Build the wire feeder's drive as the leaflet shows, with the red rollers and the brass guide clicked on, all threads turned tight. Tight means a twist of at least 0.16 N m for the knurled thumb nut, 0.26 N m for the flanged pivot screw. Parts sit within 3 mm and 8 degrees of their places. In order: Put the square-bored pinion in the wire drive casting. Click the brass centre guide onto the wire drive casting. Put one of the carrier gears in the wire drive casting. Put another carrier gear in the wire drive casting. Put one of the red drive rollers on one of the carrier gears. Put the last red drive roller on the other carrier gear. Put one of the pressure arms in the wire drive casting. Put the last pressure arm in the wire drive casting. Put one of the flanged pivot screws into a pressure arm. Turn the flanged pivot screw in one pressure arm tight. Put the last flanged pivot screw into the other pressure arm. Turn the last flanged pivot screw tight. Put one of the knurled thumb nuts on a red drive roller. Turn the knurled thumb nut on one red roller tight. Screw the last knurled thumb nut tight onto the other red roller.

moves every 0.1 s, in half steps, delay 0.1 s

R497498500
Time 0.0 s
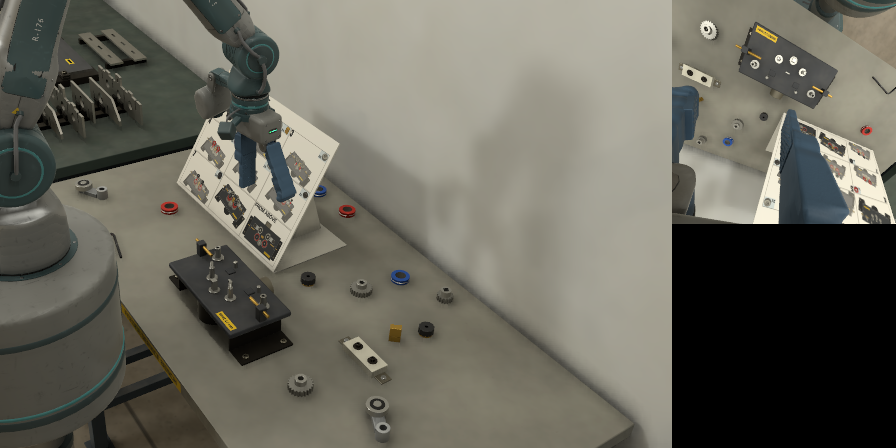C534 R474692572500600500429500571090e417559539

E510509
E535530
E566557
E588577
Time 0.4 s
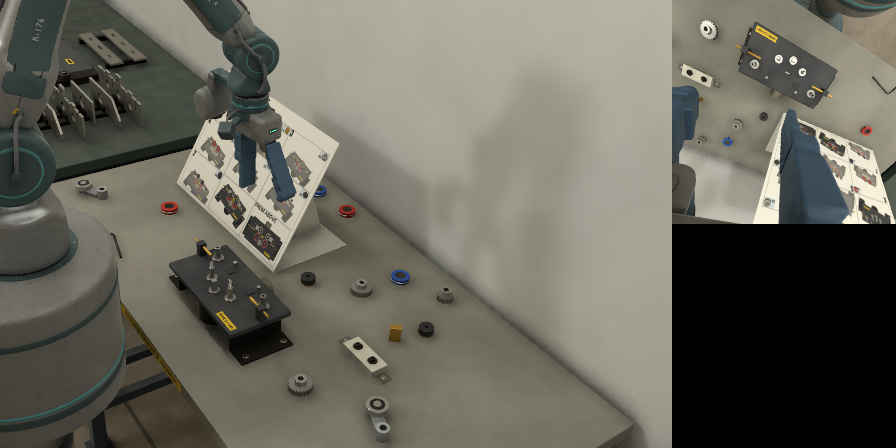C534 R474692572500600500429500571090e417559539

E591579
E570561
hold
hold
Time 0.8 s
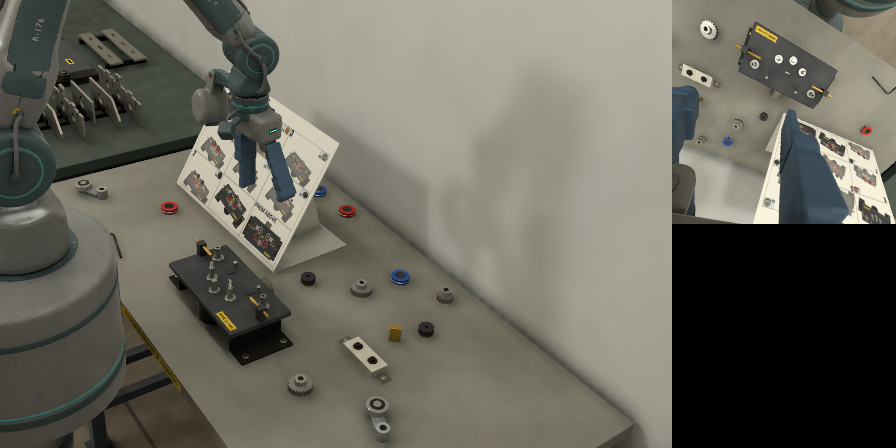C534 R474692572500600500429500571090e417559539

hold
hold
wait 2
R501496499500500500460
R521492501500504497460
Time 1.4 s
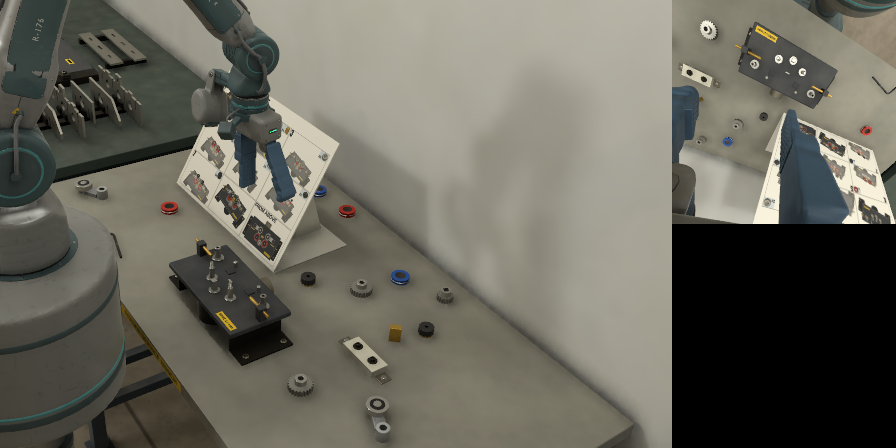C534 R474692572500600500429500571090e417559539

R544488504503510494460
R572484509506516491461
R589480510505520489500
R601476512505520488500
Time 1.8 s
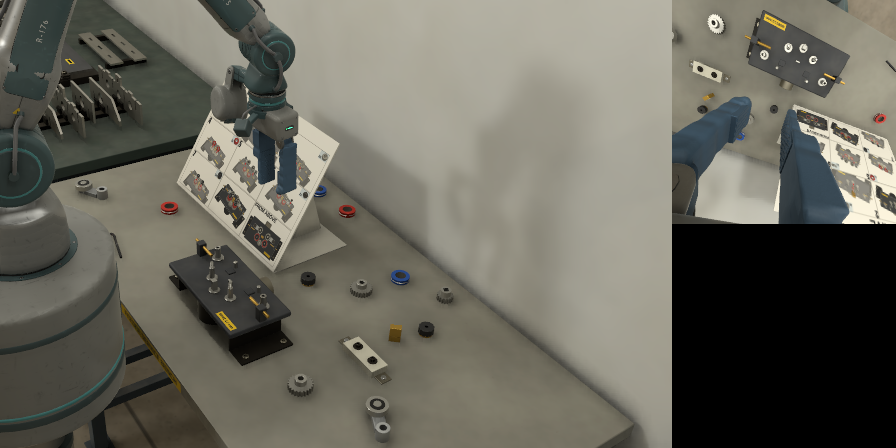C534 R486690573504600502435501576041e420560539

R602476513504522488500
R603476512507522488500
R603476513506522487500
R604474511509522486500
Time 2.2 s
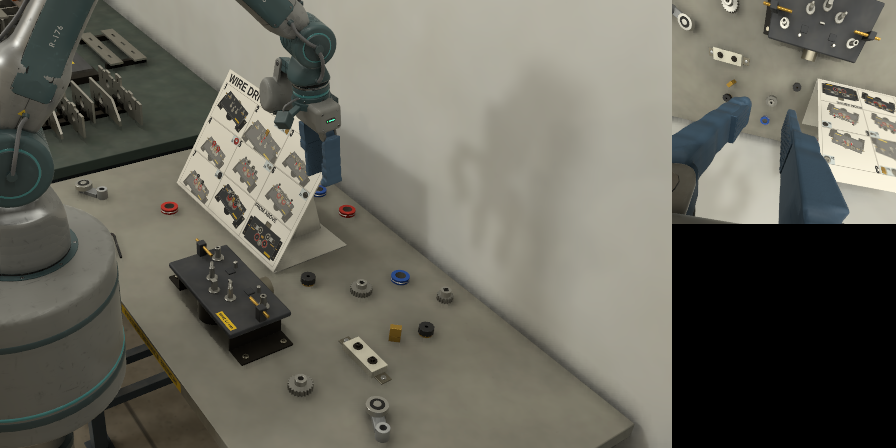C534 R507685576512599505448502585041e429564541

R604476512508522486500
R604476514509522487500
R604474514510520489500
R605474515509520489500
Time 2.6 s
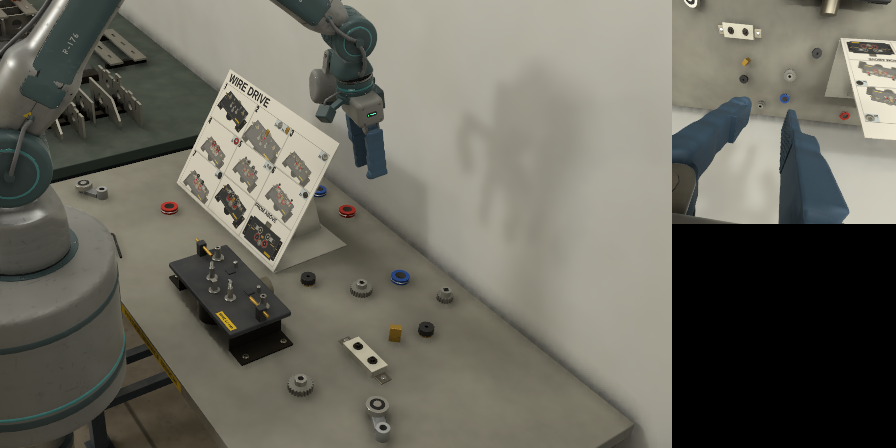C534 R529681579521598508462500593041e438569542

R604474513510522487500
R604474513511522487500
R603474512512520487500
R602476514511520488500
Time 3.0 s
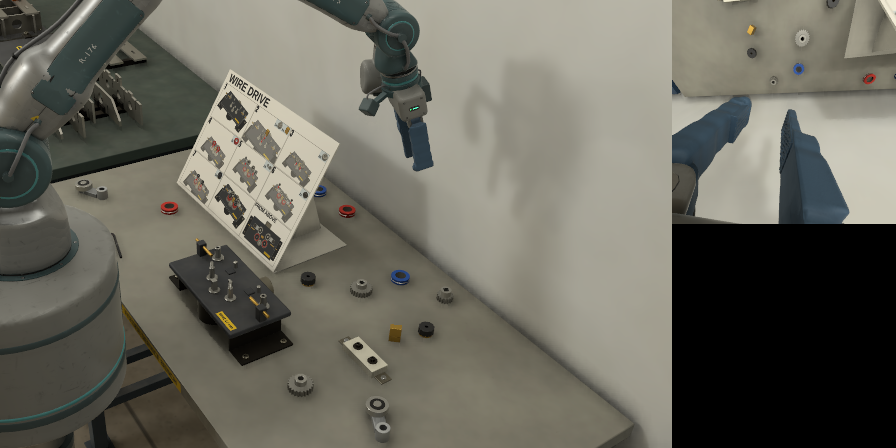C534 R551676581529595511476496597041e448577544

R601478515511520488500
R589484513510518490500
R573494509509514491500
R540508505507508493500
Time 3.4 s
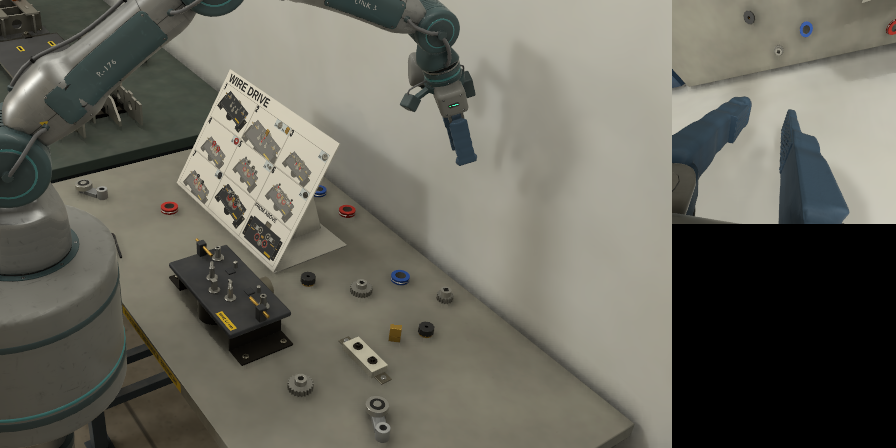C534 R572673584536592514489490599041e459588546

R512518503
R496514502
hold
hold
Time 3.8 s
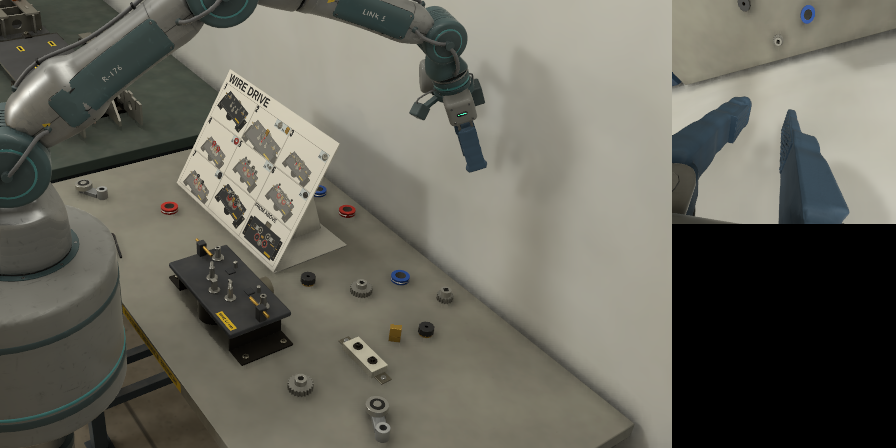C534 R575676585538591515491488599041e463592546

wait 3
R492494499
hold
R494494500
hold
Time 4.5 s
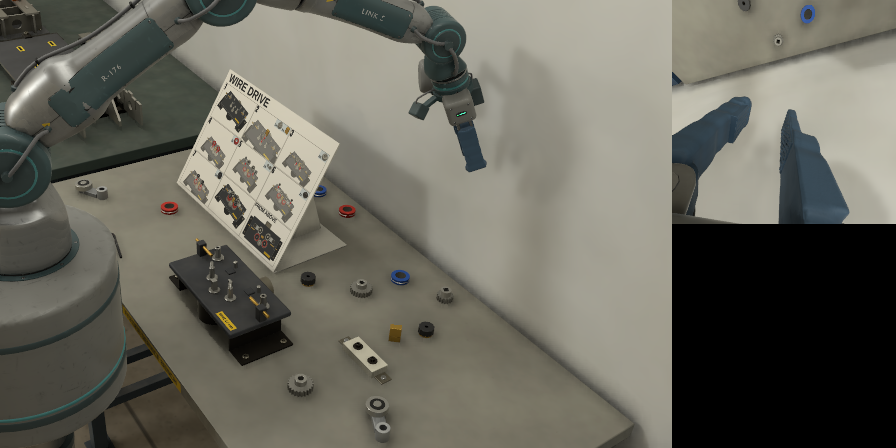C534 R575675584538591515491488599041e462591546

hold
hold
R496500500
R496506500e506518504
R496516502e506530504
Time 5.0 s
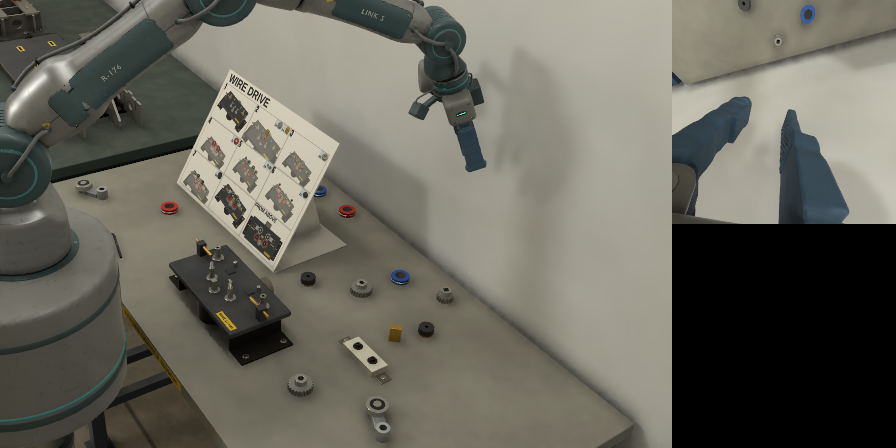C534 R575676584538591515491488599041e462591546

R496526502e506540504
R496534500e506546502
R496542500e506550502
R496548500e508554503
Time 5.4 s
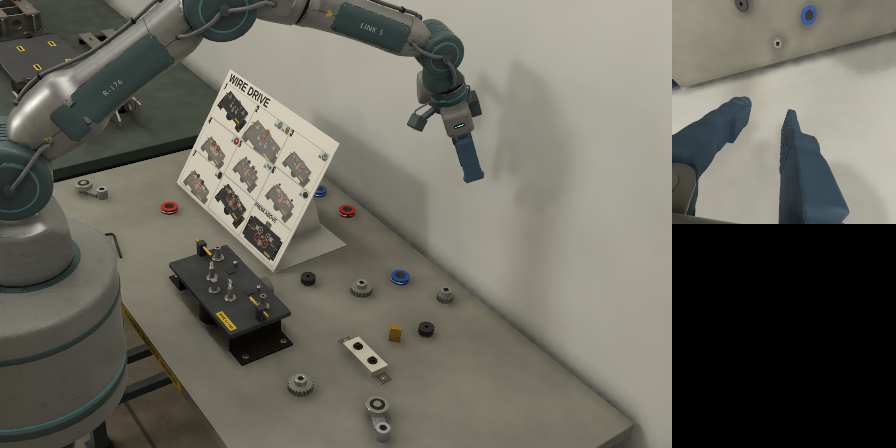C534 R575682585538591515491488599041e462597546

R496550500e508554505
R496548500e506554502
R496542500e506552502
R496540500e506552502
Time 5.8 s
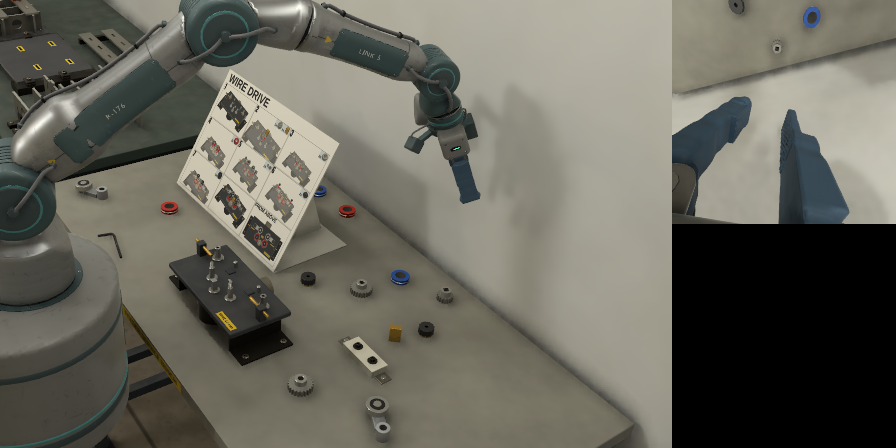C534 R575693585538591515491488599041e463607546

R496540500e506552502
R496542500e506554502
R496542500e506554502
R496542500e506554502
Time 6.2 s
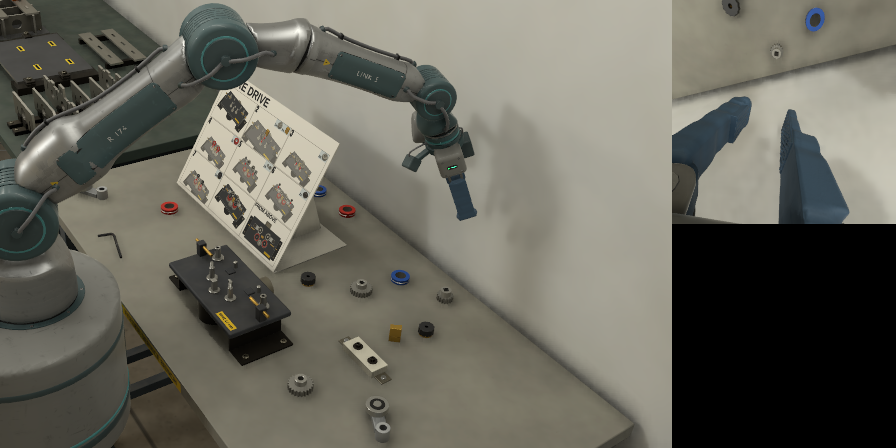C534 R575703585538591515491488599041e463616546

R496544500e506554502
R496542500e506554502
R496542500e506554502
R498540500e506554502
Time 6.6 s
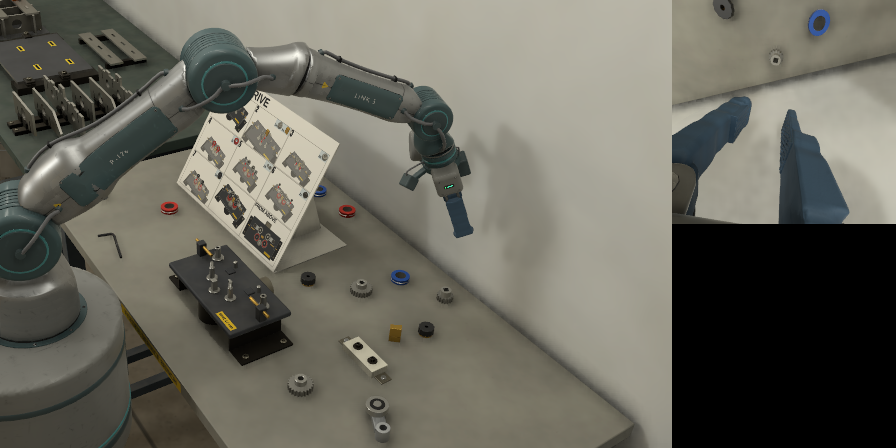C534 R575713585538591515491488599041e463628546

R498542500e506554502
R496542500e506554502
R496546500e506554502
R496544500e506554502
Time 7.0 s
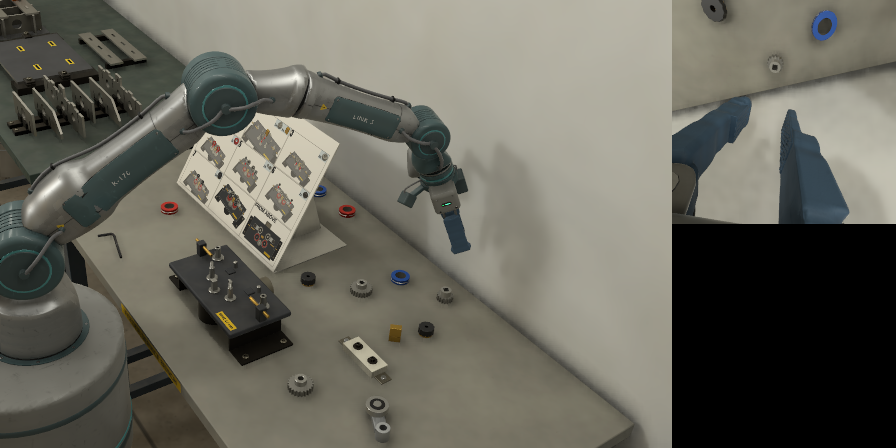C534 R575722585538591515491488599041e463636546

R496542500e506554502
R496542500e506554502
R496544500e506554502
R498544500e506554504
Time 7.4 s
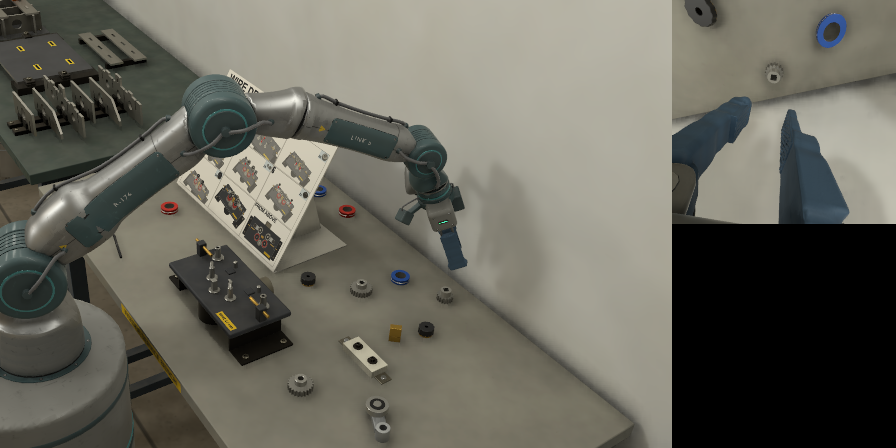C534 R575731585538591515491488599041e463645546

R498542500e506552502
R496536500e504550502
R496528500e502548502
R496518500e504536502
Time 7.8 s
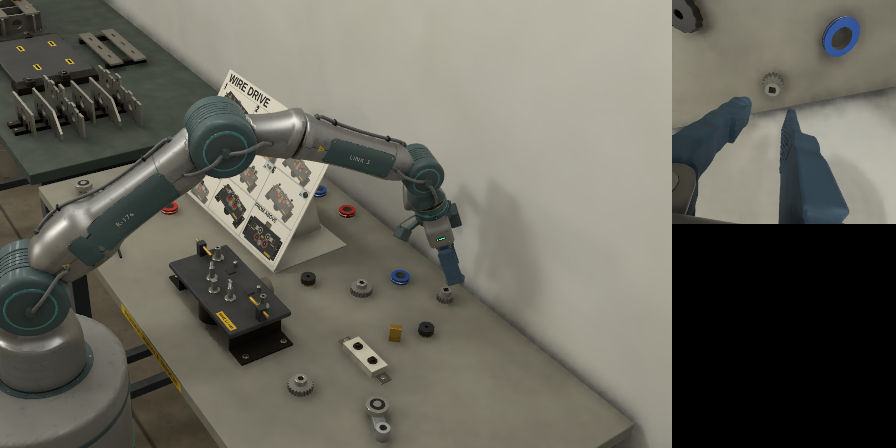C534 R575740585538591515491488599041e463655546

R498510500e506522502
hold
R496500500
hold
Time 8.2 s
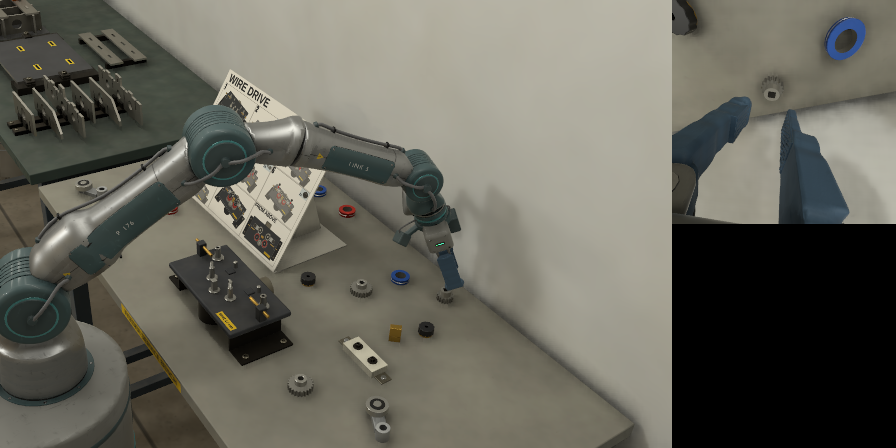C534 R575742585538591515491488599041e462659546

hold
hold
R498516498500506500500
R498536498500508502500
R498550498498506502500
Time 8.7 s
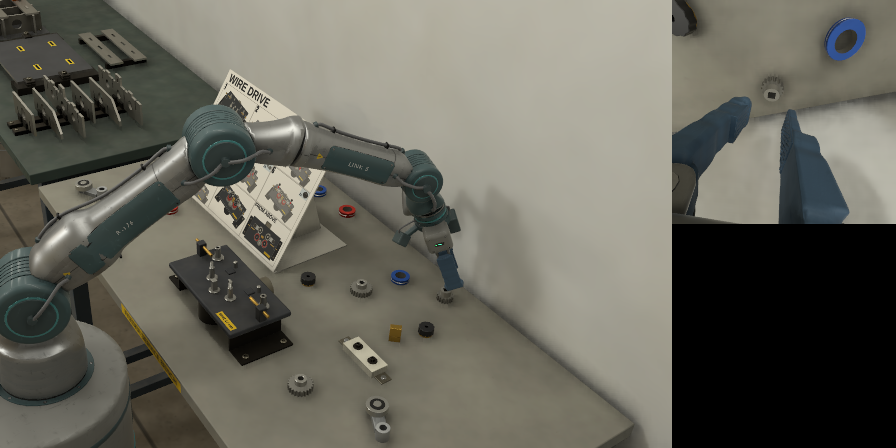C534 R575743584539591514492488599041e463659546

R498544498
R496530498
R496514500
R496506500
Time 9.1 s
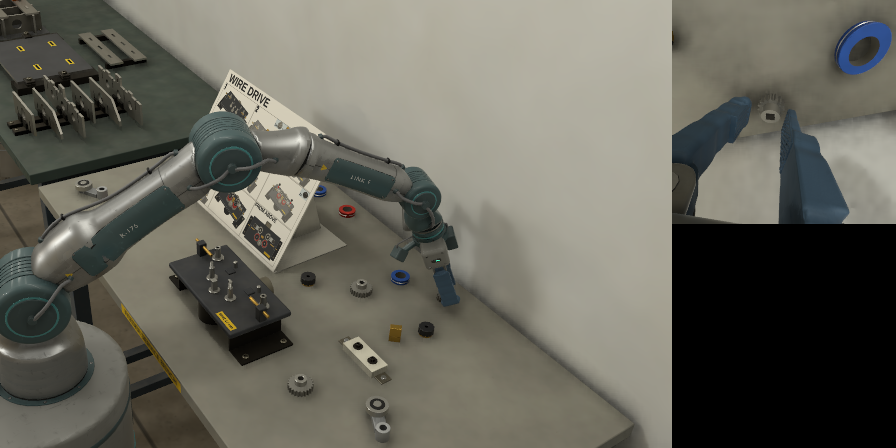C534 R575753584538592513495488599041e465662547

R496504500
R498504498
R498506498
R498506498
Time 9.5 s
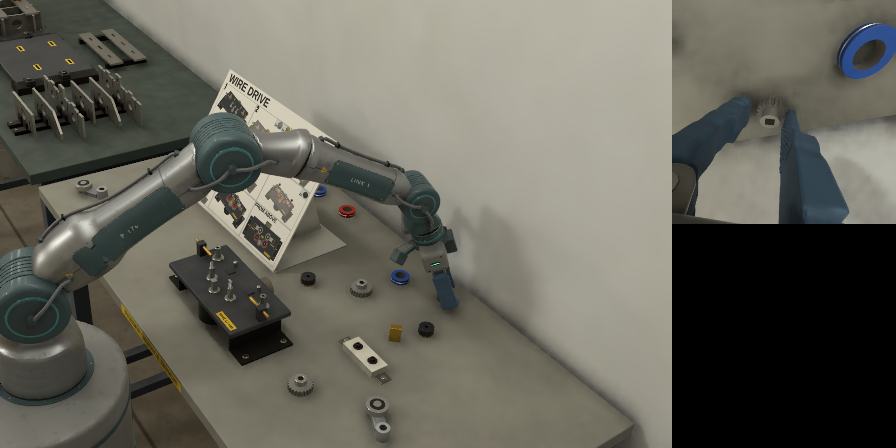C534 R575754584538592513495488599041e465662547

R496506500
hold
R496506500502500500500
hold
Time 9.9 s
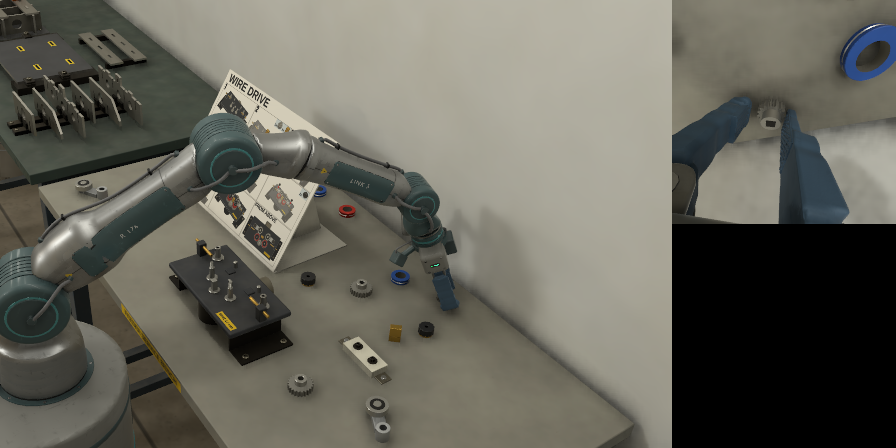C534 R575755584538592512495489599041e465663547

hold
R496506500502500500460
hold
hold
hold
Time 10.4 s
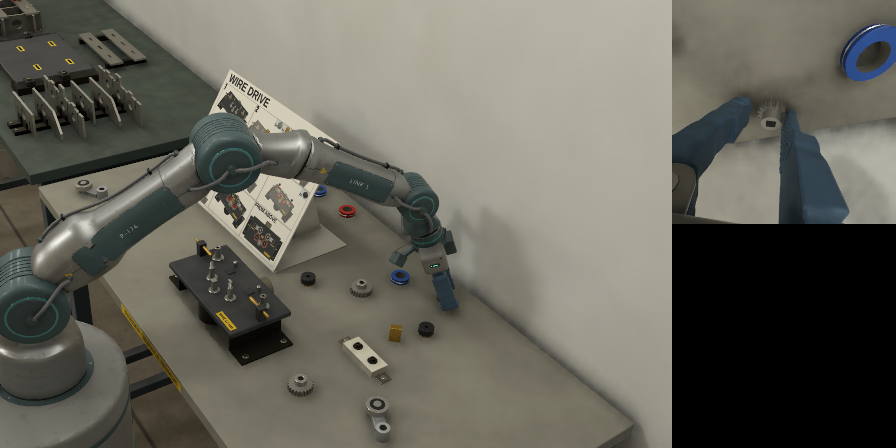C534 R575755583539591512495489599040e465663547

hold
hold
R498504504
R498492502
R494476500500502500500
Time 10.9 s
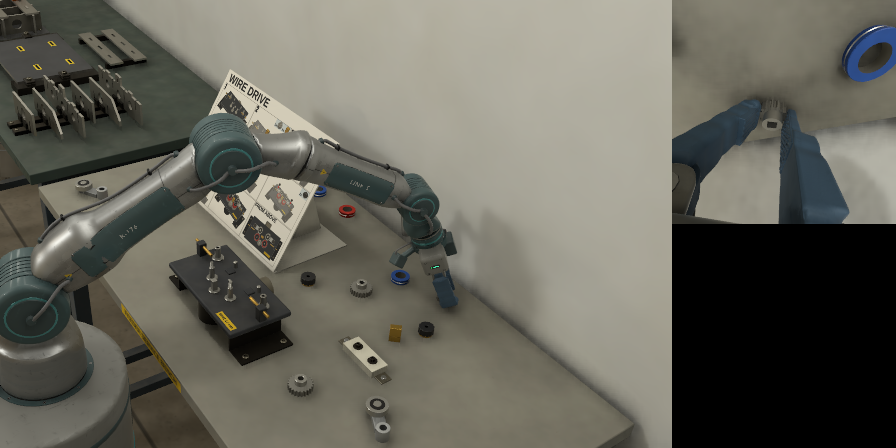C534 R575755583539591513495488599030e465663547

R473458485500508502500
R443450470500516502500
R419454455500524504500
R407462448498528506500
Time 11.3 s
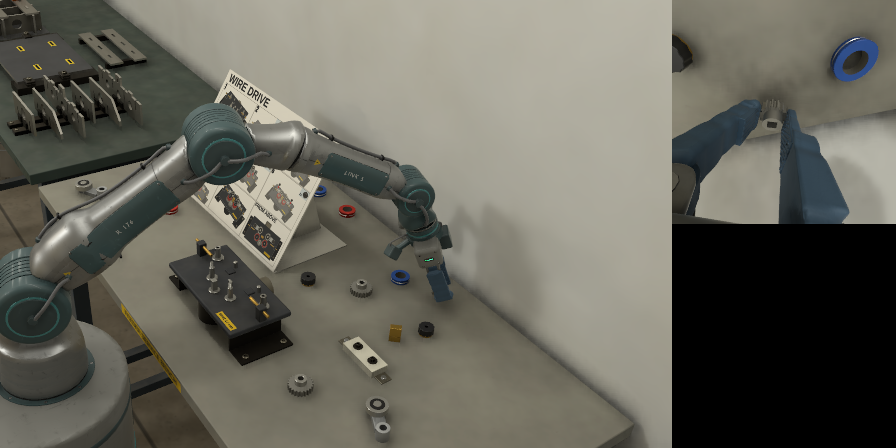C534 R570749581538592511501487599030e460656545

R402468444498528506500
R399470445499530506500
R396470448499530506500
R397468453497532505500
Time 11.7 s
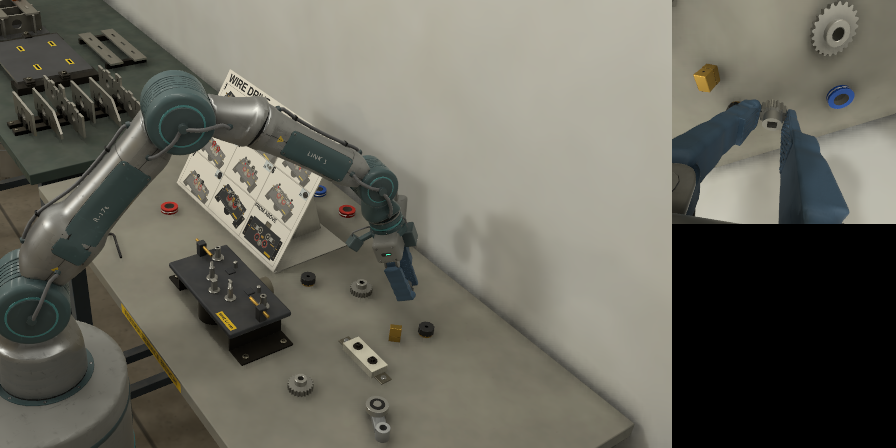C534 R551743570537593504521488597030e445641540

R395470459497532503500
R392470463497532503500
R390468469499532503500
R391468474499532503500
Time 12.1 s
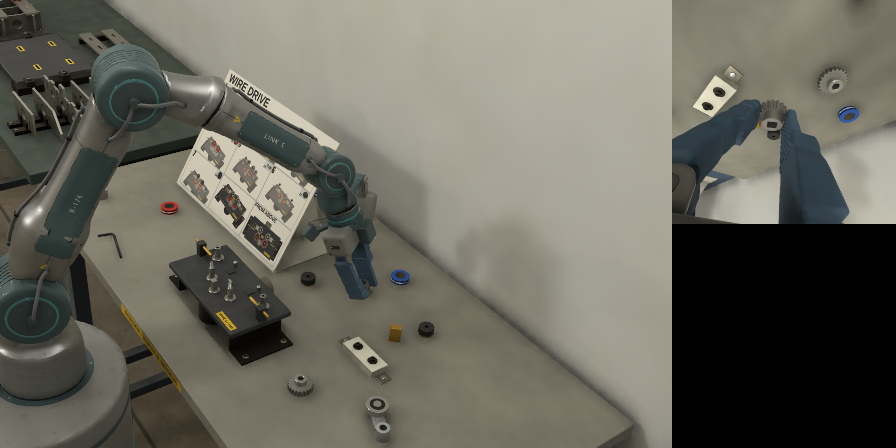C534 R530737561536593495542489590030e428630536

R389468480496532502500
R387468485496532500500
R386468494497530500500
R386470498497530500500
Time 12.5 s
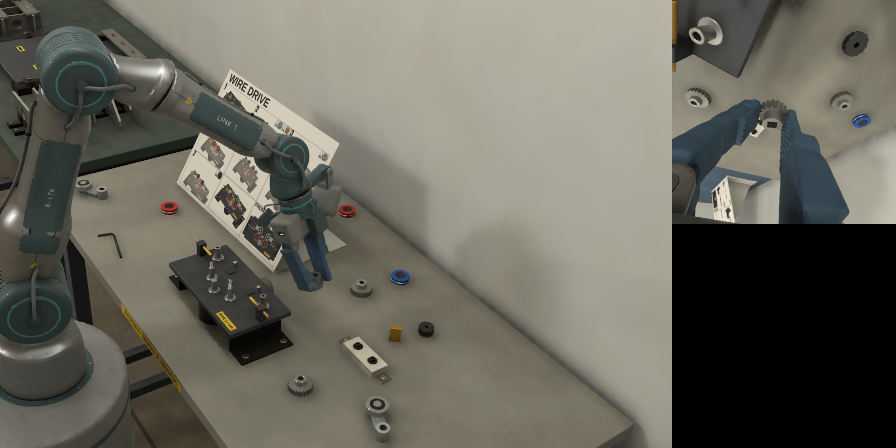C534 R507731556533593487561490579030e410623532

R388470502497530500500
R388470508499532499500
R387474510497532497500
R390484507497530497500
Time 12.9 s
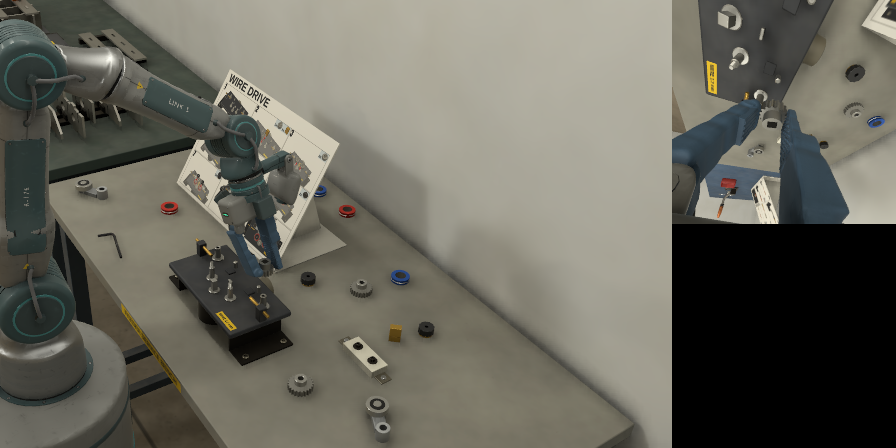C534 R484725557532592479576489564030e394620526

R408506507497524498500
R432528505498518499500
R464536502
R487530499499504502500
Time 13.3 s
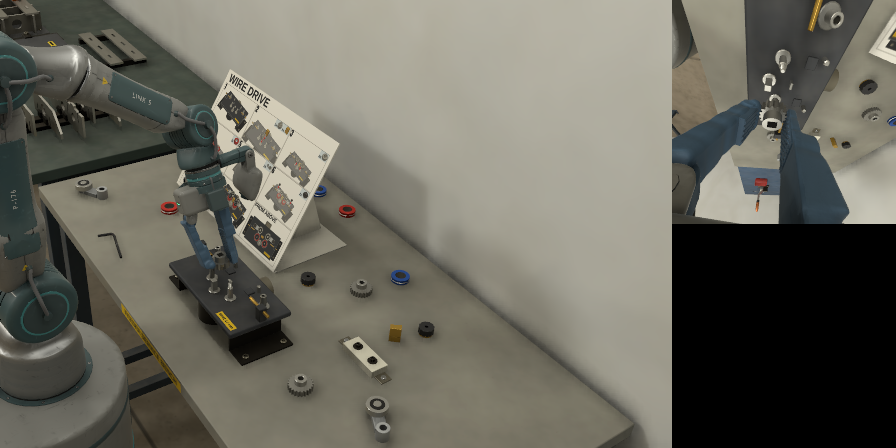C534 R466727558530591472585487550022e386620521

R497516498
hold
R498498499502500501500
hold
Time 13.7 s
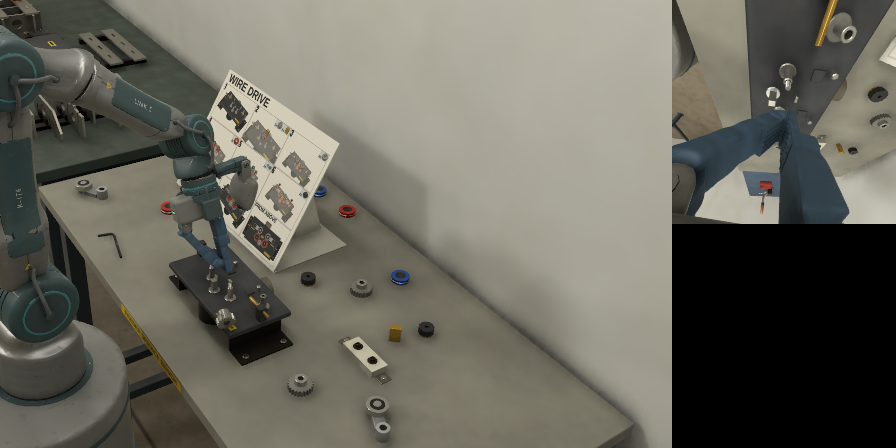C534 R464731558529591471586488549000e388620523

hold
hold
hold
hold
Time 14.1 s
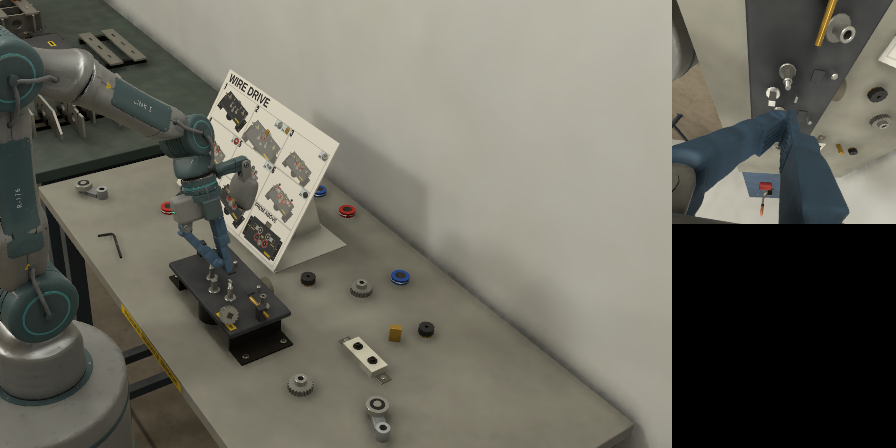C534 R464731558529591471586488549000e388620523

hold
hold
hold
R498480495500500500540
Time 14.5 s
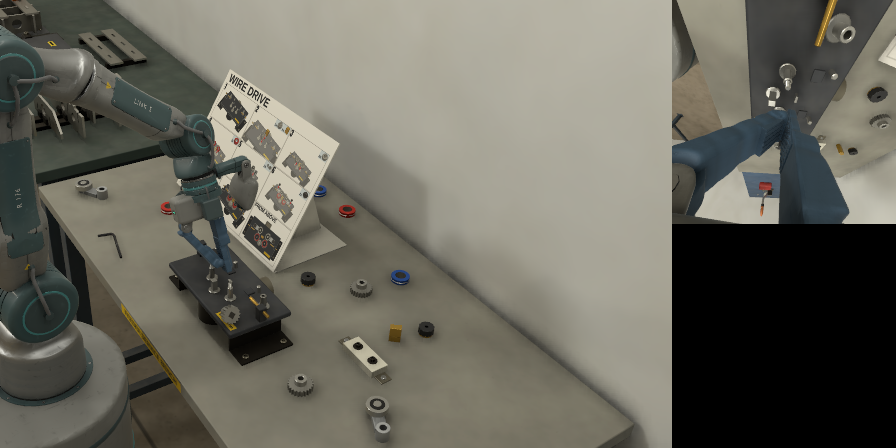C534 R464731558529591471586488549000e388620523

R502462488499498502540
R512452466495494504540
R525458443493492508521
R534478425492490509500
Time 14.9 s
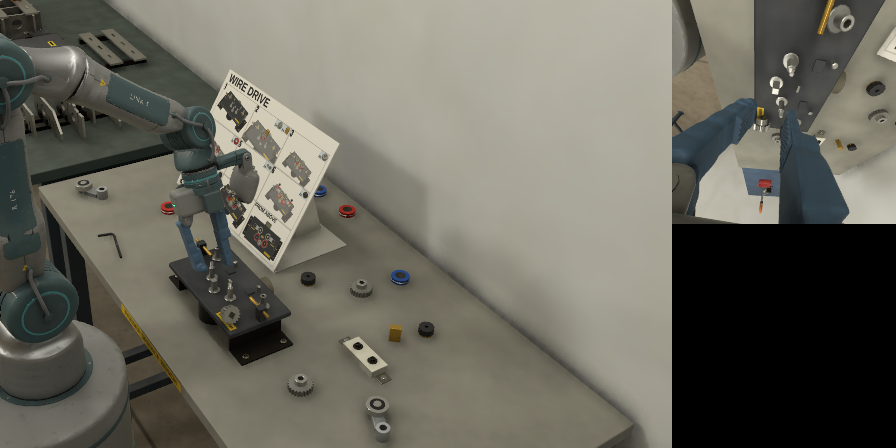C534 R466724554528591470585491552043e384620520

R534500420490488508500
R526524436491490506500
R515540460494492506500
R505542482496496502500
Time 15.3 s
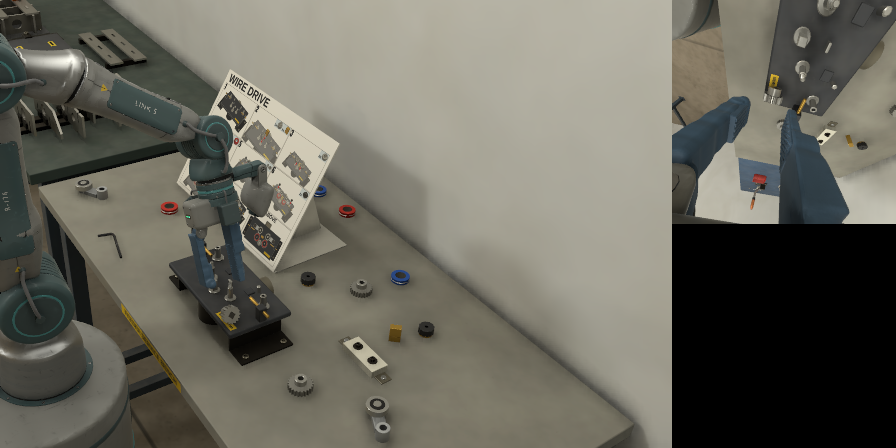C534 R472724541524592468582498557043e384620520

R500532493
R497516498
hold
hold
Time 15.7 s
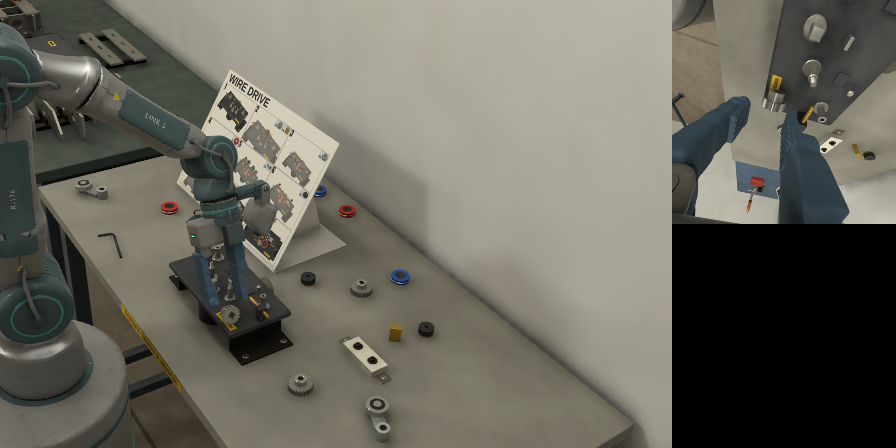C534 R473731538524591467581500559043e388620523

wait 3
R501498498
hold
R501500498
hold
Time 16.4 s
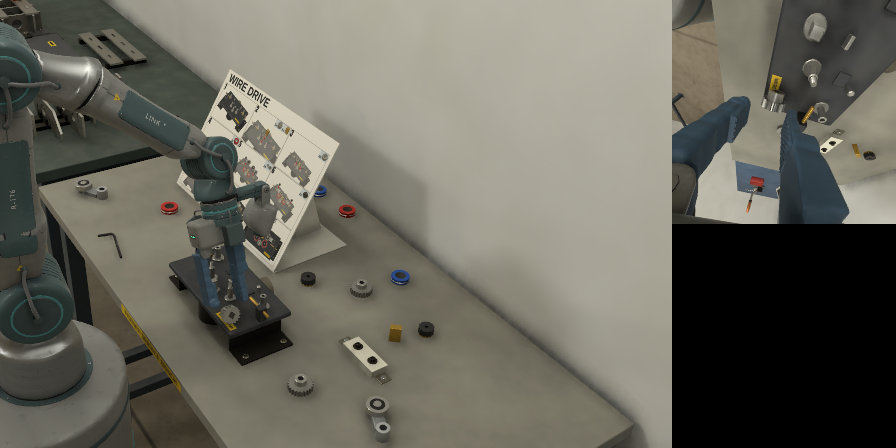C534 R473732538524591467581500559043e389620523

R498498499
R497500500
R497512500
R494526501
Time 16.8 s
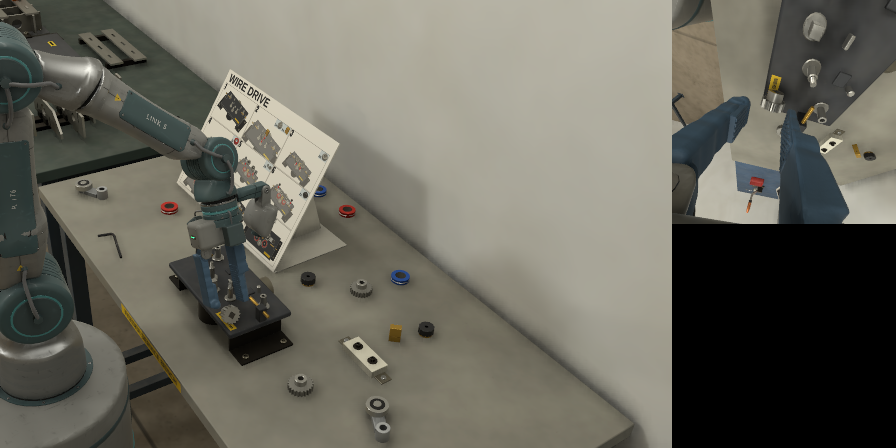C534 R473733539524591467581500559043e389620523

R494534501
R493532500
R494524498
R495514496
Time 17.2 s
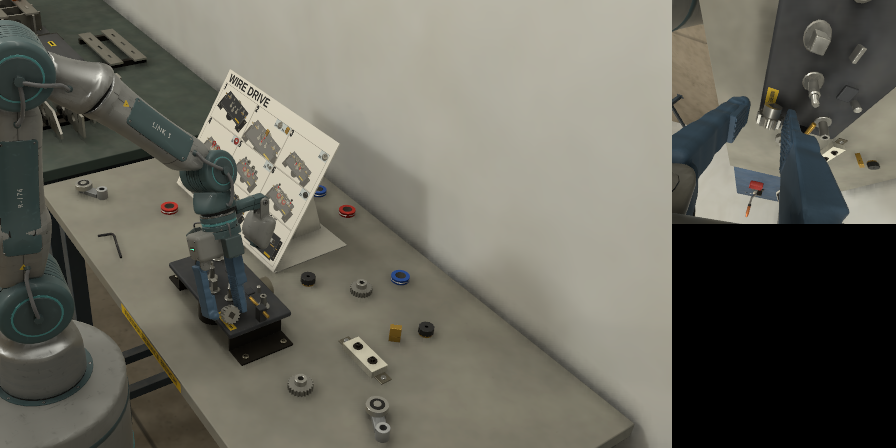C534 R473739539524591467581500559043e393620525

R497506498
R498502499
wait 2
R498500499500500500460
R498500499500500500460
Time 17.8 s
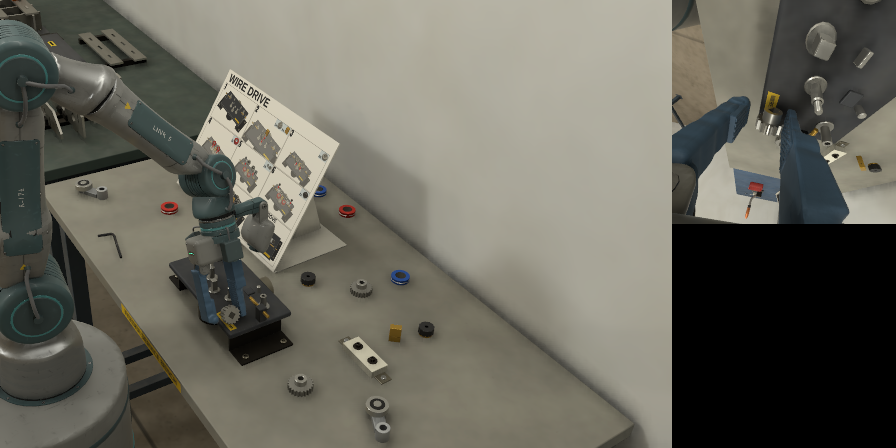C534 R472740538524591467581500559043e394620526

R498500499501500498460
R498500499501500498463
hold
hold
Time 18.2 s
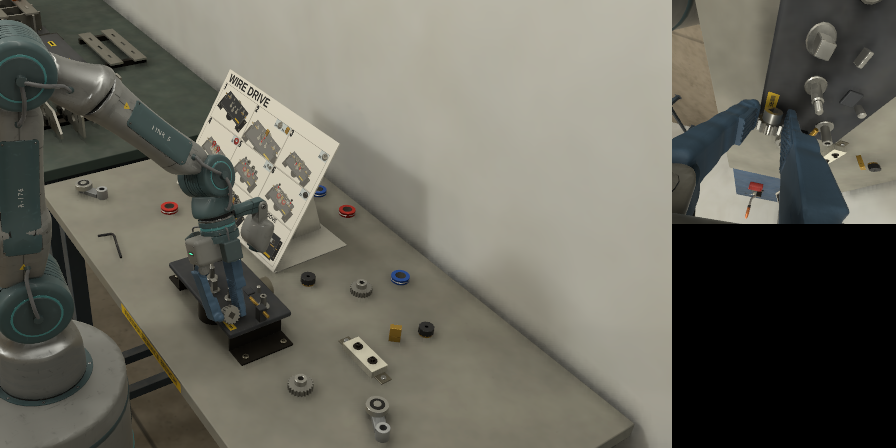C534 R472740538525591467581499559031e393620525

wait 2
R498486499
R500468497502502501500
R511450488510504500500
R524442477517506500500
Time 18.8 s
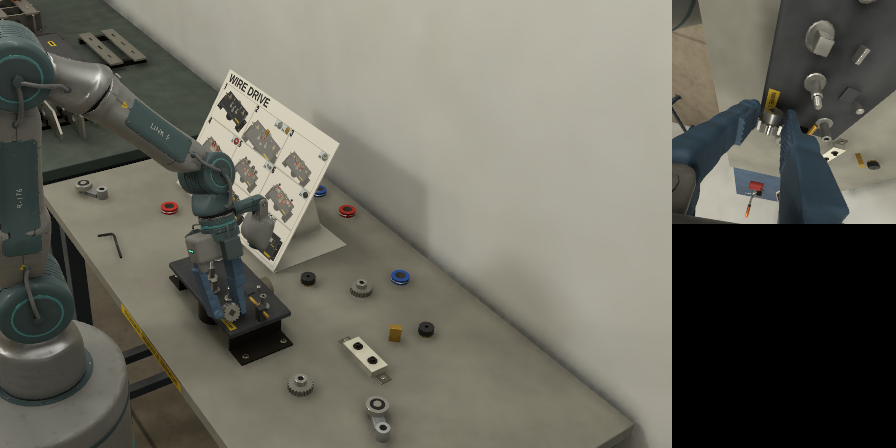C534 R472738538524591467581499558031e391620524

R537456465527508500500
R545476458533512501500
R552492453538512501500
R554496456537512502500
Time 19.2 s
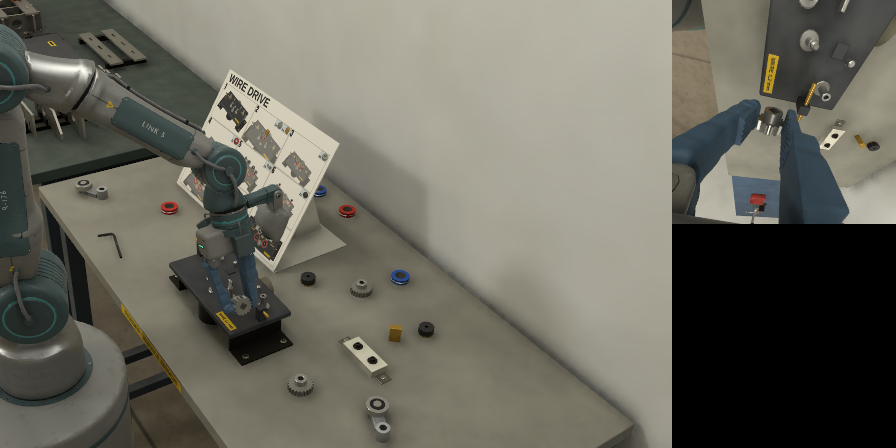C534 R479730532522596483585490552031e386620522

R551500458534512502500
R548500465536514502500
R545500472537514504500
R542500481536512505500
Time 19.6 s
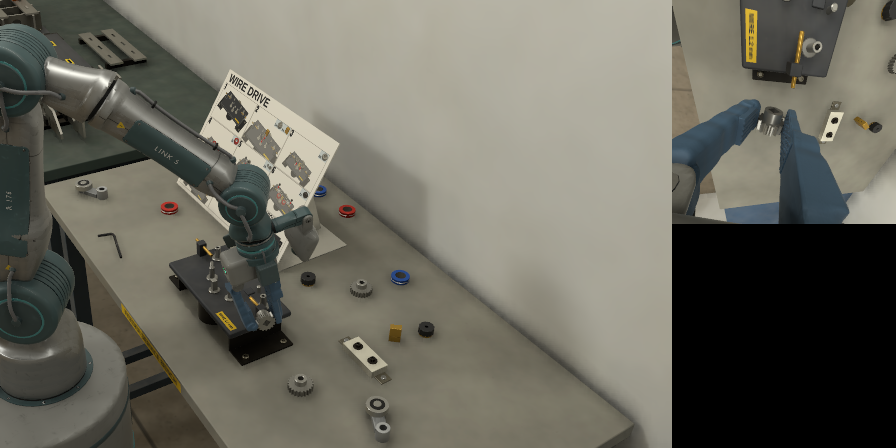C534 R492730523519598510590478538031e399620520

R540500491535512506500
R536500500537512507500
R533500509536512508500
R532500517536512507500
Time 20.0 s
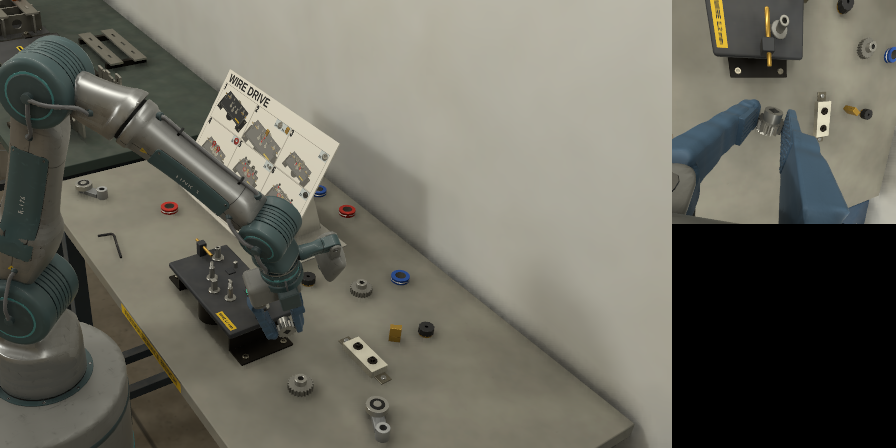C534 R500730521516594531593475526031e408622517

R530498526535512509500
R525498534537512511500
R521498545537510510500
R521496553536510511500
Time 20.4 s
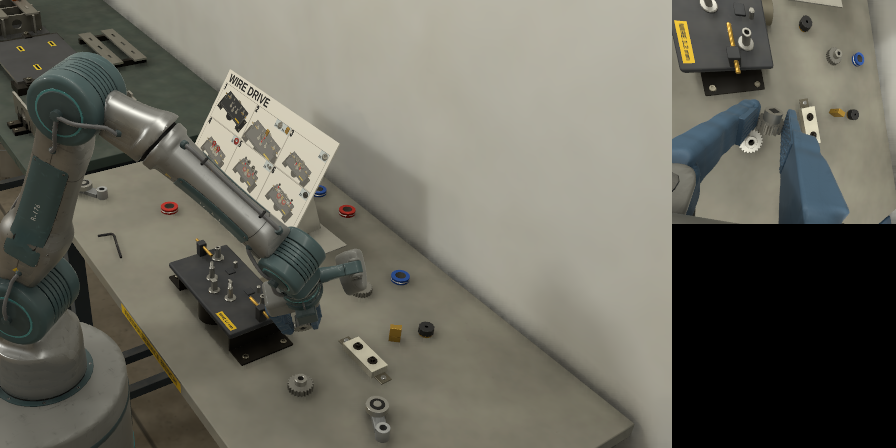C534 R506730526513584552597477512031e420626513

R517496564538510514500
R514498570538508513500
R512504575538508514500
R511510576535508514500
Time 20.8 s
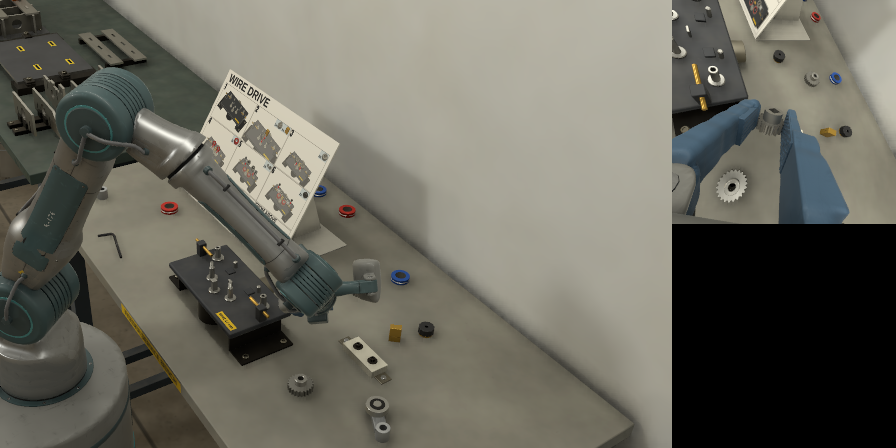C534 R511731539510569571599485501031e429630511

R511528577535506515500
R510548573534504515500
R506566552525504510500
R502570530514504505500
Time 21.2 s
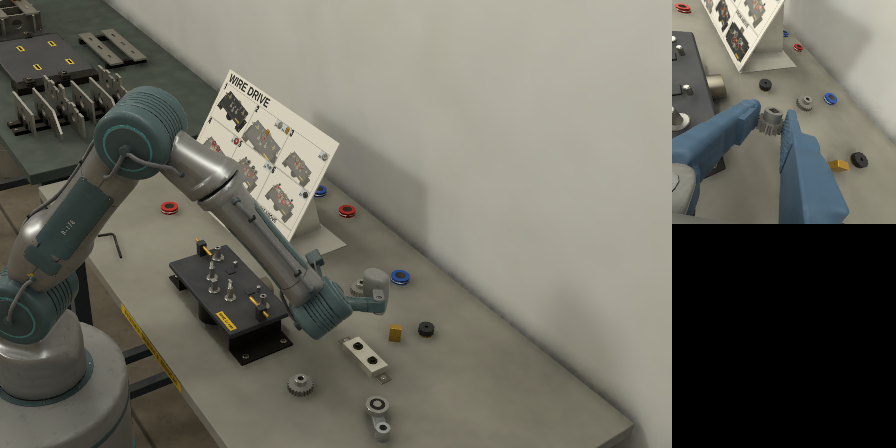C534 R514736554507551586600497494031e442637511

R496552512506502502500
R496530504
R496510498
hold
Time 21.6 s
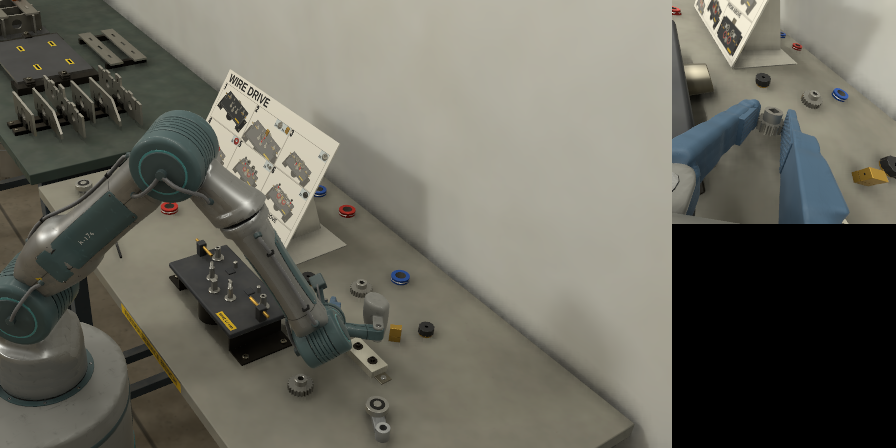C534 R514748558507545589600500492031e452644510

hold
hold
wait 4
R496500500
R496504502
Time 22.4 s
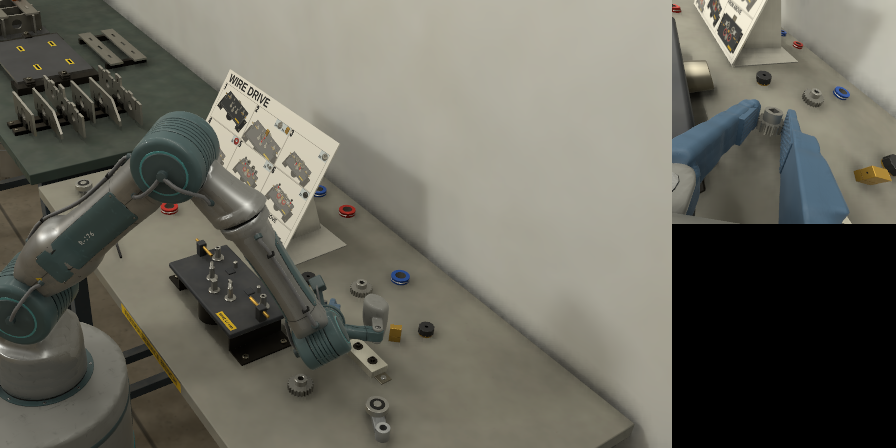C534 R514748558507545589600500492031e452644510

R496508502
R498508500
R498508498
R498508500
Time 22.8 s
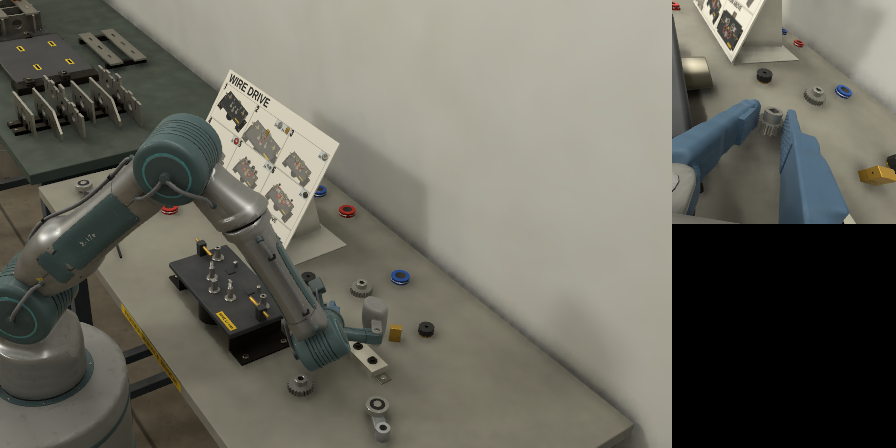C534 R514750558507545589600500492031e453645510

R496510500
R496510500
R496510500500500502500
R498508500
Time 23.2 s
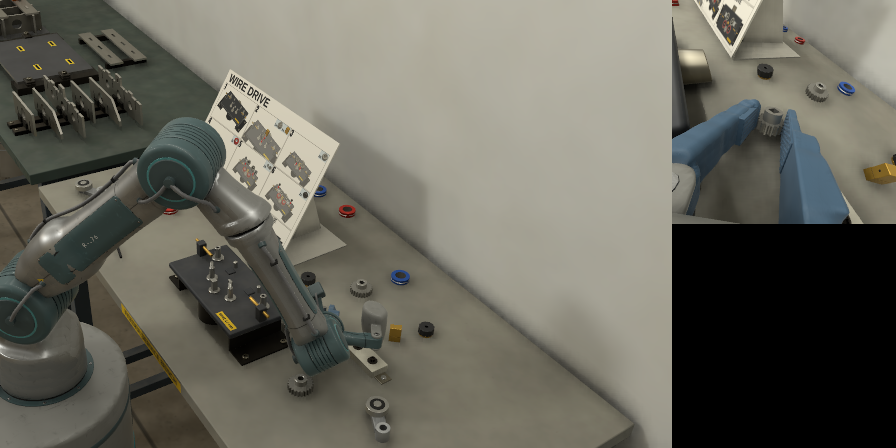C534 R514753558507545589600500493031e454647509

R498506500
R498498500
hold
hold
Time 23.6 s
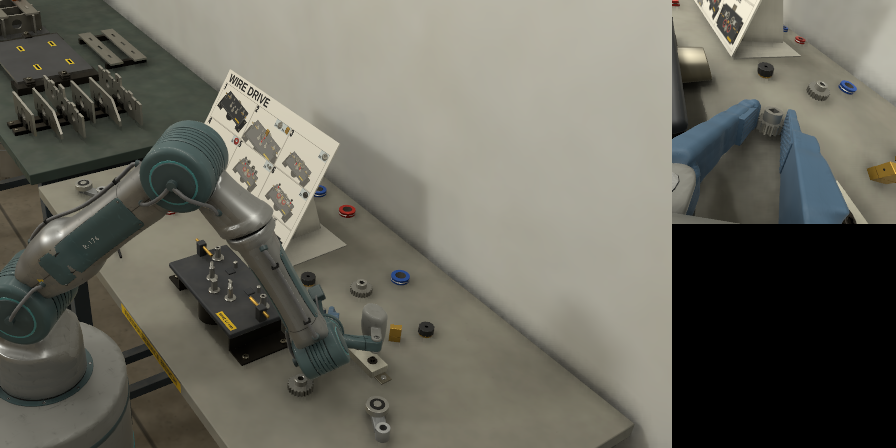C534 R514753558506545589600500493031e455647509

hold
hold
hold
R498498500500500500512
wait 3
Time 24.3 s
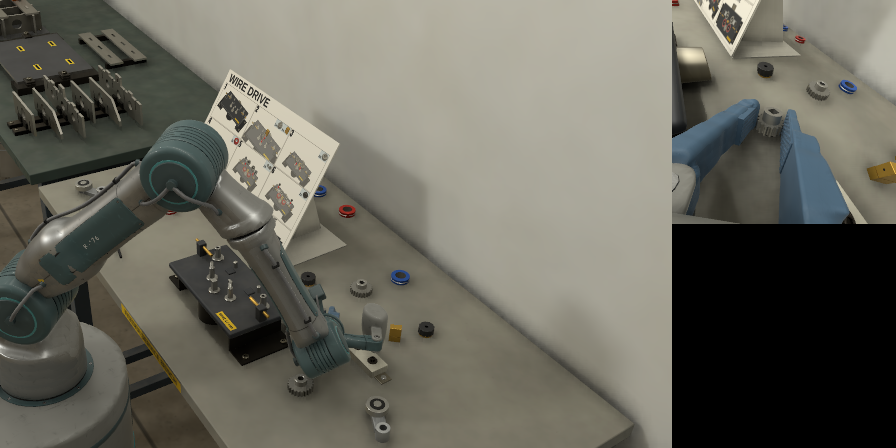C534 R514753558506545589600501493039e455648509

R498488500
R498466500
R498450502495498497500
R498454502488496488500
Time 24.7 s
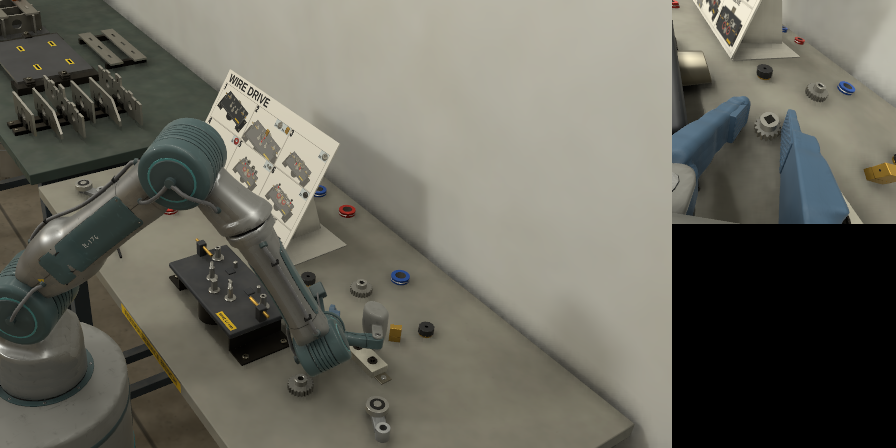C534 R514751558506545589600501493043e454646510

R498466502480494482500
R498478500475492477500
R498484502472492476500
R497488501470490475500
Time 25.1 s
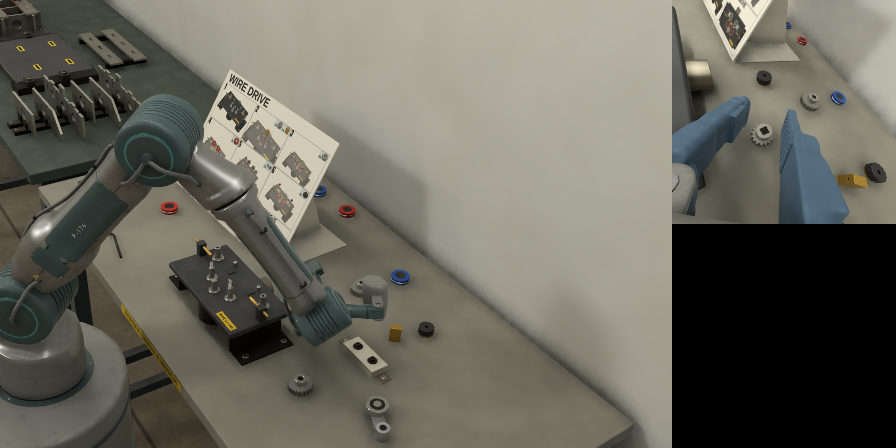C534 R514744559509555583599489497043e445639513

R497490501471488477500
R498490499471488477500
R498490499470488476500
R496490500469486478500
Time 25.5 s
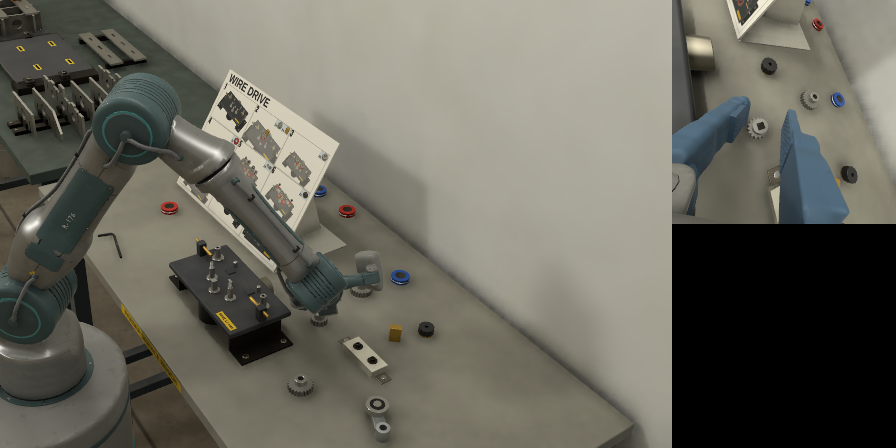C534 R515742559514570570595471510043e434632518

R496490499468486479500
R498490499469486481500
R497490500470486480500
R498490499469484481500
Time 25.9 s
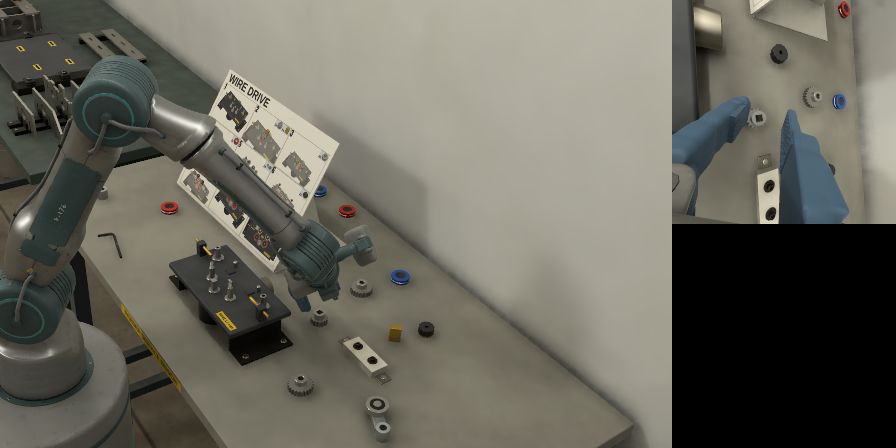C534 R514741559518581556589462525043e429629521

R498490499468484482500
R498488499469484484500
R497488500468484485500
R496488499467482486500
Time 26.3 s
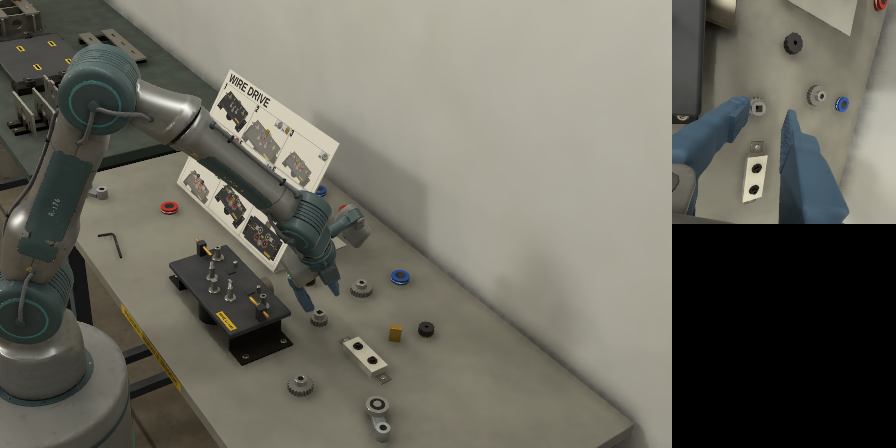C534 R515739559523589540580459544043e423626525

R497488500467482485500
R499488499467482487500
R497490497468482489500
R499490499466482490500
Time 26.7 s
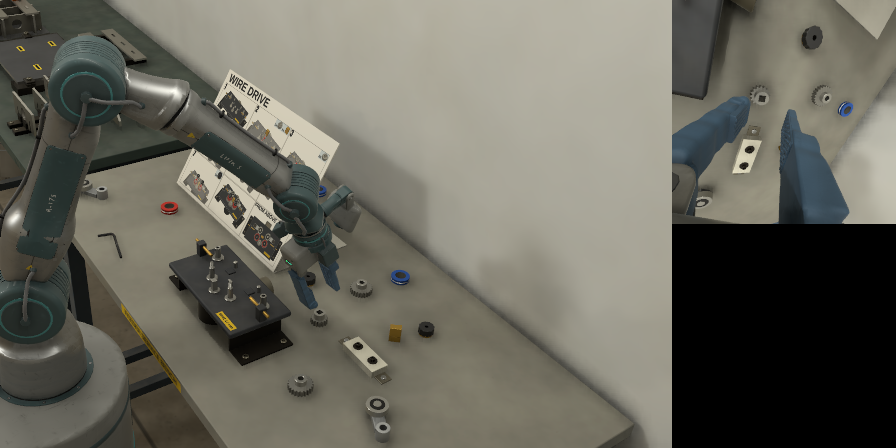C534 R514737558528593522569464563043e418625528

R497492500465482490500
R497498500465482492500
R496508498468484495500
R498524497474486494500
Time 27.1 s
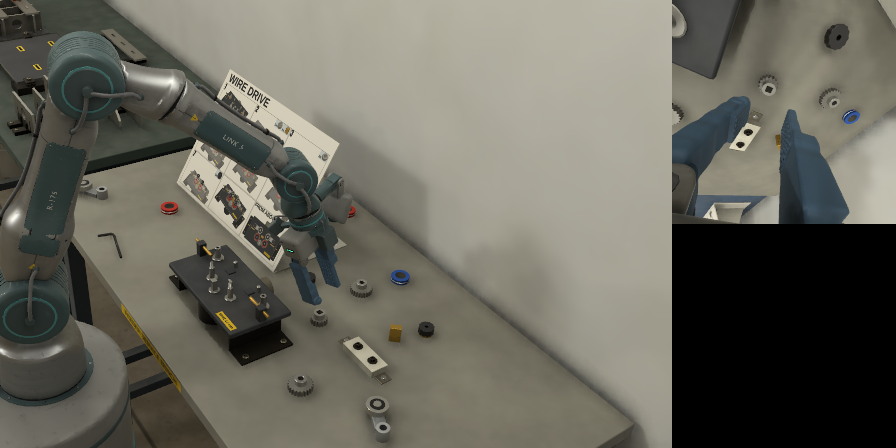C534 R514736558533594503558477578043e417625531

R496534498481490496500
R497534499489494498500
R497524499
hold
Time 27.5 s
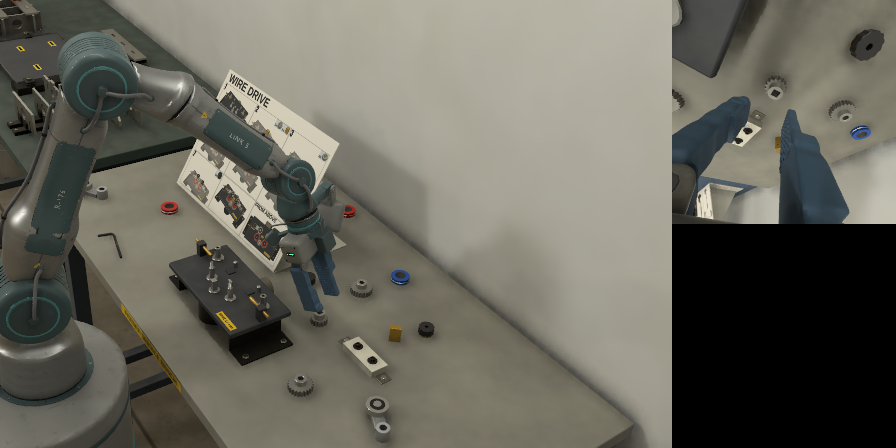C534 R515742558535593492552488585043e420626535

hold
hold
hold
R498502501500508500500
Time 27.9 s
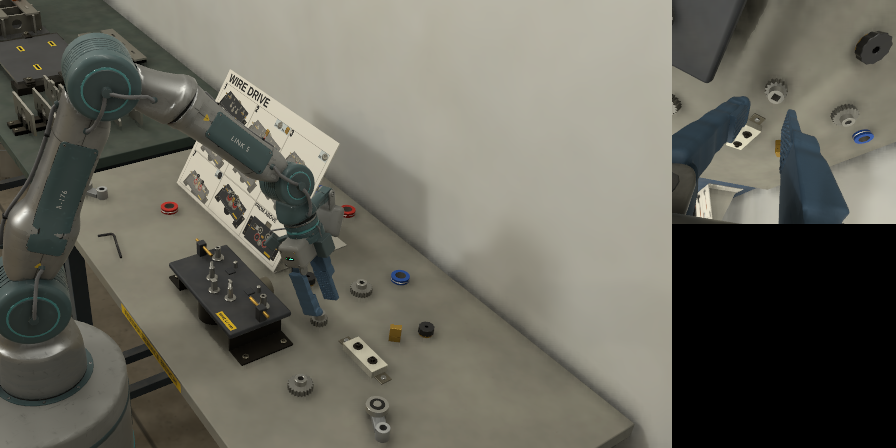C534 R514744558536593492551488585043e421627535

R498508504500518500500
R496520505500520500500
R495530503500516500500
R496538501
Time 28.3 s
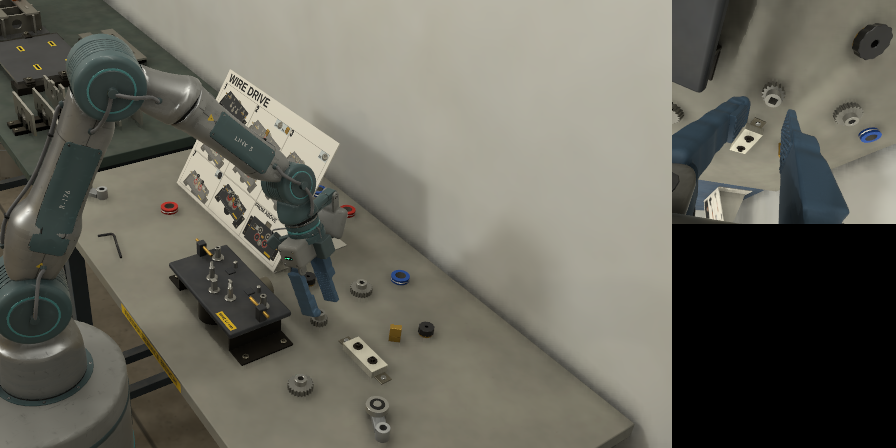C534 R514746559534593489559488580043e423628537

R497536500500504500500
R497528500
R497516500
R496508498
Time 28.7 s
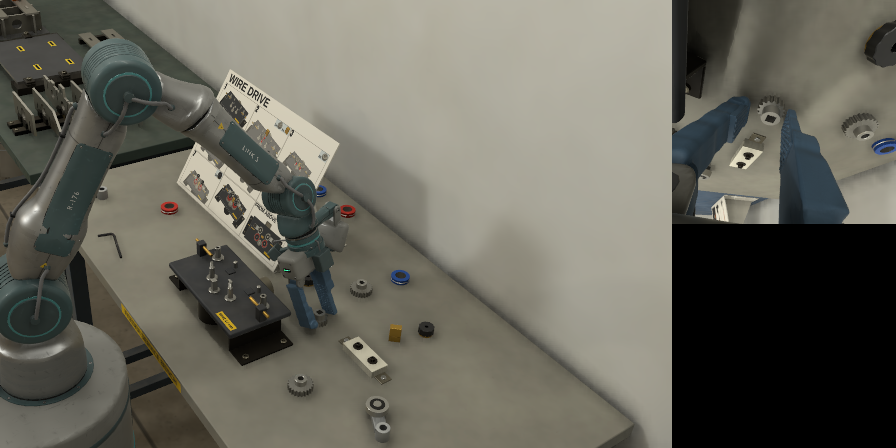C534 R514754559534593487563488577043e428630539

R496506498
hold
hold
R497502500502500499460
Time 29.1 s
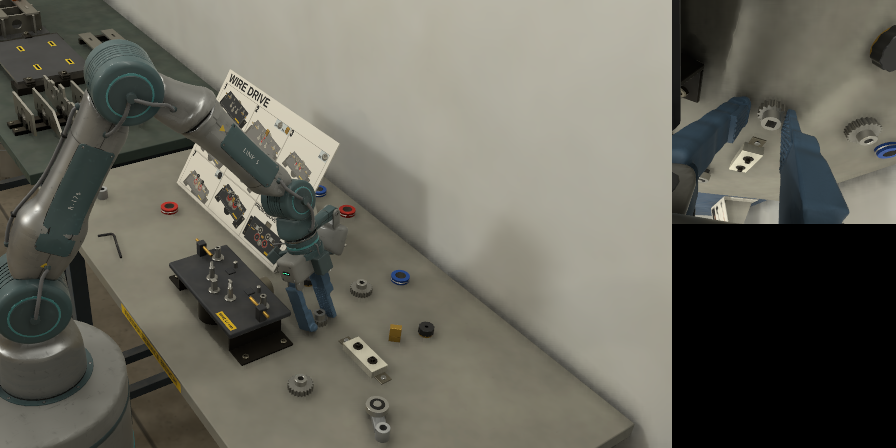C534 R514755559534593487563488577042e428630539

R497502500502500499460
R497502500502500499460
R498502501502500499460
hold
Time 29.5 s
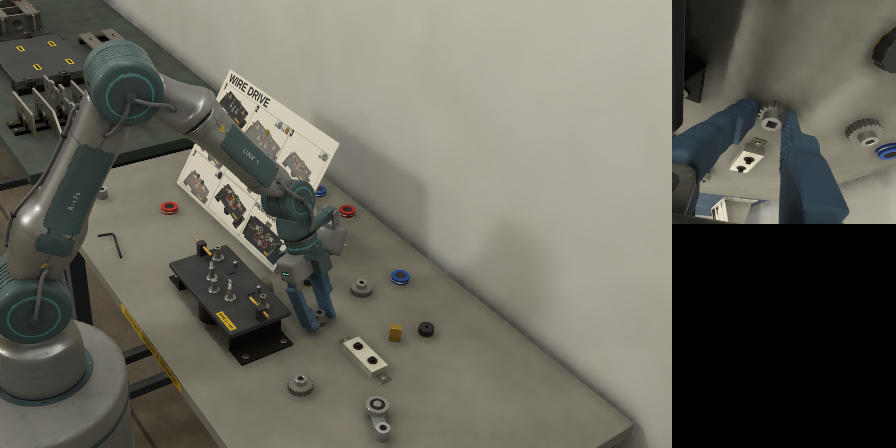C534 R514755558533593487562489577031e428631539

hold
R500500500
R500490500
R497474500
R489444499
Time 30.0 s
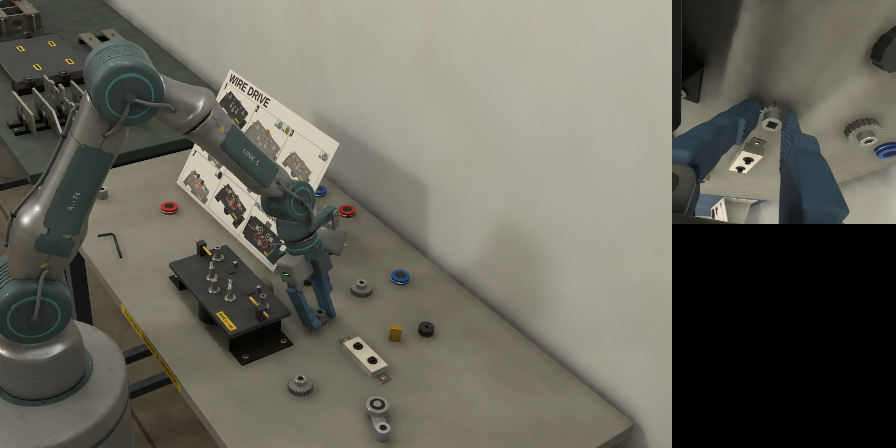C534 R514755559534593487562488577030e428630539

R476420499
R454408501500502500500
R432414502500504500500
R410428502500506500500
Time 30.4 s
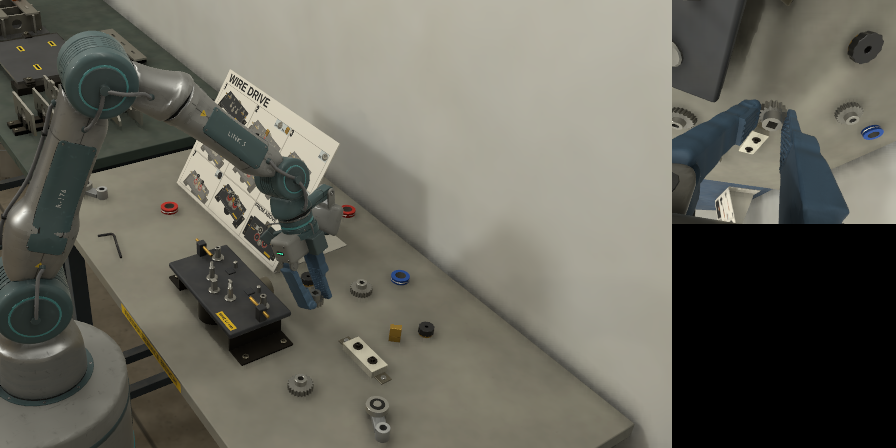C534 R509742559534593487563487577030e417625535

R399442501498506501500
R391454502498506501500
R388462503500506503500
R385472501500506503500
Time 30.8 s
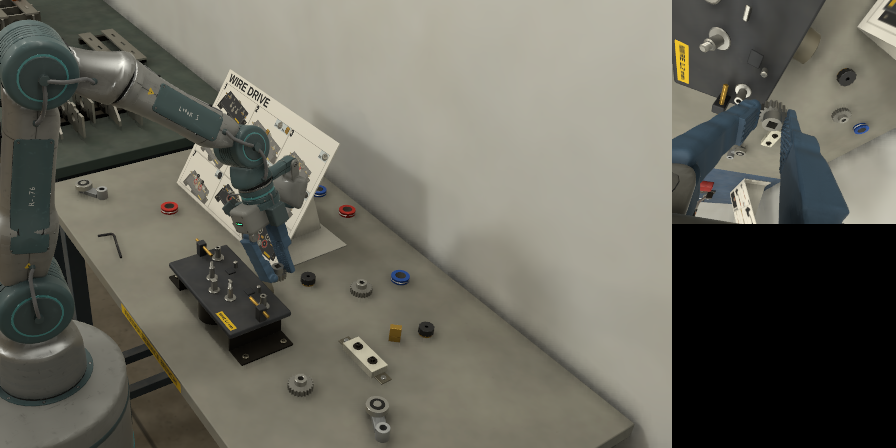C534 R490729559534593486565487575030e397620528

R390482501500508503500
R407506500
R429526501500504503500
R460536500
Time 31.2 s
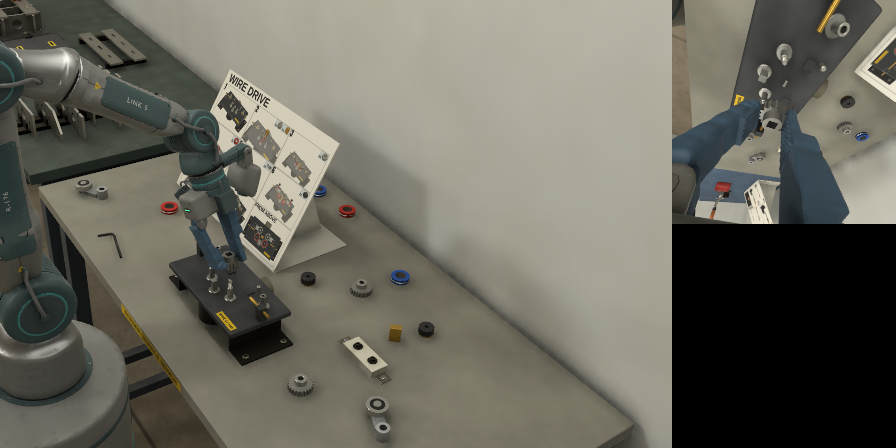C534 R468726559533593485569487572030e382620518

R484530498
R496516499
hold
hold
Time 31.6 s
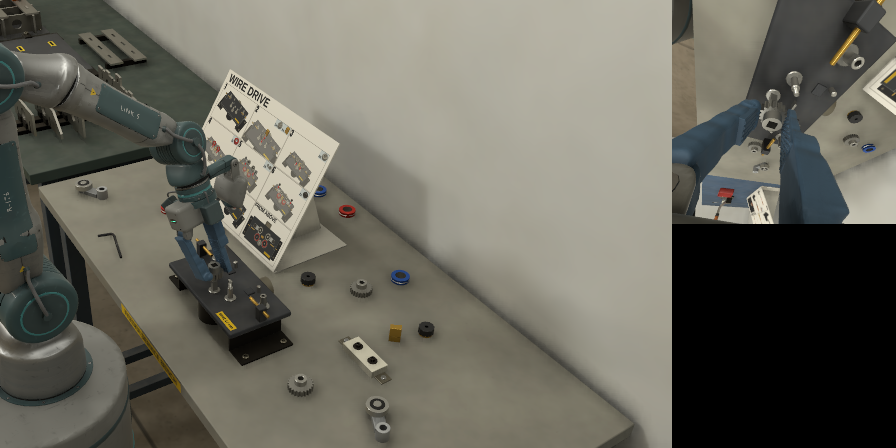C534 R464732559532593484569488571030e383620518

R499498499
hold
hold
R500498497
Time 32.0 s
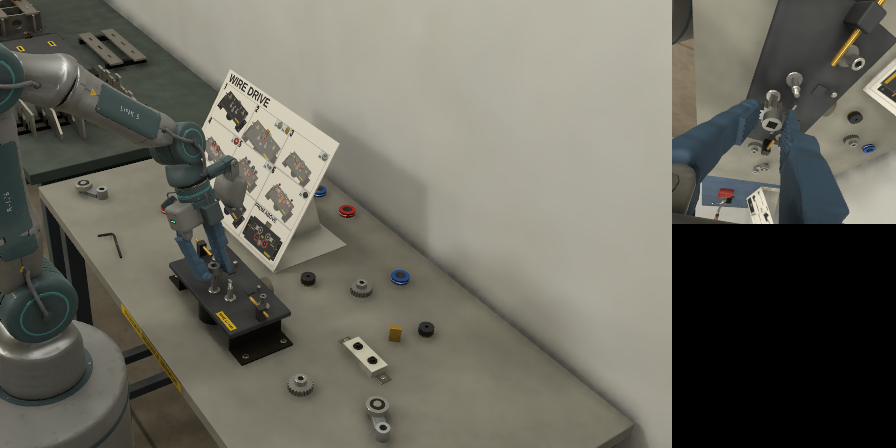C534 R463732559532593484569488571030e383620518

R500500497
hold
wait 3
R496500499
hold
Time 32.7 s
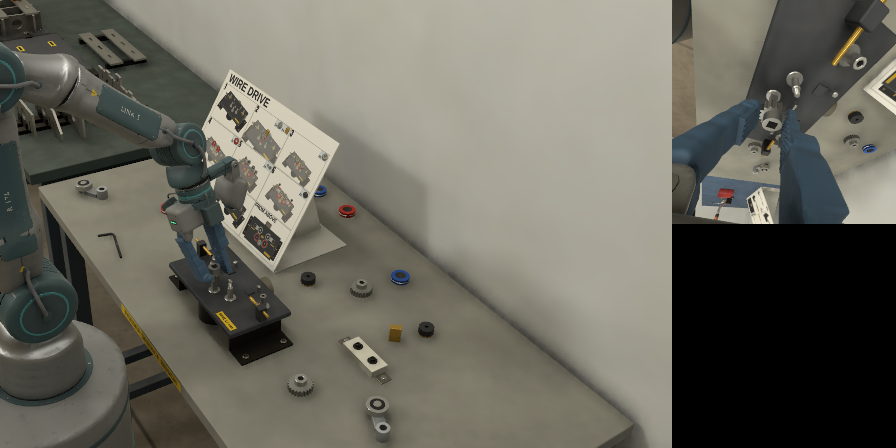C534 R464732559532593484569488571030e383620519

R496500499
R499500499
R499502499
R499504499
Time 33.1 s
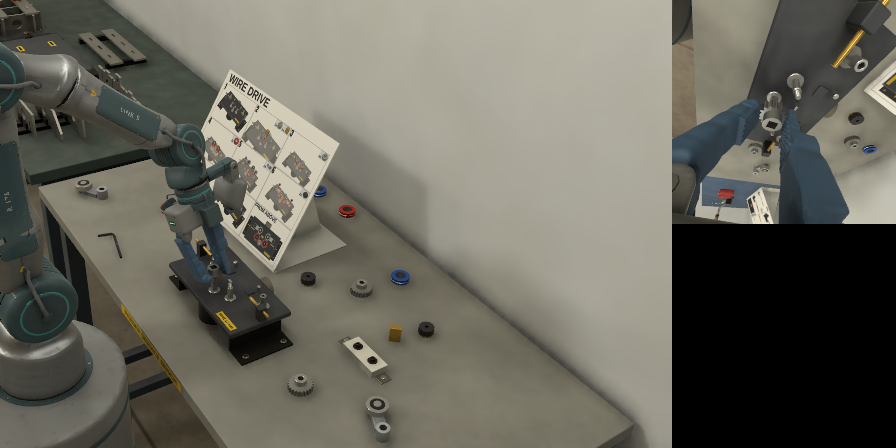C534 R463733559532593484569488571030e383620519

R499504499
R499504499
R499506499
R499508499
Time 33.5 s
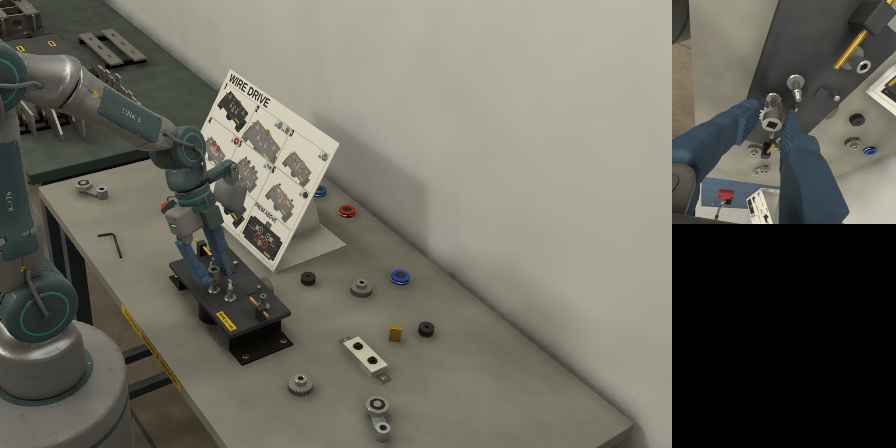C534 R463734559532593484569488571030e384620519

R499498499
R497490500
hold
hold
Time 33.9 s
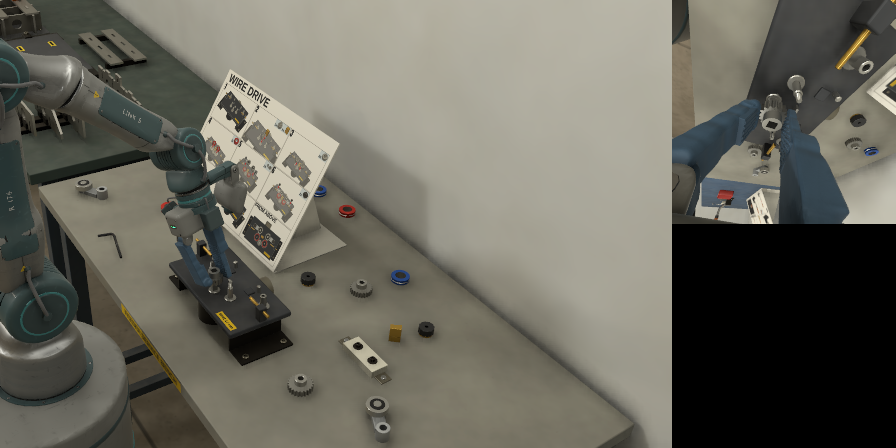C534 R463734559532593484569488571030e383620519

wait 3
R499498499
R500496497
R501498496
R500500497
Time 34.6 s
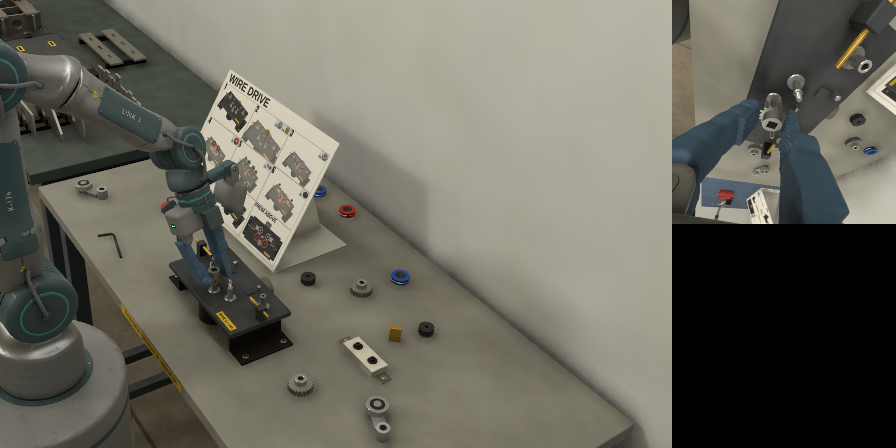C534 R464734559532593484569488571030e383620519

R499506499
R499498499
hold
hold
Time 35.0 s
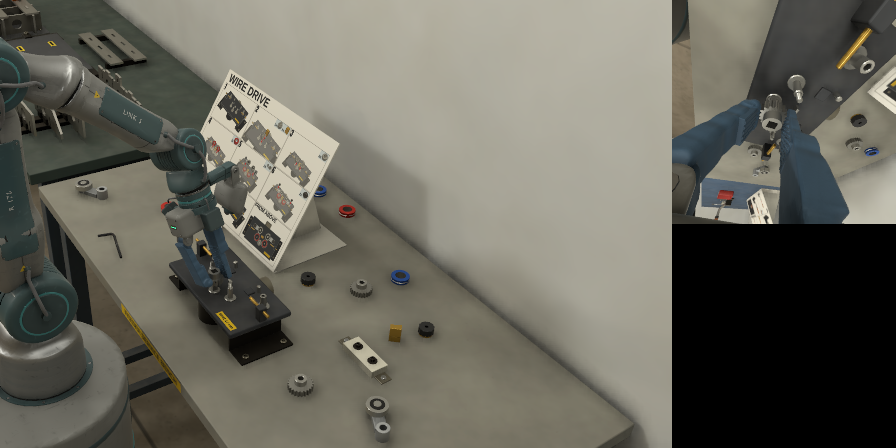C534 R464735559532593484570488571030e384620520

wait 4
R499500499
R499502499
R499504499
hold
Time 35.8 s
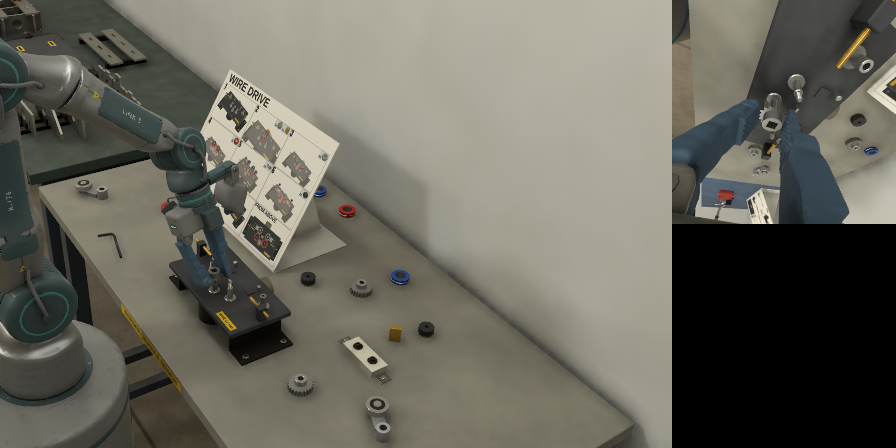C534 R464735559532593484569488571030e384620519

R499500499
R499500499
R499502499
R499504499
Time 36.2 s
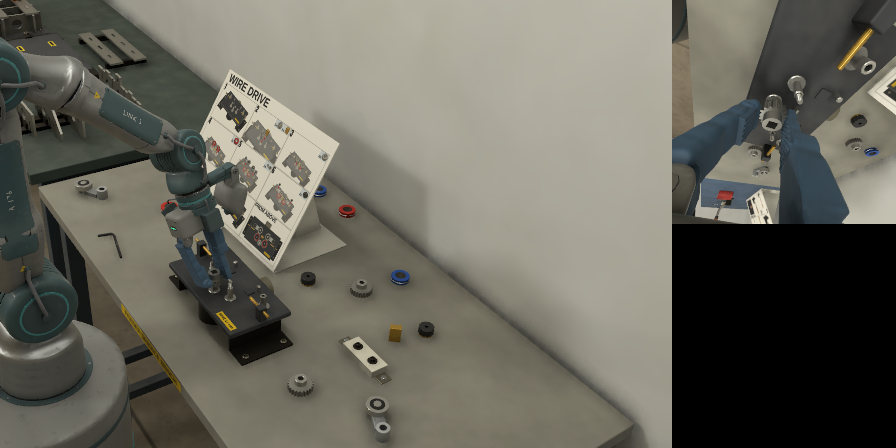C534 R464735559532593484569488571030e384620520

R499504499
R499504499
R499504499
R499504499
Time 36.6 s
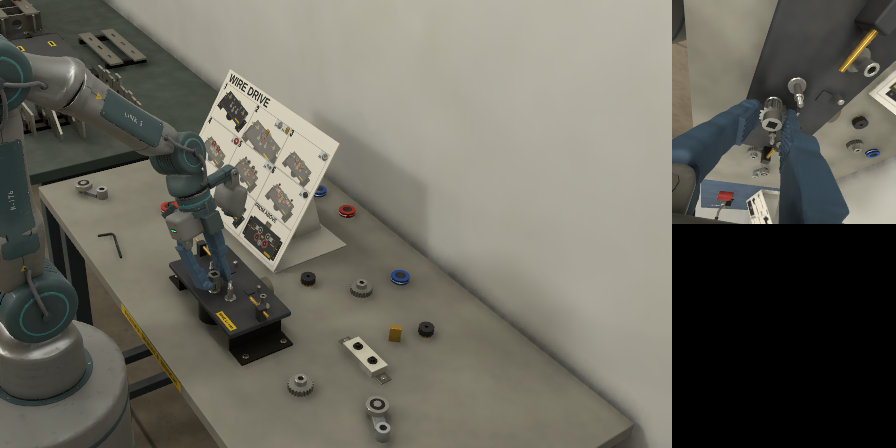C534 R464737559532593484569488571030e385620520

R500504497
hold
R500504497
R499504499
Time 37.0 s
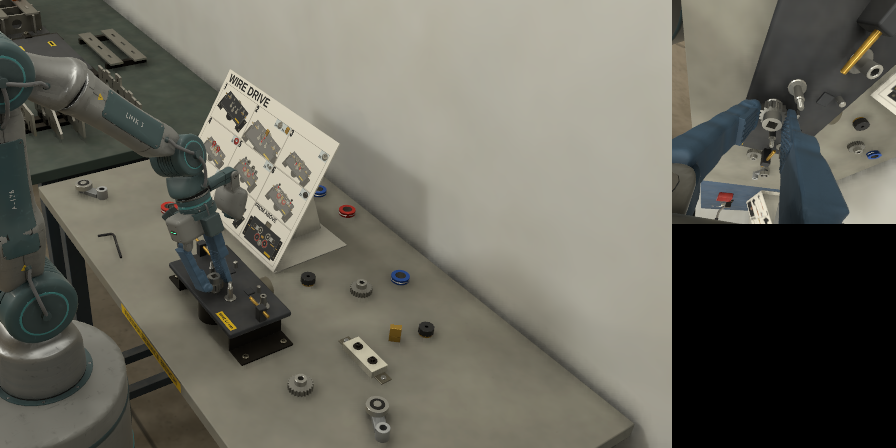C534 R464738559532593484570488571030e385620521

R499504499
R499502499
R500502497
R500502497
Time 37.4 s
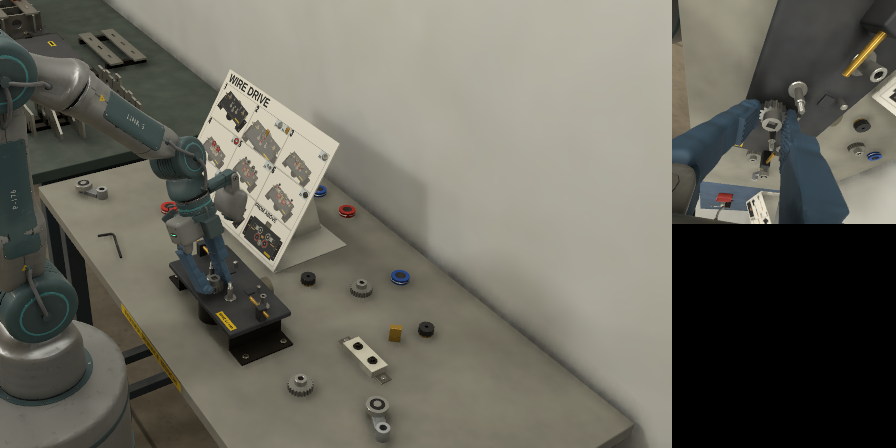C534 R464739559532593484569488571030e386620521

R500504497
hold
R499502499
hold
hold
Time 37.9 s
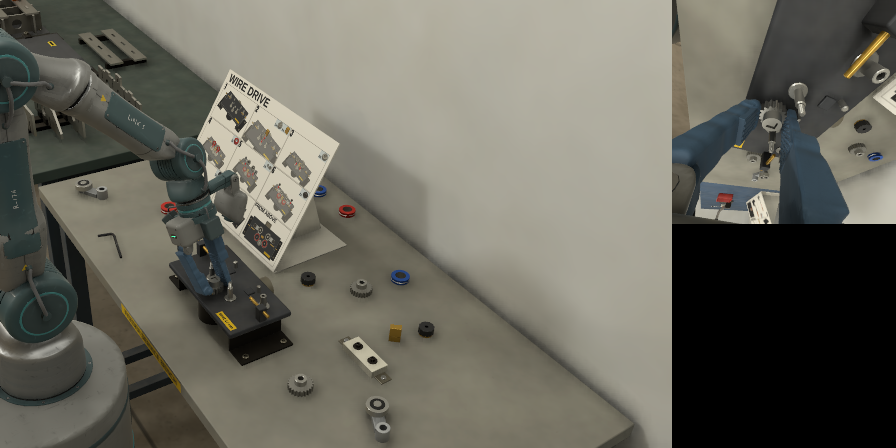C534 R464740559532593484570488571030e387620522

hold
R500504497
hold
R499502499
R497502497
R497504500
hold
R500502500
hold
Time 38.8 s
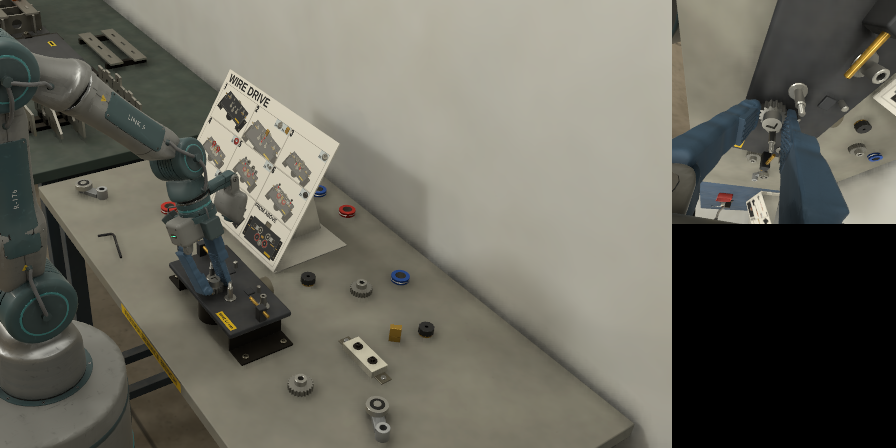C534 R464740559532593484569488571030e387620522

hold
R503504500
hold
R503502497
R501502496
hold
R501504496
R500504494
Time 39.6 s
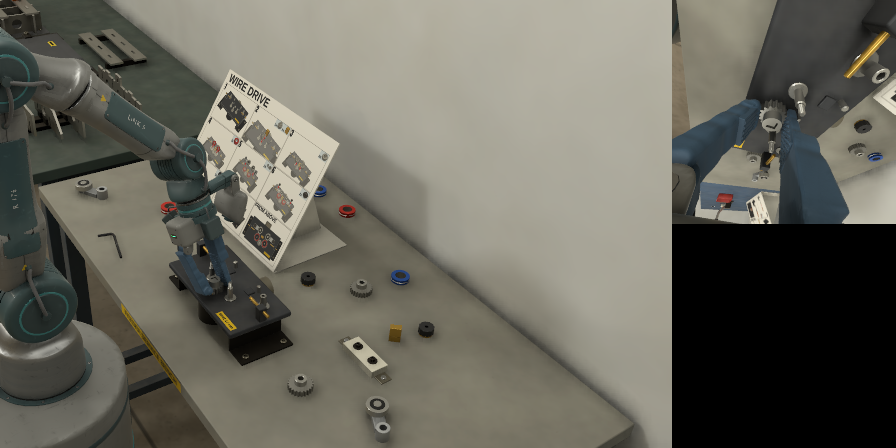C534 R464740559532593484570488571030e387620522

R497504494
hold
R497502494
R496502496
R494504497
hold
R496504501
hold
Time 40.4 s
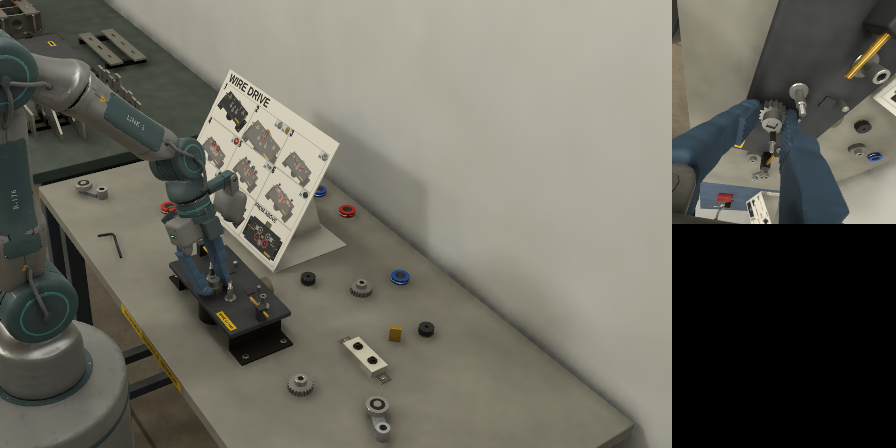C534 R463740559532593484569488571030e386620522

R497504503
R500502503
R501502504501500499500
R504502504
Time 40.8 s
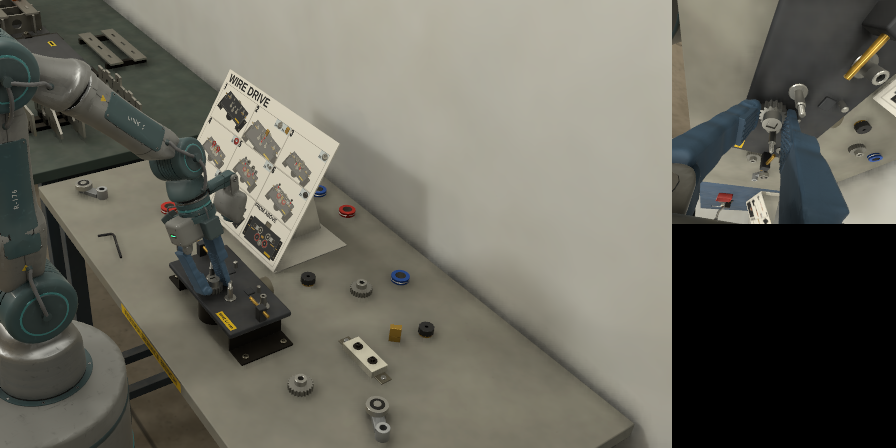C534 R463740559532593484569489571030e387620522

hold
R506502503
R508502503
hold
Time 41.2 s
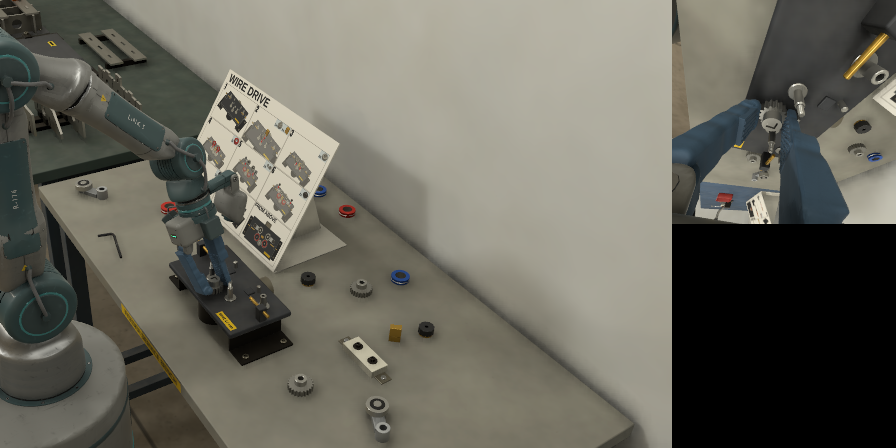C534 R463740559532593484570488571030e387620522

R510502501
R507502499
R504502499
R500504497
R497504497501502499500
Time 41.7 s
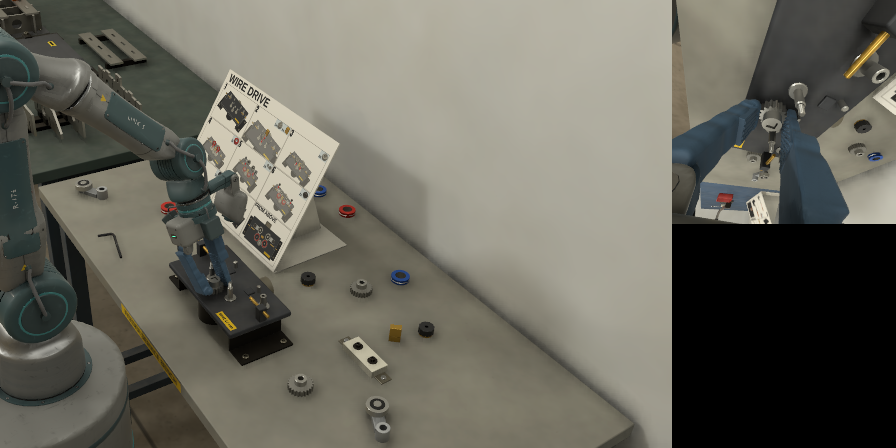C534 R464740559532593484570488571030e387620522

R494502497
R492504497500502500500
R493504499500502500500
R494502497
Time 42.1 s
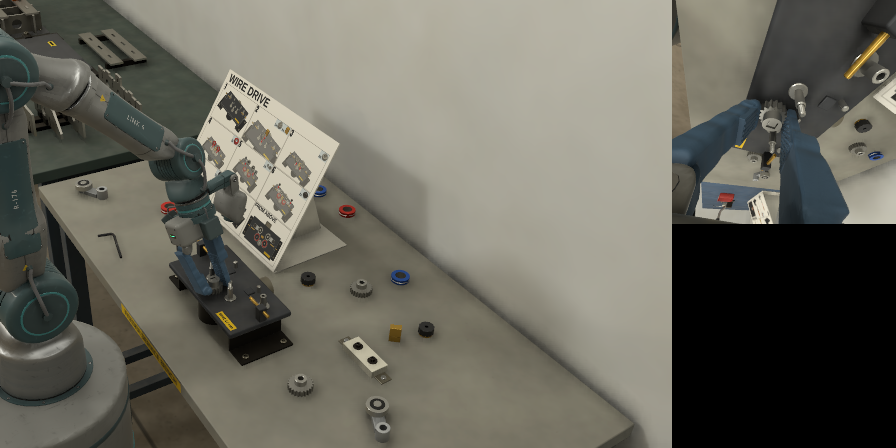C534 R463740559532593484570488570030e386620522

R496502496500500500500
hold
R493504496
R493504493
R493504490
R490504490
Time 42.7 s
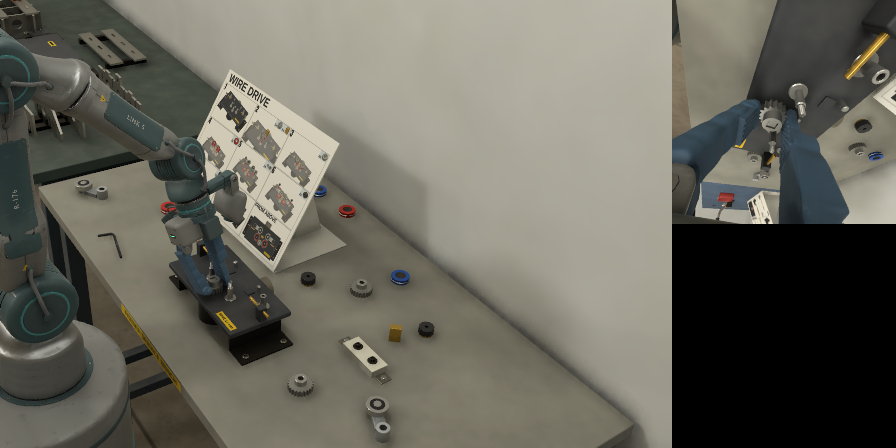C534 R463740559532593484570488570030e386620522

R489504489
R491504492
R494504494
R496506496
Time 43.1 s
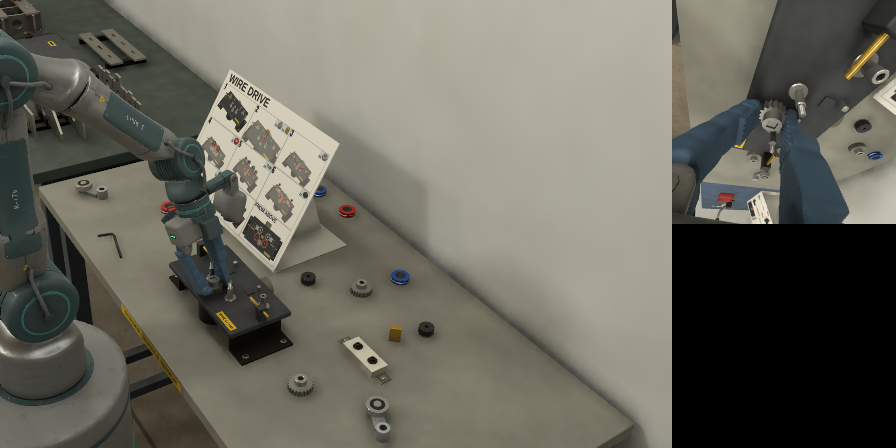C534 R463740559533593484570488571030e386620521

R497506497
R500508500
R501506501
R499502499
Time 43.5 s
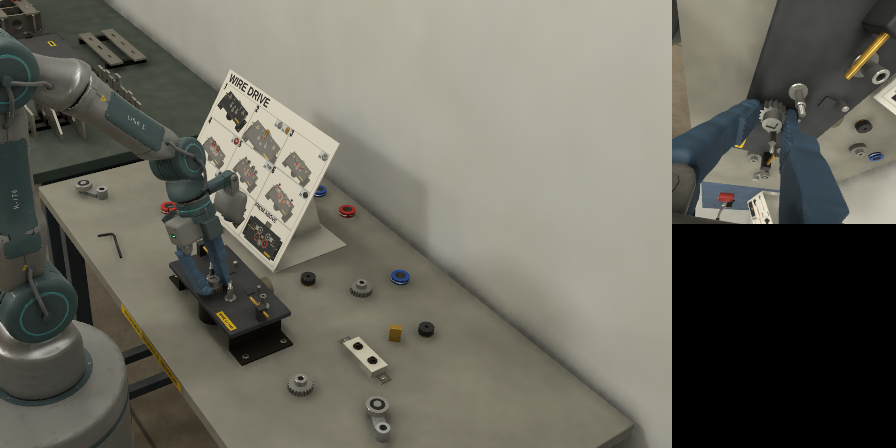C534 R463740559532593483570488570030e387620522

R499500496
hold
R497502494
R496502493
R494504492
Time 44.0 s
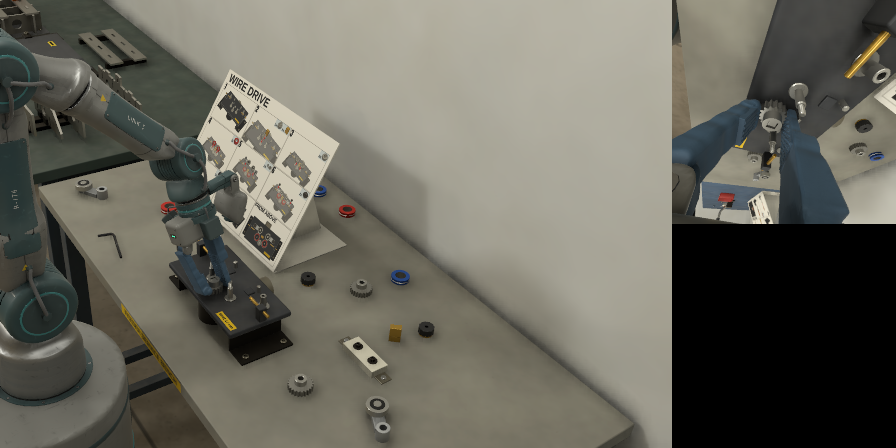C534 R463740559532593484570488570030e387620522

R491504492
R490504490
R489502489
R489504489
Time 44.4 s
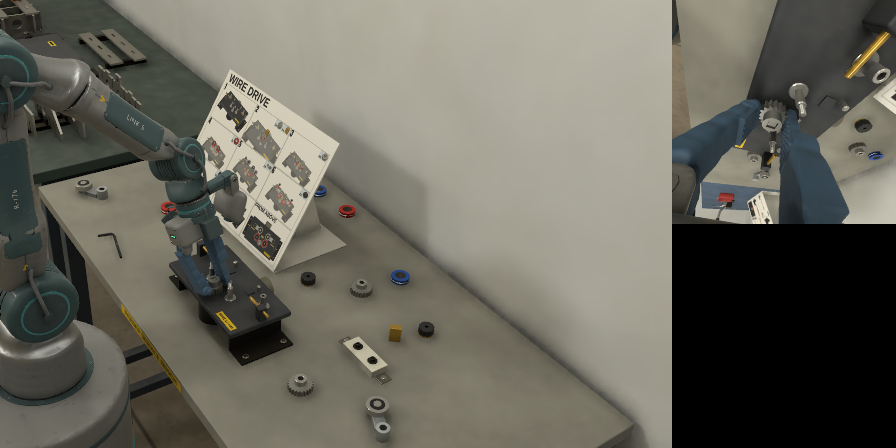C534 R463740559533593484570488570030e386620521

R490504490499500501500
R494504494
R497504497
R501504501
R503504503500498500500
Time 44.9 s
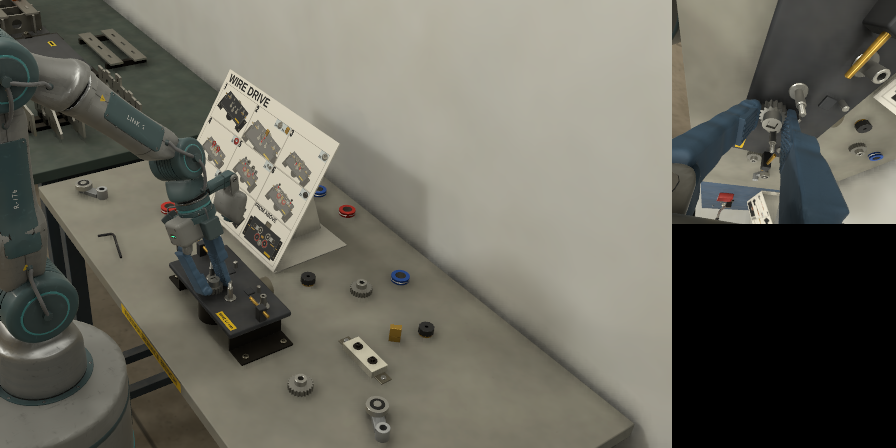C534 R463740559532593484570488571030e386620522

R504504504
R504504504
R503504503
hold
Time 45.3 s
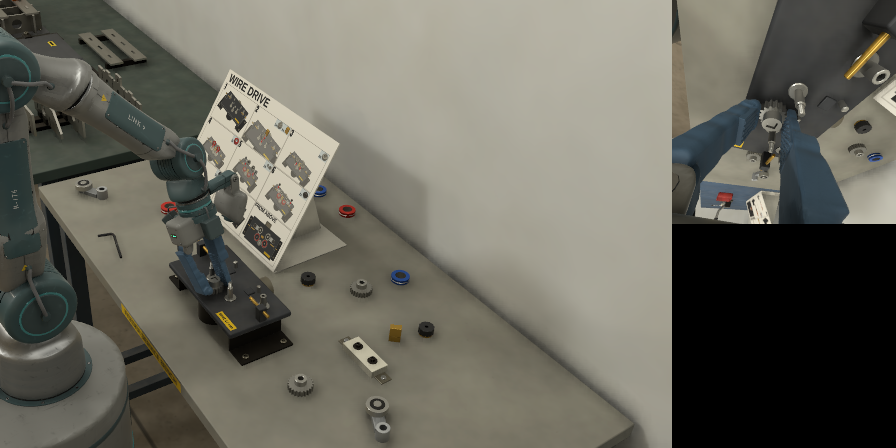C534 R464740559532593484569489571030e387620522

R501502501
R500502503
hold
R500502506
R497504506
R496502507
R497502508
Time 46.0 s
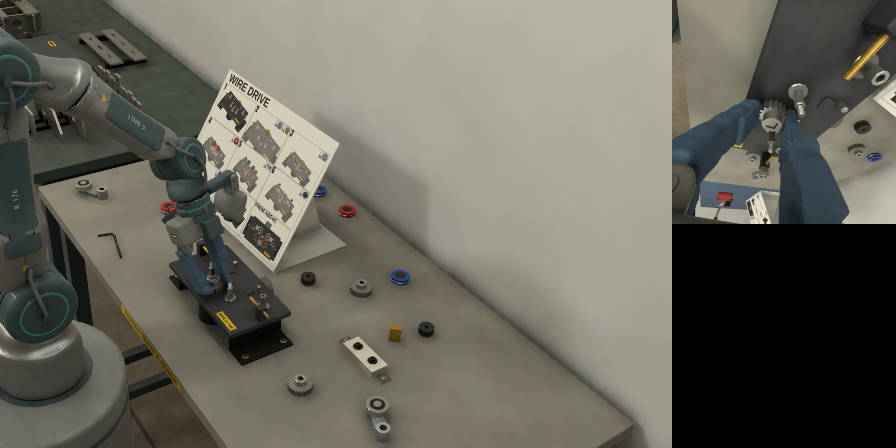C534 R463740559532593483569489571030e387620522

R496502510
R496502507
R497504503
R497504500500500500500
R497506500499498501500
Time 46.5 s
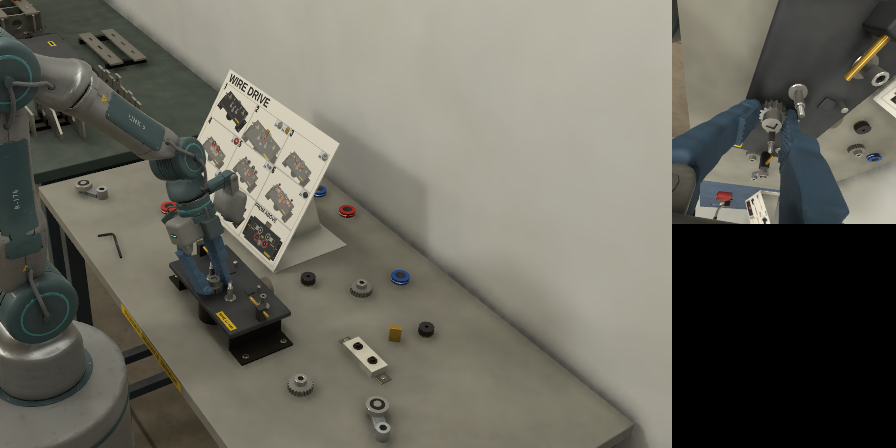C534 R463740559532593483569489572030e387620522

R497504500497498500500
hold
hold
hold
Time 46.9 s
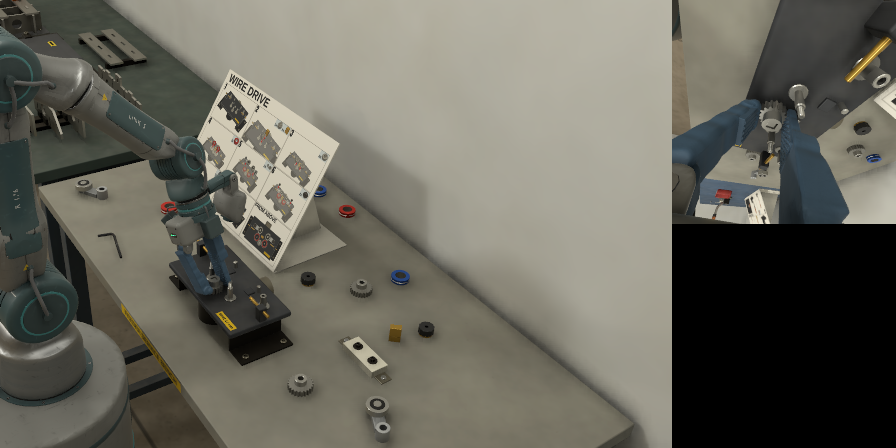C534 R463740559533593482568490572030e387620523

R497502500
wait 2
R497500503
R496498504
R496496507
R496498510
R497500511
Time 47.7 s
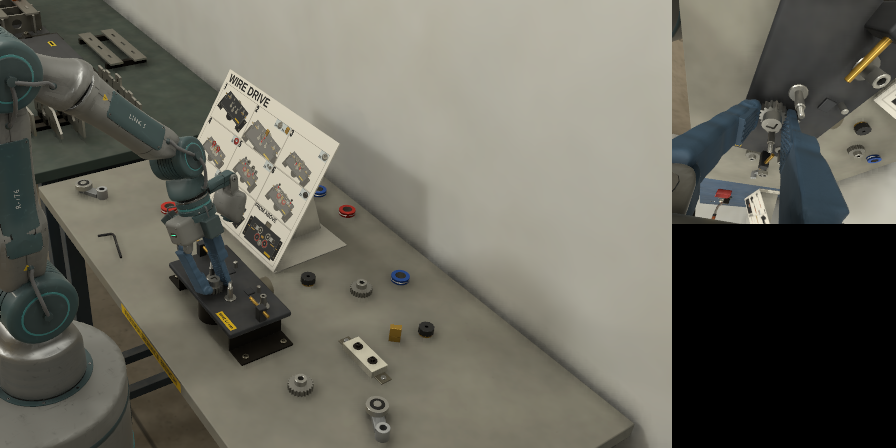C534 R463740559532593482568490572030e387620523

R497502511
hold
R498502507503498500500
R499502501503496500500
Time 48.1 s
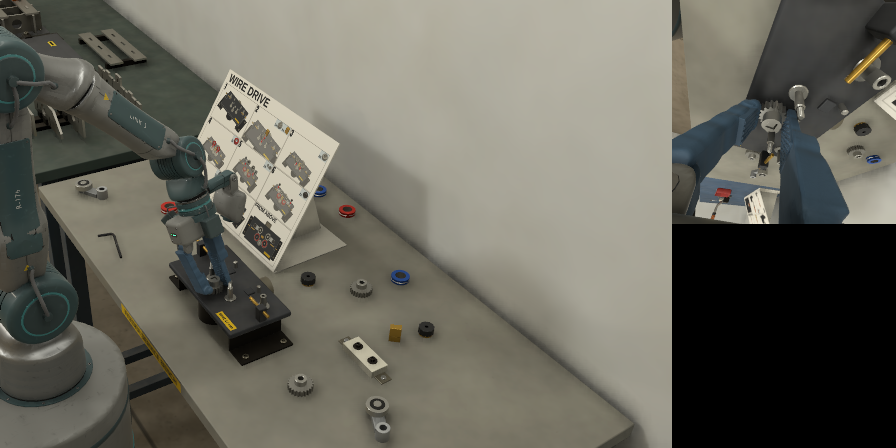C534 R463740559533593481568491573030e388620523

R500502497503496500500
R502502493501496501500
hold
R500502492500498500500
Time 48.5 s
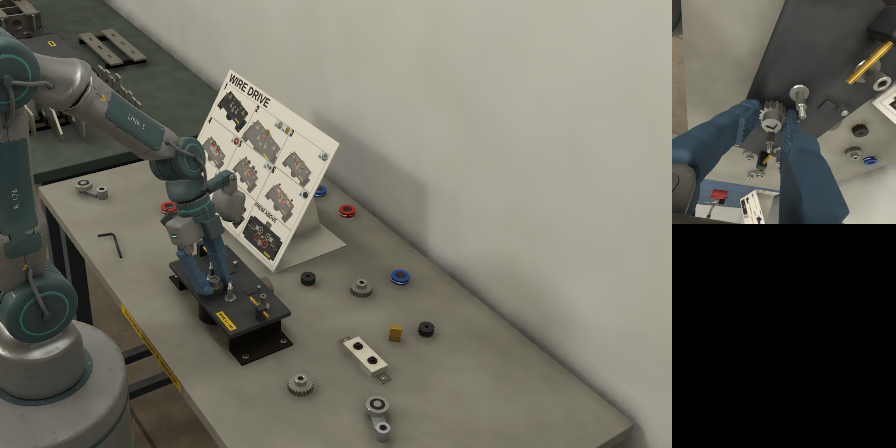C534 R463740559532593483566491575030e387620522

R499502493
R497502494501500499500
R497504494500502500500
R500504494500502500500
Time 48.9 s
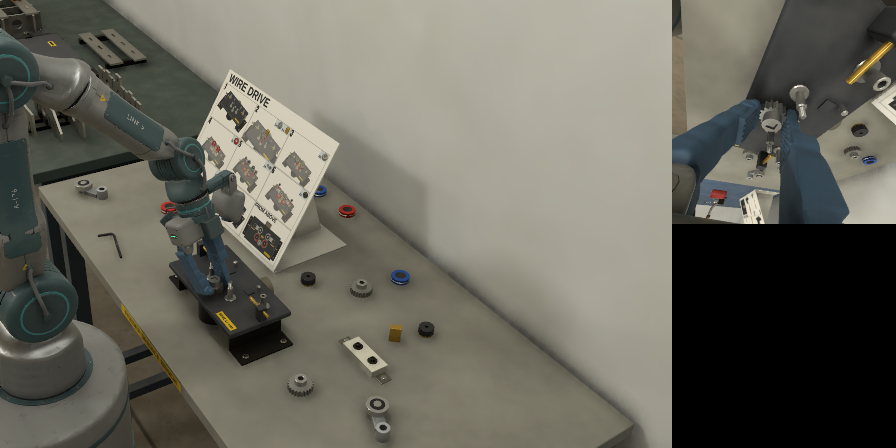C534 R463740559533593484566490574030e387620522

R502504496
R504504496
R506504497
hold
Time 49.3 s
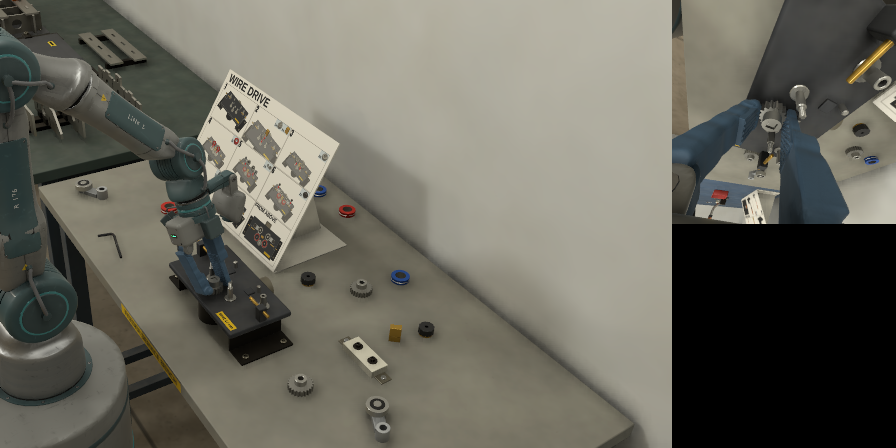C534 R463740559532593483567490574030e387620522

R509502498
R513502496
hold
R510502496
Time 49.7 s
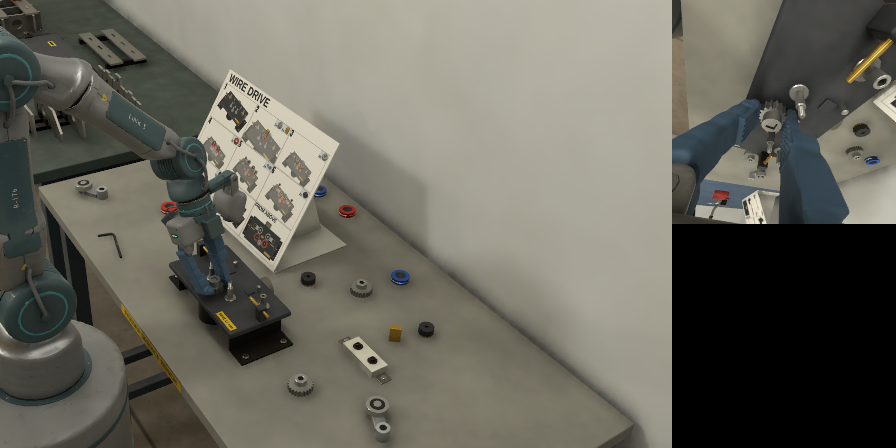C534 R463740559532593483567491573030e388620523

R506498497500502497500
R501496499500504497500
R496498501500506497500
R493500501501506499500
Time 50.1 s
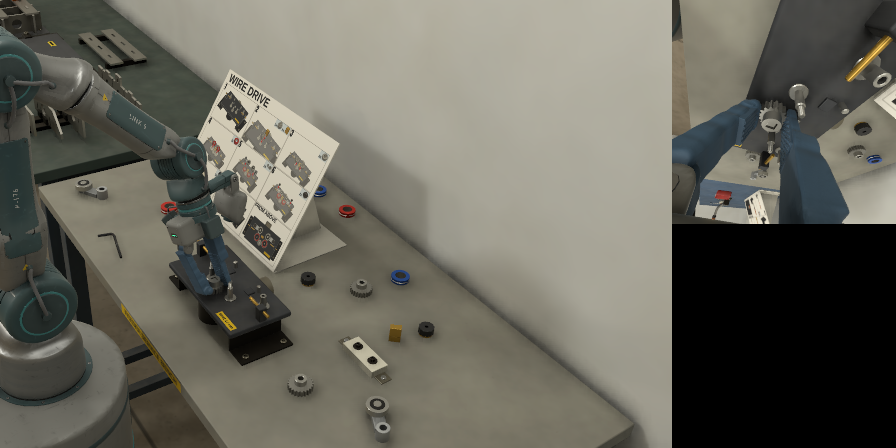C534 R463740559532593482569490572030e387620523

R494502500500504500500
R494504500
R496504499500500500500
hold
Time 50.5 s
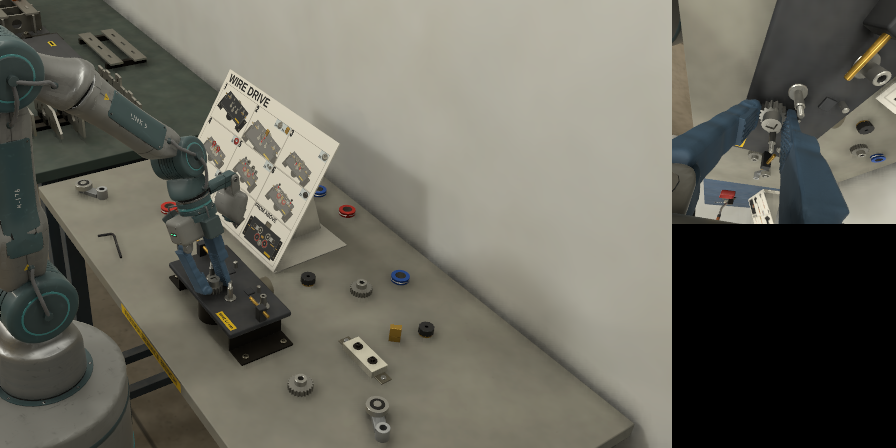C534 R463740559532593481570490571030e388620523

R499502499500498500500
R500502497500496500500
hold
hold
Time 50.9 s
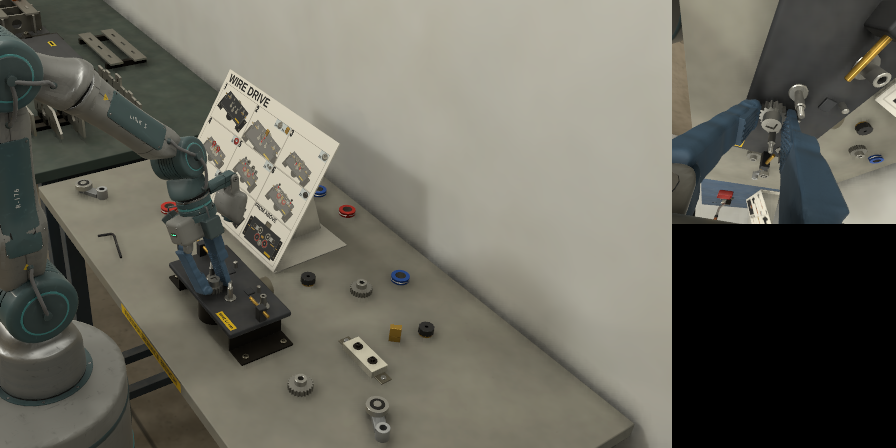C534 R463740559532593482569490572030e388620523

R499504496
R500504494
R502502493
R502502490
R500504489
hold
R499504487
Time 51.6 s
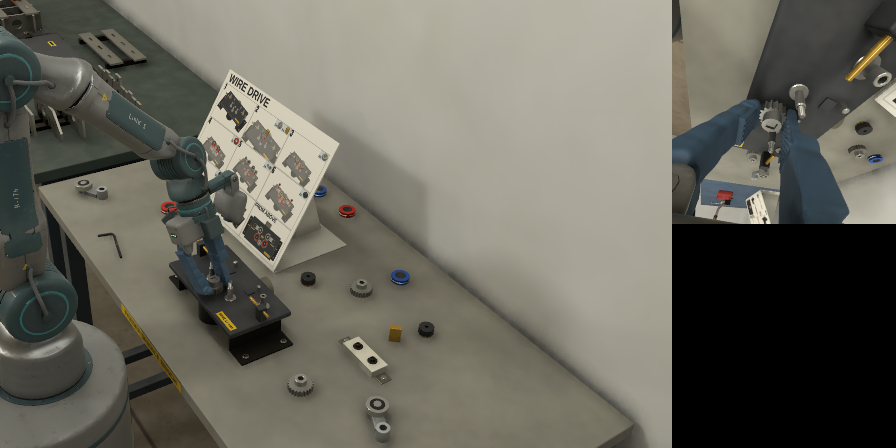C534 R463740559532593482569490572030e387620522

R499504490500500500500
R499504493
R497504497500502500500
R497504500
R497504503500502500500
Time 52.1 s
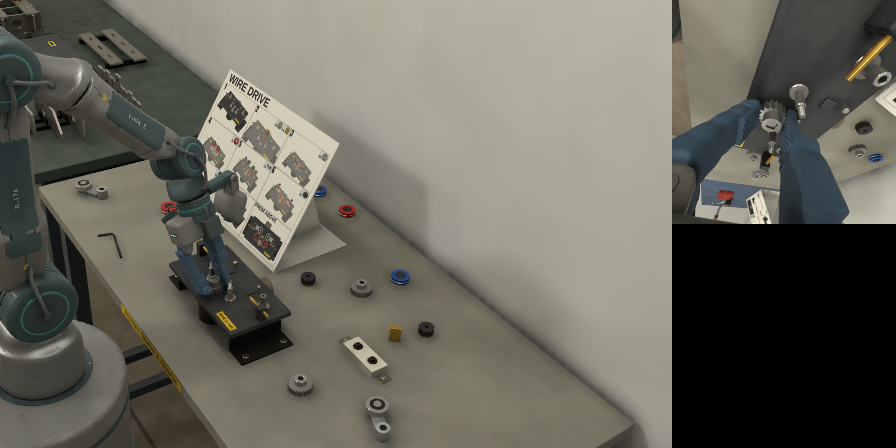C534 R463740559532593482569490571030e387620522

hold
hold
R500504503501498499500
R500502500
R497502500
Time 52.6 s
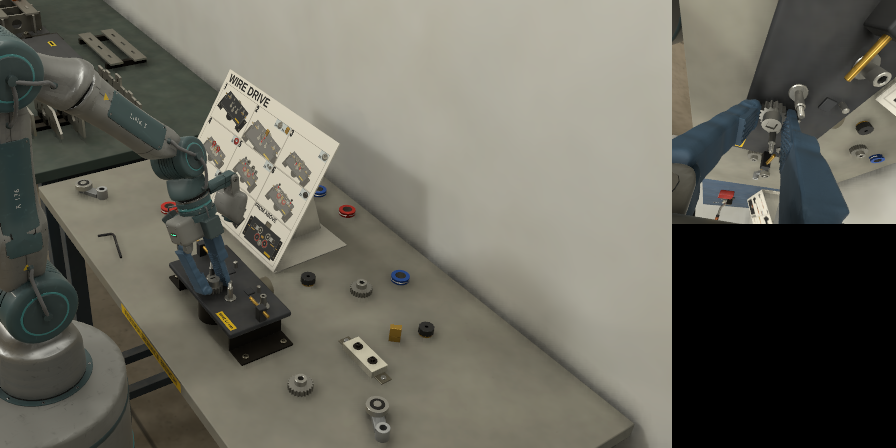C534 R463740559532593482569490572030e388620523

hold
R494502500
R493504499
R492502497
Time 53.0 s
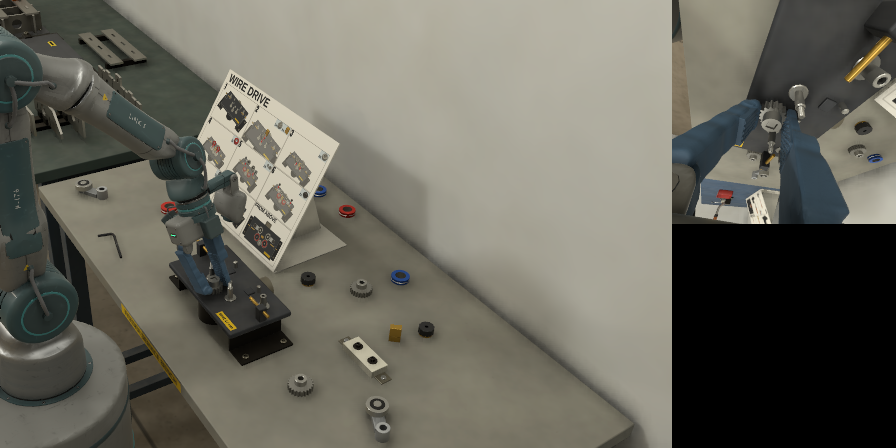C534 R463740559532593482569490572030e387620523

R490502498
R487504501
R486504500
R486502500501500501500
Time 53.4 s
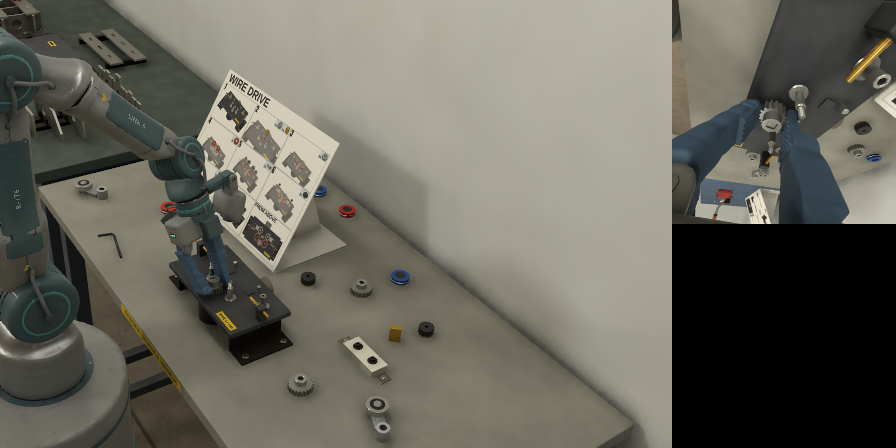C534 R463740559533593482568490572030e387620522

R489502500501498501500
R493504498501496501500
R500504497501494501500
R503502497501494501500
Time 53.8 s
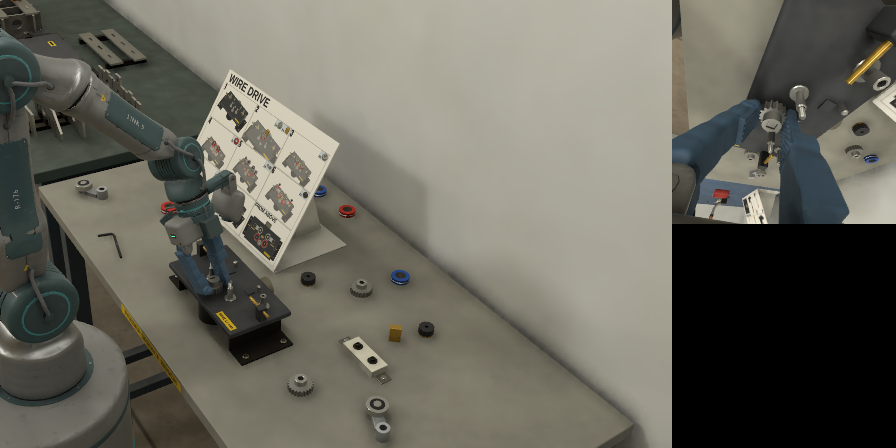C534 R463740559533593483567490574030e387620522

R506502497500496500500
R506502498
hold
hold
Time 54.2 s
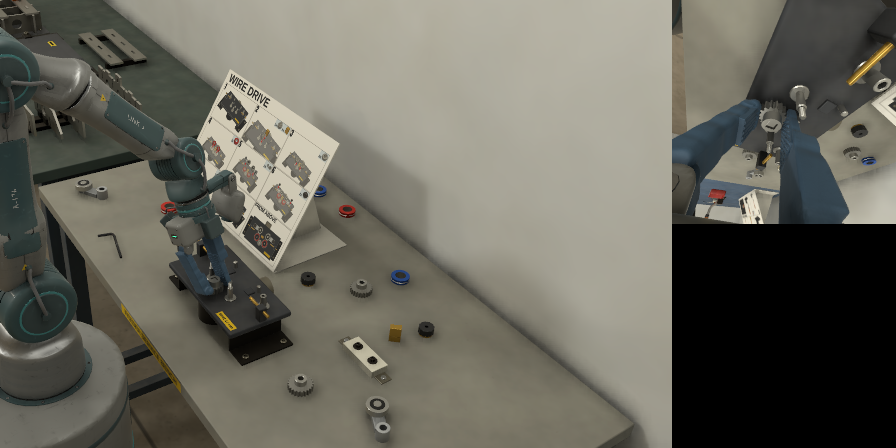C534 R463740559533593484565490575030e387620522

R500498497500500500500
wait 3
R499498499
hold
hold
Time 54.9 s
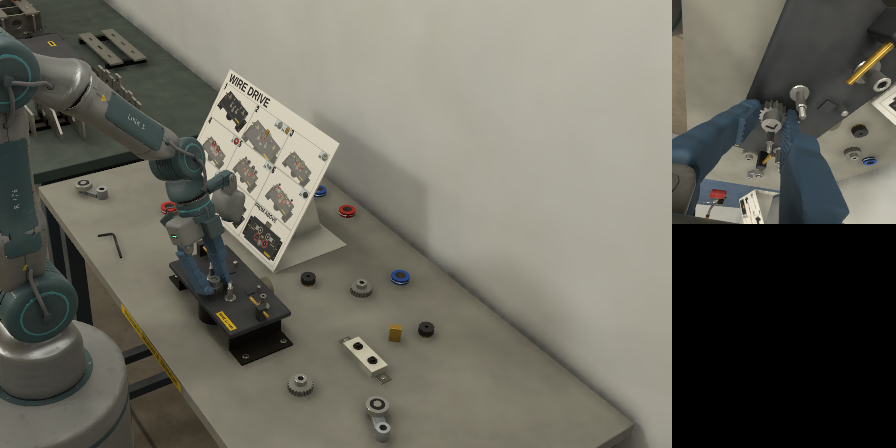C534 R463740559533593483565490575030e387620522

hold
R499498499500500500510
R499498499500500500508
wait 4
R499496499
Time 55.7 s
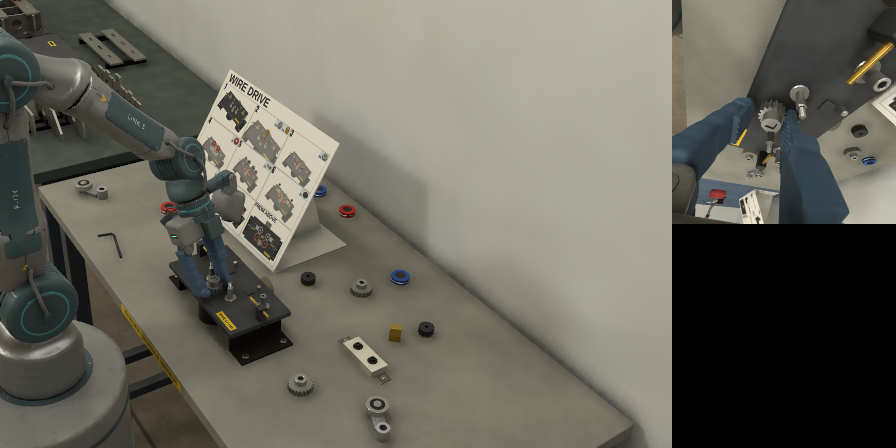C534 R463740559533593483565491575038e387620522

R501478499501498499500
R506452500
R521438497500496500500
R544438496498490501500
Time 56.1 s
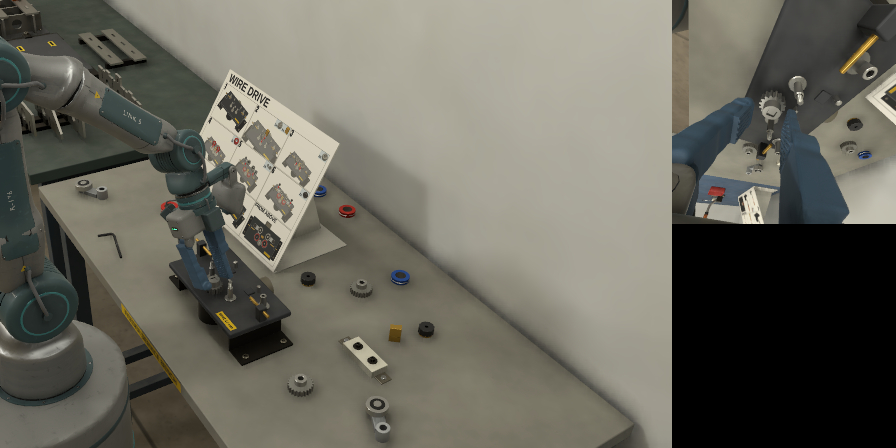C534 R464734559533593484564490576038e384620520

R574460492497484503500
R598482487497480503500
R613502484497476502500
R615510483497476502500
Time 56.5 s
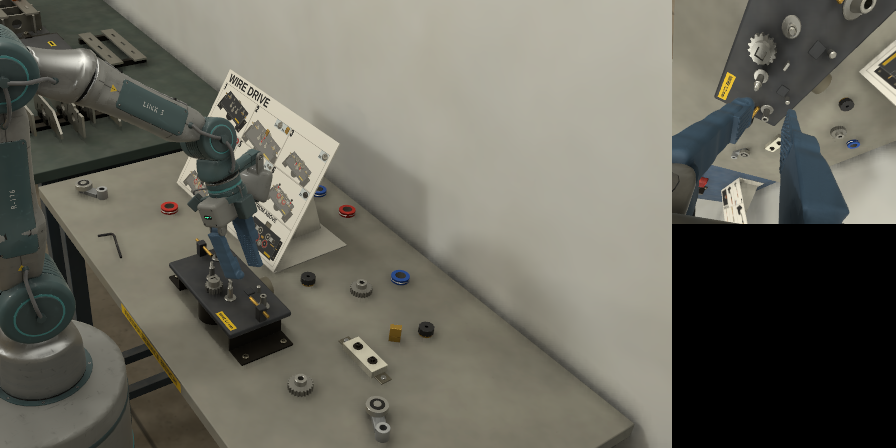C534 R481727558533594487555492583038e388620522

R613514485498476501500
R613514483497476499500
R613514483497474499500
R612516485496474500500
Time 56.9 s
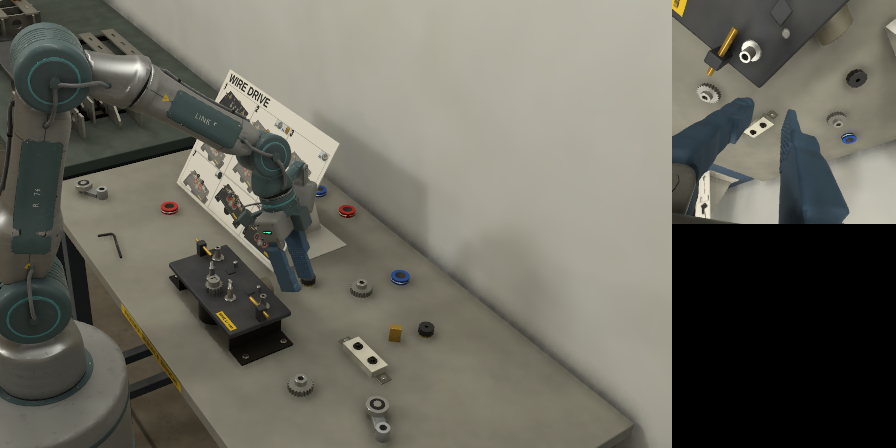C534 R505730554533594491540495591038e405622529

R613516486496476500500
R614514487497476499500
R613514486497476499500
R610516485498476499500
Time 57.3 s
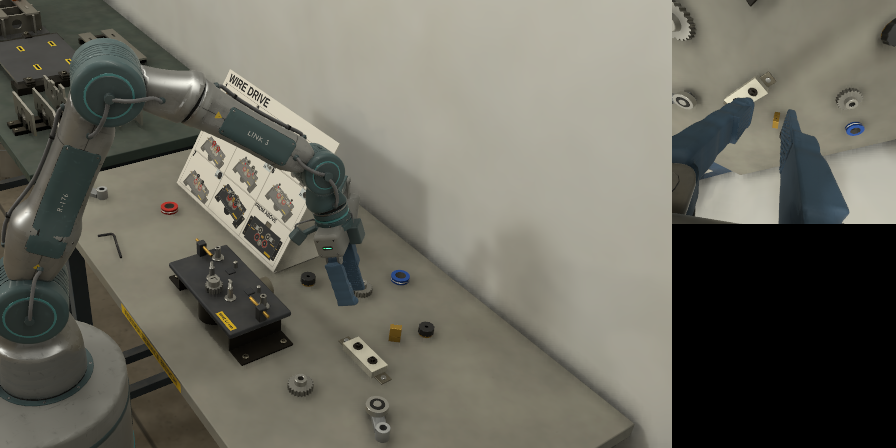C534 R529733551533594495523498597038e424627532

R600520488497478497500
R584524491497482496500
R552526495498488498500
R520526498
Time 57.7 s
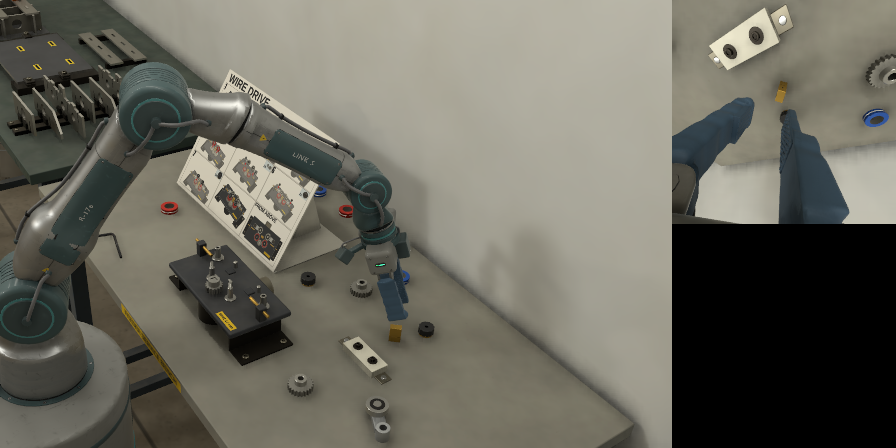C534 R548738549533594497509500600038e441636533

R500516500
hold
R496498500500500498500
R498498500
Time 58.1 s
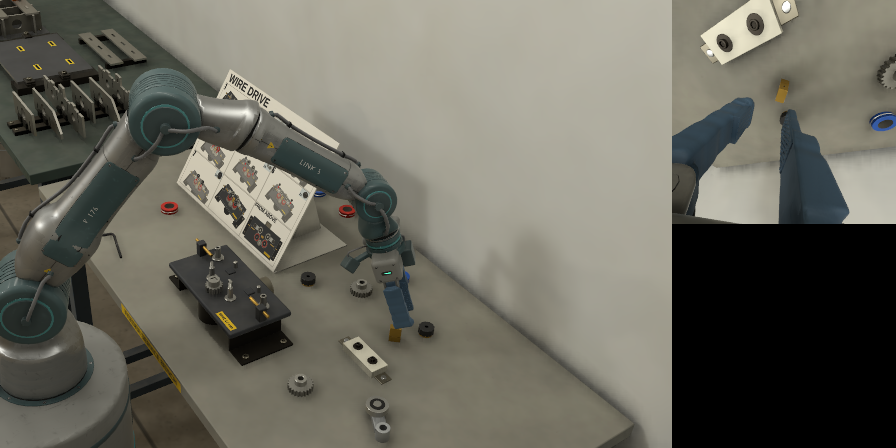C534 R549741549534594497508500600038e444638533

R498498500500500498489
R494510500
R490524499
R490536499
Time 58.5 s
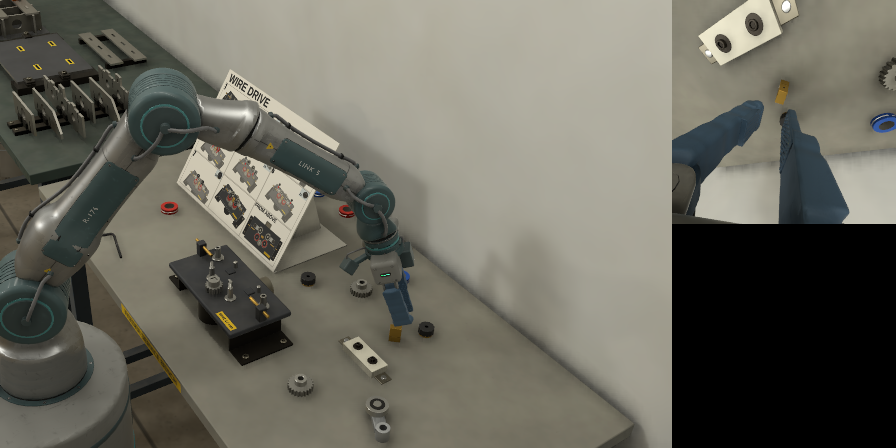C534 R549744549535594497508500600027e444639533

R494538498
R496532498
R498522494
R496512494
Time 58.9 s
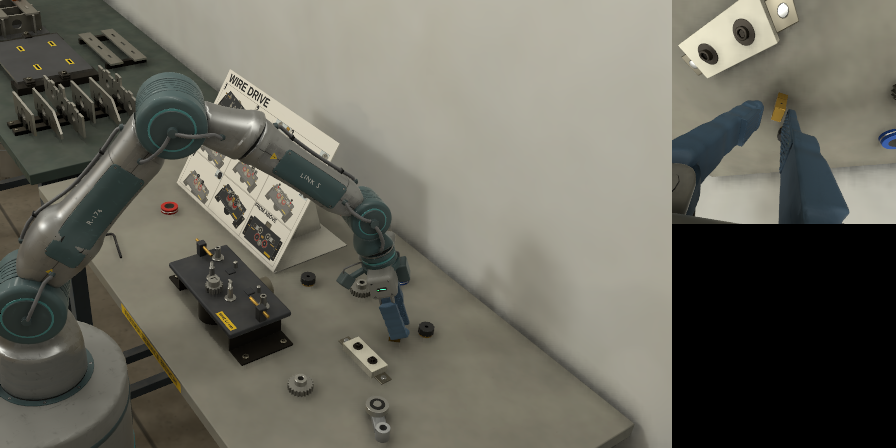C534 R548751548534594497508500600027e446640534

hold
hold
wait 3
R496494500
hold
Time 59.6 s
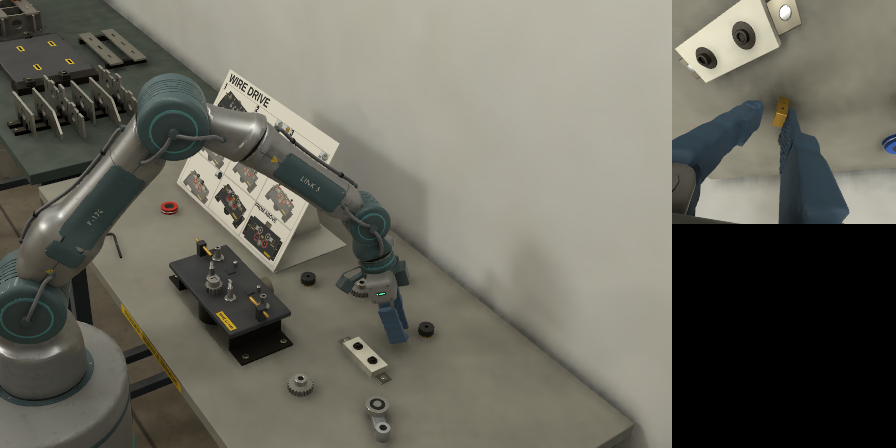C534 R548752548535594497508500600027e447641533

hold
hold
R498498500500500500473
hold
hold
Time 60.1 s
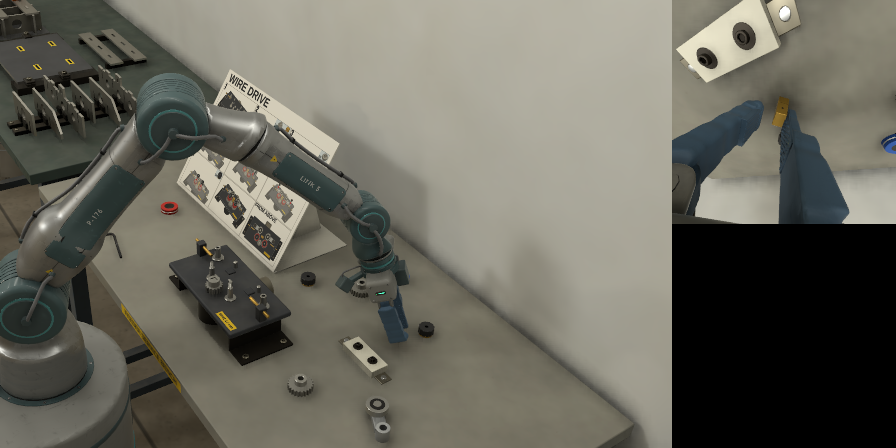C534 R548752548534594497508500600025e447640533

hold
hold
hold
R498492500
R496482500
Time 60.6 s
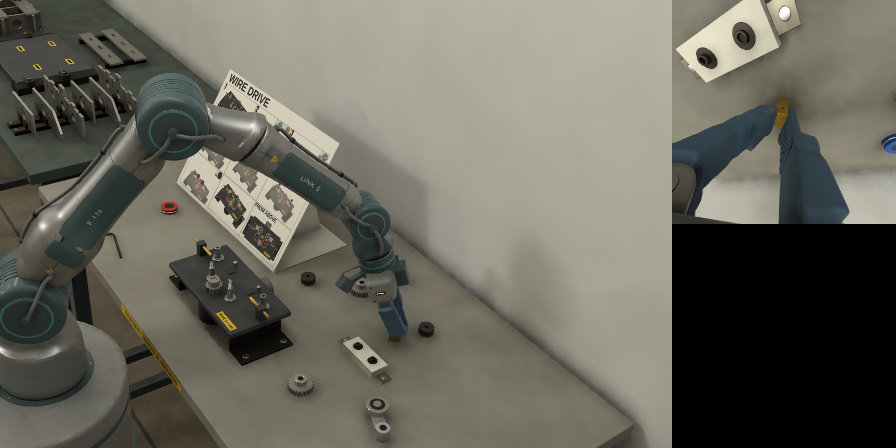C534 R548752548534594497508500600012e447640533

R490472501500496500500
R476464504498486502500
R462464505494476506500
R452468508494468508500
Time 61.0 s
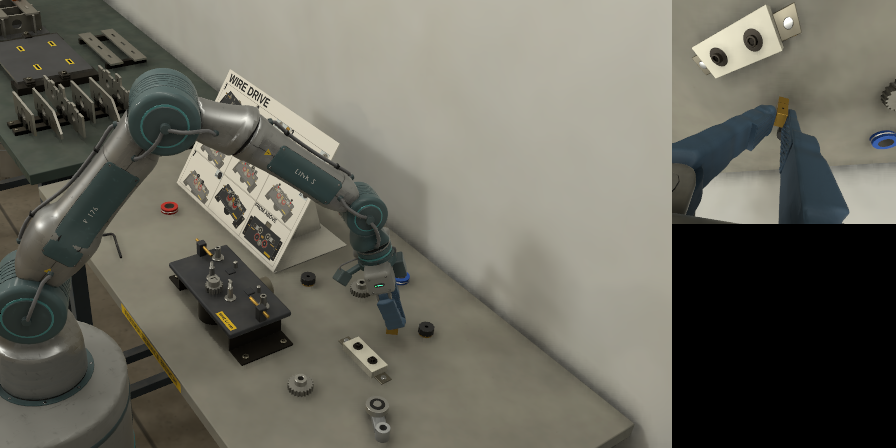C534 R545746548534594499502501600012e444638533

R450476510494464510500
R449482510493462510500
R448484509494462511500
R447484509496462509500
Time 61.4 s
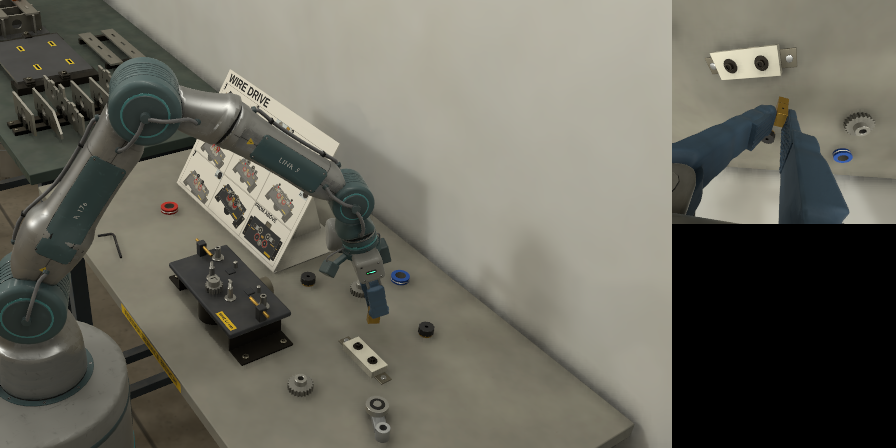C534 R535742550528596502476505597012e437634532

R447482510497462510500
R448482509497462508500
R448484510497462507500
R448484509498462508500
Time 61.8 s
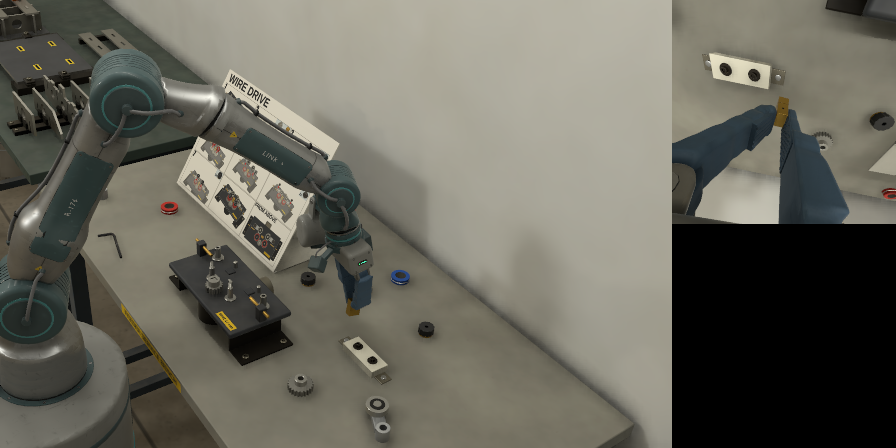C534 R525740552521598506450506586012e431631531

R447482510498462508500
R449482510500462507500
R447484511501462506500
R448482508500462506500
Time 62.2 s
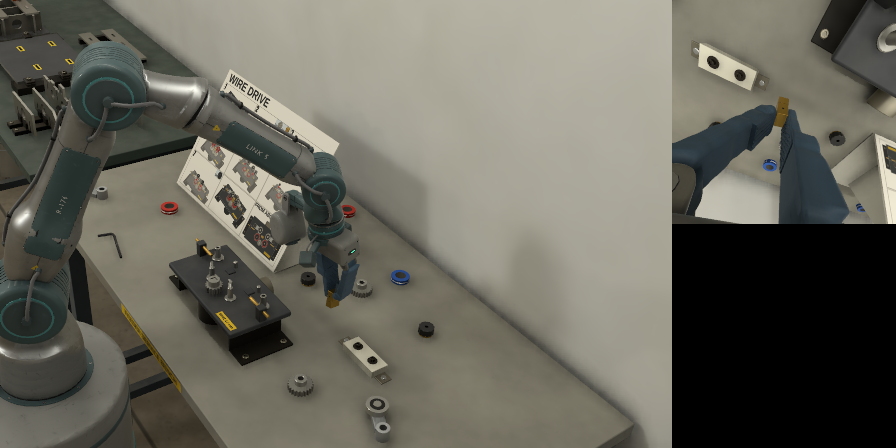C534 R515737554514598510428504569012e425628530

R446482509501462507500
R449482510502462506500
R448484509503462505500
R448484510503460505500
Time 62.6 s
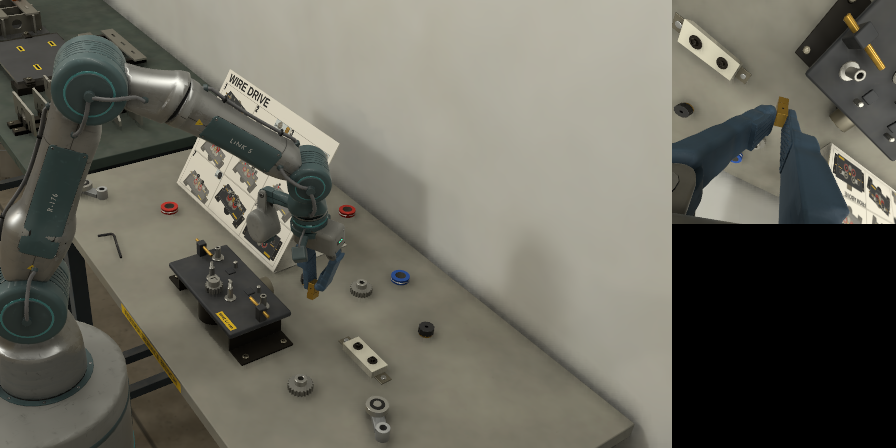C534 R505734556508599514412500547012e419625529

R447482510504460504500
R448482510503462503500
R448482508505462503500
R447484509505462503500
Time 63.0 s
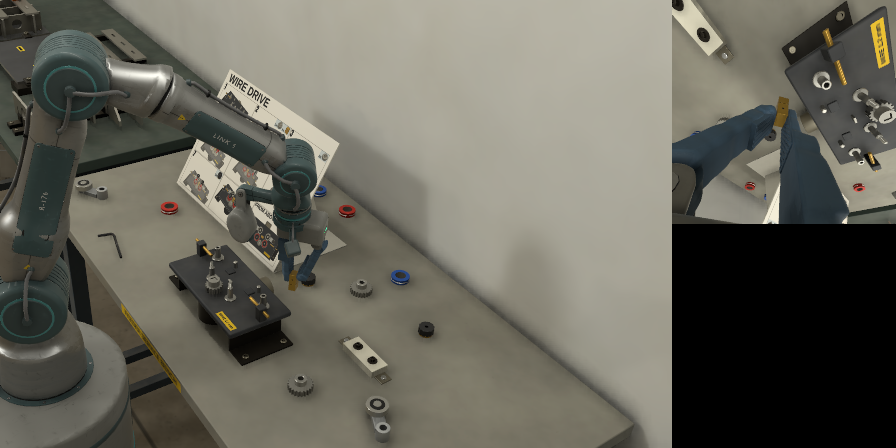C534 R494731558501599517402498521012e412623528

R449484509507462503500
R447484509508462503500
R448482510508462502500
R448482508508462502500
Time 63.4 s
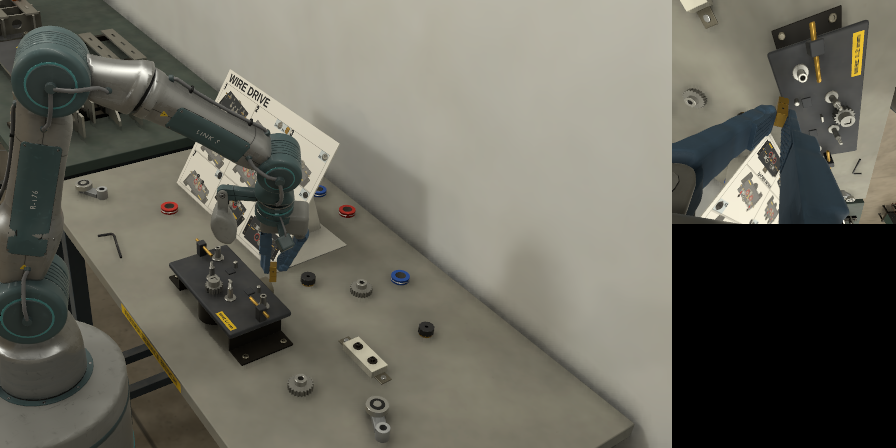C534 R482728560494597522401496490012e405621526

R449482509508462501500
R448484509510462502500
R448486510510464500500
R449492509511464499500
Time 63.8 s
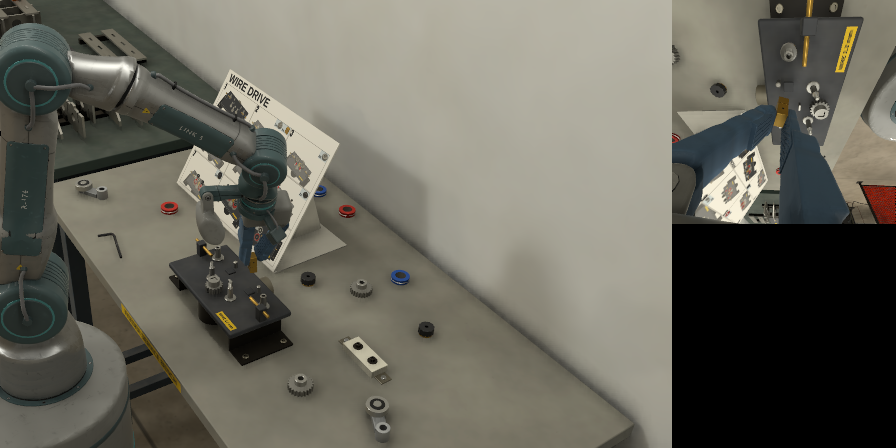C534 R473725562488596525406497466012e400621525

R451502509511464500500
R459522507509470500500
R469534506507480499500
R483534501504490500500
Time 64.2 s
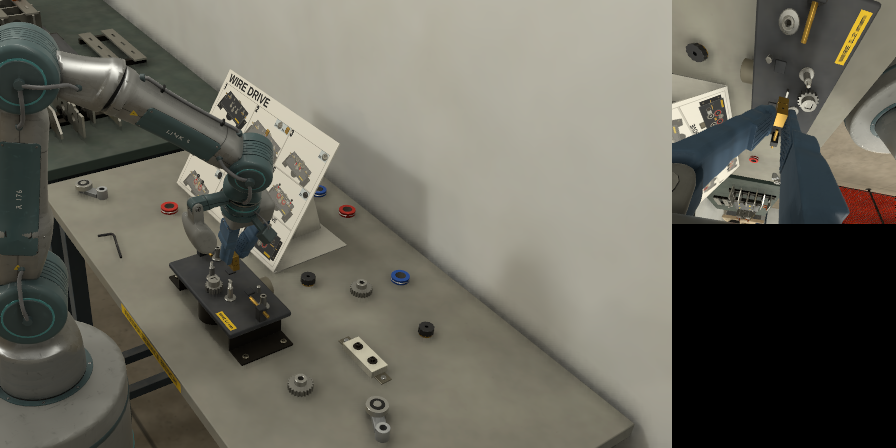C534 R464729564482594528417500444012e397620524

R494524498
R498512499
hold
hold
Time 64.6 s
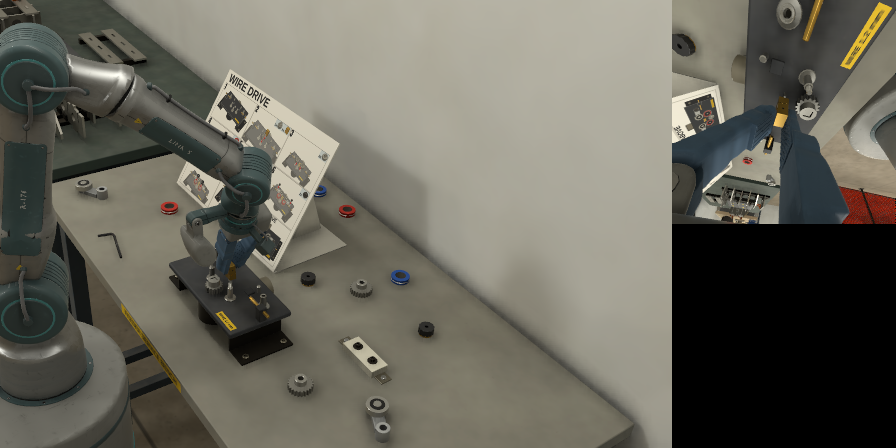C534 R464732564481594528418500443012e399621525

hold
R499498497
R501500496
R499502494
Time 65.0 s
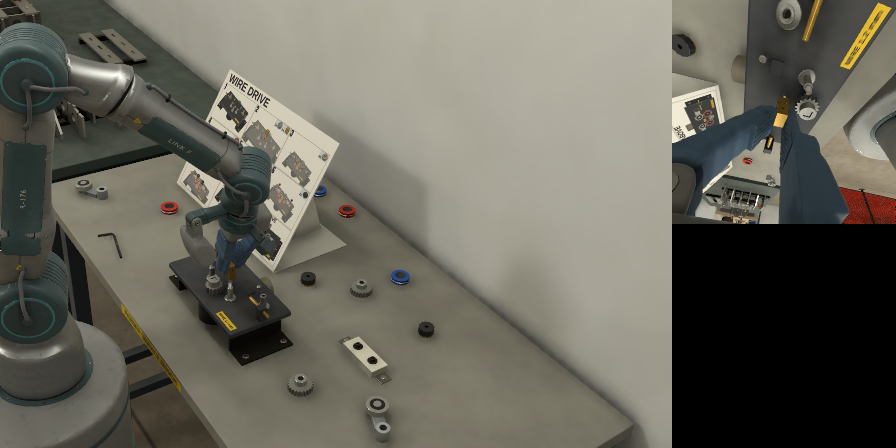C534 R464732563481594528418501443012e399621525

R497504498
R498504499
R497502501
R498502499
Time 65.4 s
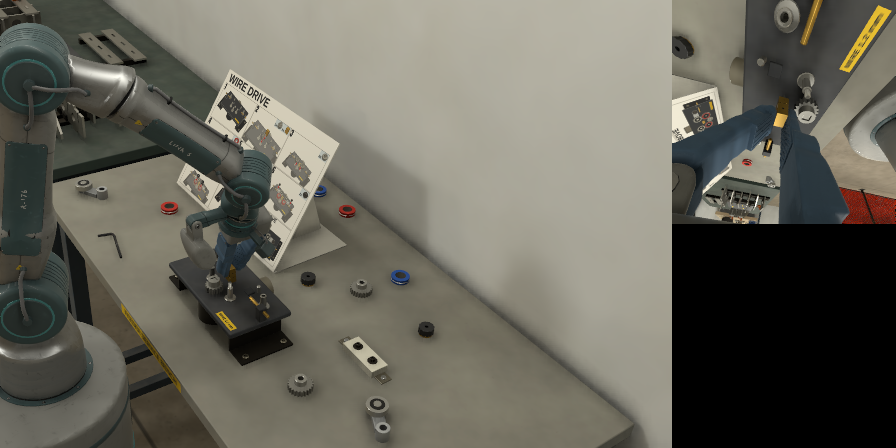C534 R464734563481594528418501443012e400621525

R497502501
R498506499
R497508501
R498510499
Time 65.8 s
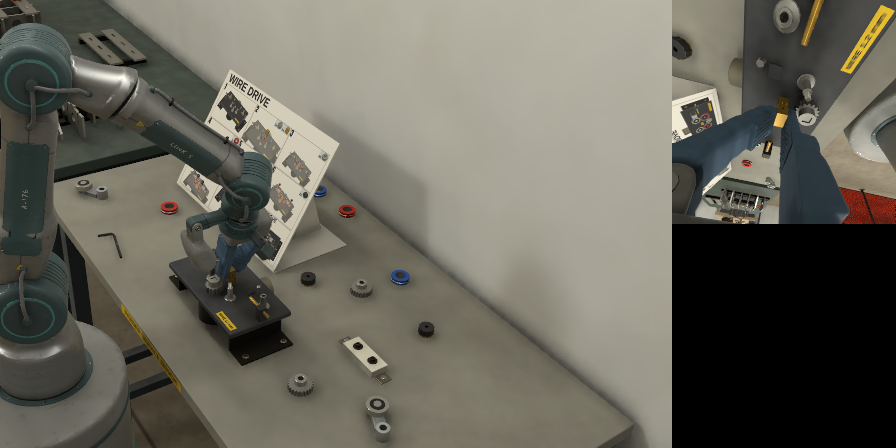C534 R464735563481594528418500443012e400621525

R498510499
R498510499
R497506501
R498498499
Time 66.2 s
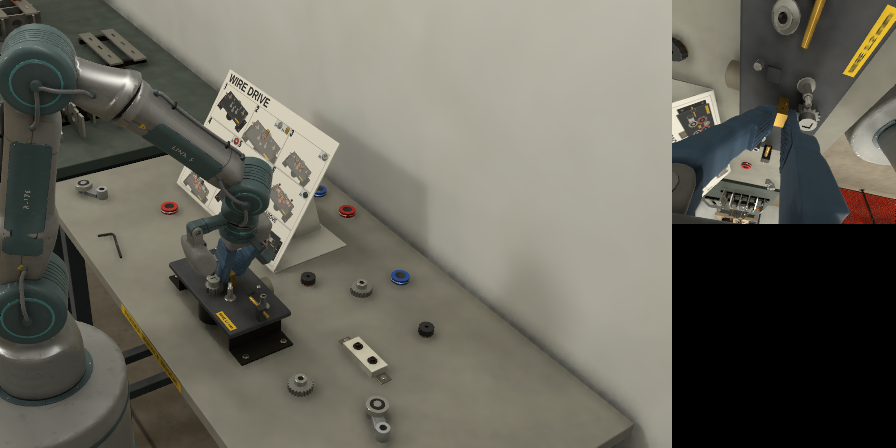C534 R464737563481594528418501443012e402621525

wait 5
R497502501
R497506501
R497510501
R498512499
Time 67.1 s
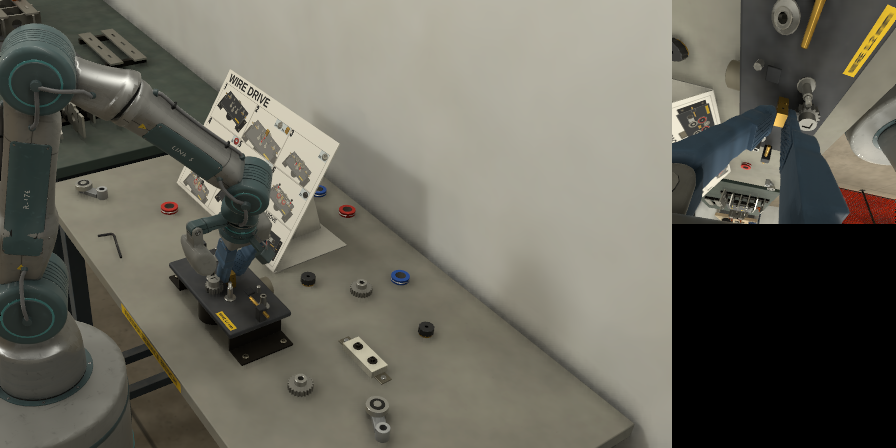C534 R464737563481594528418501443012e402621525

R498516499
R498518499
R498520499
R498518499499502502500
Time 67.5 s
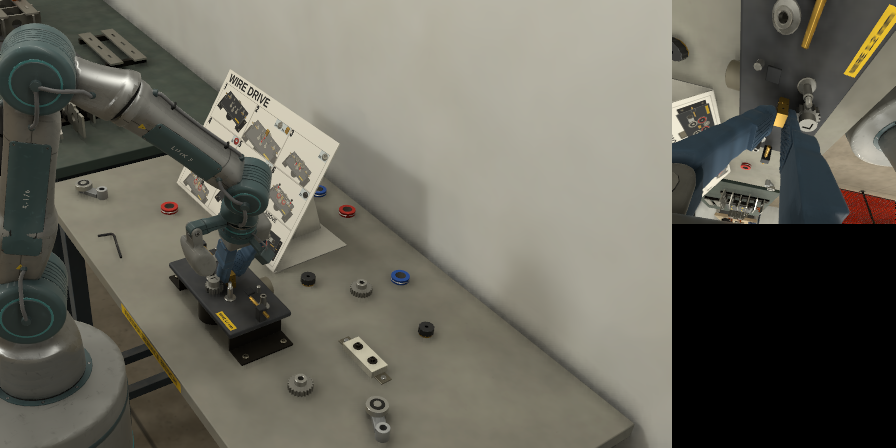C534 R464737563482594528418501443012e402621526

R498510499
R497500498
R497494498
R497490498
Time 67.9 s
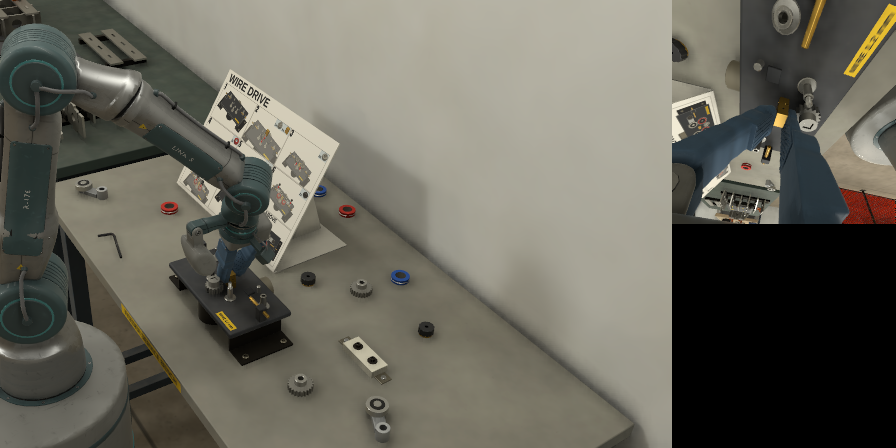C534 R464737563481594528418500443012e402621526

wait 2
R497496498
hold
R497496498500500500500
hold
R498498499
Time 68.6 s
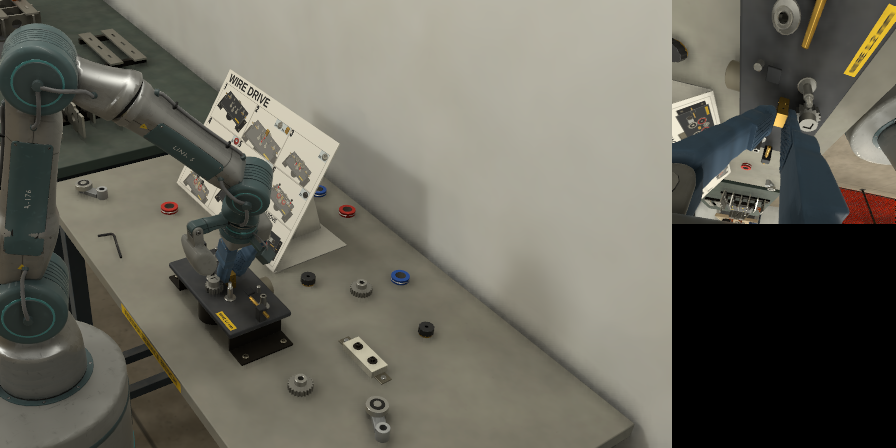C534 R464737563481594528418500443012e402621525

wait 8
R498498499500500500521
hold
hold
hold
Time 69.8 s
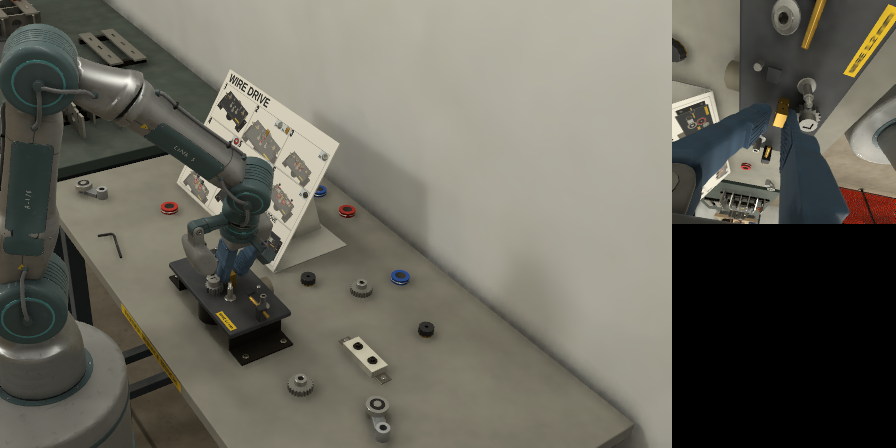C534 R464737563480594528418499443028e402621526

R497488501
R497468501
R507456500498506499500
R529460500497518501500
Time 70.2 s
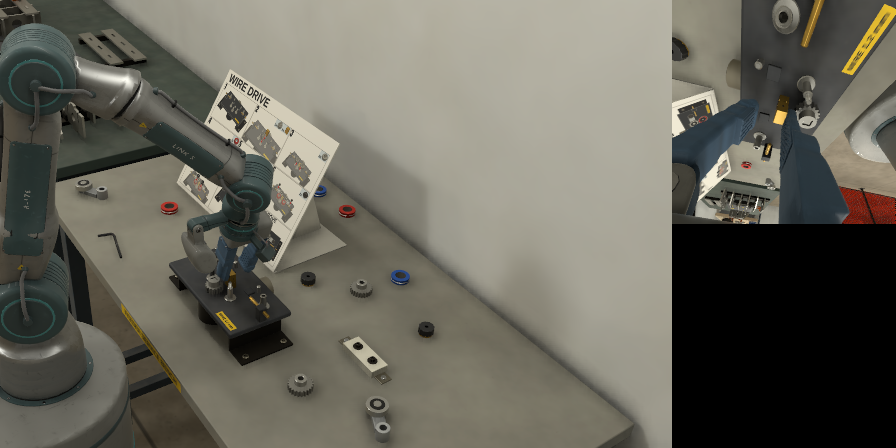C534 R464735563480594528418500443033e401621525

R552474501496528499500
R564492502495534501500
R570500501495538502500
R572504502495540502500
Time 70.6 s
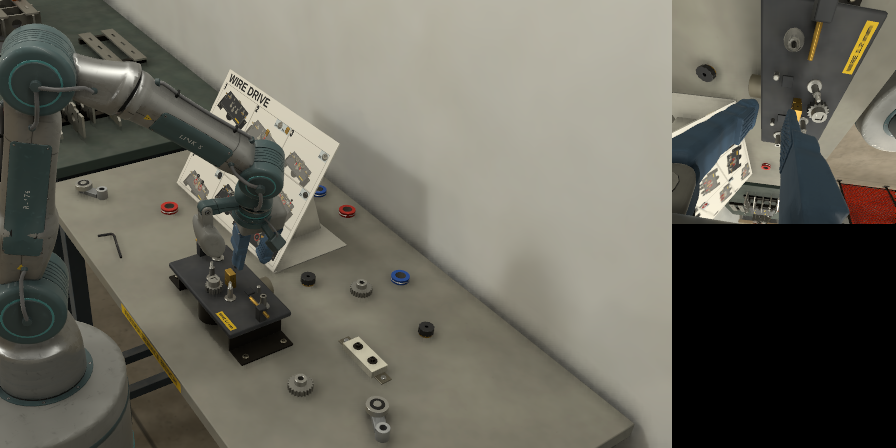C534 R473729563485595528409498458033e403621526

R570504501496540500500
R568504501498540501500
R566504498498540502500
R563504495498540502500
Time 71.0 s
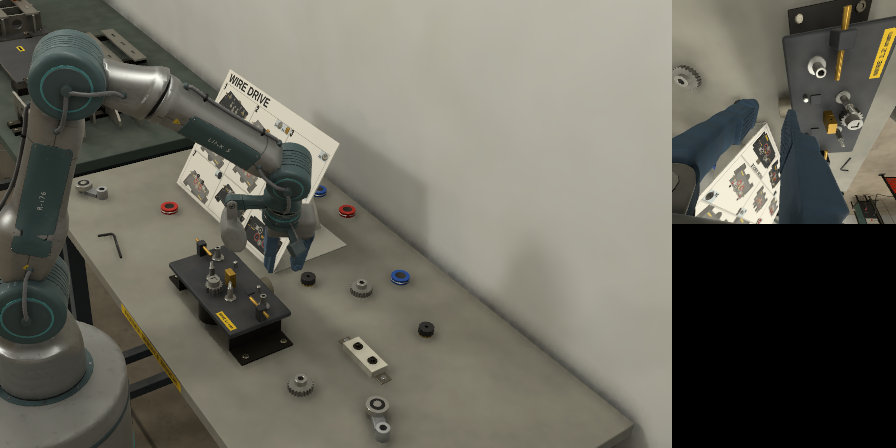C534 R488731564491595528401495486033e413623527

R557504490498540500500
R550504486498540500500
R543502481500540500500
R537502476500540500500
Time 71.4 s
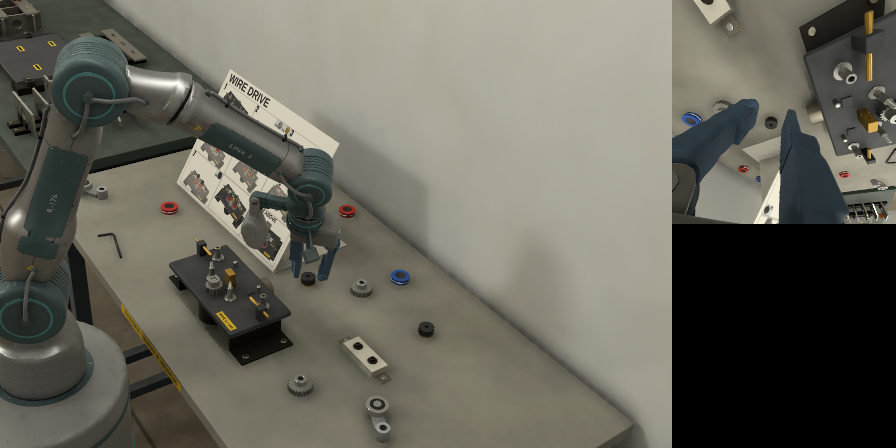C534 R501732562497596529401493515033e420626528

R530502471500540502500
R523504466501540502500
R517504461503540501500
R510502456503538501500
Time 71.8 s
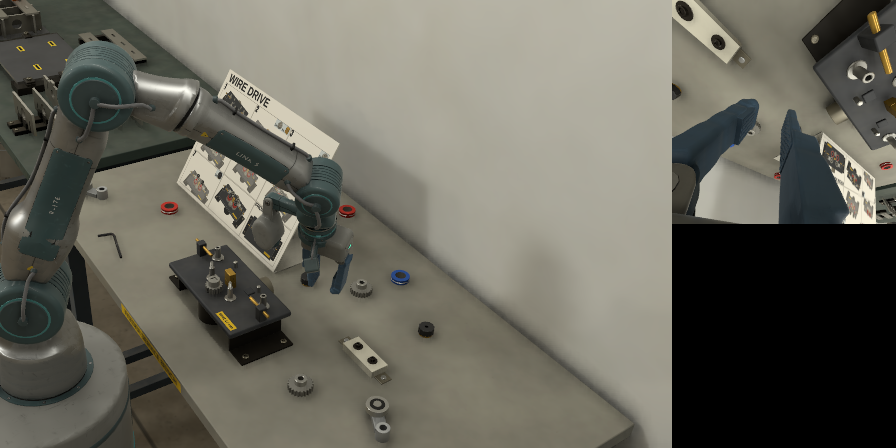C534 R508733556504596529410491542033e422626526

R505502451503538501500
R500504445504540502500
R493504440504540502500
R487502437504540502500
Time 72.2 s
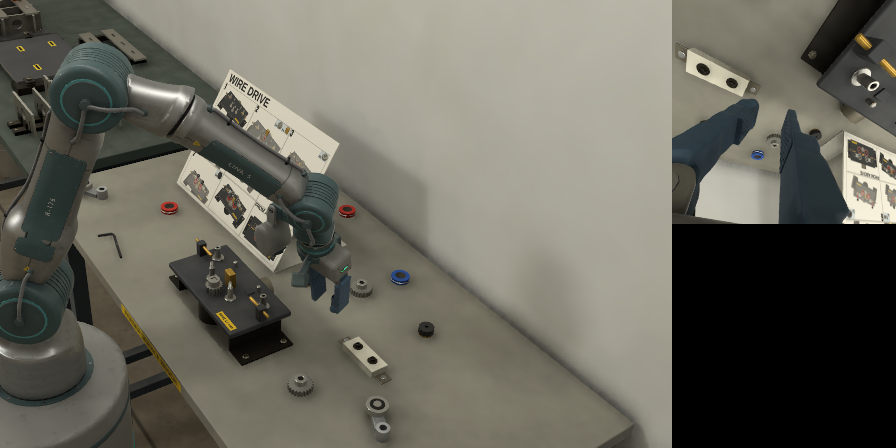C534 R510734544512595530428488568033e420625522

R483502435506538503500
R482502432506538502500
R480504430506538502500
R480504430506540502500
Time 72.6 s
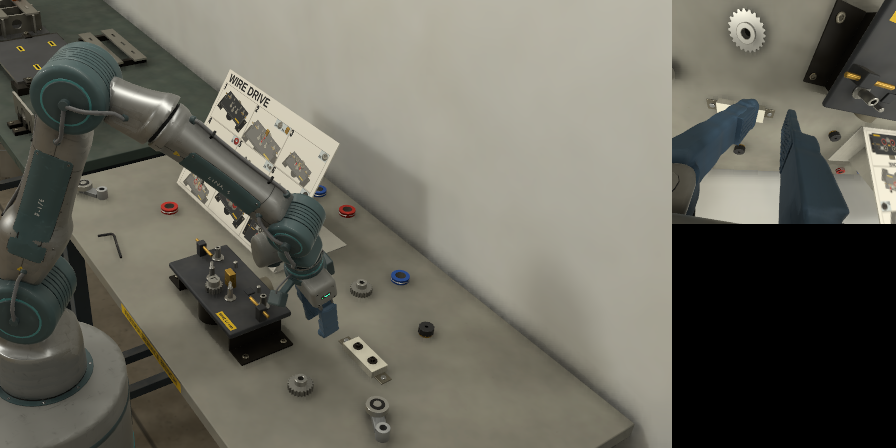C534 R507735532517594530446483583033e416624519

R481508435507538504500
R484512442507532503500
R488520457504524501500
R492524479
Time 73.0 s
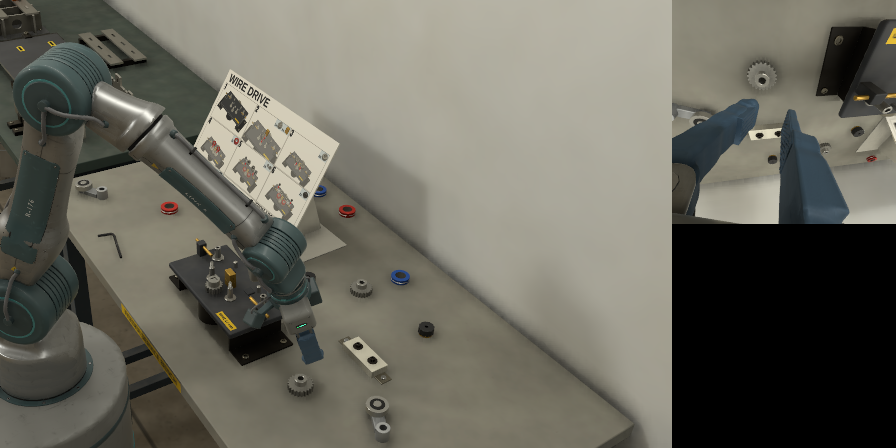C534 R504737519523593530470477593033e413623516

R495520495
R498510501500500500500
hold
hold
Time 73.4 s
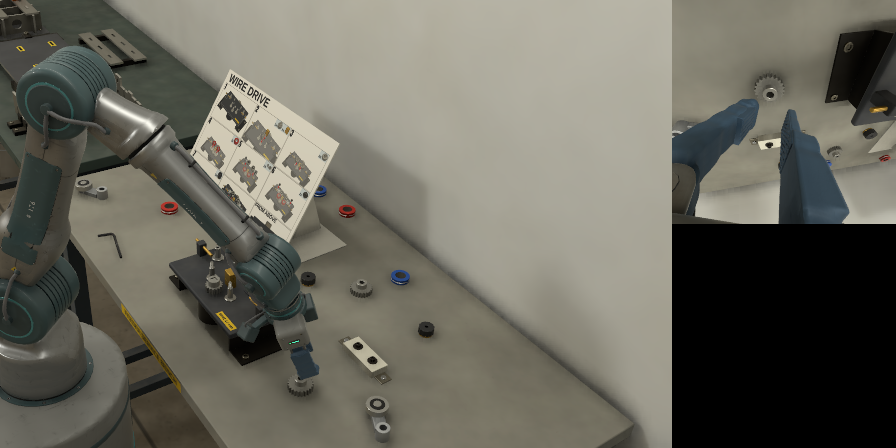C534 R504742516524592529475477594033e415624515

R495514495
R496532491500498500500
R496542491
R497540495
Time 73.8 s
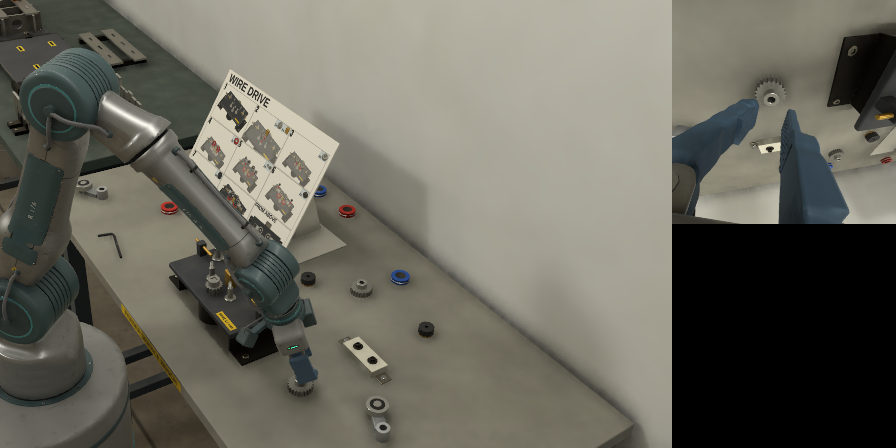C534 R503746515524592530475477594033e419625513

R496530499
R496518499
R499510498
R499506498
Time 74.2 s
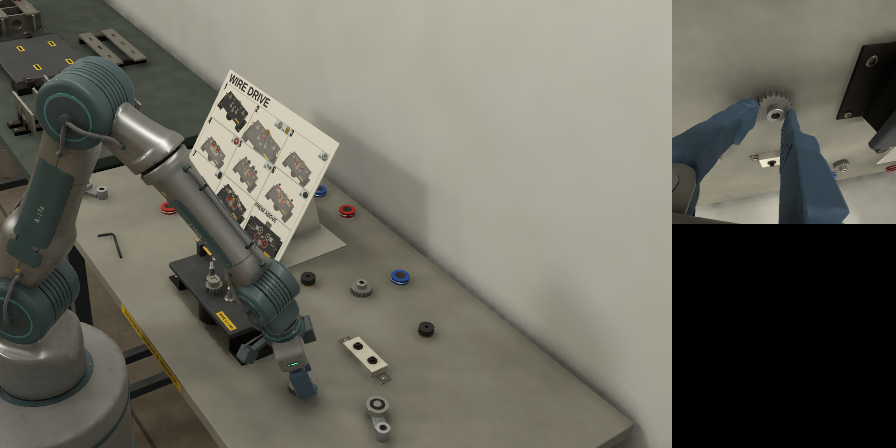C534 R503752515524592530474477594033e421626512

R498502499
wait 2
R500500500
R502498501
R504498501
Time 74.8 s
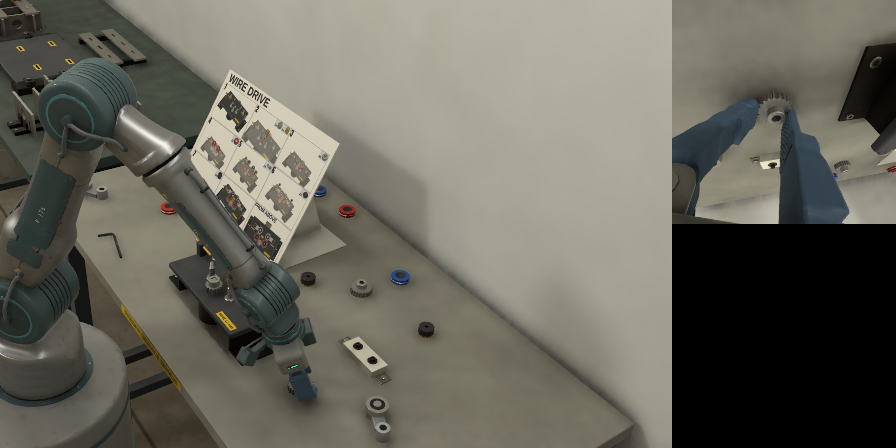C534 R504753514524592530475476594033e422627512

hold
R498498501
hold
R498498501500500500467
hold
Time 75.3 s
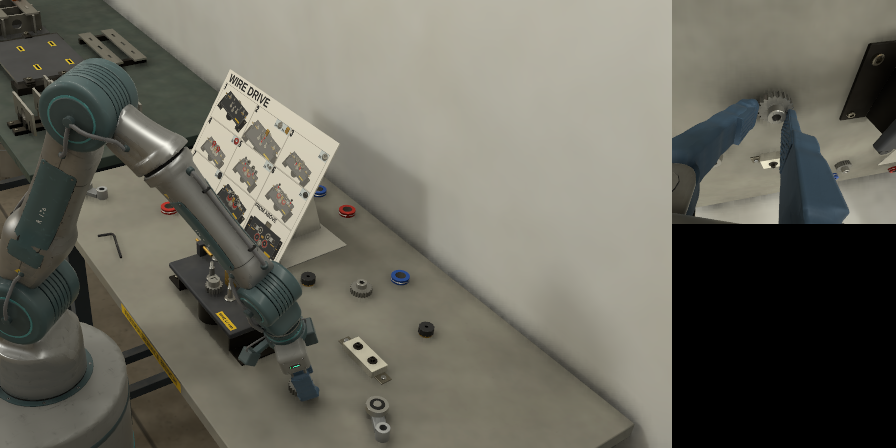C534 R504753515524592529475477594033e423627512

hold
hold
R498500501
R498492501
R495480503500502500500
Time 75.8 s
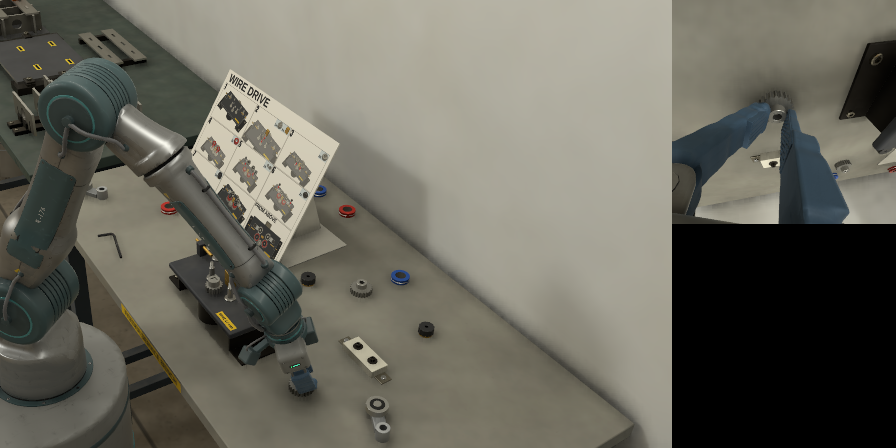C534 R504752514524593529475477594019e422627512

R481462503498512501500
R463452507497524503500
R451452509497532505500
R445460511497536508500
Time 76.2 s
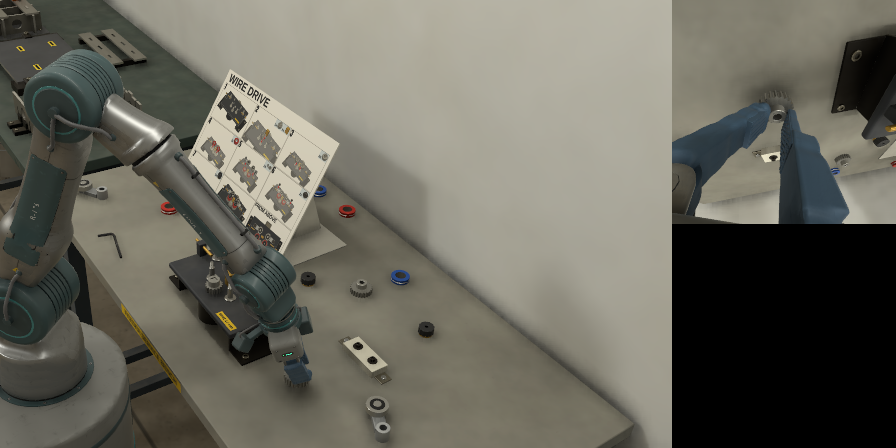C534 R501746515525593526483477596019e415624515

R446466514497538508500
R447468516496540506500
R448468517496540506500
R452468521496540504500
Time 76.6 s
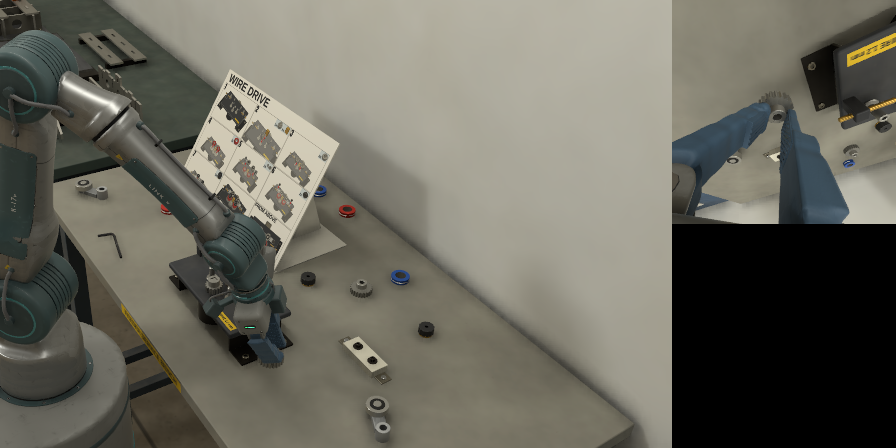C534 R490739518527595517511480597019e399620519

R455468524496540503500
R459466527499540502500
R461468530498540501500
R468468533498540501500
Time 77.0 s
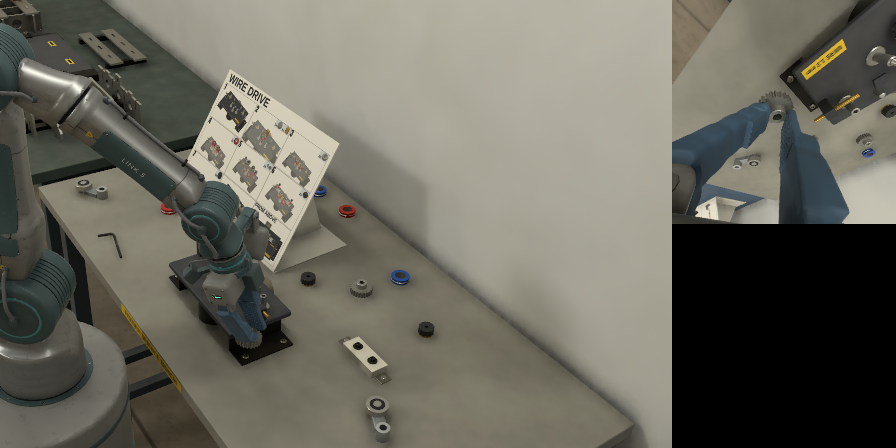C534 R481733523528596507538482591019e384620522

R471468537497542499500
R474468539499542498500
R475468542499540496500
R480468545499540496500
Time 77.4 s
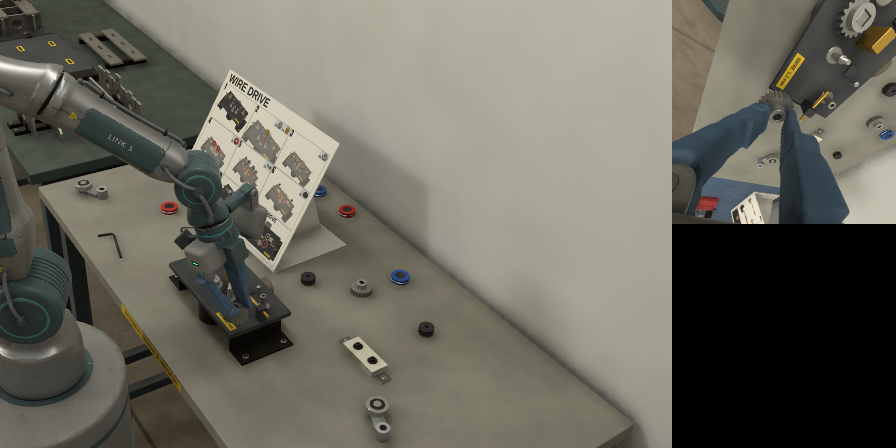C534 R475727530529596496563484576019e374620520

R486466549500540494500
R491468551500540494500
R492474552501540493500
R491482552498538492500
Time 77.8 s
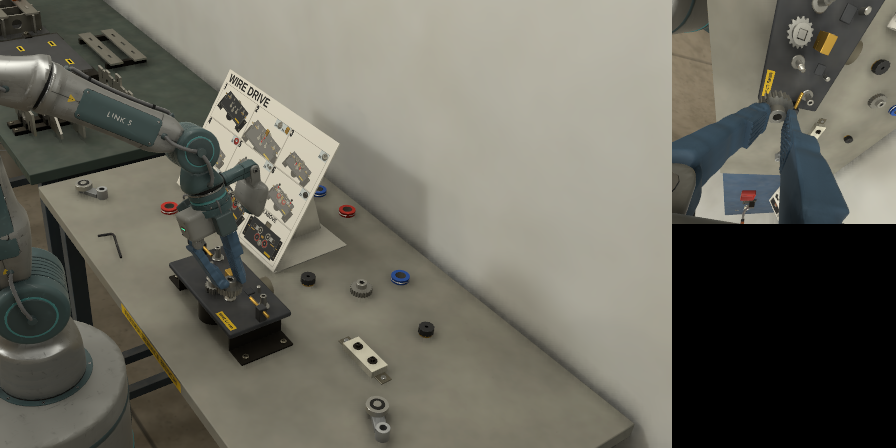C534 R472721540531594487581482556019e373621516

R493504544500532493500
R496524536501526494500
R496534518502516496500
R496528505
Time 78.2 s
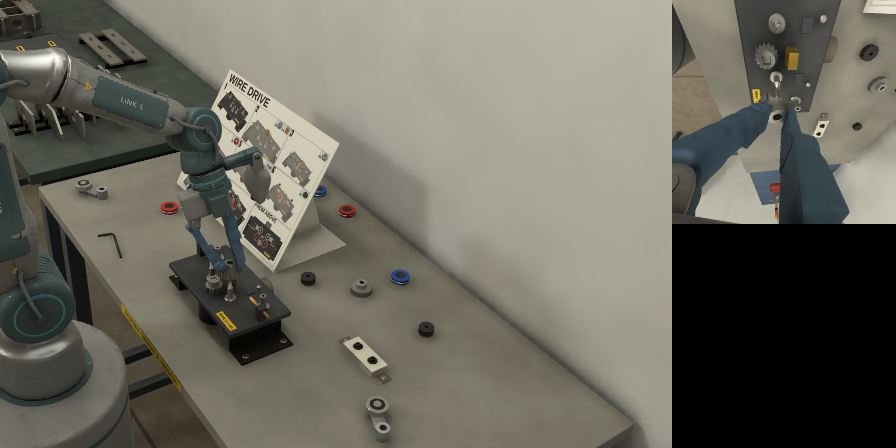C534 R471722550531593479591477535019e380620517

R496514499
R496504499
R498498499
hold
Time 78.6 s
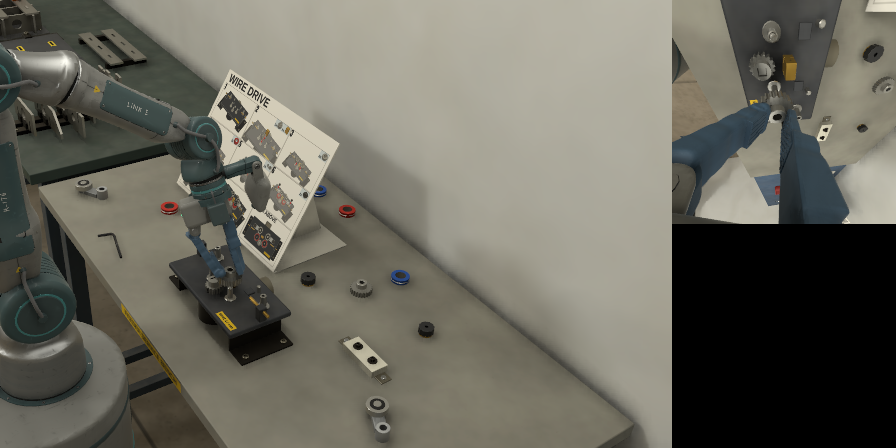C534 R471726551531592478591477533019e382620519

hold
hold
R499498497
hold
hold
R498498499
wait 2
R497498501
R497500503
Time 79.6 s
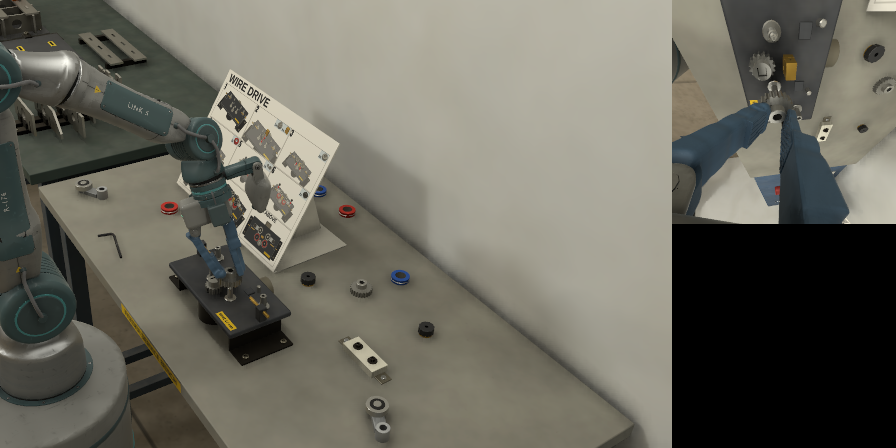C534 R471726551531592478591477533019e382620519

R499502504
R497506501
R498508499
R498510499
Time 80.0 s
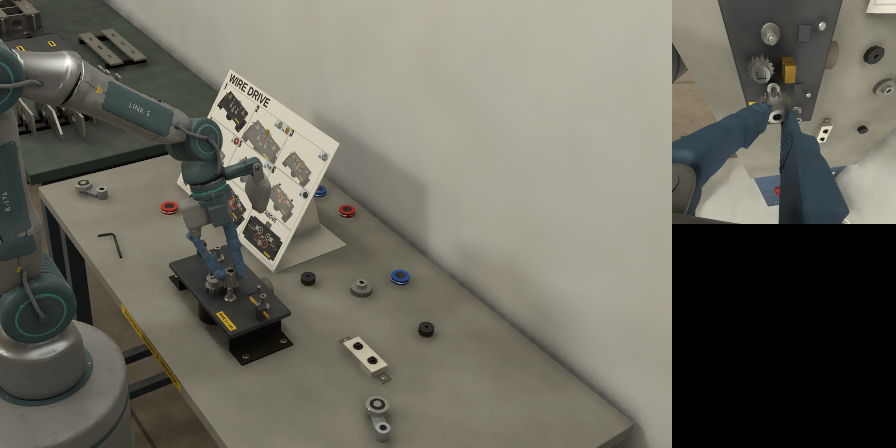C534 R471727551531592478592477533019e383620519

R498510499
R498508499
R498504499
R498502499
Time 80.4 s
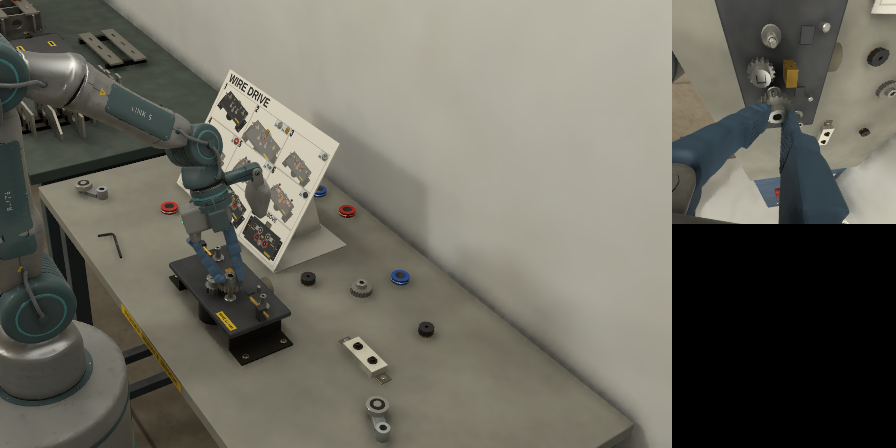C534 R471730551531592478591477533019e384620520

R498502499
R498502499
R498502499
R496504499
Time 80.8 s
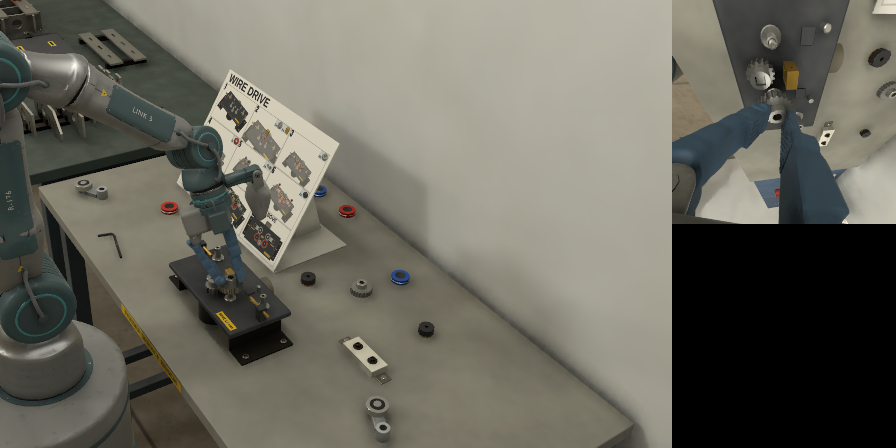C534 R471731551531592478591477533019e385620521

R496506499
R496508499
R498508499
R498510499
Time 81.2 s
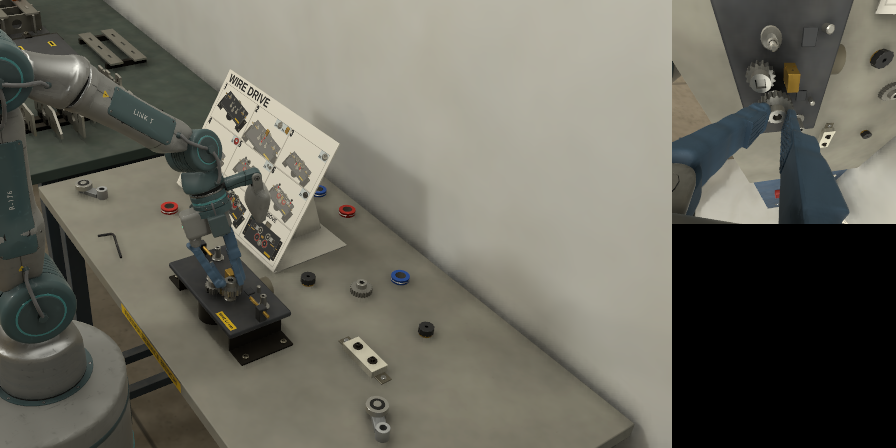C534 R471732551532592478591476533019e386620521

R498510499
R496508499
R496508499
R496510499
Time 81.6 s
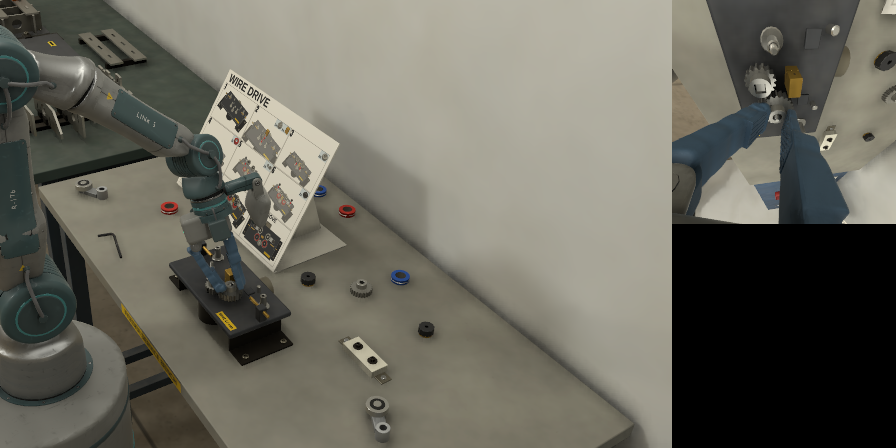C534 R471735551532592478591476533019e387620522

R498512499
R498508499
R498498499500500500500
hold
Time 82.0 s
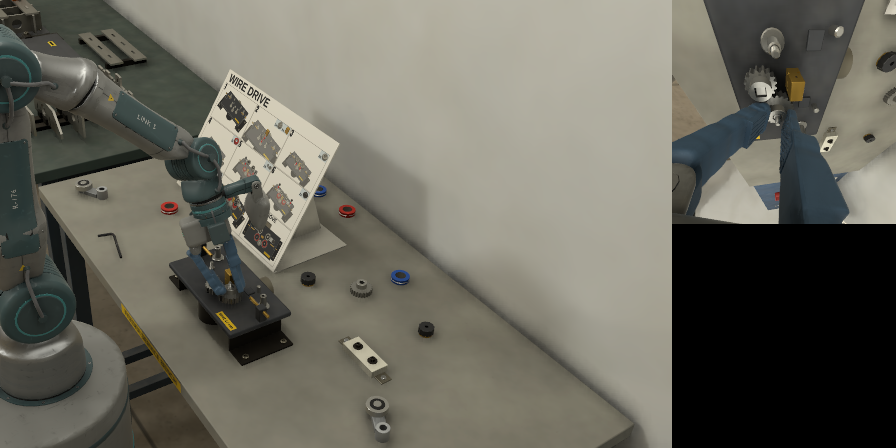C534 R471736551532592478591476533019e388620523

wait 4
R498498499500500500514
hold
hold
hold
R498496499
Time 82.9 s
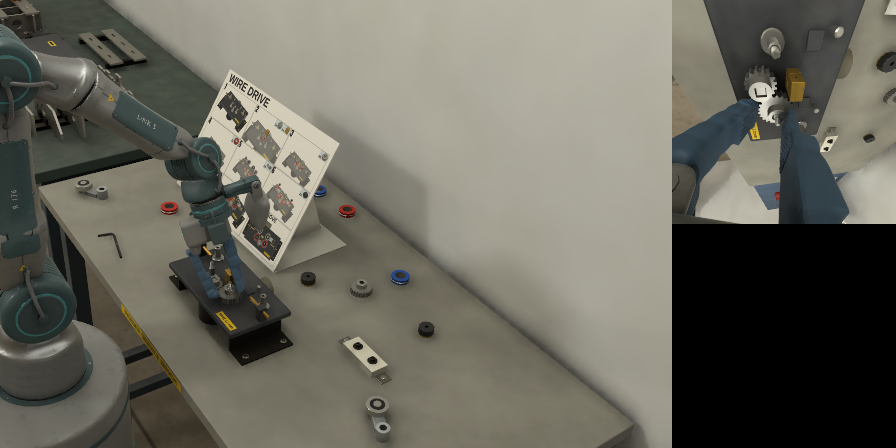C534 R471736551532592478591476533033e388620523

R500484500
R504468501499498502500
R511454506501490504500
R519448511500482506500
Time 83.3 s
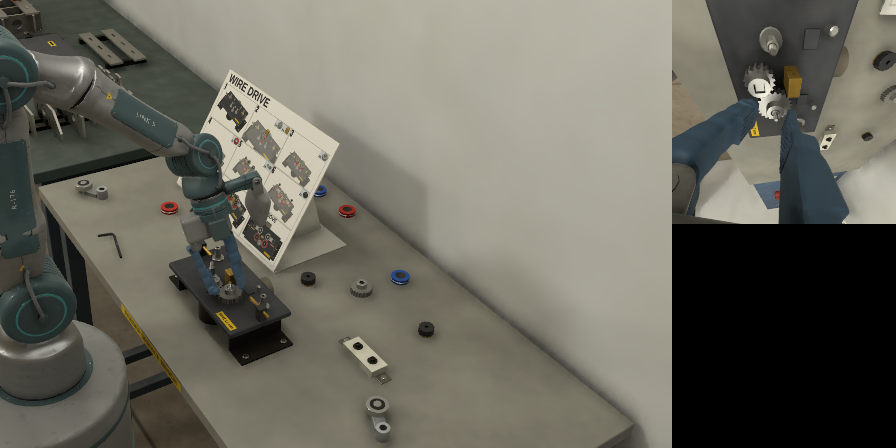C534 R471732552531593478591477534033e386620521

R530460516501472509500
R537480520500466511500
R538498521501462512500
R537504524502462508500
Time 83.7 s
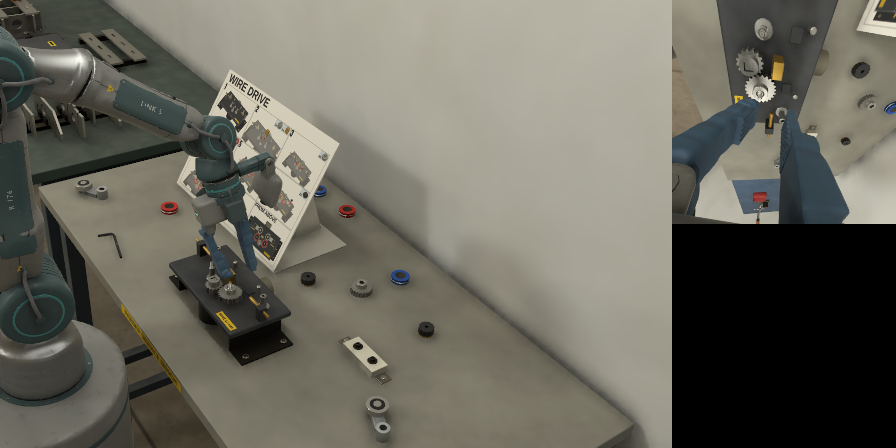C534 R477726555529594484585482550033e387620522

R536504522503462507500
R537506521502462507500
R538506524503460508500
R539508523503460506500
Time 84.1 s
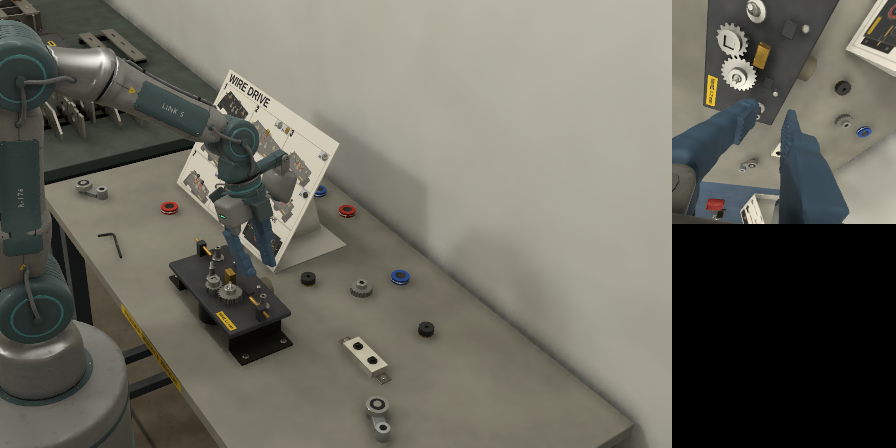C534 R485727560526596492569487571033e394620526

R538506523504460505500
R535508521504462505500
R537506522504462502500
R537506523505460502500
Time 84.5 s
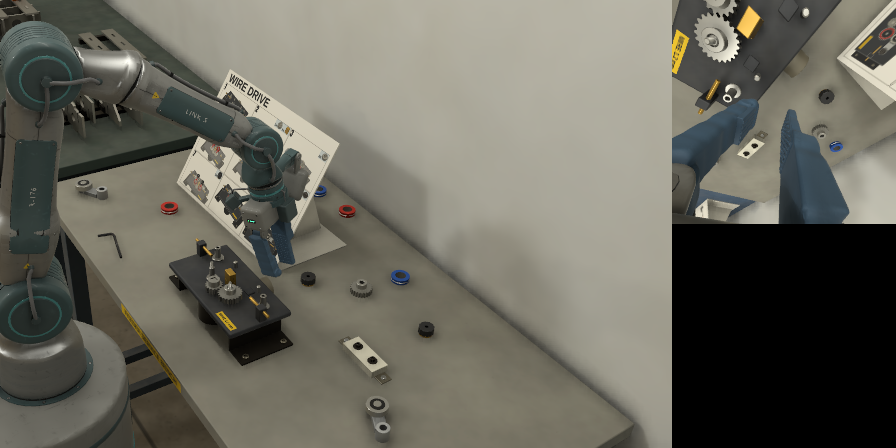C534 R494729565522597502544488589033e405622530

R537506523505460502500
R536508523504460501500
R537508523504462499500
R537506523506462499500
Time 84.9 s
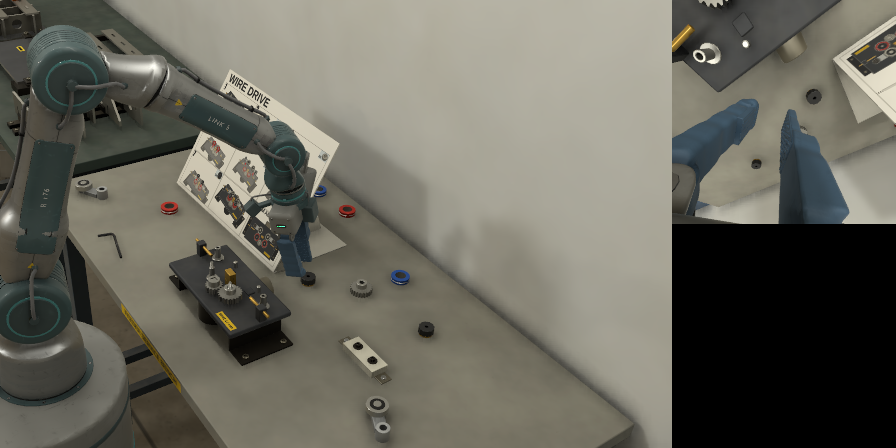C534 R501731570520598510521486597033e411623532

R535506524506460499500
R535506522506460498500
R538506523506462496500
R538504523509462495500
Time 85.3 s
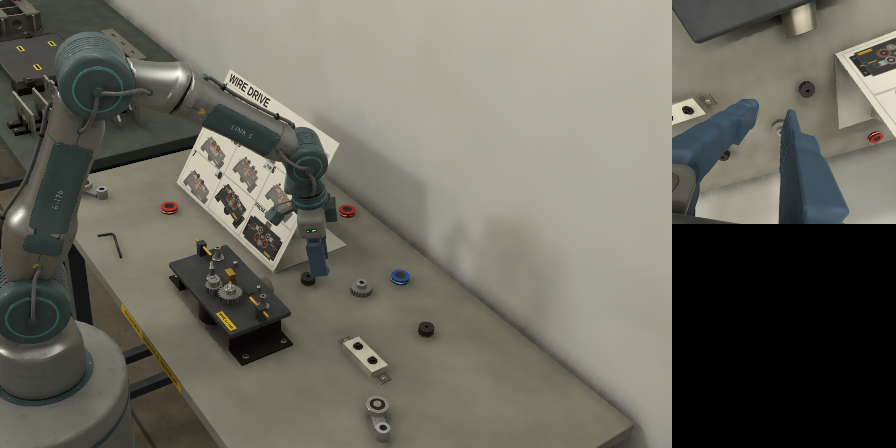C534 R509733574516597518493483598033e420626534

R537506524509462495500
R536506523508462494500
R537506524507462492500
R536506524507462492500
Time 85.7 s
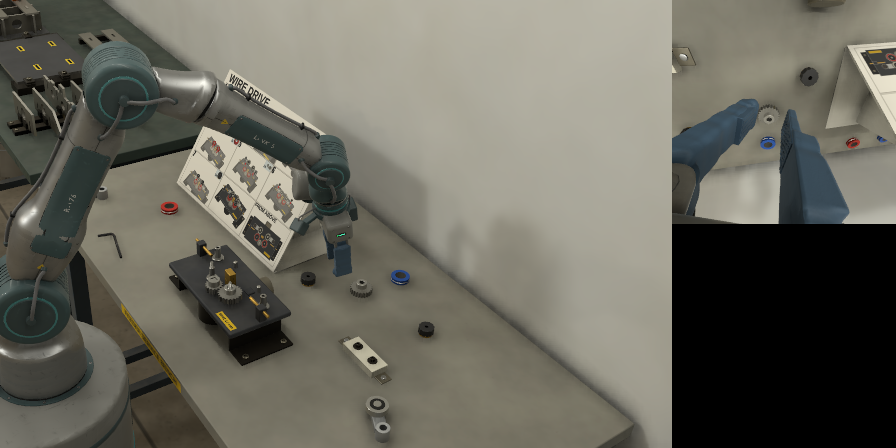C534 R518735579513595527466478592033e429630535

R535506523509462491500
R536508522509464491500
R530512520508468491500
R527518518506472492500
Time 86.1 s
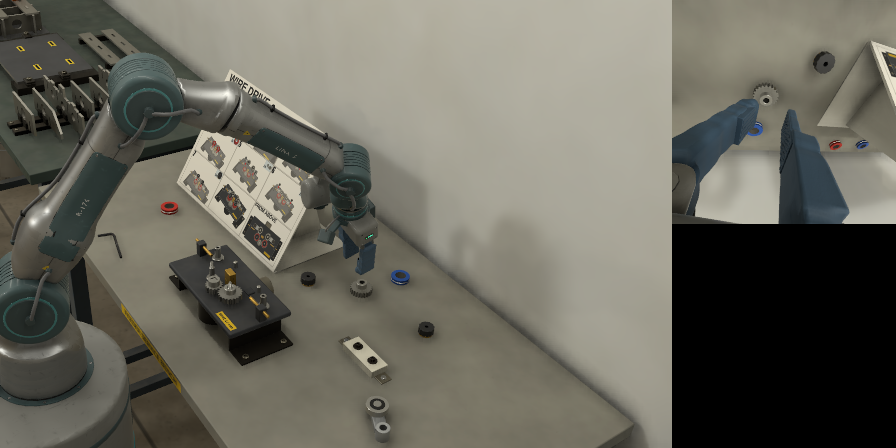C534 R526736584509593536442476578033e438635536

R514522512505484494500
R503522503
R496512499
R496504499
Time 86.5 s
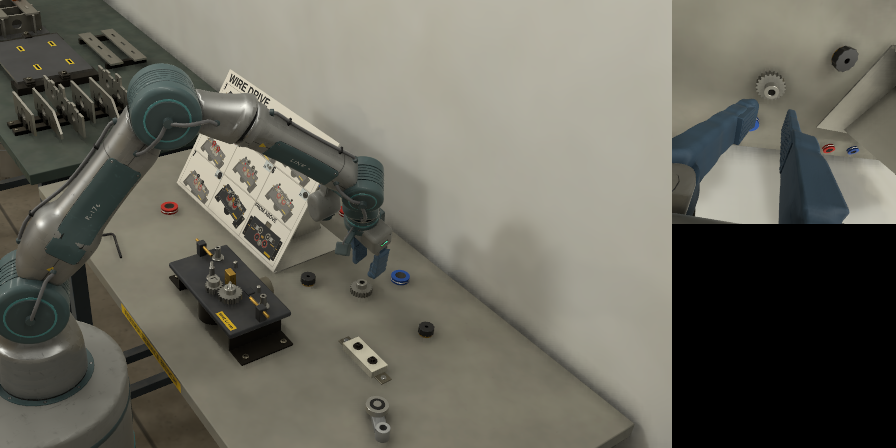C534 R530741587508591540431476569033e443638537

hold
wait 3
R497496500
R496496501
hold
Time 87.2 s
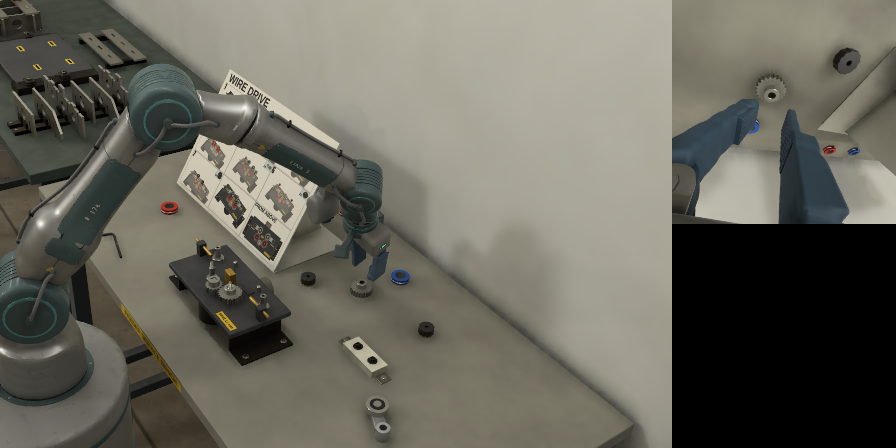C534 R529742587508591540432476569033e443639537

hold
hold
R499514499
R500530497499498499500
R500542497
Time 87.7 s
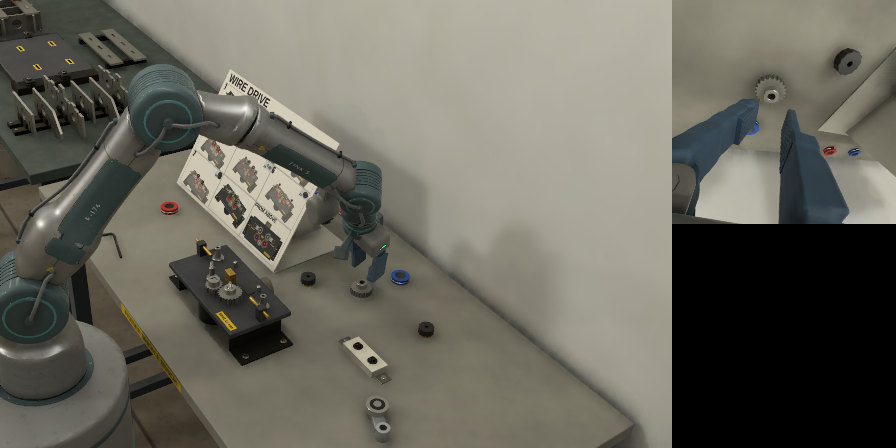C534 R529744587508591540432476569033e443639538

R500538497
R497530497
R497518497
R499508499
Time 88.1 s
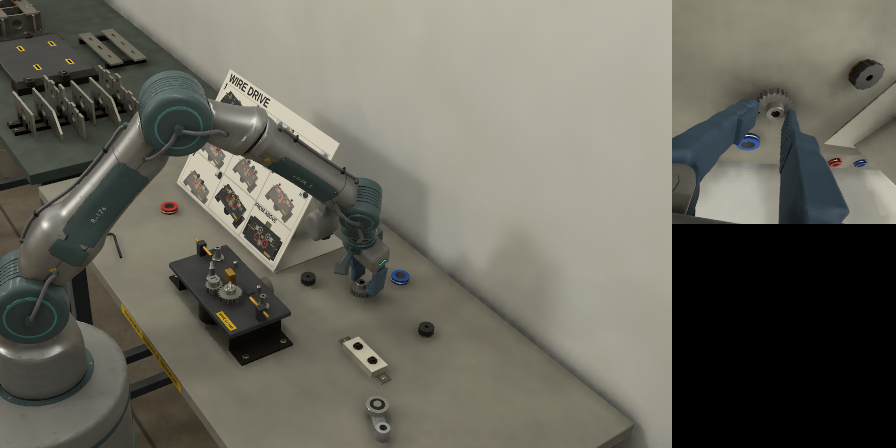C534 R530752586508592539431477568033e447642538

R499506499
hold
hold
R497502500500500500490
R497502500500500500490
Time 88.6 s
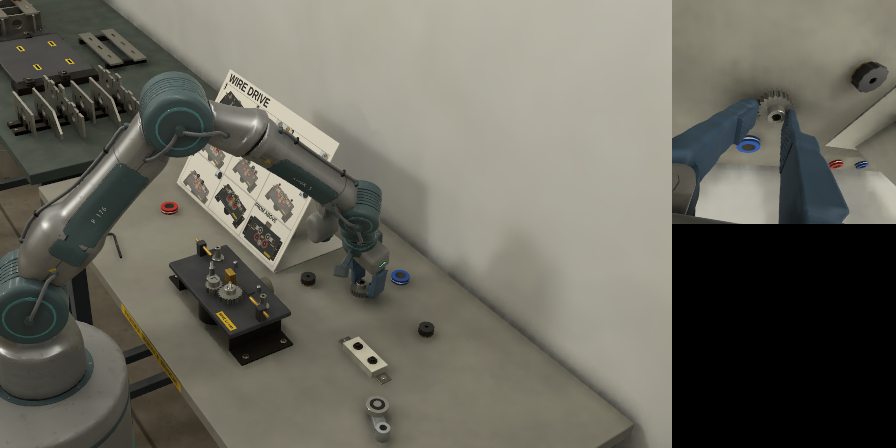C534 R530752586509592539431477569033e448642538

R497502500500500500490
hold
R497500503501500501477
R497484503
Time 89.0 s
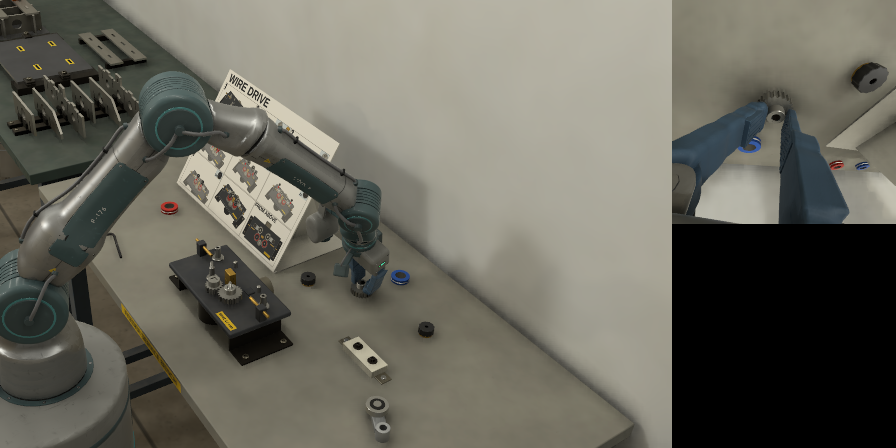C534 R530752586509592539431478569022e447642538

R486468500500494500500
R463450492499484499500
R441446486496476499500
R426452482494468500500
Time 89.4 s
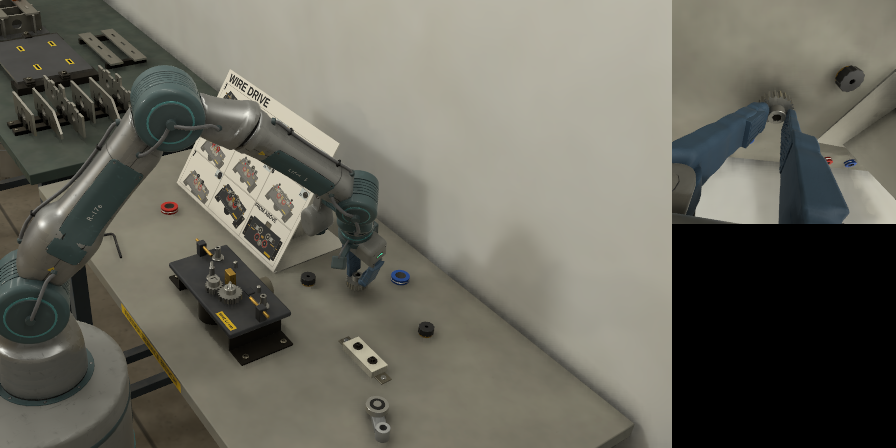C534 R526746585507592539426478564021e444639537

R419460482493464501500
R417464479493462500500
R416464481494462502500
R416464481497462502500
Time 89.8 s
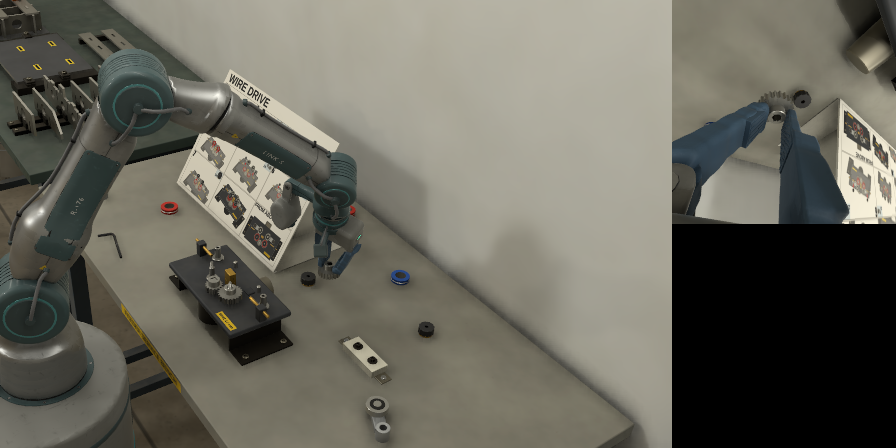C534 R510738581498594535412481545021e433632535

R416462482496462502500
R417462481496462501500
R416464481499462503500
R417464481499462504500
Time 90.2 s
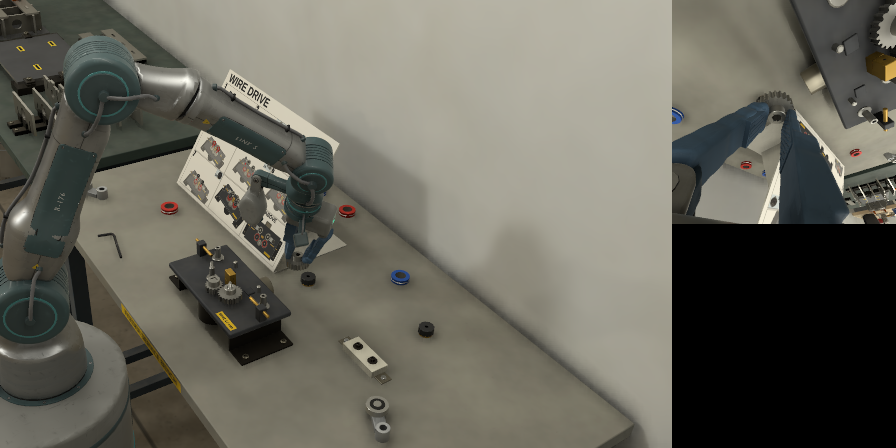C534 R491731576488594531403481517021e419626531

R417464480501462504500
R417462481500464504500
R417464480502464504500
R416462480502462504500
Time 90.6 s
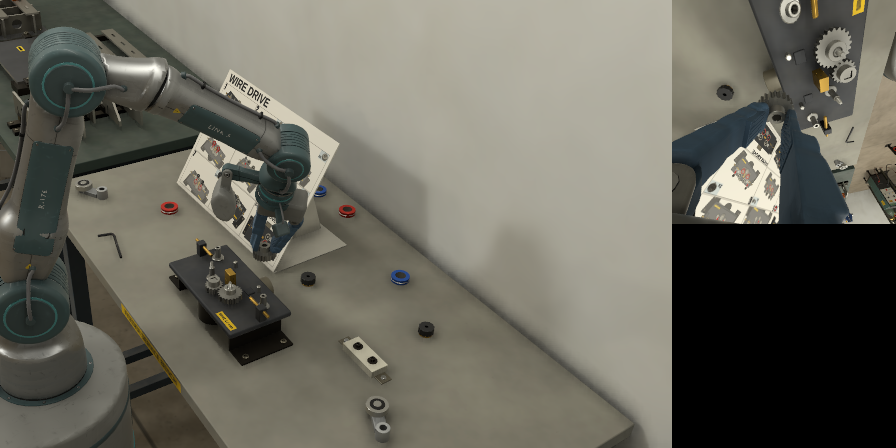C534 R475724572478594527402480492021e408622528

R417466481504462504500
R418472482503462505500
R426490482505466505500
R440512485505472506500
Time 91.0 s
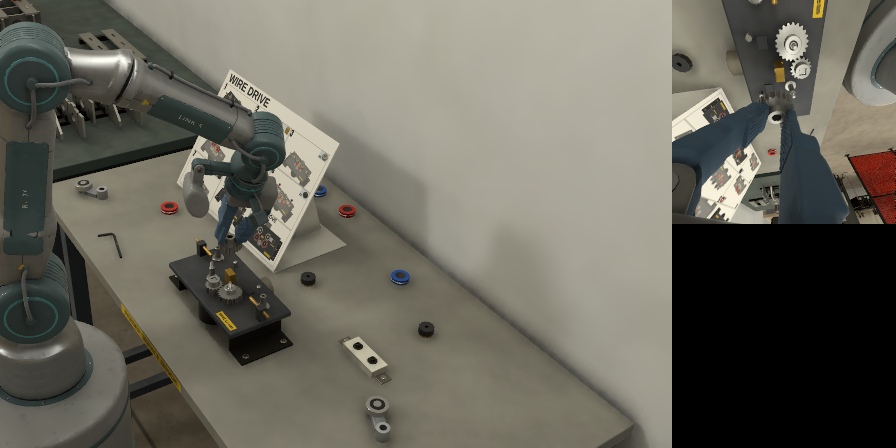C534 R460719569471593523407478469021e399621526

R459528490502482505500
R481530494
R493522497
hold
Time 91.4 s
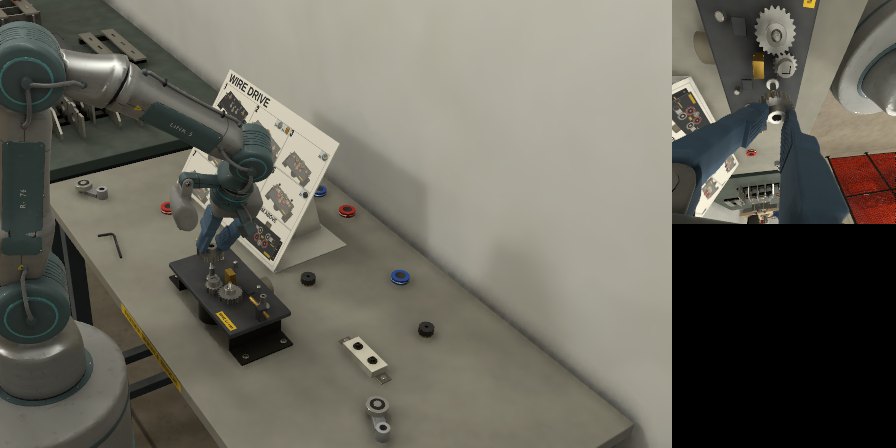C534 R454725567466591521412476459021e397620525

hold
hold
R500498500
R503500499
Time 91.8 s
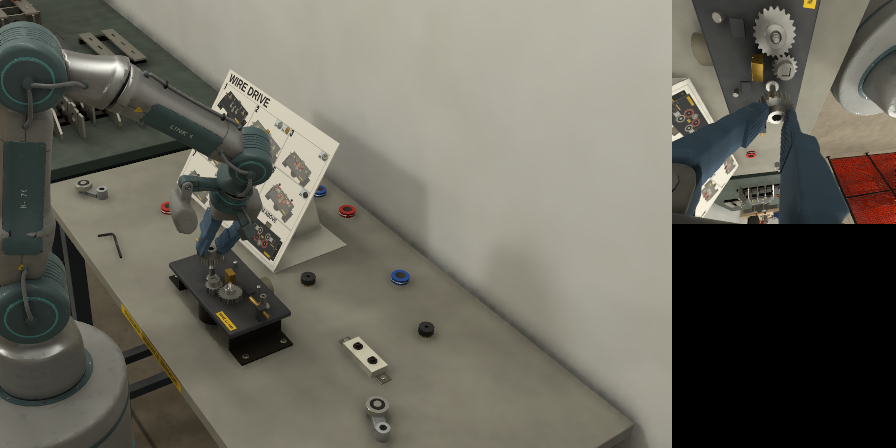C534 R453726567466591521412477459021e398620526

R503504499
R500506500
R498508499
R496508498
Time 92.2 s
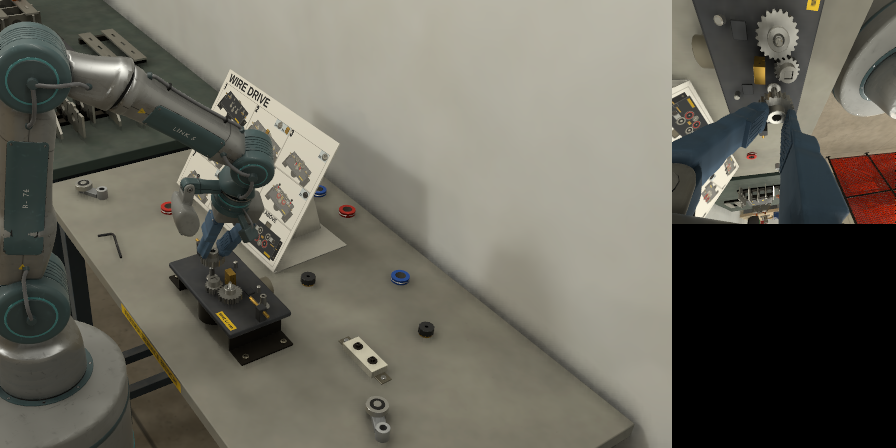C534 R454727567466591521412476459021e399621526

R496510498
R498508499
R498506499
R498502499
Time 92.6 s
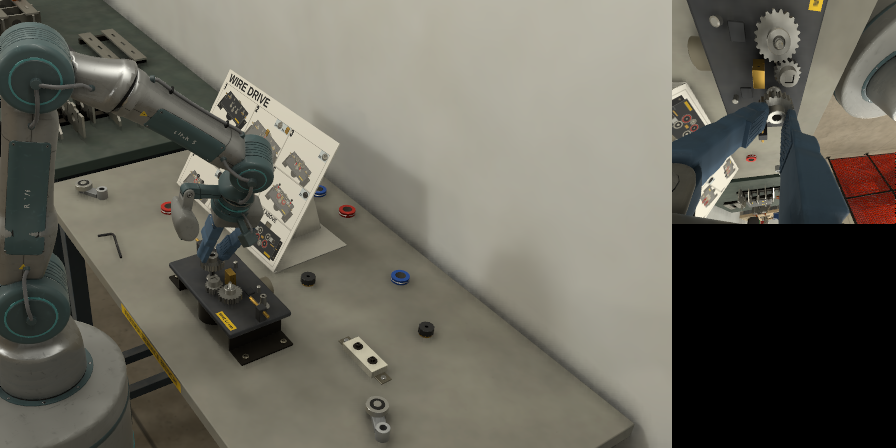C534 R454729567466591521412476459021e400621526

R498502499
R498502499
R498502499
R498502499
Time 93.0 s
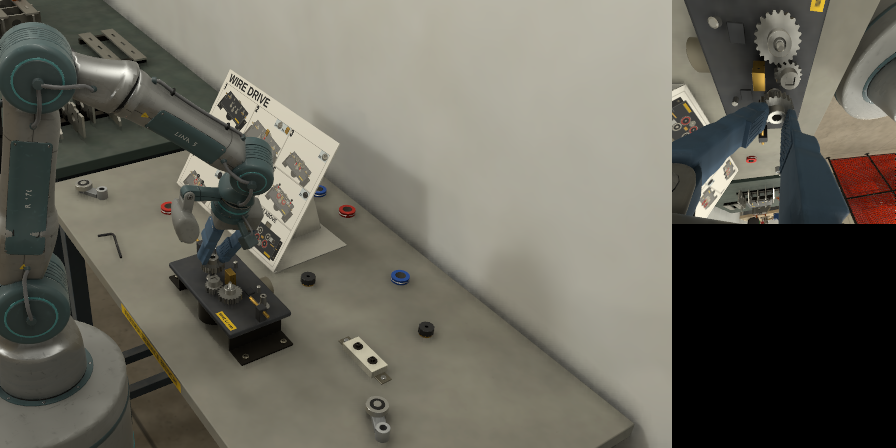C534 R454731567466591521412476459021e401621527

R498506499
R498510499
R498498499
hold
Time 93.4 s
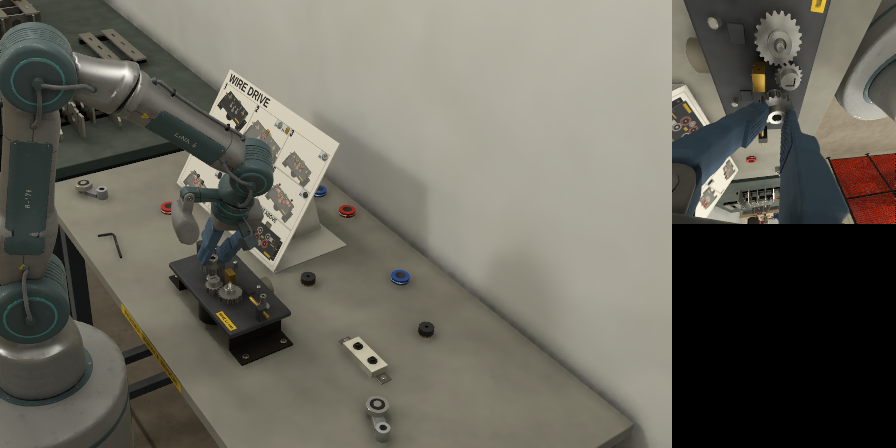C534 R454731567466591522412477459021e401621527

hold
hold
hold
hold
hold
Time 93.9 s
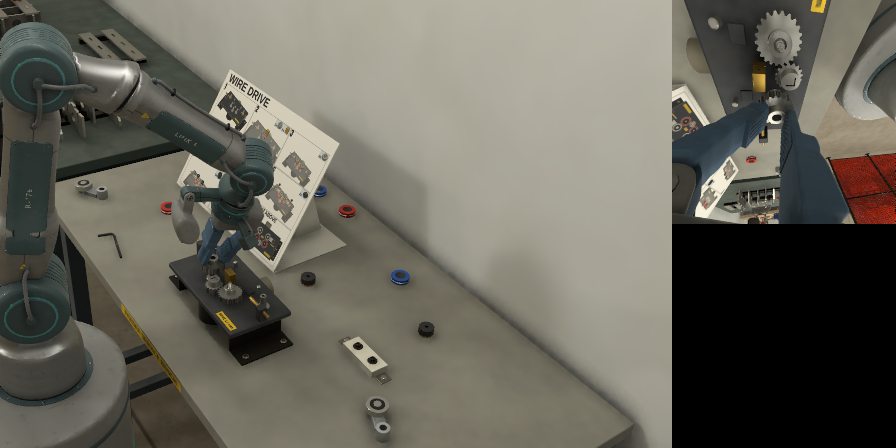C534 R454731567466591522412477459021e401621527

R496496500
R494494499
hold
R496498498
R498502499
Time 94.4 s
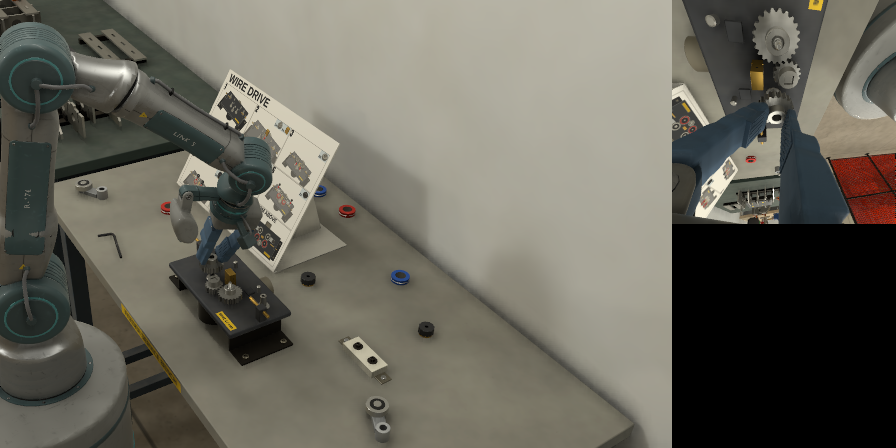C534 R454730567466592521412477459021e400621526

R498504499
R498504499
R498508499
R498510499
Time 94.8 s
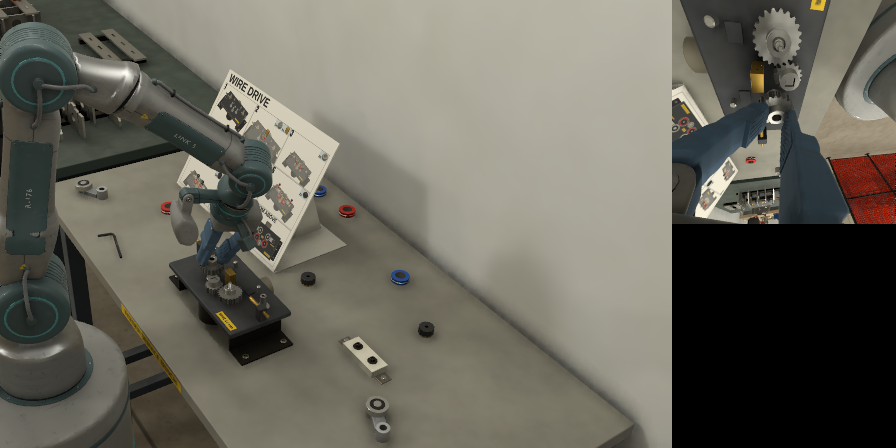C534 R454732567466591522412477459021e401621527

R498510499
R498508499
R496508498
R496510498
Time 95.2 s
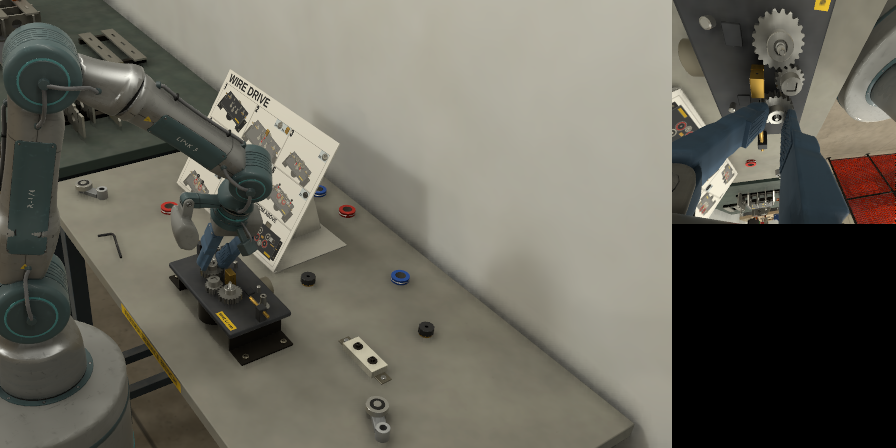C534 R454734567466591522412476459021e402621527

R498510499
R499510497
R497508497
R497506497
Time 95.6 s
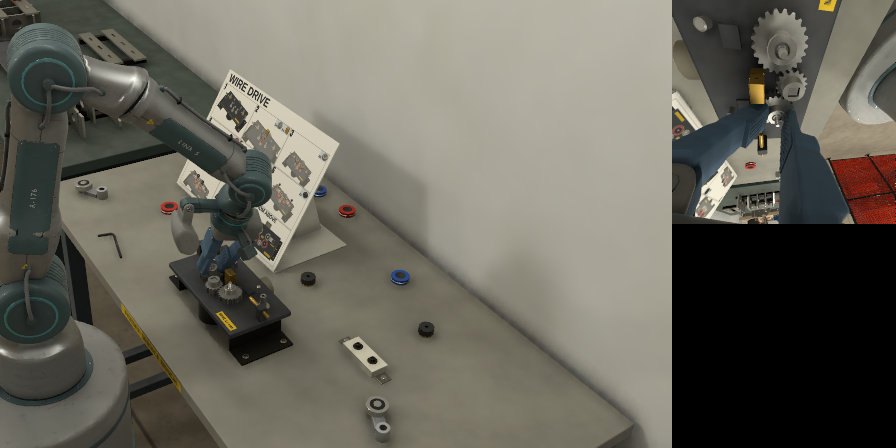C534 R454737567466591522412477459021e404621528

R498498499
hold
hold
hold
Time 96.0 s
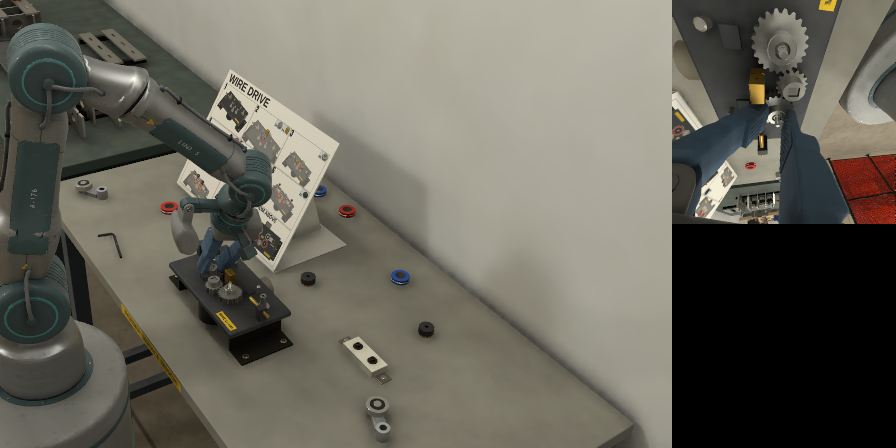C534 R454737567466591521412477459021e404621528

hold
hold
R497498497500500500526
hold
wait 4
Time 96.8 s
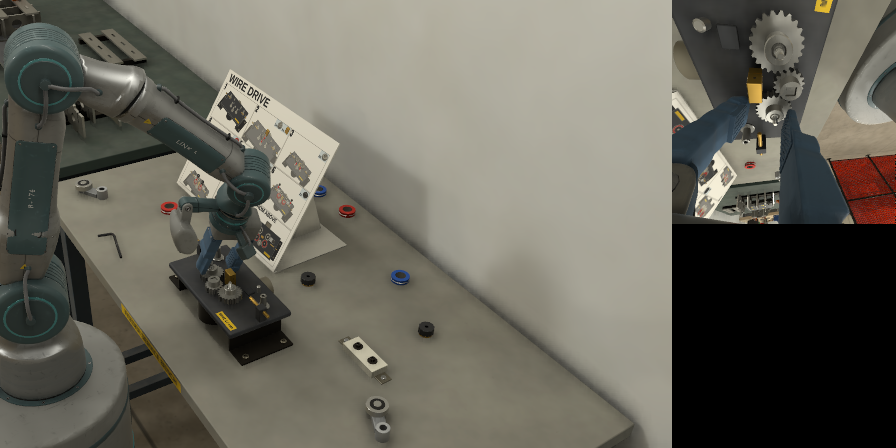C534 R453736567466592522412477459047e403621527

R497490501
R494478499
R490464509
R484452526501502498500
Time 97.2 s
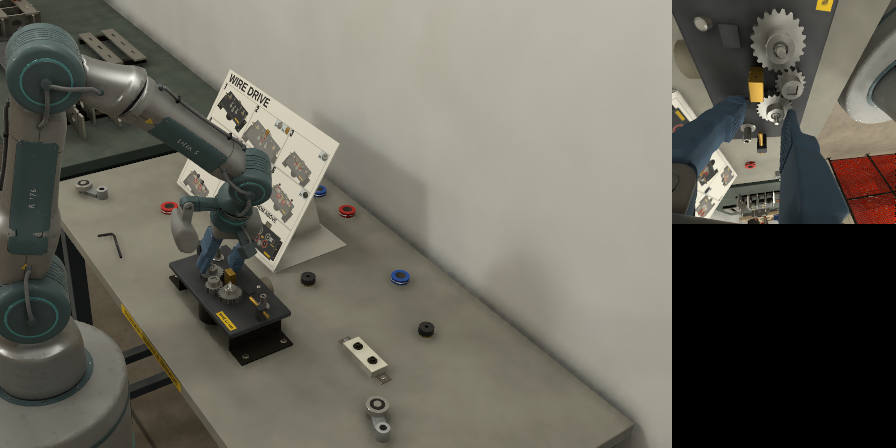C534 R453735567466591521412476459047e403621527

R475454550502504496500
R463474575502504496500
R457494590503504497500
R454508598503506497500
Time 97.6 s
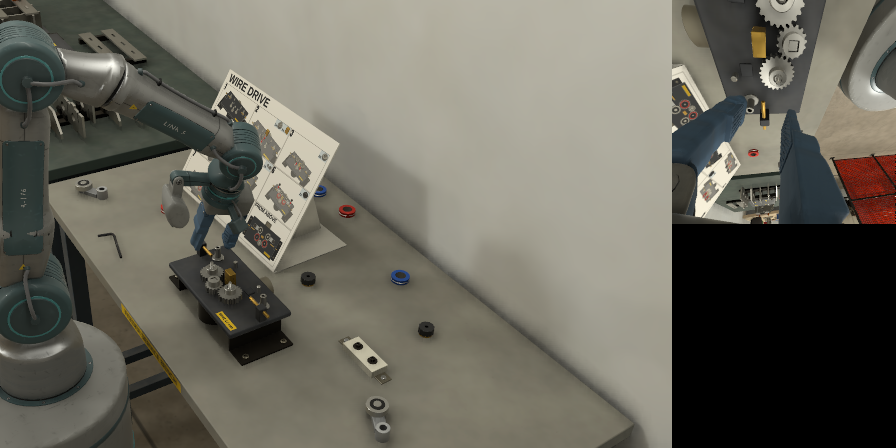C534 R449727576468592522410479461047e396620526

R456514596504508495500
R455516596506508496500
R455516594506506496500
R456518595505506498500
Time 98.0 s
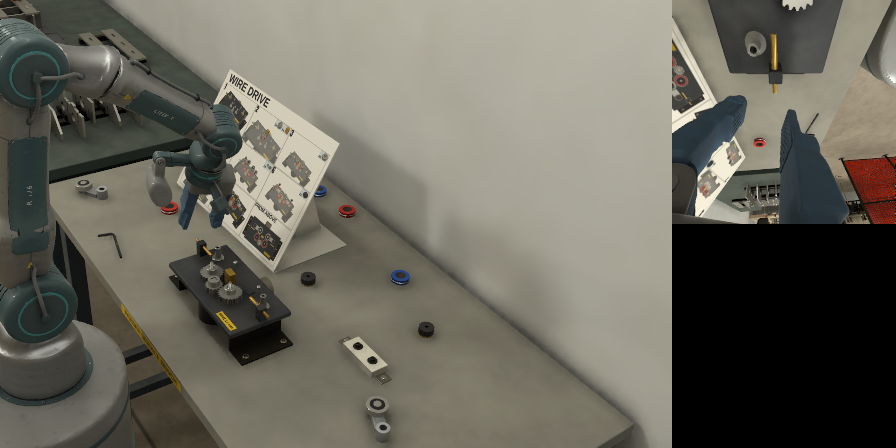C534 R440730597472593525408482465047e395620529

R456518597506506496500
R455518597506506496500
R455516595506506496500
R456516595505508497500
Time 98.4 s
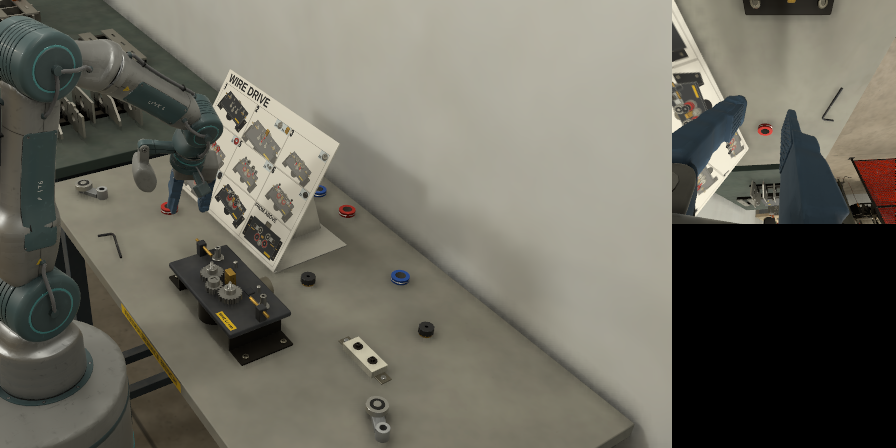C534 R431734616476593528406486468047e398621536

R457516595505508497500
R458518596506506495500
R460520588506506495500
R466524576505506497500
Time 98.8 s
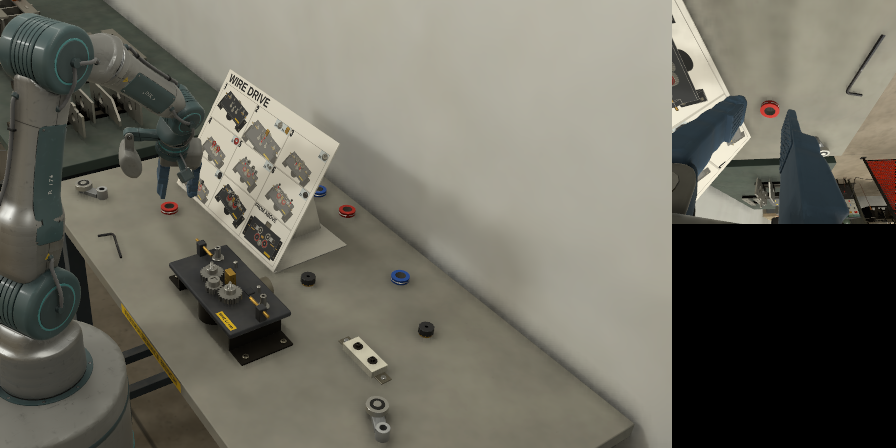C534 R422737636480593531405489472047e399624546

R477526554504504499500
R489528526
R497522503
hold
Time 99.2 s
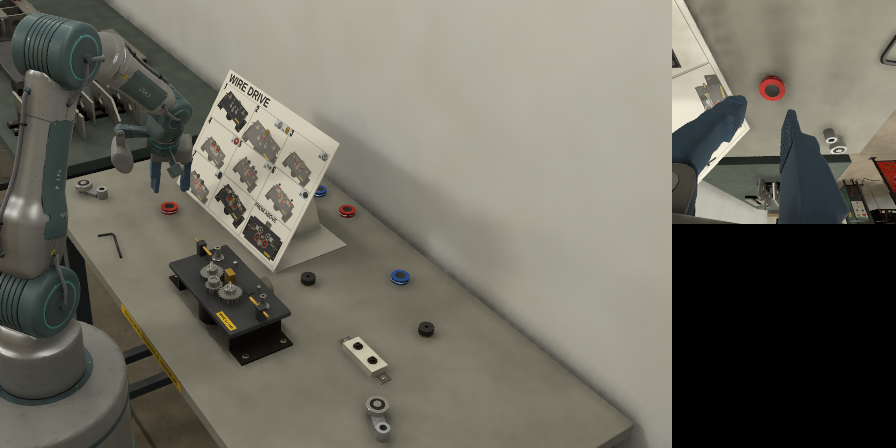C534 R416744648482593533404490474047e400627556

R501500496
hold
hold
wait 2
R501498496
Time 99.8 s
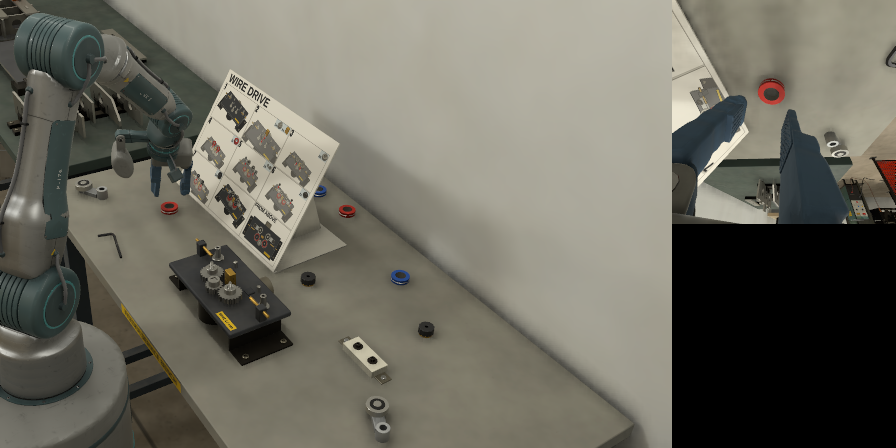C534 R416745648482592534404490474047e400627556

R503498497
hold
hold
hold
R497514497502500500504
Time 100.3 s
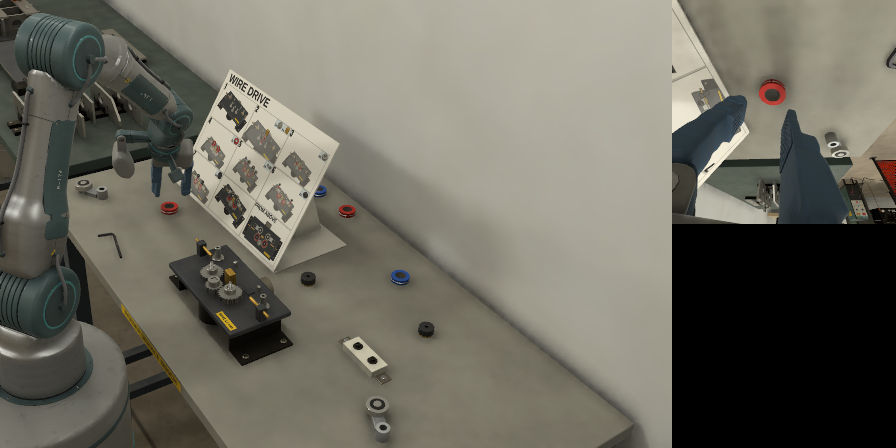C534 R417745648482592534404490474047e401627556

R496532499
R496542499
R499542498
R501530496
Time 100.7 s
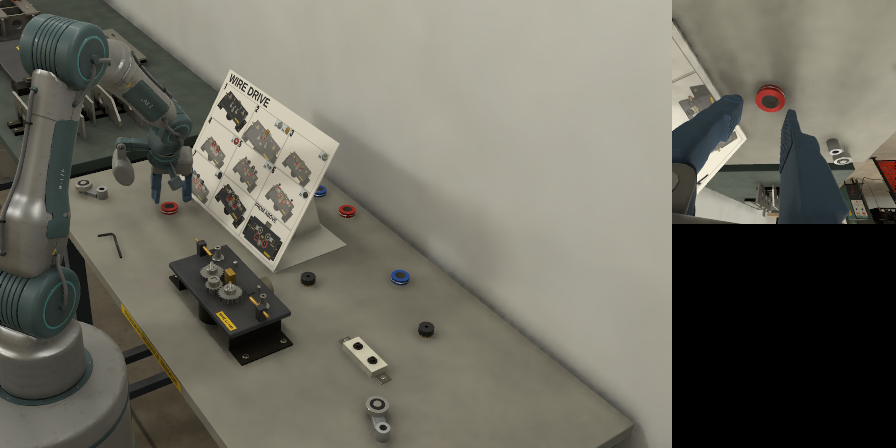C534 R416750648482592534404490474051e402628560

R502518499
R502508499
R500506498
hold
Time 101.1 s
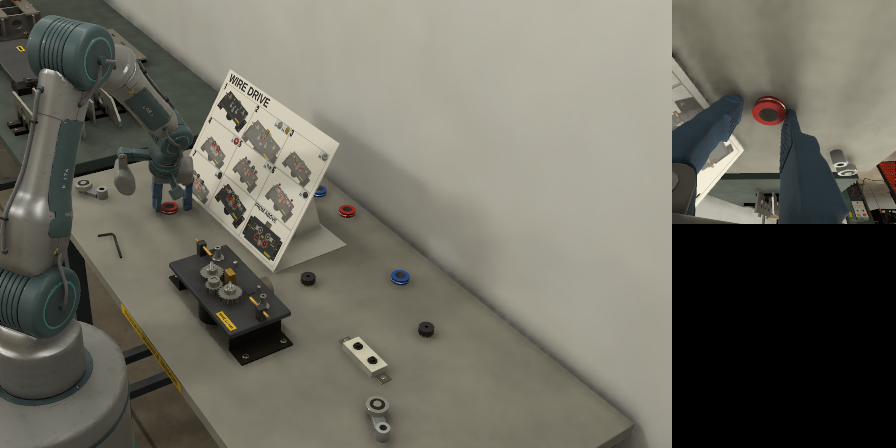C534 R417755648482592535404491474050e403630563

hold
R500504498500500500490
R500504498500500500490
R500504498500500502490
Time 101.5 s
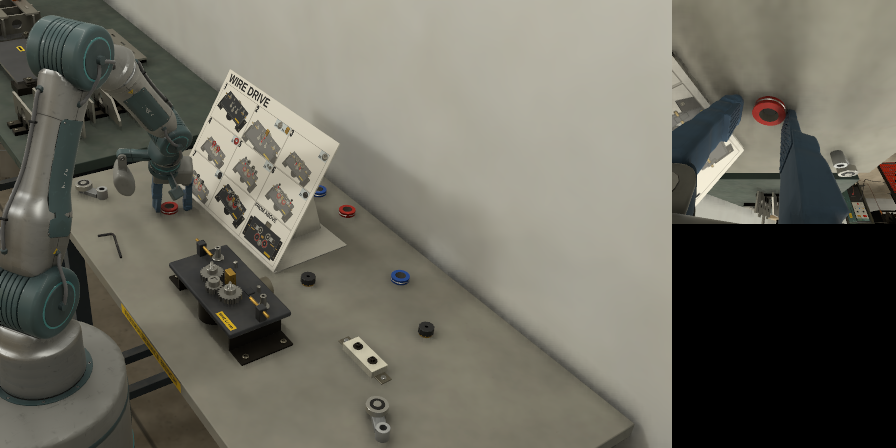C534 R417755648483592535404491474051e403630563

R500504498500500502460
R499504498500500500460
hold
hold
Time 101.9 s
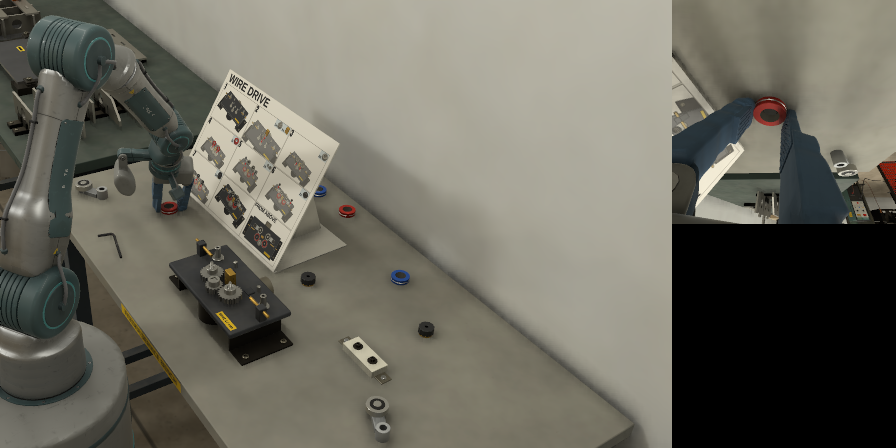C534 R417755648482592535404491474037e403630563

hold
R499498498
R500484498
R503462488
R509438471
R520432447500498500500
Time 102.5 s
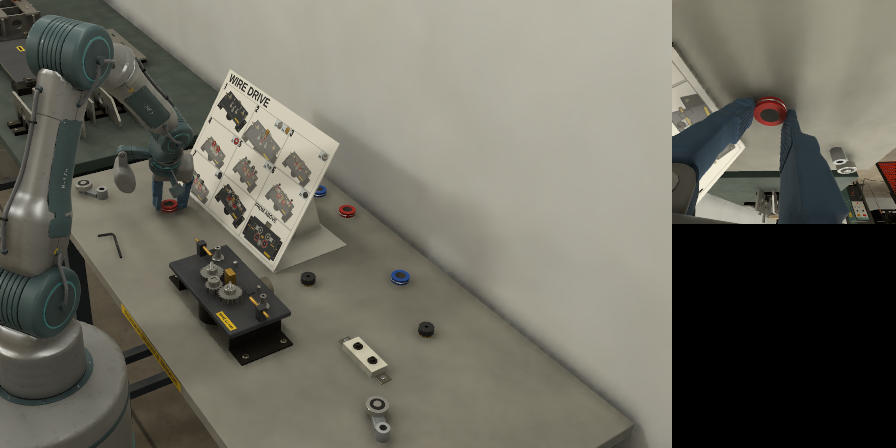C534 R417752648482592534404491474037e402629560

R532438424
R538450409500496500500
R541460401
R542466398498496499500
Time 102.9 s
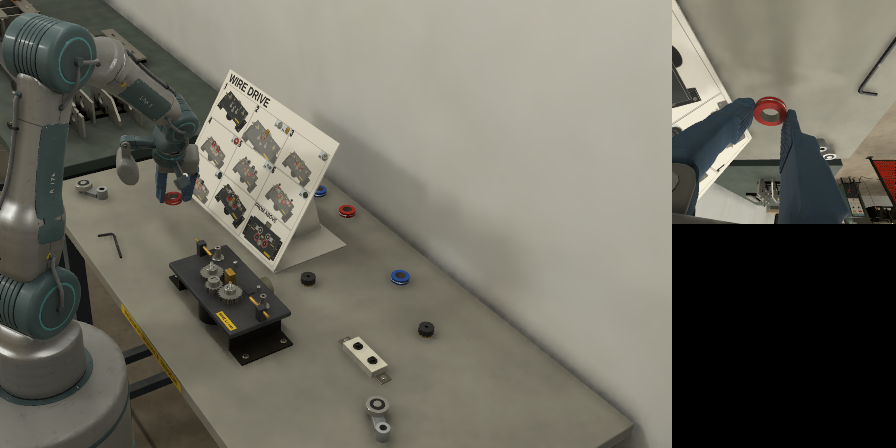C534 R423740634481592535404491473037e399623545

R543470398
R542470397
R542470398498496499500
R543470396
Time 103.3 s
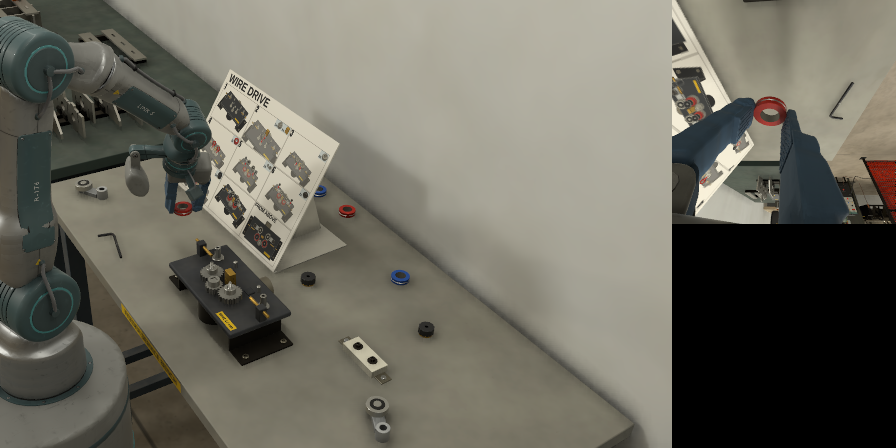C534 R432734614481592535405491471037e394620531

R542472396
R542470398496498499500
R542470398496496499500
R542474398498496499500
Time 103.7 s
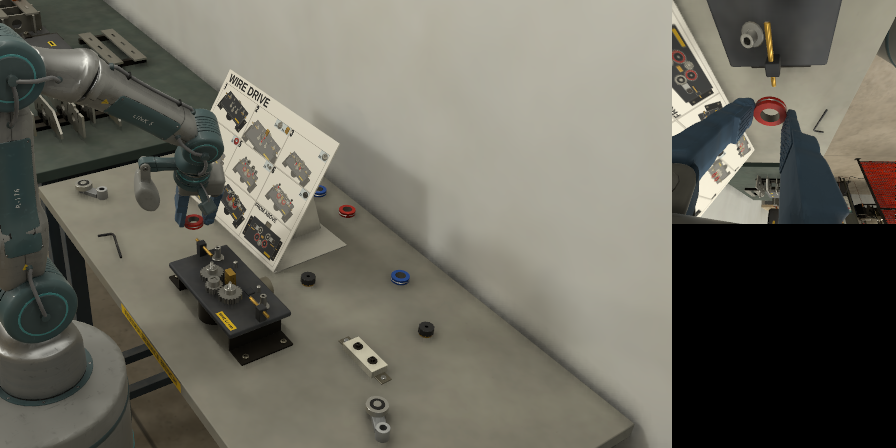C534 R440728593480592535405491469037e388620523

R543480398497496501500
R539496407
R531518426498496499500
R518536451
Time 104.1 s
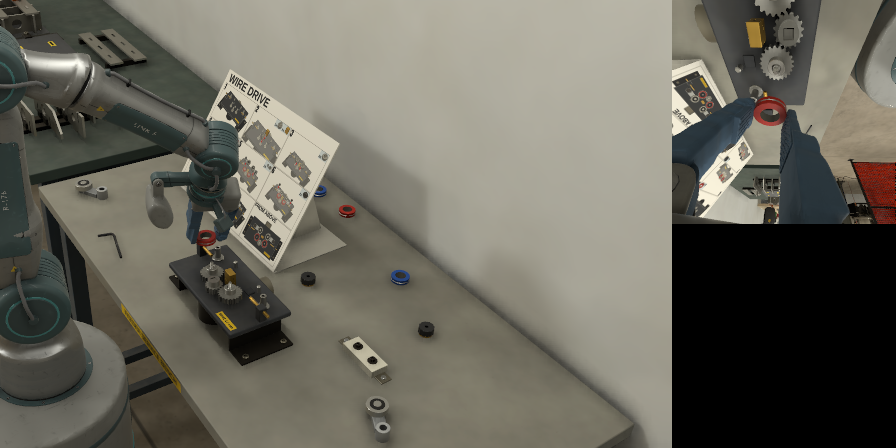C534 R449724573479592534406491467037e385620521

R506540477
R498530493
R498514499498500499500
hold
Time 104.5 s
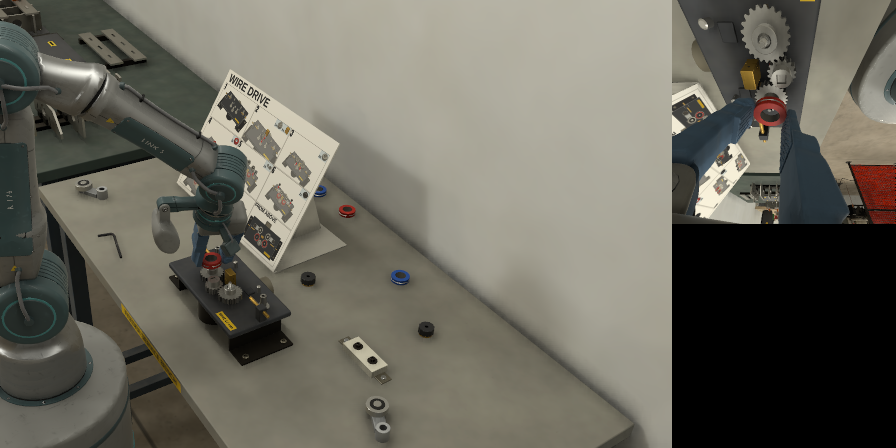C534 R452732567479592533406491466037e390620523

hold
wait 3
R496498501
hold
hold
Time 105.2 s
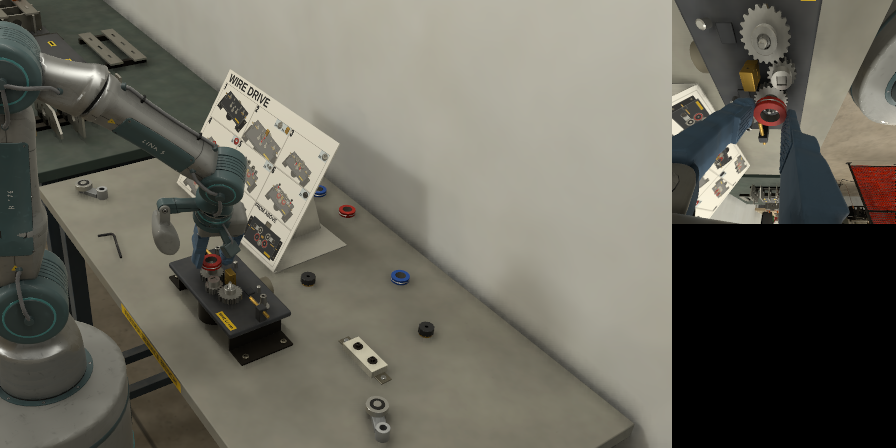C534 R452732567479592533406491466037e390620523

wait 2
R500500500
R502502501
R502502501
R498502499
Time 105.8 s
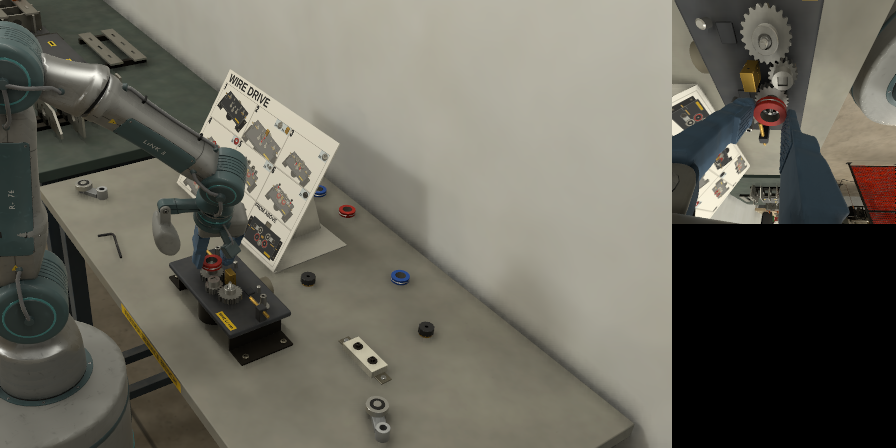C534 R452733567479592533406491466037e391620523

R498502499
R498502499
R498502499
R496504499
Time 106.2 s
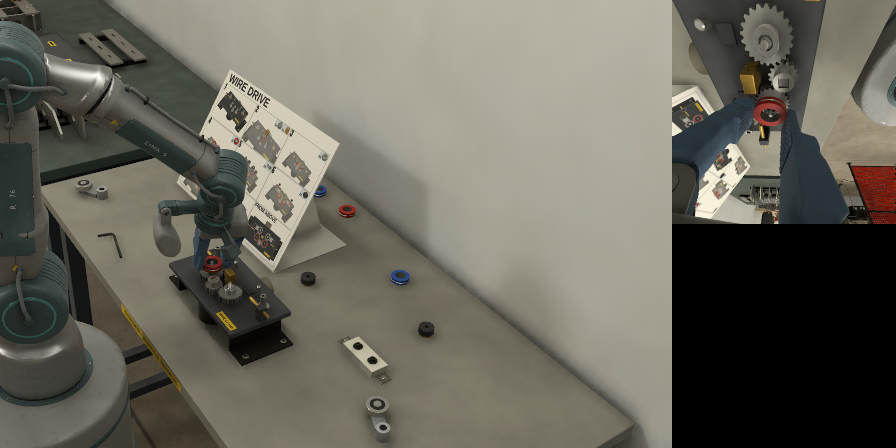C534 R452734567479592533406491466037e392620523

R496506499
R498498499
hold
hold
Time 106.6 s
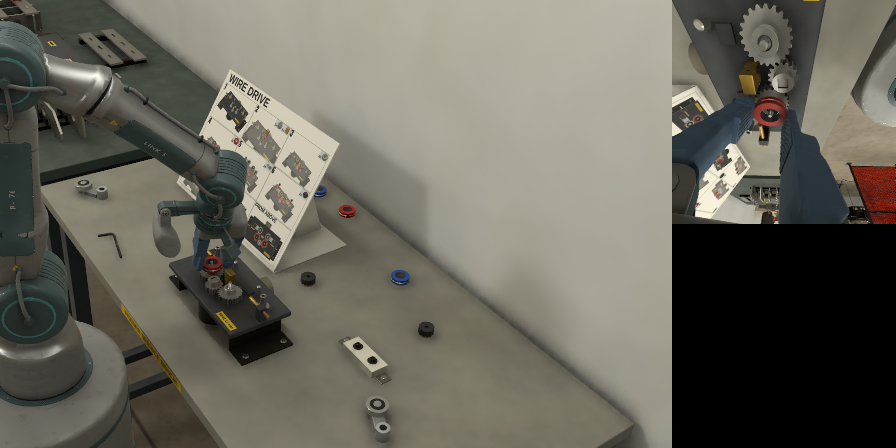C534 R452734567479592533406491466037e392620523

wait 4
R496496499
hold
hold
R498500499
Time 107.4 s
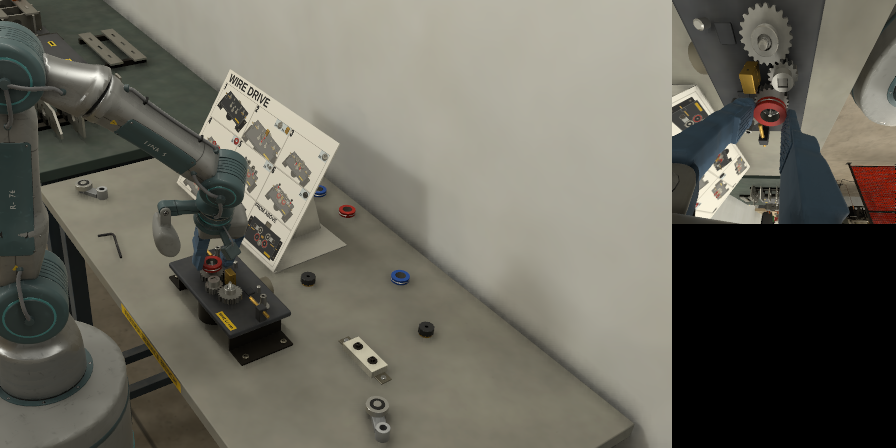C534 R452733567479592533406491466037e391620523

hold
R498502499
R498504499
R498508499
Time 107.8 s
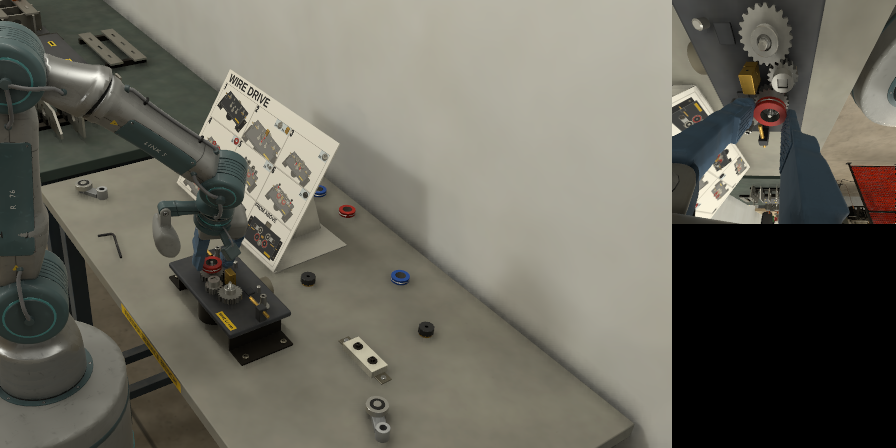C534 R452734567479592533406491466037e392620523

R498510499
R498510499
R496508499
R498506499
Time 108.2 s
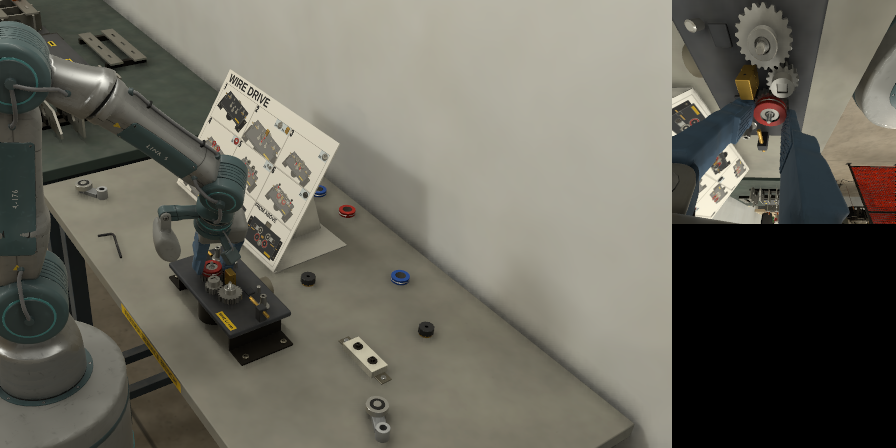C534 R452736567479592533406491466037e393620524

R498498499
hold
hold
hold
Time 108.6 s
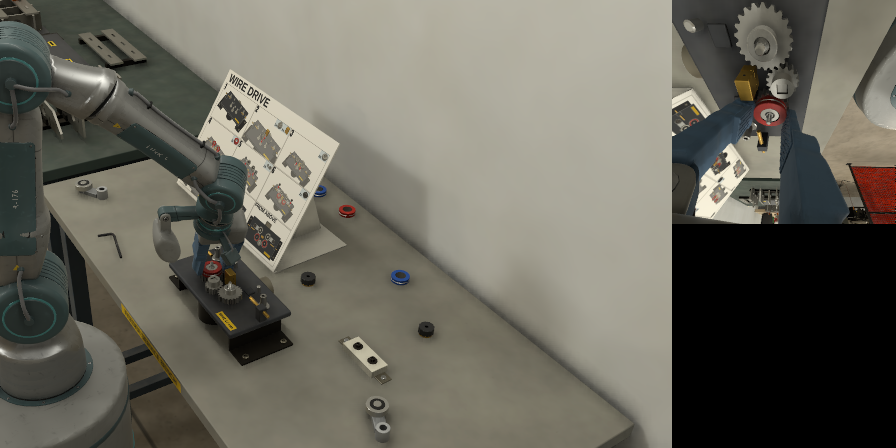C534 R452736567479592533406491466037e393620524

hold
hold
R498498499500500500510
R498498499500500500508
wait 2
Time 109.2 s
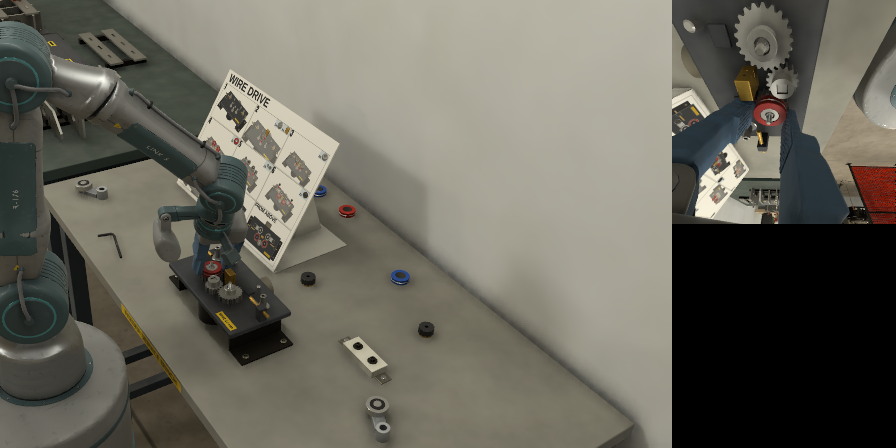C534 R452736567479592533406491466044e393620524

R496494499
R494480498
R494462500
R496442501
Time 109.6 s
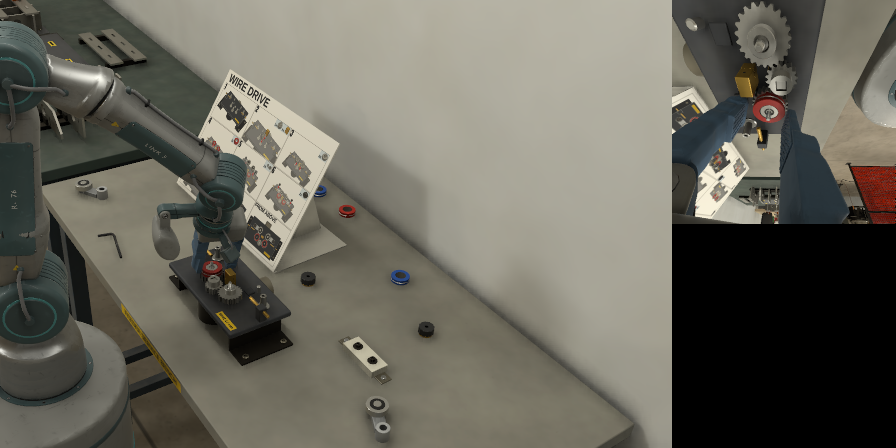C534 R451734567479592533406491466045e392620523

R496430499
R498418499
R498418499
R498432499
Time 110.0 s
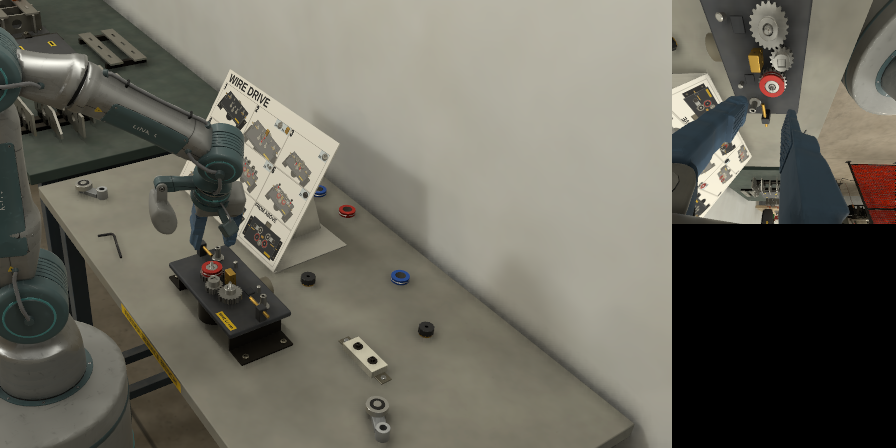C534 R451719567479592533406491466045e384620521

R498454499
R498476499
hold
R498498499
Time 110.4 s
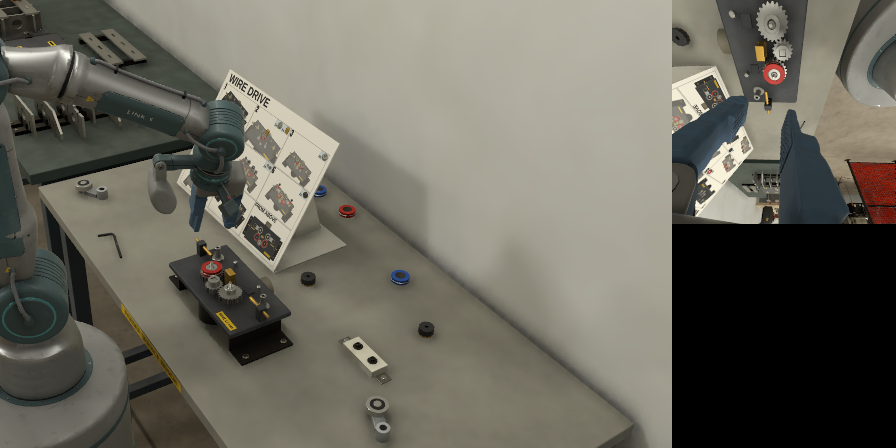C534 R451711567479592532406491466045e380620520

hold
B500498500
B498489500
B495474500
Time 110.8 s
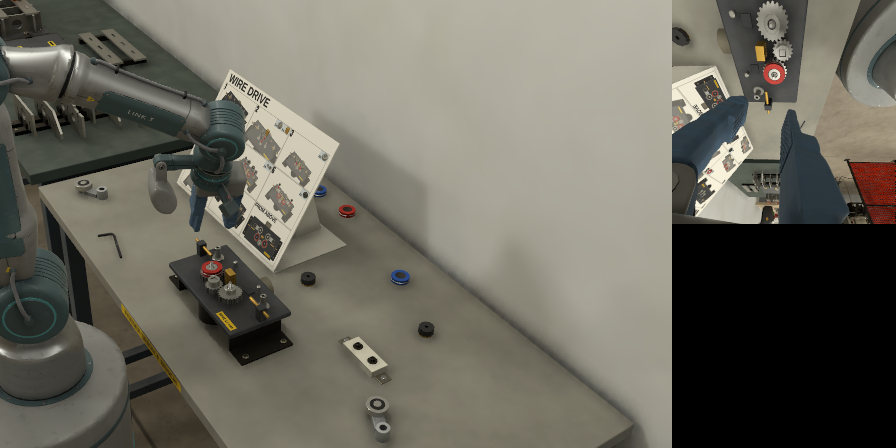C534 R451711567479592533406491466045e380620519

B493459500
B491448501
B490444501
B490446501
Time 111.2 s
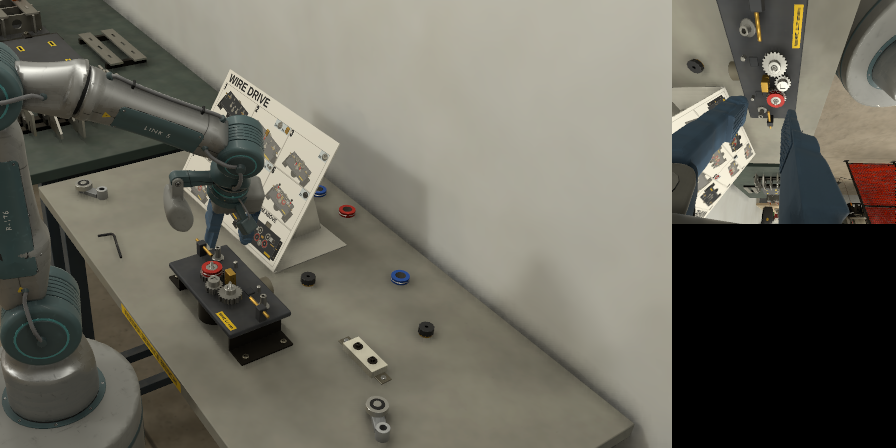C534 R462711552479592532406491466045e389620507

B492454500
B495467500
B497483500
hold
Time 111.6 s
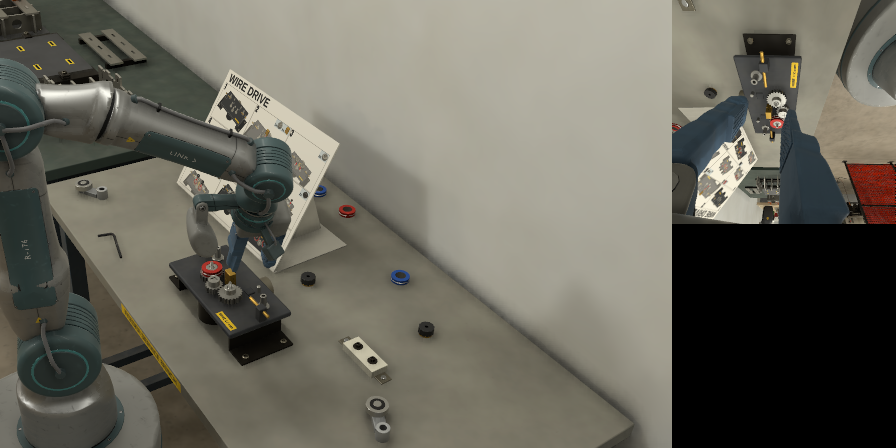C534 R472711538479592533407490466045e400620492

hold
hold
hold
hold
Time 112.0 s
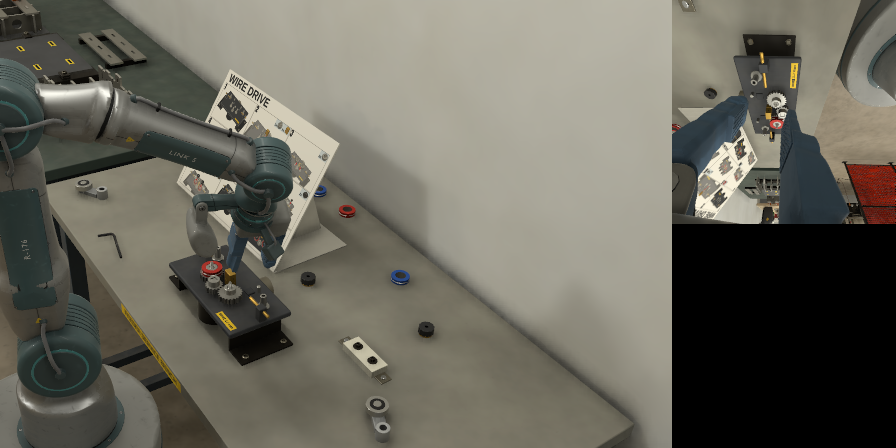C534 R472711538479592533407491466045e400620490

hold
R506490513501500498506
R515490531499502496500
R526518552499504491500
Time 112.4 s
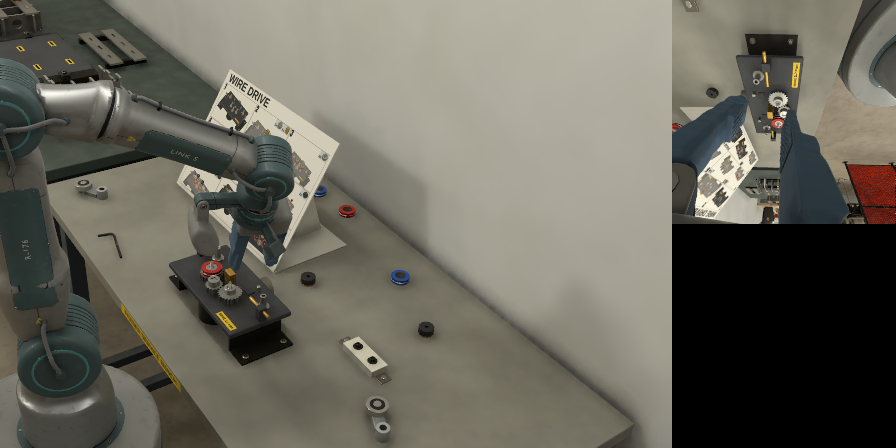C534 R473710540480592533406491466051e401620490

R534550565500504489500
R543570572503502491500
R549570574507500492500
R555566574510498495500
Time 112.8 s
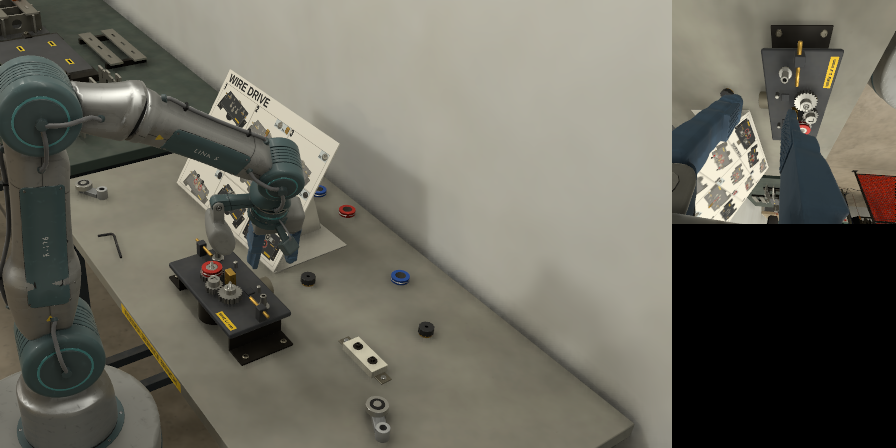C534 R482723555486593534406498467051e415620496

R561558576514496496500
R569552575519494500500
R573546573522492504500
R579540573524490505500
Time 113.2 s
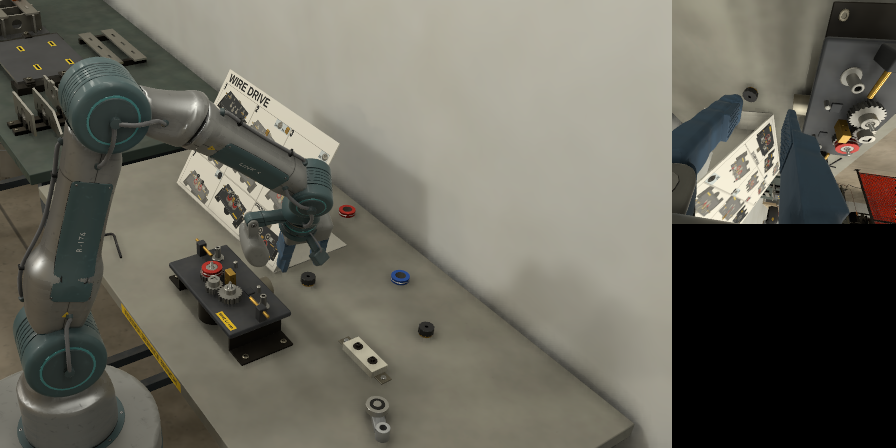C534 R494733569484590541407501464051e430623504

R581534573526488506500
R585530571529488508500
R587526570532486508500
R588524570531486509500
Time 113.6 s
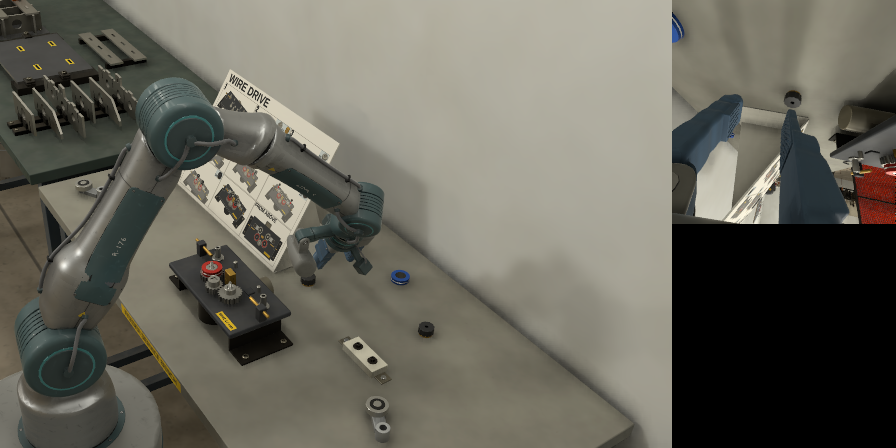C534 R511740584475580554410502456051e453633514

R586522572532488508500
R580520578532488509500
R571518584530490509500
R554514597525492506500
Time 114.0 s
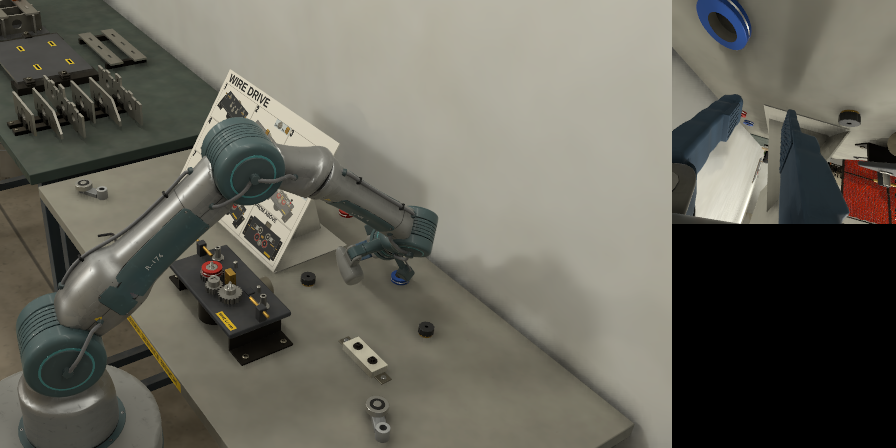C534 R528745599464566566415506447051e475652522

R537510605518492505500
R511502611510494507500
R490498613502496507500
R468492611495498504500
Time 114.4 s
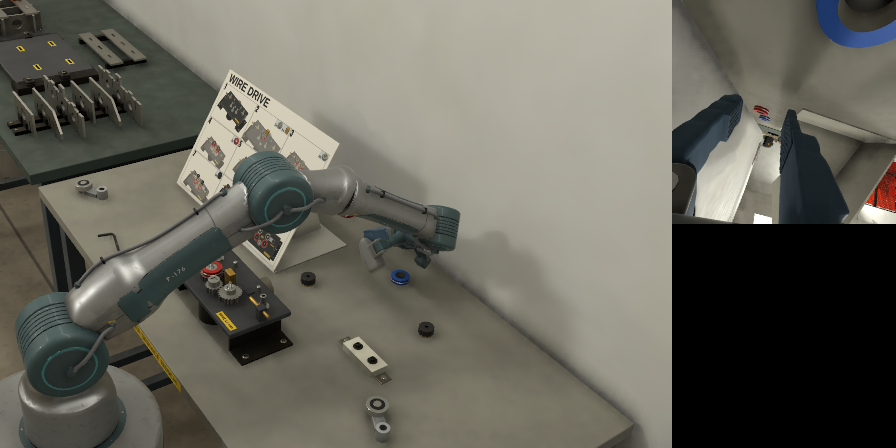C534 R534747621456557569418506443051e485671533

R453488605490500503500
R440484600486502502500
R437486592483502503500
R439492582483502500500
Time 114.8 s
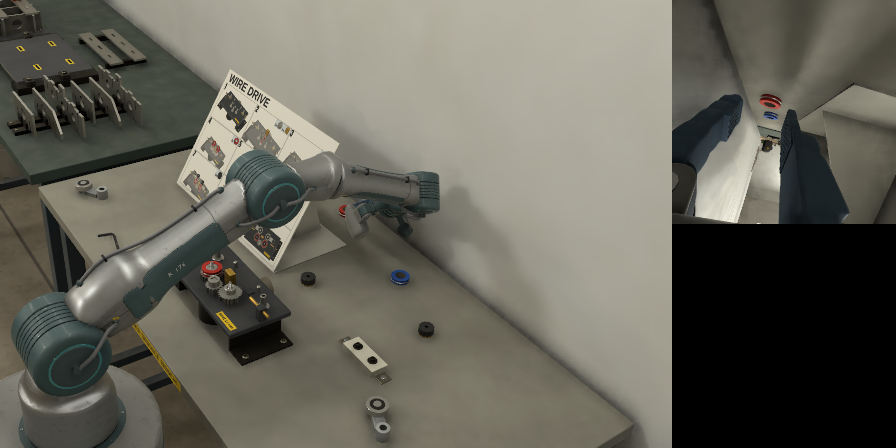C534 R525745642454562564418500442051e482677545

R450502565486502500500
R470502538493500500500
R490502512
R498500499
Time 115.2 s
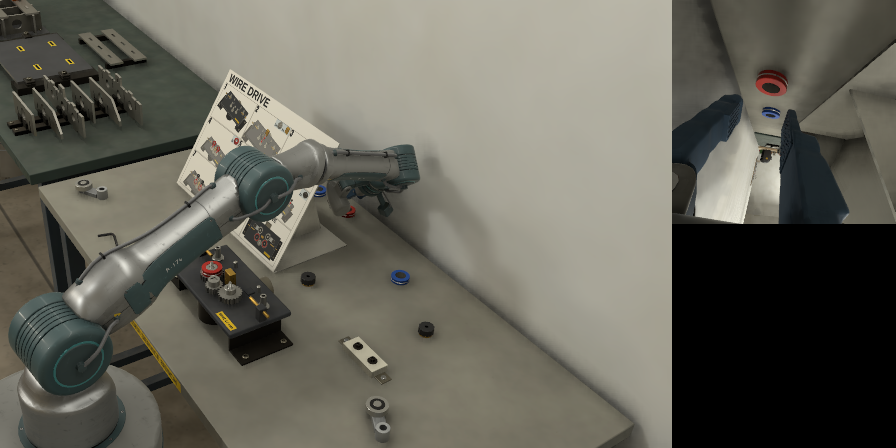C534 R516746654454567558418494443051e477681554

hold
hold
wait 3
R498496496
hold
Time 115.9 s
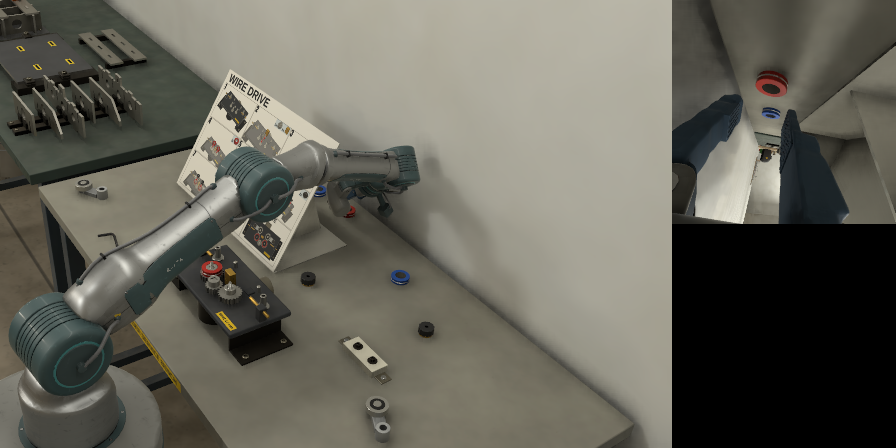C534 R516746654454567559418494443051e477681554

hold
hold
R500510500499502502500
R502522501
R502530501
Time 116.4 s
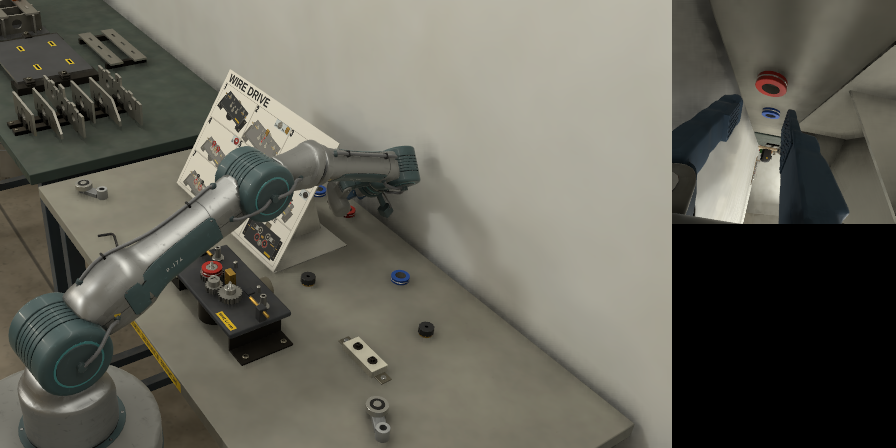C534 R516746654454567559418494443051e477681554

R500528500
R498522499
R498514499
R498508499
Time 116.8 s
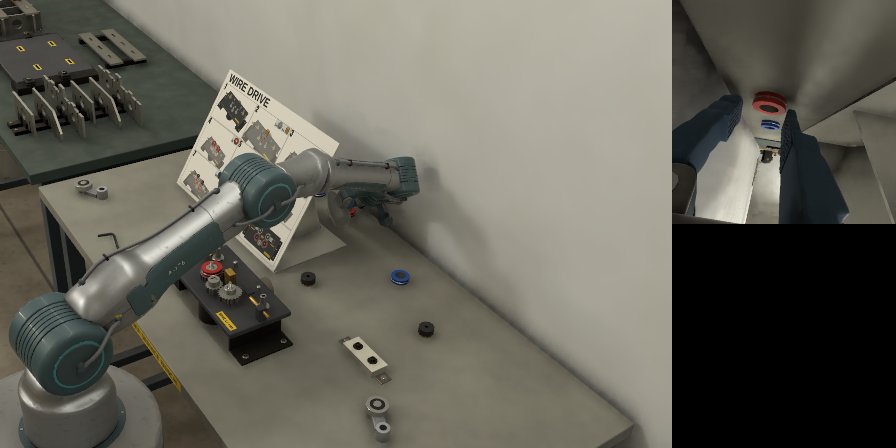C534 R517753654454567559418493443051e478685555

R498506499
R498506499
hold
hold
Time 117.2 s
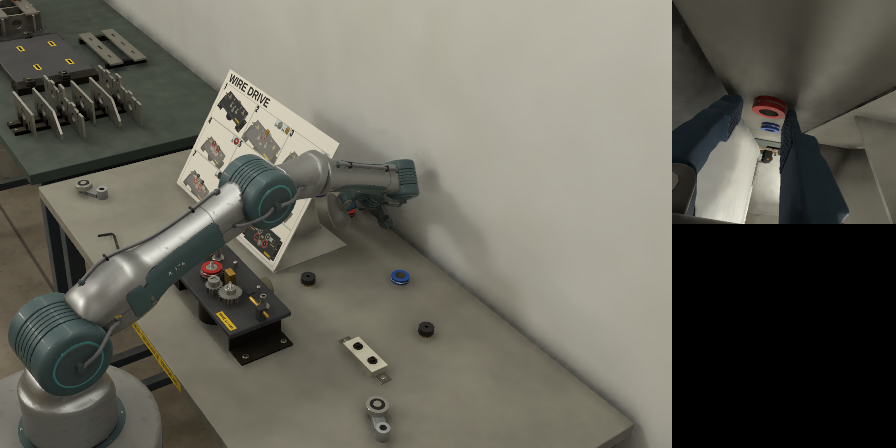C534 R517754654454567559418494443051e478685555

R498506499500500500490
R498506499500500500490
R498506499499500502490
R498506499497500501460
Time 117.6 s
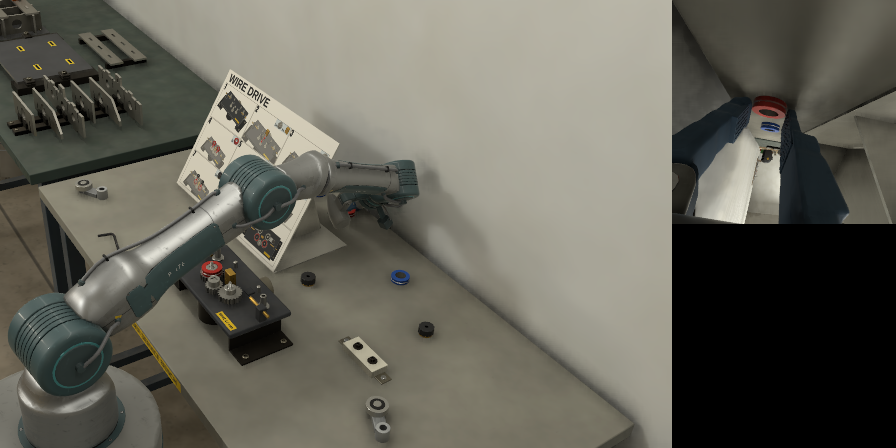C534 R517754654454566559418494443041e479686555

hold
hold
hold
hold
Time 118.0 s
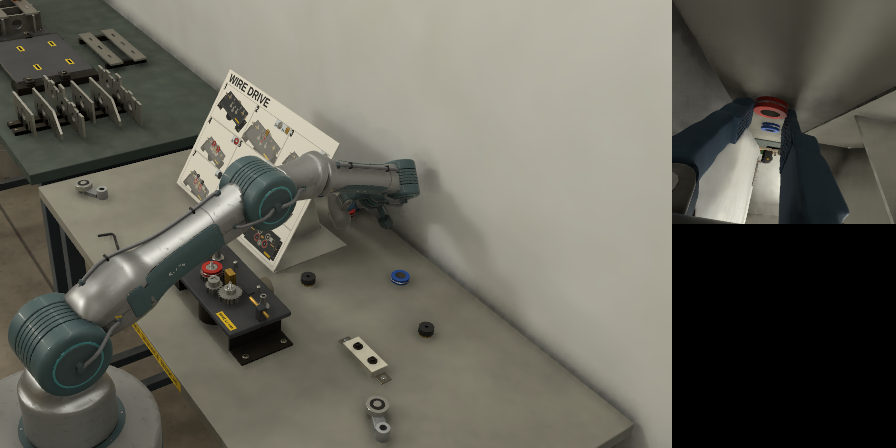C534 R517754655454567559418493443038e479686555

R498498499
R498486499
R506472483500496496500
R518462452502488489500
R530466420501482484500
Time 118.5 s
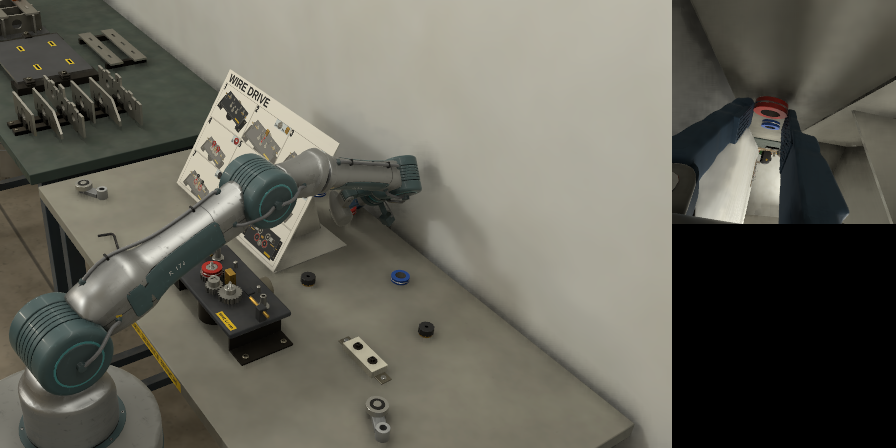C534 R518751653454568558419495442038e478685555

R536474400500478483500
R529478391501476483500
R519478387502476483500
R501472387503482486500
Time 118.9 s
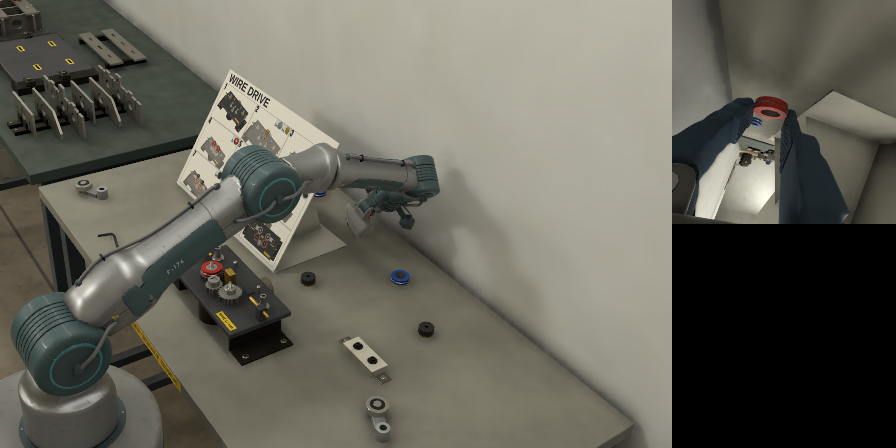C534 R525746633454572552429505430038e480676546

R483466390503486489500
R463460400505492493500
R448456408507496496500
R434454417508500501500
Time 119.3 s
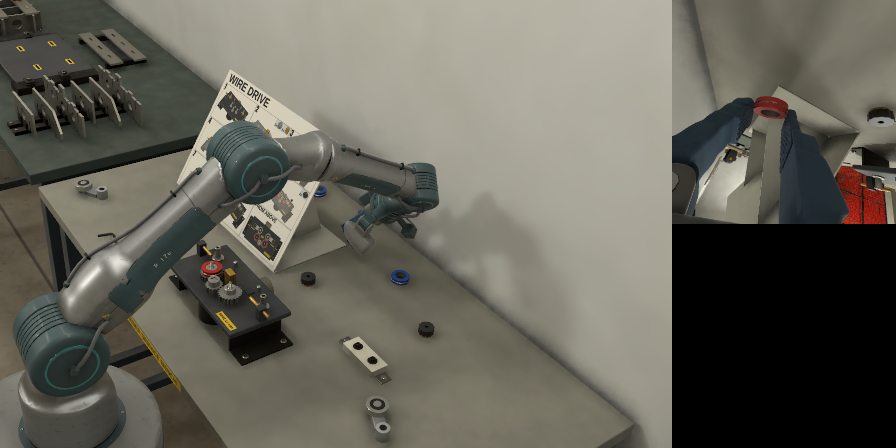C534 R521739611456573552435513425038e475659534

R423452423508504504500
R417456428508506507500
R416460429506508508500
R416464427503508510500
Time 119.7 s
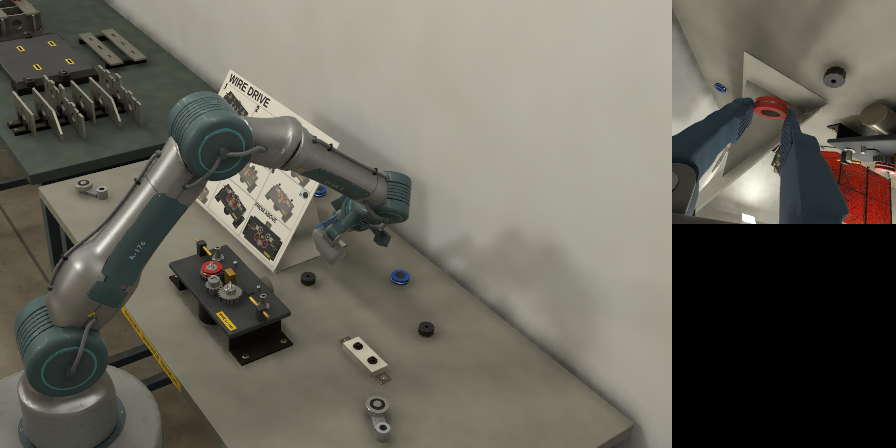C534 R506731595456569558432517429038e463641521

R415468425501508510500
R415474423496508511500
R416478422494508511500
R414480422493508513500
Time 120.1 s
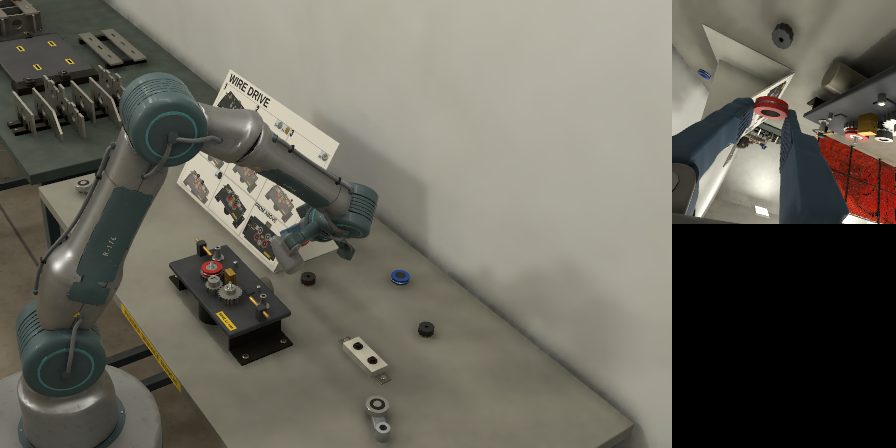C534 R490725580456566561426512434038e448630510

R414484422492510511500
R413488420489510512500
R414494419488508514500
R422504425487508513500
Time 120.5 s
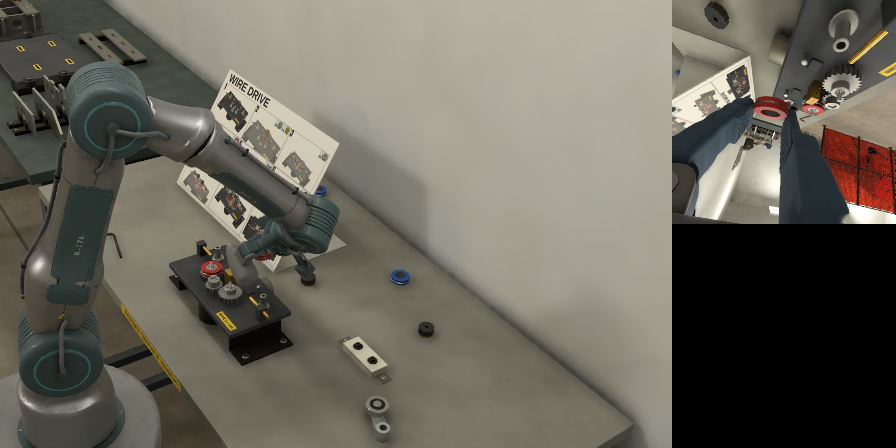C534 R470723561456566561420501440038e428622499

R435516437490506510500
R455526457493504507500
R478534479
R493528493
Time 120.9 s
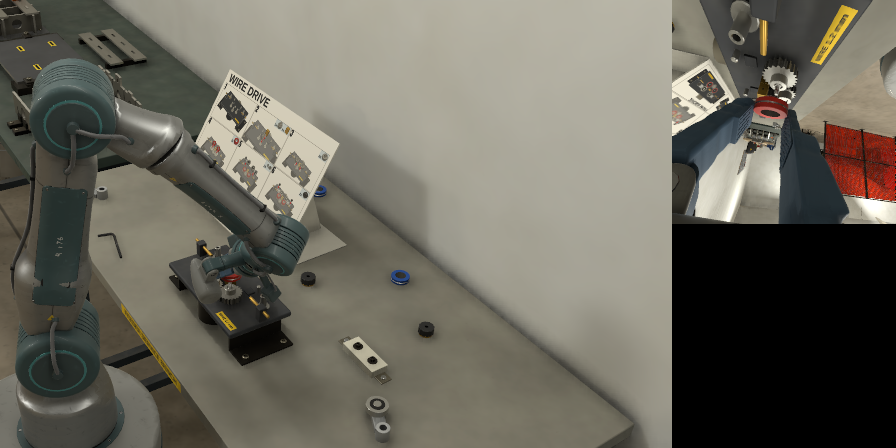C534 R461727552455566560418494444038e422621496

R498514499
R496502500498500499500
hold
hold
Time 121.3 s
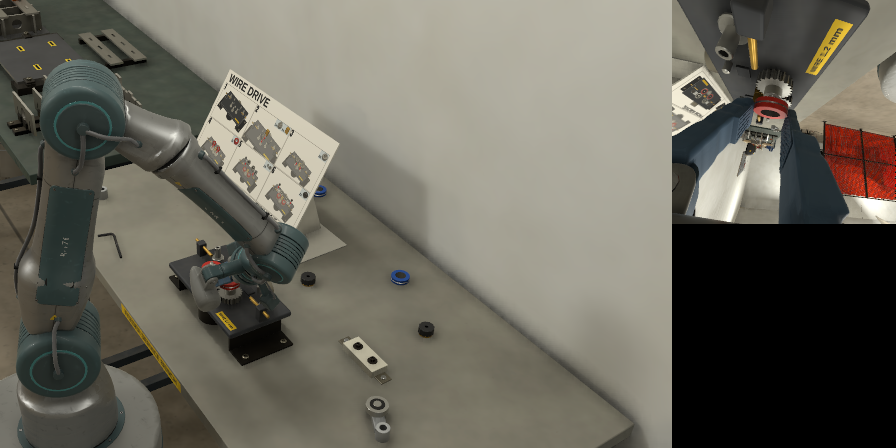C534 R461730552454567559418493444038e425621497

R500498500
R503502499
R502504501
R500502500
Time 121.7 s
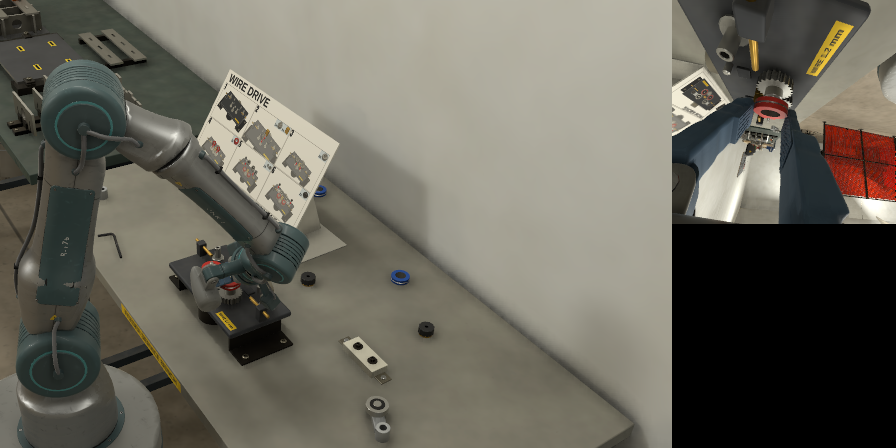C534 R461731552454567559418493443038e425621497

R498500499
R497502498
R498504499
R497504501
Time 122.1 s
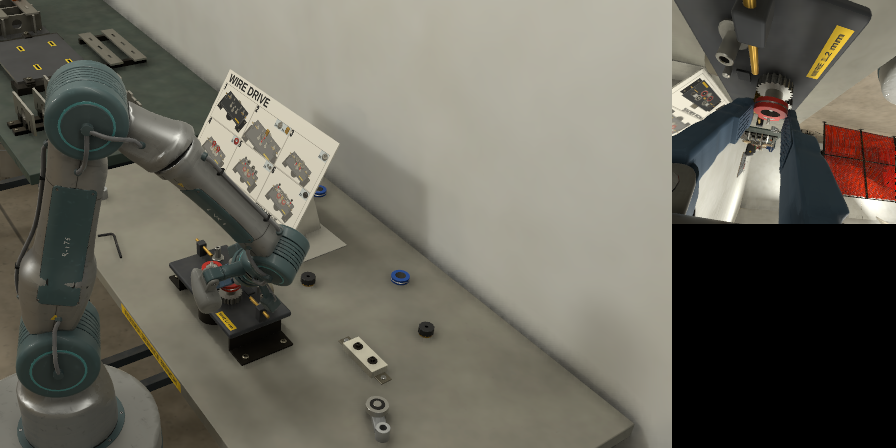C534 R461732552454567559418493443038e426622497

R498502499
R497502498
R498504499
R497508501
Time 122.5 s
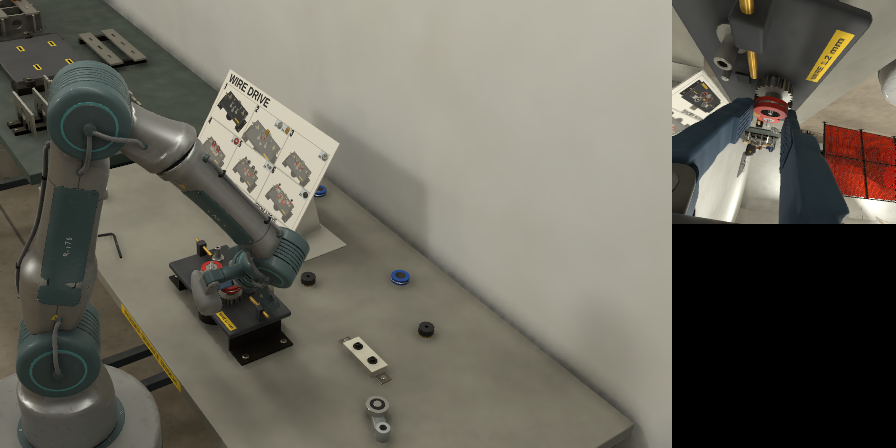C534 R462732552454567559418494444038e427622497

R497498501
hold
hold
hold
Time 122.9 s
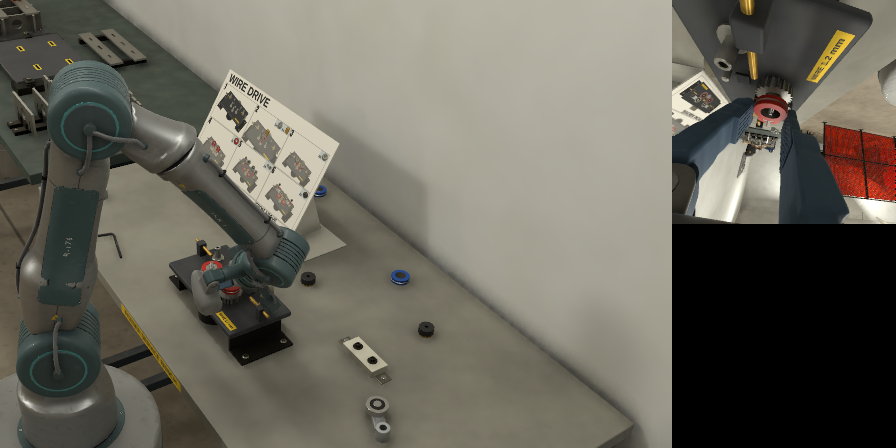C534 R462732552454567559418493444038e427622497

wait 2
R498496499498500499500
R498498499491500492500
R498500499483500485500
R496500500478500482500
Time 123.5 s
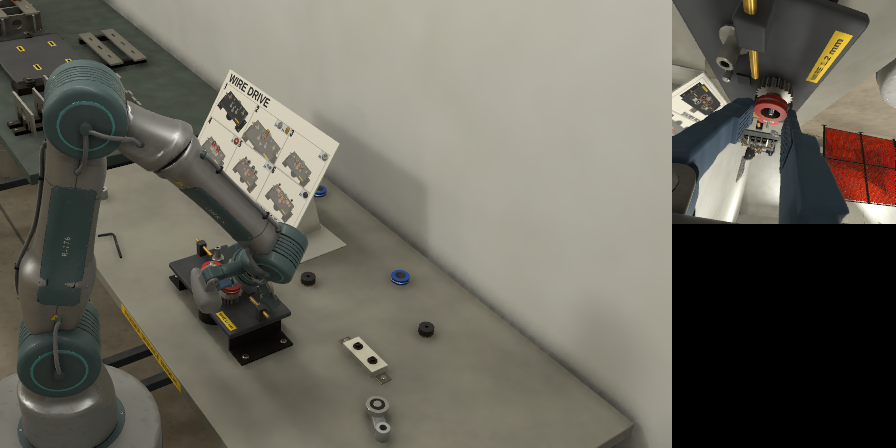C534 R462733552457571556418494444038e425622497

R496498500477500483500
R498500499486500489500
hold
R498502499
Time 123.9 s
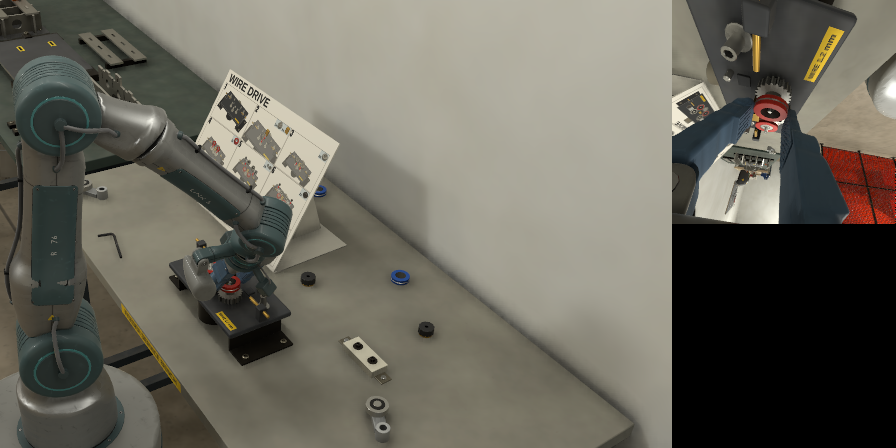C534 R461733552464581547417495445038e417620496

R498504499
R498506499
R498498499500500500500
R497496501
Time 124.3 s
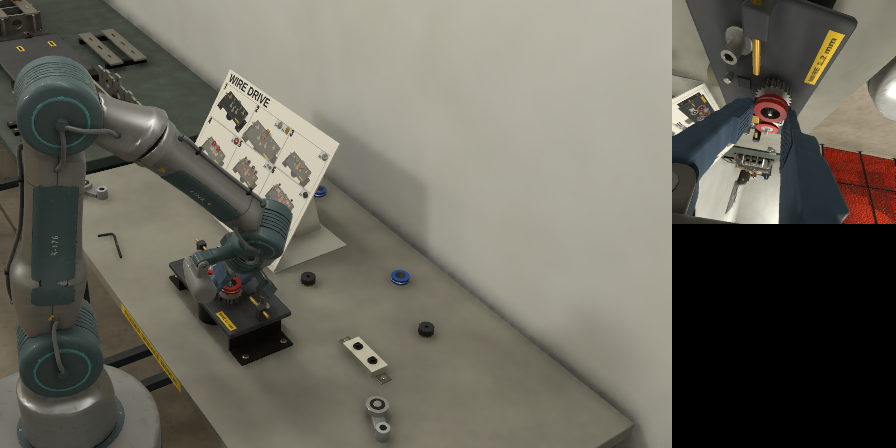C534 R462733552464581547417496445038e417620496

hold
hold
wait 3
R498498499492500495500
R498498499483500489500
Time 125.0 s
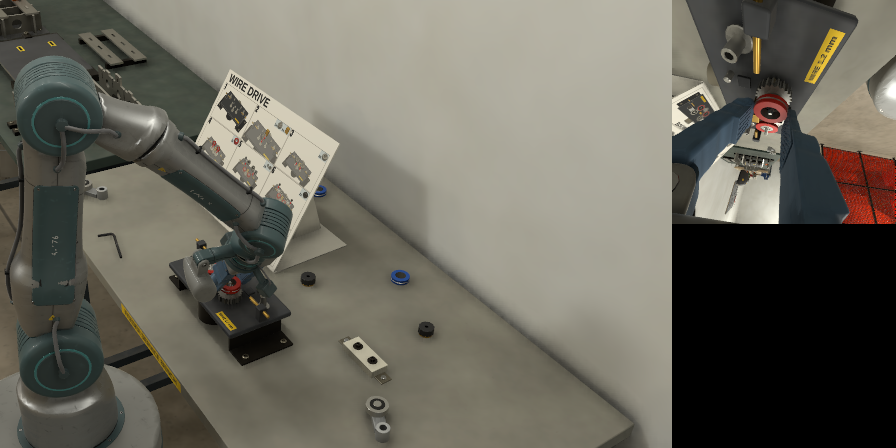C534 R462733552464581547417495445037e417620496

R498498499486500489500
R498500499
R498502499
R498502499
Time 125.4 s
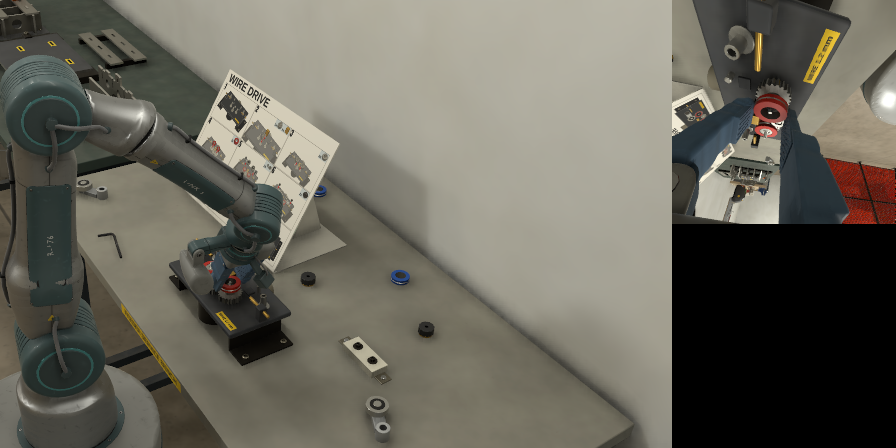C534 R461733552469586540416496445037e413620495

R498506499
R498510499
R498496499
hold
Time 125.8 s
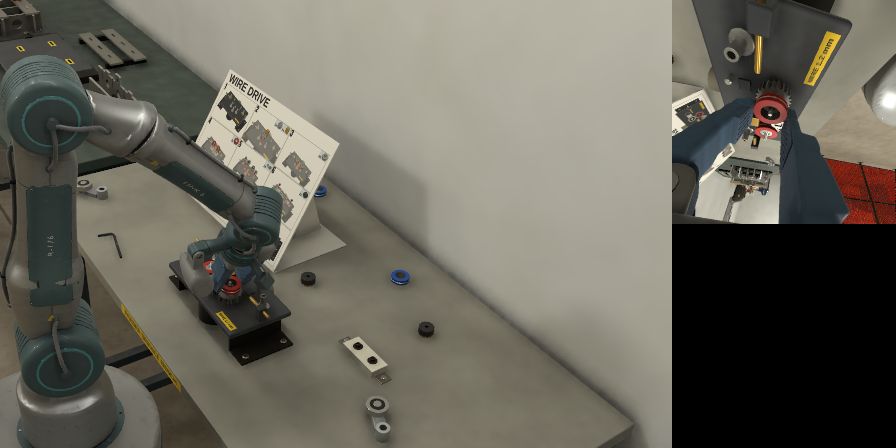C534 R462734552469586541416496445038e414620495

hold
hold
hold
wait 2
R497502498
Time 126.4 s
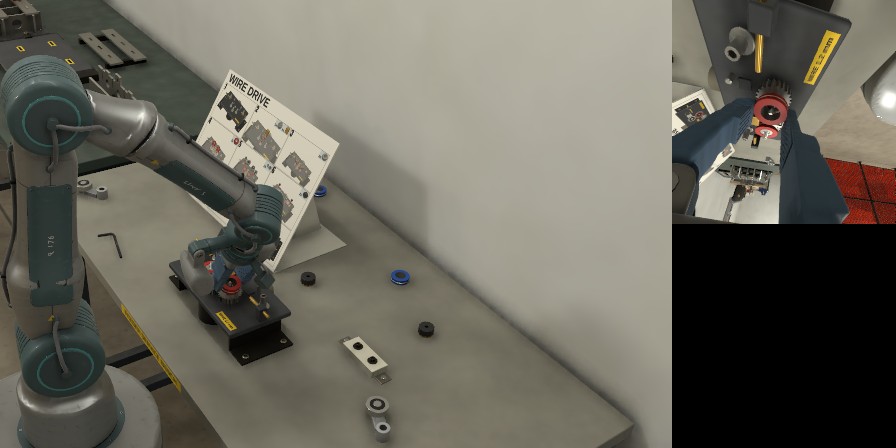C534 R462733552469586540416496445037e413620495

hold
R497504501
R497504501
R497504501
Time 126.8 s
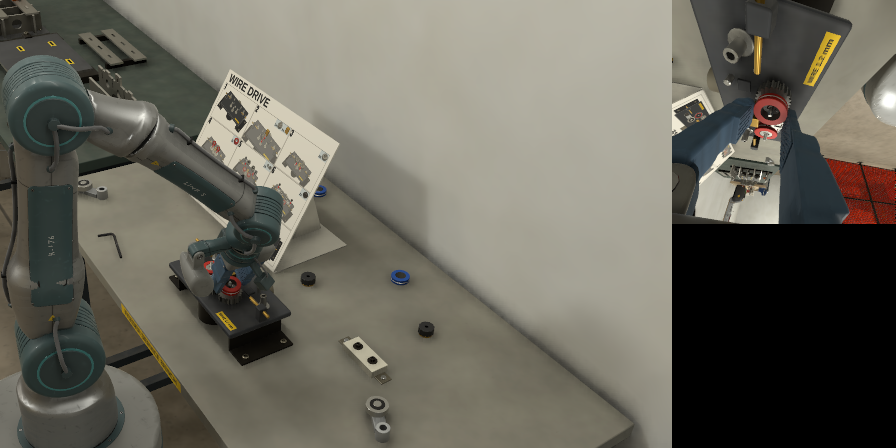C534 R462734552469586540416496445037e414620495

hold
R497502498
R497504498
hold
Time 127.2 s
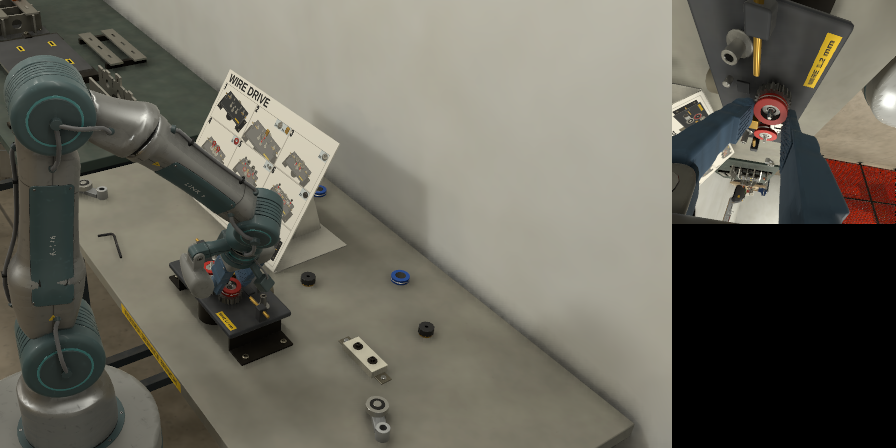C534 R462735552469586541417496445037e414620496

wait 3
R498504499
hold
R498502496
R495502497
hold
R496502500
R494502501
hold
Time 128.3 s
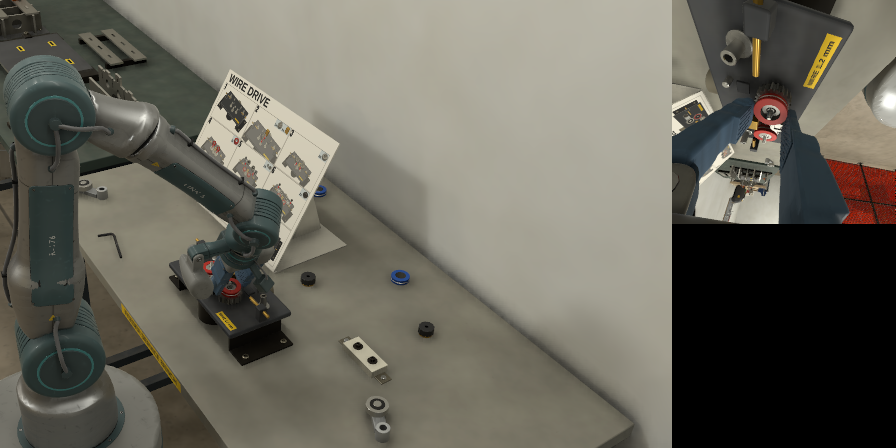C534 R462735552470586540416496445037e414620496

R496502502
hold
R497502501
R498502499
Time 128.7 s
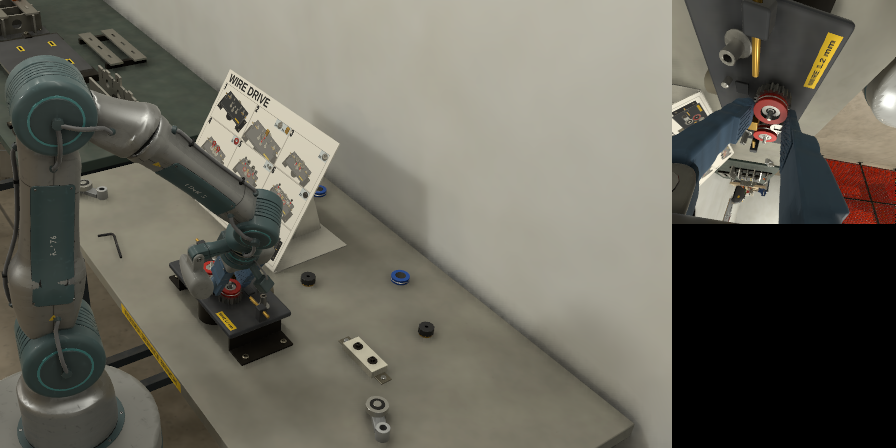C534 R461736552469586540416496445037e415620496

R498504499
hold
R498504499
hold
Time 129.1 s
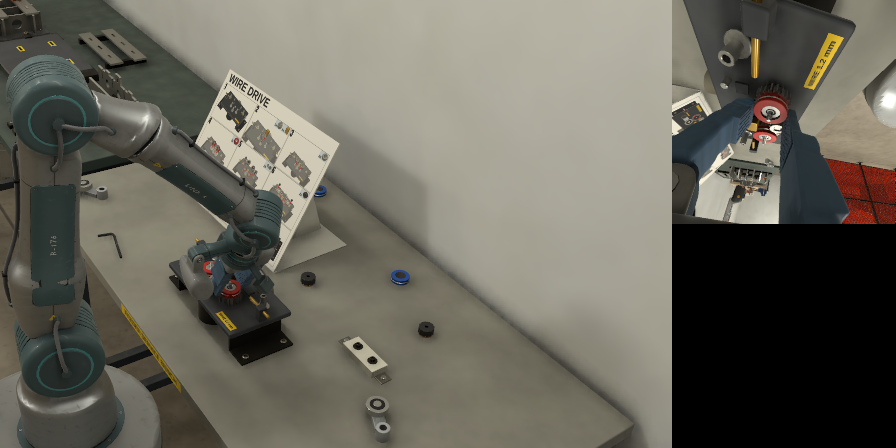C534 R461736552469586540417496445037e415620496

R498506499
hold
R498504499498500499500
hold
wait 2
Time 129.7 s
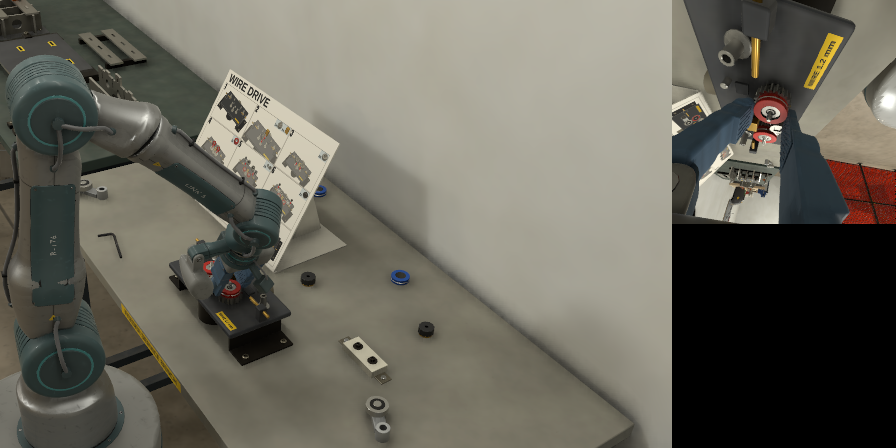C534 R461736552469587540417496445037e415620496

R500502500
R499502497
R498502496501500498500
R497502498
hold
R497502501
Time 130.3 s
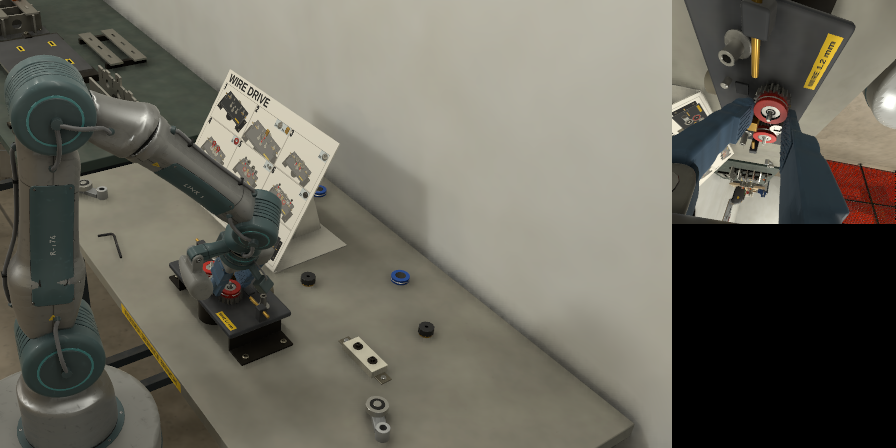C534 R461736552470587540416496445037e415620496

hold
R496502502
R499502502
R501502503
R502502501
hold
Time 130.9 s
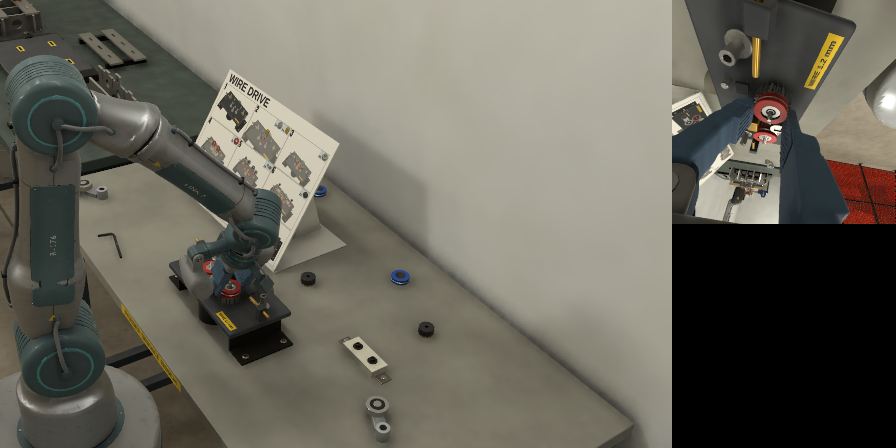C534 R462736552470587540417496445037e415620496

R501502498
R502502497
hold
R502502494
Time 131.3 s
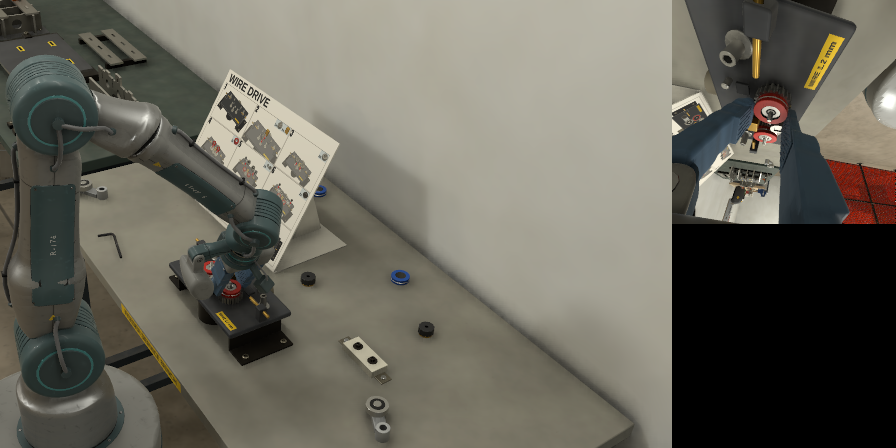C534 R462736552469586540417496445037e415620496

hold
R499502494
R497502493
hold
R494502494
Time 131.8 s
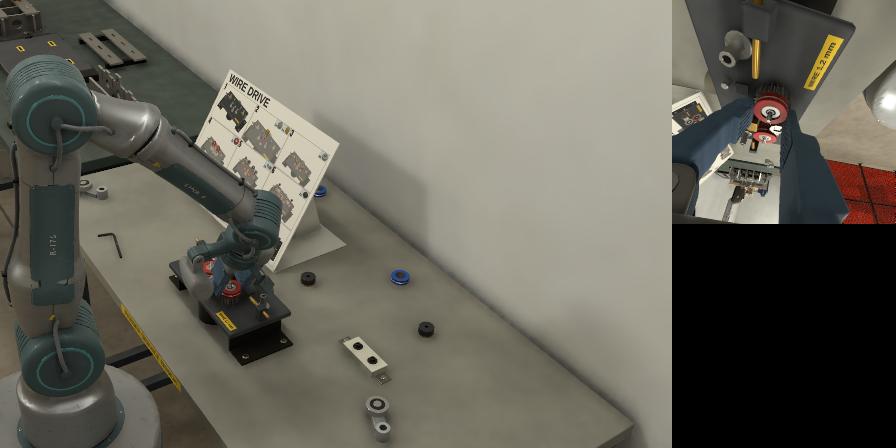C534 R462736552470586540417497445037e415620496

hold
R492502495
R491502496
hold
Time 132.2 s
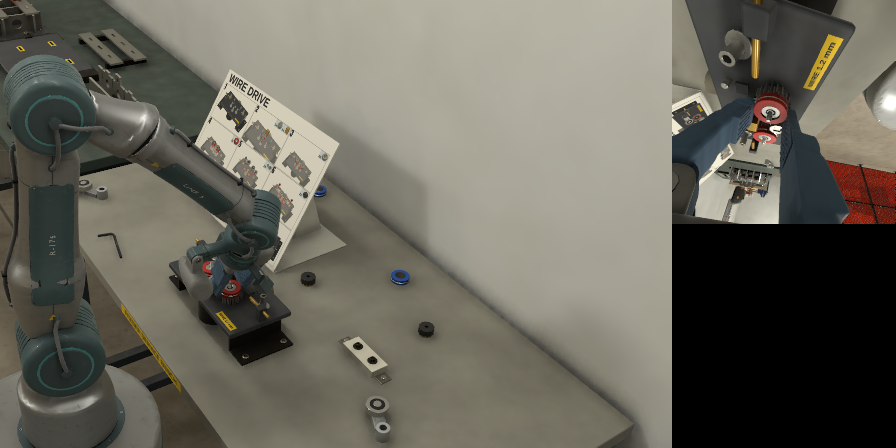C534 R462736552470587540417497445037e414620496

R491502499
R490502501
R490504501
R491504504
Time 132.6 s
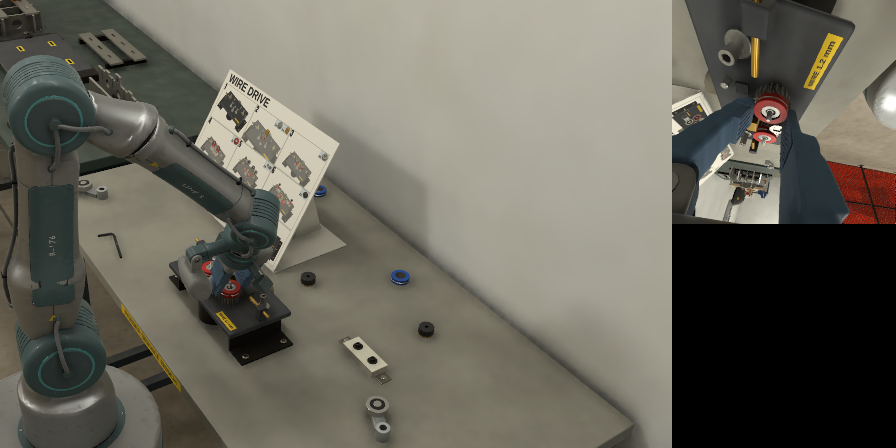C534 R461736552471587540416497445037e414620496

R492504505
R494504506
hold
R497504505
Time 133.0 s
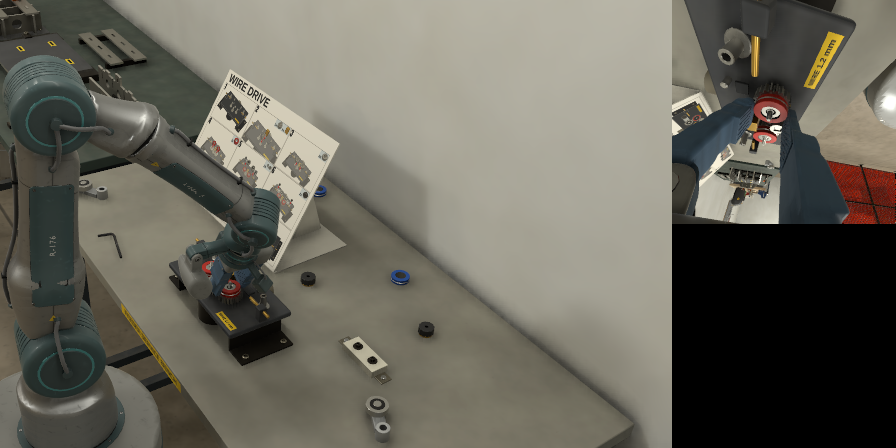C534 R461736552470587540416496445037e414620496

R500504504
R501502506
R502502504
R504502500
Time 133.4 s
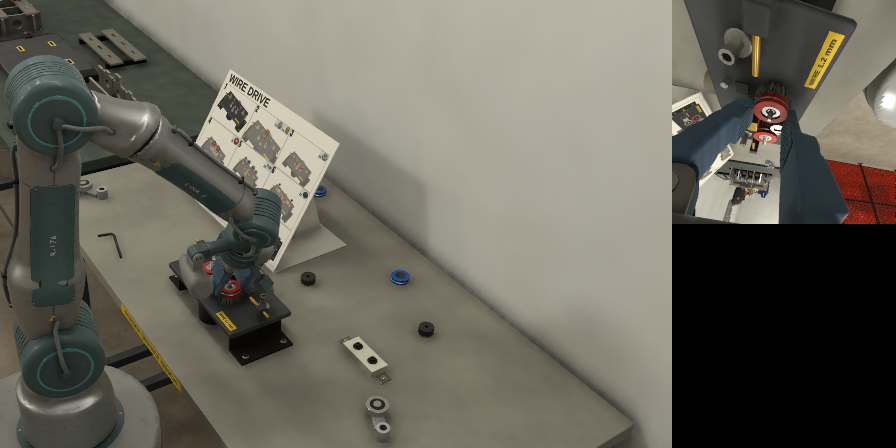C534 R461736553469587540416495445037e415620496

R506504502
R507502500
R507502497
R505502496
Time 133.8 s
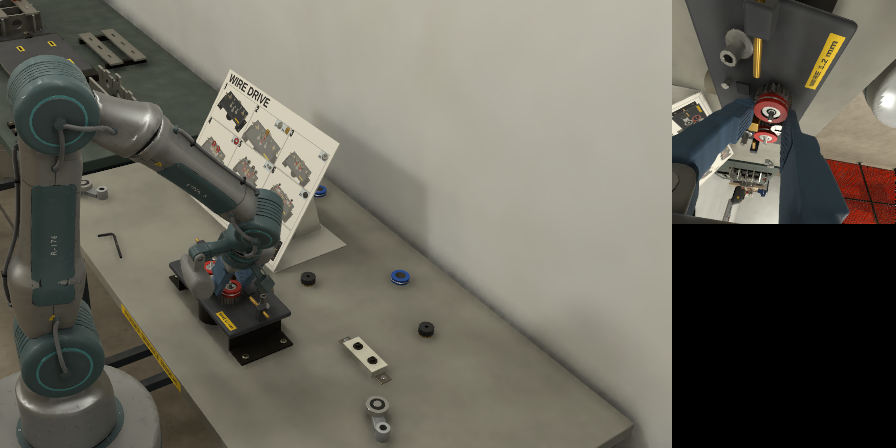C534 R462736553469586540417495445037e416620496

R506502494
R507502493
R505502492
R504502491
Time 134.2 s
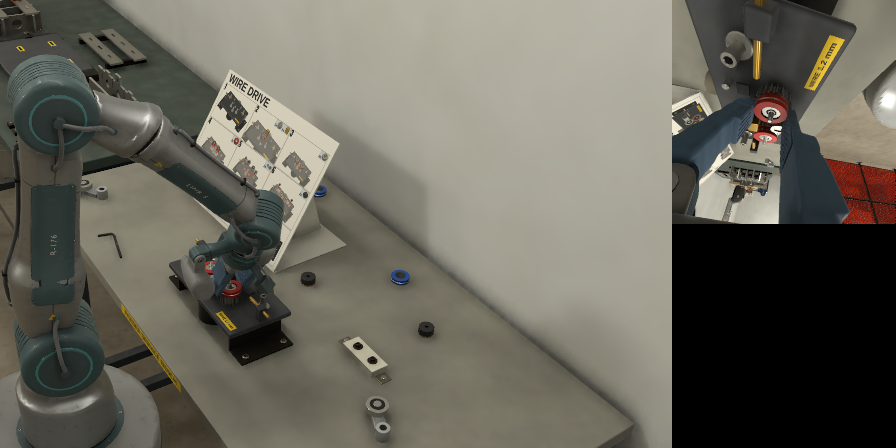C534 R462736552469586540417496445037e416620496

R501502491
R499500494498498499500
R497502498
R496500499498498499500
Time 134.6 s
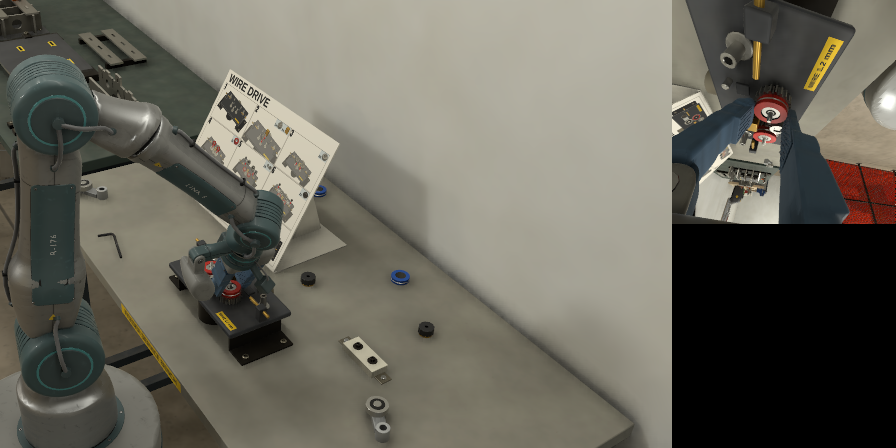C534 R462736552469586540417496444037e415620496

R494502501500496500500
hold
R496502502
hold
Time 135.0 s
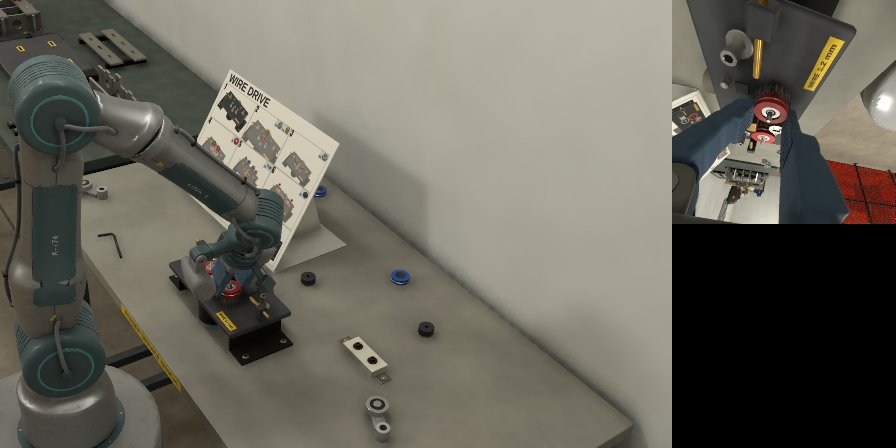C534 R462736552468586539418496443037e416620496

R497502501
R496502499
R494502501
R492502502
R491502499
R490504500
R486504503
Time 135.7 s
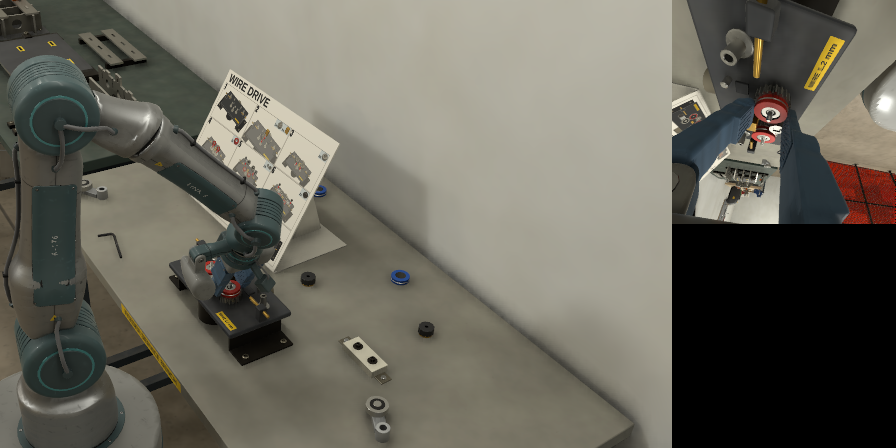C534 R461736552469587539418496443037e415620496

hold
R483502503
R489504502500498500500
R497498501500500500500
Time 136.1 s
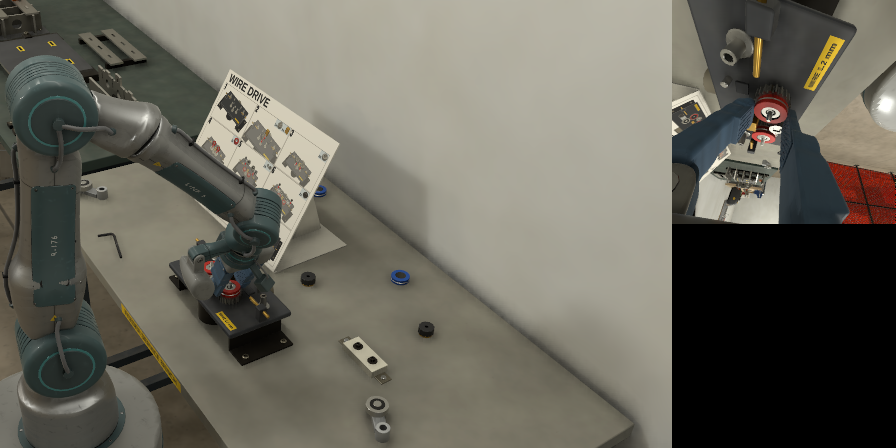C534 R461736552470587539418497443037e414620496

hold
hold
hold
hold
R496498499500500500510
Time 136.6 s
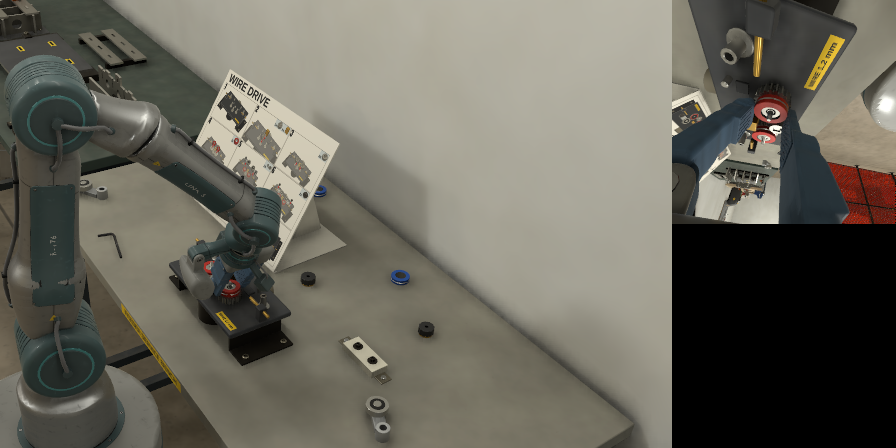C534 R461736552470587539418497443037e414620496

R496498499500500500508
hold
hold
R498496499
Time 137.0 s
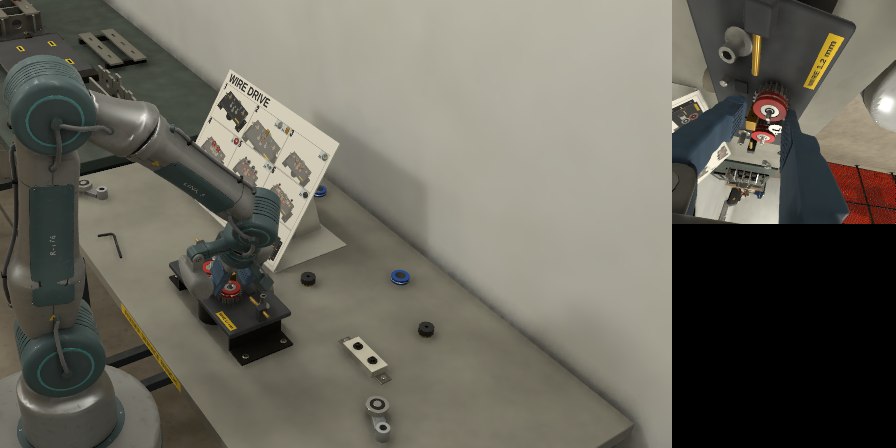C534 R461736552470587539418497443045e414620496

R496482499
R498464496
R511450488497508501500
R528446476493518503500
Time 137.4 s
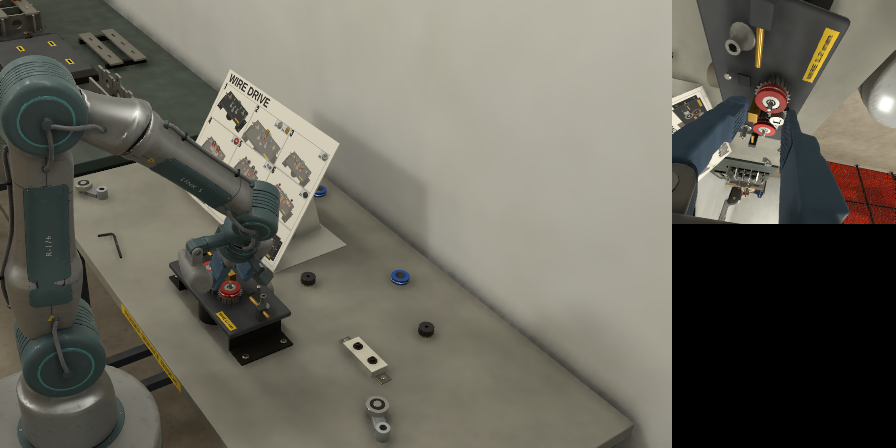C534 R461731552470587539418497444045e412620495

R542462465489528502500
R550484458486534504500
R554500456487536504500
R556506455488538503500
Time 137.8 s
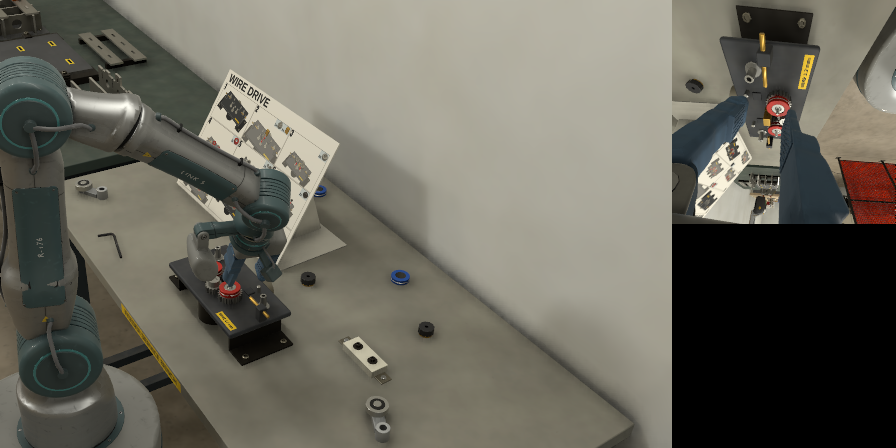C534 R470725544476589538408491462045e408620493

R554508455489538502500
R552508454489538501500
R554510454489538502500
R554510455490538501500
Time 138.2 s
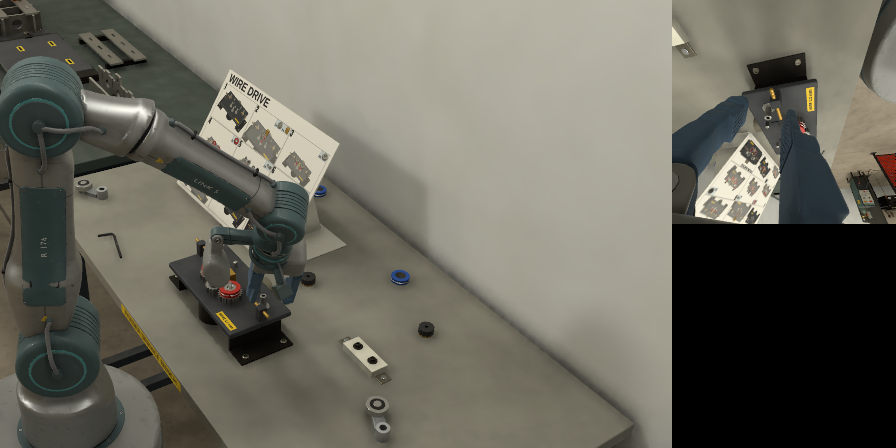C534 R482727535484592537401487489045e412620494

R555510455492538502500
R554508455492538502500
R555508456492538501500
R552508456494538501500
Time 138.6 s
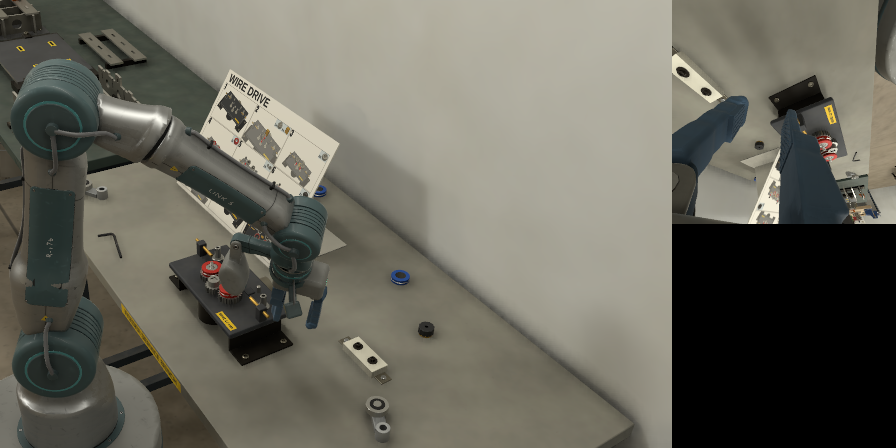C534 R494729526491593535403484517045e418620494

R554508455494540501500
R554508455496540501500
R553508454496540500500
R553508453497538499500
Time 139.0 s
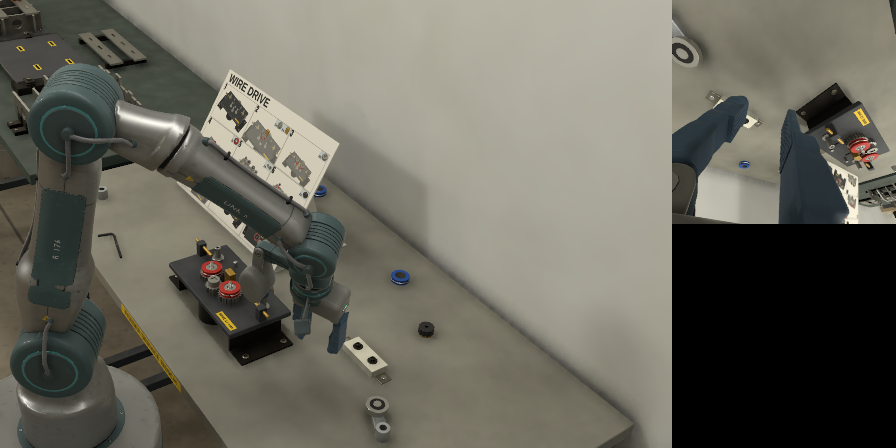C534 R505731517500594534412484544045e424621493

R553508455497538499500
R553508457498540501500
R552506456500540500500
R554506456500538500500
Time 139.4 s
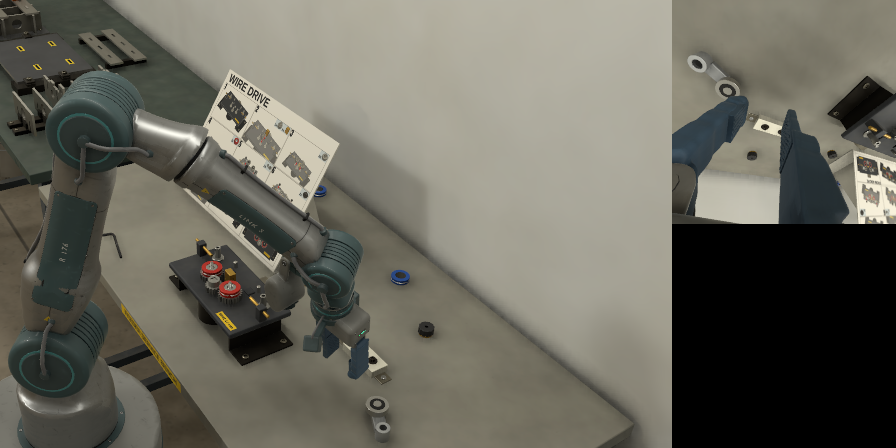C534 R518734506509594532430483570045e432623491

R554506455501538499500
R552508456501540498500
R551508456501540498500
R552510457503538499500
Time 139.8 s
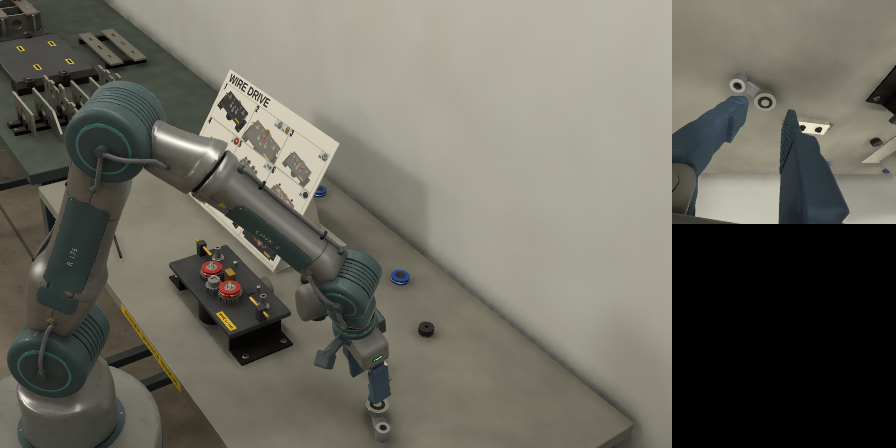C534 R529735498516594530449482584045e437624489

R546514462504534497500
R537520469504528497500
R518522481
R505522493501506498500
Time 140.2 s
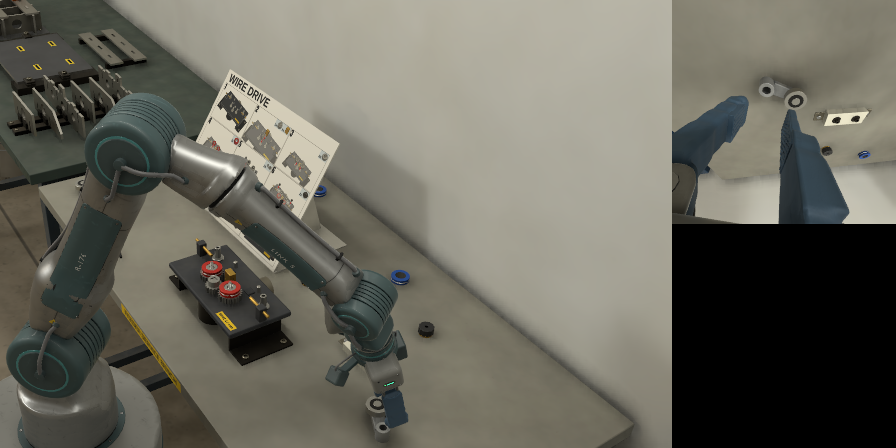C534 R538740491523593528469480593045e445627486

hold
R496502501
hold
R497498501
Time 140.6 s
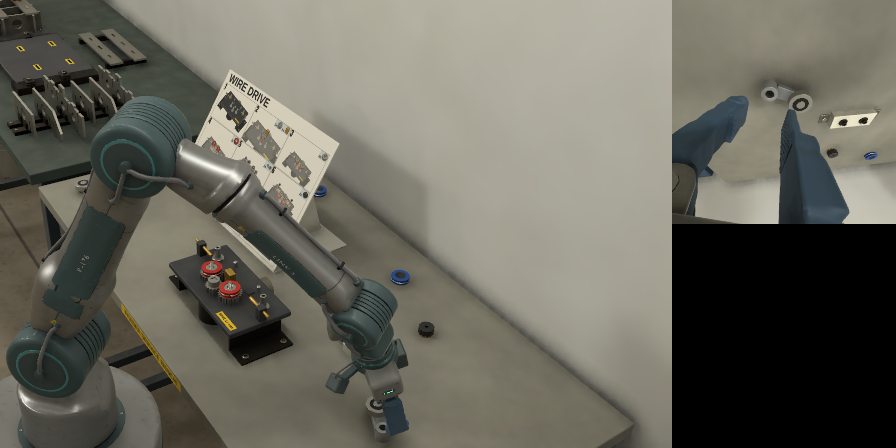C534 R538742491524593528470480593045e446628485

hold
hold
R497498501
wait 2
R496500501500500500490
R495514496
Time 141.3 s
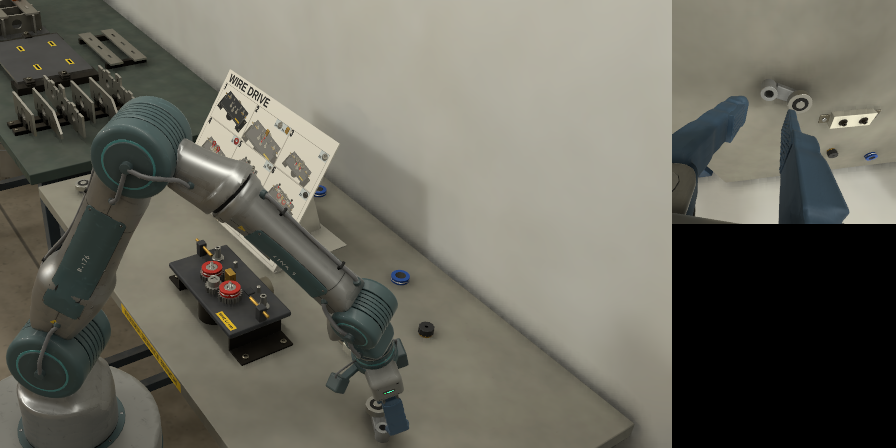C534 R538742491524593528470480593045e446628486

R497532491
R497542491500498500500
R497542495
R497532497
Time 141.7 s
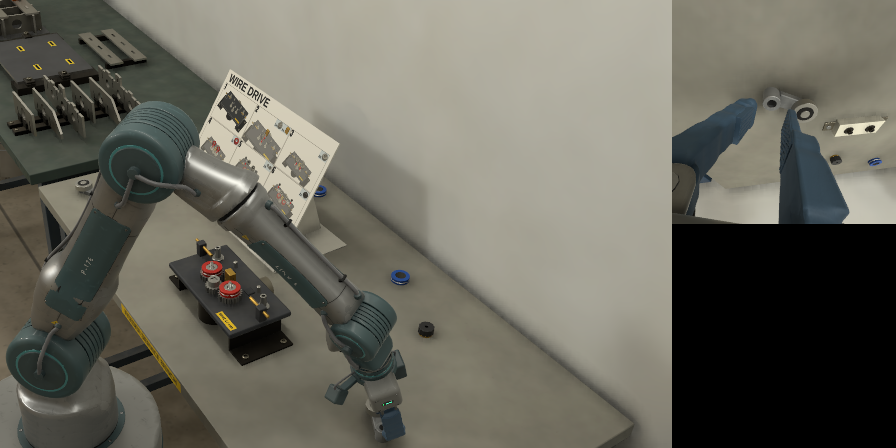C534 R538748490523593528469480593035e449629484

R499518497
R496508499
R496506499
hold
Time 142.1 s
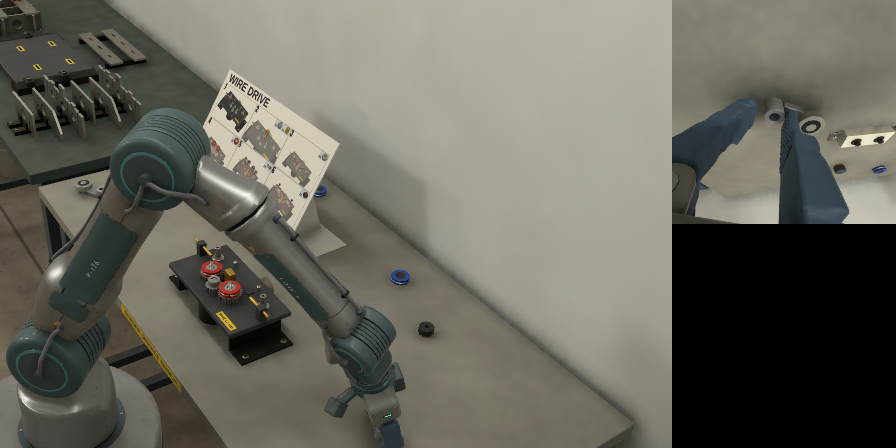C534 R538753489523593528469480593035e452631484

hold
R498506499500500500465
hold
hold
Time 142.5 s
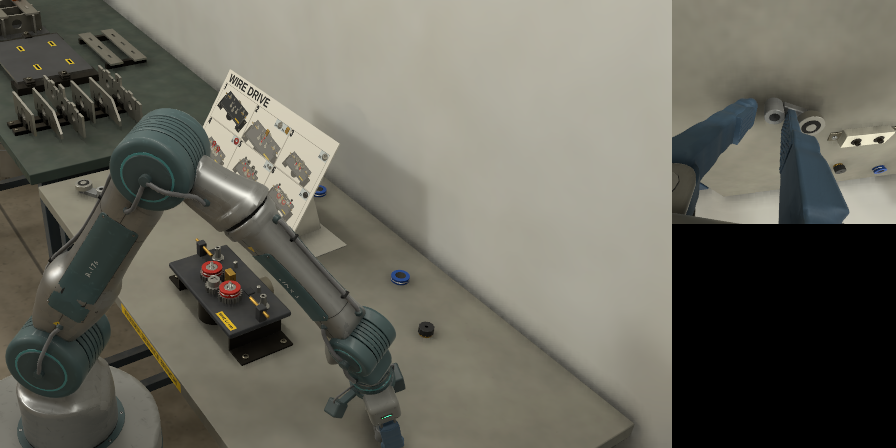C534 R538753489523593528469480593029e452631484

hold
R497504501
R497492501
R494478504
R477458524498496499500
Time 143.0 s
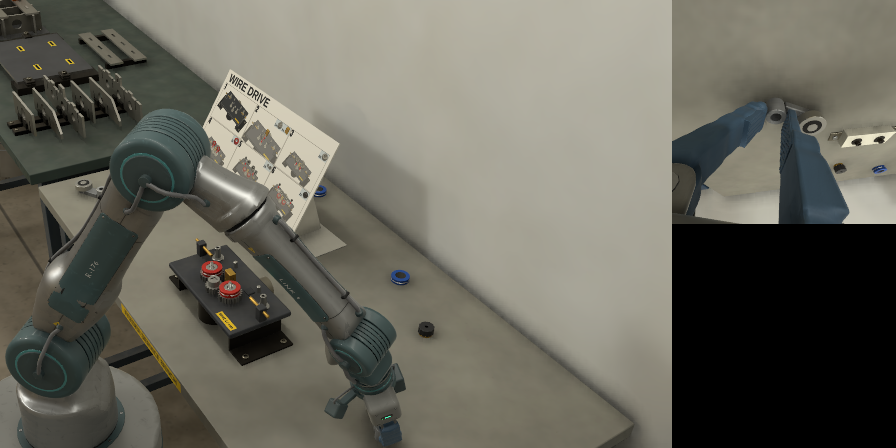C534 R538753489523593528469480593023e452631484

R456446544498490499500
R438446565500486500500
R428452576499484502500
R425458582501482503500
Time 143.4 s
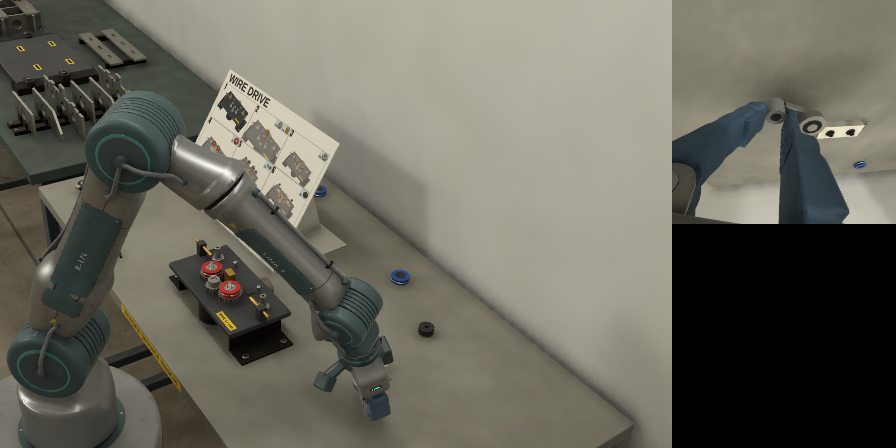C534 R531744497522593528464481591023e442626488

R424458583502482501500
R425458582502482501500
R423458582502482501500
R423458584502480501500
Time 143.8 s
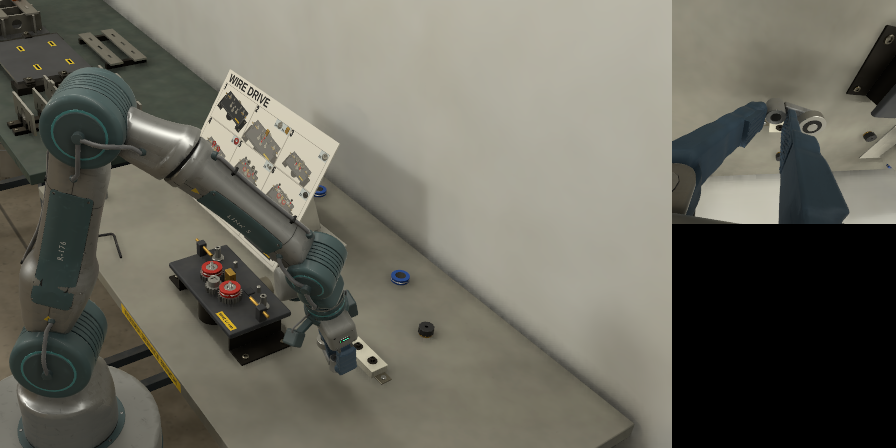C534 R516736514518594530453481586023e426622493

R422458582502480501500
R425458583502482501500
R424460584503482502500
R422464584503480502500
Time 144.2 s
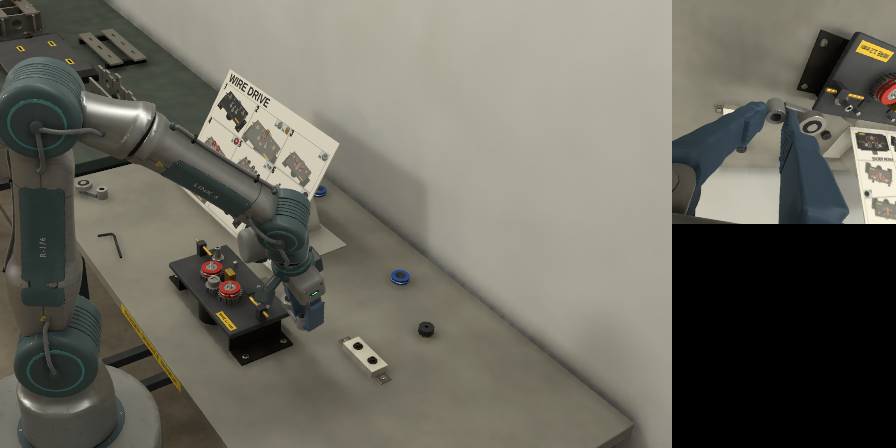C534 R500728531514594532442482580023e411620493

R424472583503482502500
R436494569503484500500
R451518553503488500500
R473530529
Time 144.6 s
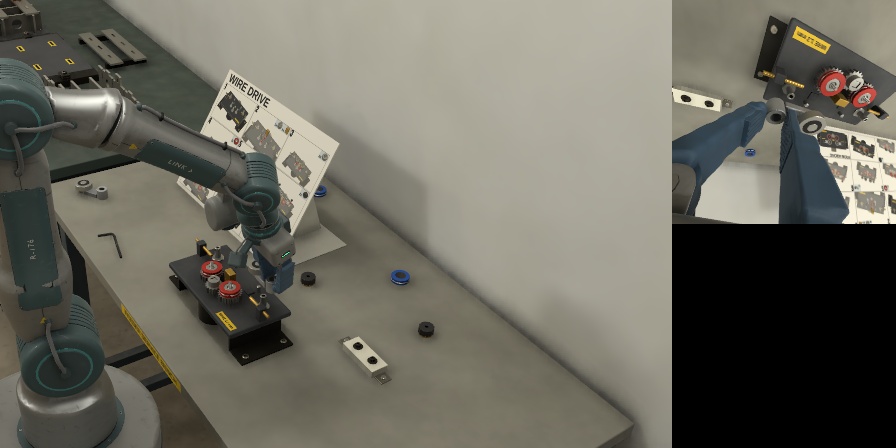C534 R485723547510594534433482572023e402620490

R490528510
R497516500
hold
hold
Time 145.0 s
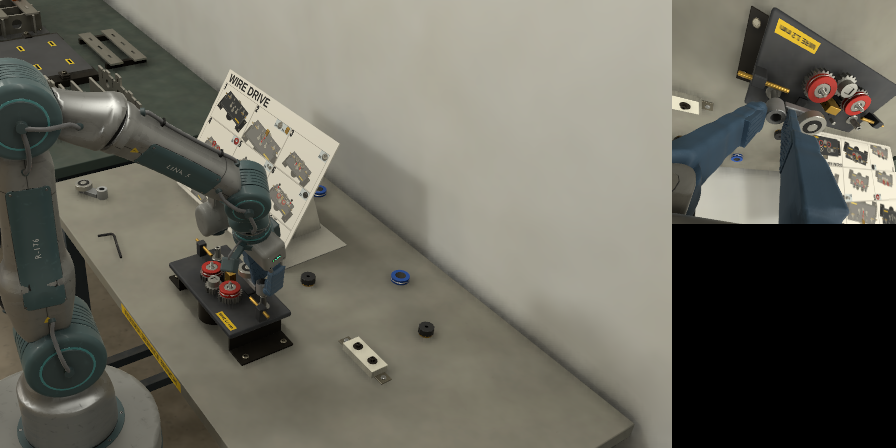C534 R482729551509593535431480570023e404620491

hold
R500500500
R501502501
R501502501
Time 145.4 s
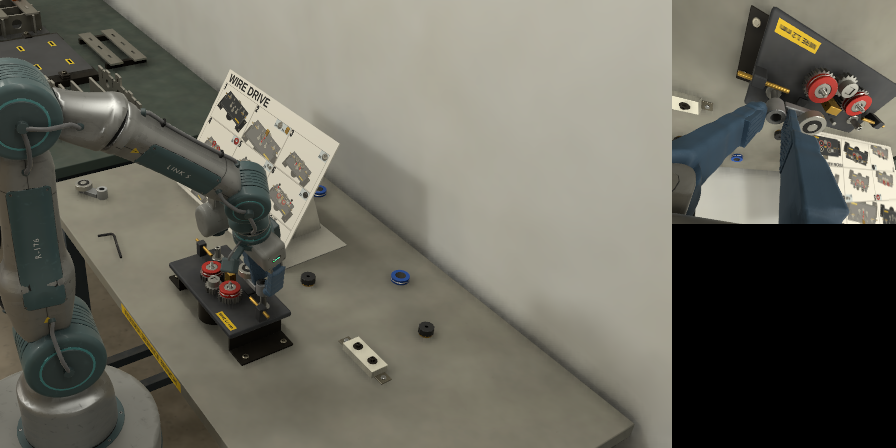C534 R482730551509593535431480570023e405620491

R500500500
R499502499
hold
R499502499
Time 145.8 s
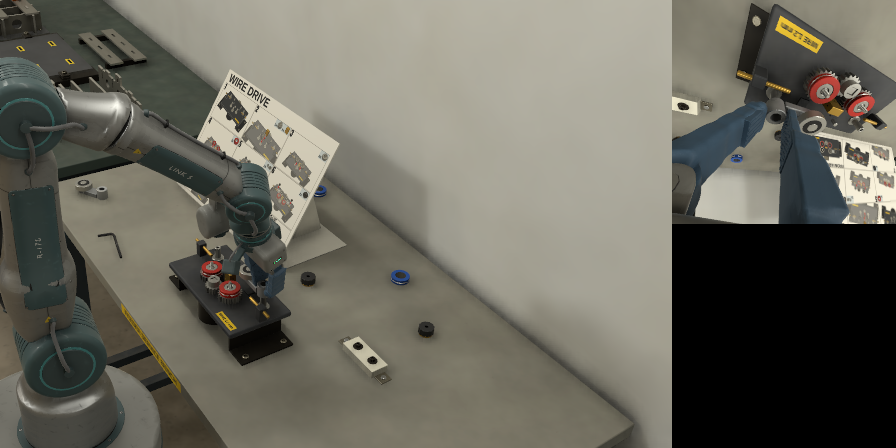C534 R482731551509593535431480570023e406620492

R499502499
R499506499
R499510499
R499498499
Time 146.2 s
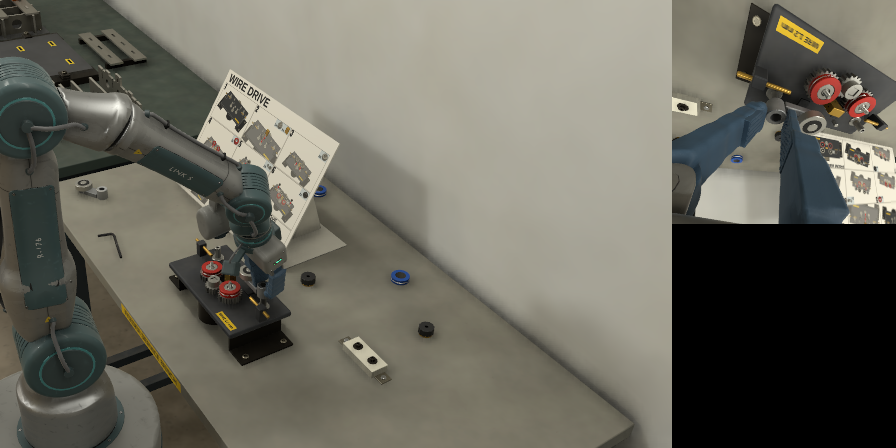C534 R483731551509593535431481570023e406620492

hold
hold
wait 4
R497496497
R496494499
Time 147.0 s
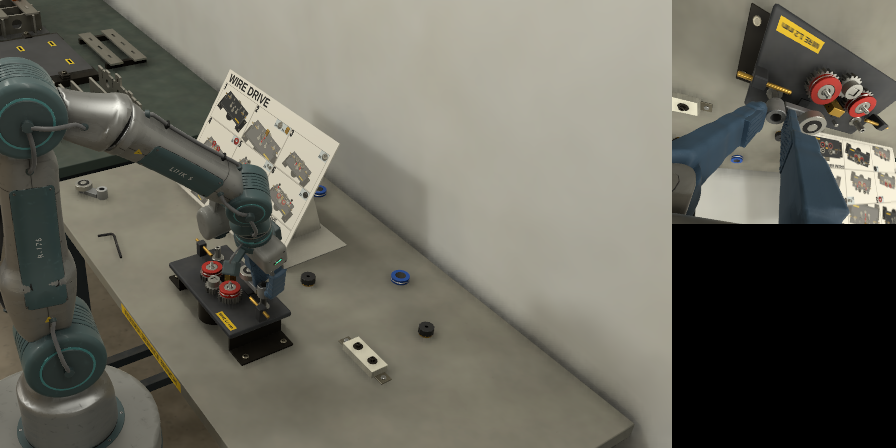C534 R483731551509593535431481570023e406620492

hold
R497498500
R499502499
R499502499
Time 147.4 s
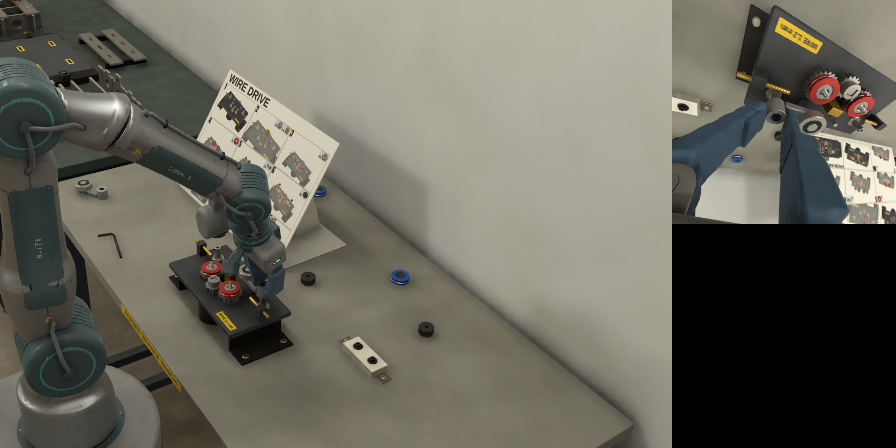C534 R482731551509593535431481570023e406620492

R499504499
R499510499
R499514499
R499498499
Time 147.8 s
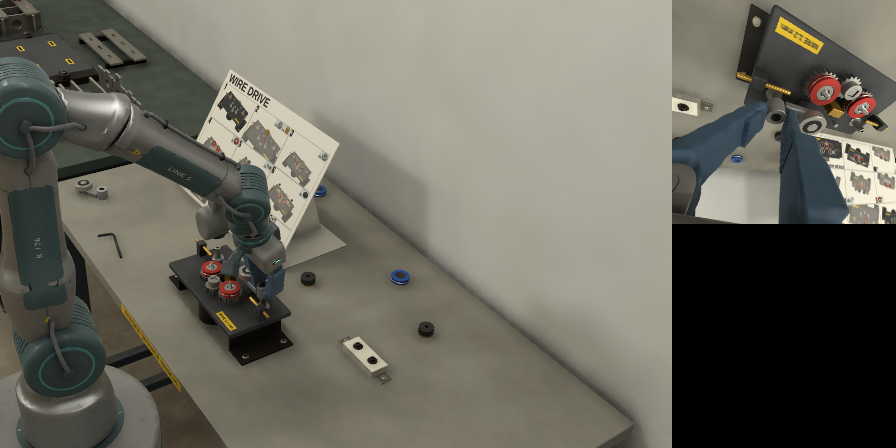C534 R482731551510593535431481570023e406620492

hold
hold
hold
hold
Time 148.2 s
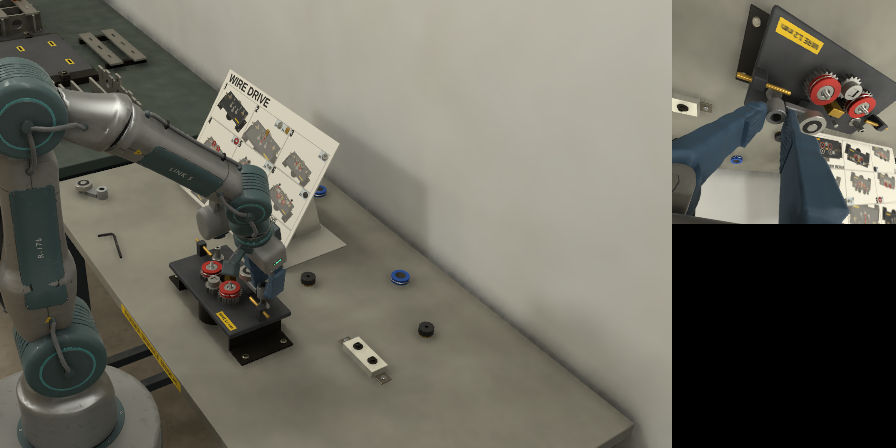C534 R482731551509593535431480570023e406620492

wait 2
R499498499
R499502499
R499504499
R497504500
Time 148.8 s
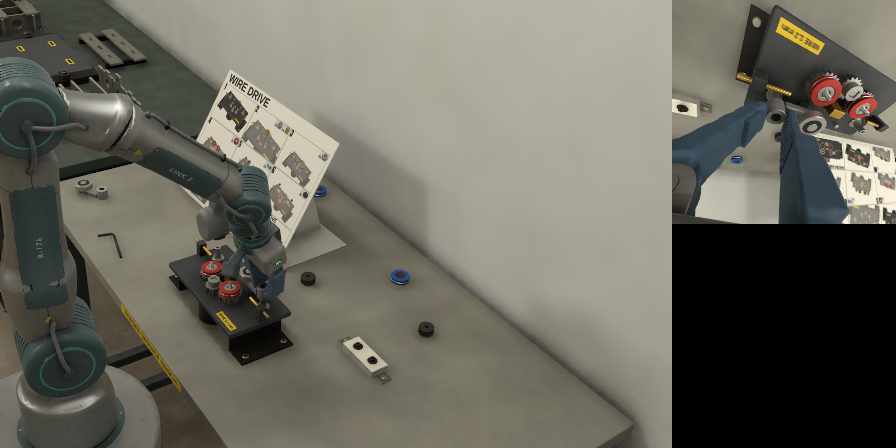C534 R482732551509593535431480570023e406620492

R497504500
R497504500
R499502499
R499502499
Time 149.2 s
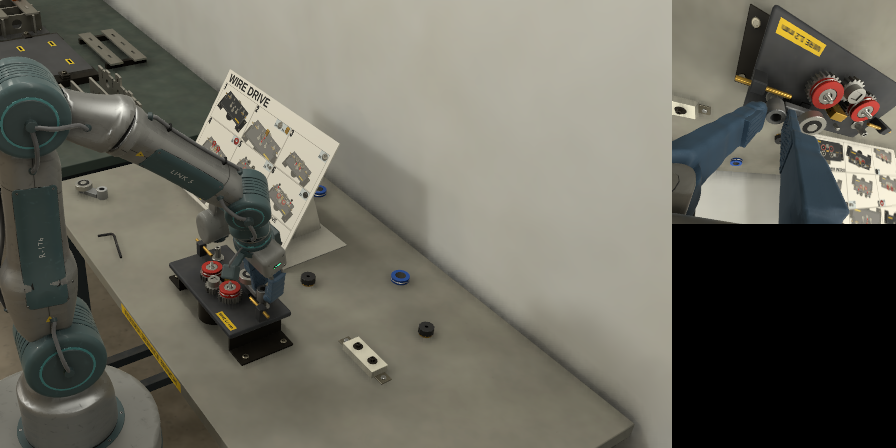C534 R482733551509593535431481570023e407620492

R499504499
R499504499
R499502499
R497502500
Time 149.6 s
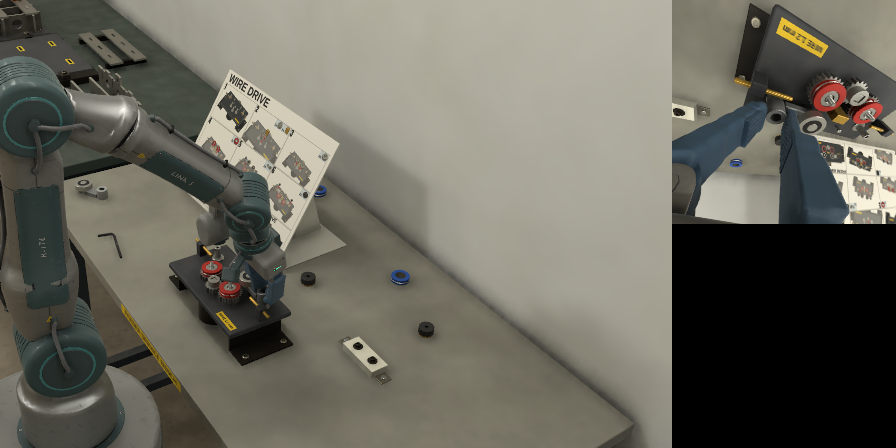C534 R482734551509593535431480570023e408620493

R497504500
R499504499
R499504499
R499504499
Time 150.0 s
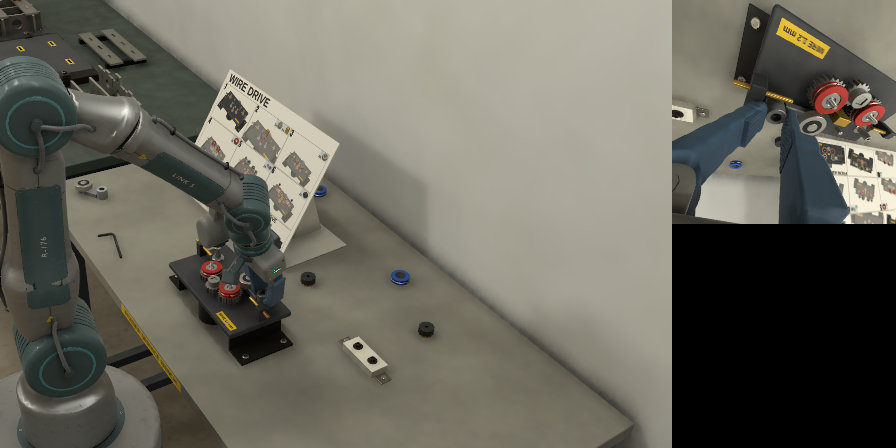C534 R482736551509593535431480570023e409620493

R497504500
R497502500
R497502500
R497504500
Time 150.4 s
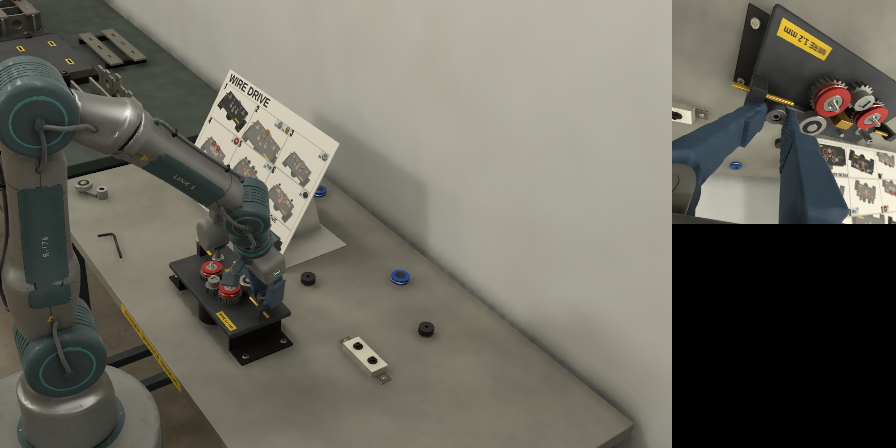C534 R482737551509593535431480570023e409620494

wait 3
R499504499
hold
R496502499
hold
R496502501
hold
R499504501
hold
R499502501
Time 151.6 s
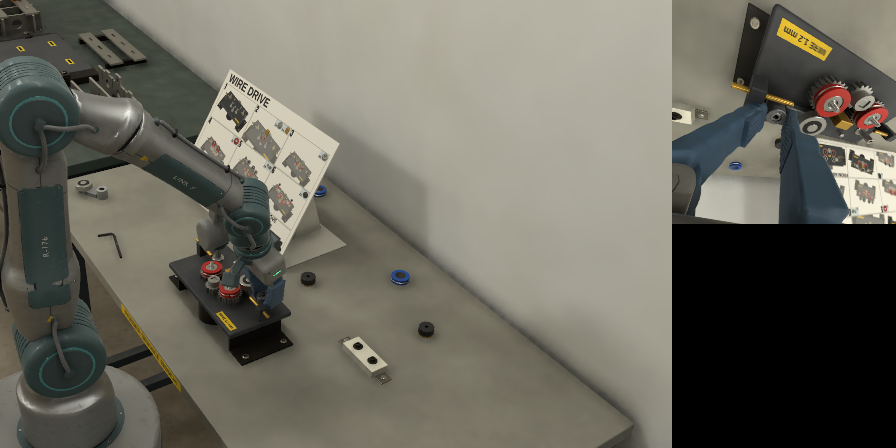C534 R482737551509593535431480570023e409620494

R501502501
R500502500
R501502499
R500502497
hold
R499504496
hold
R496502496
R494502497
R493502499
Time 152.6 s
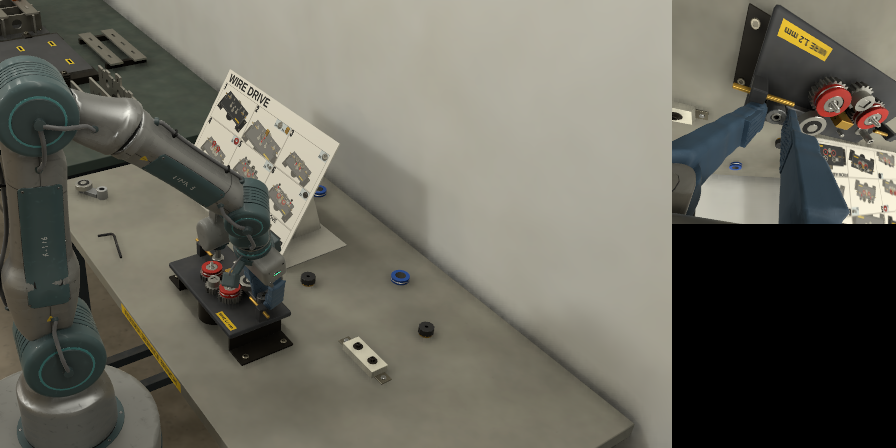C534 R483737551509593535431480570023e409620494

R492502500
R493502502
R492504503
R492504506
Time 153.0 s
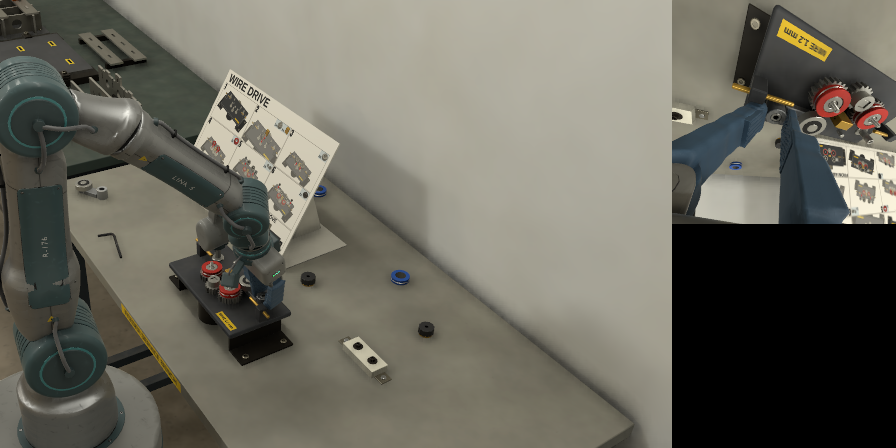C534 R482737551509593535431481570023e409620493

hold
R494504506
hold
R497504503
R499504501
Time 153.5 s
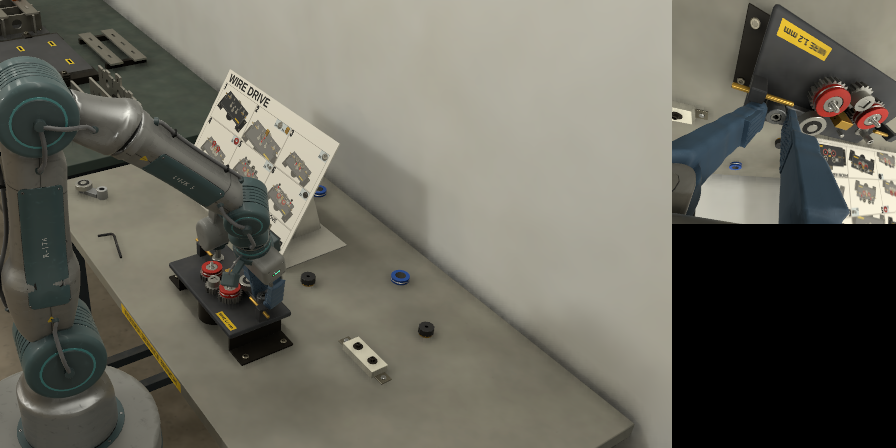C534 R482737551509593535431481570023e409620494

R499502499
R500504497
R499502496
hold
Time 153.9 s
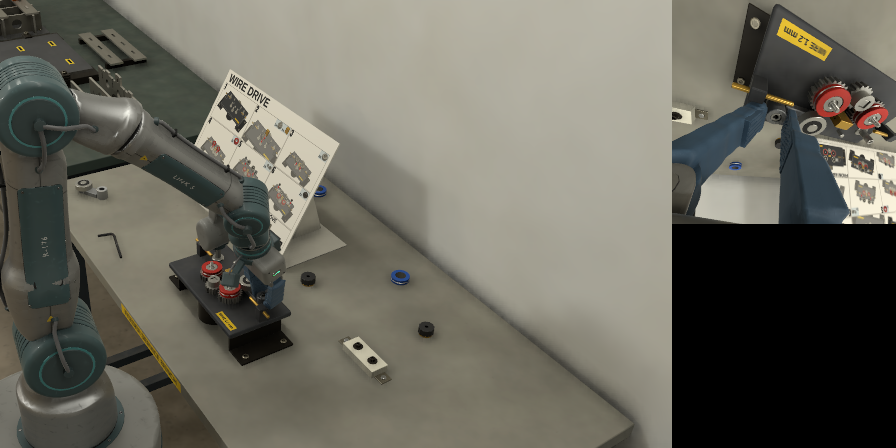C534 R482737551509593535431481570023e409620494

R499504496501498501500
hold
R499502499
R500502497500500500500
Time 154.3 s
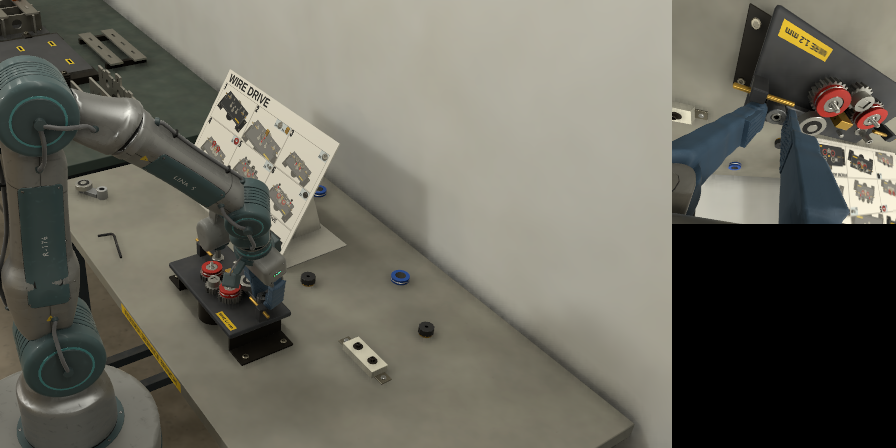C534 R482737551509593535431480569023e410620494

R503502497
R504502496
R504502493
hold
R507502493
R506502494
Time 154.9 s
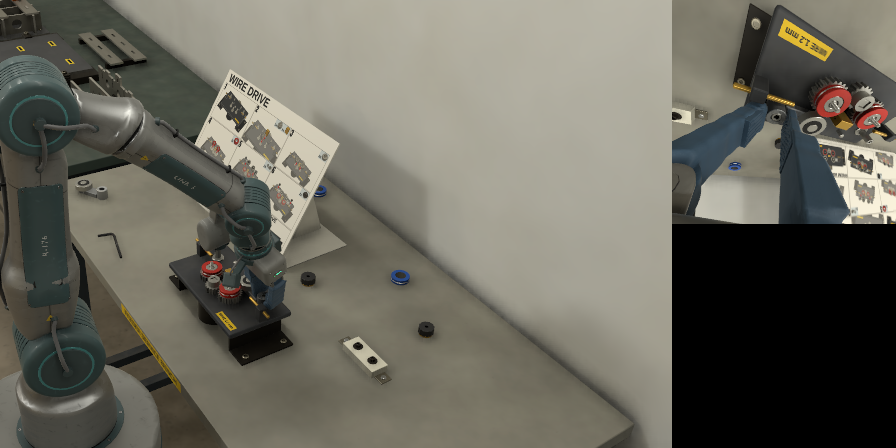C534 R483737551508593535431480569023e410620494

R500498497
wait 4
R499498499
hold
hold
hold
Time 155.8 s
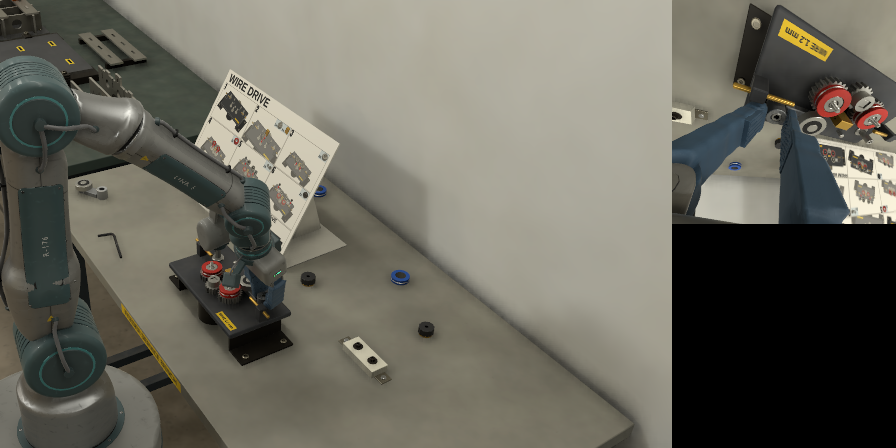C534 R483737551509593535431480569023e409620494

hold
hold
hold
hold
R499498499500500500512
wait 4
R499488499
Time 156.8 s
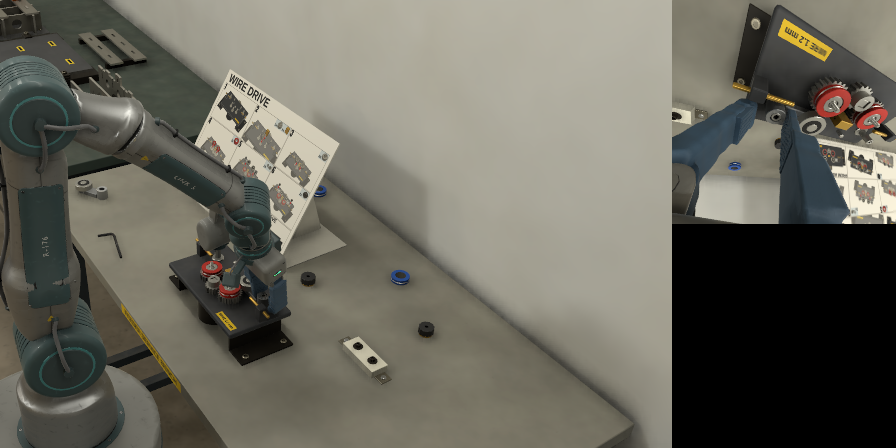C534 R482737551508593535431480569035e409620494

R497472500
R487454510
R472444526497498503500
R454450547493496504500
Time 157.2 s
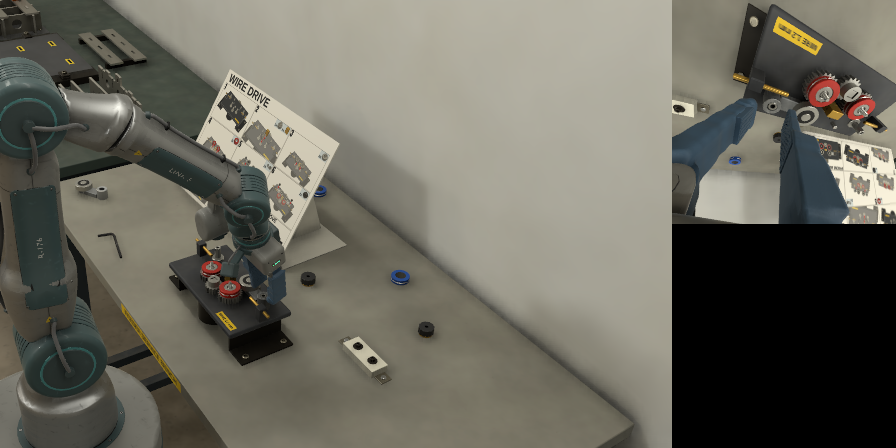C534 R481730552509593535431480570035e406620492

R435468565492494506500
R423486576490494507500
R421498580491494508500
R421504579490492510500
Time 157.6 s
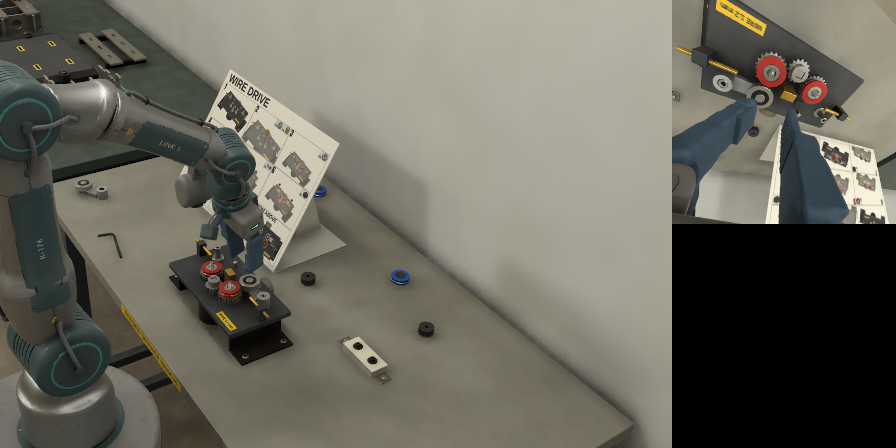C534 R466725568503596527429483568035e405620490

R418504580491492508500
R419504580493492510500
R418504579492494509500
R421504580491494511500
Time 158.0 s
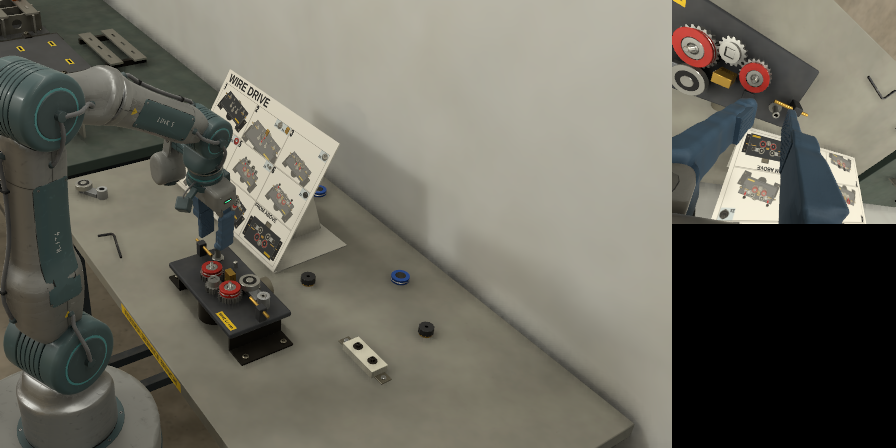C534 R450726584497598520427484566035e410620498

R419504580491492511500
R419506581492492509500
R420506579493494511500
R419504578493494511500
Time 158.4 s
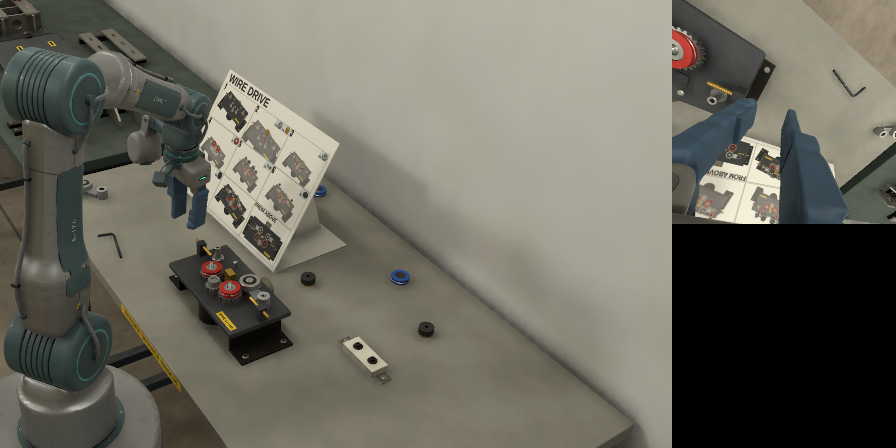C534 R435727599492599514425485564035e413621508

R421504580493494511500
R420504579493492510500
R422506579491492512500
R422504579491494511500
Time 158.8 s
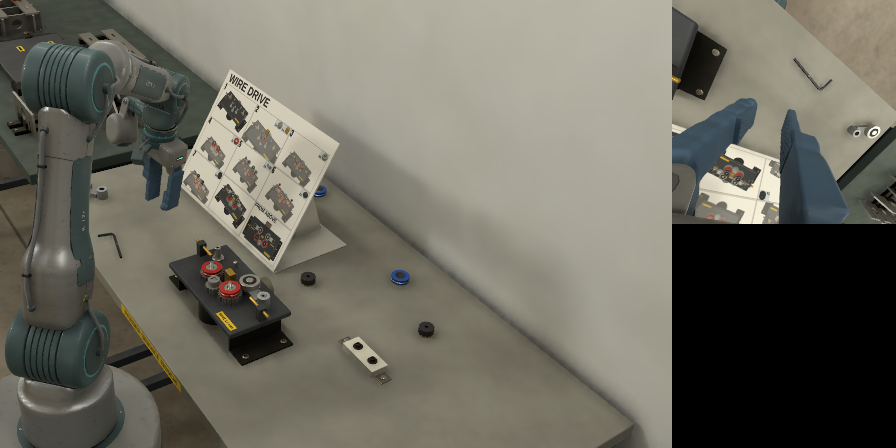C534 R419728615485599507423484562035e413625524

R422504580492494510500
R420504577492494510500
R422504577493494512500
R422504578493494512500
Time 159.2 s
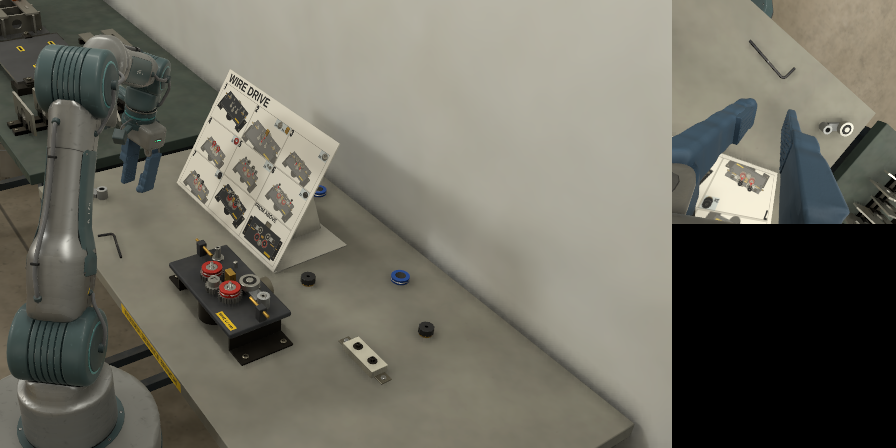C534 R403729632479598499421484559035e411632541

R422504578493492512500
R422508579493494511500
R423516578493494511500
R434528566494494510500
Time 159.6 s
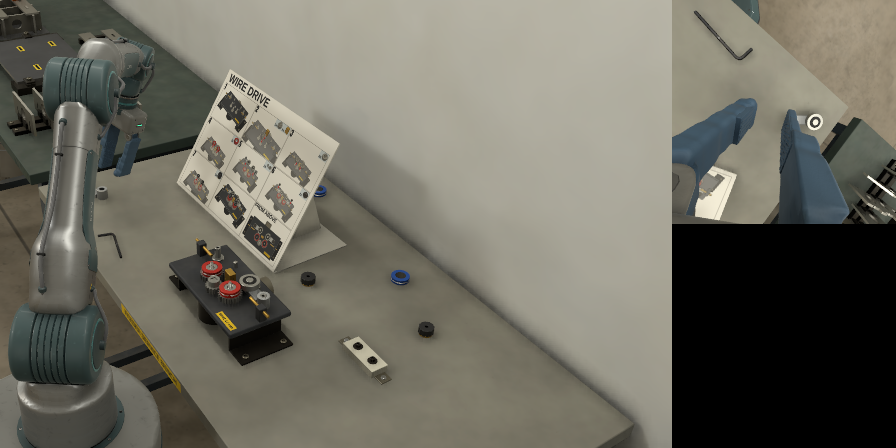C534 R387731649473596492420482557035e407645559

R451544548495496507500
R471546527
R488538511
R497520499
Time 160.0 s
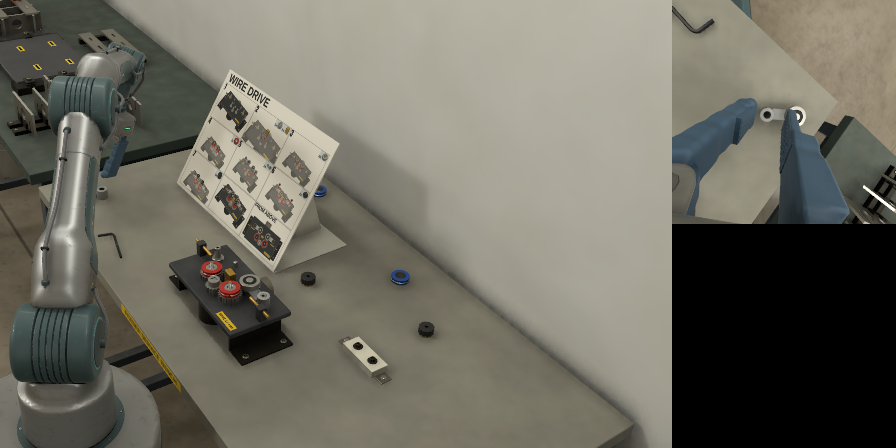C534 R377740658469594487419481555035e403659573

hold
R503498496
hold
hold
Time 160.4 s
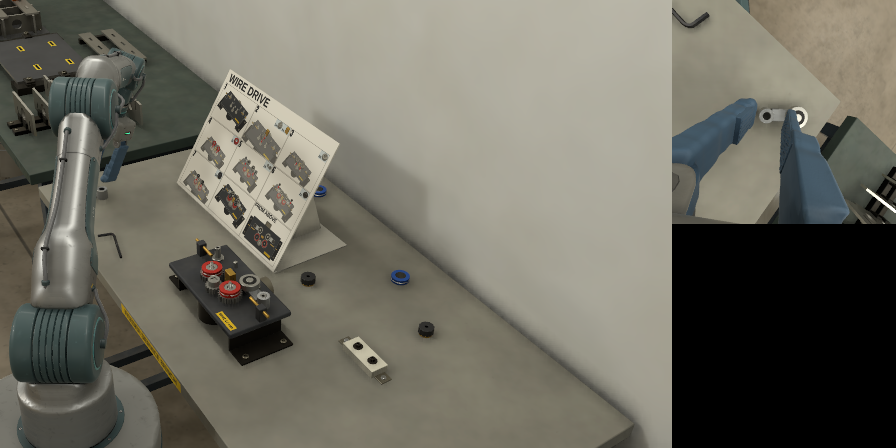C534 R377741658469594488419480556035e403659573

hold
hold
R502496495
hold
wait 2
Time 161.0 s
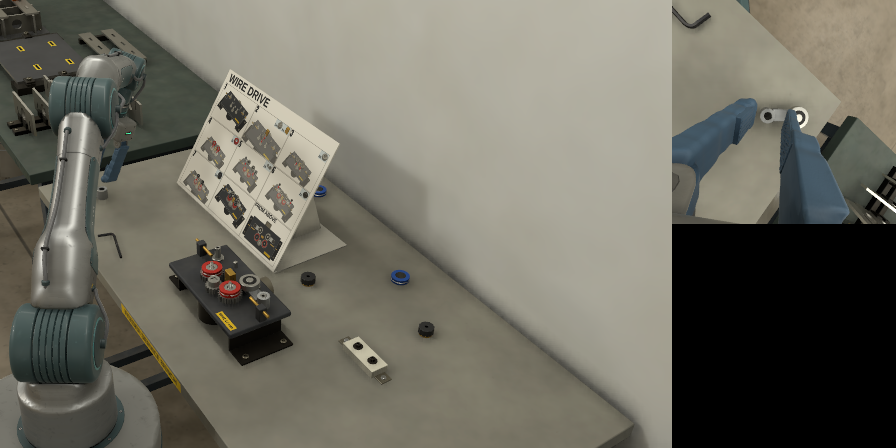C534 R378741657469594488419480555035e403659573

R498516496
R498536496
R498550496
R501546497501500502500
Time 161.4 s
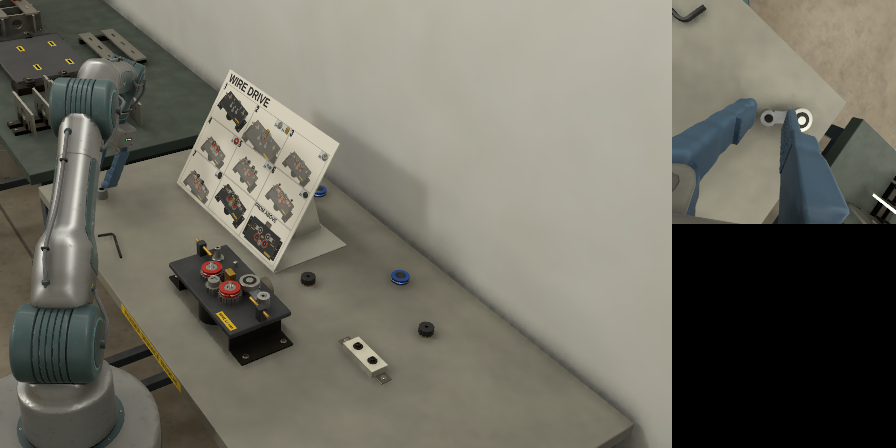C534 R377746657469594488419480555035e403660573

R500532496
R502518495
R502508495
R503506496
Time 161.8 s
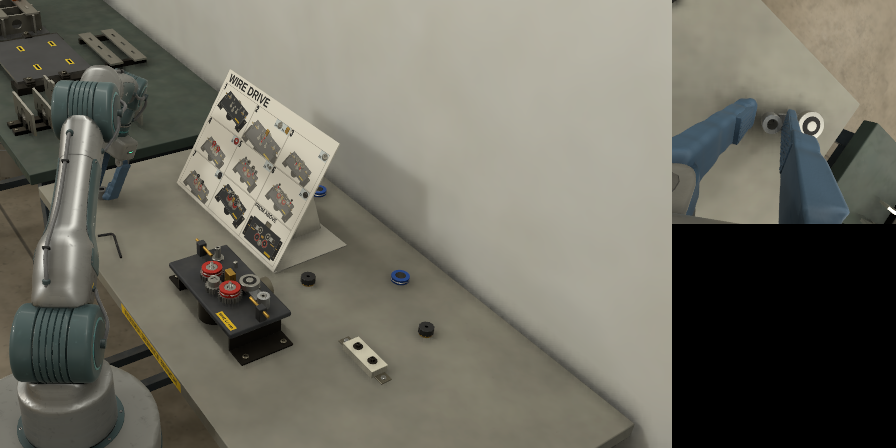C534 R378753657468594488419479555035e403662575

hold
hold
R501506497499500498465
hold
hold
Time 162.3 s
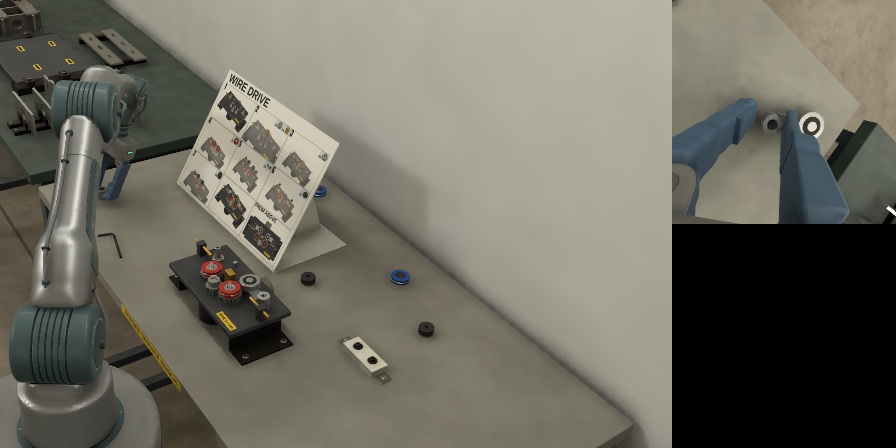C534 R378753657468594489419479555027e403662575

hold
hold
hold
R500498496
R500486496
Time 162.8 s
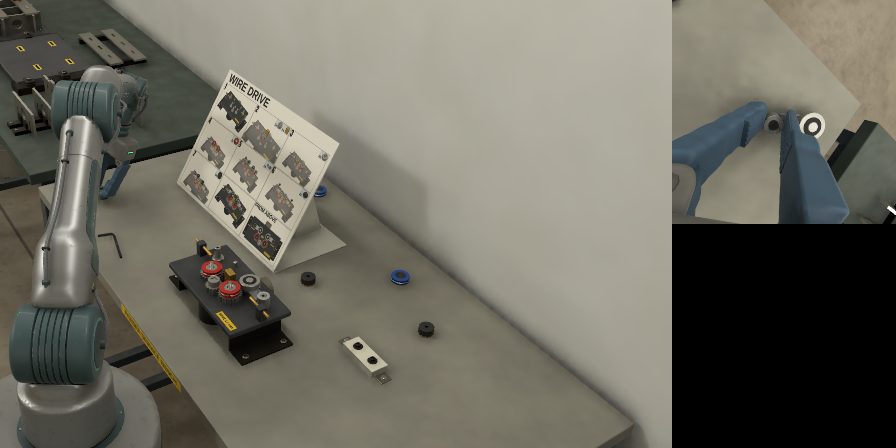C534 R378753657468594489419479555023e403662575

R504472487502494499500
R515458472506484499500
R523458455510472497500
R529466448511466495500
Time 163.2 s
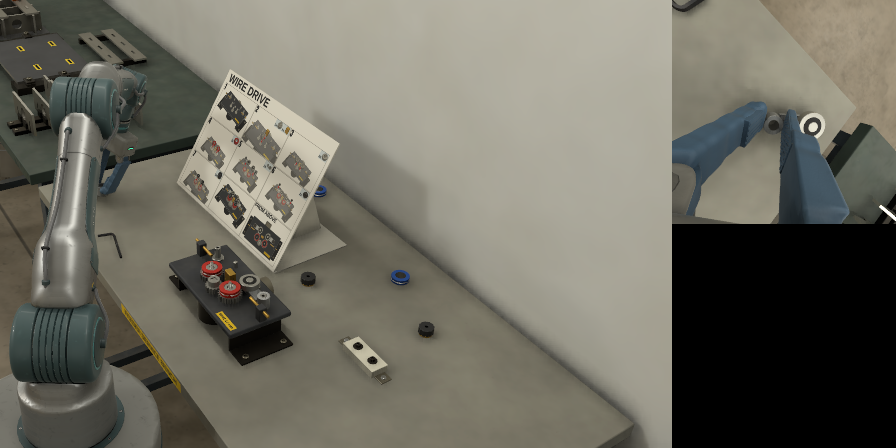C534 R379749655470595489416479551023e403658572

R531476446511462494500
R531480444510462493500
R530482444509462494500
R531482442509460494500
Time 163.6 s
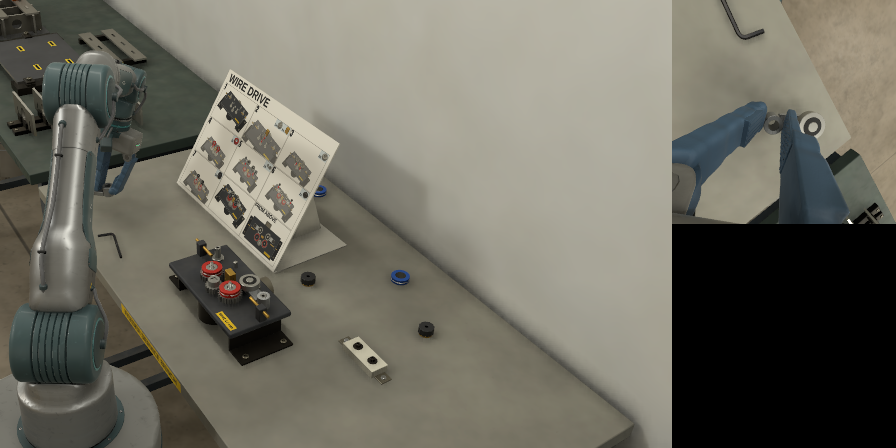C534 R385744645476597490406479526023e404648562

R532482444508460495500
R532480443506462494500
R530480445506462494500
R529482445507460495500
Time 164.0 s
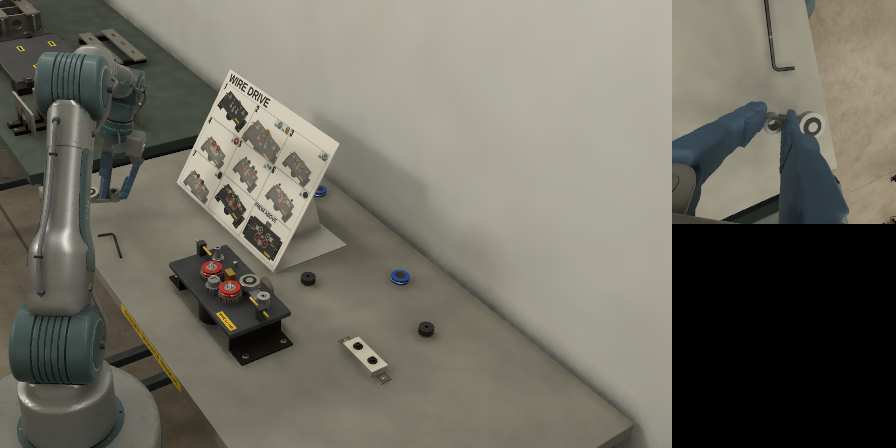C534 R392741633483598490402483497023e405640553

R531482444505460493500
R533482446504462493500
R535480448504462493500
R536482449502460494500
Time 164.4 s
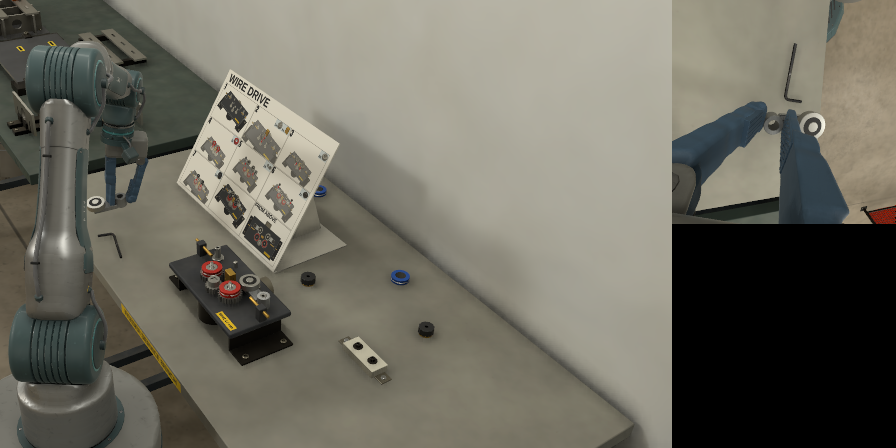C534 R398738623490599491406488469023e406633543

R537480451502460495500
R539482453501460494500
R541482455502462494500
R543482455500462493500
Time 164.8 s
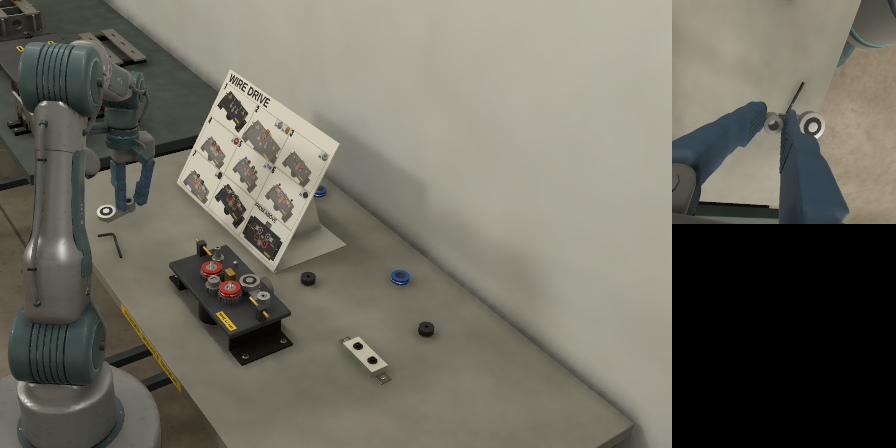C534 R406735613497600491418493443023e407628534

R546480458501460493500
R544480459498460493500
R547482463499460493500
R550482463497462492500
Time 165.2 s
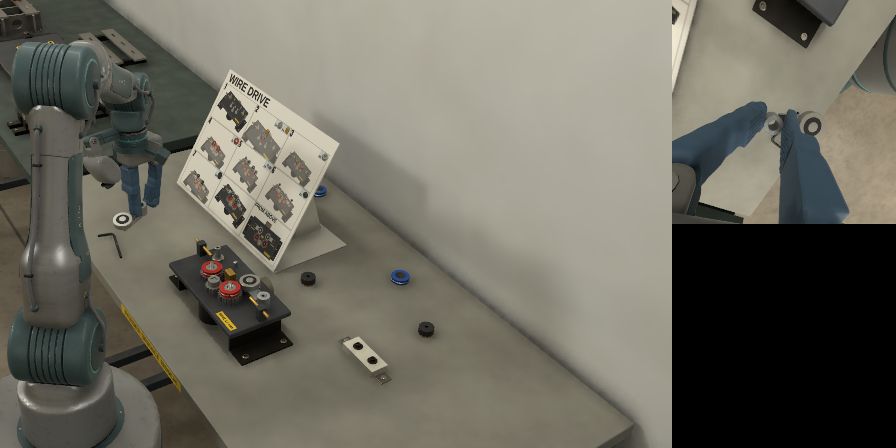C534 R415732605504600492437496422023e408625525

R550482463497462492500
R553482467496462493500
R554482469496460493500
R555480471494460492500
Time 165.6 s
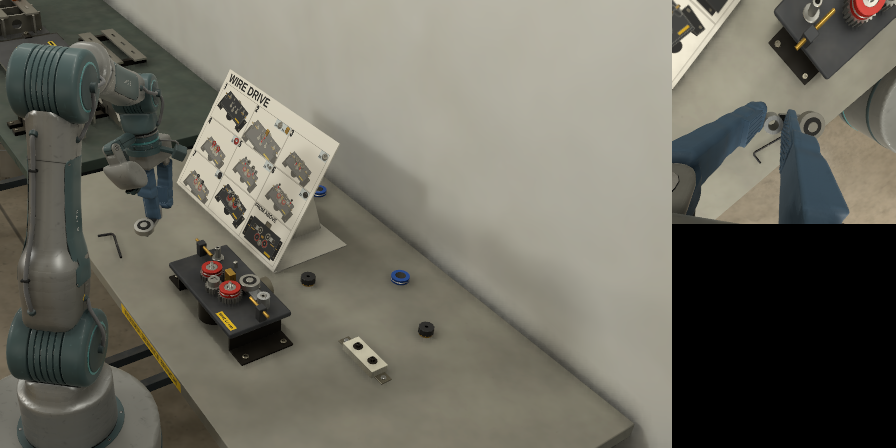C534 R426729598511599492461497408023e410623518

R555480469495460491500
R556482470494462491500
R556482471493462493500
R556482471493462493500
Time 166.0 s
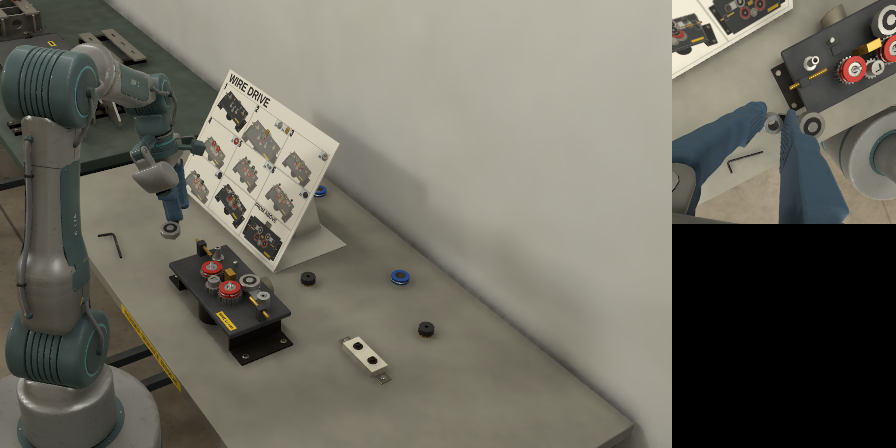C534 R437725592518598493488495401023e410622512

R556480469492462492500
R556482470491462491500
R557486470489462490500
R556490472490462492500
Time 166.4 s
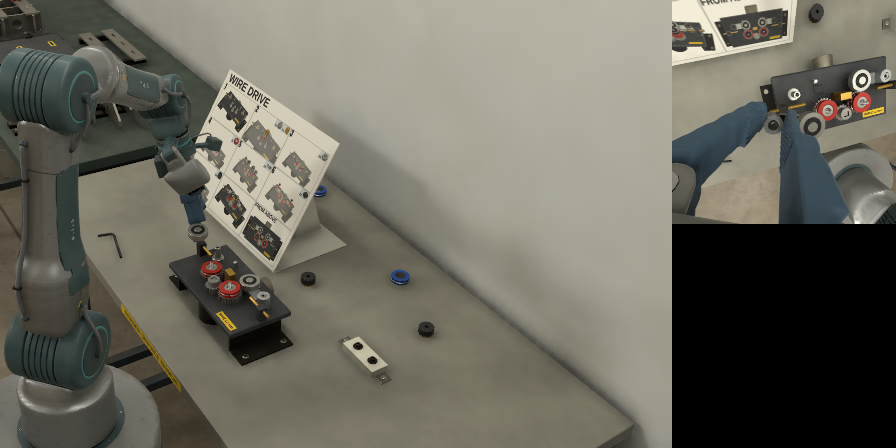C534 R449722587525597494516490402023e411621507

R550504474492466493500
R541524478492472493500
R529536483494480495500
R512534491
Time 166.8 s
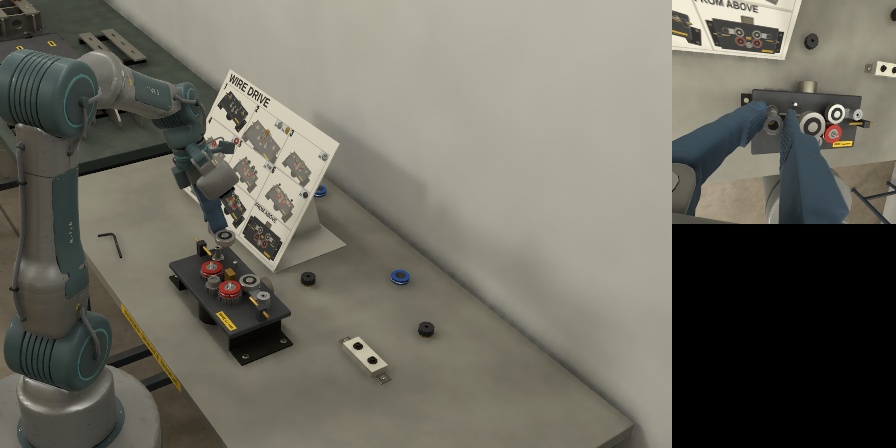C534 R460724582531595494538482409023e411621505

R500522496
R497508498
hold
hold
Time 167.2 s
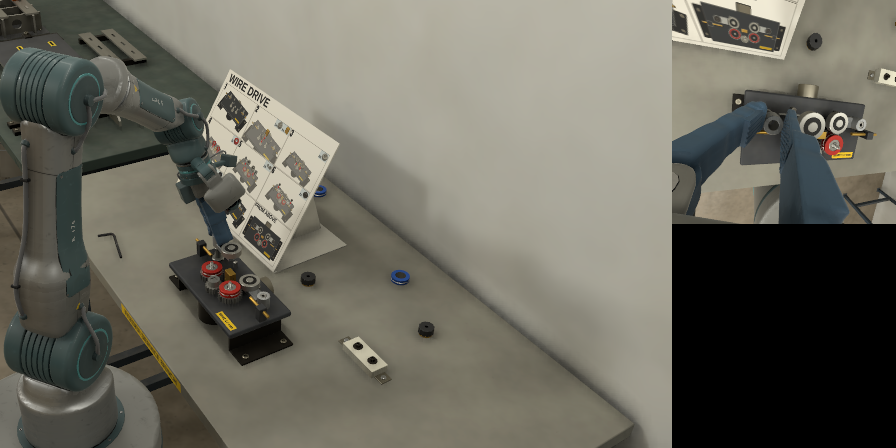C534 R461729581533594494542480411023e412621507

hold
R498498499
R497502501501498498500
R497504501
R498502499
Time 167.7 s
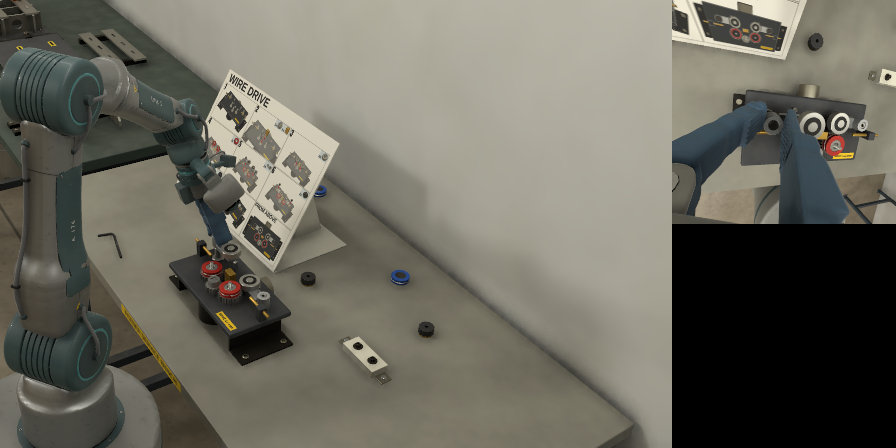C534 R461730581533594495542481412023e412621507

R499500497
R499502497
R499502497
R499502497
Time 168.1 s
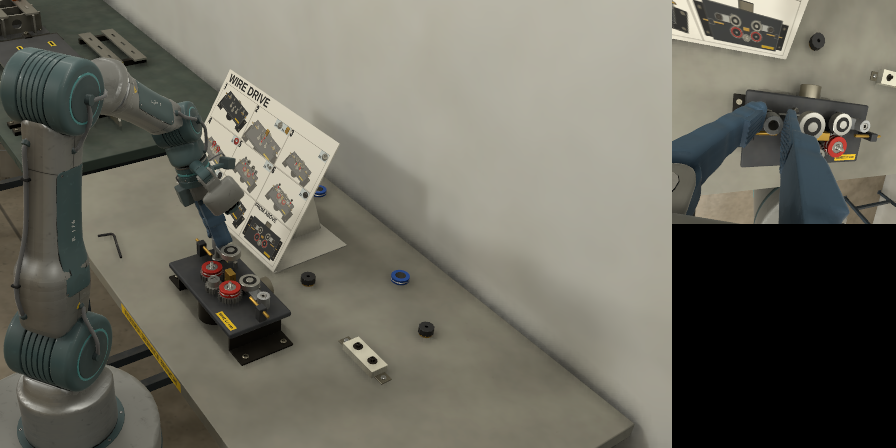C534 R461731581533594495542481412023e412621508

R499504497
R499508497
R499514497
R499498497
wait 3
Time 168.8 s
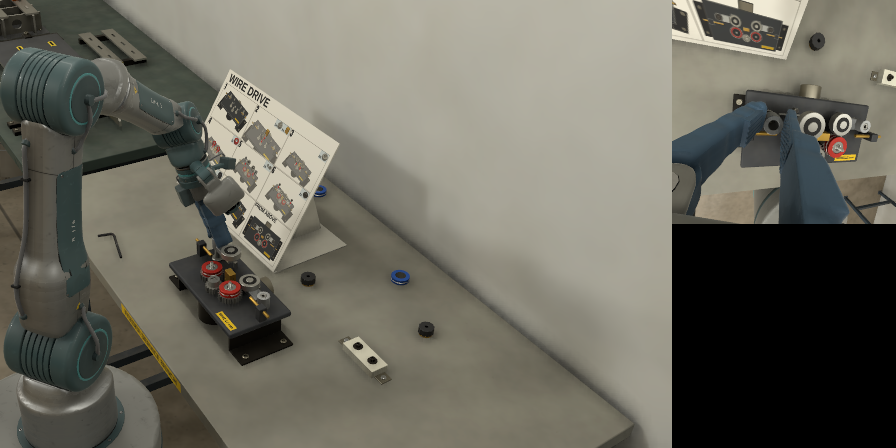C534 R461731581533594495542481411023e412621508

hold
hold
R499496497498500503500
R498496499493500507500
R498496499492500509500
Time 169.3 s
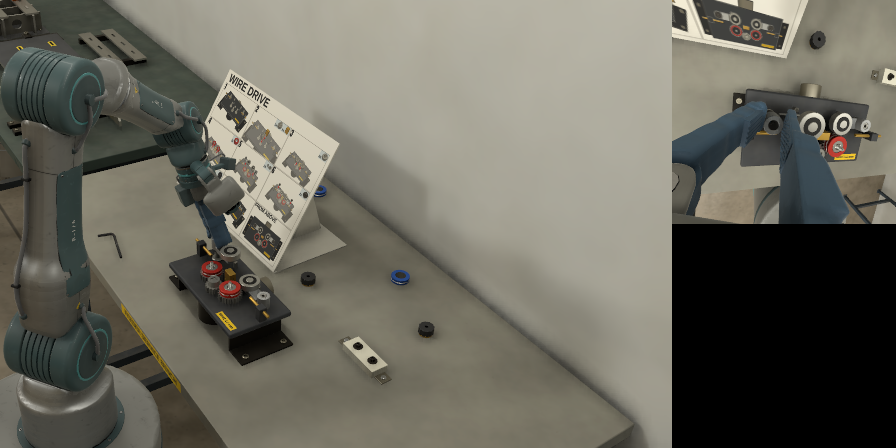C534 R461731581531595493543480412023e413621509

R498498499
R499500497
hold
R499504497
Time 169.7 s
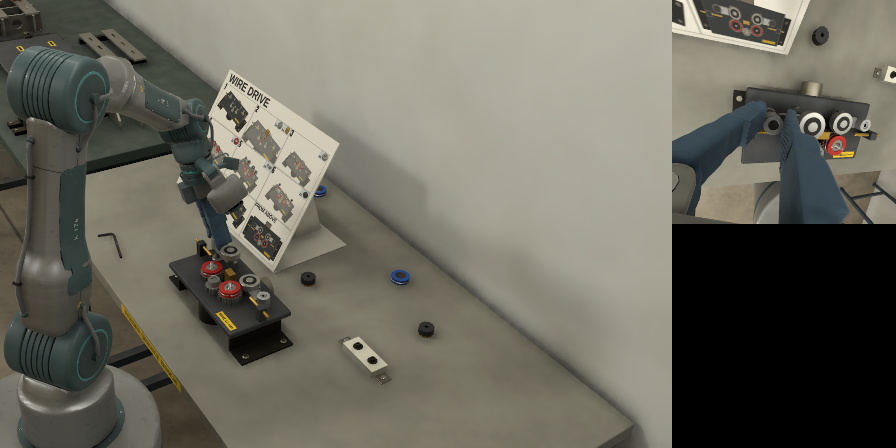C534 R461731581529595491543479412023e414622510

R499508497
R499512497
R500498500500500500500
R501498498
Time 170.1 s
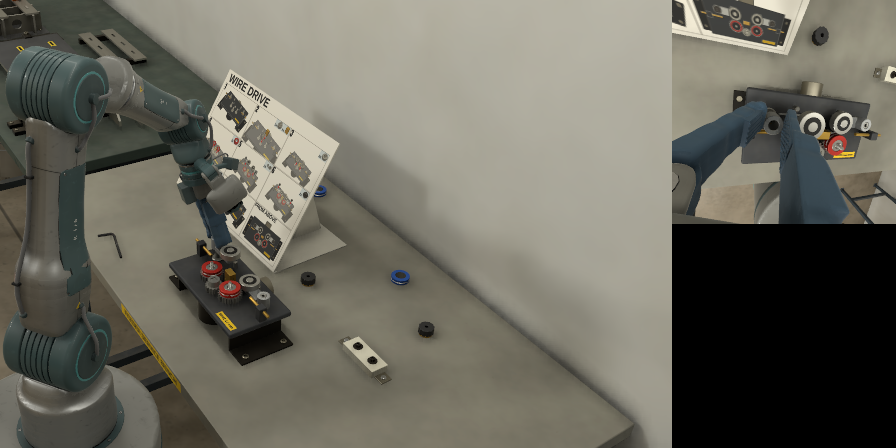C534 R461731581529595492543479412023e414621510

hold
hold
R498498496
hold
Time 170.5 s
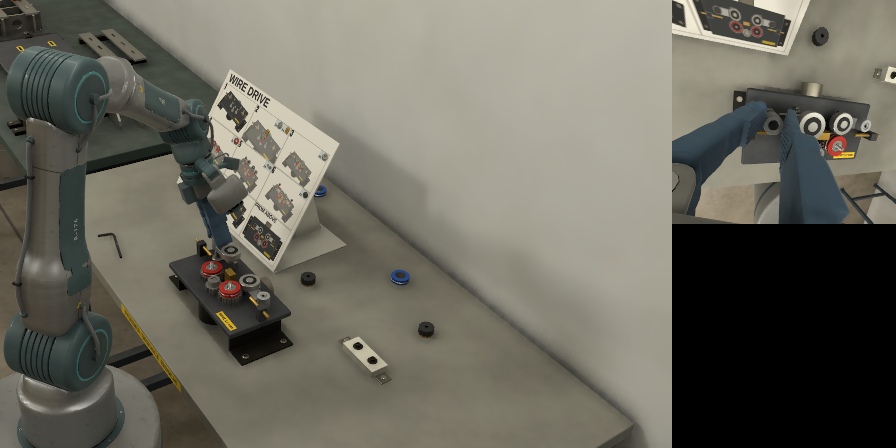C534 R461731581529595492543479412023e413622510

hold
hold
R499500497
R499502497
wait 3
R499504497
hold
R498502496
hold
R498502499
hold
hold
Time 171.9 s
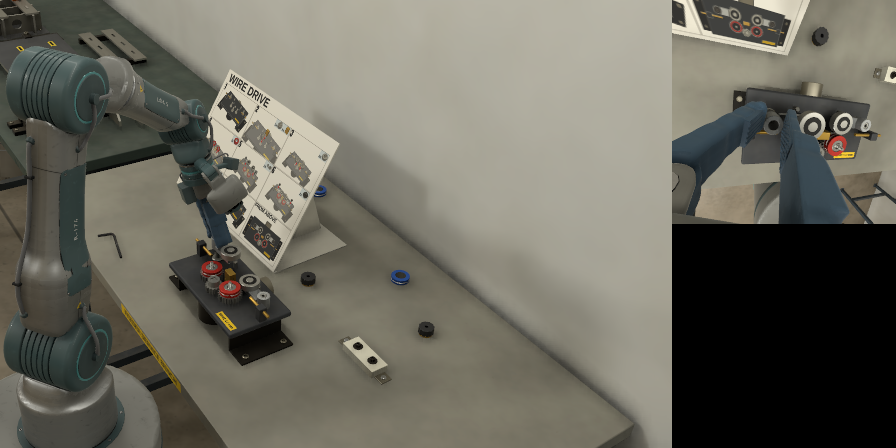C534 R461731581529595492543479412023e413621510

R500504500
R501502498
hold
R502502497500498500500
hold
R502502494
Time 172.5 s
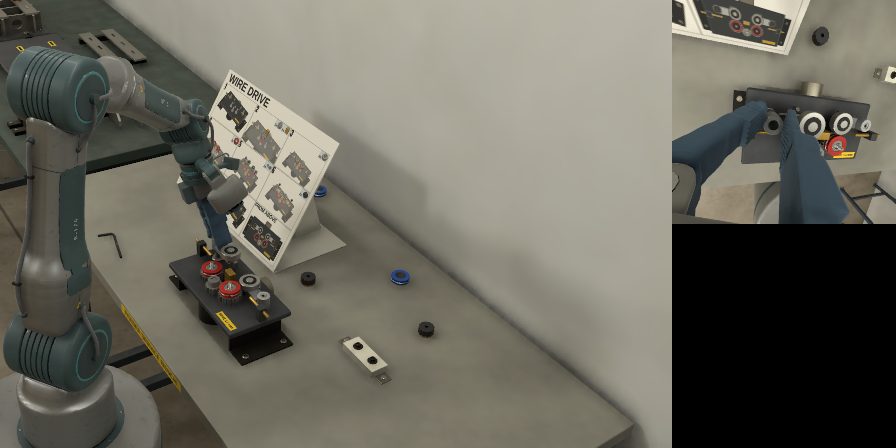C534 R461731581528596492544479412023e414622510

R500502493
R497504493
hold
R501498496
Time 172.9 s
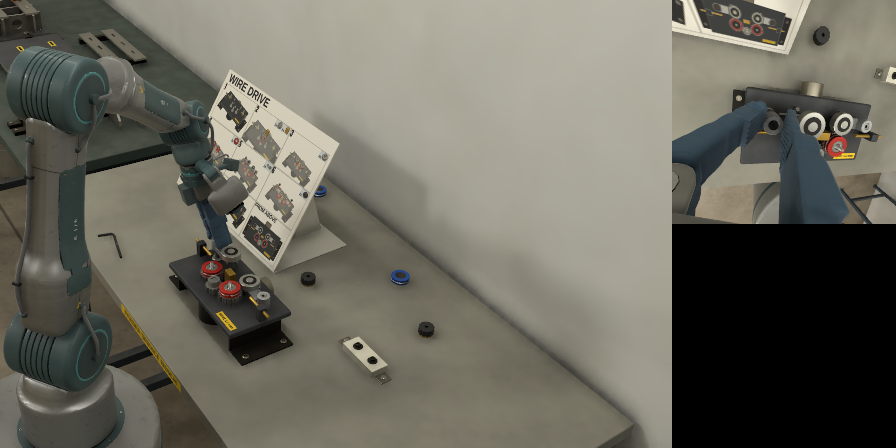C534 R461732581528596492544480413023e413621510

R502498497
R502502497
R499504497
R499506497500502500500
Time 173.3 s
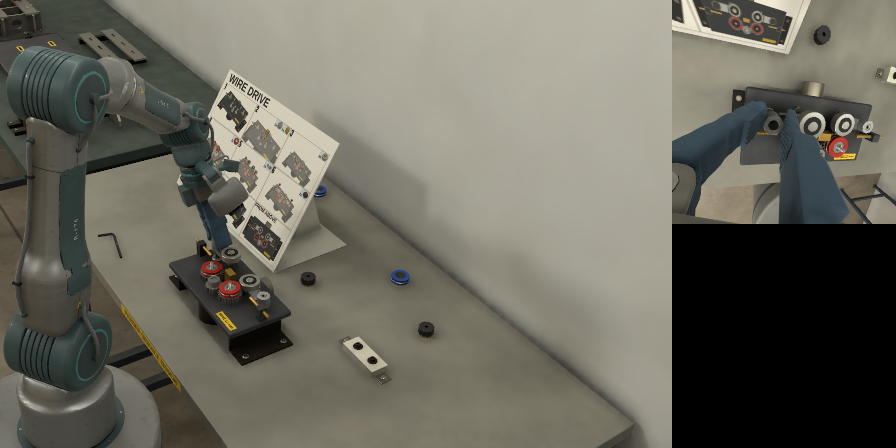C534 R461733581528596492544480413023e414622511

R499506497
R501504498502500501500
R499504497
R499506497
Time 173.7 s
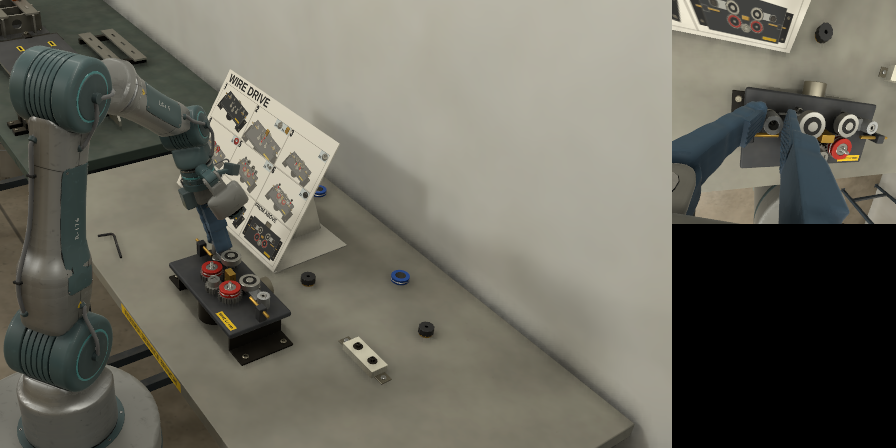C534 R461734581528596492544480412023e414622511

R499506497
R499508497
hold
R499502497499500502500
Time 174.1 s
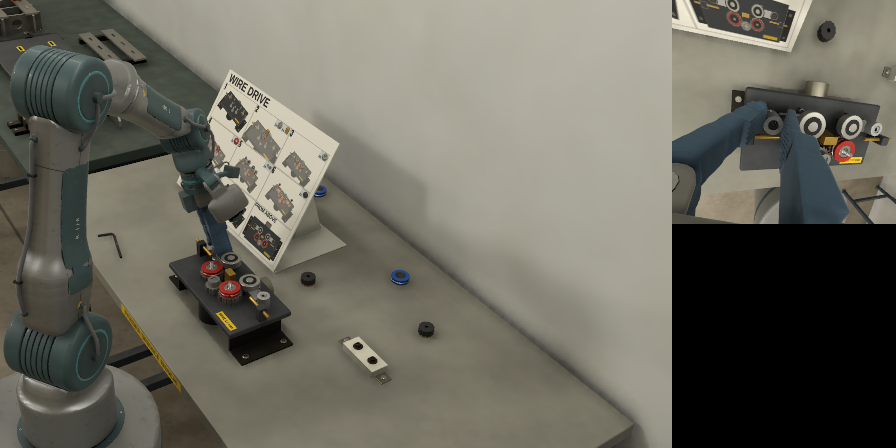C534 R461736581528596492544481412023e414622512

R498502499
R498504499
R498504499
R499506497
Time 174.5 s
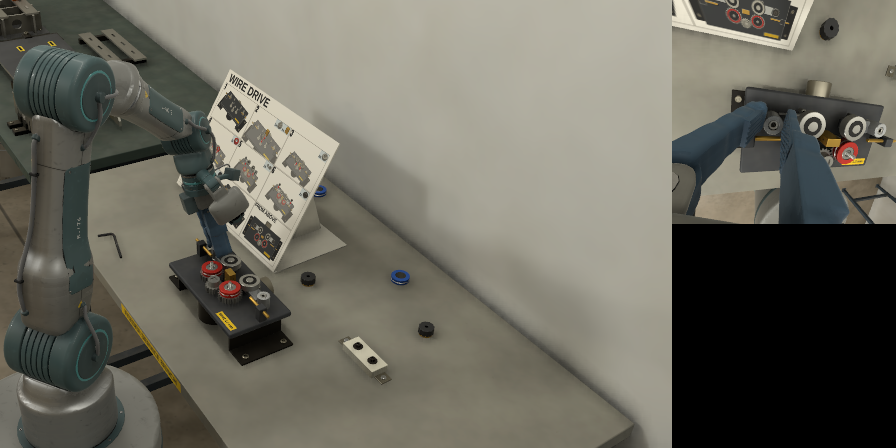C534 R461737581527596492544480412023e415622513

hold
R499508497
hold
R499506497
R499506497500502500500
R499504497
hold
R498498499500500500500
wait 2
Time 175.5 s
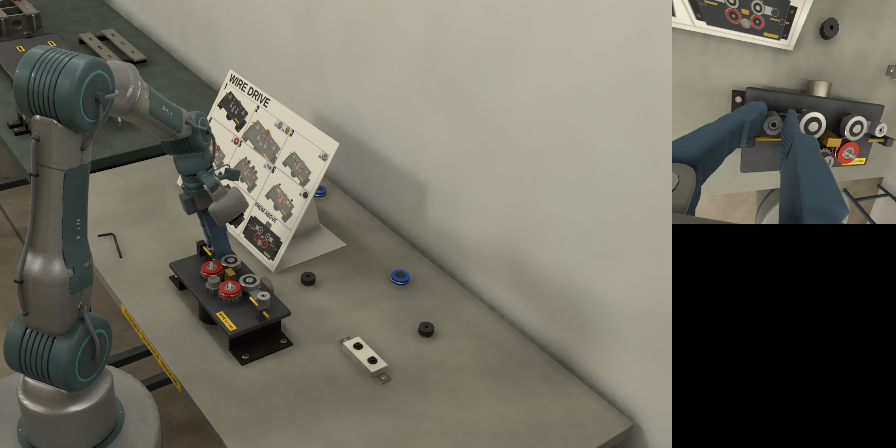C534 R461737581527596492543481412023e415622513

hold
hold
R499498497500500500510
R499498497500500500506
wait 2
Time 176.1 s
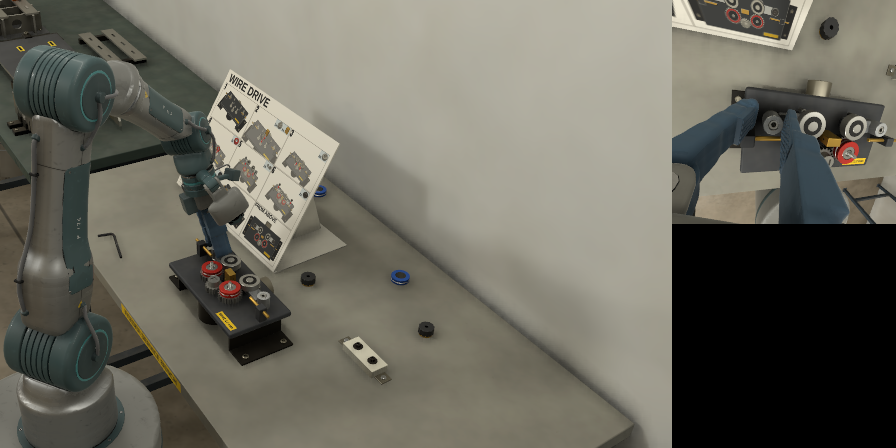C534 R461737581527596492543481412030e415622513

R499490497
R499476497
R503466495503504499500
R510468495508514503500
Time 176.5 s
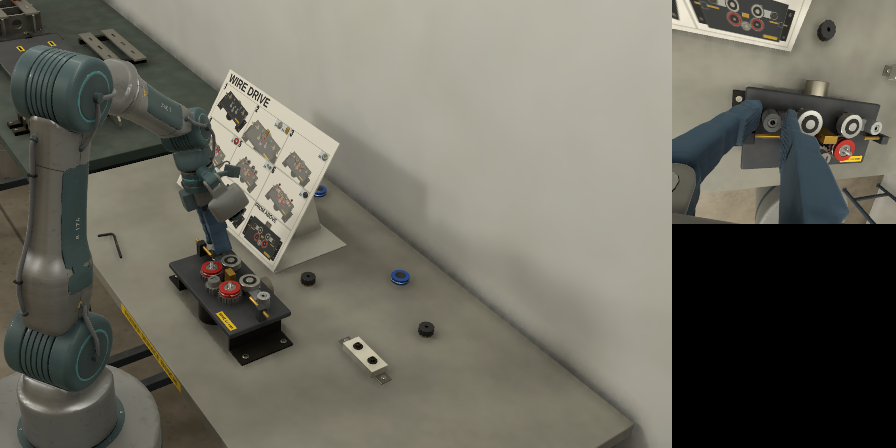C534 R461734581527596492543481412029e414622512

R518476494514526504500
R523486497518532505500
R524494496517534506500
R523498496517536506500
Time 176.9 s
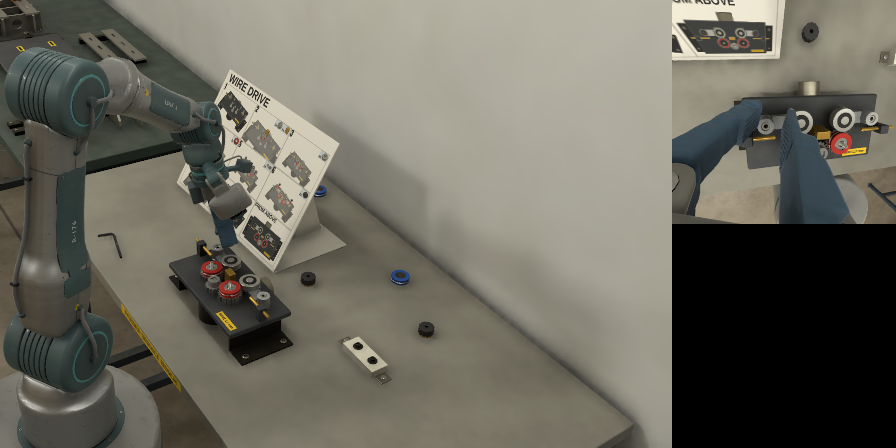C534 R464730580523597497527491404029e414621508

R522500496517536507500
R521500496516536509500
R523500495517536510500
R524500497516536509500
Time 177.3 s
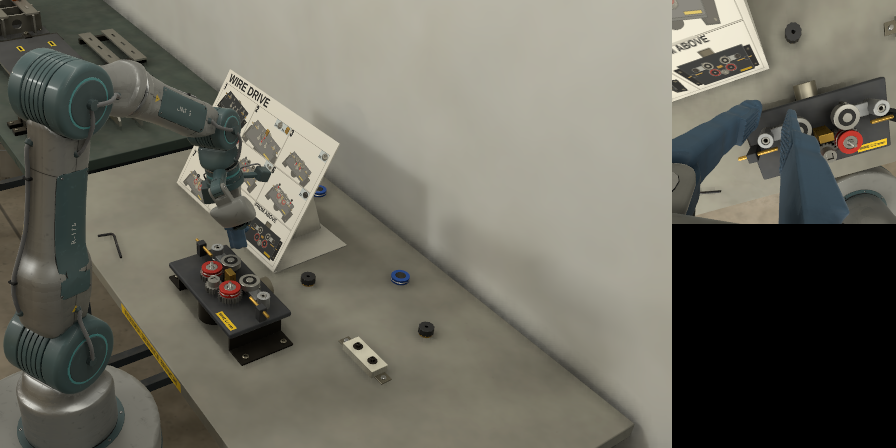C534 R469731580517599504501504400029e415621507

R522500495514536509500
R522500497513536510500
R524500495515536511500
R524500495514536513500
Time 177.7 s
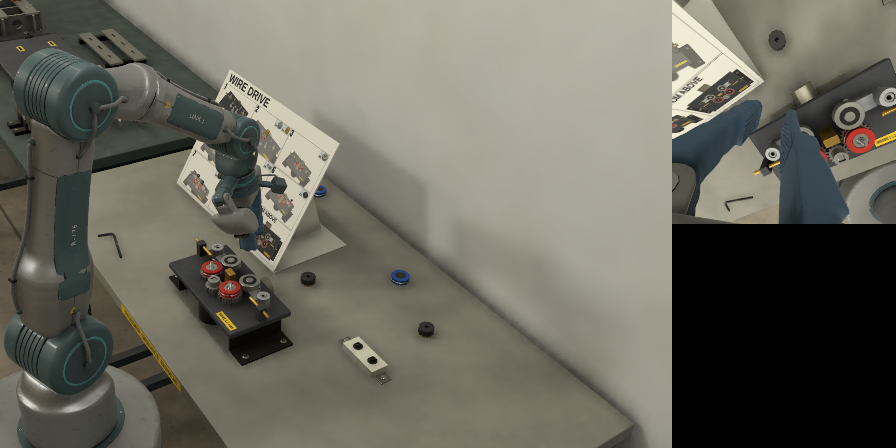C534 R475731580510599511472514405029e418621506

R521500494513536512500
R523500497512536512500
R523500497512536514500
R521500496511536514500
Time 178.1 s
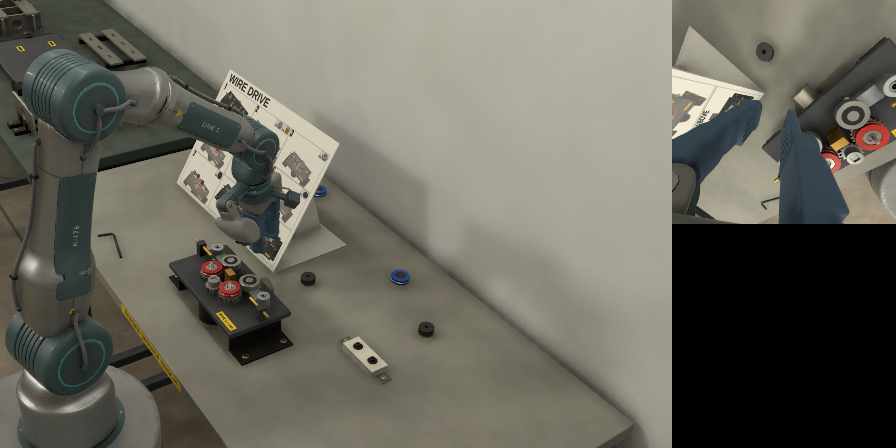C534 R479732579505598517450518415029e420622507

R522500497510536515500
R522498495510536515500
R523498495508536517500
R523500497509534517500
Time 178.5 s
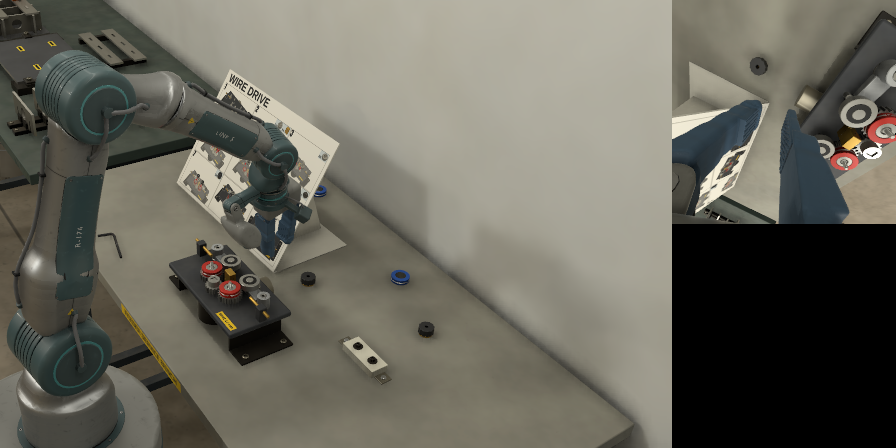C534 R484732578499597524428516433029e423622507

R523500498509534518500
R522500497509536519500
R521498497507536519500
R521498496505534519500
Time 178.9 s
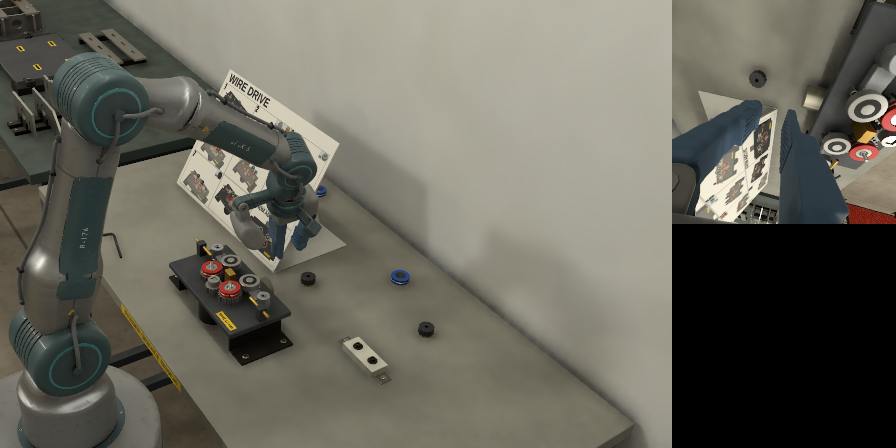C534 R489732578493595531411509454029e428623508

R520500494506534520500
R521500496507534520500
R521500494506534521500
R520498493505532522500
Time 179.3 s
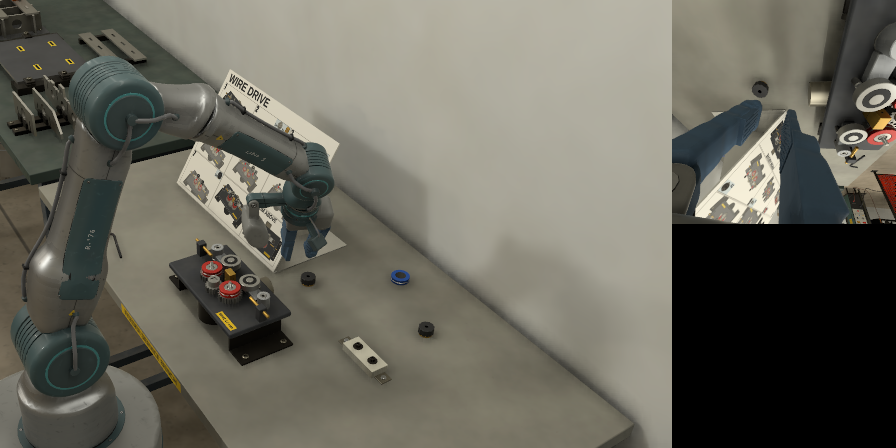C534 R494733577488592537403496477029e433624509

R518498491504532523500
R517498492503534523500
R517498491503534522500
R518498490502532524500
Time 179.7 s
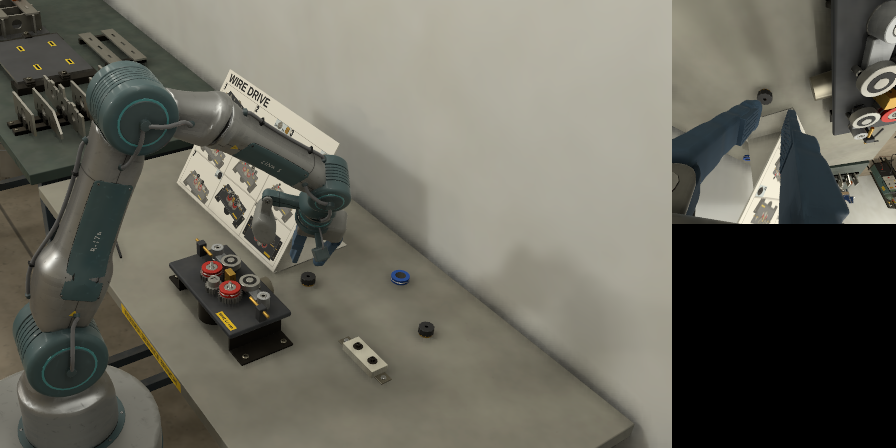C534 R498733576482589543402480501029e438626509

R517500489504530524500
R517500490503530524500
R516498487501532526500
R515498486501532527500
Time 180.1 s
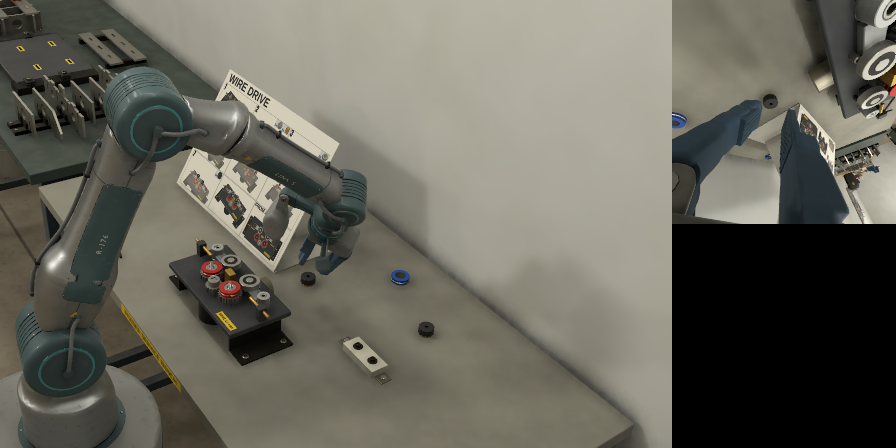C534 R502733574477584549410463521029e443628509

R514498485501530527500
R514498486500528526500
R513500485499528527500
R512500484499528528500
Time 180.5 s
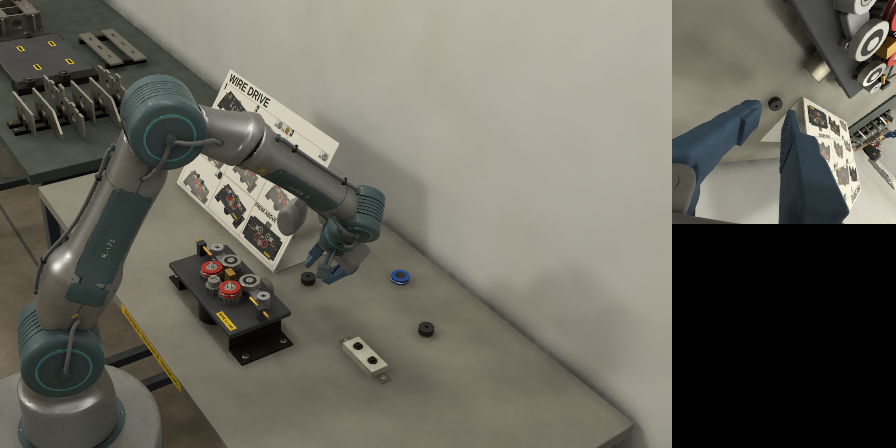C534 R506733571472579554425447539029e448630508

R510498482499528529500
R512496482497528528500
R511498482497526530500
R512500480497526531500
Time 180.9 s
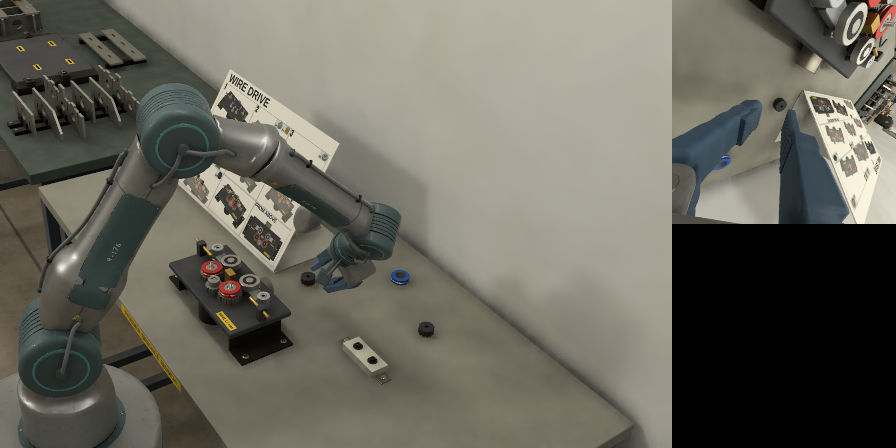C534 R509733567467574559447434553029e454632506

R511498479496526531500
R510498479496526530500
R509498481495524531500
R511498481497524531500
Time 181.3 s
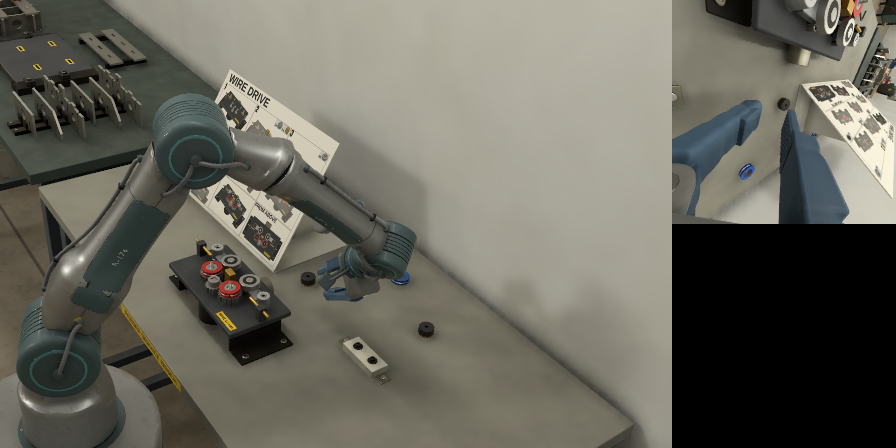C534 R511733563463568564474427563029e459635504

R512498482495524532500
R510498480495522534500
R508498481494522533500
R510498481495522533500
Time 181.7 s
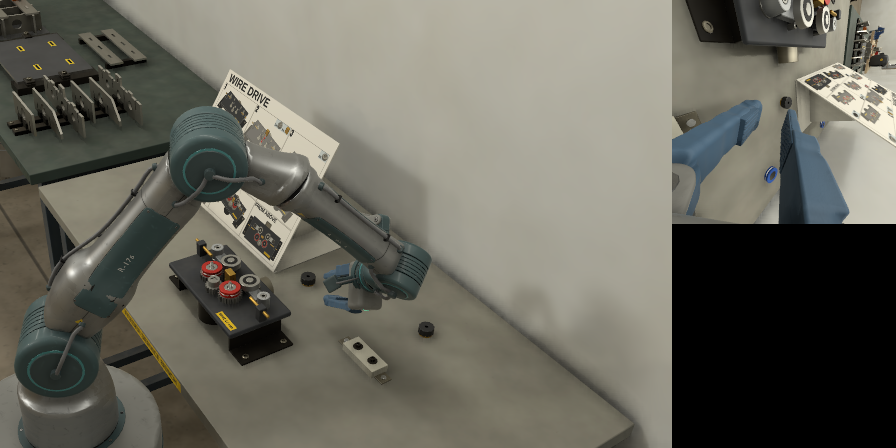C534 R514733559458561568503426568029e465638502

R510496480493520534500
R510498478493518535500
R511498481492518535500
R510498481493518535500
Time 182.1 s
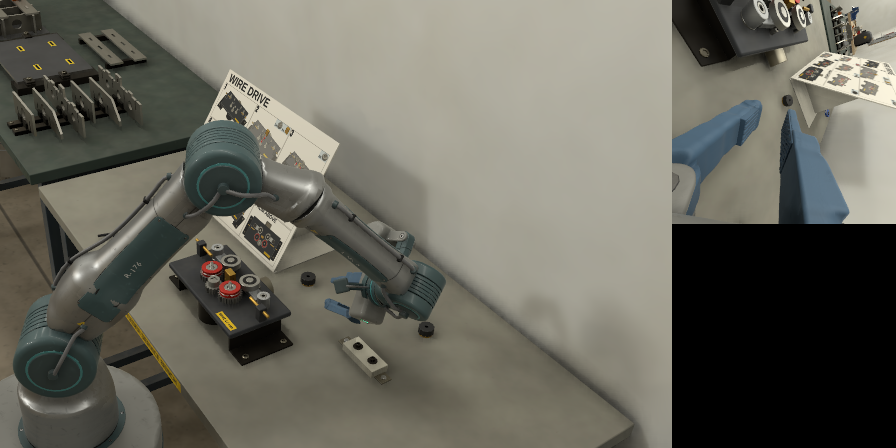C534 R517733554454552572533435569029e471643499

R510498480492518534500
R511498478492518534500
R511498481493518534500
R511496481491516535500
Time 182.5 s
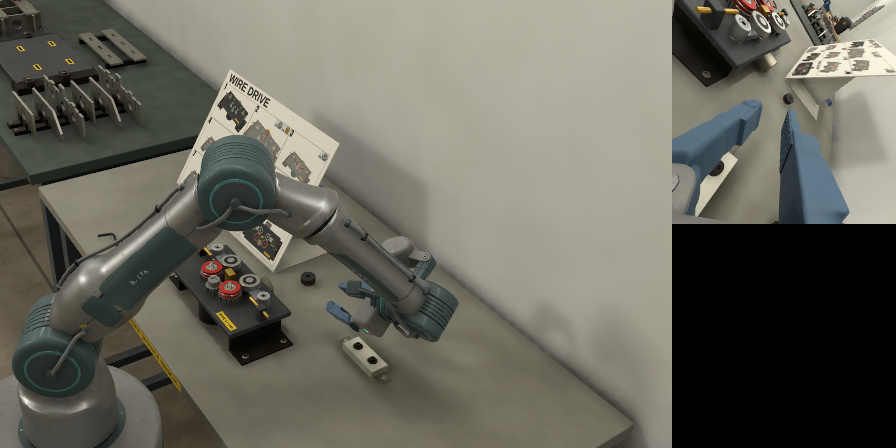C534 R520733550452546575554448567029e475646497

R511498481491514535500
R511498479492514536500
R511498479491514537500
R510498480489512537500
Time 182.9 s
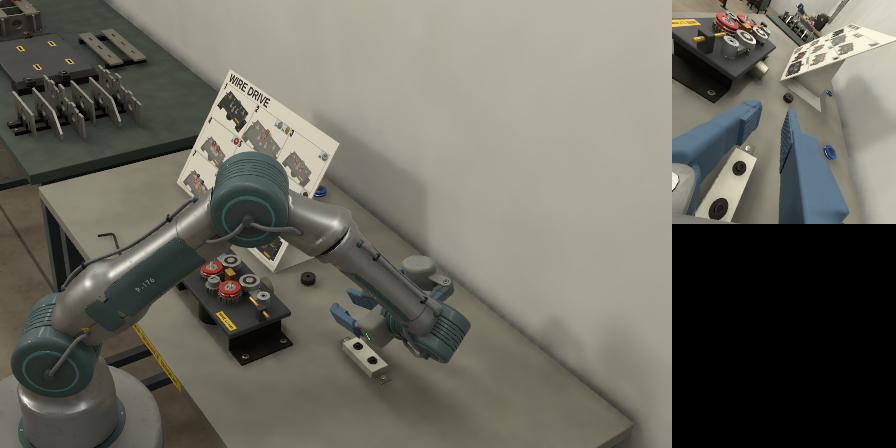C534 R523733546449538577572469563029e480651494

R510502482490512535500
R509508484491510531500
R506508487494506524500
R501506494
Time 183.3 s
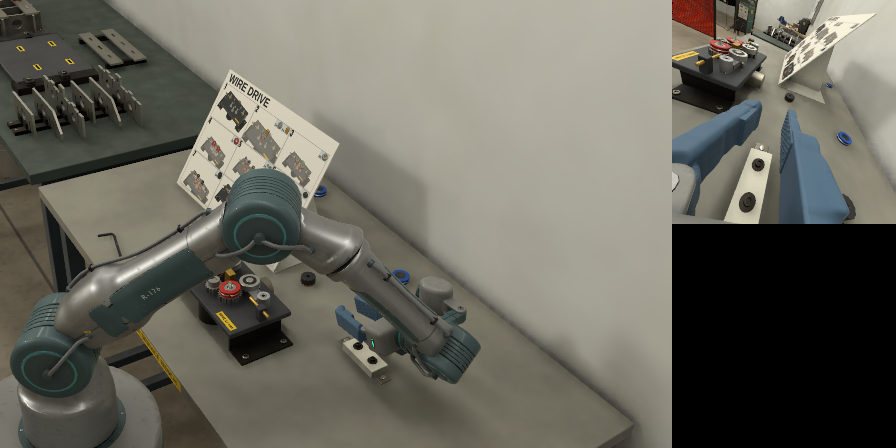C534 R525735542447530579581492558029e485656492

hold
hold
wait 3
R496498502
hold
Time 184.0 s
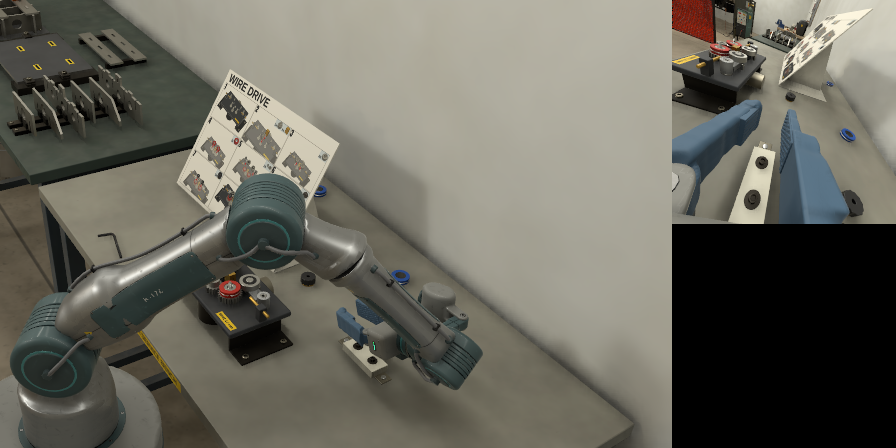C534 R526735542446529579581495558029e486658491

hold
hold
R494508500
R494518500
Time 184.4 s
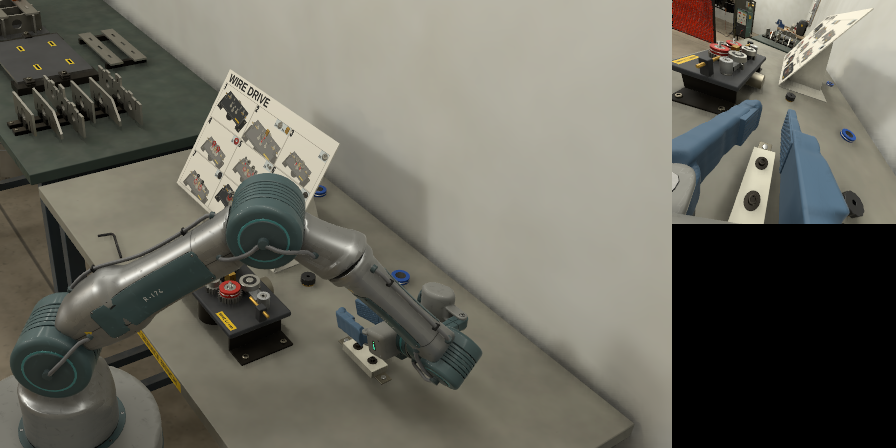C534 R525736542446529579581494558029e486657491

R497516500
hold
hold
hold
R500514494500502500487
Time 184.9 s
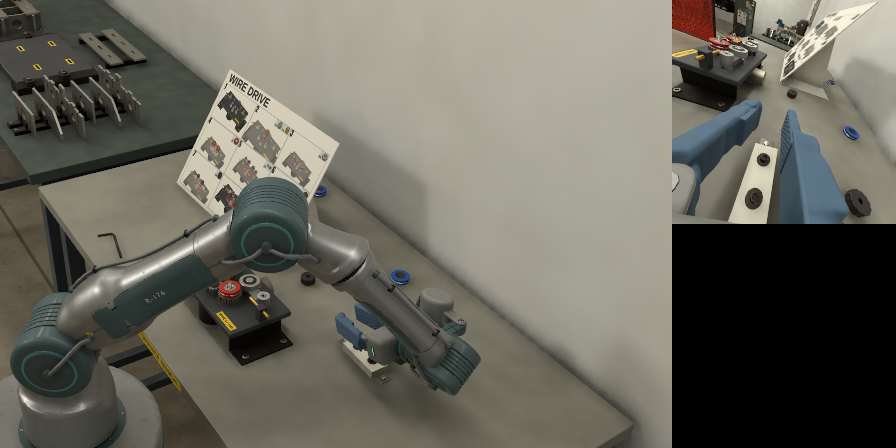C534 R525738542446529579581494558029e487659491

R503532487
R503542487
R501542490
R496530496
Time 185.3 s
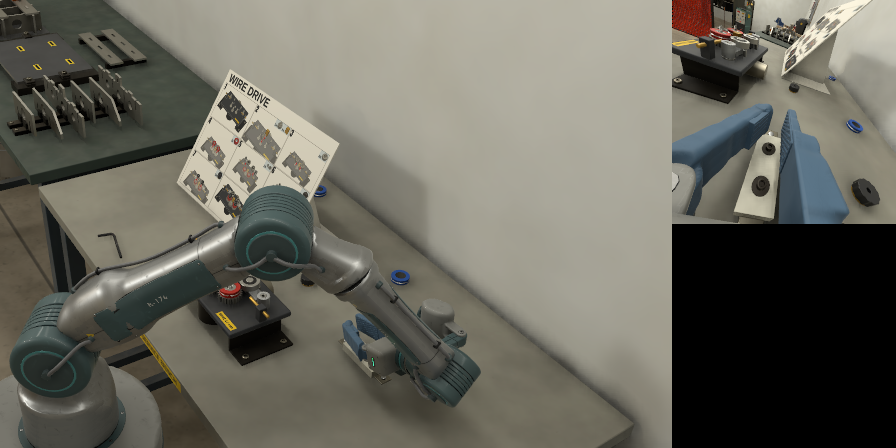C534 R526744540447529579582495557016e490662490

R494518497
R494508500
R496506499
hold
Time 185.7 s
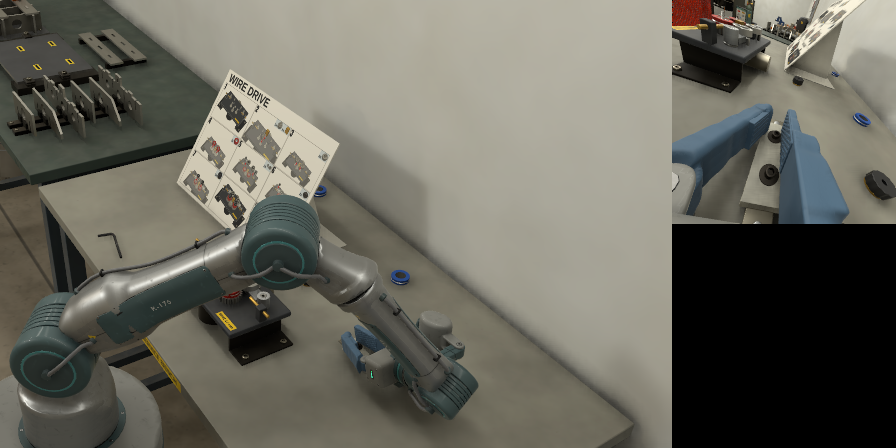C534 R526749540447529579582495557016e491665490

R497502500
hold
hold
R497504500500500500492
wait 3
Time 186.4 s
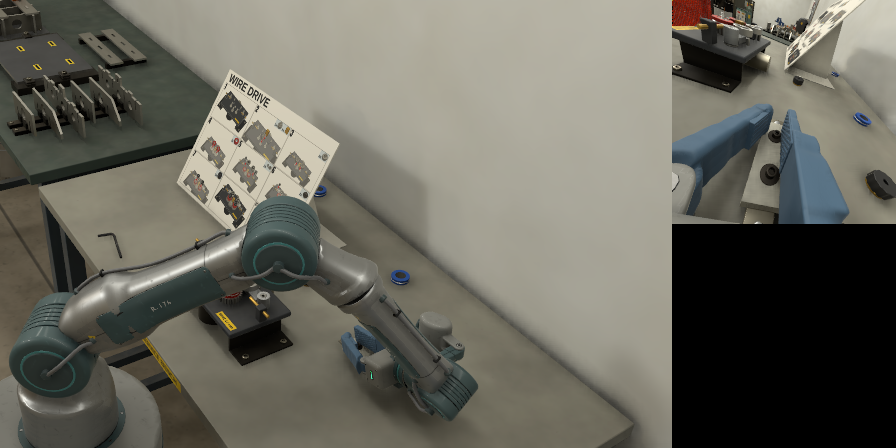C534 R526749540446529579582495557016e492666490

hold
hold
R497496500
R497488500
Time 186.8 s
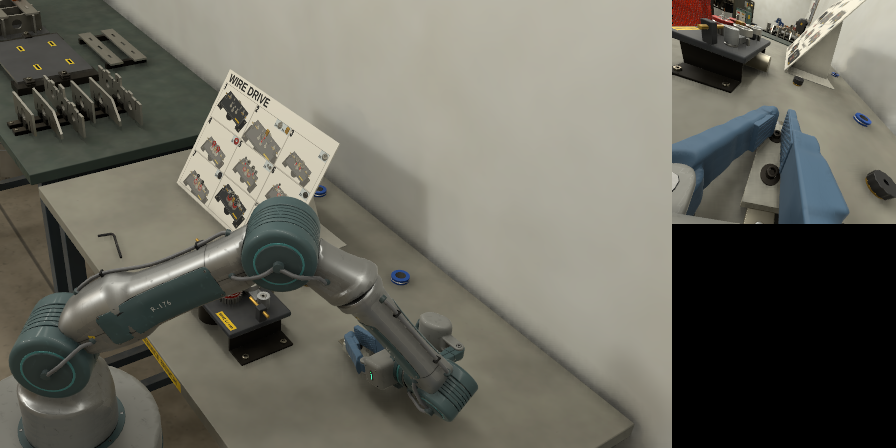C534 R526749540446528580582495557009e492666489

R497478500
R493472501
R470460508
R444448516
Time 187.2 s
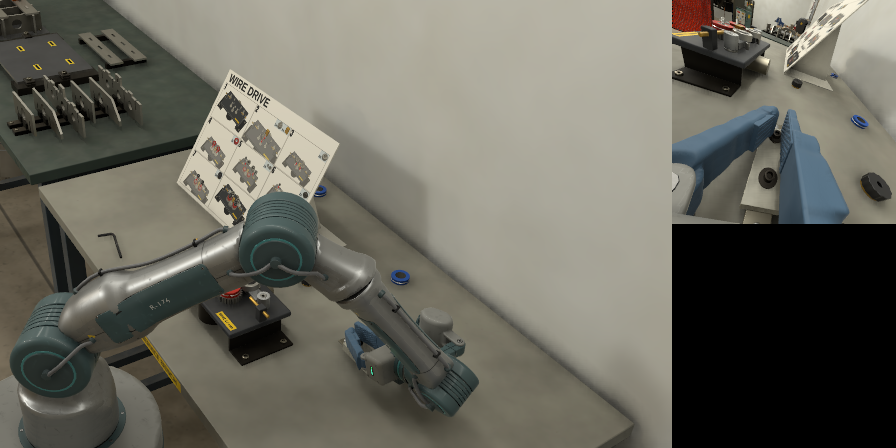C534 R526746540447529579582495557009e490663490

R418442523
R407448525
R400450527500500500500
R398452528
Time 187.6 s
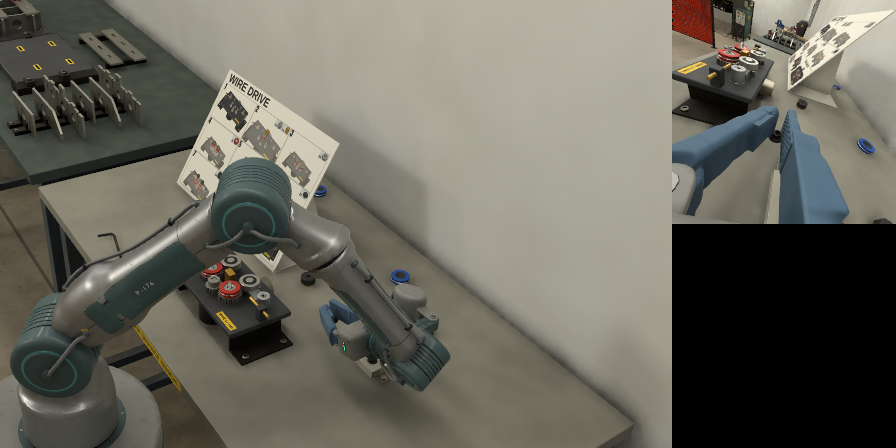C534 R511736544447529580582495557009e479650492

R396452528
R399454526
R408464524
R423478521
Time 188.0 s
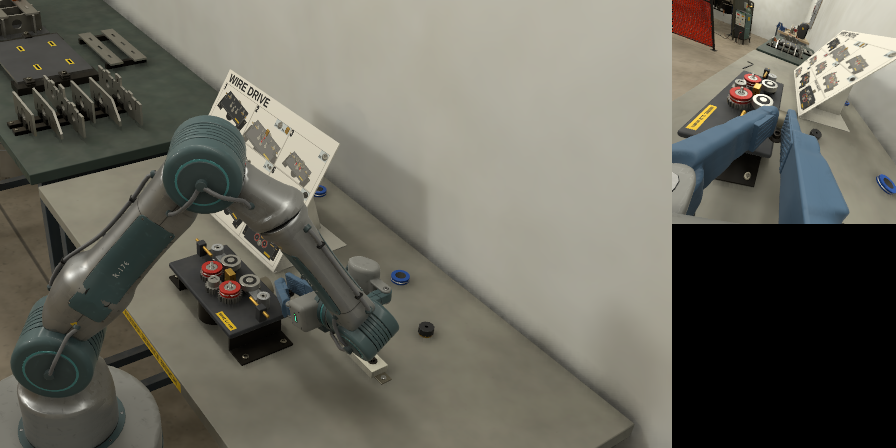C534 R491727549447529580582494556009e463636494

R454500511
R482516502
R497516500
hold
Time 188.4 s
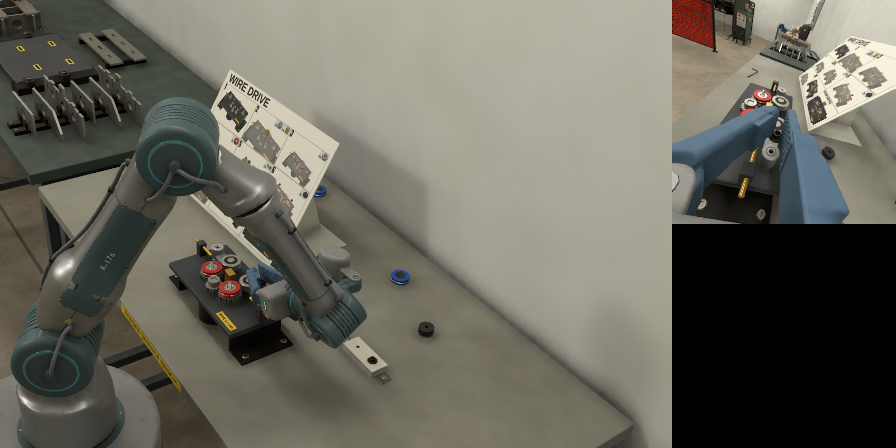C534 R480727552447529580582495556009e457633496

hold
hold
R503500494
R507502490
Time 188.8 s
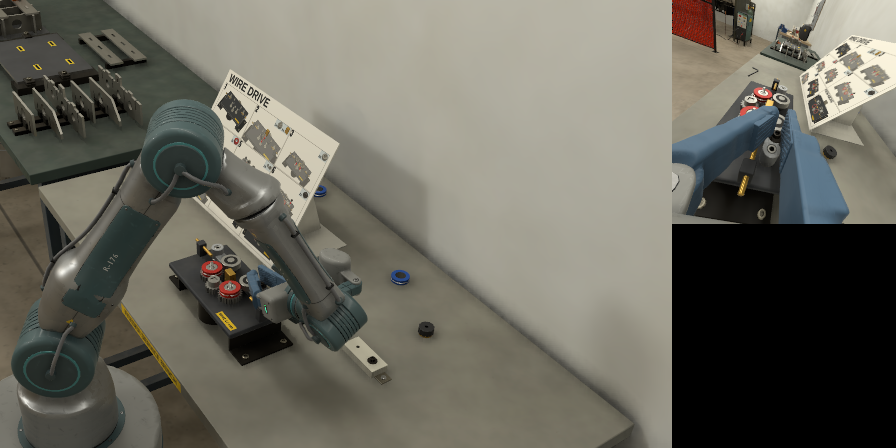C534 R480727552447529580582495557009e457633496

hold
hold
R497498500
hold
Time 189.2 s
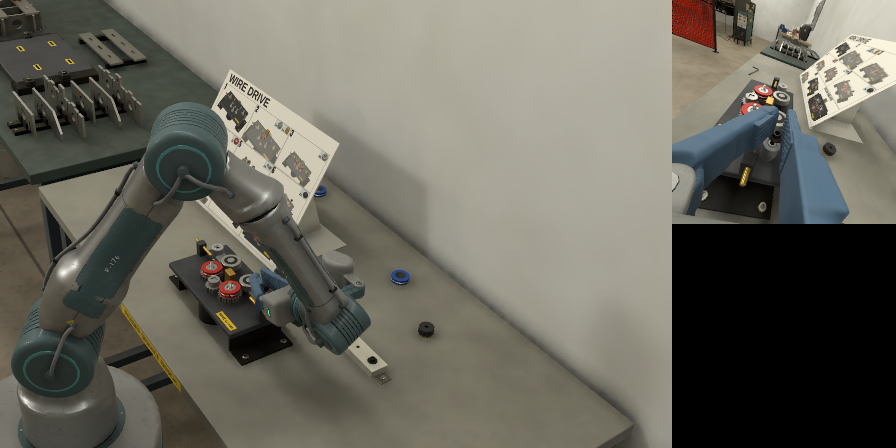C534 R482728551447529580582495557009e458634495

hold
R496500501
R497502503
R497502503
R497502500
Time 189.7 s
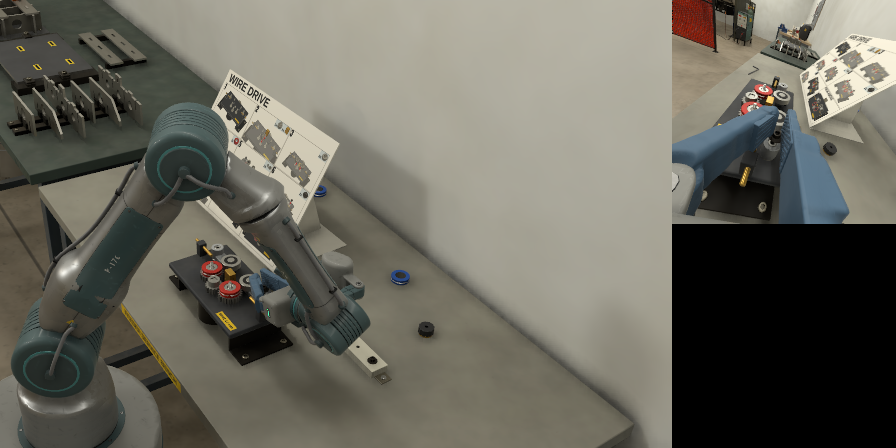C534 R482728551447529580582495557009e459634496

hold
R497502500
R497502500
R497504500
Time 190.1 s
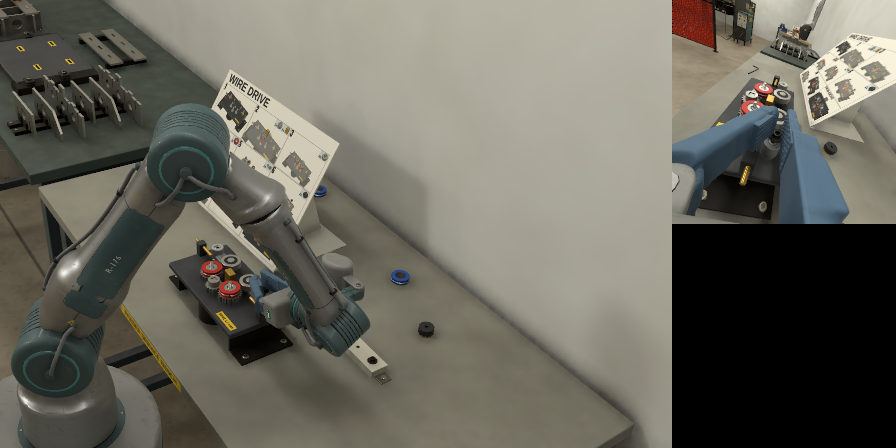C534 R482729551447529580582495557009e460635496

R497506500
R497510500
R497510500
R497498500
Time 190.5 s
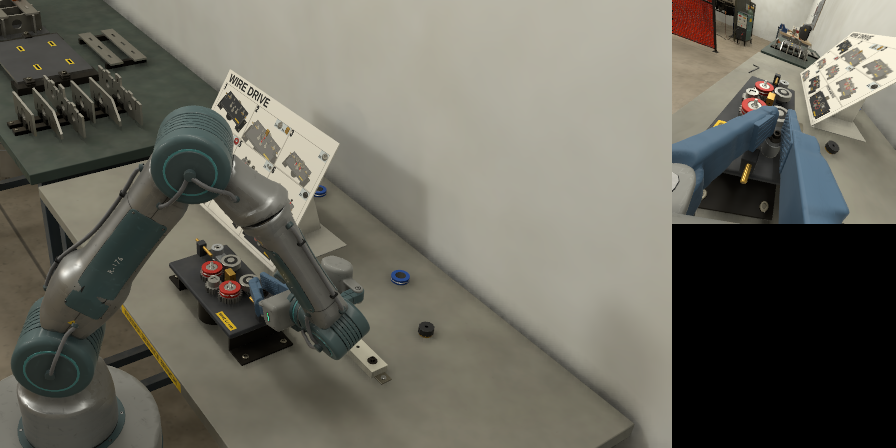C534 R481730551447529580582495557009e461635496

hold
hold
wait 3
R497498500500500500507
hold
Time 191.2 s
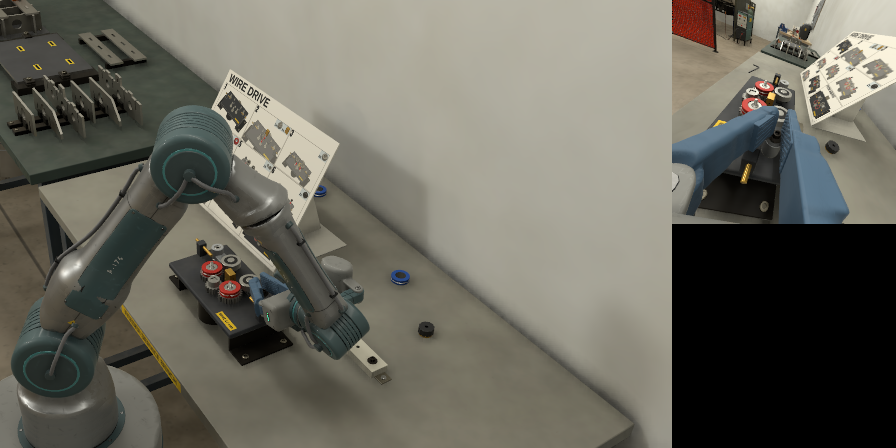C534 R481730551447529580582495557009e460635496

hold
R497498500
hold
R498488501
R500474503499500498500
R498468501493500492500
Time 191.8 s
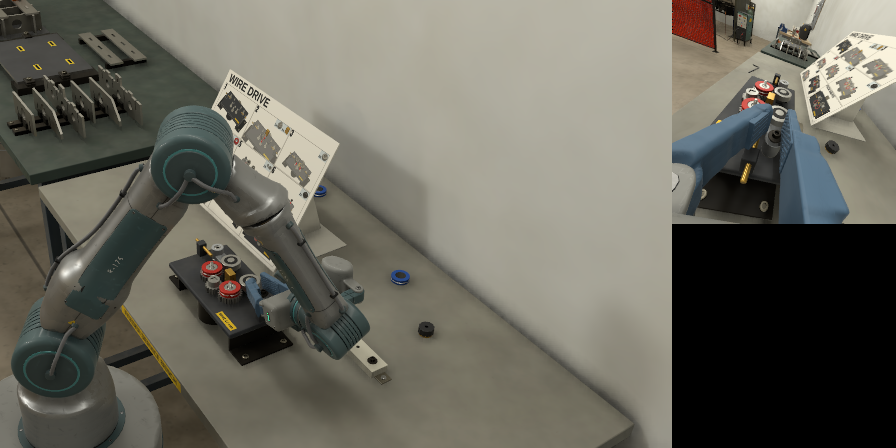C534 R482730551447529580582495557016e460635496

R497472500487498482500
R498480499481496474500
R498488500478494470500
R497496499477492470500
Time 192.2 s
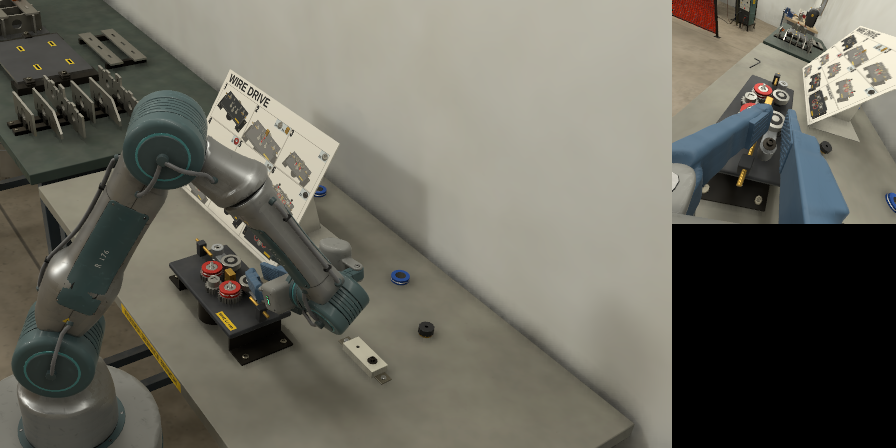C534 R482725552449541576581491558016e450629496

R497498499476492469500
R499498498475492467500
R499498498474490468500
R498500496475490470500
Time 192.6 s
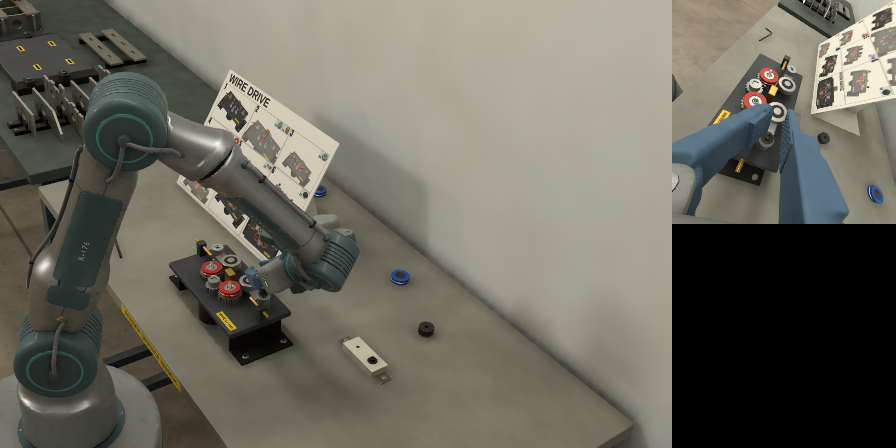C534 R482724551458566563573483566016e434624497

R498498497475490471500
R498498497473488472500
R498496497473488472500
R501498497473488472500
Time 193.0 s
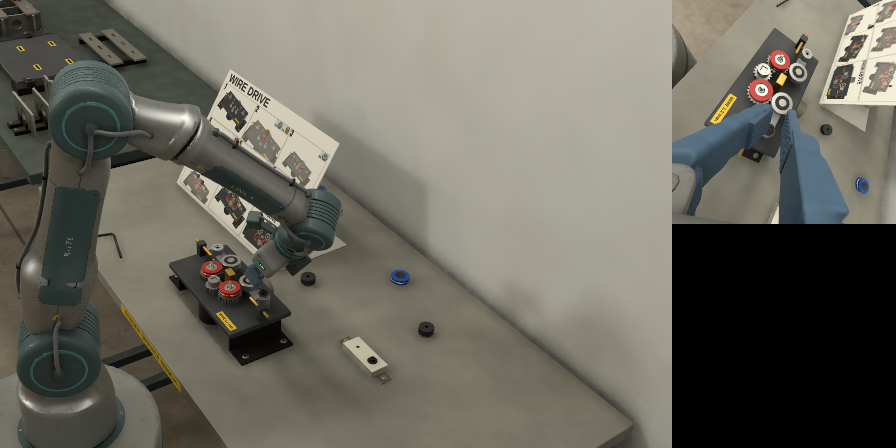C534 R482724551468581548565482574016e426622498

R500496496473488472500
R500496496472486475500
R500496496470486475500
R500496496470486475500
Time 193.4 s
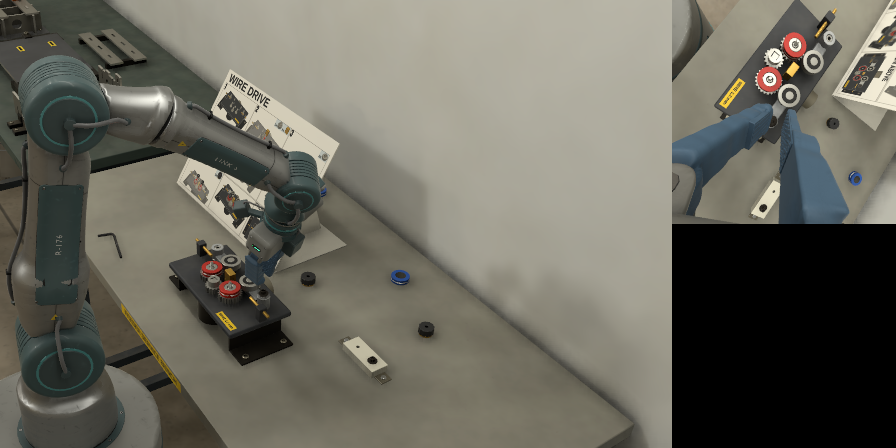C534 R482724550481594528555486582016e418620497

R500496496472486477500
R500500496474486480500
R501506497475488481500
R501514497483492488500
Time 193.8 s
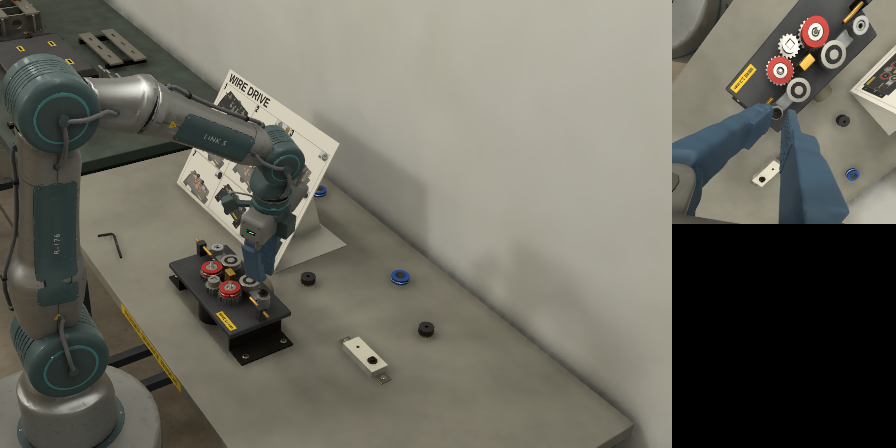C534 R483724550496600505544497590016e414620498

R498522496
R498518496
hold
hold
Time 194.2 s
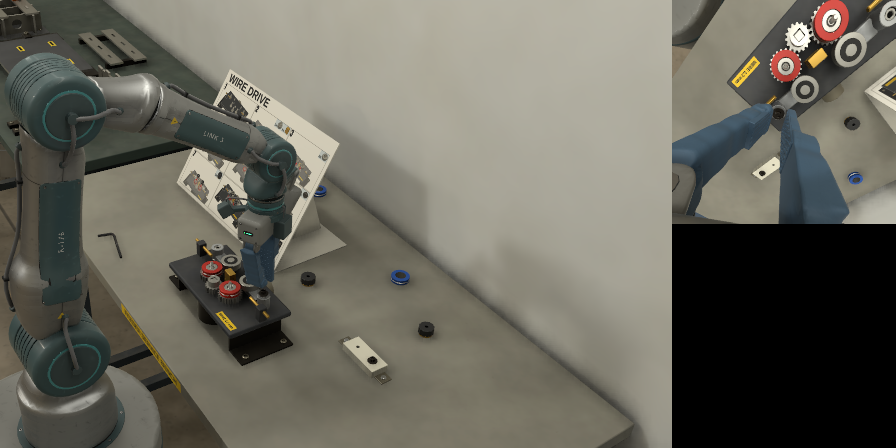C534 R483728549500600500542500591016e415620499

R492508502
R487520506
R489522505
R492518502
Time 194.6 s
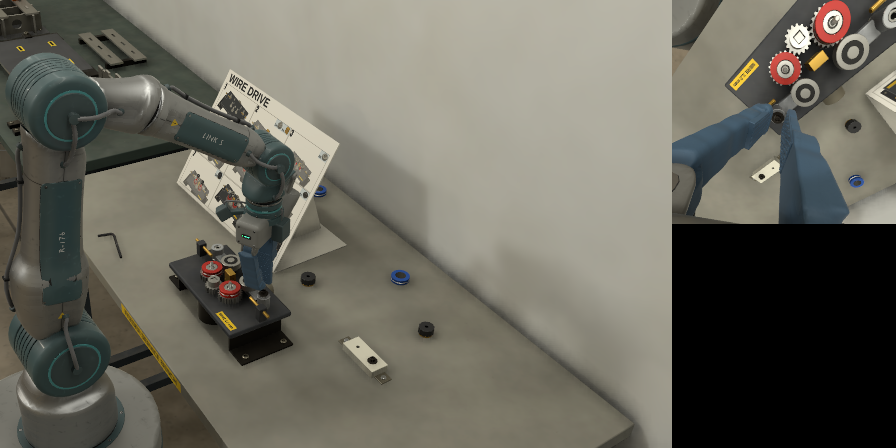C534 R482730550500600500542500591016e416620499

R486508493
R487502486
R516496477
R545498468
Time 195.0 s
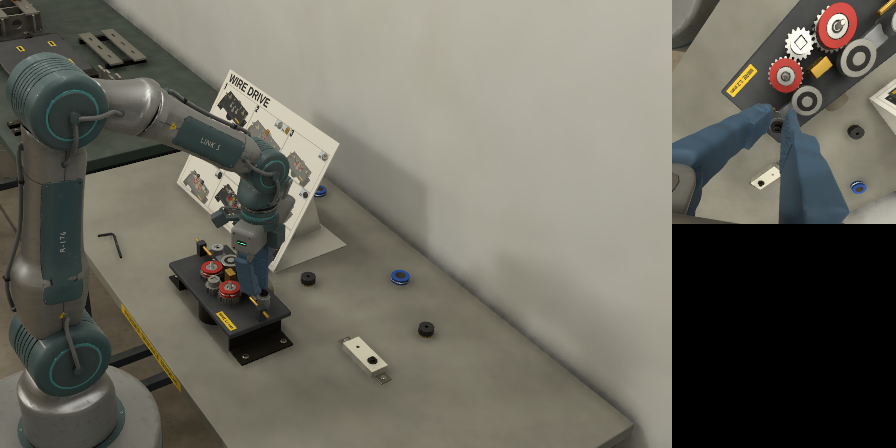C534 R480733550500600500542500591016e415620499

R546500475
R523498494
R481498516497500497500
R448498526
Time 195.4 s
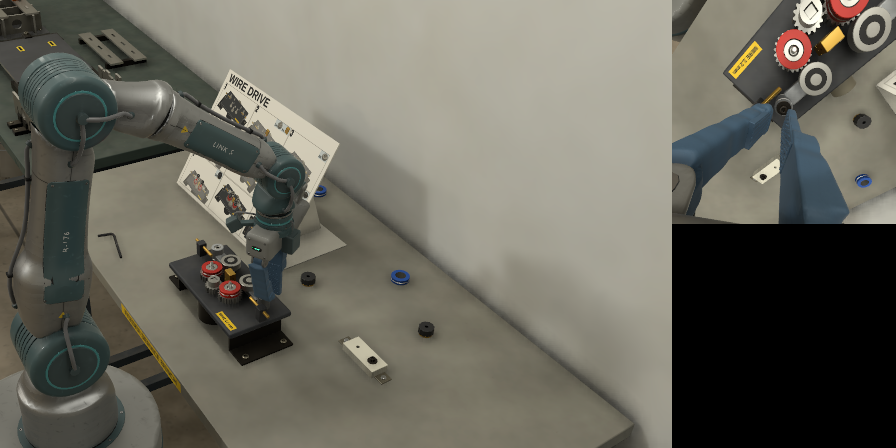C534 R487733547499600501542500591016e419621501

R449498513
R479498492
R524498476
R553500467
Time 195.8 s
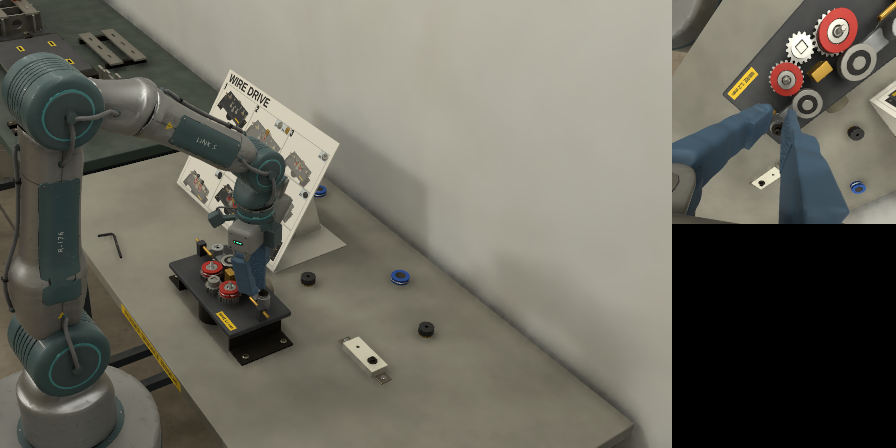C534 R479733550501600500542500591016e415620499

R557500471
R525500493
R476498515
R448498526
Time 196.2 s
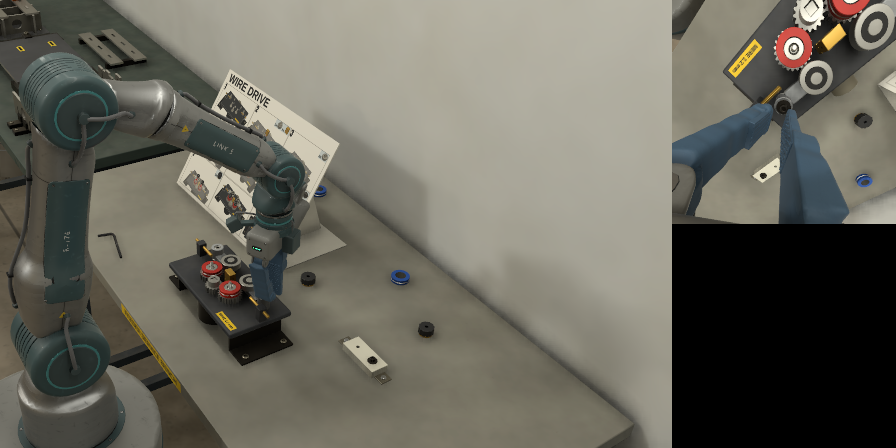C534 R487733547500600500542500591016e419621501

R451498514
R479498492
R523498474
R551498468
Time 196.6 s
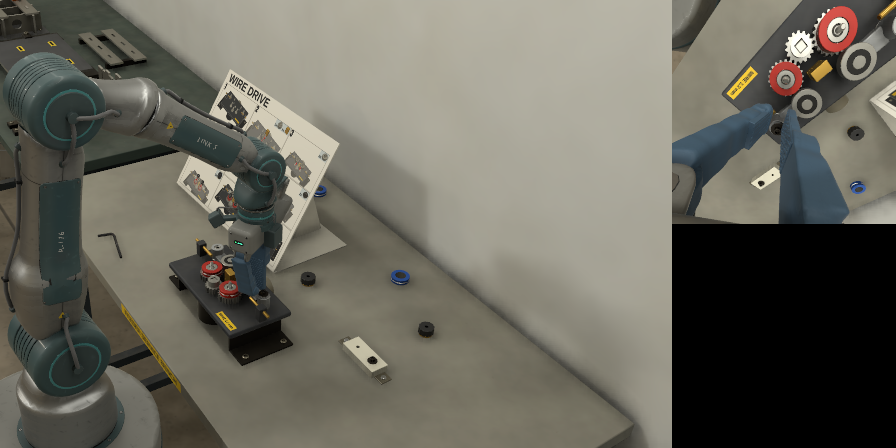C534 R479733550501600500542500591016e415620499

R551500472
R523498494
R481498515
R448500526
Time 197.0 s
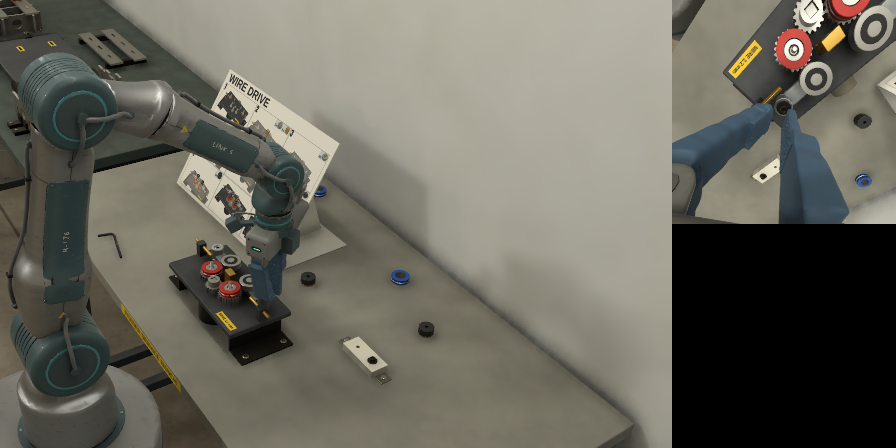C534 R487733547500600500542500591016e418621501

R450498512
R479498492
R524498476
R553500467
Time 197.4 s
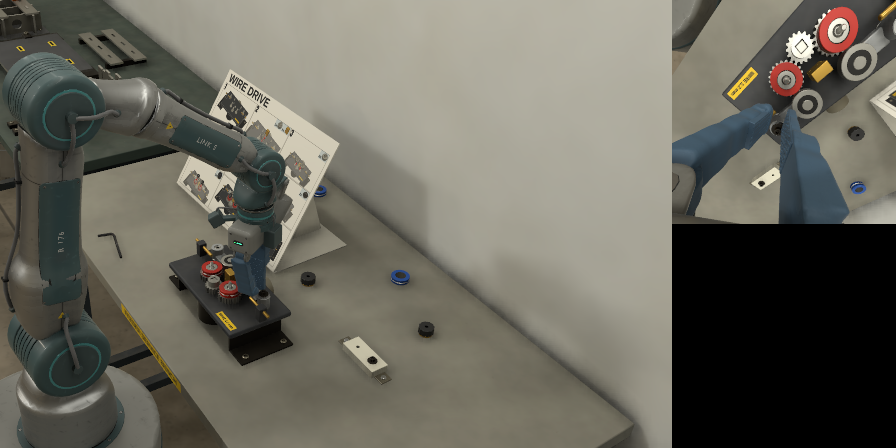C534 R479733550501600500542500591016e415620499

R557500471
R525500493
R477498517
R449498528
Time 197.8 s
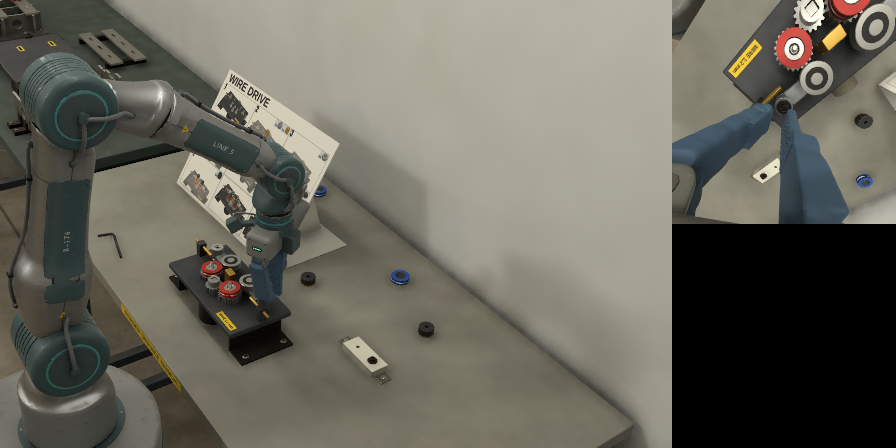C534 R487733547500600500542500591016e419621501

R453498513
R478498490
R521498475
R550500466
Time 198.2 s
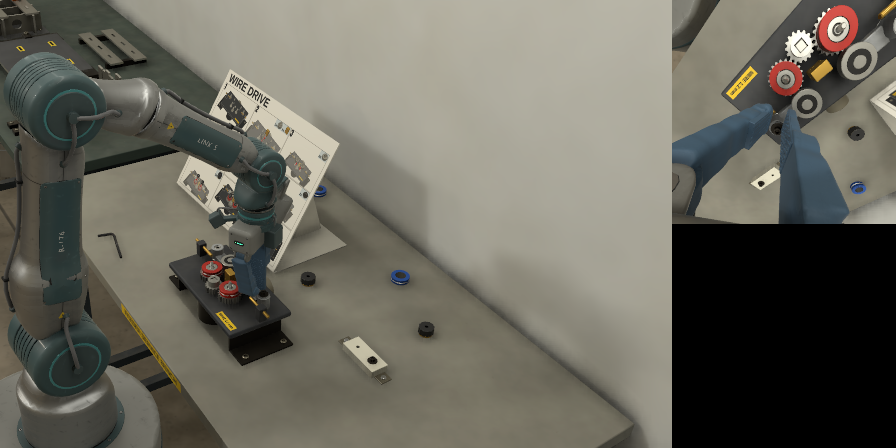C534 R479733550501600500542500591016e415620499

R554500473
R524500491
R480500514
R448498526
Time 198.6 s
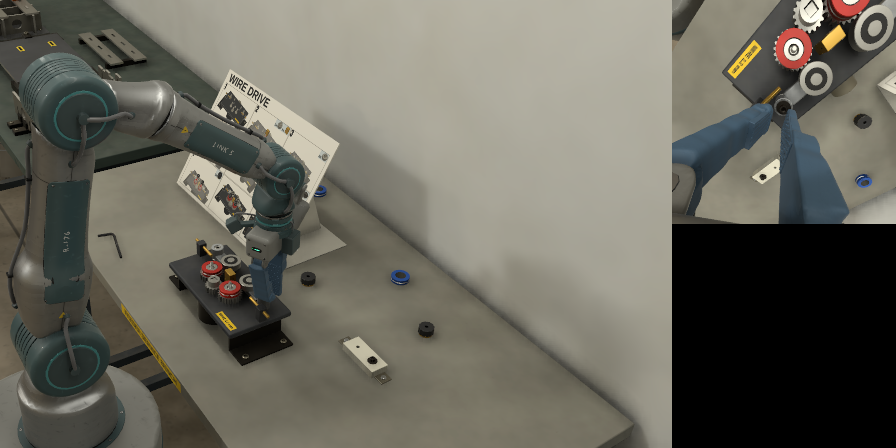C534 R487733547500600501542500591016e419621501

R451498514
R479498492
R524498476
R551500468
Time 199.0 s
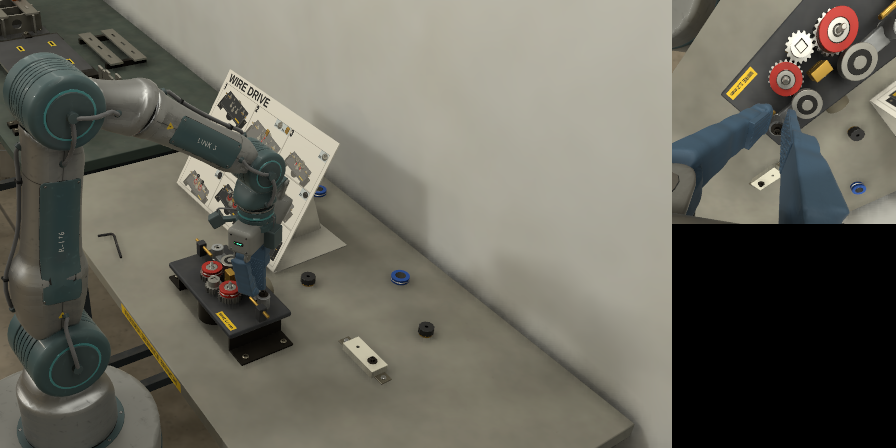C534 R479733550501600500542500591016e415620499

R554500473
R525500493
R480500514
R448498526
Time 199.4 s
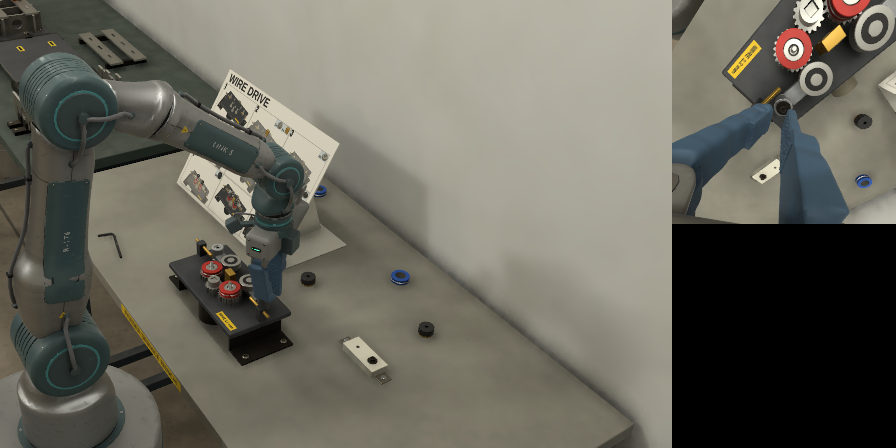C534 R487734547500600500542500591016e419621501

R451496514
R481498491
R523498474
R553500467
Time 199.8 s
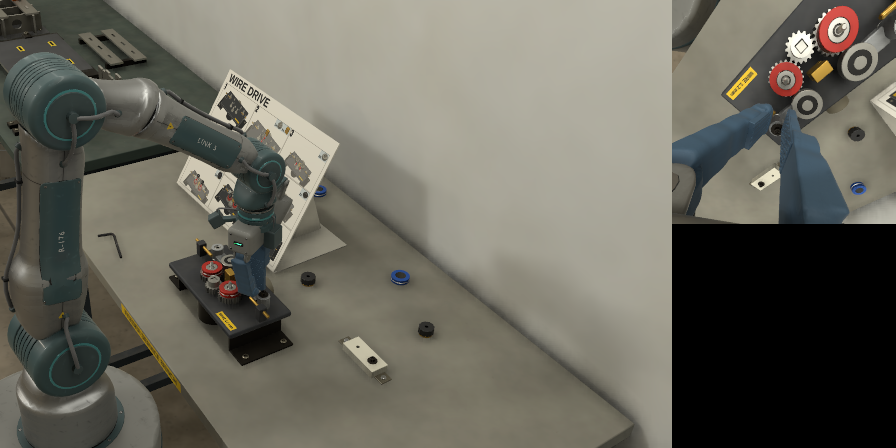C534 R479734550501600500542500591016e415620499

R557500471
R525500493
R477500517
R449500528
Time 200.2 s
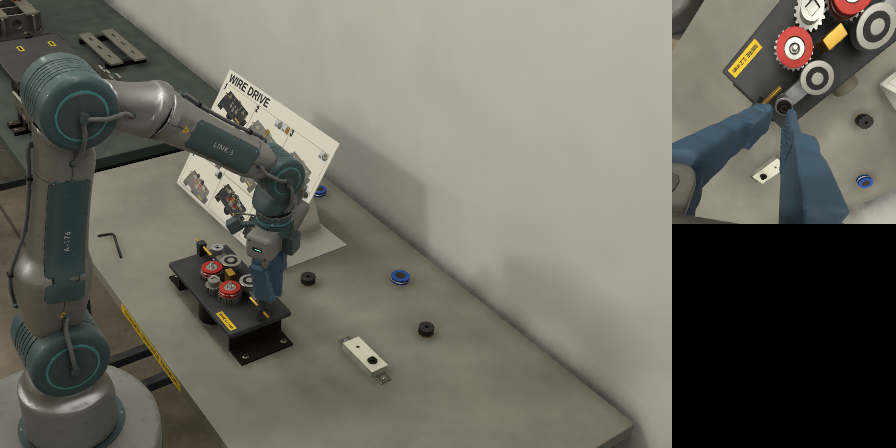C534 R487734547500600500542500591016e419621501

R451498514
R479496492
R523498474
R553498467
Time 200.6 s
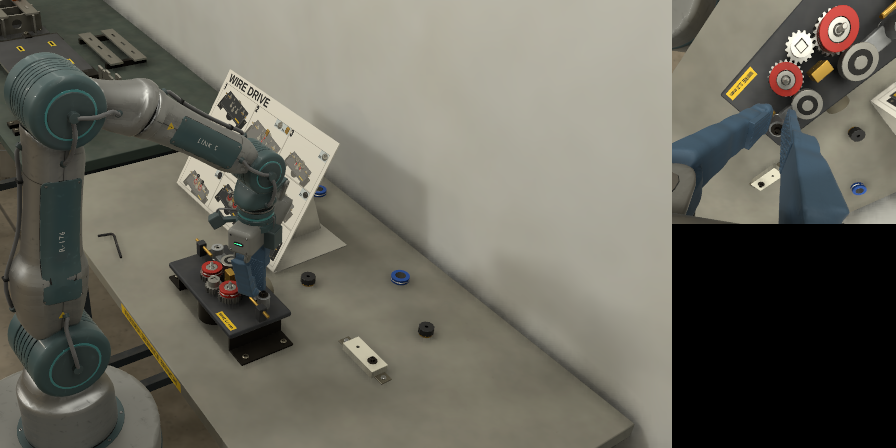C534 R479734550501600500542500591016e415620499

R556500472
R525498493
R478500515
R448498526
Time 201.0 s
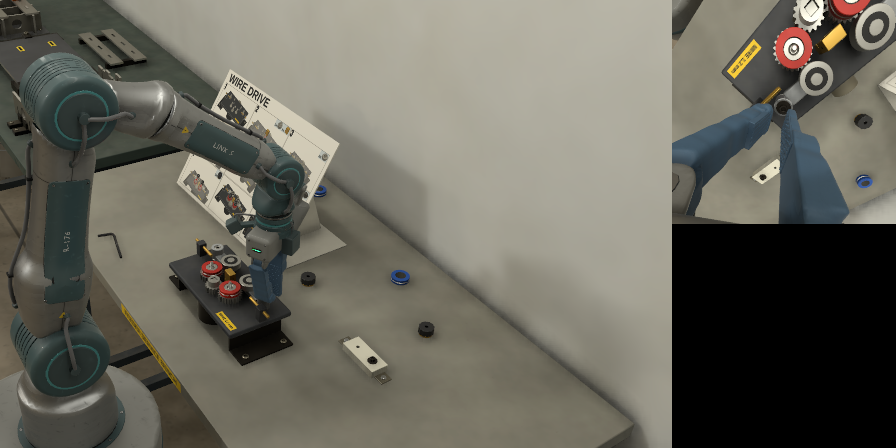C534 R487734547500600500542500591016e419621501

R451498514
R481498491
R523498474
R552498465
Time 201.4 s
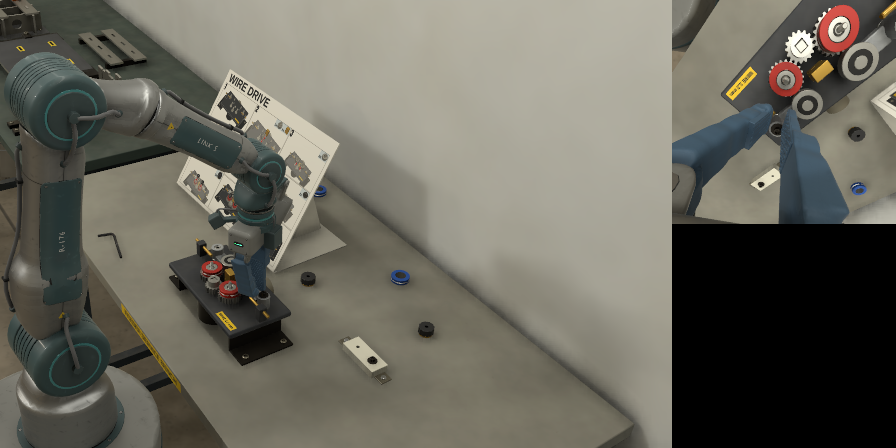C534 R479734550501600500542500591016e415620499

R548500465
hold
R508498483
R500498487
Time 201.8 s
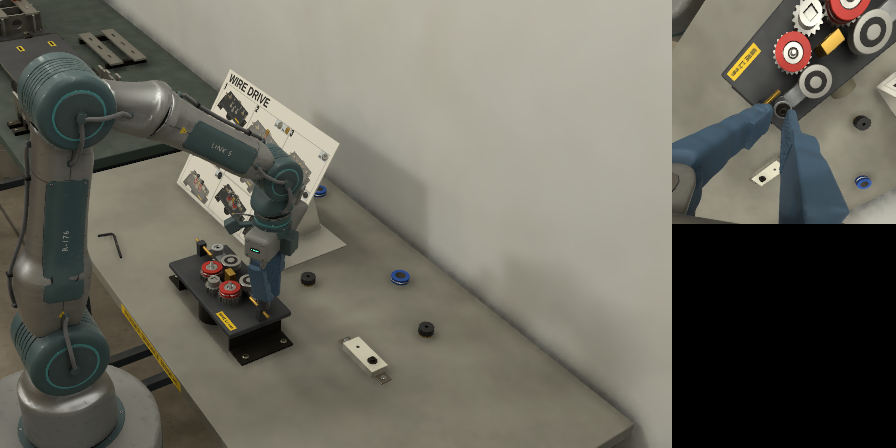C534 R486734547500600502542499591016e419621500

hold
R502498495
R504498503
R493500512499500494500
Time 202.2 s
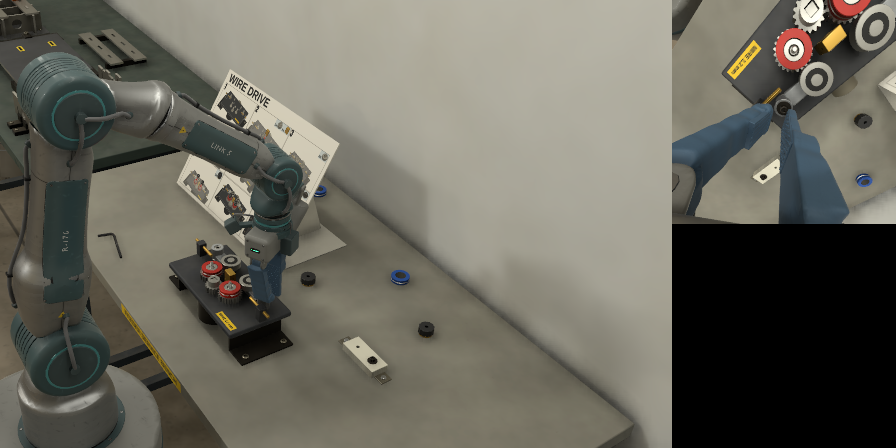C534 R487734547501600501542499591016e418621500

R478500519500500487500
R475504514501500484500
R485506507501500488500
R494510501502500495500
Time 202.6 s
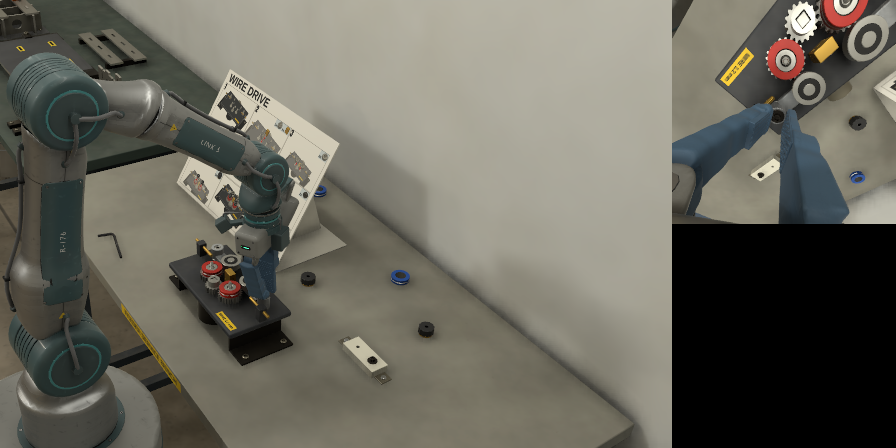C534 R484734549508600501542496591016e415620499

R497512499
R497512497500500500500
hold
hold
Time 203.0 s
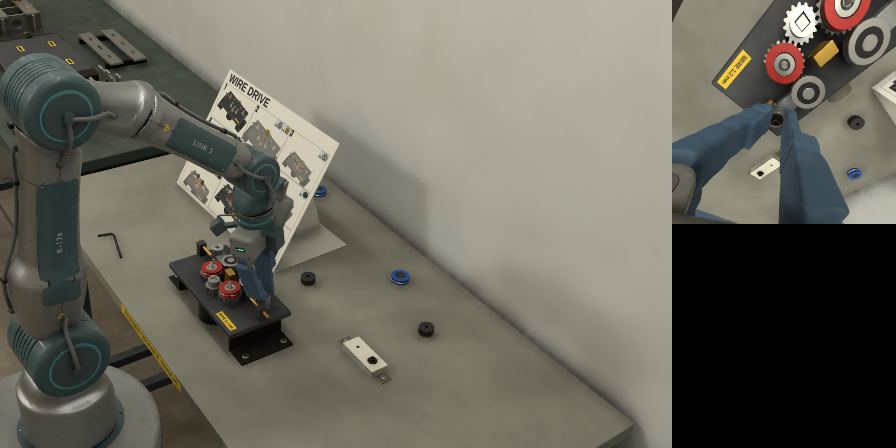C534 R483735550511599501542494591016e414620498

hold
R497514497499508503500
R496520495499514503500
R497526493498518501500
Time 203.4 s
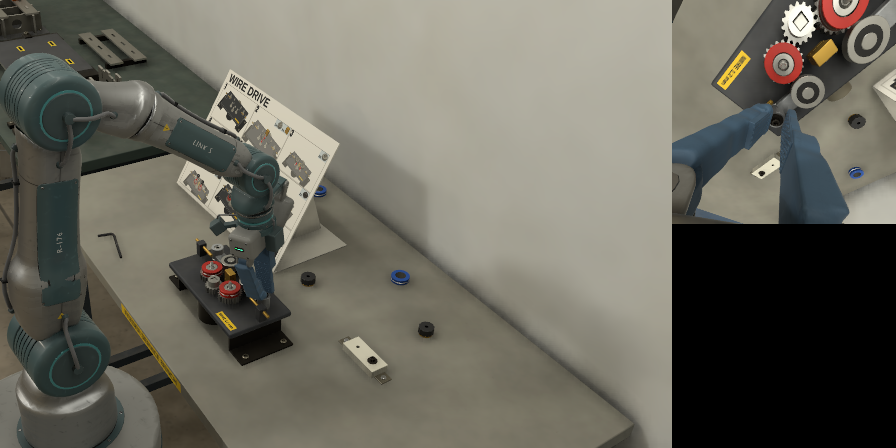C534 R483735550511599501546494588016e414620499

R499530489498520501500
R499532487499520503500
R500534484499520503500
R499534479498520504500
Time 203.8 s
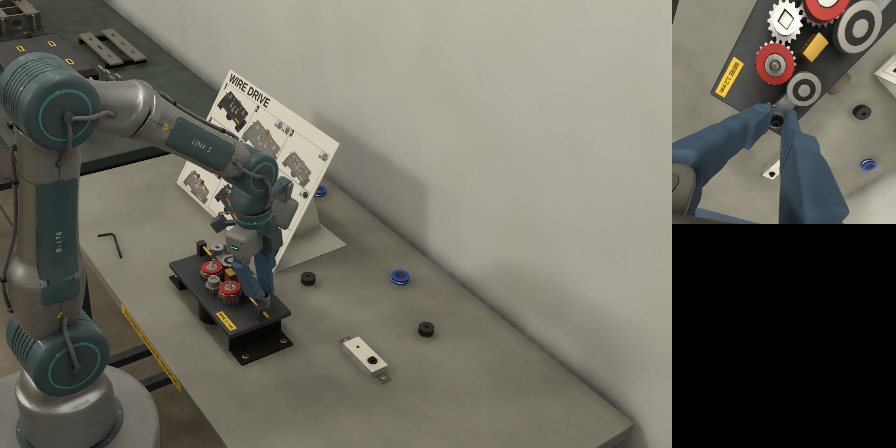C534 R483735550512599501556493583016e414620499

R499536477498520504500
R499536476495520504500
R502536473495520504500
R501538470494522505500
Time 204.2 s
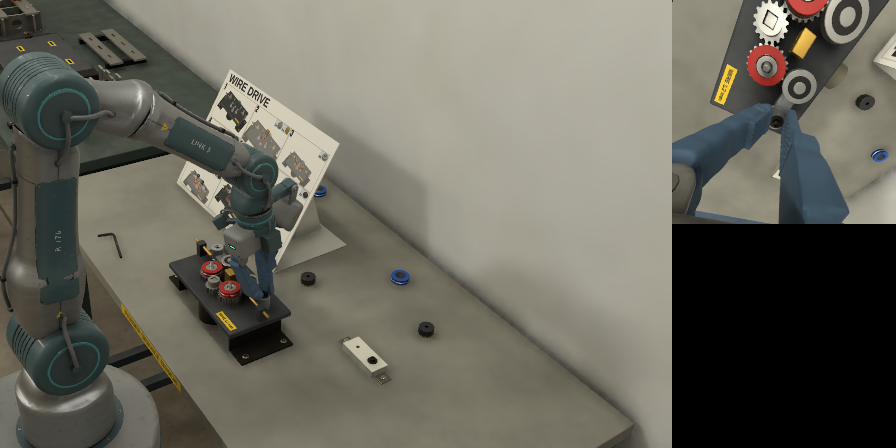C534 R483735550512599500566492575016e414620498

R502538469494520502500
R501538469493514504500
hold
hold
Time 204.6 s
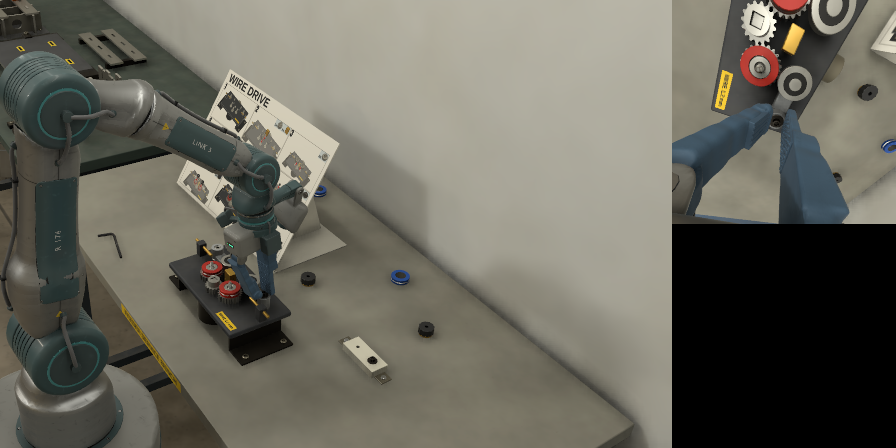C534 R484735549511599501574491567016e415620499

hold
hold
R495538470492510503500
R496538469492516503500
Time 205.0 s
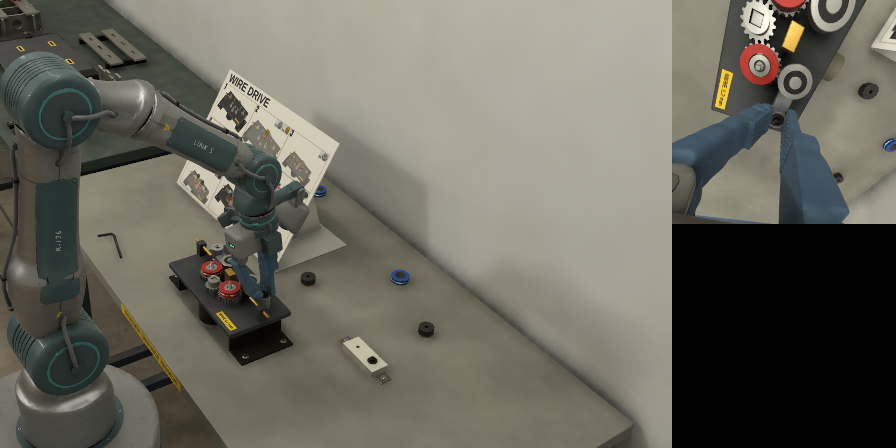C534 R484735549511599501574491567016e415620499

R494538468490520502500
R494538466490522502500
R492540465491522505500
R491540466491522506500
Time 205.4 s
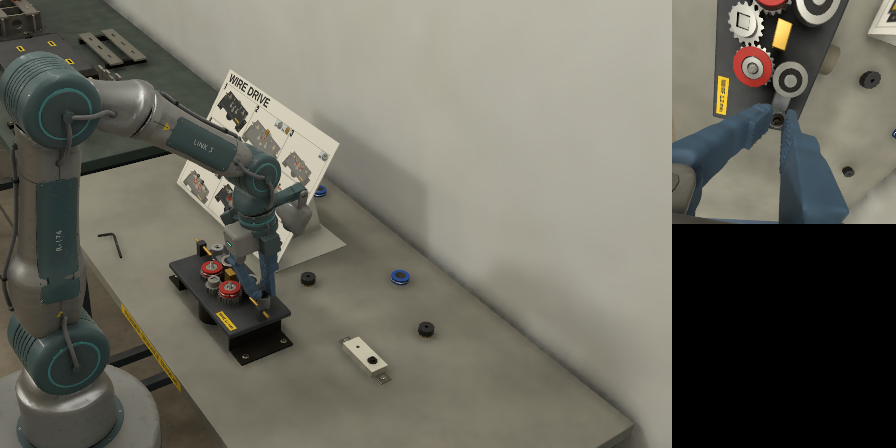C534 R484735549512599500582490556016e414620498

R489538463489520505500
R488540464490520505500
R485540463490522505500
R485540462490522506500
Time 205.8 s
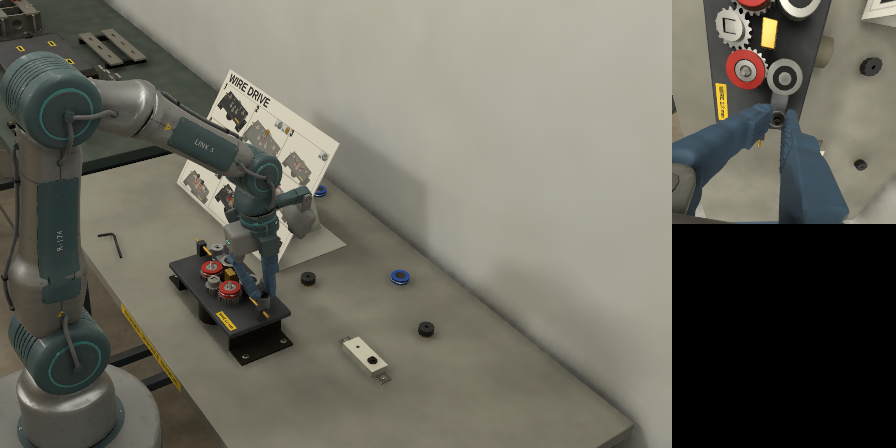C534 R485735548511599500589490545016e414620498

R483540462488522505500
R482540463488522507500
R481542463488522508500
R480542464490522509500
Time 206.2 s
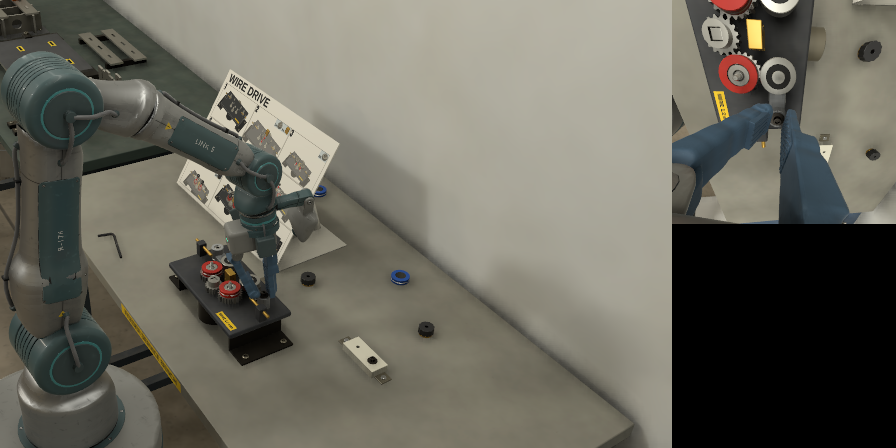C534 R485735548512599498594489532016e414620498

R478542465490522509500
R477542466489522509500
R477542465489520509500
R475542465489520510500
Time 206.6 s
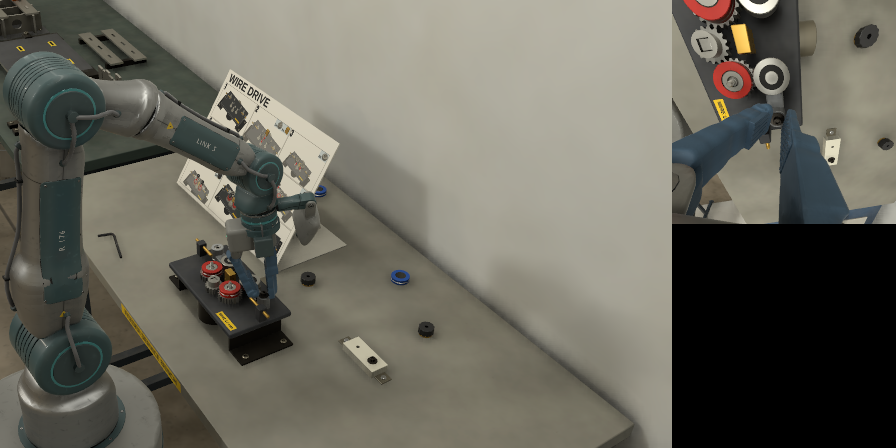C534 R485735548512599497598489519016e415620499

R474542466490522510500
R473542467488522510500
R472542468488522511500
R471544469491522513500
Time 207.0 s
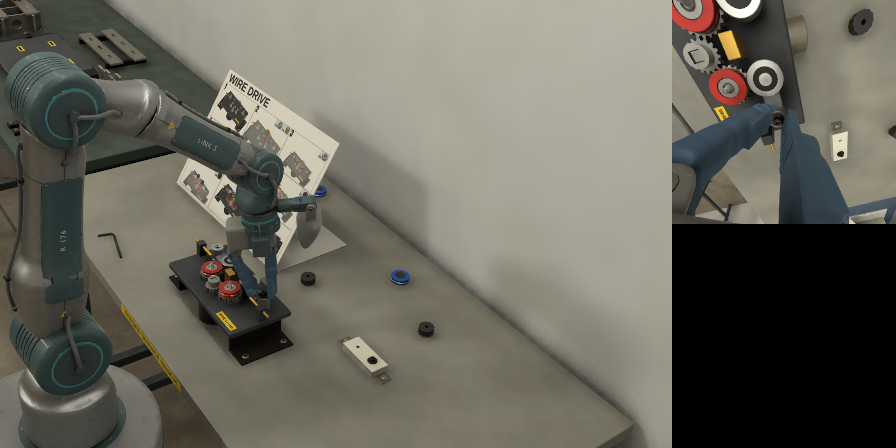C534 R485735548511599496599489506016e415620499

R470544468491522513500
R469542469490520512500
hold
R469542469490508512500
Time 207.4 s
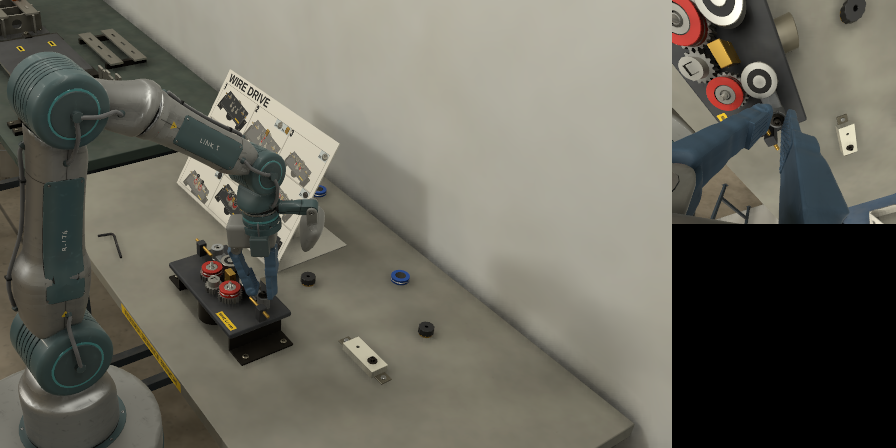C534 R485735548510599495599489493016e415620499

hold
hold
R485518485494502506500
R498498496498500502500
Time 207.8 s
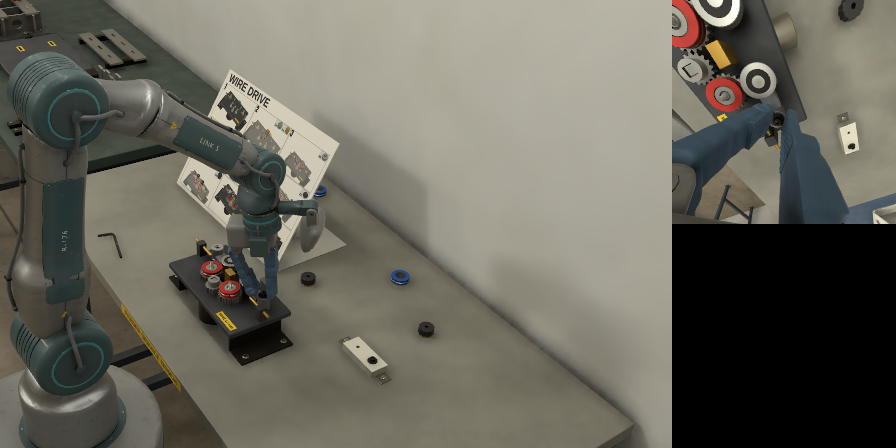C534 R485735547510599496599489492016e415620499

R500492500498500508500
R498492502497500516500
R502496504497488514500
R500498504496474506500
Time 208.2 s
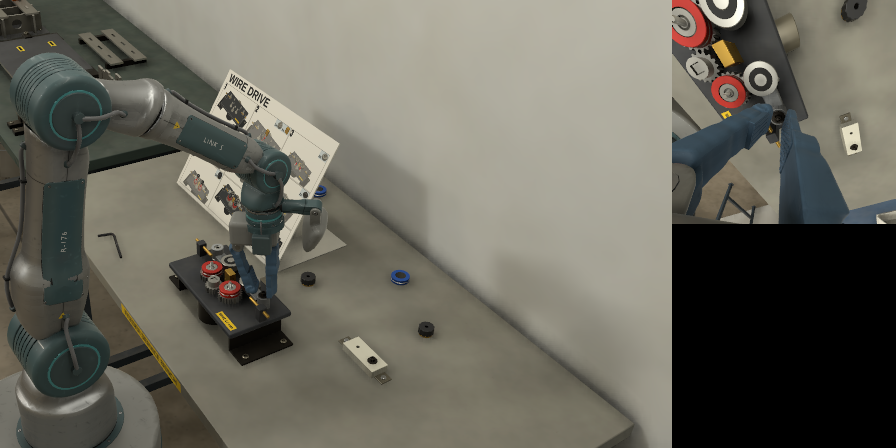C534 R485734547505600495600495493016e417621500

R498498500498468500500
R496498500500466500500
R498500502500466500500
R498500502500466500500
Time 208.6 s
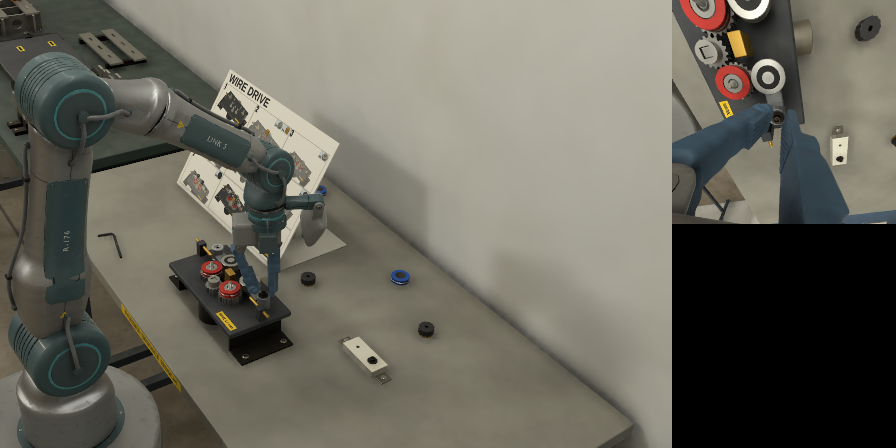C534 R485734548505600495599496516016e418621501

R498500502500466500500
R496498501502466501500
R496498501502466501500
R498498499500466500500
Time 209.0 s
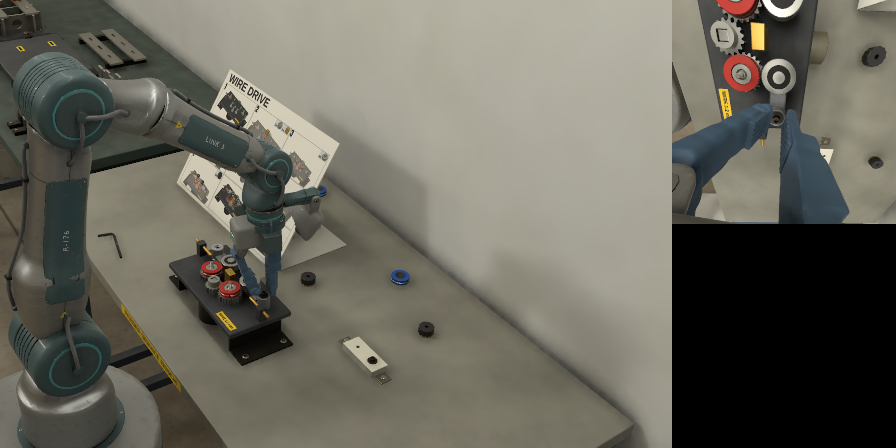C534 R485734549506600497592496540016e417621501

R497498501500468500500
R497498501500468500500
R497498501500466500500
R497498500500466500500
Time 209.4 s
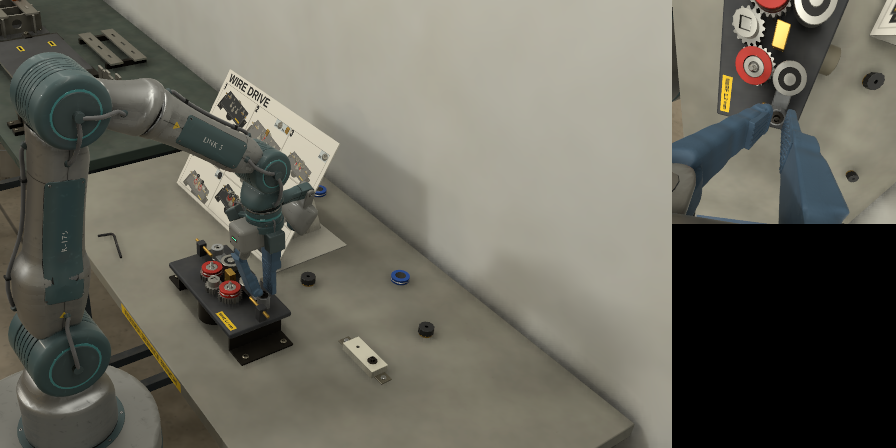C534 R485734549506600498580496560016e417621500

R497498500500466500500
R497498500500466500500
R497498500500466500500
R496498501500468500500
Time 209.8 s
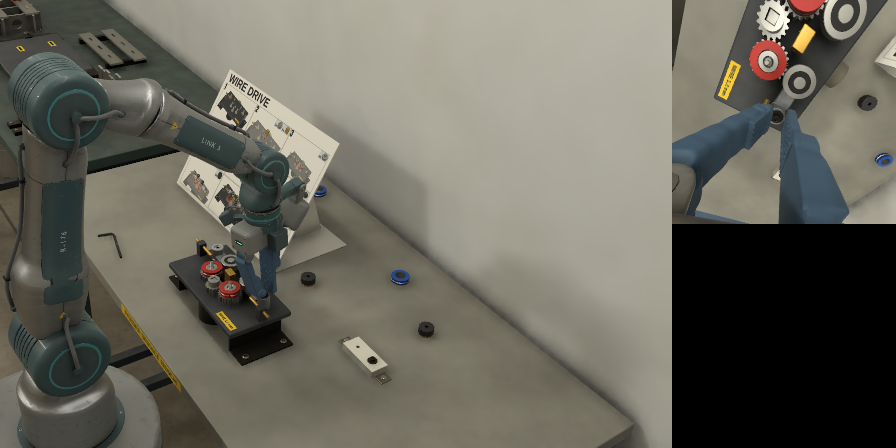C534 R484734549507600499560496580016e416620500

R496498501500468500500
R496500501501468502500
R496502498501480502500
R496504497500492500500
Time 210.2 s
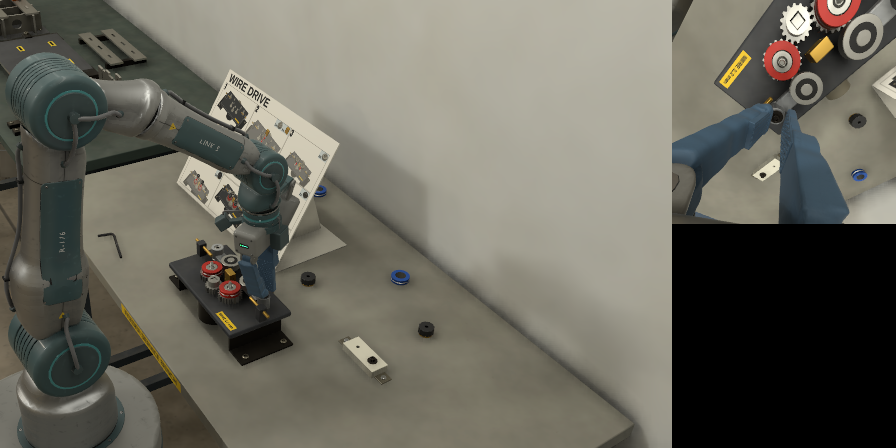C534 R484734550506600501543496590016e416620499

R496506500500500496500
R495510502500500491500
R494512501
R495512498
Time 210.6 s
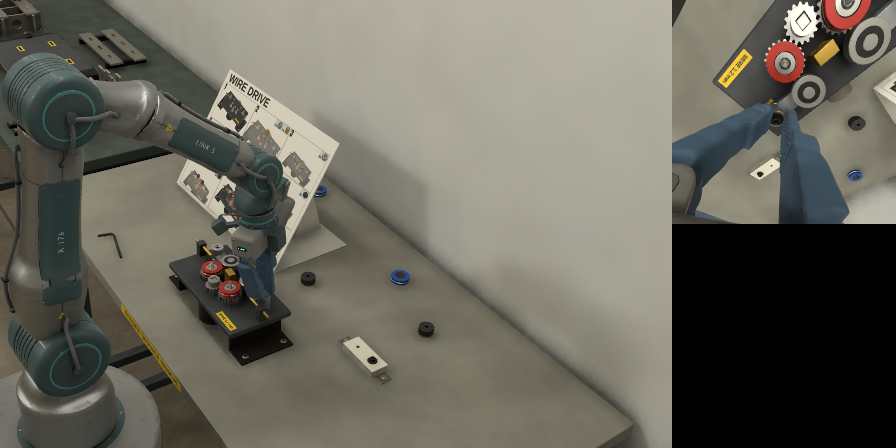C534 R484735550510599501541495591016e415620499

hold
R495512498
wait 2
R495516498500506500500
R494522496500512500500
R495526494499518503500
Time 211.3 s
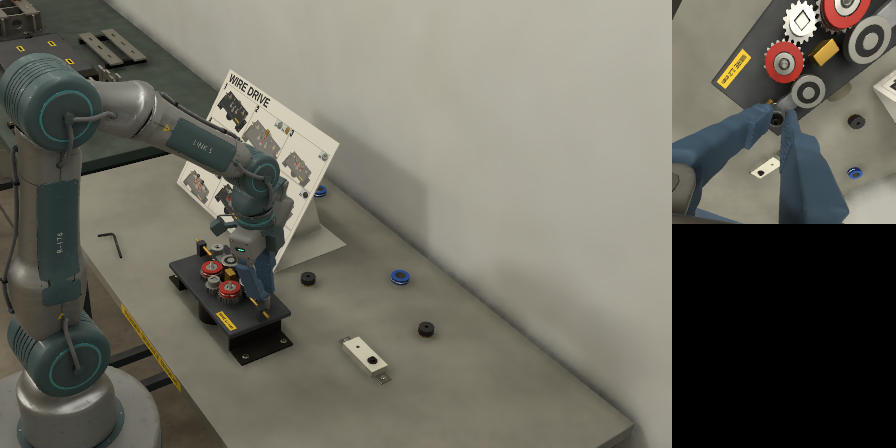C534 R484735550512599501545493589016e414620498

R496530491499520503500
R498532488499520503500
R498534485498520504500
R498536482498520504500
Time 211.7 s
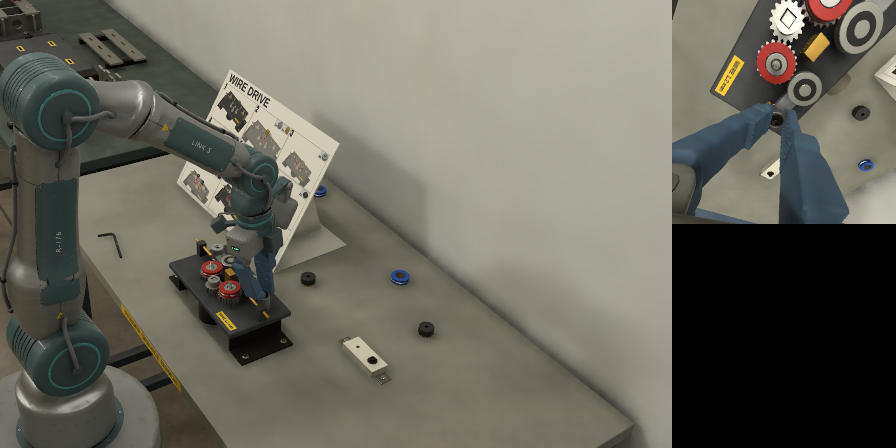C534 R483735550512599501555492583016e414620499

R498536479497520502500
R498536477497520502500
R499536476495522504500
R499536473495522504500
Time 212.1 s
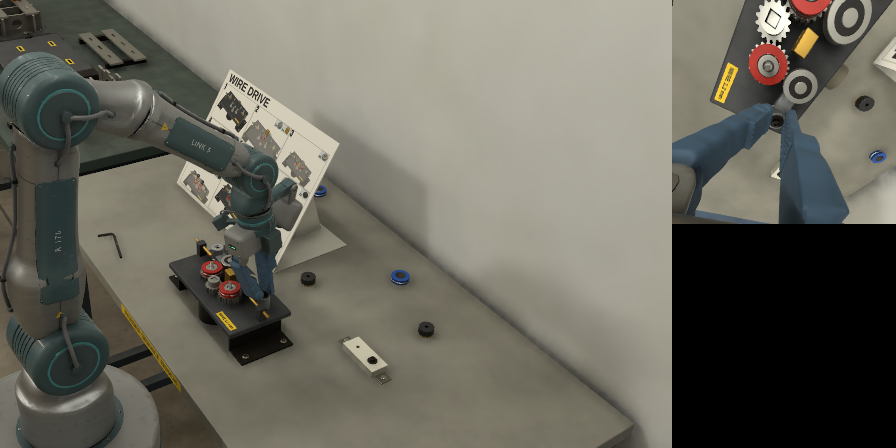C534 R484735550512599501565491576016e414620498

R501536470493522504500
R500538470493518504500
hold
R498538470
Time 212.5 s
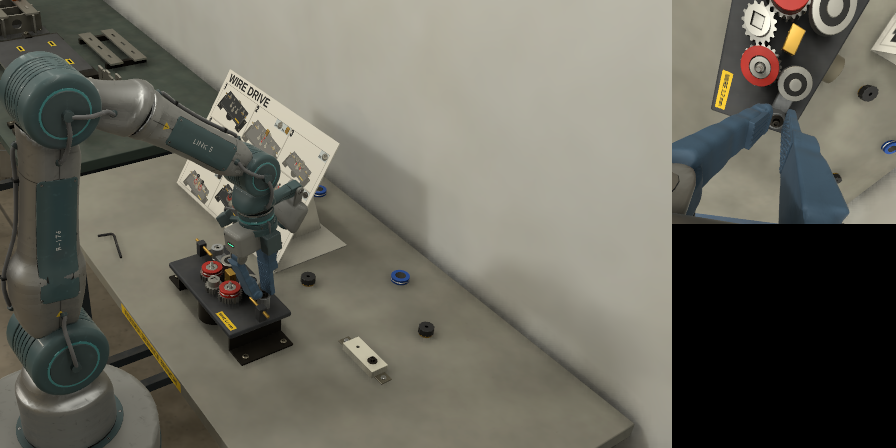C534 R484735549511599500573491568016e415620499

hold
hold
R498538470492506503500
R496538469492514503500
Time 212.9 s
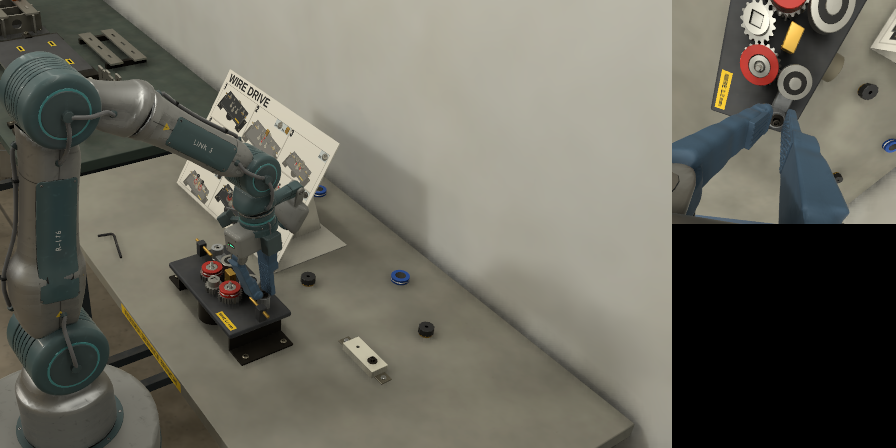C534 R484735549511599501574491567016e415620499

R495538468492520503500
R495538466490520502500
R492538465489520504500
R491538465489522504500
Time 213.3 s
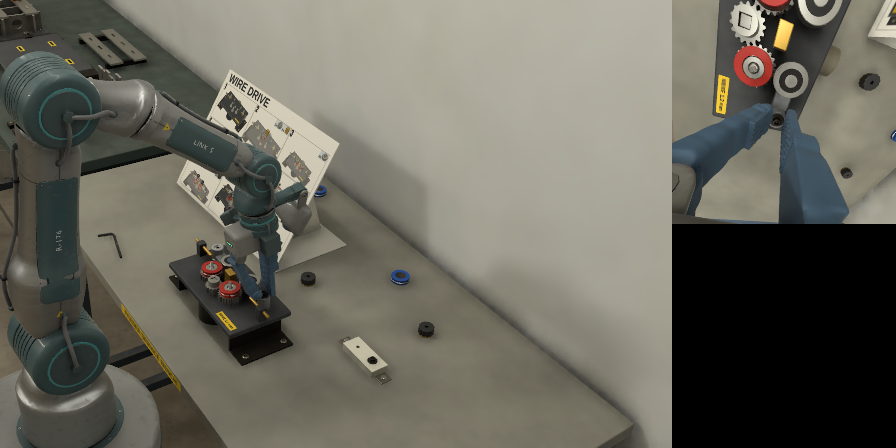C534 R484735549512599500581490558016e414620498

R490540466489522505500
R488540463491522503500
R487538464490522505500
R485540462490522506500
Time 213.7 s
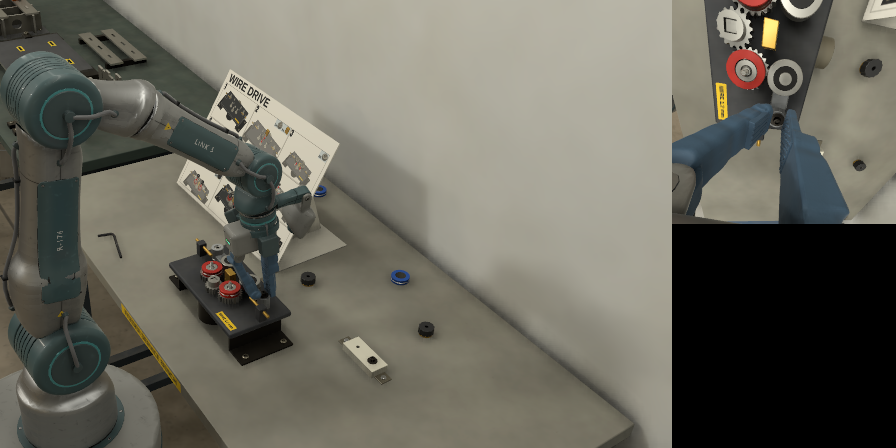C534 R485735549512599500588490546016e415620498

R484540462490520506500
R483540463488520506500
R481540463488522508500
R480542464488522508500
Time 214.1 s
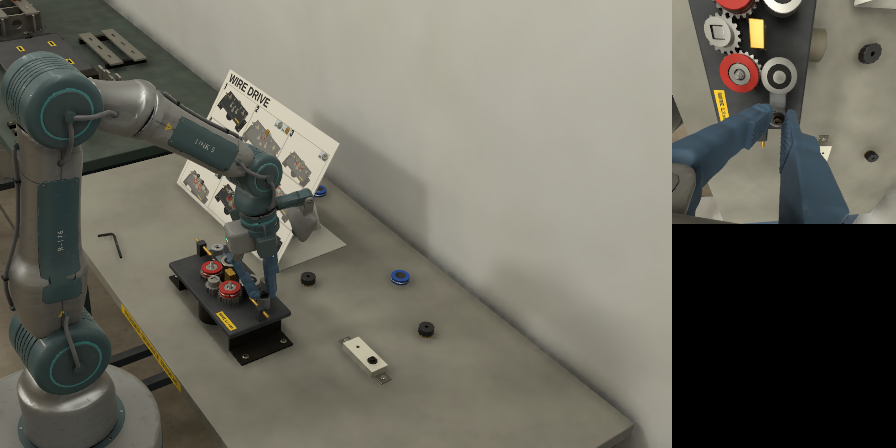C534 R485735548512599498593489534016e414620498

R479542464488522508500
R478542465489522509500
R477542466489522509500
R476542467489522510500
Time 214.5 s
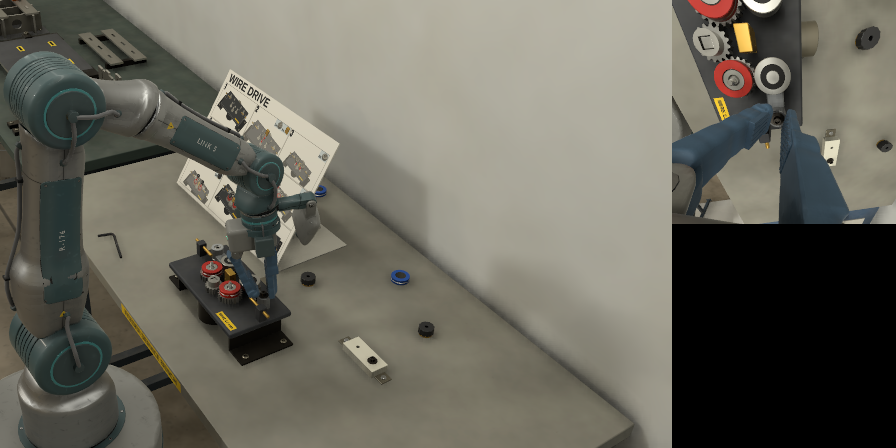C534 R485735548511599497598490519016e415620499

R475542466490522510500
R474542467490522510500
R473542468491522509500
R471542468489522509500
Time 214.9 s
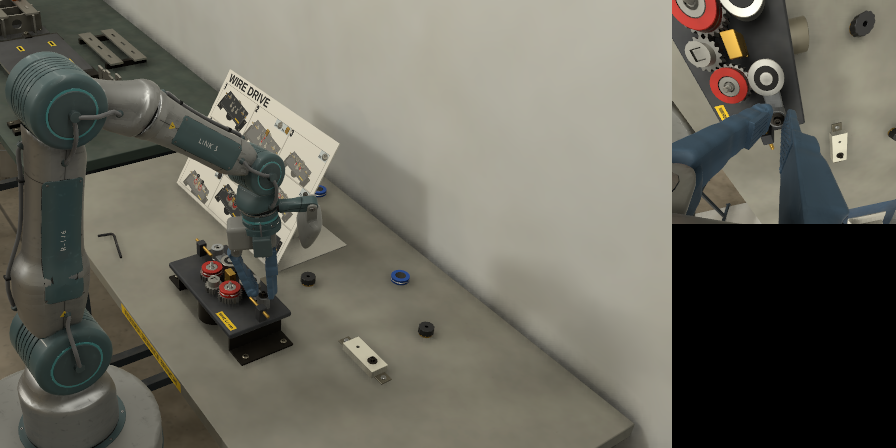C534 R485735548511599496599490508016e415620499

R470542469489522511500
R470542468489522511500
R470542470490518512500
hold
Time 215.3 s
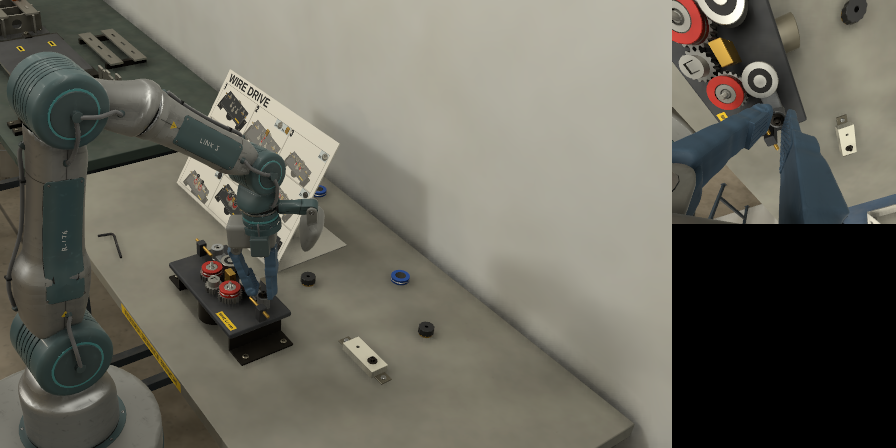C534 R485735548510599496599489494016e415620499

hold
R485522485494502506500
R498502496500500500500
R502488498
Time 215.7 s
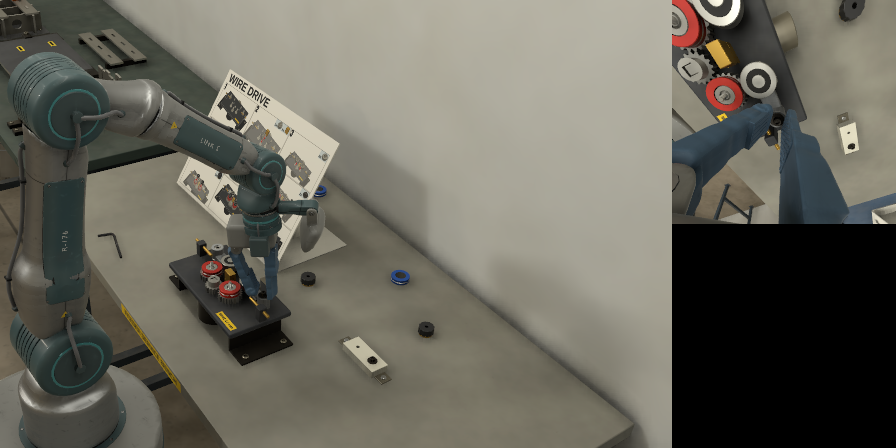C534 R485735547510599496599489493016e415620499

R502474498498500502500
R506470498492490502500
R512474493488478503500
R516484492484470502500
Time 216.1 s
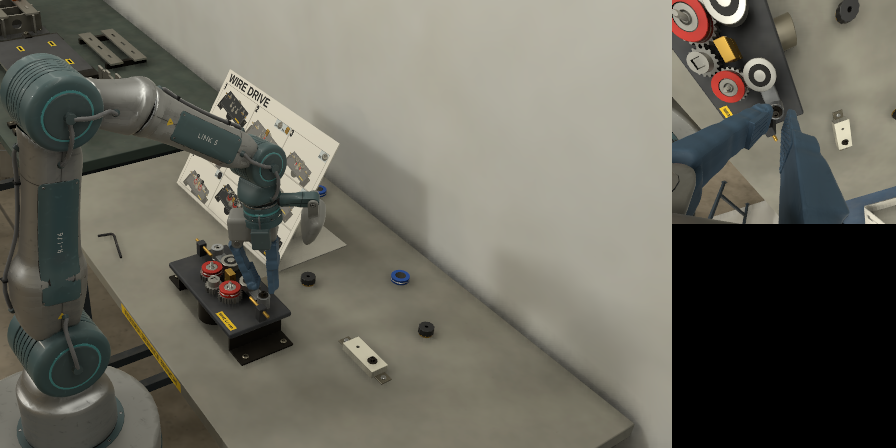C534 R486730547511599494599489498016e415620499

R516494488484468504500
R515500489484466505500
R516502488483466506500
R517500487482464507500
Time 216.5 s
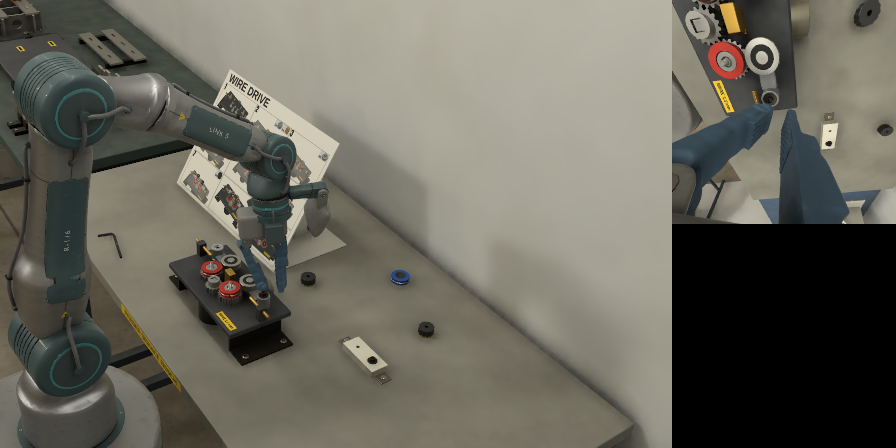C534 R490729545510598485597493522016e418621501

R516502488481464507500
R515502488483466507500
R515502489484466508500
R517500488484466510500
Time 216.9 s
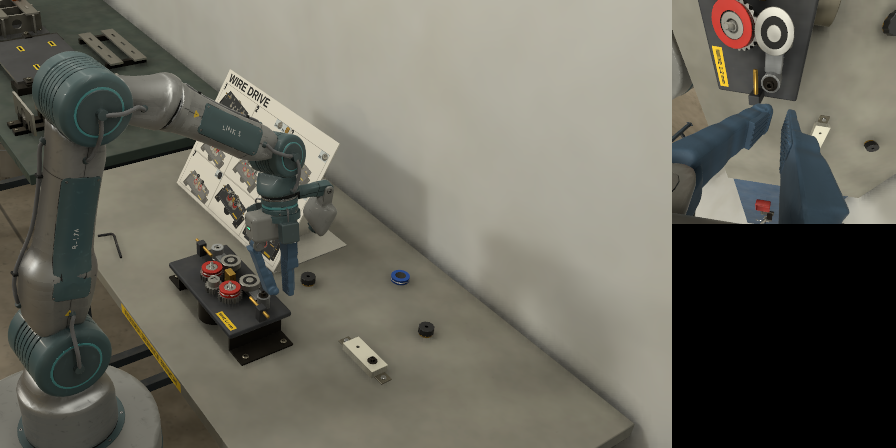C534 R493730543510596475589502546016e422622505

R518500487482466511500
R518500488484468511500
R515502489482468511500
R516500487483468512500
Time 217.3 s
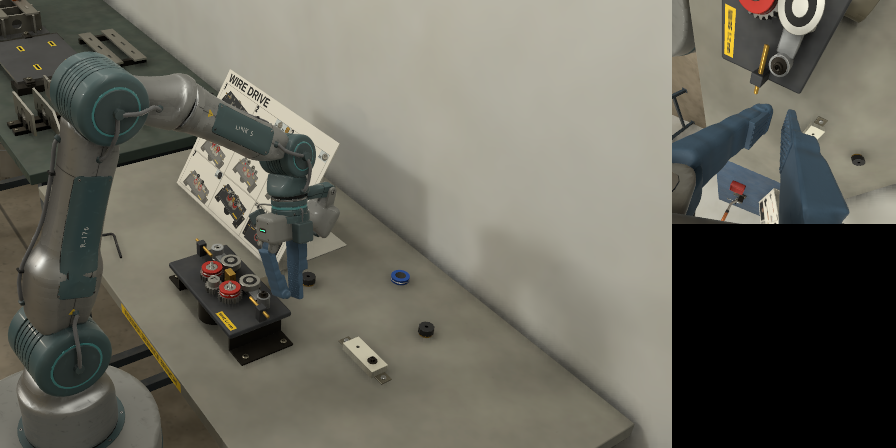C534 R497730540510594466574516565016e427623509

R517502488482466513500
R516500488484468515500
R515500490484468516500
R516500488484468515500
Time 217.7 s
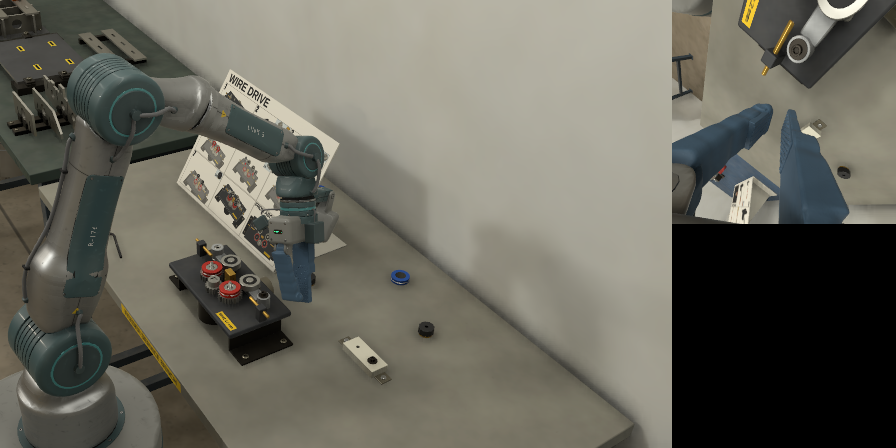C534 R501731538509590457555531577016e432625513

R516500487484468515500
R516500488482470517500
R516500488482470518500
R517500488484470518500
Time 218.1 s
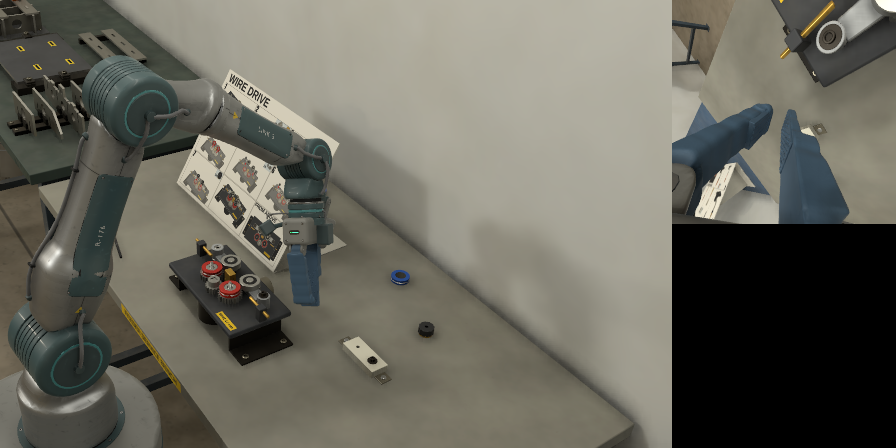C534 R505731536509585448532546583016e436627517

R515500488484472521500
R515500489483472520500
R516500490483472521500
R516500488484472522500
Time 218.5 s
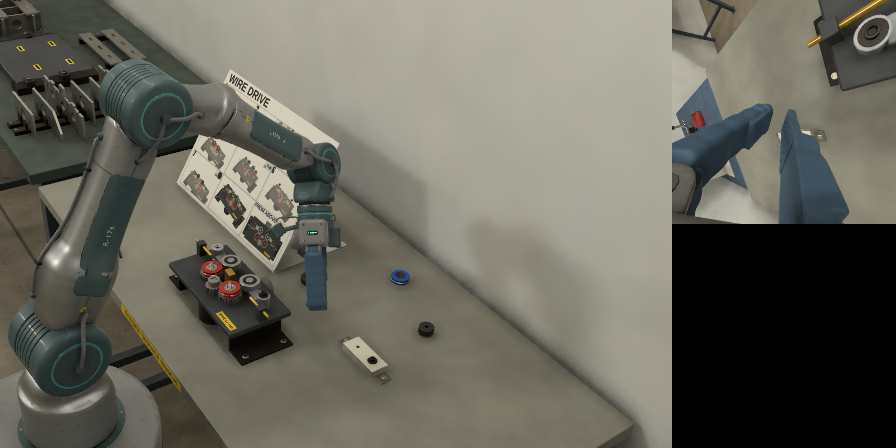C534 R508732534509580441507559580016e440630520

R516500487483472523500
R517500488482472522500
R515500489484474523500
R516498490485476524500
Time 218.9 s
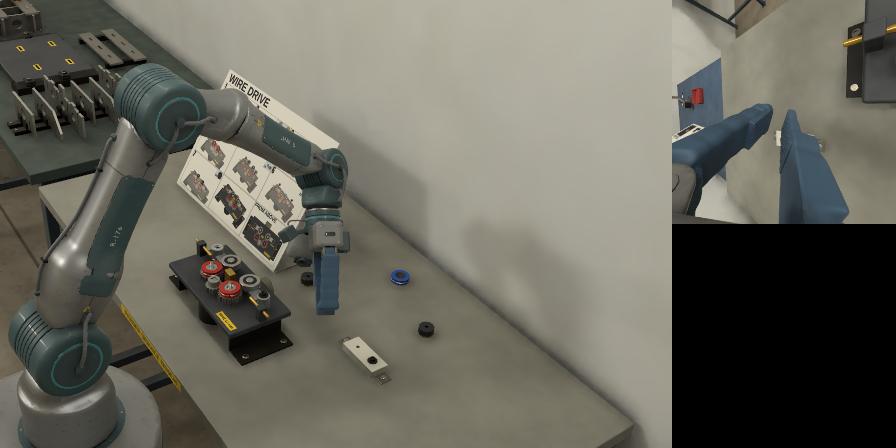C534 R512732532509574433481567572016e445632524

R516500488484476524500
R516500489483476525500
R517500489484476527500
R515498490483476526500
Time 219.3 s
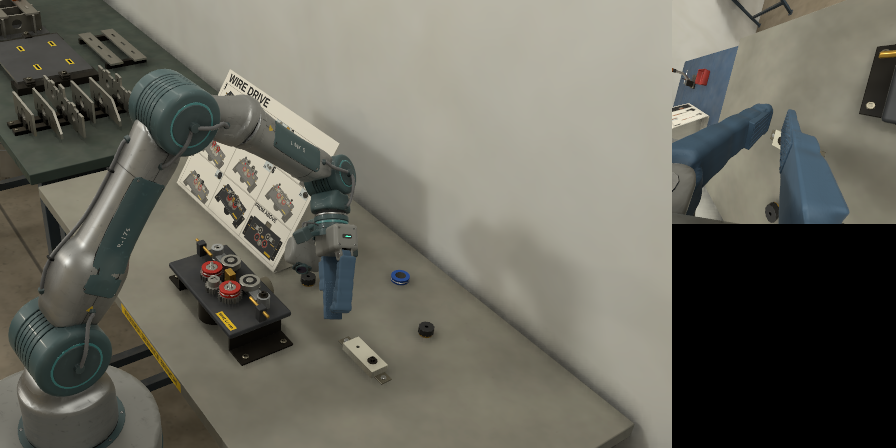C534 R516732530508567426457569558016e449636527

R516498488484476526500
R516498491483478528500
R516500489484480529500
R515500489483480529500
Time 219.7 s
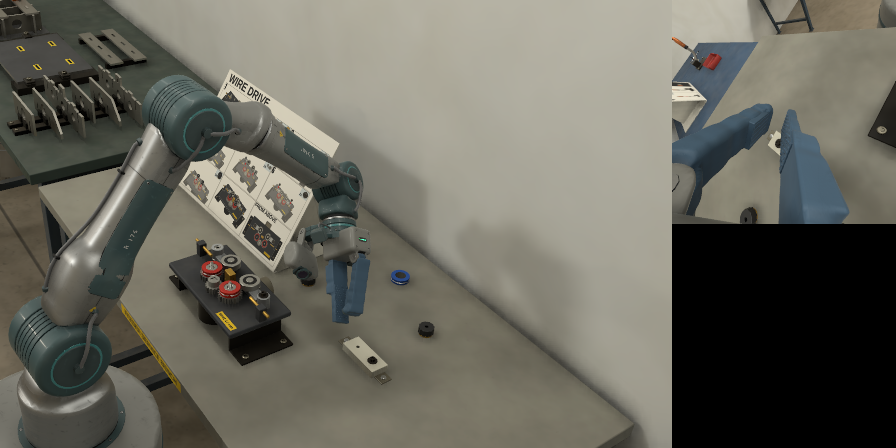C534 R520733527508559420433562539016e455640531

R516498487484480529500
R515498490484480529500
R516500490483482528500
R516500490484482530500
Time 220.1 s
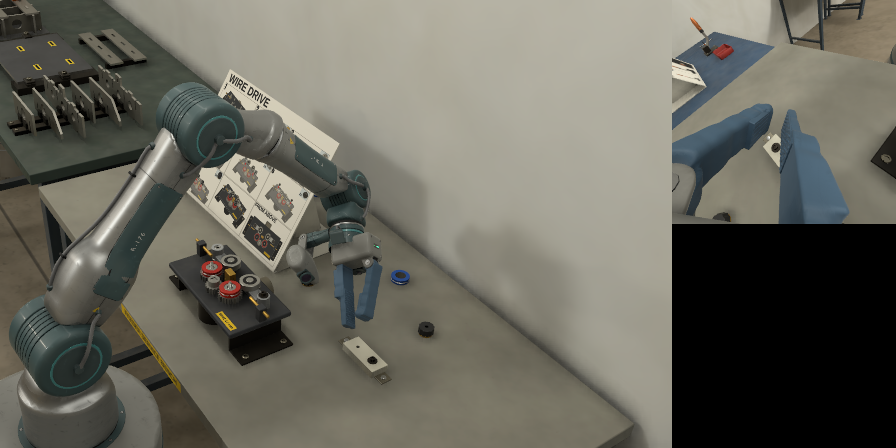C534 R523733526508552415418552524016e458643532

R517500489483482532500
R515498488484484532500
R514498491484486530500
R515498491484486533500
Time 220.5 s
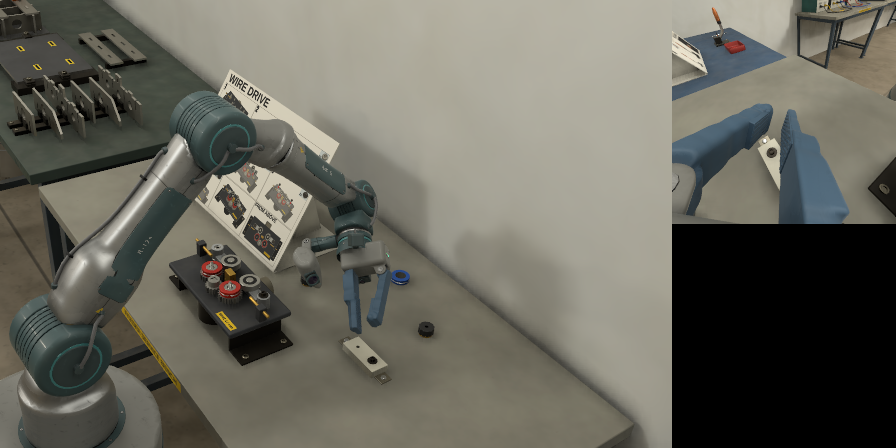C534 R527733524507544410406533509016e462647535

R517500490484486532500
R516500490483486532500
R514502489484488532500
R514506491487490529500
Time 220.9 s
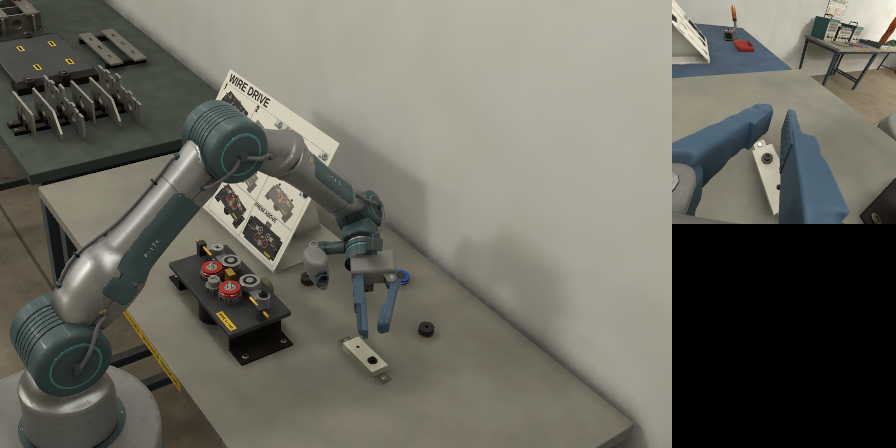C534 R531734522507535406401510497016e466652537

R513512491488492526500
R506518494492494514500
R500522498
R496514501
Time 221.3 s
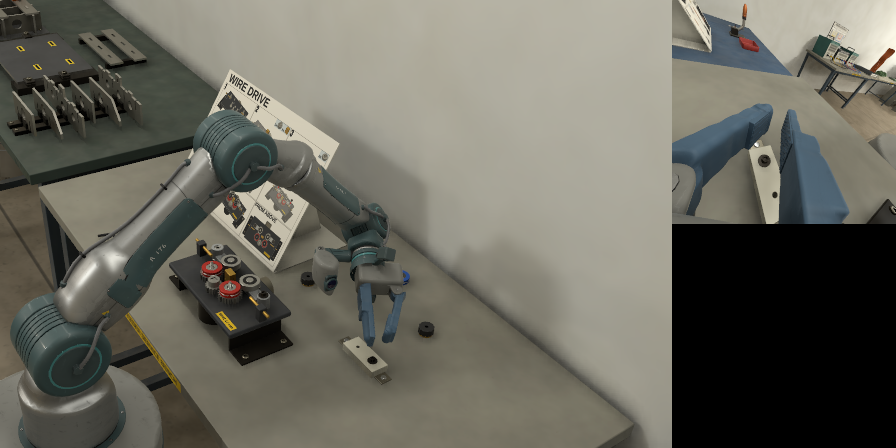C534 R533737520507529405400495492016e470657539

hold
R498498499
hold
hold
hold
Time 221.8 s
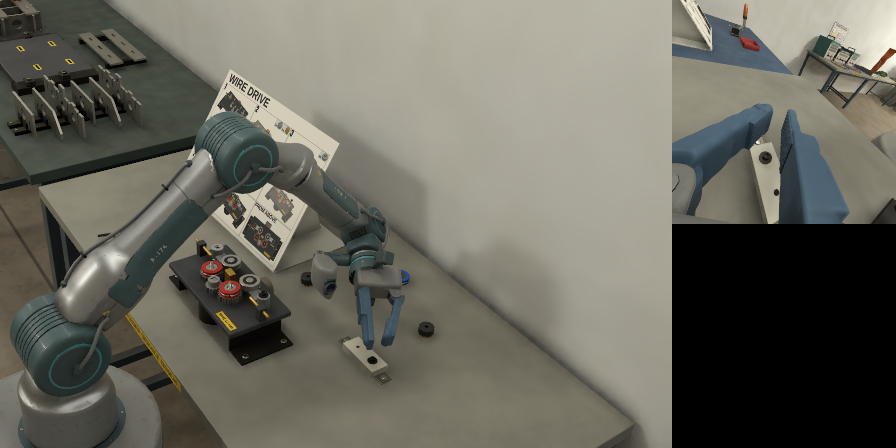C534 R533738520507529405400495491016e471658539

R497514503
R498532508
R497544510499500502500
R498542506
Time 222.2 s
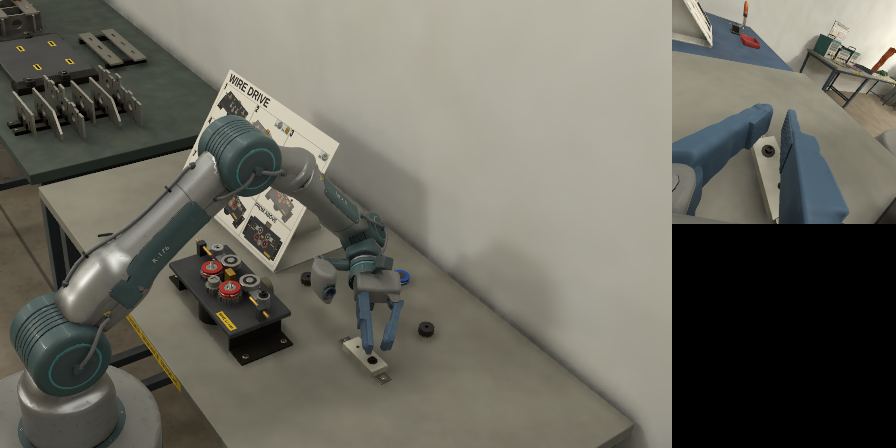C534 R533743522507529405400495491016e472660541

R497530501502500501500
R500518500
R500510500
R500506500
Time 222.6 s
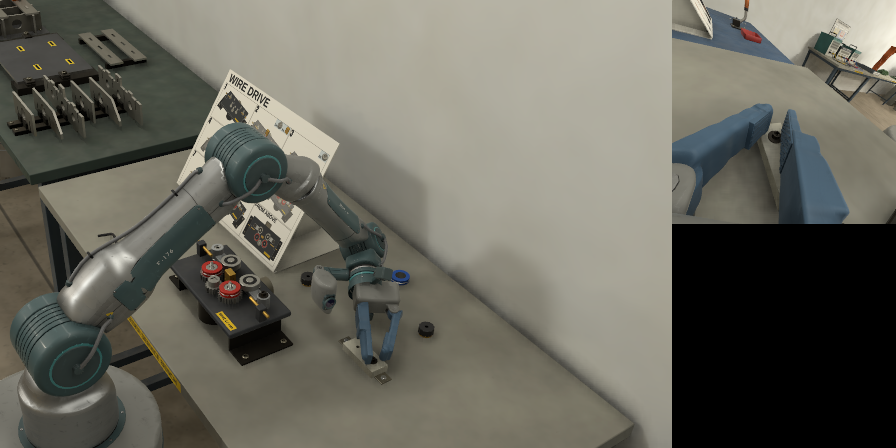C534 R533749522507529405400495492016e474664543

R498502500
hold
hold
R498504500500500502493
hold
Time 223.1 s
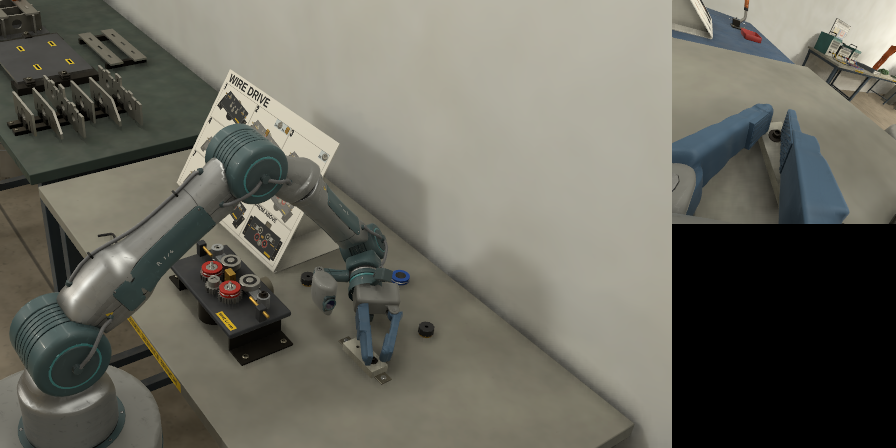C534 R533749522507529405400495492016e474665543

hold
hold
hold
R496504499502500501497
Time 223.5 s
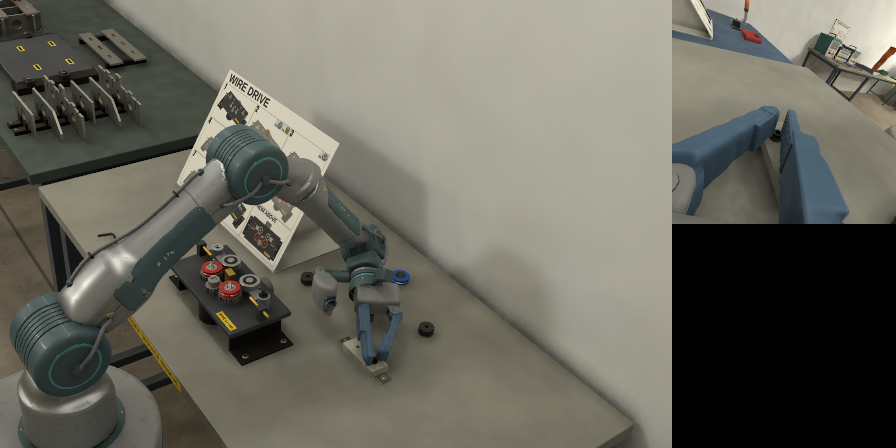C534 R534749522507529404400495492008e475665543

hold
hold
R498496499
R498488499
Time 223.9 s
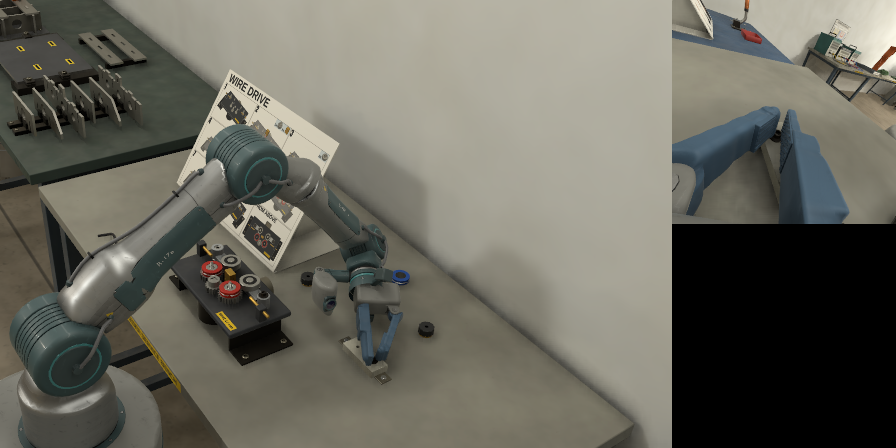C534 R534749522507529404400495492007e475665543

R496480499
R496470499
R494448501
R489424502500498500500
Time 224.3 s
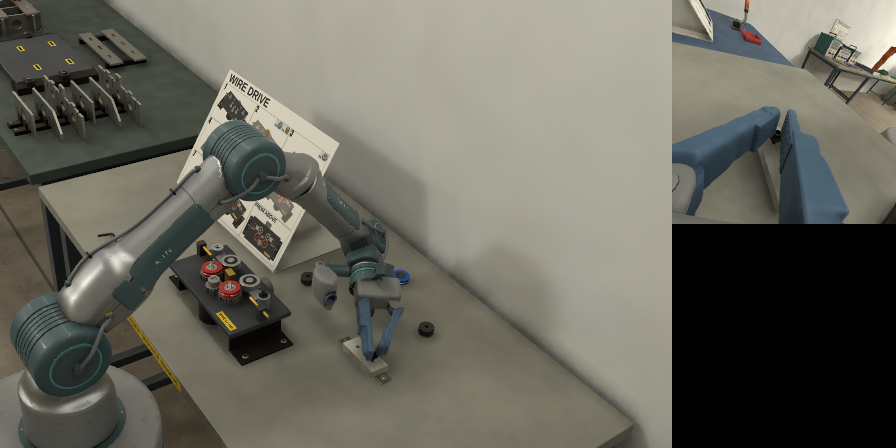C534 R533745522507530405400495491007e473663542

R479406506502496500500
R468402509504492501500
R449410514506488502500
R431426520506484503500
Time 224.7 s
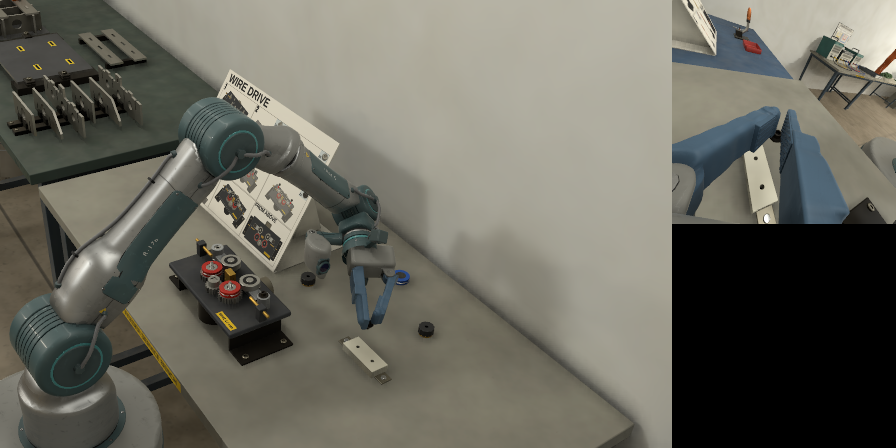C534 R529727524511532406401495487007e465651538

R414450527509480502500
R405470530509476501500
R400488532507474501500
R402500536507474503500
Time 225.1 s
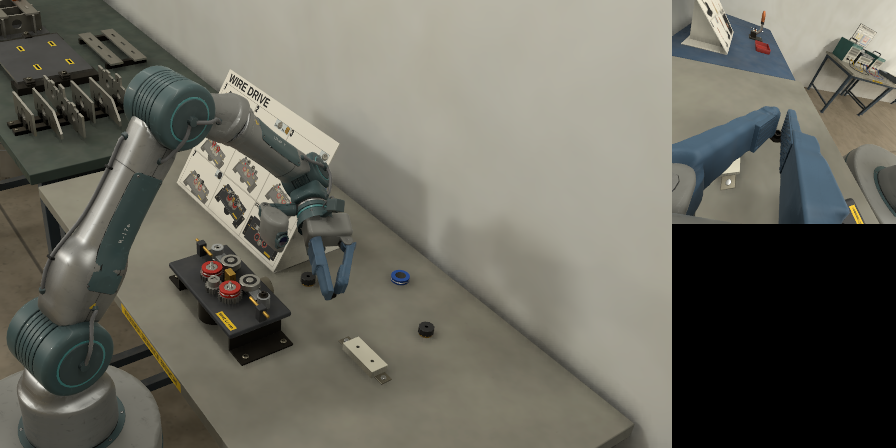C534 R511718529525537411405495471007e446637533

R406506543504474502500
R410506552504472502500
R415508563503472501500
R420506567502472499500
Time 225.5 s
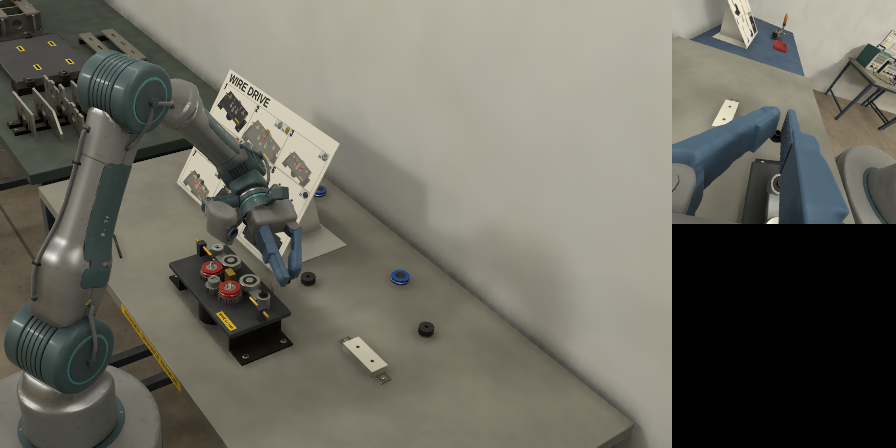C534 R492719539543540419413495451007e431630531

R426506574501472497500
R431506581498472497500
R435506585496474497500
R439506589496474495500
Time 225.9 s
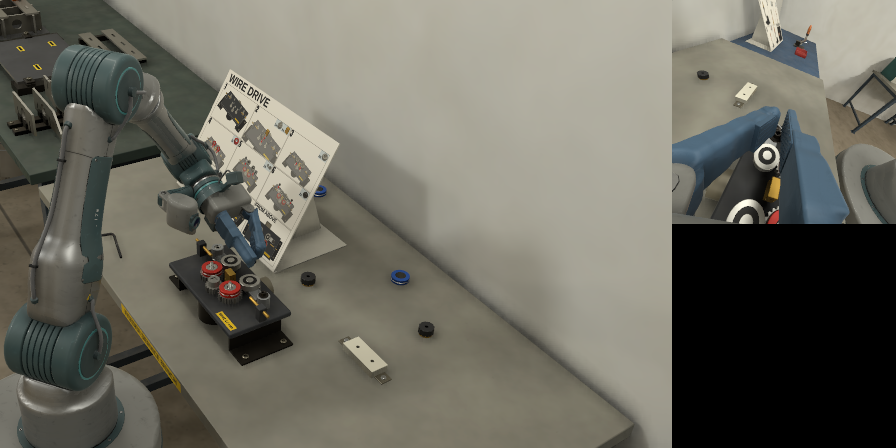C534 R477720555560538429425496435007e420630534

R442506591494474495500
R446506590493474493500
R453512580492478494500
R464518564494482494500
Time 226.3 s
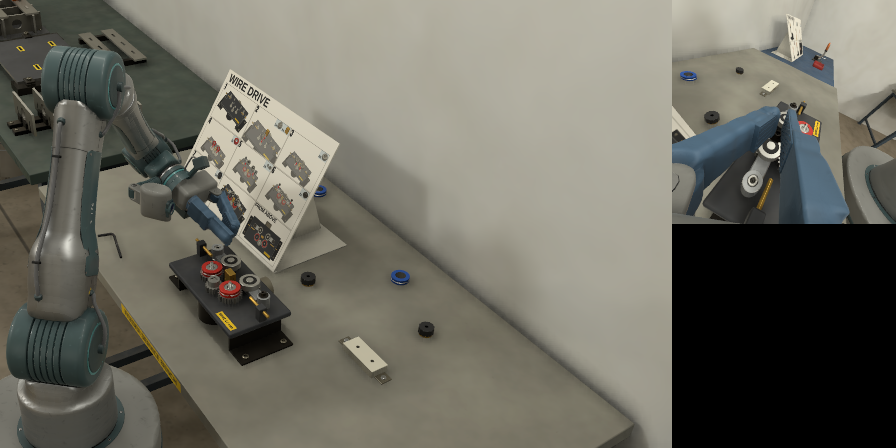C534 R465722573573532440438495422007e413634544

R478524537
R493526512
R502516499
hold
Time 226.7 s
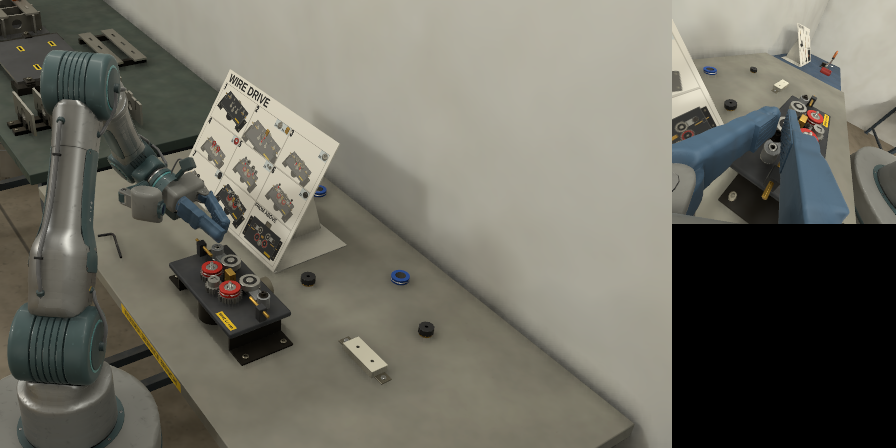C534 R461727580577529443442495419007e409639551

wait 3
R501498497
R503498496
hold
hold
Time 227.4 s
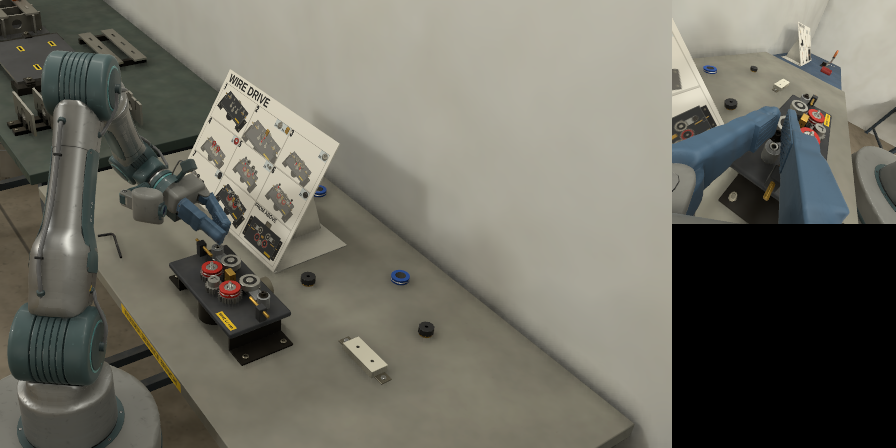C534 R461727580577529443442495419007e409639552

hold
R498500496
R495502496
R494504497
R495504496
R498504496
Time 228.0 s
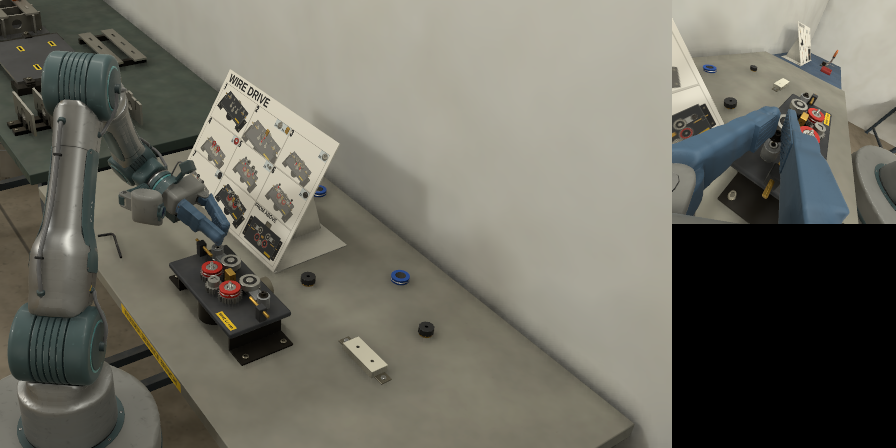C534 R461728580577529443442495419007e409639552

R498504496
R499504498
hold
R501502497
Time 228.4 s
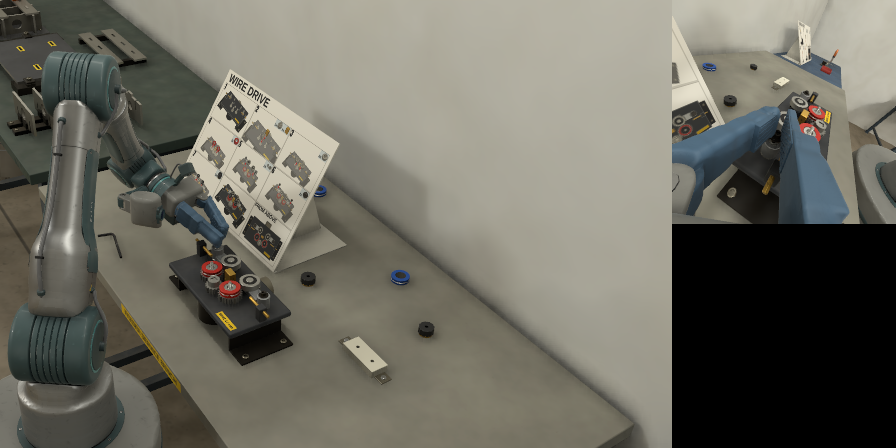C534 R460729580577529443442495419007e409640553

R501506497
R500510496
R501510497
R501498497
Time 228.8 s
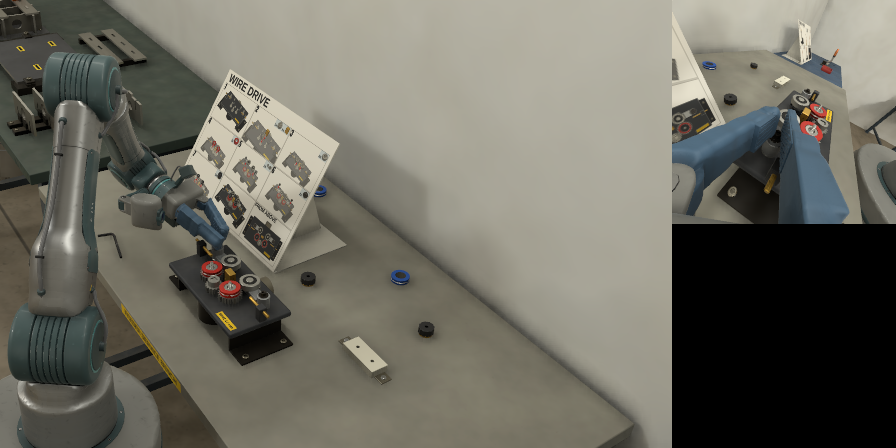C534 R460730580577529443442495419007e409641554

hold
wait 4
R501498497500500500509
hold
hold
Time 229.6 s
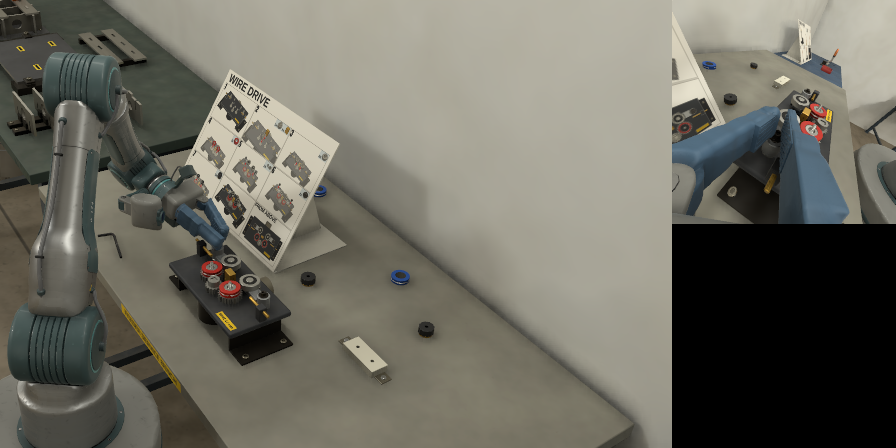C534 R461730580577529443442495419007e409640554

hold
R499496498
R498484496
R497472495503498501500
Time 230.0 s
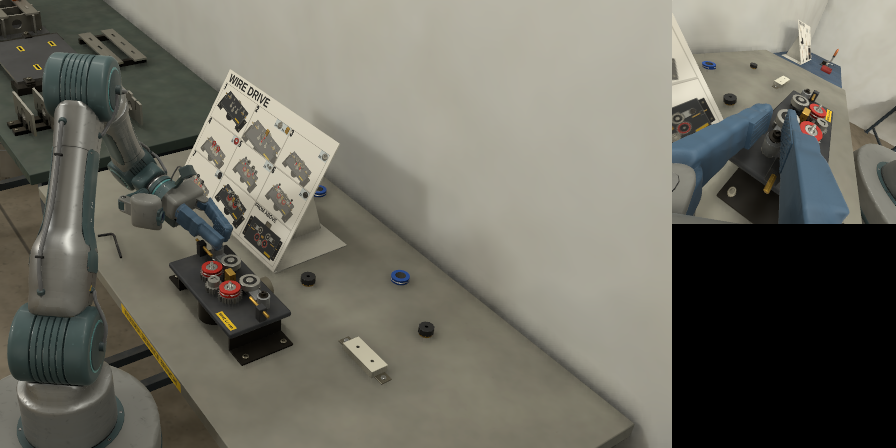C534 R460730580577529443442495419016e409640554

R499468494509498509500
R498472494513500518500
R499482497518502525500
R498492498521502529500
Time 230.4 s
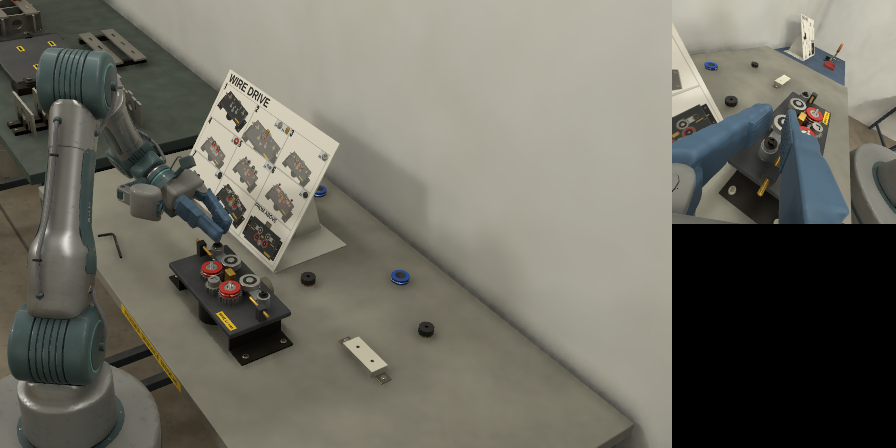C534 R460725579575537445443495418016e409635547

R500496498524500530500
R499498496525500529500
R497498497524500529500
R497498499523502531500
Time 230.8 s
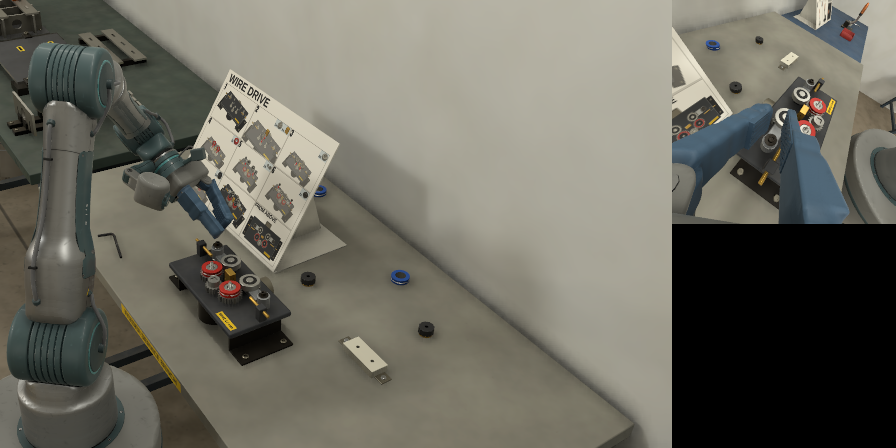C534 R460724579565559453444496418016e411629535

R497498499522502531500
R497498499523500531500
R495498499525500530500
R495498499525502529500
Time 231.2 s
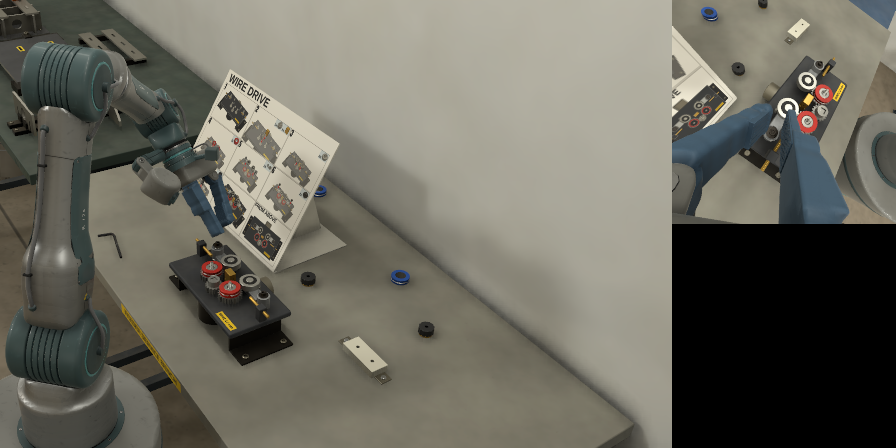C534 R459725580550578463444497417016e412625524

R497496499524502530500
R497496499522500531500
R496496501523500531500
R494496499523502531500
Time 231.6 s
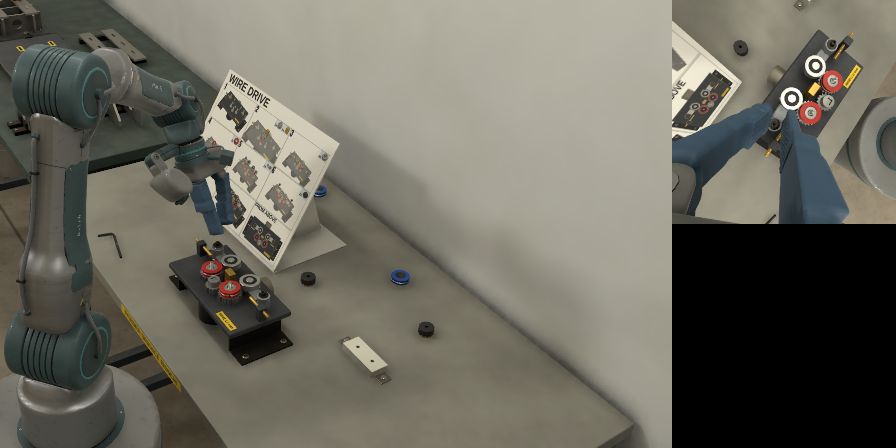C534 R459724580531592477444498417016e413622514

R494496499523502531500
R496498501523500530500
R496502501521500527500
R497508502517502522500
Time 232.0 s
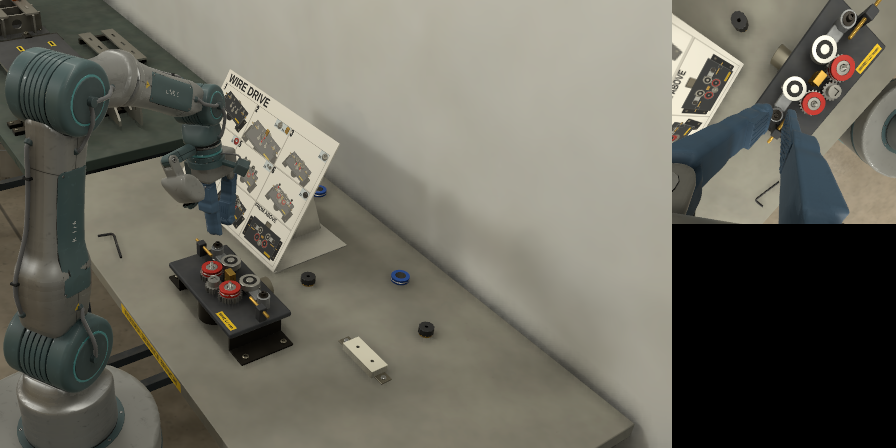C534 R458724581508600494444499417016e414621507

R497516499511502512500
R496522498
R498516497
hold
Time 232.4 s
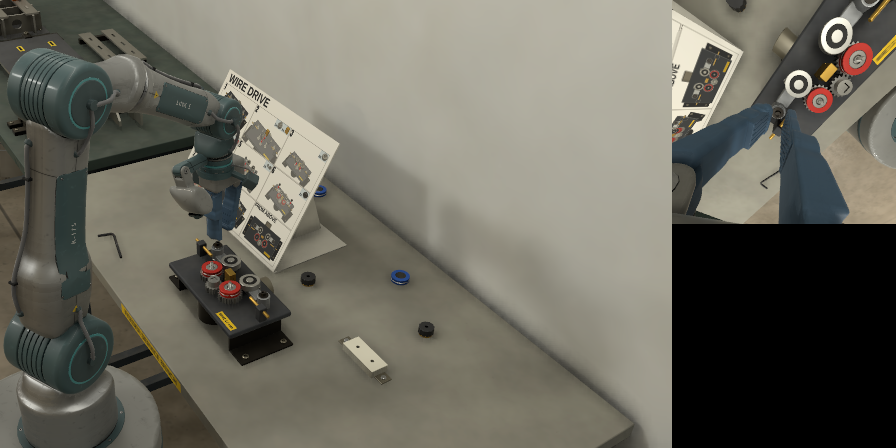C534 R457728581500600500443500418016e415621507

hold
hold
R503508493
R506516491
R507520493
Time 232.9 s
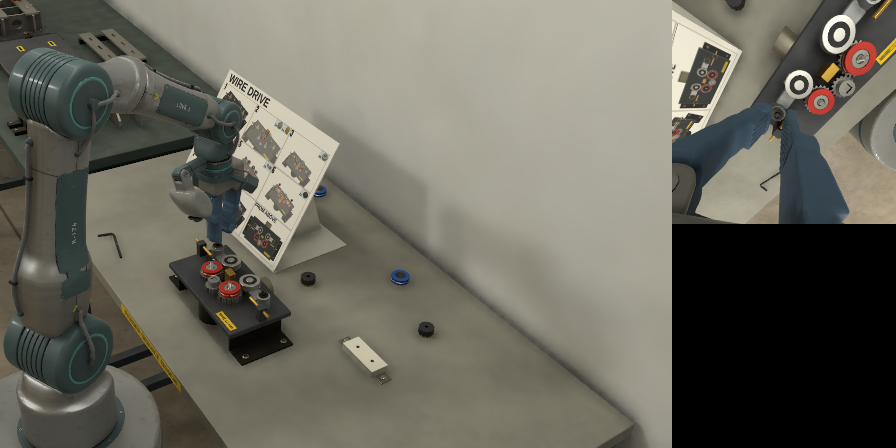C534 R457729581500600500443500418016e415621507

R507516495
R510510500
R511502509
R485498525
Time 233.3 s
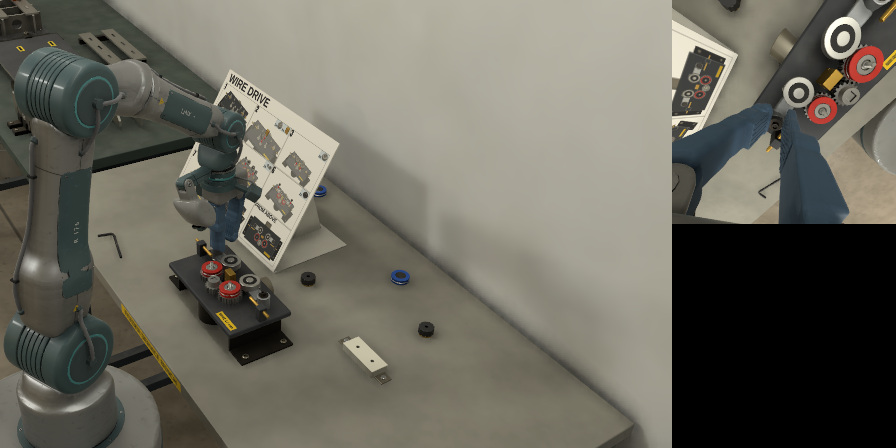C534 R459733580500600500443500418016e417622509

R459498536
R457498529
R477498506
R516498477
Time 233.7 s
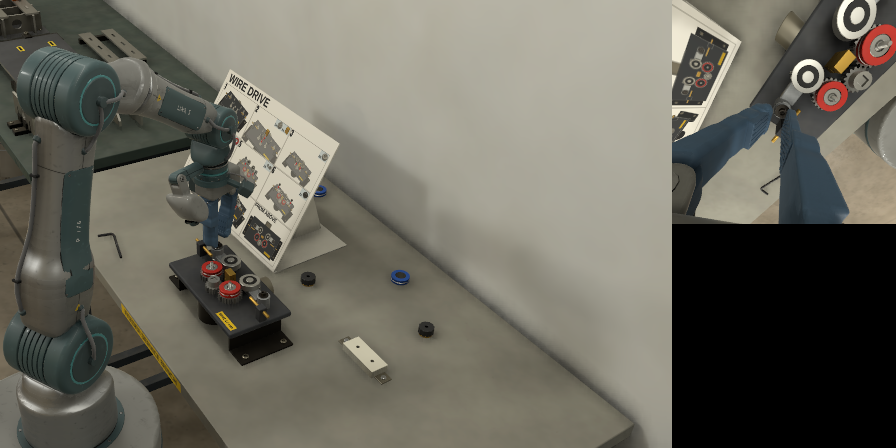C534 R454733584500600500443500418016e416622511

R543498460
R542496476
R518496502
R481498528
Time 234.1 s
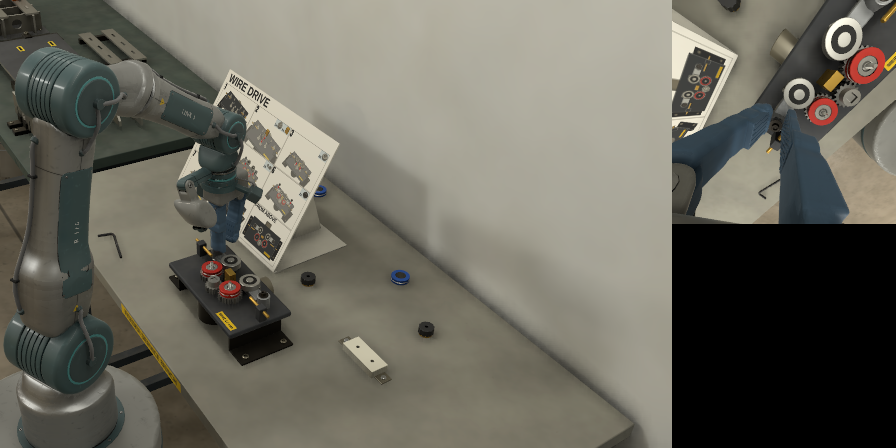C534 R460733580500600500443500418016e417622509

R454498539
R454498532
R477498509
R514498478
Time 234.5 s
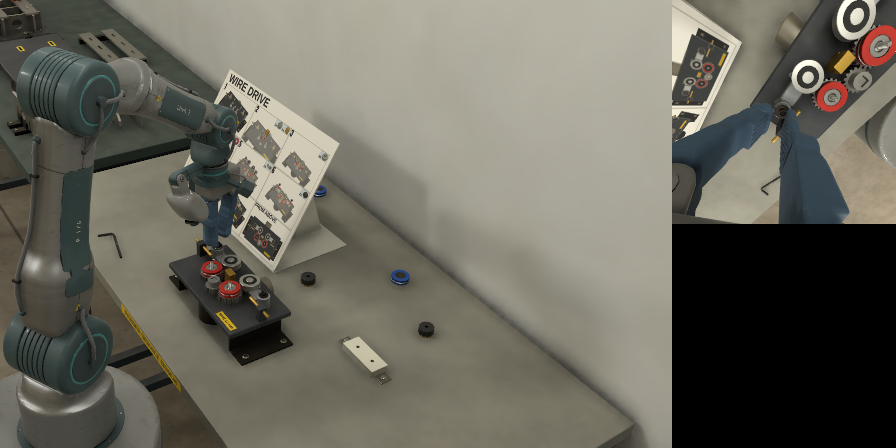C534 R454733584500600499443500418016e417622511

R543498460
R543498475
R518498502
R479498526
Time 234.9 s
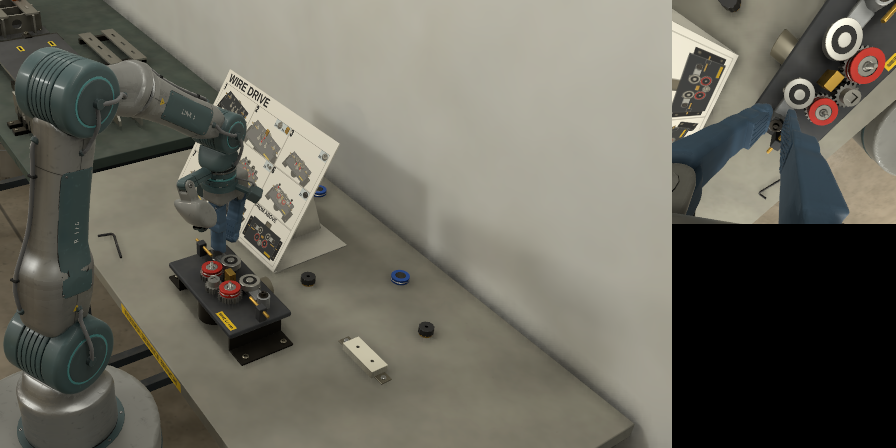C534 R460733580500600500443500418016e417622509

R452498540
R454498532
R476498507
R514498478
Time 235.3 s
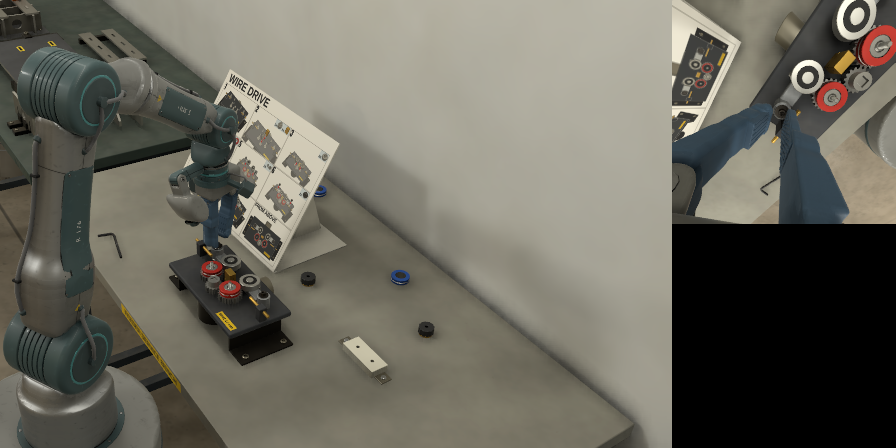C534 R454733584500600499443499418016e417622511

R541498462
R542498476
R520498501
R479498526
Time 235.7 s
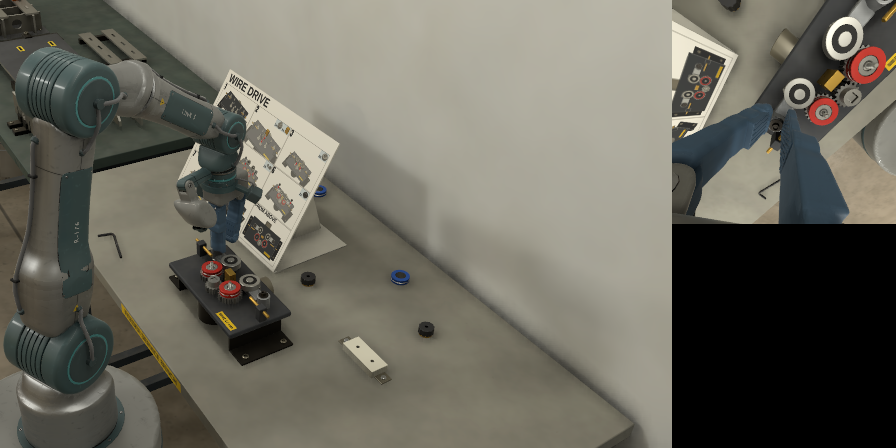C534 R460733580500600500443500418016e417622509

R454498539
R451498531
R476498507
R514498478
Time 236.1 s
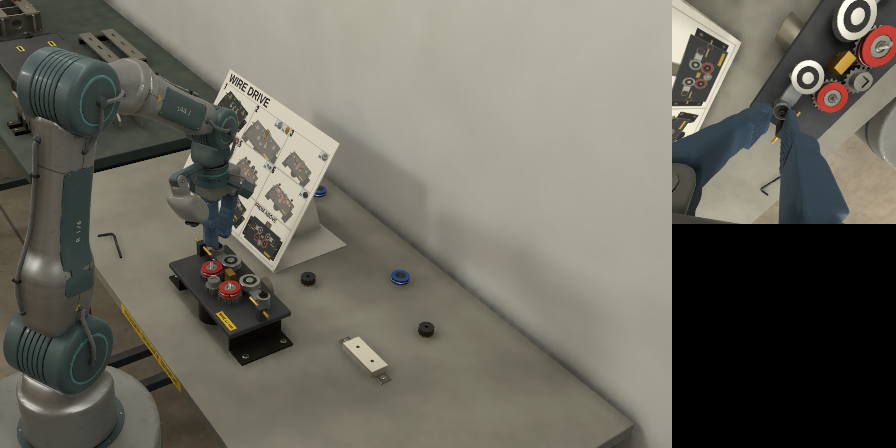C534 R454733584500600500443500418016e417622511

R543498463
R542498476
R520498501
R479498526
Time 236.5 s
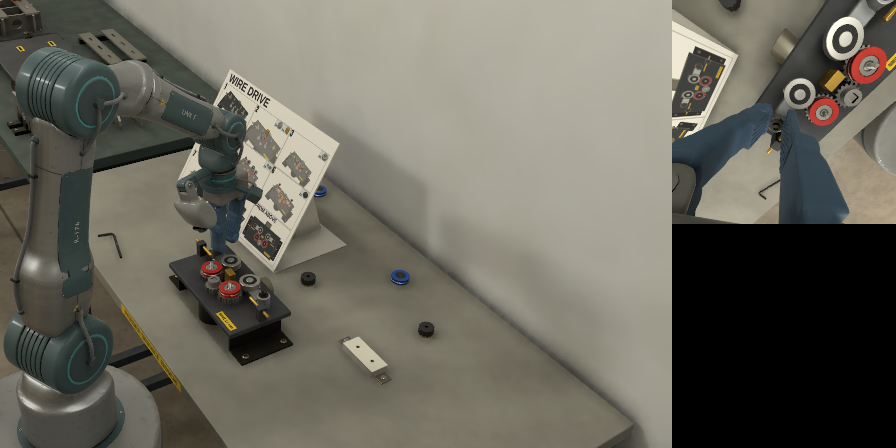C534 R460733580500600500443500418016e417622509

R454498539
R452500533
R476498507
R514498478
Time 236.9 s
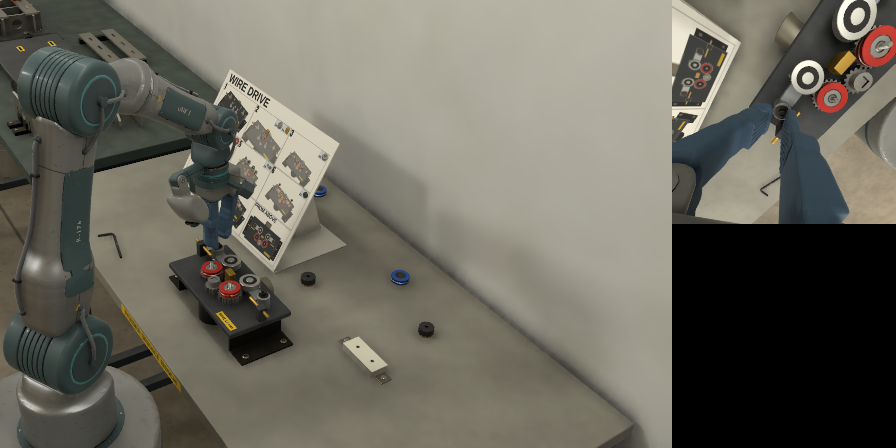C534 R454734584500600499443500418016e417622512

R541498461
R542498476
R520498501
R481498525
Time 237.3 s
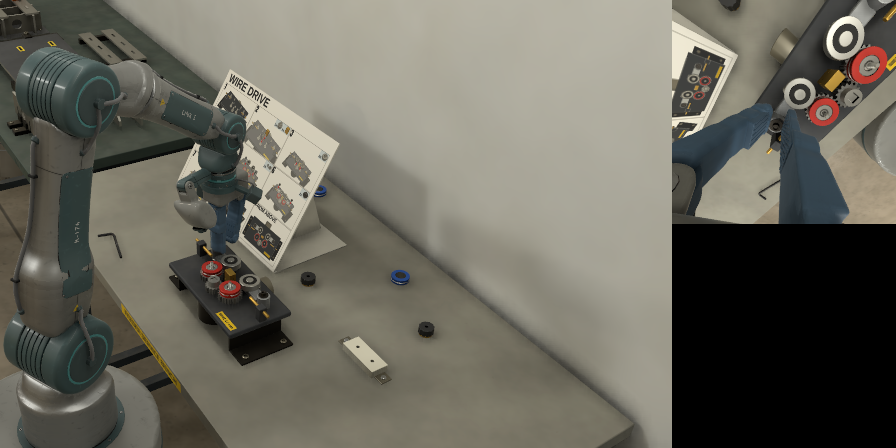C534 R460734580500600500443500418016e417622509

R454498539
R452498533
R476498507
R514498478
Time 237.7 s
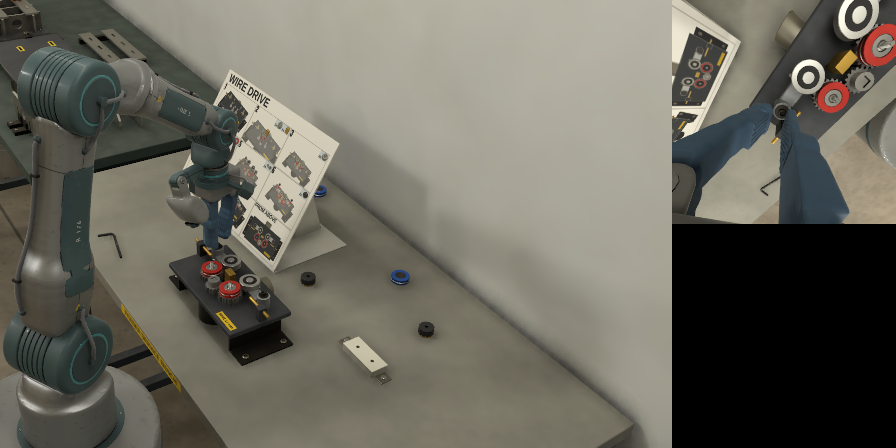C534 R454734584500600500443500418016e417622511

R543498463
R542496476
R520498501
R479498526
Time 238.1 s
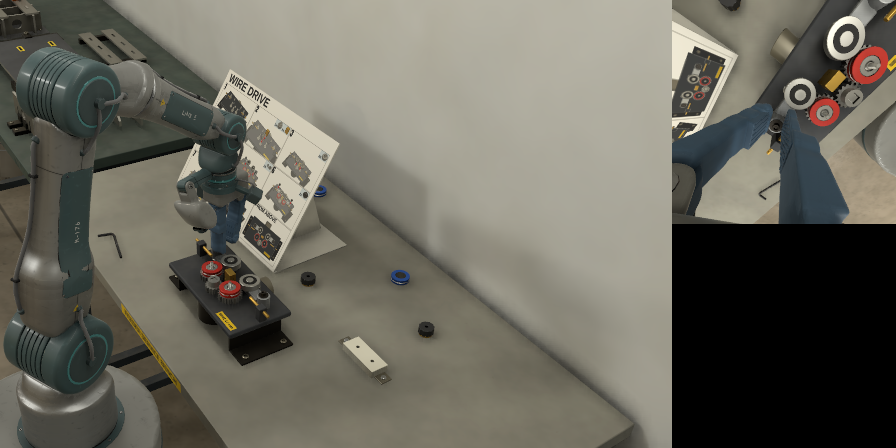C534 R460734580500600500443500418016e417622510

R454498539
R454498532
R477498506
R514498478
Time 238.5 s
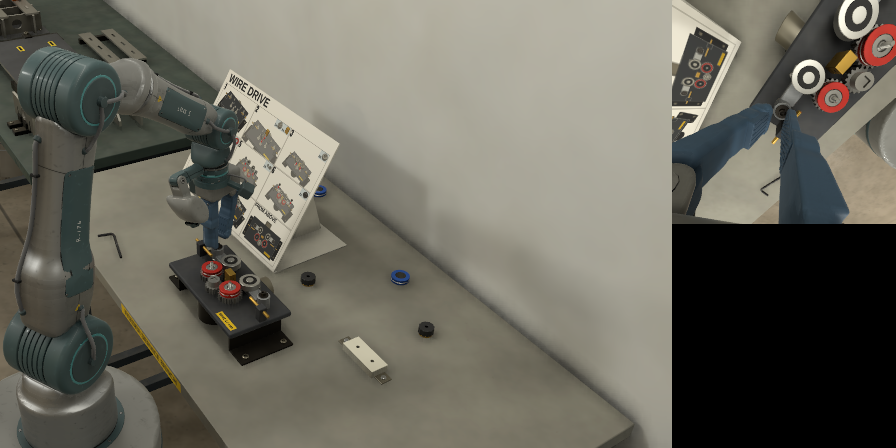C534 R454734584500600499443500418016e417622512

R543498463
R542498476
R520498501
R479498526
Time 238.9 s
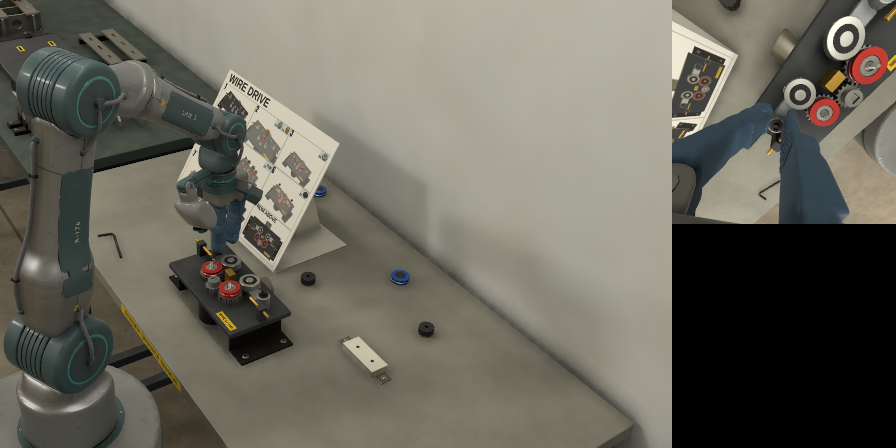C534 R460734580500600500443500418016e417622510

R454498539
R452498533
R474498508
R512498479
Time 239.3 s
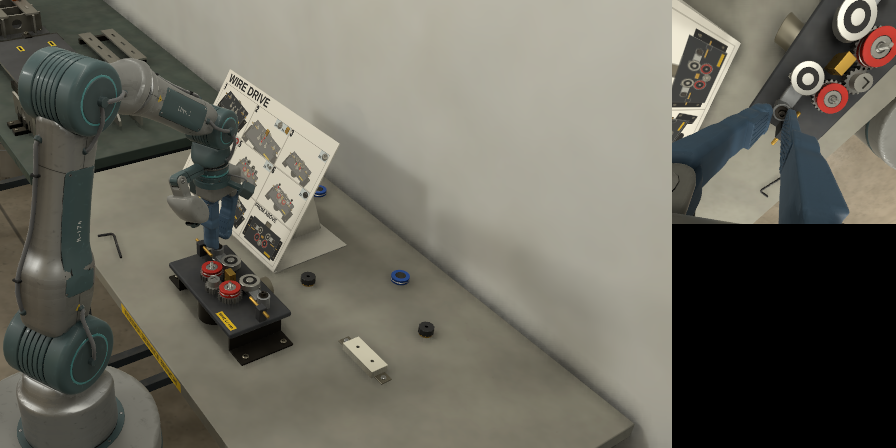C534 R455734584501600499443499418016e417622512

R543498463
R543496475
R518498502
R479498526
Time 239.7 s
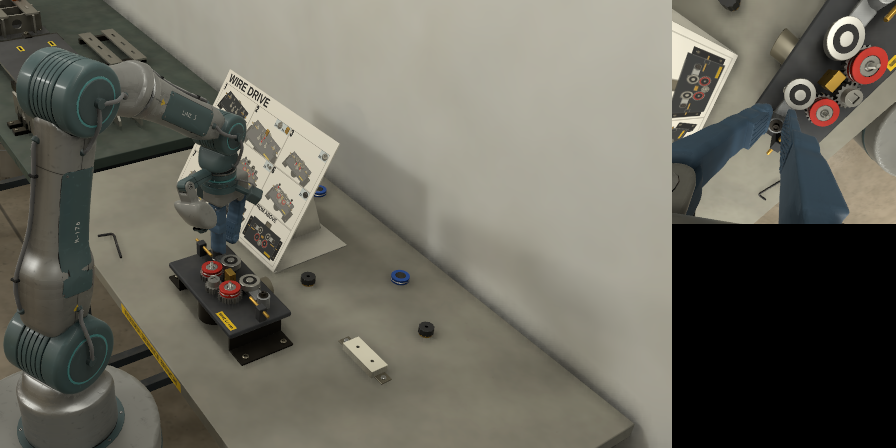C534 R460734580500600500443500418016e417622510

R454498539
R457498539
hold
hold
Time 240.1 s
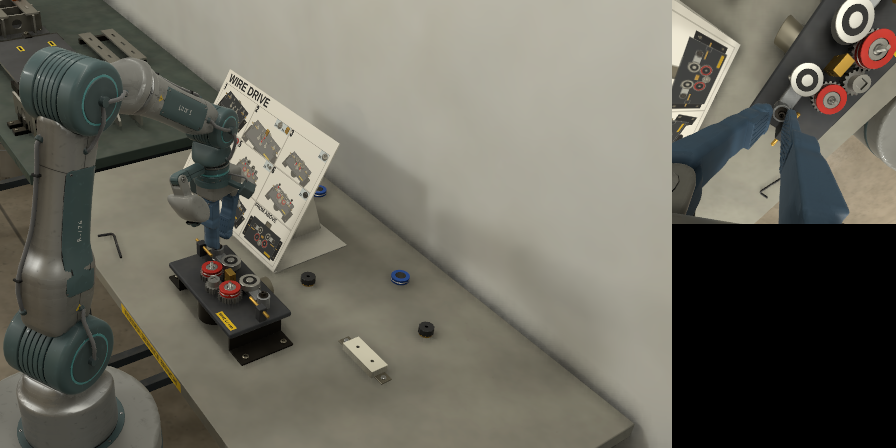C534 R455734584501600497443498418016e417622513

hold
R494498502
R492498496
R503498483503500508500
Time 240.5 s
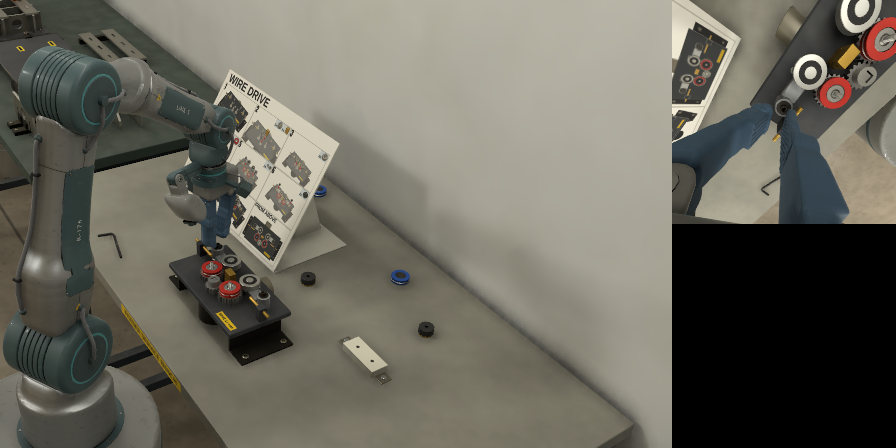C534 R454734584500600499443499418016e417622512

R516500474502500513500
R520502479503500515500
R511508488501500512500
R502508496500500507500
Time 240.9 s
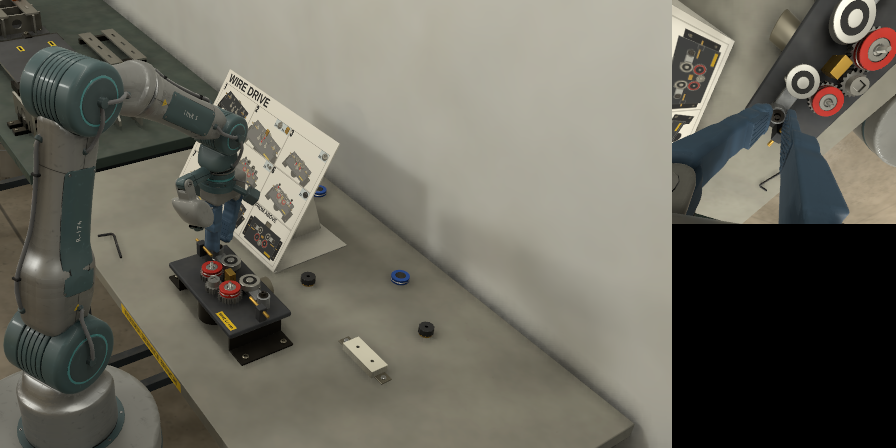C534 R456734581493600501443497418016e418622511

R499508498
R500510500
hold
hold
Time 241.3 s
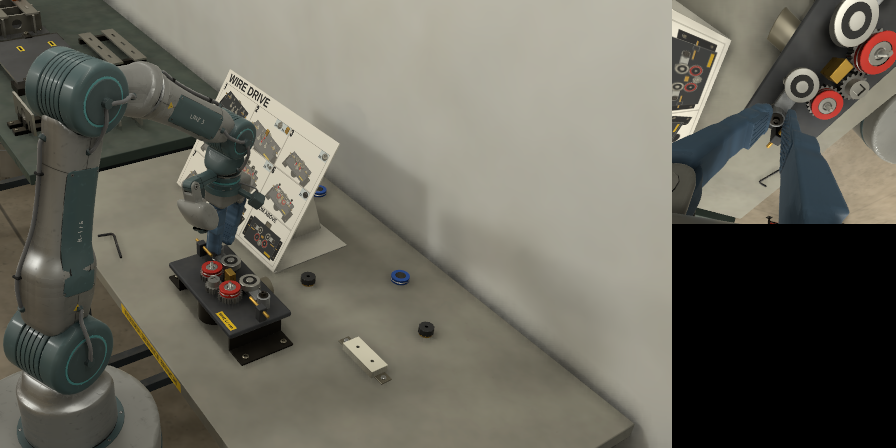C534 R457735581489599501443495418016e419622512

R500512500499504498500
R500518500499512498500
R501524502500516500500
R499528506500518500500
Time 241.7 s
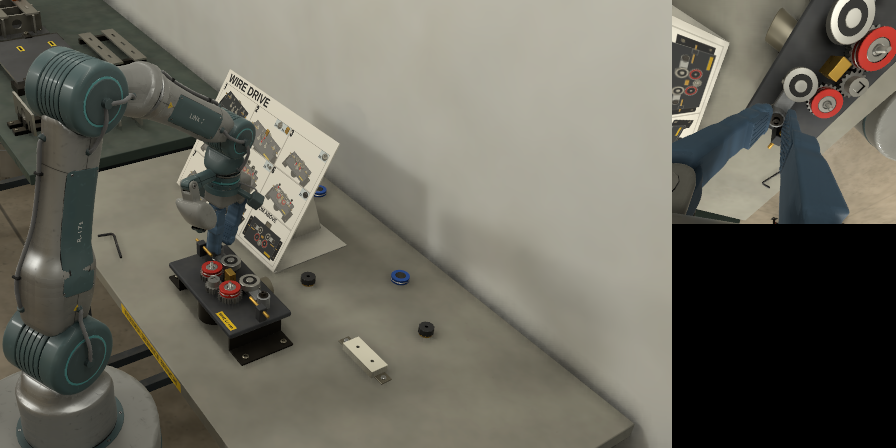C534 R457735581490599501438495422016e420622512

R499532508500520500500
R499534511500520500500
R499534514500520500500
R500536517500520500500
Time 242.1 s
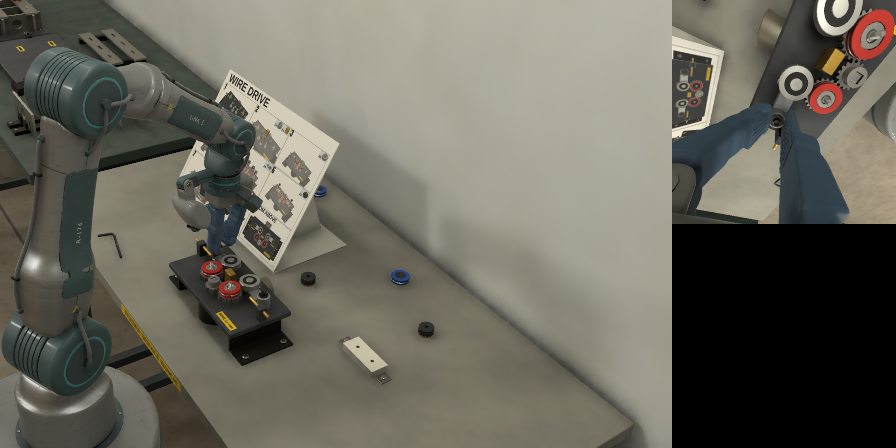C534 R457735581490599502429494429016e420622512

R500536520501520499500
R499536521501520499500
R500536524501522498500
R500534526503522500500
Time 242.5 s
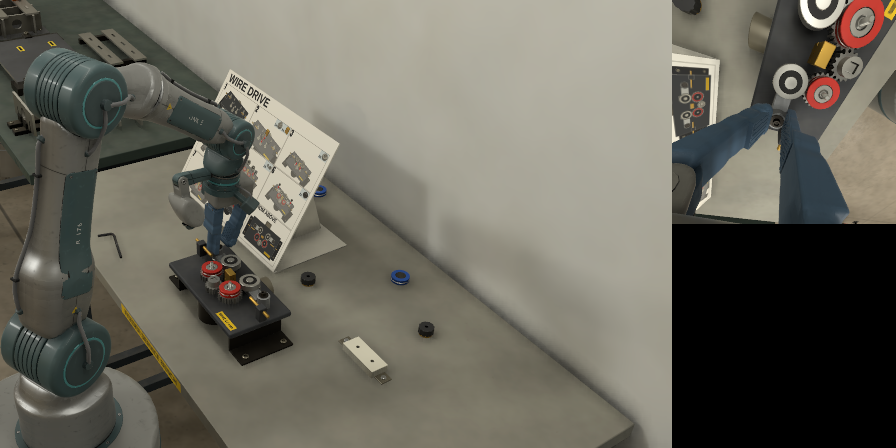C534 R457735581490600502421494439016e420623513

R499534527504518498500
hold
R502534526506504499500
hold
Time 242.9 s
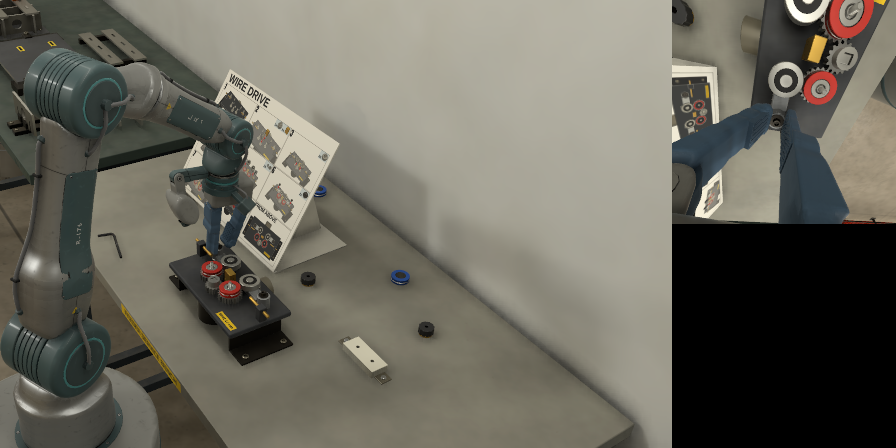C534 R456735581491600502416493447016e420623513

R502534526
R502534526507506497500
R501534527507514497500
R502532527507518497500
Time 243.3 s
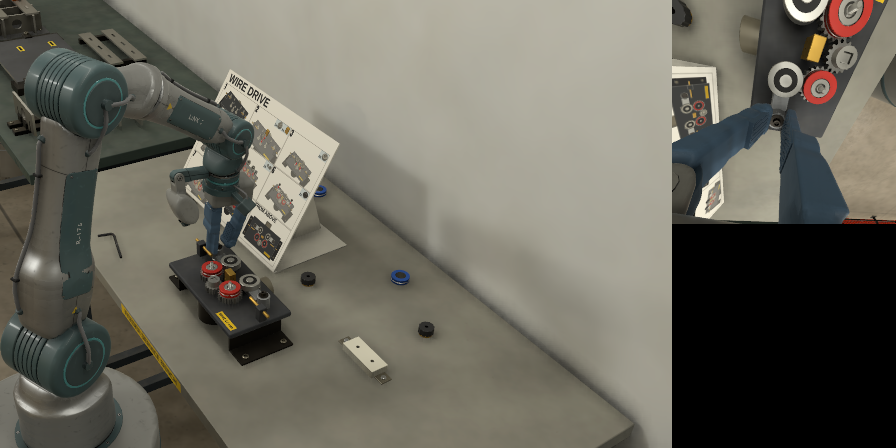C534 R456735581490600502415493448016e420623513

R503532530505520499500
R504534530505522498500
R504534531506522497500
R505532531508522497500
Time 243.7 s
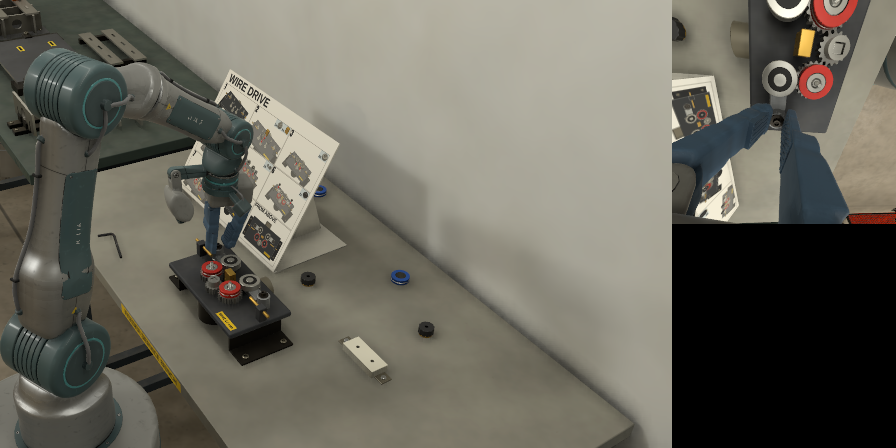C534 R456735581491600503409492460016e420623513

R506532531508520497500
R507534531508522497500
R508534531508522496500
R509534530508522496500
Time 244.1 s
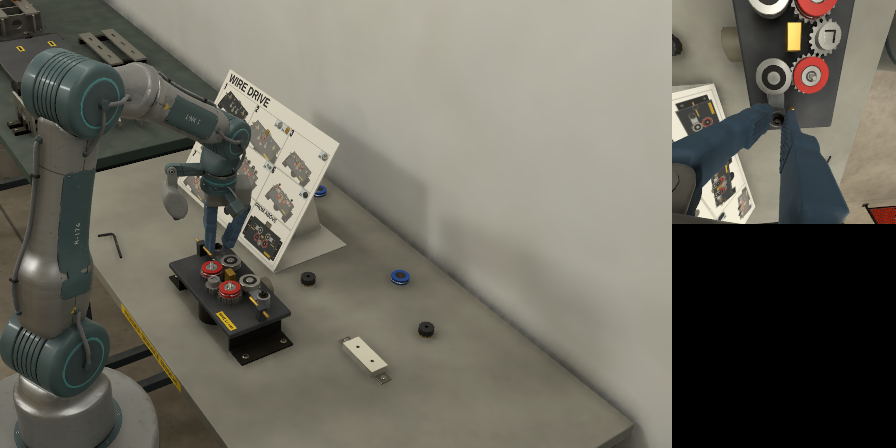C534 R456735582491600504404493473016e420623513

R510532530507520496500
R511532530507520496500
R512534529507520495500
R516534527507522495500
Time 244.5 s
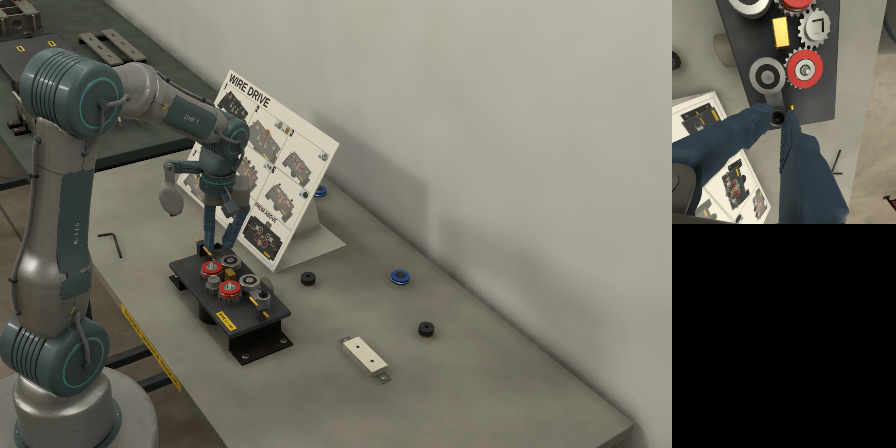C534 R455735583492600505401493486016e419623513

R516532527507522495500
R517532526507520495500
R516532525508520495500
R519534523508520494500
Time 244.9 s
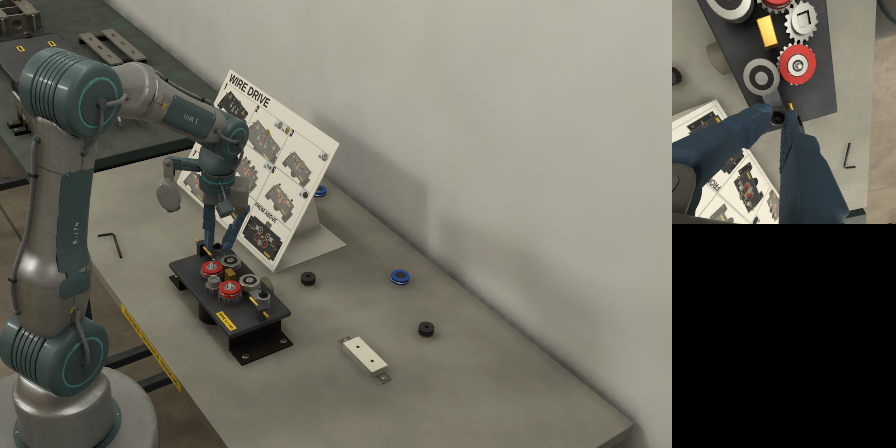C534 R455735583493600505400493500016e419623513

R520534522508520494500
R521532521508520494500
R521532521508522494500
R522532520507522493500
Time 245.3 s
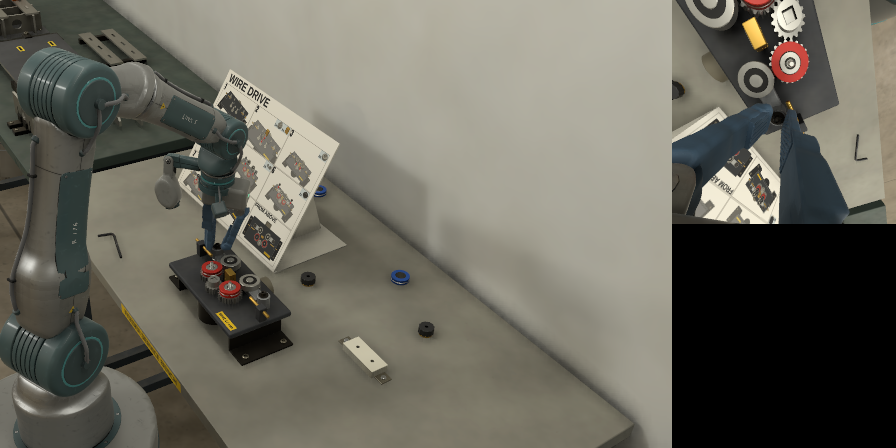C534 R455735583493600506401492513016e419622512

R523534519507520493500
R522534521507516493500
hold
hold
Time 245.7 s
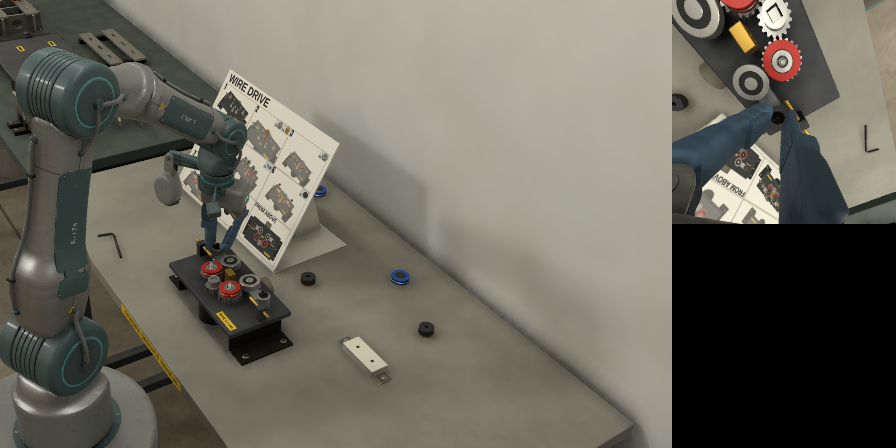C534 R455735584494600507403492524016e419622512

hold
R510508508503500495500
R498486499500500498500
R497480495499500494500
R496480491500498490500
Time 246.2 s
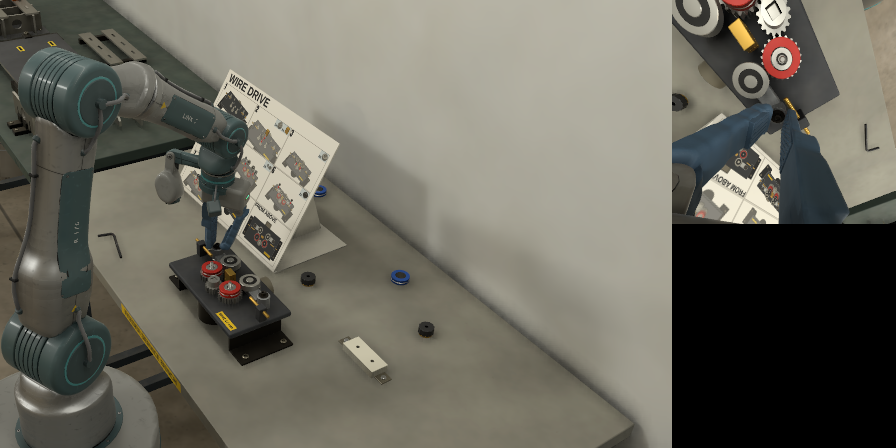C534 R456734585493600506403492525016e418622511

R494490491500486492500
R497496495501472496500
R499500494502464498500
R499500494500462500500
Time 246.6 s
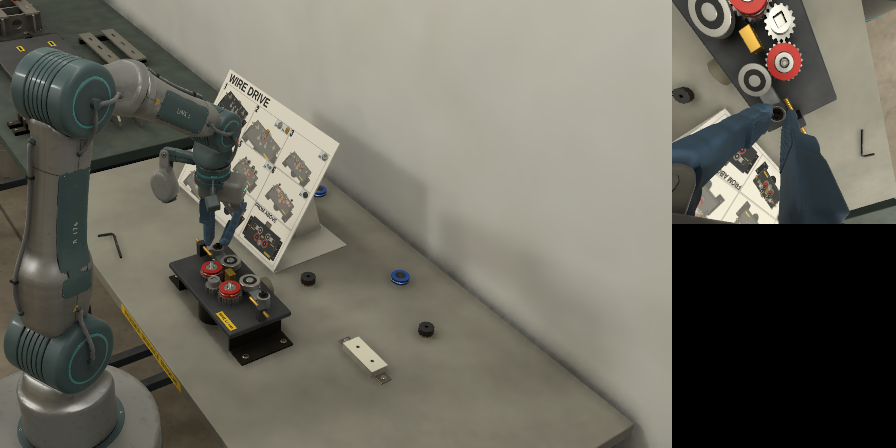C534 R455732583497600505401496515016e416621508

R498498494500462500500
R500498496500462500500
R500498496500462500500
R501500496500462500500
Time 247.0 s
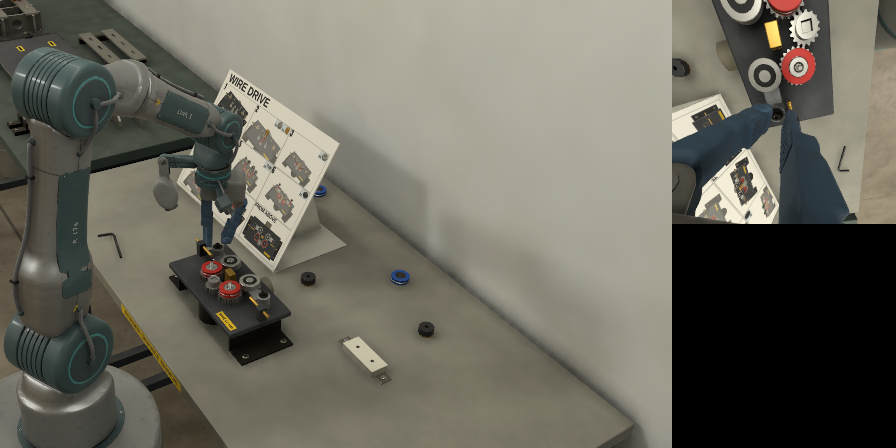C534 R455732583496600505401497488016e416621508

R499500496500464500500
R500498494500464500500
R500498494500464500500
R502498496500462500500
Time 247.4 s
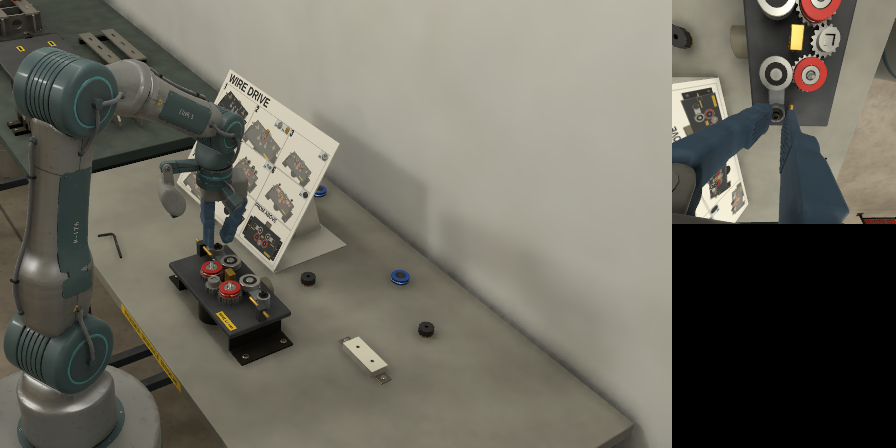C534 R455732582495600503408496462016e416621509

R502498496500462500500
R502498497500462500500
R501498496500464500500
R501498496500464500500
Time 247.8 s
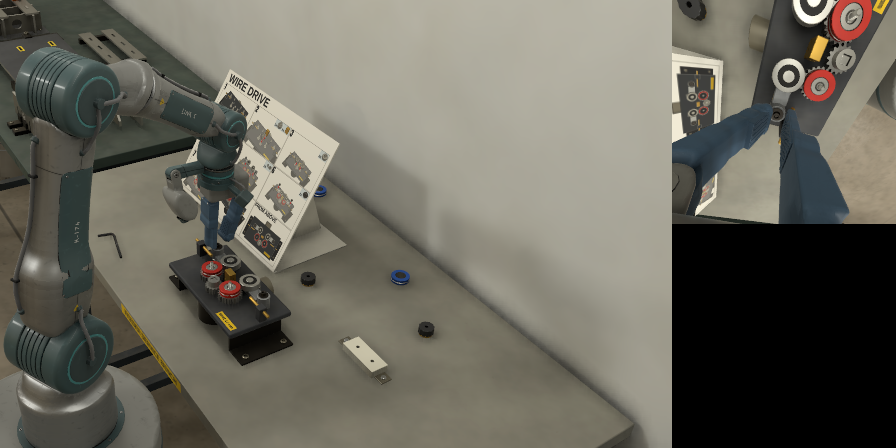C534 R456732582494600502421496438016e417622509

R501498496500464500500
R502500496500466500500
R500502497500478500500
R500504497
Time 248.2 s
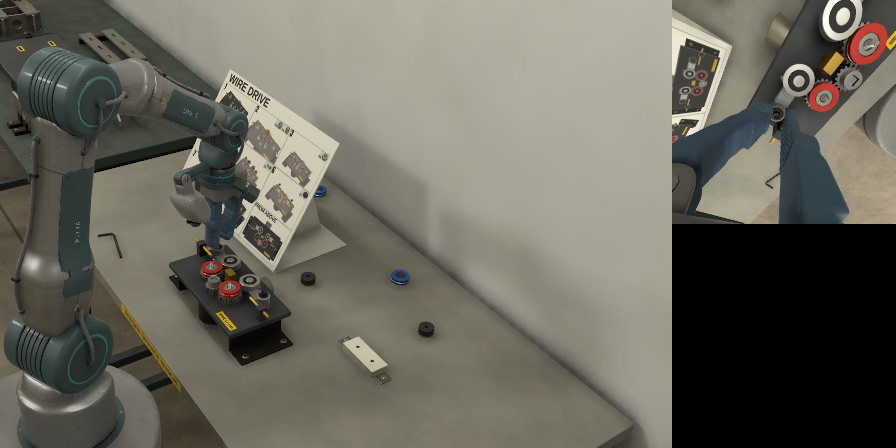C534 R456732581494600500440496420016e417622510

R502506496501498504500
R504510495503500508500
R503510498
R501506497
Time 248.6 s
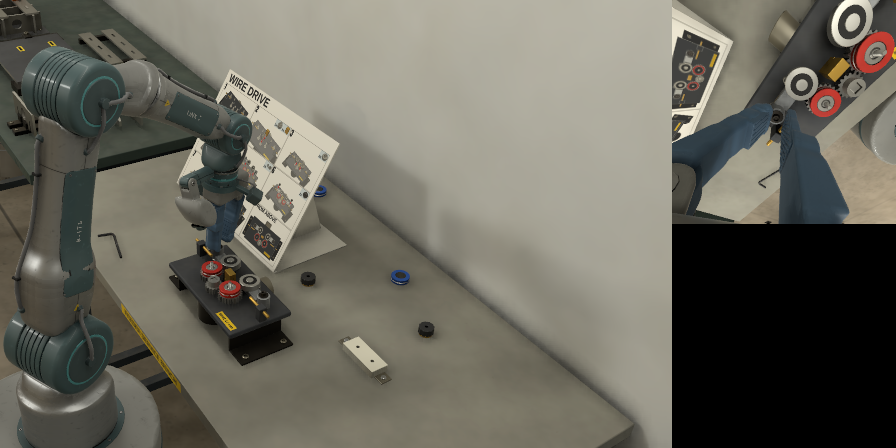C534 R457734581491600500443495418016e419622511

R499502498500500500500
hold
hold
R499504498500504500500
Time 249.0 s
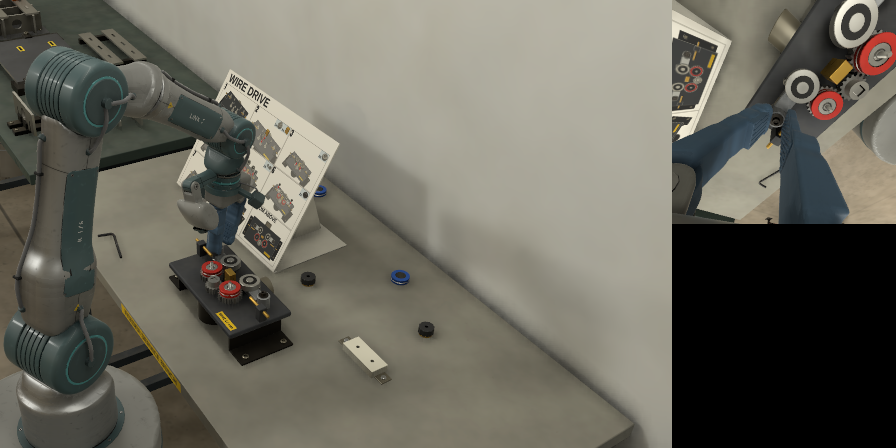C534 R457735581490600501443495418016e419622512

R500510500500512500500
R499516503500518500500
R499520506500520500500
R499526508500520500500
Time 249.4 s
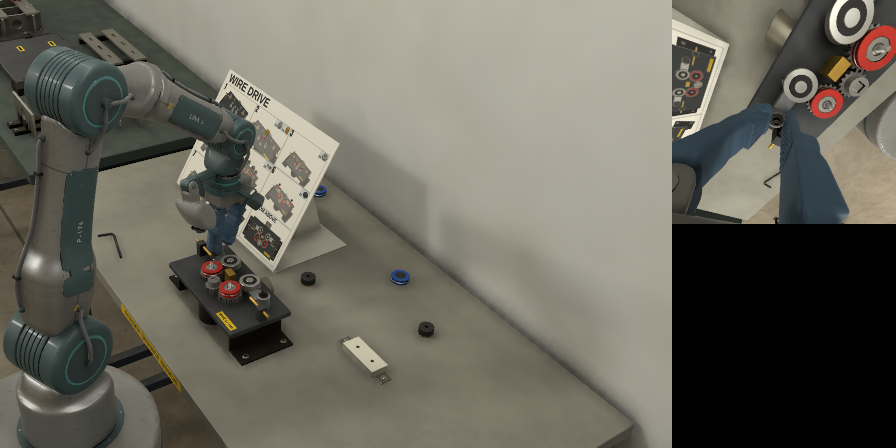C534 R457735581490599502438495422016e419622512

R499530511500520500500
R499532514500520500500
R500534517500520500500
R500534520500520500500
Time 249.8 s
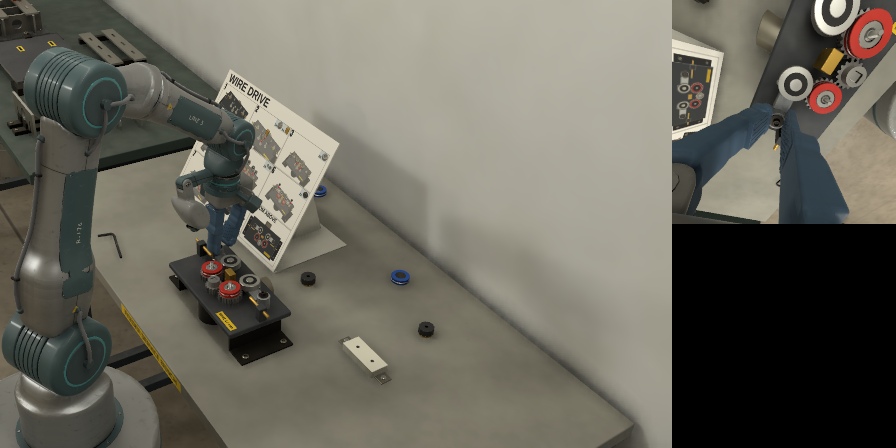C534 R457735581490599503428495431016e420622512

R498536523500520500500
R499536526503520500500
R498534527504522498500
R499534527504522498500
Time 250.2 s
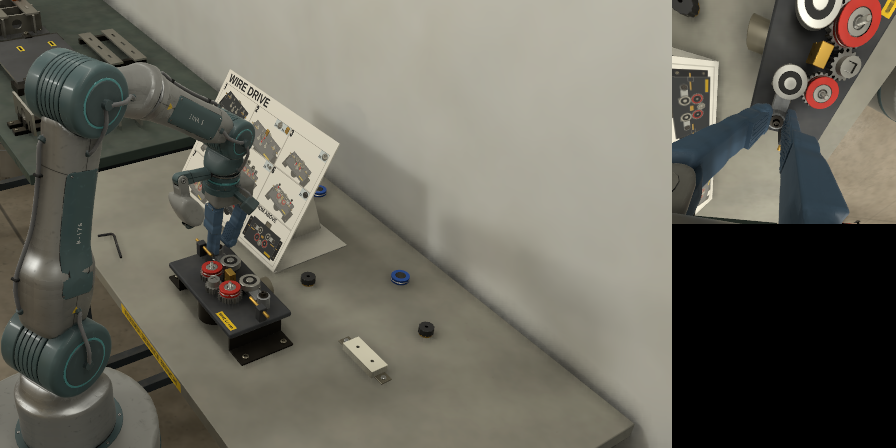C534 R457735581490599502420493440016e420623513

R499534529506522499500
R502534530506522499500
R502532532506522499500
R503532531507522499500
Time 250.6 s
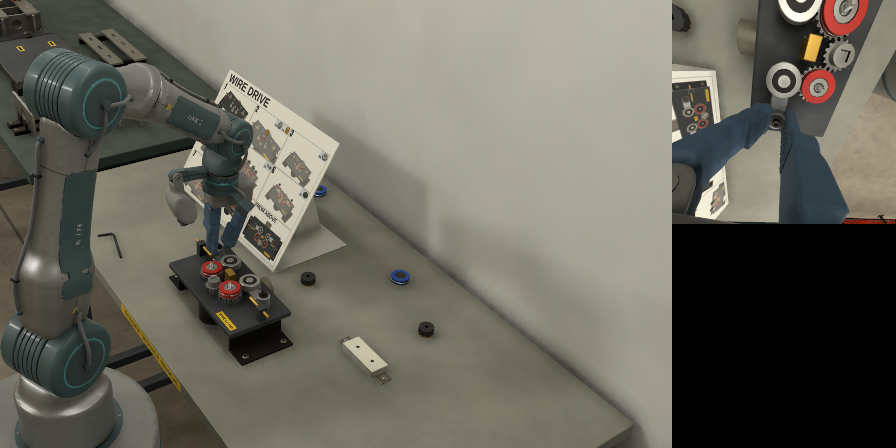C534 R456735581491600502412493452016e420623513

R504534531507522499500
R506534529508522497500
R506532531508520497500
R507532531508520497500
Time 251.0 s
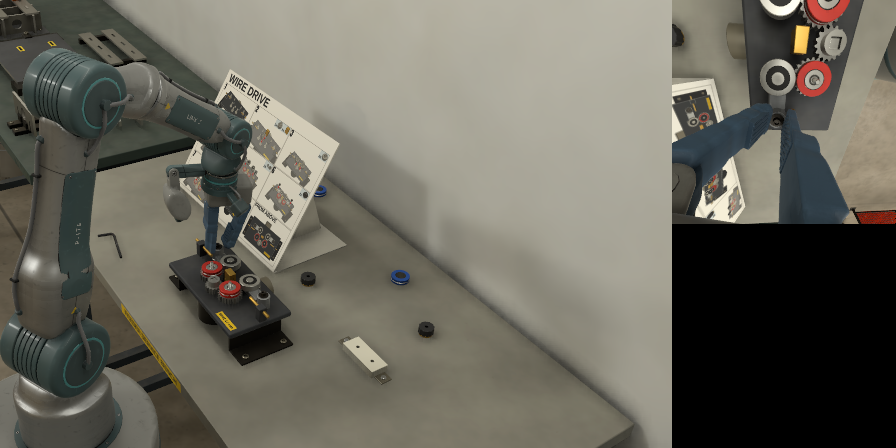C534 R456735582491600503407493465016e420623513

R508532531508520496500
R510534528508522496500
R511534528507522498500
R511532530507520498500
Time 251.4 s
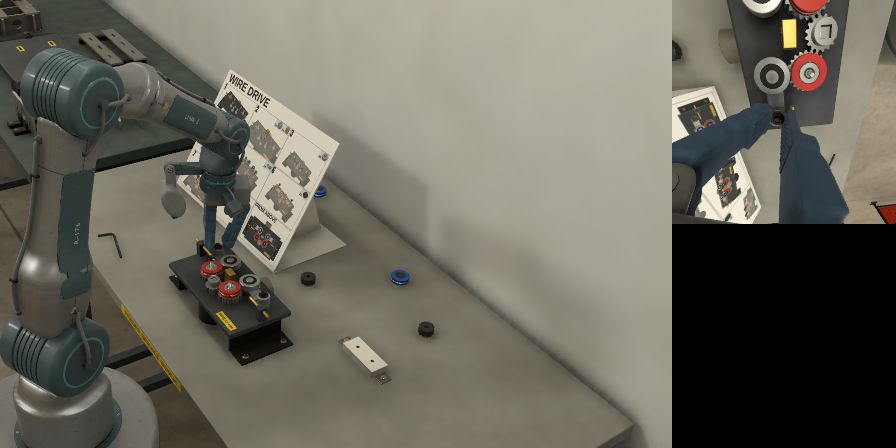C534 R456735583492600504403493478016e419623513

R513532527507520495500
R514534527509520495500
R514532526509520495500
R516532524509522495500
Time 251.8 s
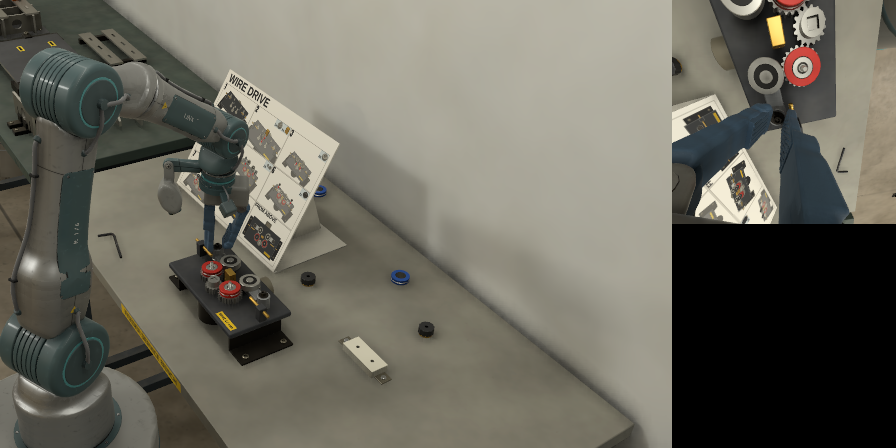C534 R455735583492600505401493491016e419623513

R516534523506522494500
R517534523506520496500
R518532522506520496500
R519532521508522494500
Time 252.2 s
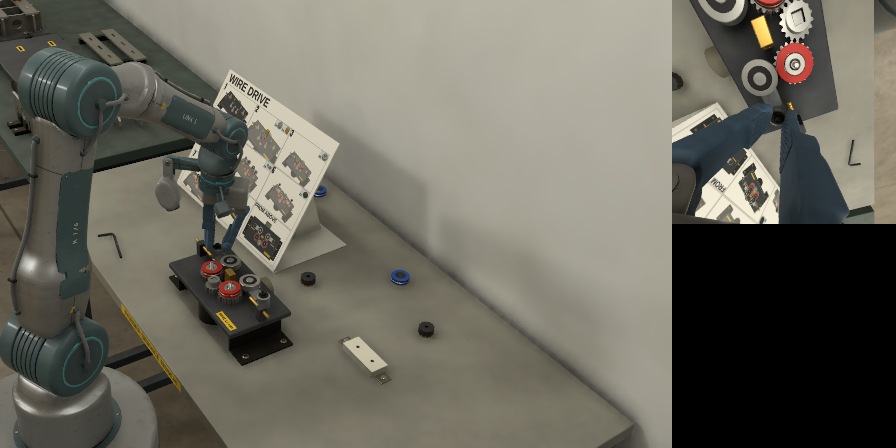C534 R455735583493600505400493505016e419622513

R521532521508522494500
R520534520507520493500
R521534519507520493500
R521532519507516493500
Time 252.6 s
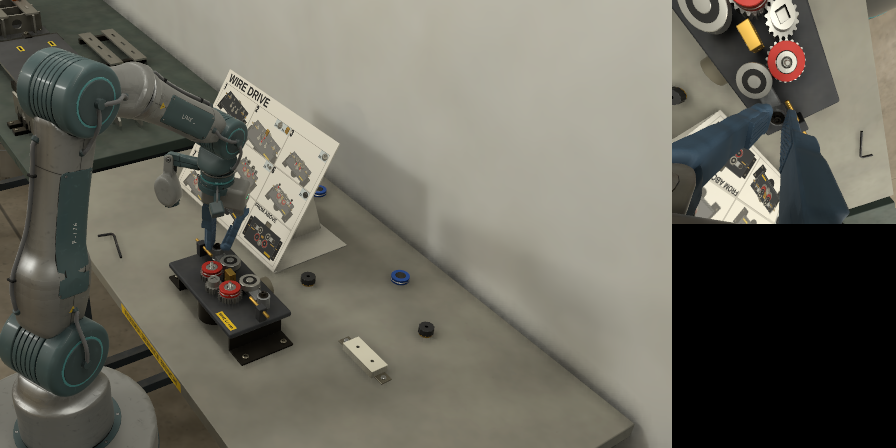C534 R455735584494600506402493520016e419622512

R522532518
hold
hold
R508516508503500497524
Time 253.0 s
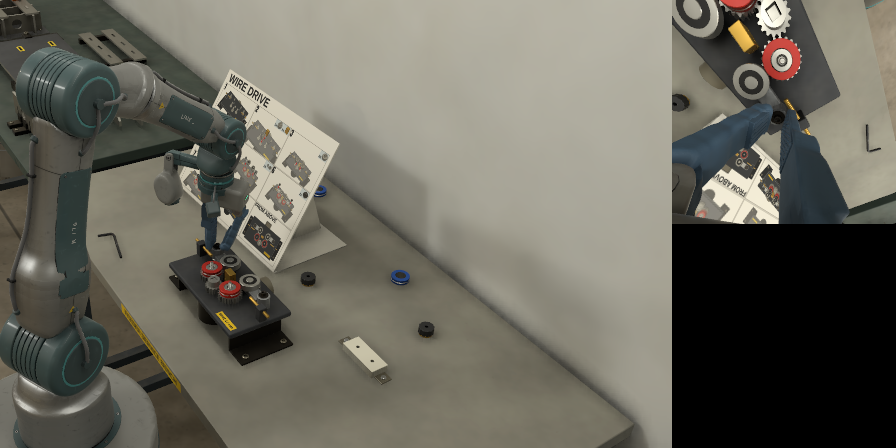C534 R456735584494600507403493525016e419622512

R498500500500500500500
R495486497
R501474494
R527468485505504495500
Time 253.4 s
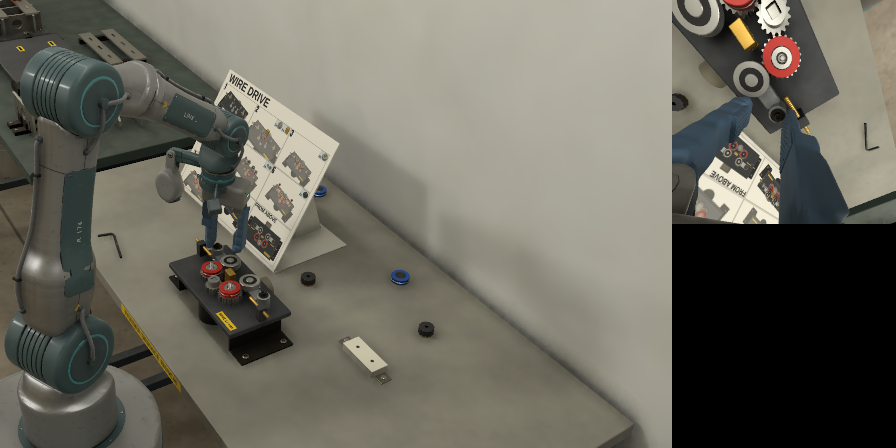C534 R456733584493600506403492525040e418622510

R561476479507510494500
R588490474507514494500
R602502472507516496500
R606510470509518495500
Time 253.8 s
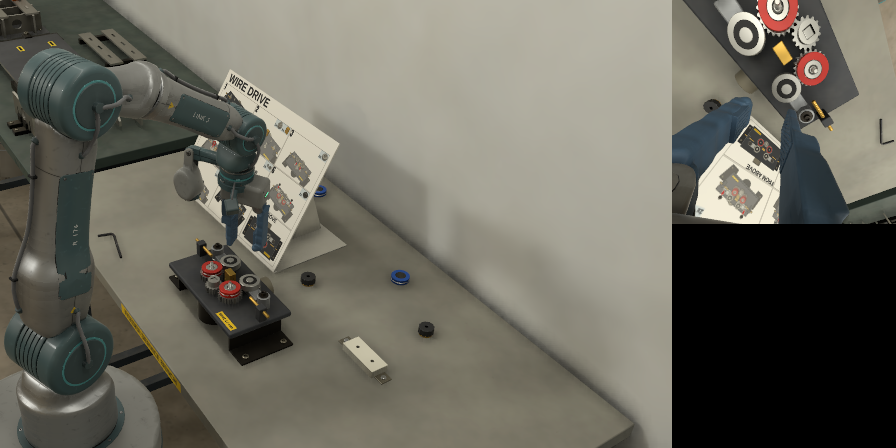C534 R469730580497599511405494531040e418622508

R608510470508518493500
R608510469508518493500
R608510469509516494500
R607512470510516493500
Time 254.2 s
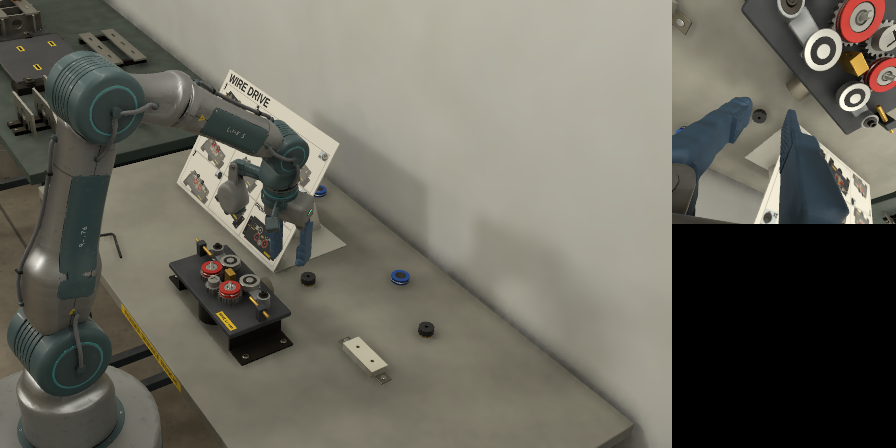C534 R491732575501599517410494542040e426623509

R608512471510518493500
R606510471509518495500
R607510471509518495500
R608512471510518494500
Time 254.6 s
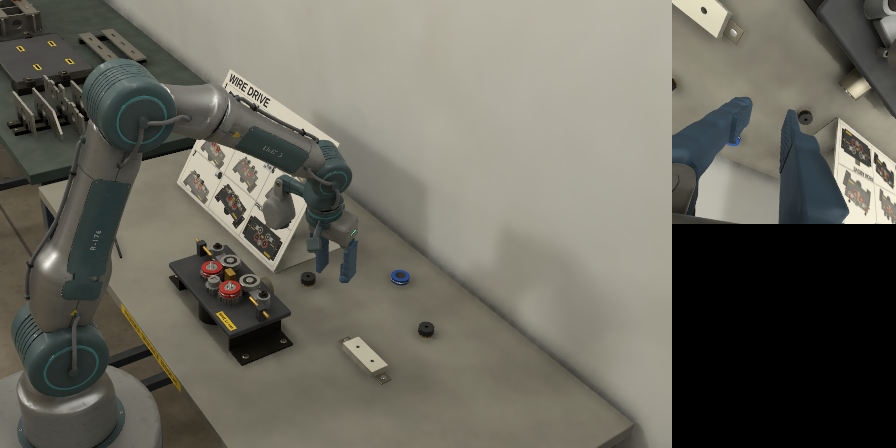C534 R514734569506597523415493552040e437626511

R608512472510518494500
R608510470511516495500
R608510471510516497500
R607510471510518497500
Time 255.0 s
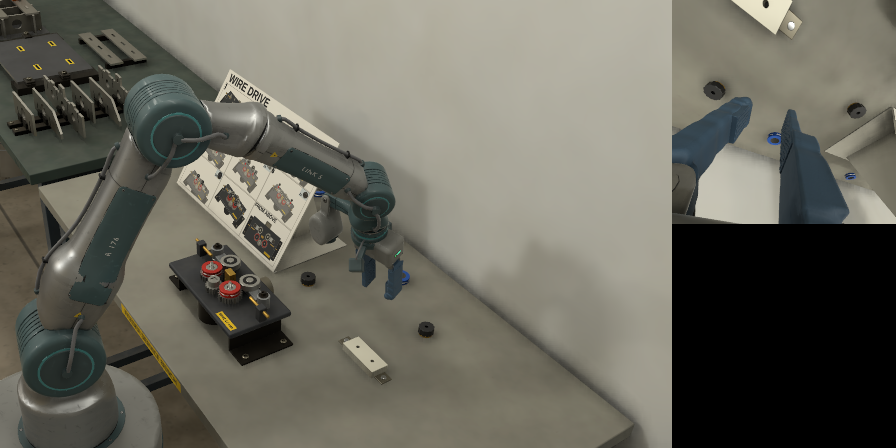C534 R536737563511595530422490561040e449631511

R604512473510518497500
R591516477510514496500
R573520482509512495500
R540524489
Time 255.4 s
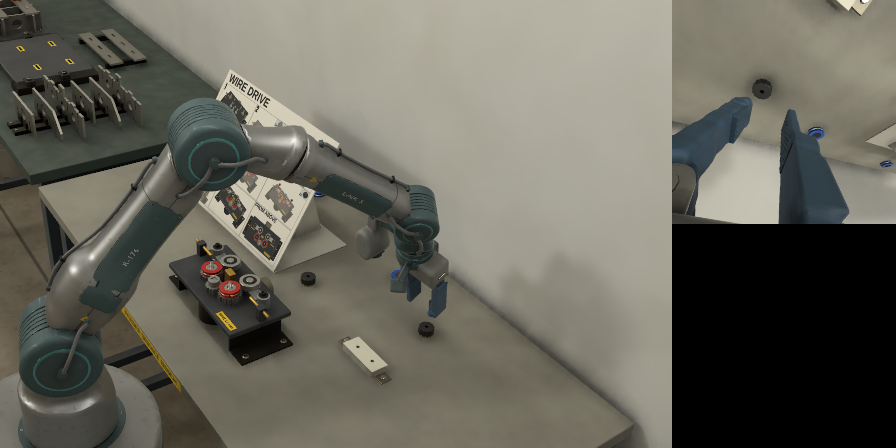C534 R557740557515593535428486569040e463639510

R511524497
R499514501
R496504501500500500500
hold
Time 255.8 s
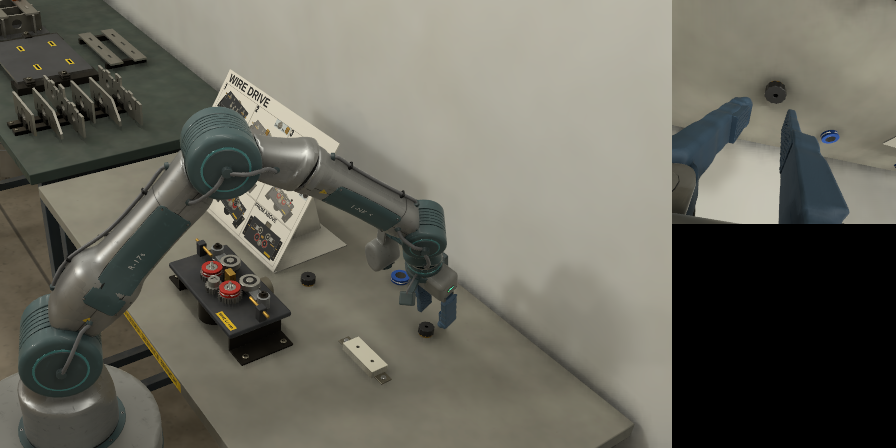C534 R560745556517592535430486570040e468642510

hold
hold
hold
R496498501
R494498503
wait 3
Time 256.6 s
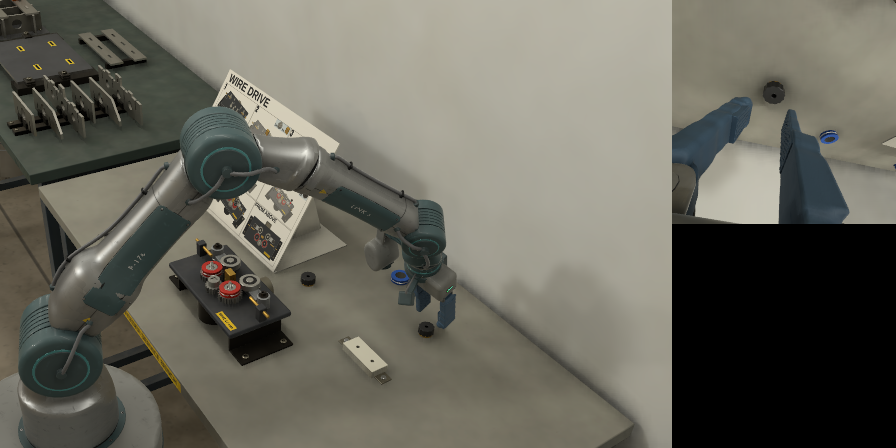C534 R560745557517592535430486570040e468642510

R496514499
R493530496501502499500
R491542497
R496538499
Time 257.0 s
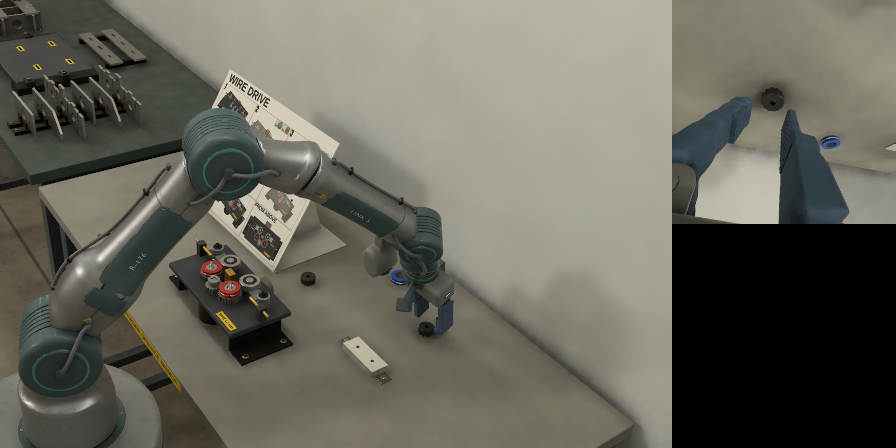C534 R559750556518592536430486570040e469643510

R497530500
R499518499
R499508499
R499506499
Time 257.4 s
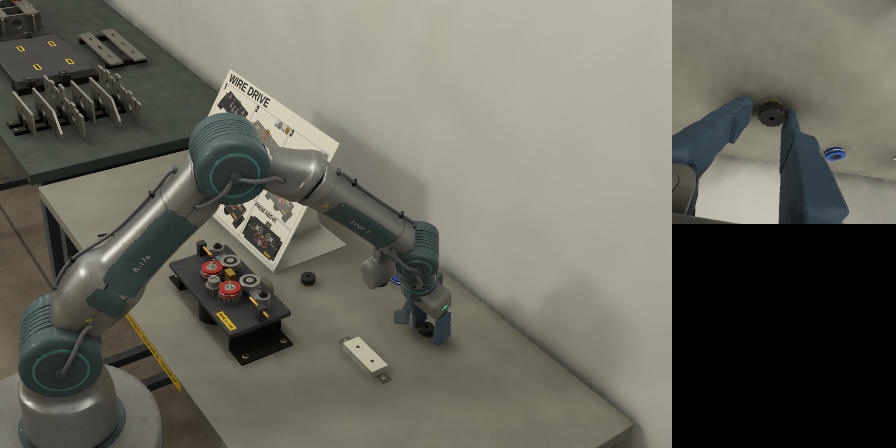C534 R559755556518592536430486570040e471644510

hold
hold
R497506500501500501461
hold
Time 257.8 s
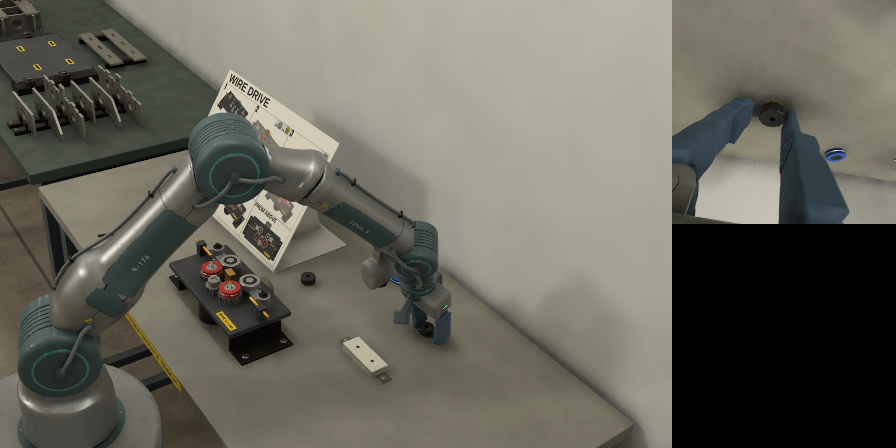C534 R560755556519592535430487570039e471645511

hold
R496504502
R496500502
R496488502
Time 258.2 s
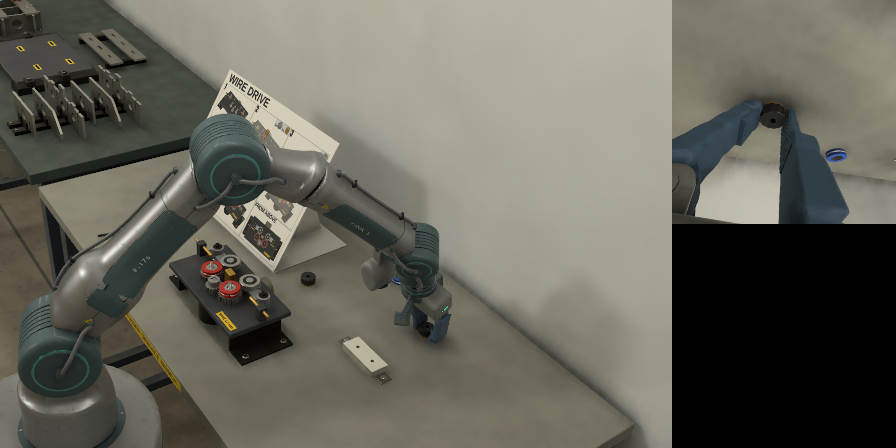C534 R560755556518592536430486570029e471645510

R493474502500498500500
R470456499497488500500
R439448497494478500500
R414450498493468501500
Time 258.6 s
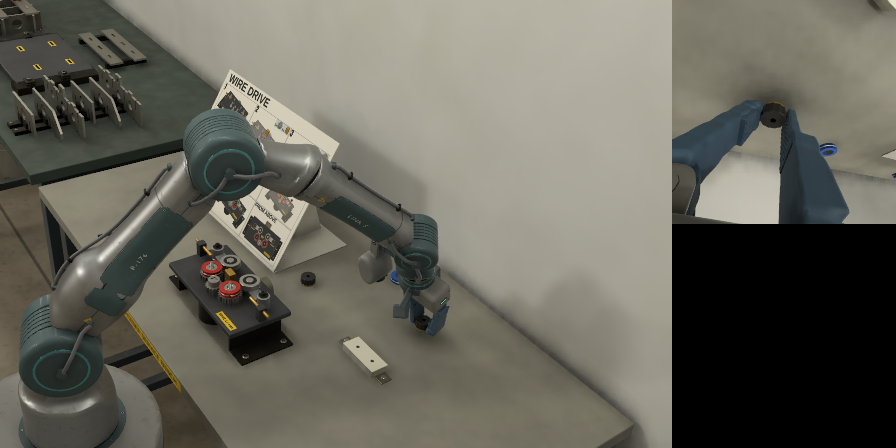C534 R556750556516592536427487567028e468643510

R401458497493464501500
R395466496494460502500
R395466495494460502500
R394466497495460503500
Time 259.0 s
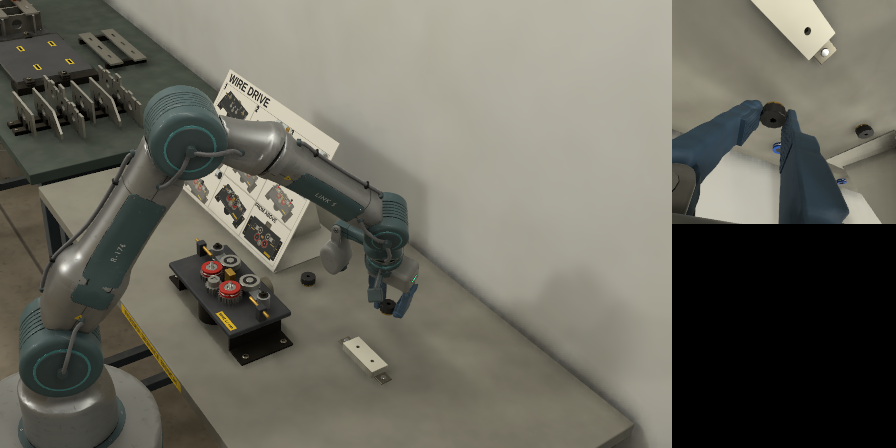C534 R536742555507594535412490547028e456634508

R394464499495460503500
R394466496495460504500
R395466495497460505500
R394466496499460504500
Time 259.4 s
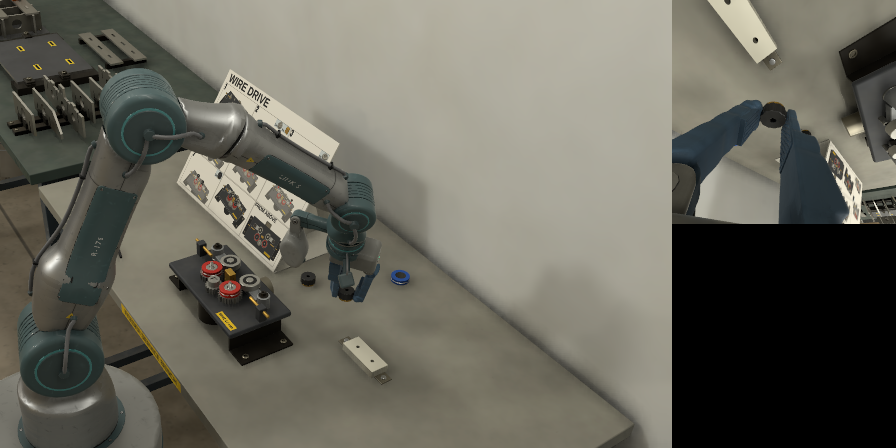C534 R515735554497595532403490521028e442627505

R394464497501458504500
R393464496502458504500
R394464496502460504500
R394464496502460504500
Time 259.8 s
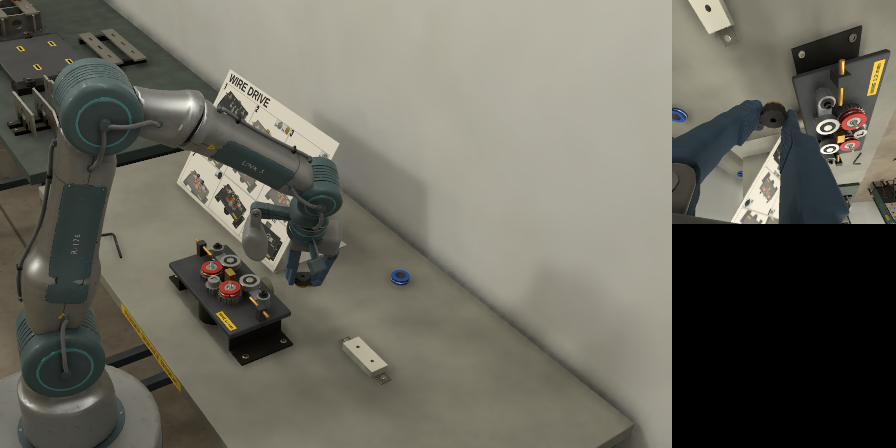C534 R494729554487594530401489492028e428622501

R396466497504460504500
R395470496505460505500
R398478495507462506500
R413502497506466506500
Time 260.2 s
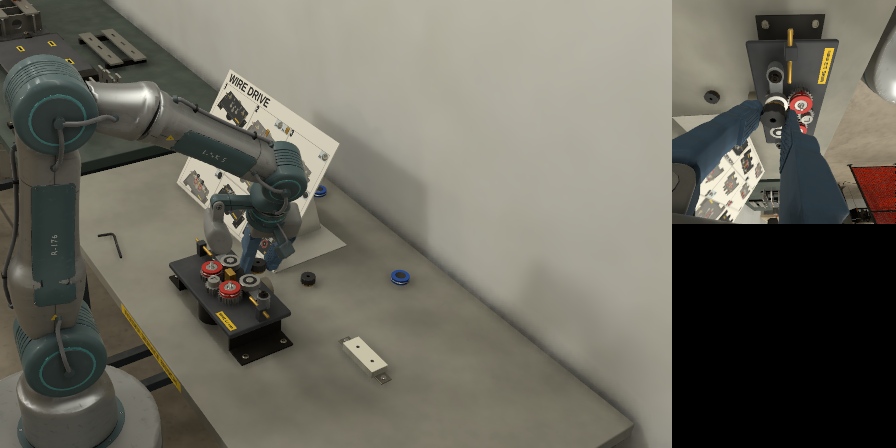C534 R473723553477593528407488465028e414620496

R434524497505474504500
R465534499503486504500
R486528497
R496516498
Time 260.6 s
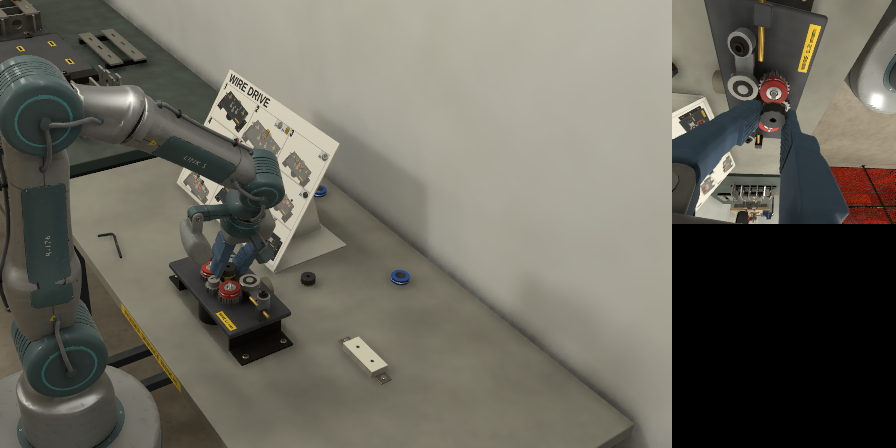C534 R462728553471592526414487451028e411620495

hold
hold
hold
hold
hold
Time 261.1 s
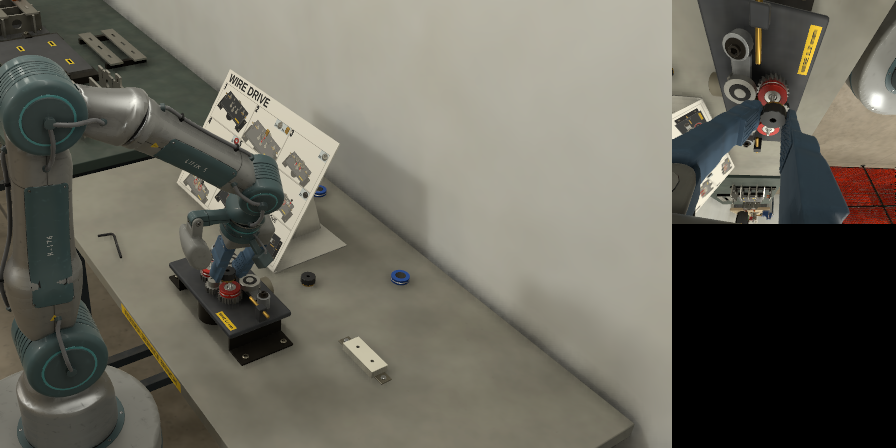C534 R462729553471592526414486451028e411620495

R501498498
hold
R501498498
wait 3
R501500498
R504502497
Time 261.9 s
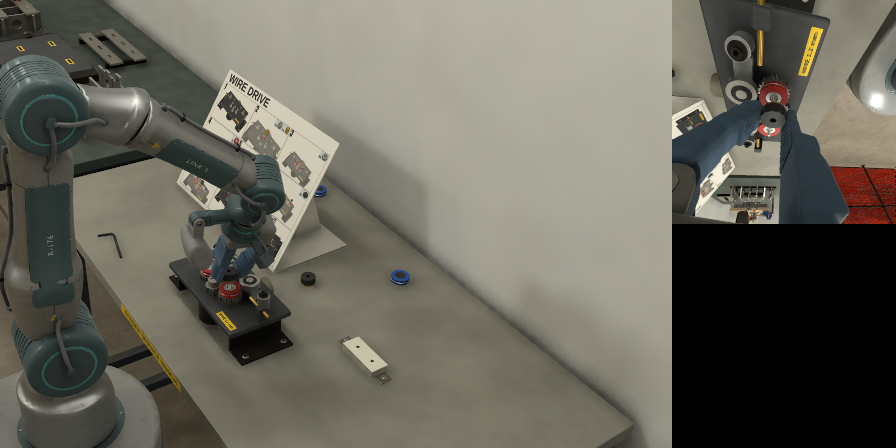C534 R462729552471592526414486451028e412620495

R502502496
R499502497
R498502499
R498502499
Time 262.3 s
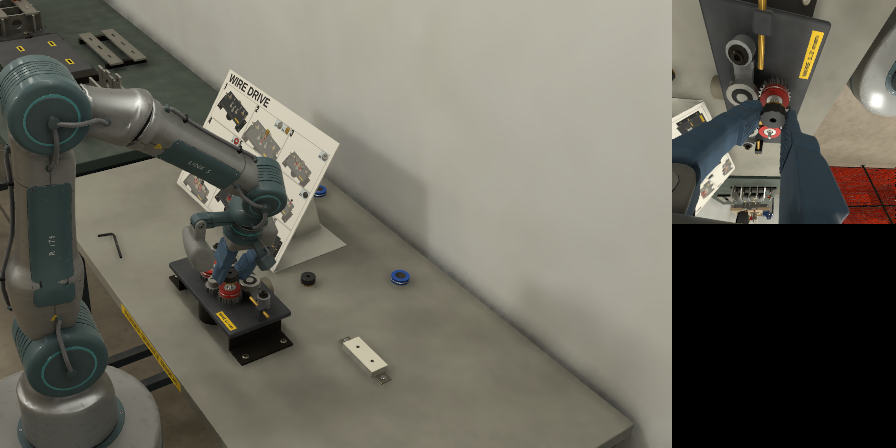C534 R463730552471592527414486451028e412620496

R498504499
R498504499
R498506499
R498508499
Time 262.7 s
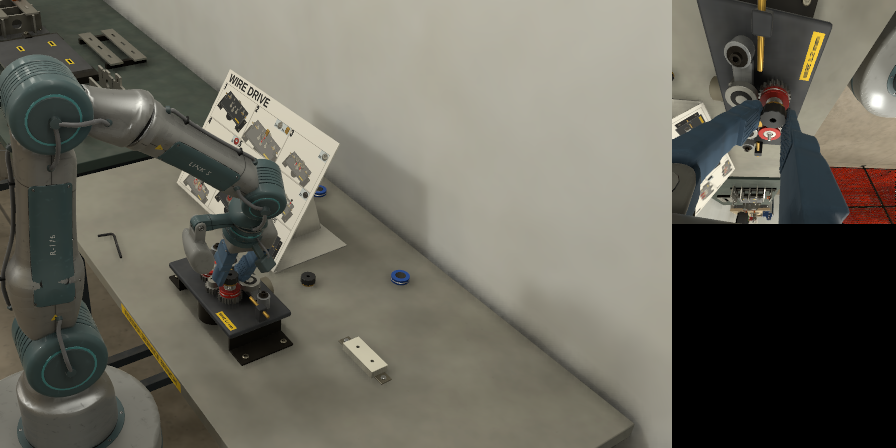C534 R463731552471592527414487451028e413620496

R498510499
R498508499
R498498499
hold
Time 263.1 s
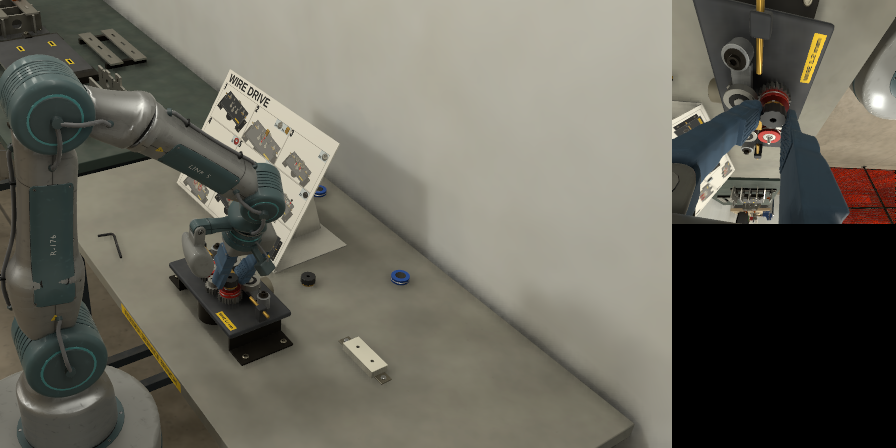C534 R463732552471592527414487451029e414620496

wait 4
R498498499500500500510
R498498499500500500506
hold
hold
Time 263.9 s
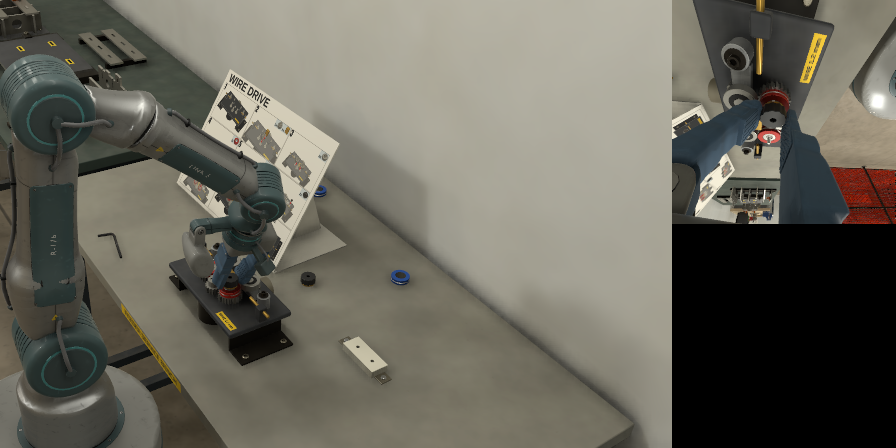C534 R463732552471592527414487451035e413620496

R500498500498500499500
R502500496490498490500
R502500492481498481500
R504500489476498473500
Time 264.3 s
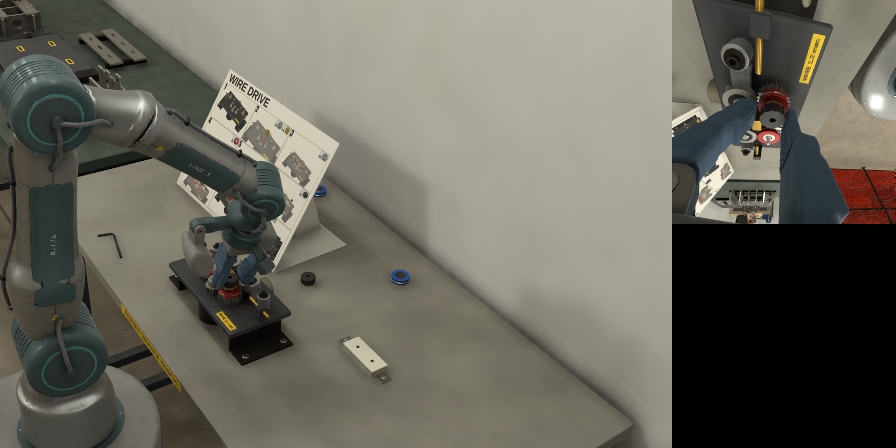C534 R463733552475594522413488451035e411620495

R504500489475496470500
R504500489475496470500
R502498492476498473500
R498498512483498481500
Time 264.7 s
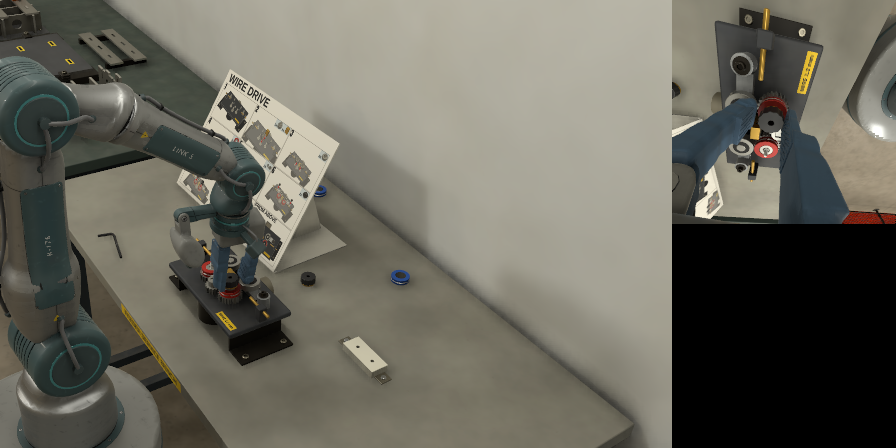C534 R464733550492599507413496451035e407620493

R488498533
R483498522
R483498497
R496498466
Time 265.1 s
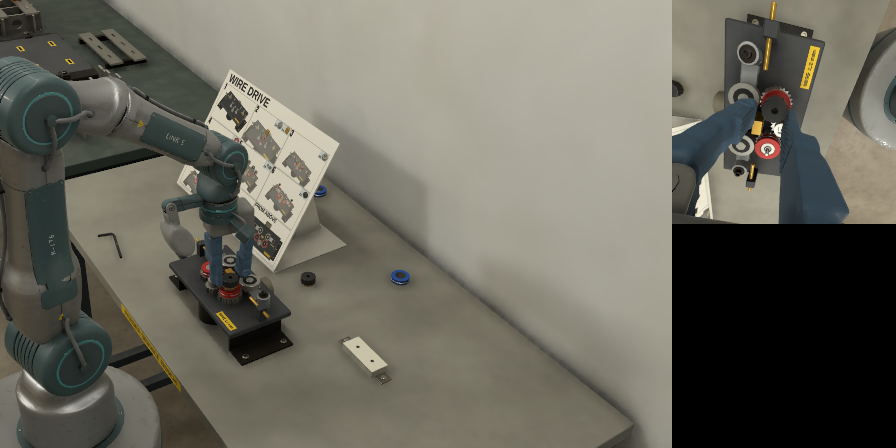C534 R462733553500600499413500451035e408620494

R516498447
R530498460
R526500487
R503500527
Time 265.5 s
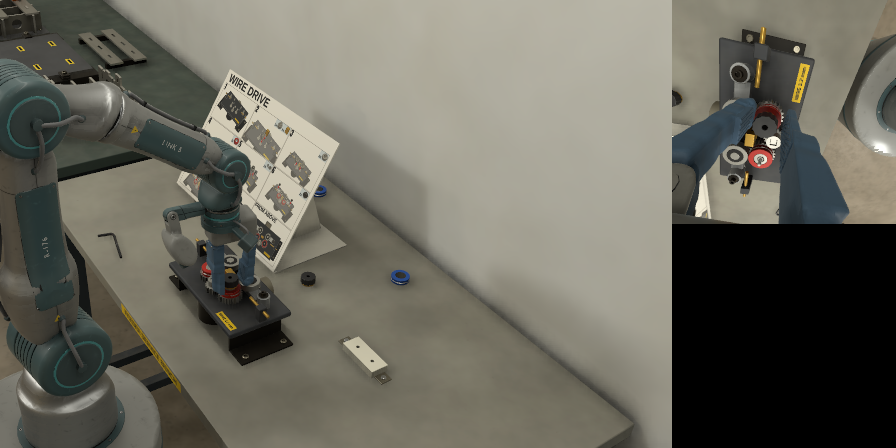C534 R465733546500600500413500450035e405620491

R476500553
R470498545
R476498509
R496498467
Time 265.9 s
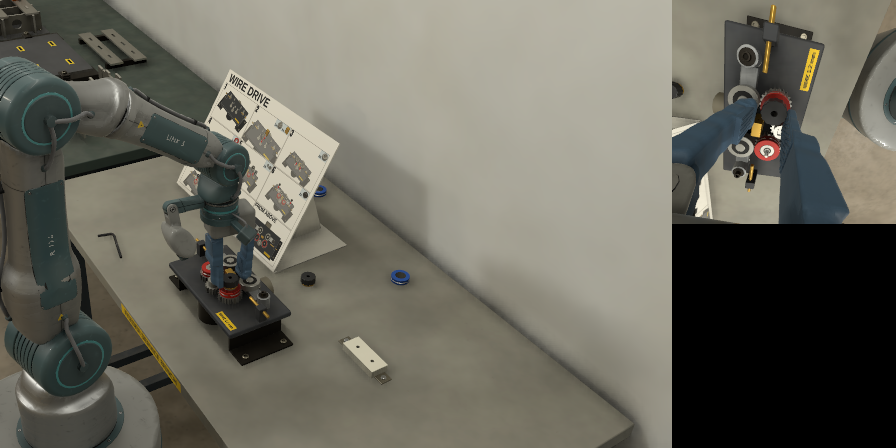C534 R462733553500600499413499450035e408620494

R516496447
R530498460
R526498487
R505498528
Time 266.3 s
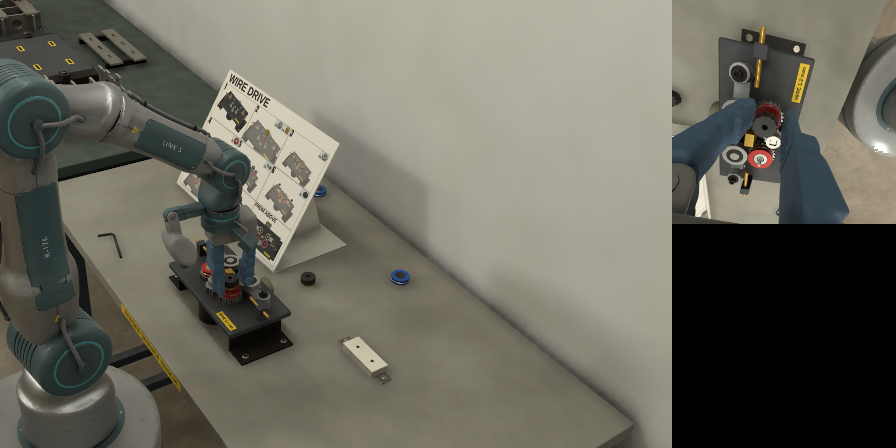C534 R465733546500600500413500450035e406620491

R476498553
R470498545
R476498509
R496498467
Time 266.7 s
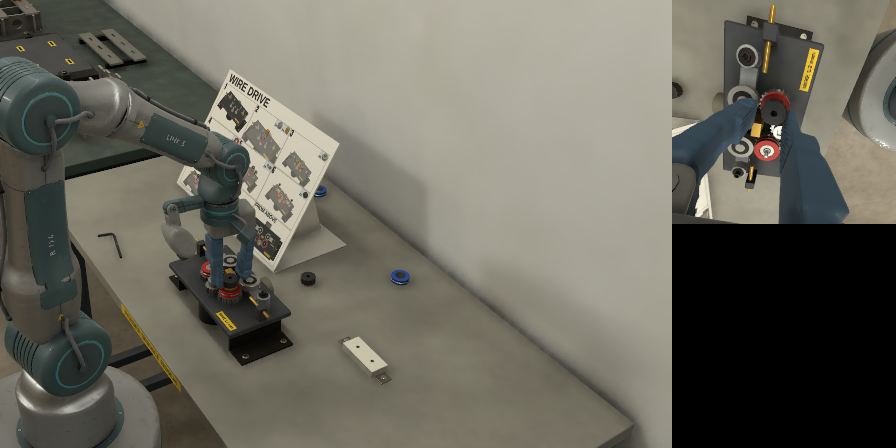C534 R462733553500600499413499450035e408620494

R516498447
R529498461
R526498487
R505498528
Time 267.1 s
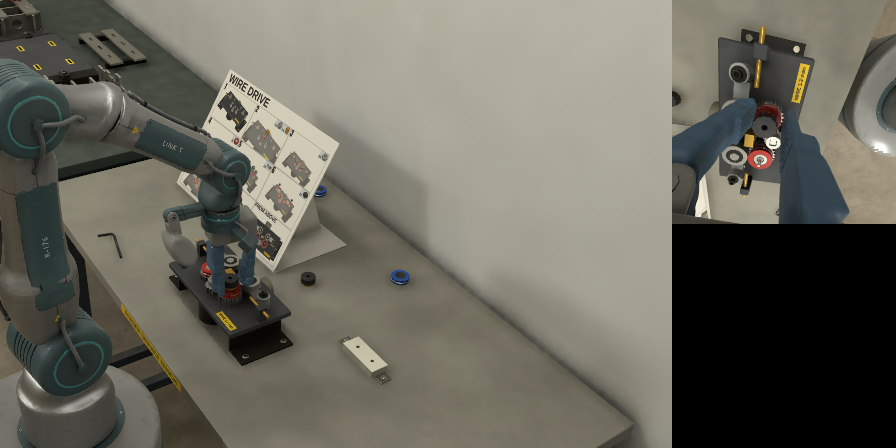C534 R465733546500600500413500450035e406620491

R476500553
R471500543
R476498509
R496498467
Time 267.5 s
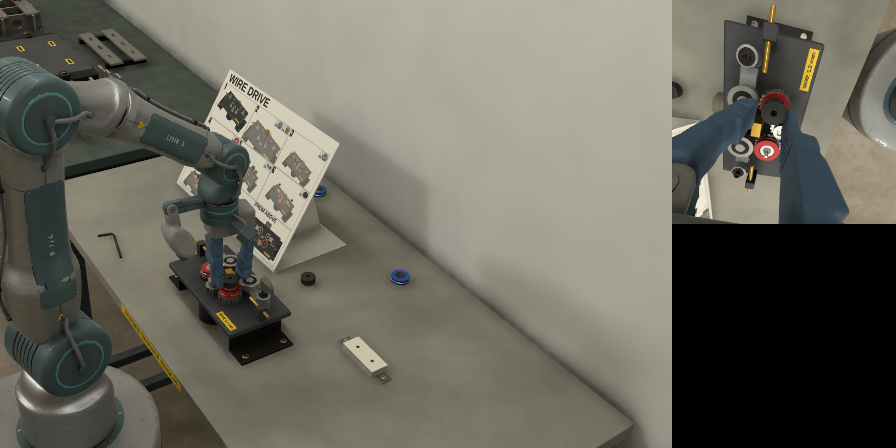C534 R462733553500600499413499450035e408620494

R516496447
R527498460
R526498487
R505498528
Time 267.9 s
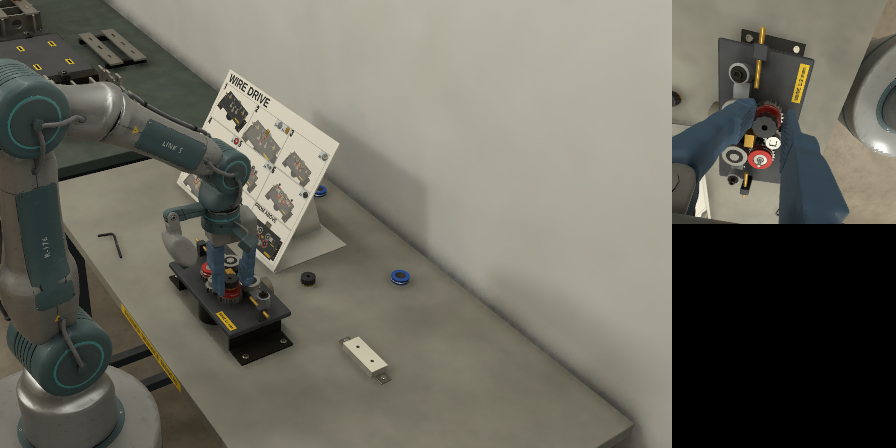C534 R465733546500600500413500450035e405620491

R478500554
R470500545
R476498509
R496498467
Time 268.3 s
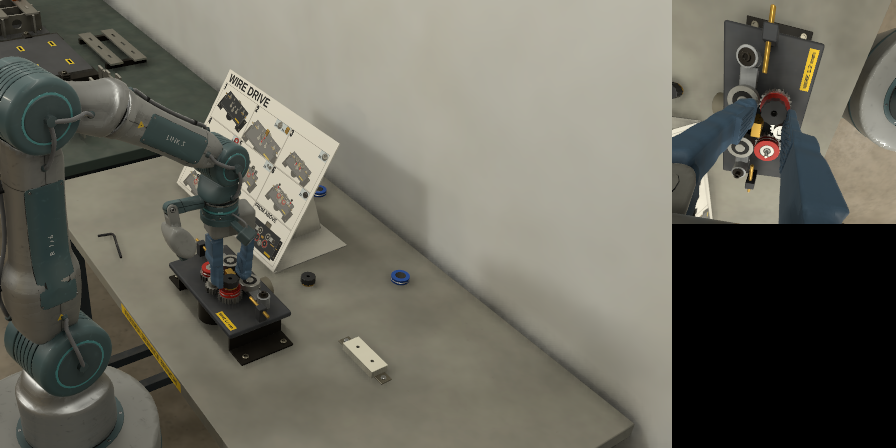C534 R462733553500600499413500450035e408620494

R516496447
R527498460
R526500487
R505500528
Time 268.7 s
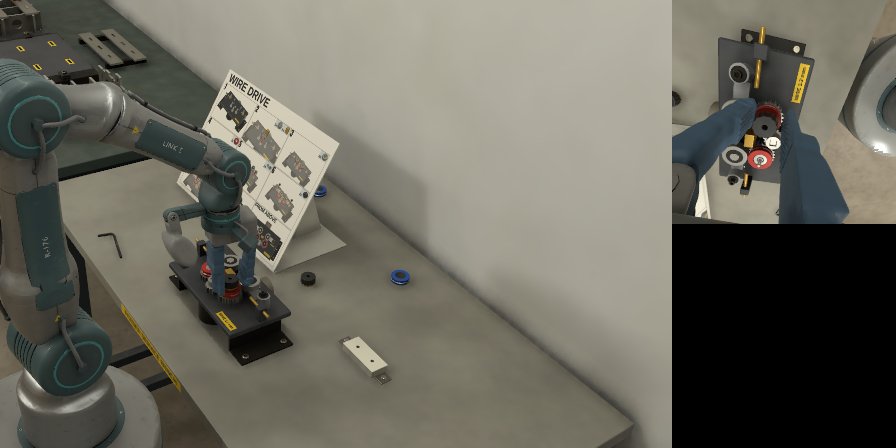C534 R465733546500600500413500450035e406620491

R478498554
R470498545
R476498509
R496498467
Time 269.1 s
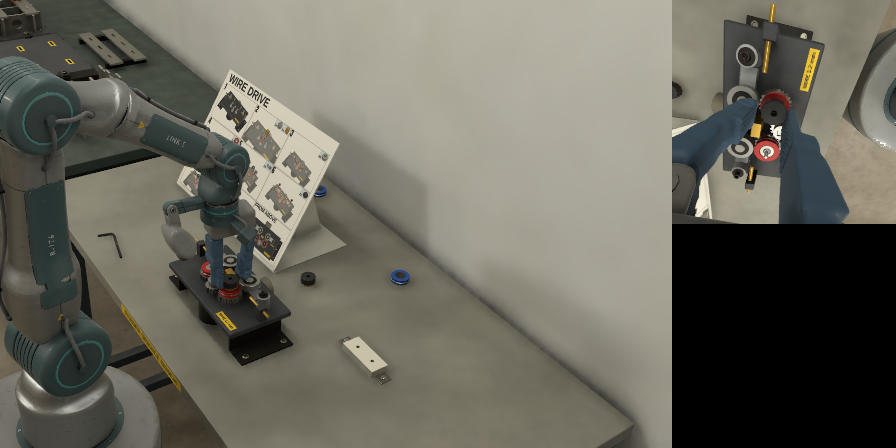C534 R462733553500600499413499450035e408620494

R516496447
R528498459
R526498487
R505498528
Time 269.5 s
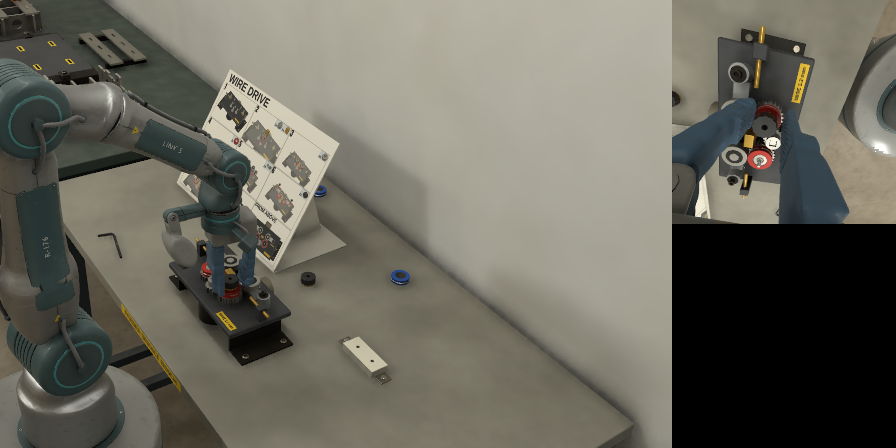C534 R465733546500600500413500450035e406620491

R478498554
R470498545
R476498509
R495498469
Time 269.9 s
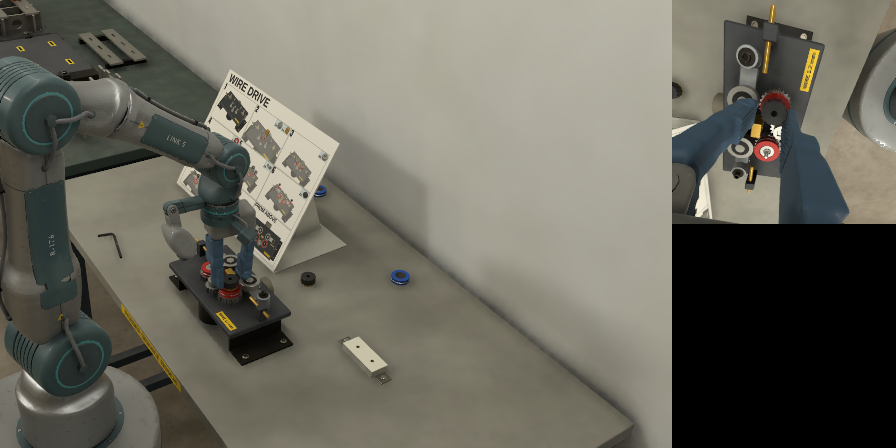C534 R462733553500600499413499450035e408620494

R516498447
R528498459
R526500487
R504498530
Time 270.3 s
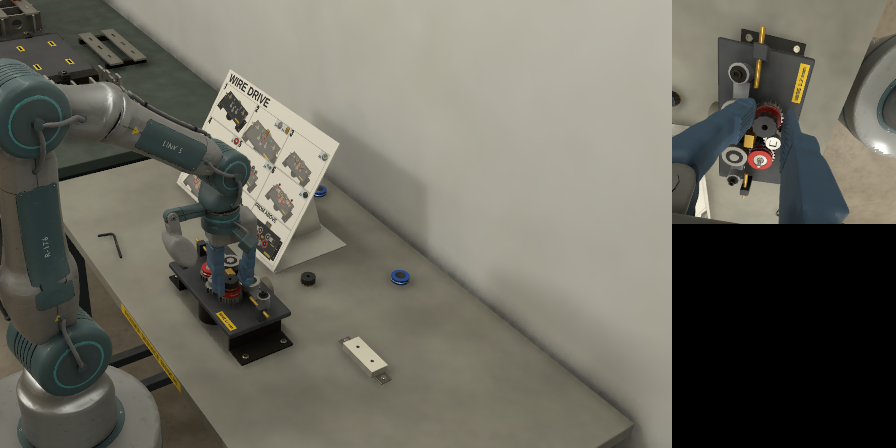C534 R465733546500600500413500450035e407620492

R478498554
R471498543
R476498509
R495498469
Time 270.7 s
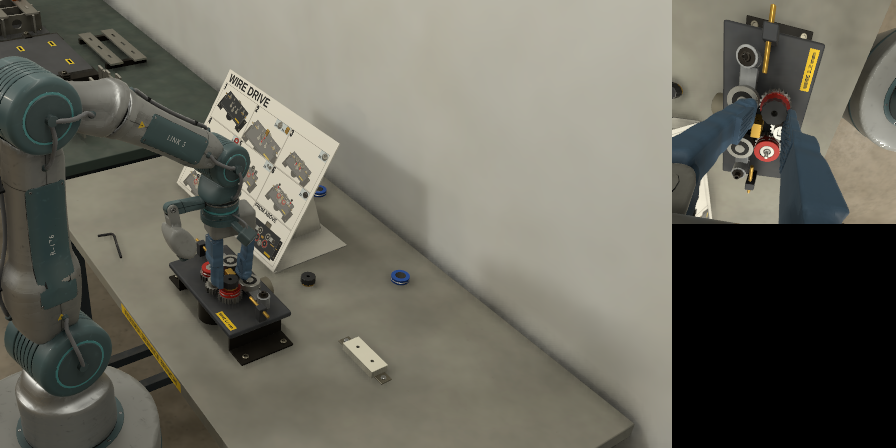C534 R462734553500600499413499450035e408620493

R516498447
R528498459
R528498484
R520498502
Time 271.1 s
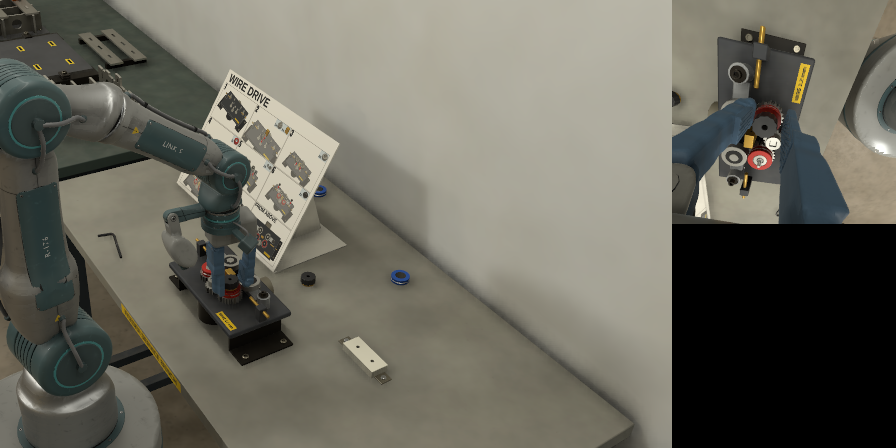C534 R465734546500600500413500450035e406620491

hold
hold
R488498532
R472498556
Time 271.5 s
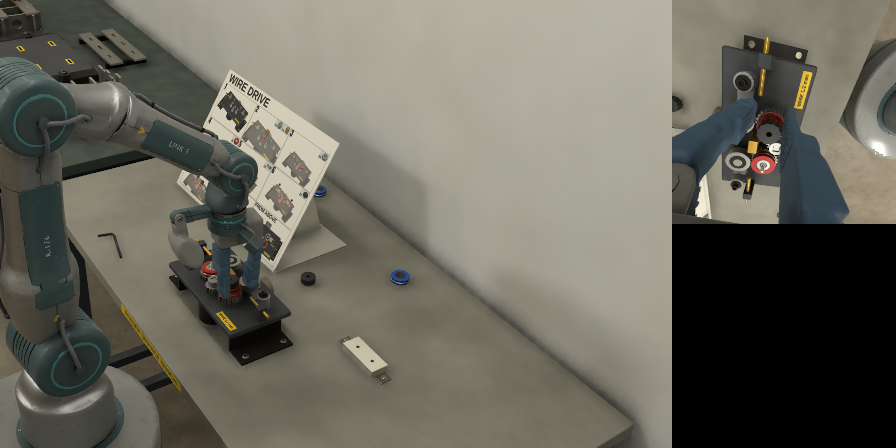C534 R467734546499600499413499450035e407620493

R468498544
R476498509
R496498467
R518498448
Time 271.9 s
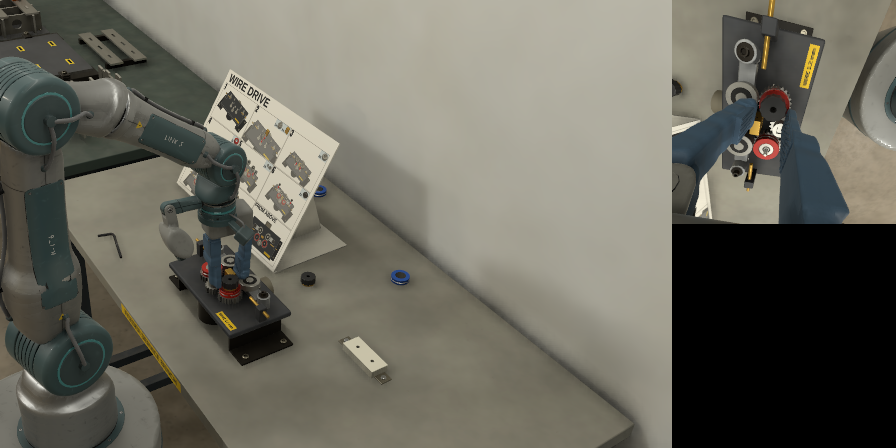C534 R461734552500600499413500450035e406620492

R529498461
R526498492
R501498531
R475498552
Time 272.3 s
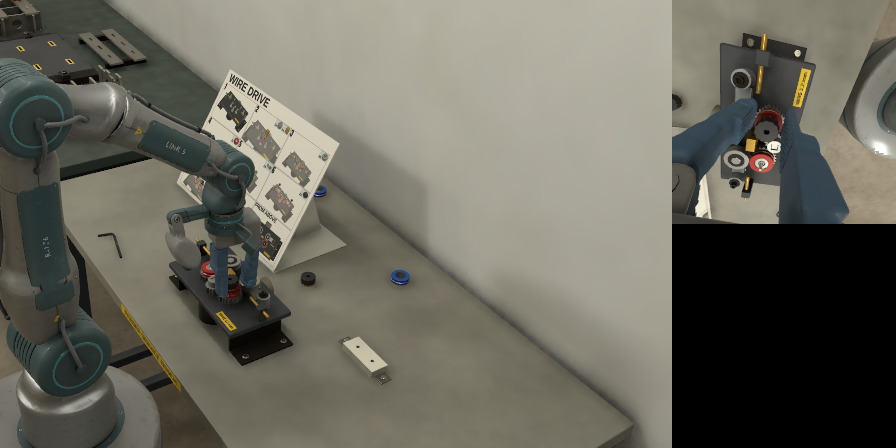C534 R466734547500600500413500450035e407620493

R468498544
R475500511
R496498467
R518496448
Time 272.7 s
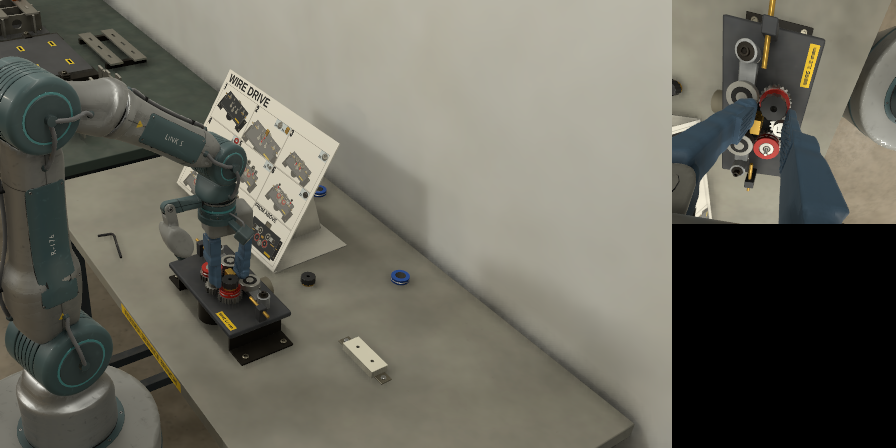C534 R461734553500600499413500450035e407620493

R530498460
R526500487
R508500514
R489498528
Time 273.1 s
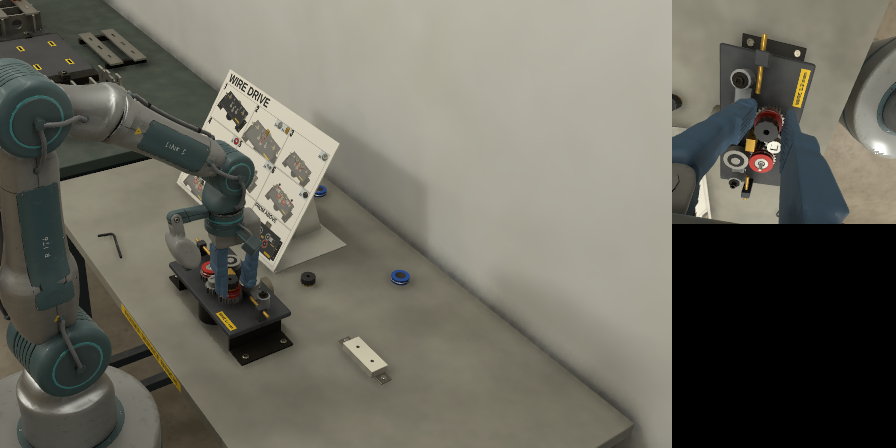C534 R466734546499600500413500450035e407620492

R488498525
hold
R499498506
hold
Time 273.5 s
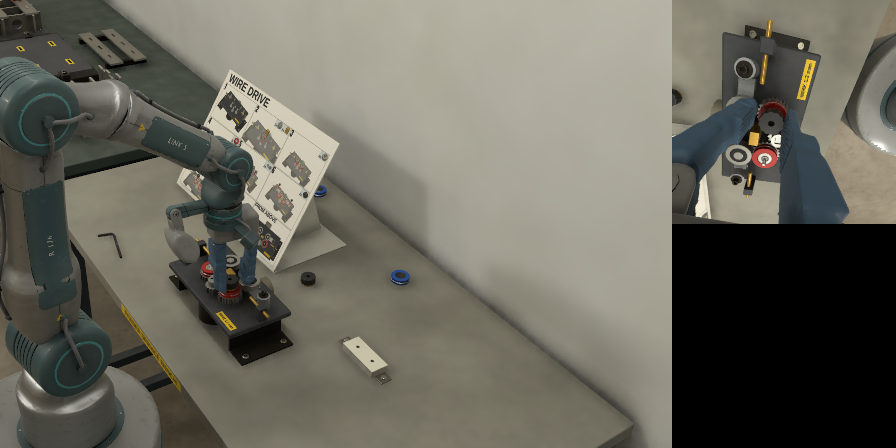C534 R464734550499600499413499450035e408620494

R501498503503500499465
hold
hold
hold
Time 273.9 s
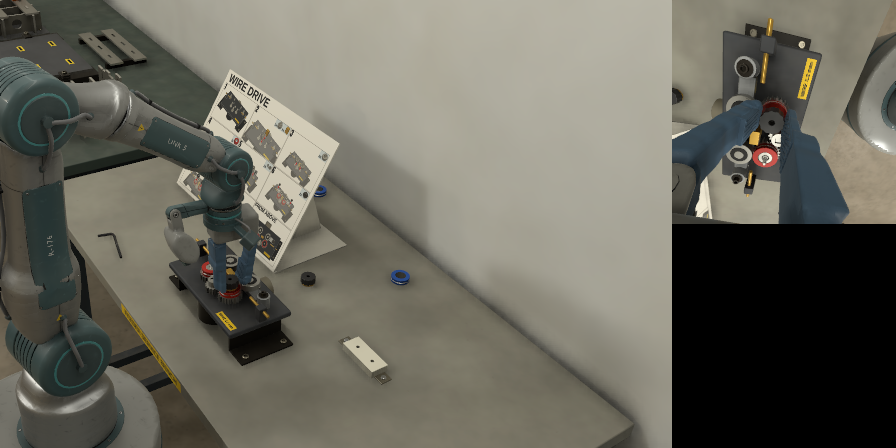C534 R464734550499600500413499450028e408620493

R501498503501502498500
R498498503501508498500
R498498503501516498500
R497498505501522498500
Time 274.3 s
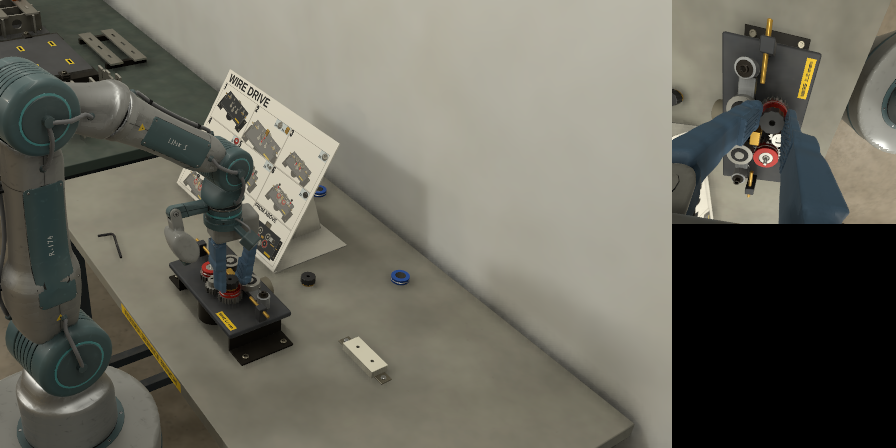C534 R464734550499600499412499452028e408620494

R497498505501524498500
R497498505501524498500
R498498504502522501500
R499498502502516501500
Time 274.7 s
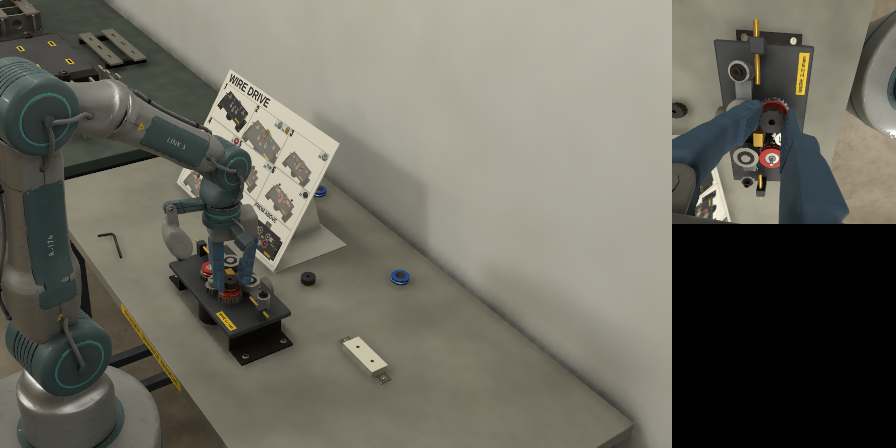C534 R464734550500600499406500465029e408620493

hold
hold
R499498502501502498511
hold
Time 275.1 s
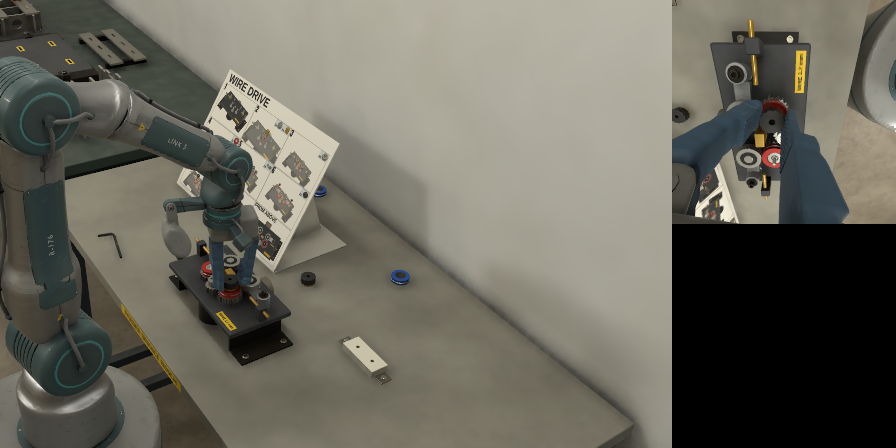C534 R464734551499600500405499469028e408620494

hold
hold
R500494500
R498480499500500500500
R500464500
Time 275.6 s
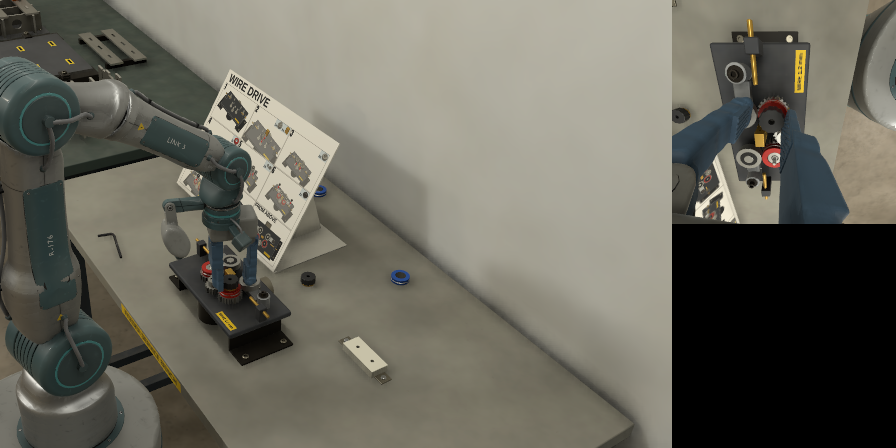C534 R464734551500600499405499469040e408620493

R516448503502506501500
R535446507506516500500
R558468514511526499500
R573498520513534497500
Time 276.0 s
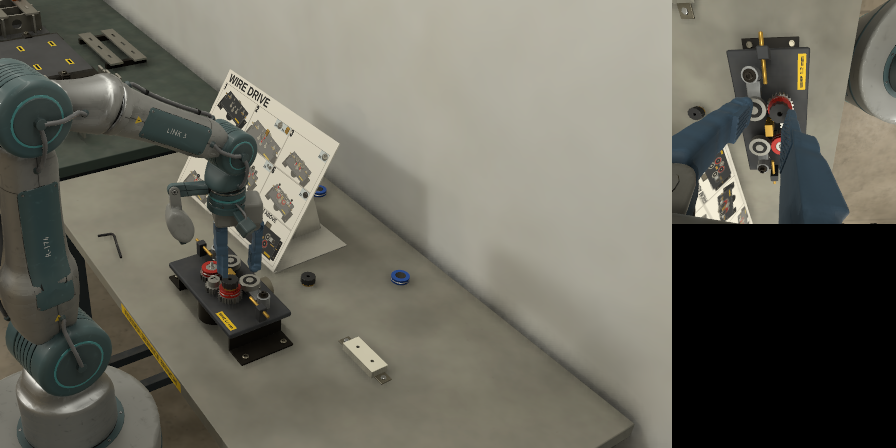C534 R467725552499600501403500474040e406620492

R578516527515536497500
R572522531514536498500
R563524535516536497500
R557524543516538498500
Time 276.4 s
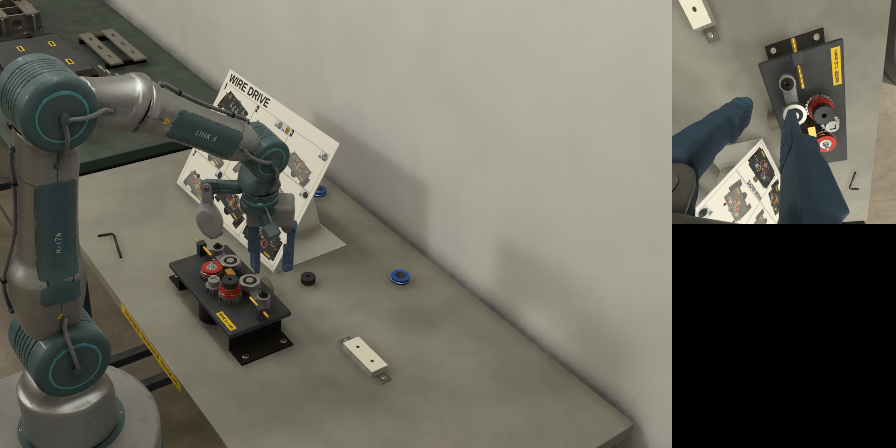C534 R483727557501599511400501498040e415620498

R551522551518538499500
R543524559518536502500
R535524567519536503500
R528524571517536504500
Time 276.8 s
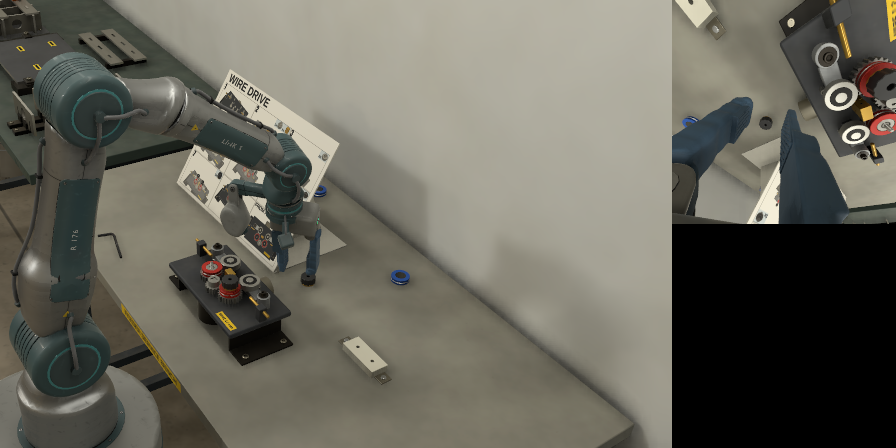C534 R494732567505598521403499525040e424622505

R523522577518536503500
R519524581519534503500
R514528575518530505500
R510530563515524506500
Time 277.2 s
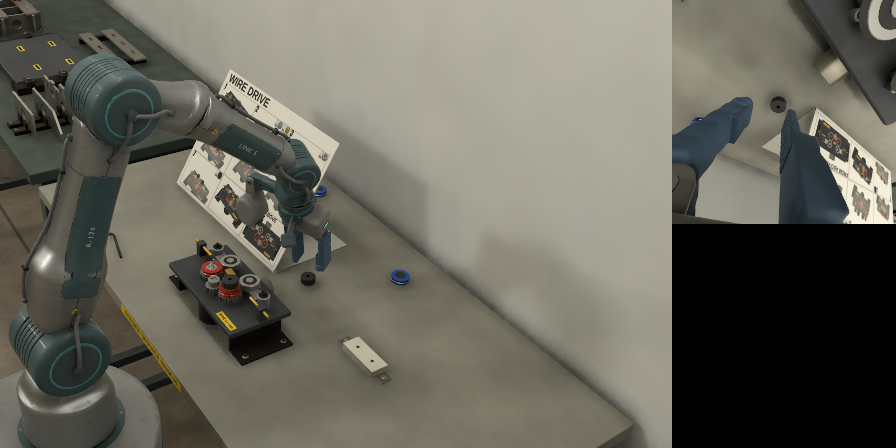C534 R499737583508595531412492548040e432625512

R502530537509516504500
R497526514
R497514500
hold
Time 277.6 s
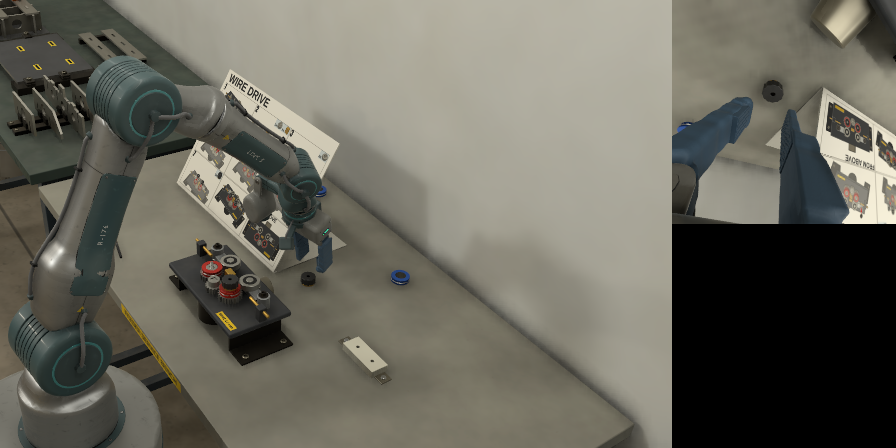C534 R501744591509593536419486557040e437628518

hold
R497498500
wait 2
R498514497502500499500
R496532495
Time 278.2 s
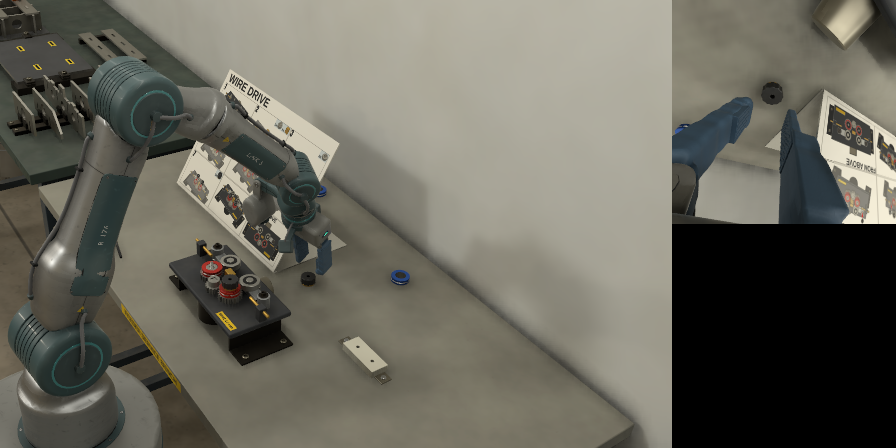C534 R501745591509593536419486557040e437628518

R498544497502500499500
R499540498
R499530498
R500518497
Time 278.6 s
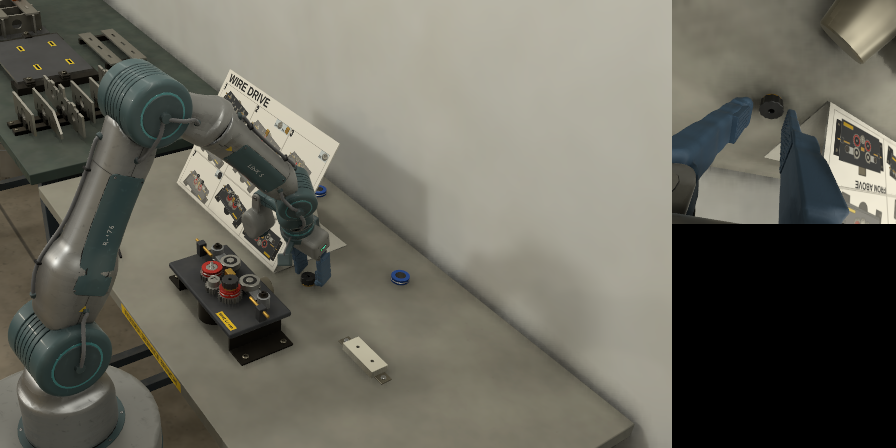C534 R501753591510592537419486557040e440630521

R500510497
R499508498
hold
hold
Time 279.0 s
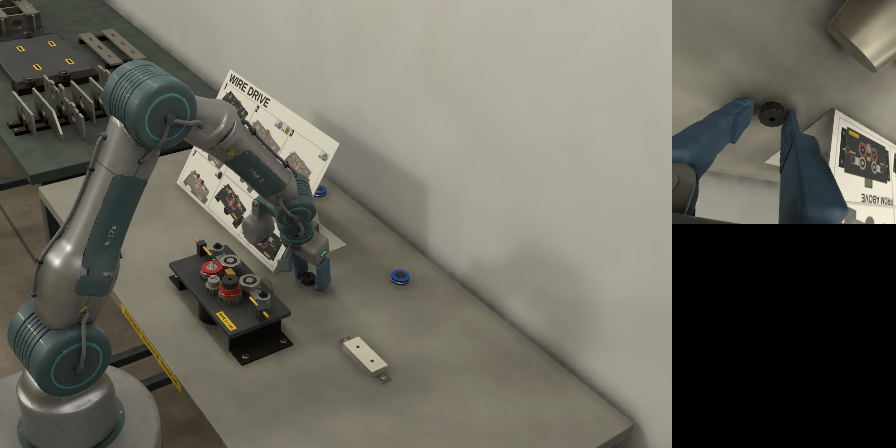C534 R501755591511592537419487557039e442630522

R499508498501500502462
hold
R497506500
hold
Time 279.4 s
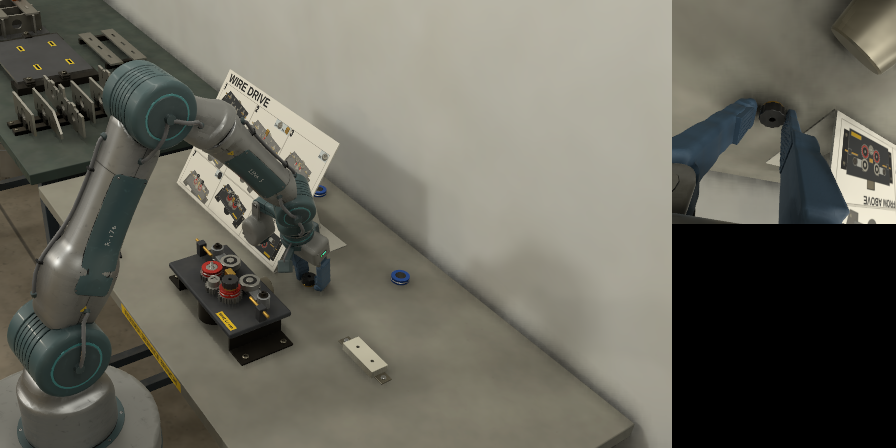C534 R502755590512592537419488557029e442631522

hold
hold
R494498502
R496484501
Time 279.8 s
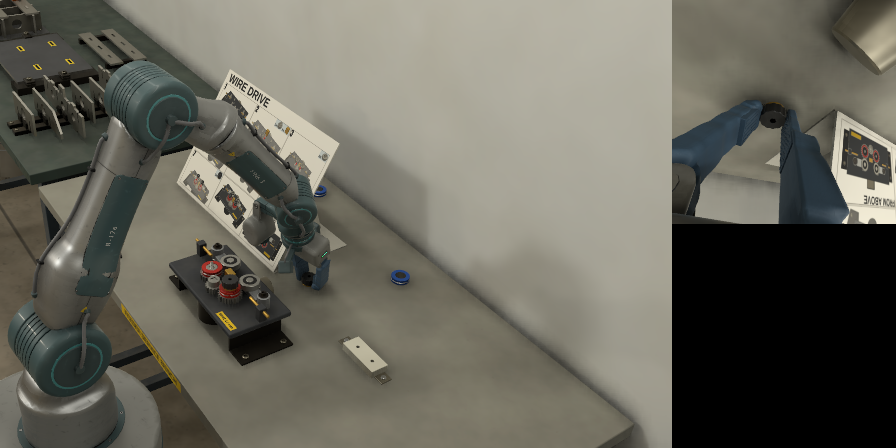C534 R502755590511592537419487557029e442631522

R488464497498494501500
R473444487497482500500
R456438479494472499500
R445442473494466499500
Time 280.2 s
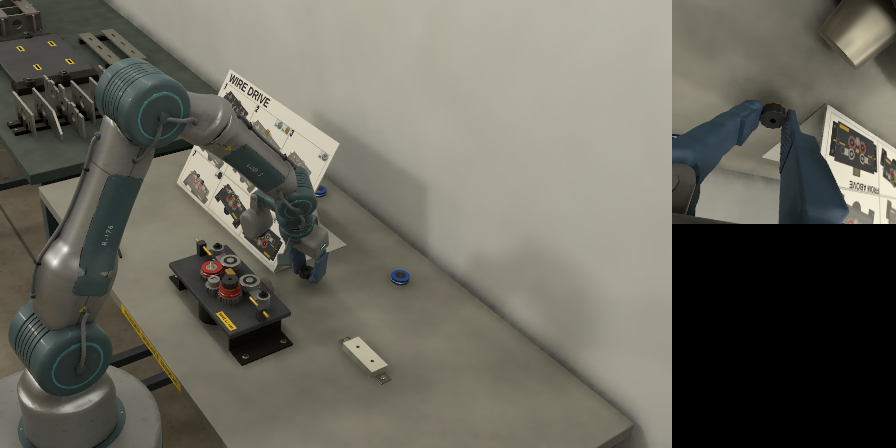C534 R499749590509593537416487553029e438628519

R440448472494462501500
R440452469495460503500
R441452470494460502500
R440452471496460501500
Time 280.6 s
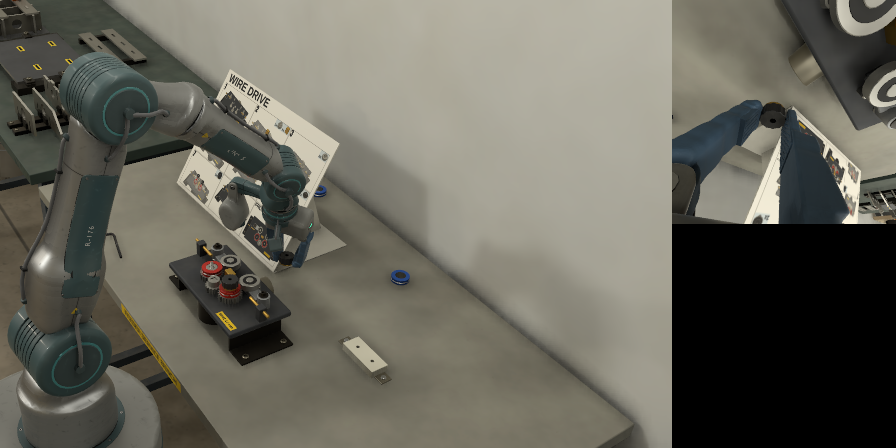C534 R488739584500594535405489530029e429624511

R439450470496460501500
R438450470498460502500
R439450470500460504500
R439452472500460504500
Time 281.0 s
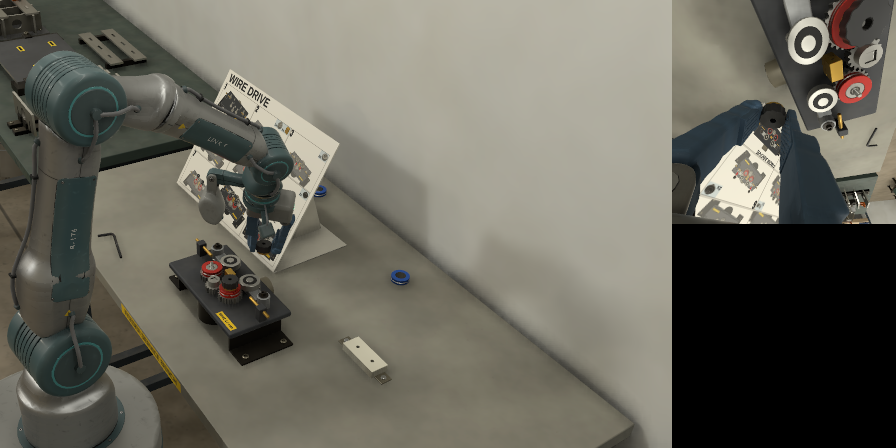C534 R475729578491595531401490503029e419621503

R439454471502460504500
R439458471502460504500
R438468470503460505500
R440486470503460505500
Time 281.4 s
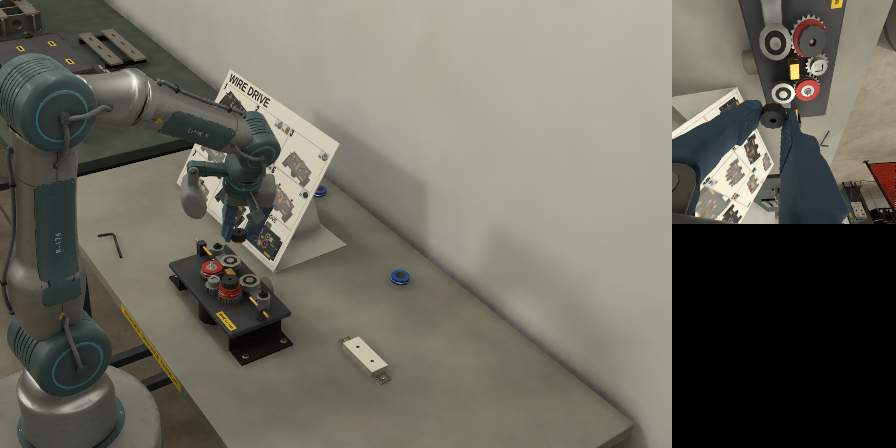C534 R462719572480594528405488471029e410620495

R447514474505466504500
R464546483503476503500
R479558488501488503500
R491546495
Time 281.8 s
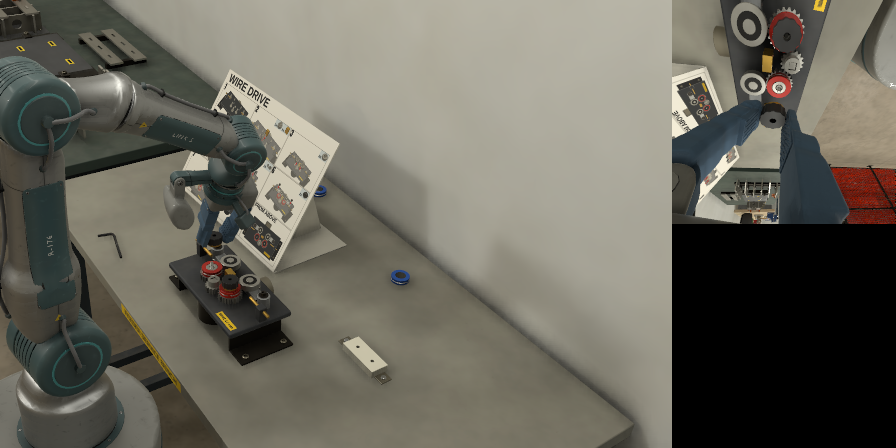C534 R453722567472593525413487453029e409620494

R496524495
R497508496501500498500
R499500497
hold
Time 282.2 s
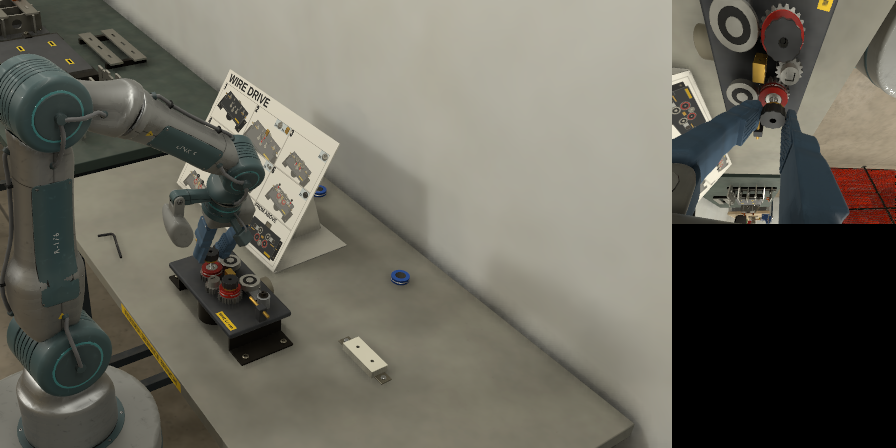C534 R452729567471593525414486451029e411620496

hold
hold
R501500498
R503504499
R501506498
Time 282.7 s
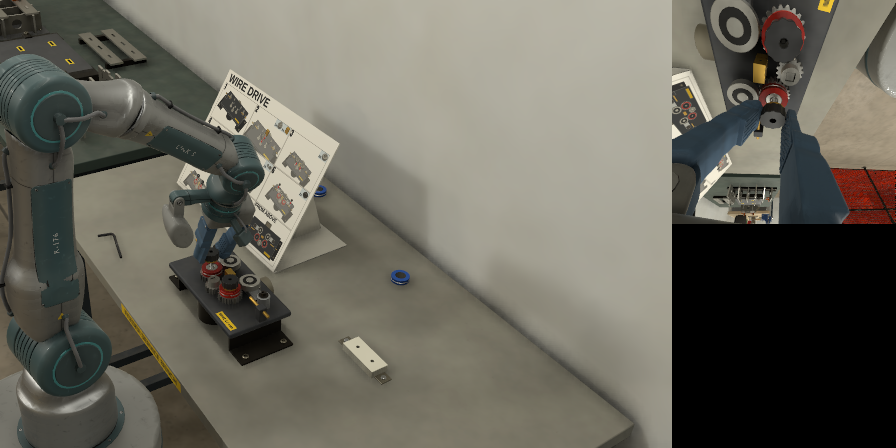C534 R452729567472593525414487451029e411620496

R499504497
R497502496
R498504499
R498508499
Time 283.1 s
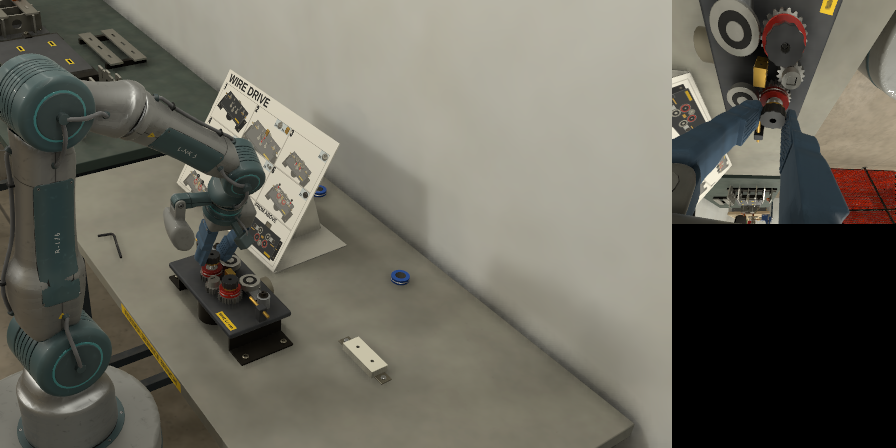C534 R453731567472593525414487451029e412620497

R498510499
R498510499
R498498499
hold
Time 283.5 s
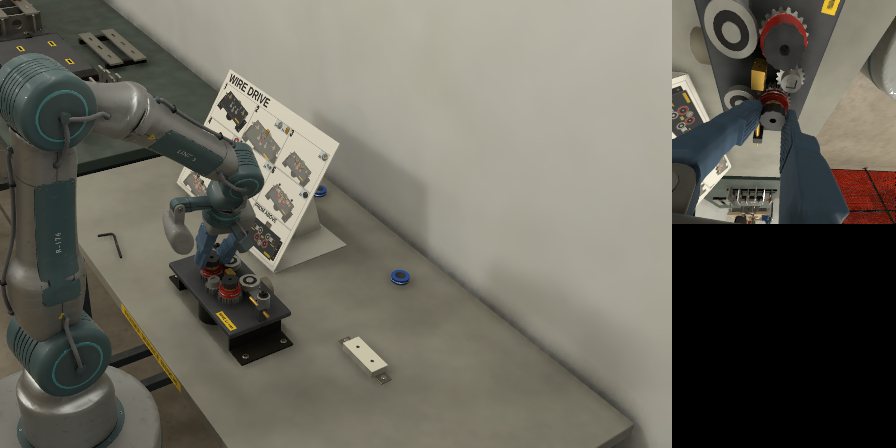C534 R453732567472593525414487451029e413620498

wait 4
R500498500499500502510
R500498500499500502506
hold
hold
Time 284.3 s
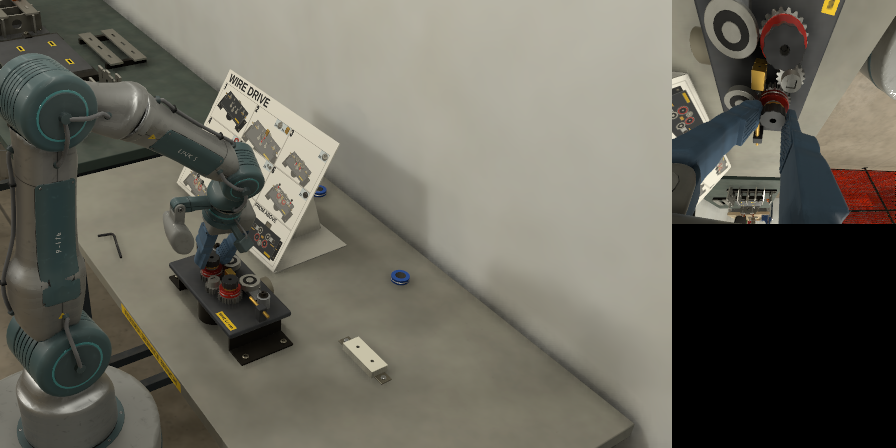C534 R453732567472593525414487451029e413620498

R500498500500500500500
R501498498495498493500
R504500493485498482500
R505500491478498474500
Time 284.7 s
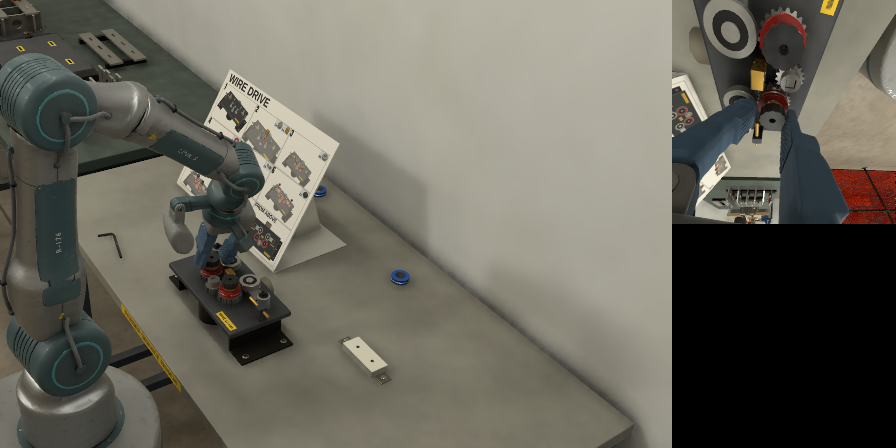C534 R452732566473593524414487451035e412620498

R506500490476498473500
R506498490476496473500
R504498489476496473500
R500498504482498478500
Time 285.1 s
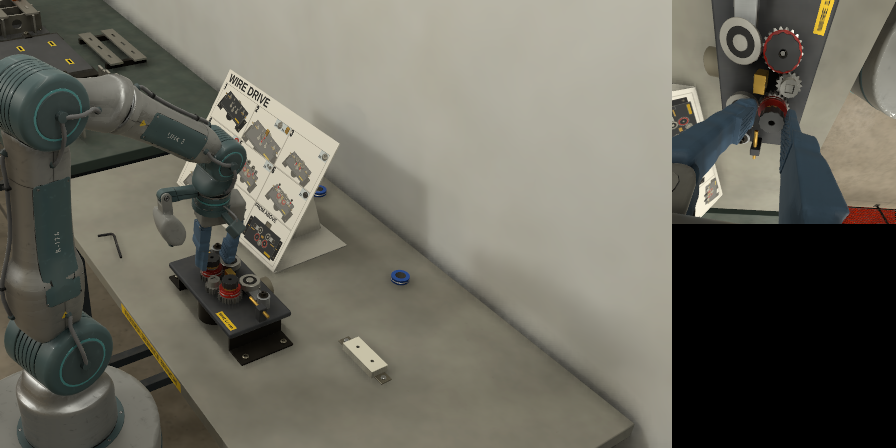C534 R454733565490599508413495451035e410620496

R493498528
R484500528
R482498508
R493498475
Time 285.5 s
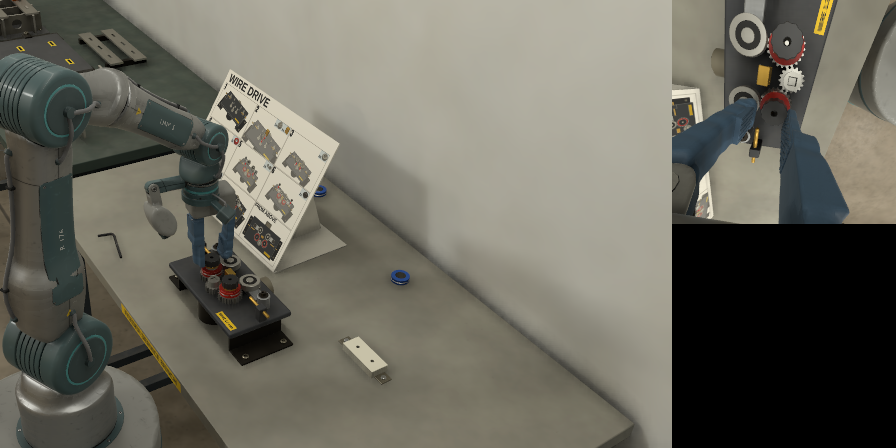C534 R452733568500600499413500451035e411620499

R513498450
R528498456
R531498478
R512498516
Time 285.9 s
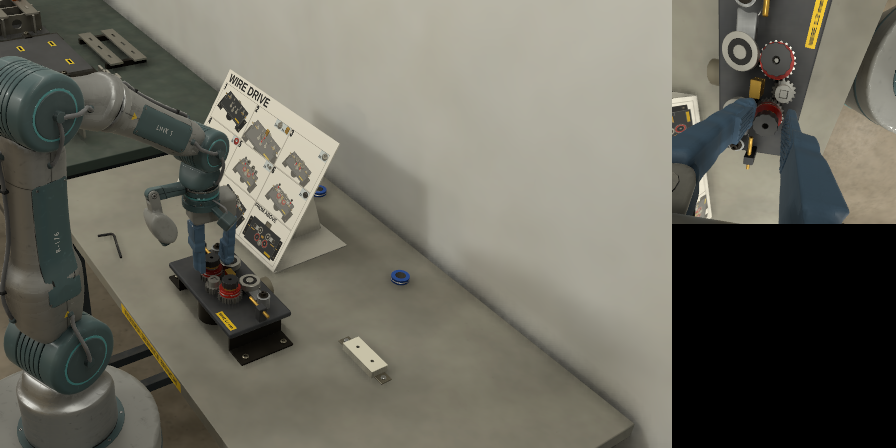C534 R454733562500600500413500450035e408620495

R485498551
R472498553
R473498523
R490498481
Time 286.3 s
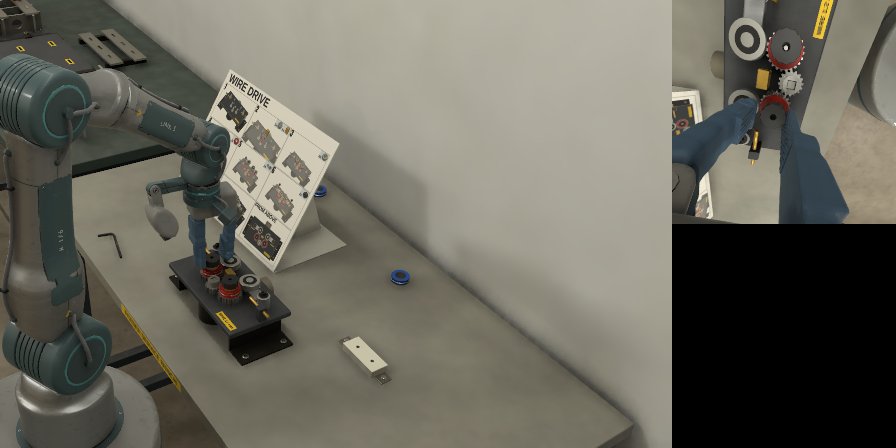C534 R452733567499600499413499450035e411620499

R511498449
R529498454
R531498478
R511498518
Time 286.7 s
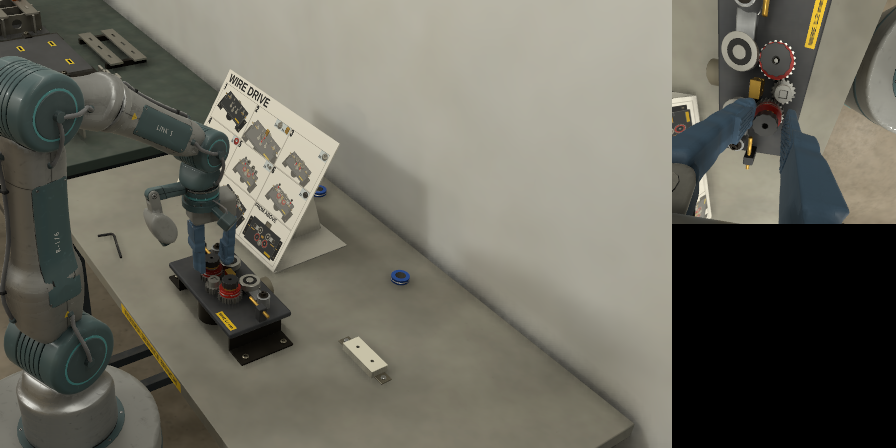C534 R454733561499600500413500450035e408620495

R485498551
R472498553
R474498522
R490498481
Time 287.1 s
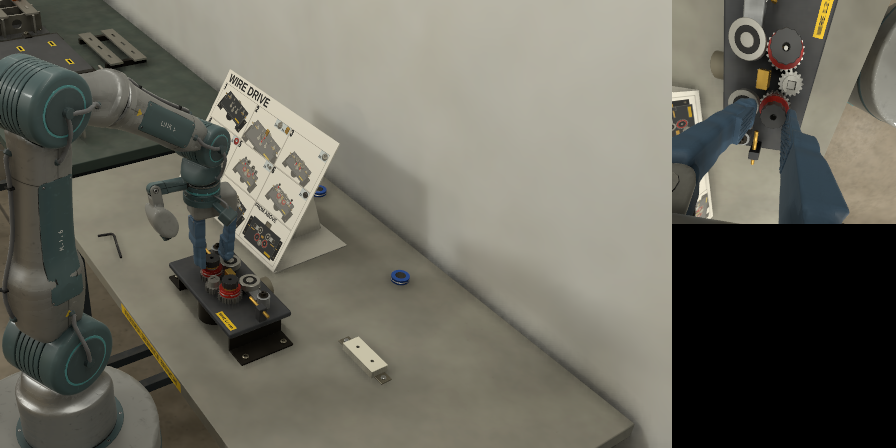C534 R452733567499600499413499450035e411620499

R511498449
R528498456
R531498478
R512498516
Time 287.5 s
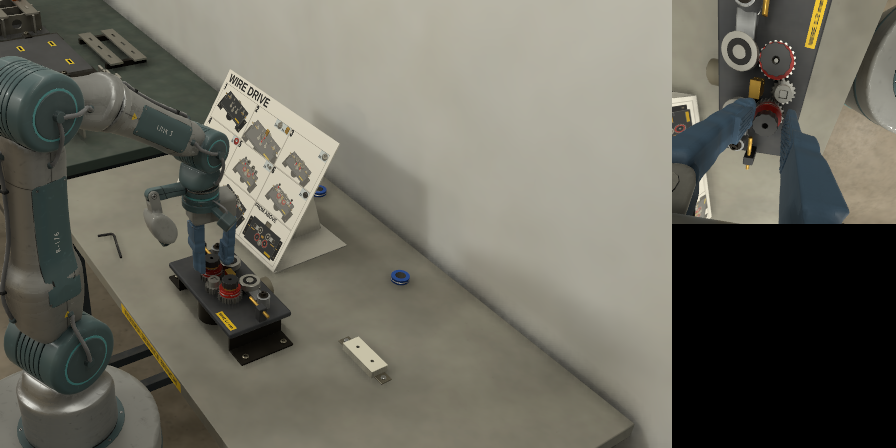C534 R454733562499600500413500450035e408620495

R485498551
R472498553
R473498523
R490498481
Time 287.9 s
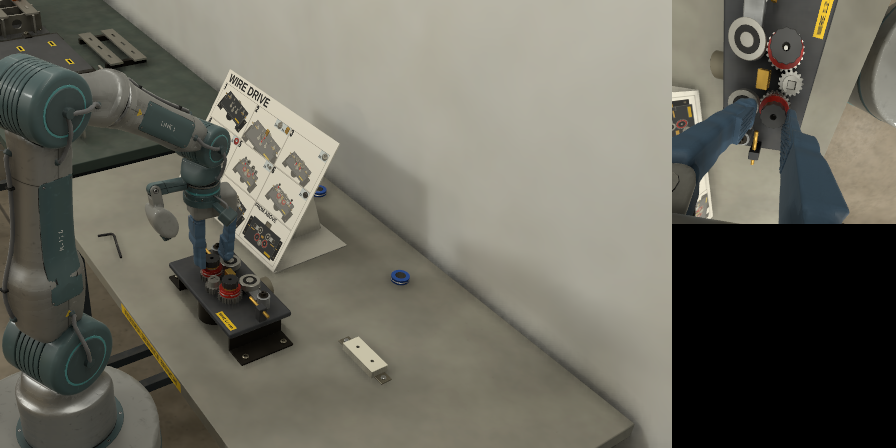C534 R452733567499600499413499450035e411620499

R511498449
R527496453
R531498478
R512498519
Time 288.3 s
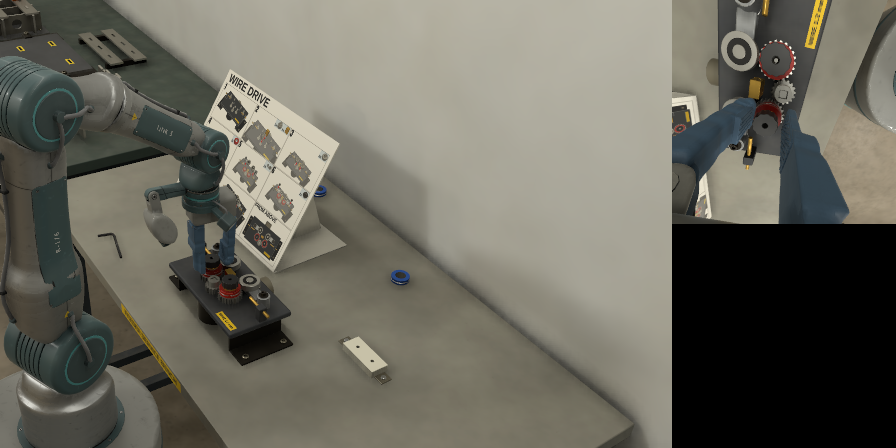C534 R454733562499600500413500450035e408620495

R485500551
R472500553
R474498522
R490498481
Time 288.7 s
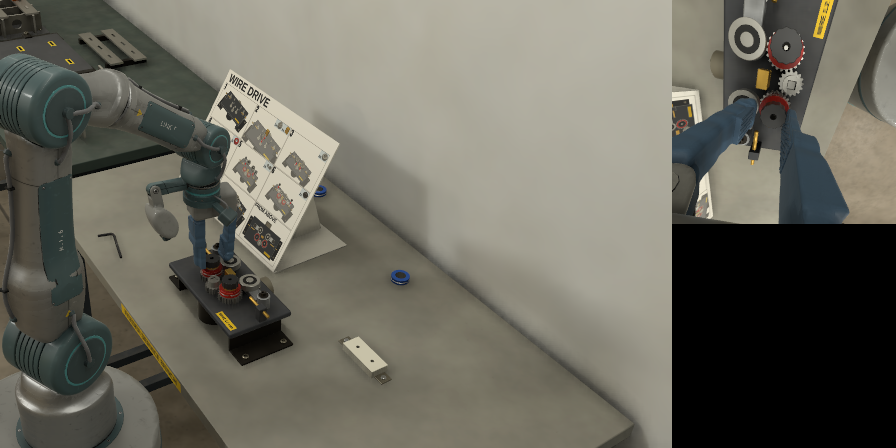C534 R452733567499600499413499450035e411620499

R510498450
R528498456
R531498478
R512498516
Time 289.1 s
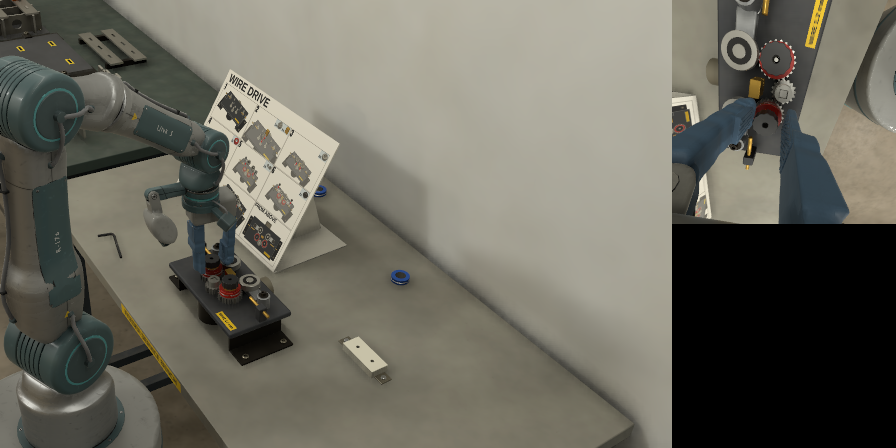C534 R454733562499600500413500450035e408620495

R485498551
R472498553
R474498522
R490498481
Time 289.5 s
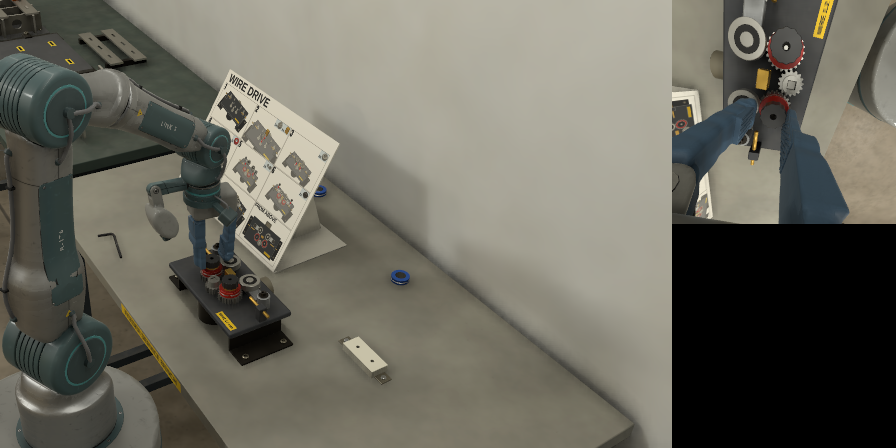C534 R452733567499600499413499450035e411620499

R510498450
R528498456
R531498478
R512498516
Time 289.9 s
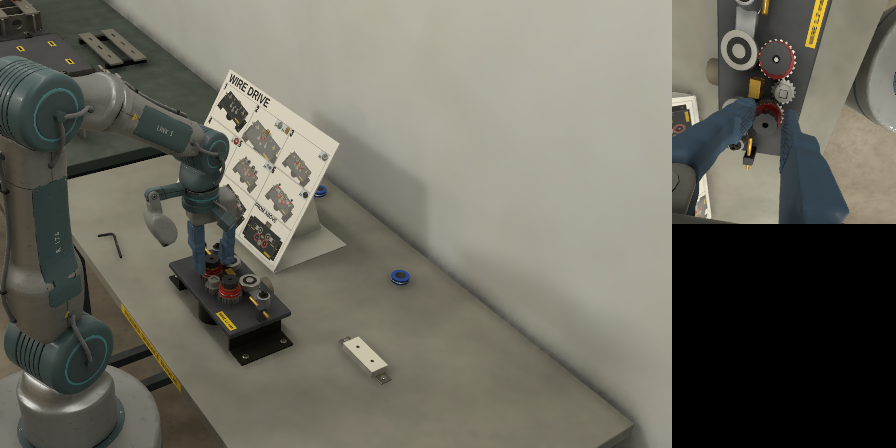C534 R454733562499600500413500450035e408620495

R485498551
R472498553
R474498522
R490498481
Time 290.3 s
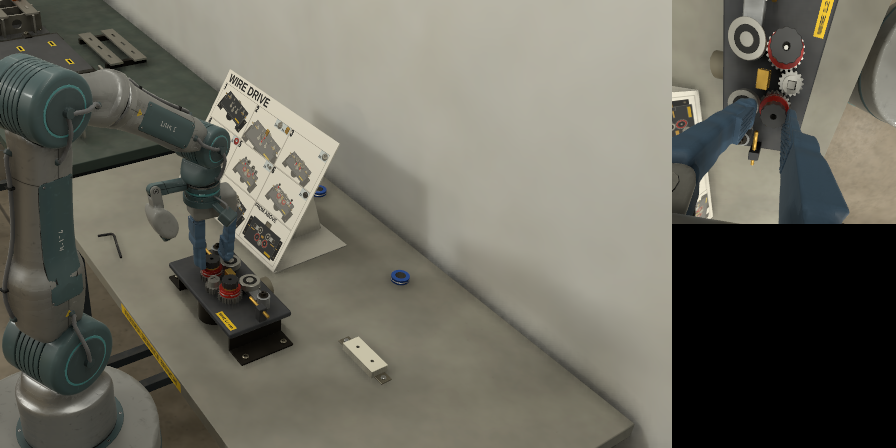C534 R452733568500600499413499450035e410620499

R510498450
R528498456
R531498478
R512498516
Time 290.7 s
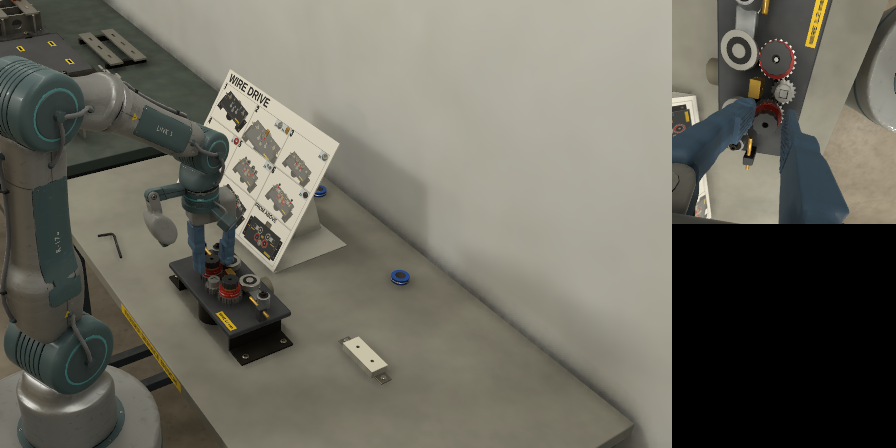C534 R454734562499600500413500450035e408620495

R485498551
R470498552
R474498522
R490498481
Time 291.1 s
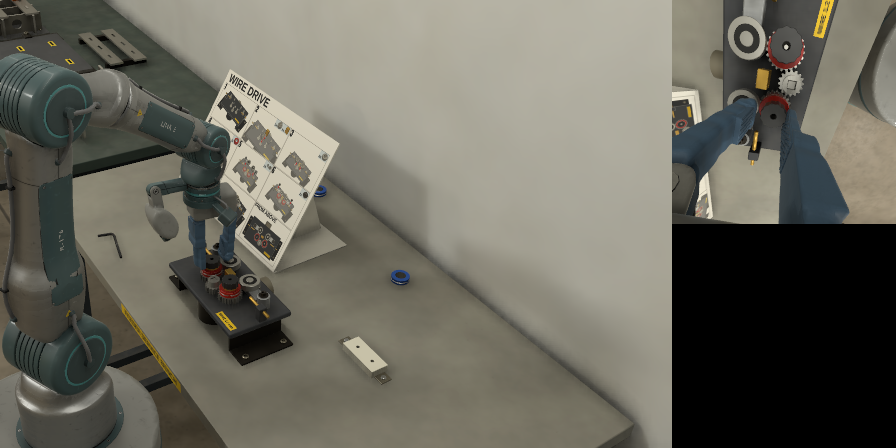C534 R452734567499600499413499450035e411620499

R513498450
R529498454
R531498478
R522498499
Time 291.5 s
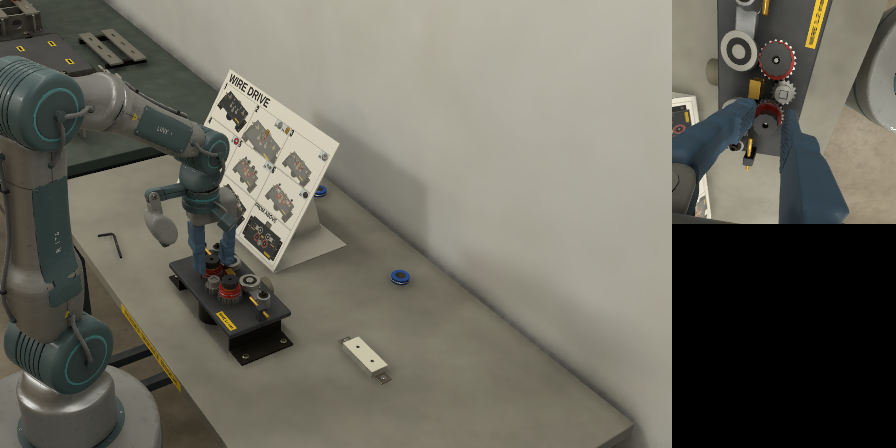C534 R454734562499600500413500450035e409620495

hold
R507498504
hold
hold
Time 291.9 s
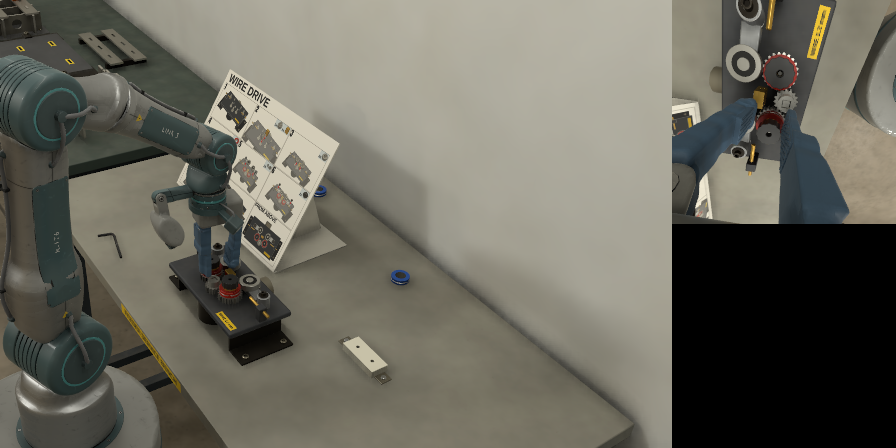C534 R456734561499600500413499450035e410620496

R496498523
R480498551
R470498552
R473498523
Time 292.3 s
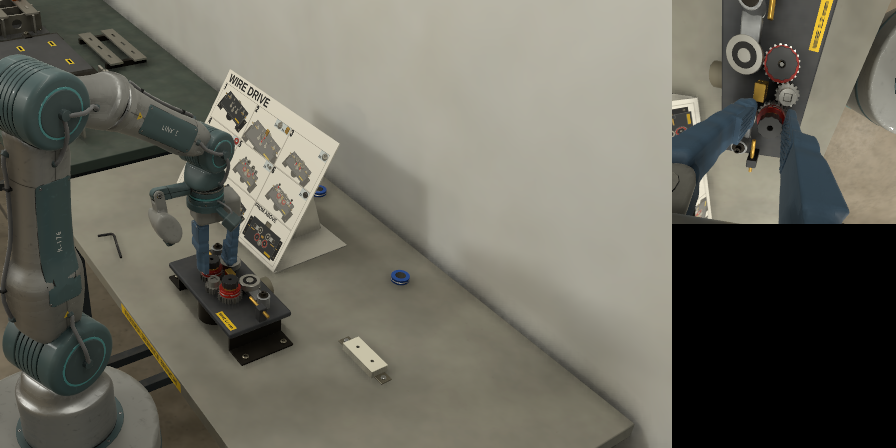C534 R454734564499600499413499450035e411620498

R491498483
R510498450
R527496453
R531500478
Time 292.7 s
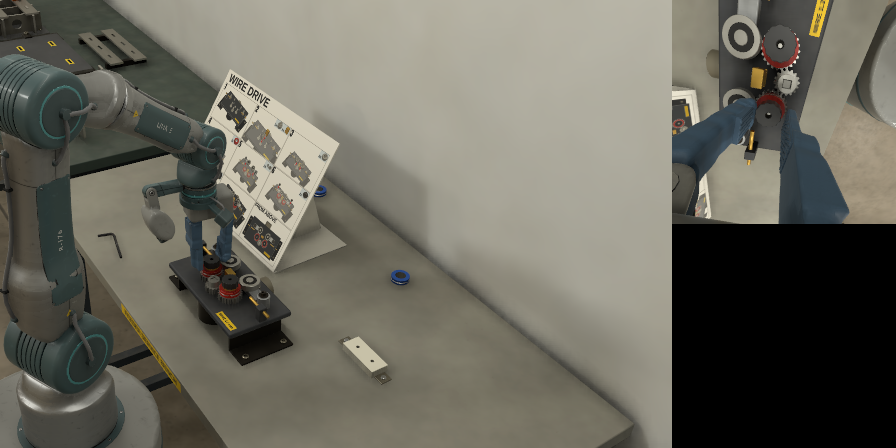C534 R452734564500600500413500450036e409620496

R513500517
R485498551
R472498553
R471498530
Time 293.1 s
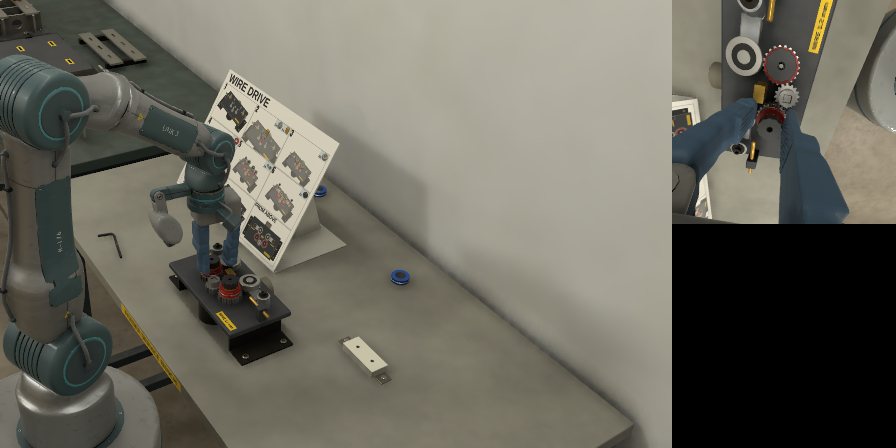C534 R454734564499600499413499450035e410620498

R487498486
R510498450
R527496453
R531498478
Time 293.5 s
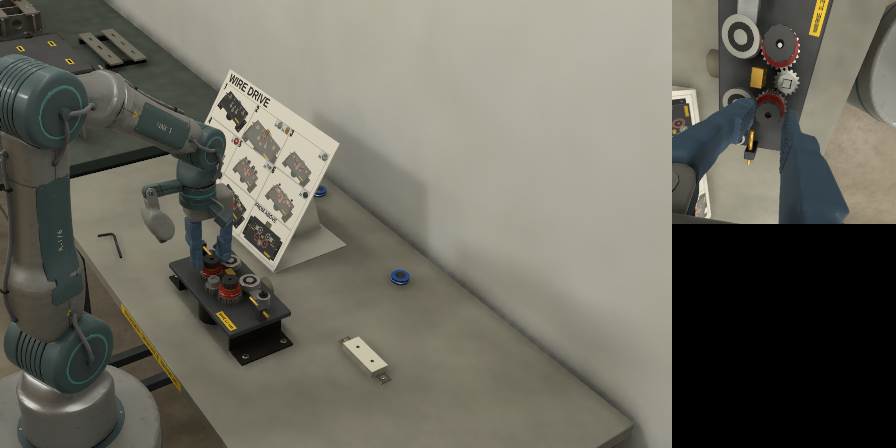C534 R453734563500600500413500450036e408620495

R517498507
R495498525
R490498529
R492500521
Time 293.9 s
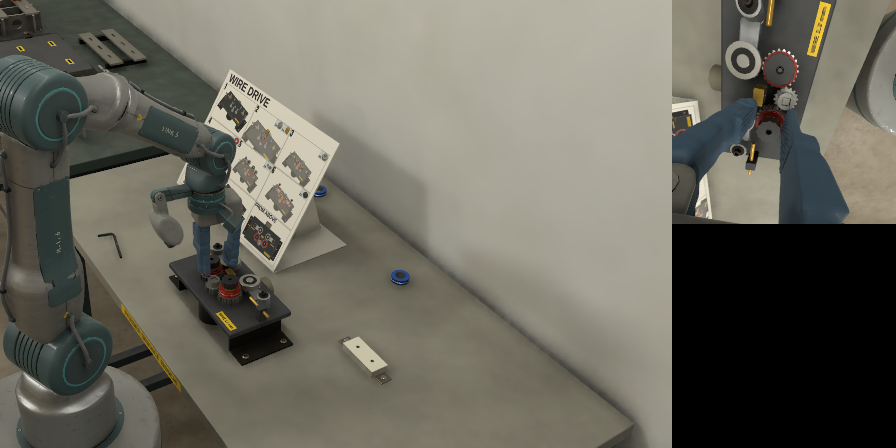C534 R455733562499600500413499450035e410620497

hold
hold
R501498505503500499465
hold
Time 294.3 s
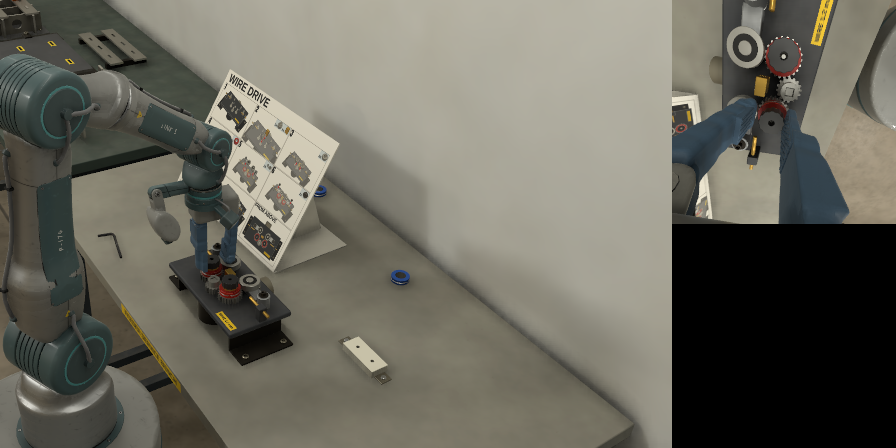C534 R454734564499600499413499450035e410620498

hold
R502498504
hold
R502498504501506498500
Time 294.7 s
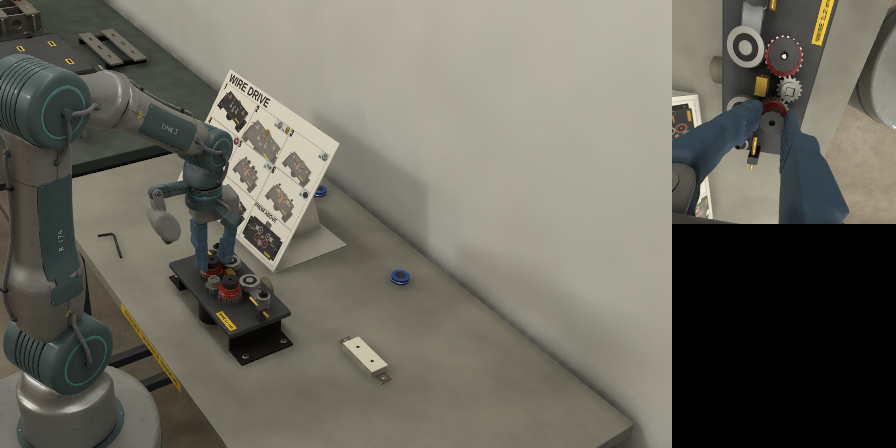C534 R454734565499600499413499450028e410620498

R500498504501512498500
R500498504501518498500
R499498506501522498500
R499498506501522498500
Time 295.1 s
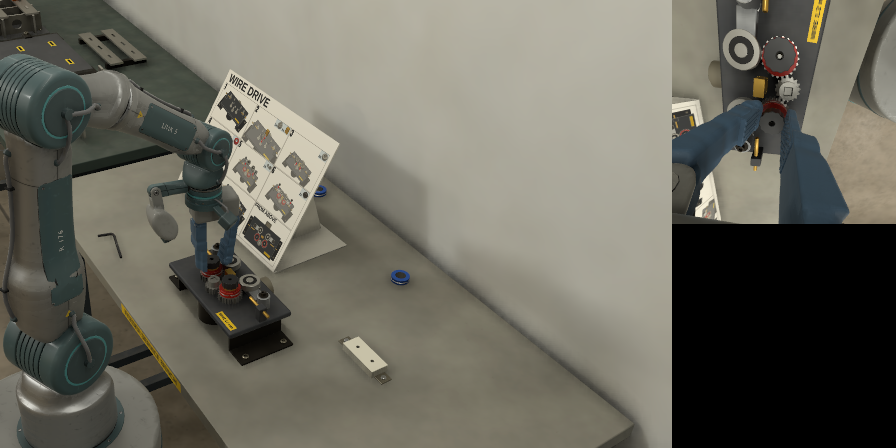C534 R454734565499600499410499457028e410620498

R499498506501522498500
R500498506503518499500
R500498506503512499500
hold
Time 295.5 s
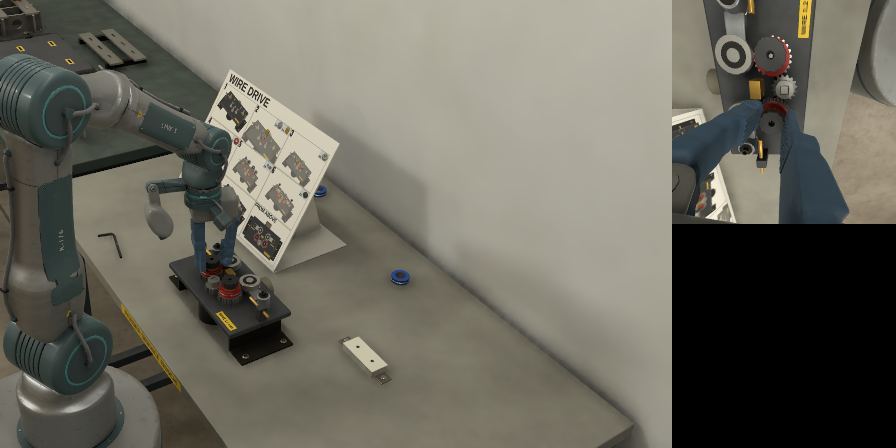C534 R454734565499600499405499467028e410620498

hold
R498498499500500500500
hold
hold
hold
R499498497
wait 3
R499498497500500500522
hold
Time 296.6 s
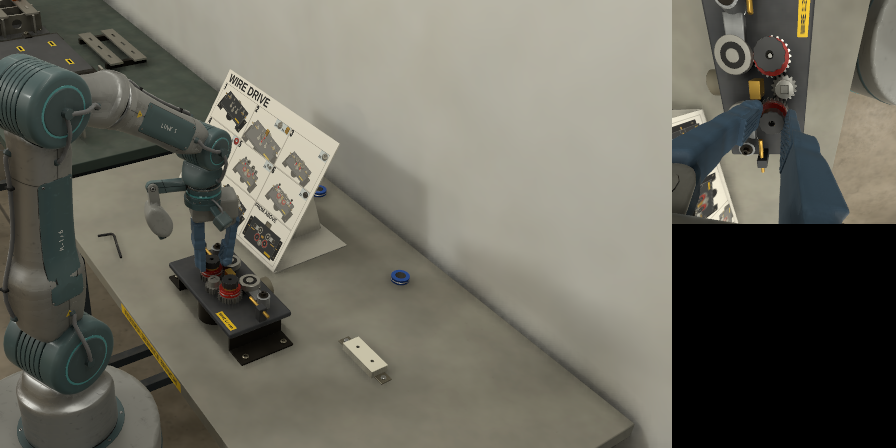C534 R454734565499600499405499468028e410620498

hold
hold
hold
R498486499
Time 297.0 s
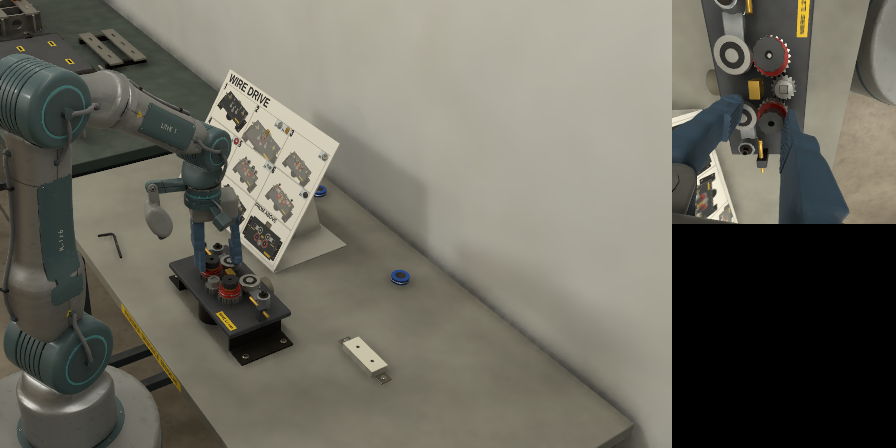C534 R454734565499600499405499468050e410620498

R498470499
R494450494505496498500
R491438489513492492500
R488430481520488486500
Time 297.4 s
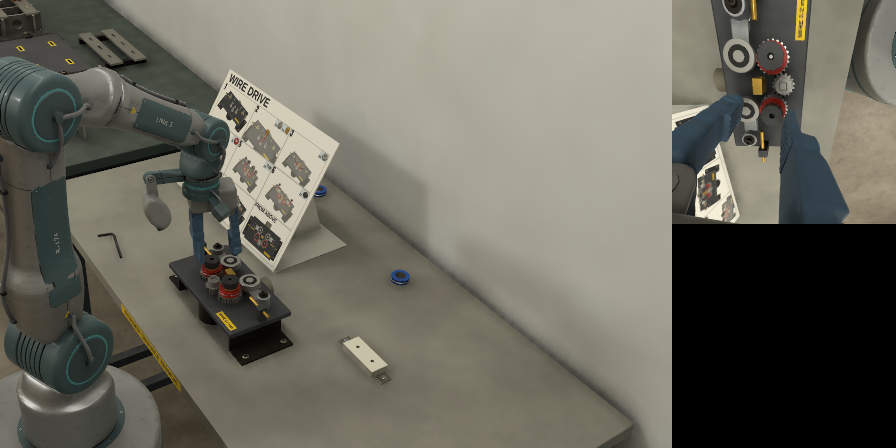C534 R453727564500600501406501466050e408620494

R485430476523486483500
R486432475524486481500
R486436475525486480500
R486446477523486481500
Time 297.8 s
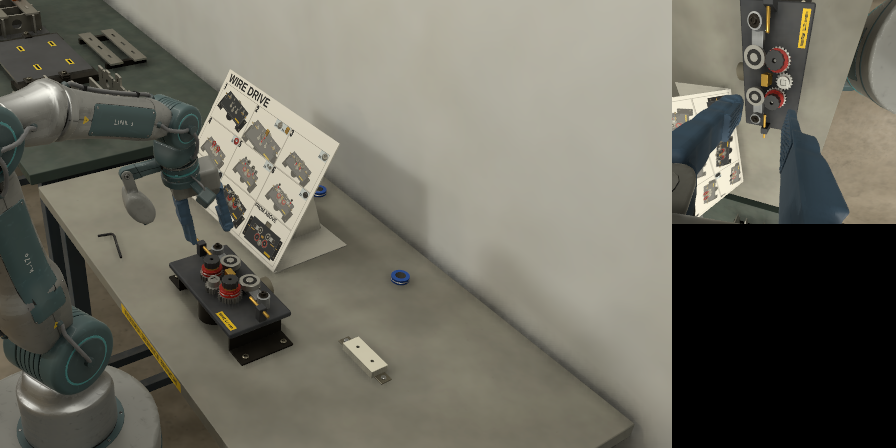C534 R450713560512597519411519459050e395622474

R487458479520488484500
R492476488511492490500
R498490495
R500500500501500498500
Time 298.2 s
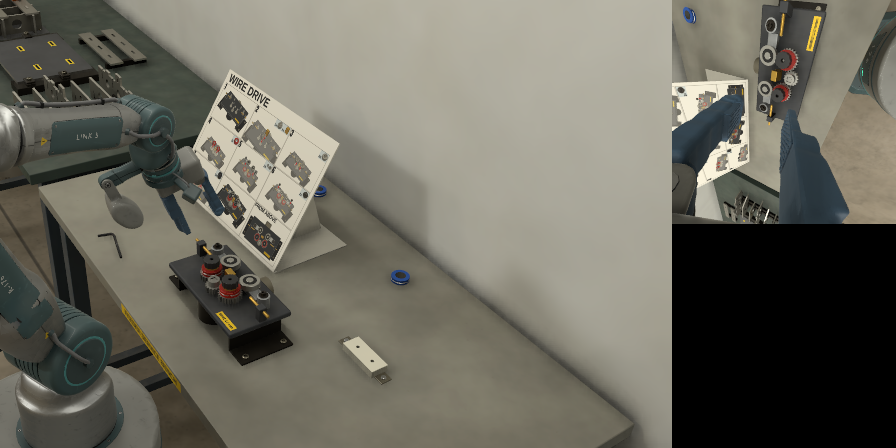C534 R448706556520593531417533456050e385628459

R500500500
hold
hold
hold
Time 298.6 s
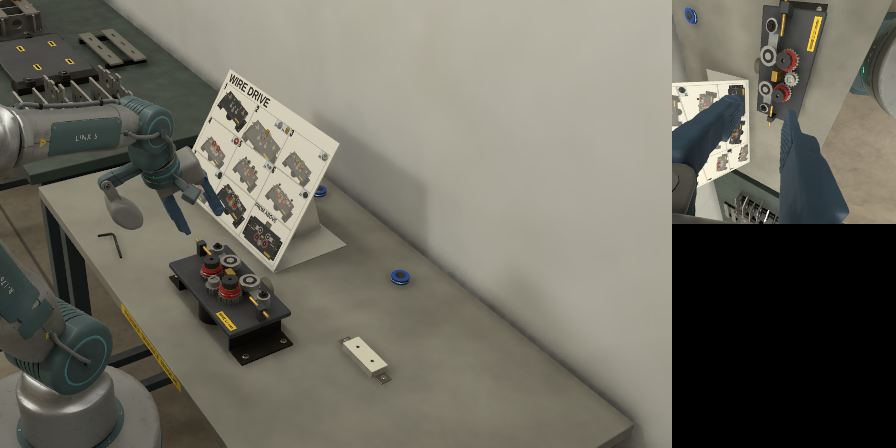C534 R448706556520593531417533456050e384628459

hold
hold
hold
hold
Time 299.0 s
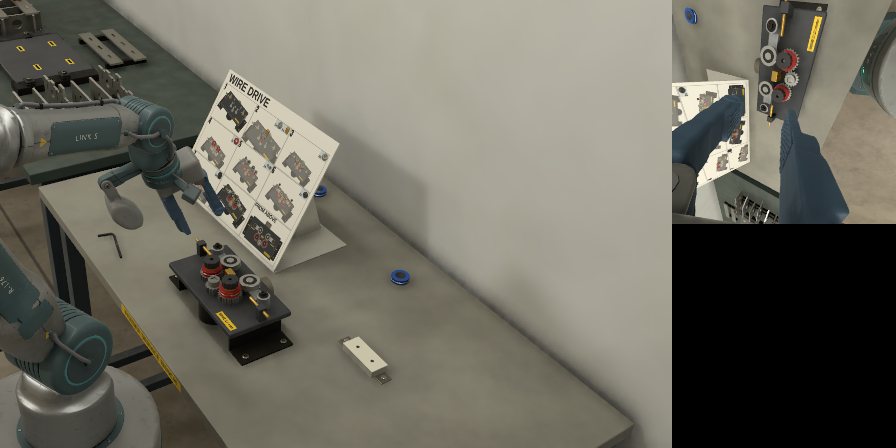C534 R448706556520593531417533456050e384628459

hold
hold
hold
hold
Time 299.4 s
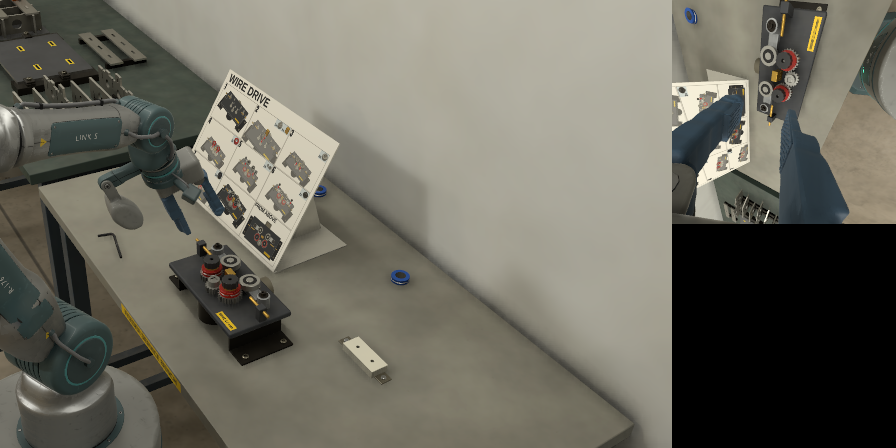C534 R448706556520593531417533456050e384628459

done
